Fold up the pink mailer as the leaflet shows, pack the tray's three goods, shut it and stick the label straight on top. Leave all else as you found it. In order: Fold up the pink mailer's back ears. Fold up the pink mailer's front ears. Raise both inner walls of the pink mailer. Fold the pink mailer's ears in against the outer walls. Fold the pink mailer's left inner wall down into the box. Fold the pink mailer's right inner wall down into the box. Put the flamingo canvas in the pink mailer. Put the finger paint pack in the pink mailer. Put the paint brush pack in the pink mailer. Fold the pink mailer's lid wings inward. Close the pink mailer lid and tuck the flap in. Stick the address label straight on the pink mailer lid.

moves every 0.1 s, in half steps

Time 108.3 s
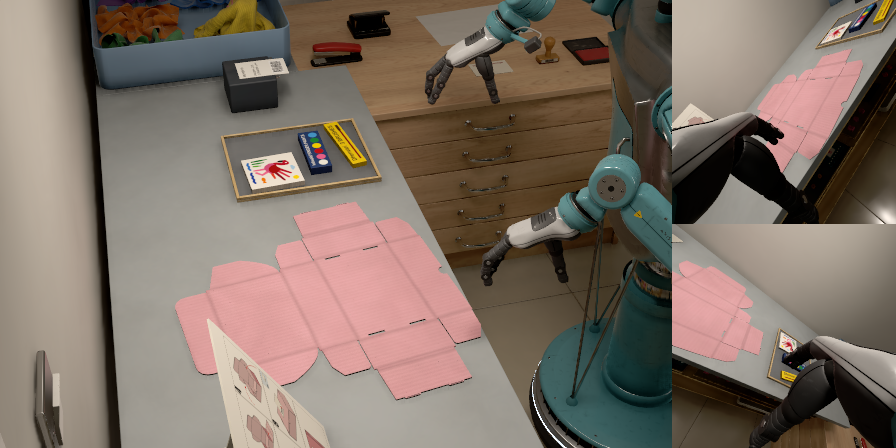C538 R555727632500600500400500507096t515488623i521606624m504606625e578680704 L569749530500600500600500493096t515512623i521394624m504394625e646738497

hold
B504501505
B513504517
B525509532
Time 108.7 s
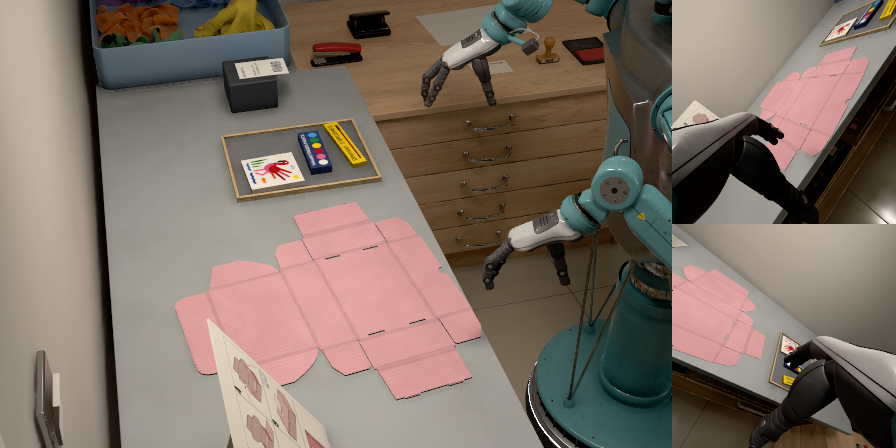C538 R551727627500600500400500503096t515488623i521606624m504606625e573680701 L569749526500600500600500497096t515512623i521394624m504394625e647738496

B536513547
B544516558
B549518565
B551519567
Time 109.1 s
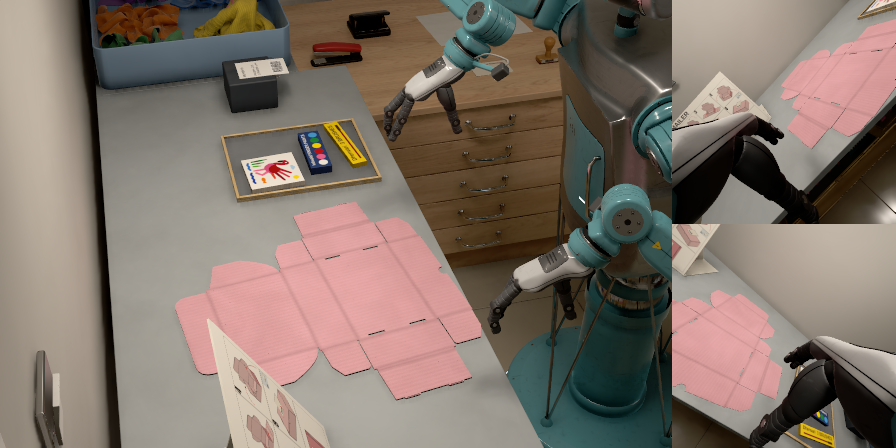C538 R534727603500600500401500488096t515488623i521606624m504606625e543680678 L567749506500600500599500512096t515512623i521394624m504394625e650739488

B549519565
B544517559
B536513549
B526509536
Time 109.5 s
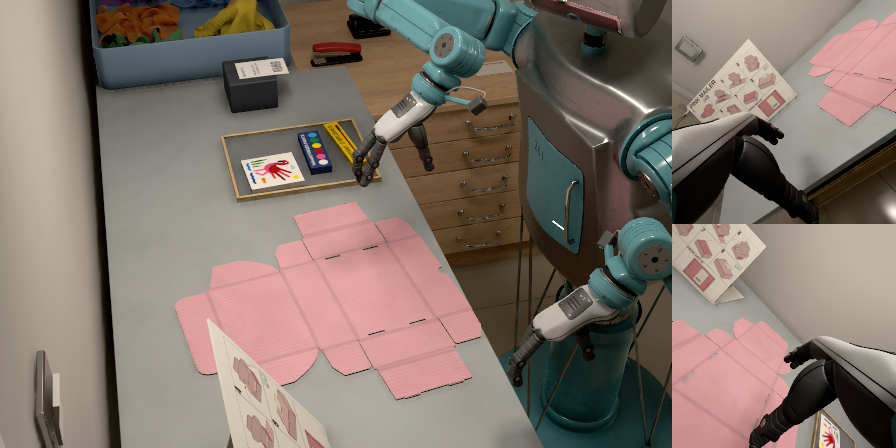C538 R519727570500600500405500468096t515488623i521606624m504606625e515680648 L570749480500600500595500532096t515512623i521394624m504394625e654739480

B515505520
hold
hold
hold
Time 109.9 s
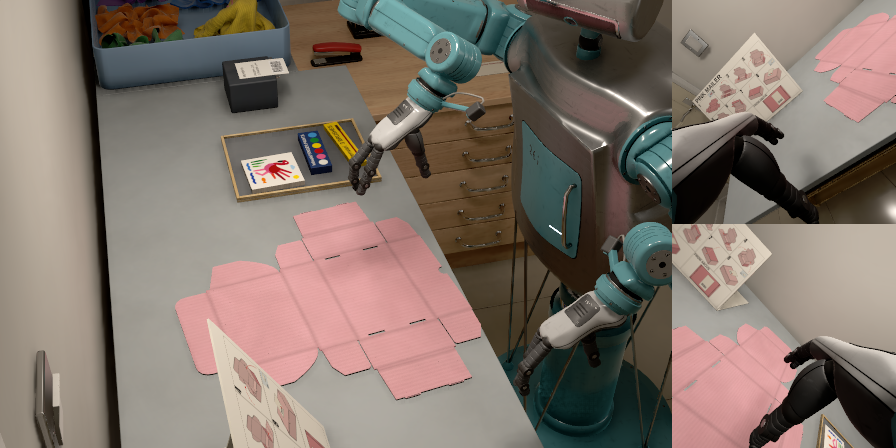C538 R518727566500600500406500466096t515488623i521606624m504606625e510680641 L571749478500600500594500534096t515512623i521394624m504394625e656738479

hold
hold
hold
hold
R500496500 L500496500
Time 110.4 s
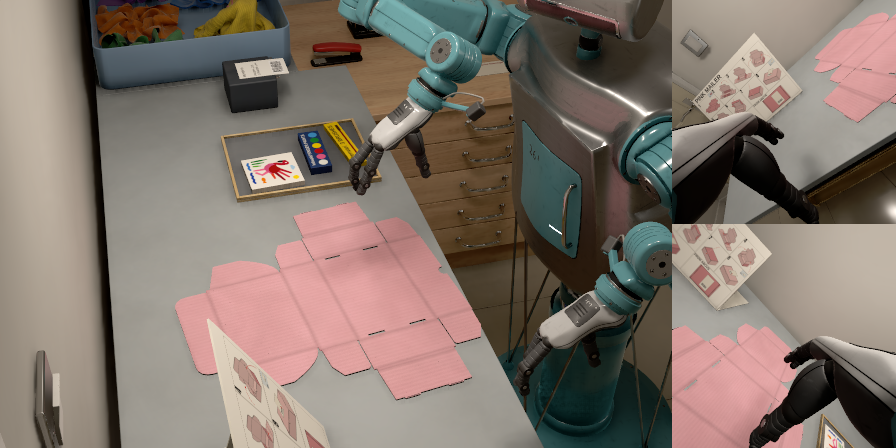C538 R518727566500600500406500466096t515488623i521606624m504606625e510680641 L571749478500600500594500534096t515512623i521394624m504394625e656738479

R502484501e504490501 L500486500e497494500
R502468501e509474505 L502470501e497480503
R503454500499500502500e513460506 L504456501499500502500e499464502
R503448500e515456504 L503446500e497456495
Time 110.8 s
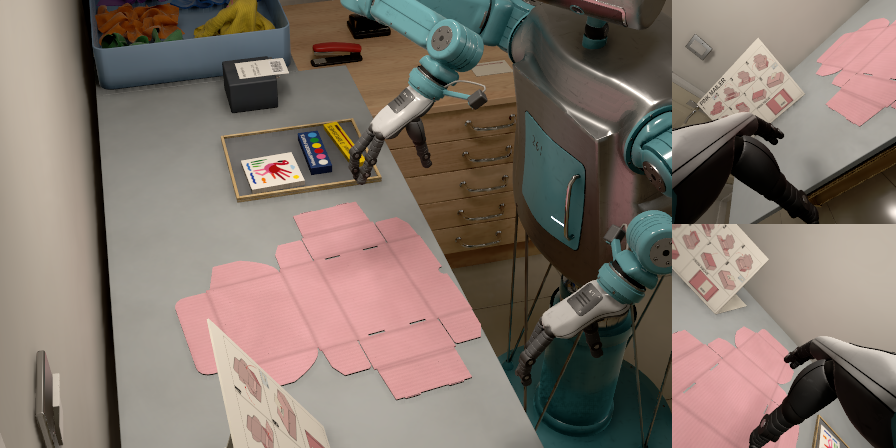C538 R518720566500600500406499466096t515488623i521606624m504606625e512675642 L572743478500600500594501534096t515512623i521394624m504394625e655734479

R500450500e513460506 L500448500e493456492
R500460500e512462504 L497458500e497460497
R500460500e512460504 L500460500e500458500
R500458500e513458506 L500458500e501454498
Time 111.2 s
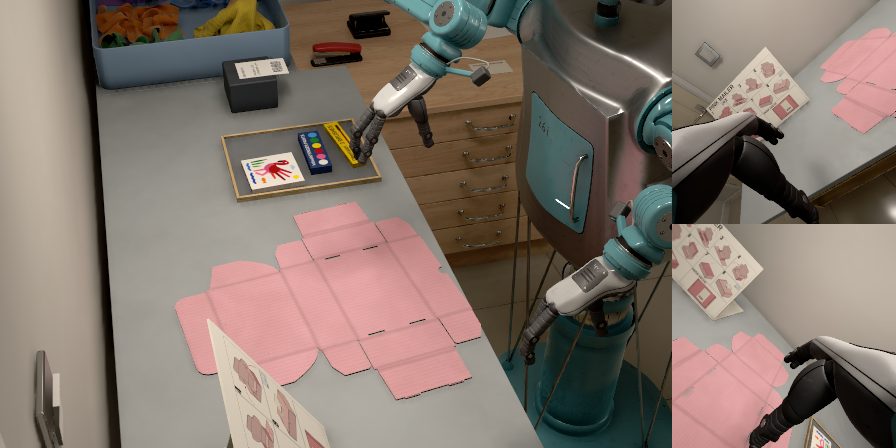C538 R518711566500600500406499466096t515488623i521606624m504606625e515666643 L571733478499600499594501534096t515512623i521394624m504394625e654725478

R500460500e512462504 L500460500e501456498
R497462500e510464503 L498462499e500460500
R497464500e510464503 L498464499e500462500
R498474499e507470503 L500472500501500498500e502468504
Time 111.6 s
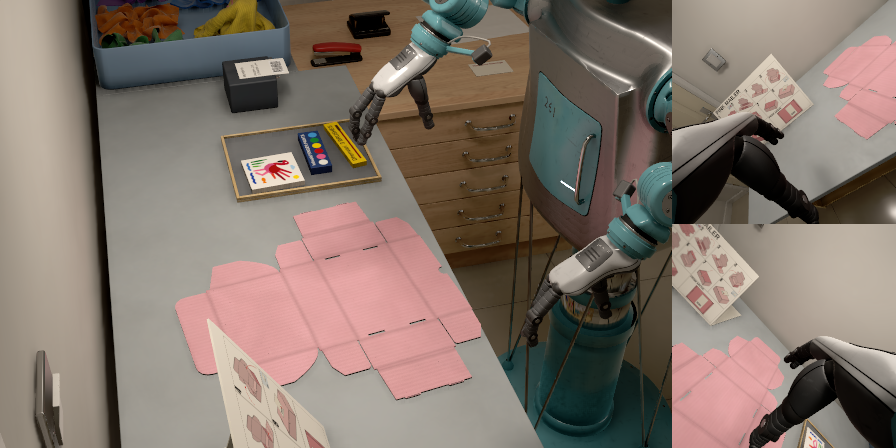C538 R518703566500600500406499466096t515488623i521606624m504606625e517658644 L571725478499600499594501534096t515512623i521394624m504394625e654716477

R498488499501500498500e504484501 L500488500e501482506
hold
hold
hold
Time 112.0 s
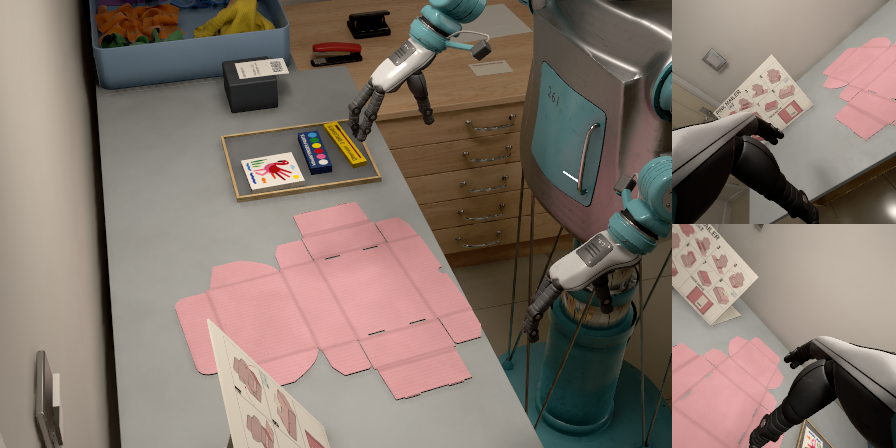C538 R518701566500600500406501466096t515488623i521606624m504606625e518656644 L571723478500600500594500534096t515512623i521394624m504394625e655714478

R500498500
L500498500
R501502498498500499500
R508506496498498493500
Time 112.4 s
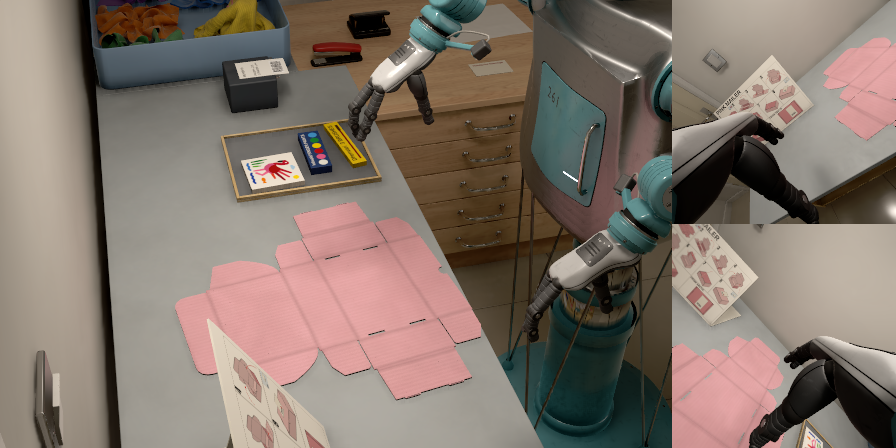C538 R518701566501600500406501466096t515488623i521606624m504606625e517656644 L571723478500600500594500534096t515512623i521394624m504394625e655714478

R516512493496498486500
R526520487495496478500
R535526482492496468500e494520501
R547528477489496460500e494524501
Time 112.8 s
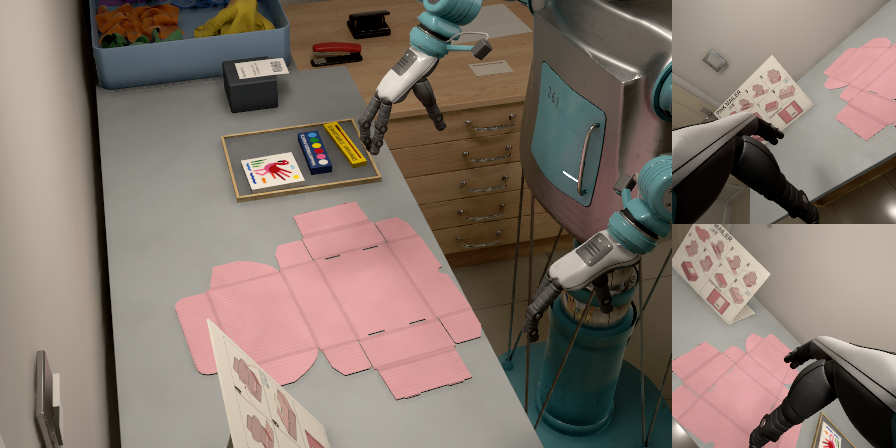C538 R524705563516599496408514464096t515488623i521606624m504606625e516660644 L571723478500600500594500534096t515512623i521394624m504394625e655714478

R557528471485496452500e493536499
R566522466483496442500e492544501
R574512462479498434500e492550504
R575498458474502427500e493558502
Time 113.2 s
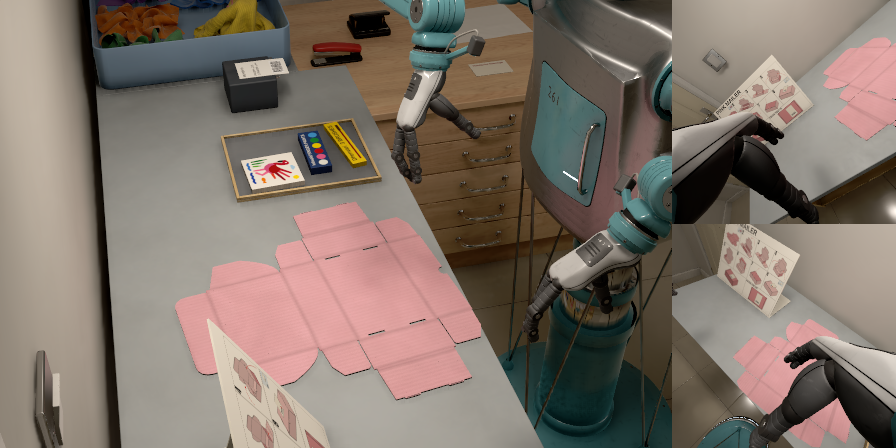C538 R539709556555583486421545458096t515488623i521606624m504606625e515669644 L571723478500600500594500534096t515512623i521394624m504394625e655714478

R573482454470508419500e495564506
R563464451469512411500e498572506
R544442448466520405500e501574508
R516426446465528400500e506578512
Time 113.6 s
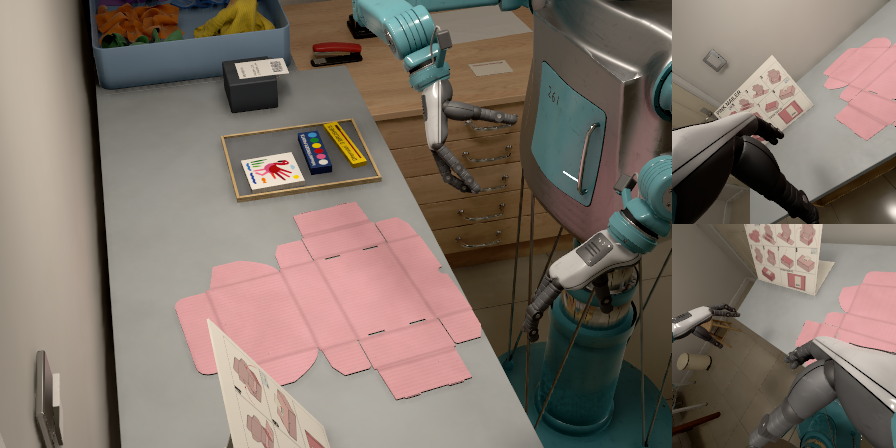C538 R554700545589529466457575450096t515488623i521606624m504606625e514683645 L571723478500600500594500534096t515512623i521394624m504394625e655714478

R478418448465536394500e510582513
R434420454467544388500e515586517
R385436464471552384500e520588519
R343464478478558381500e528588520
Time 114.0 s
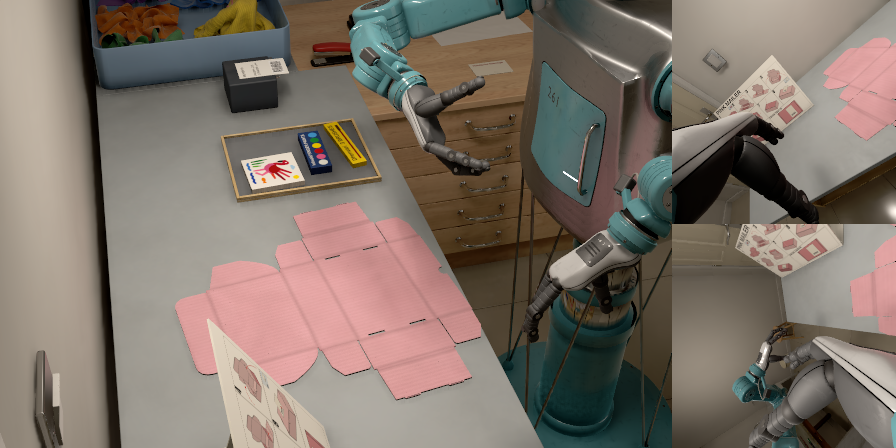C538 R540680534565451443503578437096t515488623i521606624m504606625e517700648 L571723478500600500594500534096t515512623i521394624m504394625e655714478

R322494497487558379500e528576523
R329506513496548378500e521550525
R351504525499530378500e510522523
R371504532496518378500e504506521
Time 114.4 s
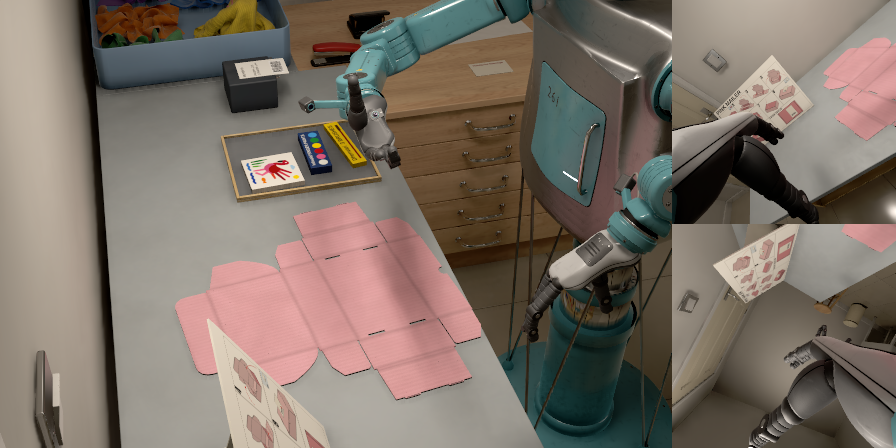C538 R502678535484425435541554427096t515488623i521606624m504606625e521711653 L571723478500600500594500534096t515512623i521394624m504394625e655714478

R384516535496512378500
R394532538494510377500
R409546539492508377500
R426556538490506379500
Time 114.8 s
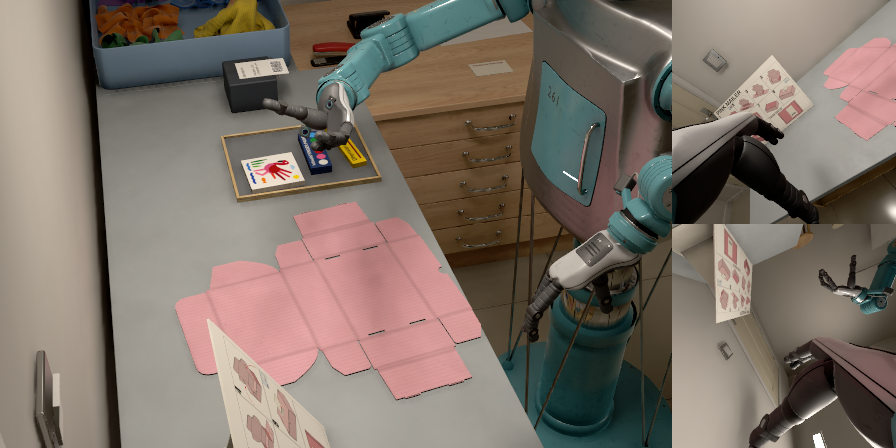C538 R479685542431460440562509422096t515488623i521606624m504606625e521711658 L571723478500600500594500534096t515512623i521394624m504394625e655714478

R440564536491506384500
R442576540497514399500e503506515
R433596551514522426500e509518508
R432612561535520454500e512522504
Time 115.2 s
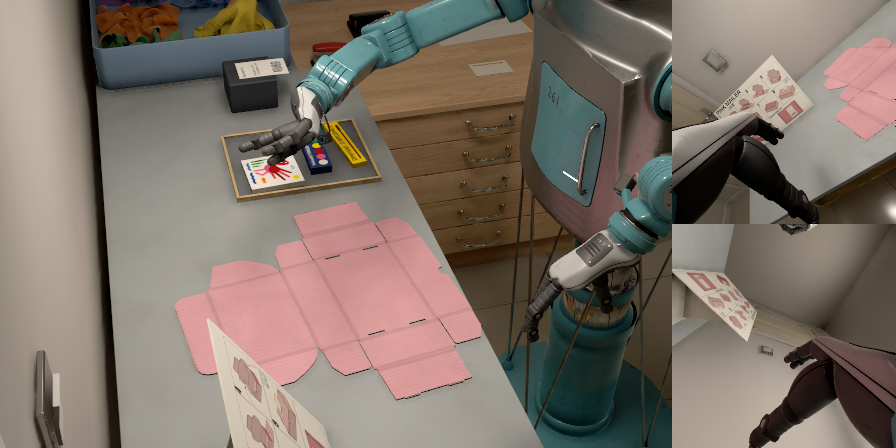C538 R463706553417526451538462416096t515488623i521606624m504606625e522712661 L571723478500600500594500534096t515512623i521394624m504394625e655714478

R446616567545512473500e512520504
R467618569545502473500e512522504
R489608571540496463500e511516506
R509590569532494454500e508510506
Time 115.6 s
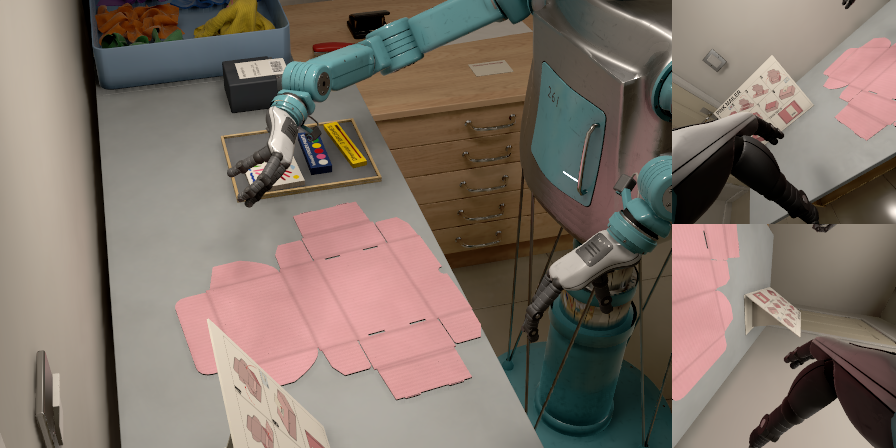C538 R455731568426558467529484406096t515488623i521606624m504606625e524716662 L571723478500600500594500534096t515512623i521394624m504394625e655714478

R521572566523494452500e505506509
R529560560518492453500e504506511
R534546553514490457500e504504508
R536534547510488462500e504502508
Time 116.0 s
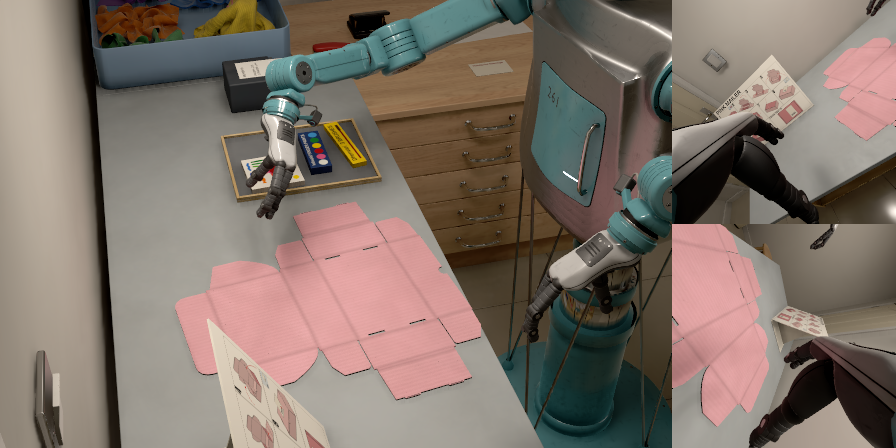C538 R462745581452583473531487406096t515488623i521606624m504606625e526718665 L571723478500600500594500534096t515512623i521394624m504394625e655714478

R538524542506488467500e502502507
R535518536504488470500e503504505
R530512530503488474500e502502504
R527508524501490480500e500500503
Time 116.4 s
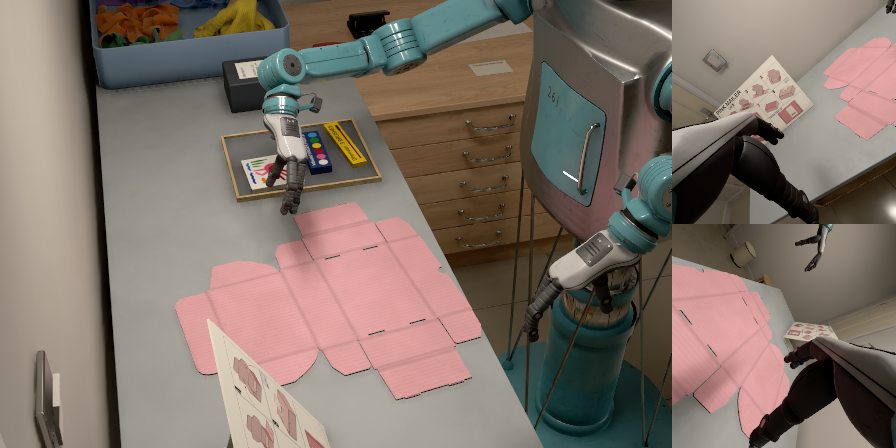C538 R470750589474593472536483408096t515488623i521606624m504606625e526718666 L571723478500600500594500534096t515512623i521394624m504394625e655714478

R520502519501492486500e502500504
R514502514500494490500
R509502508501496493500
hold
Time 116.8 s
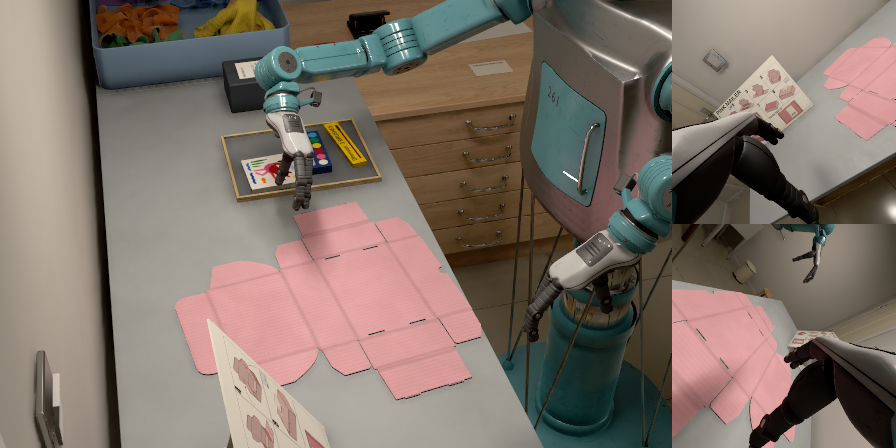C538 R474751592483594472539480410096t515488623i521606624m504606625e527718667 L571723478500600500594500534096t515512623i521394624m504394625e655714478

hold
hold
Rt500504501i500496501m500496500 L476514514497518503500t500496501i500504501m500504500
Rt500510501i500490501m500490500 L450528529497536507500t500490501i500510501m500510500
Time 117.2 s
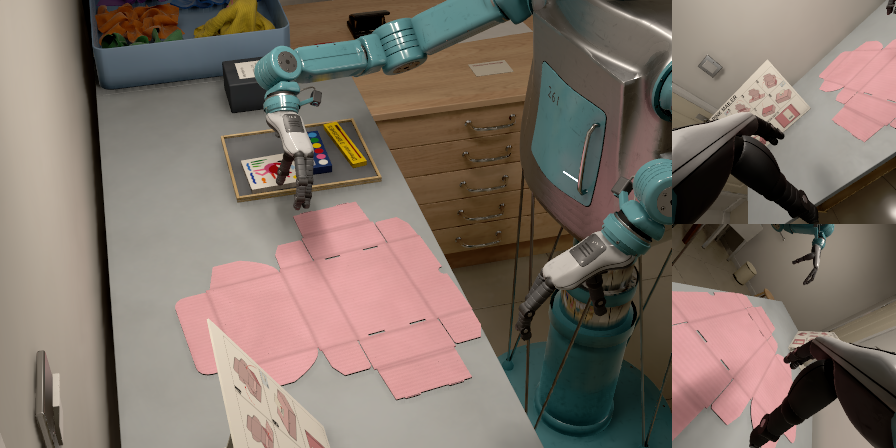C538 R474750592483595472539480410096t515490624i521603625m504604625e526718667 L568725480499600499597501525096t515510624i521397625m504396625e654713478

Rt500511501i500488501m500488500 L433538538496546512500t500489501i500512501m500512500
Rt500513500i500488500m500488500 L428542542496550512500t500487500i500512500m500512500
Rt500512500i500489500m500488500 L423542543494554513500t500488500i500511500m500512500
Rt500512500i500489500m500488500 L423542543494556513500t500488500i500511500m500512500e451510494
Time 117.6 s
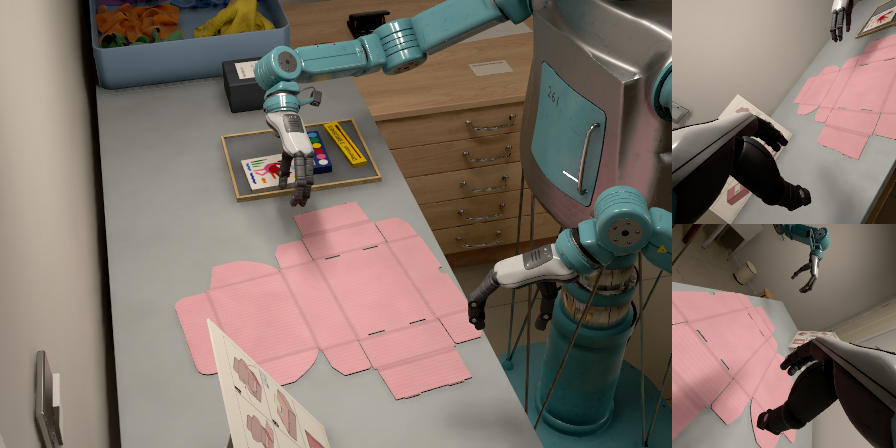C538 R474750592483595472539480410066t515506624i521587626m504588625e526718667 L552734489490599497599510488066t515494624i521413626m504412625e648712475

Rt500513500i500489500m500488500 L423544543494556513500t500487500i500511500m500512500e439526502
Rt500512500i500489500m500488500 L422544545494554513500t500489500i500511500m500512500e431536509
Rt500510500i500488500m500488500 L421544544496554512500t500490500i500512500m500512500e423540515
R499502502t500508500i500494500m500495500 L422542542496556512500t500492500i500506500m500505500e417540523
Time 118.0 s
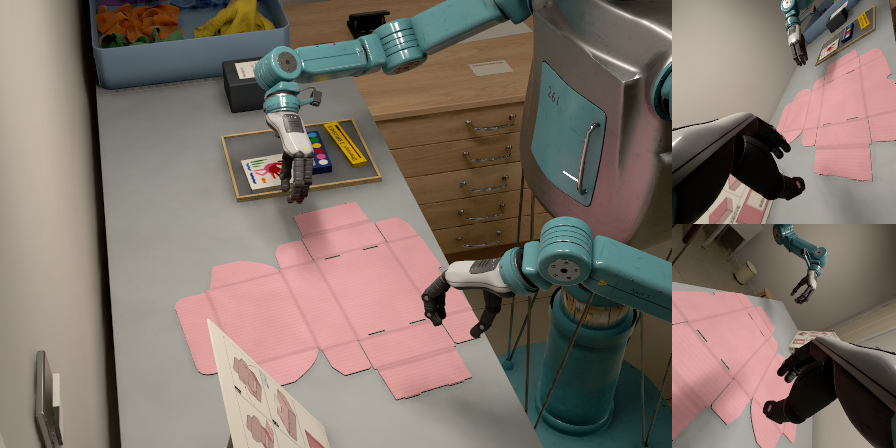C538 R474750592483595472539480410037t515520625i521572626m504573625e527718667 L535743498481598499585516450038t515480625i521428626m504427625e634719477

R503520503t500502500i500496500m500495500 L423542543496556515500t500498500i500504500m500505500
R507538503t500503500i500498500 L423544543494554513500t500497500i500502500
R507548503t500503499i500495499 L425544542494554513500t500497499i500505499
R505550504t500502500i500499500 L423544541494554513500t500499500i500501500
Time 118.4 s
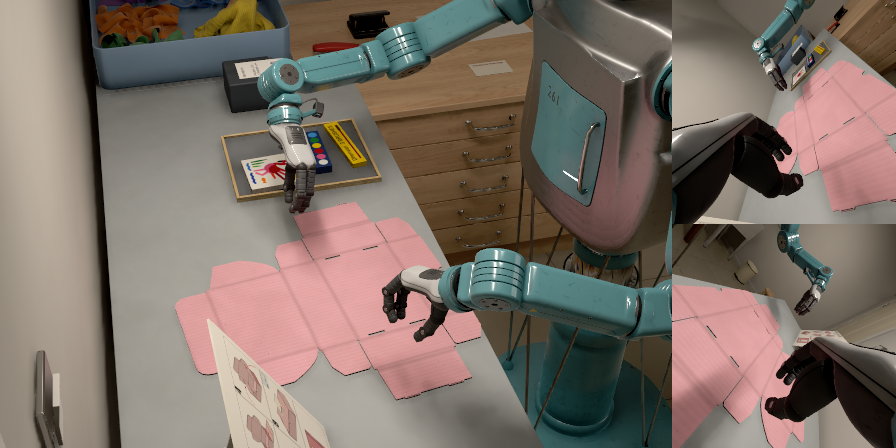C538 R475758593483595472539480410029t515524624i521568625m504569625e528721667 L519752507473596506556521420030t515476624i521432625m504431625e614725483

R503554500 L426550538494552511500t500499500
R498554499 L431558534494546511500
R496550499500502500500 L447568521495532509500
R496544499 L464576509496518505500
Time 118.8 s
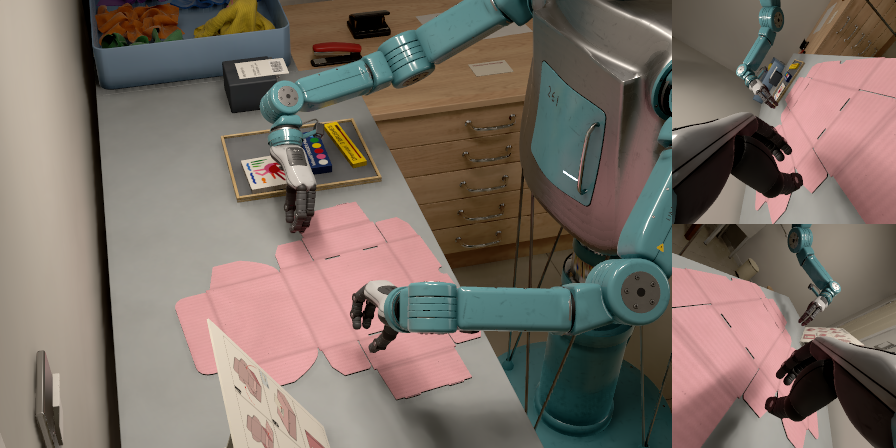C538 R475770593483595472538480410030t515524624i521569626m504569625e530724664 L505765513469594511529521407030t515476624i521431626m504431625e595725493

R495540496 L480570499
R494534498 L490558497
R496520499 L495534496
hold
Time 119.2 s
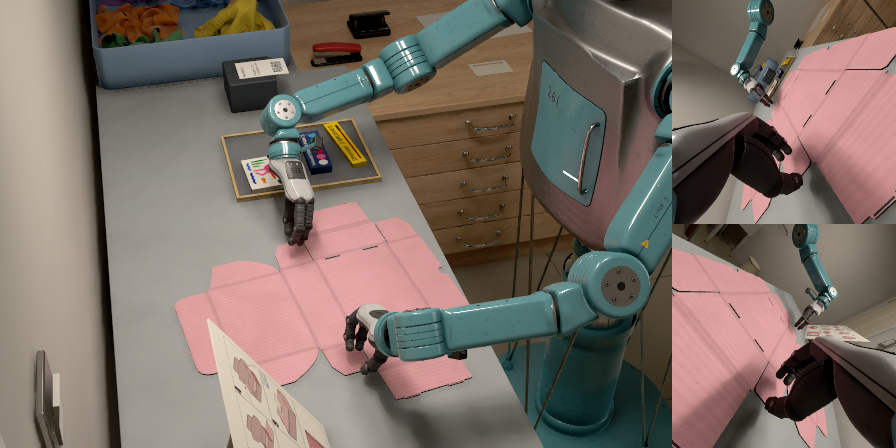C538 R474775593483594472538480410030t515524625i521569626m504569625e530725661 L503775513469594511528520406030t515476624i521431626m504431625e590726498

R500500500 L500500500
hold
R500502500 L500502500
R500508500 L497510503
R500516500 L495518506
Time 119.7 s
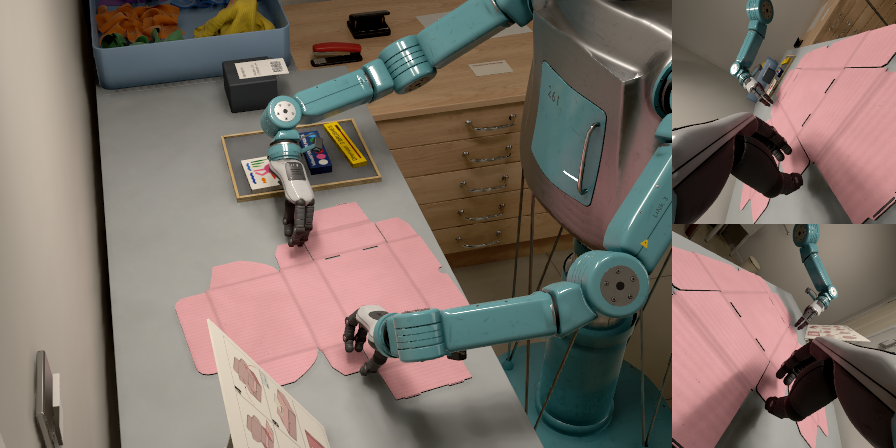C538 R474777593483595472538480410030t515524625i521569626m504569625e530725661 L503777513469594511528520406030t515476624i521431626m504431625e589726498

R500522500 L497522507
R500520500 L497520507
R502512501 L498514506
L497514503
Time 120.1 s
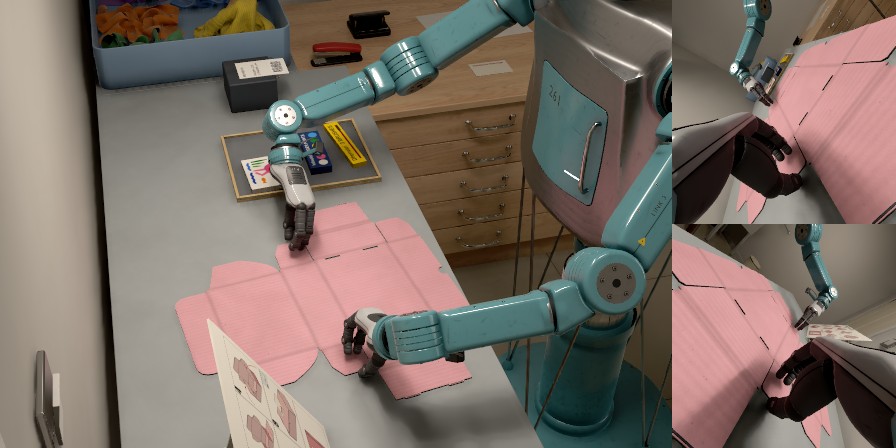C538 R474778593483594472538480410029t514525624i521569626m504569625e531725659 L502778514469594510528520406030t514476624i521431626m504431625e588726500

hold
Rt502499500
Rt502498500
R501508496 L499508504t502502501
R502504491 L497504507t503503501
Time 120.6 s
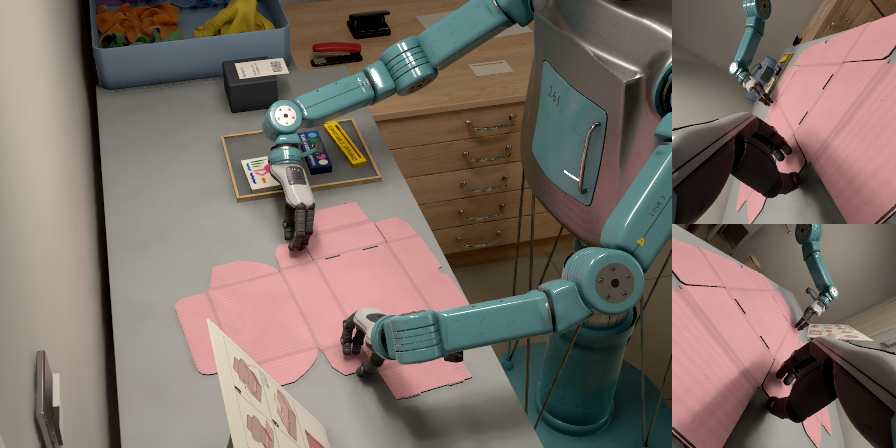C538 R474779593483594472538480409029t514525624i521569626m504569625e531725660 L502779515469594510528519406028t514474624i521431626m504431625e588727500

R503504487t502498501 L494504513t503503501
R505506484t502499501 L493506518
R507506482 L495508519
R508504484t503501501 L496506515t503499500
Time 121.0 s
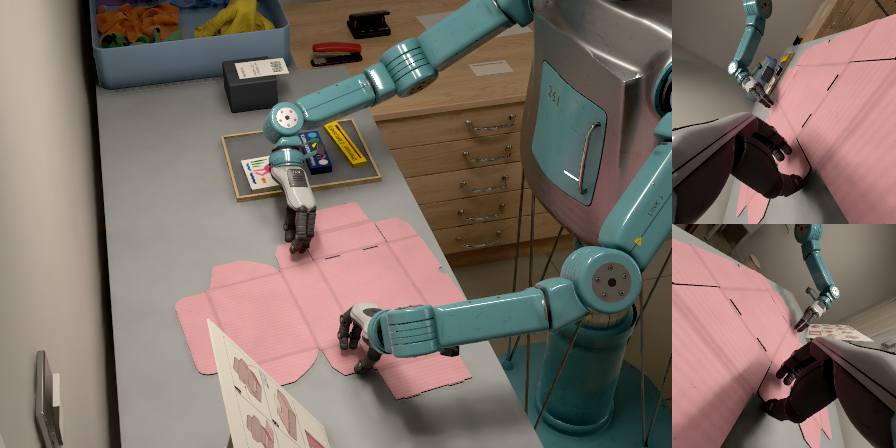C538 R475778590483594472538480409033t514521625i521569626m504569625e531726658 L501778517469594510528519406033t514479625i521431626m504431625e587727501

R506496489t503503500 L498496512
R504484495t503504500 L499486507t503497500
R502474494t502506499 L498474509t503495500
R505466491t501507499 L497464510t501493499
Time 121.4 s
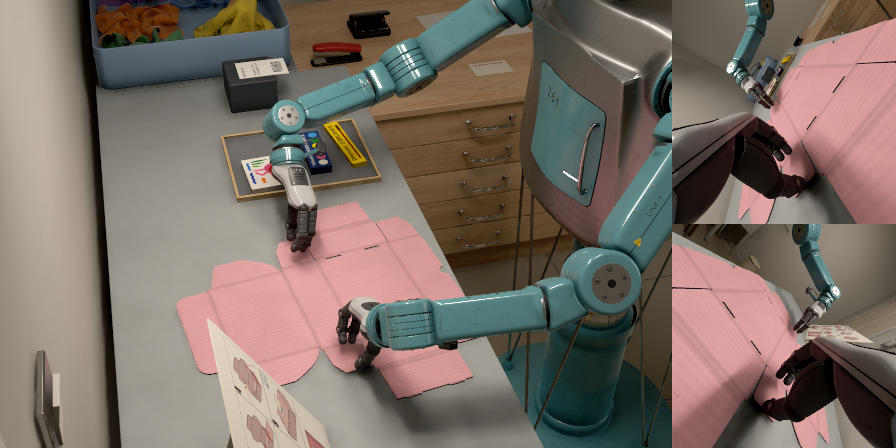C538 R475775589483595473538480409035t516519625i521569626m504569625e531726659 L500776519469595510528519406036t517482625i521431626m504431625e588727500

R507462482t500508499 L495460516t501492499
R509460476t500509499 L492460522t500490499
R512462469t500510498 L490464531t500489498
R512470466t500512498 L489472535t500488498
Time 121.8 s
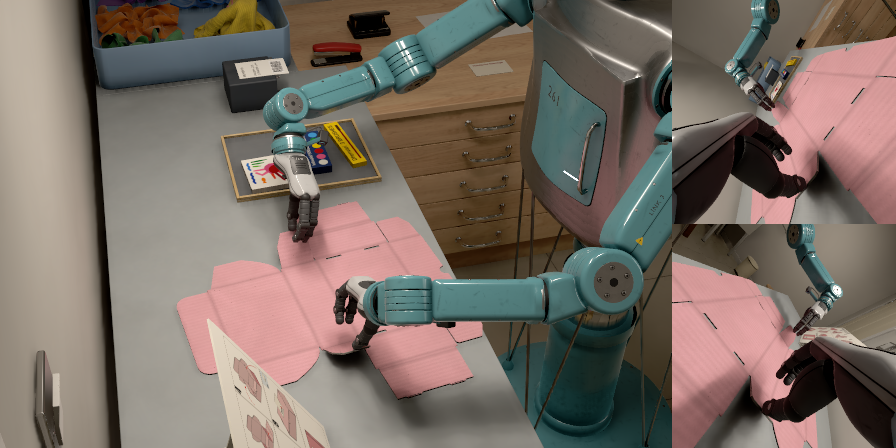C538 R477767585483595473537481409036t516519625i521569626m504569625e530724660 L499767522469595510529519406036t517482625i521431626m504431625e588726500

R510484472t500513498 L490484528t499487498
R504498485498498499500t500513498 L496498515t500486498
R495506509 L502506491t500486498
R489512530t500511498 L510512469
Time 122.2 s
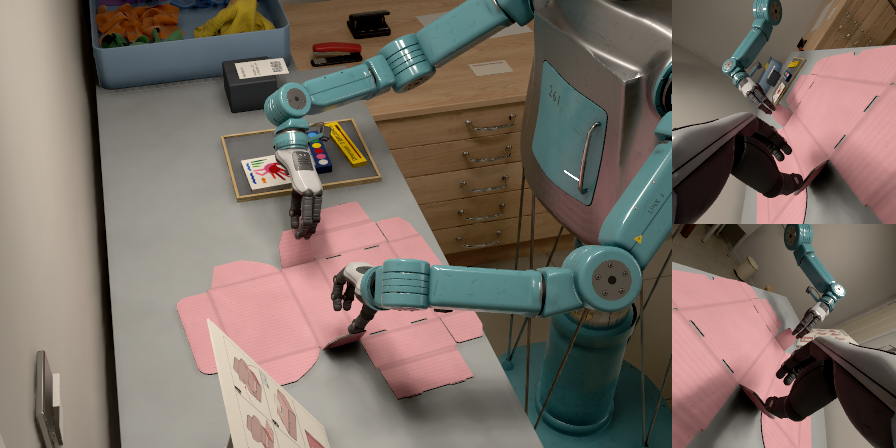C538 R477764583482595473538481409028t516526624i521569626m504569625e529724659 L499764524469595510529519406029t515475624i521431626m504431625e587725500

R486520540t500507498 L513520459t500491498
R486526543t499500500 L516526459t500498499
R487542538t499493501 L515542463t499506501
R490552528t500492502 L511554470t499508502
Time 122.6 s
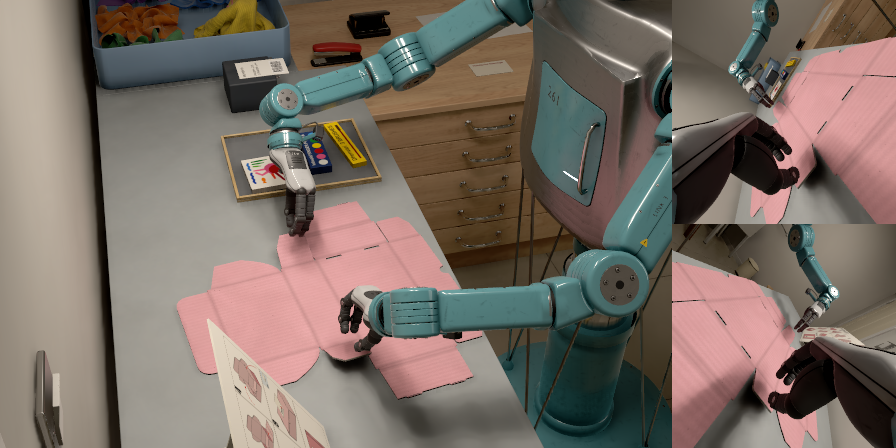C538 R474770592483594472538480410024t515530623i521569626m504569625e530724662 L502770516469594511528520406023t515469623i521431626m504431625e589726498

R495538516t500494501 L505538484t500507501
hold
L500500500
hold
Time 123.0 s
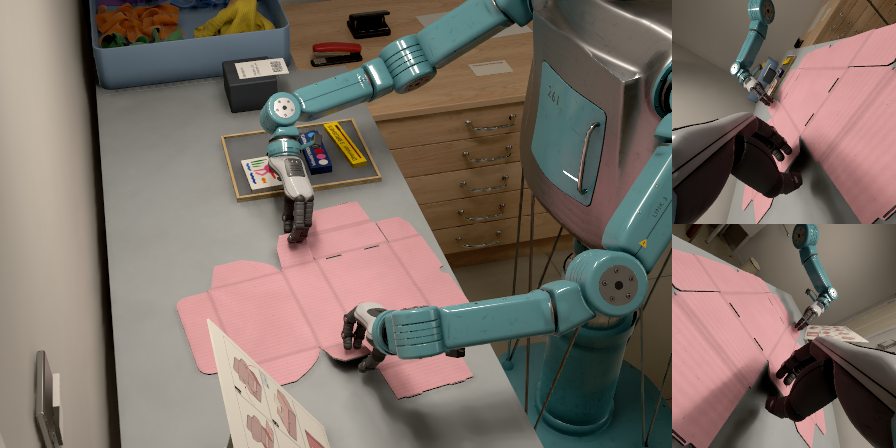C538 R474775594483594472538480410030t515524624i521569626m504569625e530725661 L502775514469594511528520406030t515475624i521431626m504431625e589726499

R501504498 L499502502
R505514494 L499512507
R509520489 L500520516
R509508486 L498508519
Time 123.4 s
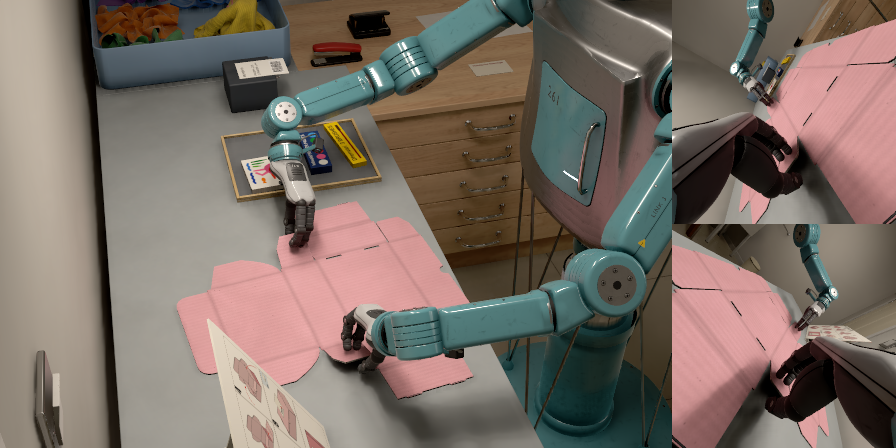C538 R475777593483594472538480410030t515524624i521569626m504569625e531726660 L502777515469594511528520406030t515476624i521431626m504431625e589727500

R507486482 L495486519
R508468478 L494470521
R509460474e494492508 L491462526
R512462469 L489462532
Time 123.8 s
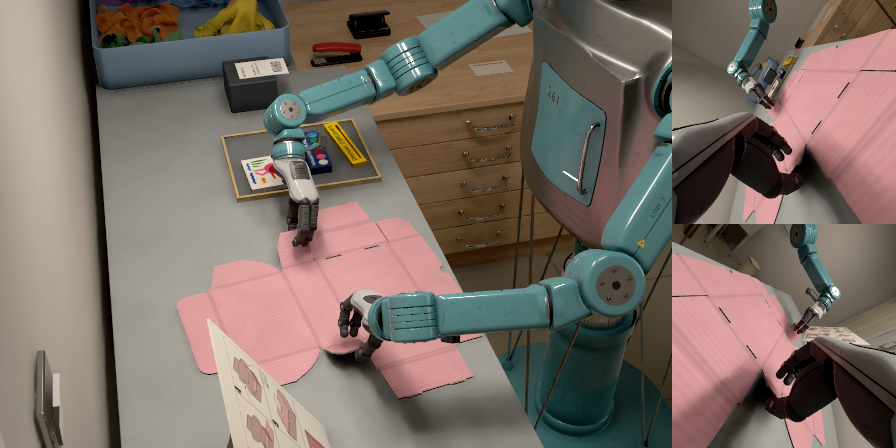C538 R476772588483595472538480410031t515524624i521569626m504569625e531725661 L501772520469594511528520406030t515476624i521431626m504431625e589727500

R513468462 L487468538
R515476456 L485476544
R517484454497498500500 L483482546502500501500
R515494456493498497500 L485492544507502503500
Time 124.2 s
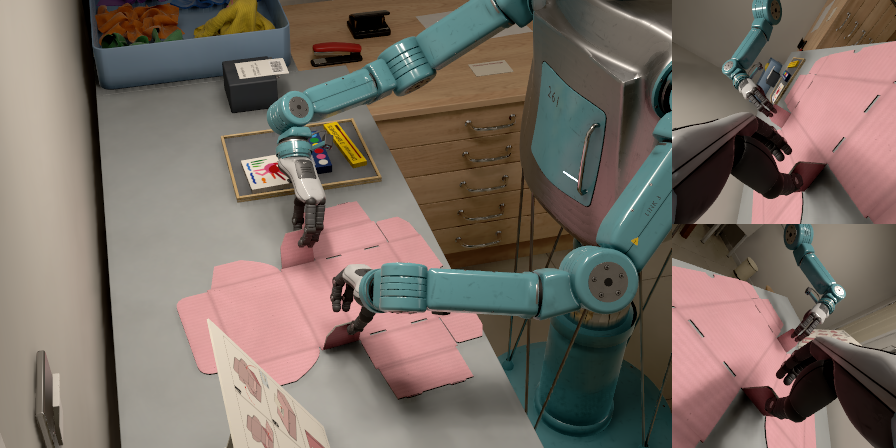C538 R480767579483594472539480410031t515523624i521569626m504569625e530725658 L498767529469594511528520406031t515477624i521431626m504431625e586727502

R516500459487496494500 L486500543516504505500
R516510459474492491500t500502500 L487512541526508509500
R516520459465490489500 L487520541534510512500
R513532462469492490500 L487532538530508511500t500499501
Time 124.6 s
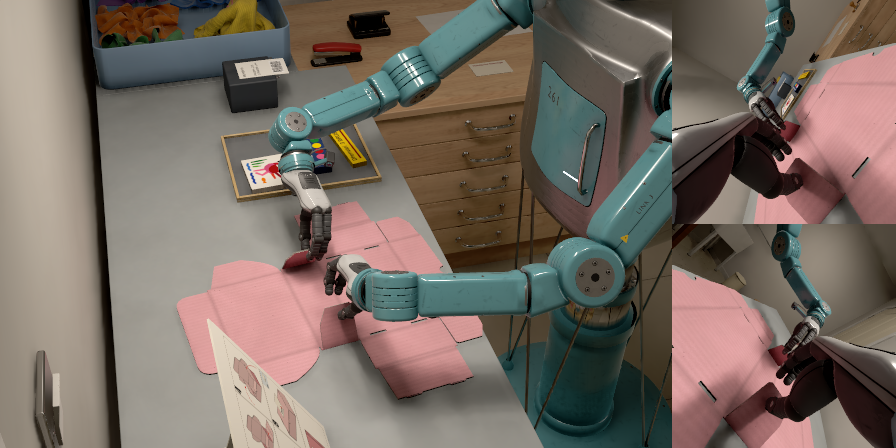C538 R483768570491589455541462417030t515524624i521569626m504569625e532727651 L494768538464589529522538410031t515476624i521431626m504431625e583729508

R512538466478494492500 L488538534522506508500
R509532476488496496500 L491532524512504504500t500498500
R504522488 L496524512506502502500
R503514497498500499500 L499514504
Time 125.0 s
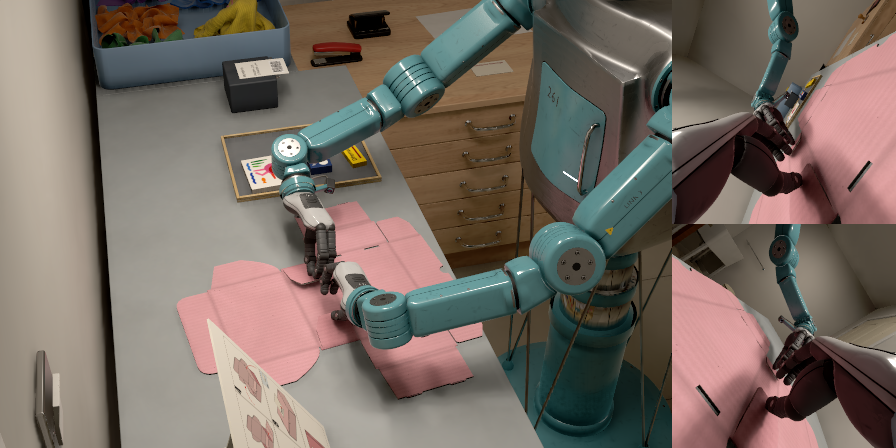C538 R485774564496584446542452423029t515525624i521569626m504569625e532727642 L492774544462583540517549414029t515475625i521431626m504431625e578727515

R501510498 L500508503
L499508504t500501500
R500502500503500500500t501499500 L500504500497500497500t501502500
R499476507513502500500 L505478494488498493500
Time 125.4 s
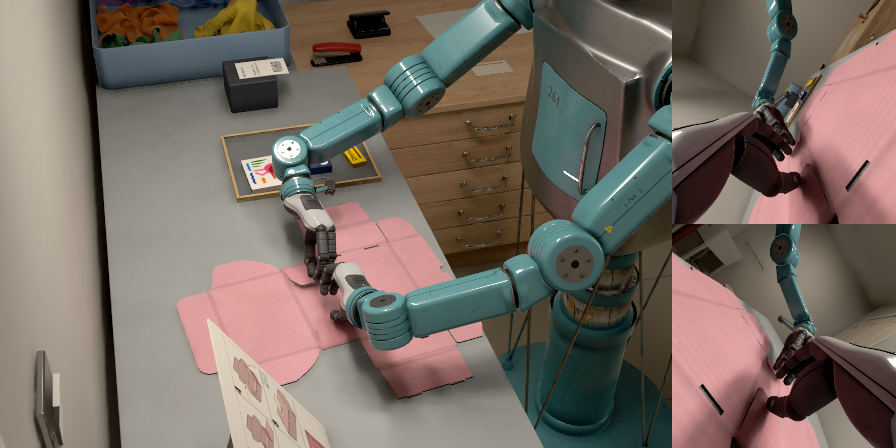C538 R485775564496584446542452423028t514526624i521569626m504569625e532726642 L492775544462584539517548414028t514473624i521431626m504431625e578727515

R502446520523506503500t502498500 L514446486480494486500t502503501e535508454
R512422536530508504500 L532422480475492483500
R525422551533508501500t500499500 L553422476474492481500t500501500
R544448572525506497500 L580448472481494482500
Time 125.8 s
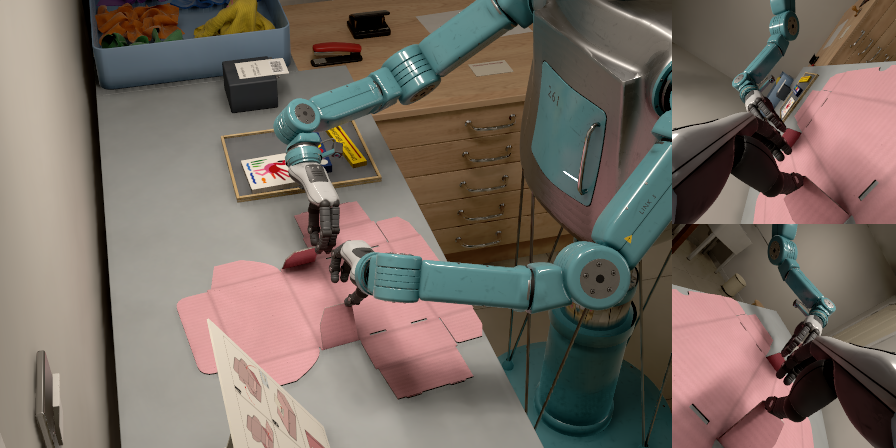C538 R487761572491593464538470413030t516524624i521569626m504569625e531727656 L499761539471593522526530408031t516476625i521431626m504431625e587728503

R565478591516502493500e521506607 L608478469491498485500
R577496601510500490500e536506611 L622496470499500486500
R579500600508500491500e544500608 L625500470500500487500
R575510595508500491500 L617510474500500487500
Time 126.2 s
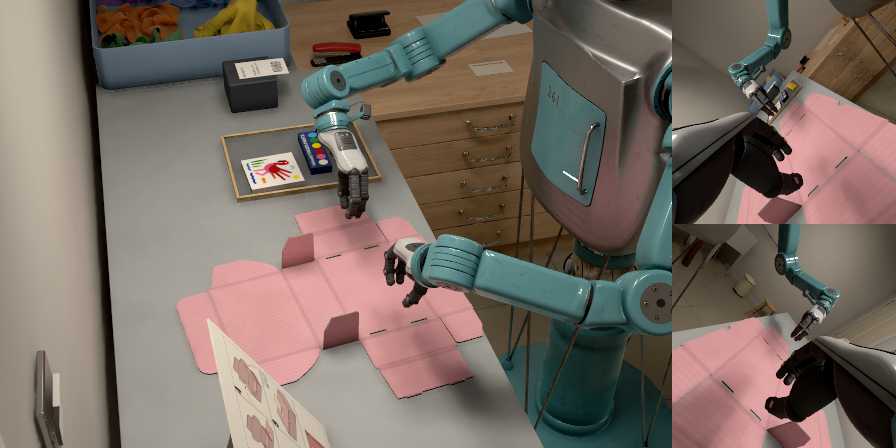C538 R502758593495596474536477409030t515524624i521569626m504569625e538727680 L524759533480596517530523408031t515476624i521431626m504431625e606730491

R570526585508500491500 L607526479502500488500
R559544564505498491500 L585546487502502491500
R546560542503498493500 L565560493501502493500
R534564528502500494500 L544562500502500494500
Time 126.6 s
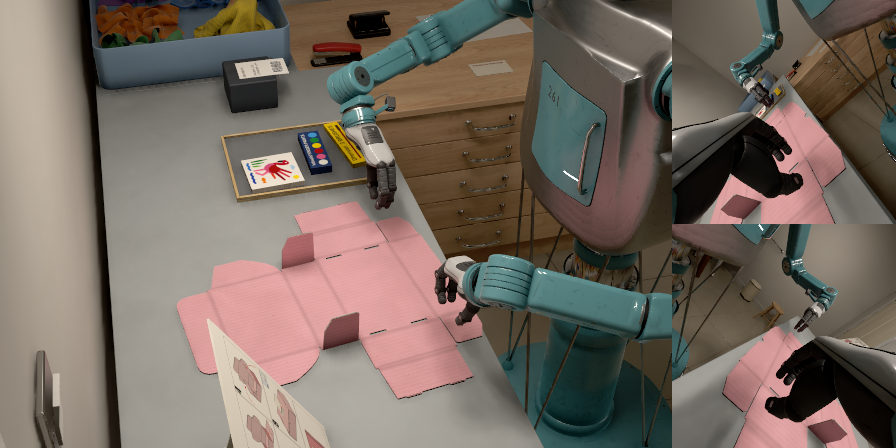C538 R515767607500598478535479409030t515524624i521569626m504569625e548727693 L543767530486597517532521407031t515476624i521431626m504431625e623731487

R525556520 L531556500501500496500
R516534513 L518534500
L507514501
L500502500
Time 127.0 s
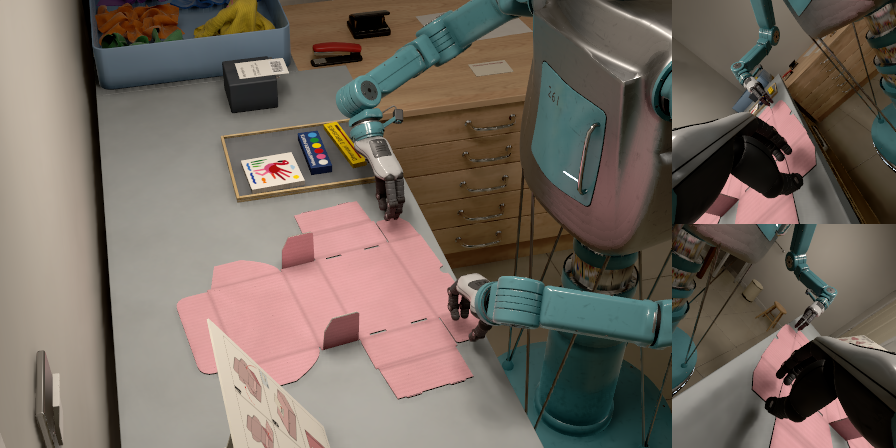C538 R519775610502598478534479408030t515524624i521569626m504569625e552729696 L548775530488598518532521408031t515476624i521431626m504431625e628733488

hold
R501502498 L500500500
R502516494 L498514506
R504528488 L497528513
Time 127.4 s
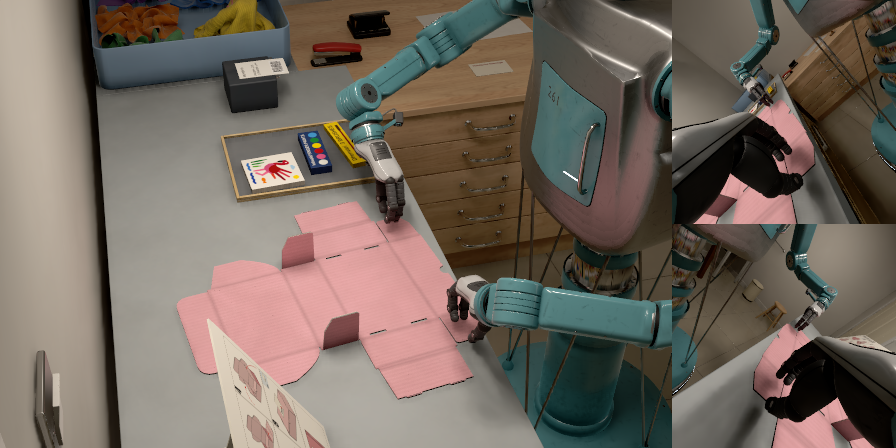C538 R519777609502598478534479408030t515524624i521569626m504569625e552729695 L547777531488598518532521408031t515476624i521431626m504431625e628733488

R505524484 L496524517
R505510484 L495510519
R505506484 L493506518t500499500
R505504484 L493506518
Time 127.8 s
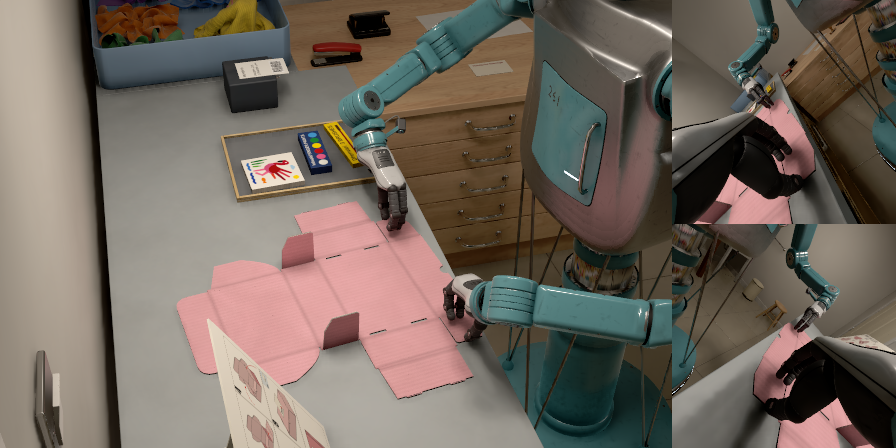C538 R520778606501598479534480408032t515522624i521569626m504569625e552731693 L546778534488598517532520407033t515478624i521431626m504431625e626735490

R504496488t500502500 L496496512t500497500
R503484493 L498486509503500500500
R503472493t501506500 L498474509t501493500
R505464491t501508500 L498466512t501491499
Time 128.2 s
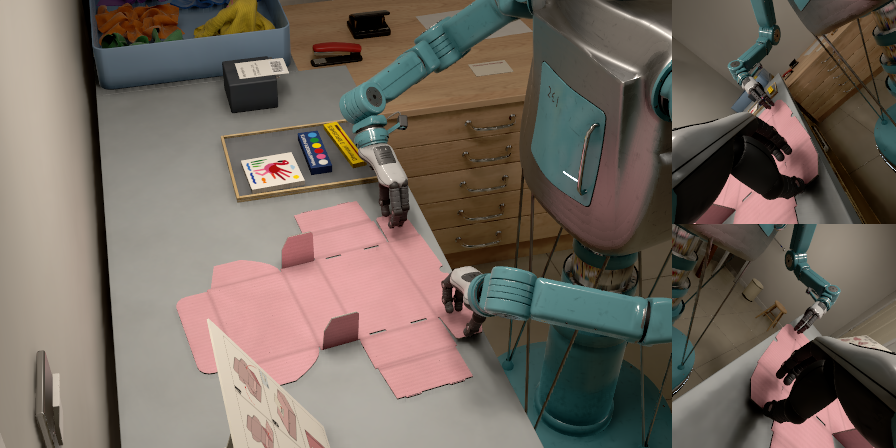C538 R521775605501598479534480408036t515518625i521569626m504569625e551731693 L546775536488598517532520408036t515482625i521431626m504431625e625734490

R505462484t501510499 L495462516t501490499
R508460478t501511499 L492460522t501488498
R511462470t501513498 L489462530t501487498
R512468466t501514498 L489470535t501486498
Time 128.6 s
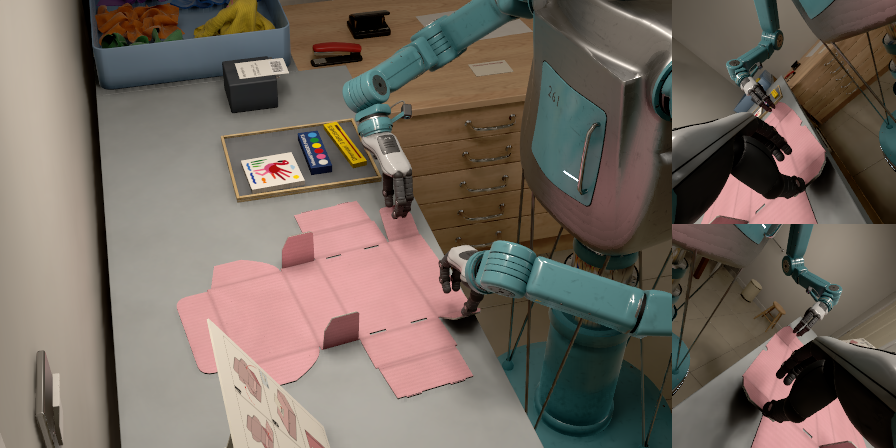C538 R522766601501598479534480408036t515518625i521569626m504569625e549729692 L544766539488598517533520408036t515482625i521431626m504431625e623733489

R510482472t501515497 L490482528t501485498
R506496487t501516497 L495494516t501484497
R498504509t501515497 L503504493t501484497
R490508528t501513497 L510510472t501485497
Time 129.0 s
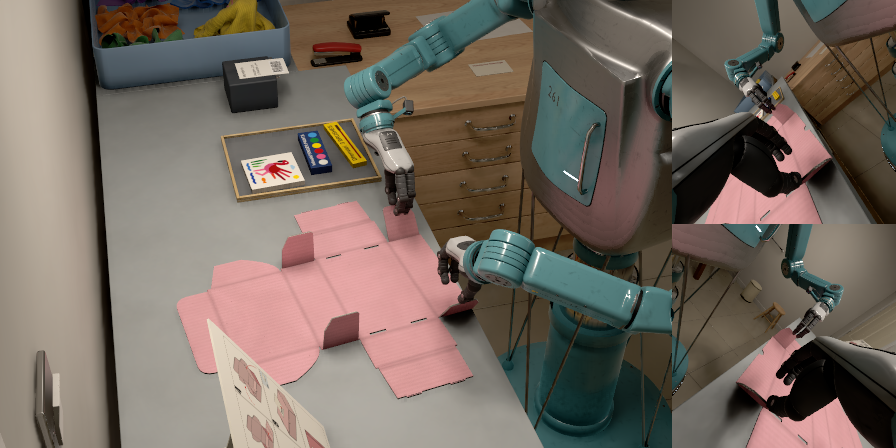C538 R522764601501598479534480408025t515529623i521569626m504569625e548729691 L544765540488598517532520407026t515472624i521431626m504431625e621733489

R487518538 L514518460
R486526543498500499500t501500500 L516524459t500499500
R487540538t499492502 L515540463t499508502
R489552530t499491502 L511554470t499510502
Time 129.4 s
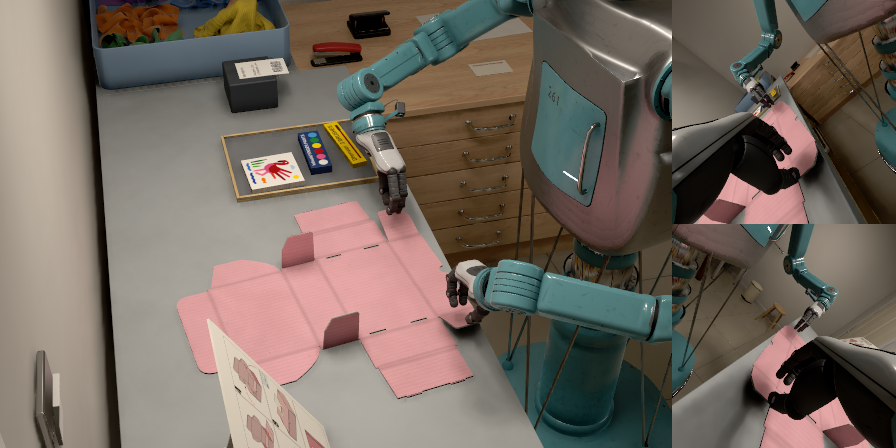C538 R520771609502598479534479408025t515529623i521569626m504569625e551728695 L547771532488598518532521408024t515470624i521431626m504431625e627732487

R493540518 L507540482
Rt500496501 L502516494
Lt500502500
R500500500
hold
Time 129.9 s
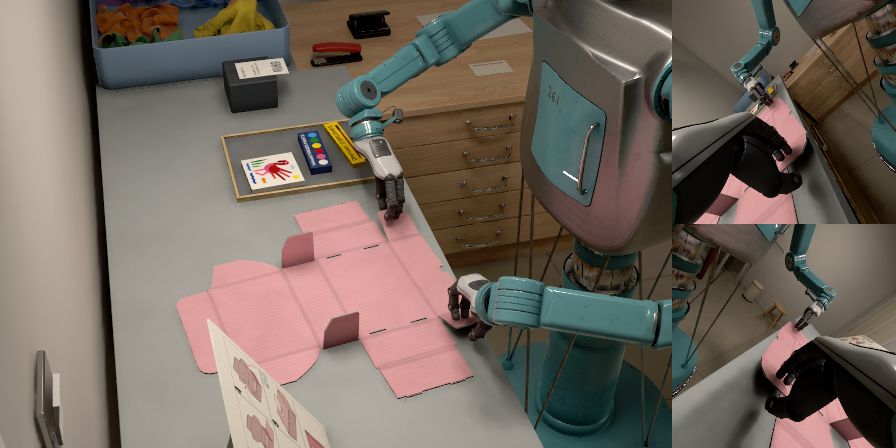C538 R519775610502598478534479408030t515524625i521569626m504569625e552729696 L548775530488598518532521408030t515475624i521431626m504431625e628733488

R503506493 L497504507
R505510484 L493508518
R507500482 L492500522
R507484482 L494486521
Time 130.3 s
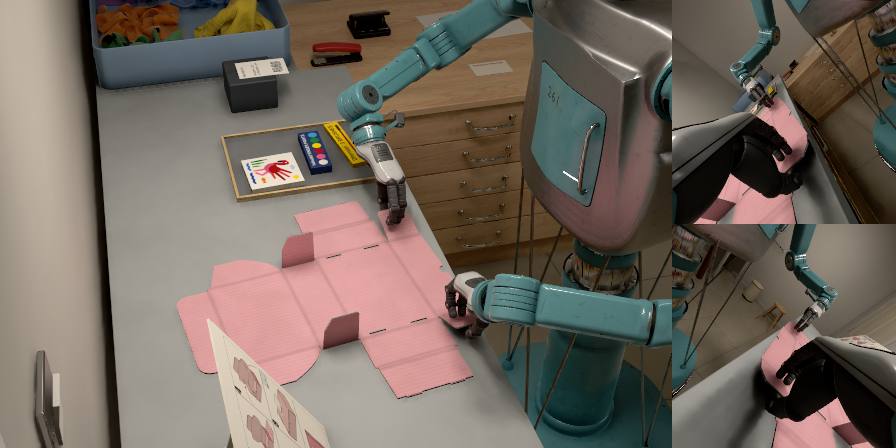C538 R520776608502598479534479408031t515524625i521569626m504569625e552730694 L547776533488598518532521408030t515476624i521431626m504431625e627734489

R508472478 L492472522
R510468472 L491468526
R511470468t500501500 L489468532
R513472464 L487472536
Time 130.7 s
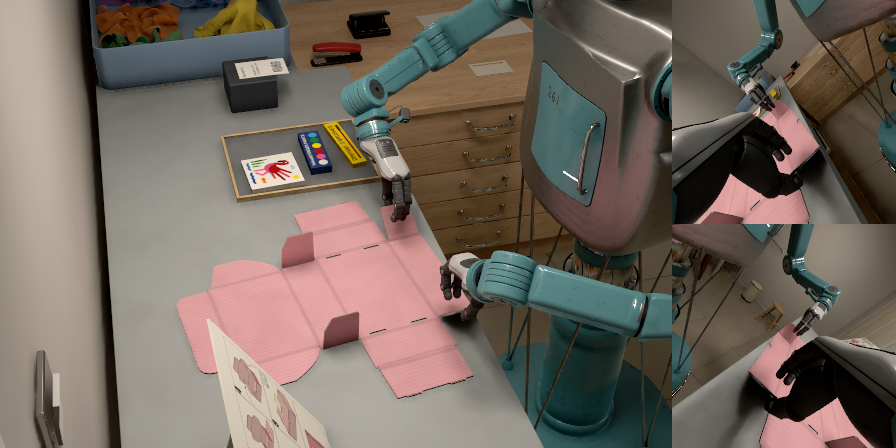C538 R522770603502598479534479408031t515523625i521569626m504569625e550730692 L545770538488598518532521408031t515477624i521431626m504431625e623734489

R513478462 L486480540
R516486459t500502499 L486486543
R514494457494500498500 L487494541506500502500t501498500
R516500459487498494500 L486500540515500504500
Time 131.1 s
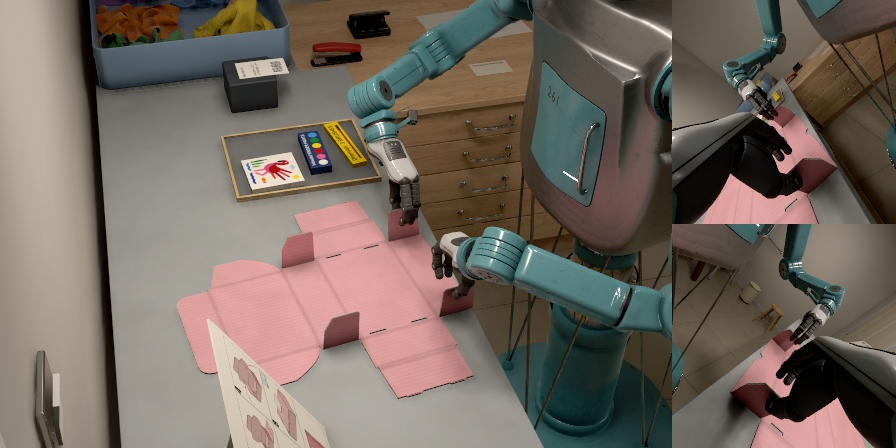C538 R525766594503597477534478409031t515524624i521569626m504569625e548732686 L542766547487597519532522408031t515477624i521431626m504431625e619736493

R514508460474498491500 L486510540526502509500
R514518460463498488500 L486518540536502513500
R513530462468500489500 L487530538531502512500t500499500
R512538466476500491500 L488538537524500509500
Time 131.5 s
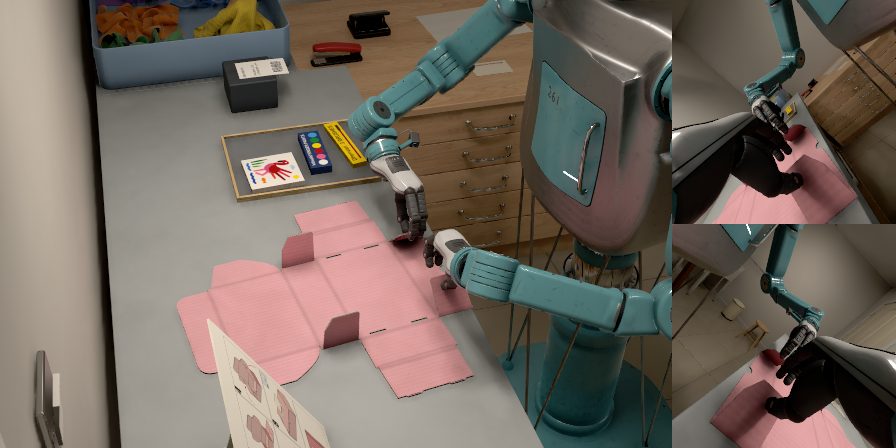C538 R529769584510590457533456416030t515524624i521569626m504569625e553738682 L538770557481590539528543414030t515476624i521431626m504431625e620741500

R509534476485500496500 L491534526513500506500
R506524487 L496524512506500502500
R502514494498500499500t500501501 L499514504
R500510497 L500508503
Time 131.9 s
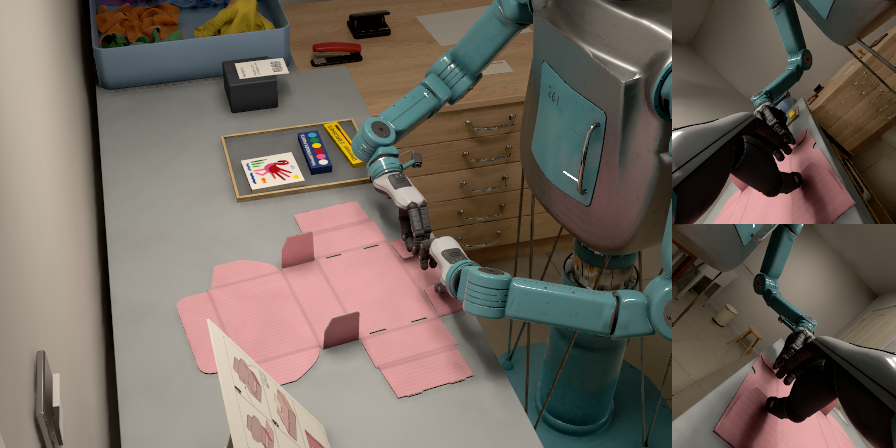C538 R530774581512586451532450419029t515525624i521569626m504569625e556741678 L537774560479587545527550418029t515475624i521431626m504431625e620744504

L500508503t500501500
R498504499502500501500 L499504502
R493480502510500503500t500498500 L495480493491500495500
R482448509522500508500t500497500 L492448481479500494500t500502501
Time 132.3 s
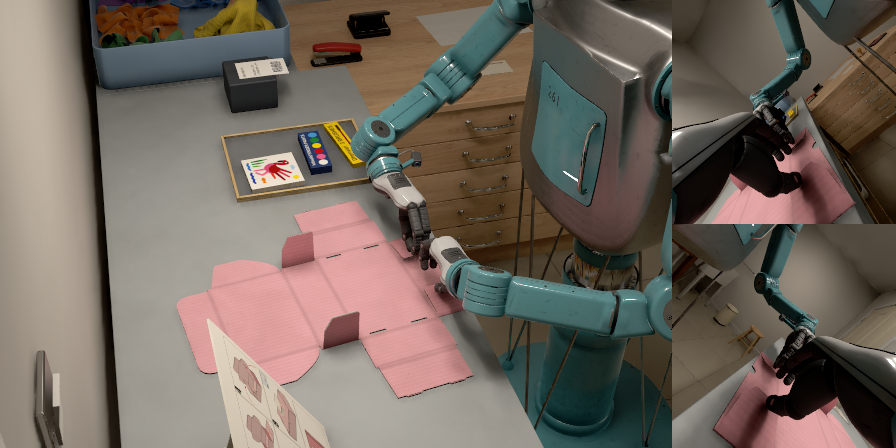C538 R529773581512588454532453418028t515526625i521569626m504569625e555741679 L537773560480588543528547416029t515475624i521431626m504431625e619743503

R467424522530502511500 L487424461471498492500
R454422535530502511500 L486422445468498489500t500501500
R433448554522502510500 L480450417476498491500
R415480570512500507500 L477482391487500497500
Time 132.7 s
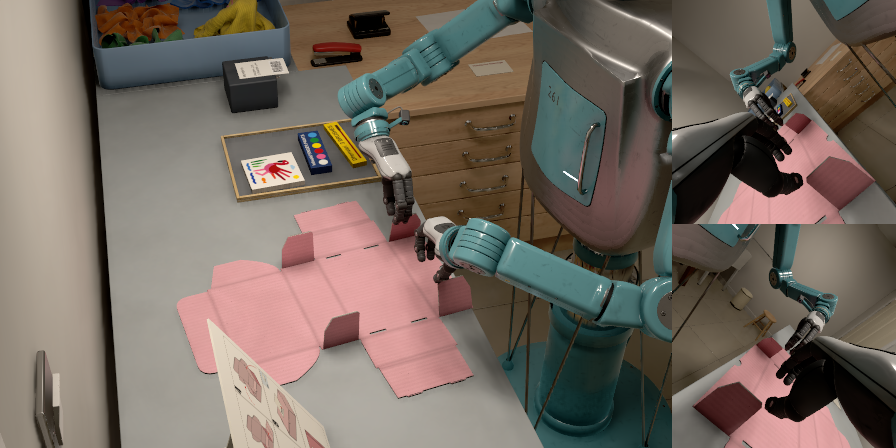C538 R519759589503596472534473410030t515524624i521569626m504569625e543731682 L534759547485596524531527409030t515476625i521431626m504431625e612734493

R406500581507500503500 L477498379492500501500
R405504582506500505500 L479502377492500501500
R413514579 L484514384
R427526574503500505500 L488528395494500501500
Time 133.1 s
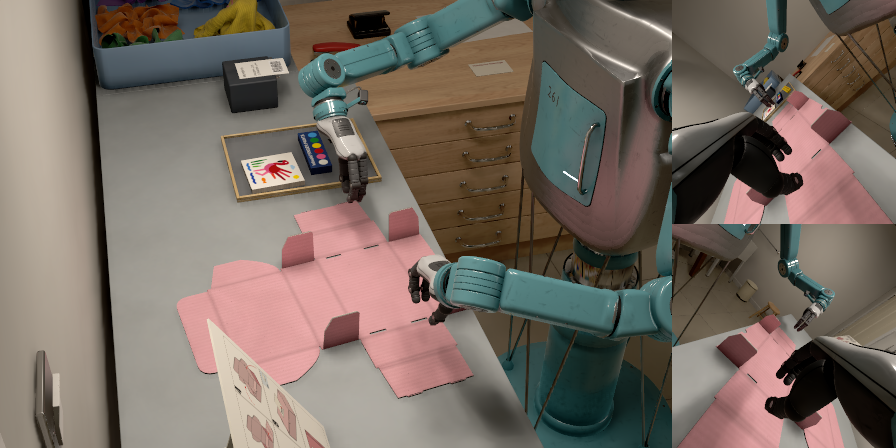C538 R499760606501597476535477409030t515524624i521569626m504569625e539725686 L530760521485597519531523408030t515476624i521431626m504431625e611728486

R448544564 L499544419
R470558550 L508558442
R483562540 L513562459
R489554532 L511552468
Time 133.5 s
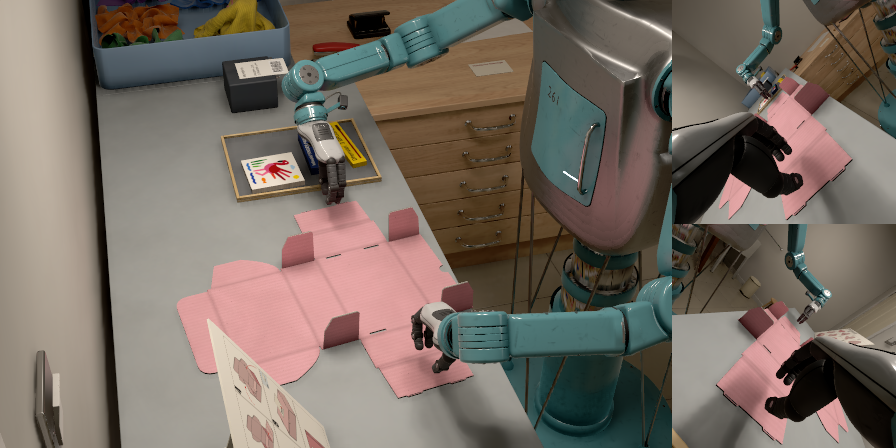C538 R491771618499597477535479409030t515524624i521569626m504569625e540725686 L531771507485597517531521407030t515476624i521431626m504431625e611728486

R493532518 L506532479
hold
R500500500
hold
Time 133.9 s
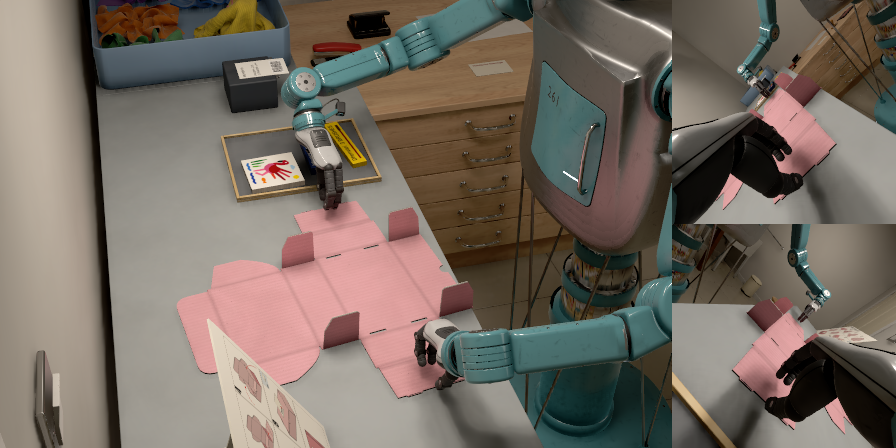C538 R490775620499597477535479409030t515524624i521569626m504569625e540726685 L532775505485597517531521407030t515476624i521431626m504431625e611728487

hold
hold
R502516494 L499514507
R503526487 L497526513500498500500
R504520483 L493522518
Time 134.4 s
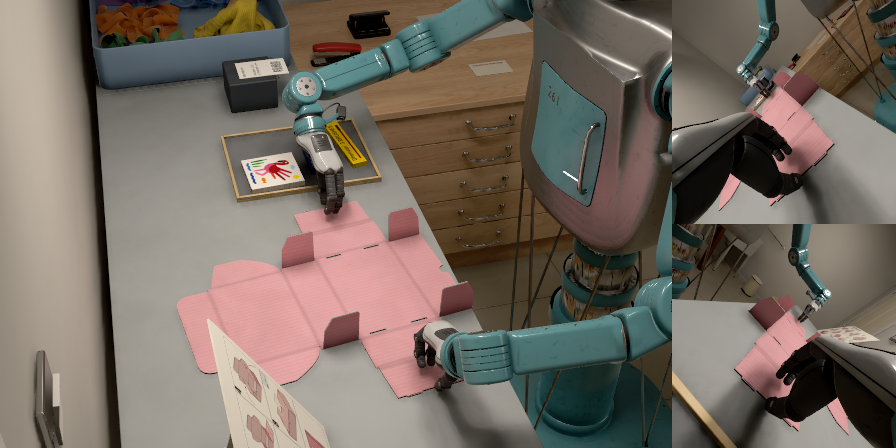C538 R491778619499597477535479409030t515524624i521569626m504569625e540727684 L531778506485597517532521407030t515476624i521431626m504431625e611729488

R504508483 L493508518
R505506484 L495506519t500499500
R507504485t500501500 L495506516
R506496489t500502500 L496496512
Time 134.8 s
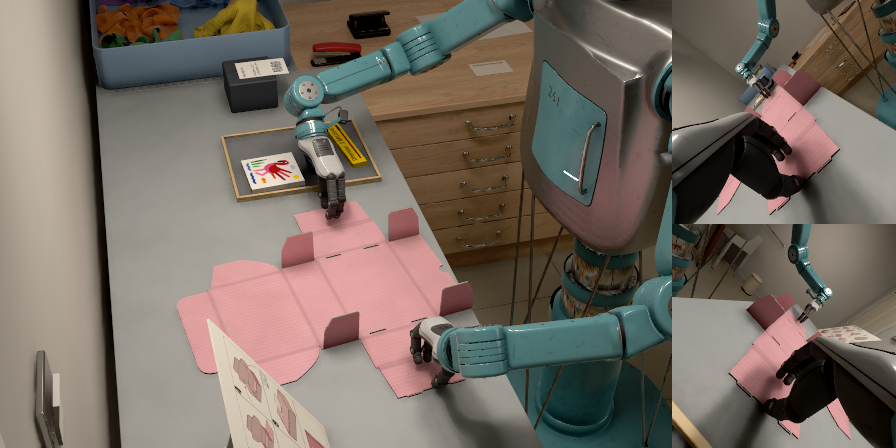C538 R491778616498597478535480409034t515520625i521569626m504569625e540728683 L530778509485597516532520408034t515480625i521431626m504431625e611730488

R505484491t500505500 L497486510t501495500
R502472491t500508499 L495474509t501493500
R504464488t500510499 L497464510t500490499
R507462482t501511498 L495460516t500488499
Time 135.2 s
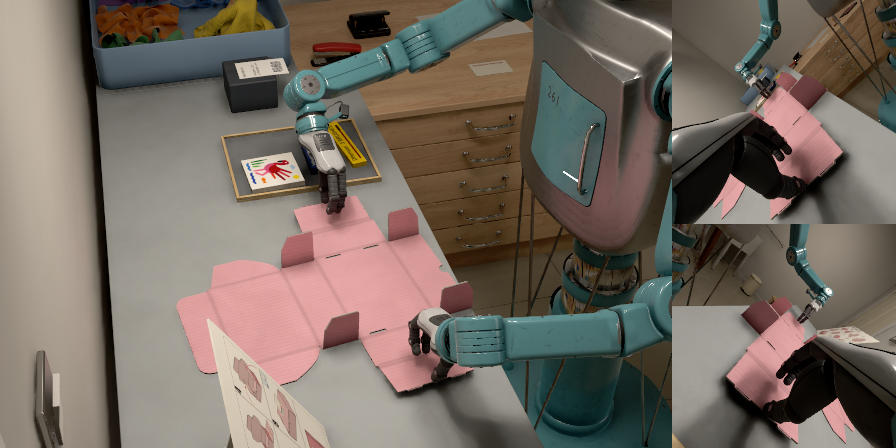C538 R492773615498598478535480409037t514517625i521569626m504569625e540727684 L530774510485598516532520408037t515483625i521431626m504431625e611729487

R509462476t501513498 L493462525t501487498
R512464469t501515498 L489464532t501485498
R513470464t501516498 L487468536t501483497
R513478464t501517497 L487478536t501482497
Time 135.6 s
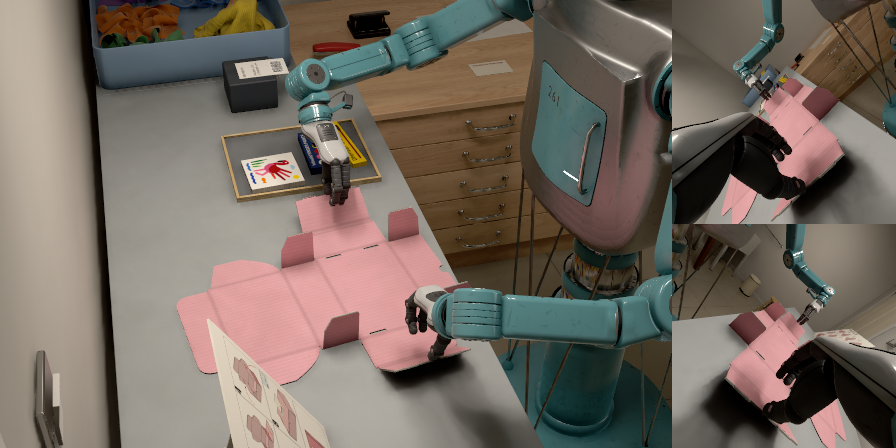C538 R494765610498598478535480408037t514517625i521569626m504569625e539725684 L528766514485598515532520407037t515483626i521431626m504431625e610728487

R511490470t502519497 L489490532t501481496
R506500479t502519496 L492500522t502481496
R502510491t502517497 L497508510t502482496
R493518518 L507520482
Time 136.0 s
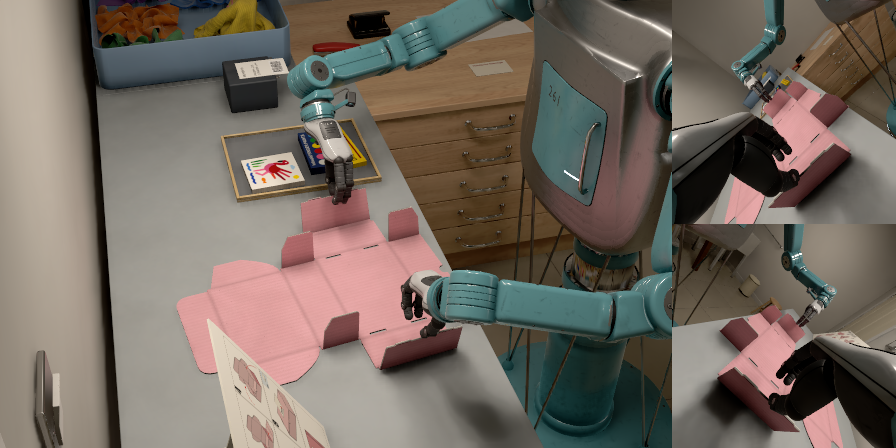C538 R494763607498598478535480409021t515533622i521569626m504569625e538725683 L527763518484598516532520407021t514467622i521431626m504431625e608728487

R486526543t502503500 L515526456t502496500
R485532547t502497501 L518530453t502503502
R488532537t502495502 L513532464t502506502
R495520519t502495501 L508520481t502506502
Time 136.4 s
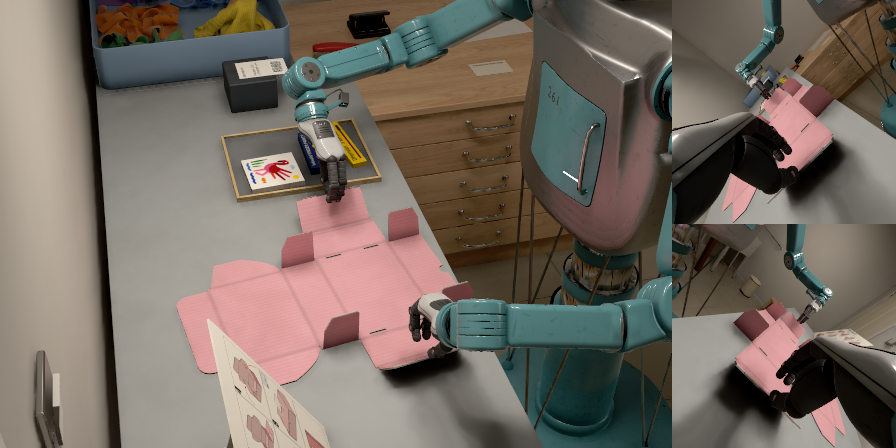C538 R491768615499597477535479409021t516533623i521569626m504569625e539725685 L530768509485597517532521408021t516467623i521431626m504431625e611728486

R499506507t500494501 Lt501506501
Rt499493501 L501500498t499507501
Rt499494501
R501496498t499496501 Lt499505501i500498500m500498500
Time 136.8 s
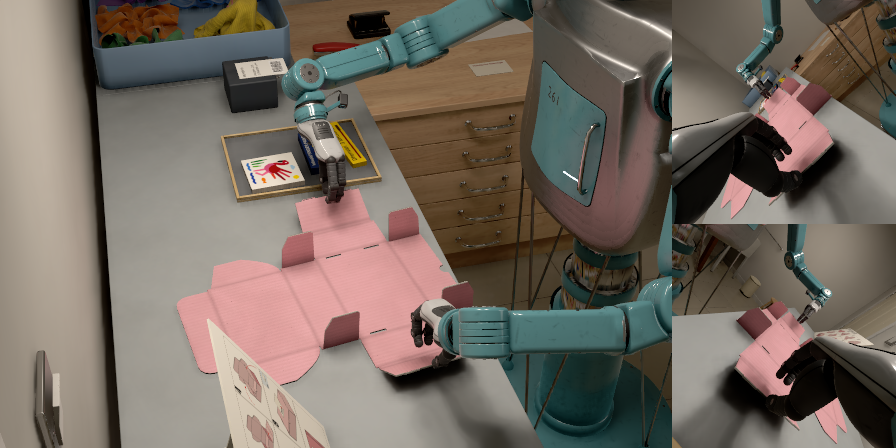C538 R491769616499597477535479409028t516526624i521569626m504569625e539725685 L530769509485597517532521408028t516474624i521431626m504431625e612728486

R504474488501500498500e492488504 L503502497505502507500t499509501i500493500m500493500
R510452469 L507506495510502513500t499512500i500489500m500489500
R523460431504500498500 L508508493513502516500m500491500
R536482395508500496500 L506508492514504514500
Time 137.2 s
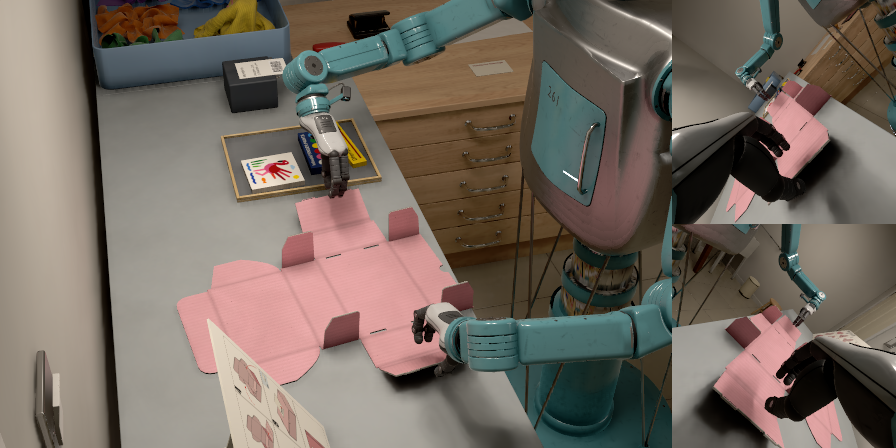C538 R494762609500598479535480408030t515524625i521569626m504569625e537724684 L531769508478595523529529409049t515485624i521421626m504421625e614729487

R542494379507500495500 L505510494514504514500
R542498379507500495500 L505510494513504516500
R542502382507500495500 L507508495513502516500
R540512388505500497500 L505508494511502514500
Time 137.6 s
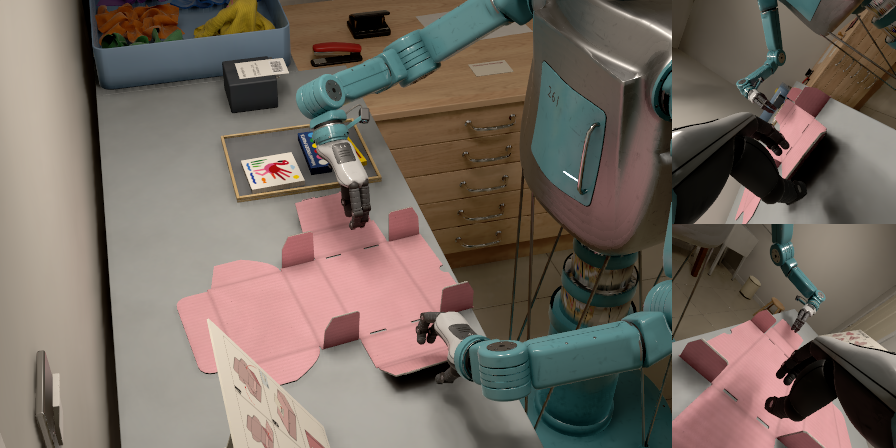C538 R503761584503599485535484407030t515524625i521569626m504569625e533727667 L532771507468589533522541412052t515487624i521420626m504419625e616731488

R528540417504500498500 L505512497511504512500
R518564450 L503512500511502512500
R508572478501500498500 L501516506510502510500
R502564494 L500518510508502509500
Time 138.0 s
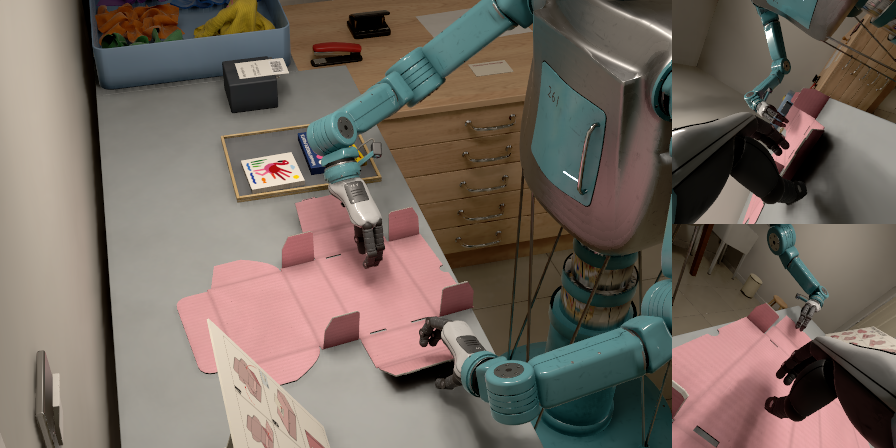C538 R508773571505599487534486407030t515524625i521569626m504569625e535730656 L532774507461583540517550415052t515487624i521420626m504419625e616734491

R499548502 L497510516507502511500
R502532501 L496502520507504511500
R502516501 L493496525511504509500
R502518501 L489494530513504506500
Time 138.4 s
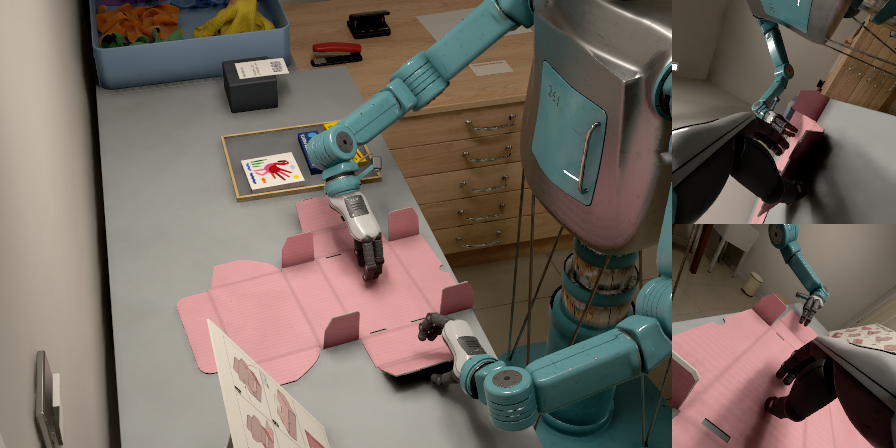C538 R508778571504599487534486407030t516524624i521569626m504569625e536731655 L531774512456577547511556418052t515487624i521420626m504419625e615736494

Rt499500500 L485498534512504504500
L485504537512506504500
R502516501498500499500t498500500 L485502537513506503500
L487496536512504504500
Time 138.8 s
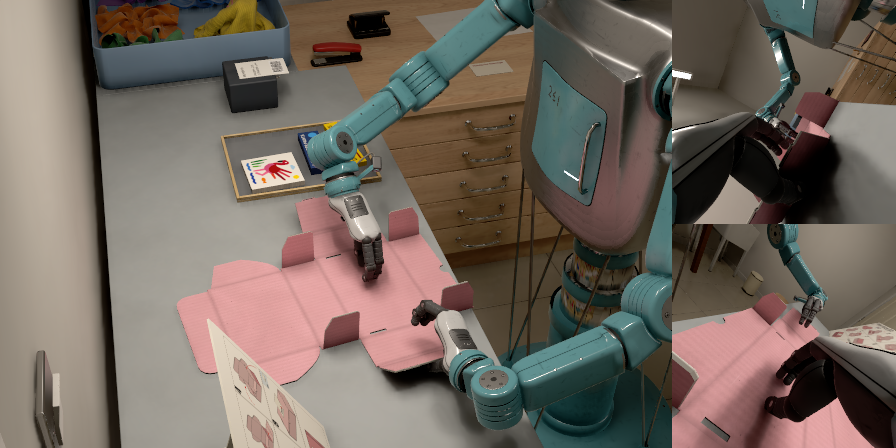C538 R507778571504599488534487407030t516524624i521569626m504569625e536731655 L529774520456571555506564423053t515487624i521420626m504419625e611738498

L486488533507502503500
Rt497500500 L488484531506502502500
L488478531
L486476530501500498500t501496501
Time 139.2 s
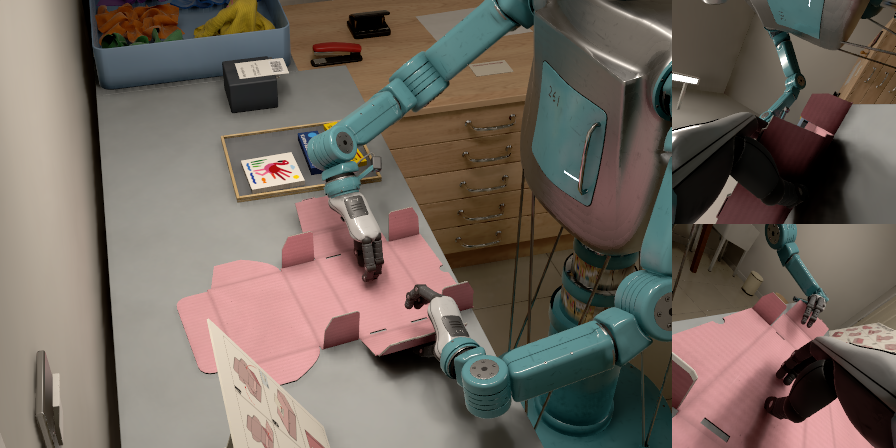C538 R507778571504599488534487407030t516524624i521569626m504569625e536731655 L526770526455567559504567426056t515491624i521420626m504419625e610739500

Rt496501501 L484474529499498489500t501495501
L482476532495496481500e498494490
L481478536485496480500t500494500
L480482540476494485500t500494500
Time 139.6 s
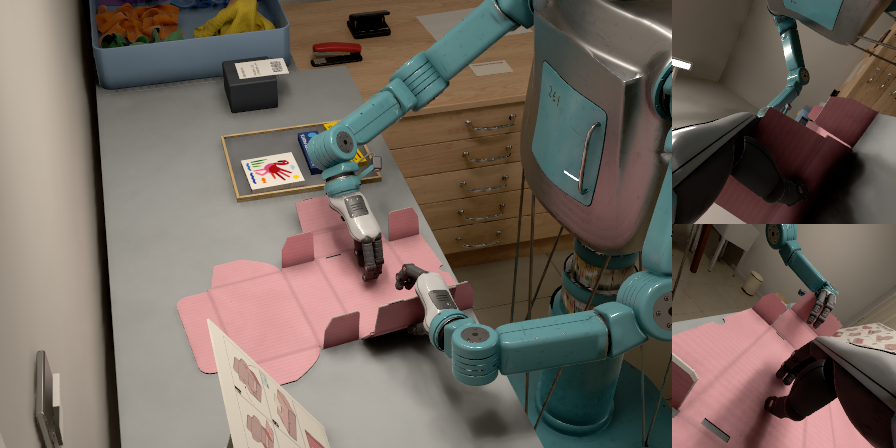C538 R507778571504599488534487407030t516524625i521569626m504569625e536731655 L523765533462575554513562423056t515490625i521420626m504419625e610738499

Rt496501500 L478484549470492489500t500493500
L477490554468492489500t500492499
L482498542472492490500
L487502526478494492500t500491499
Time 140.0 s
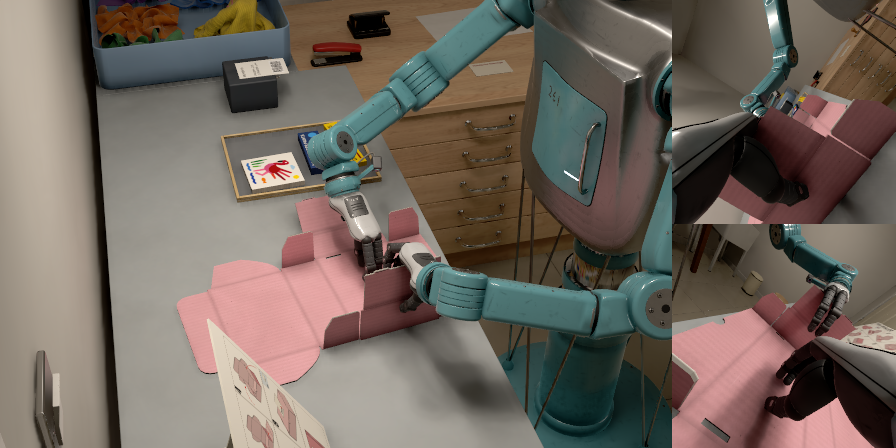C538 R507778571504599488534487407030t516524625i521569626m504569625e536731655 L519764542466588533522542412055t516490625i521420626m504419625e608737498

L493502512485496496500
Rt495500499 L496498502493498497500
L503486484501500493500t499493499
L508466465505502491500
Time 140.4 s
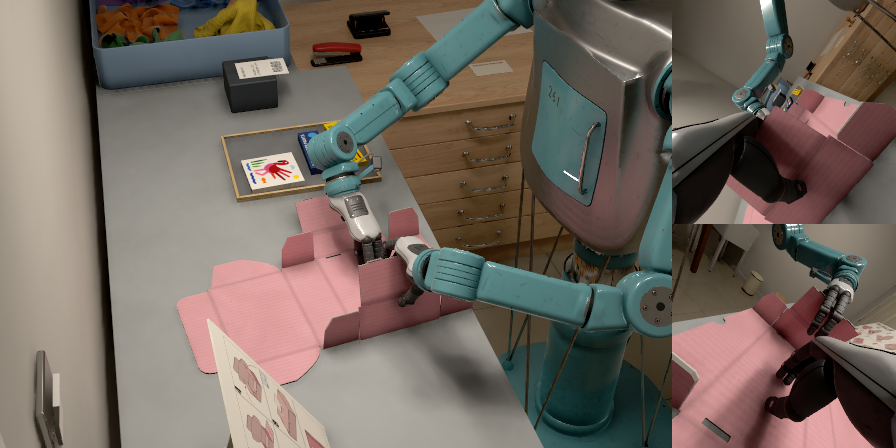C538 R507778571504599488534487407030t516524624i521569626m504569625e536731655 L519763542469592526525534410050t515485624i521420626m504419625e606735496

R502516501 L512446453507502495500
L516436449t500499500
L519444445501500498500
L517456444497498497500t500503501
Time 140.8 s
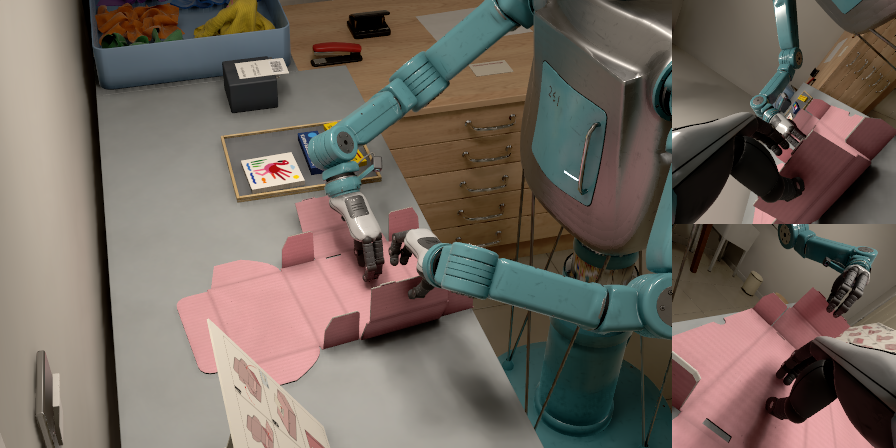C538 R508778571504599488534487407030t515524624i521569626m504569625e536732655 L523750532472591529526536410048t515482624i521420626m504419625e608730490

L510458456489498491500t500505501
Rt495501501 L503456477486498486500
L499472492490498490500
L500492497
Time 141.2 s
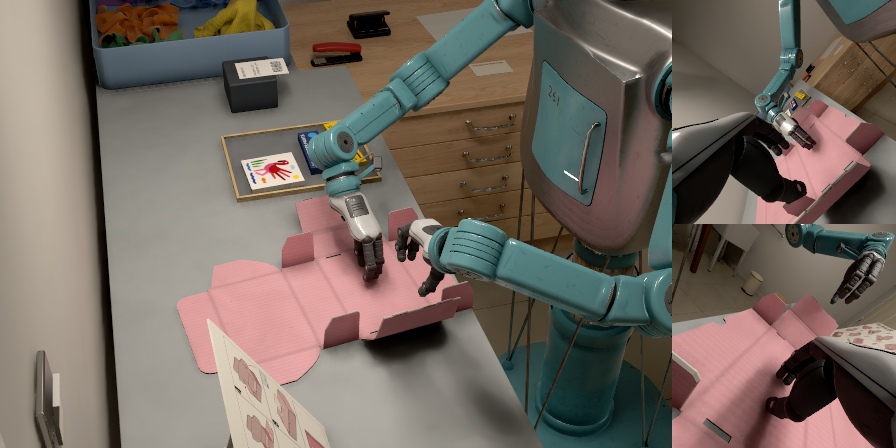C538 R508778571504599488534487407030t515525624i521569626m504569625e536732655 L525742526478595521529527408052t515486625i521420626m504419625e606724485

hold
Rt496500500
hold
hold
L496502499
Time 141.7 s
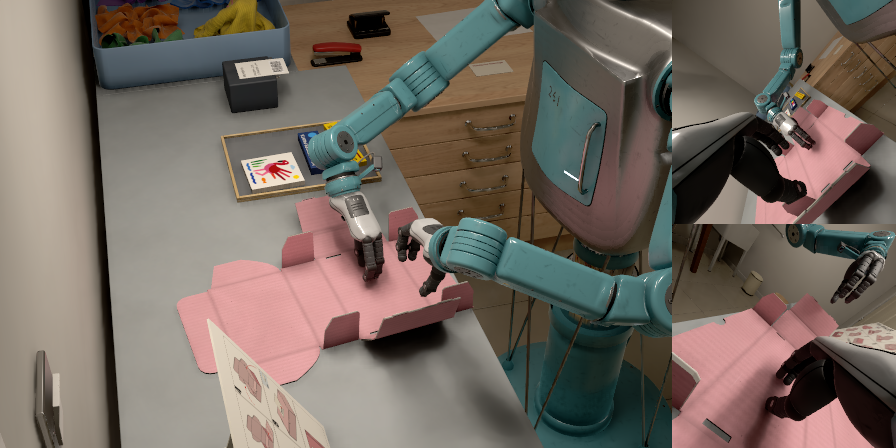C538 R508778571504599488534487407030t515525625i521569626m504569625e536732655 L525742525478595521529527408052t515487625i521420626m504419625e606724485

L494504501
Rt496500500
hold
hold
R500488500t496499500 L489506517499482494500t501495500i500505500m500505500
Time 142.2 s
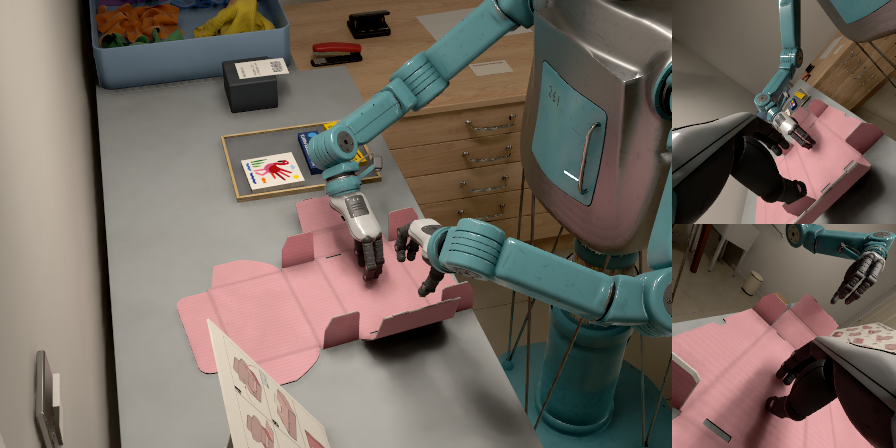C538 R508778571504599488534487407030t515524625i521569626m504569625e536732655 L525743526478595521529527408052t515487625i521420626m504419625e606724485

R500458500 L478510536499462489500
R498428499t500499500 L474514548497454487500t500495500i500505500m500505500
R505420504499500502500t503500500 L474514551497452487500t500495500i500506500m500505500
R514430514497500510500 L474516551496450486500m500505500
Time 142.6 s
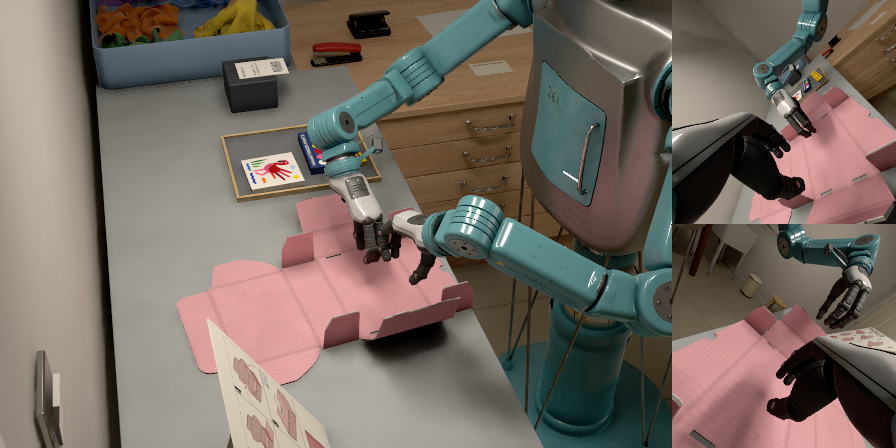C538 R508768571504599487534486407031t512524625i521569626m504569625e533729657 L520745533480597514554523419042t515482625i521425626m504425625e605727488

R530448530494500521500e505496563 L472516550497450485500t500496499i500503499m500502499
R546468545490502531500t501500500 L472516550499450486500t501489498i500507498m500504499
R557486554491502536500 L472516550497450487500t500499500i501500500m500501500
R563500559490502541500 L472516550497450487500i500498501
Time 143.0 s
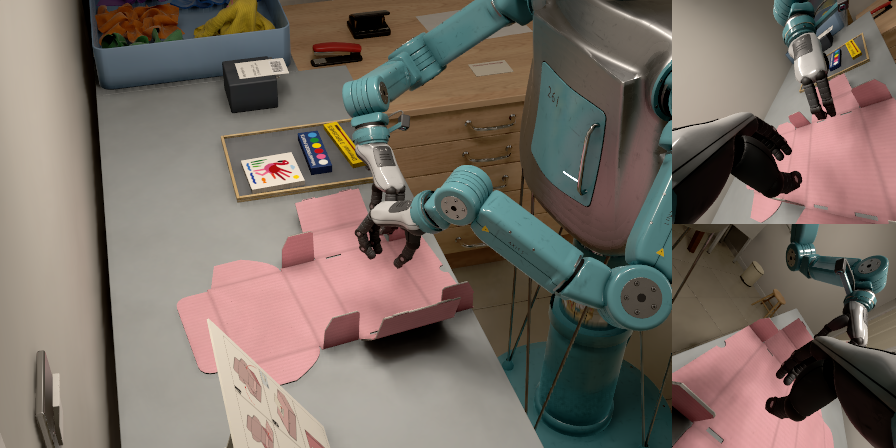C538 R516758580483597482536489407030t515524625i521569626m504569625e538730674 L514749545488599505584513448027t516473624i521432624m504430625e598731497

R565508560487502544500 L471516549497450487500i500497501
R566510561487500544500 L472522547497450487500
R565510560489500545500 L475532547497452487500
R558514555490502544500 L481554536498464490500
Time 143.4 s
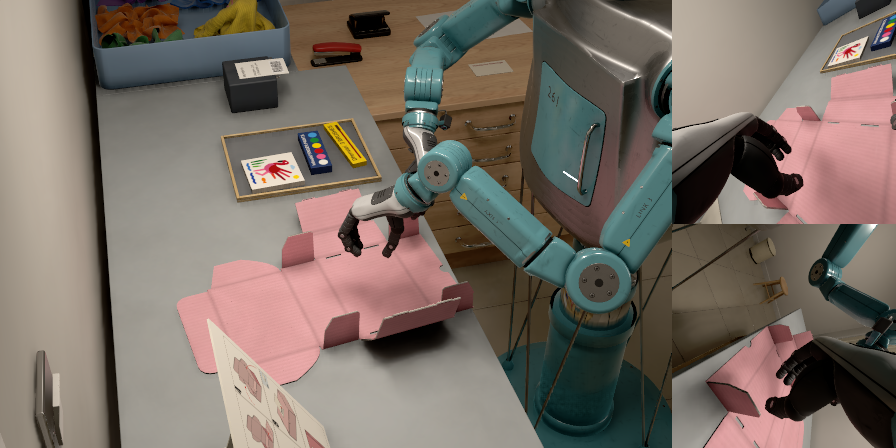C538 R528759593452584474537493408030t515524625i521569626m504569625e554730696 L508754555497600501598503481033t515477624i521429625m504429625e589735511

R549518548491502539500 L488574521497478495500
R531526535492500532500 L495584506498490499500
R510532523493500525500 L499582502
R489534507496500515500 L500574500500500500500
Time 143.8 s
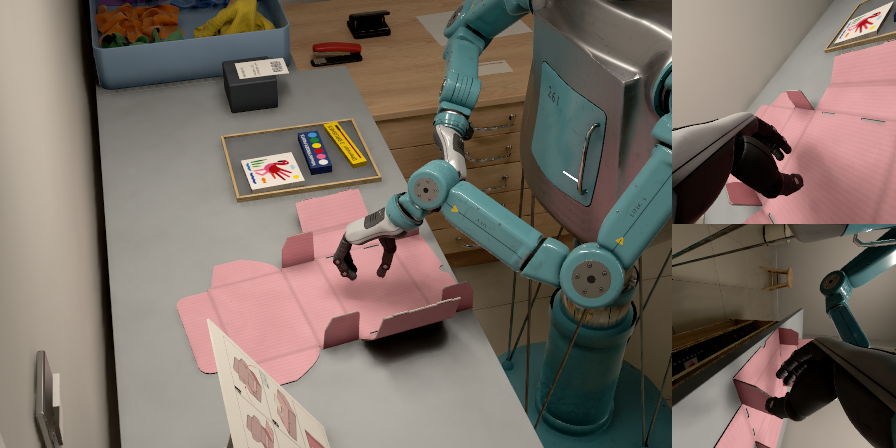C538 R534764600434568469538496408030t515524625i521569626m504569625e569728707 L507770557500600500600500491033t515477624i521429625m504429625e591739517

R477530494 L500562500
R472528487 L500546500
R474526487 L501532498
R484516495 L501520498
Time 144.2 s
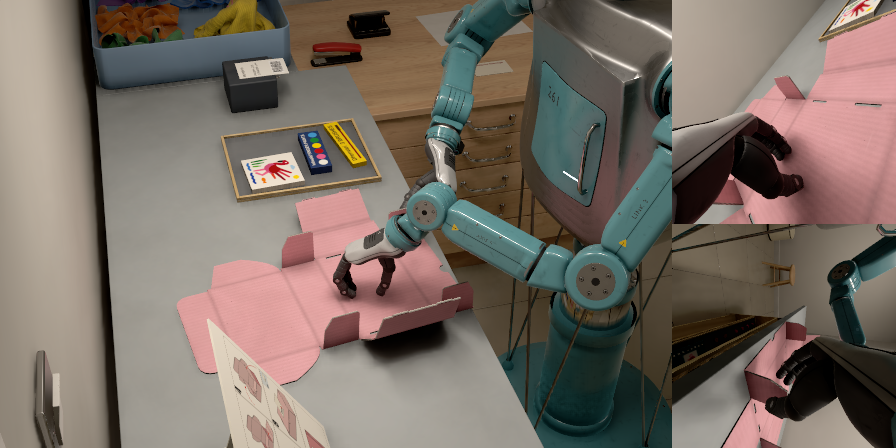C538 R529770598432566469538496408030t515524625i521569626m504569625e568730704 L507779557499600500600501491034t515478624i521429625m504429625e593741519

hold
hold
Li500499500
Rt500504500i500496500m500497500 Lt501498500
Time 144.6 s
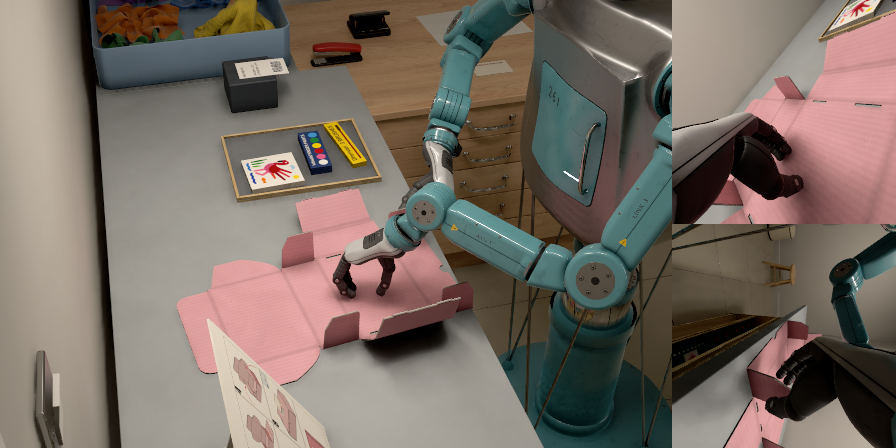C538 R529770598432567469538496408030t515524625i521569626m504569625e567730704 L506779558500600500600500491034t514479624i521430625m504429625e593741519

R498502499t500506500i500494500m500495500
Rt500506500i500494500m500495500
Rt500506500i500494500m500495500
Rt500505500i500494500m500495500 Lt502497500i500498500
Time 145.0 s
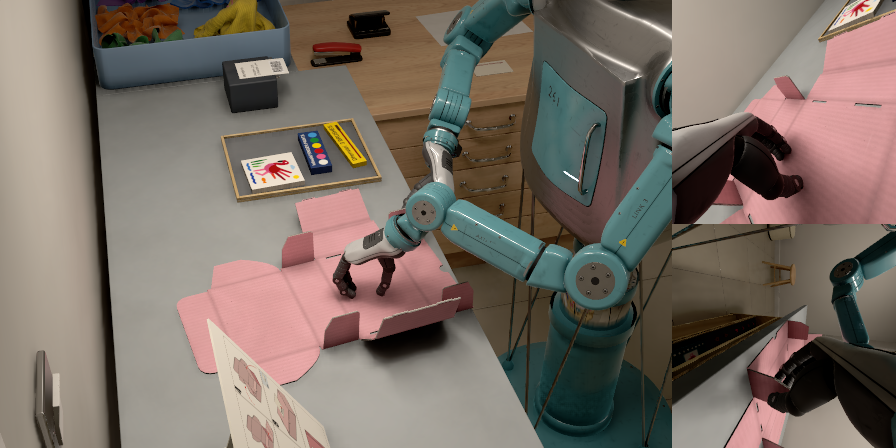C538 R529770598432567469538496408016t515531625i521561626m504563625e567730704 L506779558500600500600500491034t514479624i521430625m504429625e593741519

Rt500505500i500494500m500495500
Rt500505500i500493500m500495500
Rt500506500i500493500m500495500 Li500499501
Rt500506500i500494500m500495500 Lt502497501i500499501
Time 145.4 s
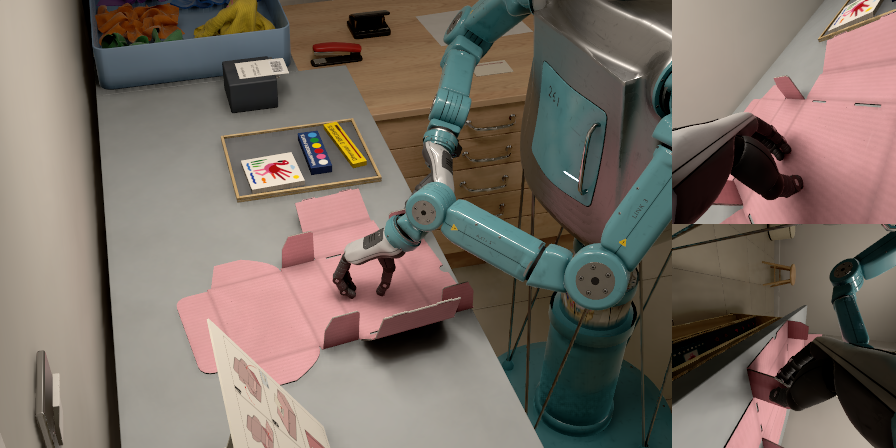C538 R529770598432567469538496408003t515537625i521554626m504557626e567730704 L506779558500600500600500491034t514479624i521429625m504429625e593741519

Rt500506500i500496499m500494500 Lt501496500i500501500m500501500
R497502500t500503499i500496499m500497500 Lt501492499i500503500m500502500
Rt501514495i499489496m500497498 Lt501493499i500503499
Rt503527488i498483493m500495496 Lt501495500i500502500m500500499
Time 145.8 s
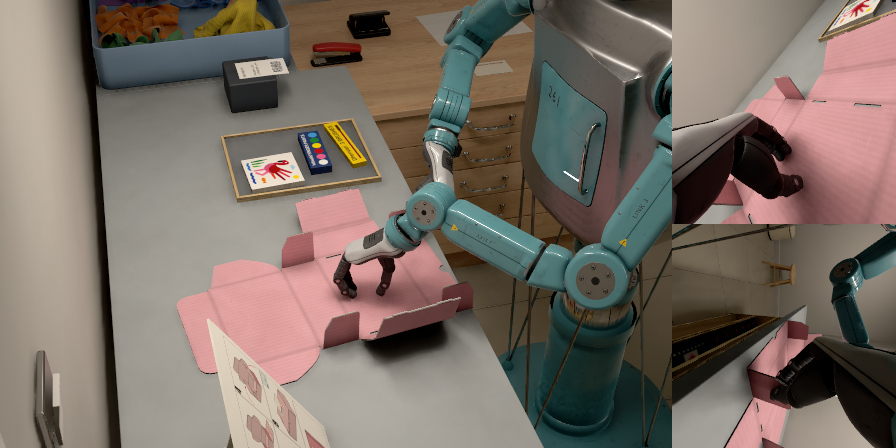C538 R529770598432567469538496408000t515539625i522552626m504553625e567730704 L507779558500600500600500491032t514478624i521431625m504431625e593741519

Rt504534482i497477488m500492494 Lt501496500m500499500
Rt504533483 Lt501497500
Rt504532484 Lt501498500i500499500
Rt504531484i496476488 L503520497
Li500498500
hold
Lm500499500
hold
Lt501499500
hold
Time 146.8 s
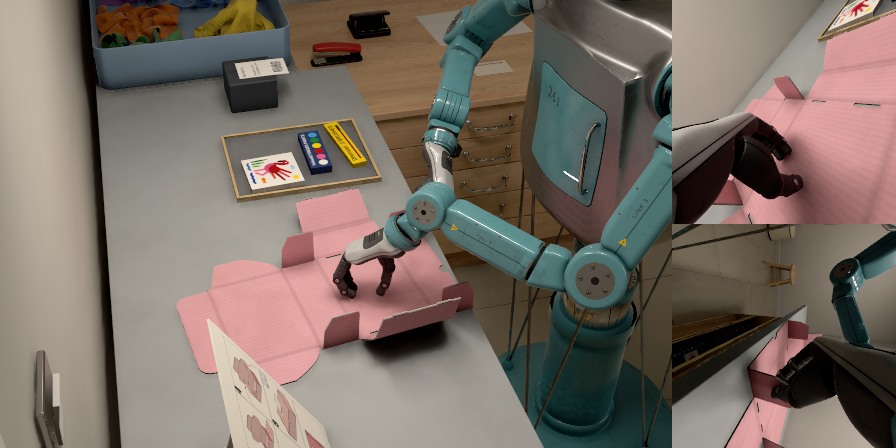C538 R529771598432567469538496408000t515541624i522552626m503553624e567730704 L507779558500600500600500491033t514478624i521431625m504429625e593741519

hold
R496500499501500498500 Lt501498500
R488494496506500487500 Lt501497500
R479486494510500475500 Li500500501m500501500
R472482490513500464500 Lt501496500
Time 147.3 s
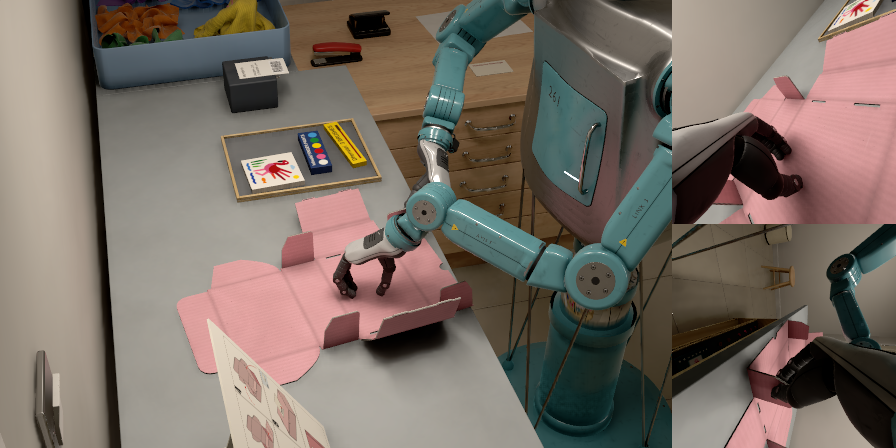C538 R527770598439574472538496407000t515541624i522552626m503553624e561729702 L507779558500600500600500491033t514478624i521431625m504429625e593741519

R468482489516500459500e428484468 Li500501500
R466484488515500456500 Lt501497500i500500499
R464484487515500453500 Lt500498500
R463486485515500453500
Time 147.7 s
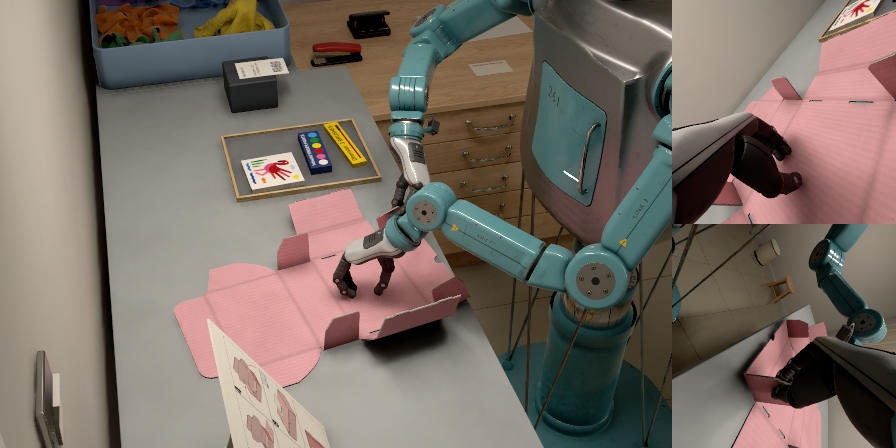C538 R522768596465592482536496407000t514541624i522551626m503554624e547726695 L506779558500600500600500491029t515474624i521431625m504430625e593741519

R461490484517500454500 Lt500502500i500499500m500499500
R460496483517500454500
R460500483515502453500 Lt500502501i500499501
R461506484513502462500 Lt500501501i500500501
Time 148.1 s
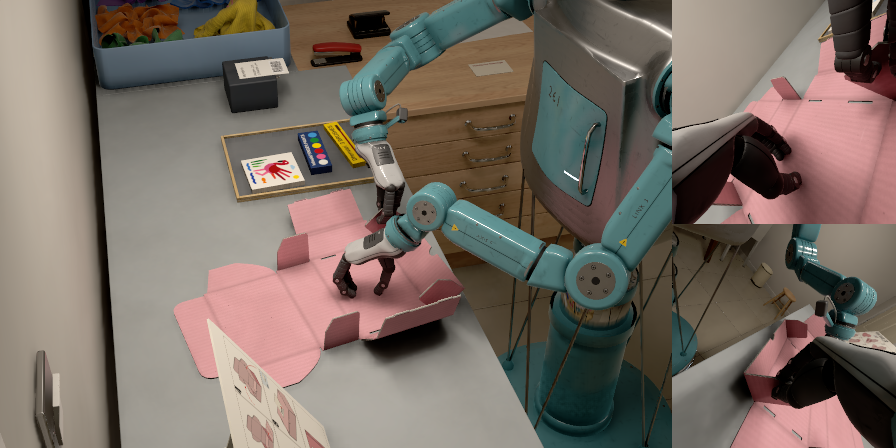C538 R516766594497600493535495406000t514541624i522551626m503554624e536724682 L506779558499600500600501491029t515474623i521431625m504430625e593741519

R464512487511500470500 Lt500499500i500501500m500501500
R466516488509500476500 Lm500501500
R468522489508500481500 Lt500501500i500499500
R469526490507502482500 Lm500499500
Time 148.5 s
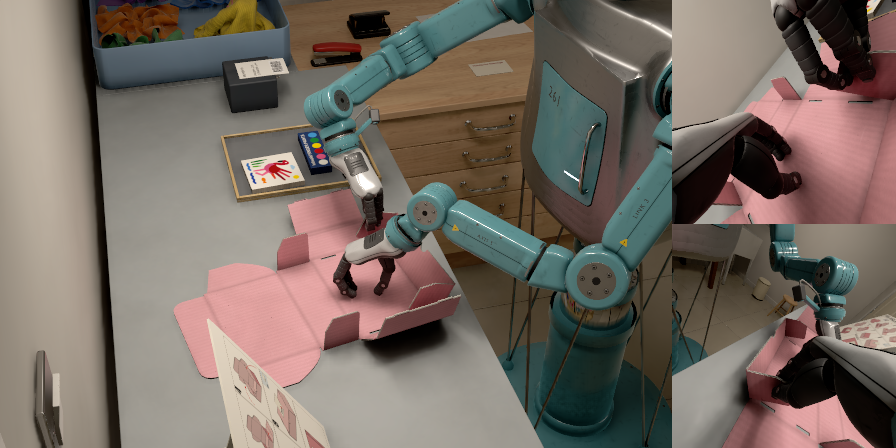C538 R510768592516599500534495406000t514541624i522551626m503555625e531723671 L507779558499600500600501491029t515474623i521431625m504430625e593741519

R472530493505502484500
R477532494506500487500
R483532496506500489500i497476488m502489495 L503514497
R491526498 L503488497t500500501i500501500
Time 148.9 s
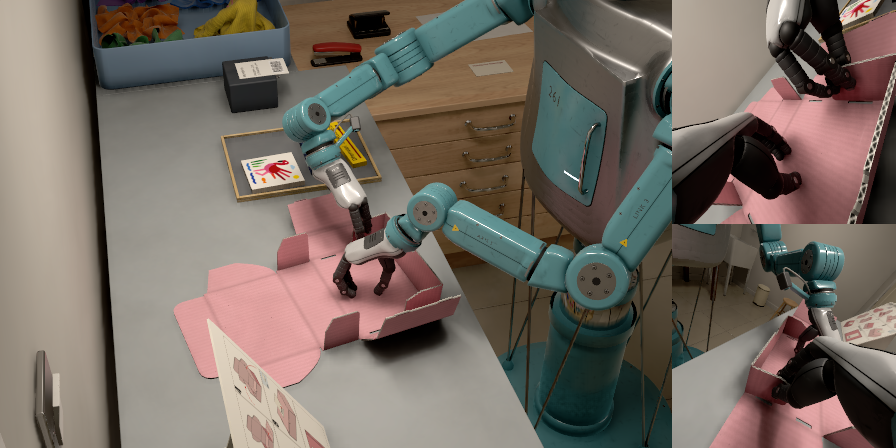C538 R506771590527596504533494406000t514541624i522552626m503555625e528722662 L507779558499600500600501491029t515474623i521431625m504429625e593741519

R497520500501500498500 L503456497m500501500
L498422499t500503501i500499501m500500501
L504414501500498500500
L523426513500484500500i500498500m500499500
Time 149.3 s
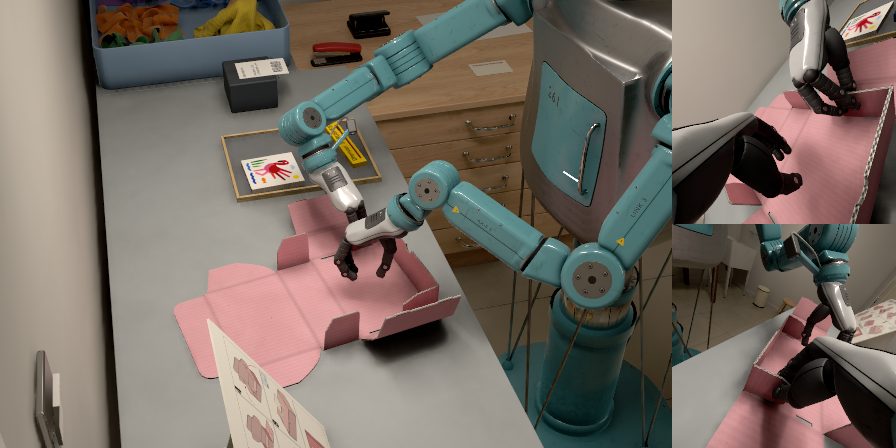C538 R505771590528596504533494406000t514542624i521552626m504555626e528722661 L507766557499600500600501492032t515476624i521430626m504429626e590739517

L547446525500470500500e500506518
L566470536500460500500
L574490539500454497500
L566514536500458497500
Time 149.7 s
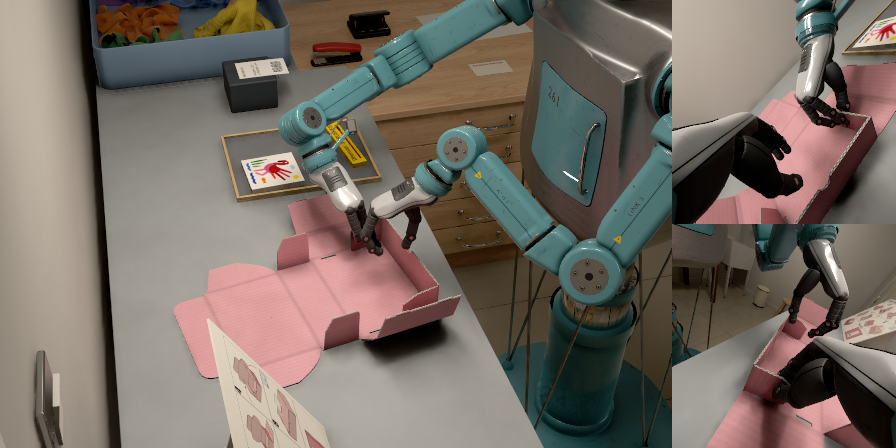C538 R505772589528596504533494406000t514542624i521552626m504555626e528722661 L520758564500600500598500519033t515477624i521429625m504429625e593742524

Rt506530485i497475487m501488493 L553534530500466497500
L530552517500480497500
L509562505
L500562500501500496500
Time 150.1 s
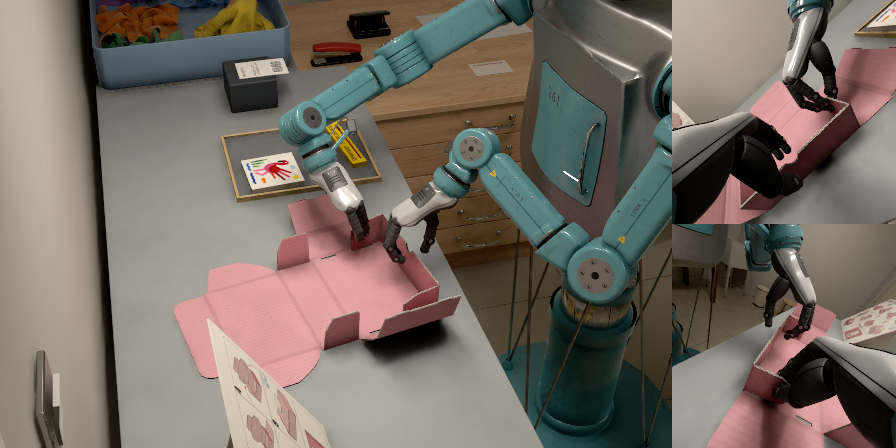C538 R505771589528596504532494406000t514541624i522551626m505555626e528722661 L527768568501600500594499535033t515477624i521429625m504429625e599746529

L500554500
L500546500501500496500
L498540499502500494500e505502494
L497526500
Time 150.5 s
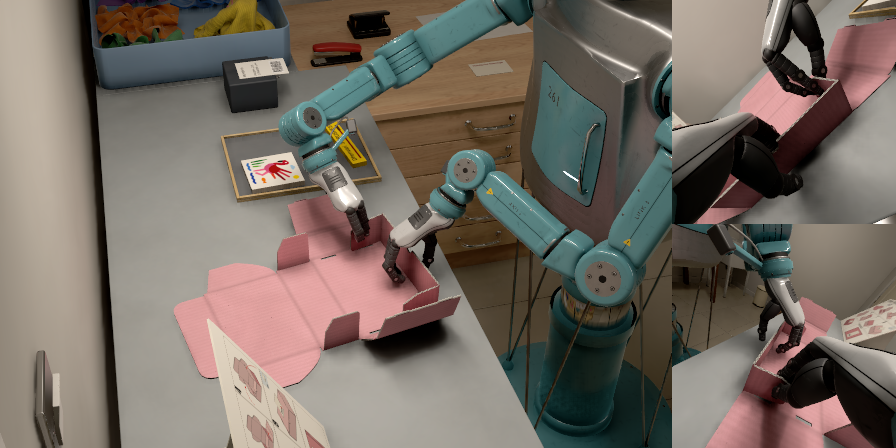C538 R505771589528596504532494406000t514541624i522551626m505555626e528722661 L527778568505600501594495534033t515477624i521429625m504429625e602748529

hold
hold
Rt507530485 Lt500497500i501501501m500502501
Lt500494500i501503501m500504501
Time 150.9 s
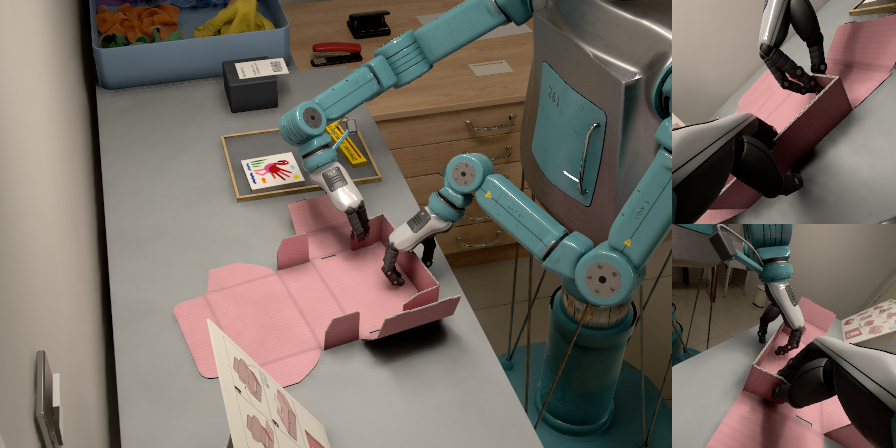C538 R505771589528596504532494406000t515541624i522551626m505555626e528722661 L527779568504600501594495534031t515476624i521431625m504430625e602747529

Li500503500m500505500
Lt500495500i500505500m500506500
Lt500495500i500506500m500506500
Lt500496500m500505500
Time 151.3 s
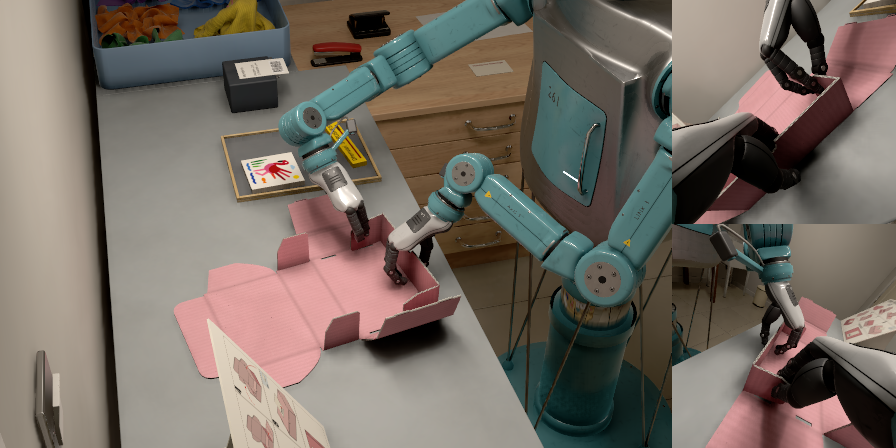C538 R505771589528596504533494406000t515541624i522551626m505555626e528722661 L526779568504600501594496535019t515469624i521434626m504437626e601747529

Lt500496500i500507500m500506500
Lt500496500i500507500m500506500
Lt500496500i500508499m500506500
Lt500495500i500510499m500506500
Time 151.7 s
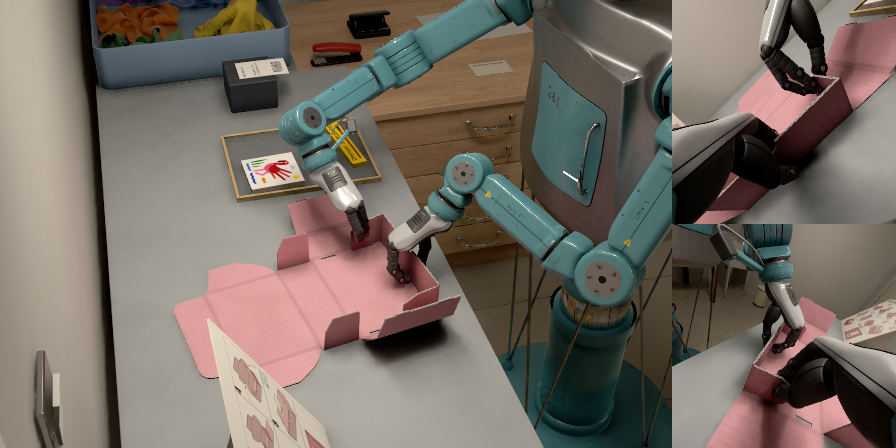C538 R505771589528596504532494406000t515541624i522551626m505555626e528722661 L527779568504600502594496534008t515464625i521440626m504444626e601747529

Lt500495500i500509499m500506500
Lt500495500i500507499m500502499
Lt500495500i500506499m500500499
Lt501493497i499505498m500504498
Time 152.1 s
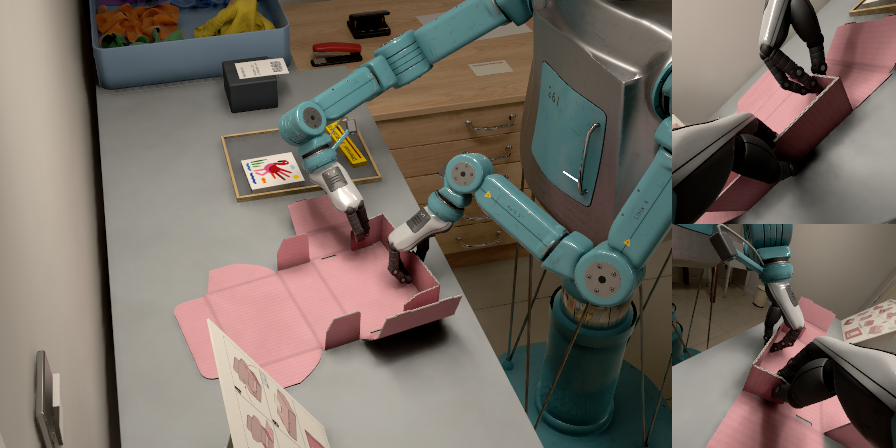C538 R505771589528596504533494406000t515541624i522551626m505555626e528722661 L527779568504600502594495534000t515461625i521446626m504446626e601747529

Lt502480491i499514494m500509496
Lt504469484i498522489m501513494
Lt504467482i498523488m501513493
Rt506523490i497481491m499491495 Lt504467482m501513493
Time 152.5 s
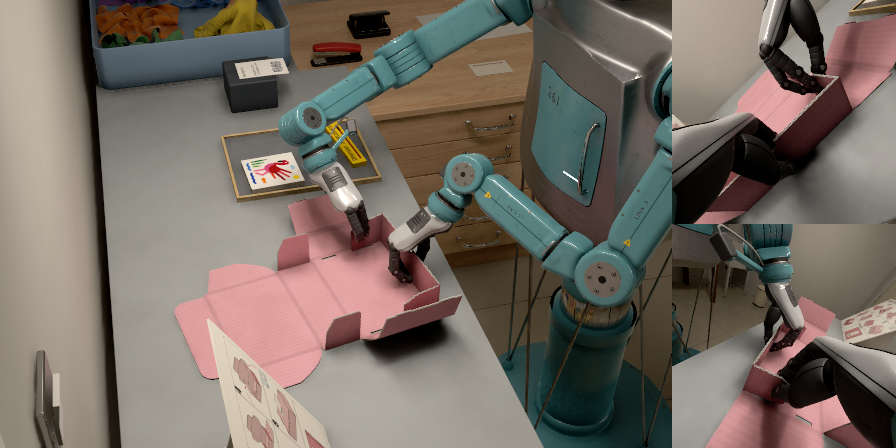C538 R505772589528596504533494406000t515541624i522551626m505555626e528722661 L527779568504600502594495534000t515459624i521447625m505448625e601748529

Rt502508498i499493498m500497499 L500510500504500488500
Rt500499500i500501500m501500500 L498516499508500478500
Rt500499500i500501500m501501500 L500522500508500478500
R502506504t500499500i500505501m500502500 L503528500504502485500
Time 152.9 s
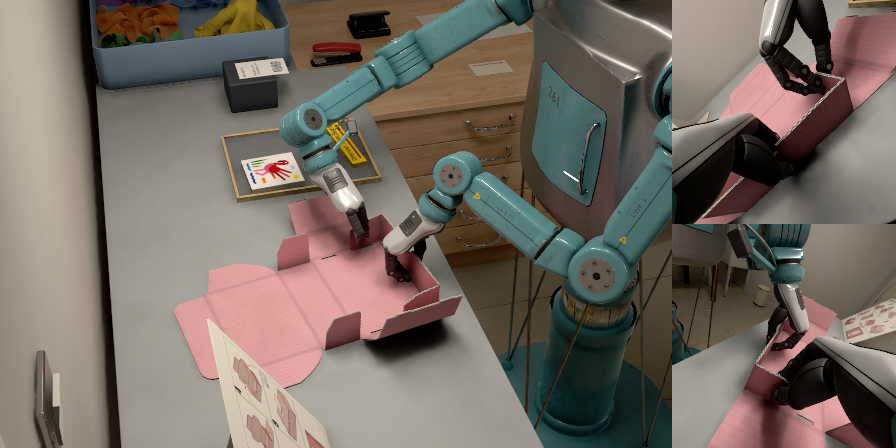C538 R505772590528596504533495406001t514538625i522552626m506556626e528722661 L526779567514599506593484534000t515462624i521450624m508450624e599746530

R494480501t501499499i500504500m500503500 L504532501502502491500
R484452497t501496499i500509500m500506500 L507536501
R474432494500504497500t501489499i500516499m500511500
R469432493502508491500t501484500i500519498m499515500
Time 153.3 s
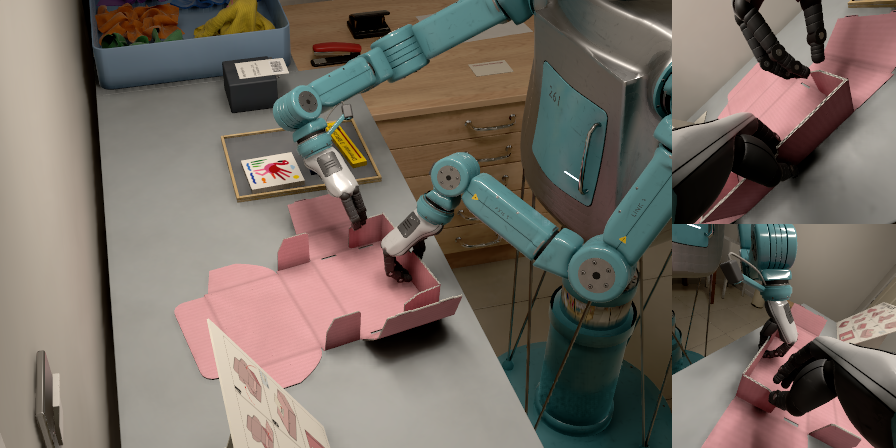C538 R502761589529596504531494405018t515531624i522563626m506565626e526719661 L526779567515599507593484534000t515463625i520451624m508451623e598746530

R469454490502520481500t500483501i500519499m499516500
R469478488501532473500t500487501i500513500m499512500
R467492486502538468500t500493500m499506499
R469496488502538468500
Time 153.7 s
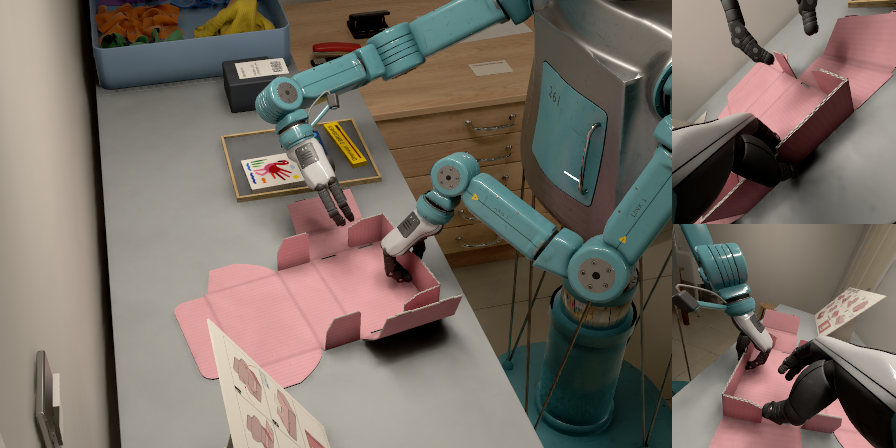C538 R497756587547588497507492401048t515516625i522579625m504579625e524716657 L525779567515599507593484534000t515463625i520452623m508451623e598746530

R470498486502538468500i499500500
R470500486502540468500
R470500486502540468500
R472498487502538468500
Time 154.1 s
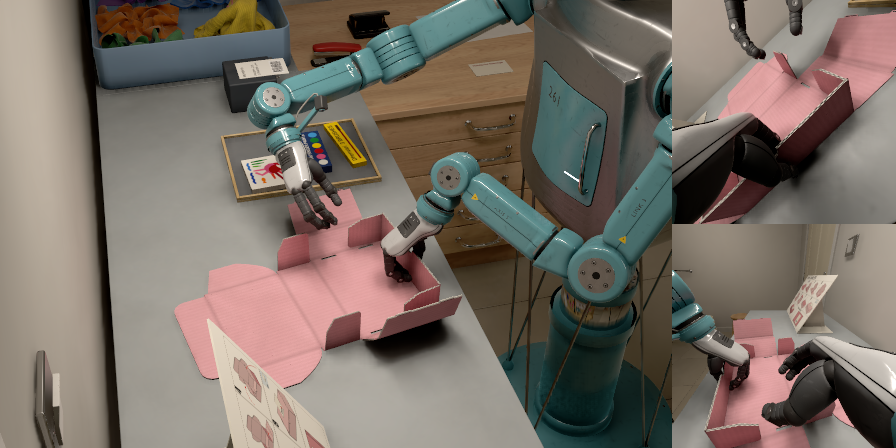C538 R492755583564575482477496403048t515515624i521579625m504579625e524716653 L525779567515599507593484534000t515463625i520452623m508451623e598746530

R472498490502538468500
R473498489502538468500
R473500489504538467500
R473500489504538467500
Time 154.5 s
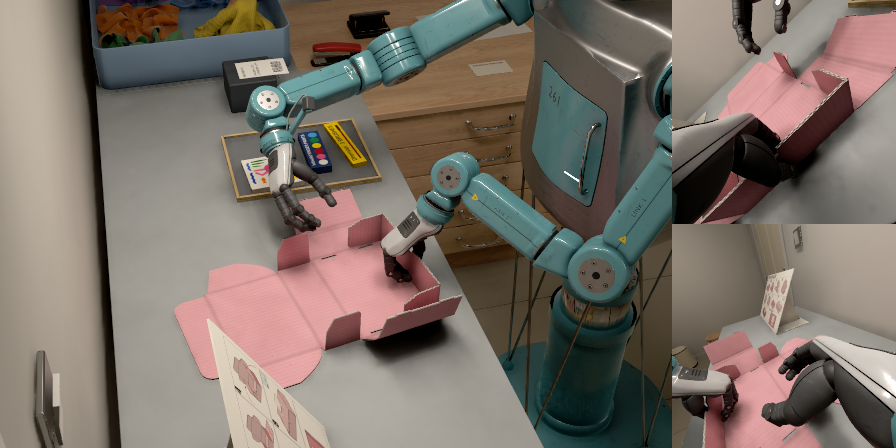C538 R487753580572559464451508413048t515515624i521579625m504579625e524716652 L525779567515599507593484534000t515463625i520452623m508451623e598746530

R474500487502538468500
R473500489502538468500e505508517
R473500489502538468500e505508519
R475500490502540468500e509512520
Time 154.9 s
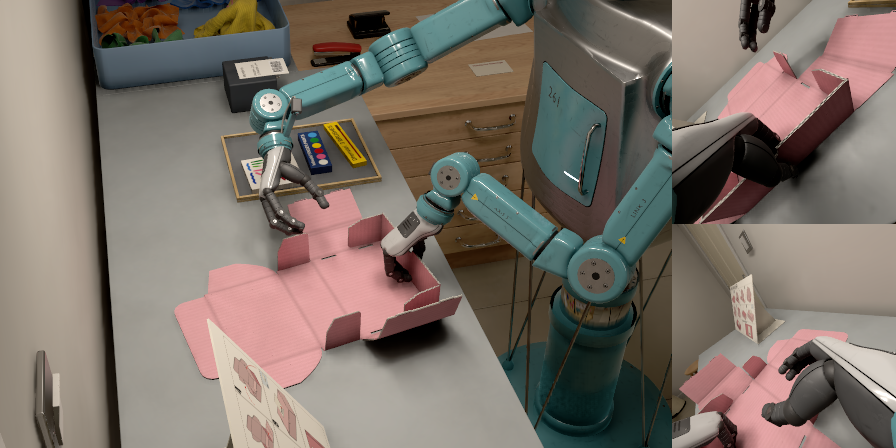C538 R482752577572543445432523430048t515515624i521579625m504579625e525718655 L525779567515599507593484534000t515463625i520452623m508451623e598746530

R476500488502540468500e512516520
R477498487502538468500
R479500488504538467500
R479500488502538468500
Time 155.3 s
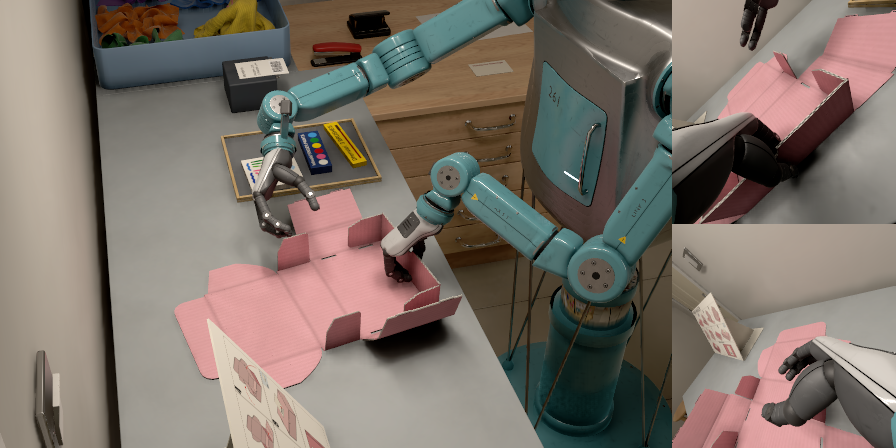C538 R477751573561529426423542452048t515515624i521579625m504579625e527721659 L525779567515599507593484534000t515463625i520452623m508451623e598746530

R479510488502538468500
R482522488503534471500
R489536491501522483500
R498546496501510493500
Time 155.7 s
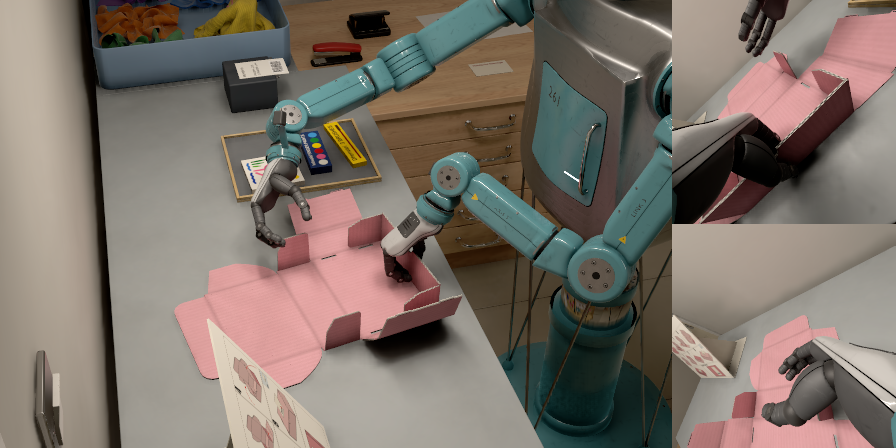C538 R475756571549521416423555468048t515515624i521579625m504579625e529724660 L525779567515599507593484534000t515463625i520452623m508451623e598746530

R500548497
R503548497
R503548497
R501542498
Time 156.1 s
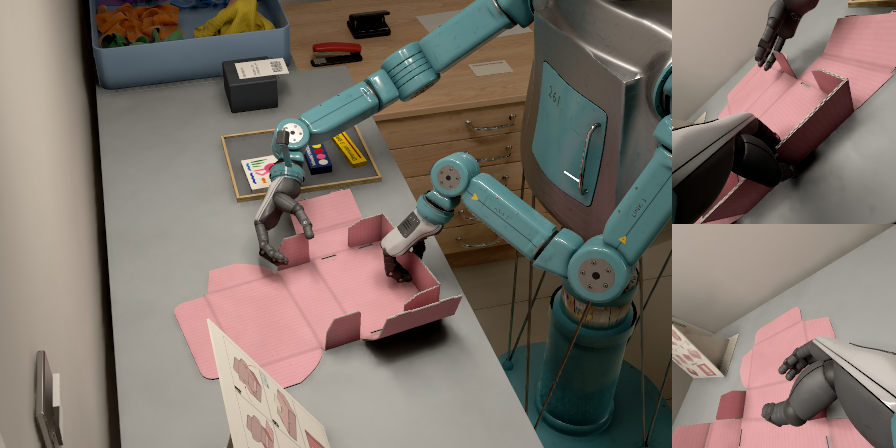C538 R475765571549520415423555469048t515515624i521578625m504579625e531727656 L525779567515599507593484534000t515463625i520452623m508451623e598746530

R498526499
R498512499
hold
hold
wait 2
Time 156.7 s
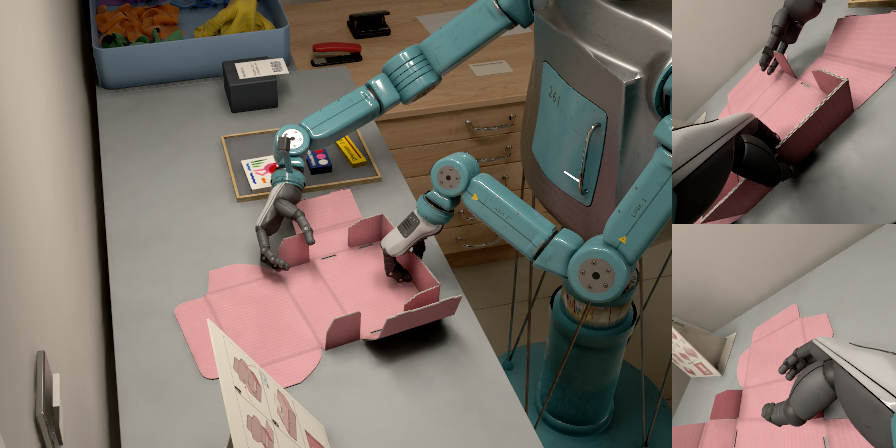C538 R476768570549521415423555469048t515515624i521578625m504579625e532727655 L525779567515599507593484534000t515463625i520452623m508451623e598746530

R494502501
R494504501
hold
hold
hold
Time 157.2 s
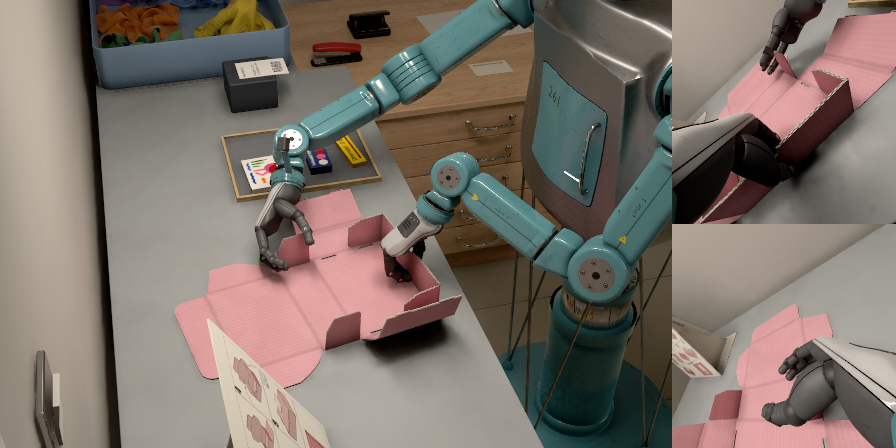C538 R475768571549521415423555469048t515515624i521578625m504579625e531727654 L525779567515599507593484534000t515463625i520452623m508451623e598746530

R505502504
R513502506500498500500
R516502505499498502500
R515500504496498505500
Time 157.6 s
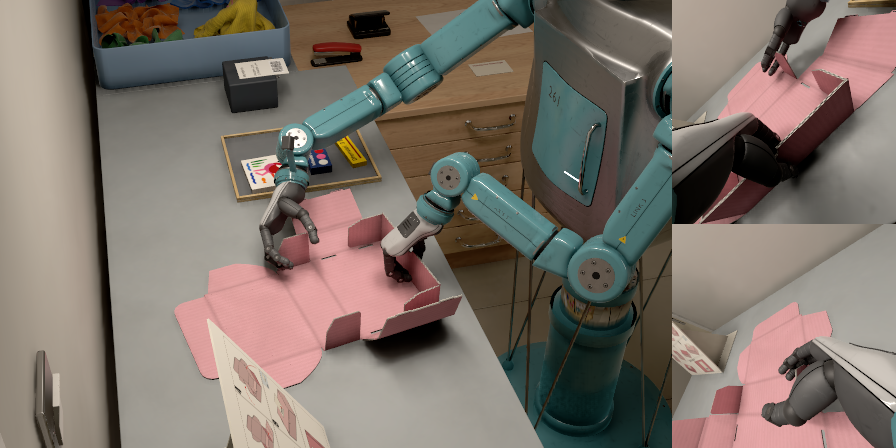C538 R478768571550521416423554468048t515515624i521579625m504579625e533729657 L525779567515599507593484534000t515463625i520452623m508451623e598746530

R515494507495500509500
R516490508493500515500m500499501
R521488509493500518500
R525486510493500518500m500497500
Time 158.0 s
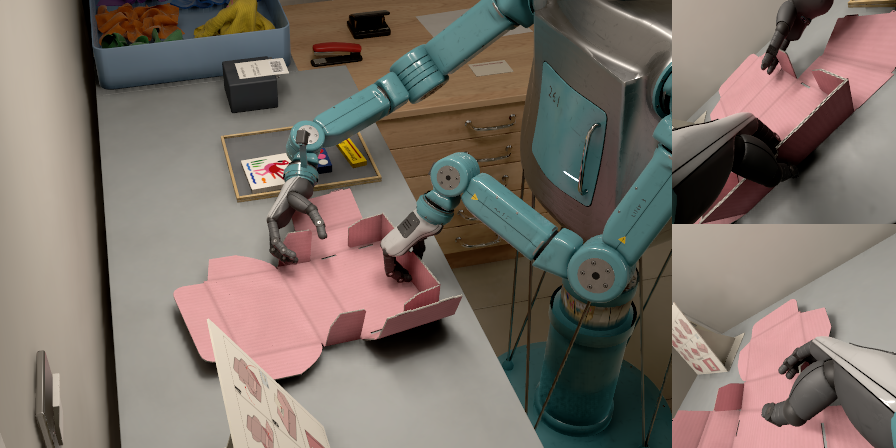C538 R481765573547522415417545466050t515515624i521579625m504582626e537732664 L525779567515599507593484534000t515463625i520452623m508451623e598746530

R527488511492500519500m500495500
R530490511490500518500e527514537 L509534502
R531494512493500515500m499494500
R531496512494500513500
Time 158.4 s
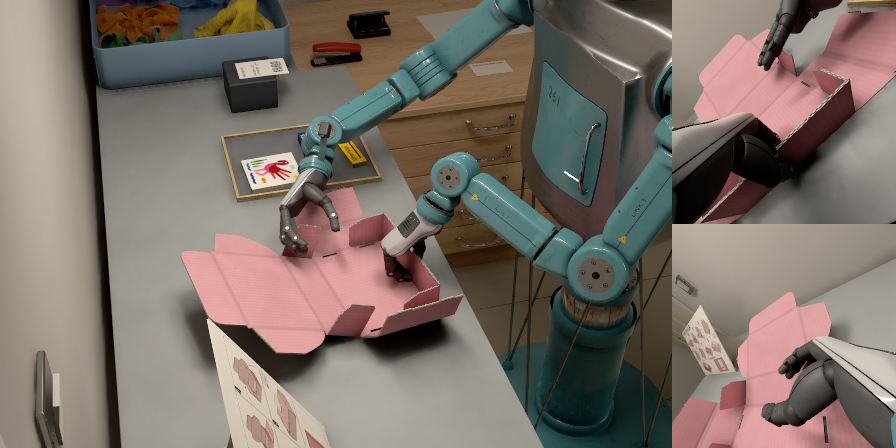C538 R487762575544524414412530463050t515515624i521578625m505581626e542735672 L526780568515599507593483534000t515464625i520452623m508452623e598746530

R533498514494500513500m499494499
R533502514493500515500m499494499 L509534502499500494500
R534506512493500512500
R534508512494500511500
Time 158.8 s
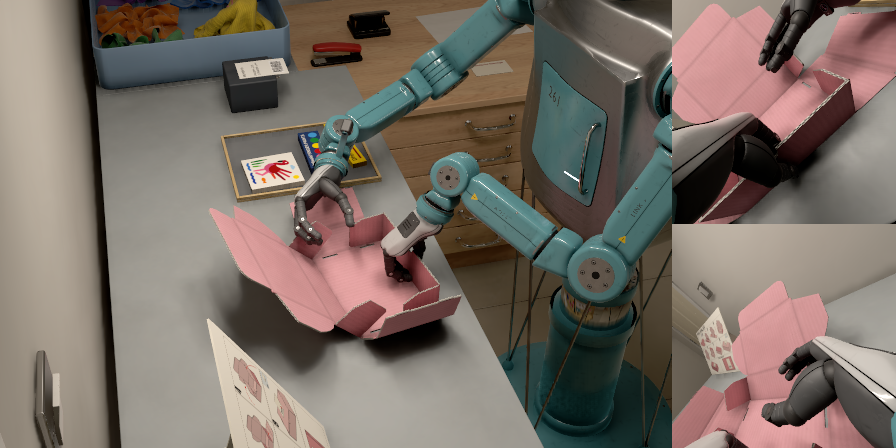C538 R493761578542524412409518462048t515515624i521578625m505578625e549738677 L526780568515599507593483534000t515464625i520452623m508452623e598746530

R534512515497500507500
R534514515496500505500
R533516514497500503500m498497500
R530520511499500502500m498498500
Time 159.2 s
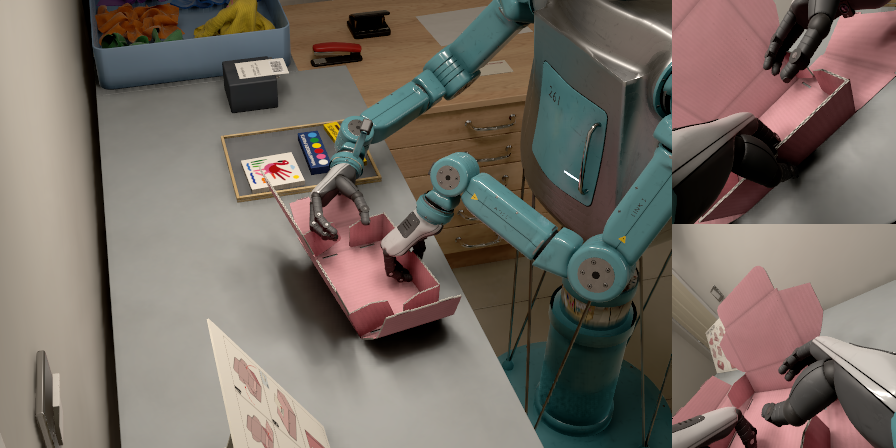C538 R500762581540524412408511461047t515515624i521578625m505577625e556740681 L526780568515599507593483534000t515464625i520452623m508452623e598746530

R522522510496502505500
R518526510494502511500m498500501
R512526504493500515500
R504526501492500516500m498501500
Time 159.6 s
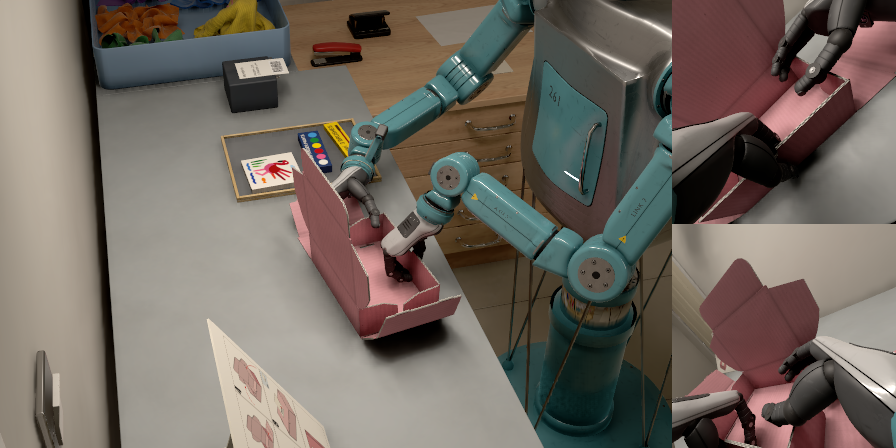C538 R504764583537525411408500462047t515515624i521579625m504577626e563744680 L526780568515599507593483534000t515464625i520452623m508452623e598746530

R500524500493500515500
R500522500494500511500
R500518500496500505500m498501500
R500518500
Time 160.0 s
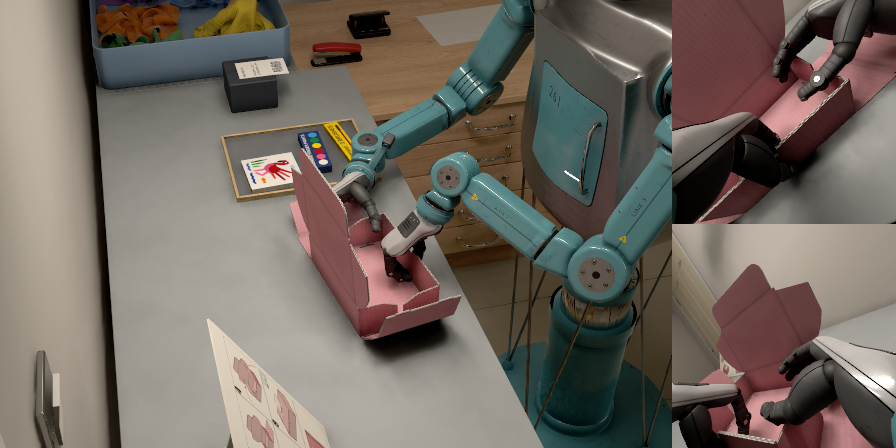C538 R504766582534525409408487462048t518516624i521578625m504578625e567747676 L526780568515599507593483534000t515464625i520452623m508452623e598746530

Rt497499500m498500500
Rt495499500
Rt495498500 L509532502t504471487i499513493m497507497
Rt494498500 L510522500497502500500t501490497i500505498m499502499
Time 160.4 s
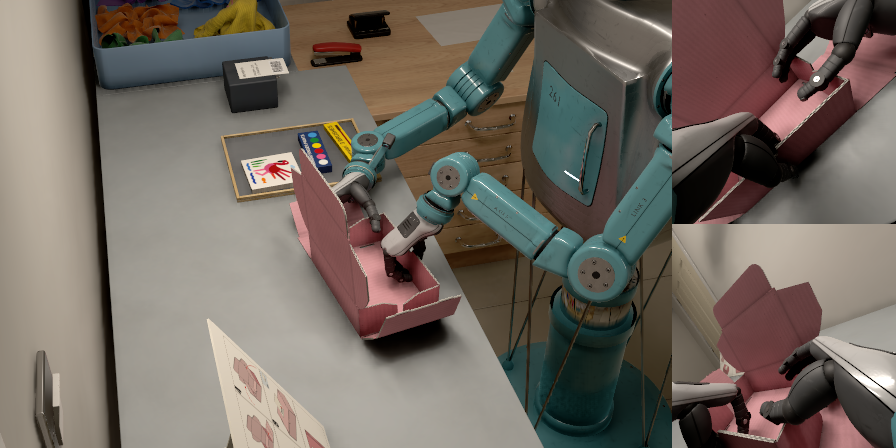C538 R504766583534525409408487462048t518516625i521579625m504579625e567747676 L526780568515599507593483534000t515464625i520452623m507452623e598746530

L512510502495502506500t500501500i500499500m501500500
Rt493499499 L510502503494500511500t500502500m502499500
L509490502493500512500t500502500i500499500m501499500
Rt492500499 L506462502494500511500t500503500i500499499m501498499
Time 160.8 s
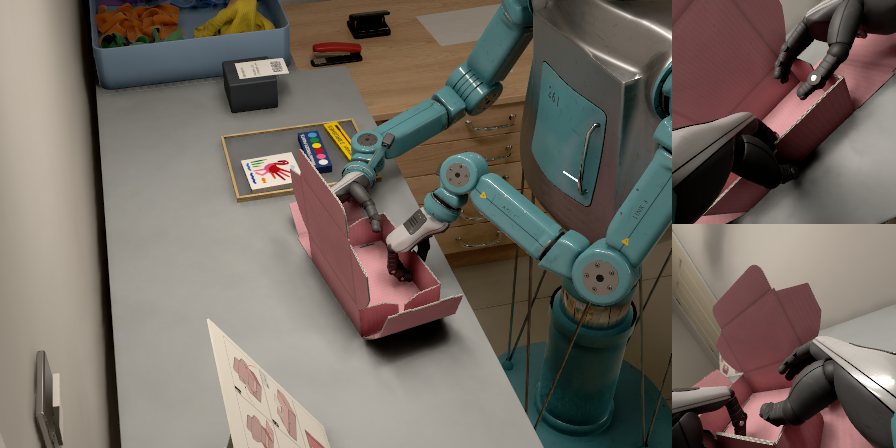C538 R504766583534525409408487462049t517514624i521578625m504579625e567747676 L527779568508600503594492534002t515465625i521448624m508448625e601747529

L504434501495500509500t500505500i500494500m500494500
L503416500498502509500t500509500i500486500m500488500e478488495
Rt492500500 L508416491497506510500t500512499i500478500m499485500e481488482
L529440461496522517500t500515500i500479501m498486501
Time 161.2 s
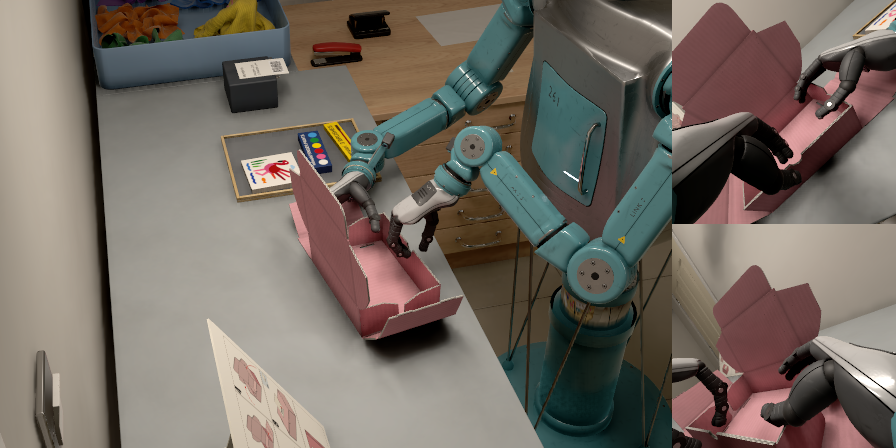C538 R504766583534525409408488462049t516515624i521579625m504579625e566747676 L528762567500600500595500533024t515474625i521435624m508436624e598745528

Rt492500499 L554470430498540524500t500513500i500484501m499486501
L568492411501548527500i500492501m499488501
L570500407500550528500m498492500
L569502412499550527500
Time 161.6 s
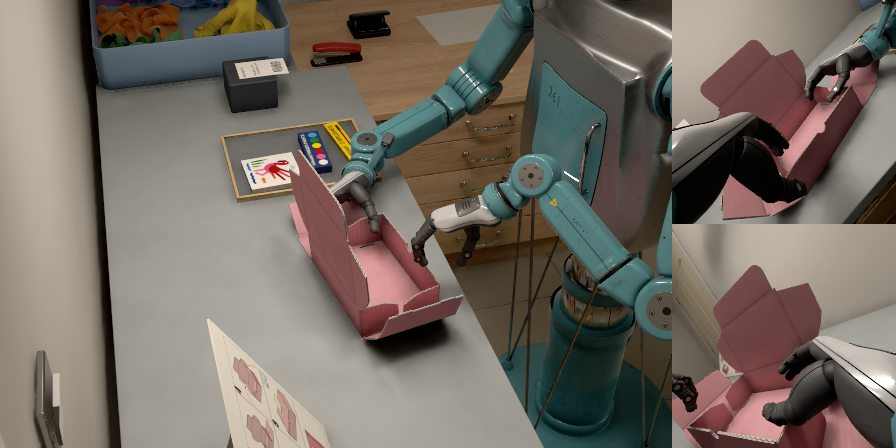C538 R504766583534525409408488462048t515516624i521578625m504579625e566747676 L540758550481598503598519501052t515486625i521419625m506421625e621742500

L568504413500550526500
Rt493498500 L565504414501550527500m499499500
L561502415501550527500
L547506423500550526500
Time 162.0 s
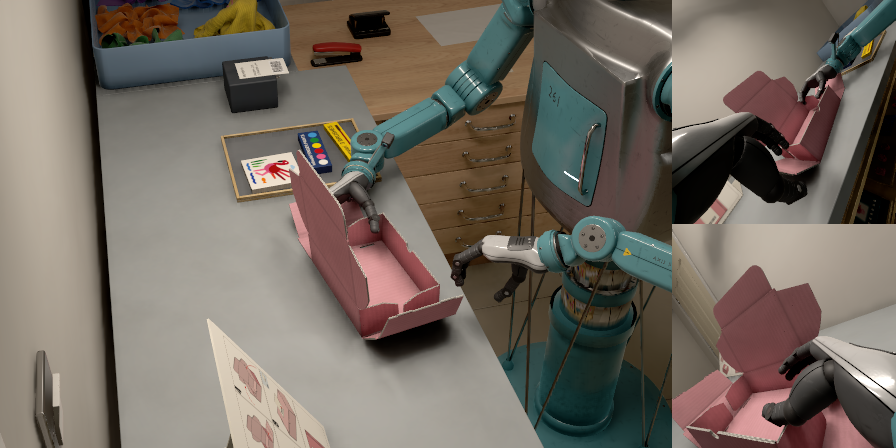C538 R504766583534525410408488462048t515515625i521578625m504579625e566747676 L554758533464593512586538467053t515487625i521419625m504419625e648710474

Rt494498499 L527510432501552527500
L507510447500546526500
L493510461500538523500e480480489
Rm498499499 L487512471500536518500e478510498
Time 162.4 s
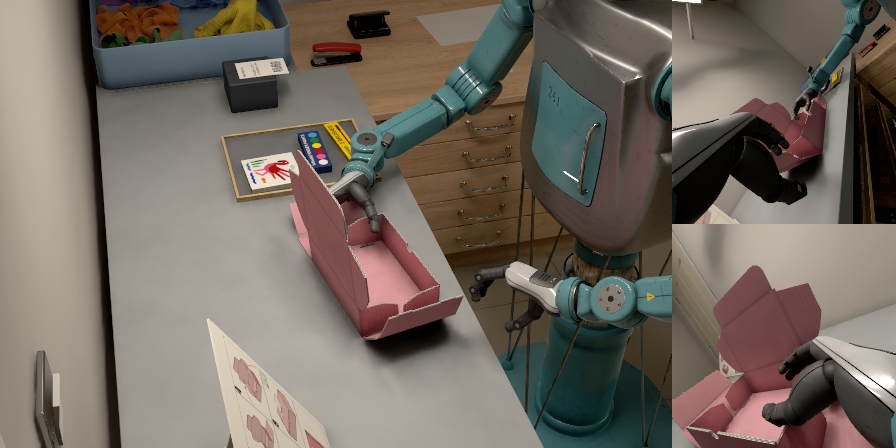C538 R504766583534525409408488462048t515515624i521579625m504579625e566747676 L556760521453585525562552441053t515487625i521419625m504419625e648695469

L484516472500540518500
R503518500 L479518465500546523500
Rm498499500 L472520462500550526500
Rt494497499 L463520460500552526500
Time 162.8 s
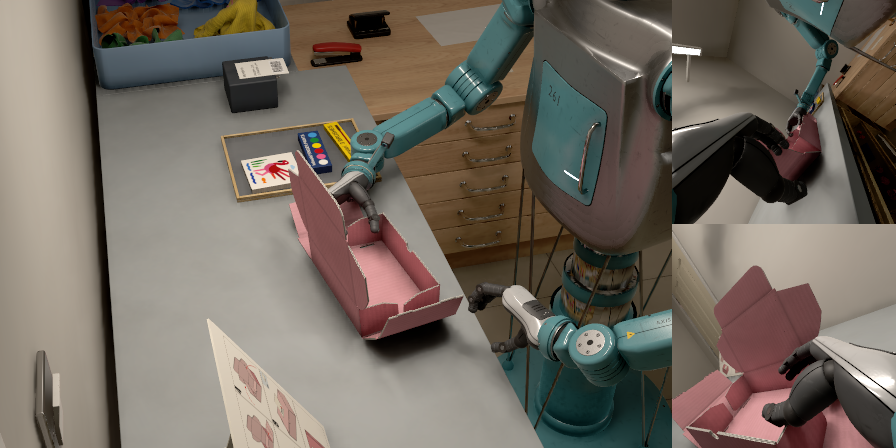C538 R504766583534525410408488462048t515515624i521579625m504579625e566746676 L552763515451577541531559426053t515487625i521419625m504419625e640703470

Rt494497500m498499501 L447518467499540520500
L427512479500522510500
L422508488499508504500
L429506492
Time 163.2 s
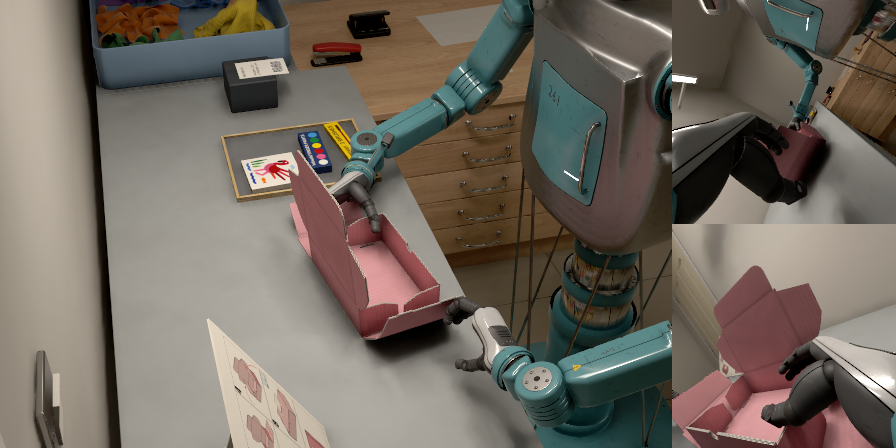C538 R504766583534525410408488462050t515514625i521579625m504579626e566746676 L539765510453572551509561421053t515487625i521419625m504419625e623714474

Rt494499499 L454504496
Rt495500499 L480502499
hold
hold
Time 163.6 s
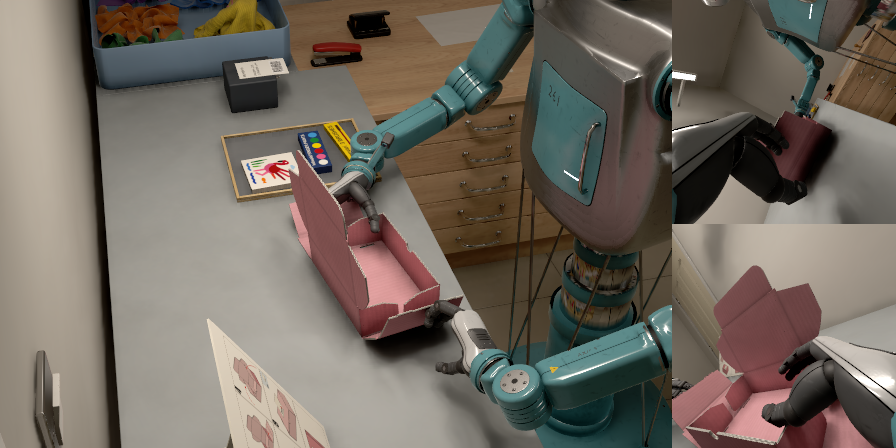C538 R504766583534525410408488462049t515515624i521578625m504579626e566746676 L533766509452572550509561421053t515487625i521419625m504419625e617716476

hold
L494496523509502502500
L488490547516504505500
L477484564516502500500
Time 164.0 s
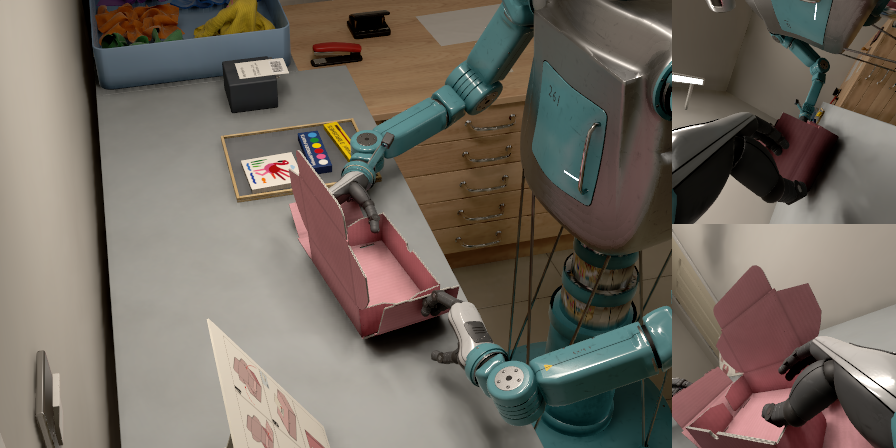C538 R504766582534525410408488462049t515515624i521578625m504579626e566746676 L532764516452567556507566426053t515487625i521419625m504419625e616718477

L469478567511502493500
Rm498499499 L466480568509502489500
L467486563506500489500
L471494559503498487500
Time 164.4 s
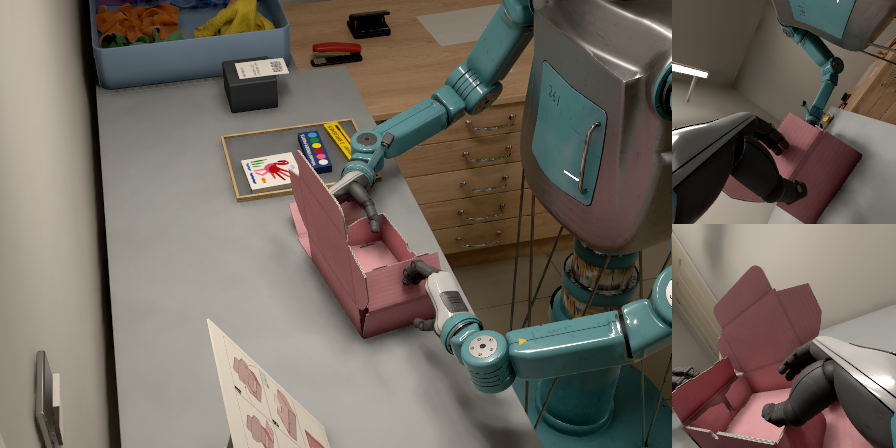C538 R504766582534525410408488462048t515515624i521579625m504578625e566746676 L526761528457567560510570429053t515487625i521419625m504419625e611719480

L473500553497498485500
Rt495498500 L475506544491496482500
L477512538484496482500
Rm499500501 L480516530472496480500
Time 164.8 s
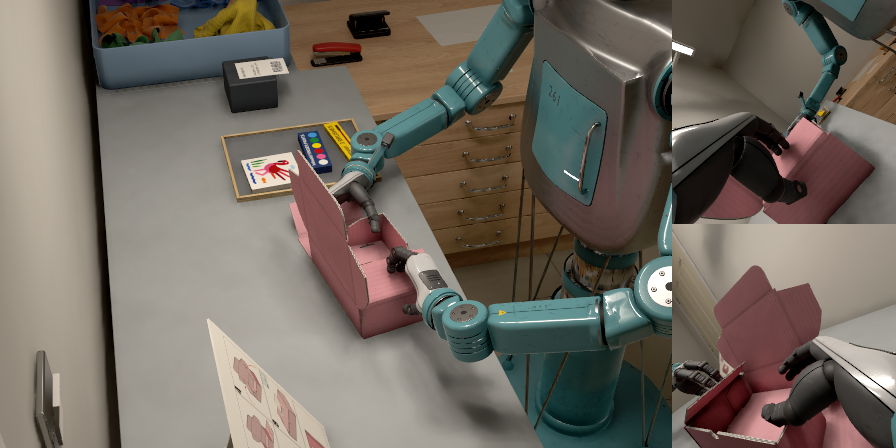C538 R504766582534525410408488462049t515515625i521578625m504578625e566746676 L521762539465578553522561424053t515487625i521419625m504419625e605718481

L484516523465494479500
L488510511476496485500
Rm498499500
hold
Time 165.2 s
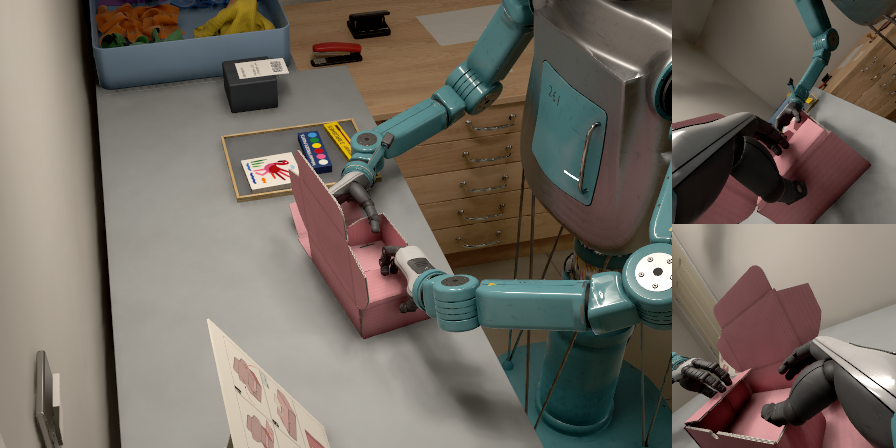C538 R504766582534525410408488462049t515515625i521578625m504579626e566746676 L519764541471587541528548417054t515487625i521418625m504419625e600712479

Rm498498500
Lt500498500i500502500m500502500
L492508504486498491500t500495500i500507500m500507500
Rt494499499 L484516507470496483500i500511500m500505500
L479520506461494478500t500495500i500505500m500505500
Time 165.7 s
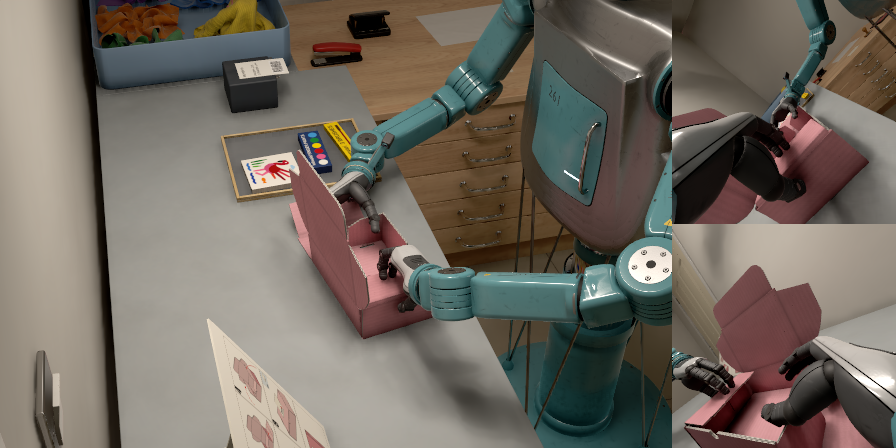C538 R504766582534525410408488462049t515515625i521578625m504579626e566746676 L518766541476592532532538413046t515484625i521423626m504424625e596708479

L482520500461496478500m500501500
Rm498499499 L486522499464496481500t500493499i499501500m500501500
L491524498468496482500t500493499i499504500m500502500
L497526497476498485500t500494499i500505499m500504499
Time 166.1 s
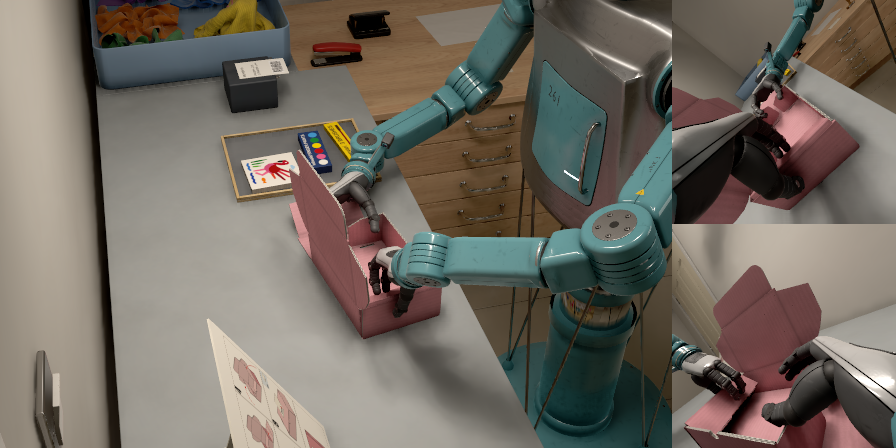C538 R504766582534525410408488462048t515515624i521578625m504578625e566746676 L516770540489599506538509408039t515479624i521426626m504426625e585696483

L497526497484498492500t500495499i500505499
L498526499490498497500t500496499i500504499m500503499
L500522500496500499500t500496500m500502500
Rm498500501 L500516500t500495500i500503500
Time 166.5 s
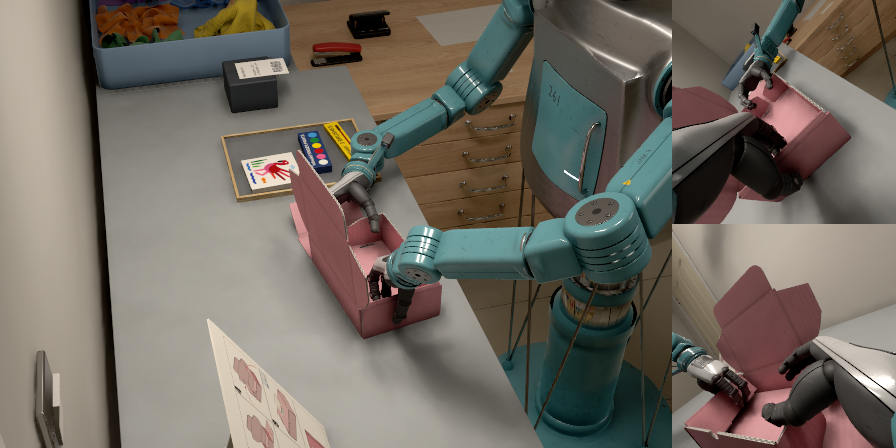C538 R504766583534525409408488462048t515515624i521579625m504578625e566746676 L516775539493600497539500408031t515476624i521431624m504430624e581695485

Lt500494499i500503500m500502500
Lt500493499i500505500m500503500
Rt494498500 Lt500491498i500506499m500503500
Lt500494499i500504499
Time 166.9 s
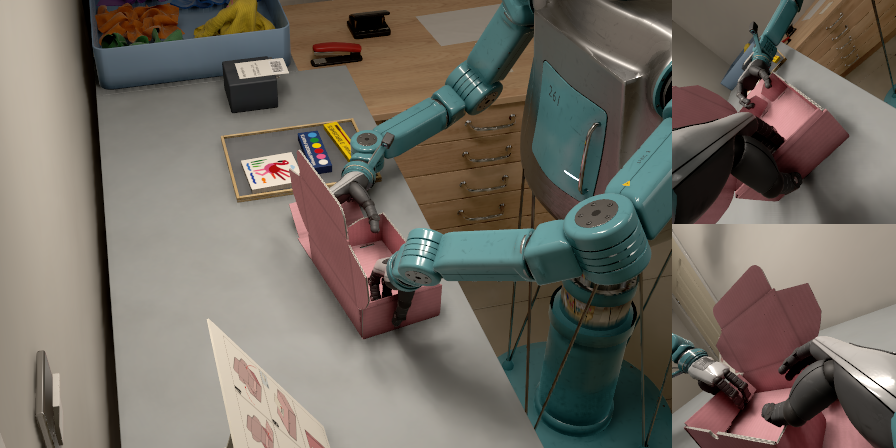C538 R504766583534525410408488462049t515515624i521579625m504579626e566746676 L516775539493600497539500408028t515475624i521432625m504432625e581696485

Lt501489498i500506499m500503500
L500504497506500502500t501488497i500507498m500503499
L501504496510502503500t501486497i500508499m500504499
Rm498499499 L501506493512502504500t501486497i500509498m500505499
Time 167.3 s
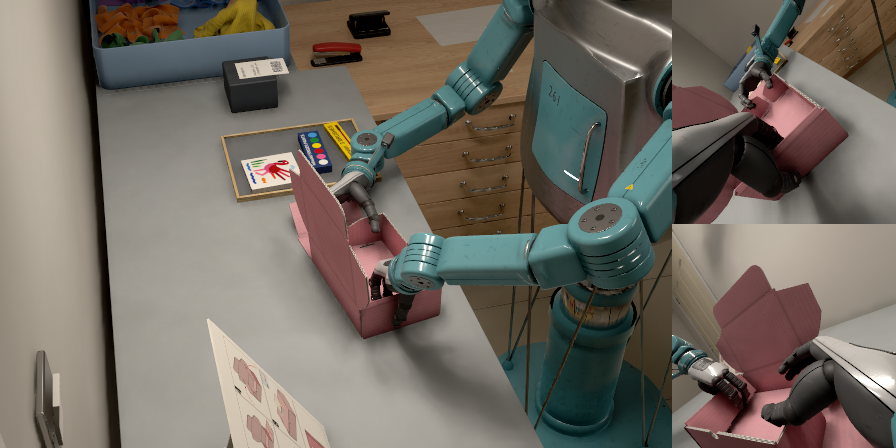C538 R504766583534525410408488462049t515514625i521578625m504579626e566746676 L516776539492600500538504408024t515472623i521433625m504433625e583697484

Rt494499499 L501506493512500504500t501486497i499510498
L502506491512500504500t501486497i499512497m500506498
L502506491512502504500t501486496i499513496m500508497
L502508491512502504500t501486496i500515496m500509497
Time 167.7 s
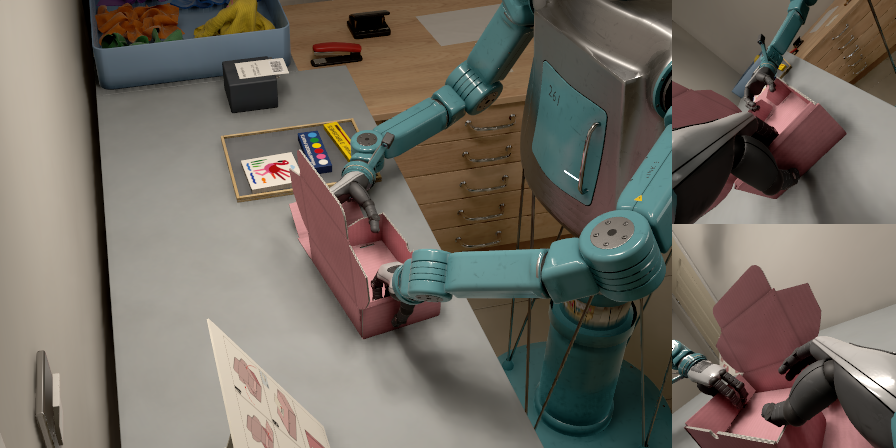C538 R504766583534525409408488462048t515515624i521578625m504578625e566746676 L517776538489599507538511408020t515469623i521433625m504433625e587702483

L502508491510500503500
L501506493506500502500t501486496i499516495m501510497
Lt502486496i499517494m501510496
Rm498500501 L500504497503500500500
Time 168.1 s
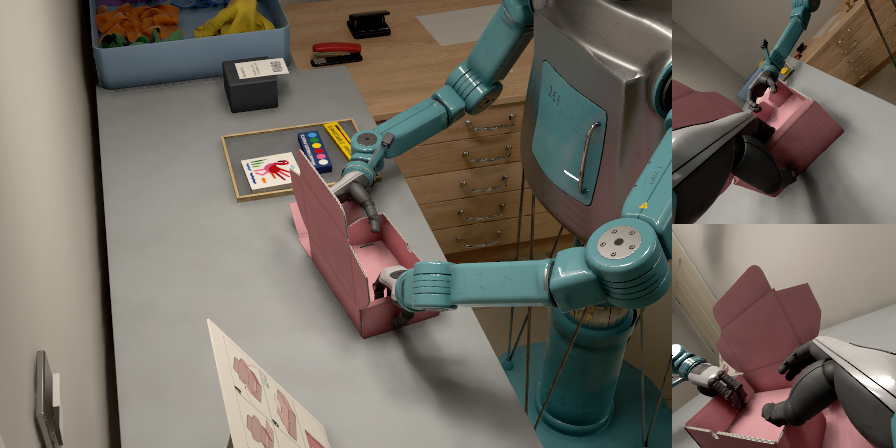C538 R504766583534525409408488462048t515515624i521578625m504578625e566746676 L517776537487598512537517409015t515465622i521435625m504435625e589704482

Rt493498500 L500506497t502485495i499518493m500511495
L500508497
L500510500t502484495i499518493m500511495
hold
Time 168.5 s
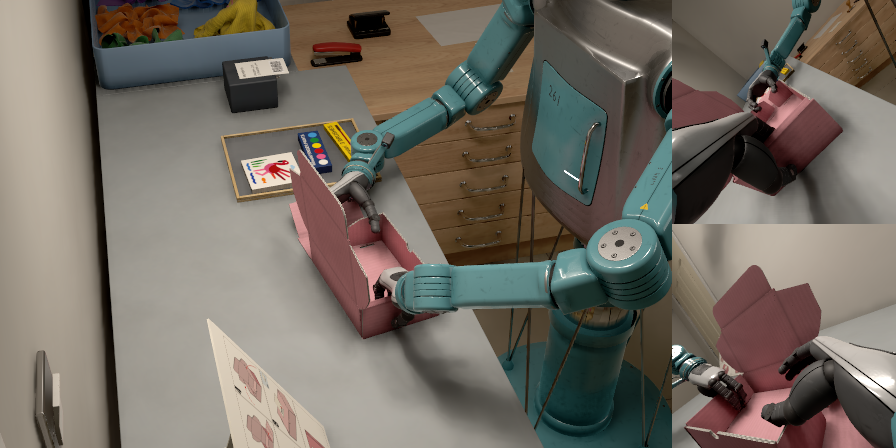C538 R504766583534525409408488462049t515514625i521578625m504579626e566746676 L517777537487598513537517409011t515463621i521437625m504437625e589704482

Lt502483494i499518493m500511495
Rt494499499
Rm498499499 Lt502482493i498519492m501511495
Lt503481493m501511495
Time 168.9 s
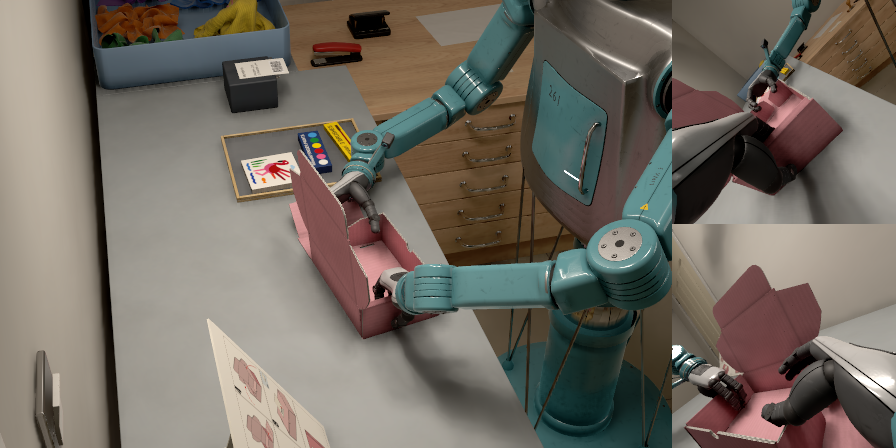C538 R504766583534525410408488462049t515515625i521578625m504579626e566746676 L517777537487598513537517409009t515463621i521438625m504438624e589704482

Rt495500499i500499500m499498499
R504518495t499505500i500495500m500495500 L497506500498500499500t503480492i499520491m500512494
R507518488 L497506500494500498500
R509516479t499504500i500496500 L496506502493500497500t504479492i500521491m501512494
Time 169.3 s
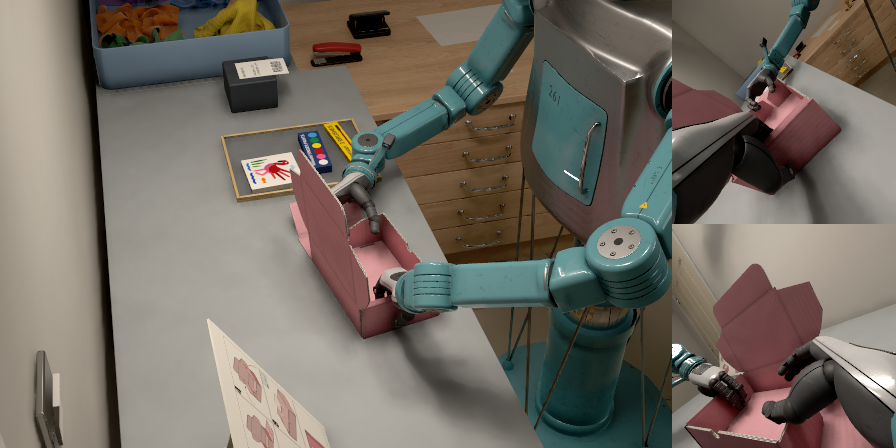C538 R504766582534525409408488462042t516519625i521575625m505576625e567747676 L517777536488599511537515408008t514462621i519439624m503439624e588703482

R510514475t499508499i500495500 L496504502493500497500
R512494476t501520495i500487497m499492498 L496504502493500497500
R512466479t502527492i500483495m499489497e485492519 L496506502491500498500
R511450480503490505500t499493501i500504500m499498500
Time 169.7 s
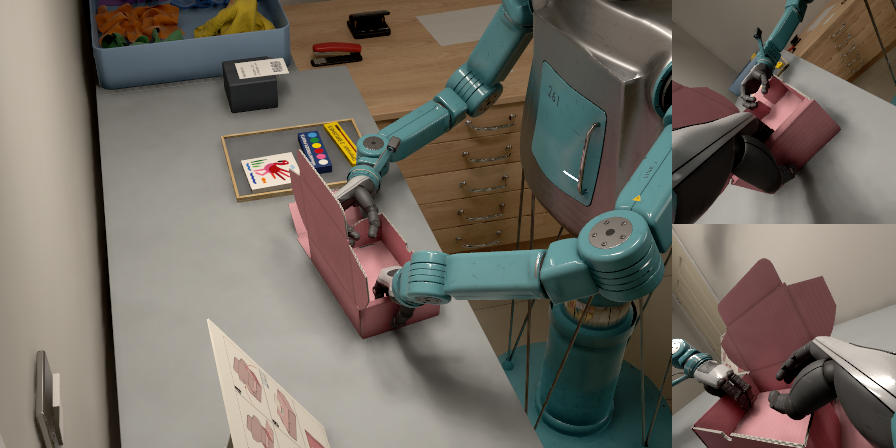C538 R507763577534525410408488462013t517537620i521562623m505569623e566747676 L517777536490599504537508408007t515462622i519440624m505440624e586701483

R510454478506480521500i500511503
R513470477510474526500m500504502
R509488486506484518500
hold
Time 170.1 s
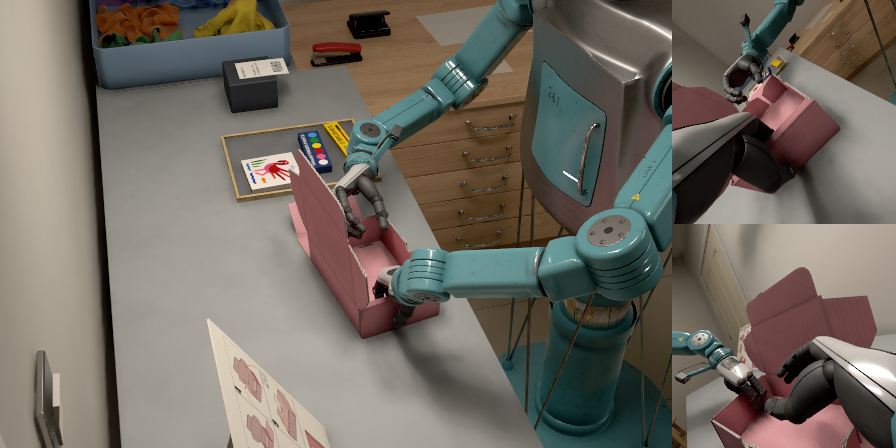C538 R509757573542535417417478449036t515522624i521572626m504572625e559744677 L517777536490599504537507407007t515462622i519440624m505440623e585700483

R499502502500500500500
R497502500
hold
Lt503480491m500511494
L500500500500500500500
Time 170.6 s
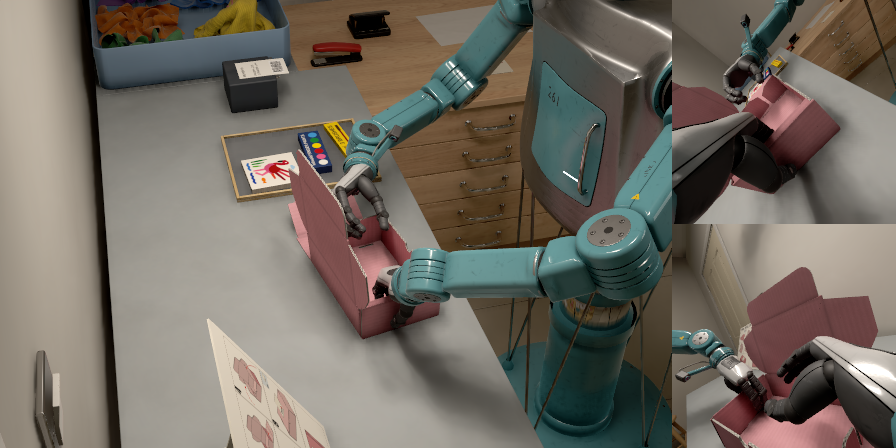C538 R509757573542535417417478449037t515521624i521572626m504572625e559744677 L517777536490599504537507407006t515462622i519440624m504440623e585700483

hold
hold
hold
R500500500
R501500498500498503500 Lt503481492
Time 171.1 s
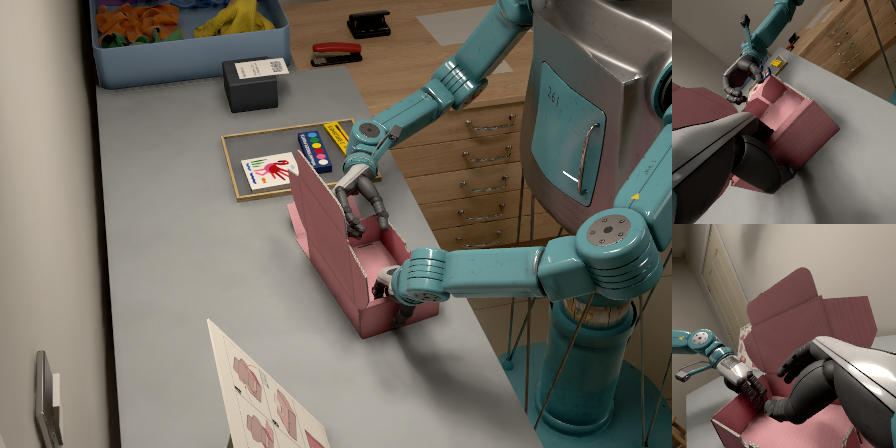C538 R509757573542535417417478449037t515521624i521572626m504572625e559744677 L517777536491599503537507407006t514461621i519440624m504440623e585700483

R506496492506488512500 L499502502
R513494484511478524500 L500504503
R515492479515470535500 L500504503501500498500
R520494475516466541500
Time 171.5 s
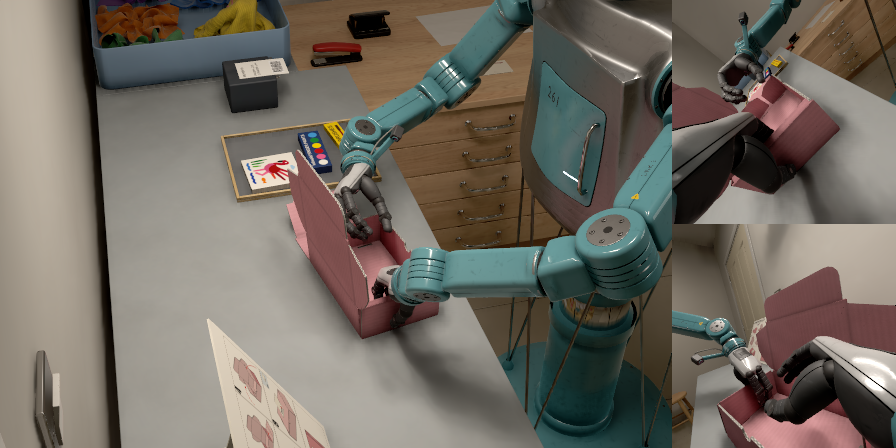C538 R512756571547548426430469436037t515521624i521572626m504572625e554742675 L517777537491600504537507408006t514462621i519441624m504440623e585700483

R520492475517464542500
R520492475517464542500
R520492475516464541500
R521494474516462541500
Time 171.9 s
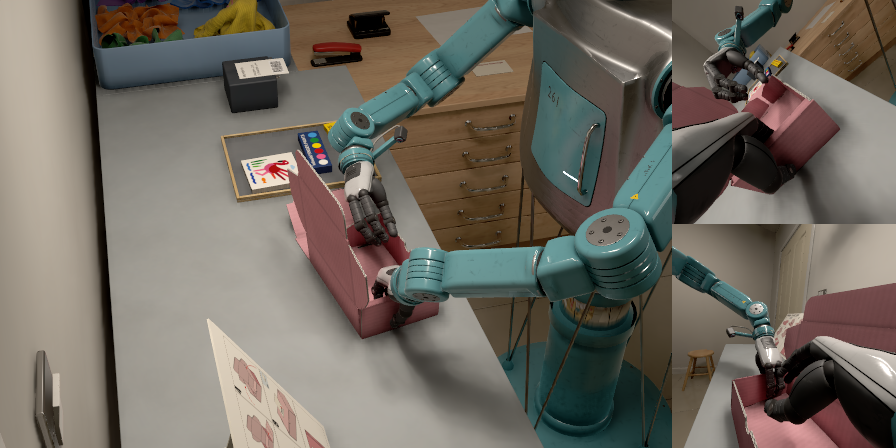C538 R516756566545570445461460417037t515521624i521572626m504572625e545737670 L517777537491600504537507408006t514462621i519441624m504440623e585700483

R521494474516462541500
R521494474518464541500
R523494475518466541500
R525492476516464541500
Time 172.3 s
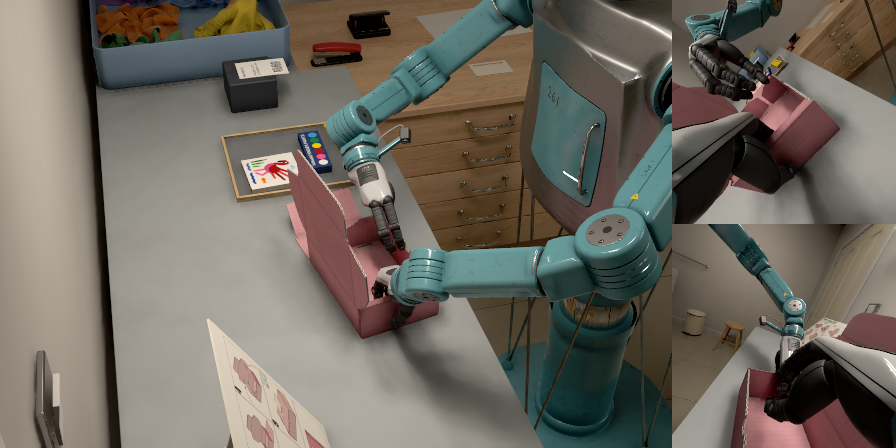C538 R520755561532588466497465406037t515521624i521572626m504572625e536732662 L517777537491600504537507408006t514462621i519441624m504440623e585700483

R525494476516464541500 Lt503482493m501511494
R524496473516464541500
R526506467514468537500
R528518459512472530500
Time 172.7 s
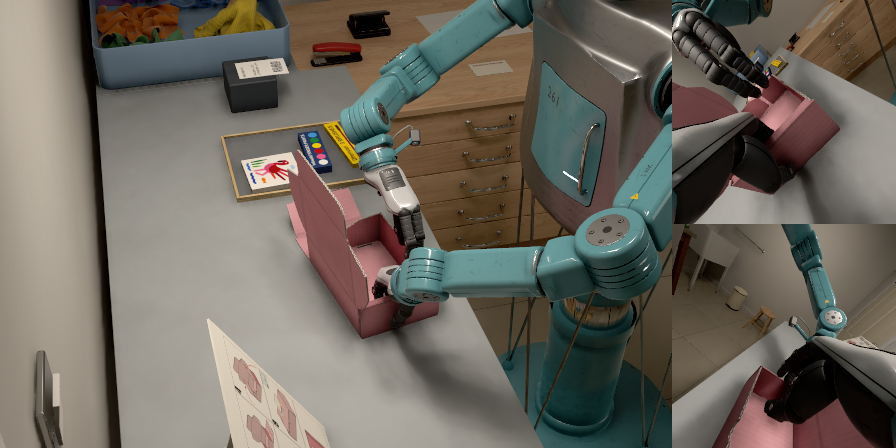C538 R525755556511598482530480407037t515521624i521572626m504572625e531726653 L517777537491600504537507408006t514462622i519441624m504441623e585700483

R524526458508484519500
R517528463504494508500
R510518478
hold
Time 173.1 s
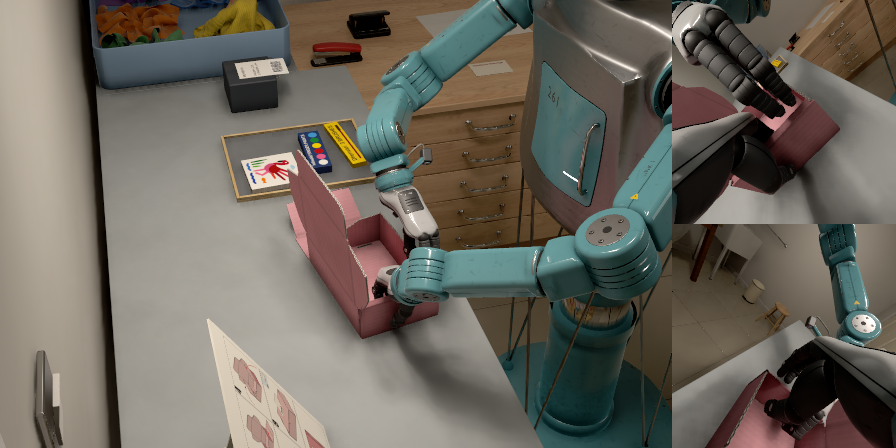C538 R529760549503599487539486409037t515521624i521572626m504572625e531726645 L517777537491600504537507408006t514462622i519441624m504441623e585700483

R500502500
hold
hold
hold
R500498500 Lt502482493i501519491m500512493
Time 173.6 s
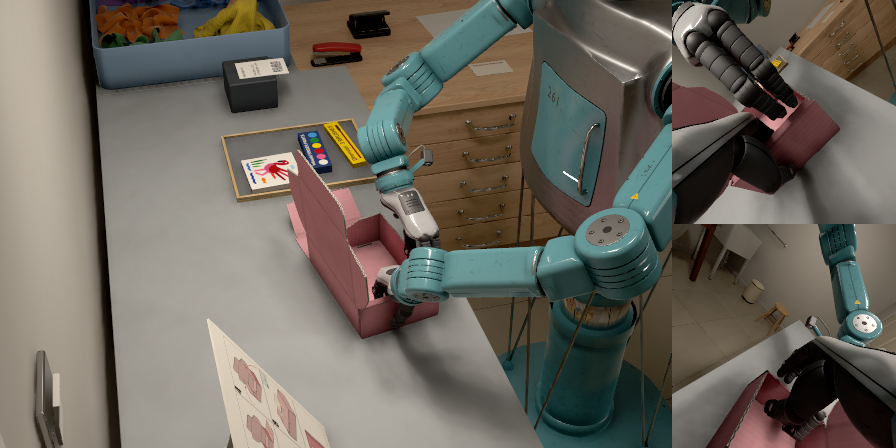C538 R529760549504599486538486409037t515521624i521572626m504572625e531726645 L517777537491600504537507408006t514462622i519441624m504441623e585700483

hold
hold
Lt503482493m502511494
hold
hold
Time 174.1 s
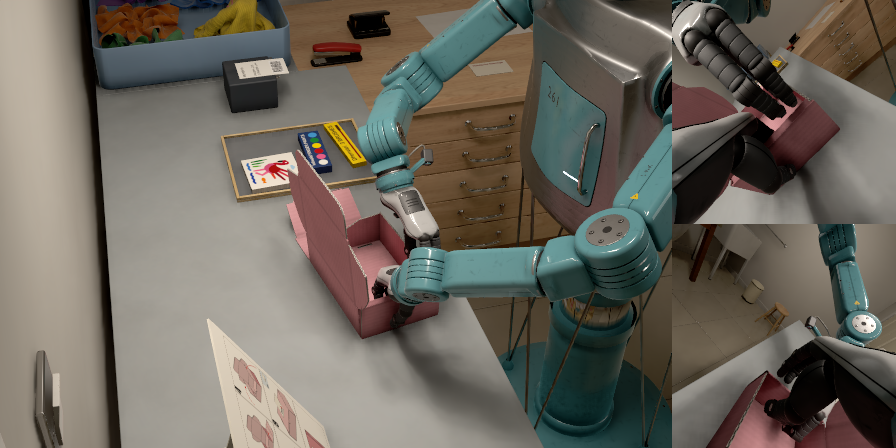C538 R529760549504599486538486409037t515521624i521572626m504572625e531726645 L517777537491600504537507408006t514462622i519441624m504441623e585700483

R498506499
R496510499500498500500
R497514500
R499516502
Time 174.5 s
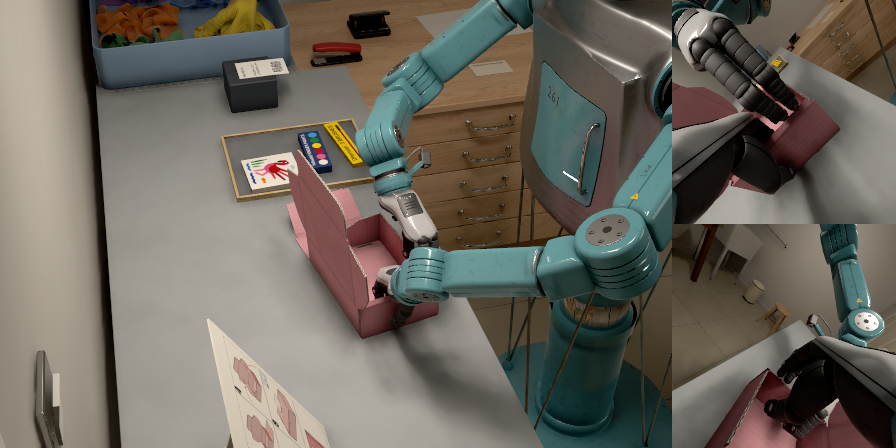C538 R528762549504599486539486409037t515521624i521572626m504572625e532727645 L517777537491600504537507408006t514462622i519441624m505441623e585700483

R499518504
R497522507
R495528509 L502504501498500499500m500512493
R497532510 L502504501497500497500t503480493i501521491m500514493
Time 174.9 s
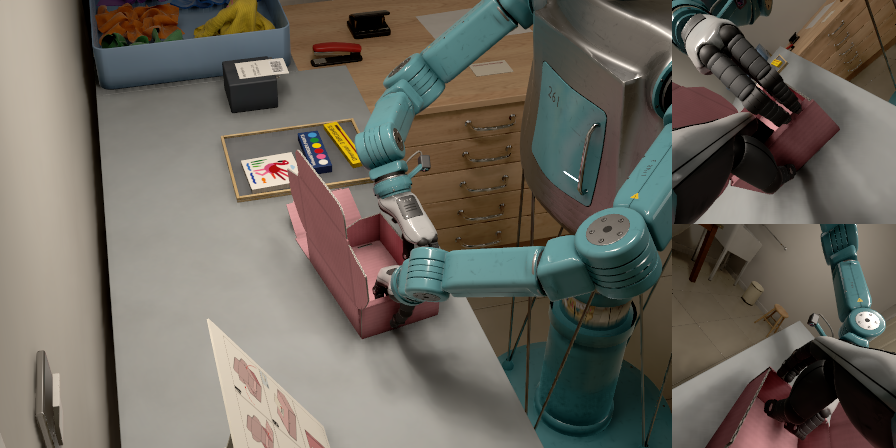C538 R528763549504599484539484409038t515521624i521573626m504575625e532727645 L517777537491600503538506408005t514462621i519442624m505442622e585700483

R496536512i501499500m499497501 L500504503493500497500
R496540512 L499504504490500497500
R494542513m499495501 L497506503488500496500i503520490m501511494
R494542513 L499506502488500493500t504478492
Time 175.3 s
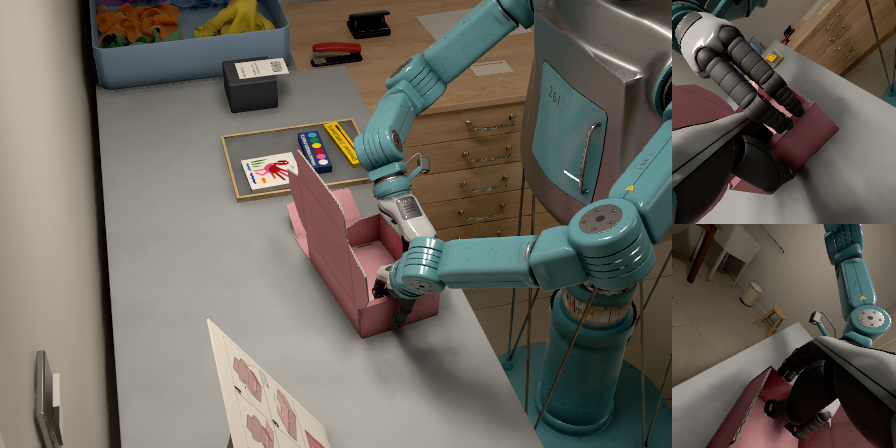C538 R528764549504598482539482410040t515521624i521575625m504577626e533728646 L517777537493600496538499407003t513463622i517444623m504444622e582697485

Ri500497500m500493500 L499506502489500494500
R496540512i500496500m500492500 L500506500491500495500
Rm500491500 L500506500
Lt504477490i501518491
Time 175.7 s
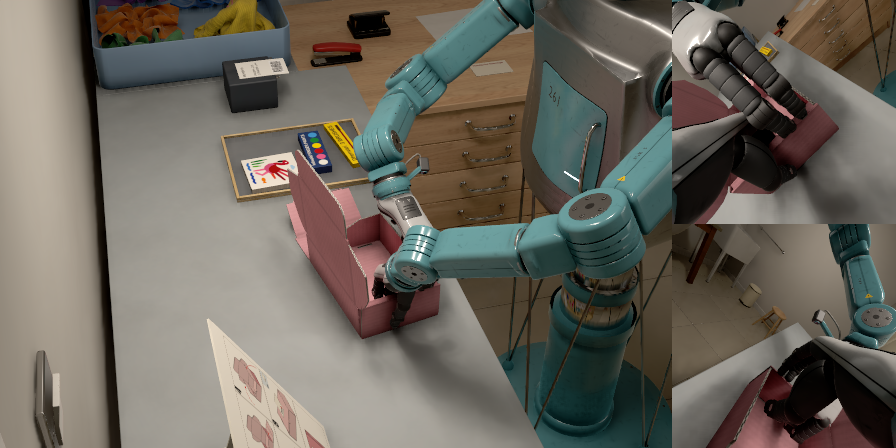C538 R528764549505598481539481410040t515521624i521575625m504576626e533728646 L517777537496599490538492408003t513463623i518445623m505444622e579694487

Ri500495500m500490499
Li499515493
Rm501489499 L504508498t502475489i493506497
R494532513i500495500
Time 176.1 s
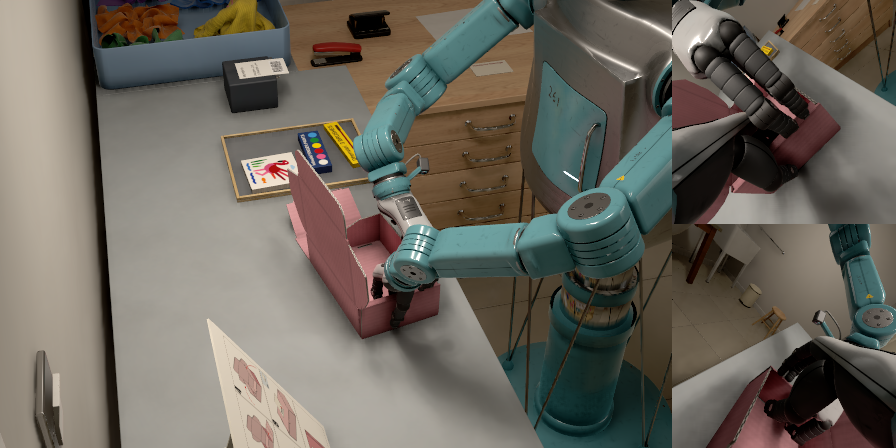C538 R528764549505598481539481410039t515521624i521574625m504576626e533728646 L517777537496599490538492408003t515463623i525445624m505445621e579694487

R496522512i500494500m501488499 Li496512495
R498512509 Lt504475490i498518492m500512494
R499502504i500494500m500487497
R499494504m500487497 Li496516493
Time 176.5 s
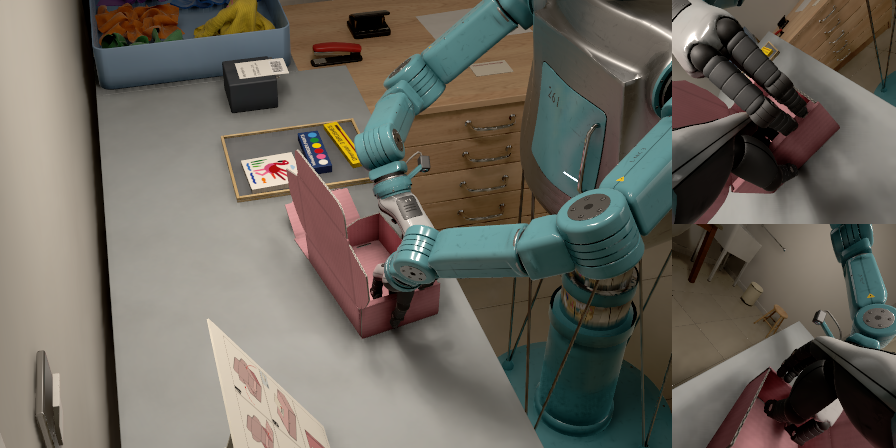C538 R529763549504599484539483409038t515521624i521572625m504574627e533728645 L517777537496599490538492408003t515463623i526445624m504445622e579694487

R497488503 Lt502473488i493511495m501510495
R496488502m500489496
R497494500i500502500m500500499 Lt503474489i495516493
R498500499i500504500m500508501 Li497518492m500512494
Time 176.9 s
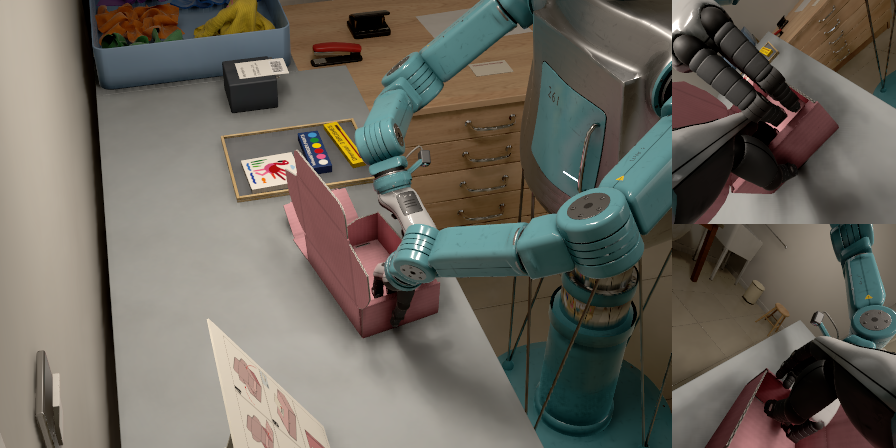C538 R528761550504599486539486409030t515521624i521569625m504563623e532726645 L517777538497599490538492408003t515462623i522444624m505445622e579694487

R500506500m500509502 L501508496498500499500
R500512500
R500514500 Lt503472488i492511495m500510495
R499516502m500501500 Lt504471487i492508496
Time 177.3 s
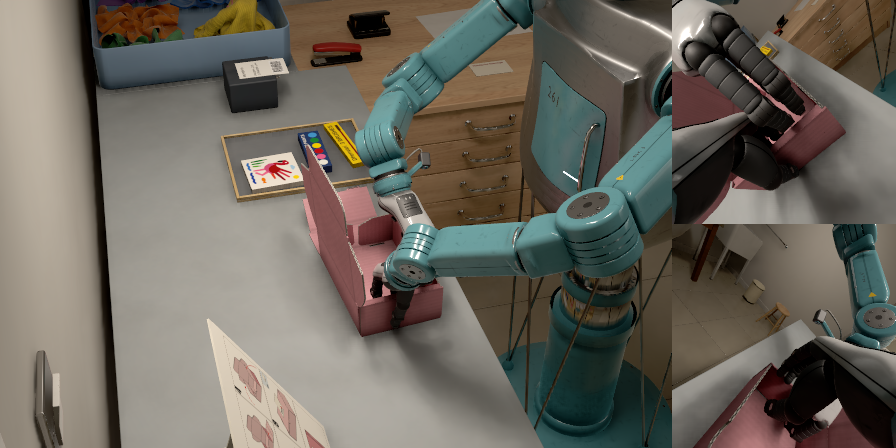C538 R528763550504599486539486409036t515521624i521572625m504572625e532727645 L517777537497599489538491408003t515464624i527447624m504445622e579694487

R497516503m500501500 Li494511495
R496514505 Lt506473487i497516492
R497514503
R497510500m500502501
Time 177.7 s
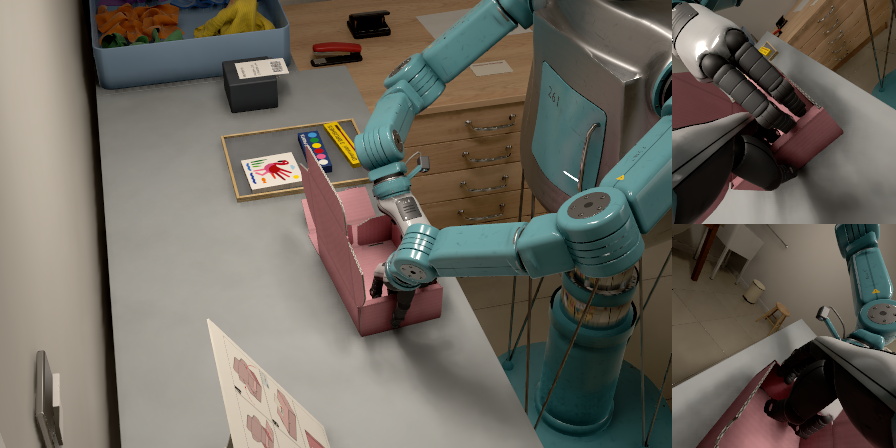C538 R528765550504599486539486409036t515521624i521572625m504571624e533728646 L517777537497599489537491408003t514463623i523446624m502444622e579694486

Rm500503501
hold
Rm500504502
R498506499 L500508497500500500500
R498498499m499505502 L500508497506502502500
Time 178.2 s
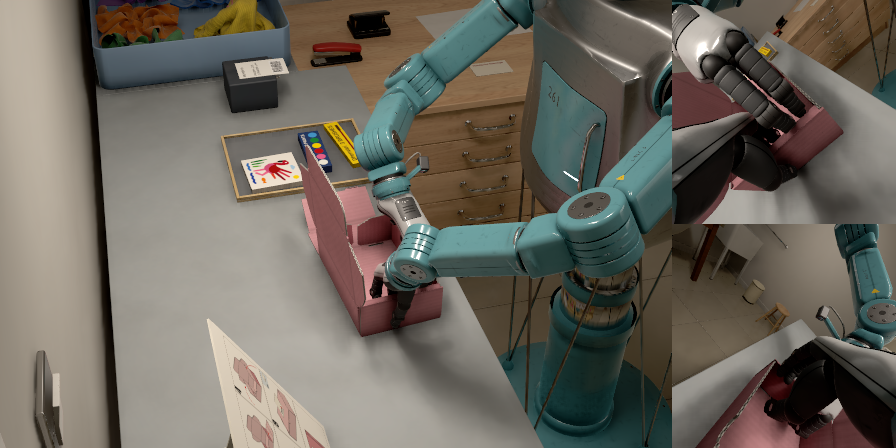C538 R528765550504599486539485409036t515521624i521572625m504571625e533728646 L517777537497599489537492408003t514463623i523446624m502444622e579694486

R500490500 L500508497510506503500
R500474497 L500506497513508503500
R500468497500502500500 L498506499515506504500
R506480492500510500500m500499499 L500506500515506504500
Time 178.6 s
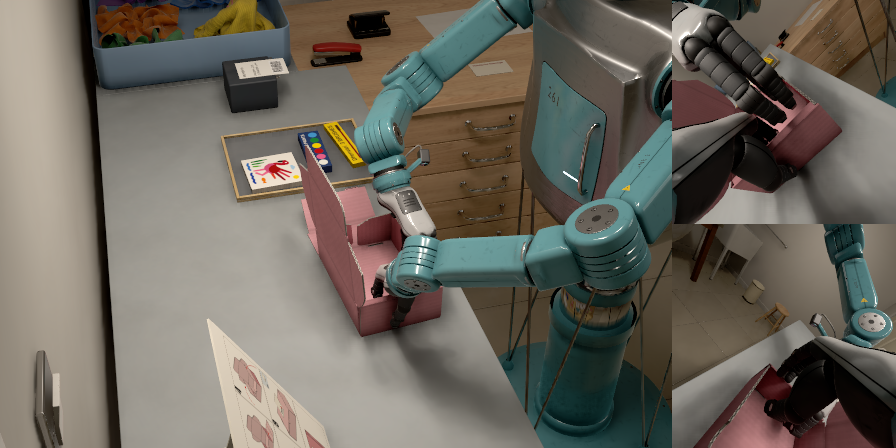C538 R528760550504599486539486409038t515521624i521572625m504575626e531726646 L517777537493600498533501406003t514463623i523445624m502445622e582698485

R512498489500516500500m501498499 L500506500512506504500
R510504490500512500500m501498499e502502501 L500504500507504503500
L500504500504502501500
Rm500499500 Lt506473488i497518491
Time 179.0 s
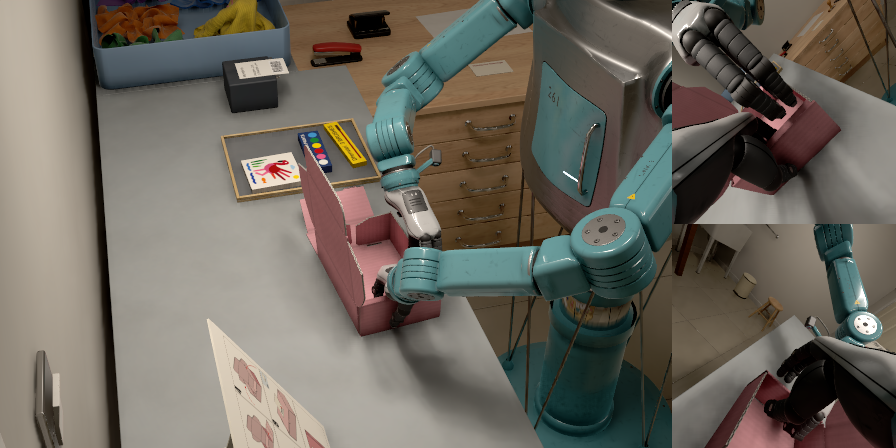C538 R530760549502599486531486406037t515521624i521572625m504573625e532727646 L517777537491600504530507405003t514463623i523445624m502444623e584701484

hold
hold
R500502500 Li500519490
R500504500
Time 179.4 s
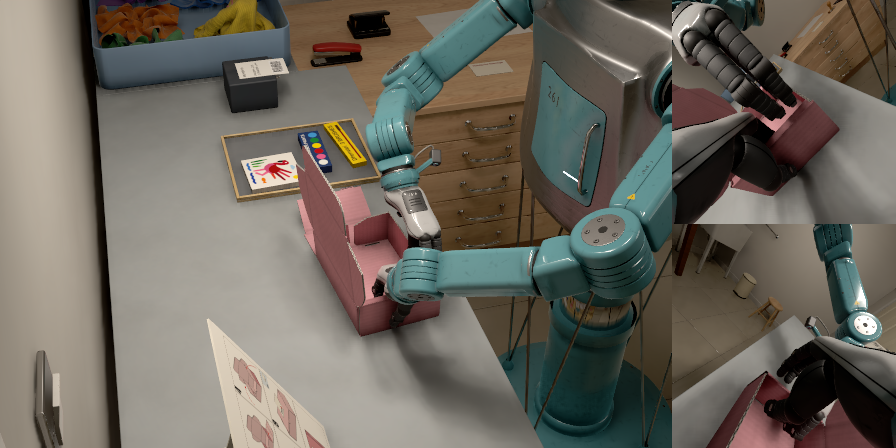C538 R530760549502599486531486406037t515521624i521572625m504573625e532727646 L517777538492600505530507405003t514462623i519445624m502444623e584701485

hold
hold
Li502520490
hold
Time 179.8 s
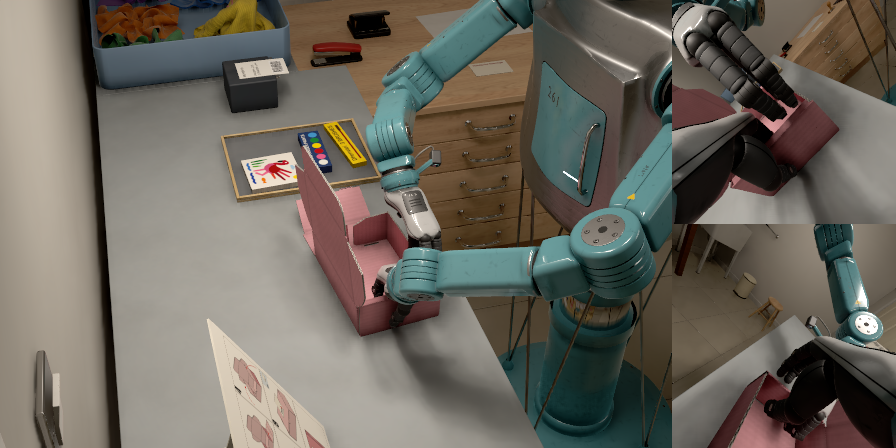C538 R530760549502599486531486406037t515521624i521572625m504573625e532727646 L517777538492600505530507405003t514462623i517445624m502444623e584701485

hold
R499504502500498500500 Li498518491
R496508502500496500500
R496510502500496500500
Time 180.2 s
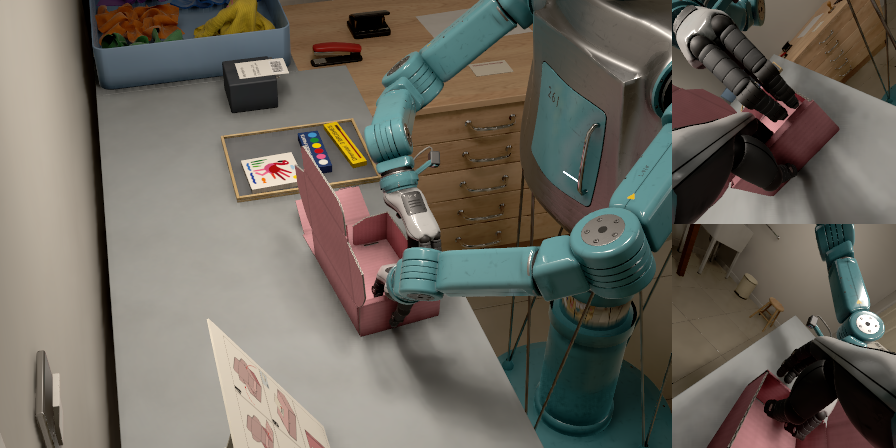C538 R530761549502599486532486406037t515521624i521572625m504573625e532727646 L517777538491600505530507405003t514463623i518445624m502445623e584701485

R497510500 Li503520490
R499512502
R499512502
R499514504 L503506500t504474488i498518491
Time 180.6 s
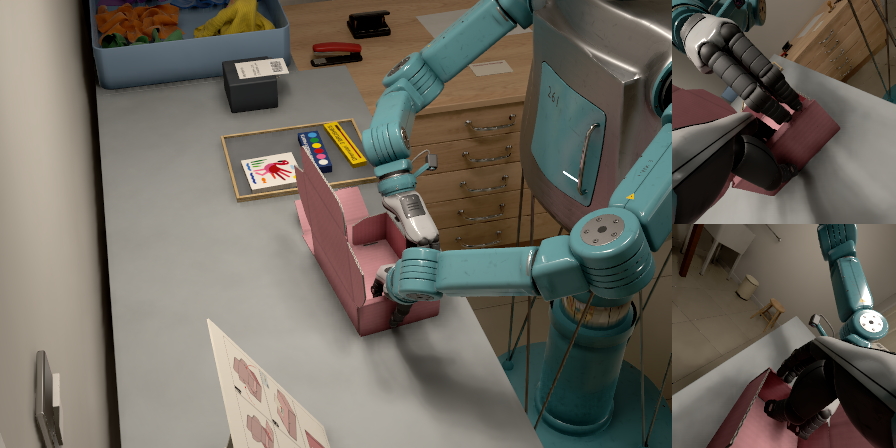C538 R529763549503599485533485407037t515521624i521572625m504573625e532727646 L516777538491600505530507405003t516463623i522445624m502445623e584701485

R499518504
R498518506 Lt502473488i495516492
R498518506 Li491513494m502509495
Rm500498501 Li493515493
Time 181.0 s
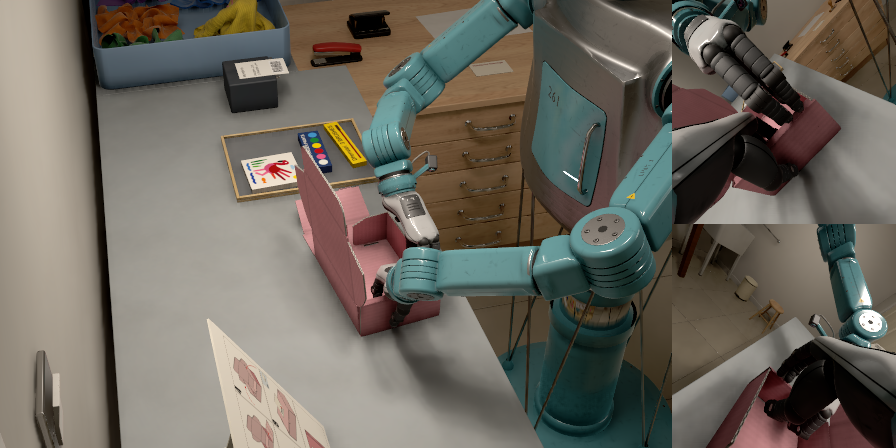C538 R529763549503599484533484407038t515521624i521573625m504574625e533728647 L517777538491599504530507405003t515463623i522444624m502445623e584701485

Li498519491m502511494
R496518505m500497501
hold
R498520506 Li501520490
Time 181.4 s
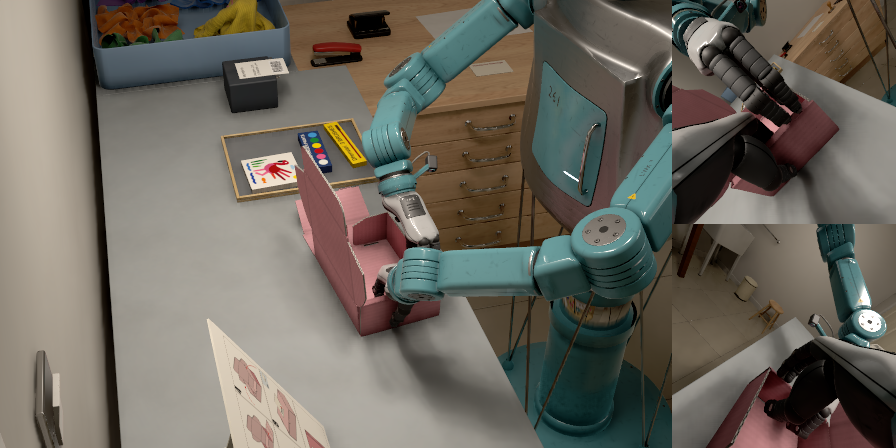C538 R529763549503599484534484407038t515521624i521573625m504574625e533728647 L517777538491600505530507405003t514462623i518445624m502445623e584701485

R497522507i499500500 L498506499498500499500
R495526509 L500506500497500497500
R494530511m499496501 L502506501494500498500i497518491
R496532512 L502506501493500497500
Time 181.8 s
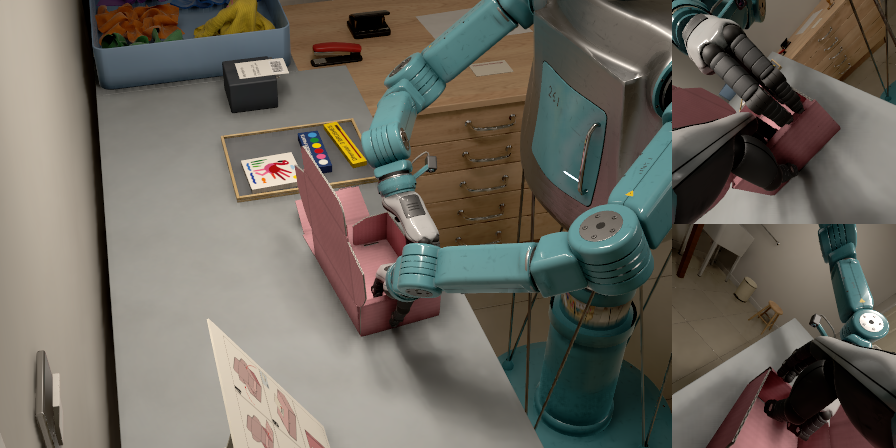C538 R529763549503598482534482408038t515521624i520573625m504574625e533728647 L517777538492600501530504405003t515463623i524445624m503445622e583700485

R494534513 L502508501493502497500
Rm500495502 L502508501495502496500
R494534511i501499500m500494502
hold
Ri501498500
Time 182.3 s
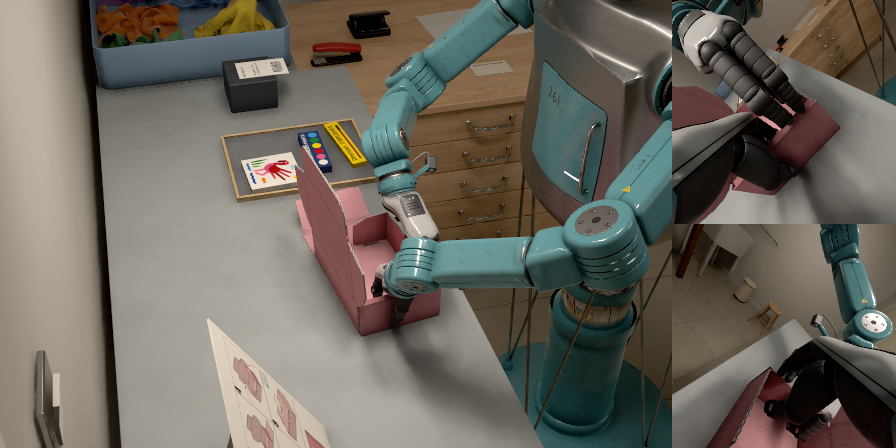C538 R529763549503598481534481408038t515521624i521573625m504575625e533729648 L517777538493600499530501405003t515463623i523445624m503445622e581699486

Rm500493501
R494536511 L503508500498500499500
R493538512m500492501 L503508500495500496500
R493542515 L502508501493502497500
R492544516 L502510501491502495500
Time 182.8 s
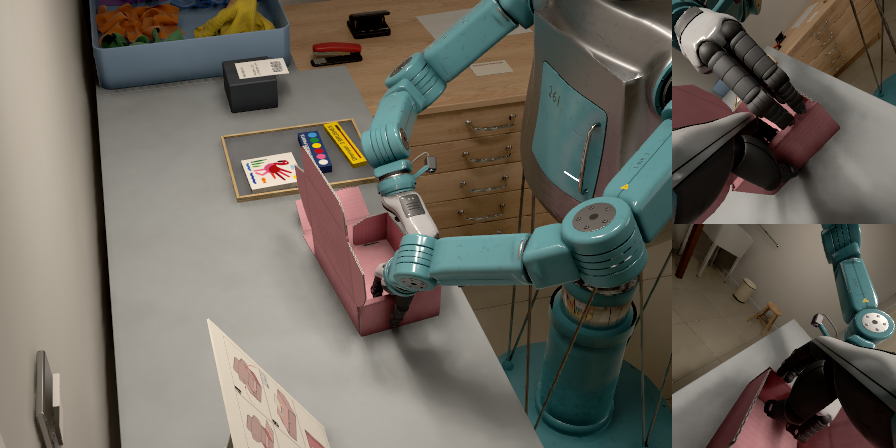C538 R529763549503598481534481408038t515521624i521573625m504575625e533729648 L517777538494600496530498405003t515463623i523445624m503445622e580698486

R492546516i500498500m500491501 L502510501491500495500
R492546516 L503510500494500495500
Ri500497500 L503510500495502496500
Rm501490501
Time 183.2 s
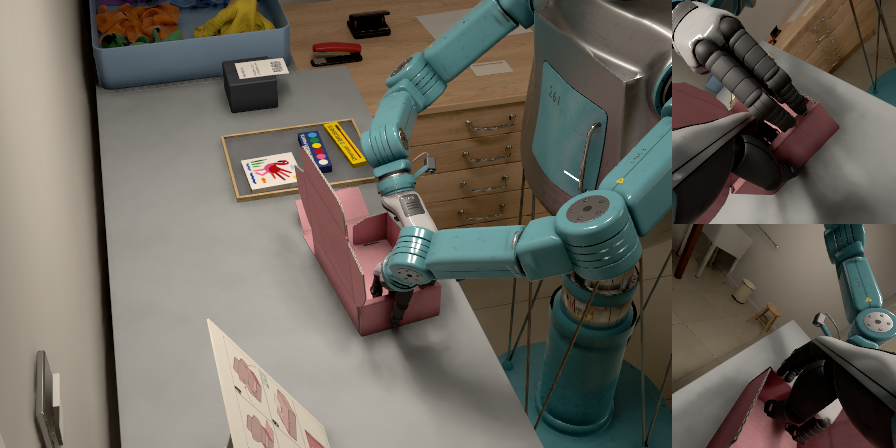C538 R529763549503598480534480408039t515521624i521574626m504575625e533729649 L517777538496599491530493405003t515463623i523445624m503446622e578696488

Rm501489501
hold
Ri499496500m500488500
Lt502475489i496516492m502509495
Rm500487500 Lt501482494i497512495m502507497
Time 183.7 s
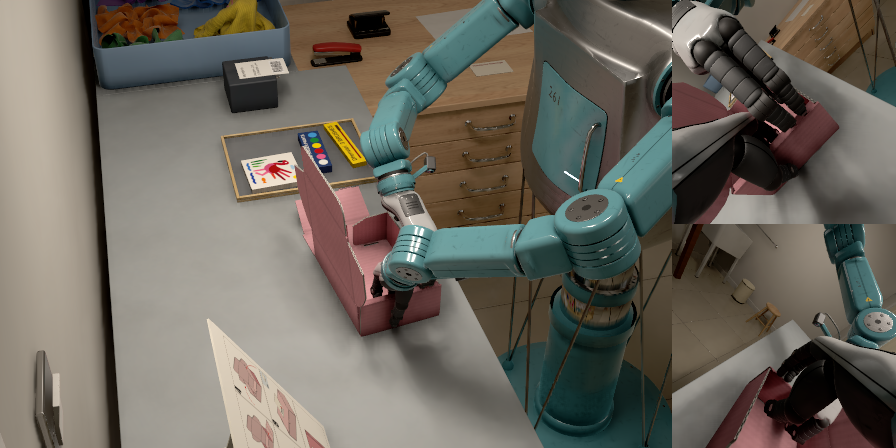C538 R529763549503598479534480408039t515521624i521573626m504575626e533729649 L517777538496599490530492405003t515463623i521445624m503446622e578696488

L501508498498500499500t501488496i499508497m502504498
Ri500496499 Lt502491497i502505498m501502499
Rm500487499 Lt502493498i500504499m500501500
Rm500486499 Lt501495499i500503500m500500501
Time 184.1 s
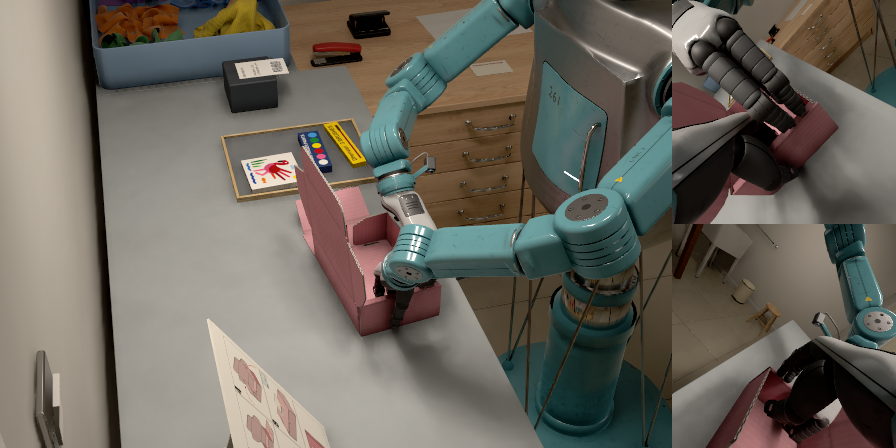C538 R529763549503598480534480408038t515521624i521573626m504574626e533729649 L517777538496599490530492405005t514464623i521444624m504444623e578696488

Lt501496499i500502499
Lt501497499i500502499m500500501
R494540513 Lt501498499
R494534511m500486498 Lt501498500i500501500
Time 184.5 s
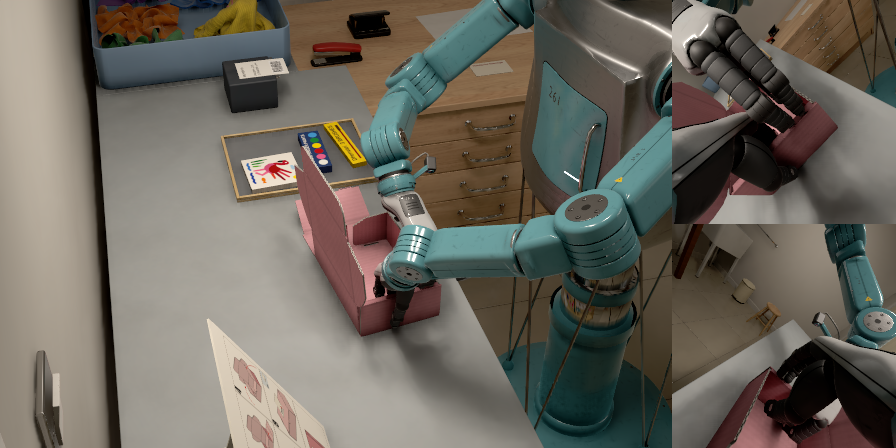C538 R529763549503598480534480408037t515521624i521572625m504573626e533729649 L517777538496599490530491405007t515465624i521443624m504443625e578696488

R497524507
R496516505
R497508503 Li500502500
R497504503i500501500
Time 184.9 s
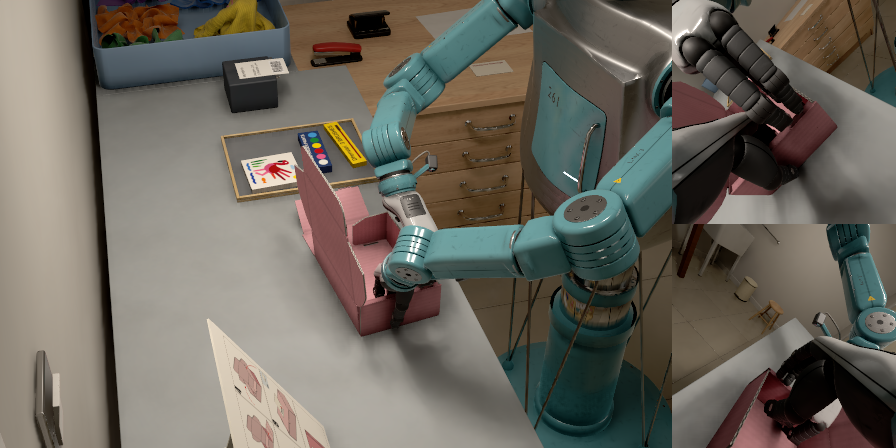C538 R529763549503599484534484407032t515521624i521570625m504565625e533728647 L517778538496599490530491405007t515465624i521443625m504443625e578696488

R497504503i500503500m501491498
R498502499m500506500 Lt500497499
Rm500511501
Ri500502500m500510501
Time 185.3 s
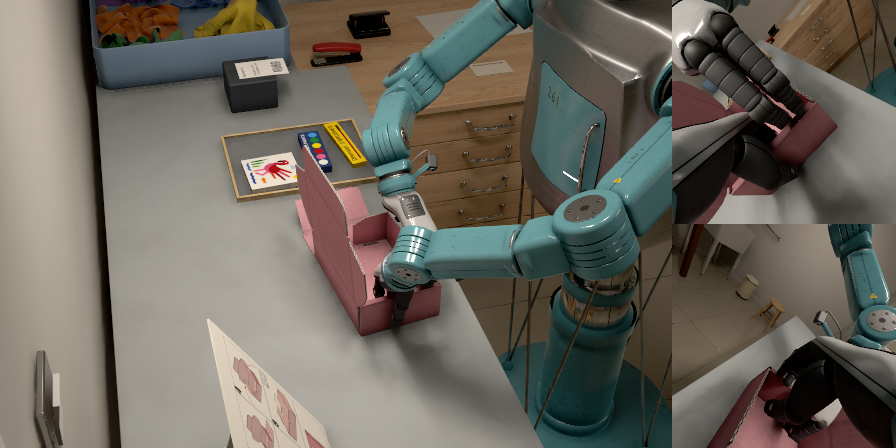C538 R529763549503599486533486407035t515521624i521572625m504569625e532728647 L517778538496599490530491405007t515465624i521443625m504443625e578696488

Ri500501501
R500496500
R501490498m500502500
Rm500501500
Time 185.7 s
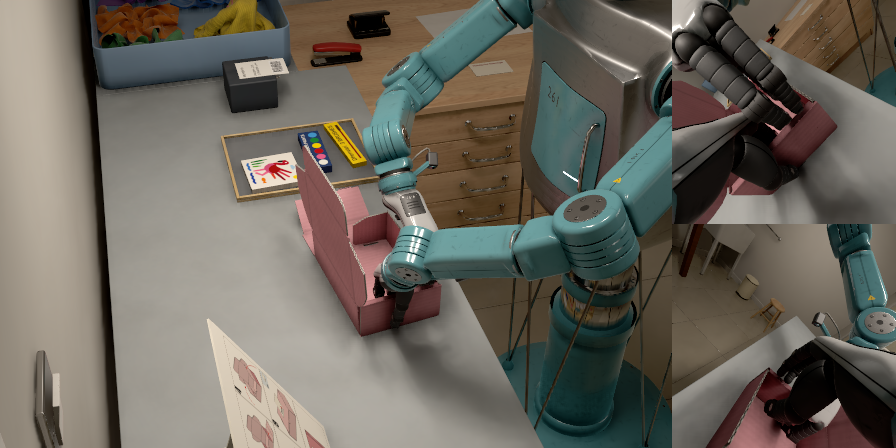C538 R529761549503599486533486407037t515521624i521573626m504573625e532727646 L517778538496599490530491405007t515465624i521443625m504443625e578696488

hold
R500508500
R500514500
R499518502
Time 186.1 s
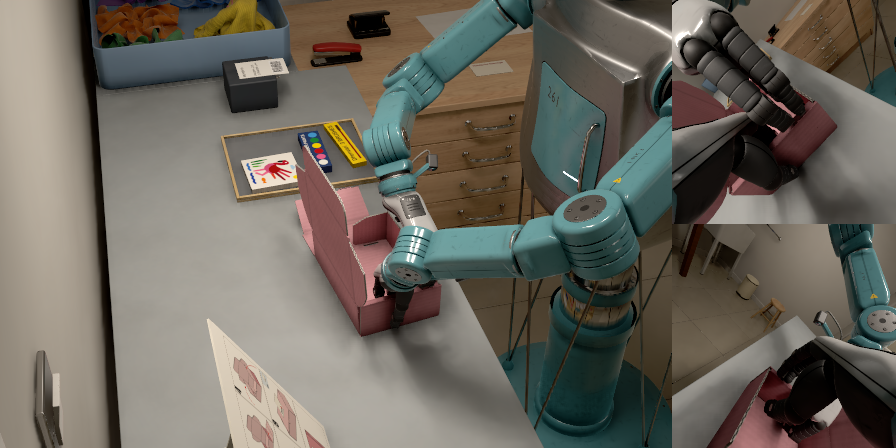C538 R529763549503599486533486407037t515521624i521573626m504573625e532728646 L517778538496599490530491405007t515465624i521443625m504443625e578696488

R497518503i500499499
R495524509
R496532512
R494536513m499500502
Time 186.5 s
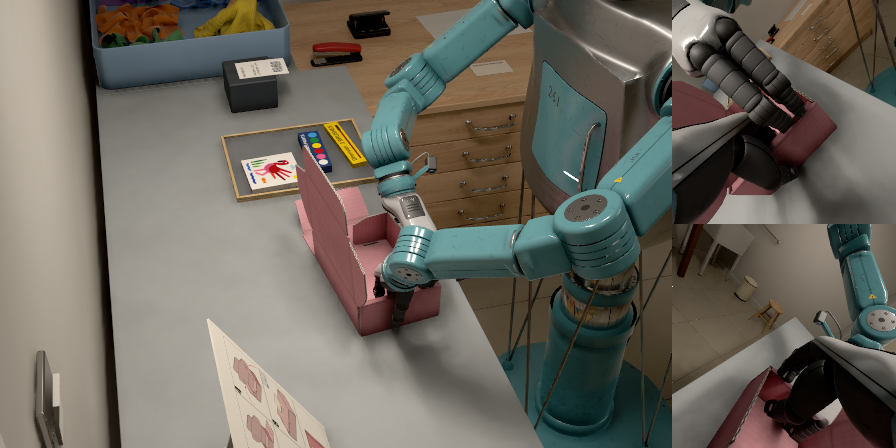C538 R529764549503598483534483407038t515521624i521574625m505573623e533728647 L517778538496599490530491405007t515465624i521443625m504443625e578696488

R495540516m499500503
R495542516i500497500
R493542515i500496500m499498504
Ri500495500
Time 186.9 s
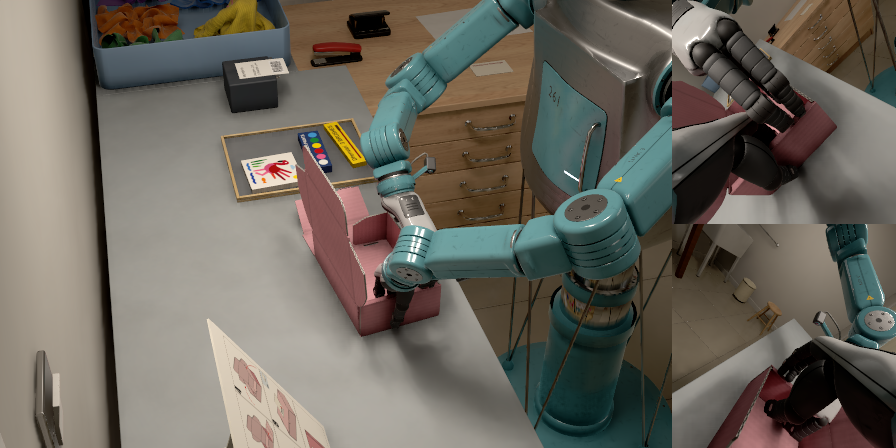C538 R529764550503598481534481408040t515521624i521576626m504575624e534729649 L517778538496599490530491405007t515465624i521443625m504443625e578696488

R494542513i500494499m499497504
Ri500493499m499497504
hold
Ri501492499m500497504
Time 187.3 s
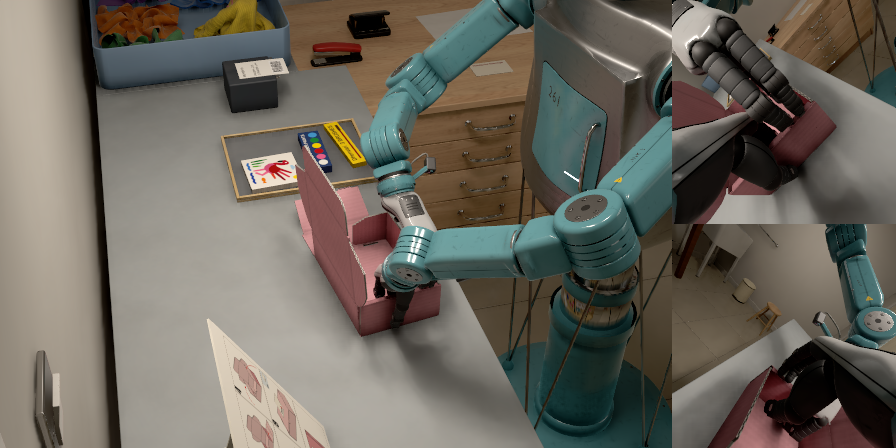C538 R529764550503598480534480408039t515521624i521575626m504574624e534729649 L517778538496599490530491405007t514464624i521442625m504443625e578696488

Ri501492499
Rt500497500i501495499m500501504 Lt501498500
R494536511t500492500i500501499m499508504 Lt500499500i500501500m500501500
R497530507i500502499m499509504 L497498500t500501500i500499500m500499500
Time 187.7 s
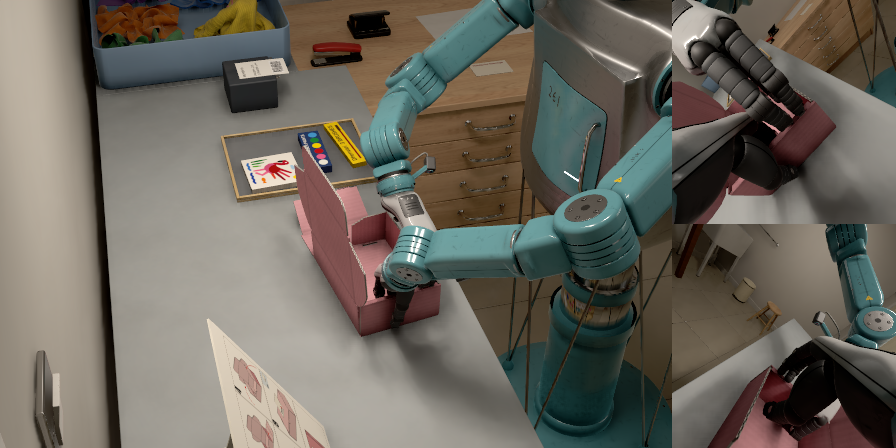C538 R529764550503598481534481408045t515516624i522577625m504575625e533729649 L517778538496599490530491405007t514465624i521442626m504442625e578696488

R499522502i500502500m499510504 L497496500t500501500i500499500
R500514497i500502500m499510504 L497496500t500502500i500498500m500498500
R500508497i500503500m499511504 L497496500t500502500i500497500m500497500
R500504497i500503500 L497494503t500504500i500495500m500494500
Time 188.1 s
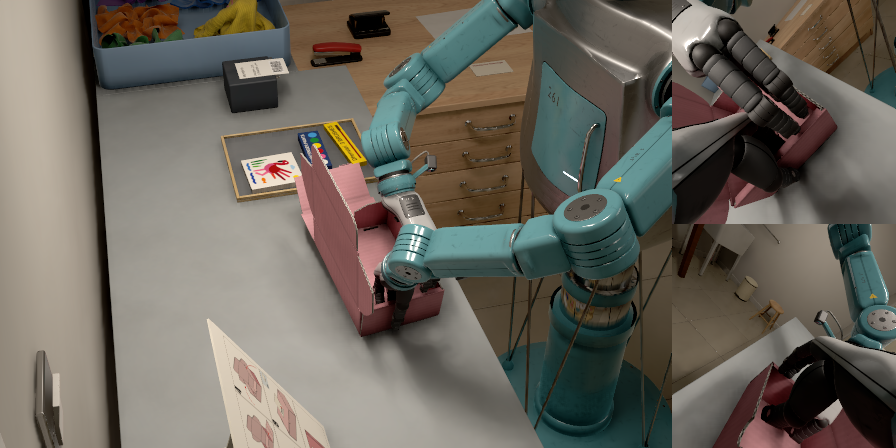C538 R529763550503599484534484407055t515513624i522580625m504585628e533728648 L517777538496599490530491405015t514469625i521439626m504440625e578695488

R498494499m499503501 L497488503t500506499i500493500m500493500
R500484500m499501500 L497480503t501506499m500494500
R497472510m500497498 L497472500t501504500
R490468525m501495497 L496466499t500501500
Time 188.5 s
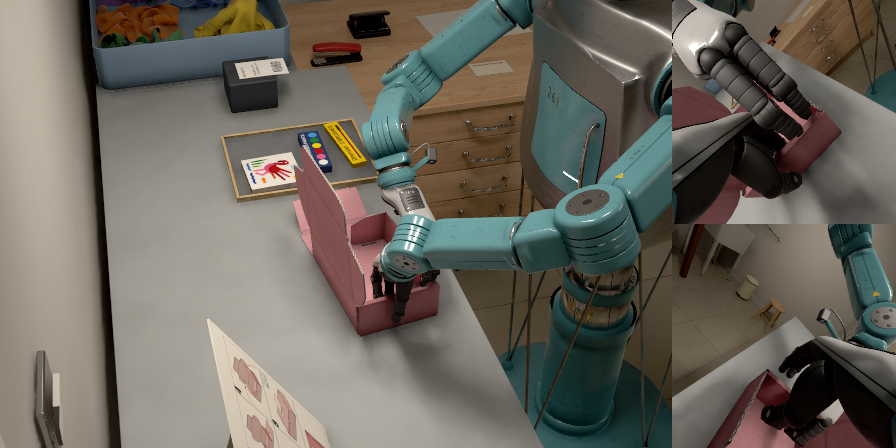C538 R529759551503599486533486407055t515512624i522581625m503584627e532727647 L516772538496599490530491405027t515475624i521433626m504433625e578693487

R480474543497500500500 L496454499t500499501
R473486558493498502500 L497442500501500498500
R463492578489498504500m500499499 L495442516507498501500t500499500
R453490593485498506500 L489452535516498500500
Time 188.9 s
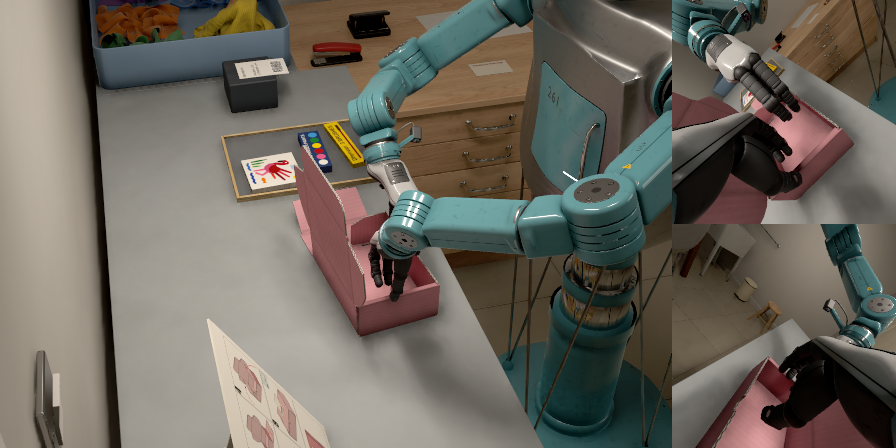C538 R522755565500598480535481408054t515512624i522581625m504581625e531726660 L515761541496600493531495405026t515474624i521433626m504433625e579687485

R447488604485498506500 L484472551521498499500
R446490608485498506500 L481494562526496500500
R446490608485498506500 L482520557524496502500
R445490605484498507500 L486542546519498502500
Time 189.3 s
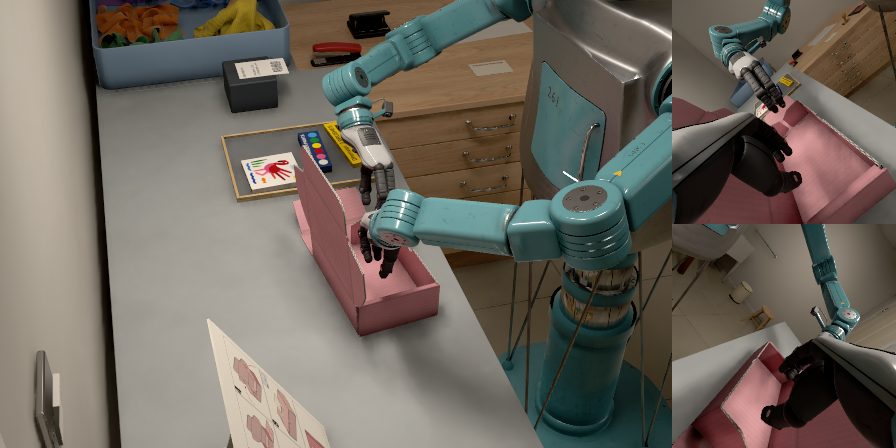C538 R510753587496595468537472412054t515512624i522581625m504581625e535723681 L511761553496599510532511406026t515474624i521433626m504433625e576692489

R445490605484498507500 L491560526512498502500
R445490605485498506500 L497570510
R445492605485498506500 L502568501
R450498603484498507500 L501558498
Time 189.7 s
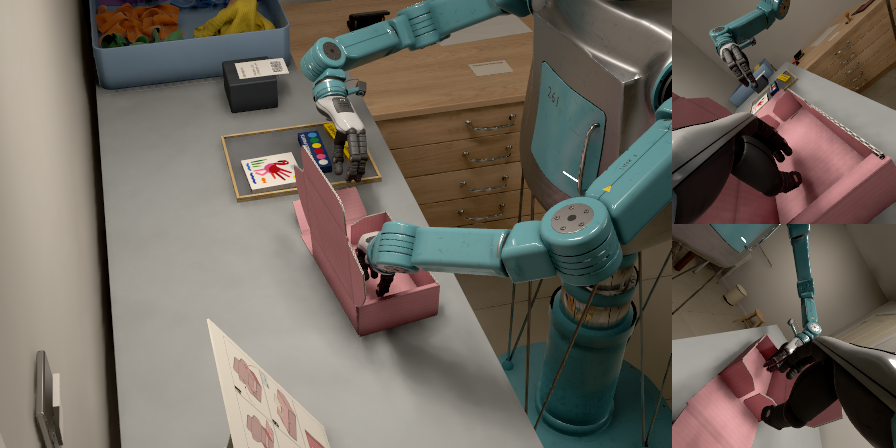C538 R498750609492590456540463416054t515512624i522581625m504581625e541720694 L511775555495599514533514407026t515474624i521433626m504433625e576703493

R459520588483496505500e520494526 L500544500
R470548568484496500500 L500530500
R483566546486496499500 L501518498
R494576526490496497500
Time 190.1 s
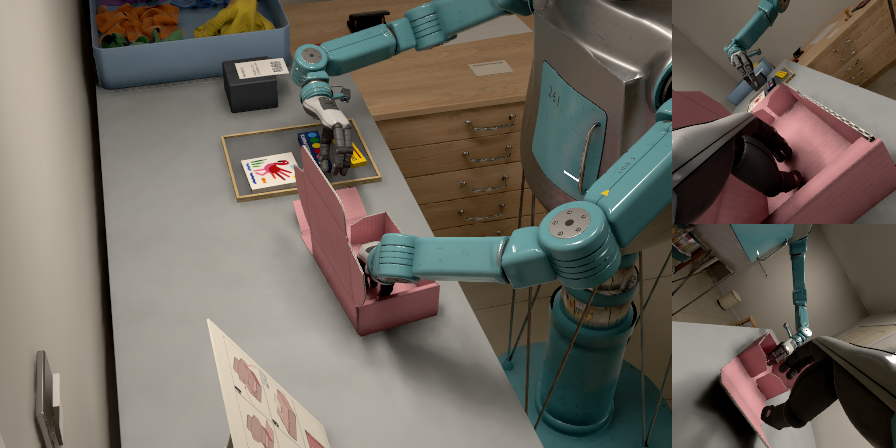C538 R493760622493584446542453422054t515512624i522581625m504581625e545722697 L511778555495599513533514407025t516472624i521433626m504433625e576706495

R496574512493498497500 Lt499501501
R497568503494498498500 L502516501
R498554493496498499500
R497540482 Lt498502501
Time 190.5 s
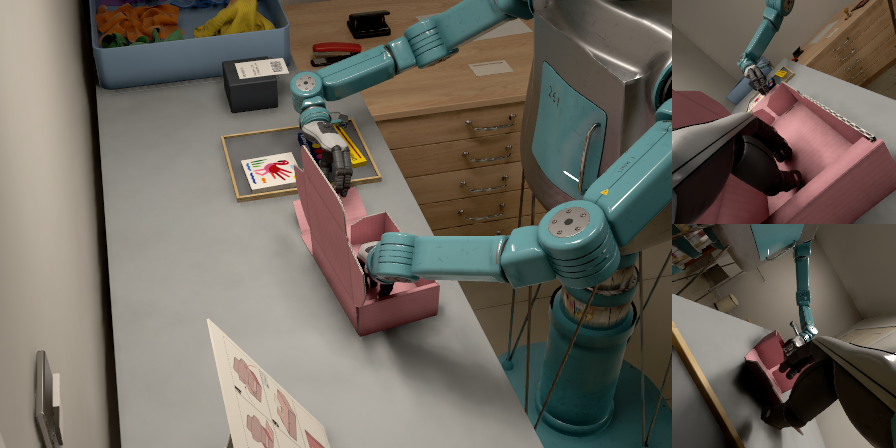C538 R493773622496581442542449425054t515512624i522581625m504581625e545727690 L510778555495599513533514407025t516472624i521433626m504433625e576706495

R497524485
hold
R498502499 Lt497503501
hold
Lt497503501
hold
R497500500
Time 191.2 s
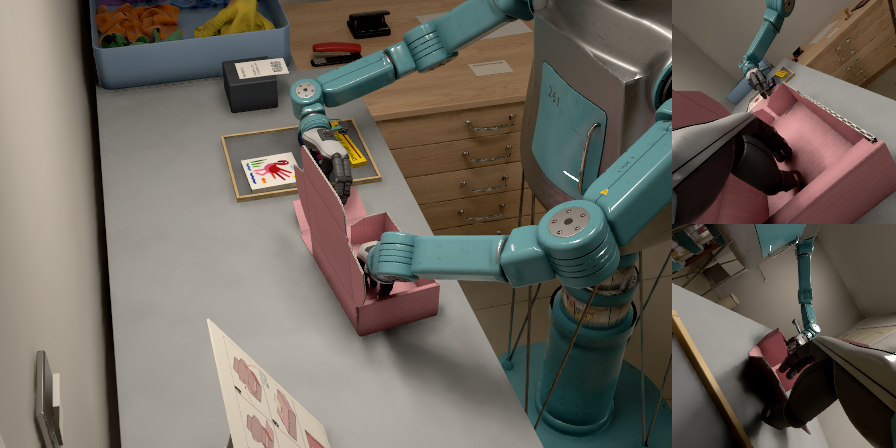C538 R493775620496581442542449425054t515512624i522581625m504581625e544729687 L510778555495599513533514407025t516473624i521433626m504433625e575706495

R496500499 Lt496504501
R496500499
hold
Lt496504500
hold
R497500497497500500500
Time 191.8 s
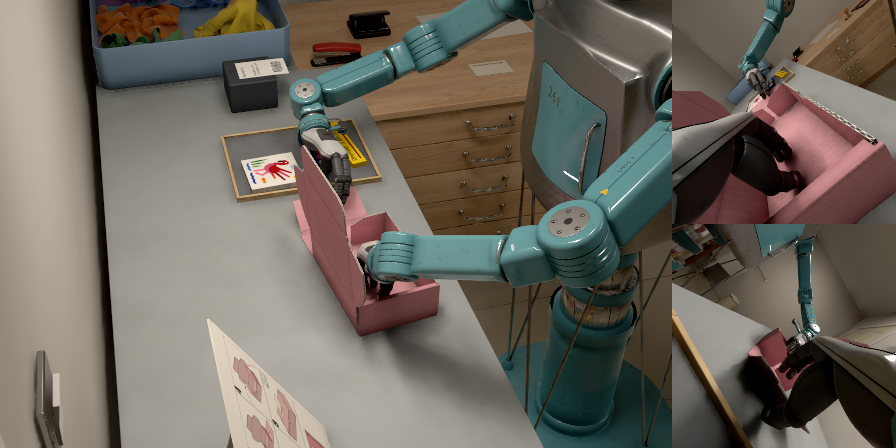C538 R492775620496581442542449425054t515512624i522581625m504581625e544729687 L511778556495599513533514407025t516473624i521433626m504433625e575706495

R493498489492498501500
R495498481487494503500
R500494474487494500500
R508496468487496497500 Lt496504501
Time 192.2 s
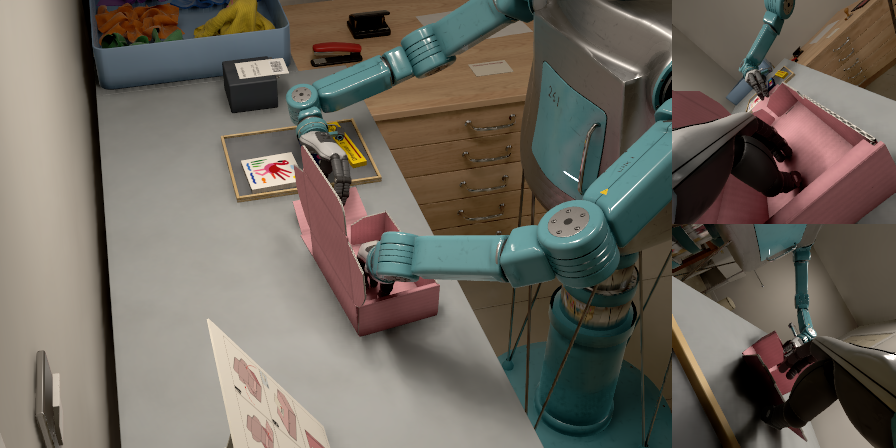C538 R492774617497577436545444431054t515512624i522581625m504581625e543730683 L511778556495599513533514407026t515473624i521433626m504433625e575706495

R511500465487496494500
R513504462487496494500
R510500462488496496500
R511494465490496497500
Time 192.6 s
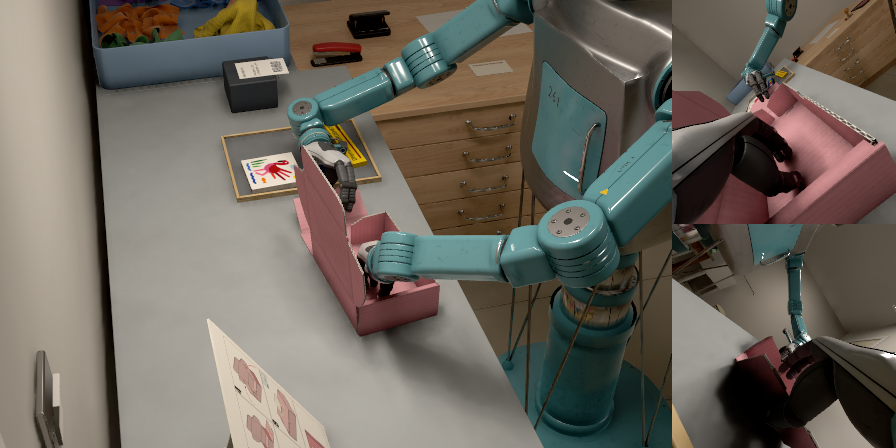C538 R495773609501570429545436438054t515512624i522581625m504581625e543733678 L511778556495599513533514407026t515474624i521433626m504433625e575706495

R511488468491496498500t501501500e499504492
R510484469494498498500e502502501
R510478469e505502504
R509476466503500497500t500505500
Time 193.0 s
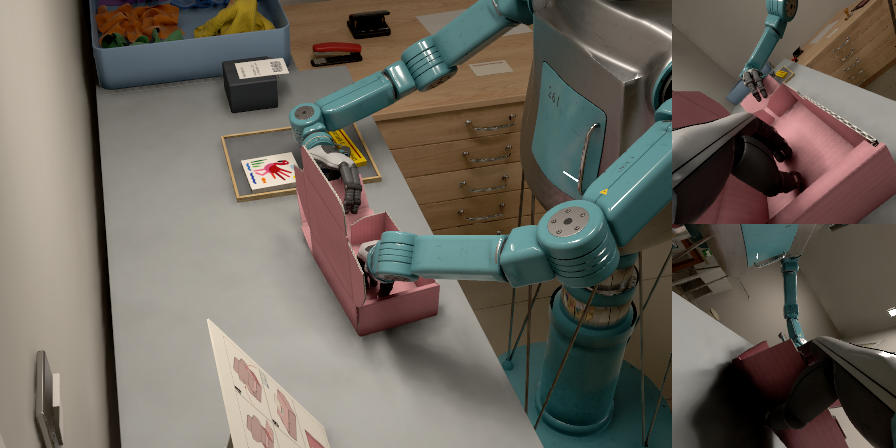C538 R498770602503567426545433441057t515509624i522581625m504581625e543733677 L511778556495599513533513407026t515474624i521433626m504433625e575706495

R505474465510502490500t500506500
R505476463520504488500
R507478459525506497500t500506500
R511482458529506506500t500506500 Lt495504501
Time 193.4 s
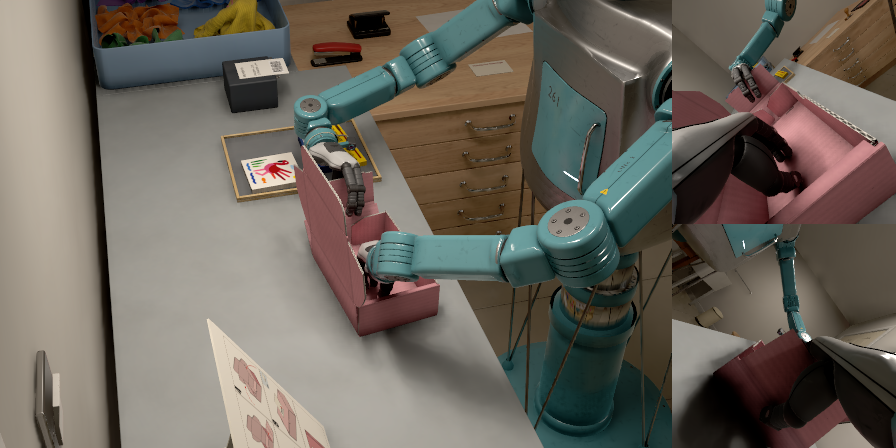C538 R499765595505576435540439431054t516511624i522581625m504581625e542732679 L511778556495599513533514407026t515474624i521433626m504433625e575706495

R514488457532508511500
R513494459531508512500t499505500
R508498468525506510500
R504502480519506508500
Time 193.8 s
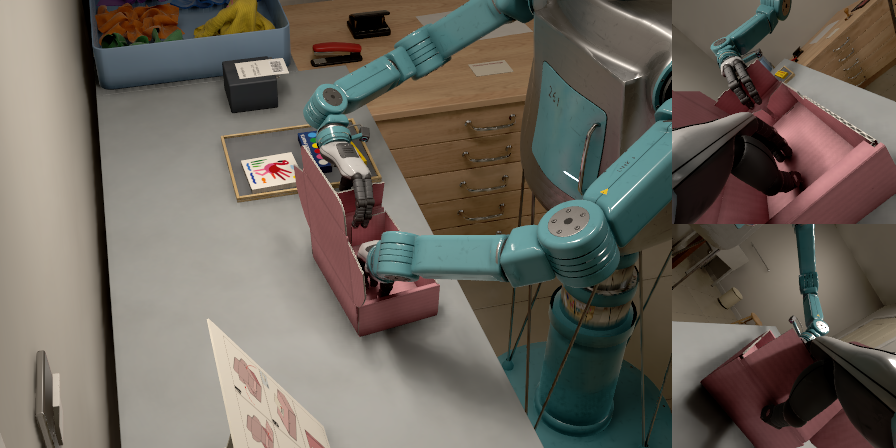C538 R502763588495589454540460418053t515513624i522581625m504581625e539728680 L511778556495599513533514407026t515473625i521433626m504433625e575706495

R500504490513504506500
R497496497508502499500t500504500
R491480511503500493500i499500500
R485460524500500490500e486476514
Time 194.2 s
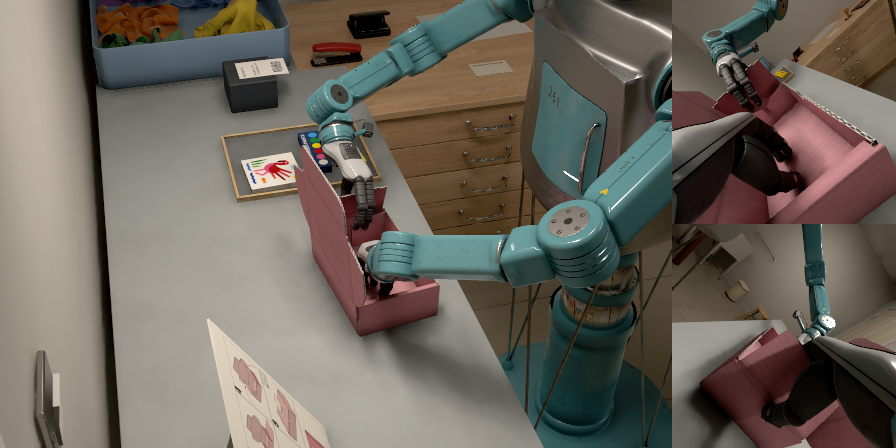C538 R502762588494592461539466414052t515514625i521581625m504581625e537726680 L511778556495599513533514407026t515473625i521433626m504433625e575706495

R481440539498498490500e487468528
R481434549495498496500t500501500
R479444558492498504500
R477460569487498507500t500499500 Lt496504500
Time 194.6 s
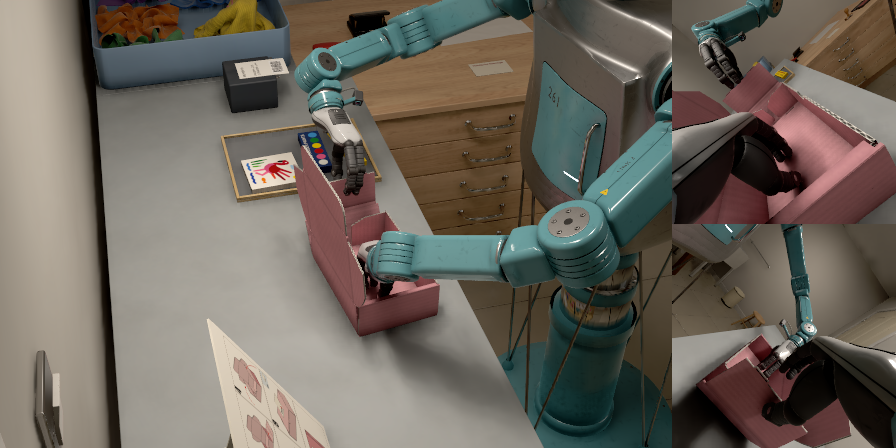C538 R498749598496590458539462416050t515516625i521581625m504581625e536720688 L511778556495599513533514407026t515473625i521433626m504433625e575706495

R473480584482496506500t500497500
R467498594478494505500
R467522597475494503500
R470546584474494500500
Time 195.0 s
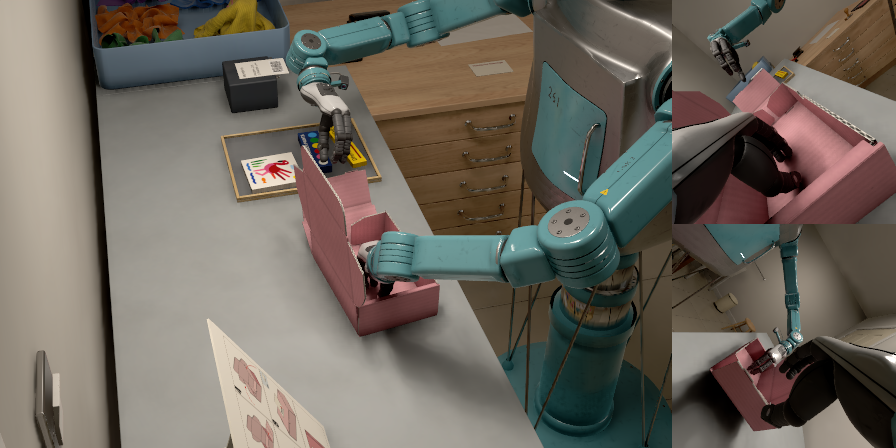C538 R492747617494582443543451424053t515513625i521581625m504581625e541719695 L511778556495599513533514407026t515474624i521433626m504433625e575706495

R480570553478494498500
R491580524483494499500 Lt496504501
R499576504488496498500
R501560498493496499500
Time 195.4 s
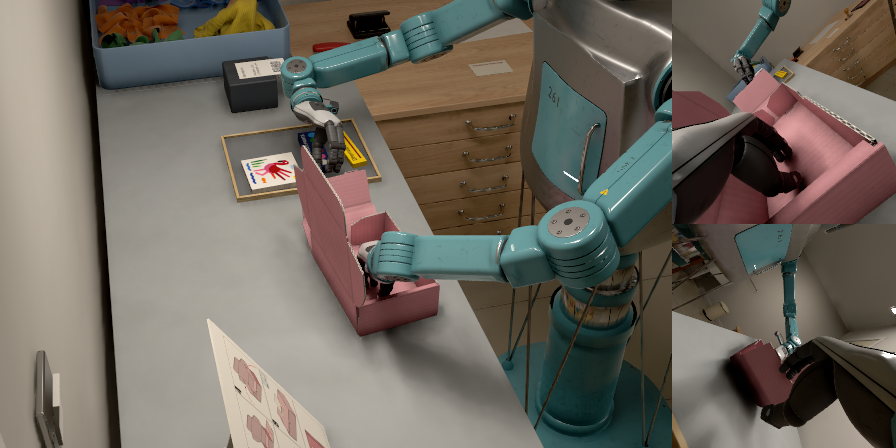C538 R490761624498573432545440434053t515513625i521581625m504581625e542726689 L511778556495599513533514407026t515474624i521433626m504433625e575706495

R500532497
hold
R498502499
hold
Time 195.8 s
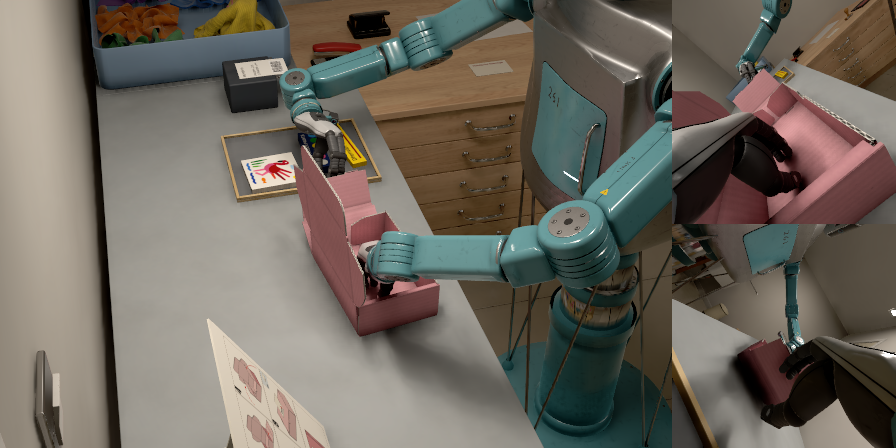C538 R490765623498572431546440435053t515513625i521581625m504581625e541727687 L511778556495599513533514407026t515473624i521433626m504433625e575706495

R501504493498500499500
R505508478495498496500e498502490
R508508465493498497500
R510498459490496497500
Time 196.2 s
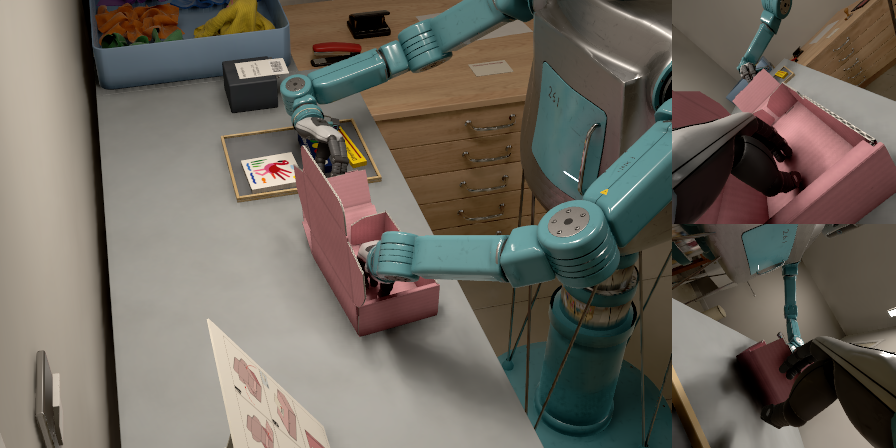C538 R491766619500570429546437438053t515513625i521581625m504581625e541728685 L511778556495599513533514407026t515474624i521433626m504433625e575706495

R514484454489496494500
R517476441495498491500
R520474431500498487500
R520480428503498487500m500500501
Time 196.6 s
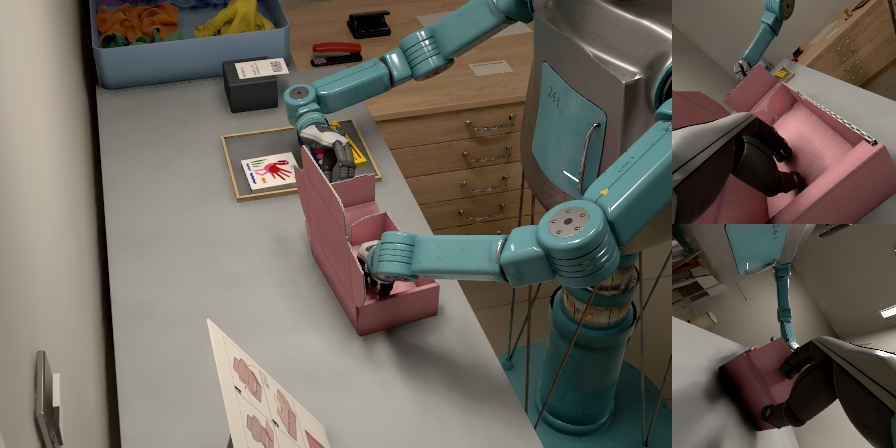C538 R496762607506567426543432441053t515513625i521581625m504581625e542730681 L511778556495599513533514407026t515474624i521433626m504433625e575706495

R517488431504500488500
R515496437507502488500i501500500e497504485
R513502446513504490500e493498489
R511508452519504495500i501501501e492496494
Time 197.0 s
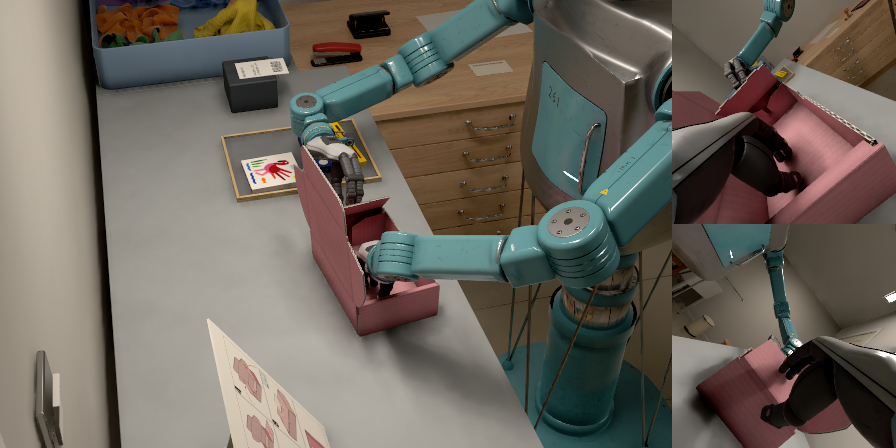C538 R500760594511571430537432436053t515513625i521580625m504581626e541731678 L511778556495599513533514407026t515474624i521433626m504433625e575706495

R507512459526504500500 Lt496505501
R504516467536504503500
R500514477536506506500
R499510489522504505500
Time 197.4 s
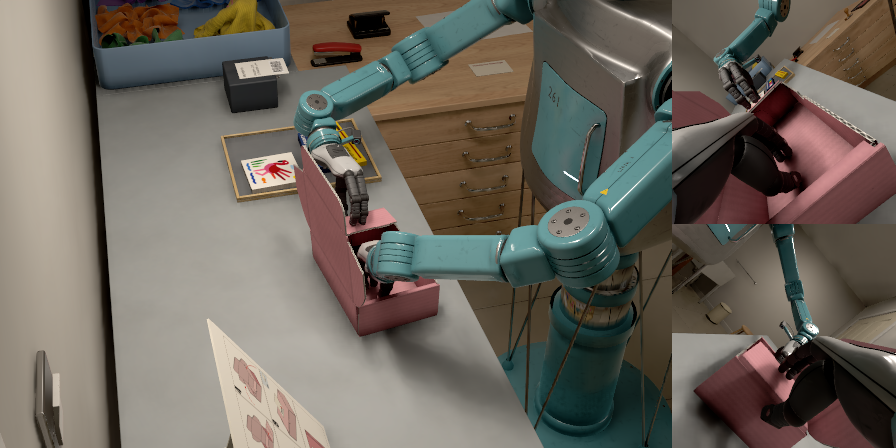C538 R501763588507585448536449422053t515513625i522581626m504581626e537728677 L511778556495599513533514407026t515474624i521433626m504433625e575706495

Ri499500500
hold
hold
R493510492517502504500t500504500i500496500m500495500
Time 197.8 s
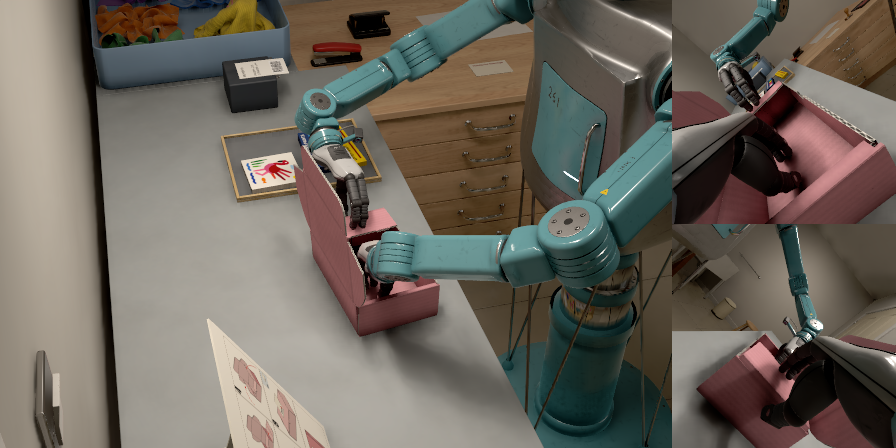C538 R501764588506587451536452420054t515513625i521582626m504581626e537728677 L511778556495599513533514407026t515474624i521433626m504433625e575706495

R489516486538504507500t500505500i500490500m500494500 Lt496504501
R486520486545504511500t500505500i500490500
R486522489544504510500t500504500i500498500
R489524494538504507500t500504500m500501500
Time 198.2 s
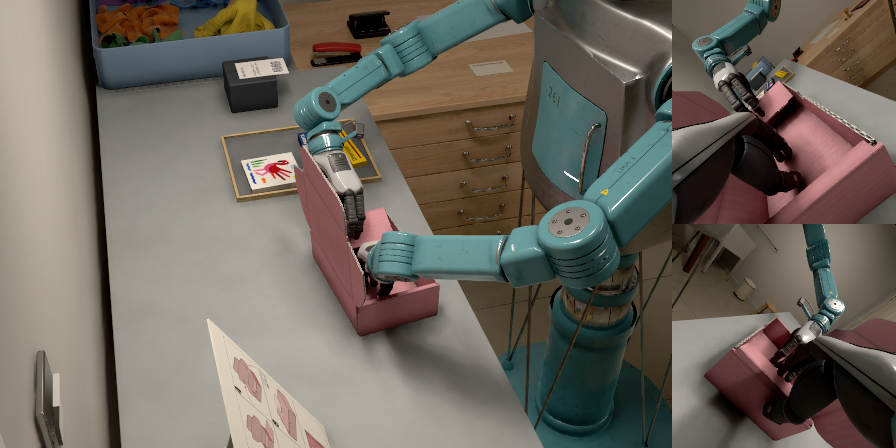C538 R499767586499597477536479409042t515518625i521574626m504575626e531722673 L511778556495599513533514407025t515473625i521433626m504433625e575706495

R493526497532504508500t500504500
R496526499525502507500t500502499i500494499m500498499
R497526500516502505500t500504499i500491499m500496499
R497524500509500502500t500504499i500492499m500495499
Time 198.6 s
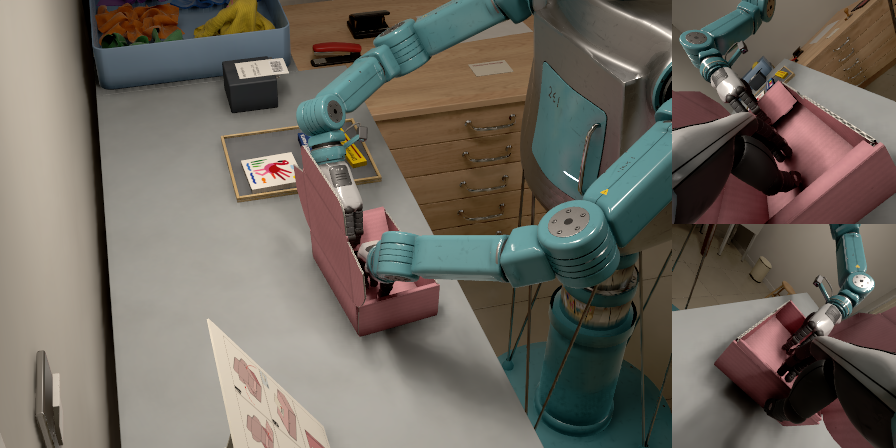C538 R498772586494600496534498406036t515522624i521572625m504574625e528720669 L511778556495599513533514407025t515473625i521433626m504433625e575706495

R499522502 Lt497505500
R499514502t500503500i500496500m500497500
Rt500503500
Ri500497499m500498500
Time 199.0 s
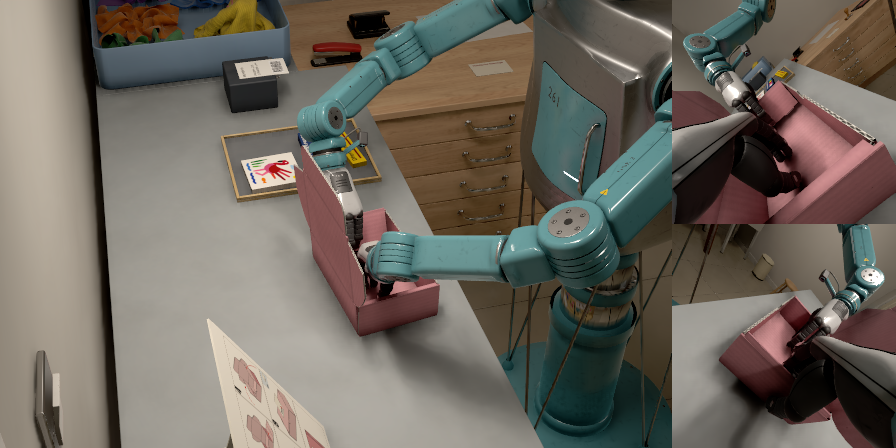C538 R498775587494600497535500406028t516526624i521567625m504570625e529721668 L511778556495599513533514407026t515474624i521433626m504433625e575706495

Rt500504499i500495499m500497500
Rt500505499i500494499
R495504503496500499500t500506499m500498500
R495504506491500498500t500507499i499493499m500498500
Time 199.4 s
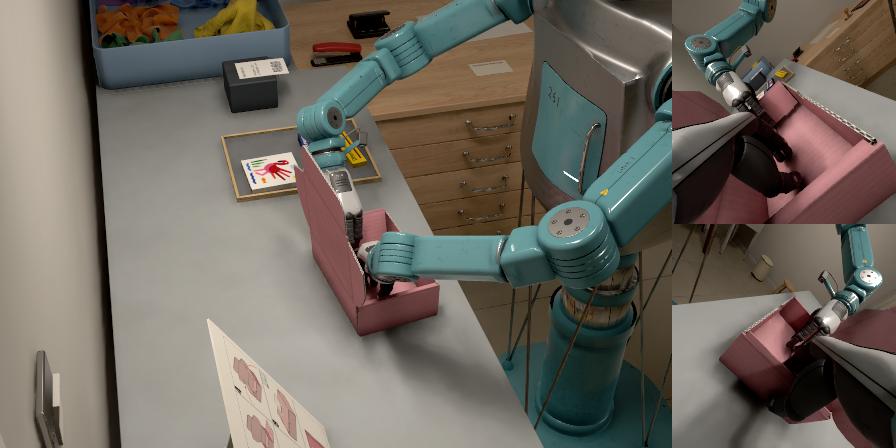C538 R498775587494600495535498406025t516528623i521567625m504568625e529721668 L511778556495599513533514407026t515474624i521433626m504433625e575706495

R495504509490500497500t500508498i499492498m500497499 Lt496504501
R492506509488500496500t500508498i499490497m500496499
R492506509488500496500t501508498i500488497m500495499
R494506511490500497500t501508499i500487497m500494499
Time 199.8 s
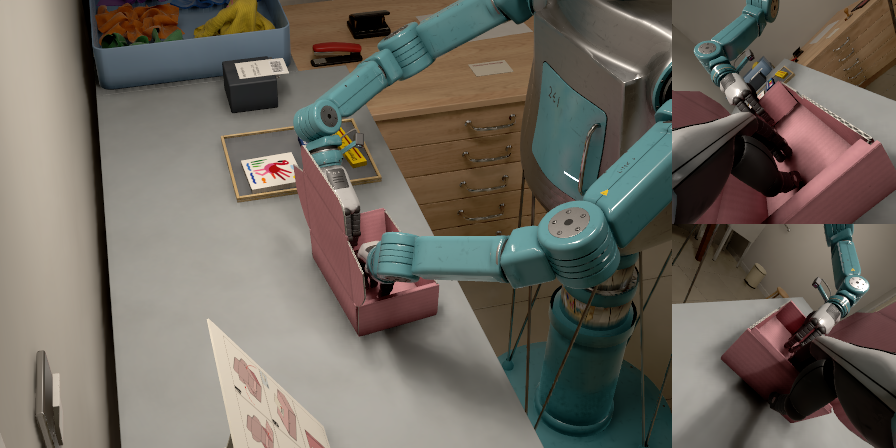C538 R497776588497599487535489407020t515531623i521567626m504567625e530723670 L511778556495599513533514407025t515473624i521433626m504433625e575706495

R494506511490498497500t501508498m500494498
R493506512491498495500t501508498i499486496
R494506511493500497500t501508498i499485495m500493497 Lt497505502
Rt501508498i499484495
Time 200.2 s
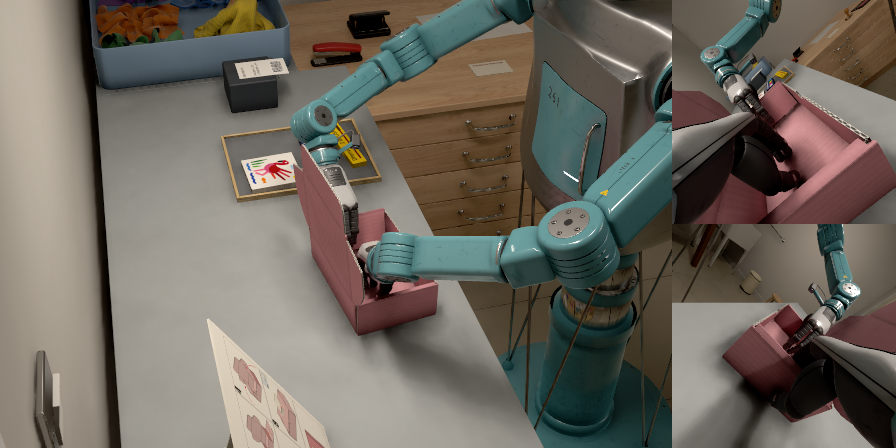C538 R497776589499598481535483408018t515534622i521566626m504567625e532724672 L511778556495599513533514407024t514471624i521433626m504433625e575706495

R496506505t501509498 Lt498507502
R496506505501500498500i499483494m501492497
R497508503t502510497i499483494 Lt498508501
R497510503t502510497i499482494
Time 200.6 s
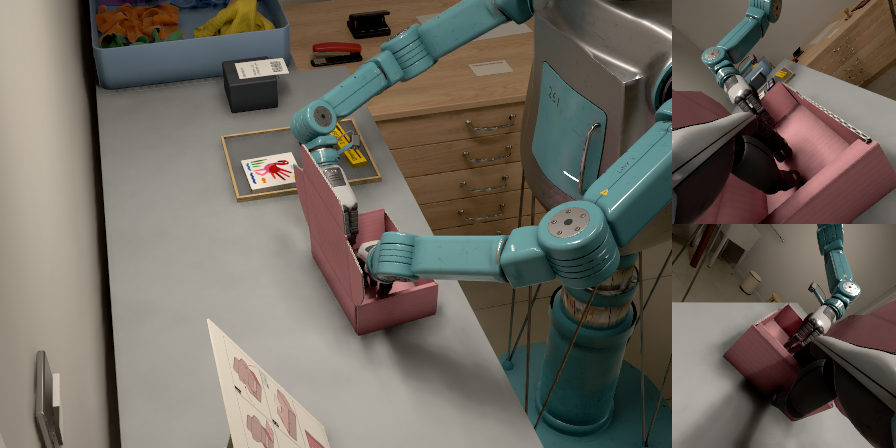C538 R497776589499598481535482408015t515535622i521565625m504565625e532724671 L510778556495599513533514407024t514471625i521433626m504433625e575706495

Rt502511497 Lt499509501
hold
Rt502514496i499481493m500491497 Lt499509501
Rt502515495i499480492m500490496
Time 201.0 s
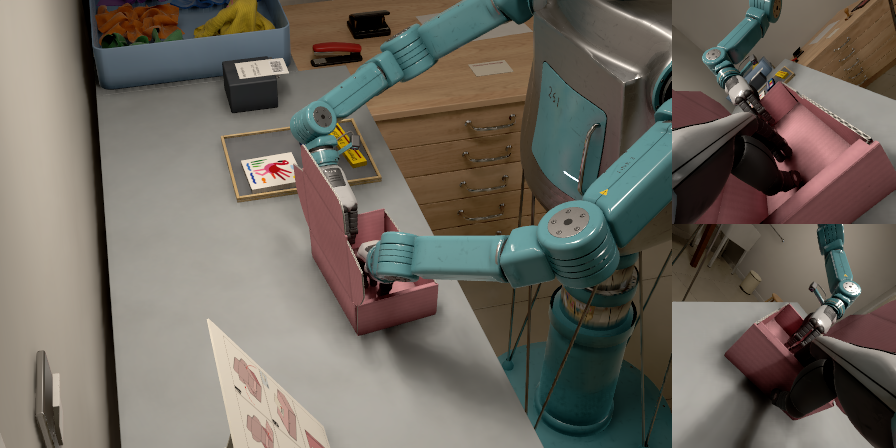C538 R497777589499598481535483408012t515536622i520563625m504563624e532724671 L510778556495599513533514407024t515472624i521433626m504433625e575706496

Rt502516494i500479492 Lt499509501
L503516497t499511501i500498500m500498500
R498504499503500503500t503517494i499479492m500491497 L503494497t499516501i500494500m500495500
R498504499506500502500 L503468497t499517501i500495500
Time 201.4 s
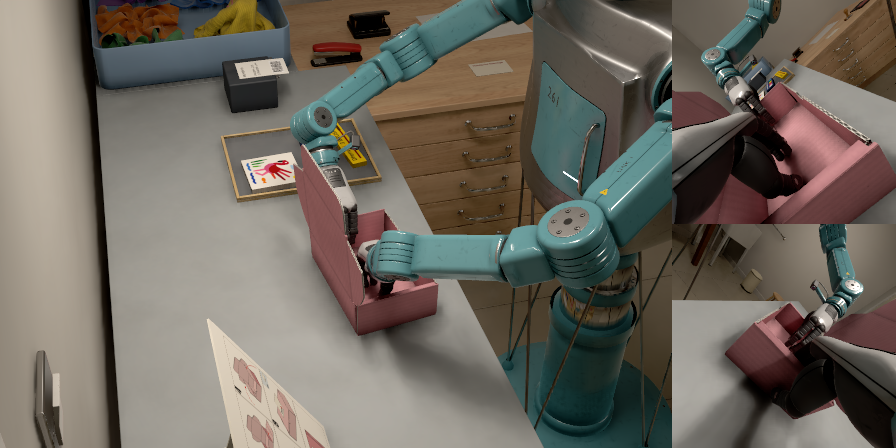C538 R496777590498599483535485408009t516537622i521561625m504561624e532724672 L511777556495599513533514407038t514482625i521429626m504430625e575706495

R501504498509500502500t502518493i498479491m500491496e491488498 L500438497
R501504498509500502500t503520492 L500426500t501497500
R501504498509500502500t503523491i499477490m501489496 L502424504t501492500
R501504498507500503500 L504428511t501492500
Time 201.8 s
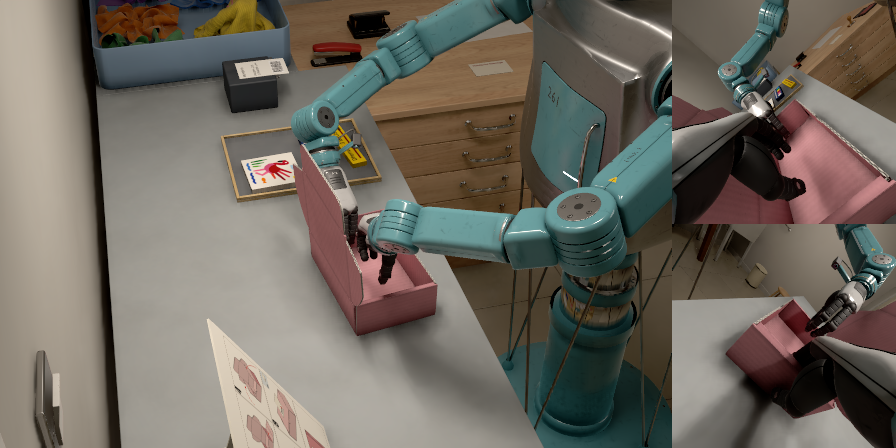C538 R496777590497599489535491407007t515538622i521559625m504560624e530722671 L511761556495599513533514407040t515482625i521428626m504428625e576697491

R501504498506498502500t504524490i498476489m501489495 L507446539500500500500t501495499
L512470571
L515486592500498500500
L517494596499498502500
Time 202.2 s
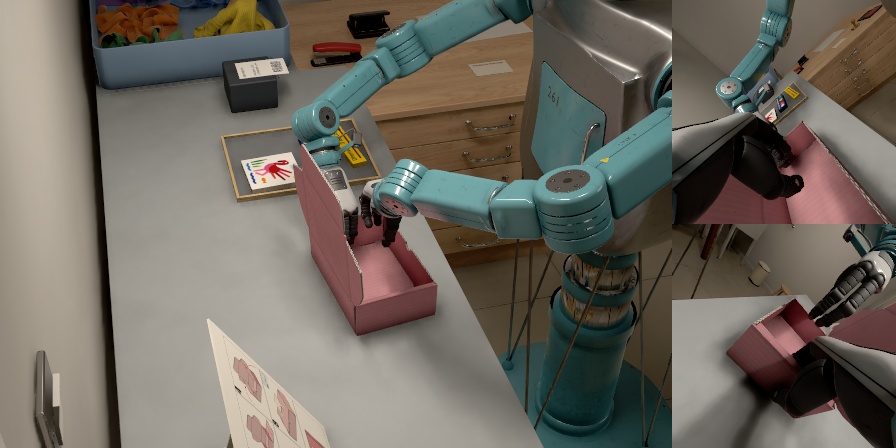C538 R496777590496600491536493407006t516538622i521558625m504559624e530722670 L514755571495599513534514407036t515479624i521428626m504428625e571689493

L512504587
L504516575
L495524560502500501500
L489528545
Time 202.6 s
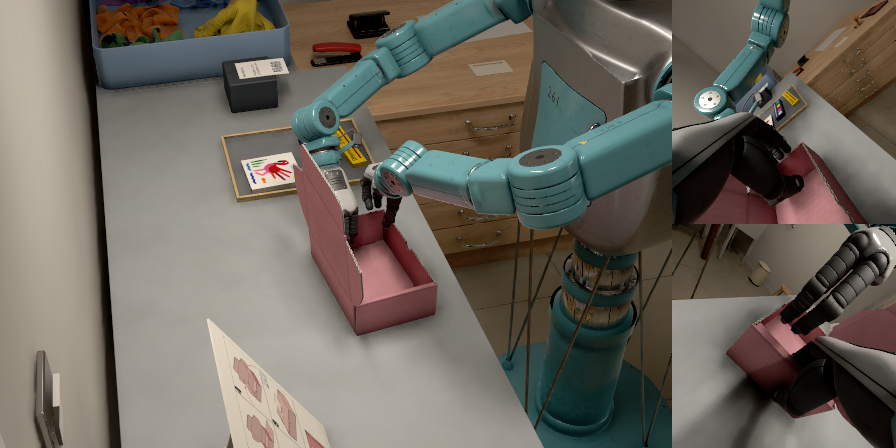C538 R496777590496600491536493407006t516538622i521558625m504559624e530722670 L514759586494599513534514407036t515479624i521428626m504428625e564688504

L493520525
L497508507
hold
hold
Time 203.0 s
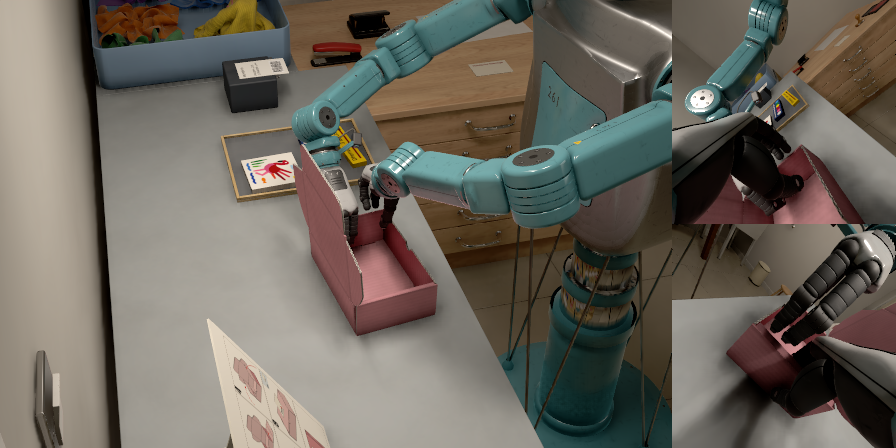C538 R496777590496600491536493407006t516538622i521558625m504559624e530722670 L513760588493599513534514407036t515479624i521428626m504428625e563690507

hold
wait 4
L500506500
L500510500
L500514500
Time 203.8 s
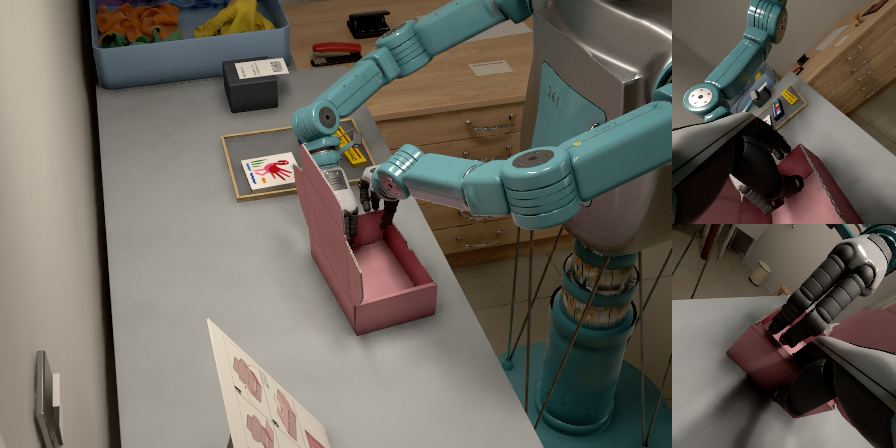C538 R496777590496600491536493407006t516538622i521558625m504559624e530722670 L513761588493599513534514407036t515479624i521428626m504428625e563690507

L501514498
L501514496
R501504498 L501518496
L501520496m500499501
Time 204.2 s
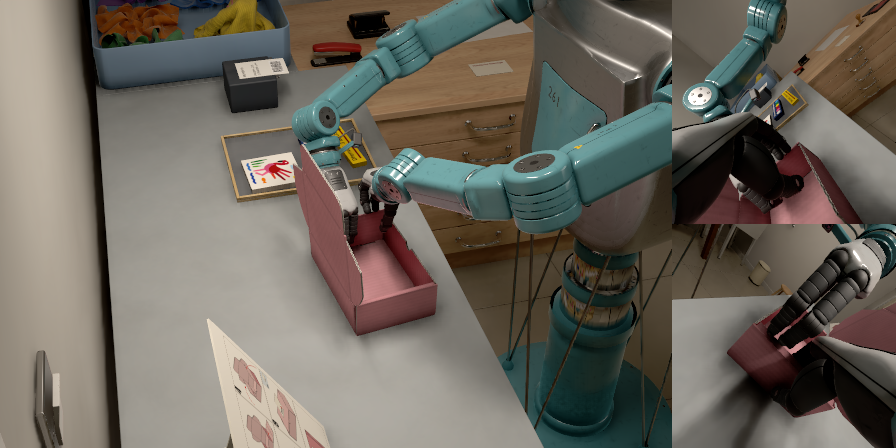C538 R496777590496600491536493407004t516539622i521557625m504558624e530721670 L513762588493599514534516407036t515479624i521427625m504428625e563692507

L501522496
Lm500498501
hold
hold
R501502496500500500500 L502524494m499497501
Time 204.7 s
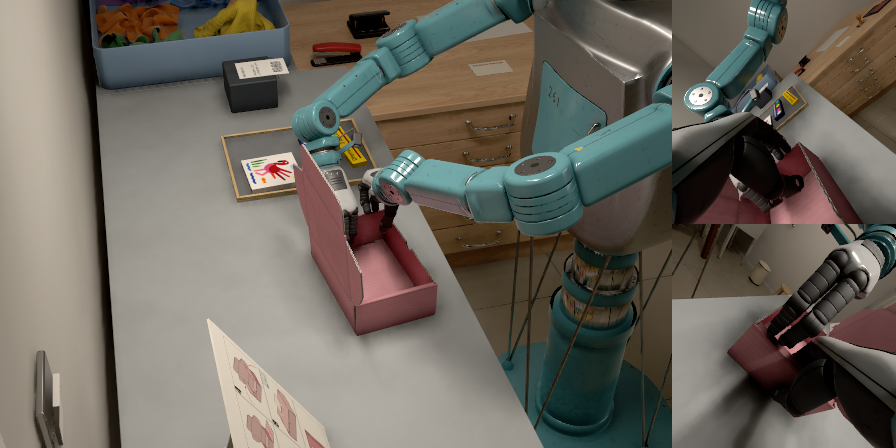C538 R496777590496600491536493407003t516539622i521557625m504558624e530722670 L513763588492599515534517407036t515479624i521427625m504429625e564692506

R501502496503500500500 L502528494
R502504494506500502500 L502532494m499497502
R502504494507500503500 L502536494
R502504494510500503500 L503540493i501502500
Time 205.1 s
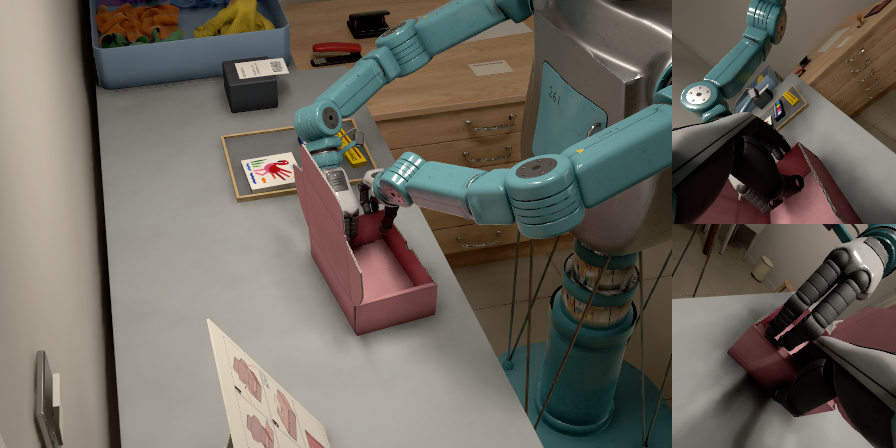C538 R496777590493600495535498406003t515539622i521557624m504558624e529721670 L513763588492598516534518408036t515479624i521426625m504429624e564693506

R502506494512498502500 L503542490i501503500m500496503
R502506494512498502500 L503544490m500495504
R502506494509500502500
R501506496506500502500 L505546491i500504500
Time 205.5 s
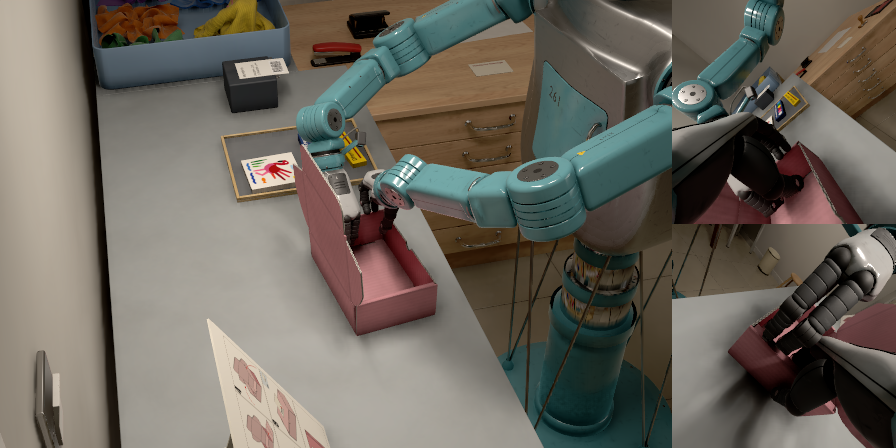C538 R496777590491600503535506407003t515538622i521556624m504557623e528720668 L513763588491598517534519408037t515479624i522425625m505429624e565694505

R501506496504498501500 Li500505500
Lm499494505
R501506496501500498500 Li499506500m498493506
R501506496501500498500
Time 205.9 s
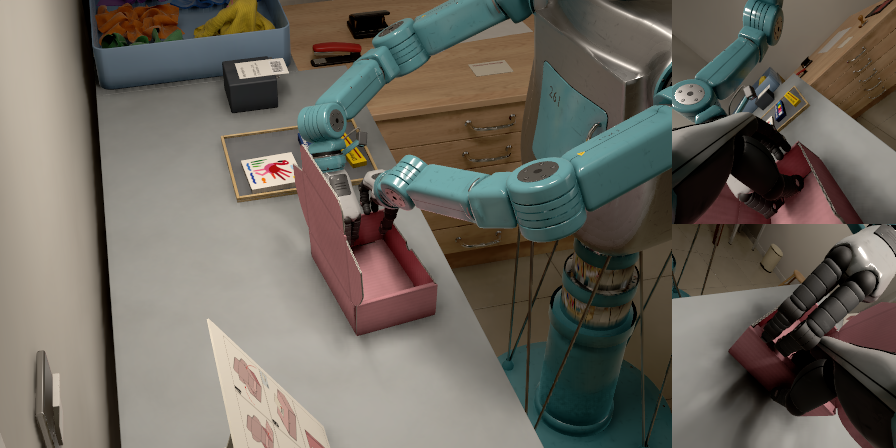C538 R496777590490599505535508407004t516538622i521556624m504557623e527719667 L513763588490598517534520408036t515479624i522425626m505429623e565694505

Lm498492506
Li500506499
Lm499490506
Li500507499
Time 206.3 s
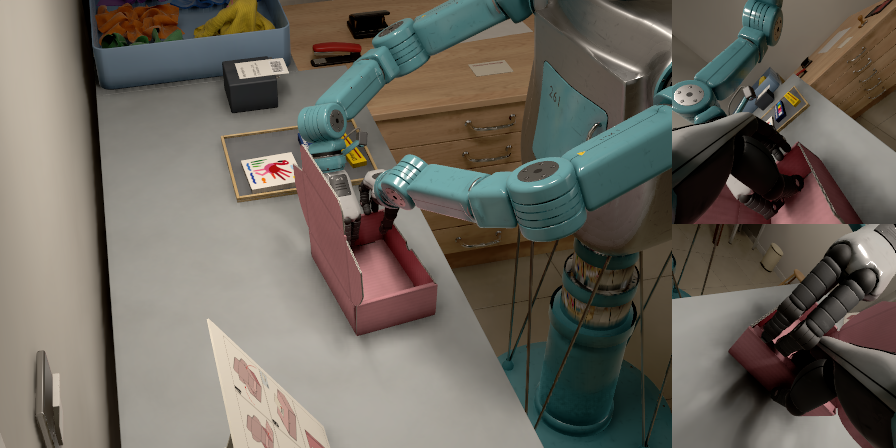C538 R496777590490599506535509407004t515538622i521557624m504557623e527719667 L513763588490598517533520408036t515479624i521426626m504430624e565694505

Rt503517493i499482491m500495497 Lm499489506
Rt502510497i499487494m500497499 Lm499488506
Rt501504499i497491496m500499500 Lm499487506
Rt500503499i496493497m500501500 Li500509498
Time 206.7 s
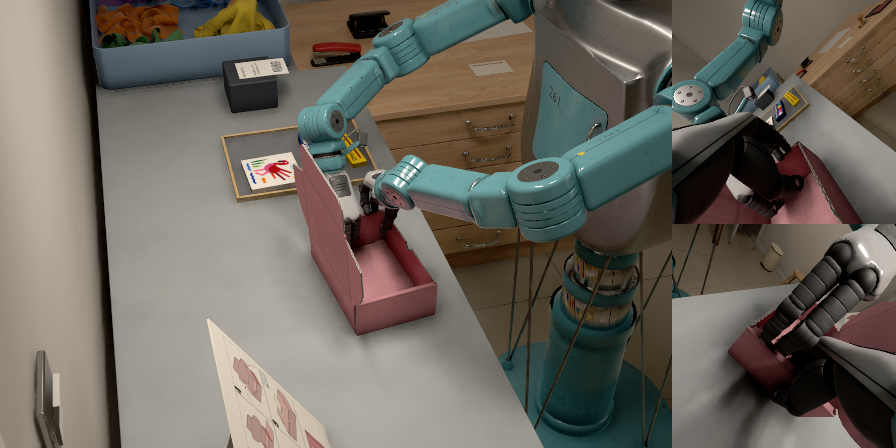C538 R496777589490599506535509407005t516536623i522556624m504557623e527719667 L513763588490598517533520408037t515479624i521424626m504429625e565694505

Rt501502499i499495498m500502500 Lm498487505
Rt501502500i500497499m500503501 Li500511498
Rt501501500i500499499 Lm498486505
Rt501503500i500498500m500500501 Li500512498
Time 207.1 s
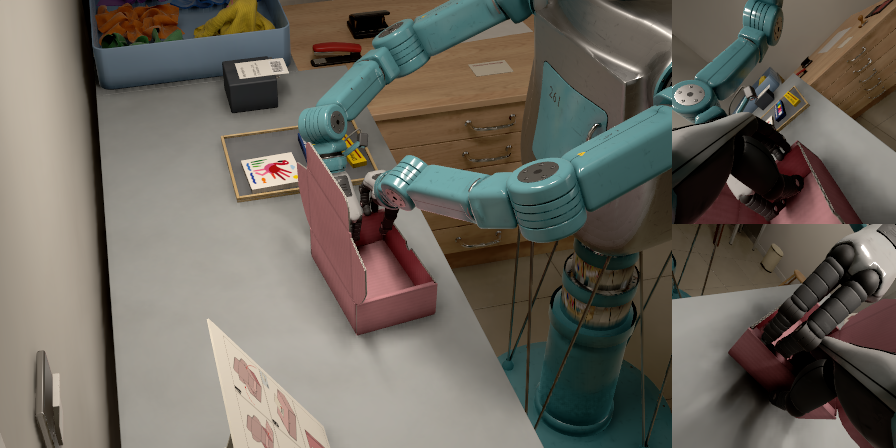C538 R497778589490599506535509407009t515534623i521556624m504559624e527720667 L513763588490598517534520408037t515479624i521424626m504430625e565694505

Ri500499500 L503540493i500513497m498485504
L502534494
L503526497i499514497m498484504
L501516498
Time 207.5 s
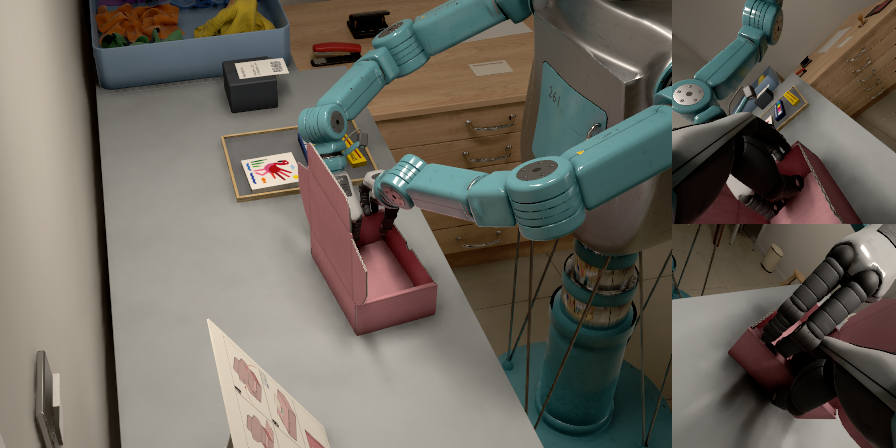C538 R497777589490599506535509407008t515534624i521556624m504559625e527720667 L513763588491598516534518408037t515479624i521424625m504430625e564694506

L500508500i500515497m498483504
Rt500502499 L499500502
Rt500502500 L499496504i500508499m499486502
R500502500i500499500 L499490504i500493502
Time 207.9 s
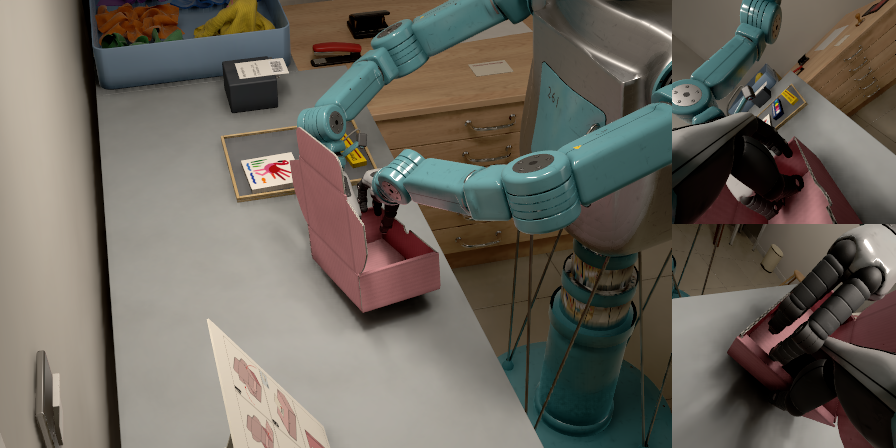C538 R496778589491599506535509407009t515533624i521556624m504559624e527720667 L513763588493599513534515407037t515479624i521438623m502415629e563691507

L499488502i500490502m501499500
Rt501503499 L500496500m501508498
Rt501503499m500499500 L500506500i500496501m501512497
L500512500m501511497
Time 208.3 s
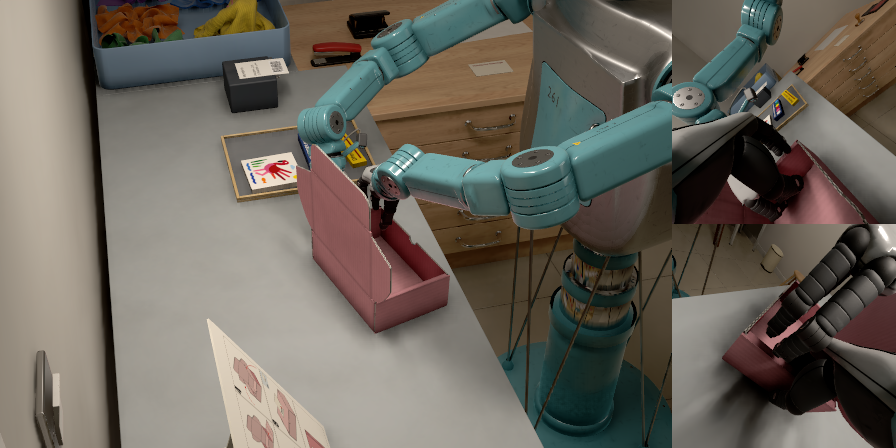C538 R496778589491599506535509407008t516534624i521556625m504559625e527720667 L513762588493599513534514407039t515479624i521428625m503421627e563690507

L500516497
L501518496
L501520496
L504522495
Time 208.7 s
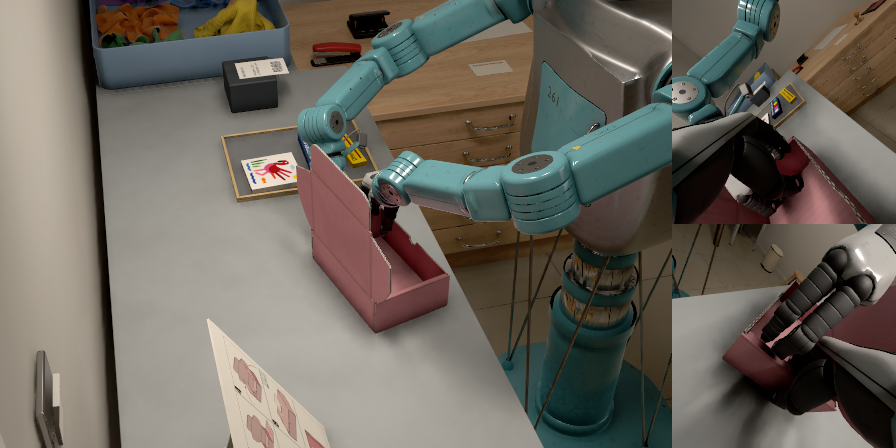C538 R496778589490599506535509407008t516535624i521556625m504559625e527719667 L513764588493599513534514407036t515479624i521428626m504428625e563693507

L503522497
L501522496
L501522496
hold
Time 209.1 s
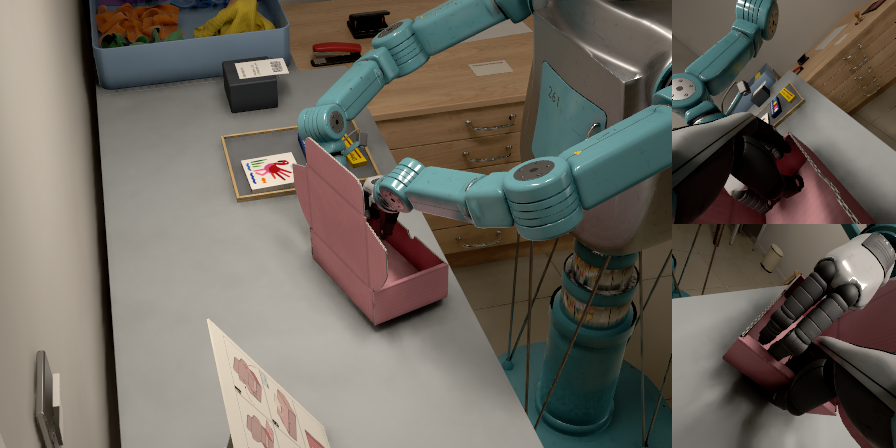C538 R496778589490599506535509407008t515534624i521556625m504558625e527719667 L513766588492599515534516407037t515479624i521428626m504426625e564695506

L503522497
hold
Lm499503501
Lm499504501
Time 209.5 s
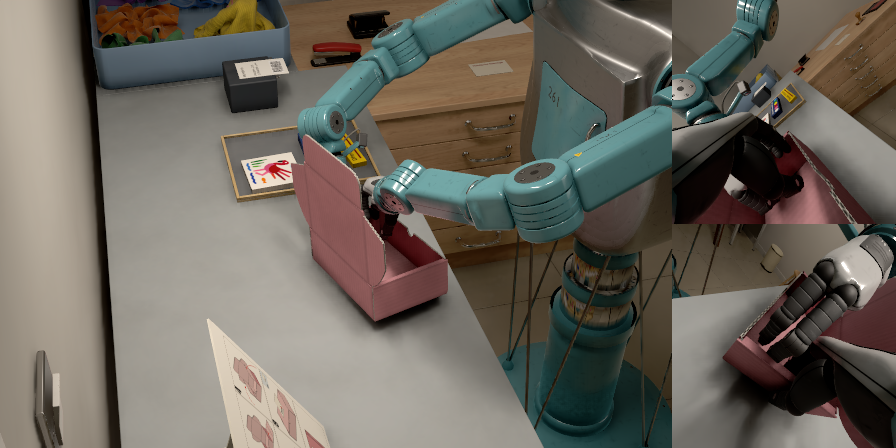C538 R497778589490599506535509407008t515533624i521555624m504558625e527720667 L513767588491598515534517407038t515479624i521428626m504424625e564695506

Rt500504499 Lm500505501
L502520494m500506500
Lm500507500
L501516496m500507500
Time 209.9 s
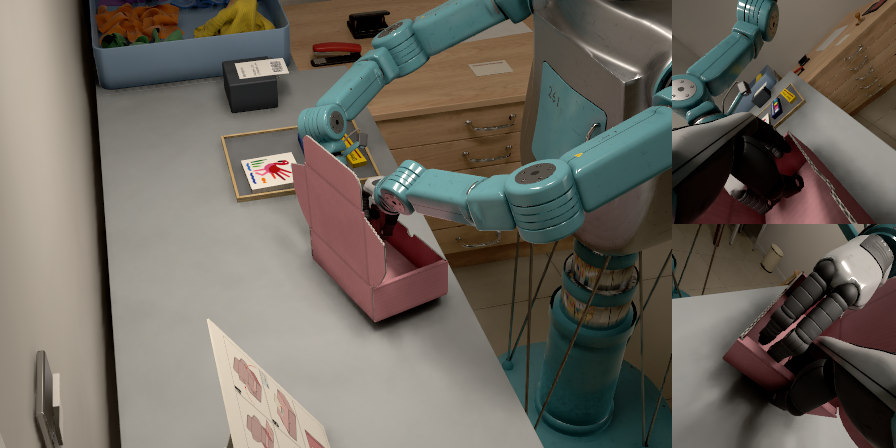C538 R497778589490599506535509407008t515533624i521555624m504558625e527720667 L513767588491598516533518407038t515479624i521428626m504424626e565695506

L501512496m500507500
L501506496m500506499
Rt501503499i500499500 L501502496
L498498499
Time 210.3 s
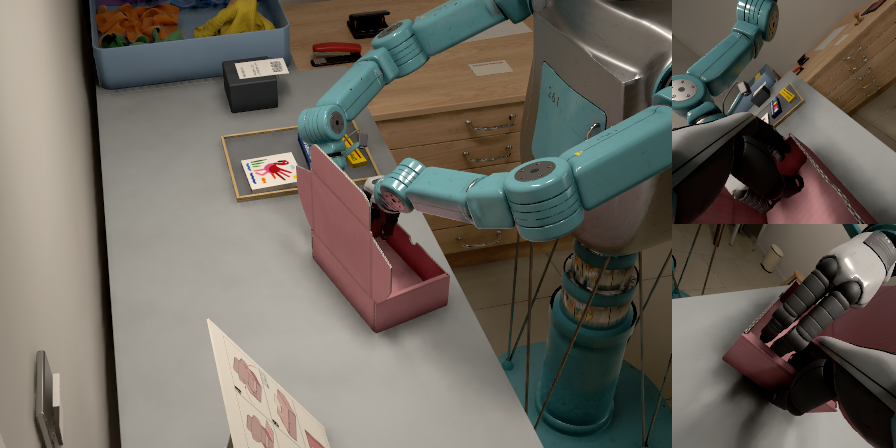C538 R497778589491599506535509407008t515534624i521556625m504558625e527720667 L514766587492599514534516407034t515479624i521428626m504431625e564694506

L500492500m499500500
Rt500502500 L500486500m500499500
L500484500m500496500
L500484500
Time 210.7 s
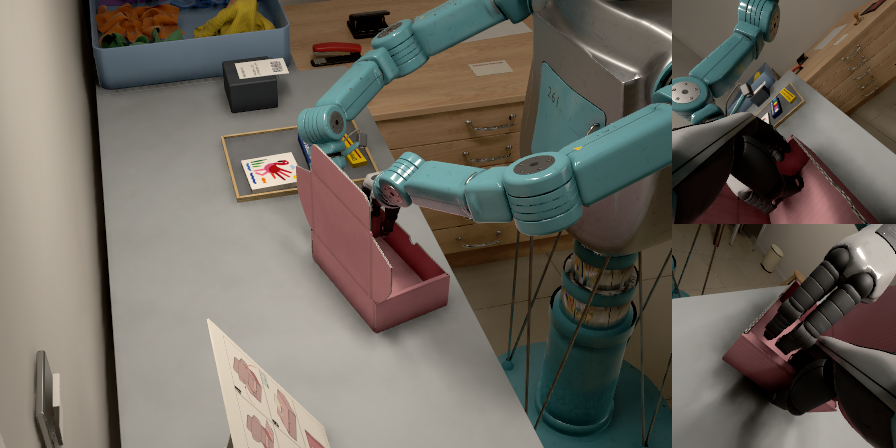C538 R497778589491599506535509407008t515534624i521556625m504558625e527720667 L514764587493599513534514407035t515479624i521428626m504430625e564692506

Ri499498500 L500484500m500497500
Rm500499500 L500484500
Rt500503499i500497499 L500486500
Rm500498500 L500492500
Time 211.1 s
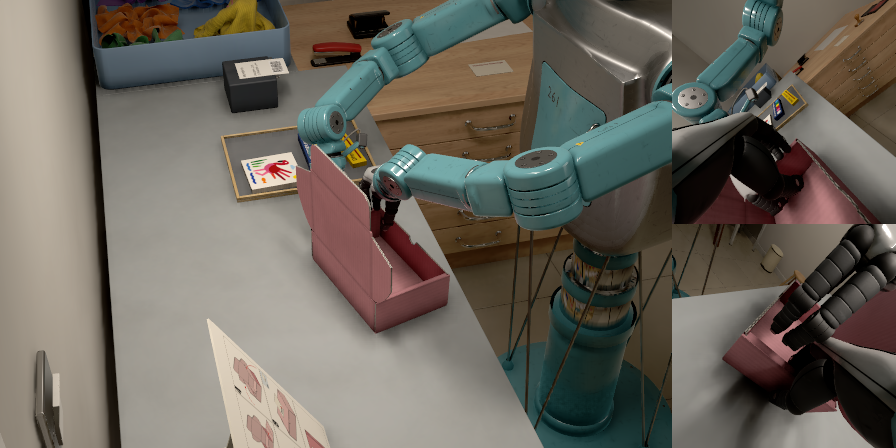C538 R497778589491599506535509407008t515534624i521555625m504558625e527720667 L514760587493599513534514407036t515479624i521428626m504428625e564689505

hold
L500500500
hold
hold
Rt501507499i499495499m500498499
Rt501512496i499492497m500496498
Rt502515495i499490496m500495497
Ri499490496m500495498
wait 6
R502500504500504500500 L499500504
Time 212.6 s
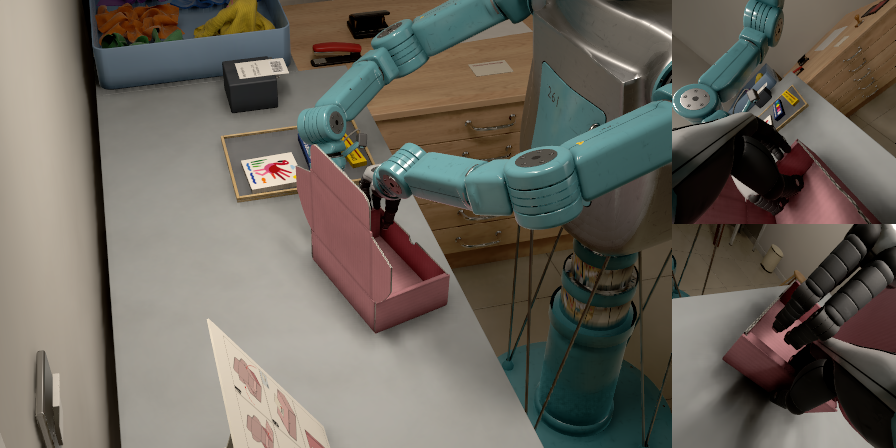C538 R497778589491599506536509407005t515535624i520554625m504557625e527720667 L514760587493599513534514407036t515479624i521428626m504427625e564689505

R502500507500508500500 L498500512
R501500508500510500500 L497500513
R499500507500510500500 L498502512
R499500507500510500500 L498502512
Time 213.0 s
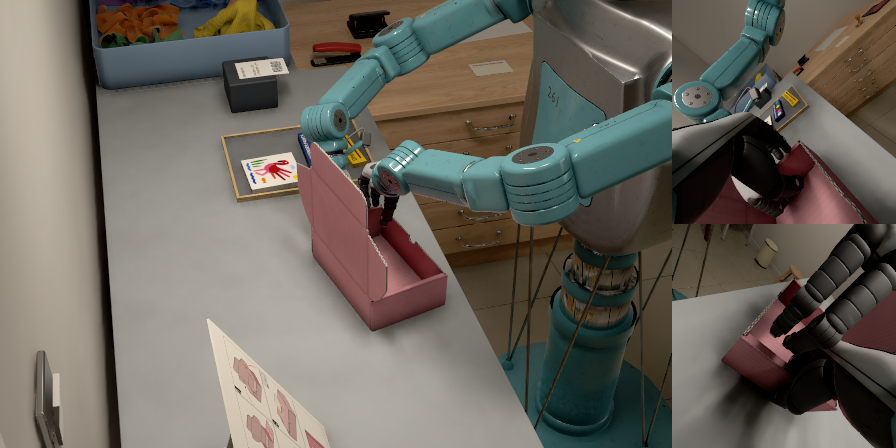C538 R497778591491599506530509405005t514535624i520554625m504557625e528720670 L513760589494599513534514407036t515479624i521428626m504427625e563689507

R499498507500510500500 L498502512
R500498510500510500500 L498500512
R500500510500510500500 L497500510
L498500506
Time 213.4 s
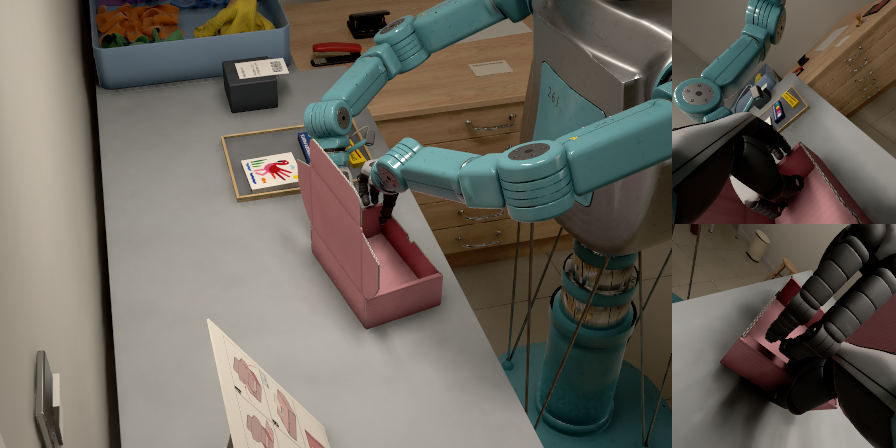C538 R497778593492599507523508403005t514535624i520554625m504557625e529720672 L513760592493599513534514407036t515479624i521428626m504427625e562689509

L500500503
hold
hold
hold
hold
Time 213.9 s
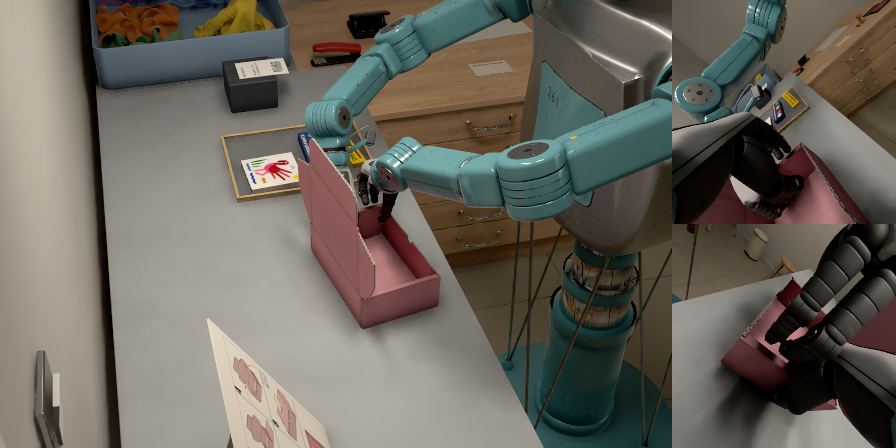C538 R497778593492599507522508403005t514535624i520554625m504557625e529720673 L513760592494599513534514407036t515479624i521428626m504427625e561689510

L503506505500496500500
L505510509500492500500
L504512508
L502514501
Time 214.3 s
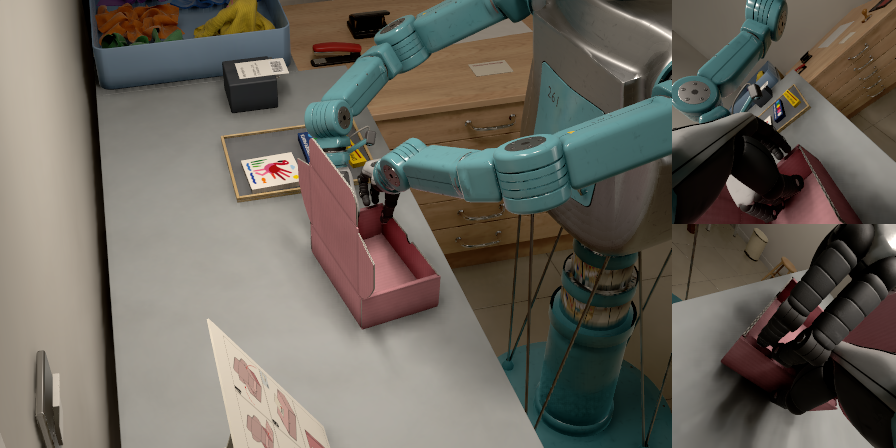C538 R497778593491599507522508403005t514535624i520554625m504557625e529720673 L514762593493599512537514408036t515479624i521428626m504427625e561687511

L501516498
L501516496
L502522494
L503528493
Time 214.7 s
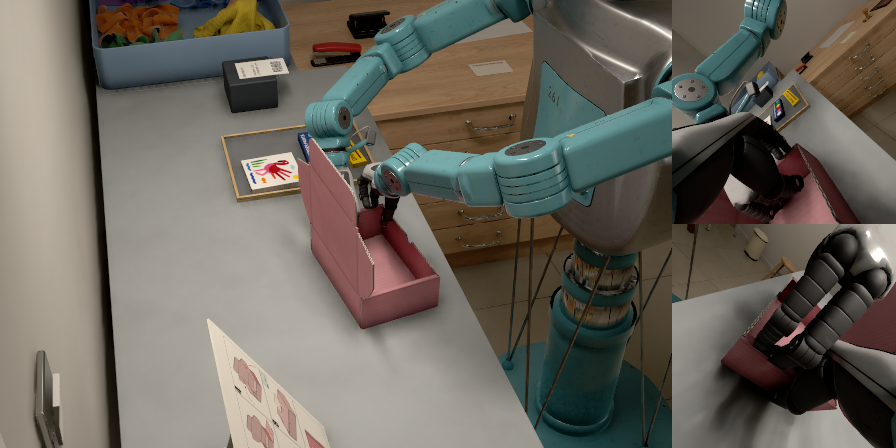C538 R497778593491599507522508403005t514535624i520554625m504557625e529720672 L513763593492599514537516408036t515479624i521427625m504428624e561689511

L505532491m500499502
L505538491m500499503
L505540491m500499503
L506542489
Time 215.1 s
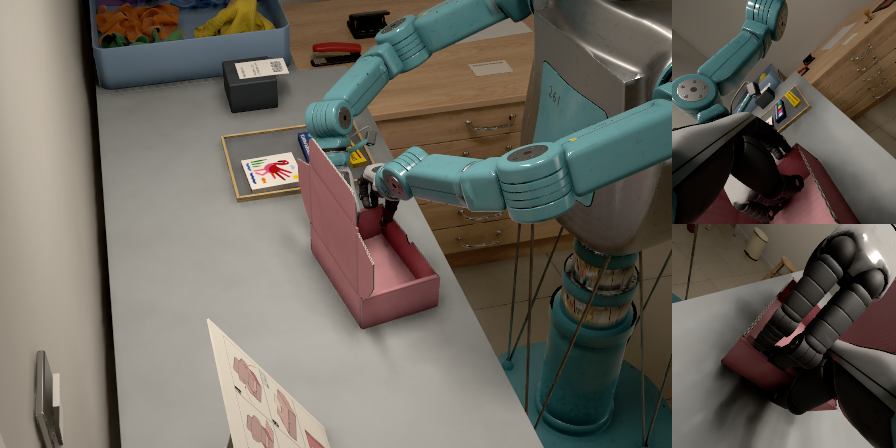C538 R497778593491599507522509403005t514535624i520554625m504557625e529720672 L513764593491598516537519409036t515479624i521428625m504428623e562690510

Lm500498504
L506542489
hold
Lm500497505
hold
Lm499497505
Rt502510497i500492497 Lt500504500i500496500m499493505
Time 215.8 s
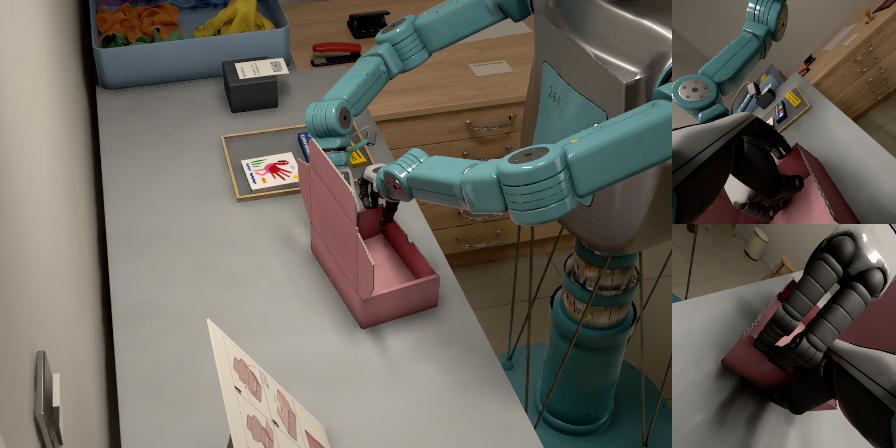C538 R497778593491599507522509403005t514535624i520554625m504557625e529720672 L513764593490598517537519409036t515479624i521428625m504428624e562691509

R498496499t501504499i500497499m500498499 L505536491t500506500i500493500m499489505
Rt500499500i500501500m500501500 L505528494i500492500m499487505
R500494497t500499500i500502500m500502500 L505522497i500494500m499488505
R500492497t500499500i500502500m500503500 L503514500i500499500m499489505
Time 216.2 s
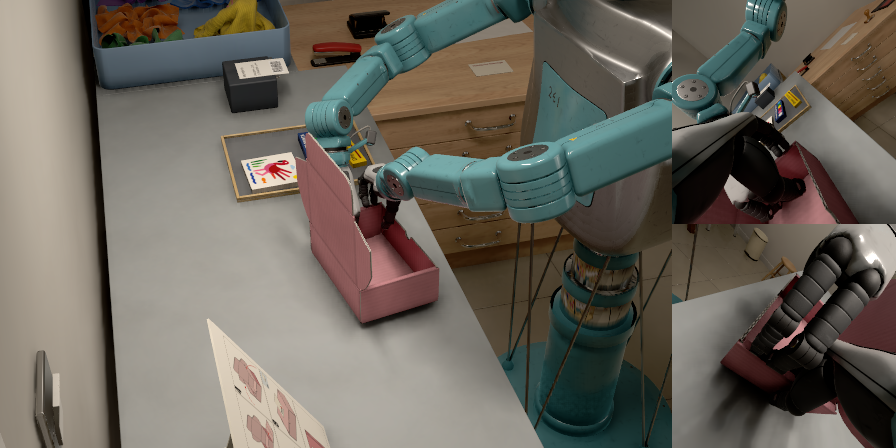C538 R497777593491599507522509403010t513531625i520555625m504558625e529720672 L514763593491598516537518409050t515484624i521420625m504419626e561690510

R500492497t501500499i500503500m500503500 L503508500i500501500
R500492497t501497499i500508500m500506500 L502502501i500502500m500499502
R501488498t501490500i500513500m500510500 L500490503m501502501
R500482500t501484500i500517500m500515500 L502478501m501504499
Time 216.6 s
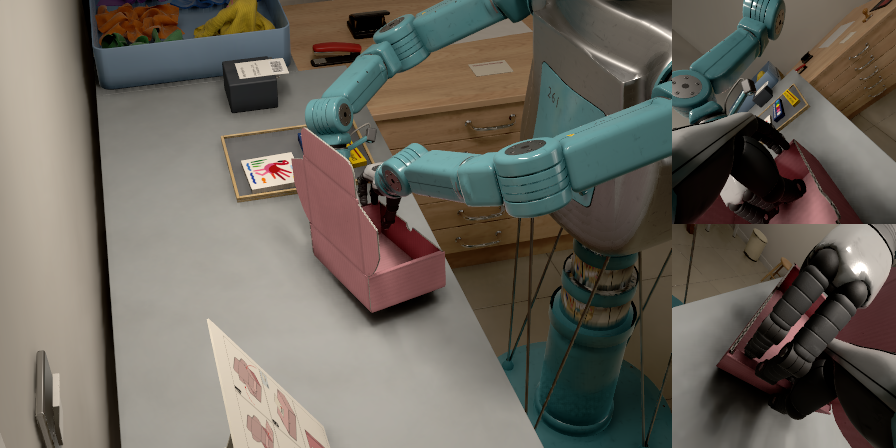C538 R497775592491599507522508403022t514528624i521563625m504565625e529719673 L514763593493599513537515408052t515485624i521421625m503414629e561688511

R497472500t501482500i500518500m500517500 L506470487m501506498
R494464498t501482500i500518500m500517500 L511466470500500500500m500506497
R495450496t500483500i500518500m500517500 L513470452513496503500
R496438499500502500500t500483500i500518500m500517500 L512474438526492506500m500502498
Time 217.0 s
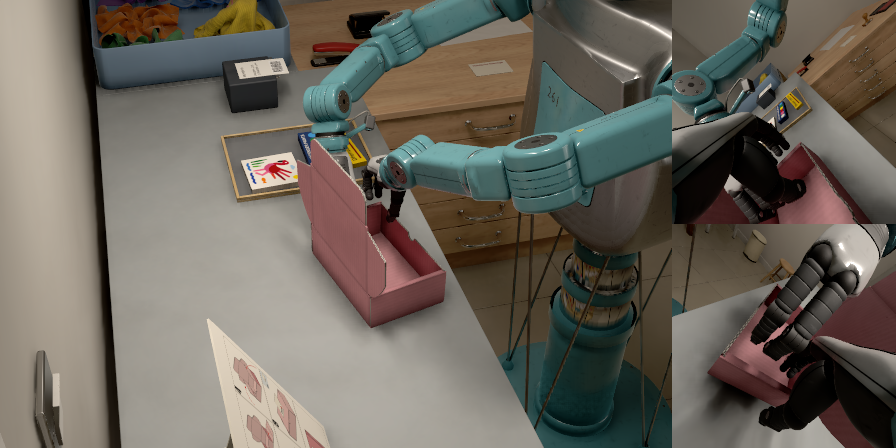C538 R496767592491599507522508403066t515506624i521587625m504587625e527716673 L516756588492598516538518409049t515485624i521421625m504421626e564684503

R502442507500512500500t500485500i500517500m500517500 L512478428529488508500
R510454519498524499500t500488499i500512499m500513500 L510478428528484513500
R520474532497536497500 L510480431524478515500
R521492540496546499500 L511484432520474514500e555484444
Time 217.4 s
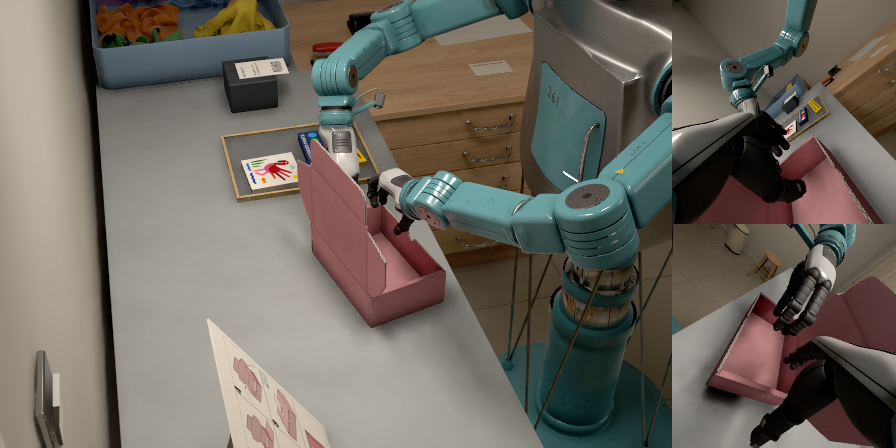C538 R498757595493600507506507400096t515489623i521603625m504605626e528713680 L517751573480592534546539420048t515485624i521421625m504422625e579690485

R516500547496550499500 L516490436516472513500e533442462
R507502552496550499500i501503499 L522496438514470511500e528440471
R490500556496550499500 L525502438507468508500e530456476
R472500563496552499500 L529506441502470504500e532472477
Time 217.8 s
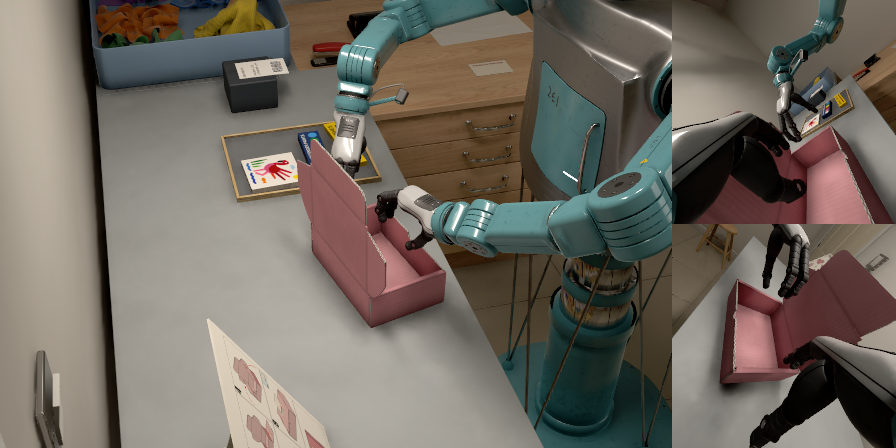C538 R499757606495600506469504405096t515488623i521603625m504605626e535712693 L521749560465586536558551436048t515485624i521421625m504422625e587680478

R452502572496552499500e523478547 L530510444496470502500e533482478
R437502578496550499500 L530510447491470498500e535488479
R429500581498550499500 L529508446487472494500e532484482
R428502583498550499500 L525504443485472490500e531480484
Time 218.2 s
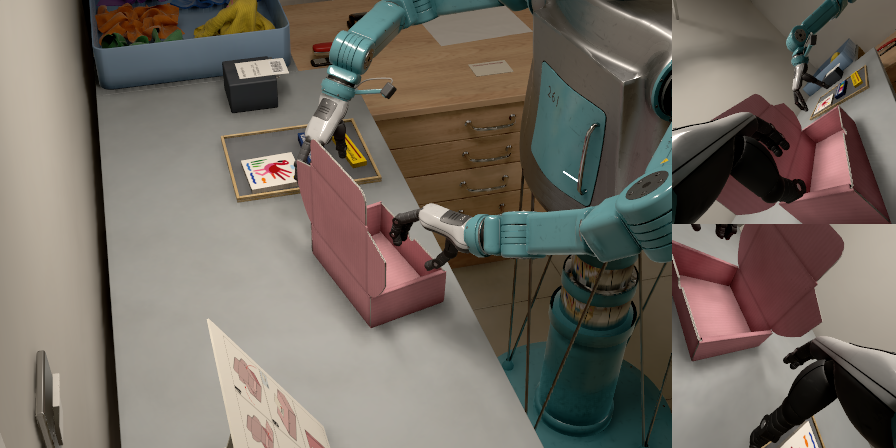C538 R487757622498600504436502423096t515488623i521604625m504605626e539708702 L528751547459588523571547447048t515485624i521421625m504422625e594677474

R426506582496550499500 L518496443483474489500e529474487
R425512583496550502500 L514490442483476486500e526466490
R426524582497550500500 L514486439483476483500e525456492
R430534577497548500500 L515482435484478482500e528452494
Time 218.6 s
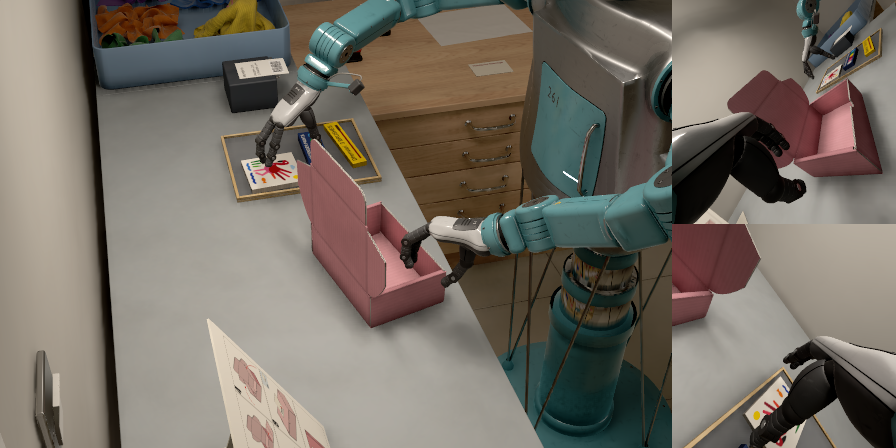C538 R471760640500600502412501452096t515488623i521604625m504605625e541707705 L532749534465594505584534457048t515485624i521421625m504422625e600670471

R444536563497540500500e501506496 L522480435484482479500e535450495
R461532545499528502500e500512490 L528480440485486477500e541456494
R480520522500514500500 L522488464491492485500e525474497
R492508507 Le507492501
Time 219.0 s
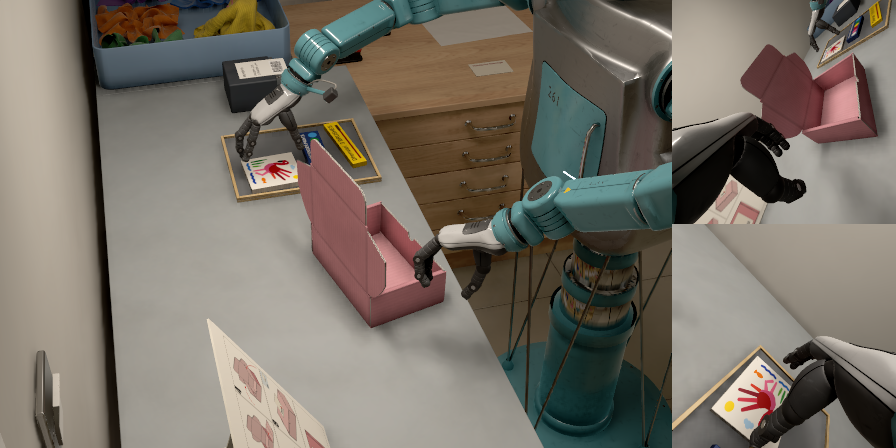C538 R462766650500600500404500472096t515488623i521604625m504605625e541709703 L537746522478597493591518464048t515485624i521421625m504422625e608662470

hold
L500500500
hold
hold
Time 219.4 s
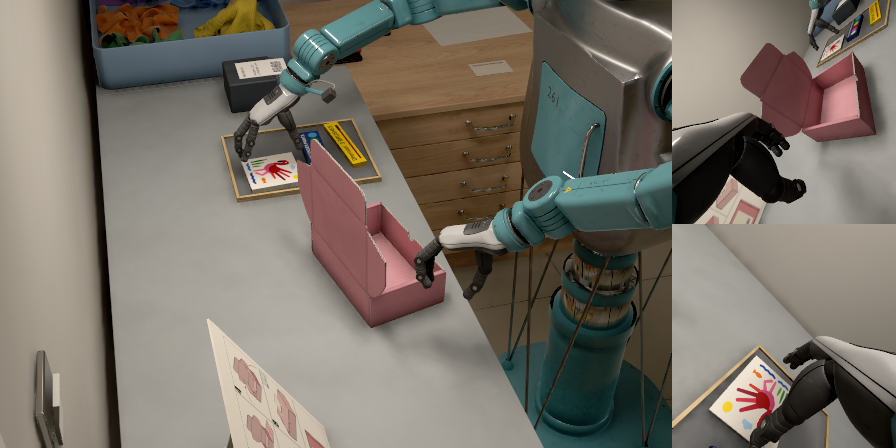C538 R462766650500600500404500472096t515488623i521604625m504605625e541709703 L537746522478597493591518464048t515485624i521421625m504422625e608661470

hold
Rt500499500i500503499m500501500
Rt501493497i500510495m500505497
Rt500485492i500517491m500513492
Rt502480487i500521486m500516489
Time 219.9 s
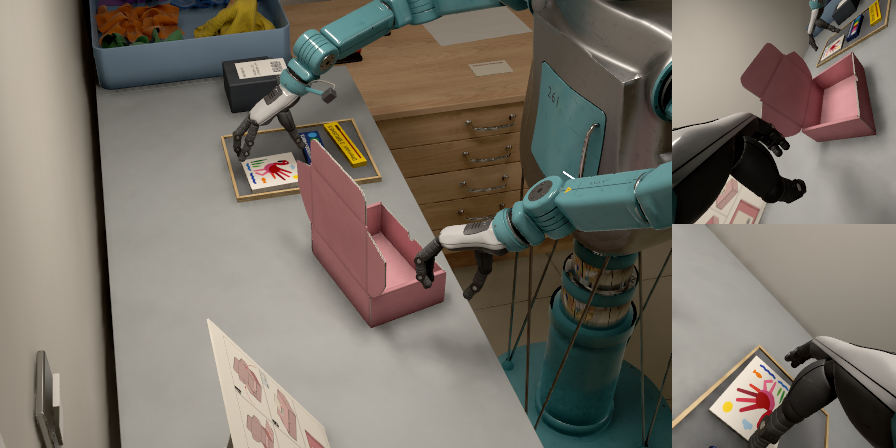C538 R462766650500600500404500472096t515481620i521611622m504611622e541709703 L537746522478597493591518464048t515485624i521421625m504422625e608661470

Rt499483487i500519485m500515489
Rt500490491m500512491
Rm500508493
Rt500498498
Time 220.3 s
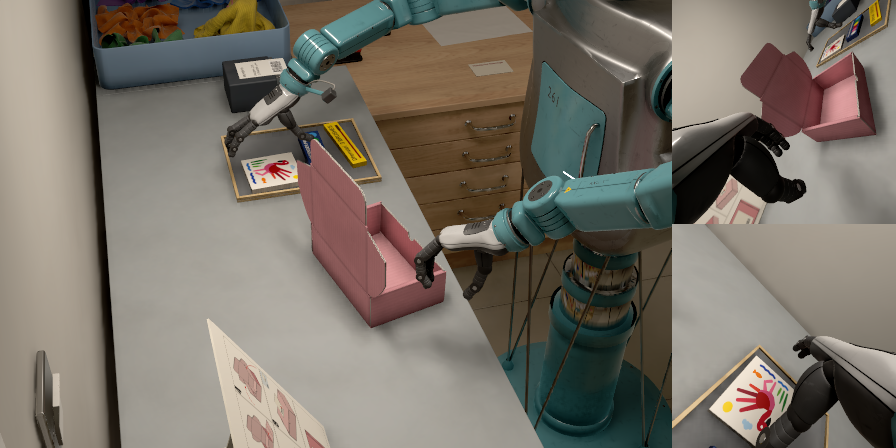C538 R462766650500600500404500472096t515464607i521629608m504628610e541709703 L537746522478597493591518464048t515485624i521421625m504422625e608661470

hold
R502512501500502500500t500505505i500493506m500494506
R502534501t500511509i500488510m500489510
R502548501500502500500t500512509i500487510m500489510
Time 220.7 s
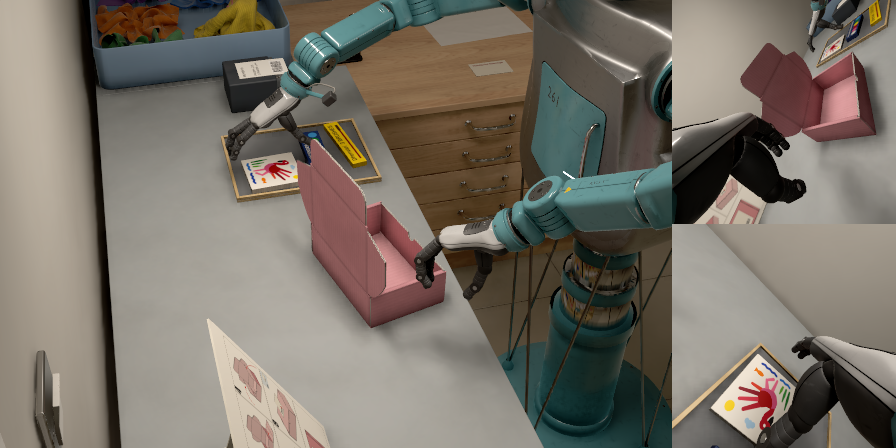C538 R462769650500600500404500473096t515469611i521624613m504624614e541710702 L537746522478597493591518464048t515485624i521421625m504422625e608661470

R500544500t500510506i500488508m500488508
R500536500i500493504m500494503
R500534500t500504502i500496502m500496502
R500526500t500503502m500498501
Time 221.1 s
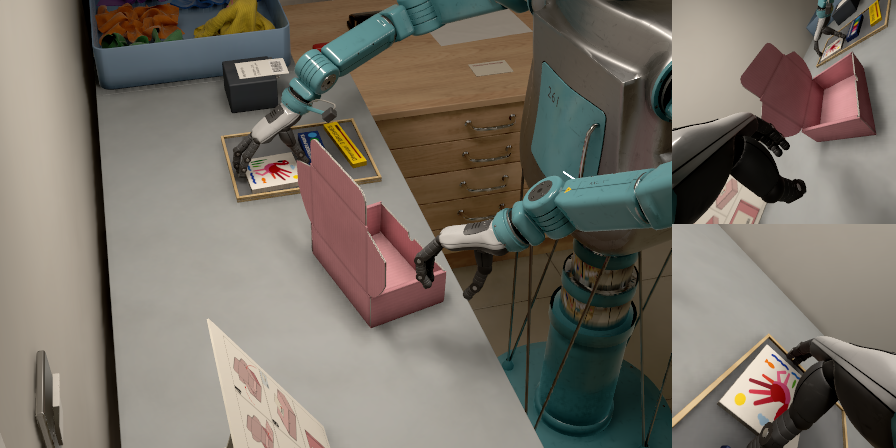C538 R462777650500600500404500473096t515477617i521613620m504614620e542714700 L537746522478597493591518464048t515485624i521421625m504422625e608661470

Rt500502502i500497502
Rt501511504i500490504m500494502
Rt501524507i499483505m500490502
R503516503499500504500t501525507
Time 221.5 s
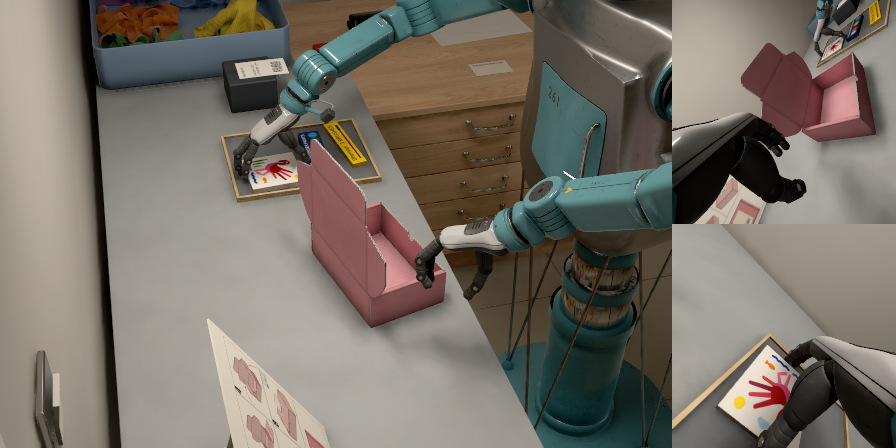C538 R462777650502600501404502473096t515477617i521603624m504608623e541714699 L537746521478597493591518464048t515485624i521421625m504422625e608662470

Rt501520506i500487504m500490503
Rt501502501i501515495m500508498
R503516503t501494499i501519494m500511498
R505504504t501493498
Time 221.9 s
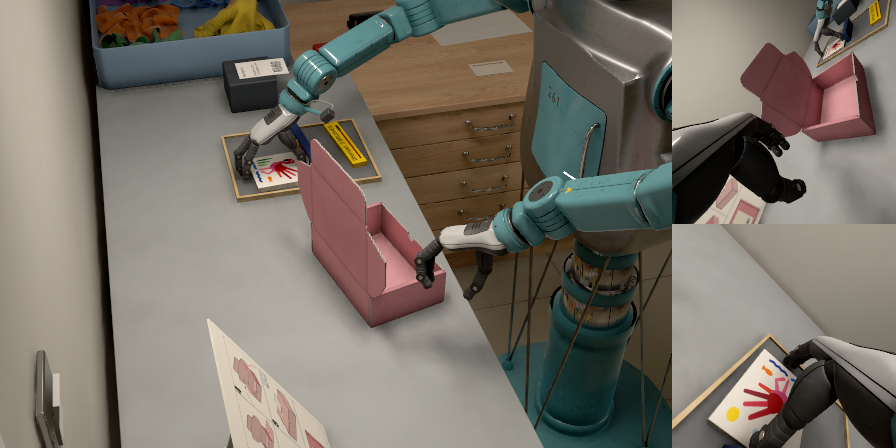C538 R462777650502600500404502473096t514486620i521603624m504606623e541714699 L537746521478597493591518464048t515485624i521421625m504422625e608662470

R503486503t501495499i500505498
R502474501t501496499i500499500
R499464502t501499500
R500466500t500501500
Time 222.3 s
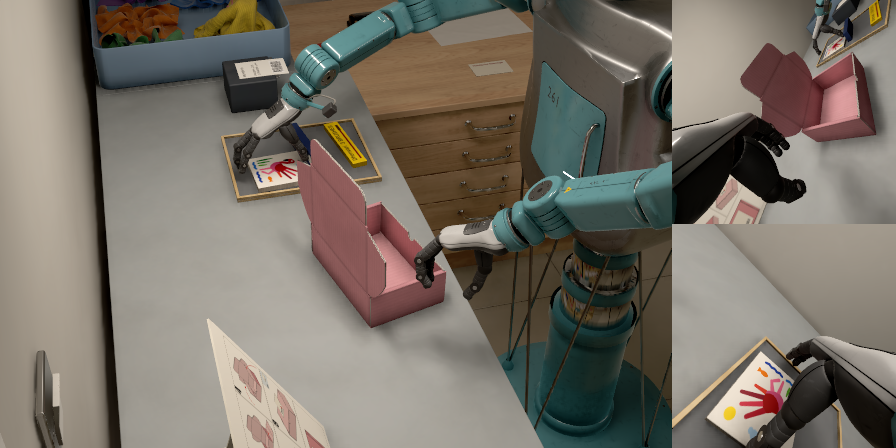C538 R462773650500600500404500473096t516479619i521612621m504613622e542712702 L537746522478597493591518464048t515485624i521421625m504422625e608661470

R500472500t500502500
R500484500
hold
hold
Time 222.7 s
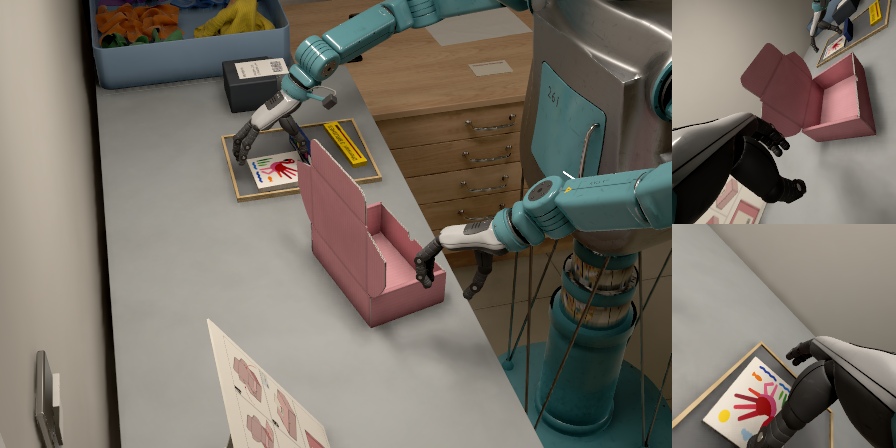C538 R462769650500600500404500473096t516482619i521612621m504613622e542711702 L537746522478597493591518464048t515485624i521421625m504422625e608661470

R505476504500500503500t499501501i500498501m500498501
R511456512497498507500t499506504i500493504m500492504
R529462531493496518500t500511505i500488504m500488503
R546480548491494526500t500513504i500487503m500488502
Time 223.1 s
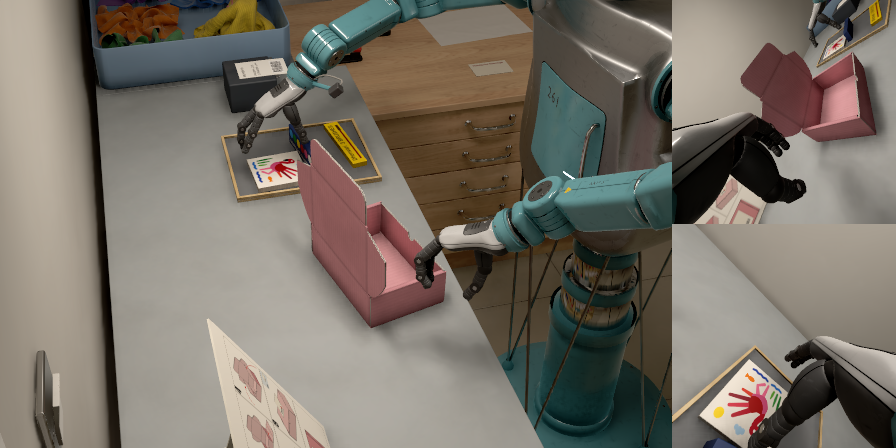C538 R465763653493600498404493472096t515486622i521606624m504605625e546706709 L537746521478597493591518464048t515485624i521421625m504422625e608661470

R555490553490492531500t500513502i500488501m500489500
R555492550490490531500t500512500i500491499m500488500
R547496541491492526500t500504499i500490499m500488500
R538500533492494519500t500506500i500488500m500488500
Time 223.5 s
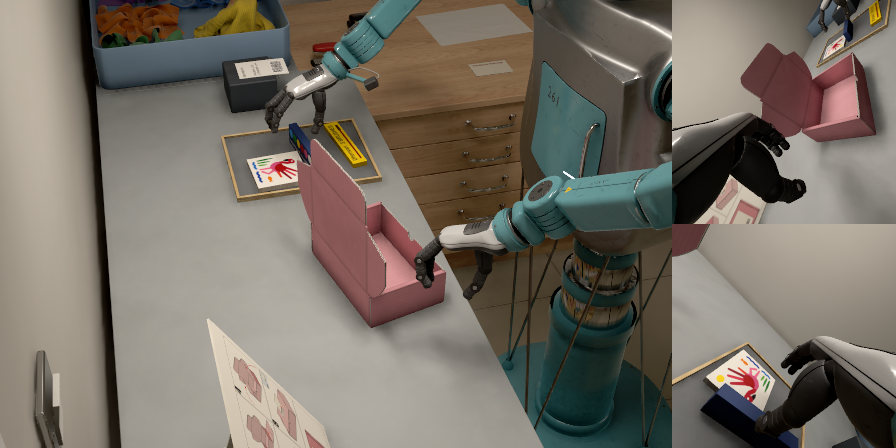C538 R475760663472595491410470468074t515501624i521590625m504590625e558691721 L537746522478597493591518464048t515485624i521421625m504422625e608662470

R530500527493494515500t500510500i500487500m500488500
R520500514495494509500t500513500i500487500m500488500
R510500503t500511500i500488500m500488500
Rt500511500i500495500m500495500
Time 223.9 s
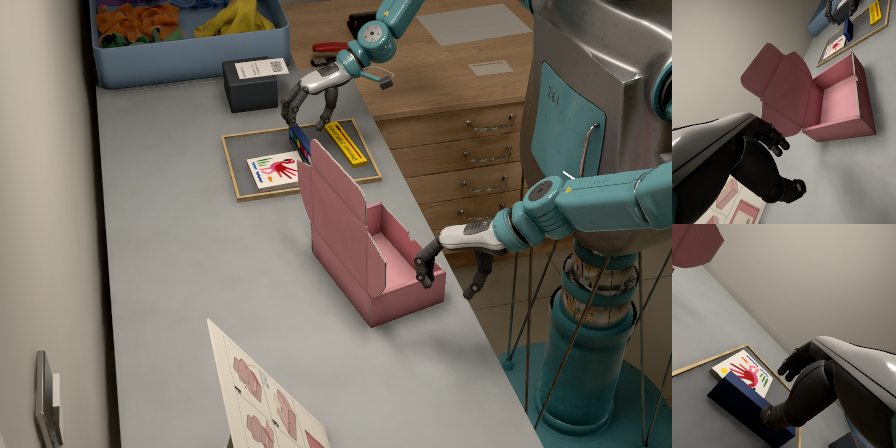C538 R479760666465593486414462466046t515513624i521574625m504575625e559683723 L537746522478597493591518464048t515485624i521421625m504422625e608662470

Rt500510500i500496500m500495500
Rt500501500m500498500
Rt501510498i500490498m500493499
Rt500503500i500499500m500499500
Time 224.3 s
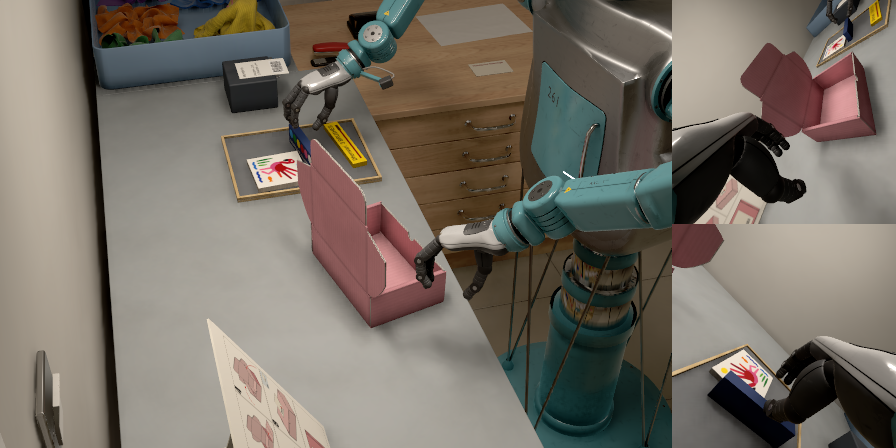C538 R479760666465593486414463466032t516521624i521568625m504569625e559683723 L537746522478597493591518464048t515485624i521421625m504422625e608662470

Rt500508499i500496500m500498500
Rt499499501i500504501m500502501
Rm500501500
hold
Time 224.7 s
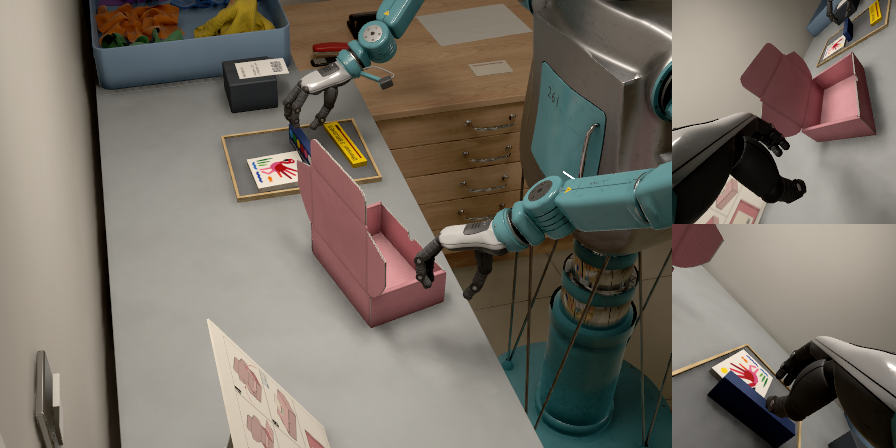C538 R479760667465593486414463466029t515525624i521568625m504569625e559683723 L537746522478597493591518464048t515485624i521421625m504422625e608661470

hold
R500520500499500504500
R502538501498500506500
R503548503498500506500
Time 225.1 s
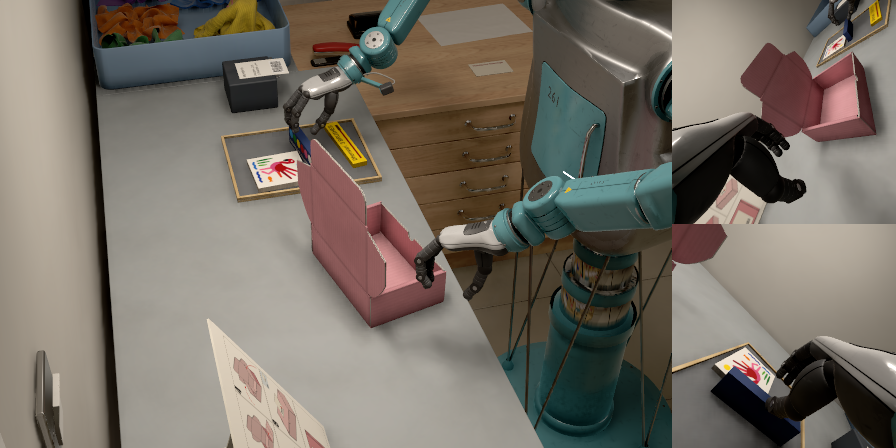C538 R479764667463592485415460466030t515524625i521569625m504569625e560688723 L537746522478597493591518464048t515485624i521421625m504422625e608662470

R502546501498500506500e512554494
R500540500
R501530498
R507518503
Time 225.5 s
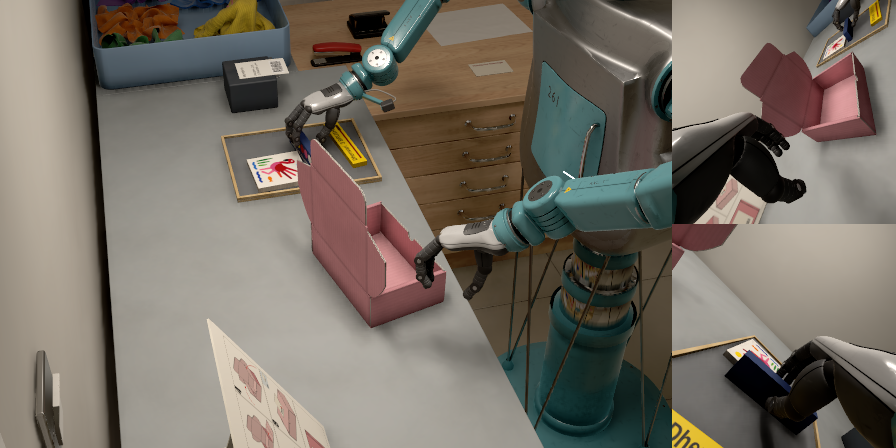C538 R479773667461591484416458467030t515524625i521569625m504569625e562698722 L537746522478597493591518464048t515485624i521421625m504422625e608661470

R513506506
R516500508500500503500
R518502507499500504500
R516504505498500506500
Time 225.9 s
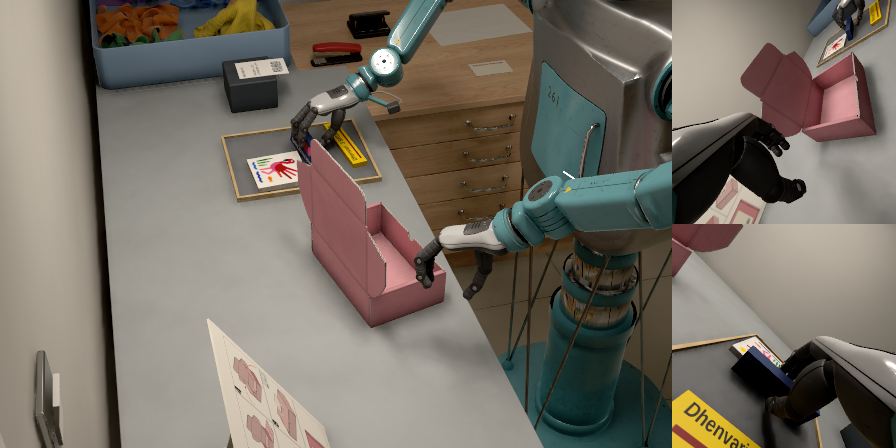C538 R482773668459590484417456467030t515524625i521569625m504569625e564697722 L537746522478597493591518464048t515485624i521421625m504422625e608661470

R516504505497500507500
R516506505497500507500
R513508506
R513508506
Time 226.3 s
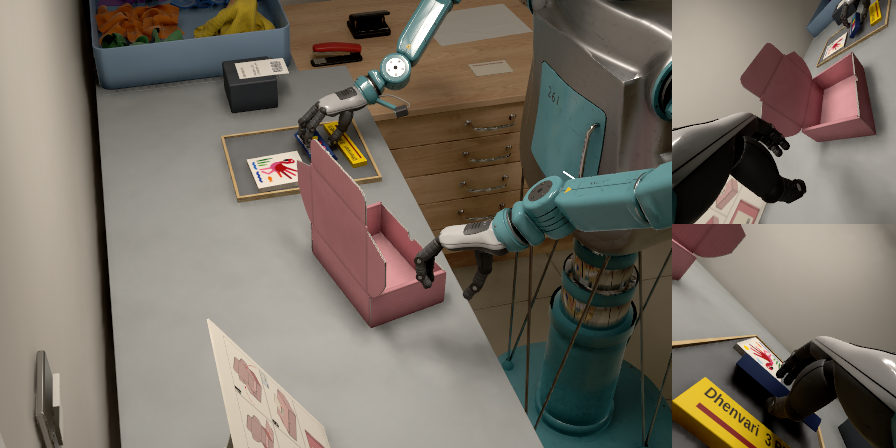C538 R485775669455588482419452467031t515524625i521569625m504569625e567698723 L537746522478597493591518464048t515485624i521421625m504422625e608661470

R513506506501500496500
R512502504503500493500
R510502503504500488500
R507500503506500487500
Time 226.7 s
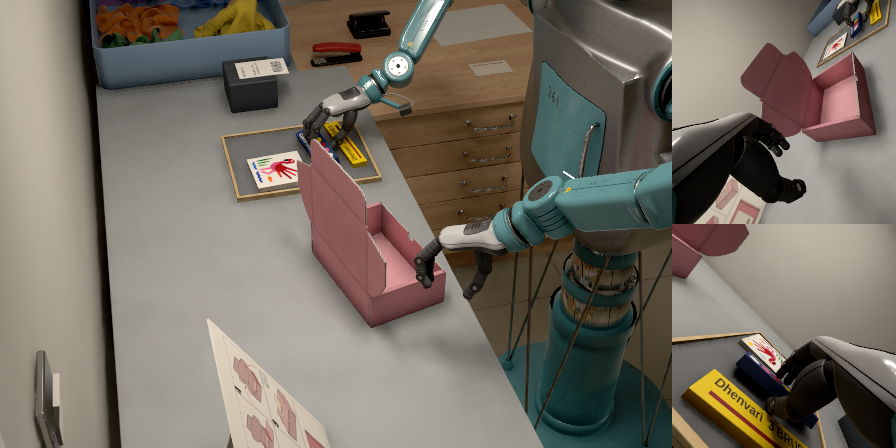C538 R488776670460590484416457467030t515524625i521569625m504569625e565694724 L537746522478597493591518464048t515485624i521421625m504422625e608661470

R506498502504500488500
R502498501503500493500
hold
hold
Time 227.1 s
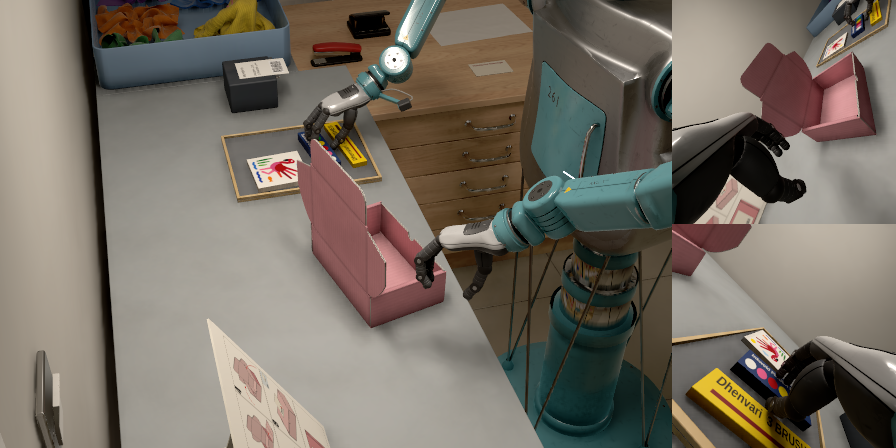C538 R489775671465593486414462466030t515524625i521569625m504570625e563691723 L537746522478597493591518464048t515485624i521421625m504422625e608661470

hold
R498482499t500495500i500505500m500505500
R494464498t500489500i500511500m500511500
R488460493t500485500i500515500m500515500
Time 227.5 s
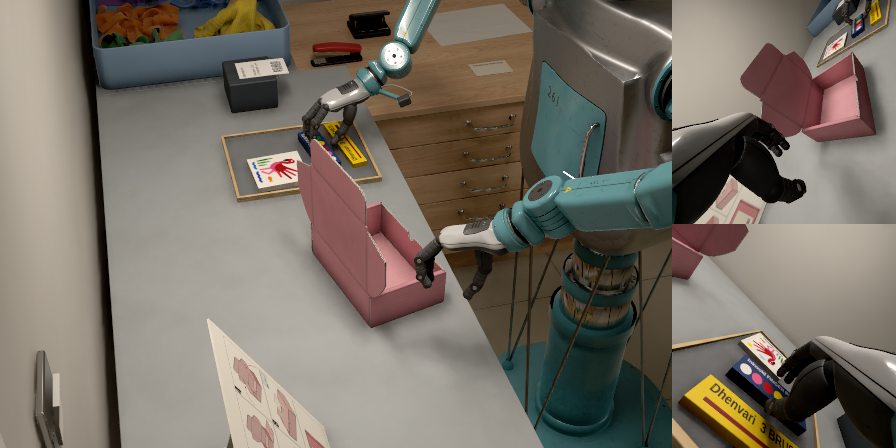C538 R488772670465593486414462466040t515520625i521574625m504575625e561686723 L537746522478597493591518464048t515485624i521421625m504422625e608661470

R480464489501502496500t500483500i500517500m500517500
R474472487502502494500t500482500i500517500m500517500
R470478483503504493500t500483500i500517500m500517500
R470488480504504488500t500483497i500516497m500517499
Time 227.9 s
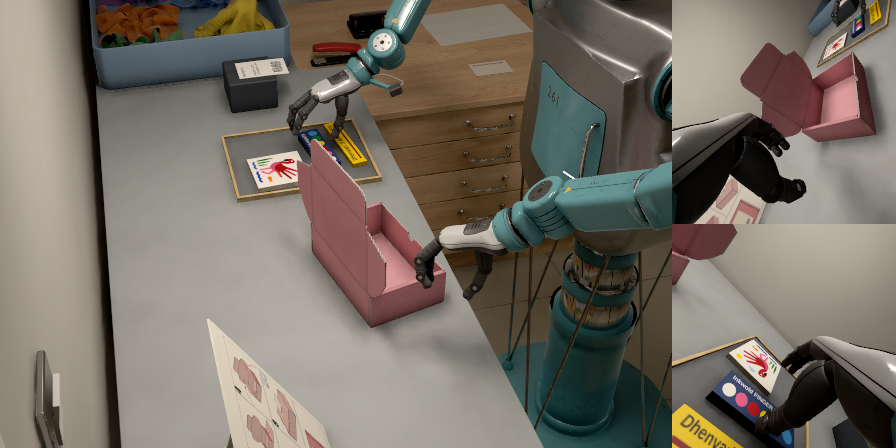C538 R484766668468594488412466466079t515500625i521594626m504594625e560684723 L537746522478597493591518464048t515485624i521421625m504422625e608661470

R471492476503504487500t500483494i500515494m500517496
R469498472504504485500t500486494i500512494m500514495
R466502469505504484500t500491495i500510494
R464502468505502484500
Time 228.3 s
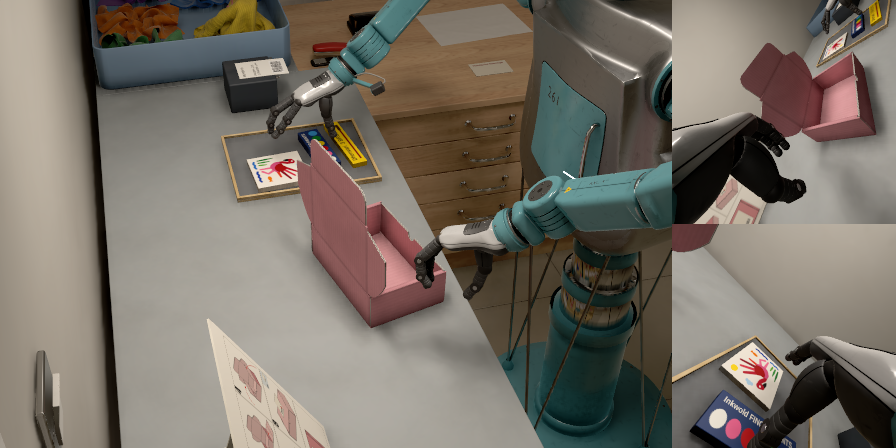C538 R477765662478597492408477469096t515479619i521612622m504615621e559696720 L537746522478597493591518464048t515485624i521421625m504422625e608661470

R464502468505502484500
R464502468507504482500
R464502468507504482500t500500499
R463502470505504484500
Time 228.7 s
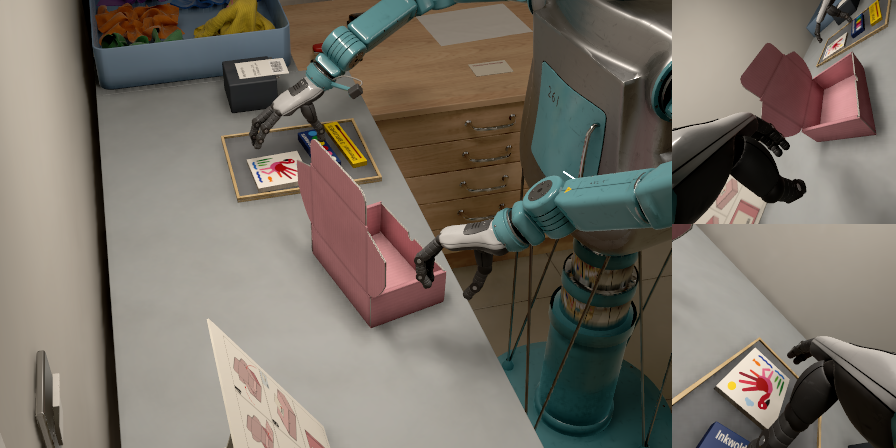C538 R470766656491600497405491470096t515478617i521615619m504616620e551706712 L537746522478597493591518464048t515485624i521421625m504422625e608661470

R464504471505506484500
R475502477504504488500
R489500488502502494500
hold
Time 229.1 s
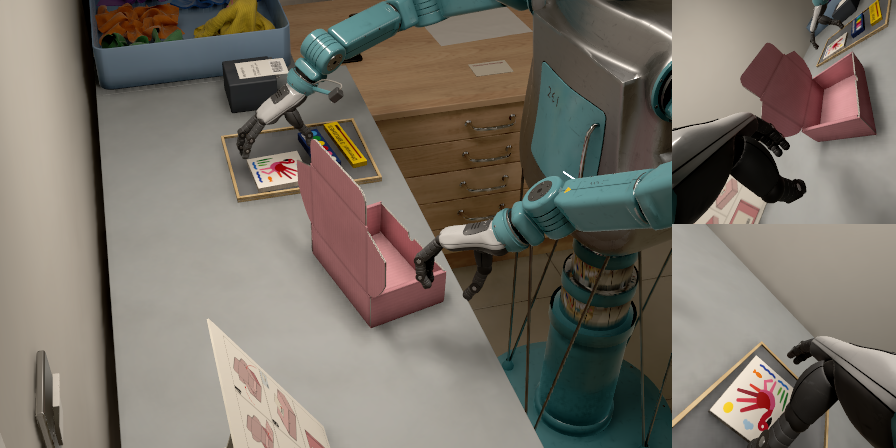C538 R465766651500600500404500473096t515479617i521615618m504616620e544711704 L537746521478597493591518464048t515485624i521421625m504422625e608661470

hold
R499504502
R499524502
R500542500
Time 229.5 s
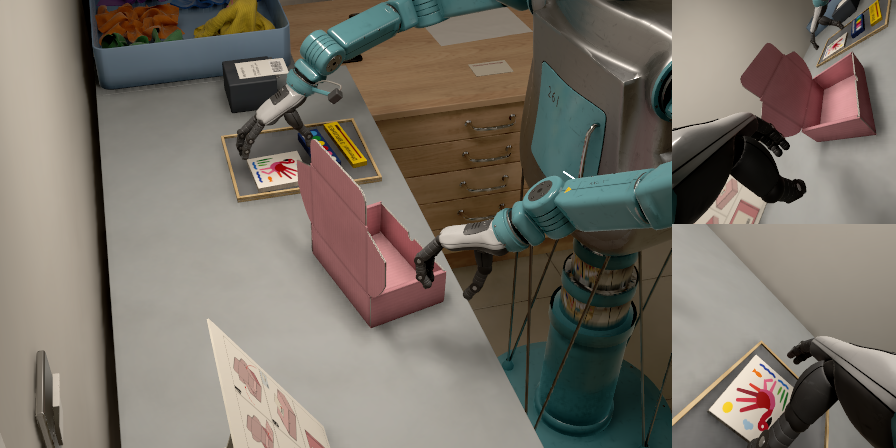C538 R465768651500600500404500473096t515479617i521615618m504616620e544712704 L537746522478597493591518464048t515485624i521421625m504422625e608661470

R500546500
R500540500
R500534500
R501530498
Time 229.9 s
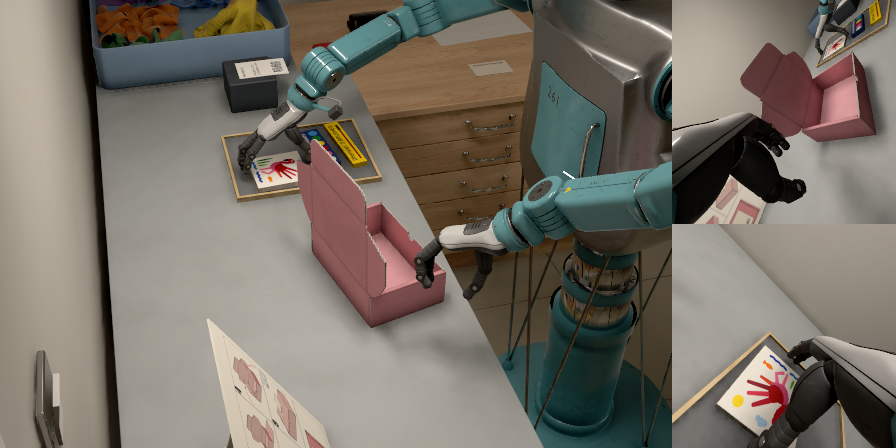C538 R465777651500600500404500473096t515479617i521615618m504616620e545716702 L537746522478597493591518464048t515485624i521421625m504422625e608661470

R500518500
hold
R500500500
hold
Rt500502501i500499501m500496502
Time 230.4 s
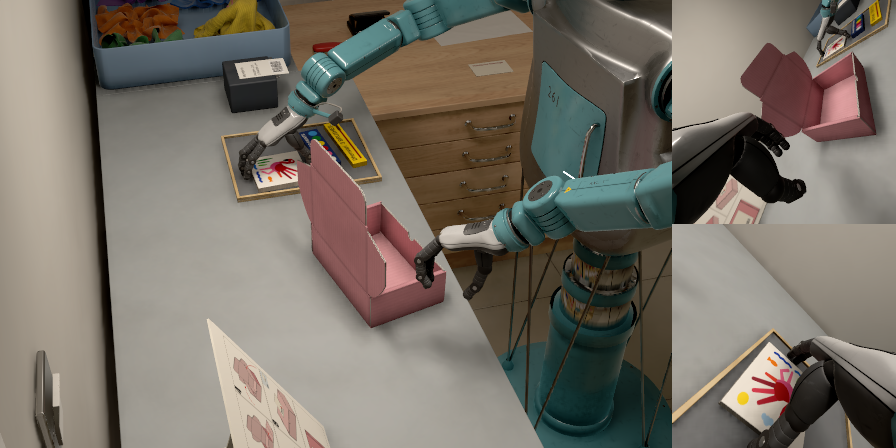C538 R465779651500600500404500473096t515479617i521615618m504616620e545717701 L537746522478597493591518464048t515485624i521421625m504422625e608661470

Rt500507505i500493505m500490505
Rt500510506i500489506m500487504
Ri500486505m500487502
R502502501t500503501i500496502
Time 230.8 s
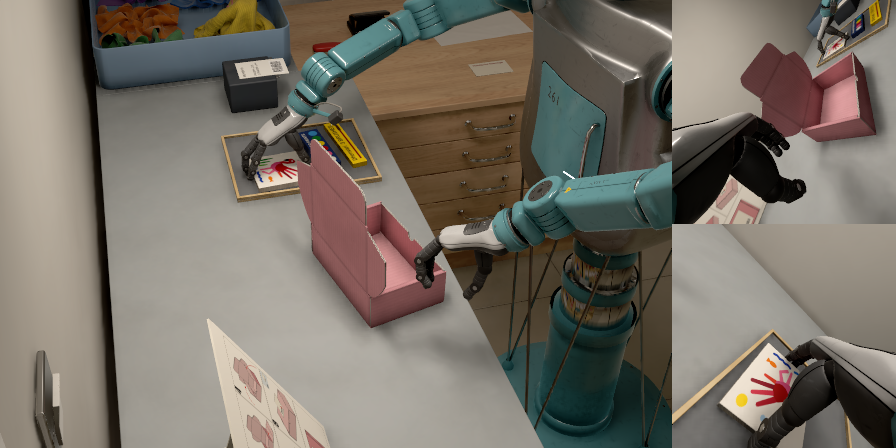C538 R465779651500600500404500473096t515483621i521606624m504605624e545717701 L537746521478597493591518464048t515485624i521421625m504422625e608661470

Rt500511503i500497501m500501500
Rt500520505i500493502m500500501
Rt500526505i499487503m500497501
Rt500524505m500494501
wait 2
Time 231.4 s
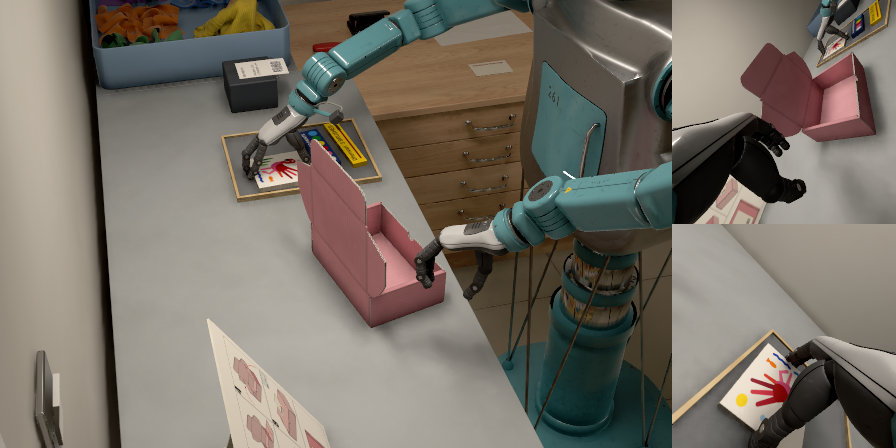C538 R465779651499600500404499473096t515485622i521607624m504606625e545717702 L537746522478597493591518464048t515485624i521421625m504422625e608661470

R500482500
R500456500
R501426498500498500500
R508414491500492500500
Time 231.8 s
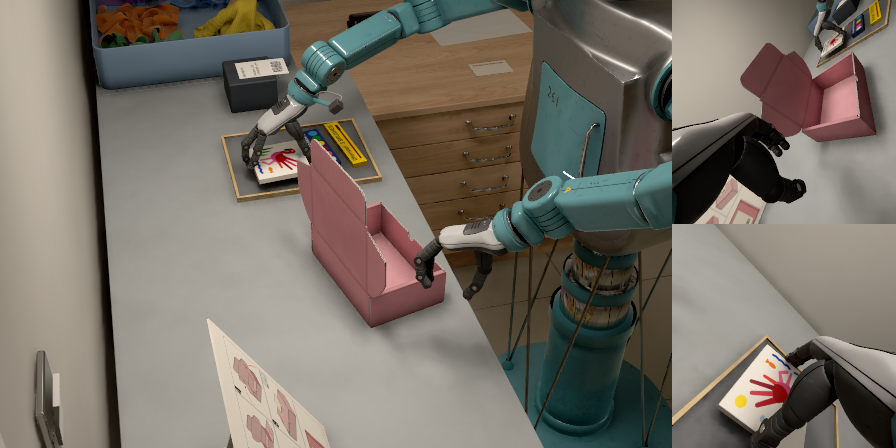C538 R465770651500600500404500472096t514485622i521606624m504606625e545713704 L537746522478597493591518464048t515485624i521421625m504422625e608661470

R521424471500476500500
R539448449500462500500
R549474437500454500500
R550492435501450498500
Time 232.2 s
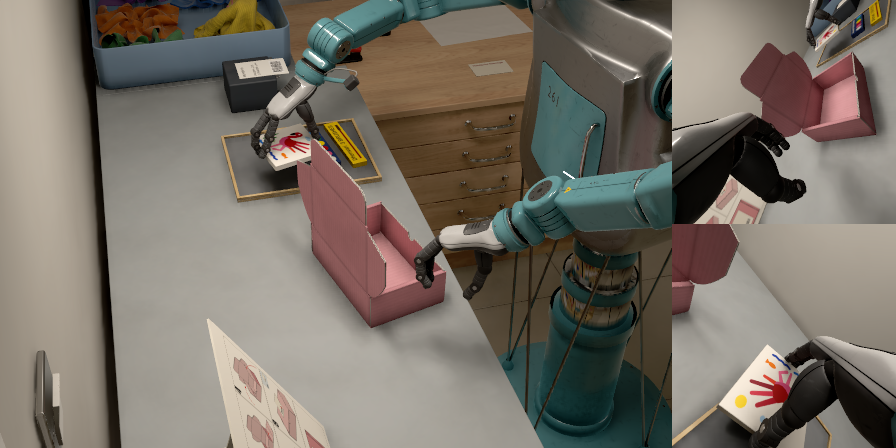C538 R472758642499600500413499450096t514485622i521606624m504606625e544709706 L537746522478597493591518464048t515485624i521421625m504422625e608661470

R551500434498450499500
R551500434498450499500
R551500434500450500500
R551500434500450500500
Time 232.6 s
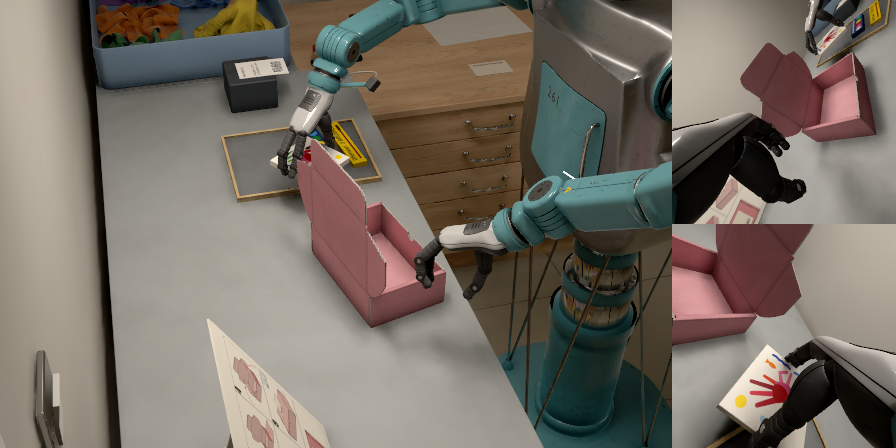C538 R484758628499600500438500422096t514485622i521606624m504606625e542710704 L537746522478597493591518464048t515485624i521421625m504422625e608661470

R551500434498450499500
R550500432498450499500t502524505i500490503m500496500
R548500431500450500500
R548500428500450500500
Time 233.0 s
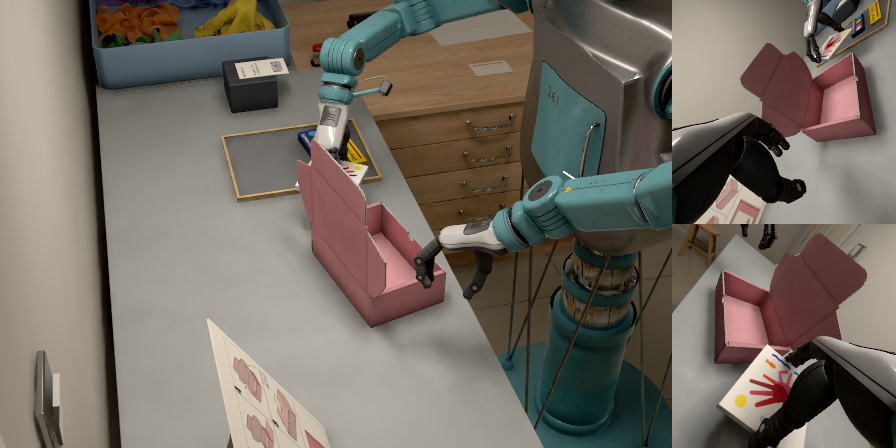C538 R494758613499600500470500404096t515485622i521606624m503606624e538714697 L537746522478597493591518464048t515485624i521421625m504422625e608661470

R546500421501450498500
R542500413501450498500
R537500404500450500500
R532498397500452500500
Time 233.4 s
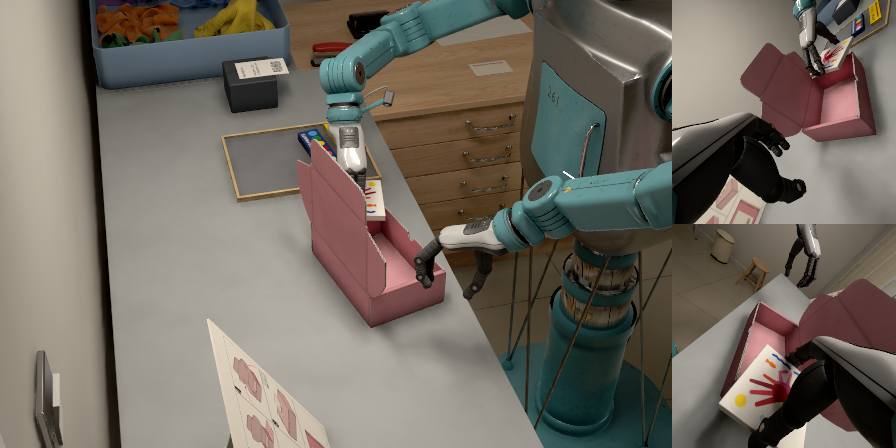C538 R504759595500600500508500400096t515485622i521607624m503606624e531718681 L537746522478597492591518464048t515485624i521421625m504422625e608661470

R529498392500452500500
R527502393498454499500
R521520414498464499500
R514540442499476502500
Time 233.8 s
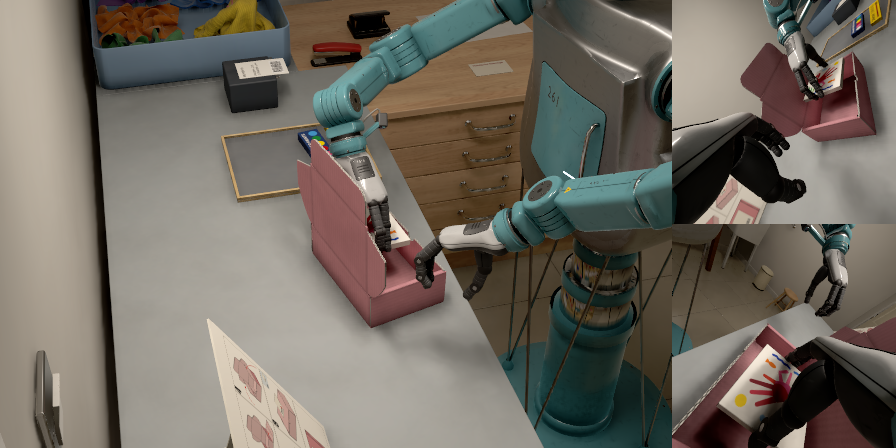C538 R509760573501600500539500408096t515485622i521607624m503606624e526719659 L537746521478597493591518464048t515485624i521421625m504422625e608661470

R506556471499488502500
R502562491
R500558500e509514495
R502552501
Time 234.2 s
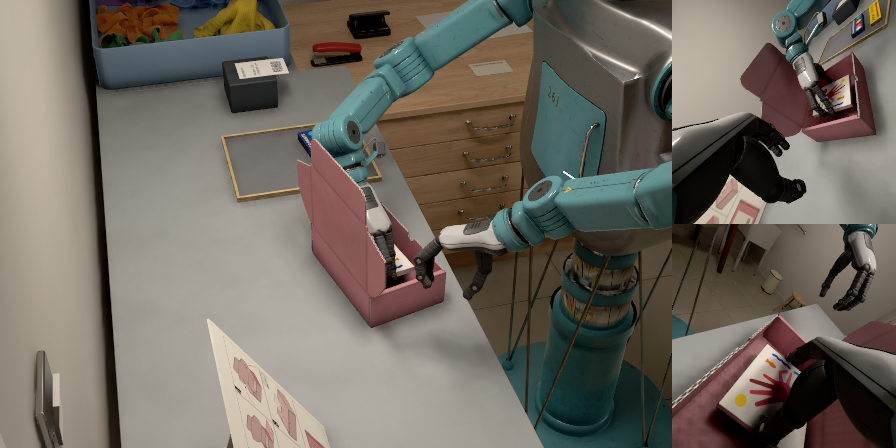C538 R510772570500600500544500410096t515485622i521607624m503606624e528723653 L537746522478597493591518464048t515485624i521421625m504422625e608661470

R500540500
R500530500
R500516500
Rt500524505m501495501
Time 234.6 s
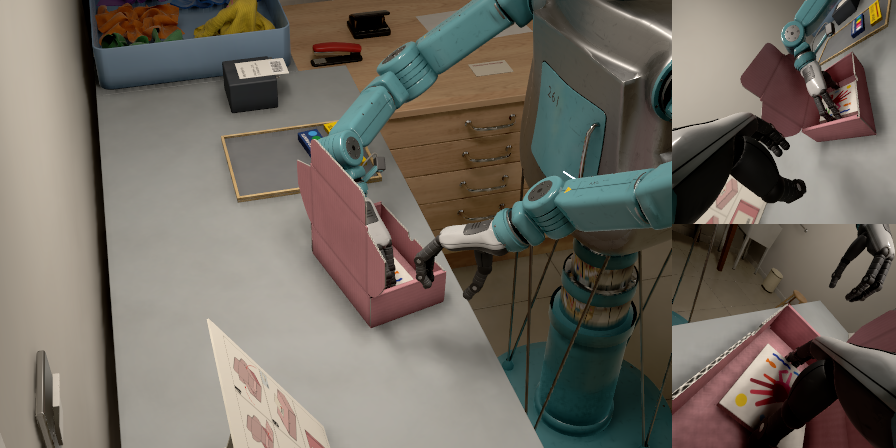C538 R510779570500600500544500410096t515485622i521607624m504606624e530725652 L537746522478597493591518464048t515485624i521421625m504422625e608661470

hold
hold
Rt500512503i500495502m500497500
Rt501500500i500501500m499500500
Rt500499499m500501499
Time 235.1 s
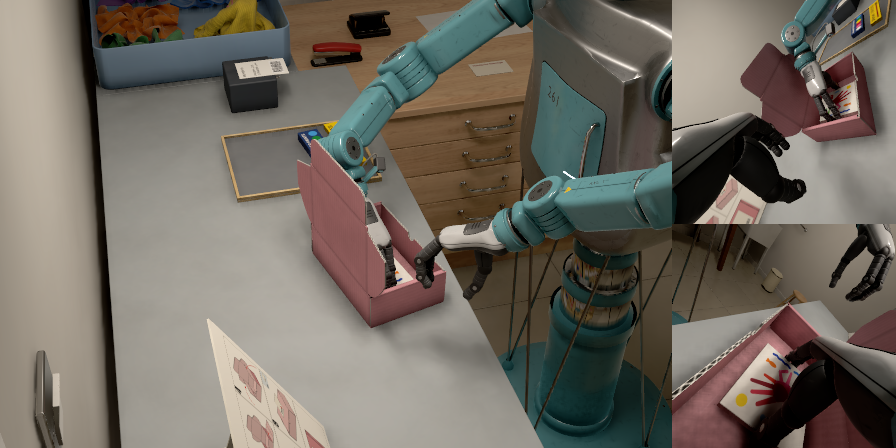C538 R510779570500600500544500410096t515485622i522608623m504607624e530725652 L537746522478597493591518464048t515485624i521421625m504422625e608661470

Rt500499499i500501499m500502499
Rt500499499i500502499
Rt500498498i500504498m500503498
Rt500494496i500510494m500507496
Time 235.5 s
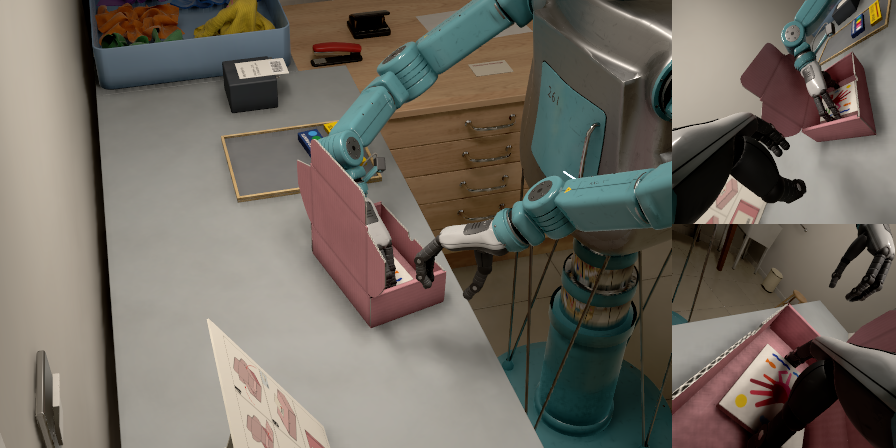C538 R510779570500600499544500410096t515482620i521607623m504609623e530725652 L537746522478597493591518464048t515485624i521421625m504422625e608661470

Rt500495497i500513492m500506497
Rt500498499i500511494
Rt502500500i500506496
hold
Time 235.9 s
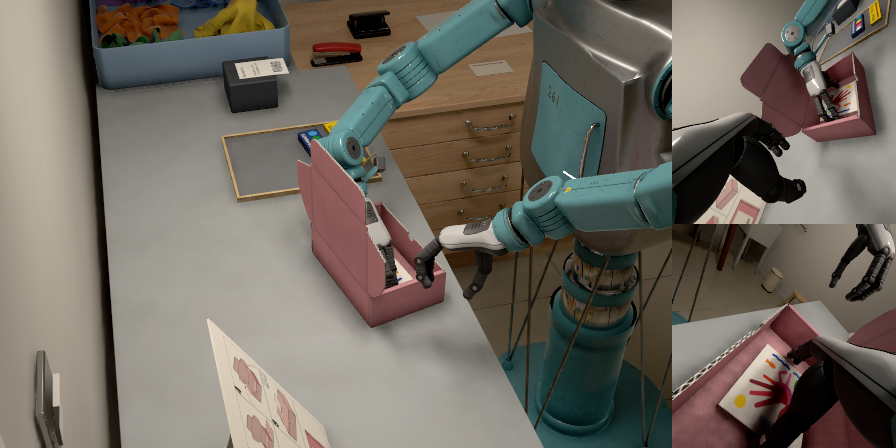C538 R510779570500600500544500410096t516478618i521616620m504615620e530725652 L537746522478597493591518464048t515485624i521421625m504422625e608661470

Rt501500500i500499499
R500488500t498500500i500500499
R500464500t498500500i500501498m500501500
R500442500i500503497
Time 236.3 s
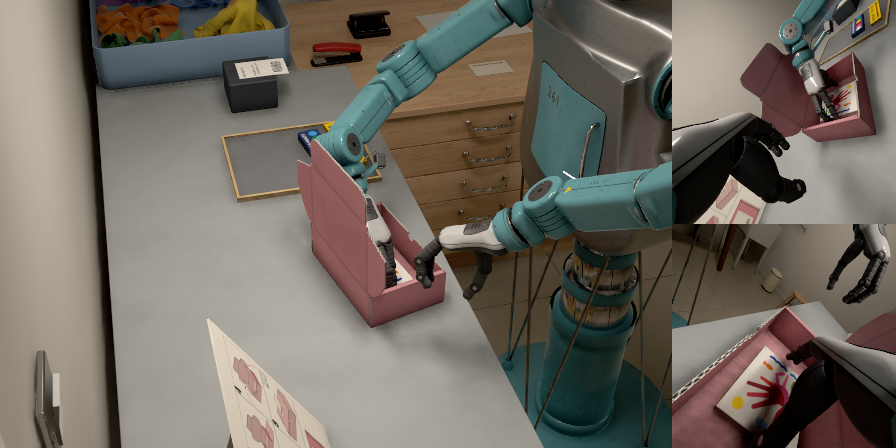C538 R510776570500600499544500410096t515478618i521612622m504615620e529724653 L537746522478597493591518464048t515485624i521421625m504422625e608661470

R500430500i500503497
R500432500i500503497
R500444500i500503497
R500462500i500504497
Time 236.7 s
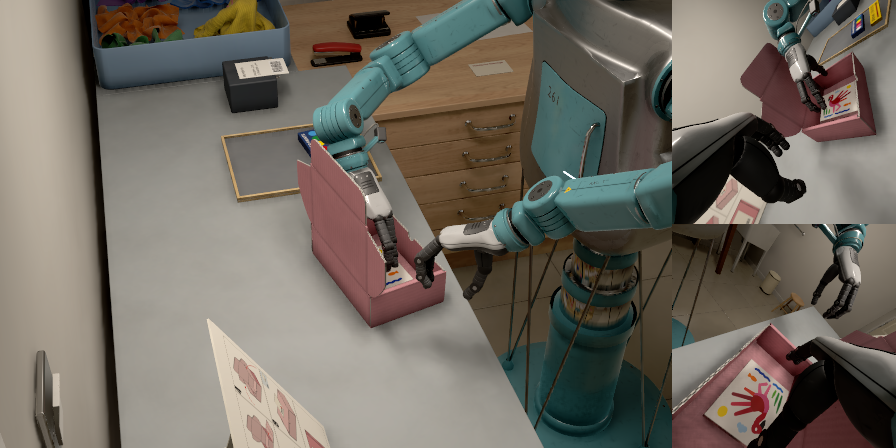C538 R510762570500600500544500410096t515478618i521611622m504616620e526719655 L537746522478597493591518464048t515485624i521421625m504422625e608661470

R500482500i501504497
Ri501504497
Ri500504497
Ri500504497
R497494513500506500500t500506503i500489503m500494503
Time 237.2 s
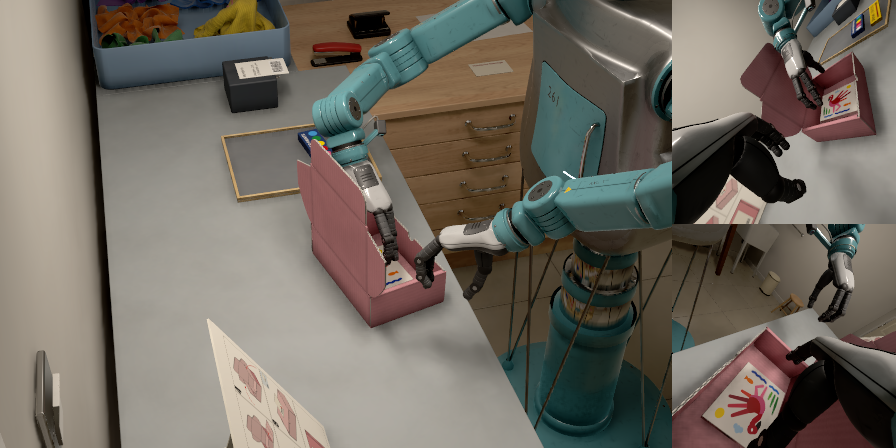C538 R510760570500600500544500410096t515478618i521612622m504616620e525718655 L537746522478597493591518464048t515485624i521421625m504422625e608661470

R491486536500516500500t500511506i500483504m500488505
R484484564500530500500m500488504
R478492588500542500500t500511504i500491500m500489503
R475498601500548500500t500511502i500492499m500490501
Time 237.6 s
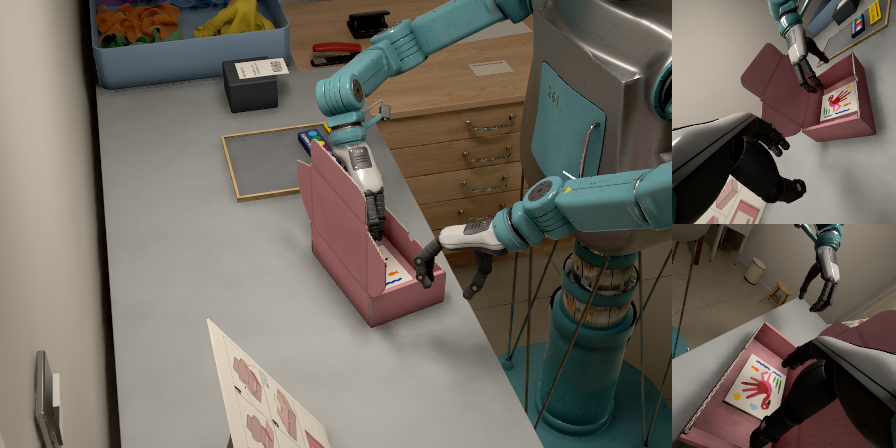C538 R508757579500600500529500404096t515488623i521594626m504604625e527719669 L537746522478597493591518464048t515485624i521421625m504422625e608661470

R475502604501548498500i500491499m500488500
R475502604501548498500t500508500i500497500m500488500e535480603
R475500604500548500500t500510500i500496500m500488500
R474500602500548500500t500510500m500495500
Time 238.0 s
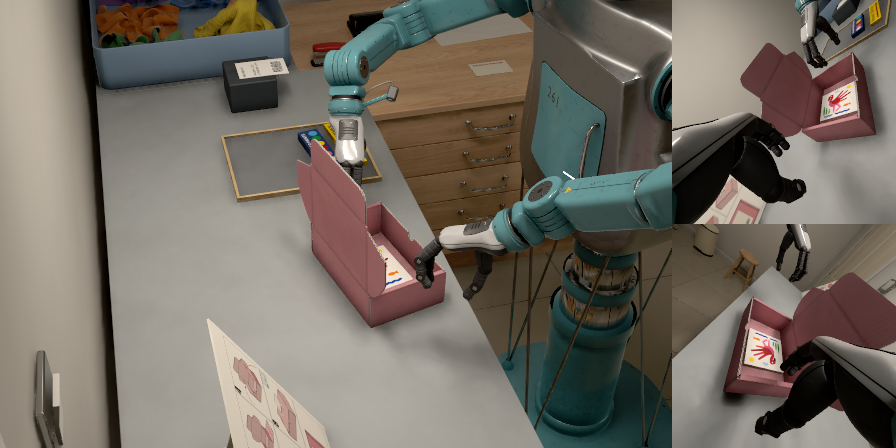C538 R501757604500600500489500401070t515502625i521586626m504587625e535715691 L537746522478597493591518464048t515485624i521421625m504422625e608662470

R475500601500548500500t500502500i501500500m501500500
R476500602500548500500t501507500i500494500m500496500
R476500602500548500500t500500499i500499500m500498500
R475500601501548498500t500503500
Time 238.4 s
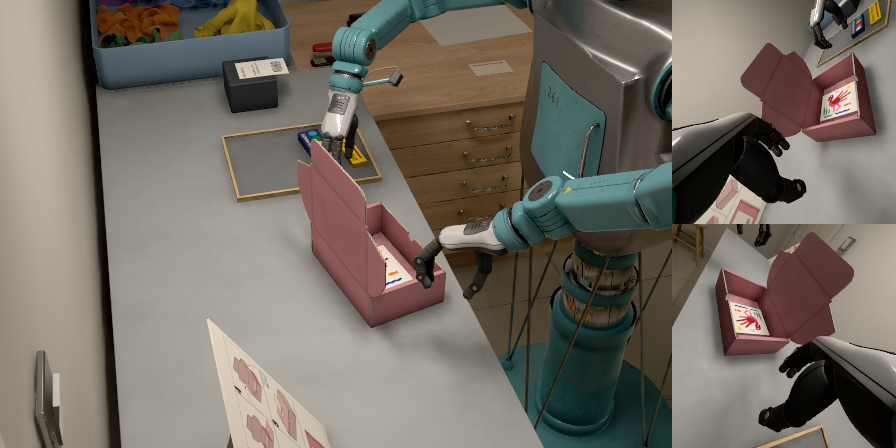C538 R497757623500600500458499409060t515508625i521582626m504584625e545706708 L537746522478597493591518464048t515485624i521421625m504422625e608662470

R475500601501550498500
R474504602500550500500
R474508602500548500500t500501500
R475514601500548500500
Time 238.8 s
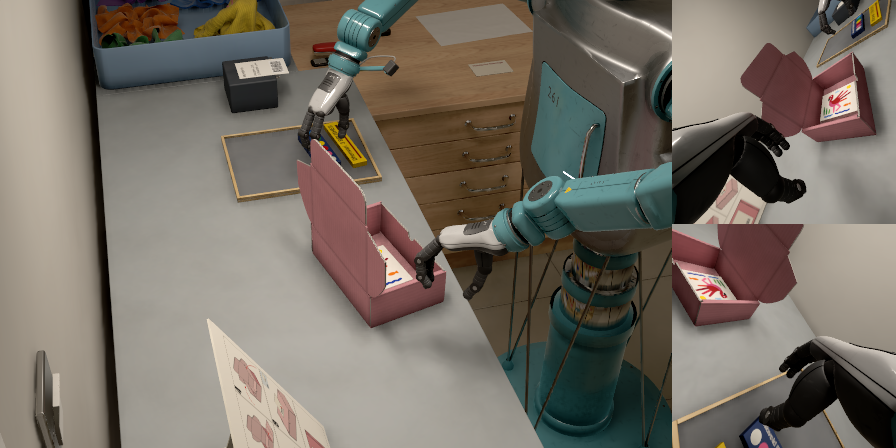C538 R490758648500600500426500433059t515510625i521583625m504584625e554694718 L537746522478597493591518464048t515485624i521421625m504422625e608662470

R476522599500548500500
R479526589500542500500
R483526571502534501500
R489518545503522500500
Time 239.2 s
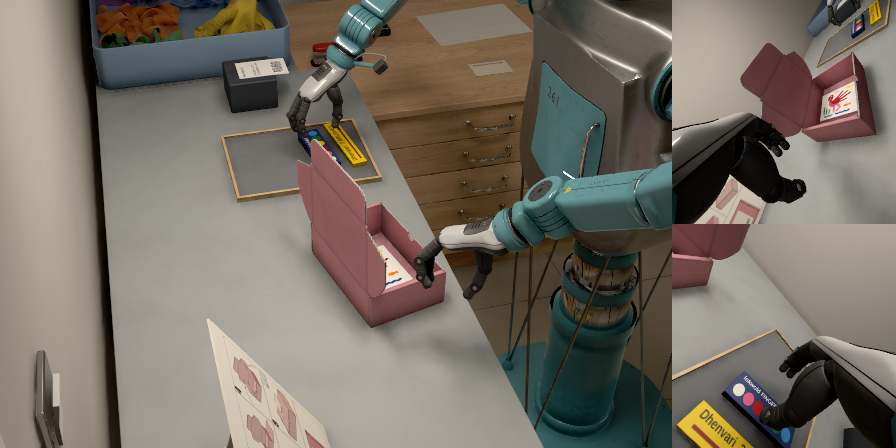C538 R486763666500600500409500459058t515510625i521583625m504584625e557686722 L537746522478597493591518464048t515485624i521421625m504422625e608662470

R495508519
R499502504500502500500
hold
hold
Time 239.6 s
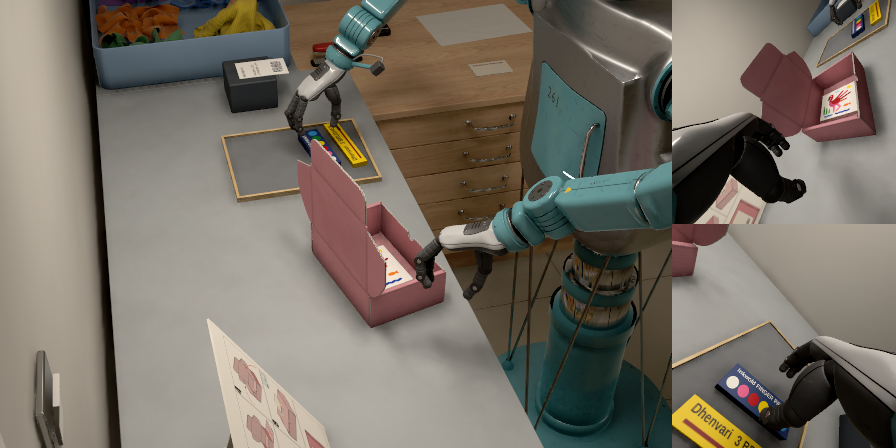C538 R485764669500600500407500463058t515510625i521583625m504584625e557685722 L537746522478597493591518464048t515485624i521421625m504422625e608662470

R500526500i500501500
R503550500
R503554500
R500542500
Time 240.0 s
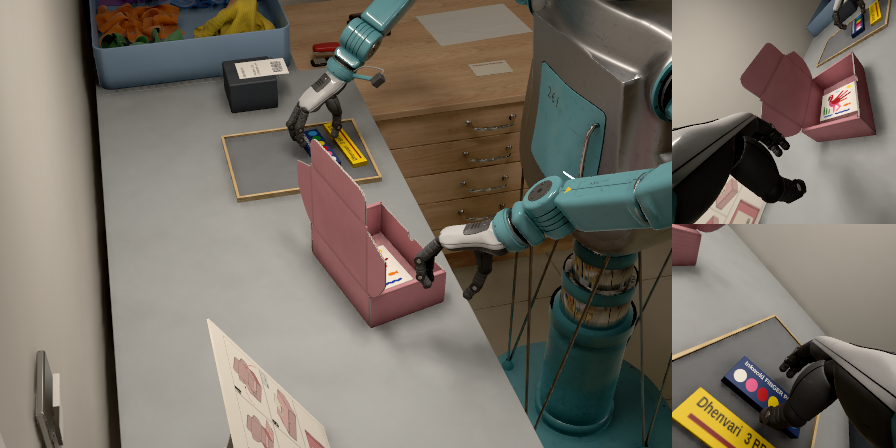C538 R485772669500600500407500463059t515510625i521584625m504584625e557691721 L537746522478597493591518464048t515485624i521421625m504422625e608662470

R500538500
R500536500
R500522500
R500508500
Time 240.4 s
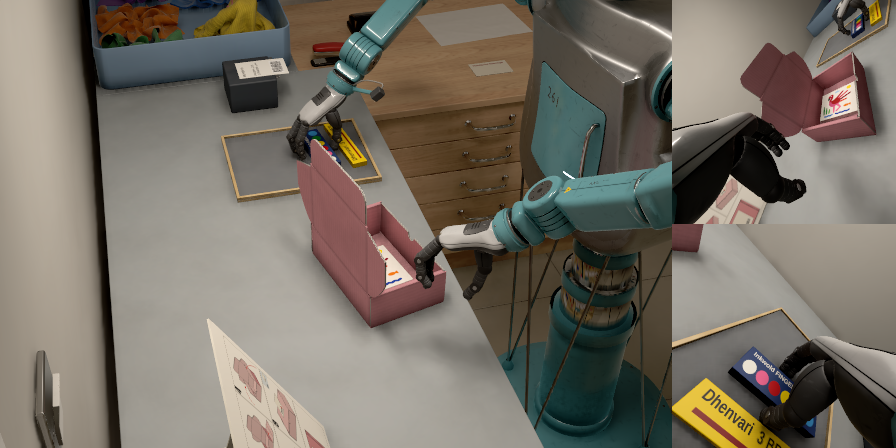C538 R485778669500600500407500463059t515510625i521584625m504584625e557696720 L537746522478597493591518464048t515485624i521421625m504422625e608662470

hold
hold
Rt500505500i500495500m500494500
Rt500511500i500489500m500489500
Rt500512500i500488500m500488500
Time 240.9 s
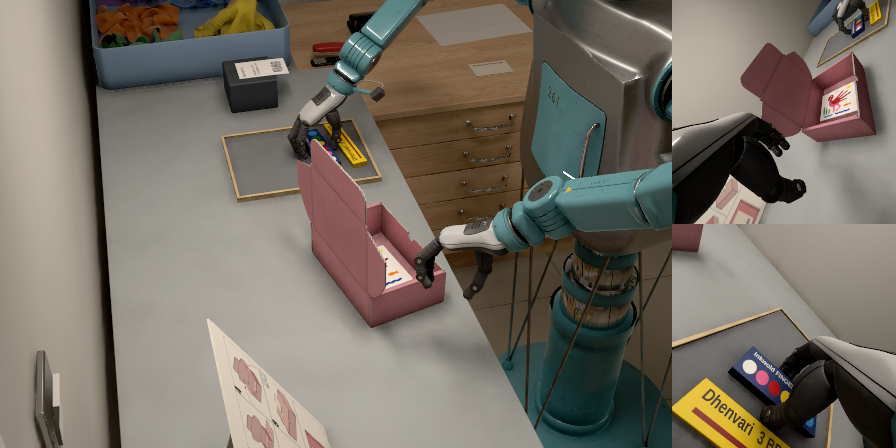C538 R485778669500600500407500463048t515513625i521577626m504576625e557696720 L537746522478597493591518464048t515485624i521421625m504422625e608662470

Rt500511500i500488500m500488500
Rt500511500i500494500m500498500
Rt500502499i500499499
Rt501508499i500496499m500499499
Rt501512497i500493498m500496498
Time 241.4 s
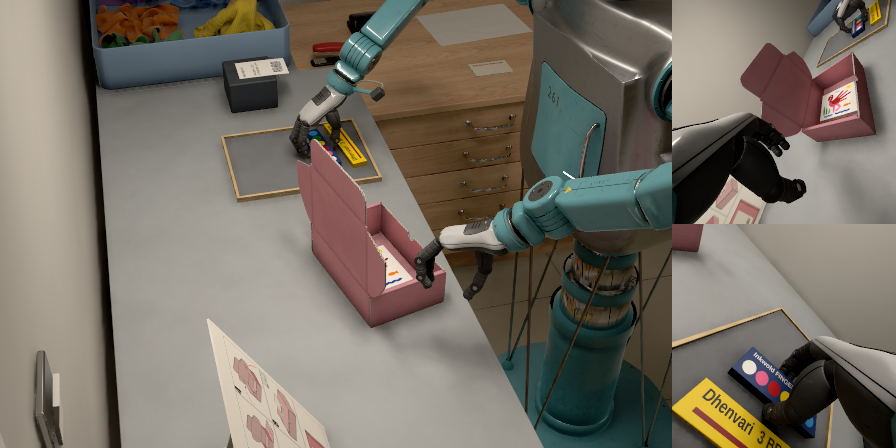C538 R485778669500600500407500463042t515516625i521572625m504573625e557696720 L537746522478597493591518464048t515485624i521421625m504422625e608662470

Rt501513498i500492499
Rt501515498i500490498m500494499
hold
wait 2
R500478500
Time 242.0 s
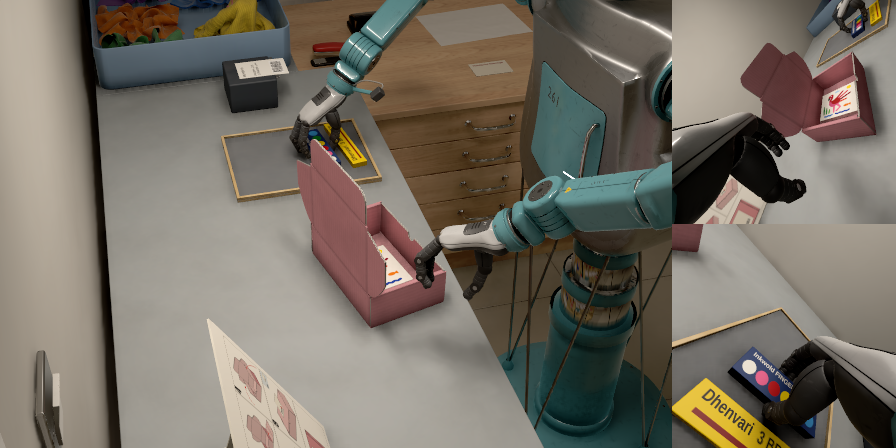C538 R486778669500600500407500463040t515517625i521571625m504572625e557696720 L537746522478597493591518464048t515485624i521421625m504422625e608662470

R501452498
R499424494
R504412483
R512426450500498500500
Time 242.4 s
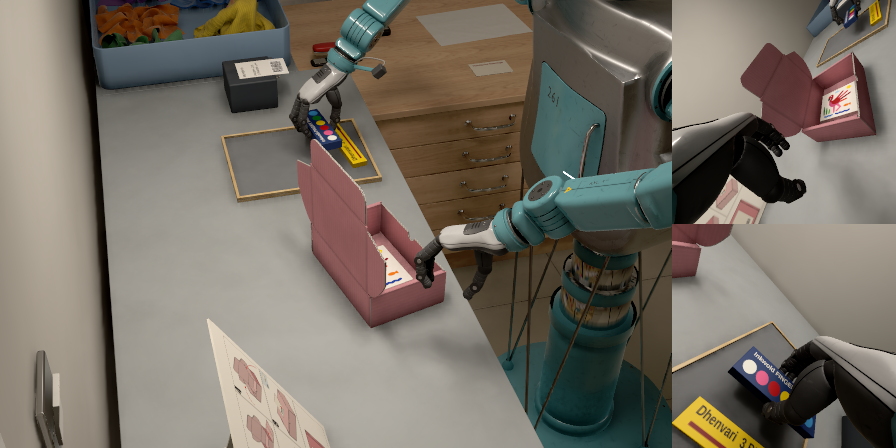C538 R486764667500600500407500463040t515517625i521571625m504572625e557686722 L537746522478597493591518464048t515485624i521421625m504422625e608661470

R521452414
R527478388500498500500
R527492381500496500500e466590459
R530498377e459594443
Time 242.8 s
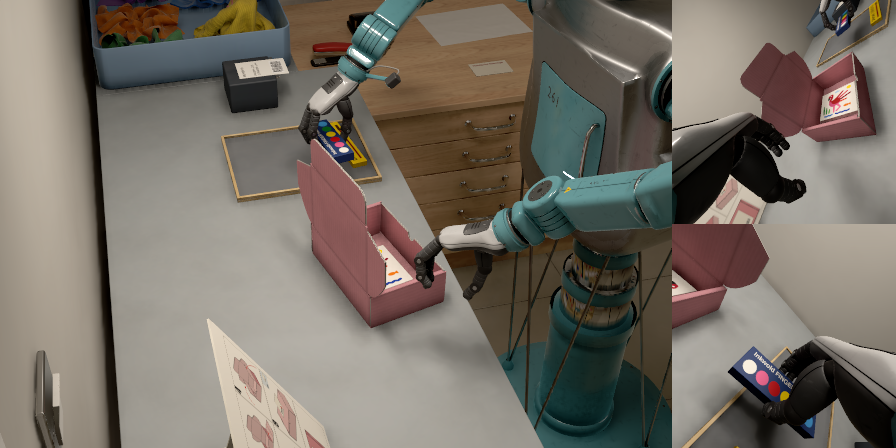C538 R492758643500600500408500461040t515517625i521571625m504572625e553699717 L537746522478597493591518464048t515485624i521421625m504422625e608662470

R530500377500496500500
R530500377
R530500377500498500500
R530500377500496500500
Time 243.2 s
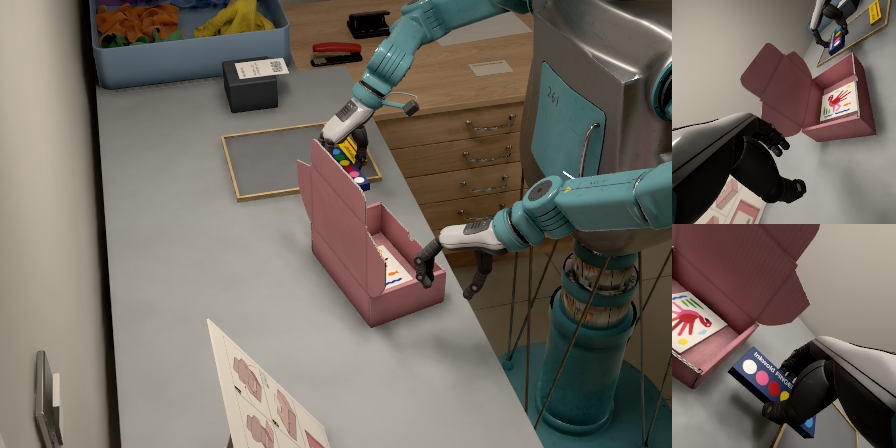C538 R498758617500600500409500459040t515517625i521571625m504572625e544718699 L537746522478597492591518464048t515485624i521421625m504422625e608661470

R530500380
R532500384
R532500387498498499500e473534393
R531498389e478522394
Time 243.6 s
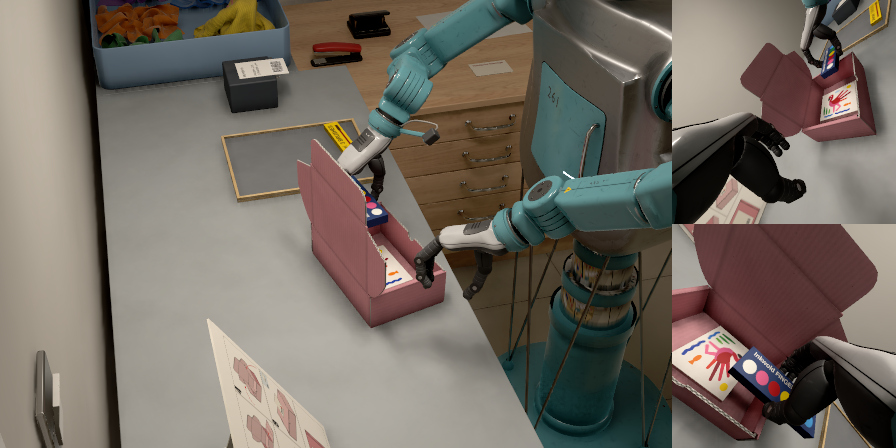C538 R505758592500600500409500458040t515517625i521571625m504572625e537729676 L537746522478597492592518464048t515485624i521421625m504422625e608661470

R530500390499496502500
R530508396
R529520410500498500500
R516540446
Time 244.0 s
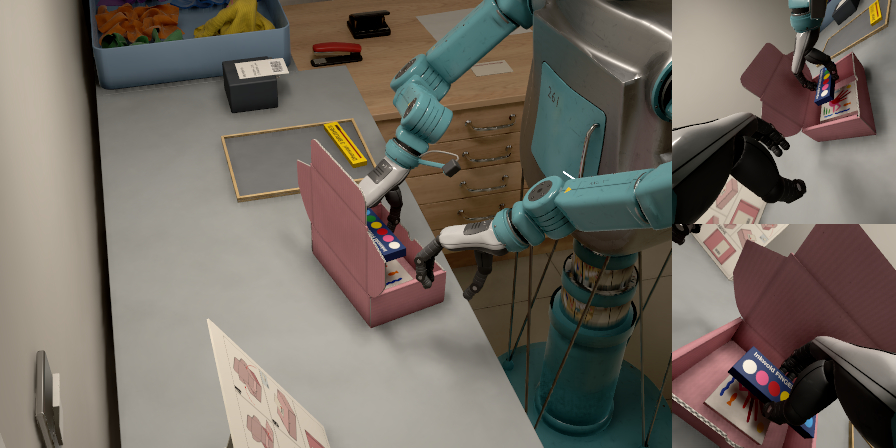C538 R511761571500600500410500456040t515517625i521571625m504572625e537733655 L537746521478597493591518464048t515485624i521421625m504422625e608661470

R505558481
R501560498
R502552501e511510512
R499540502
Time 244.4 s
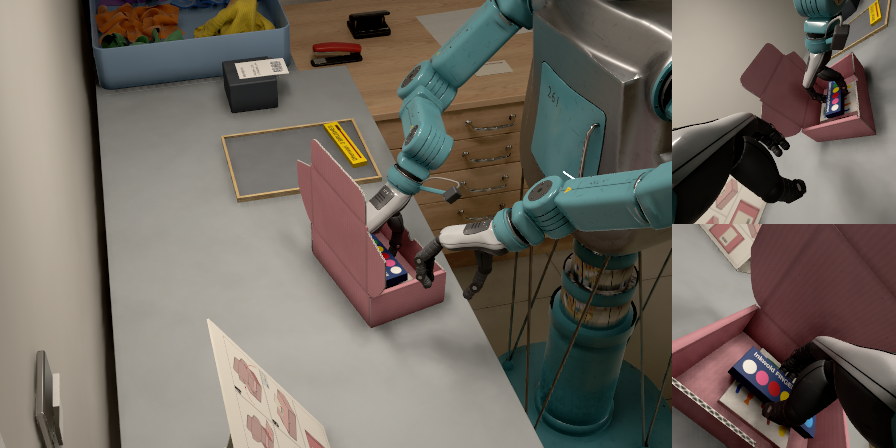C538 R512773571500600500410500456040t515517625i521571625m504572625e540736654 L537746522478597493591518464048t515485624i521421625m504422625e608661470

R499530502
R502516501
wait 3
Rt500507499i500495499m500497499
Rt499500500i500499500m500499500
Rt500499500i500501500m500501500
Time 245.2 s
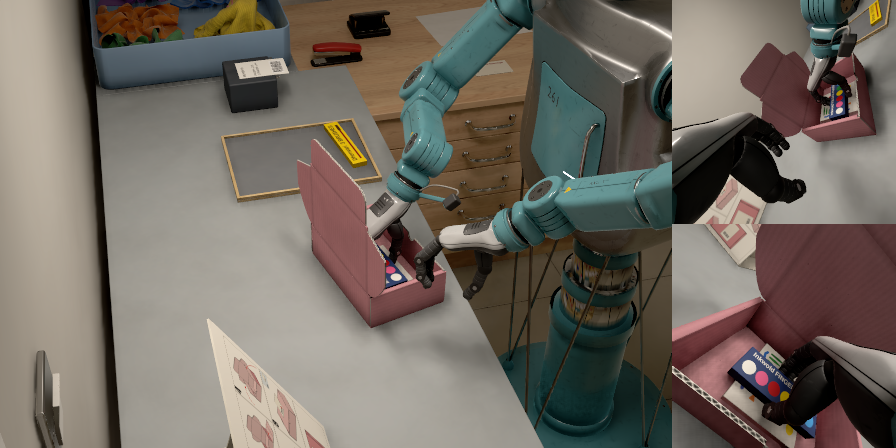C538 R512776571500600500410500456042t515515625i521572625m504572626e541737655 L537746522478597493591518464048t515485624i521421625m504422625e608662470

Rt500499500i500502500m500502500
Rt500499500i500503500m500503500
Rt500498500i500503500m500503500
Rt500493500i500509500m500510500
Rt500495500i500509500
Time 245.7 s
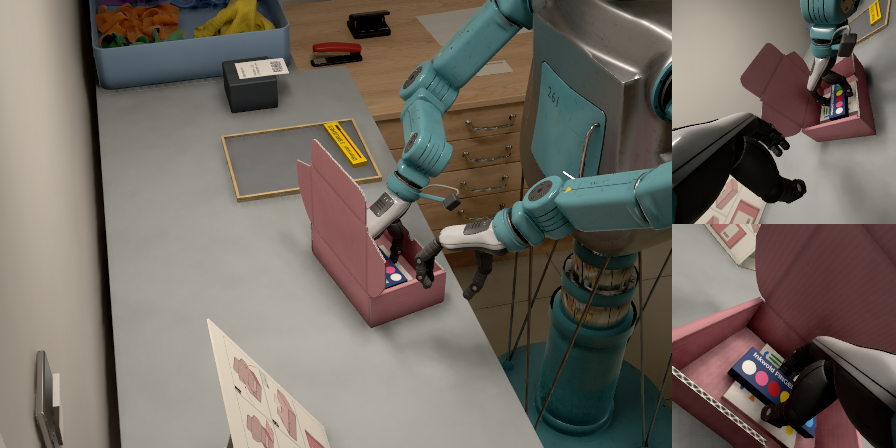C538 R512776571500600500410500456050t515512625i521577626m504577626e541737655 L537746522478597493591518464048t515485624i521421625m504422625e608662470

Rt500498500
hold
hold
hold
R498482499
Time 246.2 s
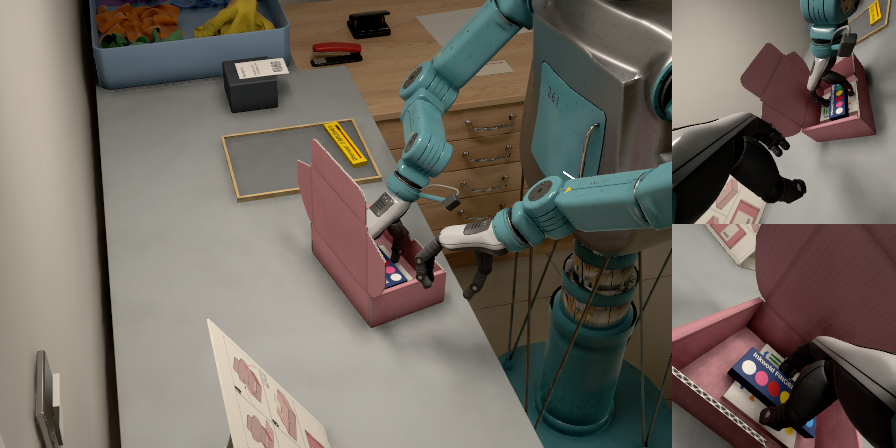C538 R512776571500600500410500456059t515510625i521583625m504584626e541737655 L537746522478597493591518464048t515485624i521421625m504422625e608662470

R498450499
R500428500
R502426501
R500444500
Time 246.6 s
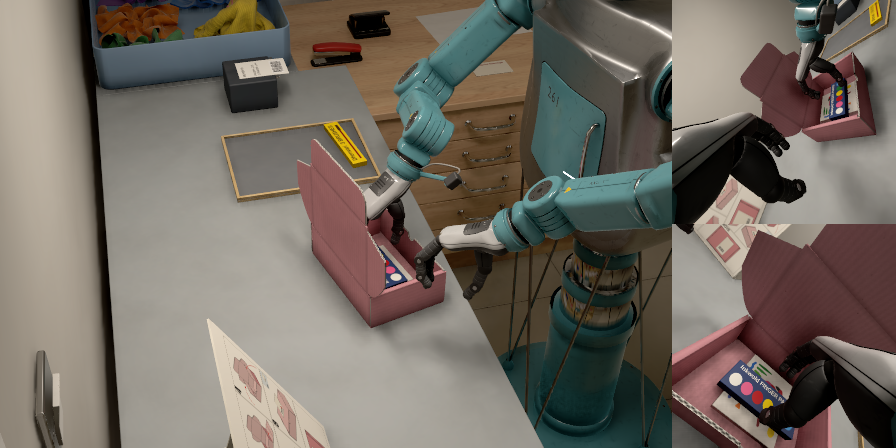C538 R512763571500600500410500456059t515510625i521583625m504584626e538734653 L537746522478597493591518464048t515485624i521421625m504422625e608661470

R500474500
R500494500
hold
hold
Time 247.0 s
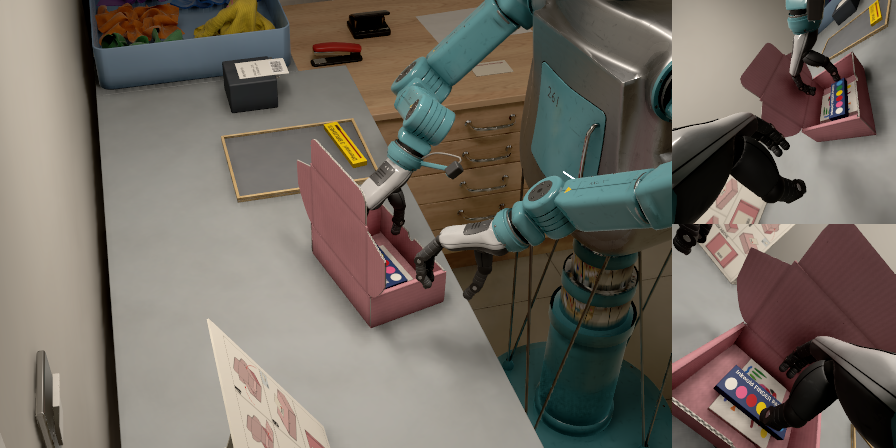C538 R512760571500600500410500456059t515510625i521583625m504584626e537733652 L537746522478597493591518464048t515485624i521421625m504422625e608662470

R497490526t500506500i500495500m500495500
R493482556e491490552
R487488590500502500500i500495500m500495500e497488586
R480496613500504500500t500504500m500499500e509484610
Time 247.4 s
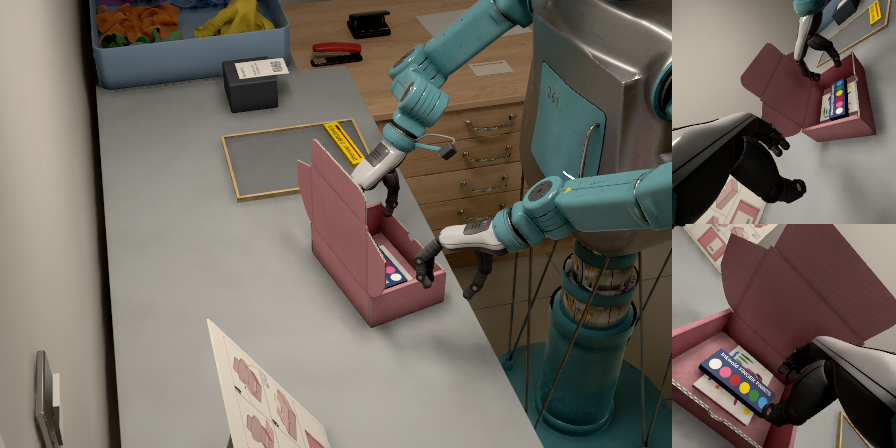C538 R509757585500600500410500457048t515515625i521578626m504579626e536731662 L537746522478597493591518464048t515485624i521421625m504422625e608662470

R479500624t501510498i499494499m500497499e517476625
R475500626500502500500t500501500i500498500m500498500
R473500628501504498500t500498500i500501500m500499500
R473500628m500501500
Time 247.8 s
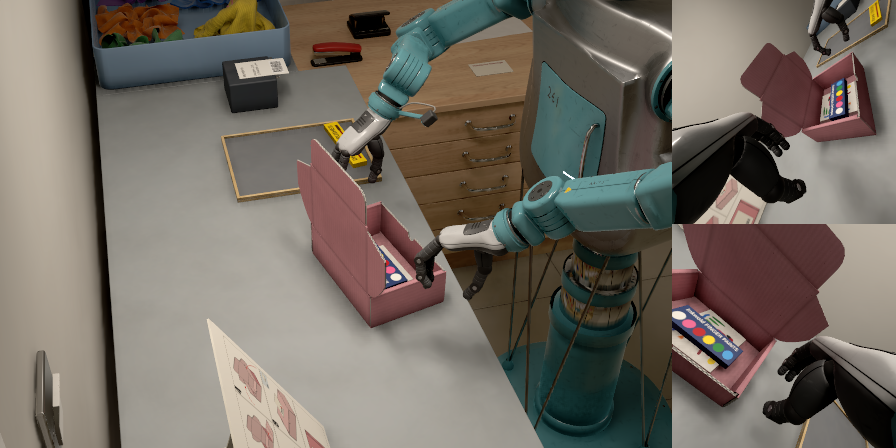C538 R504757612500600500409500459044t515518624i521576625m504577625e541724689 L537746522478597493591518464048t515485624i521421625m504422625e608662470

R477500630500504500500
R481500631t500499500
R482500633
R485502632501504498500
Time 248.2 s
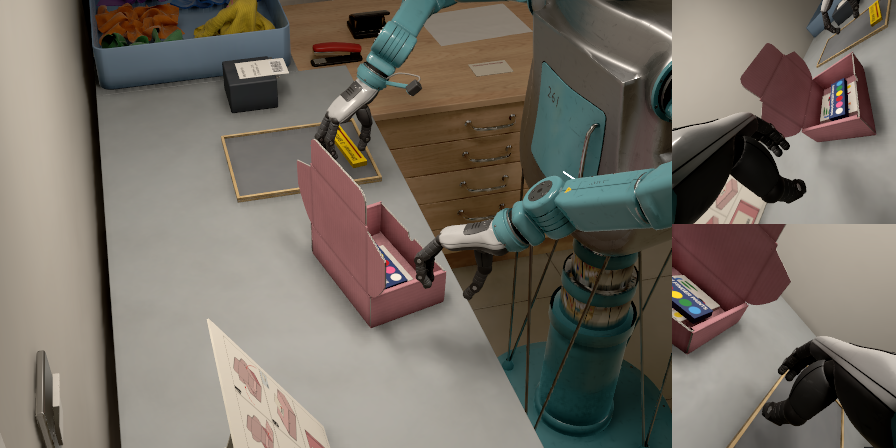C538 R500757640500600500408500460046t515517624i521577625m504578625e552705714 L537746522478597493591518464048t515485624i521421625m504422625e608662470

R490506633
R493512629502504501500
R497522621
R499532610500502500500e519420505
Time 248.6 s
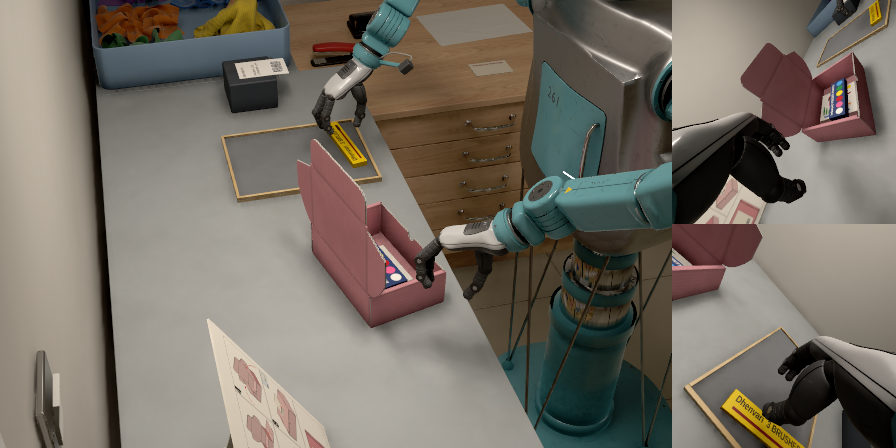C538 R499760663500600500407500463046t515516624i521577625m504578625e559675723 L537746522478597493591518464048t515485624i521421625m504422625e608662470

R501532588e512458502
R498524563e507482501
R501514534
hold
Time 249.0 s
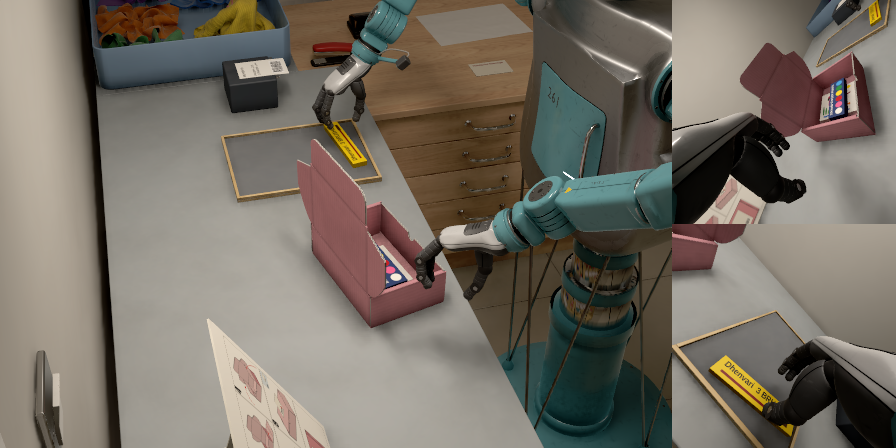C538 R498765678500600500407500463046t515516624i521577625m504578625e561669723 L537746522478597493591518464048t515485624i521421625m504422625e608662470

R500500500
hold
hold
R502522491t500499500i500501500
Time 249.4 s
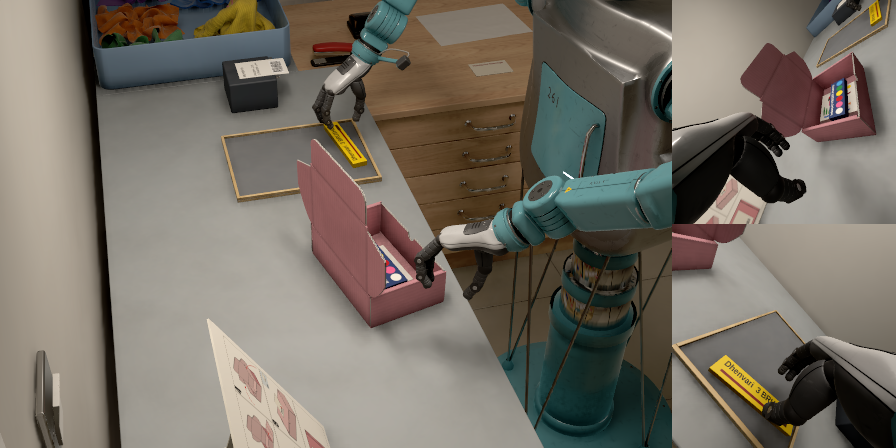C538 R499766678500600500407500463046t515516624i521577625m504578625e561669723 L537746522478597493591518464048t515485624i521421625m504422625e608662470

R503544484
R502546488
R501538496
R501534498
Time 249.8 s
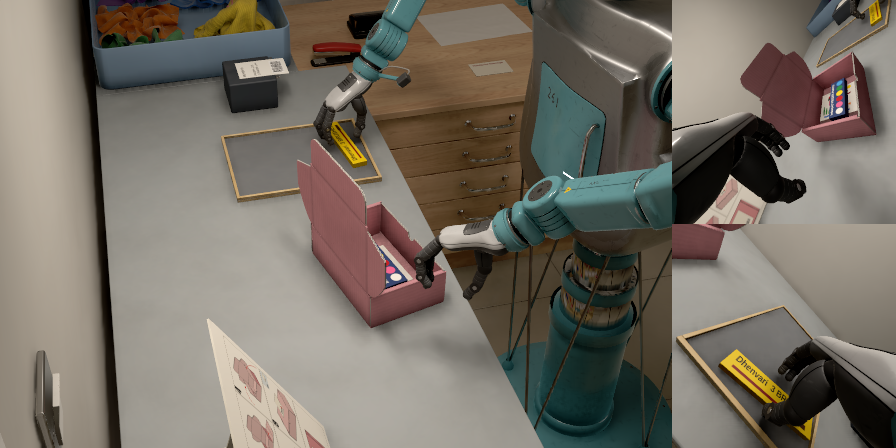C538 R499775676500600500407500463047t515516624i521578625m504578625e560678723 L537746522478597493591518464048t515485624i521421625m504422625e608662470

R501532498
R500520500
hold
hold
Rt500503500i500497500m500497500
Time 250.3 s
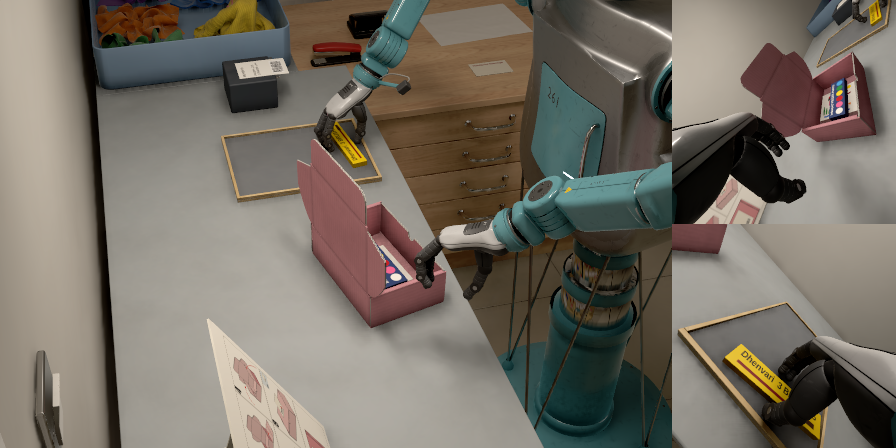C538 R499778676500600500407500463047t515516624i521578625m504578625e559682723 L537746521478597493591518464048t515485624i521421625m504422625e608662470

Rt500509500i500492500m500492500
Rt500512500i500488500m500488500
Rt500512500i500488500m500488500
Rt500512500m500495500
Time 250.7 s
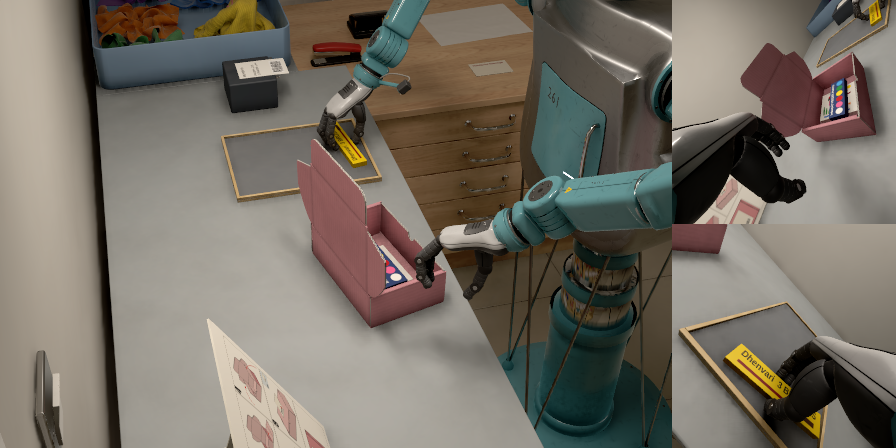C538 R499778676500600500407500463030t515522625i521567625m504567625e560681723 L537746522478597493591518464048t515485624i521421625m504422625e608662470

Rt500501500i500497500m500501500
Rt500506498i500497499m500498499
Rt501511497i499494498m500496498
Rt501516496i499492497m500495498
hold
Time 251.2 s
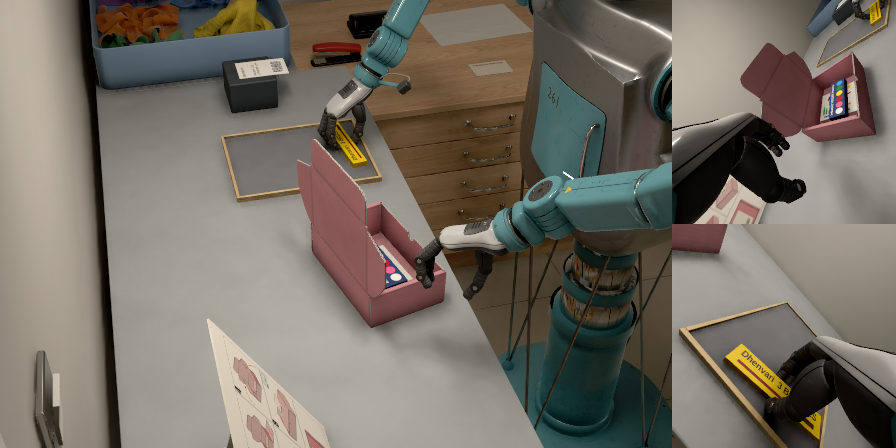C538 R499778676500600500407500463027t515523625i521565625m504565625e560681723 L537746522478597493591518464048t515485624i521421625m504422625e608662470

Rt501516496i500492498m500496499
hold
hold
R498478499
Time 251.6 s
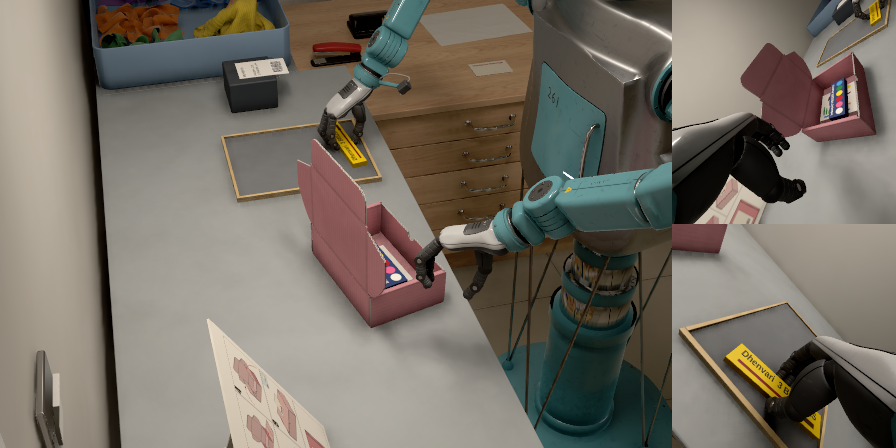C538 R499778676500600500407500463027t515524624i521566625m504566625e560681723 L537746522478597493591518464048t515485624i521421625m504422625e608662470

R498454499
R497428495
R498416483
R499428450
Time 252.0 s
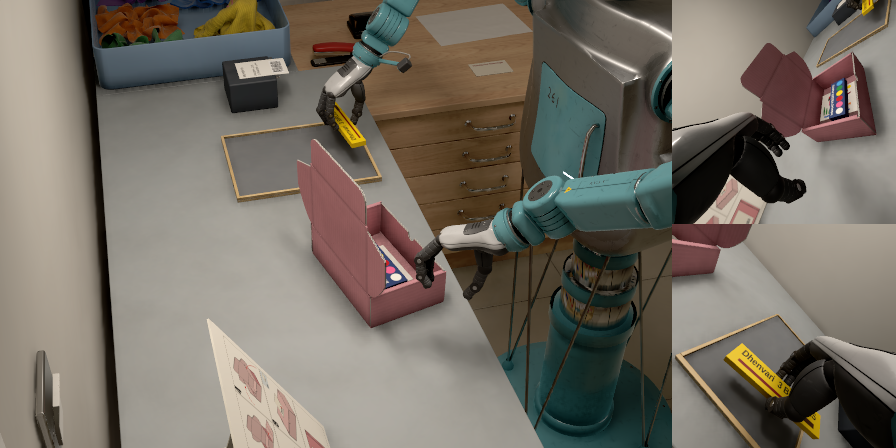C538 R499763673500600500407500463027t515524624i521566625m504566625e561671723 L537746522478597493591518464048t515485624i521421625m504422625e608662470

R500450415500498500500
R503476389500496500500
R503492379
R506498376498498499500
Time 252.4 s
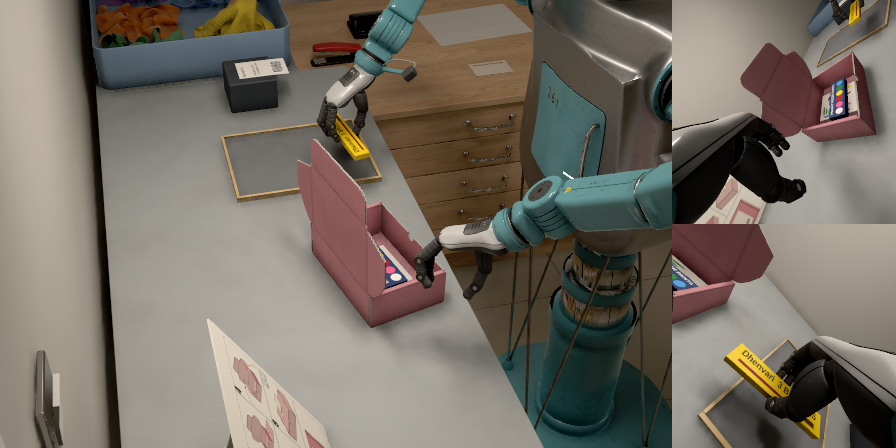C538 R500758649500600500408500462027t515524624i521566625m504566625e557686722 L537746522478597493591518464048t515485624i521421625m504422625e608662470

R509500378500498500500
R512500378500496500500
R512500378500496500500
R513500379e452590397
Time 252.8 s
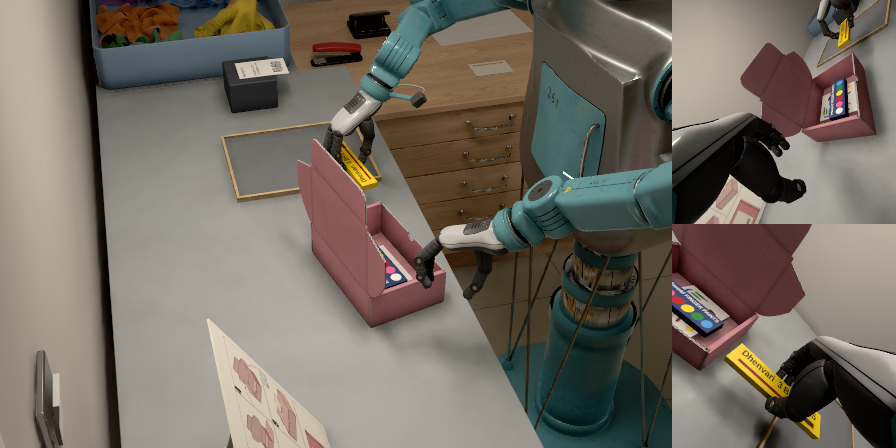C538 R502758623500600500409500459027t515524624i521566625m504566625e548715706 L537746522478597492591518464048t515485624i521421625m504422625e608662470

R516502379499498502500e455572391
R519500381499496502500e461558389
R519500384e468548387
R520500387500498500500e474536386
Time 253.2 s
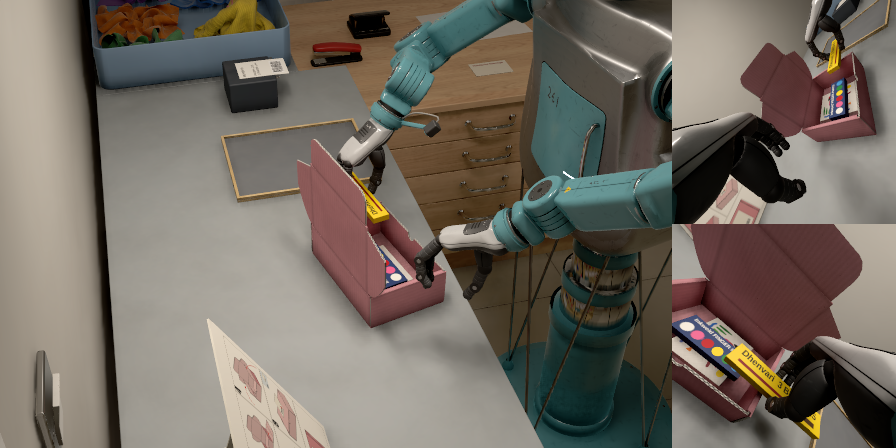C538 R506758598500600500409500458027t515524624i521566625m504566625e540728682 L537746522478597492591518464048t515485624i521421625m504422625e608661470

R520500390500498500500
R521500391
R520504396500498500500t500514497m501494498
R517522419
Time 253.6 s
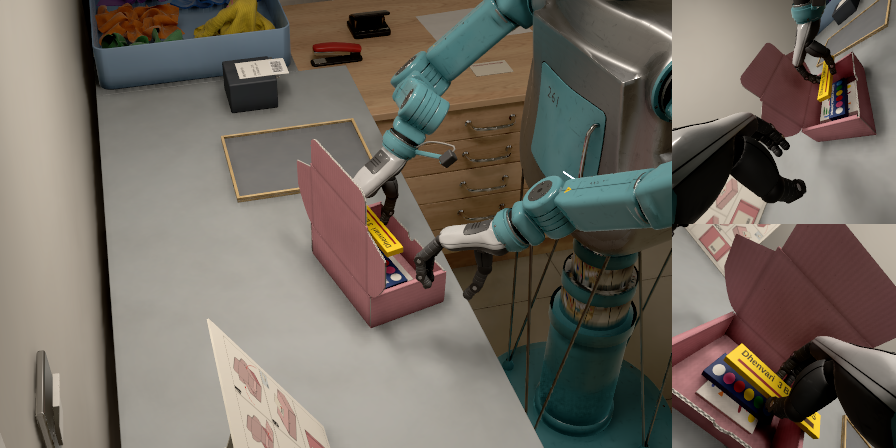C538 R510759576500600501410500456027t515524624i521566625m504566625e537733658 L537746521478597492591518464048t515485624i521421625m504422625e608661470

R513540446497498500500
R507548475497498500500
R502546494
R500540500e507506508
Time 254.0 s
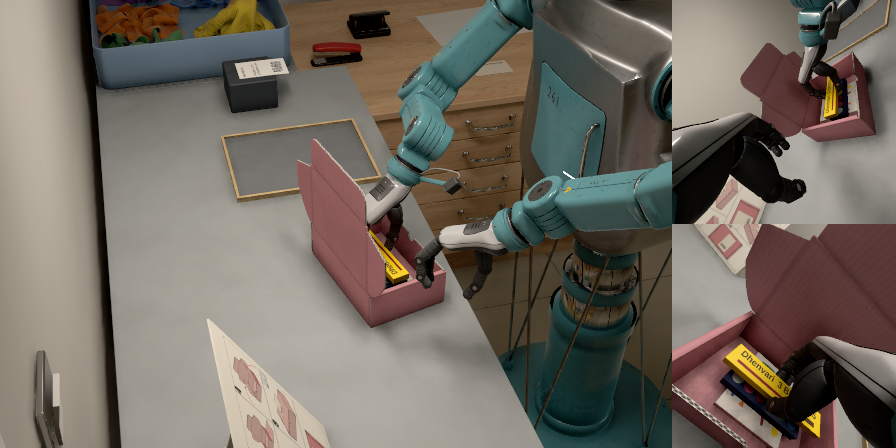C538 R512768571500600500410500456027t515524624i521565625m504566625e540736653 L537746522478597493591518464048t515485624i521421625m504422625e608661470

R499530502
R499516502
R502506501
hold
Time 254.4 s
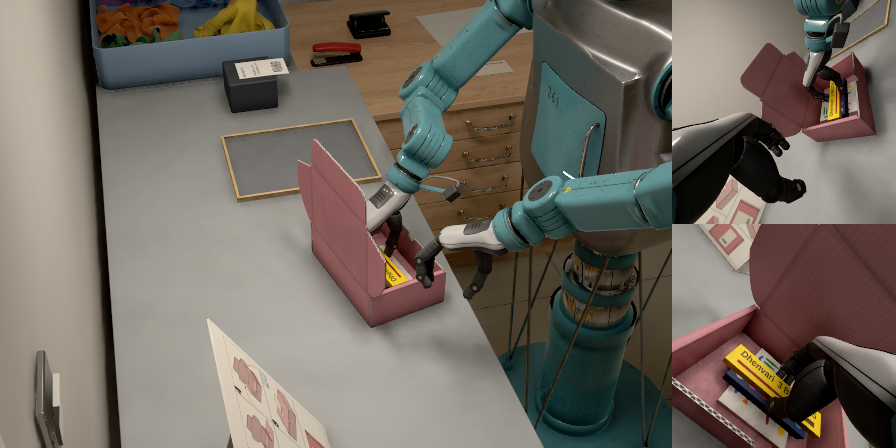C538 R512771571500600500410500456027t515524624i521566625m504566625e541736654 L537746522478597493591518464048t515485624i521421625m504422625e608662470

hold
Rt501510498i500493498m500496499
Rt500504500i500498500m500499500
Rt500499500i500501500m500501500
Rt500499500i500501500m500501500
Rt500498500i500502500m500502500
Rt500498500i500502500m500502500
Rt500495500i500507500m500507500
Rt500491500i500512500m500514500
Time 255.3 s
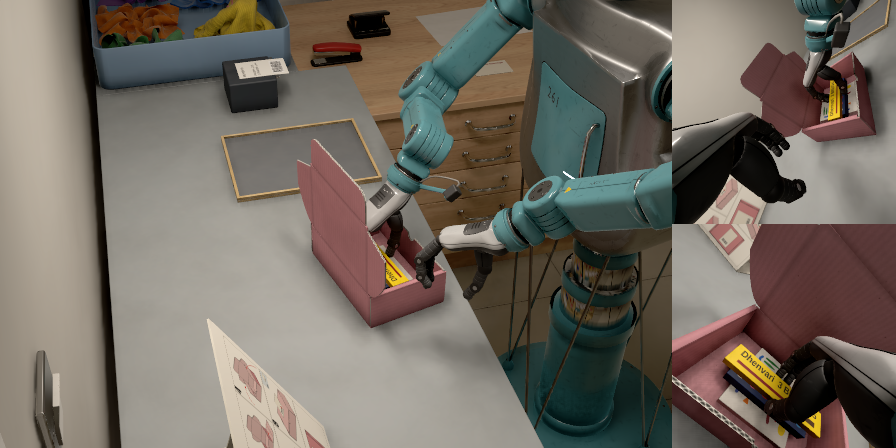C538 R512772571500600500410500456035t514520625i521570626m504570625e541736654 L537746522478597493591518464048t515485624i521421625m504422625e608662470

Ri500511500m500515500
Rm500507500
Rt501498500
hold
Rm500499500
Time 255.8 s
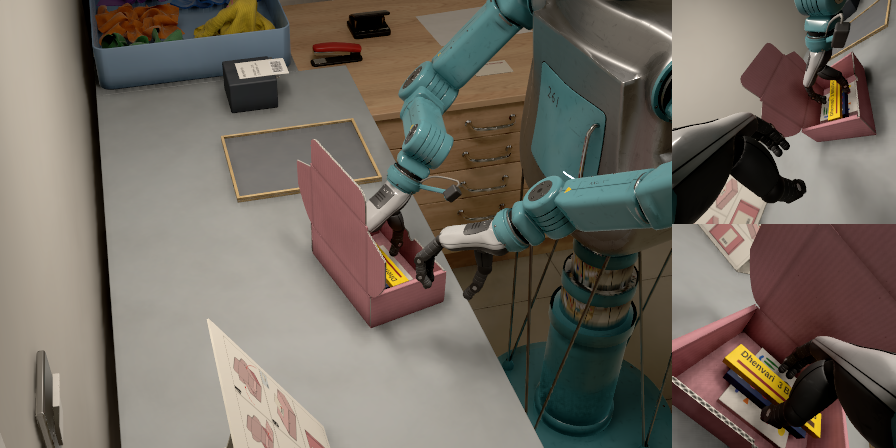C538 R512772571500600500410500456054t515512625i521581626m504582625e541736654 L537746522478597493591518464048t515485624i521421625m504422625e608662470

hold
R500494500
R500470500
R499442502
R497426513500490500500
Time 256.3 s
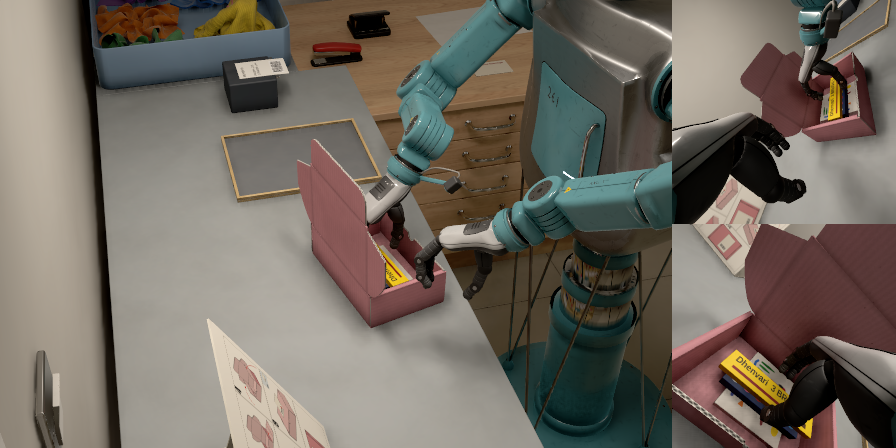C538 R512765571500600500410500456054t515512625i521581626m504581625e539735654 L537746522478597493591518464048t515485624i521421625m504422625e608662470

R492426529500478503500
R484446551499462504500
R479466568496450505500
R478476575496446505500e491452619
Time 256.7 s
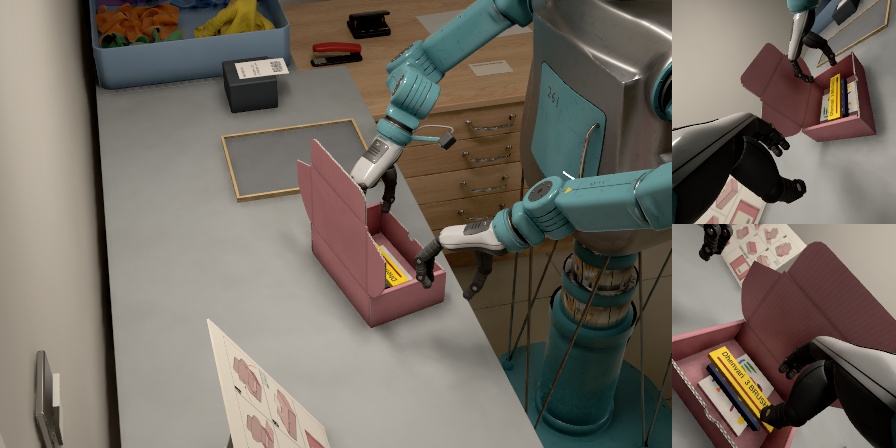C538 R509753581497600498425497434054t515512625i521581626m504581625e535729667 L537746521478597493591518464048t515485624i521421625m504422625e608662470

R479478576496444505500
R478478575496444505500
R477478576496444505500
R475478575496444505500
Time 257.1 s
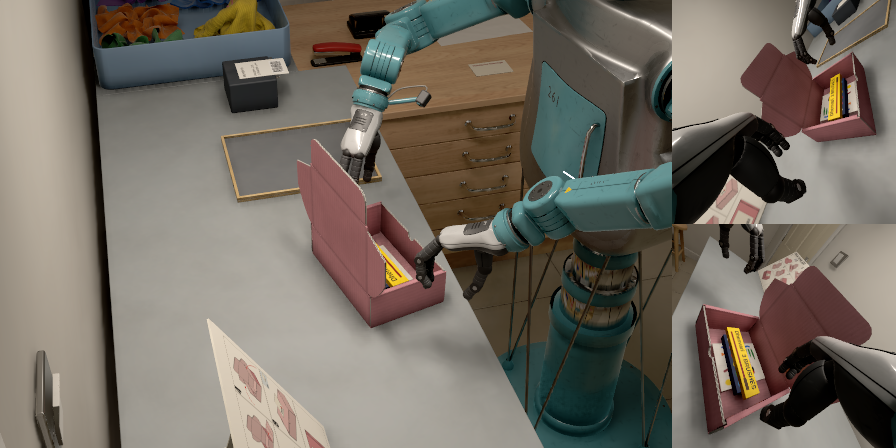C538 R504749597495600494458492410054t515512625i521581626m504581625e535716690 L537746522478597493591518464048t515485624i521421625m504422625e608662470

R476478571496444505500
R476478558496444505500
R474476541496444505500
R470474522496444505500
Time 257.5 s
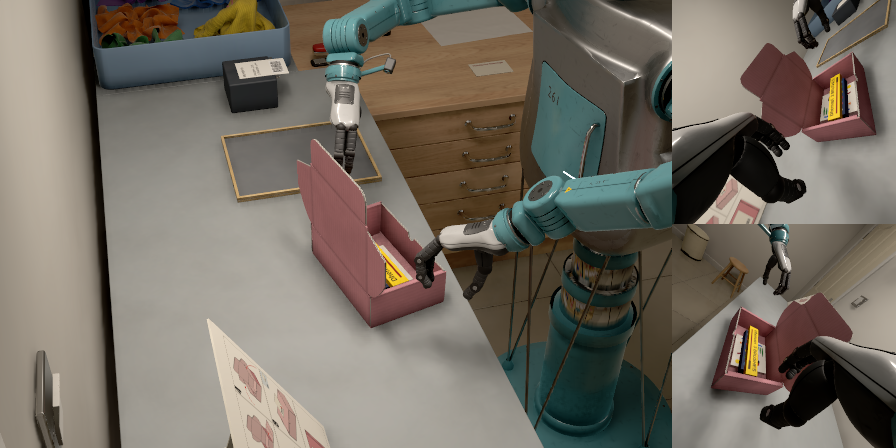C538 R498744609494599489497488401054t515512625i521581626m504581625e536707699 L537746522478597493591518464048t515485624i521421625m504422625e608662470

R469474506496444505500
R468474495496442505500
R467474486498442506500
R465474482498444506500
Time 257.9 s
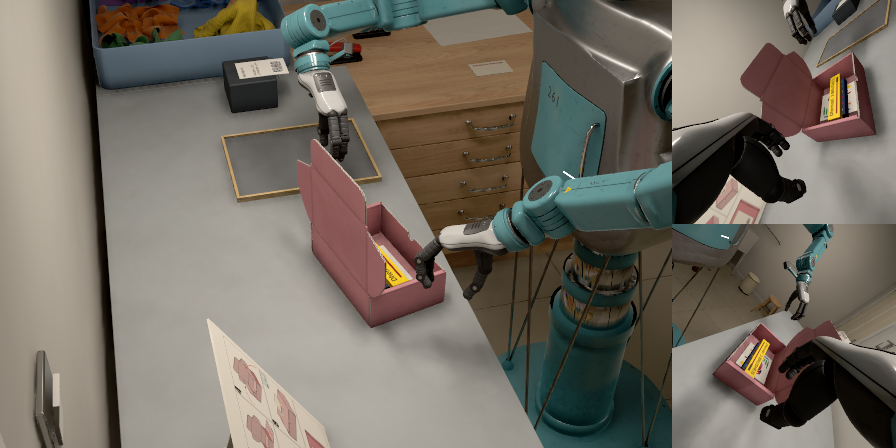C538 R491738609497599483538486409054t515512625i521581626m504581625e528707687 L537746522478597493591518464048t515485624i521421625m504422625e608661470

R465474482498444506500
R466474485495444506500
R466474485497446507500
R466476485498448506500
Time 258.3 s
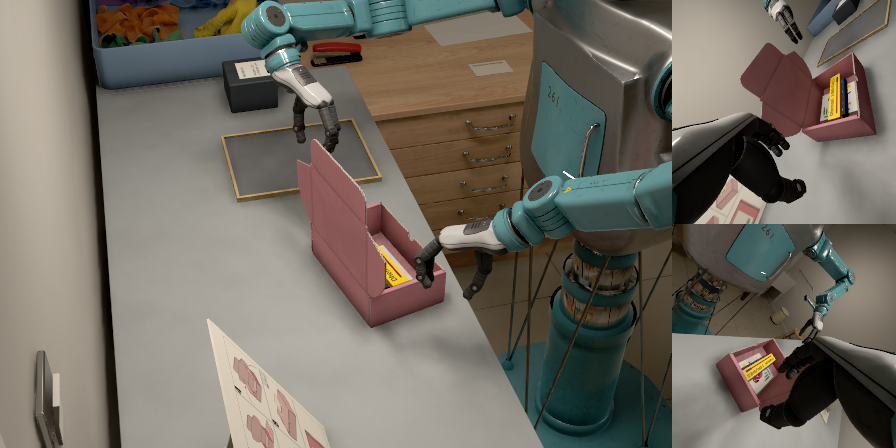C538 R484732605500598479572485432054t515512625i521581626m504581625e519701669 L537746522478597492591518464048t515485624i521421625m504422625e608661470

R470478486498454506500
R484486492499472504500
hold
hold
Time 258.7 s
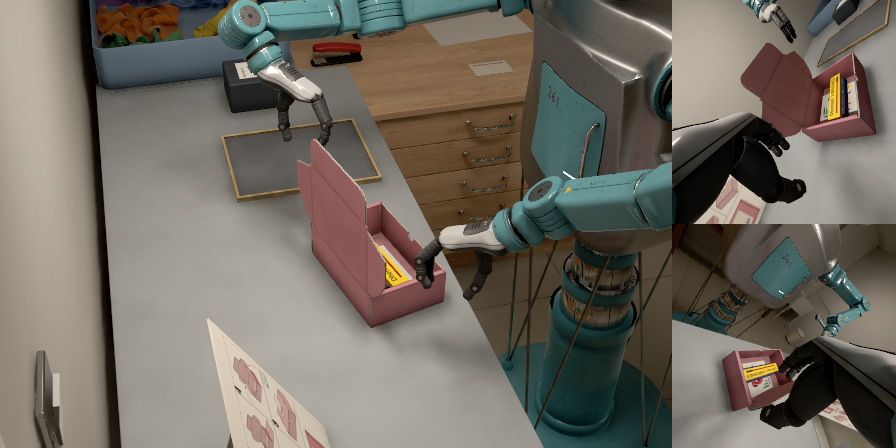C538 R480729603503598478586487450054t515512625i521581626m504581625e515694656 L537746521478597493591518464048t515485624i521421625m504422625e608661470

R499502502500500500500
hold
R498500499
hold
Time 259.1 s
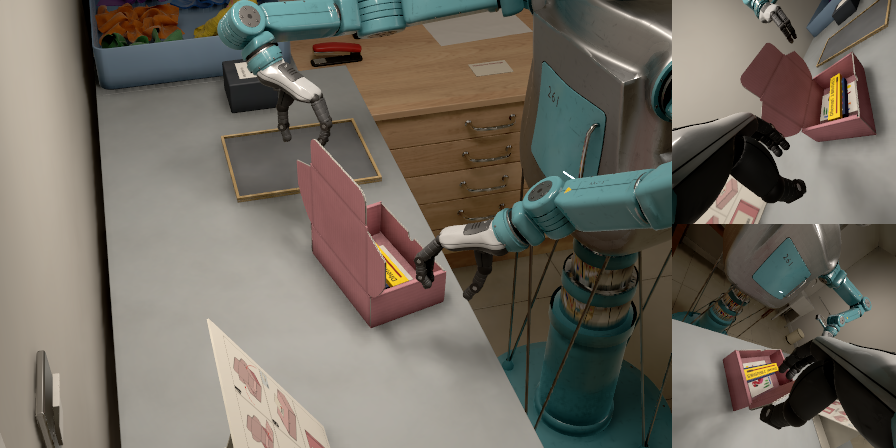C538 R480729603503598478586487451054t515512625i521581626m504581625e515694656 L537746522478597493591518464048t515485624i521421625m504422625e608661470

hold
B500499501
B498490507
B496476517
B495462526
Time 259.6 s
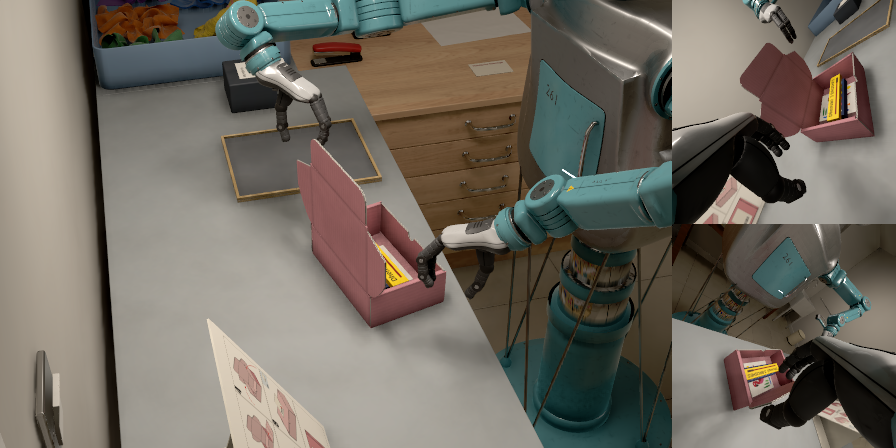C538 R480729603503598479587487453054t515512625i521581626m504581625e513694658 L538746523478597492592518466048t515485624i521421625m504422625e610662474

B494456530
B494459528
B496471520
B498488508
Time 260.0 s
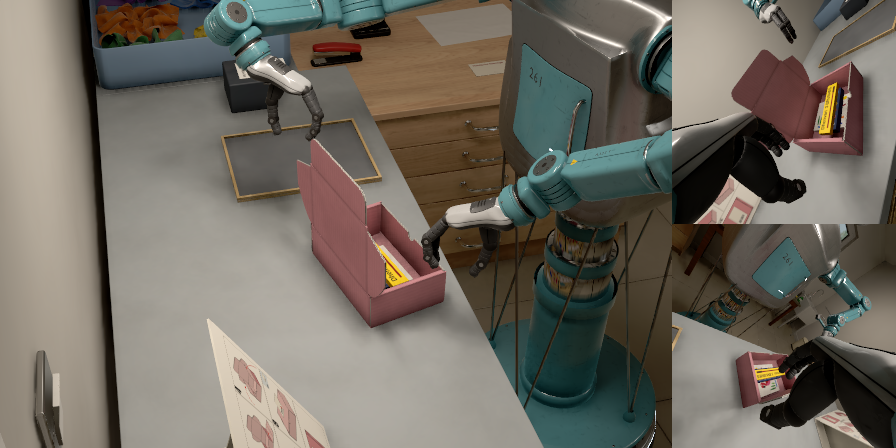C538 R476729610505598479591487460054t515512625i521581626m504581625e505694666 L541746535479597490595518474048t515485624i521421625m504422625e617662490

hold
hold
hold
hold
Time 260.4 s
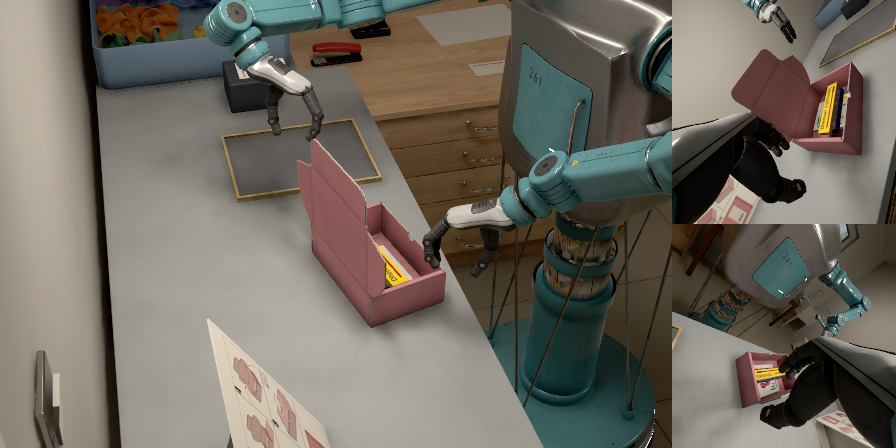C538 R476729609505598479591487460054t515512625i521581626m504581625e505694666 L541746534479597490595518474048t515485624i521421625m504422625e617662490

hold
hold
hold
Le509518495
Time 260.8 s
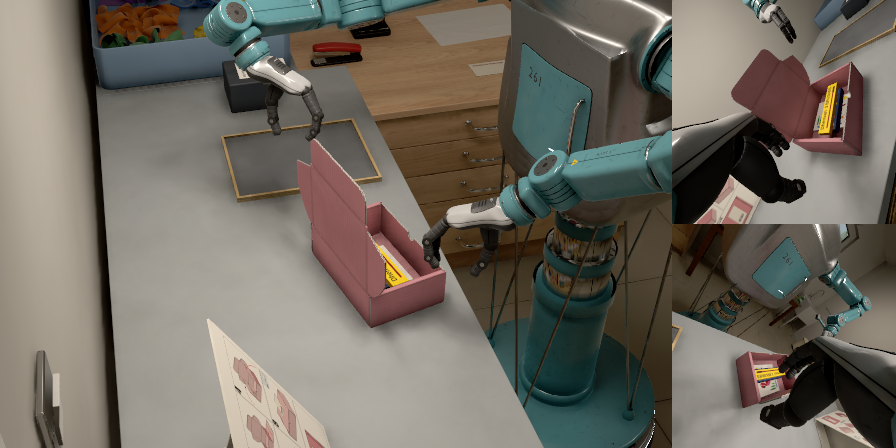C538 R476729609505598479591487460054t515512625i521581626m504581625e505694666 L541746534479597490595518474048t515485624i521421625m504422625e617661490

Le523538488
Le527546489
Le526544490
Le523544493
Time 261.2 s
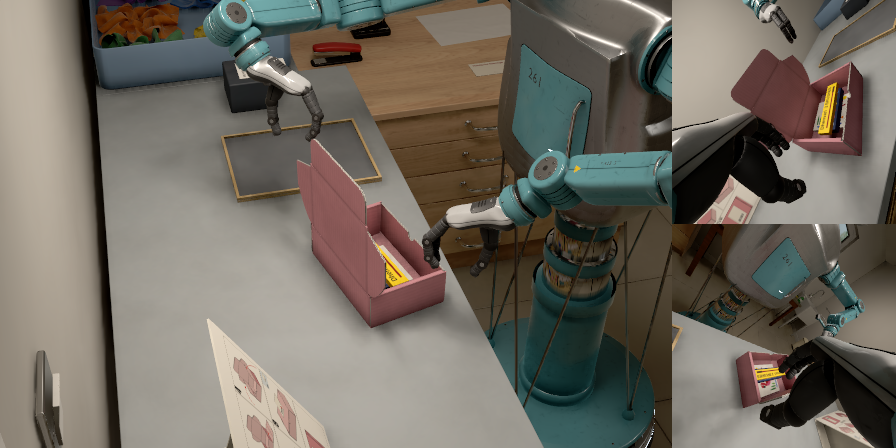C538 R476729609505598479591487460054t515512625i521581626m504581625e505694666 L541746534479597490595518474048t515485624i521421625m504422625e622670488

Le522544495
Le521544496
Le520542498
Le518540500
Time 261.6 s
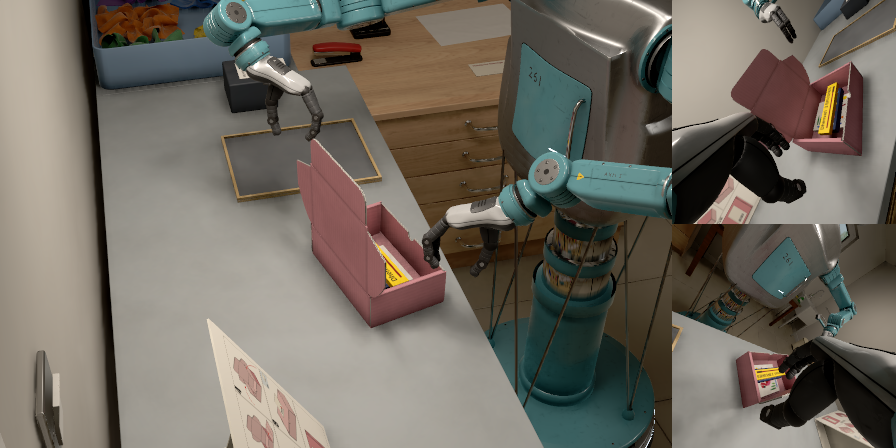C538 R476729609505598479591487460054t515512625i521581626m504581625e505694666 L541746534479597490595518474048t515485624i521421625m504422625e626679487

Le518538500
Le517538501
Le513536503
Le512534504
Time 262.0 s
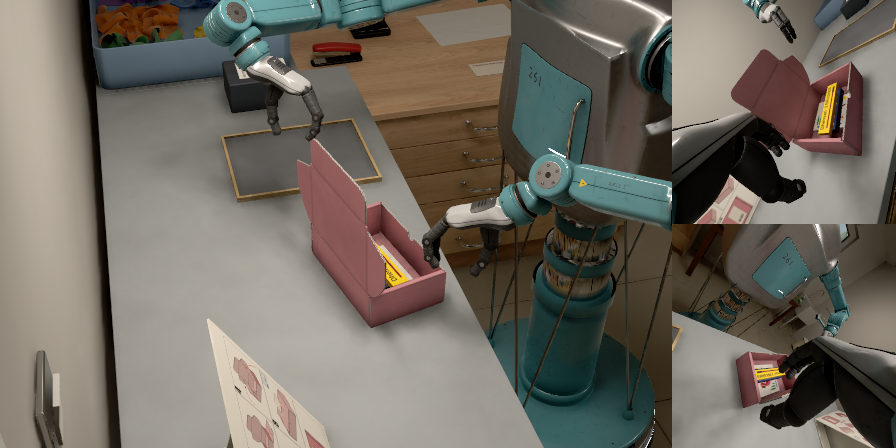C538 R476729609505598479591487460054t515512625i521581626m504581625e505694666 L541746534479597490595518474048t515485624i521421625m504422625e630687488

Le512534504
Le513536506
Le512536507
R499506494t500503500i500498500m500497500 L496498499500506500500e508528506
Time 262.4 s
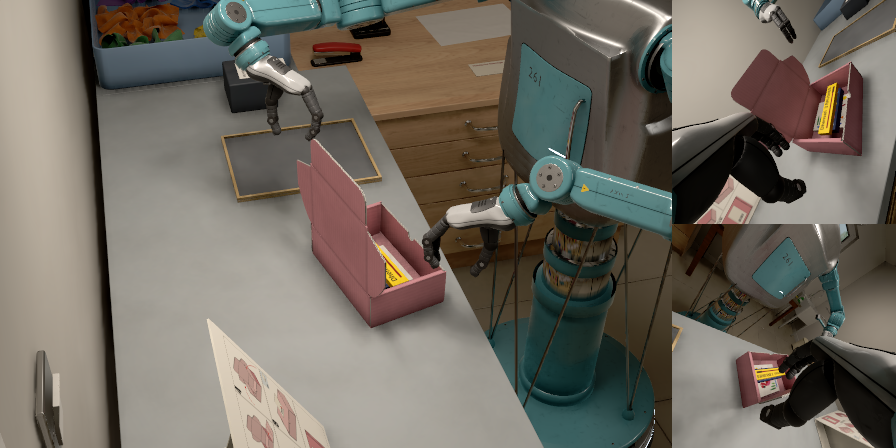C538 R476729609505598479591487460054t515512625i521581626m504581625e505694666 L541746534479597490595518474048t515485624i521421625m504422625e632694489

R499524479t500505500i500497500m500498500 L486494491498526499500e503504500
R500536462t500500499i500499500m500499500 L476490485498544499500e494482495
R508532452502500501500t500501500m500499500 L470486480499552502500
R516524451i499500500 L468484479499556502500
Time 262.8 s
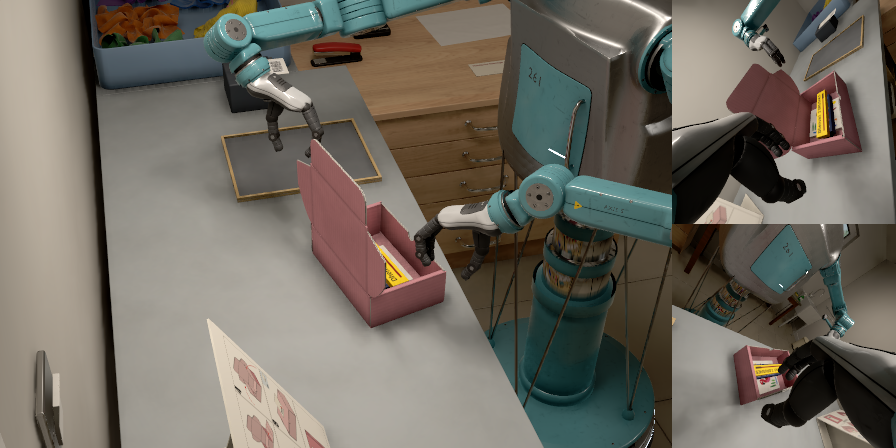C538 R477735602505598479591487460050t515514624i521579626m504579625e506695659 L537744532478597495584517449048t515485624i521421625m504422625e631693488

R519518454 L468484479497556500500
R520516457i500499500 L467484481497556500500
R518514458 L468484482497558500500
R516512467 L469484485497558500500
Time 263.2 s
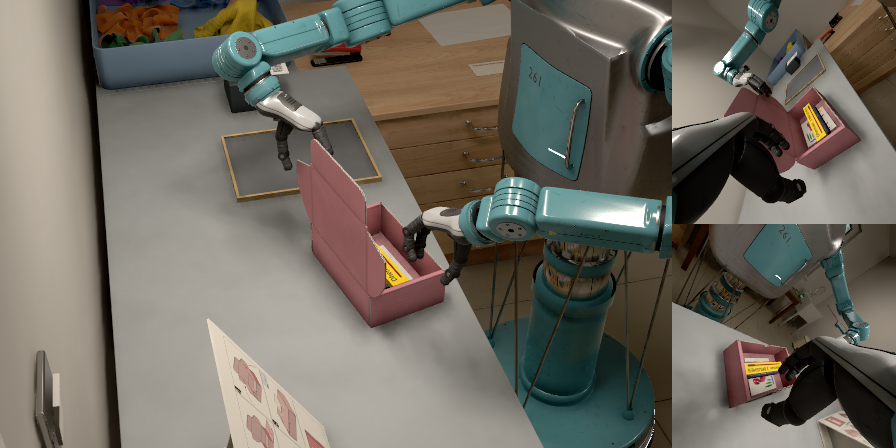C538 R481738593505598480591487460049t515515625i521578626m504579625e508697654 L530741527477597503557515419048t515485624i521421625m504422625e621692489

R510506482 L469484485497558500500
L468486482497558500500
R500500500 L467486481497556500500
L467486481498556499500
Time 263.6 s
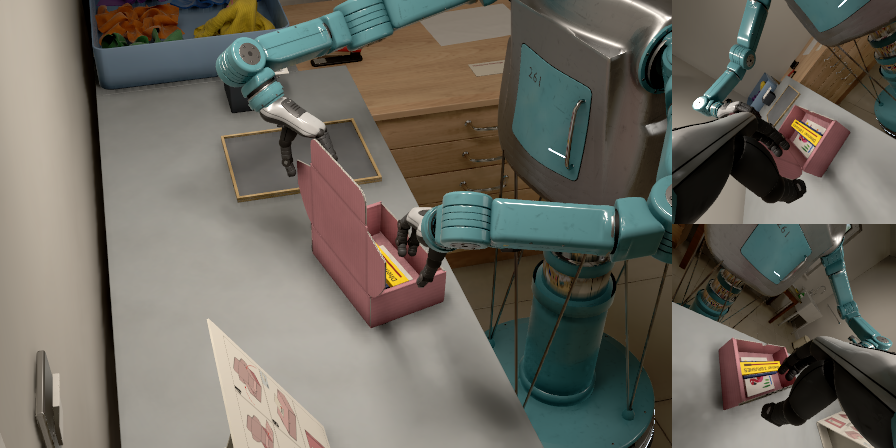C538 R482739591505598480591487460048t515515625i521578626m504579625e508697652 L523737524480597511518514403048t515485624i521421625m504422625e604694494

L467486481497556500500e397478548
L466488488497552500500
L465496508496540499500
L466508529496528499500
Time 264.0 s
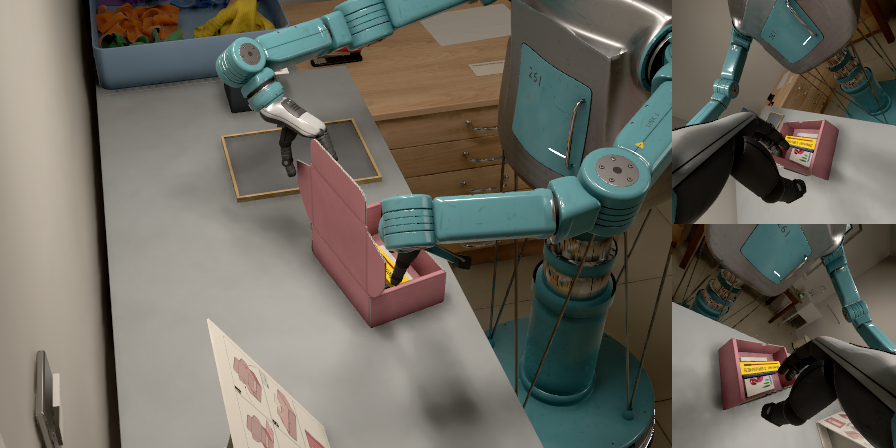C538 R482739591505598479591487460048t515515625i521578626m504579625e508697652 L516735523485597517482514403048t515485624i521421625m504422625e583690506

L472516541
L476516545
L479516545
L481514536500500500500
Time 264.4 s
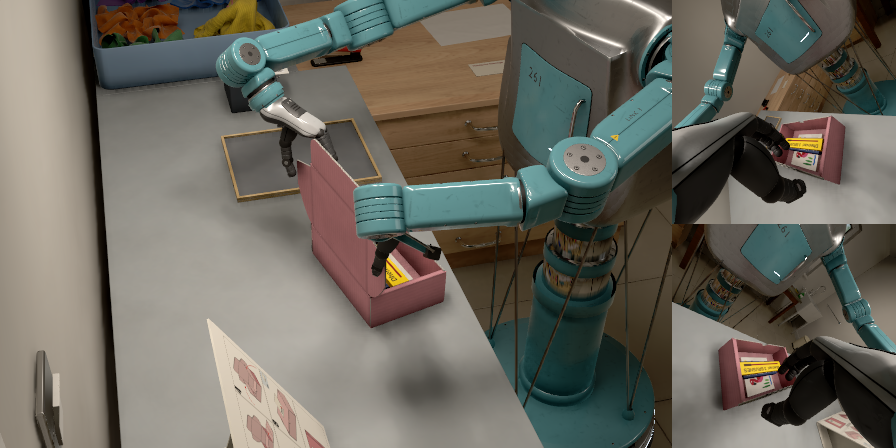C538 R482739591505598480591487460048t515515625i521578626m504579625e508697652 L511738532486598516476513404048t515485624i521421625m504422625e576691512

L488508521
hold
hold
hold
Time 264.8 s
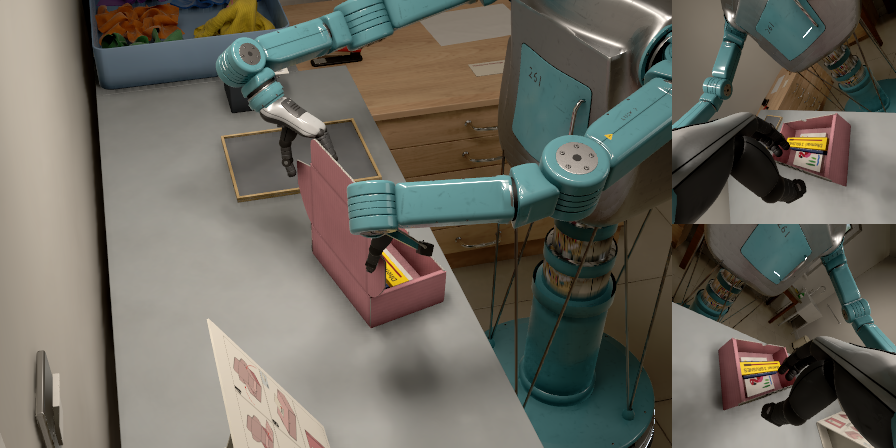C538 R482739591505598479591487460048t515515625i521578626m504579625e508697652 L509739535486598516476513404048t515485624i521421625m504422625e575692514

R506500499500524497500 L502500504503474497500
R513500497499550494500 L507500508504452495500e559514443
R517498501499554494500 L512498510504448495500e568510439
R517498504503548497500 L514498511501452496500
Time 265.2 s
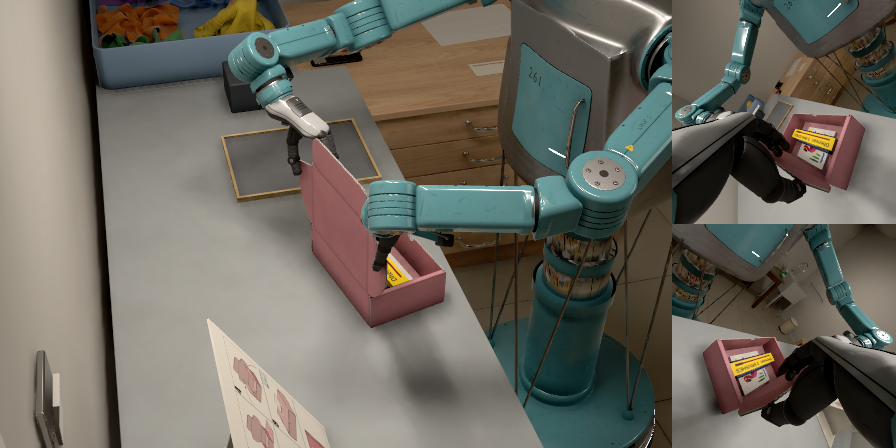C538 R484739590501598479576485437049t515515625i521578626m504579625e509705664 L510739536485598514502514401048t515485624i521421625m504421625e584694505

R516502503504546498500e507522565 L511502512499452494500
R517502498503548497500 L510502513499450494500
R519502495503550497500 L510502516500450497500
R521502494503552497500 L508502519500450497500t502499501m499499501
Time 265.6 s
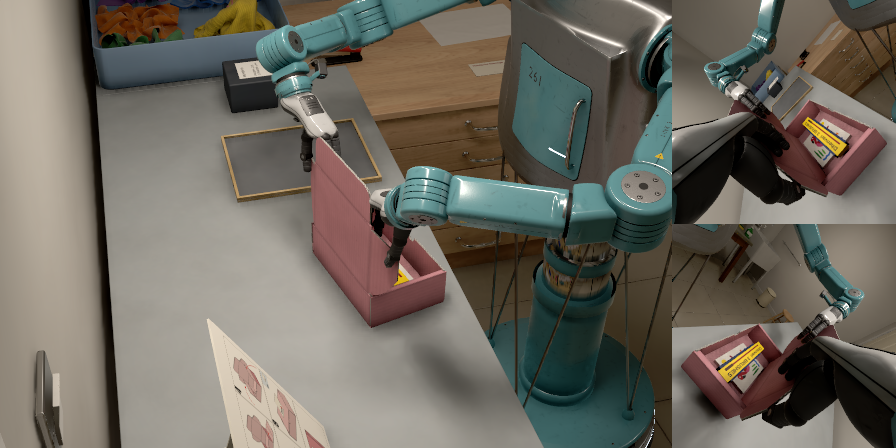C538 R487739590496598482550487414050t513513625i521578626m505578625e510709677 L512739539484598507537513408049t513486624i521421625m505422625e595694498

R522502489503546500500t503502499m499501500 L505502522500454497500t503499501
R524502486503536500500 L504500527498462499500t504498501
R532502482505516504500t504503499m499502500 L505502535493484499500
R536504481507498508500 L507504542490502500500t505497500
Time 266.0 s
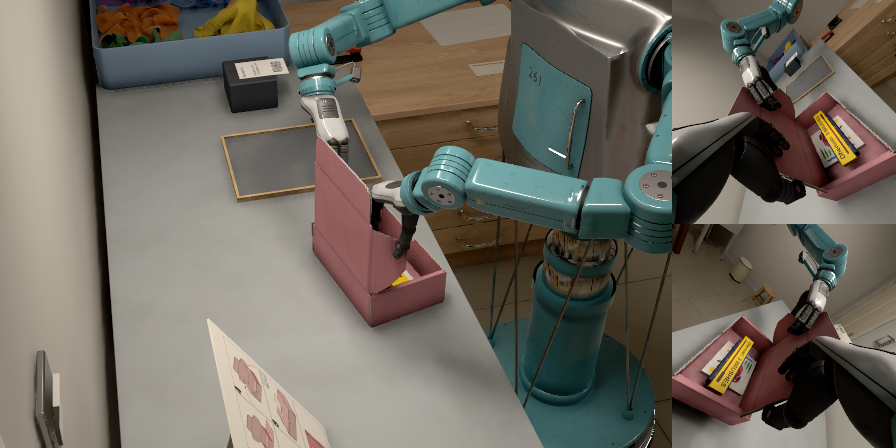C538 R492740588490599487527490404051t514512624i521578626m504578625e512711682 L514740544484599500559510420051t514487625i521421625m504422626e599691496

R525502485t503505500 L504504529493506499500
Rt502506500
Rt501506500 Lt502496499
Rt500506500m500499500
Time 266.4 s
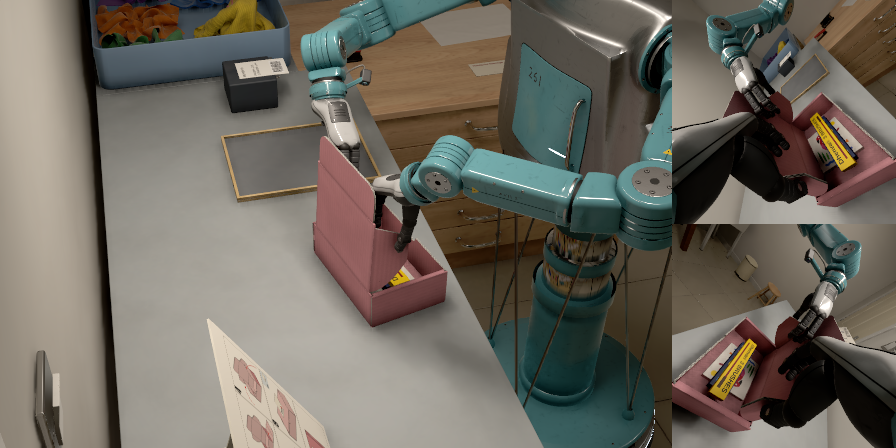C538 R496740586488599488530492405050t517514624i521578626m504579625e512711680 L514740548484599497557507418050t516486625i521421625m504421626e598691496

Lt502496499
Rt499501500i500495500m500496500 Lt500499500i500504500m500505500
Rt499500500m500495500 Lt499500500i500505500m500506499
Rt499500500i500494500m500495500 Li500505500m500506499
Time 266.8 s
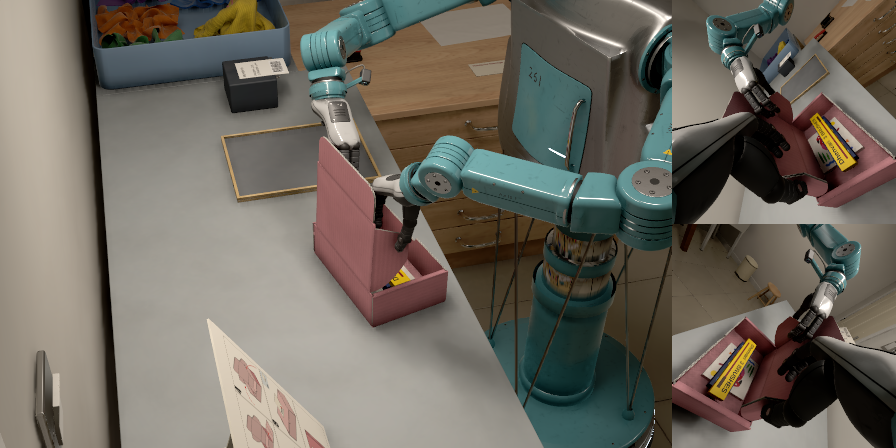C538 R496740586488599488530492405047t516514624i521576626m504577625e512711680 L514740548484599498556507418048t516487624i521423625m504424626e597691496

Ri500494500m500495500 Li500505500m500505500
Rt500501500i500494500m500495500 Lt500499500i500505500m500504500
Ri500494500m500495500 Li500505500m500505500
Ri500494500m500495500 Li500505500m500505500
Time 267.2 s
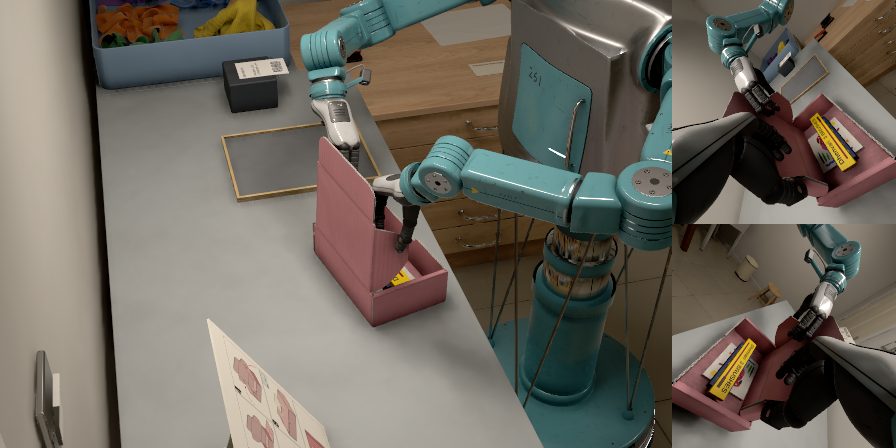C538 R496740586488599488530492405042t515512624i521567626m504569625e512711680 L514740548484599498556507418043t515489624i521431625m504431625e597691496

Ri500494500m500495500 Li500505500m500505500
Ri500494500m500495500 Li500505500m500505500
Ri500494500m500495500 Li500505500m500505500
Ri500494500m500495500 Li500505500m500505500
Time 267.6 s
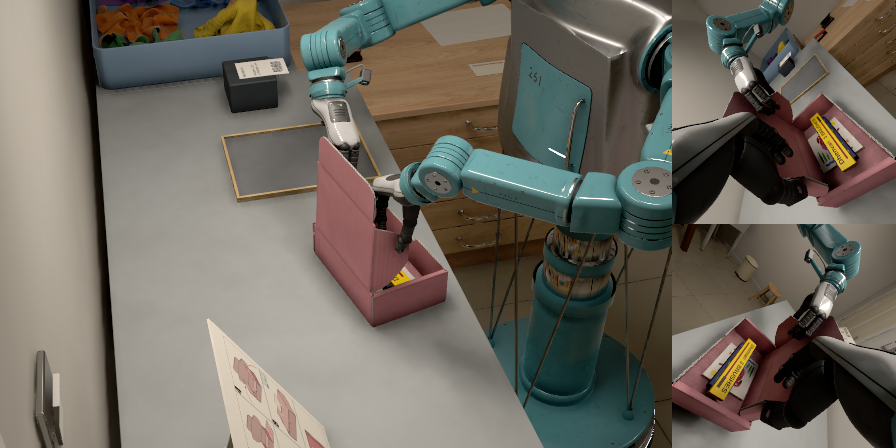C538 R496740586488599488530492405035t515511624i521560626m504563625e512711680 L514740548484599498556507418037t515489624i521437625m504437625e597691496

Ri500493500m500495500 Li500505500m500505500
Ri500493499m500495500 Li500505500m500505500
Ri500494499m500495500 Li500505500m500505500
Rm500495500 Li500505500m500505500
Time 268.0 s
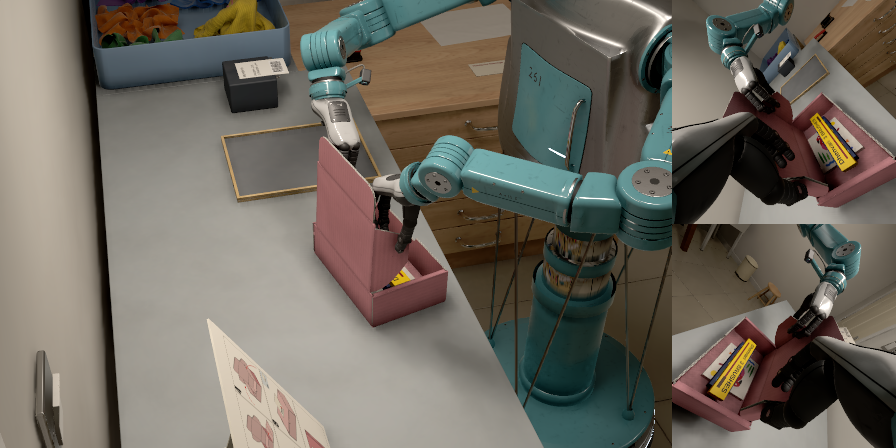C538 R496740586488599488530492405028t515511624i521552625m504557625e512711680 L514740548484599498556507418031t515489624i521443626m504443625e597691496

Rm500495500 Li500506500m500505500
Rt500506500m500499500 Lt500494500i500503500m501500500
Rt501513499i499496498m500499498 Lt501487499i499504498m501501499
Rt502522497i499491496m501497497 Lt502479498i499508496m500503498
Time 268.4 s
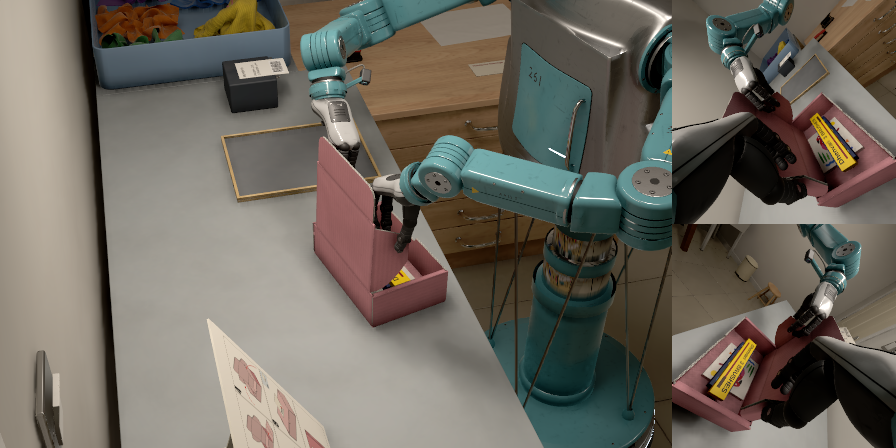C538 R496740586488599488530492405022t515514624i521549625m504553625e512711680 L514740548484599498557507418024t515486624i521449625m504446625e597691496

Rt502527495i499487494m501494497 Lt502473495i499512494m500506497
Li499509495m500505497
Rt501517496i498492497m500493499 Lt502482495i499509497m500508498
Rt502517495 Li499509497
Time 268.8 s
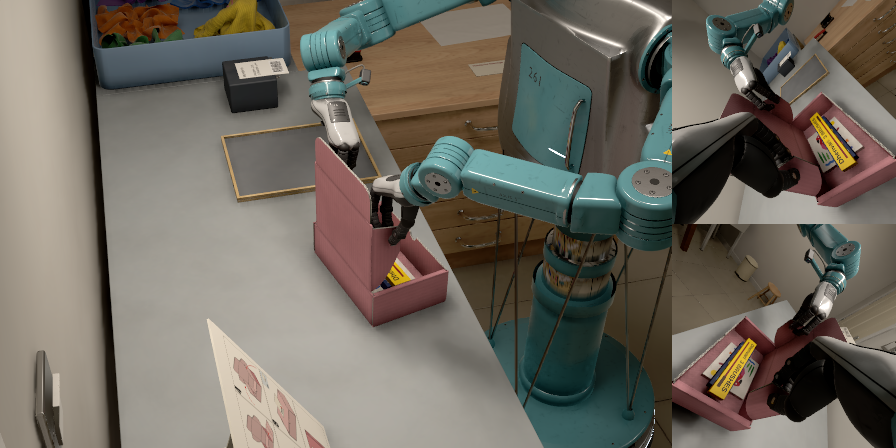C538 R495740586488599488530492405000t516529623i522542622m505547622e512711680 L514740547484599498557507418000t516469622i520456622m504453622e598691496

Rt502518494i497491495m500494499 Lt501484495i499511496m501506499
Rt502520494i497490495m500494499 Lt501481494i498512494m501505499
Ri498489494 Lt501480494i497511495
Rt502521493
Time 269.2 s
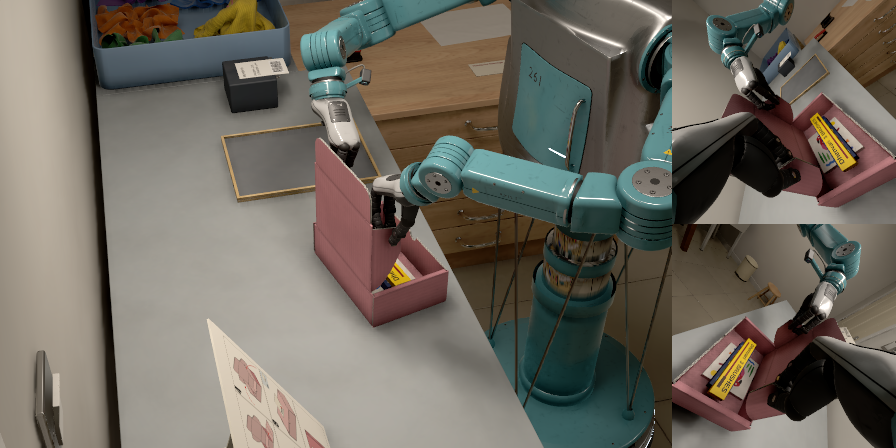C538 R496740586488599488530492405000t515529623i521542622m503543623e512711680 L514740548484599498557507418000t515470623i520458623m505457623e598691496

Lt502479493
hold
R502500501500498503500 L502502501499502502500
R506502502500494503500 L506502505497506503500e503494497
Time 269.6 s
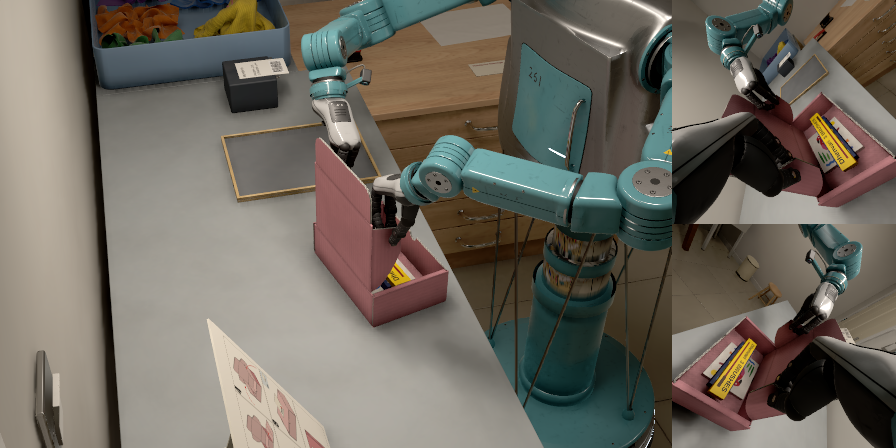C538 R496740587487598488531493405000t515529623i520541622m503543623e512711680 L515740548483599497556507417000t515471623i520458622m505457623e598691496

R511504506498492506500 L512504507496506505500
R514506509496496512500 L516506508494504511500
R518508510493500518500 L520510511492502516500
R525514510490500522500 L524514512490500522500
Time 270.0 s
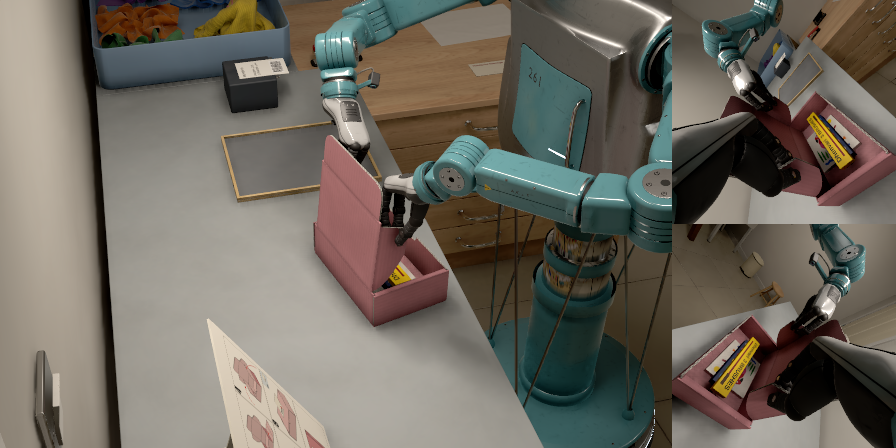C538 R499741588478596484534492406000t515529623i520541622m503543623e513713684 L518741549474596492553508416000t515471623i520458622m505457623e601690495

R528520513486500527500 L527520514487500528500
R530524514485500531500 L529524516485500531500
R530528514484500533500 L530528514484500533500
R528530513484500533500 L529532516485502534500
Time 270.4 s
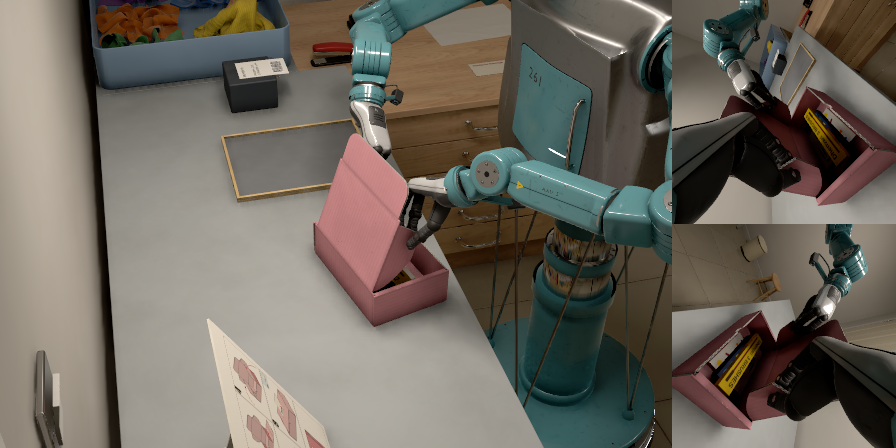C538 R504746591456586473536489407000t515529623i520541622m504543623e519718694 L523746552453586482551510415000t515471623i520458622m505457623e609695492

R526532513484500533500 L527534514485502534500
R524534512484500533500 L524536512484500536500
R522536510484500533500 L520538511484500536500
R519536508484500536500 L518538510484500533500
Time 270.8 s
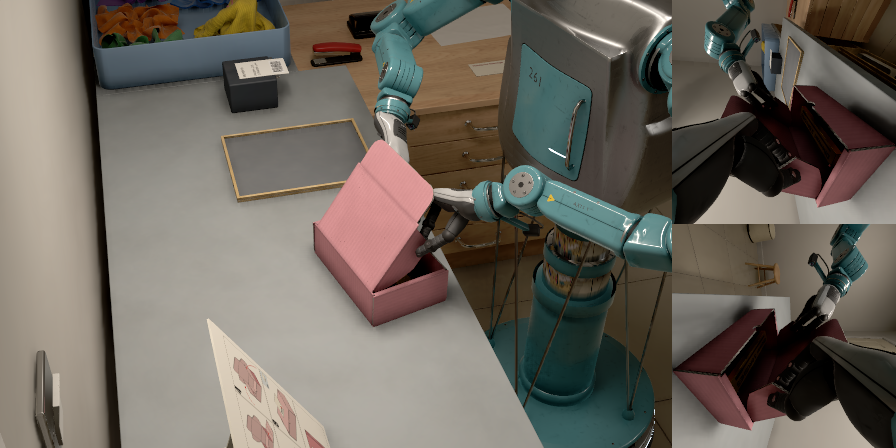C538 R509752593437569464539487409000t515529623i520541622m504543623e529726702 L527752554433569473548513413000t515471623i520458622m505458623e619708494

R518536507485500534500 L516538508484500533500
R513536506485500531500 L513538506484500533500
R512534504486500530500 L512538504486500530500
R507532503487500526500 L509534505487500526500
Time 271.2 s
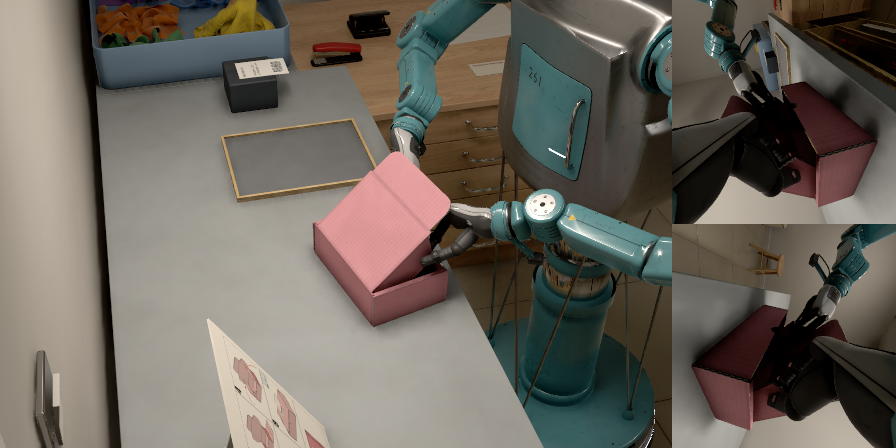C538 R511758594424548457542487410000t515529623i520542622m504542623e543734707 L530758555419549467544513411000t515471623i520458622m505457623e629721500

R506524502492500519500 L506528502489500520500e531536528
R502514501497500510500 L502516501e516518515
Le503506505
Rt502521493m501496497 Lt503479493
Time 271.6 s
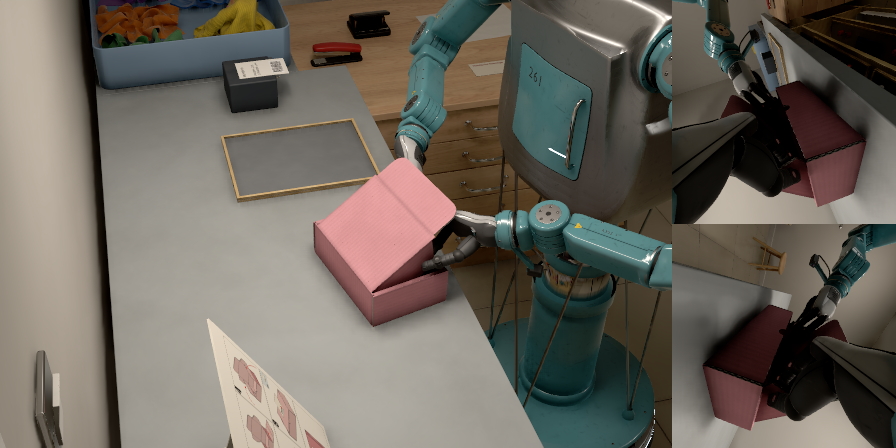C538 R512761594421542456543487411000t515529623i520542622m504542623e550737708 L530760556416542465544513411000t515471623i520458622m505457623e634726504

hold
Lt502487497i499506497m500502499
Lt500498500i500501500m500501500
Lt500501500i500499500m500499500
Lt500501500m500498500
Lt500501499i500497501m500497500
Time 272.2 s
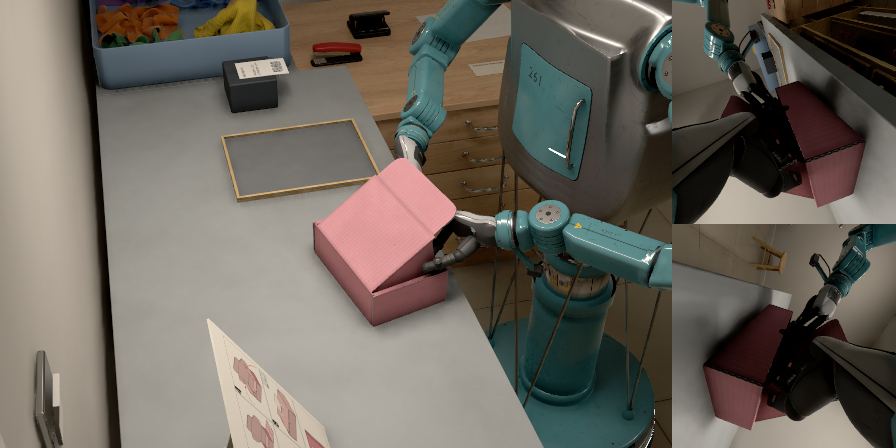C538 R511761594421542456543487411000t515529623i520542622m504542623e549738708 L530760556416543465544513411001t515475624i520460622m505457623e633726504

Lt501500499i500495502m500497500
Lt501504499i501485503m500488501
Lt501509500i501476504m500482502
L500500500t501515500i501475502m500479501
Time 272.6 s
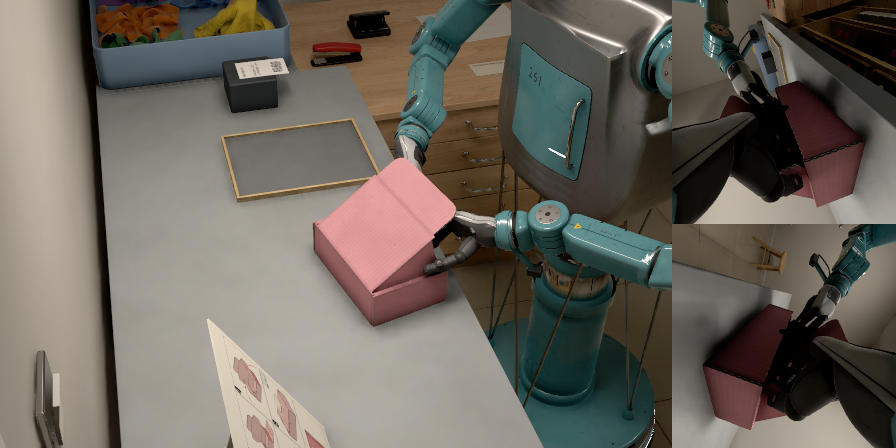C538 R511760594421542456543487411000t515529623i520542622m504542623e549738708 L530761556417543465544513411019t515480623i521447625m505445624e633726504

Lt501518500i500479500m500480501
Lt500516501i500477500m500481501
Lt499515501i500477500m499480501
Lt499511500i500481500m499481500
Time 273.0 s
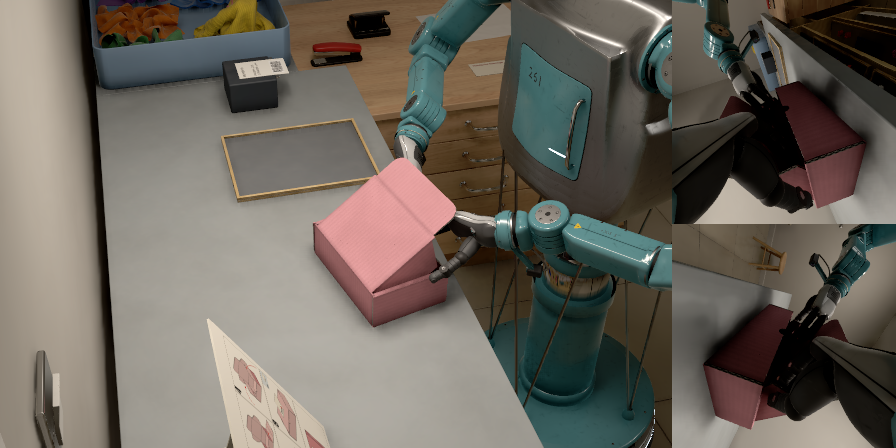C538 R511760594421542456543487411000t515529623i520541622m504543623e549738708 L530761556417543465544513411062t516498624i521421626m505422625e633726504

Lt500505500
Lt500499500
Lt500497500
Lt500496500
Lt500496500
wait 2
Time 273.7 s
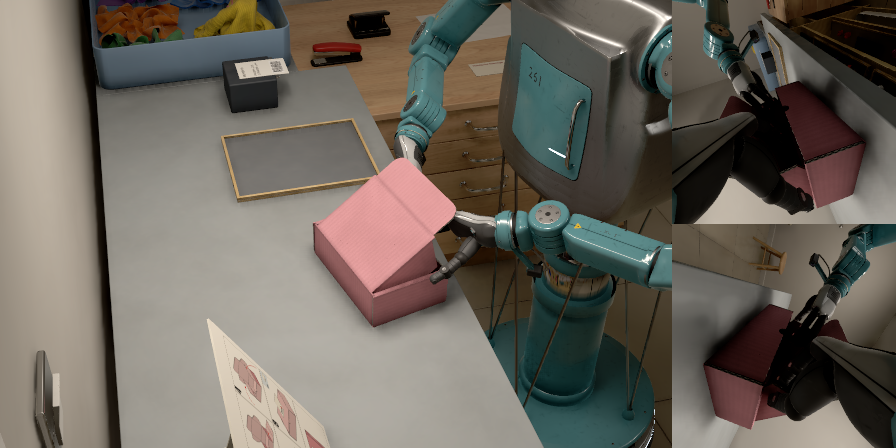C538 R511760594421542456543487411000t515529623i520541622m504543623e549738708 L530761556417543465544513411079t515500625i521406625m504407625e633726504

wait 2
L507500503
L527498511
L543498514
L547496499503504497500
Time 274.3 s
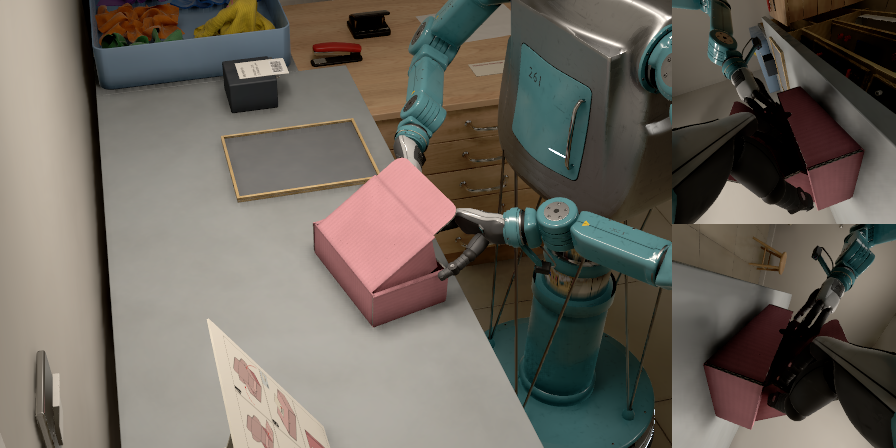C538 R511761594421542456543487411000t515529623i520541622m504543623e549738708 L535760558417543465544513411079t515500625i521406625m504407625e637726504

Rt502521494i498489494m502494497 L545494473505508494500
L539492436509514489500
L531490412513516484500
L522486400518516478500
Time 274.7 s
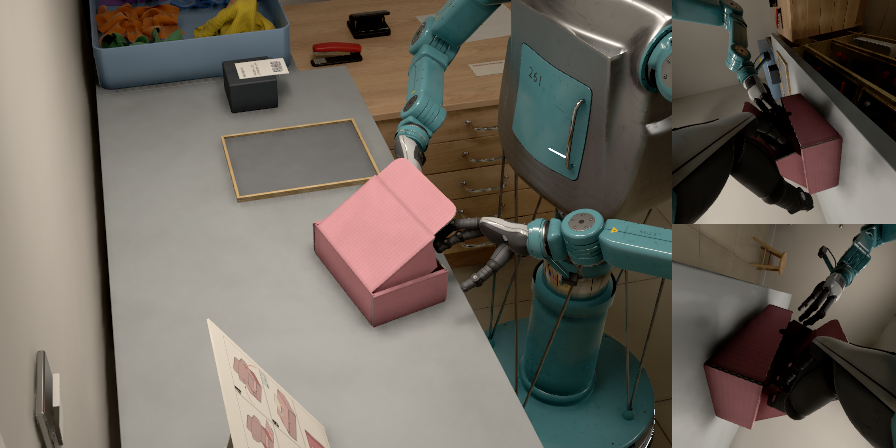C538 R511760594421542456543487411000t515529624i521542622m504543623e549737708 L544759547417551475537515408079t515500625i521406625m504407625e647712497

L511484414522512476500
L494482444523504478500
L481484472521496481500
L478484482518494481500
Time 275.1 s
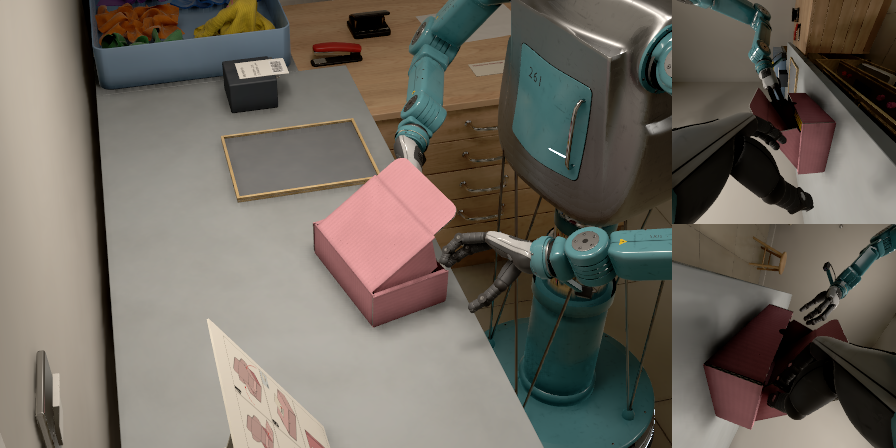C538 R511760594421542456543487411000t515529624i521542622m504543623e549738708 L544756534426566488536525410079t515500625i521406625m504407625e646697491

L480482484519494480500
L479476488522490479500
L478472492523486478500
L478468495525484476500
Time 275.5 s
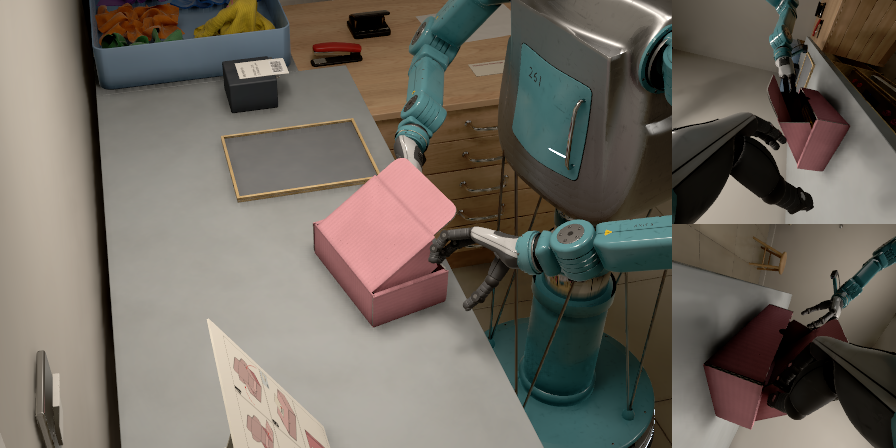C538 R511760594421542456543488411000t515529624i521542622m504543623e549738708 L540752532438578495547532418079t515500625i521406625m504407625e638687488

L474460494528482471500
L471454492535480467500
L468452492539476465500
L466454501539474465500
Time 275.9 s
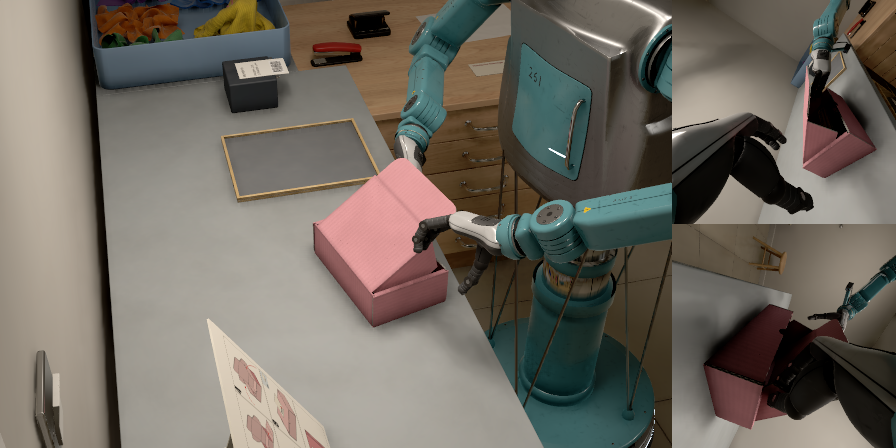C538 R511760594421542456543487411000t515529624i521542622m504543623e549738708 L535743531457590509566538435079t515500625i521406625m504407625e628672487

L467460525533470465500
L468466552529466467500
L470474581526460467500e426448528
L471482600524458468500
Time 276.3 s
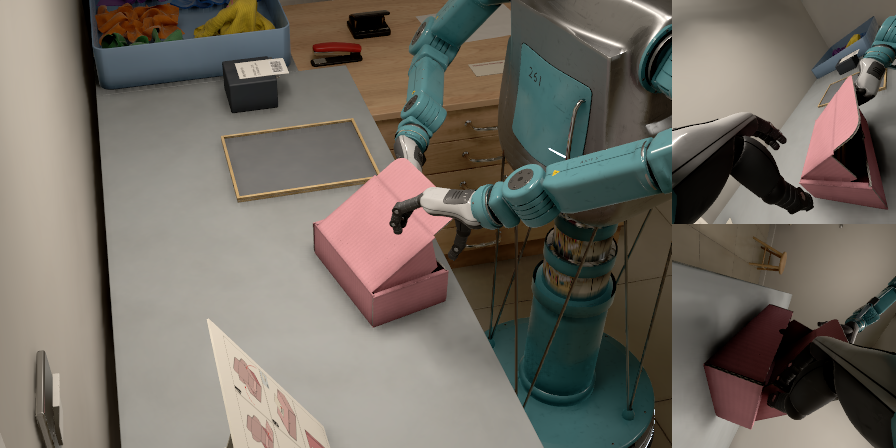C538 R511760594421542456543488411000t515529624i521542622m504543623e549738708 L529736542477595522588530463079t515500625i521406625m504407625e614659492

L470484607522456469500
L473486607522456469500
L471492603518456468500e407490554
L469500598514458467500e406492565
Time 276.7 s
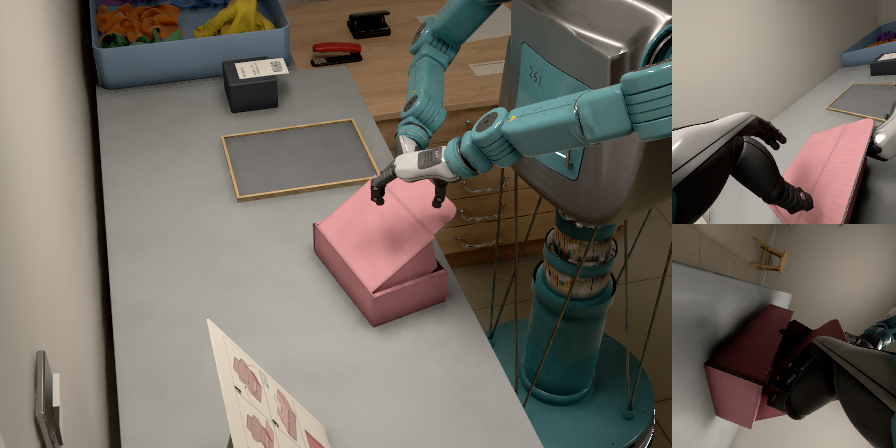C538 R511760594421542456543488411000t515529624i521542622m504543623e550737708 L523733564490595531599511498079t515500625i521406625m504407625e594653502

L467510594509460466500e403486584
L468518584508462468500e413486591
L474528564505472475500e433500577
L484536539503482484500e455514549
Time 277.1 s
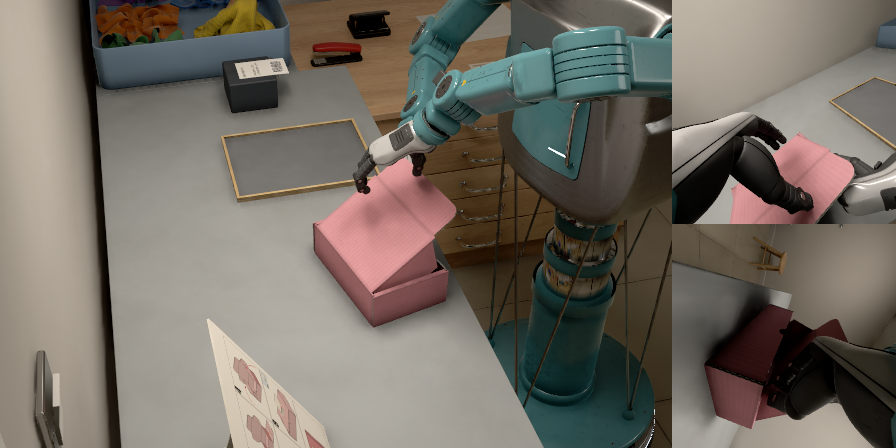C538 R511761594421542456543487411000t515529624i521542622m503543623e550737708 L517737582503593535596488524079t515500625i521406625m504407625e575651520

Rm502493495 L492526516
L497508503501498498500
hold
hold
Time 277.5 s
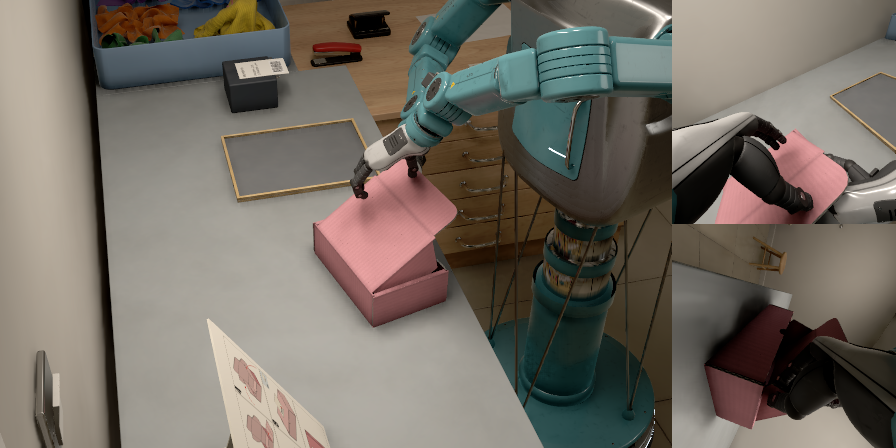C538 R511761594421542456543487411000t515529624i521541622m504543623e549737708 L516740584505593537595484527079t515500625i521406625m504407625e573653523

Rt501516495i498491495m501495497
Rt500505499i499497499m500498499
Rt500499500i500501500m500501500
Rt500499500i500501501m500501500
Rt500499500i501502501m500502500 Lt500501499
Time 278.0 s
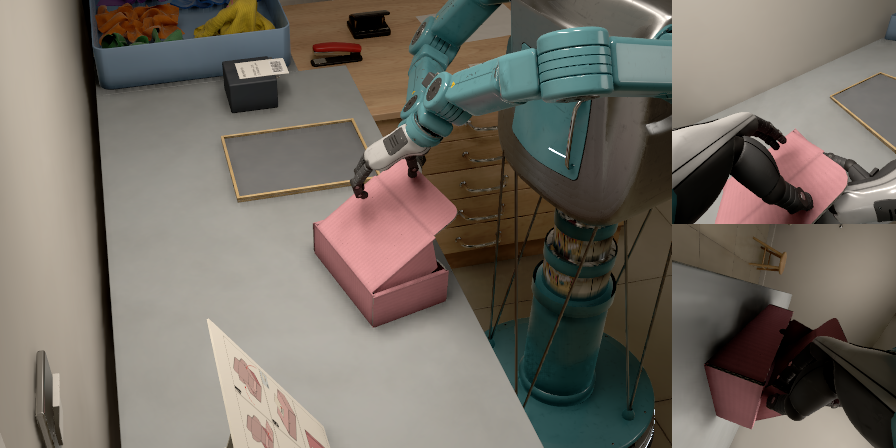C538 R511761594421542456543487411002t515526624i521542623m504544623e549737708 L516740584505593537595484527078t515500625i521406625m504407625e573653522

Rt500499500i500503501m500503500
Rt500496500i500508501m499508501
Rt501492499i500518502m500515501
Rt501487499i501527503m500519501
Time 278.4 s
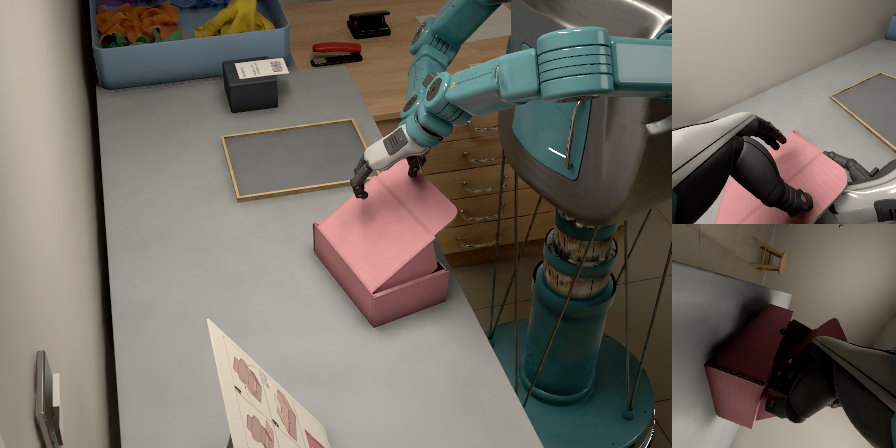C538 R511761594421542456543487411015t515522624i521551624m503552624e549737708 L516740584505593537595484527079t515500624i521406625m504407625e573653522

Rt501485500i500524501m501520501
Rt500485500i500522500m500519501
Rt500492501m500518501 Lt500500501
Rt500498500
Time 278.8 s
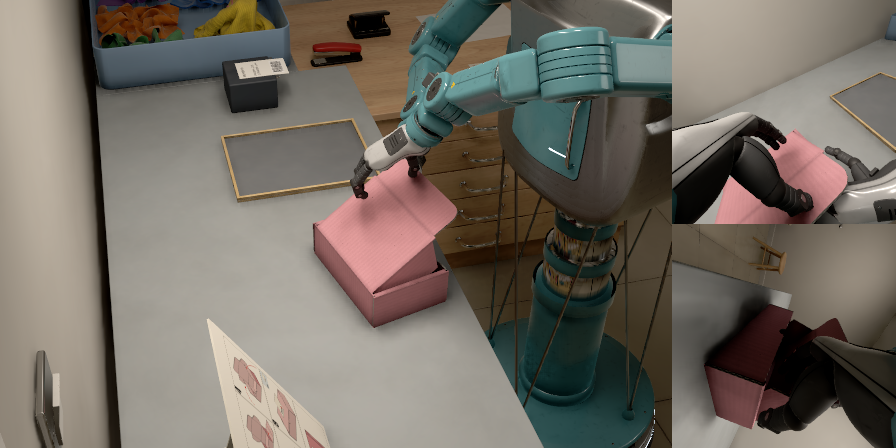C538 R511761594421542456543487411059t515505624i521581626m504577625e549737708 L516740584505593537595484527079t515500624i521406625m504407625e573653522

Rt500503500
Rt500504500
Rt500504500 Lt499501500
R504500501t500503500
R521498509
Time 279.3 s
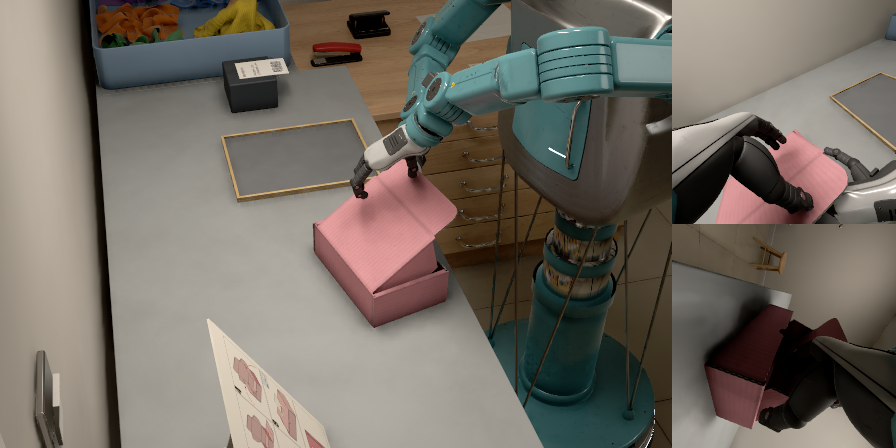C538 R512761594421542456543487411059t515509624i521583625m504583625e550738708 L516740584505593537595484527079t515500625i521406625m504407625e573653522

R538496520
R535496533500498497500
R516496547501494493500
R484494564502486488500 Lt499501499
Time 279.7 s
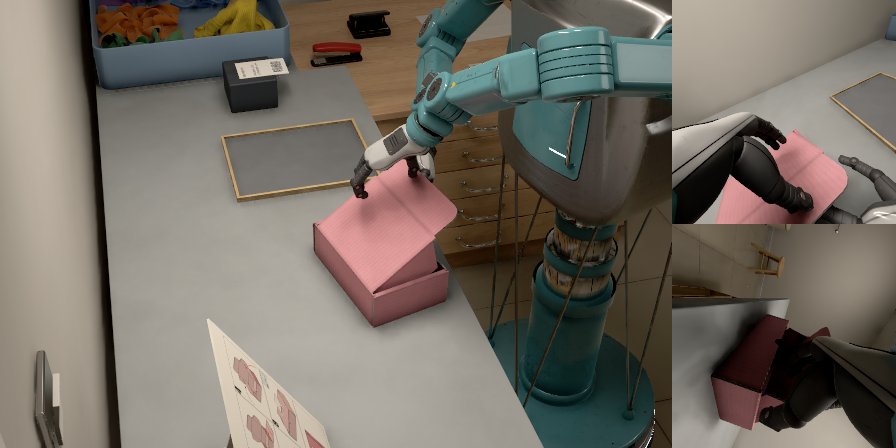C538 R518760601423544454545486412058t515510624i521583625m504583625e553734715 L516740584505593537595484527079t515500625i521406625m504407625e573653522

R458492577505482484500
R450488571505486481500
R456488554504490480500
R459490544504492480500
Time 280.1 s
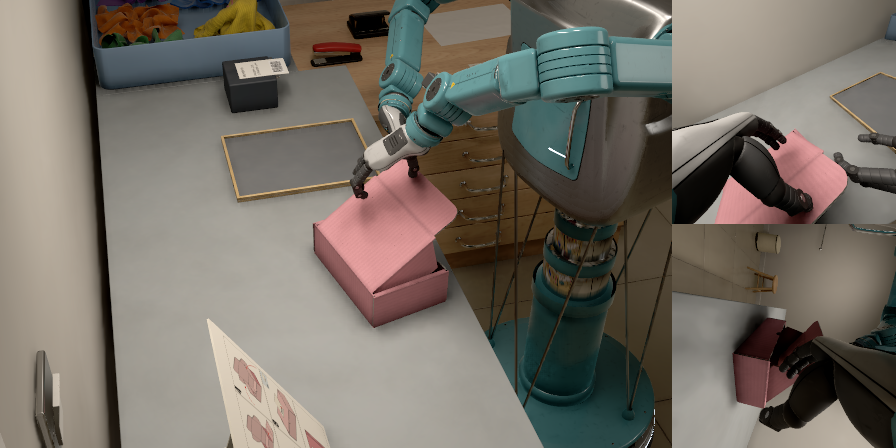C538 R510758615435555448552483416058t515510624i521583625m504583625e540712726 L516740584505593537595484527079t515501624i521406625m504407625e573653522

R462488531503496477500 L502504501
R467486512503502477500 L504508501
R474484497502506476500 L506510502t501500500
R477486494503506474500 L506510502500498500500
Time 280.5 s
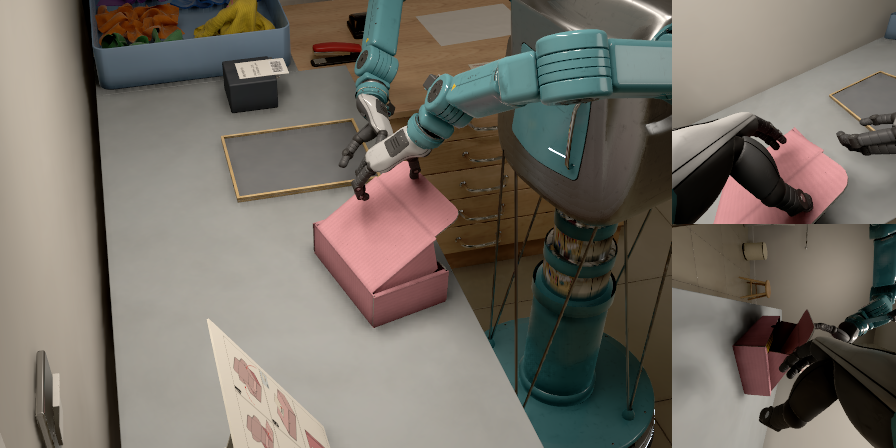C538 R503756618445566449548475416058t515510624i521583625m504583625e531698726 L517741585505593537595484527079t515501624i521406625m504407625e572654522

R474488491505504475500 L506512502
R466490485506506474500 L507518503
R460496480508508471500 L510522503t500500501
R456498477510508469500 L510522503
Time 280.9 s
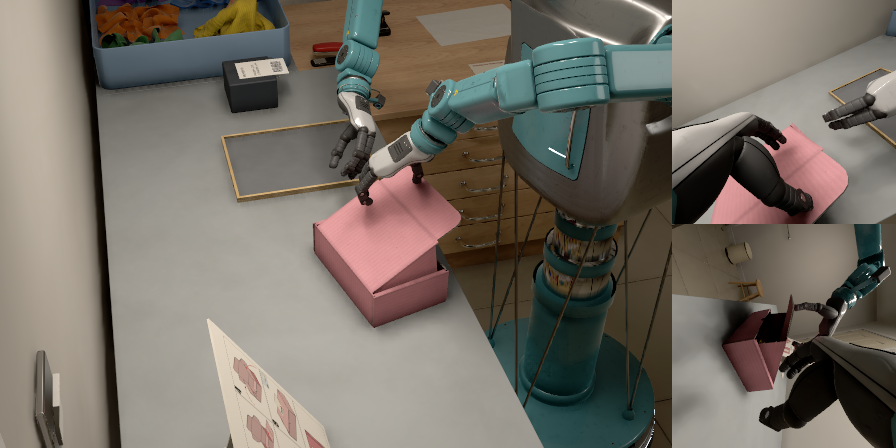C538 R497754616458578454538470413058t515510624i521583625m504583625e520686718 L519745585505593537595484528079t515500624i521406625m504407625e572657522

R445498473509510464500 L512528504
R434498467511512458500e441422395 L513534506
R431502462515514453500e450434384 L513540506499500502500
R438512455516516451500e460458378 L513540506499500504500e495554491
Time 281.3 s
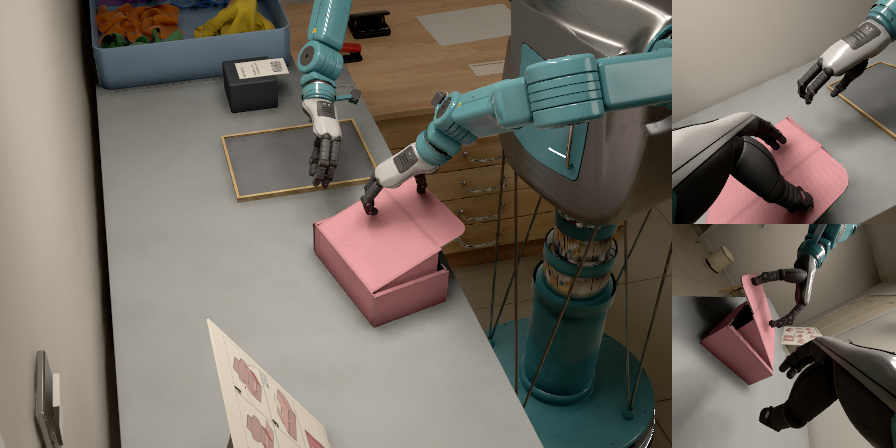C538 R484755609480591464521468408058t515510624i521583625m504583625e508671697 L521751586505593536595485528078t516500625i521406625m504407625e570663521

R450524444517520454500e468488374 L512538507497500507500t499501499e496560489
R463534431517520457500e479516380 L510536503494500513500e496554492
R484542428513518464500e488534400 L510534503490500522500
R503542433509514476500e496544429 L511532506486500530500m500499501e496564502
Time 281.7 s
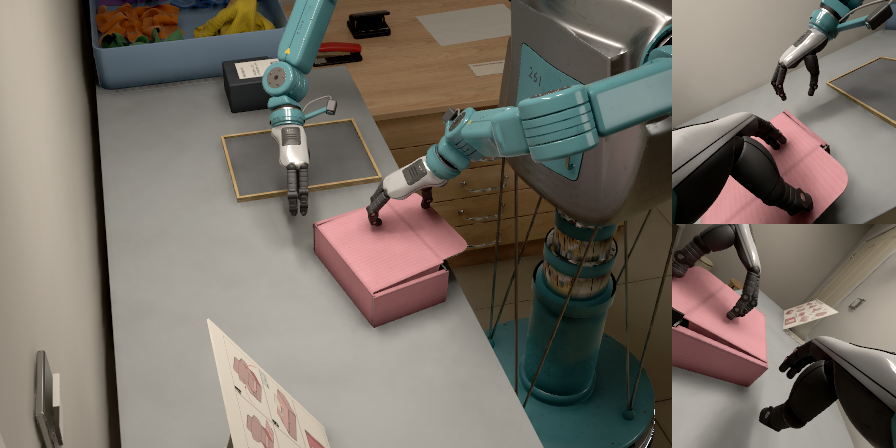C538 R478762596506597476500476403058t515510624i521583625m504583625e504673672 L523759587495595532596496528079t515501624i521406625m504407625e569674520

R520538444504508488500e500542459 L511526506485500531500e499576502
R529532454e501538480 L509520505485500531500e504578501
R532526470e501532498 L505516504485500531500e507574503
R530518486500500500500e501524508 L502516501486500530500e511572506
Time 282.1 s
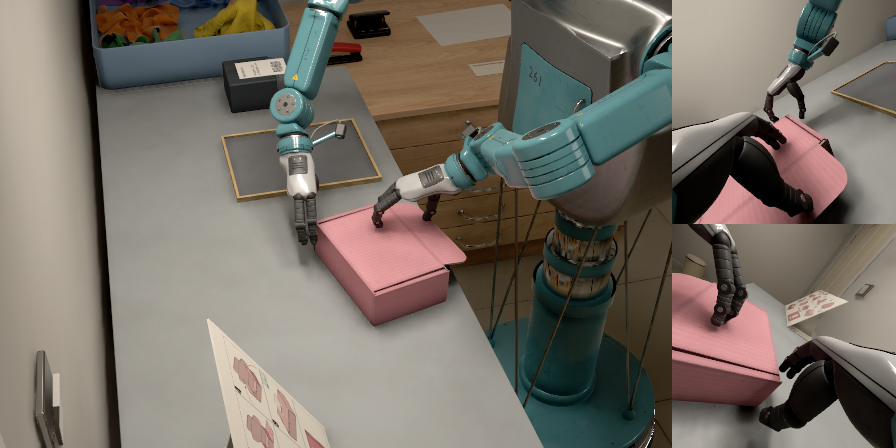C538 R483769586510597478496478402058t515510624i521583625m504583625e504681666 L524763588473594521594521527081t515502624i521406625m504406626e570689520

R519512495 L500516500485500531500t500498501e512570507
L497514497484500533500t501497501e514568509
L495510496486500530500e516560508
L493508497490498525500t500495501e512544510
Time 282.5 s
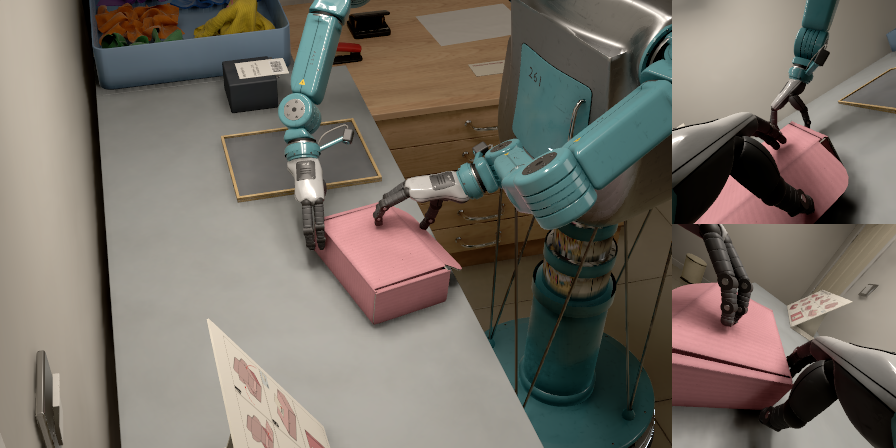C538 R486770586510597478496479402058t515510624i521583625m504583625e504682667 L524764588454588512587543523081t515502624i521406625m504406626e573702521

L493508497492498519500e508532509
L493508497493500512500t500496501e509526505
L493506497495500509500e510522500
L491504495497500507500e510518500
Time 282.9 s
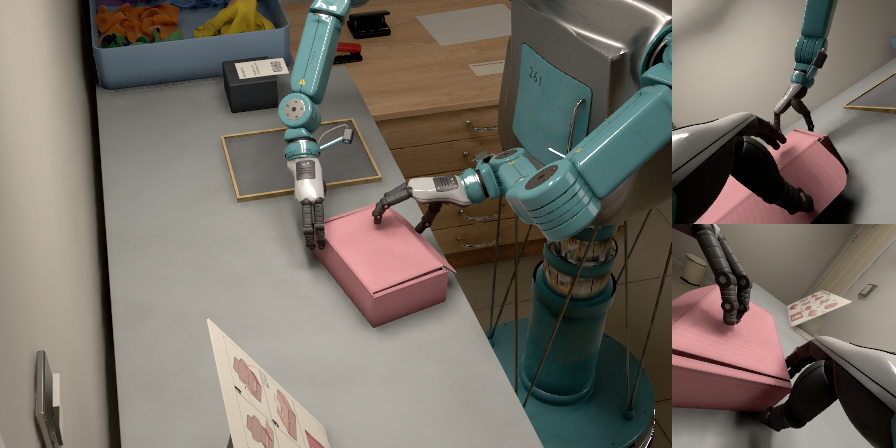C538 R486770586510597478496479402058t515510624i521583625m504583625e504682667 L523764587446584508583551522081t515502625i521406625m504406626e575708522

L494504495t500495500
hold
Lt500495500
hold
Lt499498501i500497500m500498500
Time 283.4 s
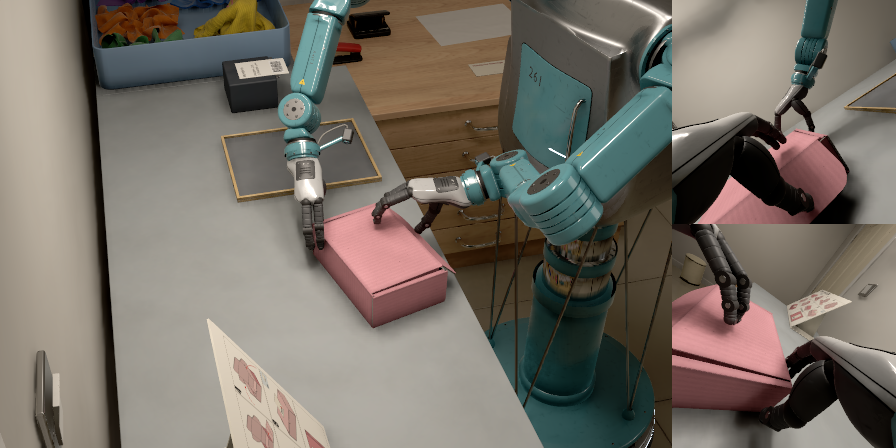C538 R486770586510597478496479402059t515510624i521584625m504583625e504682667 L523765587445583508583552521080t516501624i521406625m504406626e575709522

R500500500 L497494497503498493500t499503501i500493500m500493500
L500480497508496481500t499504501i500493500
Ri501499500 L498466499514498467500t499505500
L497454497521498458500t499504499e498440468
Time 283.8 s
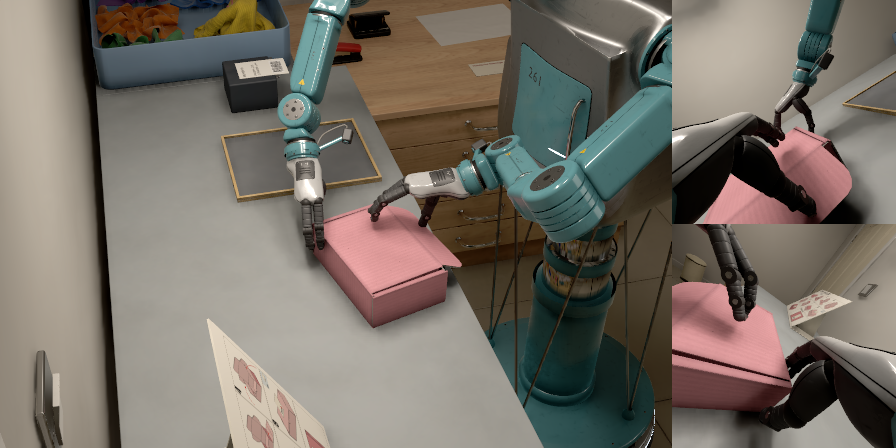C538 R486770586510597478496479402059t515510624i521584625m504583625e504682667 L523761587457590512589539526092t516506625i521398625m504399626e576704519

L500446500524500455500t499503499e500432469
L503444503521500458500e501432473
L506448502516500467500
L508460506510500478500
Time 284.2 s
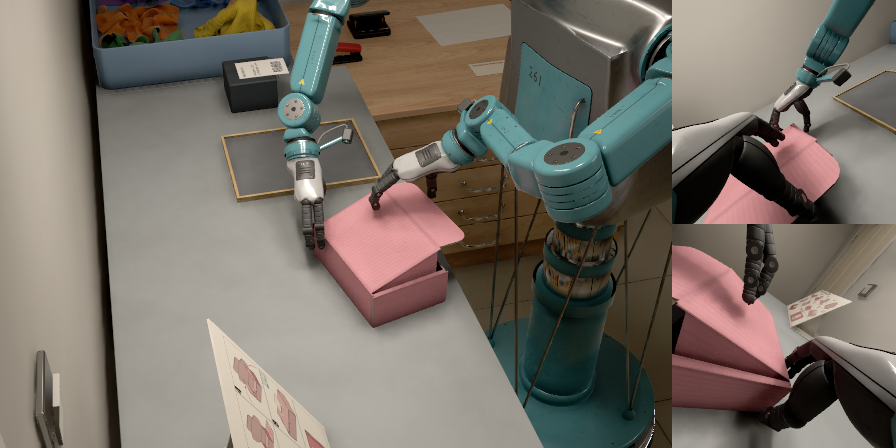C538 R486770586510597478496479402058t515510624i521583625m504583625e504682667 L525750588485595527595507530095t515508624i521398625m504399626e576691513

L504488521490494497500t500499500
L499512536470486514500
L498516532473488517500
hold
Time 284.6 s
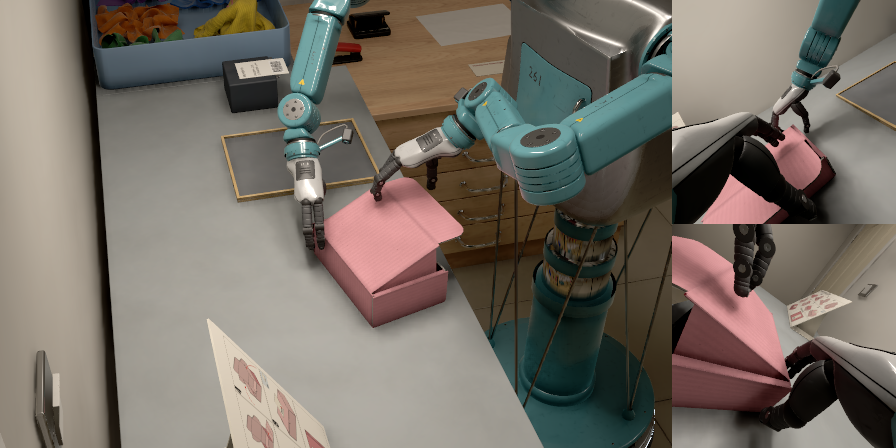C538 R486770586510597478496478402058t515510624i521583625m504583625e504682667 L525750593480597513593515535094t515507624i521398625m504399626e568692524

hold
L501502498
hold
hold
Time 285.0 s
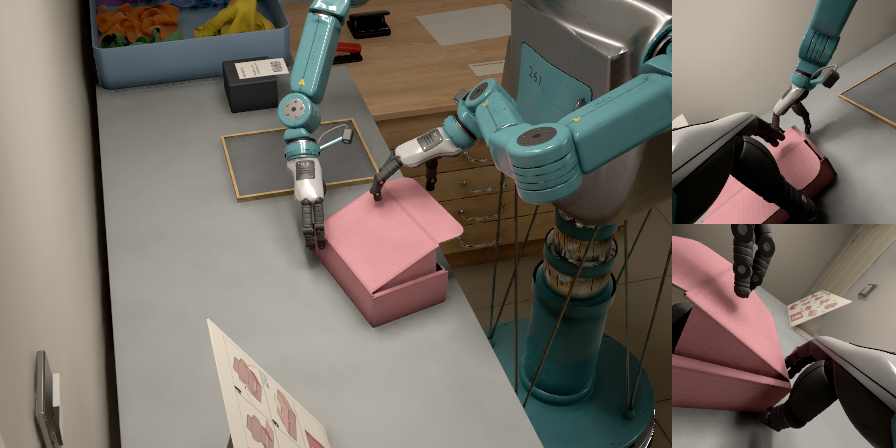C538 R486770586510597478496479402058t515510624i521583625m504583625e504682667 L525750593479597513592516535094t515507624i521398625m504399626e568692524

R503500500i499500500 L489504494502502494500e502490491
R506500502 L479510488505502491500e504490488
L480508489500502500500
L491506495493502515500
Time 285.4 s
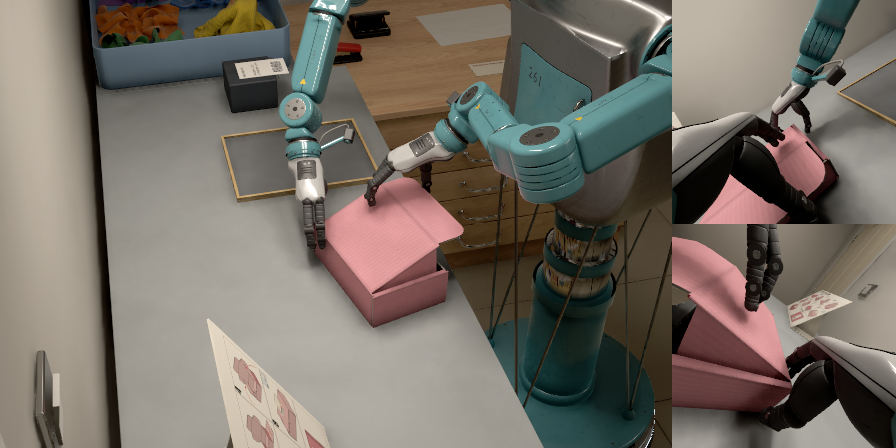C538 R486770586510597478496479402058t515510624i520584625m504583625e504682668 L522752591482597514593513534096t515510624i521398625m504399626e568691523

L495504496490498522500t500498501
R501502498500500500500i501499499 L493506492491494524500t500496501
L490510490492492522500
R503500500i502498500 L486514489492490522500t499492502e495518519
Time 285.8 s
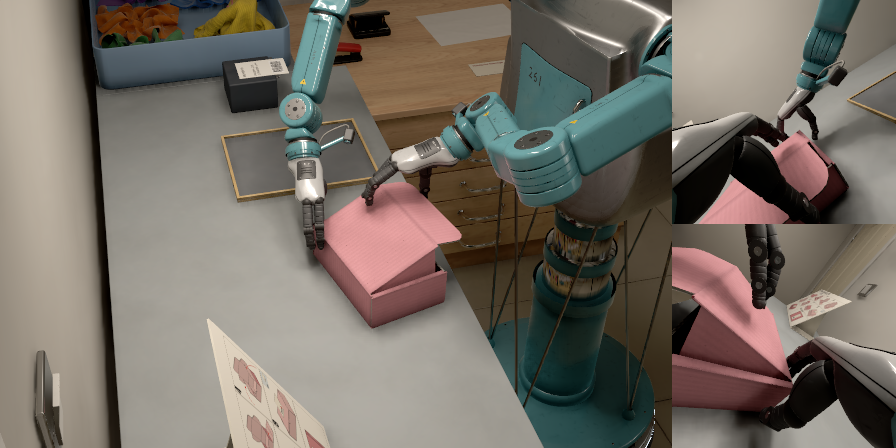C538 R486770586510597478495479402059t515510624i520585625m504583625e504682668 L520753590467594507589529535096t516514622i521398625m504399626e568695526

L483516486494490521500t499491503e495518519
Ri503496500 L480516484496490517500t499489503
Ri503495500 L474516481501490508500t499487504
Ri503494500 L468514479504490501500t499486504
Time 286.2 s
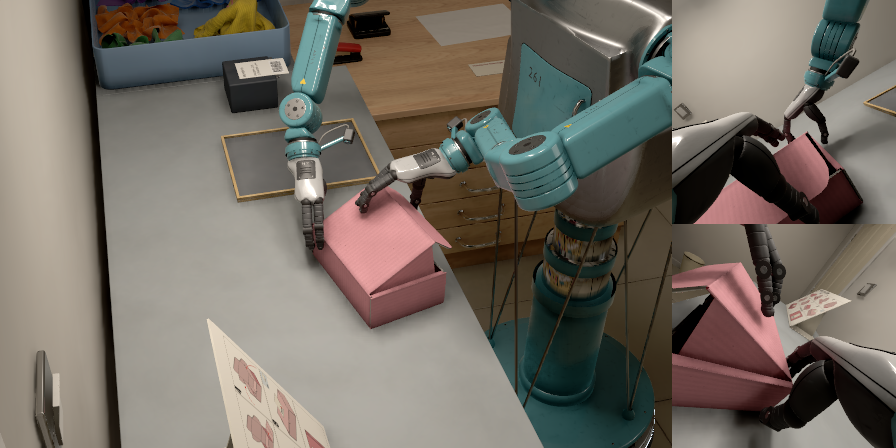C538 R486770586510597478495479402059t515510624i521585625m504583625e504682668 L516756587457590503583538540096t515512623i521398625m504399626e567698528

L465512477509490489500t499488503
Ri502496501 L465510477511490483500t500490503e504490488
L474504484507494488500
hold
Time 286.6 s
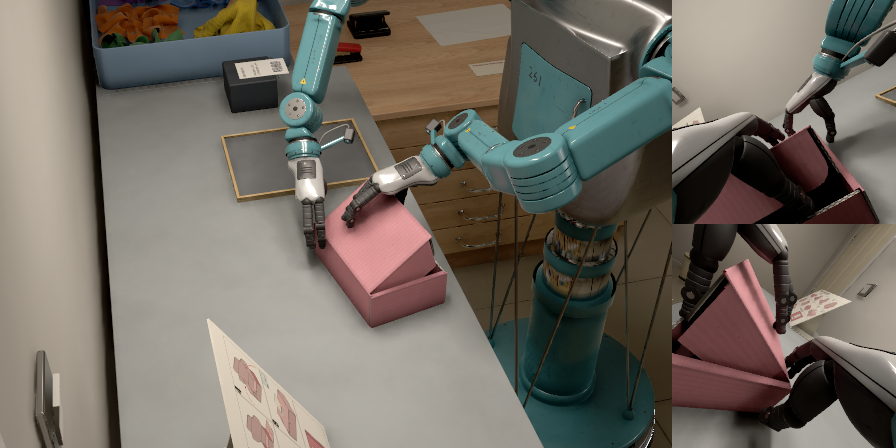C538 R486770586510597478495479402058t515510624i522582626m504583625e504682668 L511758583465593506583528547091t514504625i521398625m504399626e568697526

L497500497t501496501
Ri500498500 L498500499502498501500t501497501
Lt501498501
Lt501498500
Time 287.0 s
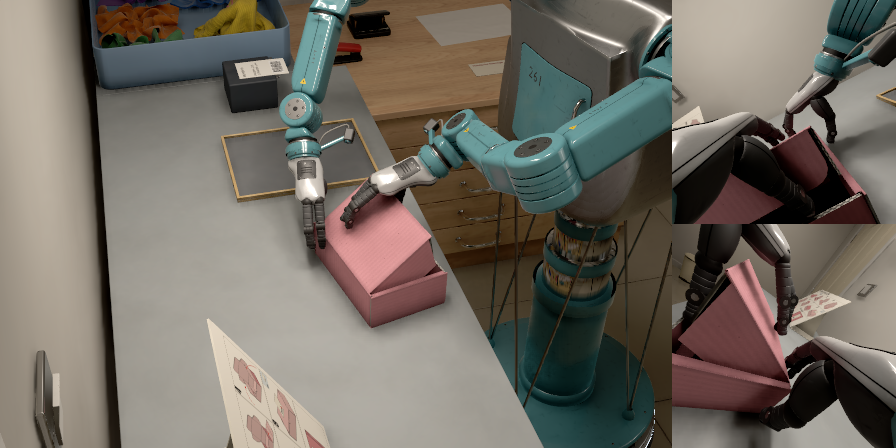C538 R486770586510597478495478402058t515510624i522582626m504583625e504682668 L510758583465593506583528548090t514504625i521398625m504399626e568697526

L500498500497500503500t501502500i500503500m500502500
Ri501499499 L507494503490504515500t501504499i500508500m500507500
L516490508484510529500i500511500m500511500
L516494508484508529500i500510500m500511500e504530508
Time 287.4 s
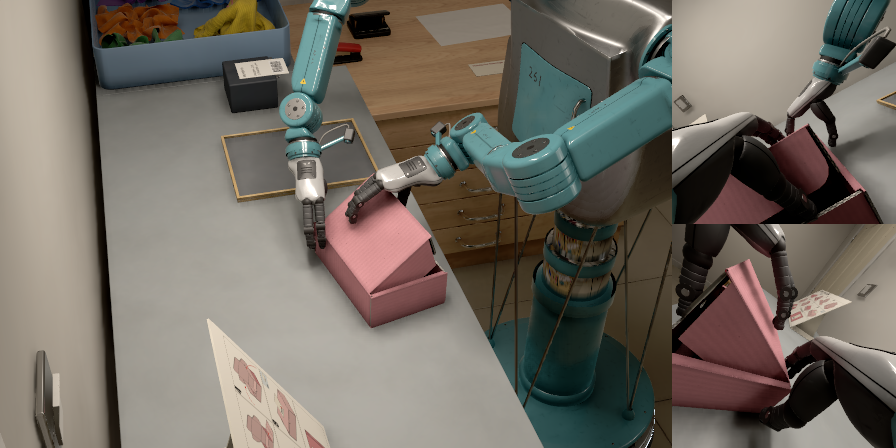C538 R486770586510597478495478402058t515510624i522582625m504583625e504682668 L512757584455590502581539543088t515509624i521407626m504406626e568698527

R502500501500500500500 L512498507491502521500i500510499m500511499e507534508
Ri500500501 L509500505496500512500t500489502i500501500m500499499e508528506
L507502503498500506500t500475504i500507501m500501500e509522502
L504506501500500497500t501463502i500515500m500506500e510520498
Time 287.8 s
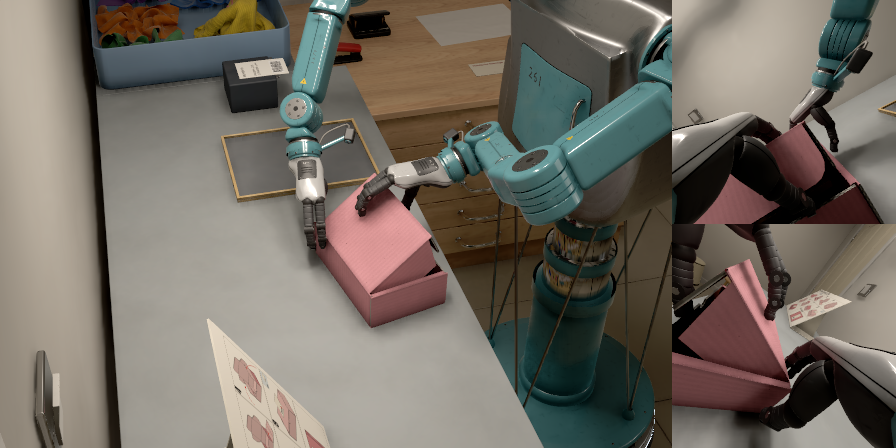C538 R486770586510597478495478402058t515510624i521583626m504583625e504682668 L514756585446584498577550540076t515503625i521413626m504411625e570704528

R501502498 L500506500503500490500t501463500i499520499m500509499e511514493
Ri500500499 L500510500507500485500t501464498i499522498m500513499
L500512500511500480500t502465497i499522497m500513498
L500514500510500478500i500521497m500512498
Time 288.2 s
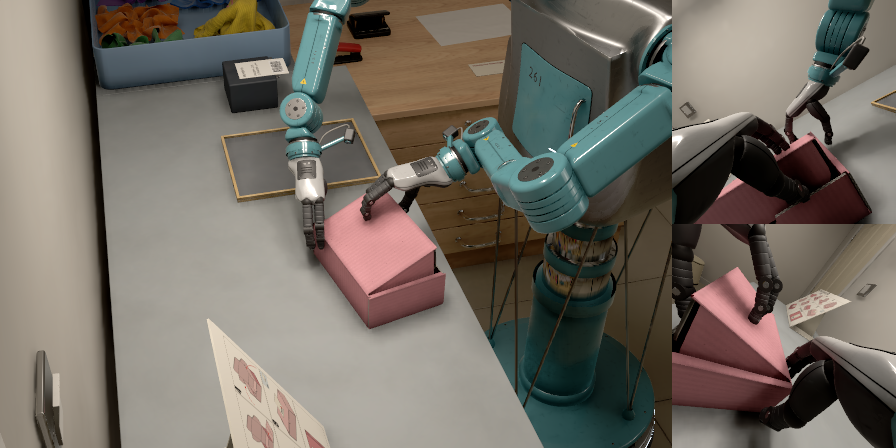C538 R486770586510597478494478403059t515510624i520585625m504583625e504682668 L515758586455589502582540542051t515489627i520426625m504419625e572706526

Ri502497500 L498506499509500479500t502479497i500506499m500501500
L498504499506500487500t501487498i500499500m500498500
Lt501484496i500508499m500508500
Ri503496501 Lt501484495i500513498m500515500
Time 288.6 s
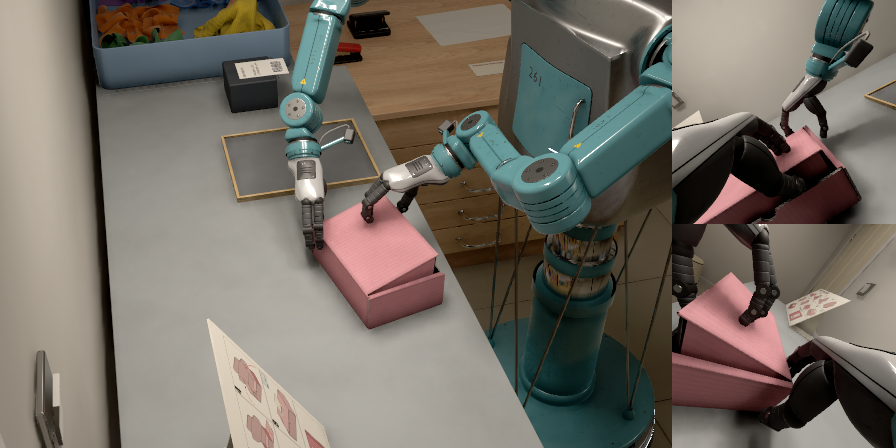C538 R486770586510597478494479402059t515510624i519585625m504583625e504682668 L515759586463593506585531543043t515482626i521428625m504420624e572706525

Ri503495501 Lt501489497i500510499m500513500
Lt500494498i500504499m500510500
Li500502500
Ri502496500 Li500501500
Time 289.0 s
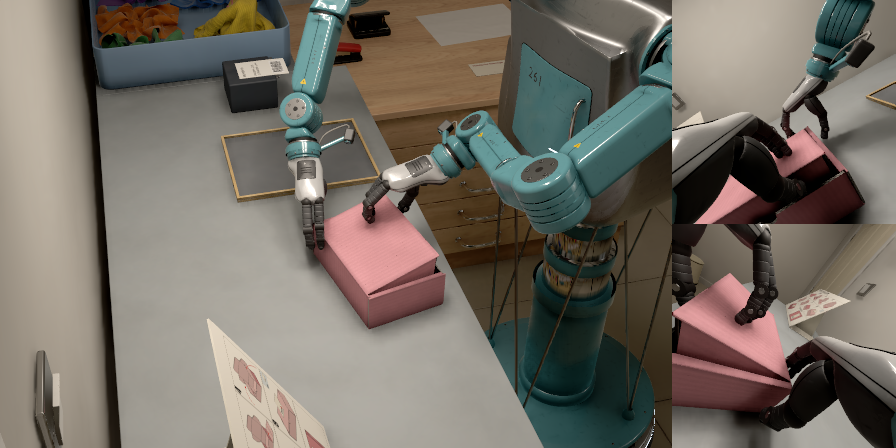C538 R486770586510597478494478403058t515510624i521584626m504583625e504682668 L515759585462593505584532543042t515486625i521434624m504425625e572705525

hold
hold
Lt501490499i500499500
L500506500502500494500t501492500i500498501m500505500
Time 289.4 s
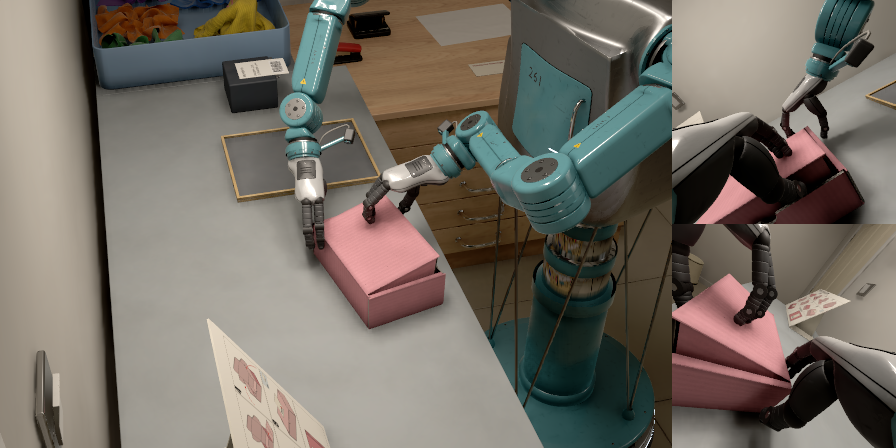C538 R486770586510597478494478403058t515510624i521583626m504583625e504682668 L515759585463593505585532543043t515487624i521434625m504425625e572705525

L502506501504500485500t501500501i500488502m500496501
L502506501506500479500t500511501i500475502m500484501e497486495
Ri502496499 L502504501510500475500t500516500i500472500m500481501
L502504501511500473500t500516499m500480499
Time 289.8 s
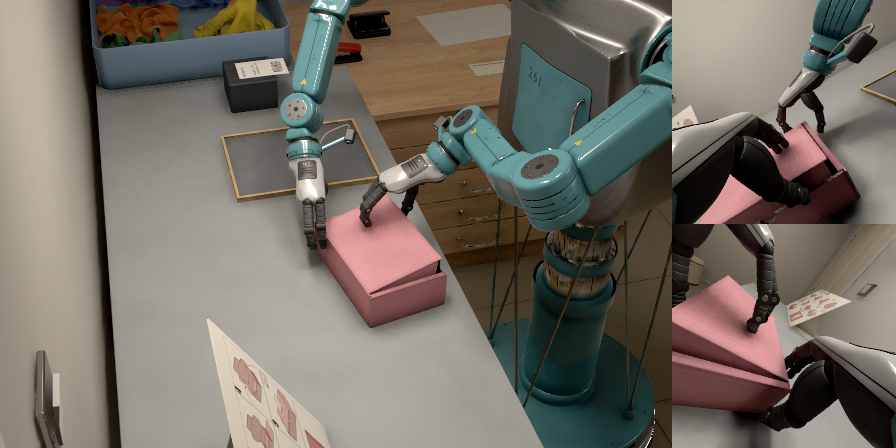C538 R487770586510597478495478403057t515510624i522580625m504583625e504682668 L516760586474596509588519544072t515498626i521410627m504411627e571703524

Ri501500500 L502504501513500474500t500508498m500490498
Ri500501500 L502506501513500474500t501502499i500497499
L503510503513500474500m500499500
Ri499501500 L503512503510500478500e500492497
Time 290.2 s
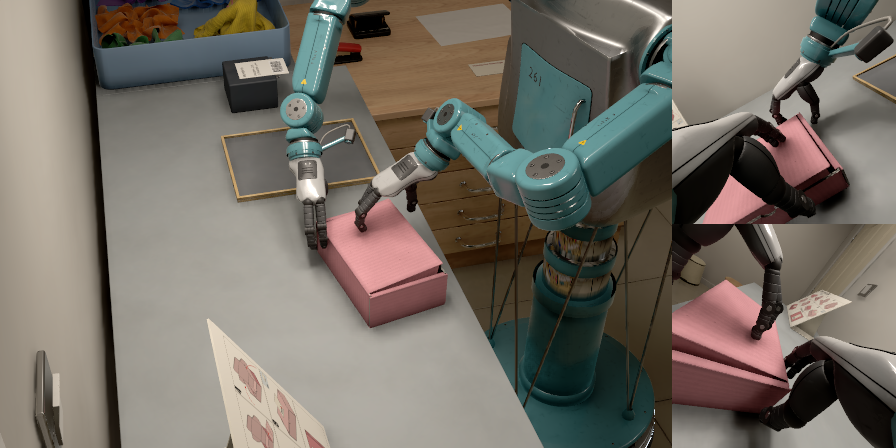C538 R487770586510597478495478402057t515510624i523581625m504583625e504682668 L517760586492598517589499545090t515505624i521402625m504400624e572702522

Ri499501500 L504514501508500484500t500499500
Ri499502500 L506512502503502490500m499503501
L506510502502500494500
L506512502m499506501
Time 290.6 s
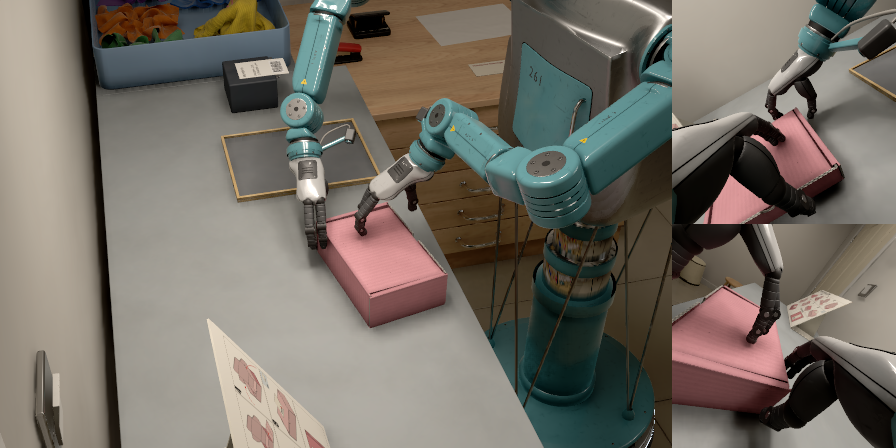C538 R487770586510597478495478402058t515510624i522582625m504583625e504682668 L517761587498598520589492545090t515504624i521402625m504397624e572701522

Lm499507501
Lm499508501
L506512502m499509502
hold
R494490501t500505500i500495500m500495500 L506500502t500494500i500505500m500509501
R479470501t500511500i500489500m500490500 L506468502t500489500i500510500m500513501
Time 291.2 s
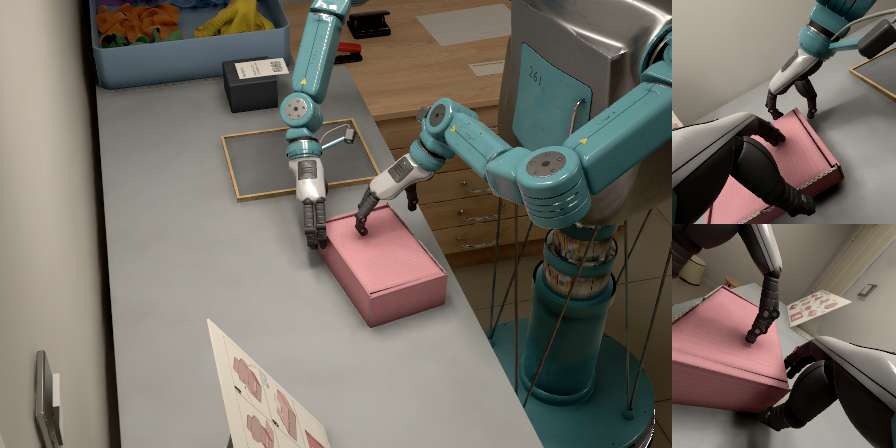C538 R486770586510597478495478402056t515511624i522582625m504582625e504682668 L518761587498598520589492545086t516503624i521403625m504401625e572701522

R468448508t500512500i500488500m500488500e499464507 L503436500t500487500i500512500m500513500
R471428523t500502500i500499500m500499500e500456531 L500424500t500487500i500512500m500512500
R477418538t500512498i499493499m501496499e502452551 L502440501t500494500i500510500m500511500
R477412544t500501500i500497500m500497500e506452556 L500468503t500495500i500505500m500505500
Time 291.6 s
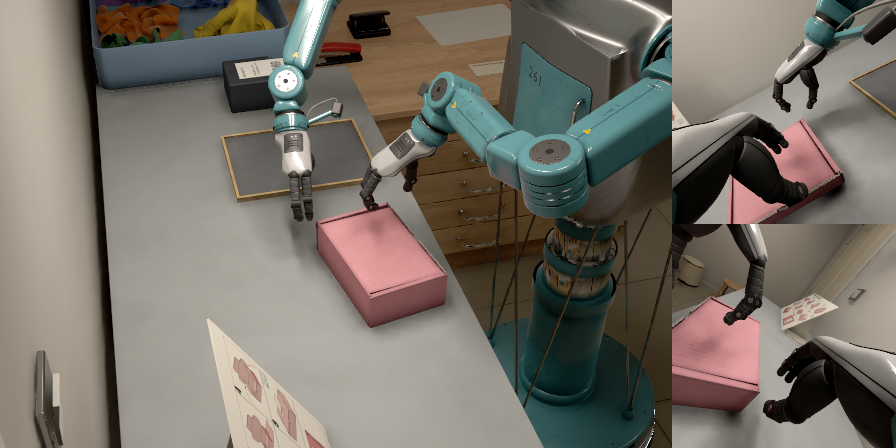C538 R481758589510597478495478402039t515520624i521573625m504574625e504673674 L518749587500598521589491545058t516489624i521417625m504416625e571694521

R478418539t500503500e507462549 Lt499500500i500501500m499500500
R481432533t500508498i500495499m500497499e507474542 Lt500491499i500506499m500502499
R488454524t500499500i500500501m500499500e506486531 Lt500498500i500502500m500503500
R493476512t500503500i500498500m500498500e503492513 Lt500494500i500505500m500504500
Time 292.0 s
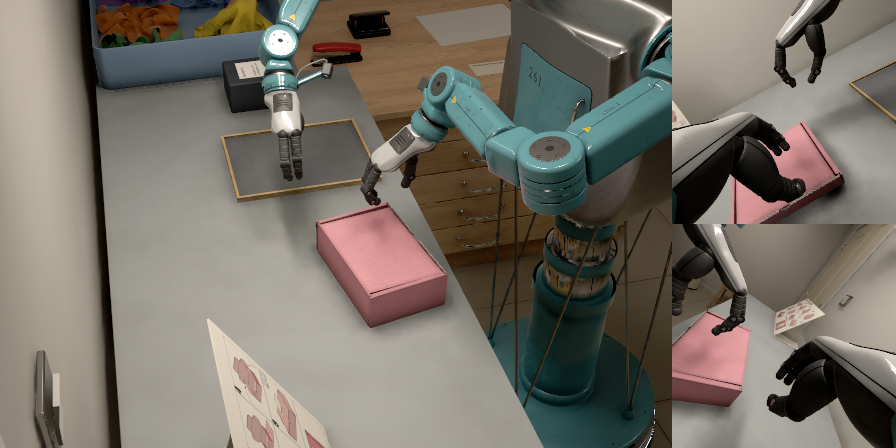C538 R476741597510597478495478402025t516528623i521567625m504569625e505666683 L518746587500598521589490545046t515483624i521423625m504420625e570694521

Rt500496502i500503501m500500501 Lt500502500i500498500m500501500
Rt500498501 Lt500502500i500498500
Ri500502500m500501500
B499498500
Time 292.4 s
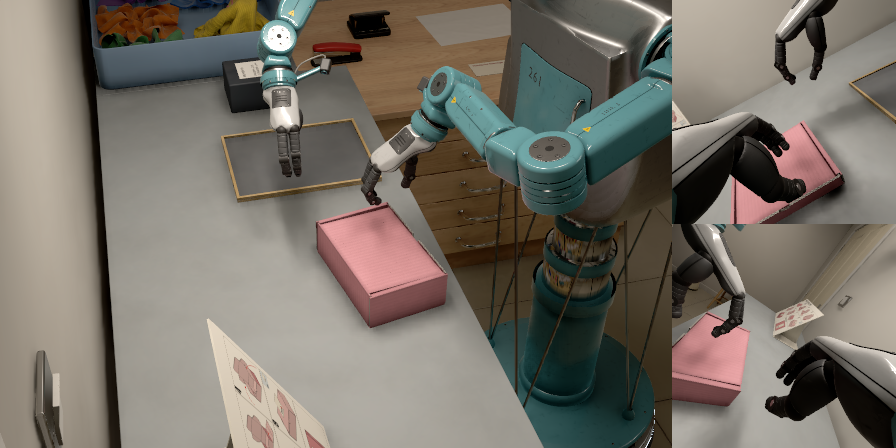C538 R476740598510597478495478402030t515525625i521569625m504569625e505666684 L518746587500598521589490545048t515484624i521422625m504422625e570694521

B494490501
L500500500 B486478503
B478466505
B473457506
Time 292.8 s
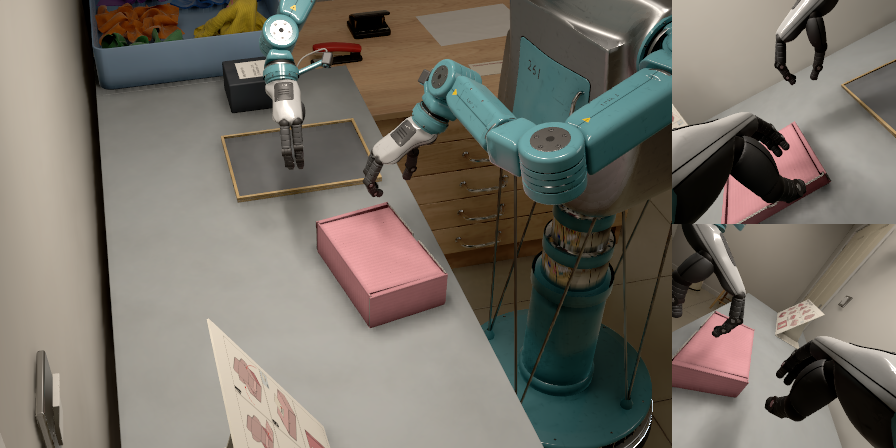C538 R477740607510597478496479402030t515524625i521570625m504570625e506666693 L520746596500598521589490546048t515485624i521422625m504421625e572694531

B471452507
B472453507
B475459506
B480468504
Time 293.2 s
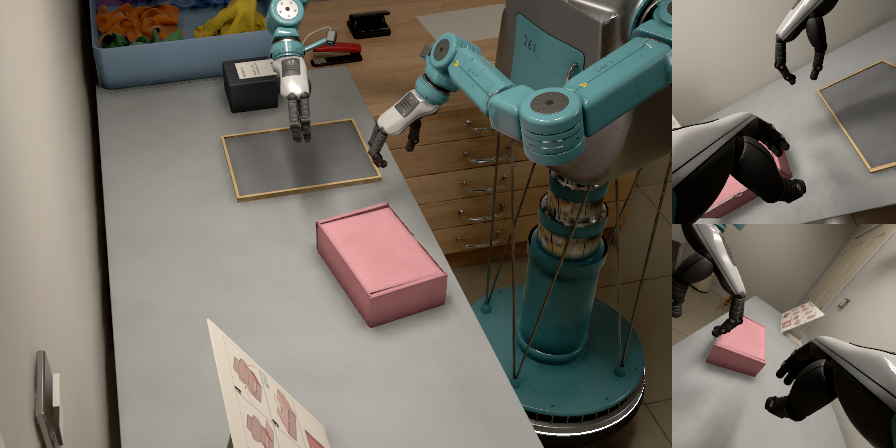C538 R480740628511597478498478402030t515524625i521569625m504570625e507666714 L522746619499598521588491547048t515485624i521422625m504421625e577694553

B487479503
B495492501
hold
hold
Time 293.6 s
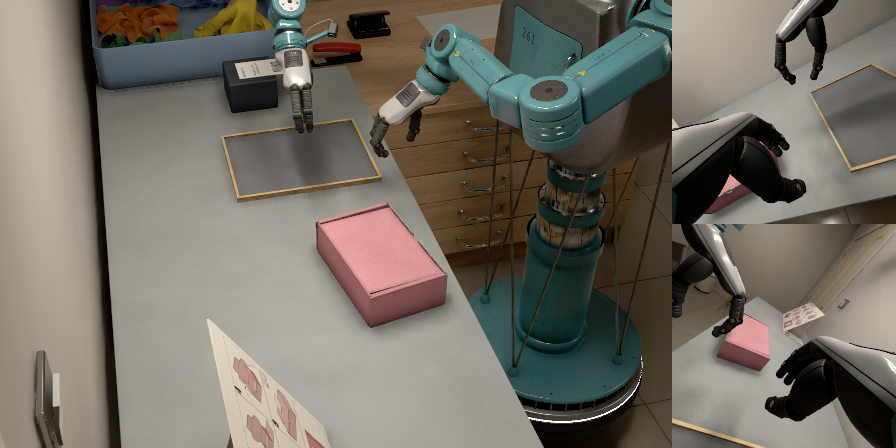C538 R481740634511597478498478402030t515524625i521570625m504570625e507666720 L523746624499598521587491548048t515485624i521422625m504421625e578694560

hold
hold
hold
hold
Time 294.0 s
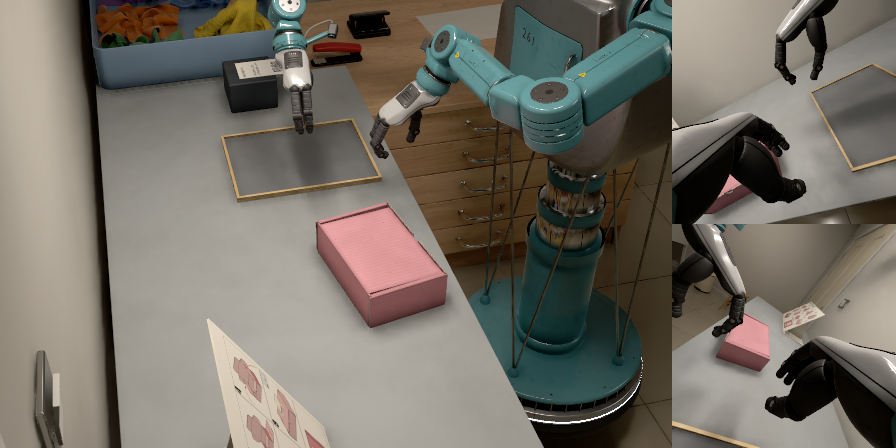C538 R481740633511597478498478402030t515524625i521569625m504570625e507666720 L523746624499598521587490548048t515485624i521422625m504421625e578694559

hold
Re500514510
Re497530516
Re498538519
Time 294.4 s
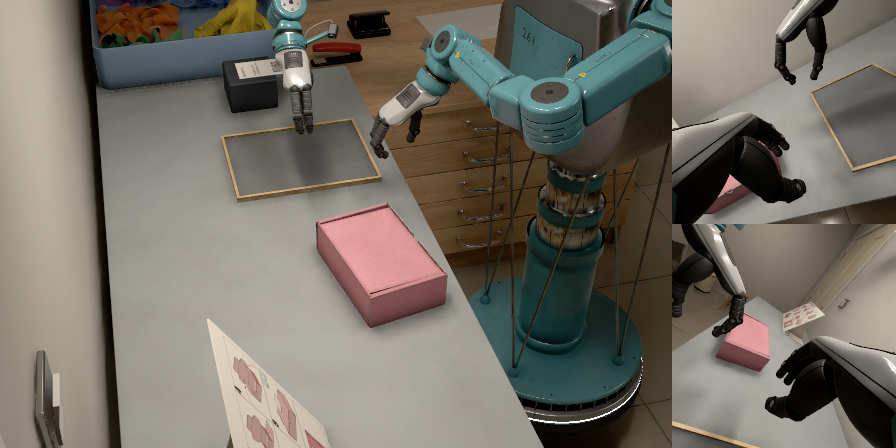C538 R481740633511597478499478402030t515524625i521570625m504570625e507669722 L523746624499598521587490548048t515485624i521422625m504421625e578694559

R500500500e501538521
Re502538520
Re502540517
Re503542515
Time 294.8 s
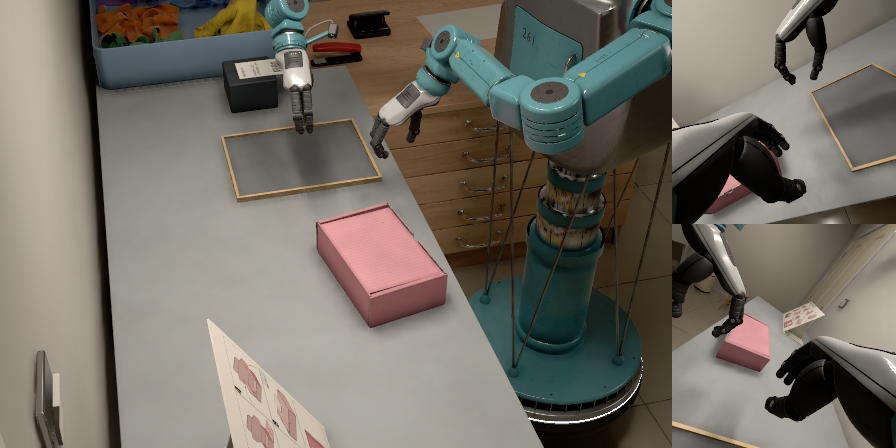C538 R481740633511597478498478402030t515524625i521570625m504570625e507677726 L523746624499598521587490548048t515485624i521422625m504421625e578694560

Re502544510
Re505546509
Re507548508
Re508550506
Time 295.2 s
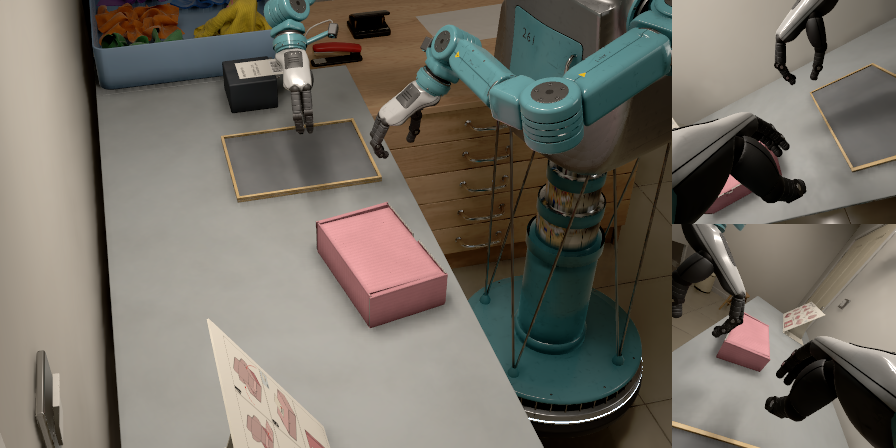C538 R481740633511597478498478402030t515524625i521570625m504570625e508687728 L523746624499598521587491548048t515485624i521422625m504421625e578694560

Re509550502
Re508550499
Re511550496
Re512552492
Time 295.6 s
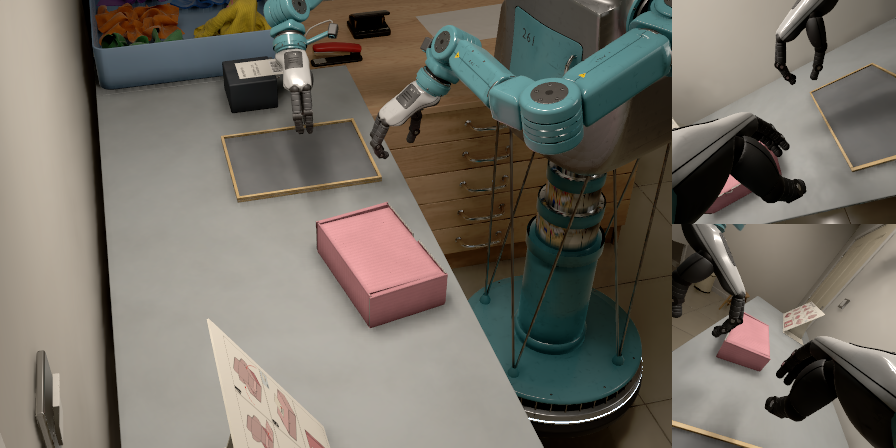C538 R481740633511597478498478402030t515524625i521570625m504570625e510698728 L523746624499598521587490548048t515485624i521422625m504421625e578694559

Re514554489
Re517556483
Re518554478
Re519552474
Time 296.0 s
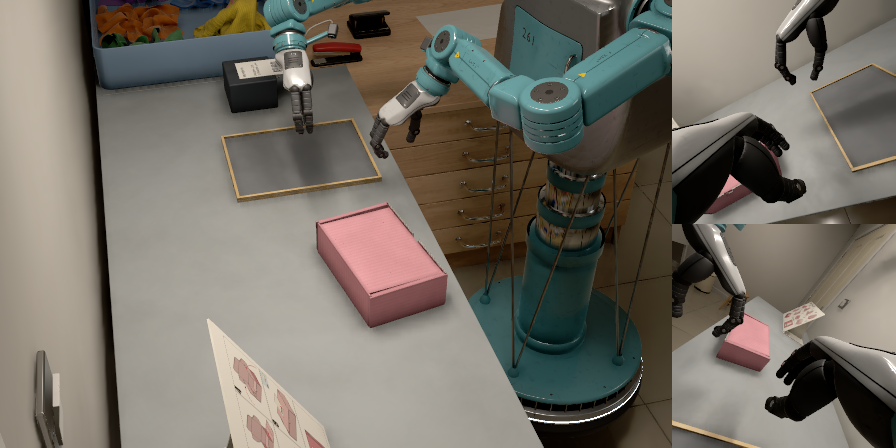C538 R481740633511597478499478402030t515524625i521570625m504570625e514709725 L523746624499598521587491548048t515485624i521422625m504421625e578694560

Re517546475
hold
hold
R501500506499502502500 L500500497500502500500
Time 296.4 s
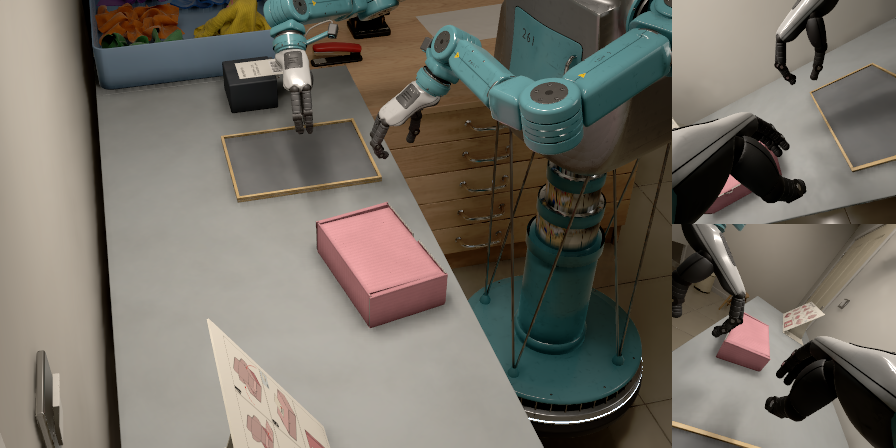C538 R481740633511597478498478402030t515524625i521570625m504570625e516715722 L523746624499598521587490548048t515485624i521422625m504421625e578694559

R501502534493508502500 L498500477498510499500
R500502567486516504500 L494502457497518497500
R502504599478524505500 L494502444496524499500
R504506619474528507500e578512636 L494504441494526498500
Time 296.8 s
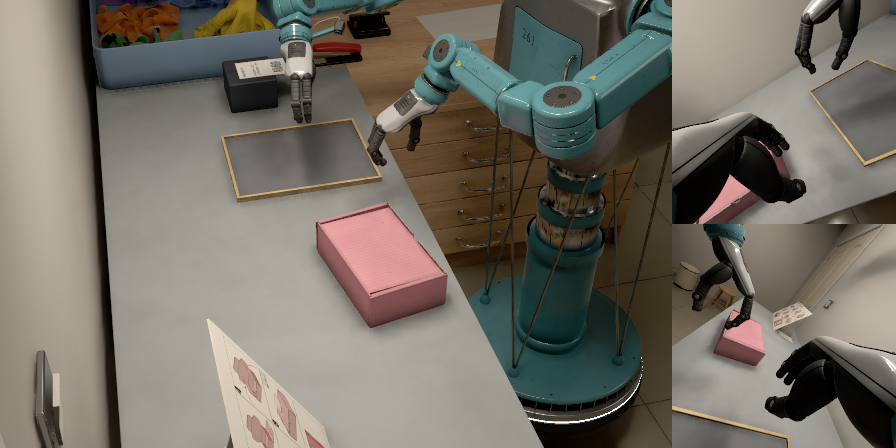C538 R481741646505595468488469406030t515524625i521570625m504570625e523717738 L522747616502598519592490537048t515485624i521422625m504421625e582692553

R504506622474530507500 L494504441495526496500
R504506616474528507500 L493504442495524496500
R503506611475526505500 L493504442496524499500
R502508605478526505500 L493504445496522499500e529482474
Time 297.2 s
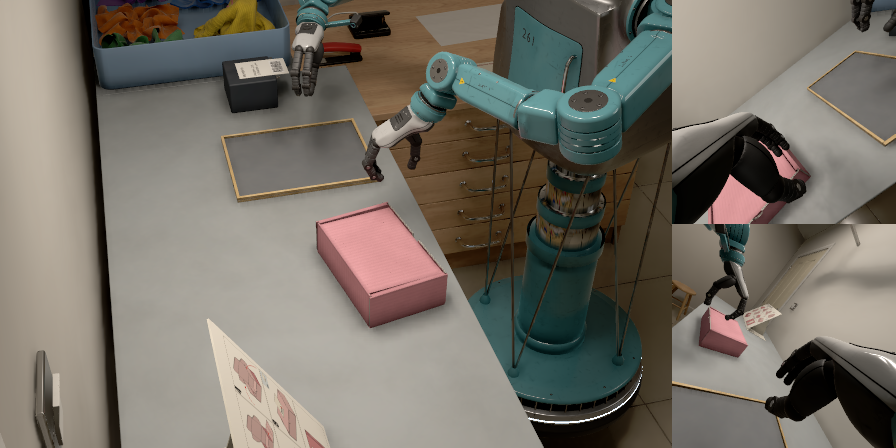C538 R481741670492587451472450418030t515524625i521570625m504570625e541715763 L521748604508599514597490520048t515485624i521422625m504421625e590690546

R504508603478526505500 L493502445495522496500
R503510613475528505500 L494502441495526496500
R503512626472532506500 L493504435494528498500
R504512632471534507500 L493504432494528498500
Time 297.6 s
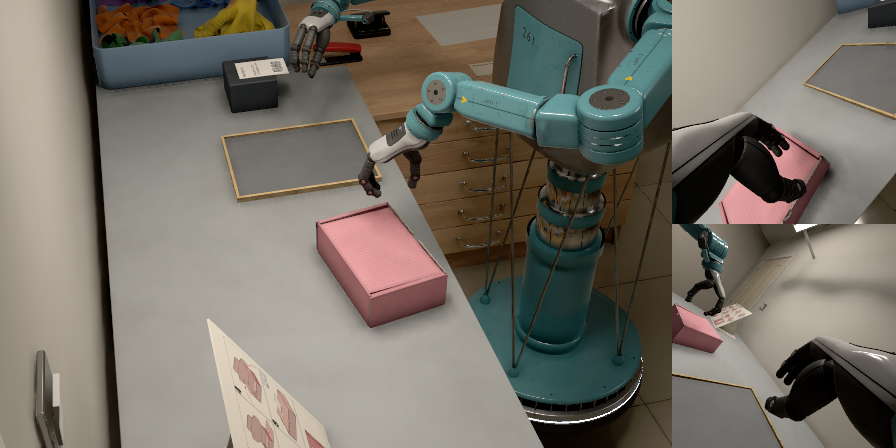C538 R480742694476575439459435436030t515524625i521570625m504570625e563721770 L520748591512599509599488502048t515485624i521422625m504421625e595687541

R505512630471534507500 L492504434494528498500
R506514629471532507500 L493506435495528496500
R505514627471532507500 L493504435495528496500
R505514627471532507500 L492504434494530498500
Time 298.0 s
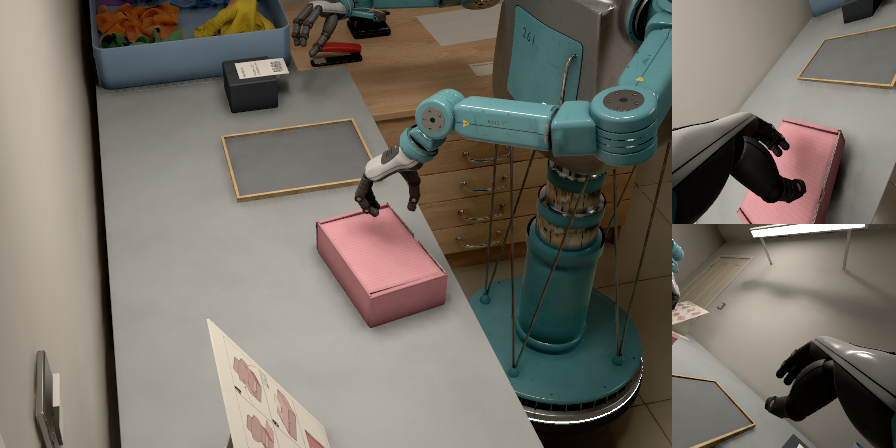C538 R480743721456560433451422462030t515524625i521570625m504570625e581731764 L519749577515599503597485482048t515485624i521422625m504421625e599686539

R504518622472532506500 L492504434494530498500
R497528611472532506500e507538459 L493506435494528498500
R487542590474528507500 L495504437493528497500
R474560541481518505500 L494504438493528497500
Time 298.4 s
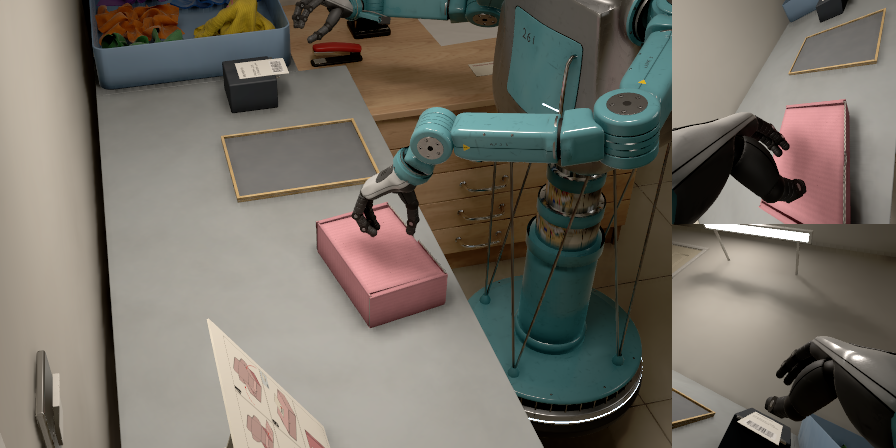C538 R479747745438544435450414490030t515524625i521570625m504570625e583738757 L518750562517598496591482463048t515485624i521422625m504421625e599687538

R464570497489510501500 L493502442494526498500
R466564475 L495504449496522499500
R475546474 L496504461496518499500e488498508
R487524484 L499502479
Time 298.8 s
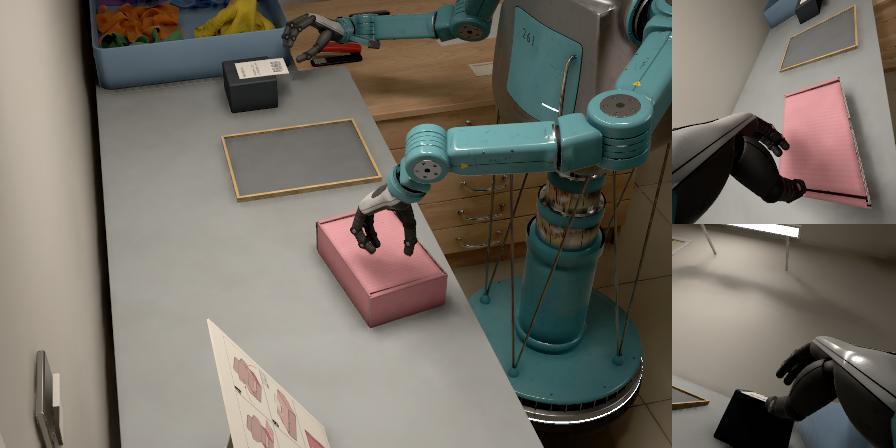C538 R472759743435540435450413496030t515524625i521570625m504570625e575742750 L516751551517598490584480449048t515485624i521422625m504421625e597688540

hold
R501502498 L500500500500500500500
hold
hold
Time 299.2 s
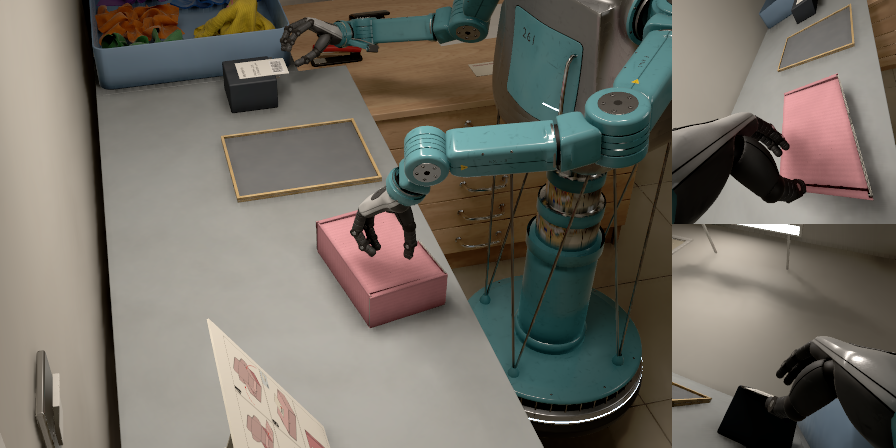C538 R472760742435540435450414496030t515524625i521570625m504570625e574742750 L516751550517598489583479448048t515485624i521422625m504421625e597688540

R489508488
R478514480
R472516474503498500500
R475516477
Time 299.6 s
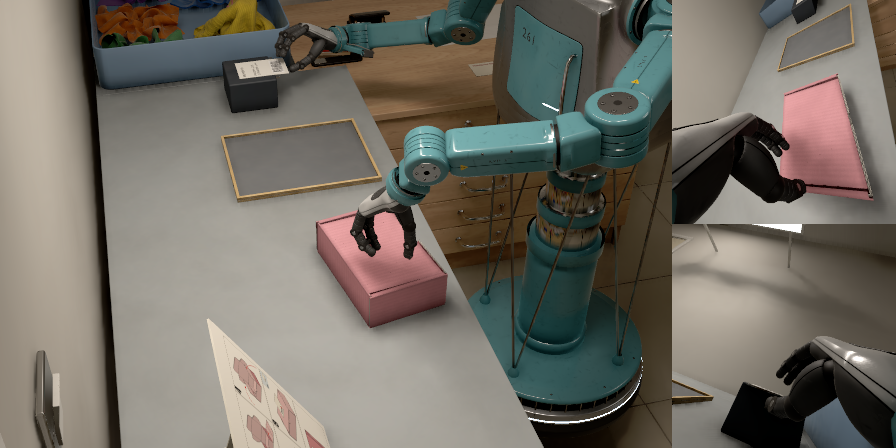C538 R468763739436541435450414495030t515524625i521570625m504570625e570743748 L516751550517598489583479448048t515485624i521422625m504421625e597688540

R486510486
hold
R498500499
hold
R500500500t500504500i500498500m500497500
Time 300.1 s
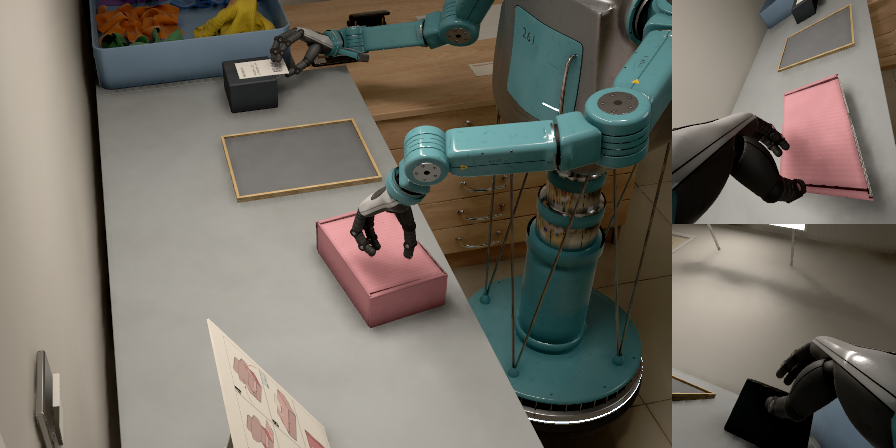C538 R466764737436541435450414495030t515524625i521570625m504570625e568743747 L516751551517598489583479448048t515485624i521422625m504421625e597688540

Rt500506500i500496500m500495500
Rt500506500i500496500m500495500
Rt500505500i500496500m500495500
Rt500504500i500496500m500495500
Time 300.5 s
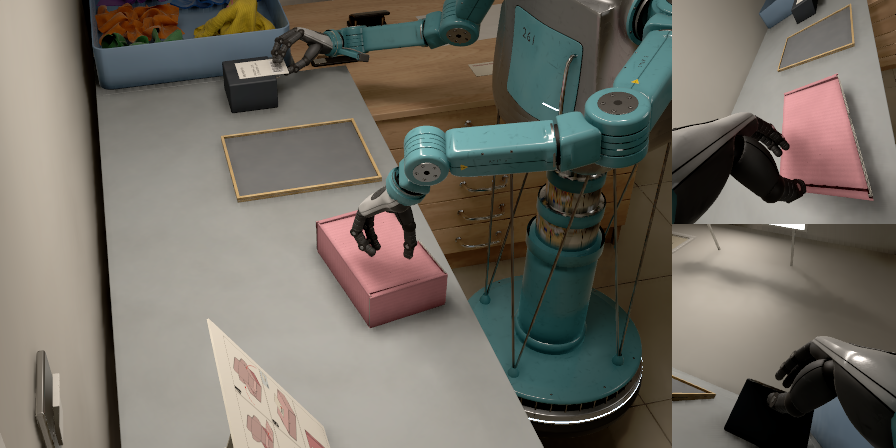C538 R466764737436541435450414495019t515531625i521565625m504564625e568743747 L516751551517598489583479448048t515485624i521422625m504421625e597688540

Rt500505500i500496500m500495500
Rt500505500i500495500m500495500
Rt500505500i500495500m500495500
Rt500505500i500495500m500495500
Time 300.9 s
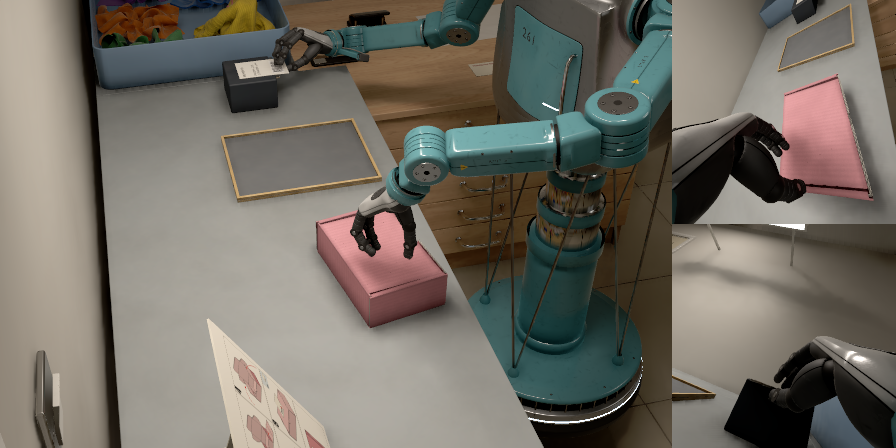C538 R466764737436541435450414495009t516536625i521560625m504559626e568743747 L516751551517598489583479448048t515485624i521422625m504421625e597688540

Rt500505500i500495500m500500499
Rt500500499i500495500m500500499
Ri500495500
Rt500503499i500499499m500498499
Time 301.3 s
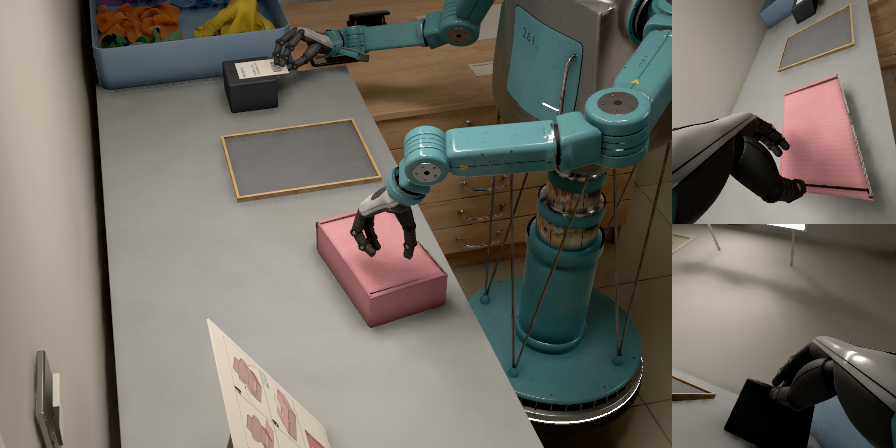C538 R466764737436541435450414494004t516538624i521554626m504559625e568743747 L516751550517598489583479448048t515485624i521422625m504421625e597688540

Rt500509498i500498498m500497499
Rt501513497i499497498m500496499
Rt500510497i499496498
Rt500509497i499494498m501494498
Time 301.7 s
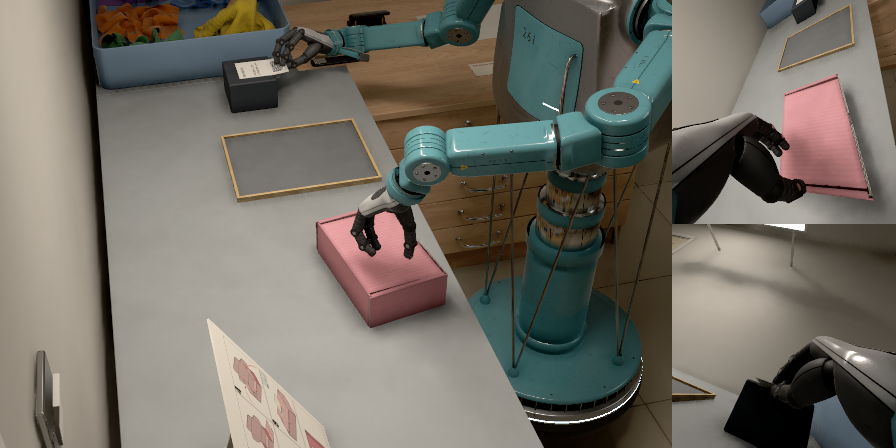C538 R466764737436541435450413495000t516542624i521554625m504559626e568743747 L516751550517598489583479448048t515485624i521422625m504421625e597688540

hold
hold
R510484510i500494498
R522466518
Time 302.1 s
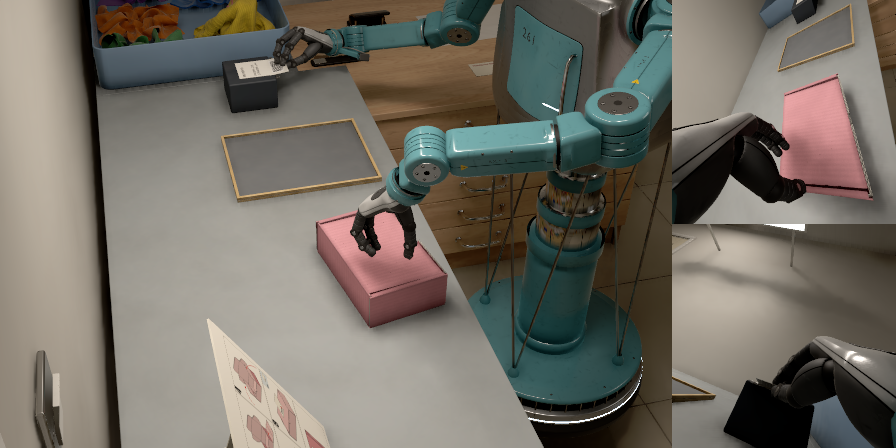C538 R466763737436541435450414494000t515542624i521553625m505558626e569743747 L516751550517598489583479448048t515485624i521422625m504421625e597688540

R532446505498500499500
R532436477t501504499i500496498m500499499e559502507
R527436442
R522438415498500499500t501505498i499495498
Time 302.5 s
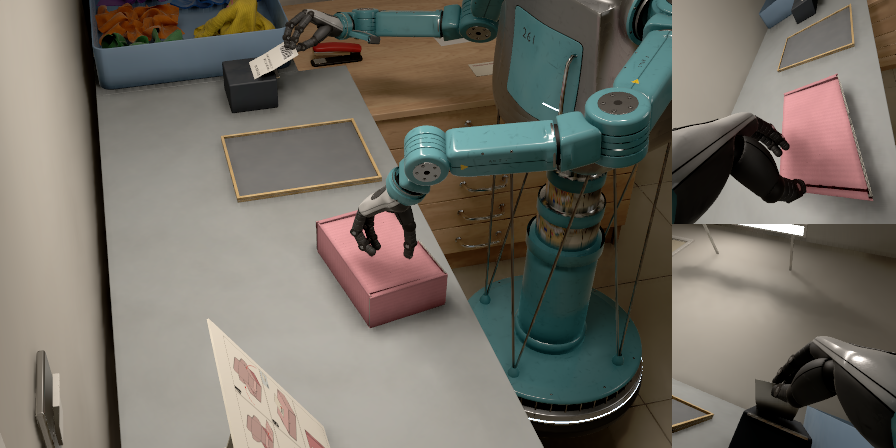C538 R473750733436542435449414495000t515542624i521553624m505557625e581743750 L516751551517598489583479448048t515485624i521422625m504421625e597688540

R523440402496498499500t501507498m500498499
R522440400t501508497i499494498
R525448394498498499500
R526460385498498499500e521500496
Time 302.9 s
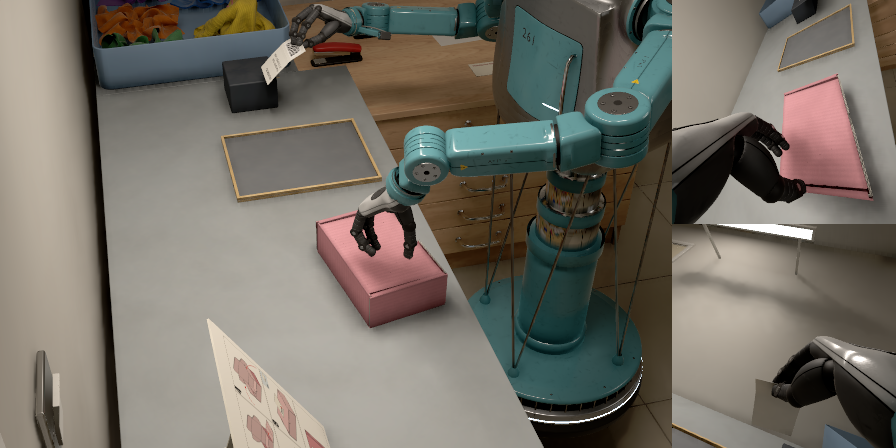C538 R478738711437542434448415496000t515543624i521553625m505557625e589742750 L516751550517598489583479448048t515485624i521422625m504421625e597688540

R528474376496498499500
R529486369
R530494367497500497500
R532498366
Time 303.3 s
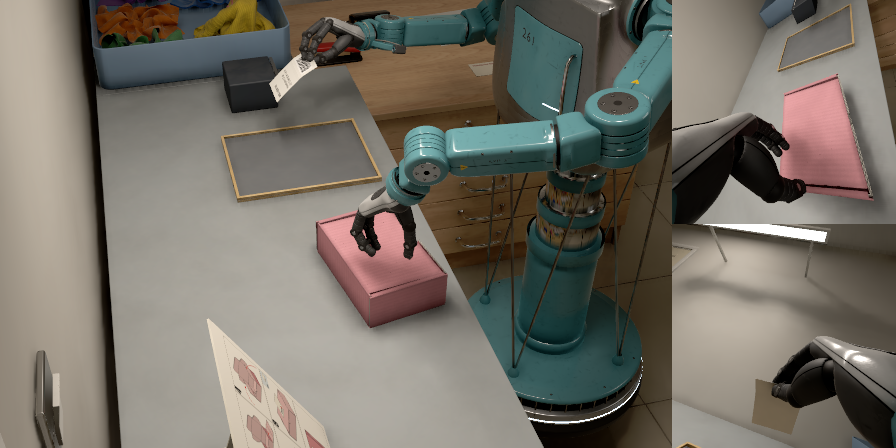C538 R484735684438541433447415498000t515543624i521553625m505557625e590743748 L516751550517598489583479448048t515485624i521422625m504421625e597688540

R530500365497498497500
R530500365e451518471
R532500366497498497500e450522457
R532500366e459528433
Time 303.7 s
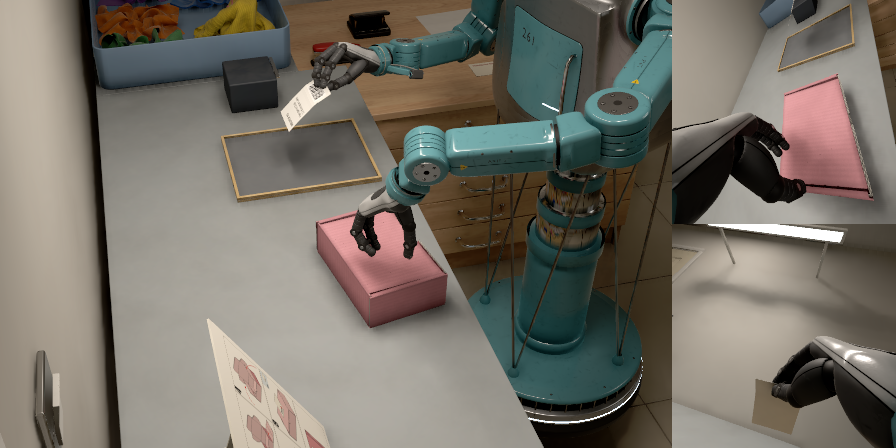C538 R491734655439540432446416500000t515543624i521553625m505557625e581747741 L516751551517598489583479448048t515485624i521422625m504421625e597688540

R530502365498498496500e472532410
R530502367e481526400
R531504370498498496500e469516411
R530506375e448506427
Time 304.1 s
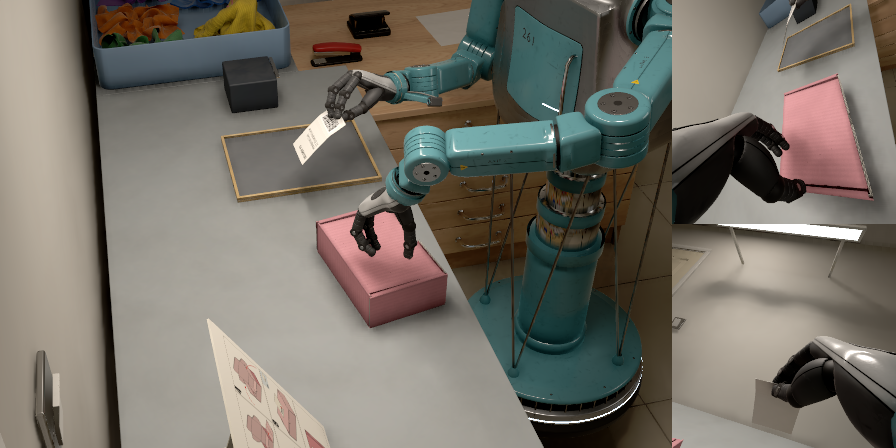C538 R497735626440541431444417500000t515543624i521553625m505557625e576753720 L516751550517598489583479448048t515485624i521422625m504421625e597688540

R526508382497498497500e432496435
R525510386e428490434
R527510388498498499500e437484426
R527512388500498497500e465484413
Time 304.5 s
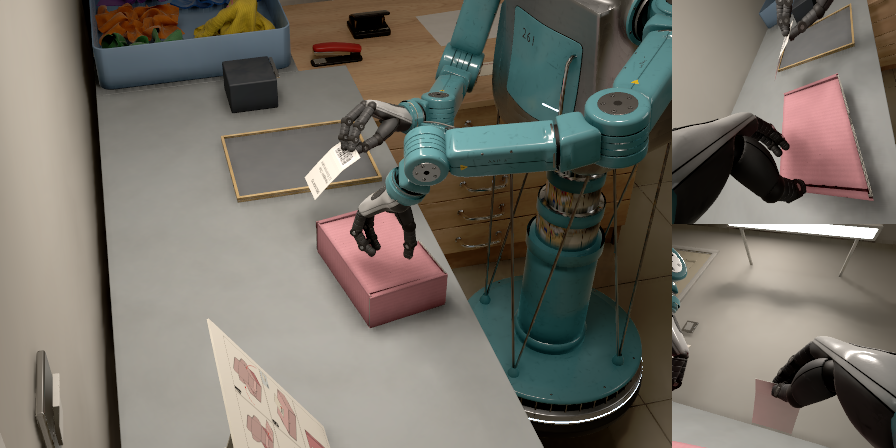C538 R503737602441540430443418502000t515543624i521553625m505557625e562751705 L516751551517598489583479448048t515485624i521422625m504421625e597688540

R525512389498498496500e490482404
R526510392t502507498i500493497e483474406
R522508410498498499500e469468424
R515506435498498499500e467468445
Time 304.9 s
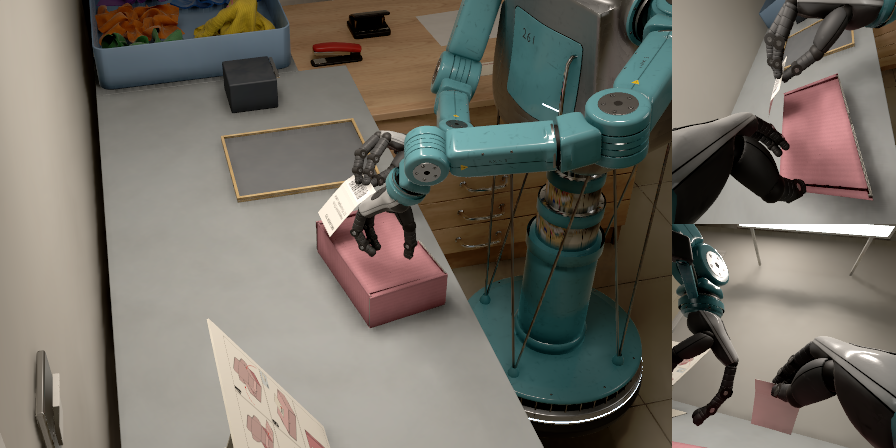C538 R508738581442540429442419502000t516543624i521553625m505557625e558746685 L516751550517598489583479448048t515485624i521422625m504421625e597688540

R508504465500498497500e480480471 L500500500
Rt502506498i499495498
Rt501504499i499496499m499499500
hold
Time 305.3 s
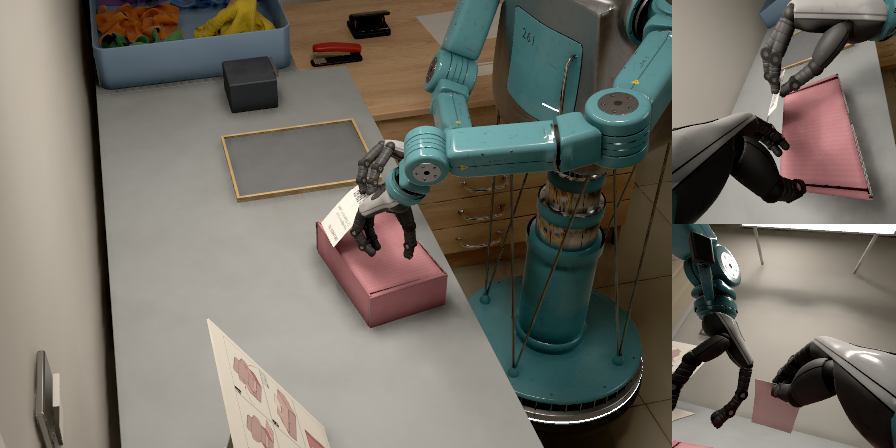C538 R510739575443540428441419502000t516542624i521553625m504556625e555743682 L516751550517598489583479448048t515485624i521422625m504421625e597688540

R502504501i500495498
R515524504501494498500t502505498e487500513
R529544508501490498500e475498524
R536554513503490497500e480500525
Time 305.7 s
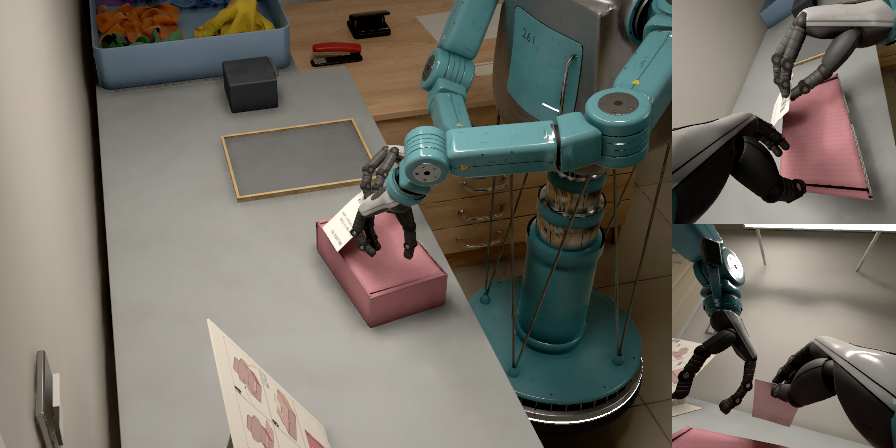C538 R513744576446541427440420500000t516542624i522553625m504557625e553743684 L516751550517598489583479448048t515485624i521422625m504421625e597688540

R536558513504492495500e498506519
R530554511502496494500e510510513
R524548509502498494500
R518542507504500495500
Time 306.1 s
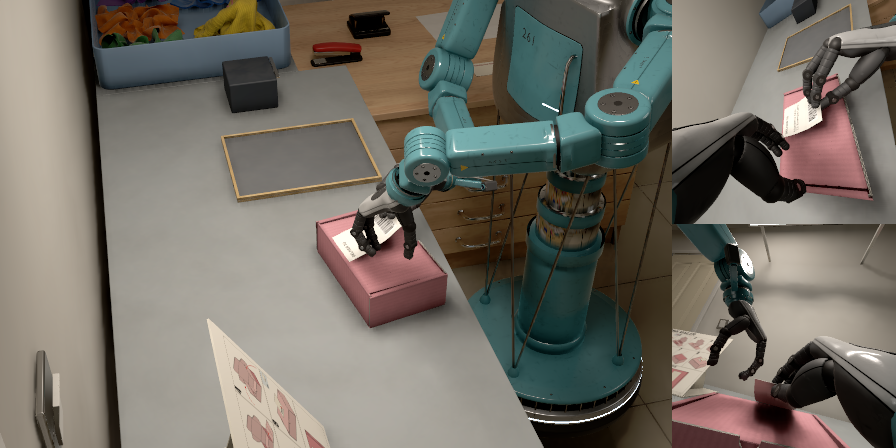C538 R519755578450544425438422496000t516542624i522553625m504557625e554745687 L516751550517598489583479448048t515485624i521422625m504421625e597688540

R512534504503500497500
R507520503
hold
hold
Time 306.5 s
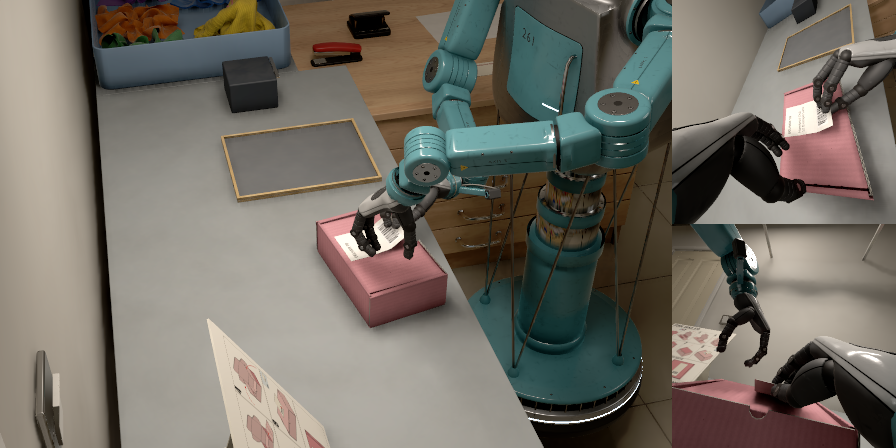C538 R521760579450545426437423495000t516542624i522553625m504557625e555746687 L516751550517598489583479448048t515485624i521422625m504421625e597688540

R500500500
L499502504
L487510528
L476518555
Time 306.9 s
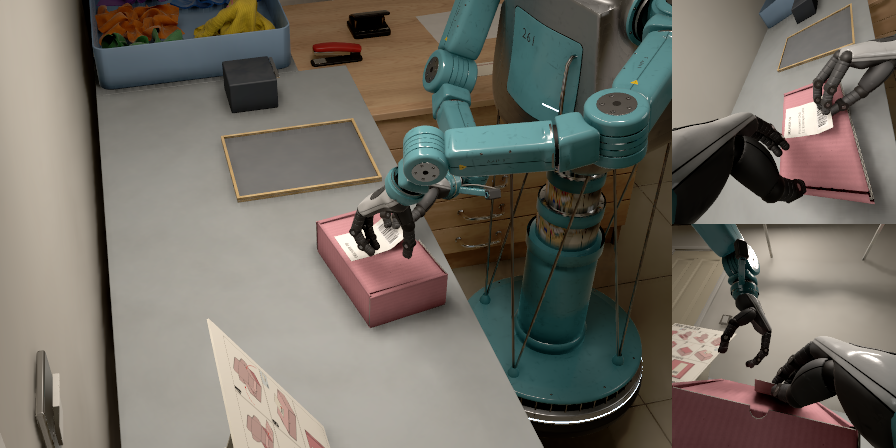C538 R521760579450545426437423495000t516542624i522553625m504557625e555746687 L515752553517598489583479448048t515485624i521422625m504421625e596688541

L468524572
L466528573
Rt500505499i499496499 L477534551e467512528
L489538527
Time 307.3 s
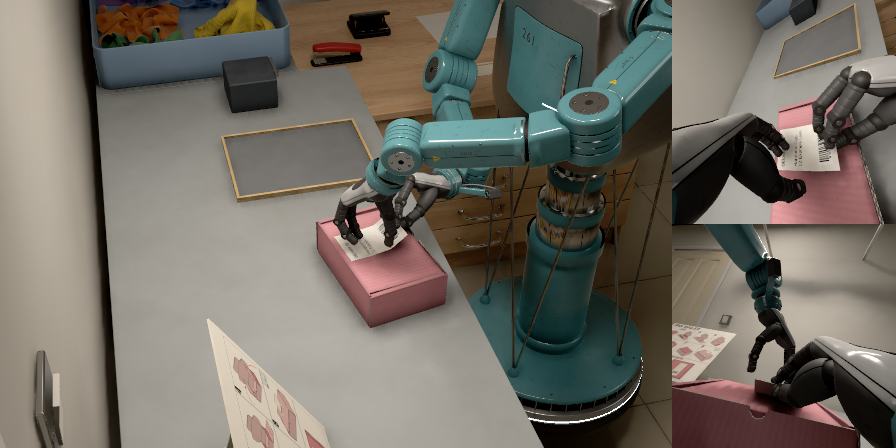C538 R521760579450545426437423495000t516542624i521553625m504557625e555746687 L509758566518598489583479448048t515485624i521422625m504421625e588691547

L498532509500500500500
L500524503
L501518498m500499501
hold
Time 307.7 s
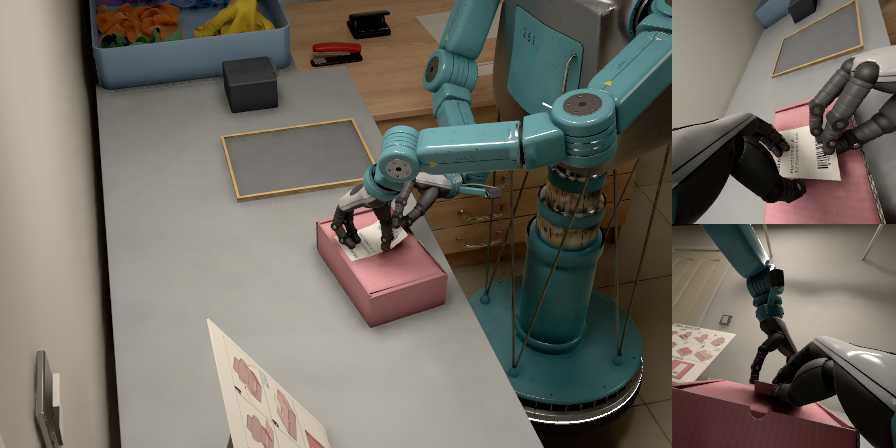C538 R521760579450545426437423495000t516542624i521553625m504557625e555745687 L508761568516598489583480448046t515485624i521424625m504423624e587693548

Li501496501m500497501
Li501495501
Rt501504499i500497499 Li501494501
R498500499t500501500i500499500m500499500 Lm500496501
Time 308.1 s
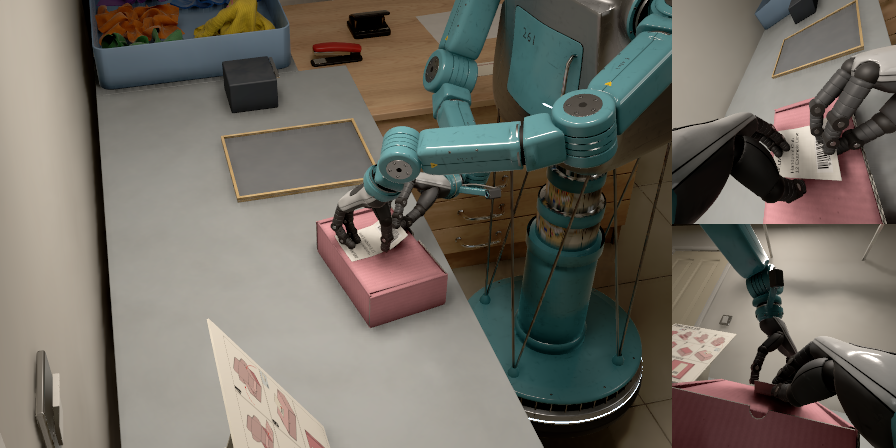C538 R521760579450545426437423495000t515542624i521553625m504557625e555745687 L508761568516598490583481448046t515485624i521425625m504423624e588693548

R498498499t500499500i500501500m500501500 Li500493502m500495502
R500498500t500499500i500501500m500502500
R502498501t500498500i500502500m500503500 L504516498i500492501
R504500501t500497500i500503500m500503500 Lm499495501
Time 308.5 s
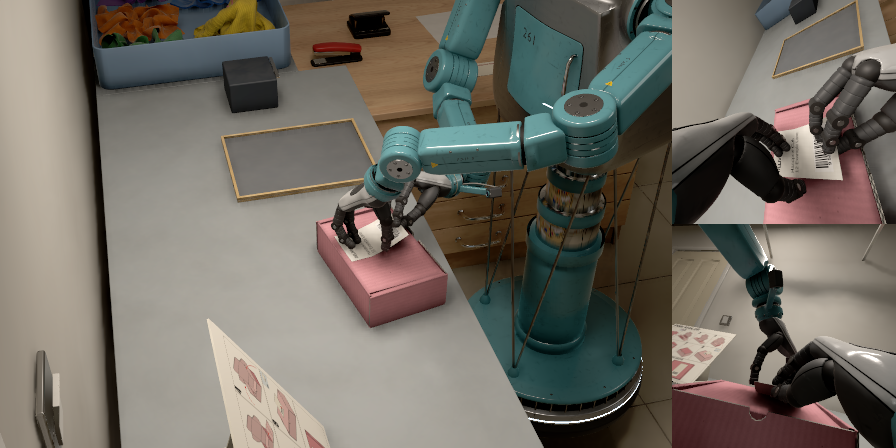C538 R522760579450545426437423495002t515540625i521554625m503559626e555746687 L508761568516598490583481448047t515485624i521424626m504422625e588693548

R506500502t500492500i500506500m500505500 Li500491500
R509498502t501489499i500508500m500506500
R512498504t501489499m500503500 Li501489501m500494502
R515498504t502491499m501500500
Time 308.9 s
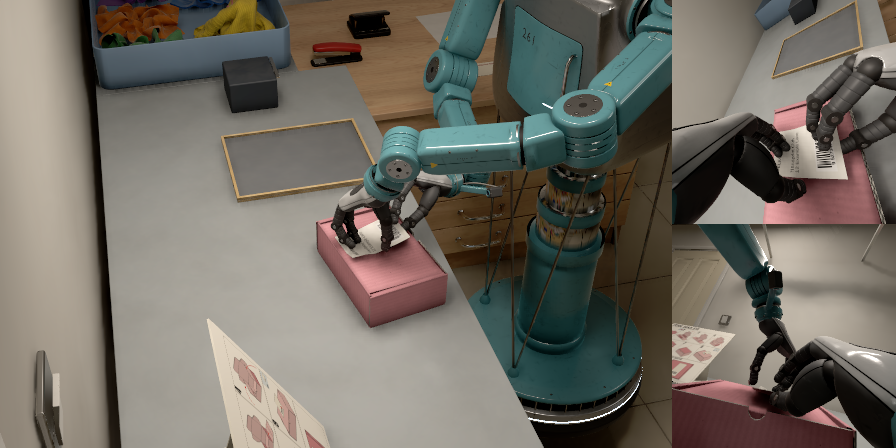C538 R522760580450545426437423495015t513533624i521561625m503565625e556746688 L508761568516598490583481448046t515485624i521425625m504423625e588693548

R520498504t503494500 Li500488501m500493502
R531498507t504495500i500501500
R535496511t505496500 Li499488500
R519498508t502501501
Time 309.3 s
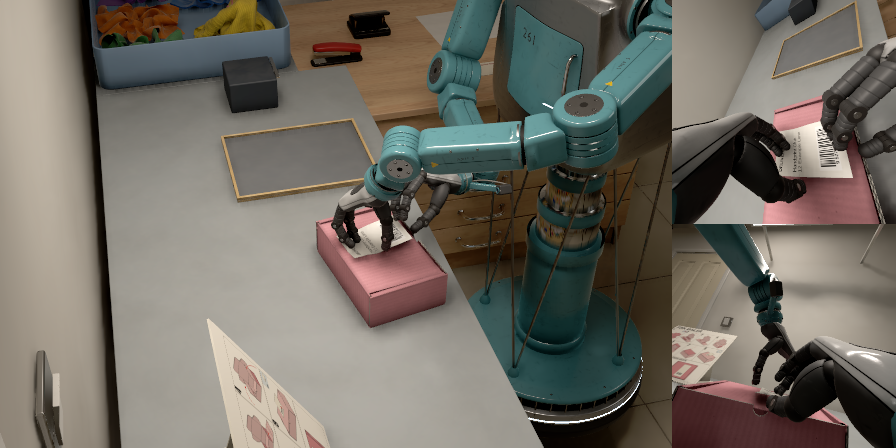C538 R527759581450545426437423495023t516526624i521563625m504564625e558747690 L508761568516598490583481448049t515485624i522422626m504421625e588693548

Rt499504501 Li499489500m499494501
R498502499 Li499490500
Rt499503500
hold
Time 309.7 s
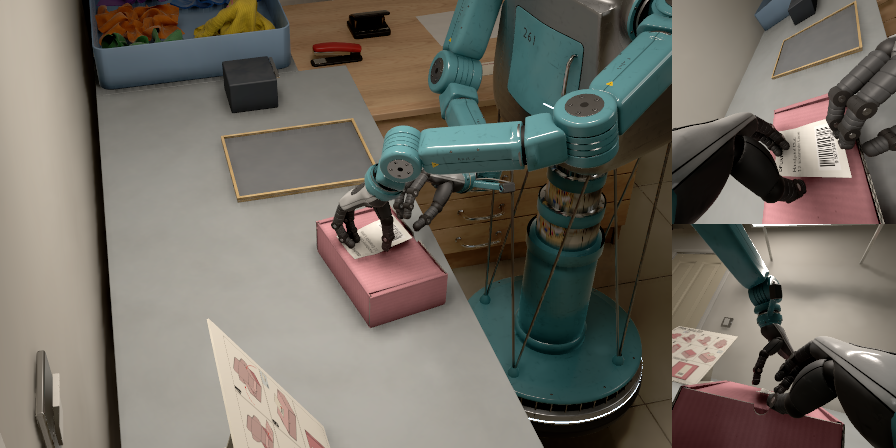C538 R528759582450545426437423495019t515529625i521563625m504564625e558747690 L508761568516598490583481448049t515485624i521421625m504421625e588693548

R497502500501500498500t500499500i500502500m500502500 Lm500495501
R492504519518500500500t500493500i500508500m500507500 Lm500495502
R485508544539496503500i500507500
R482510560553494504500e468502564
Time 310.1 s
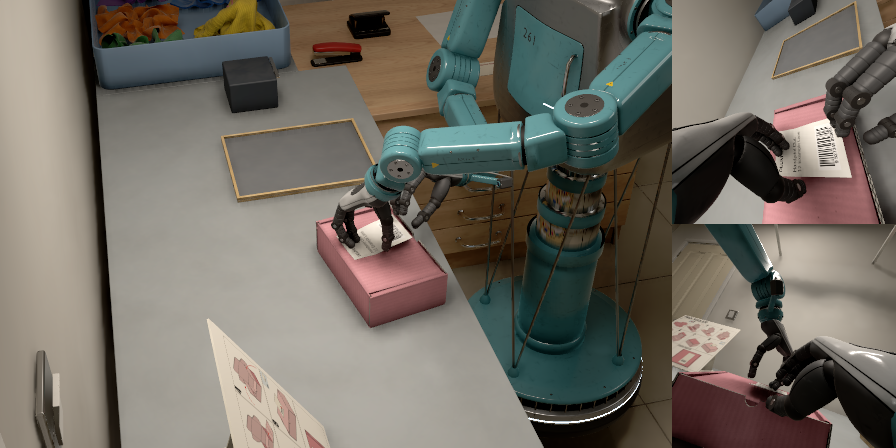C538 R527760587451555432437424484030t515525625i521569625m504569625e557748696 L508761568516598490583481448049t515485624i521421625m504421625e588693548

R481512565556494504500e463494558
R478518549549496503500
R475526531536496503500 L503518497i499491500
R474532513519498502500 L514518501
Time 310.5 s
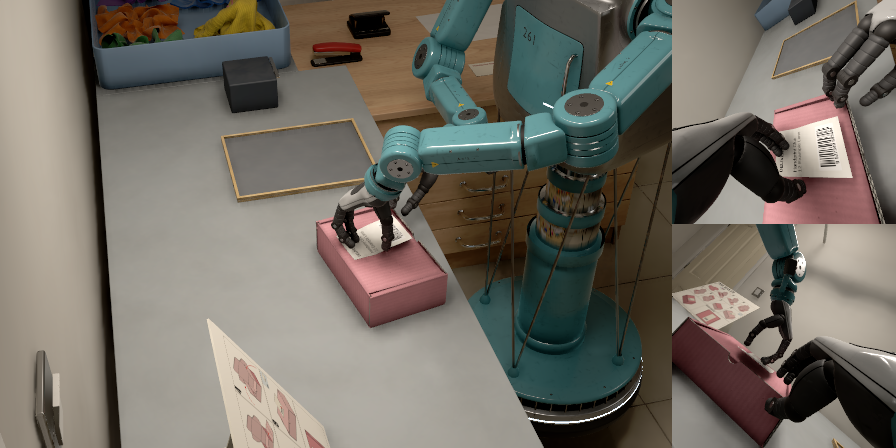C538 R523764598451573453441432457033t515523624i521571625m504571625e550747705 L508761568516598490583481448049t515485624i521420625m504421625e588693548

R476530498507500501500 L529516508
R484520495 L543516514i500493500
L547516518i501497501m501498501
L546514517i501500501
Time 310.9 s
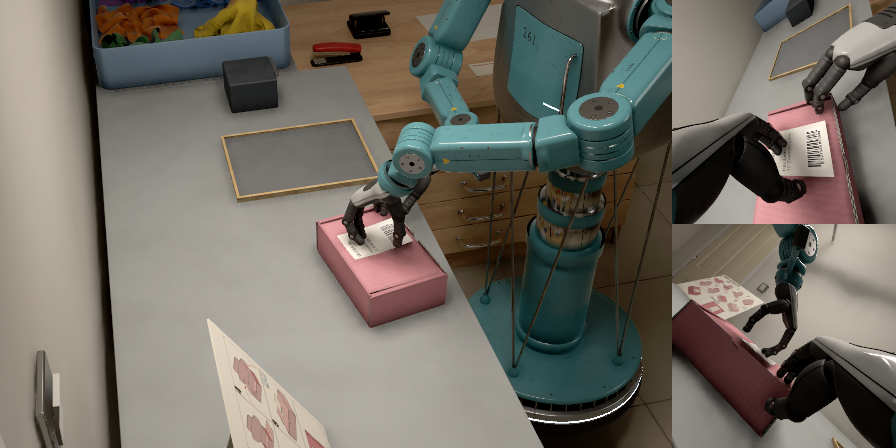C538 R520768598450574455441433455033t515523624i521571625m505572625e550747704 L514760570515598489584482448055t515485624i519412625m504417626e593692544

L544514515i502504501m501501500
L546514514i502507500m500502499
Rm499499501 L546510514i502508500m500503499e520490485
L543508507i502507500
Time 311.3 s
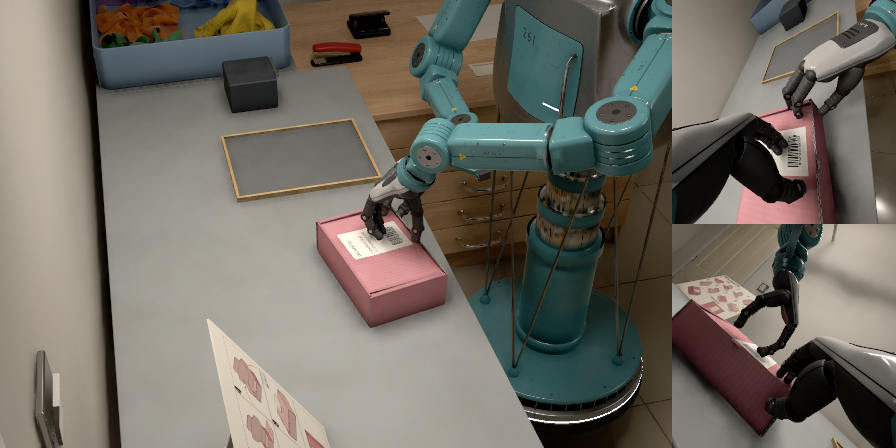C538 R520768598450574455442433455033t515523624i521571625m504572625e550747704 L523761574516598489583481448052t515485624i520417626m504419626e599691540

L540506499i502506500m500502500
L528504479498502496500i501505500
L510504459500504497500i501503500m500501500
L481504456500504497500i500501500
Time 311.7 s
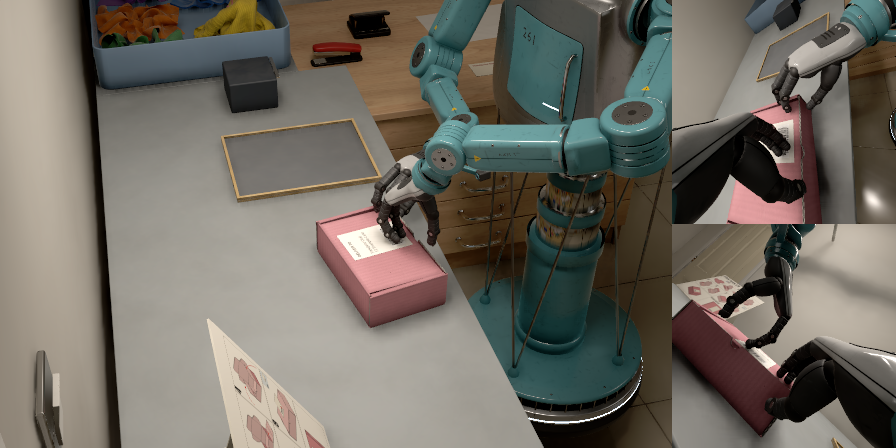C538 R520768598450574455442433455034t515523624i521571625m504572625e550747704 L528761570517598489582480447048t515485624i522423626m504421625e603690537

Rm500498500 L455502463500506497500i499498500
L439502471498508499500
L435504473500506500500i499497500
Rm500497500 L438504475500504500500i499497500
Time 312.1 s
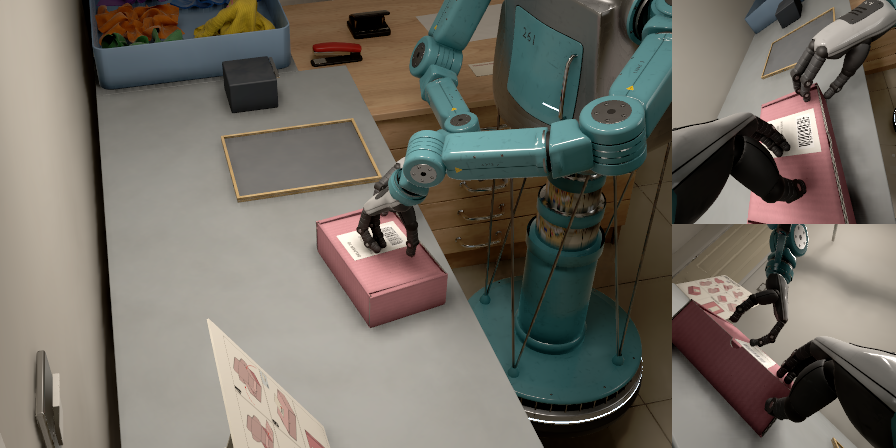C538 R520768598450574455442433455034t515523624i521571625m504572625e550747704 L517761564517598488580479443047t515485624i521424625m504423625e595692542

L437506480498504499500i499496500
L447506508498496499500m500498500
L463506539498484499500i500495500e470494527
Rm500496500 L479506558497478500500m500496501e483488512
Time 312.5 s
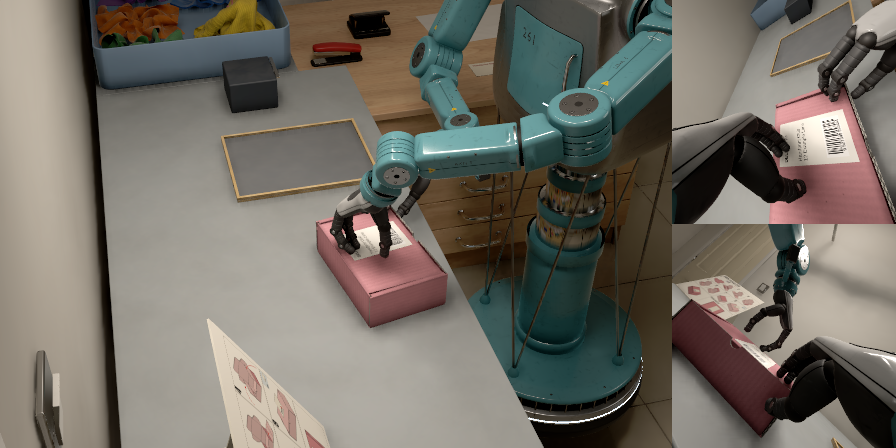C538 R520768598450574455442433455034t515523624i521571625m504572625e550747704 L507761565518598489582479447046t515485624i520424625m504423625e586693550

L492506563499478502500i501494500e492488504
L516506554500480500500i501494501
L544506541501482498500
L560508531500484497500
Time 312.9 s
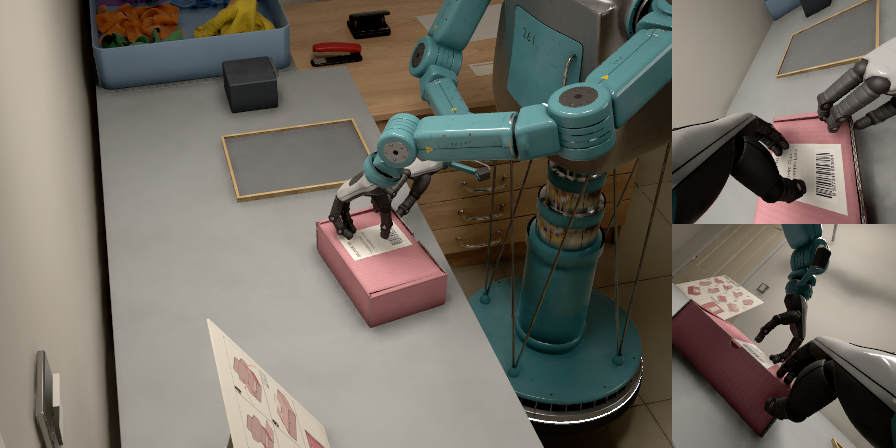C538 R519767598450574455442433455033t515523624i521571625m504572626e549747704 L509761576518598491589480459050t515485624i521419625m504420626e587690548

L565508527500486497500
Rm500496499 L565508527500486497500m500501500
L565504527500486497500i501501500
L554482513500490497500i501502500e530480476
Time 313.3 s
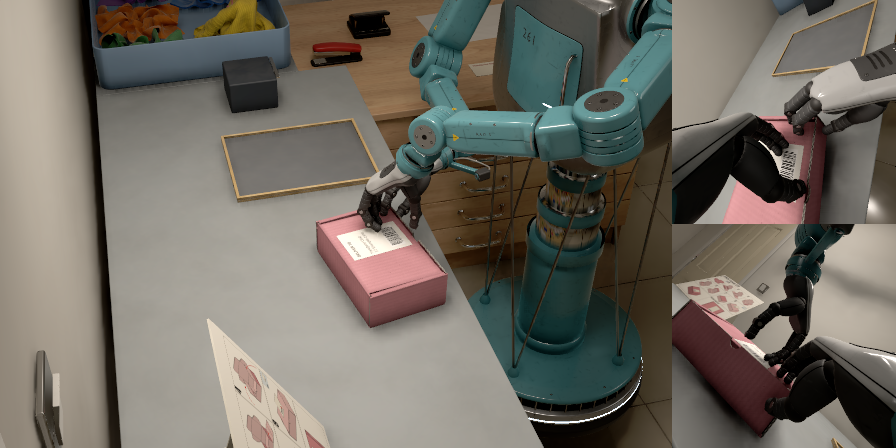C538 R519768598450574455442433455033t515523624i521571625m504572625e549747704 L523761582519598493593480469051t515485624i521417626m504420626e595688541

R498506499 L538454492i500503500m500501500e529466477
R500486503 L520438462501496498500i500503500
R501458506 L512440438501496498500
R484434523m500499500e472486521 L509444422501494498500i500501500
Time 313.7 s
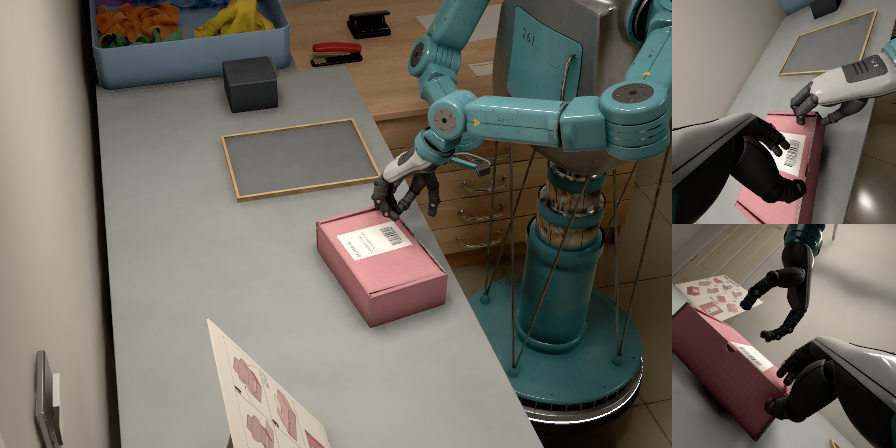C538 R519764599451574455441433454032t515523624i521571625m504568625e549746705 L528750575520598494594479472049t515485624i522421626m504421626e603682536

R461430545m500502500e456478542 L507444415500494500500
R446432560m500503500e452472556 L505446414498494499500
R442434561e453468557 L507448415498494499500
R449442554e460468552 L506454425500494500500
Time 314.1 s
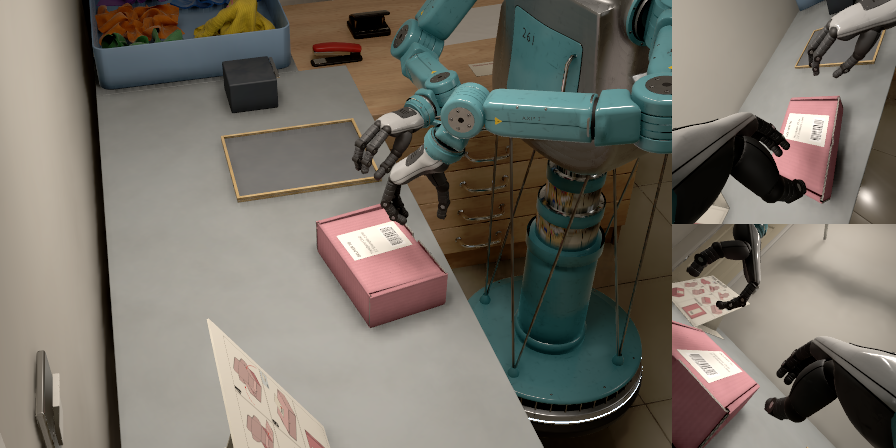C538 R509749610451575455441434454033t515523624i521571625m504571625e539741715 L530738557520598495595479477049t515485624i522421626m504421626e611677532

R459454544e469472542 L504466441500494500500
R476472527 L502480466
R490490510 L500494487
L500500497
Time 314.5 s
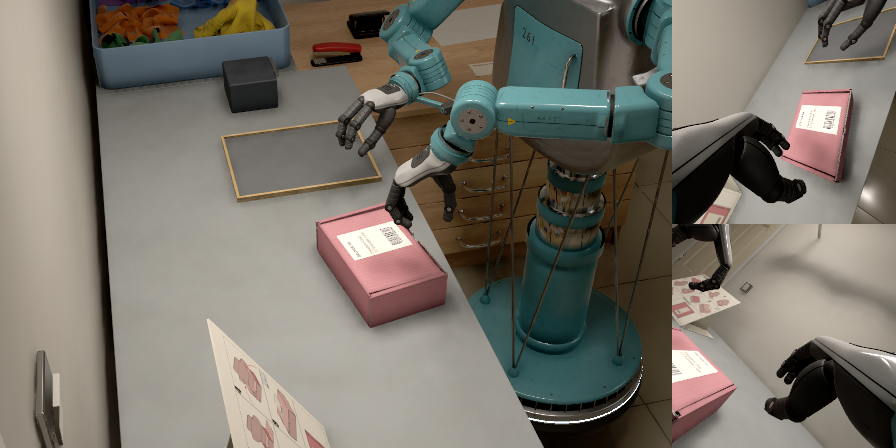C538 R504742616451575455441434454033t515523624i521571625m504571625e535737721 L531733549520598496596479479049t515485624i522421626m504421626e614675532

hold
hold
hold
hold
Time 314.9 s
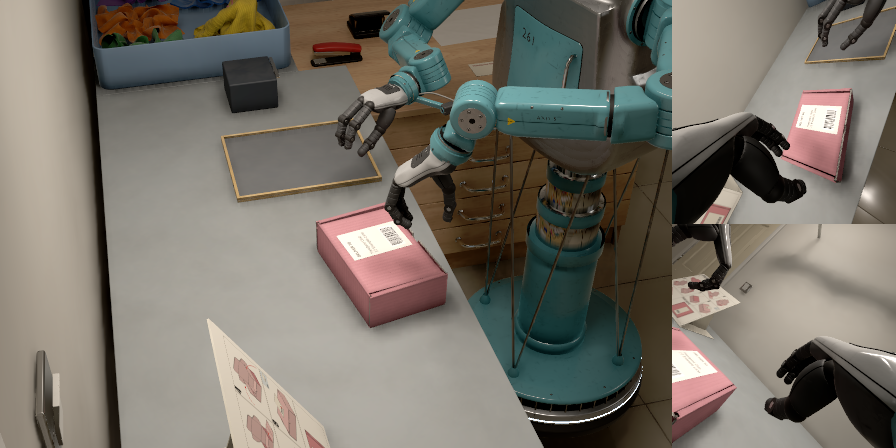C538 R504742616451575455441433455033t515523624i521571625m504571625e535737721 L530733549520598495596479479049t515485624i522421626m504421626e614675532

hold
hold
hold
hold
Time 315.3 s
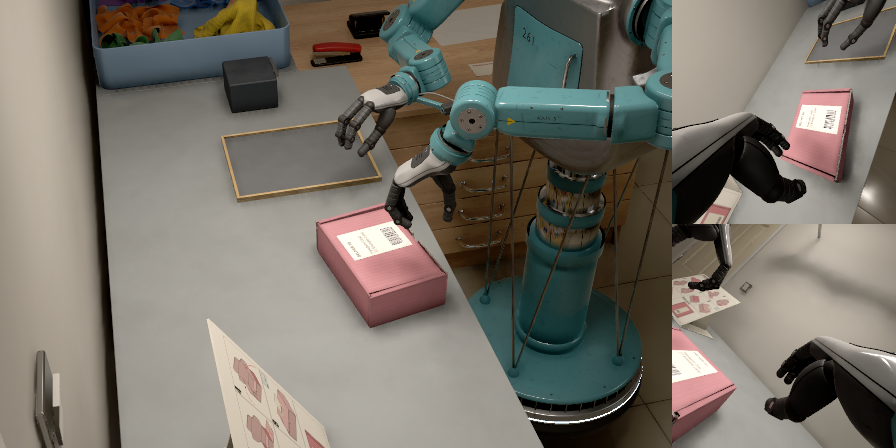C538 R504742616451575455441433455033t515523624i521571625m504571625e535737721 L530733549520598495596479479049t515485624i522421626m504421626e614675532

done
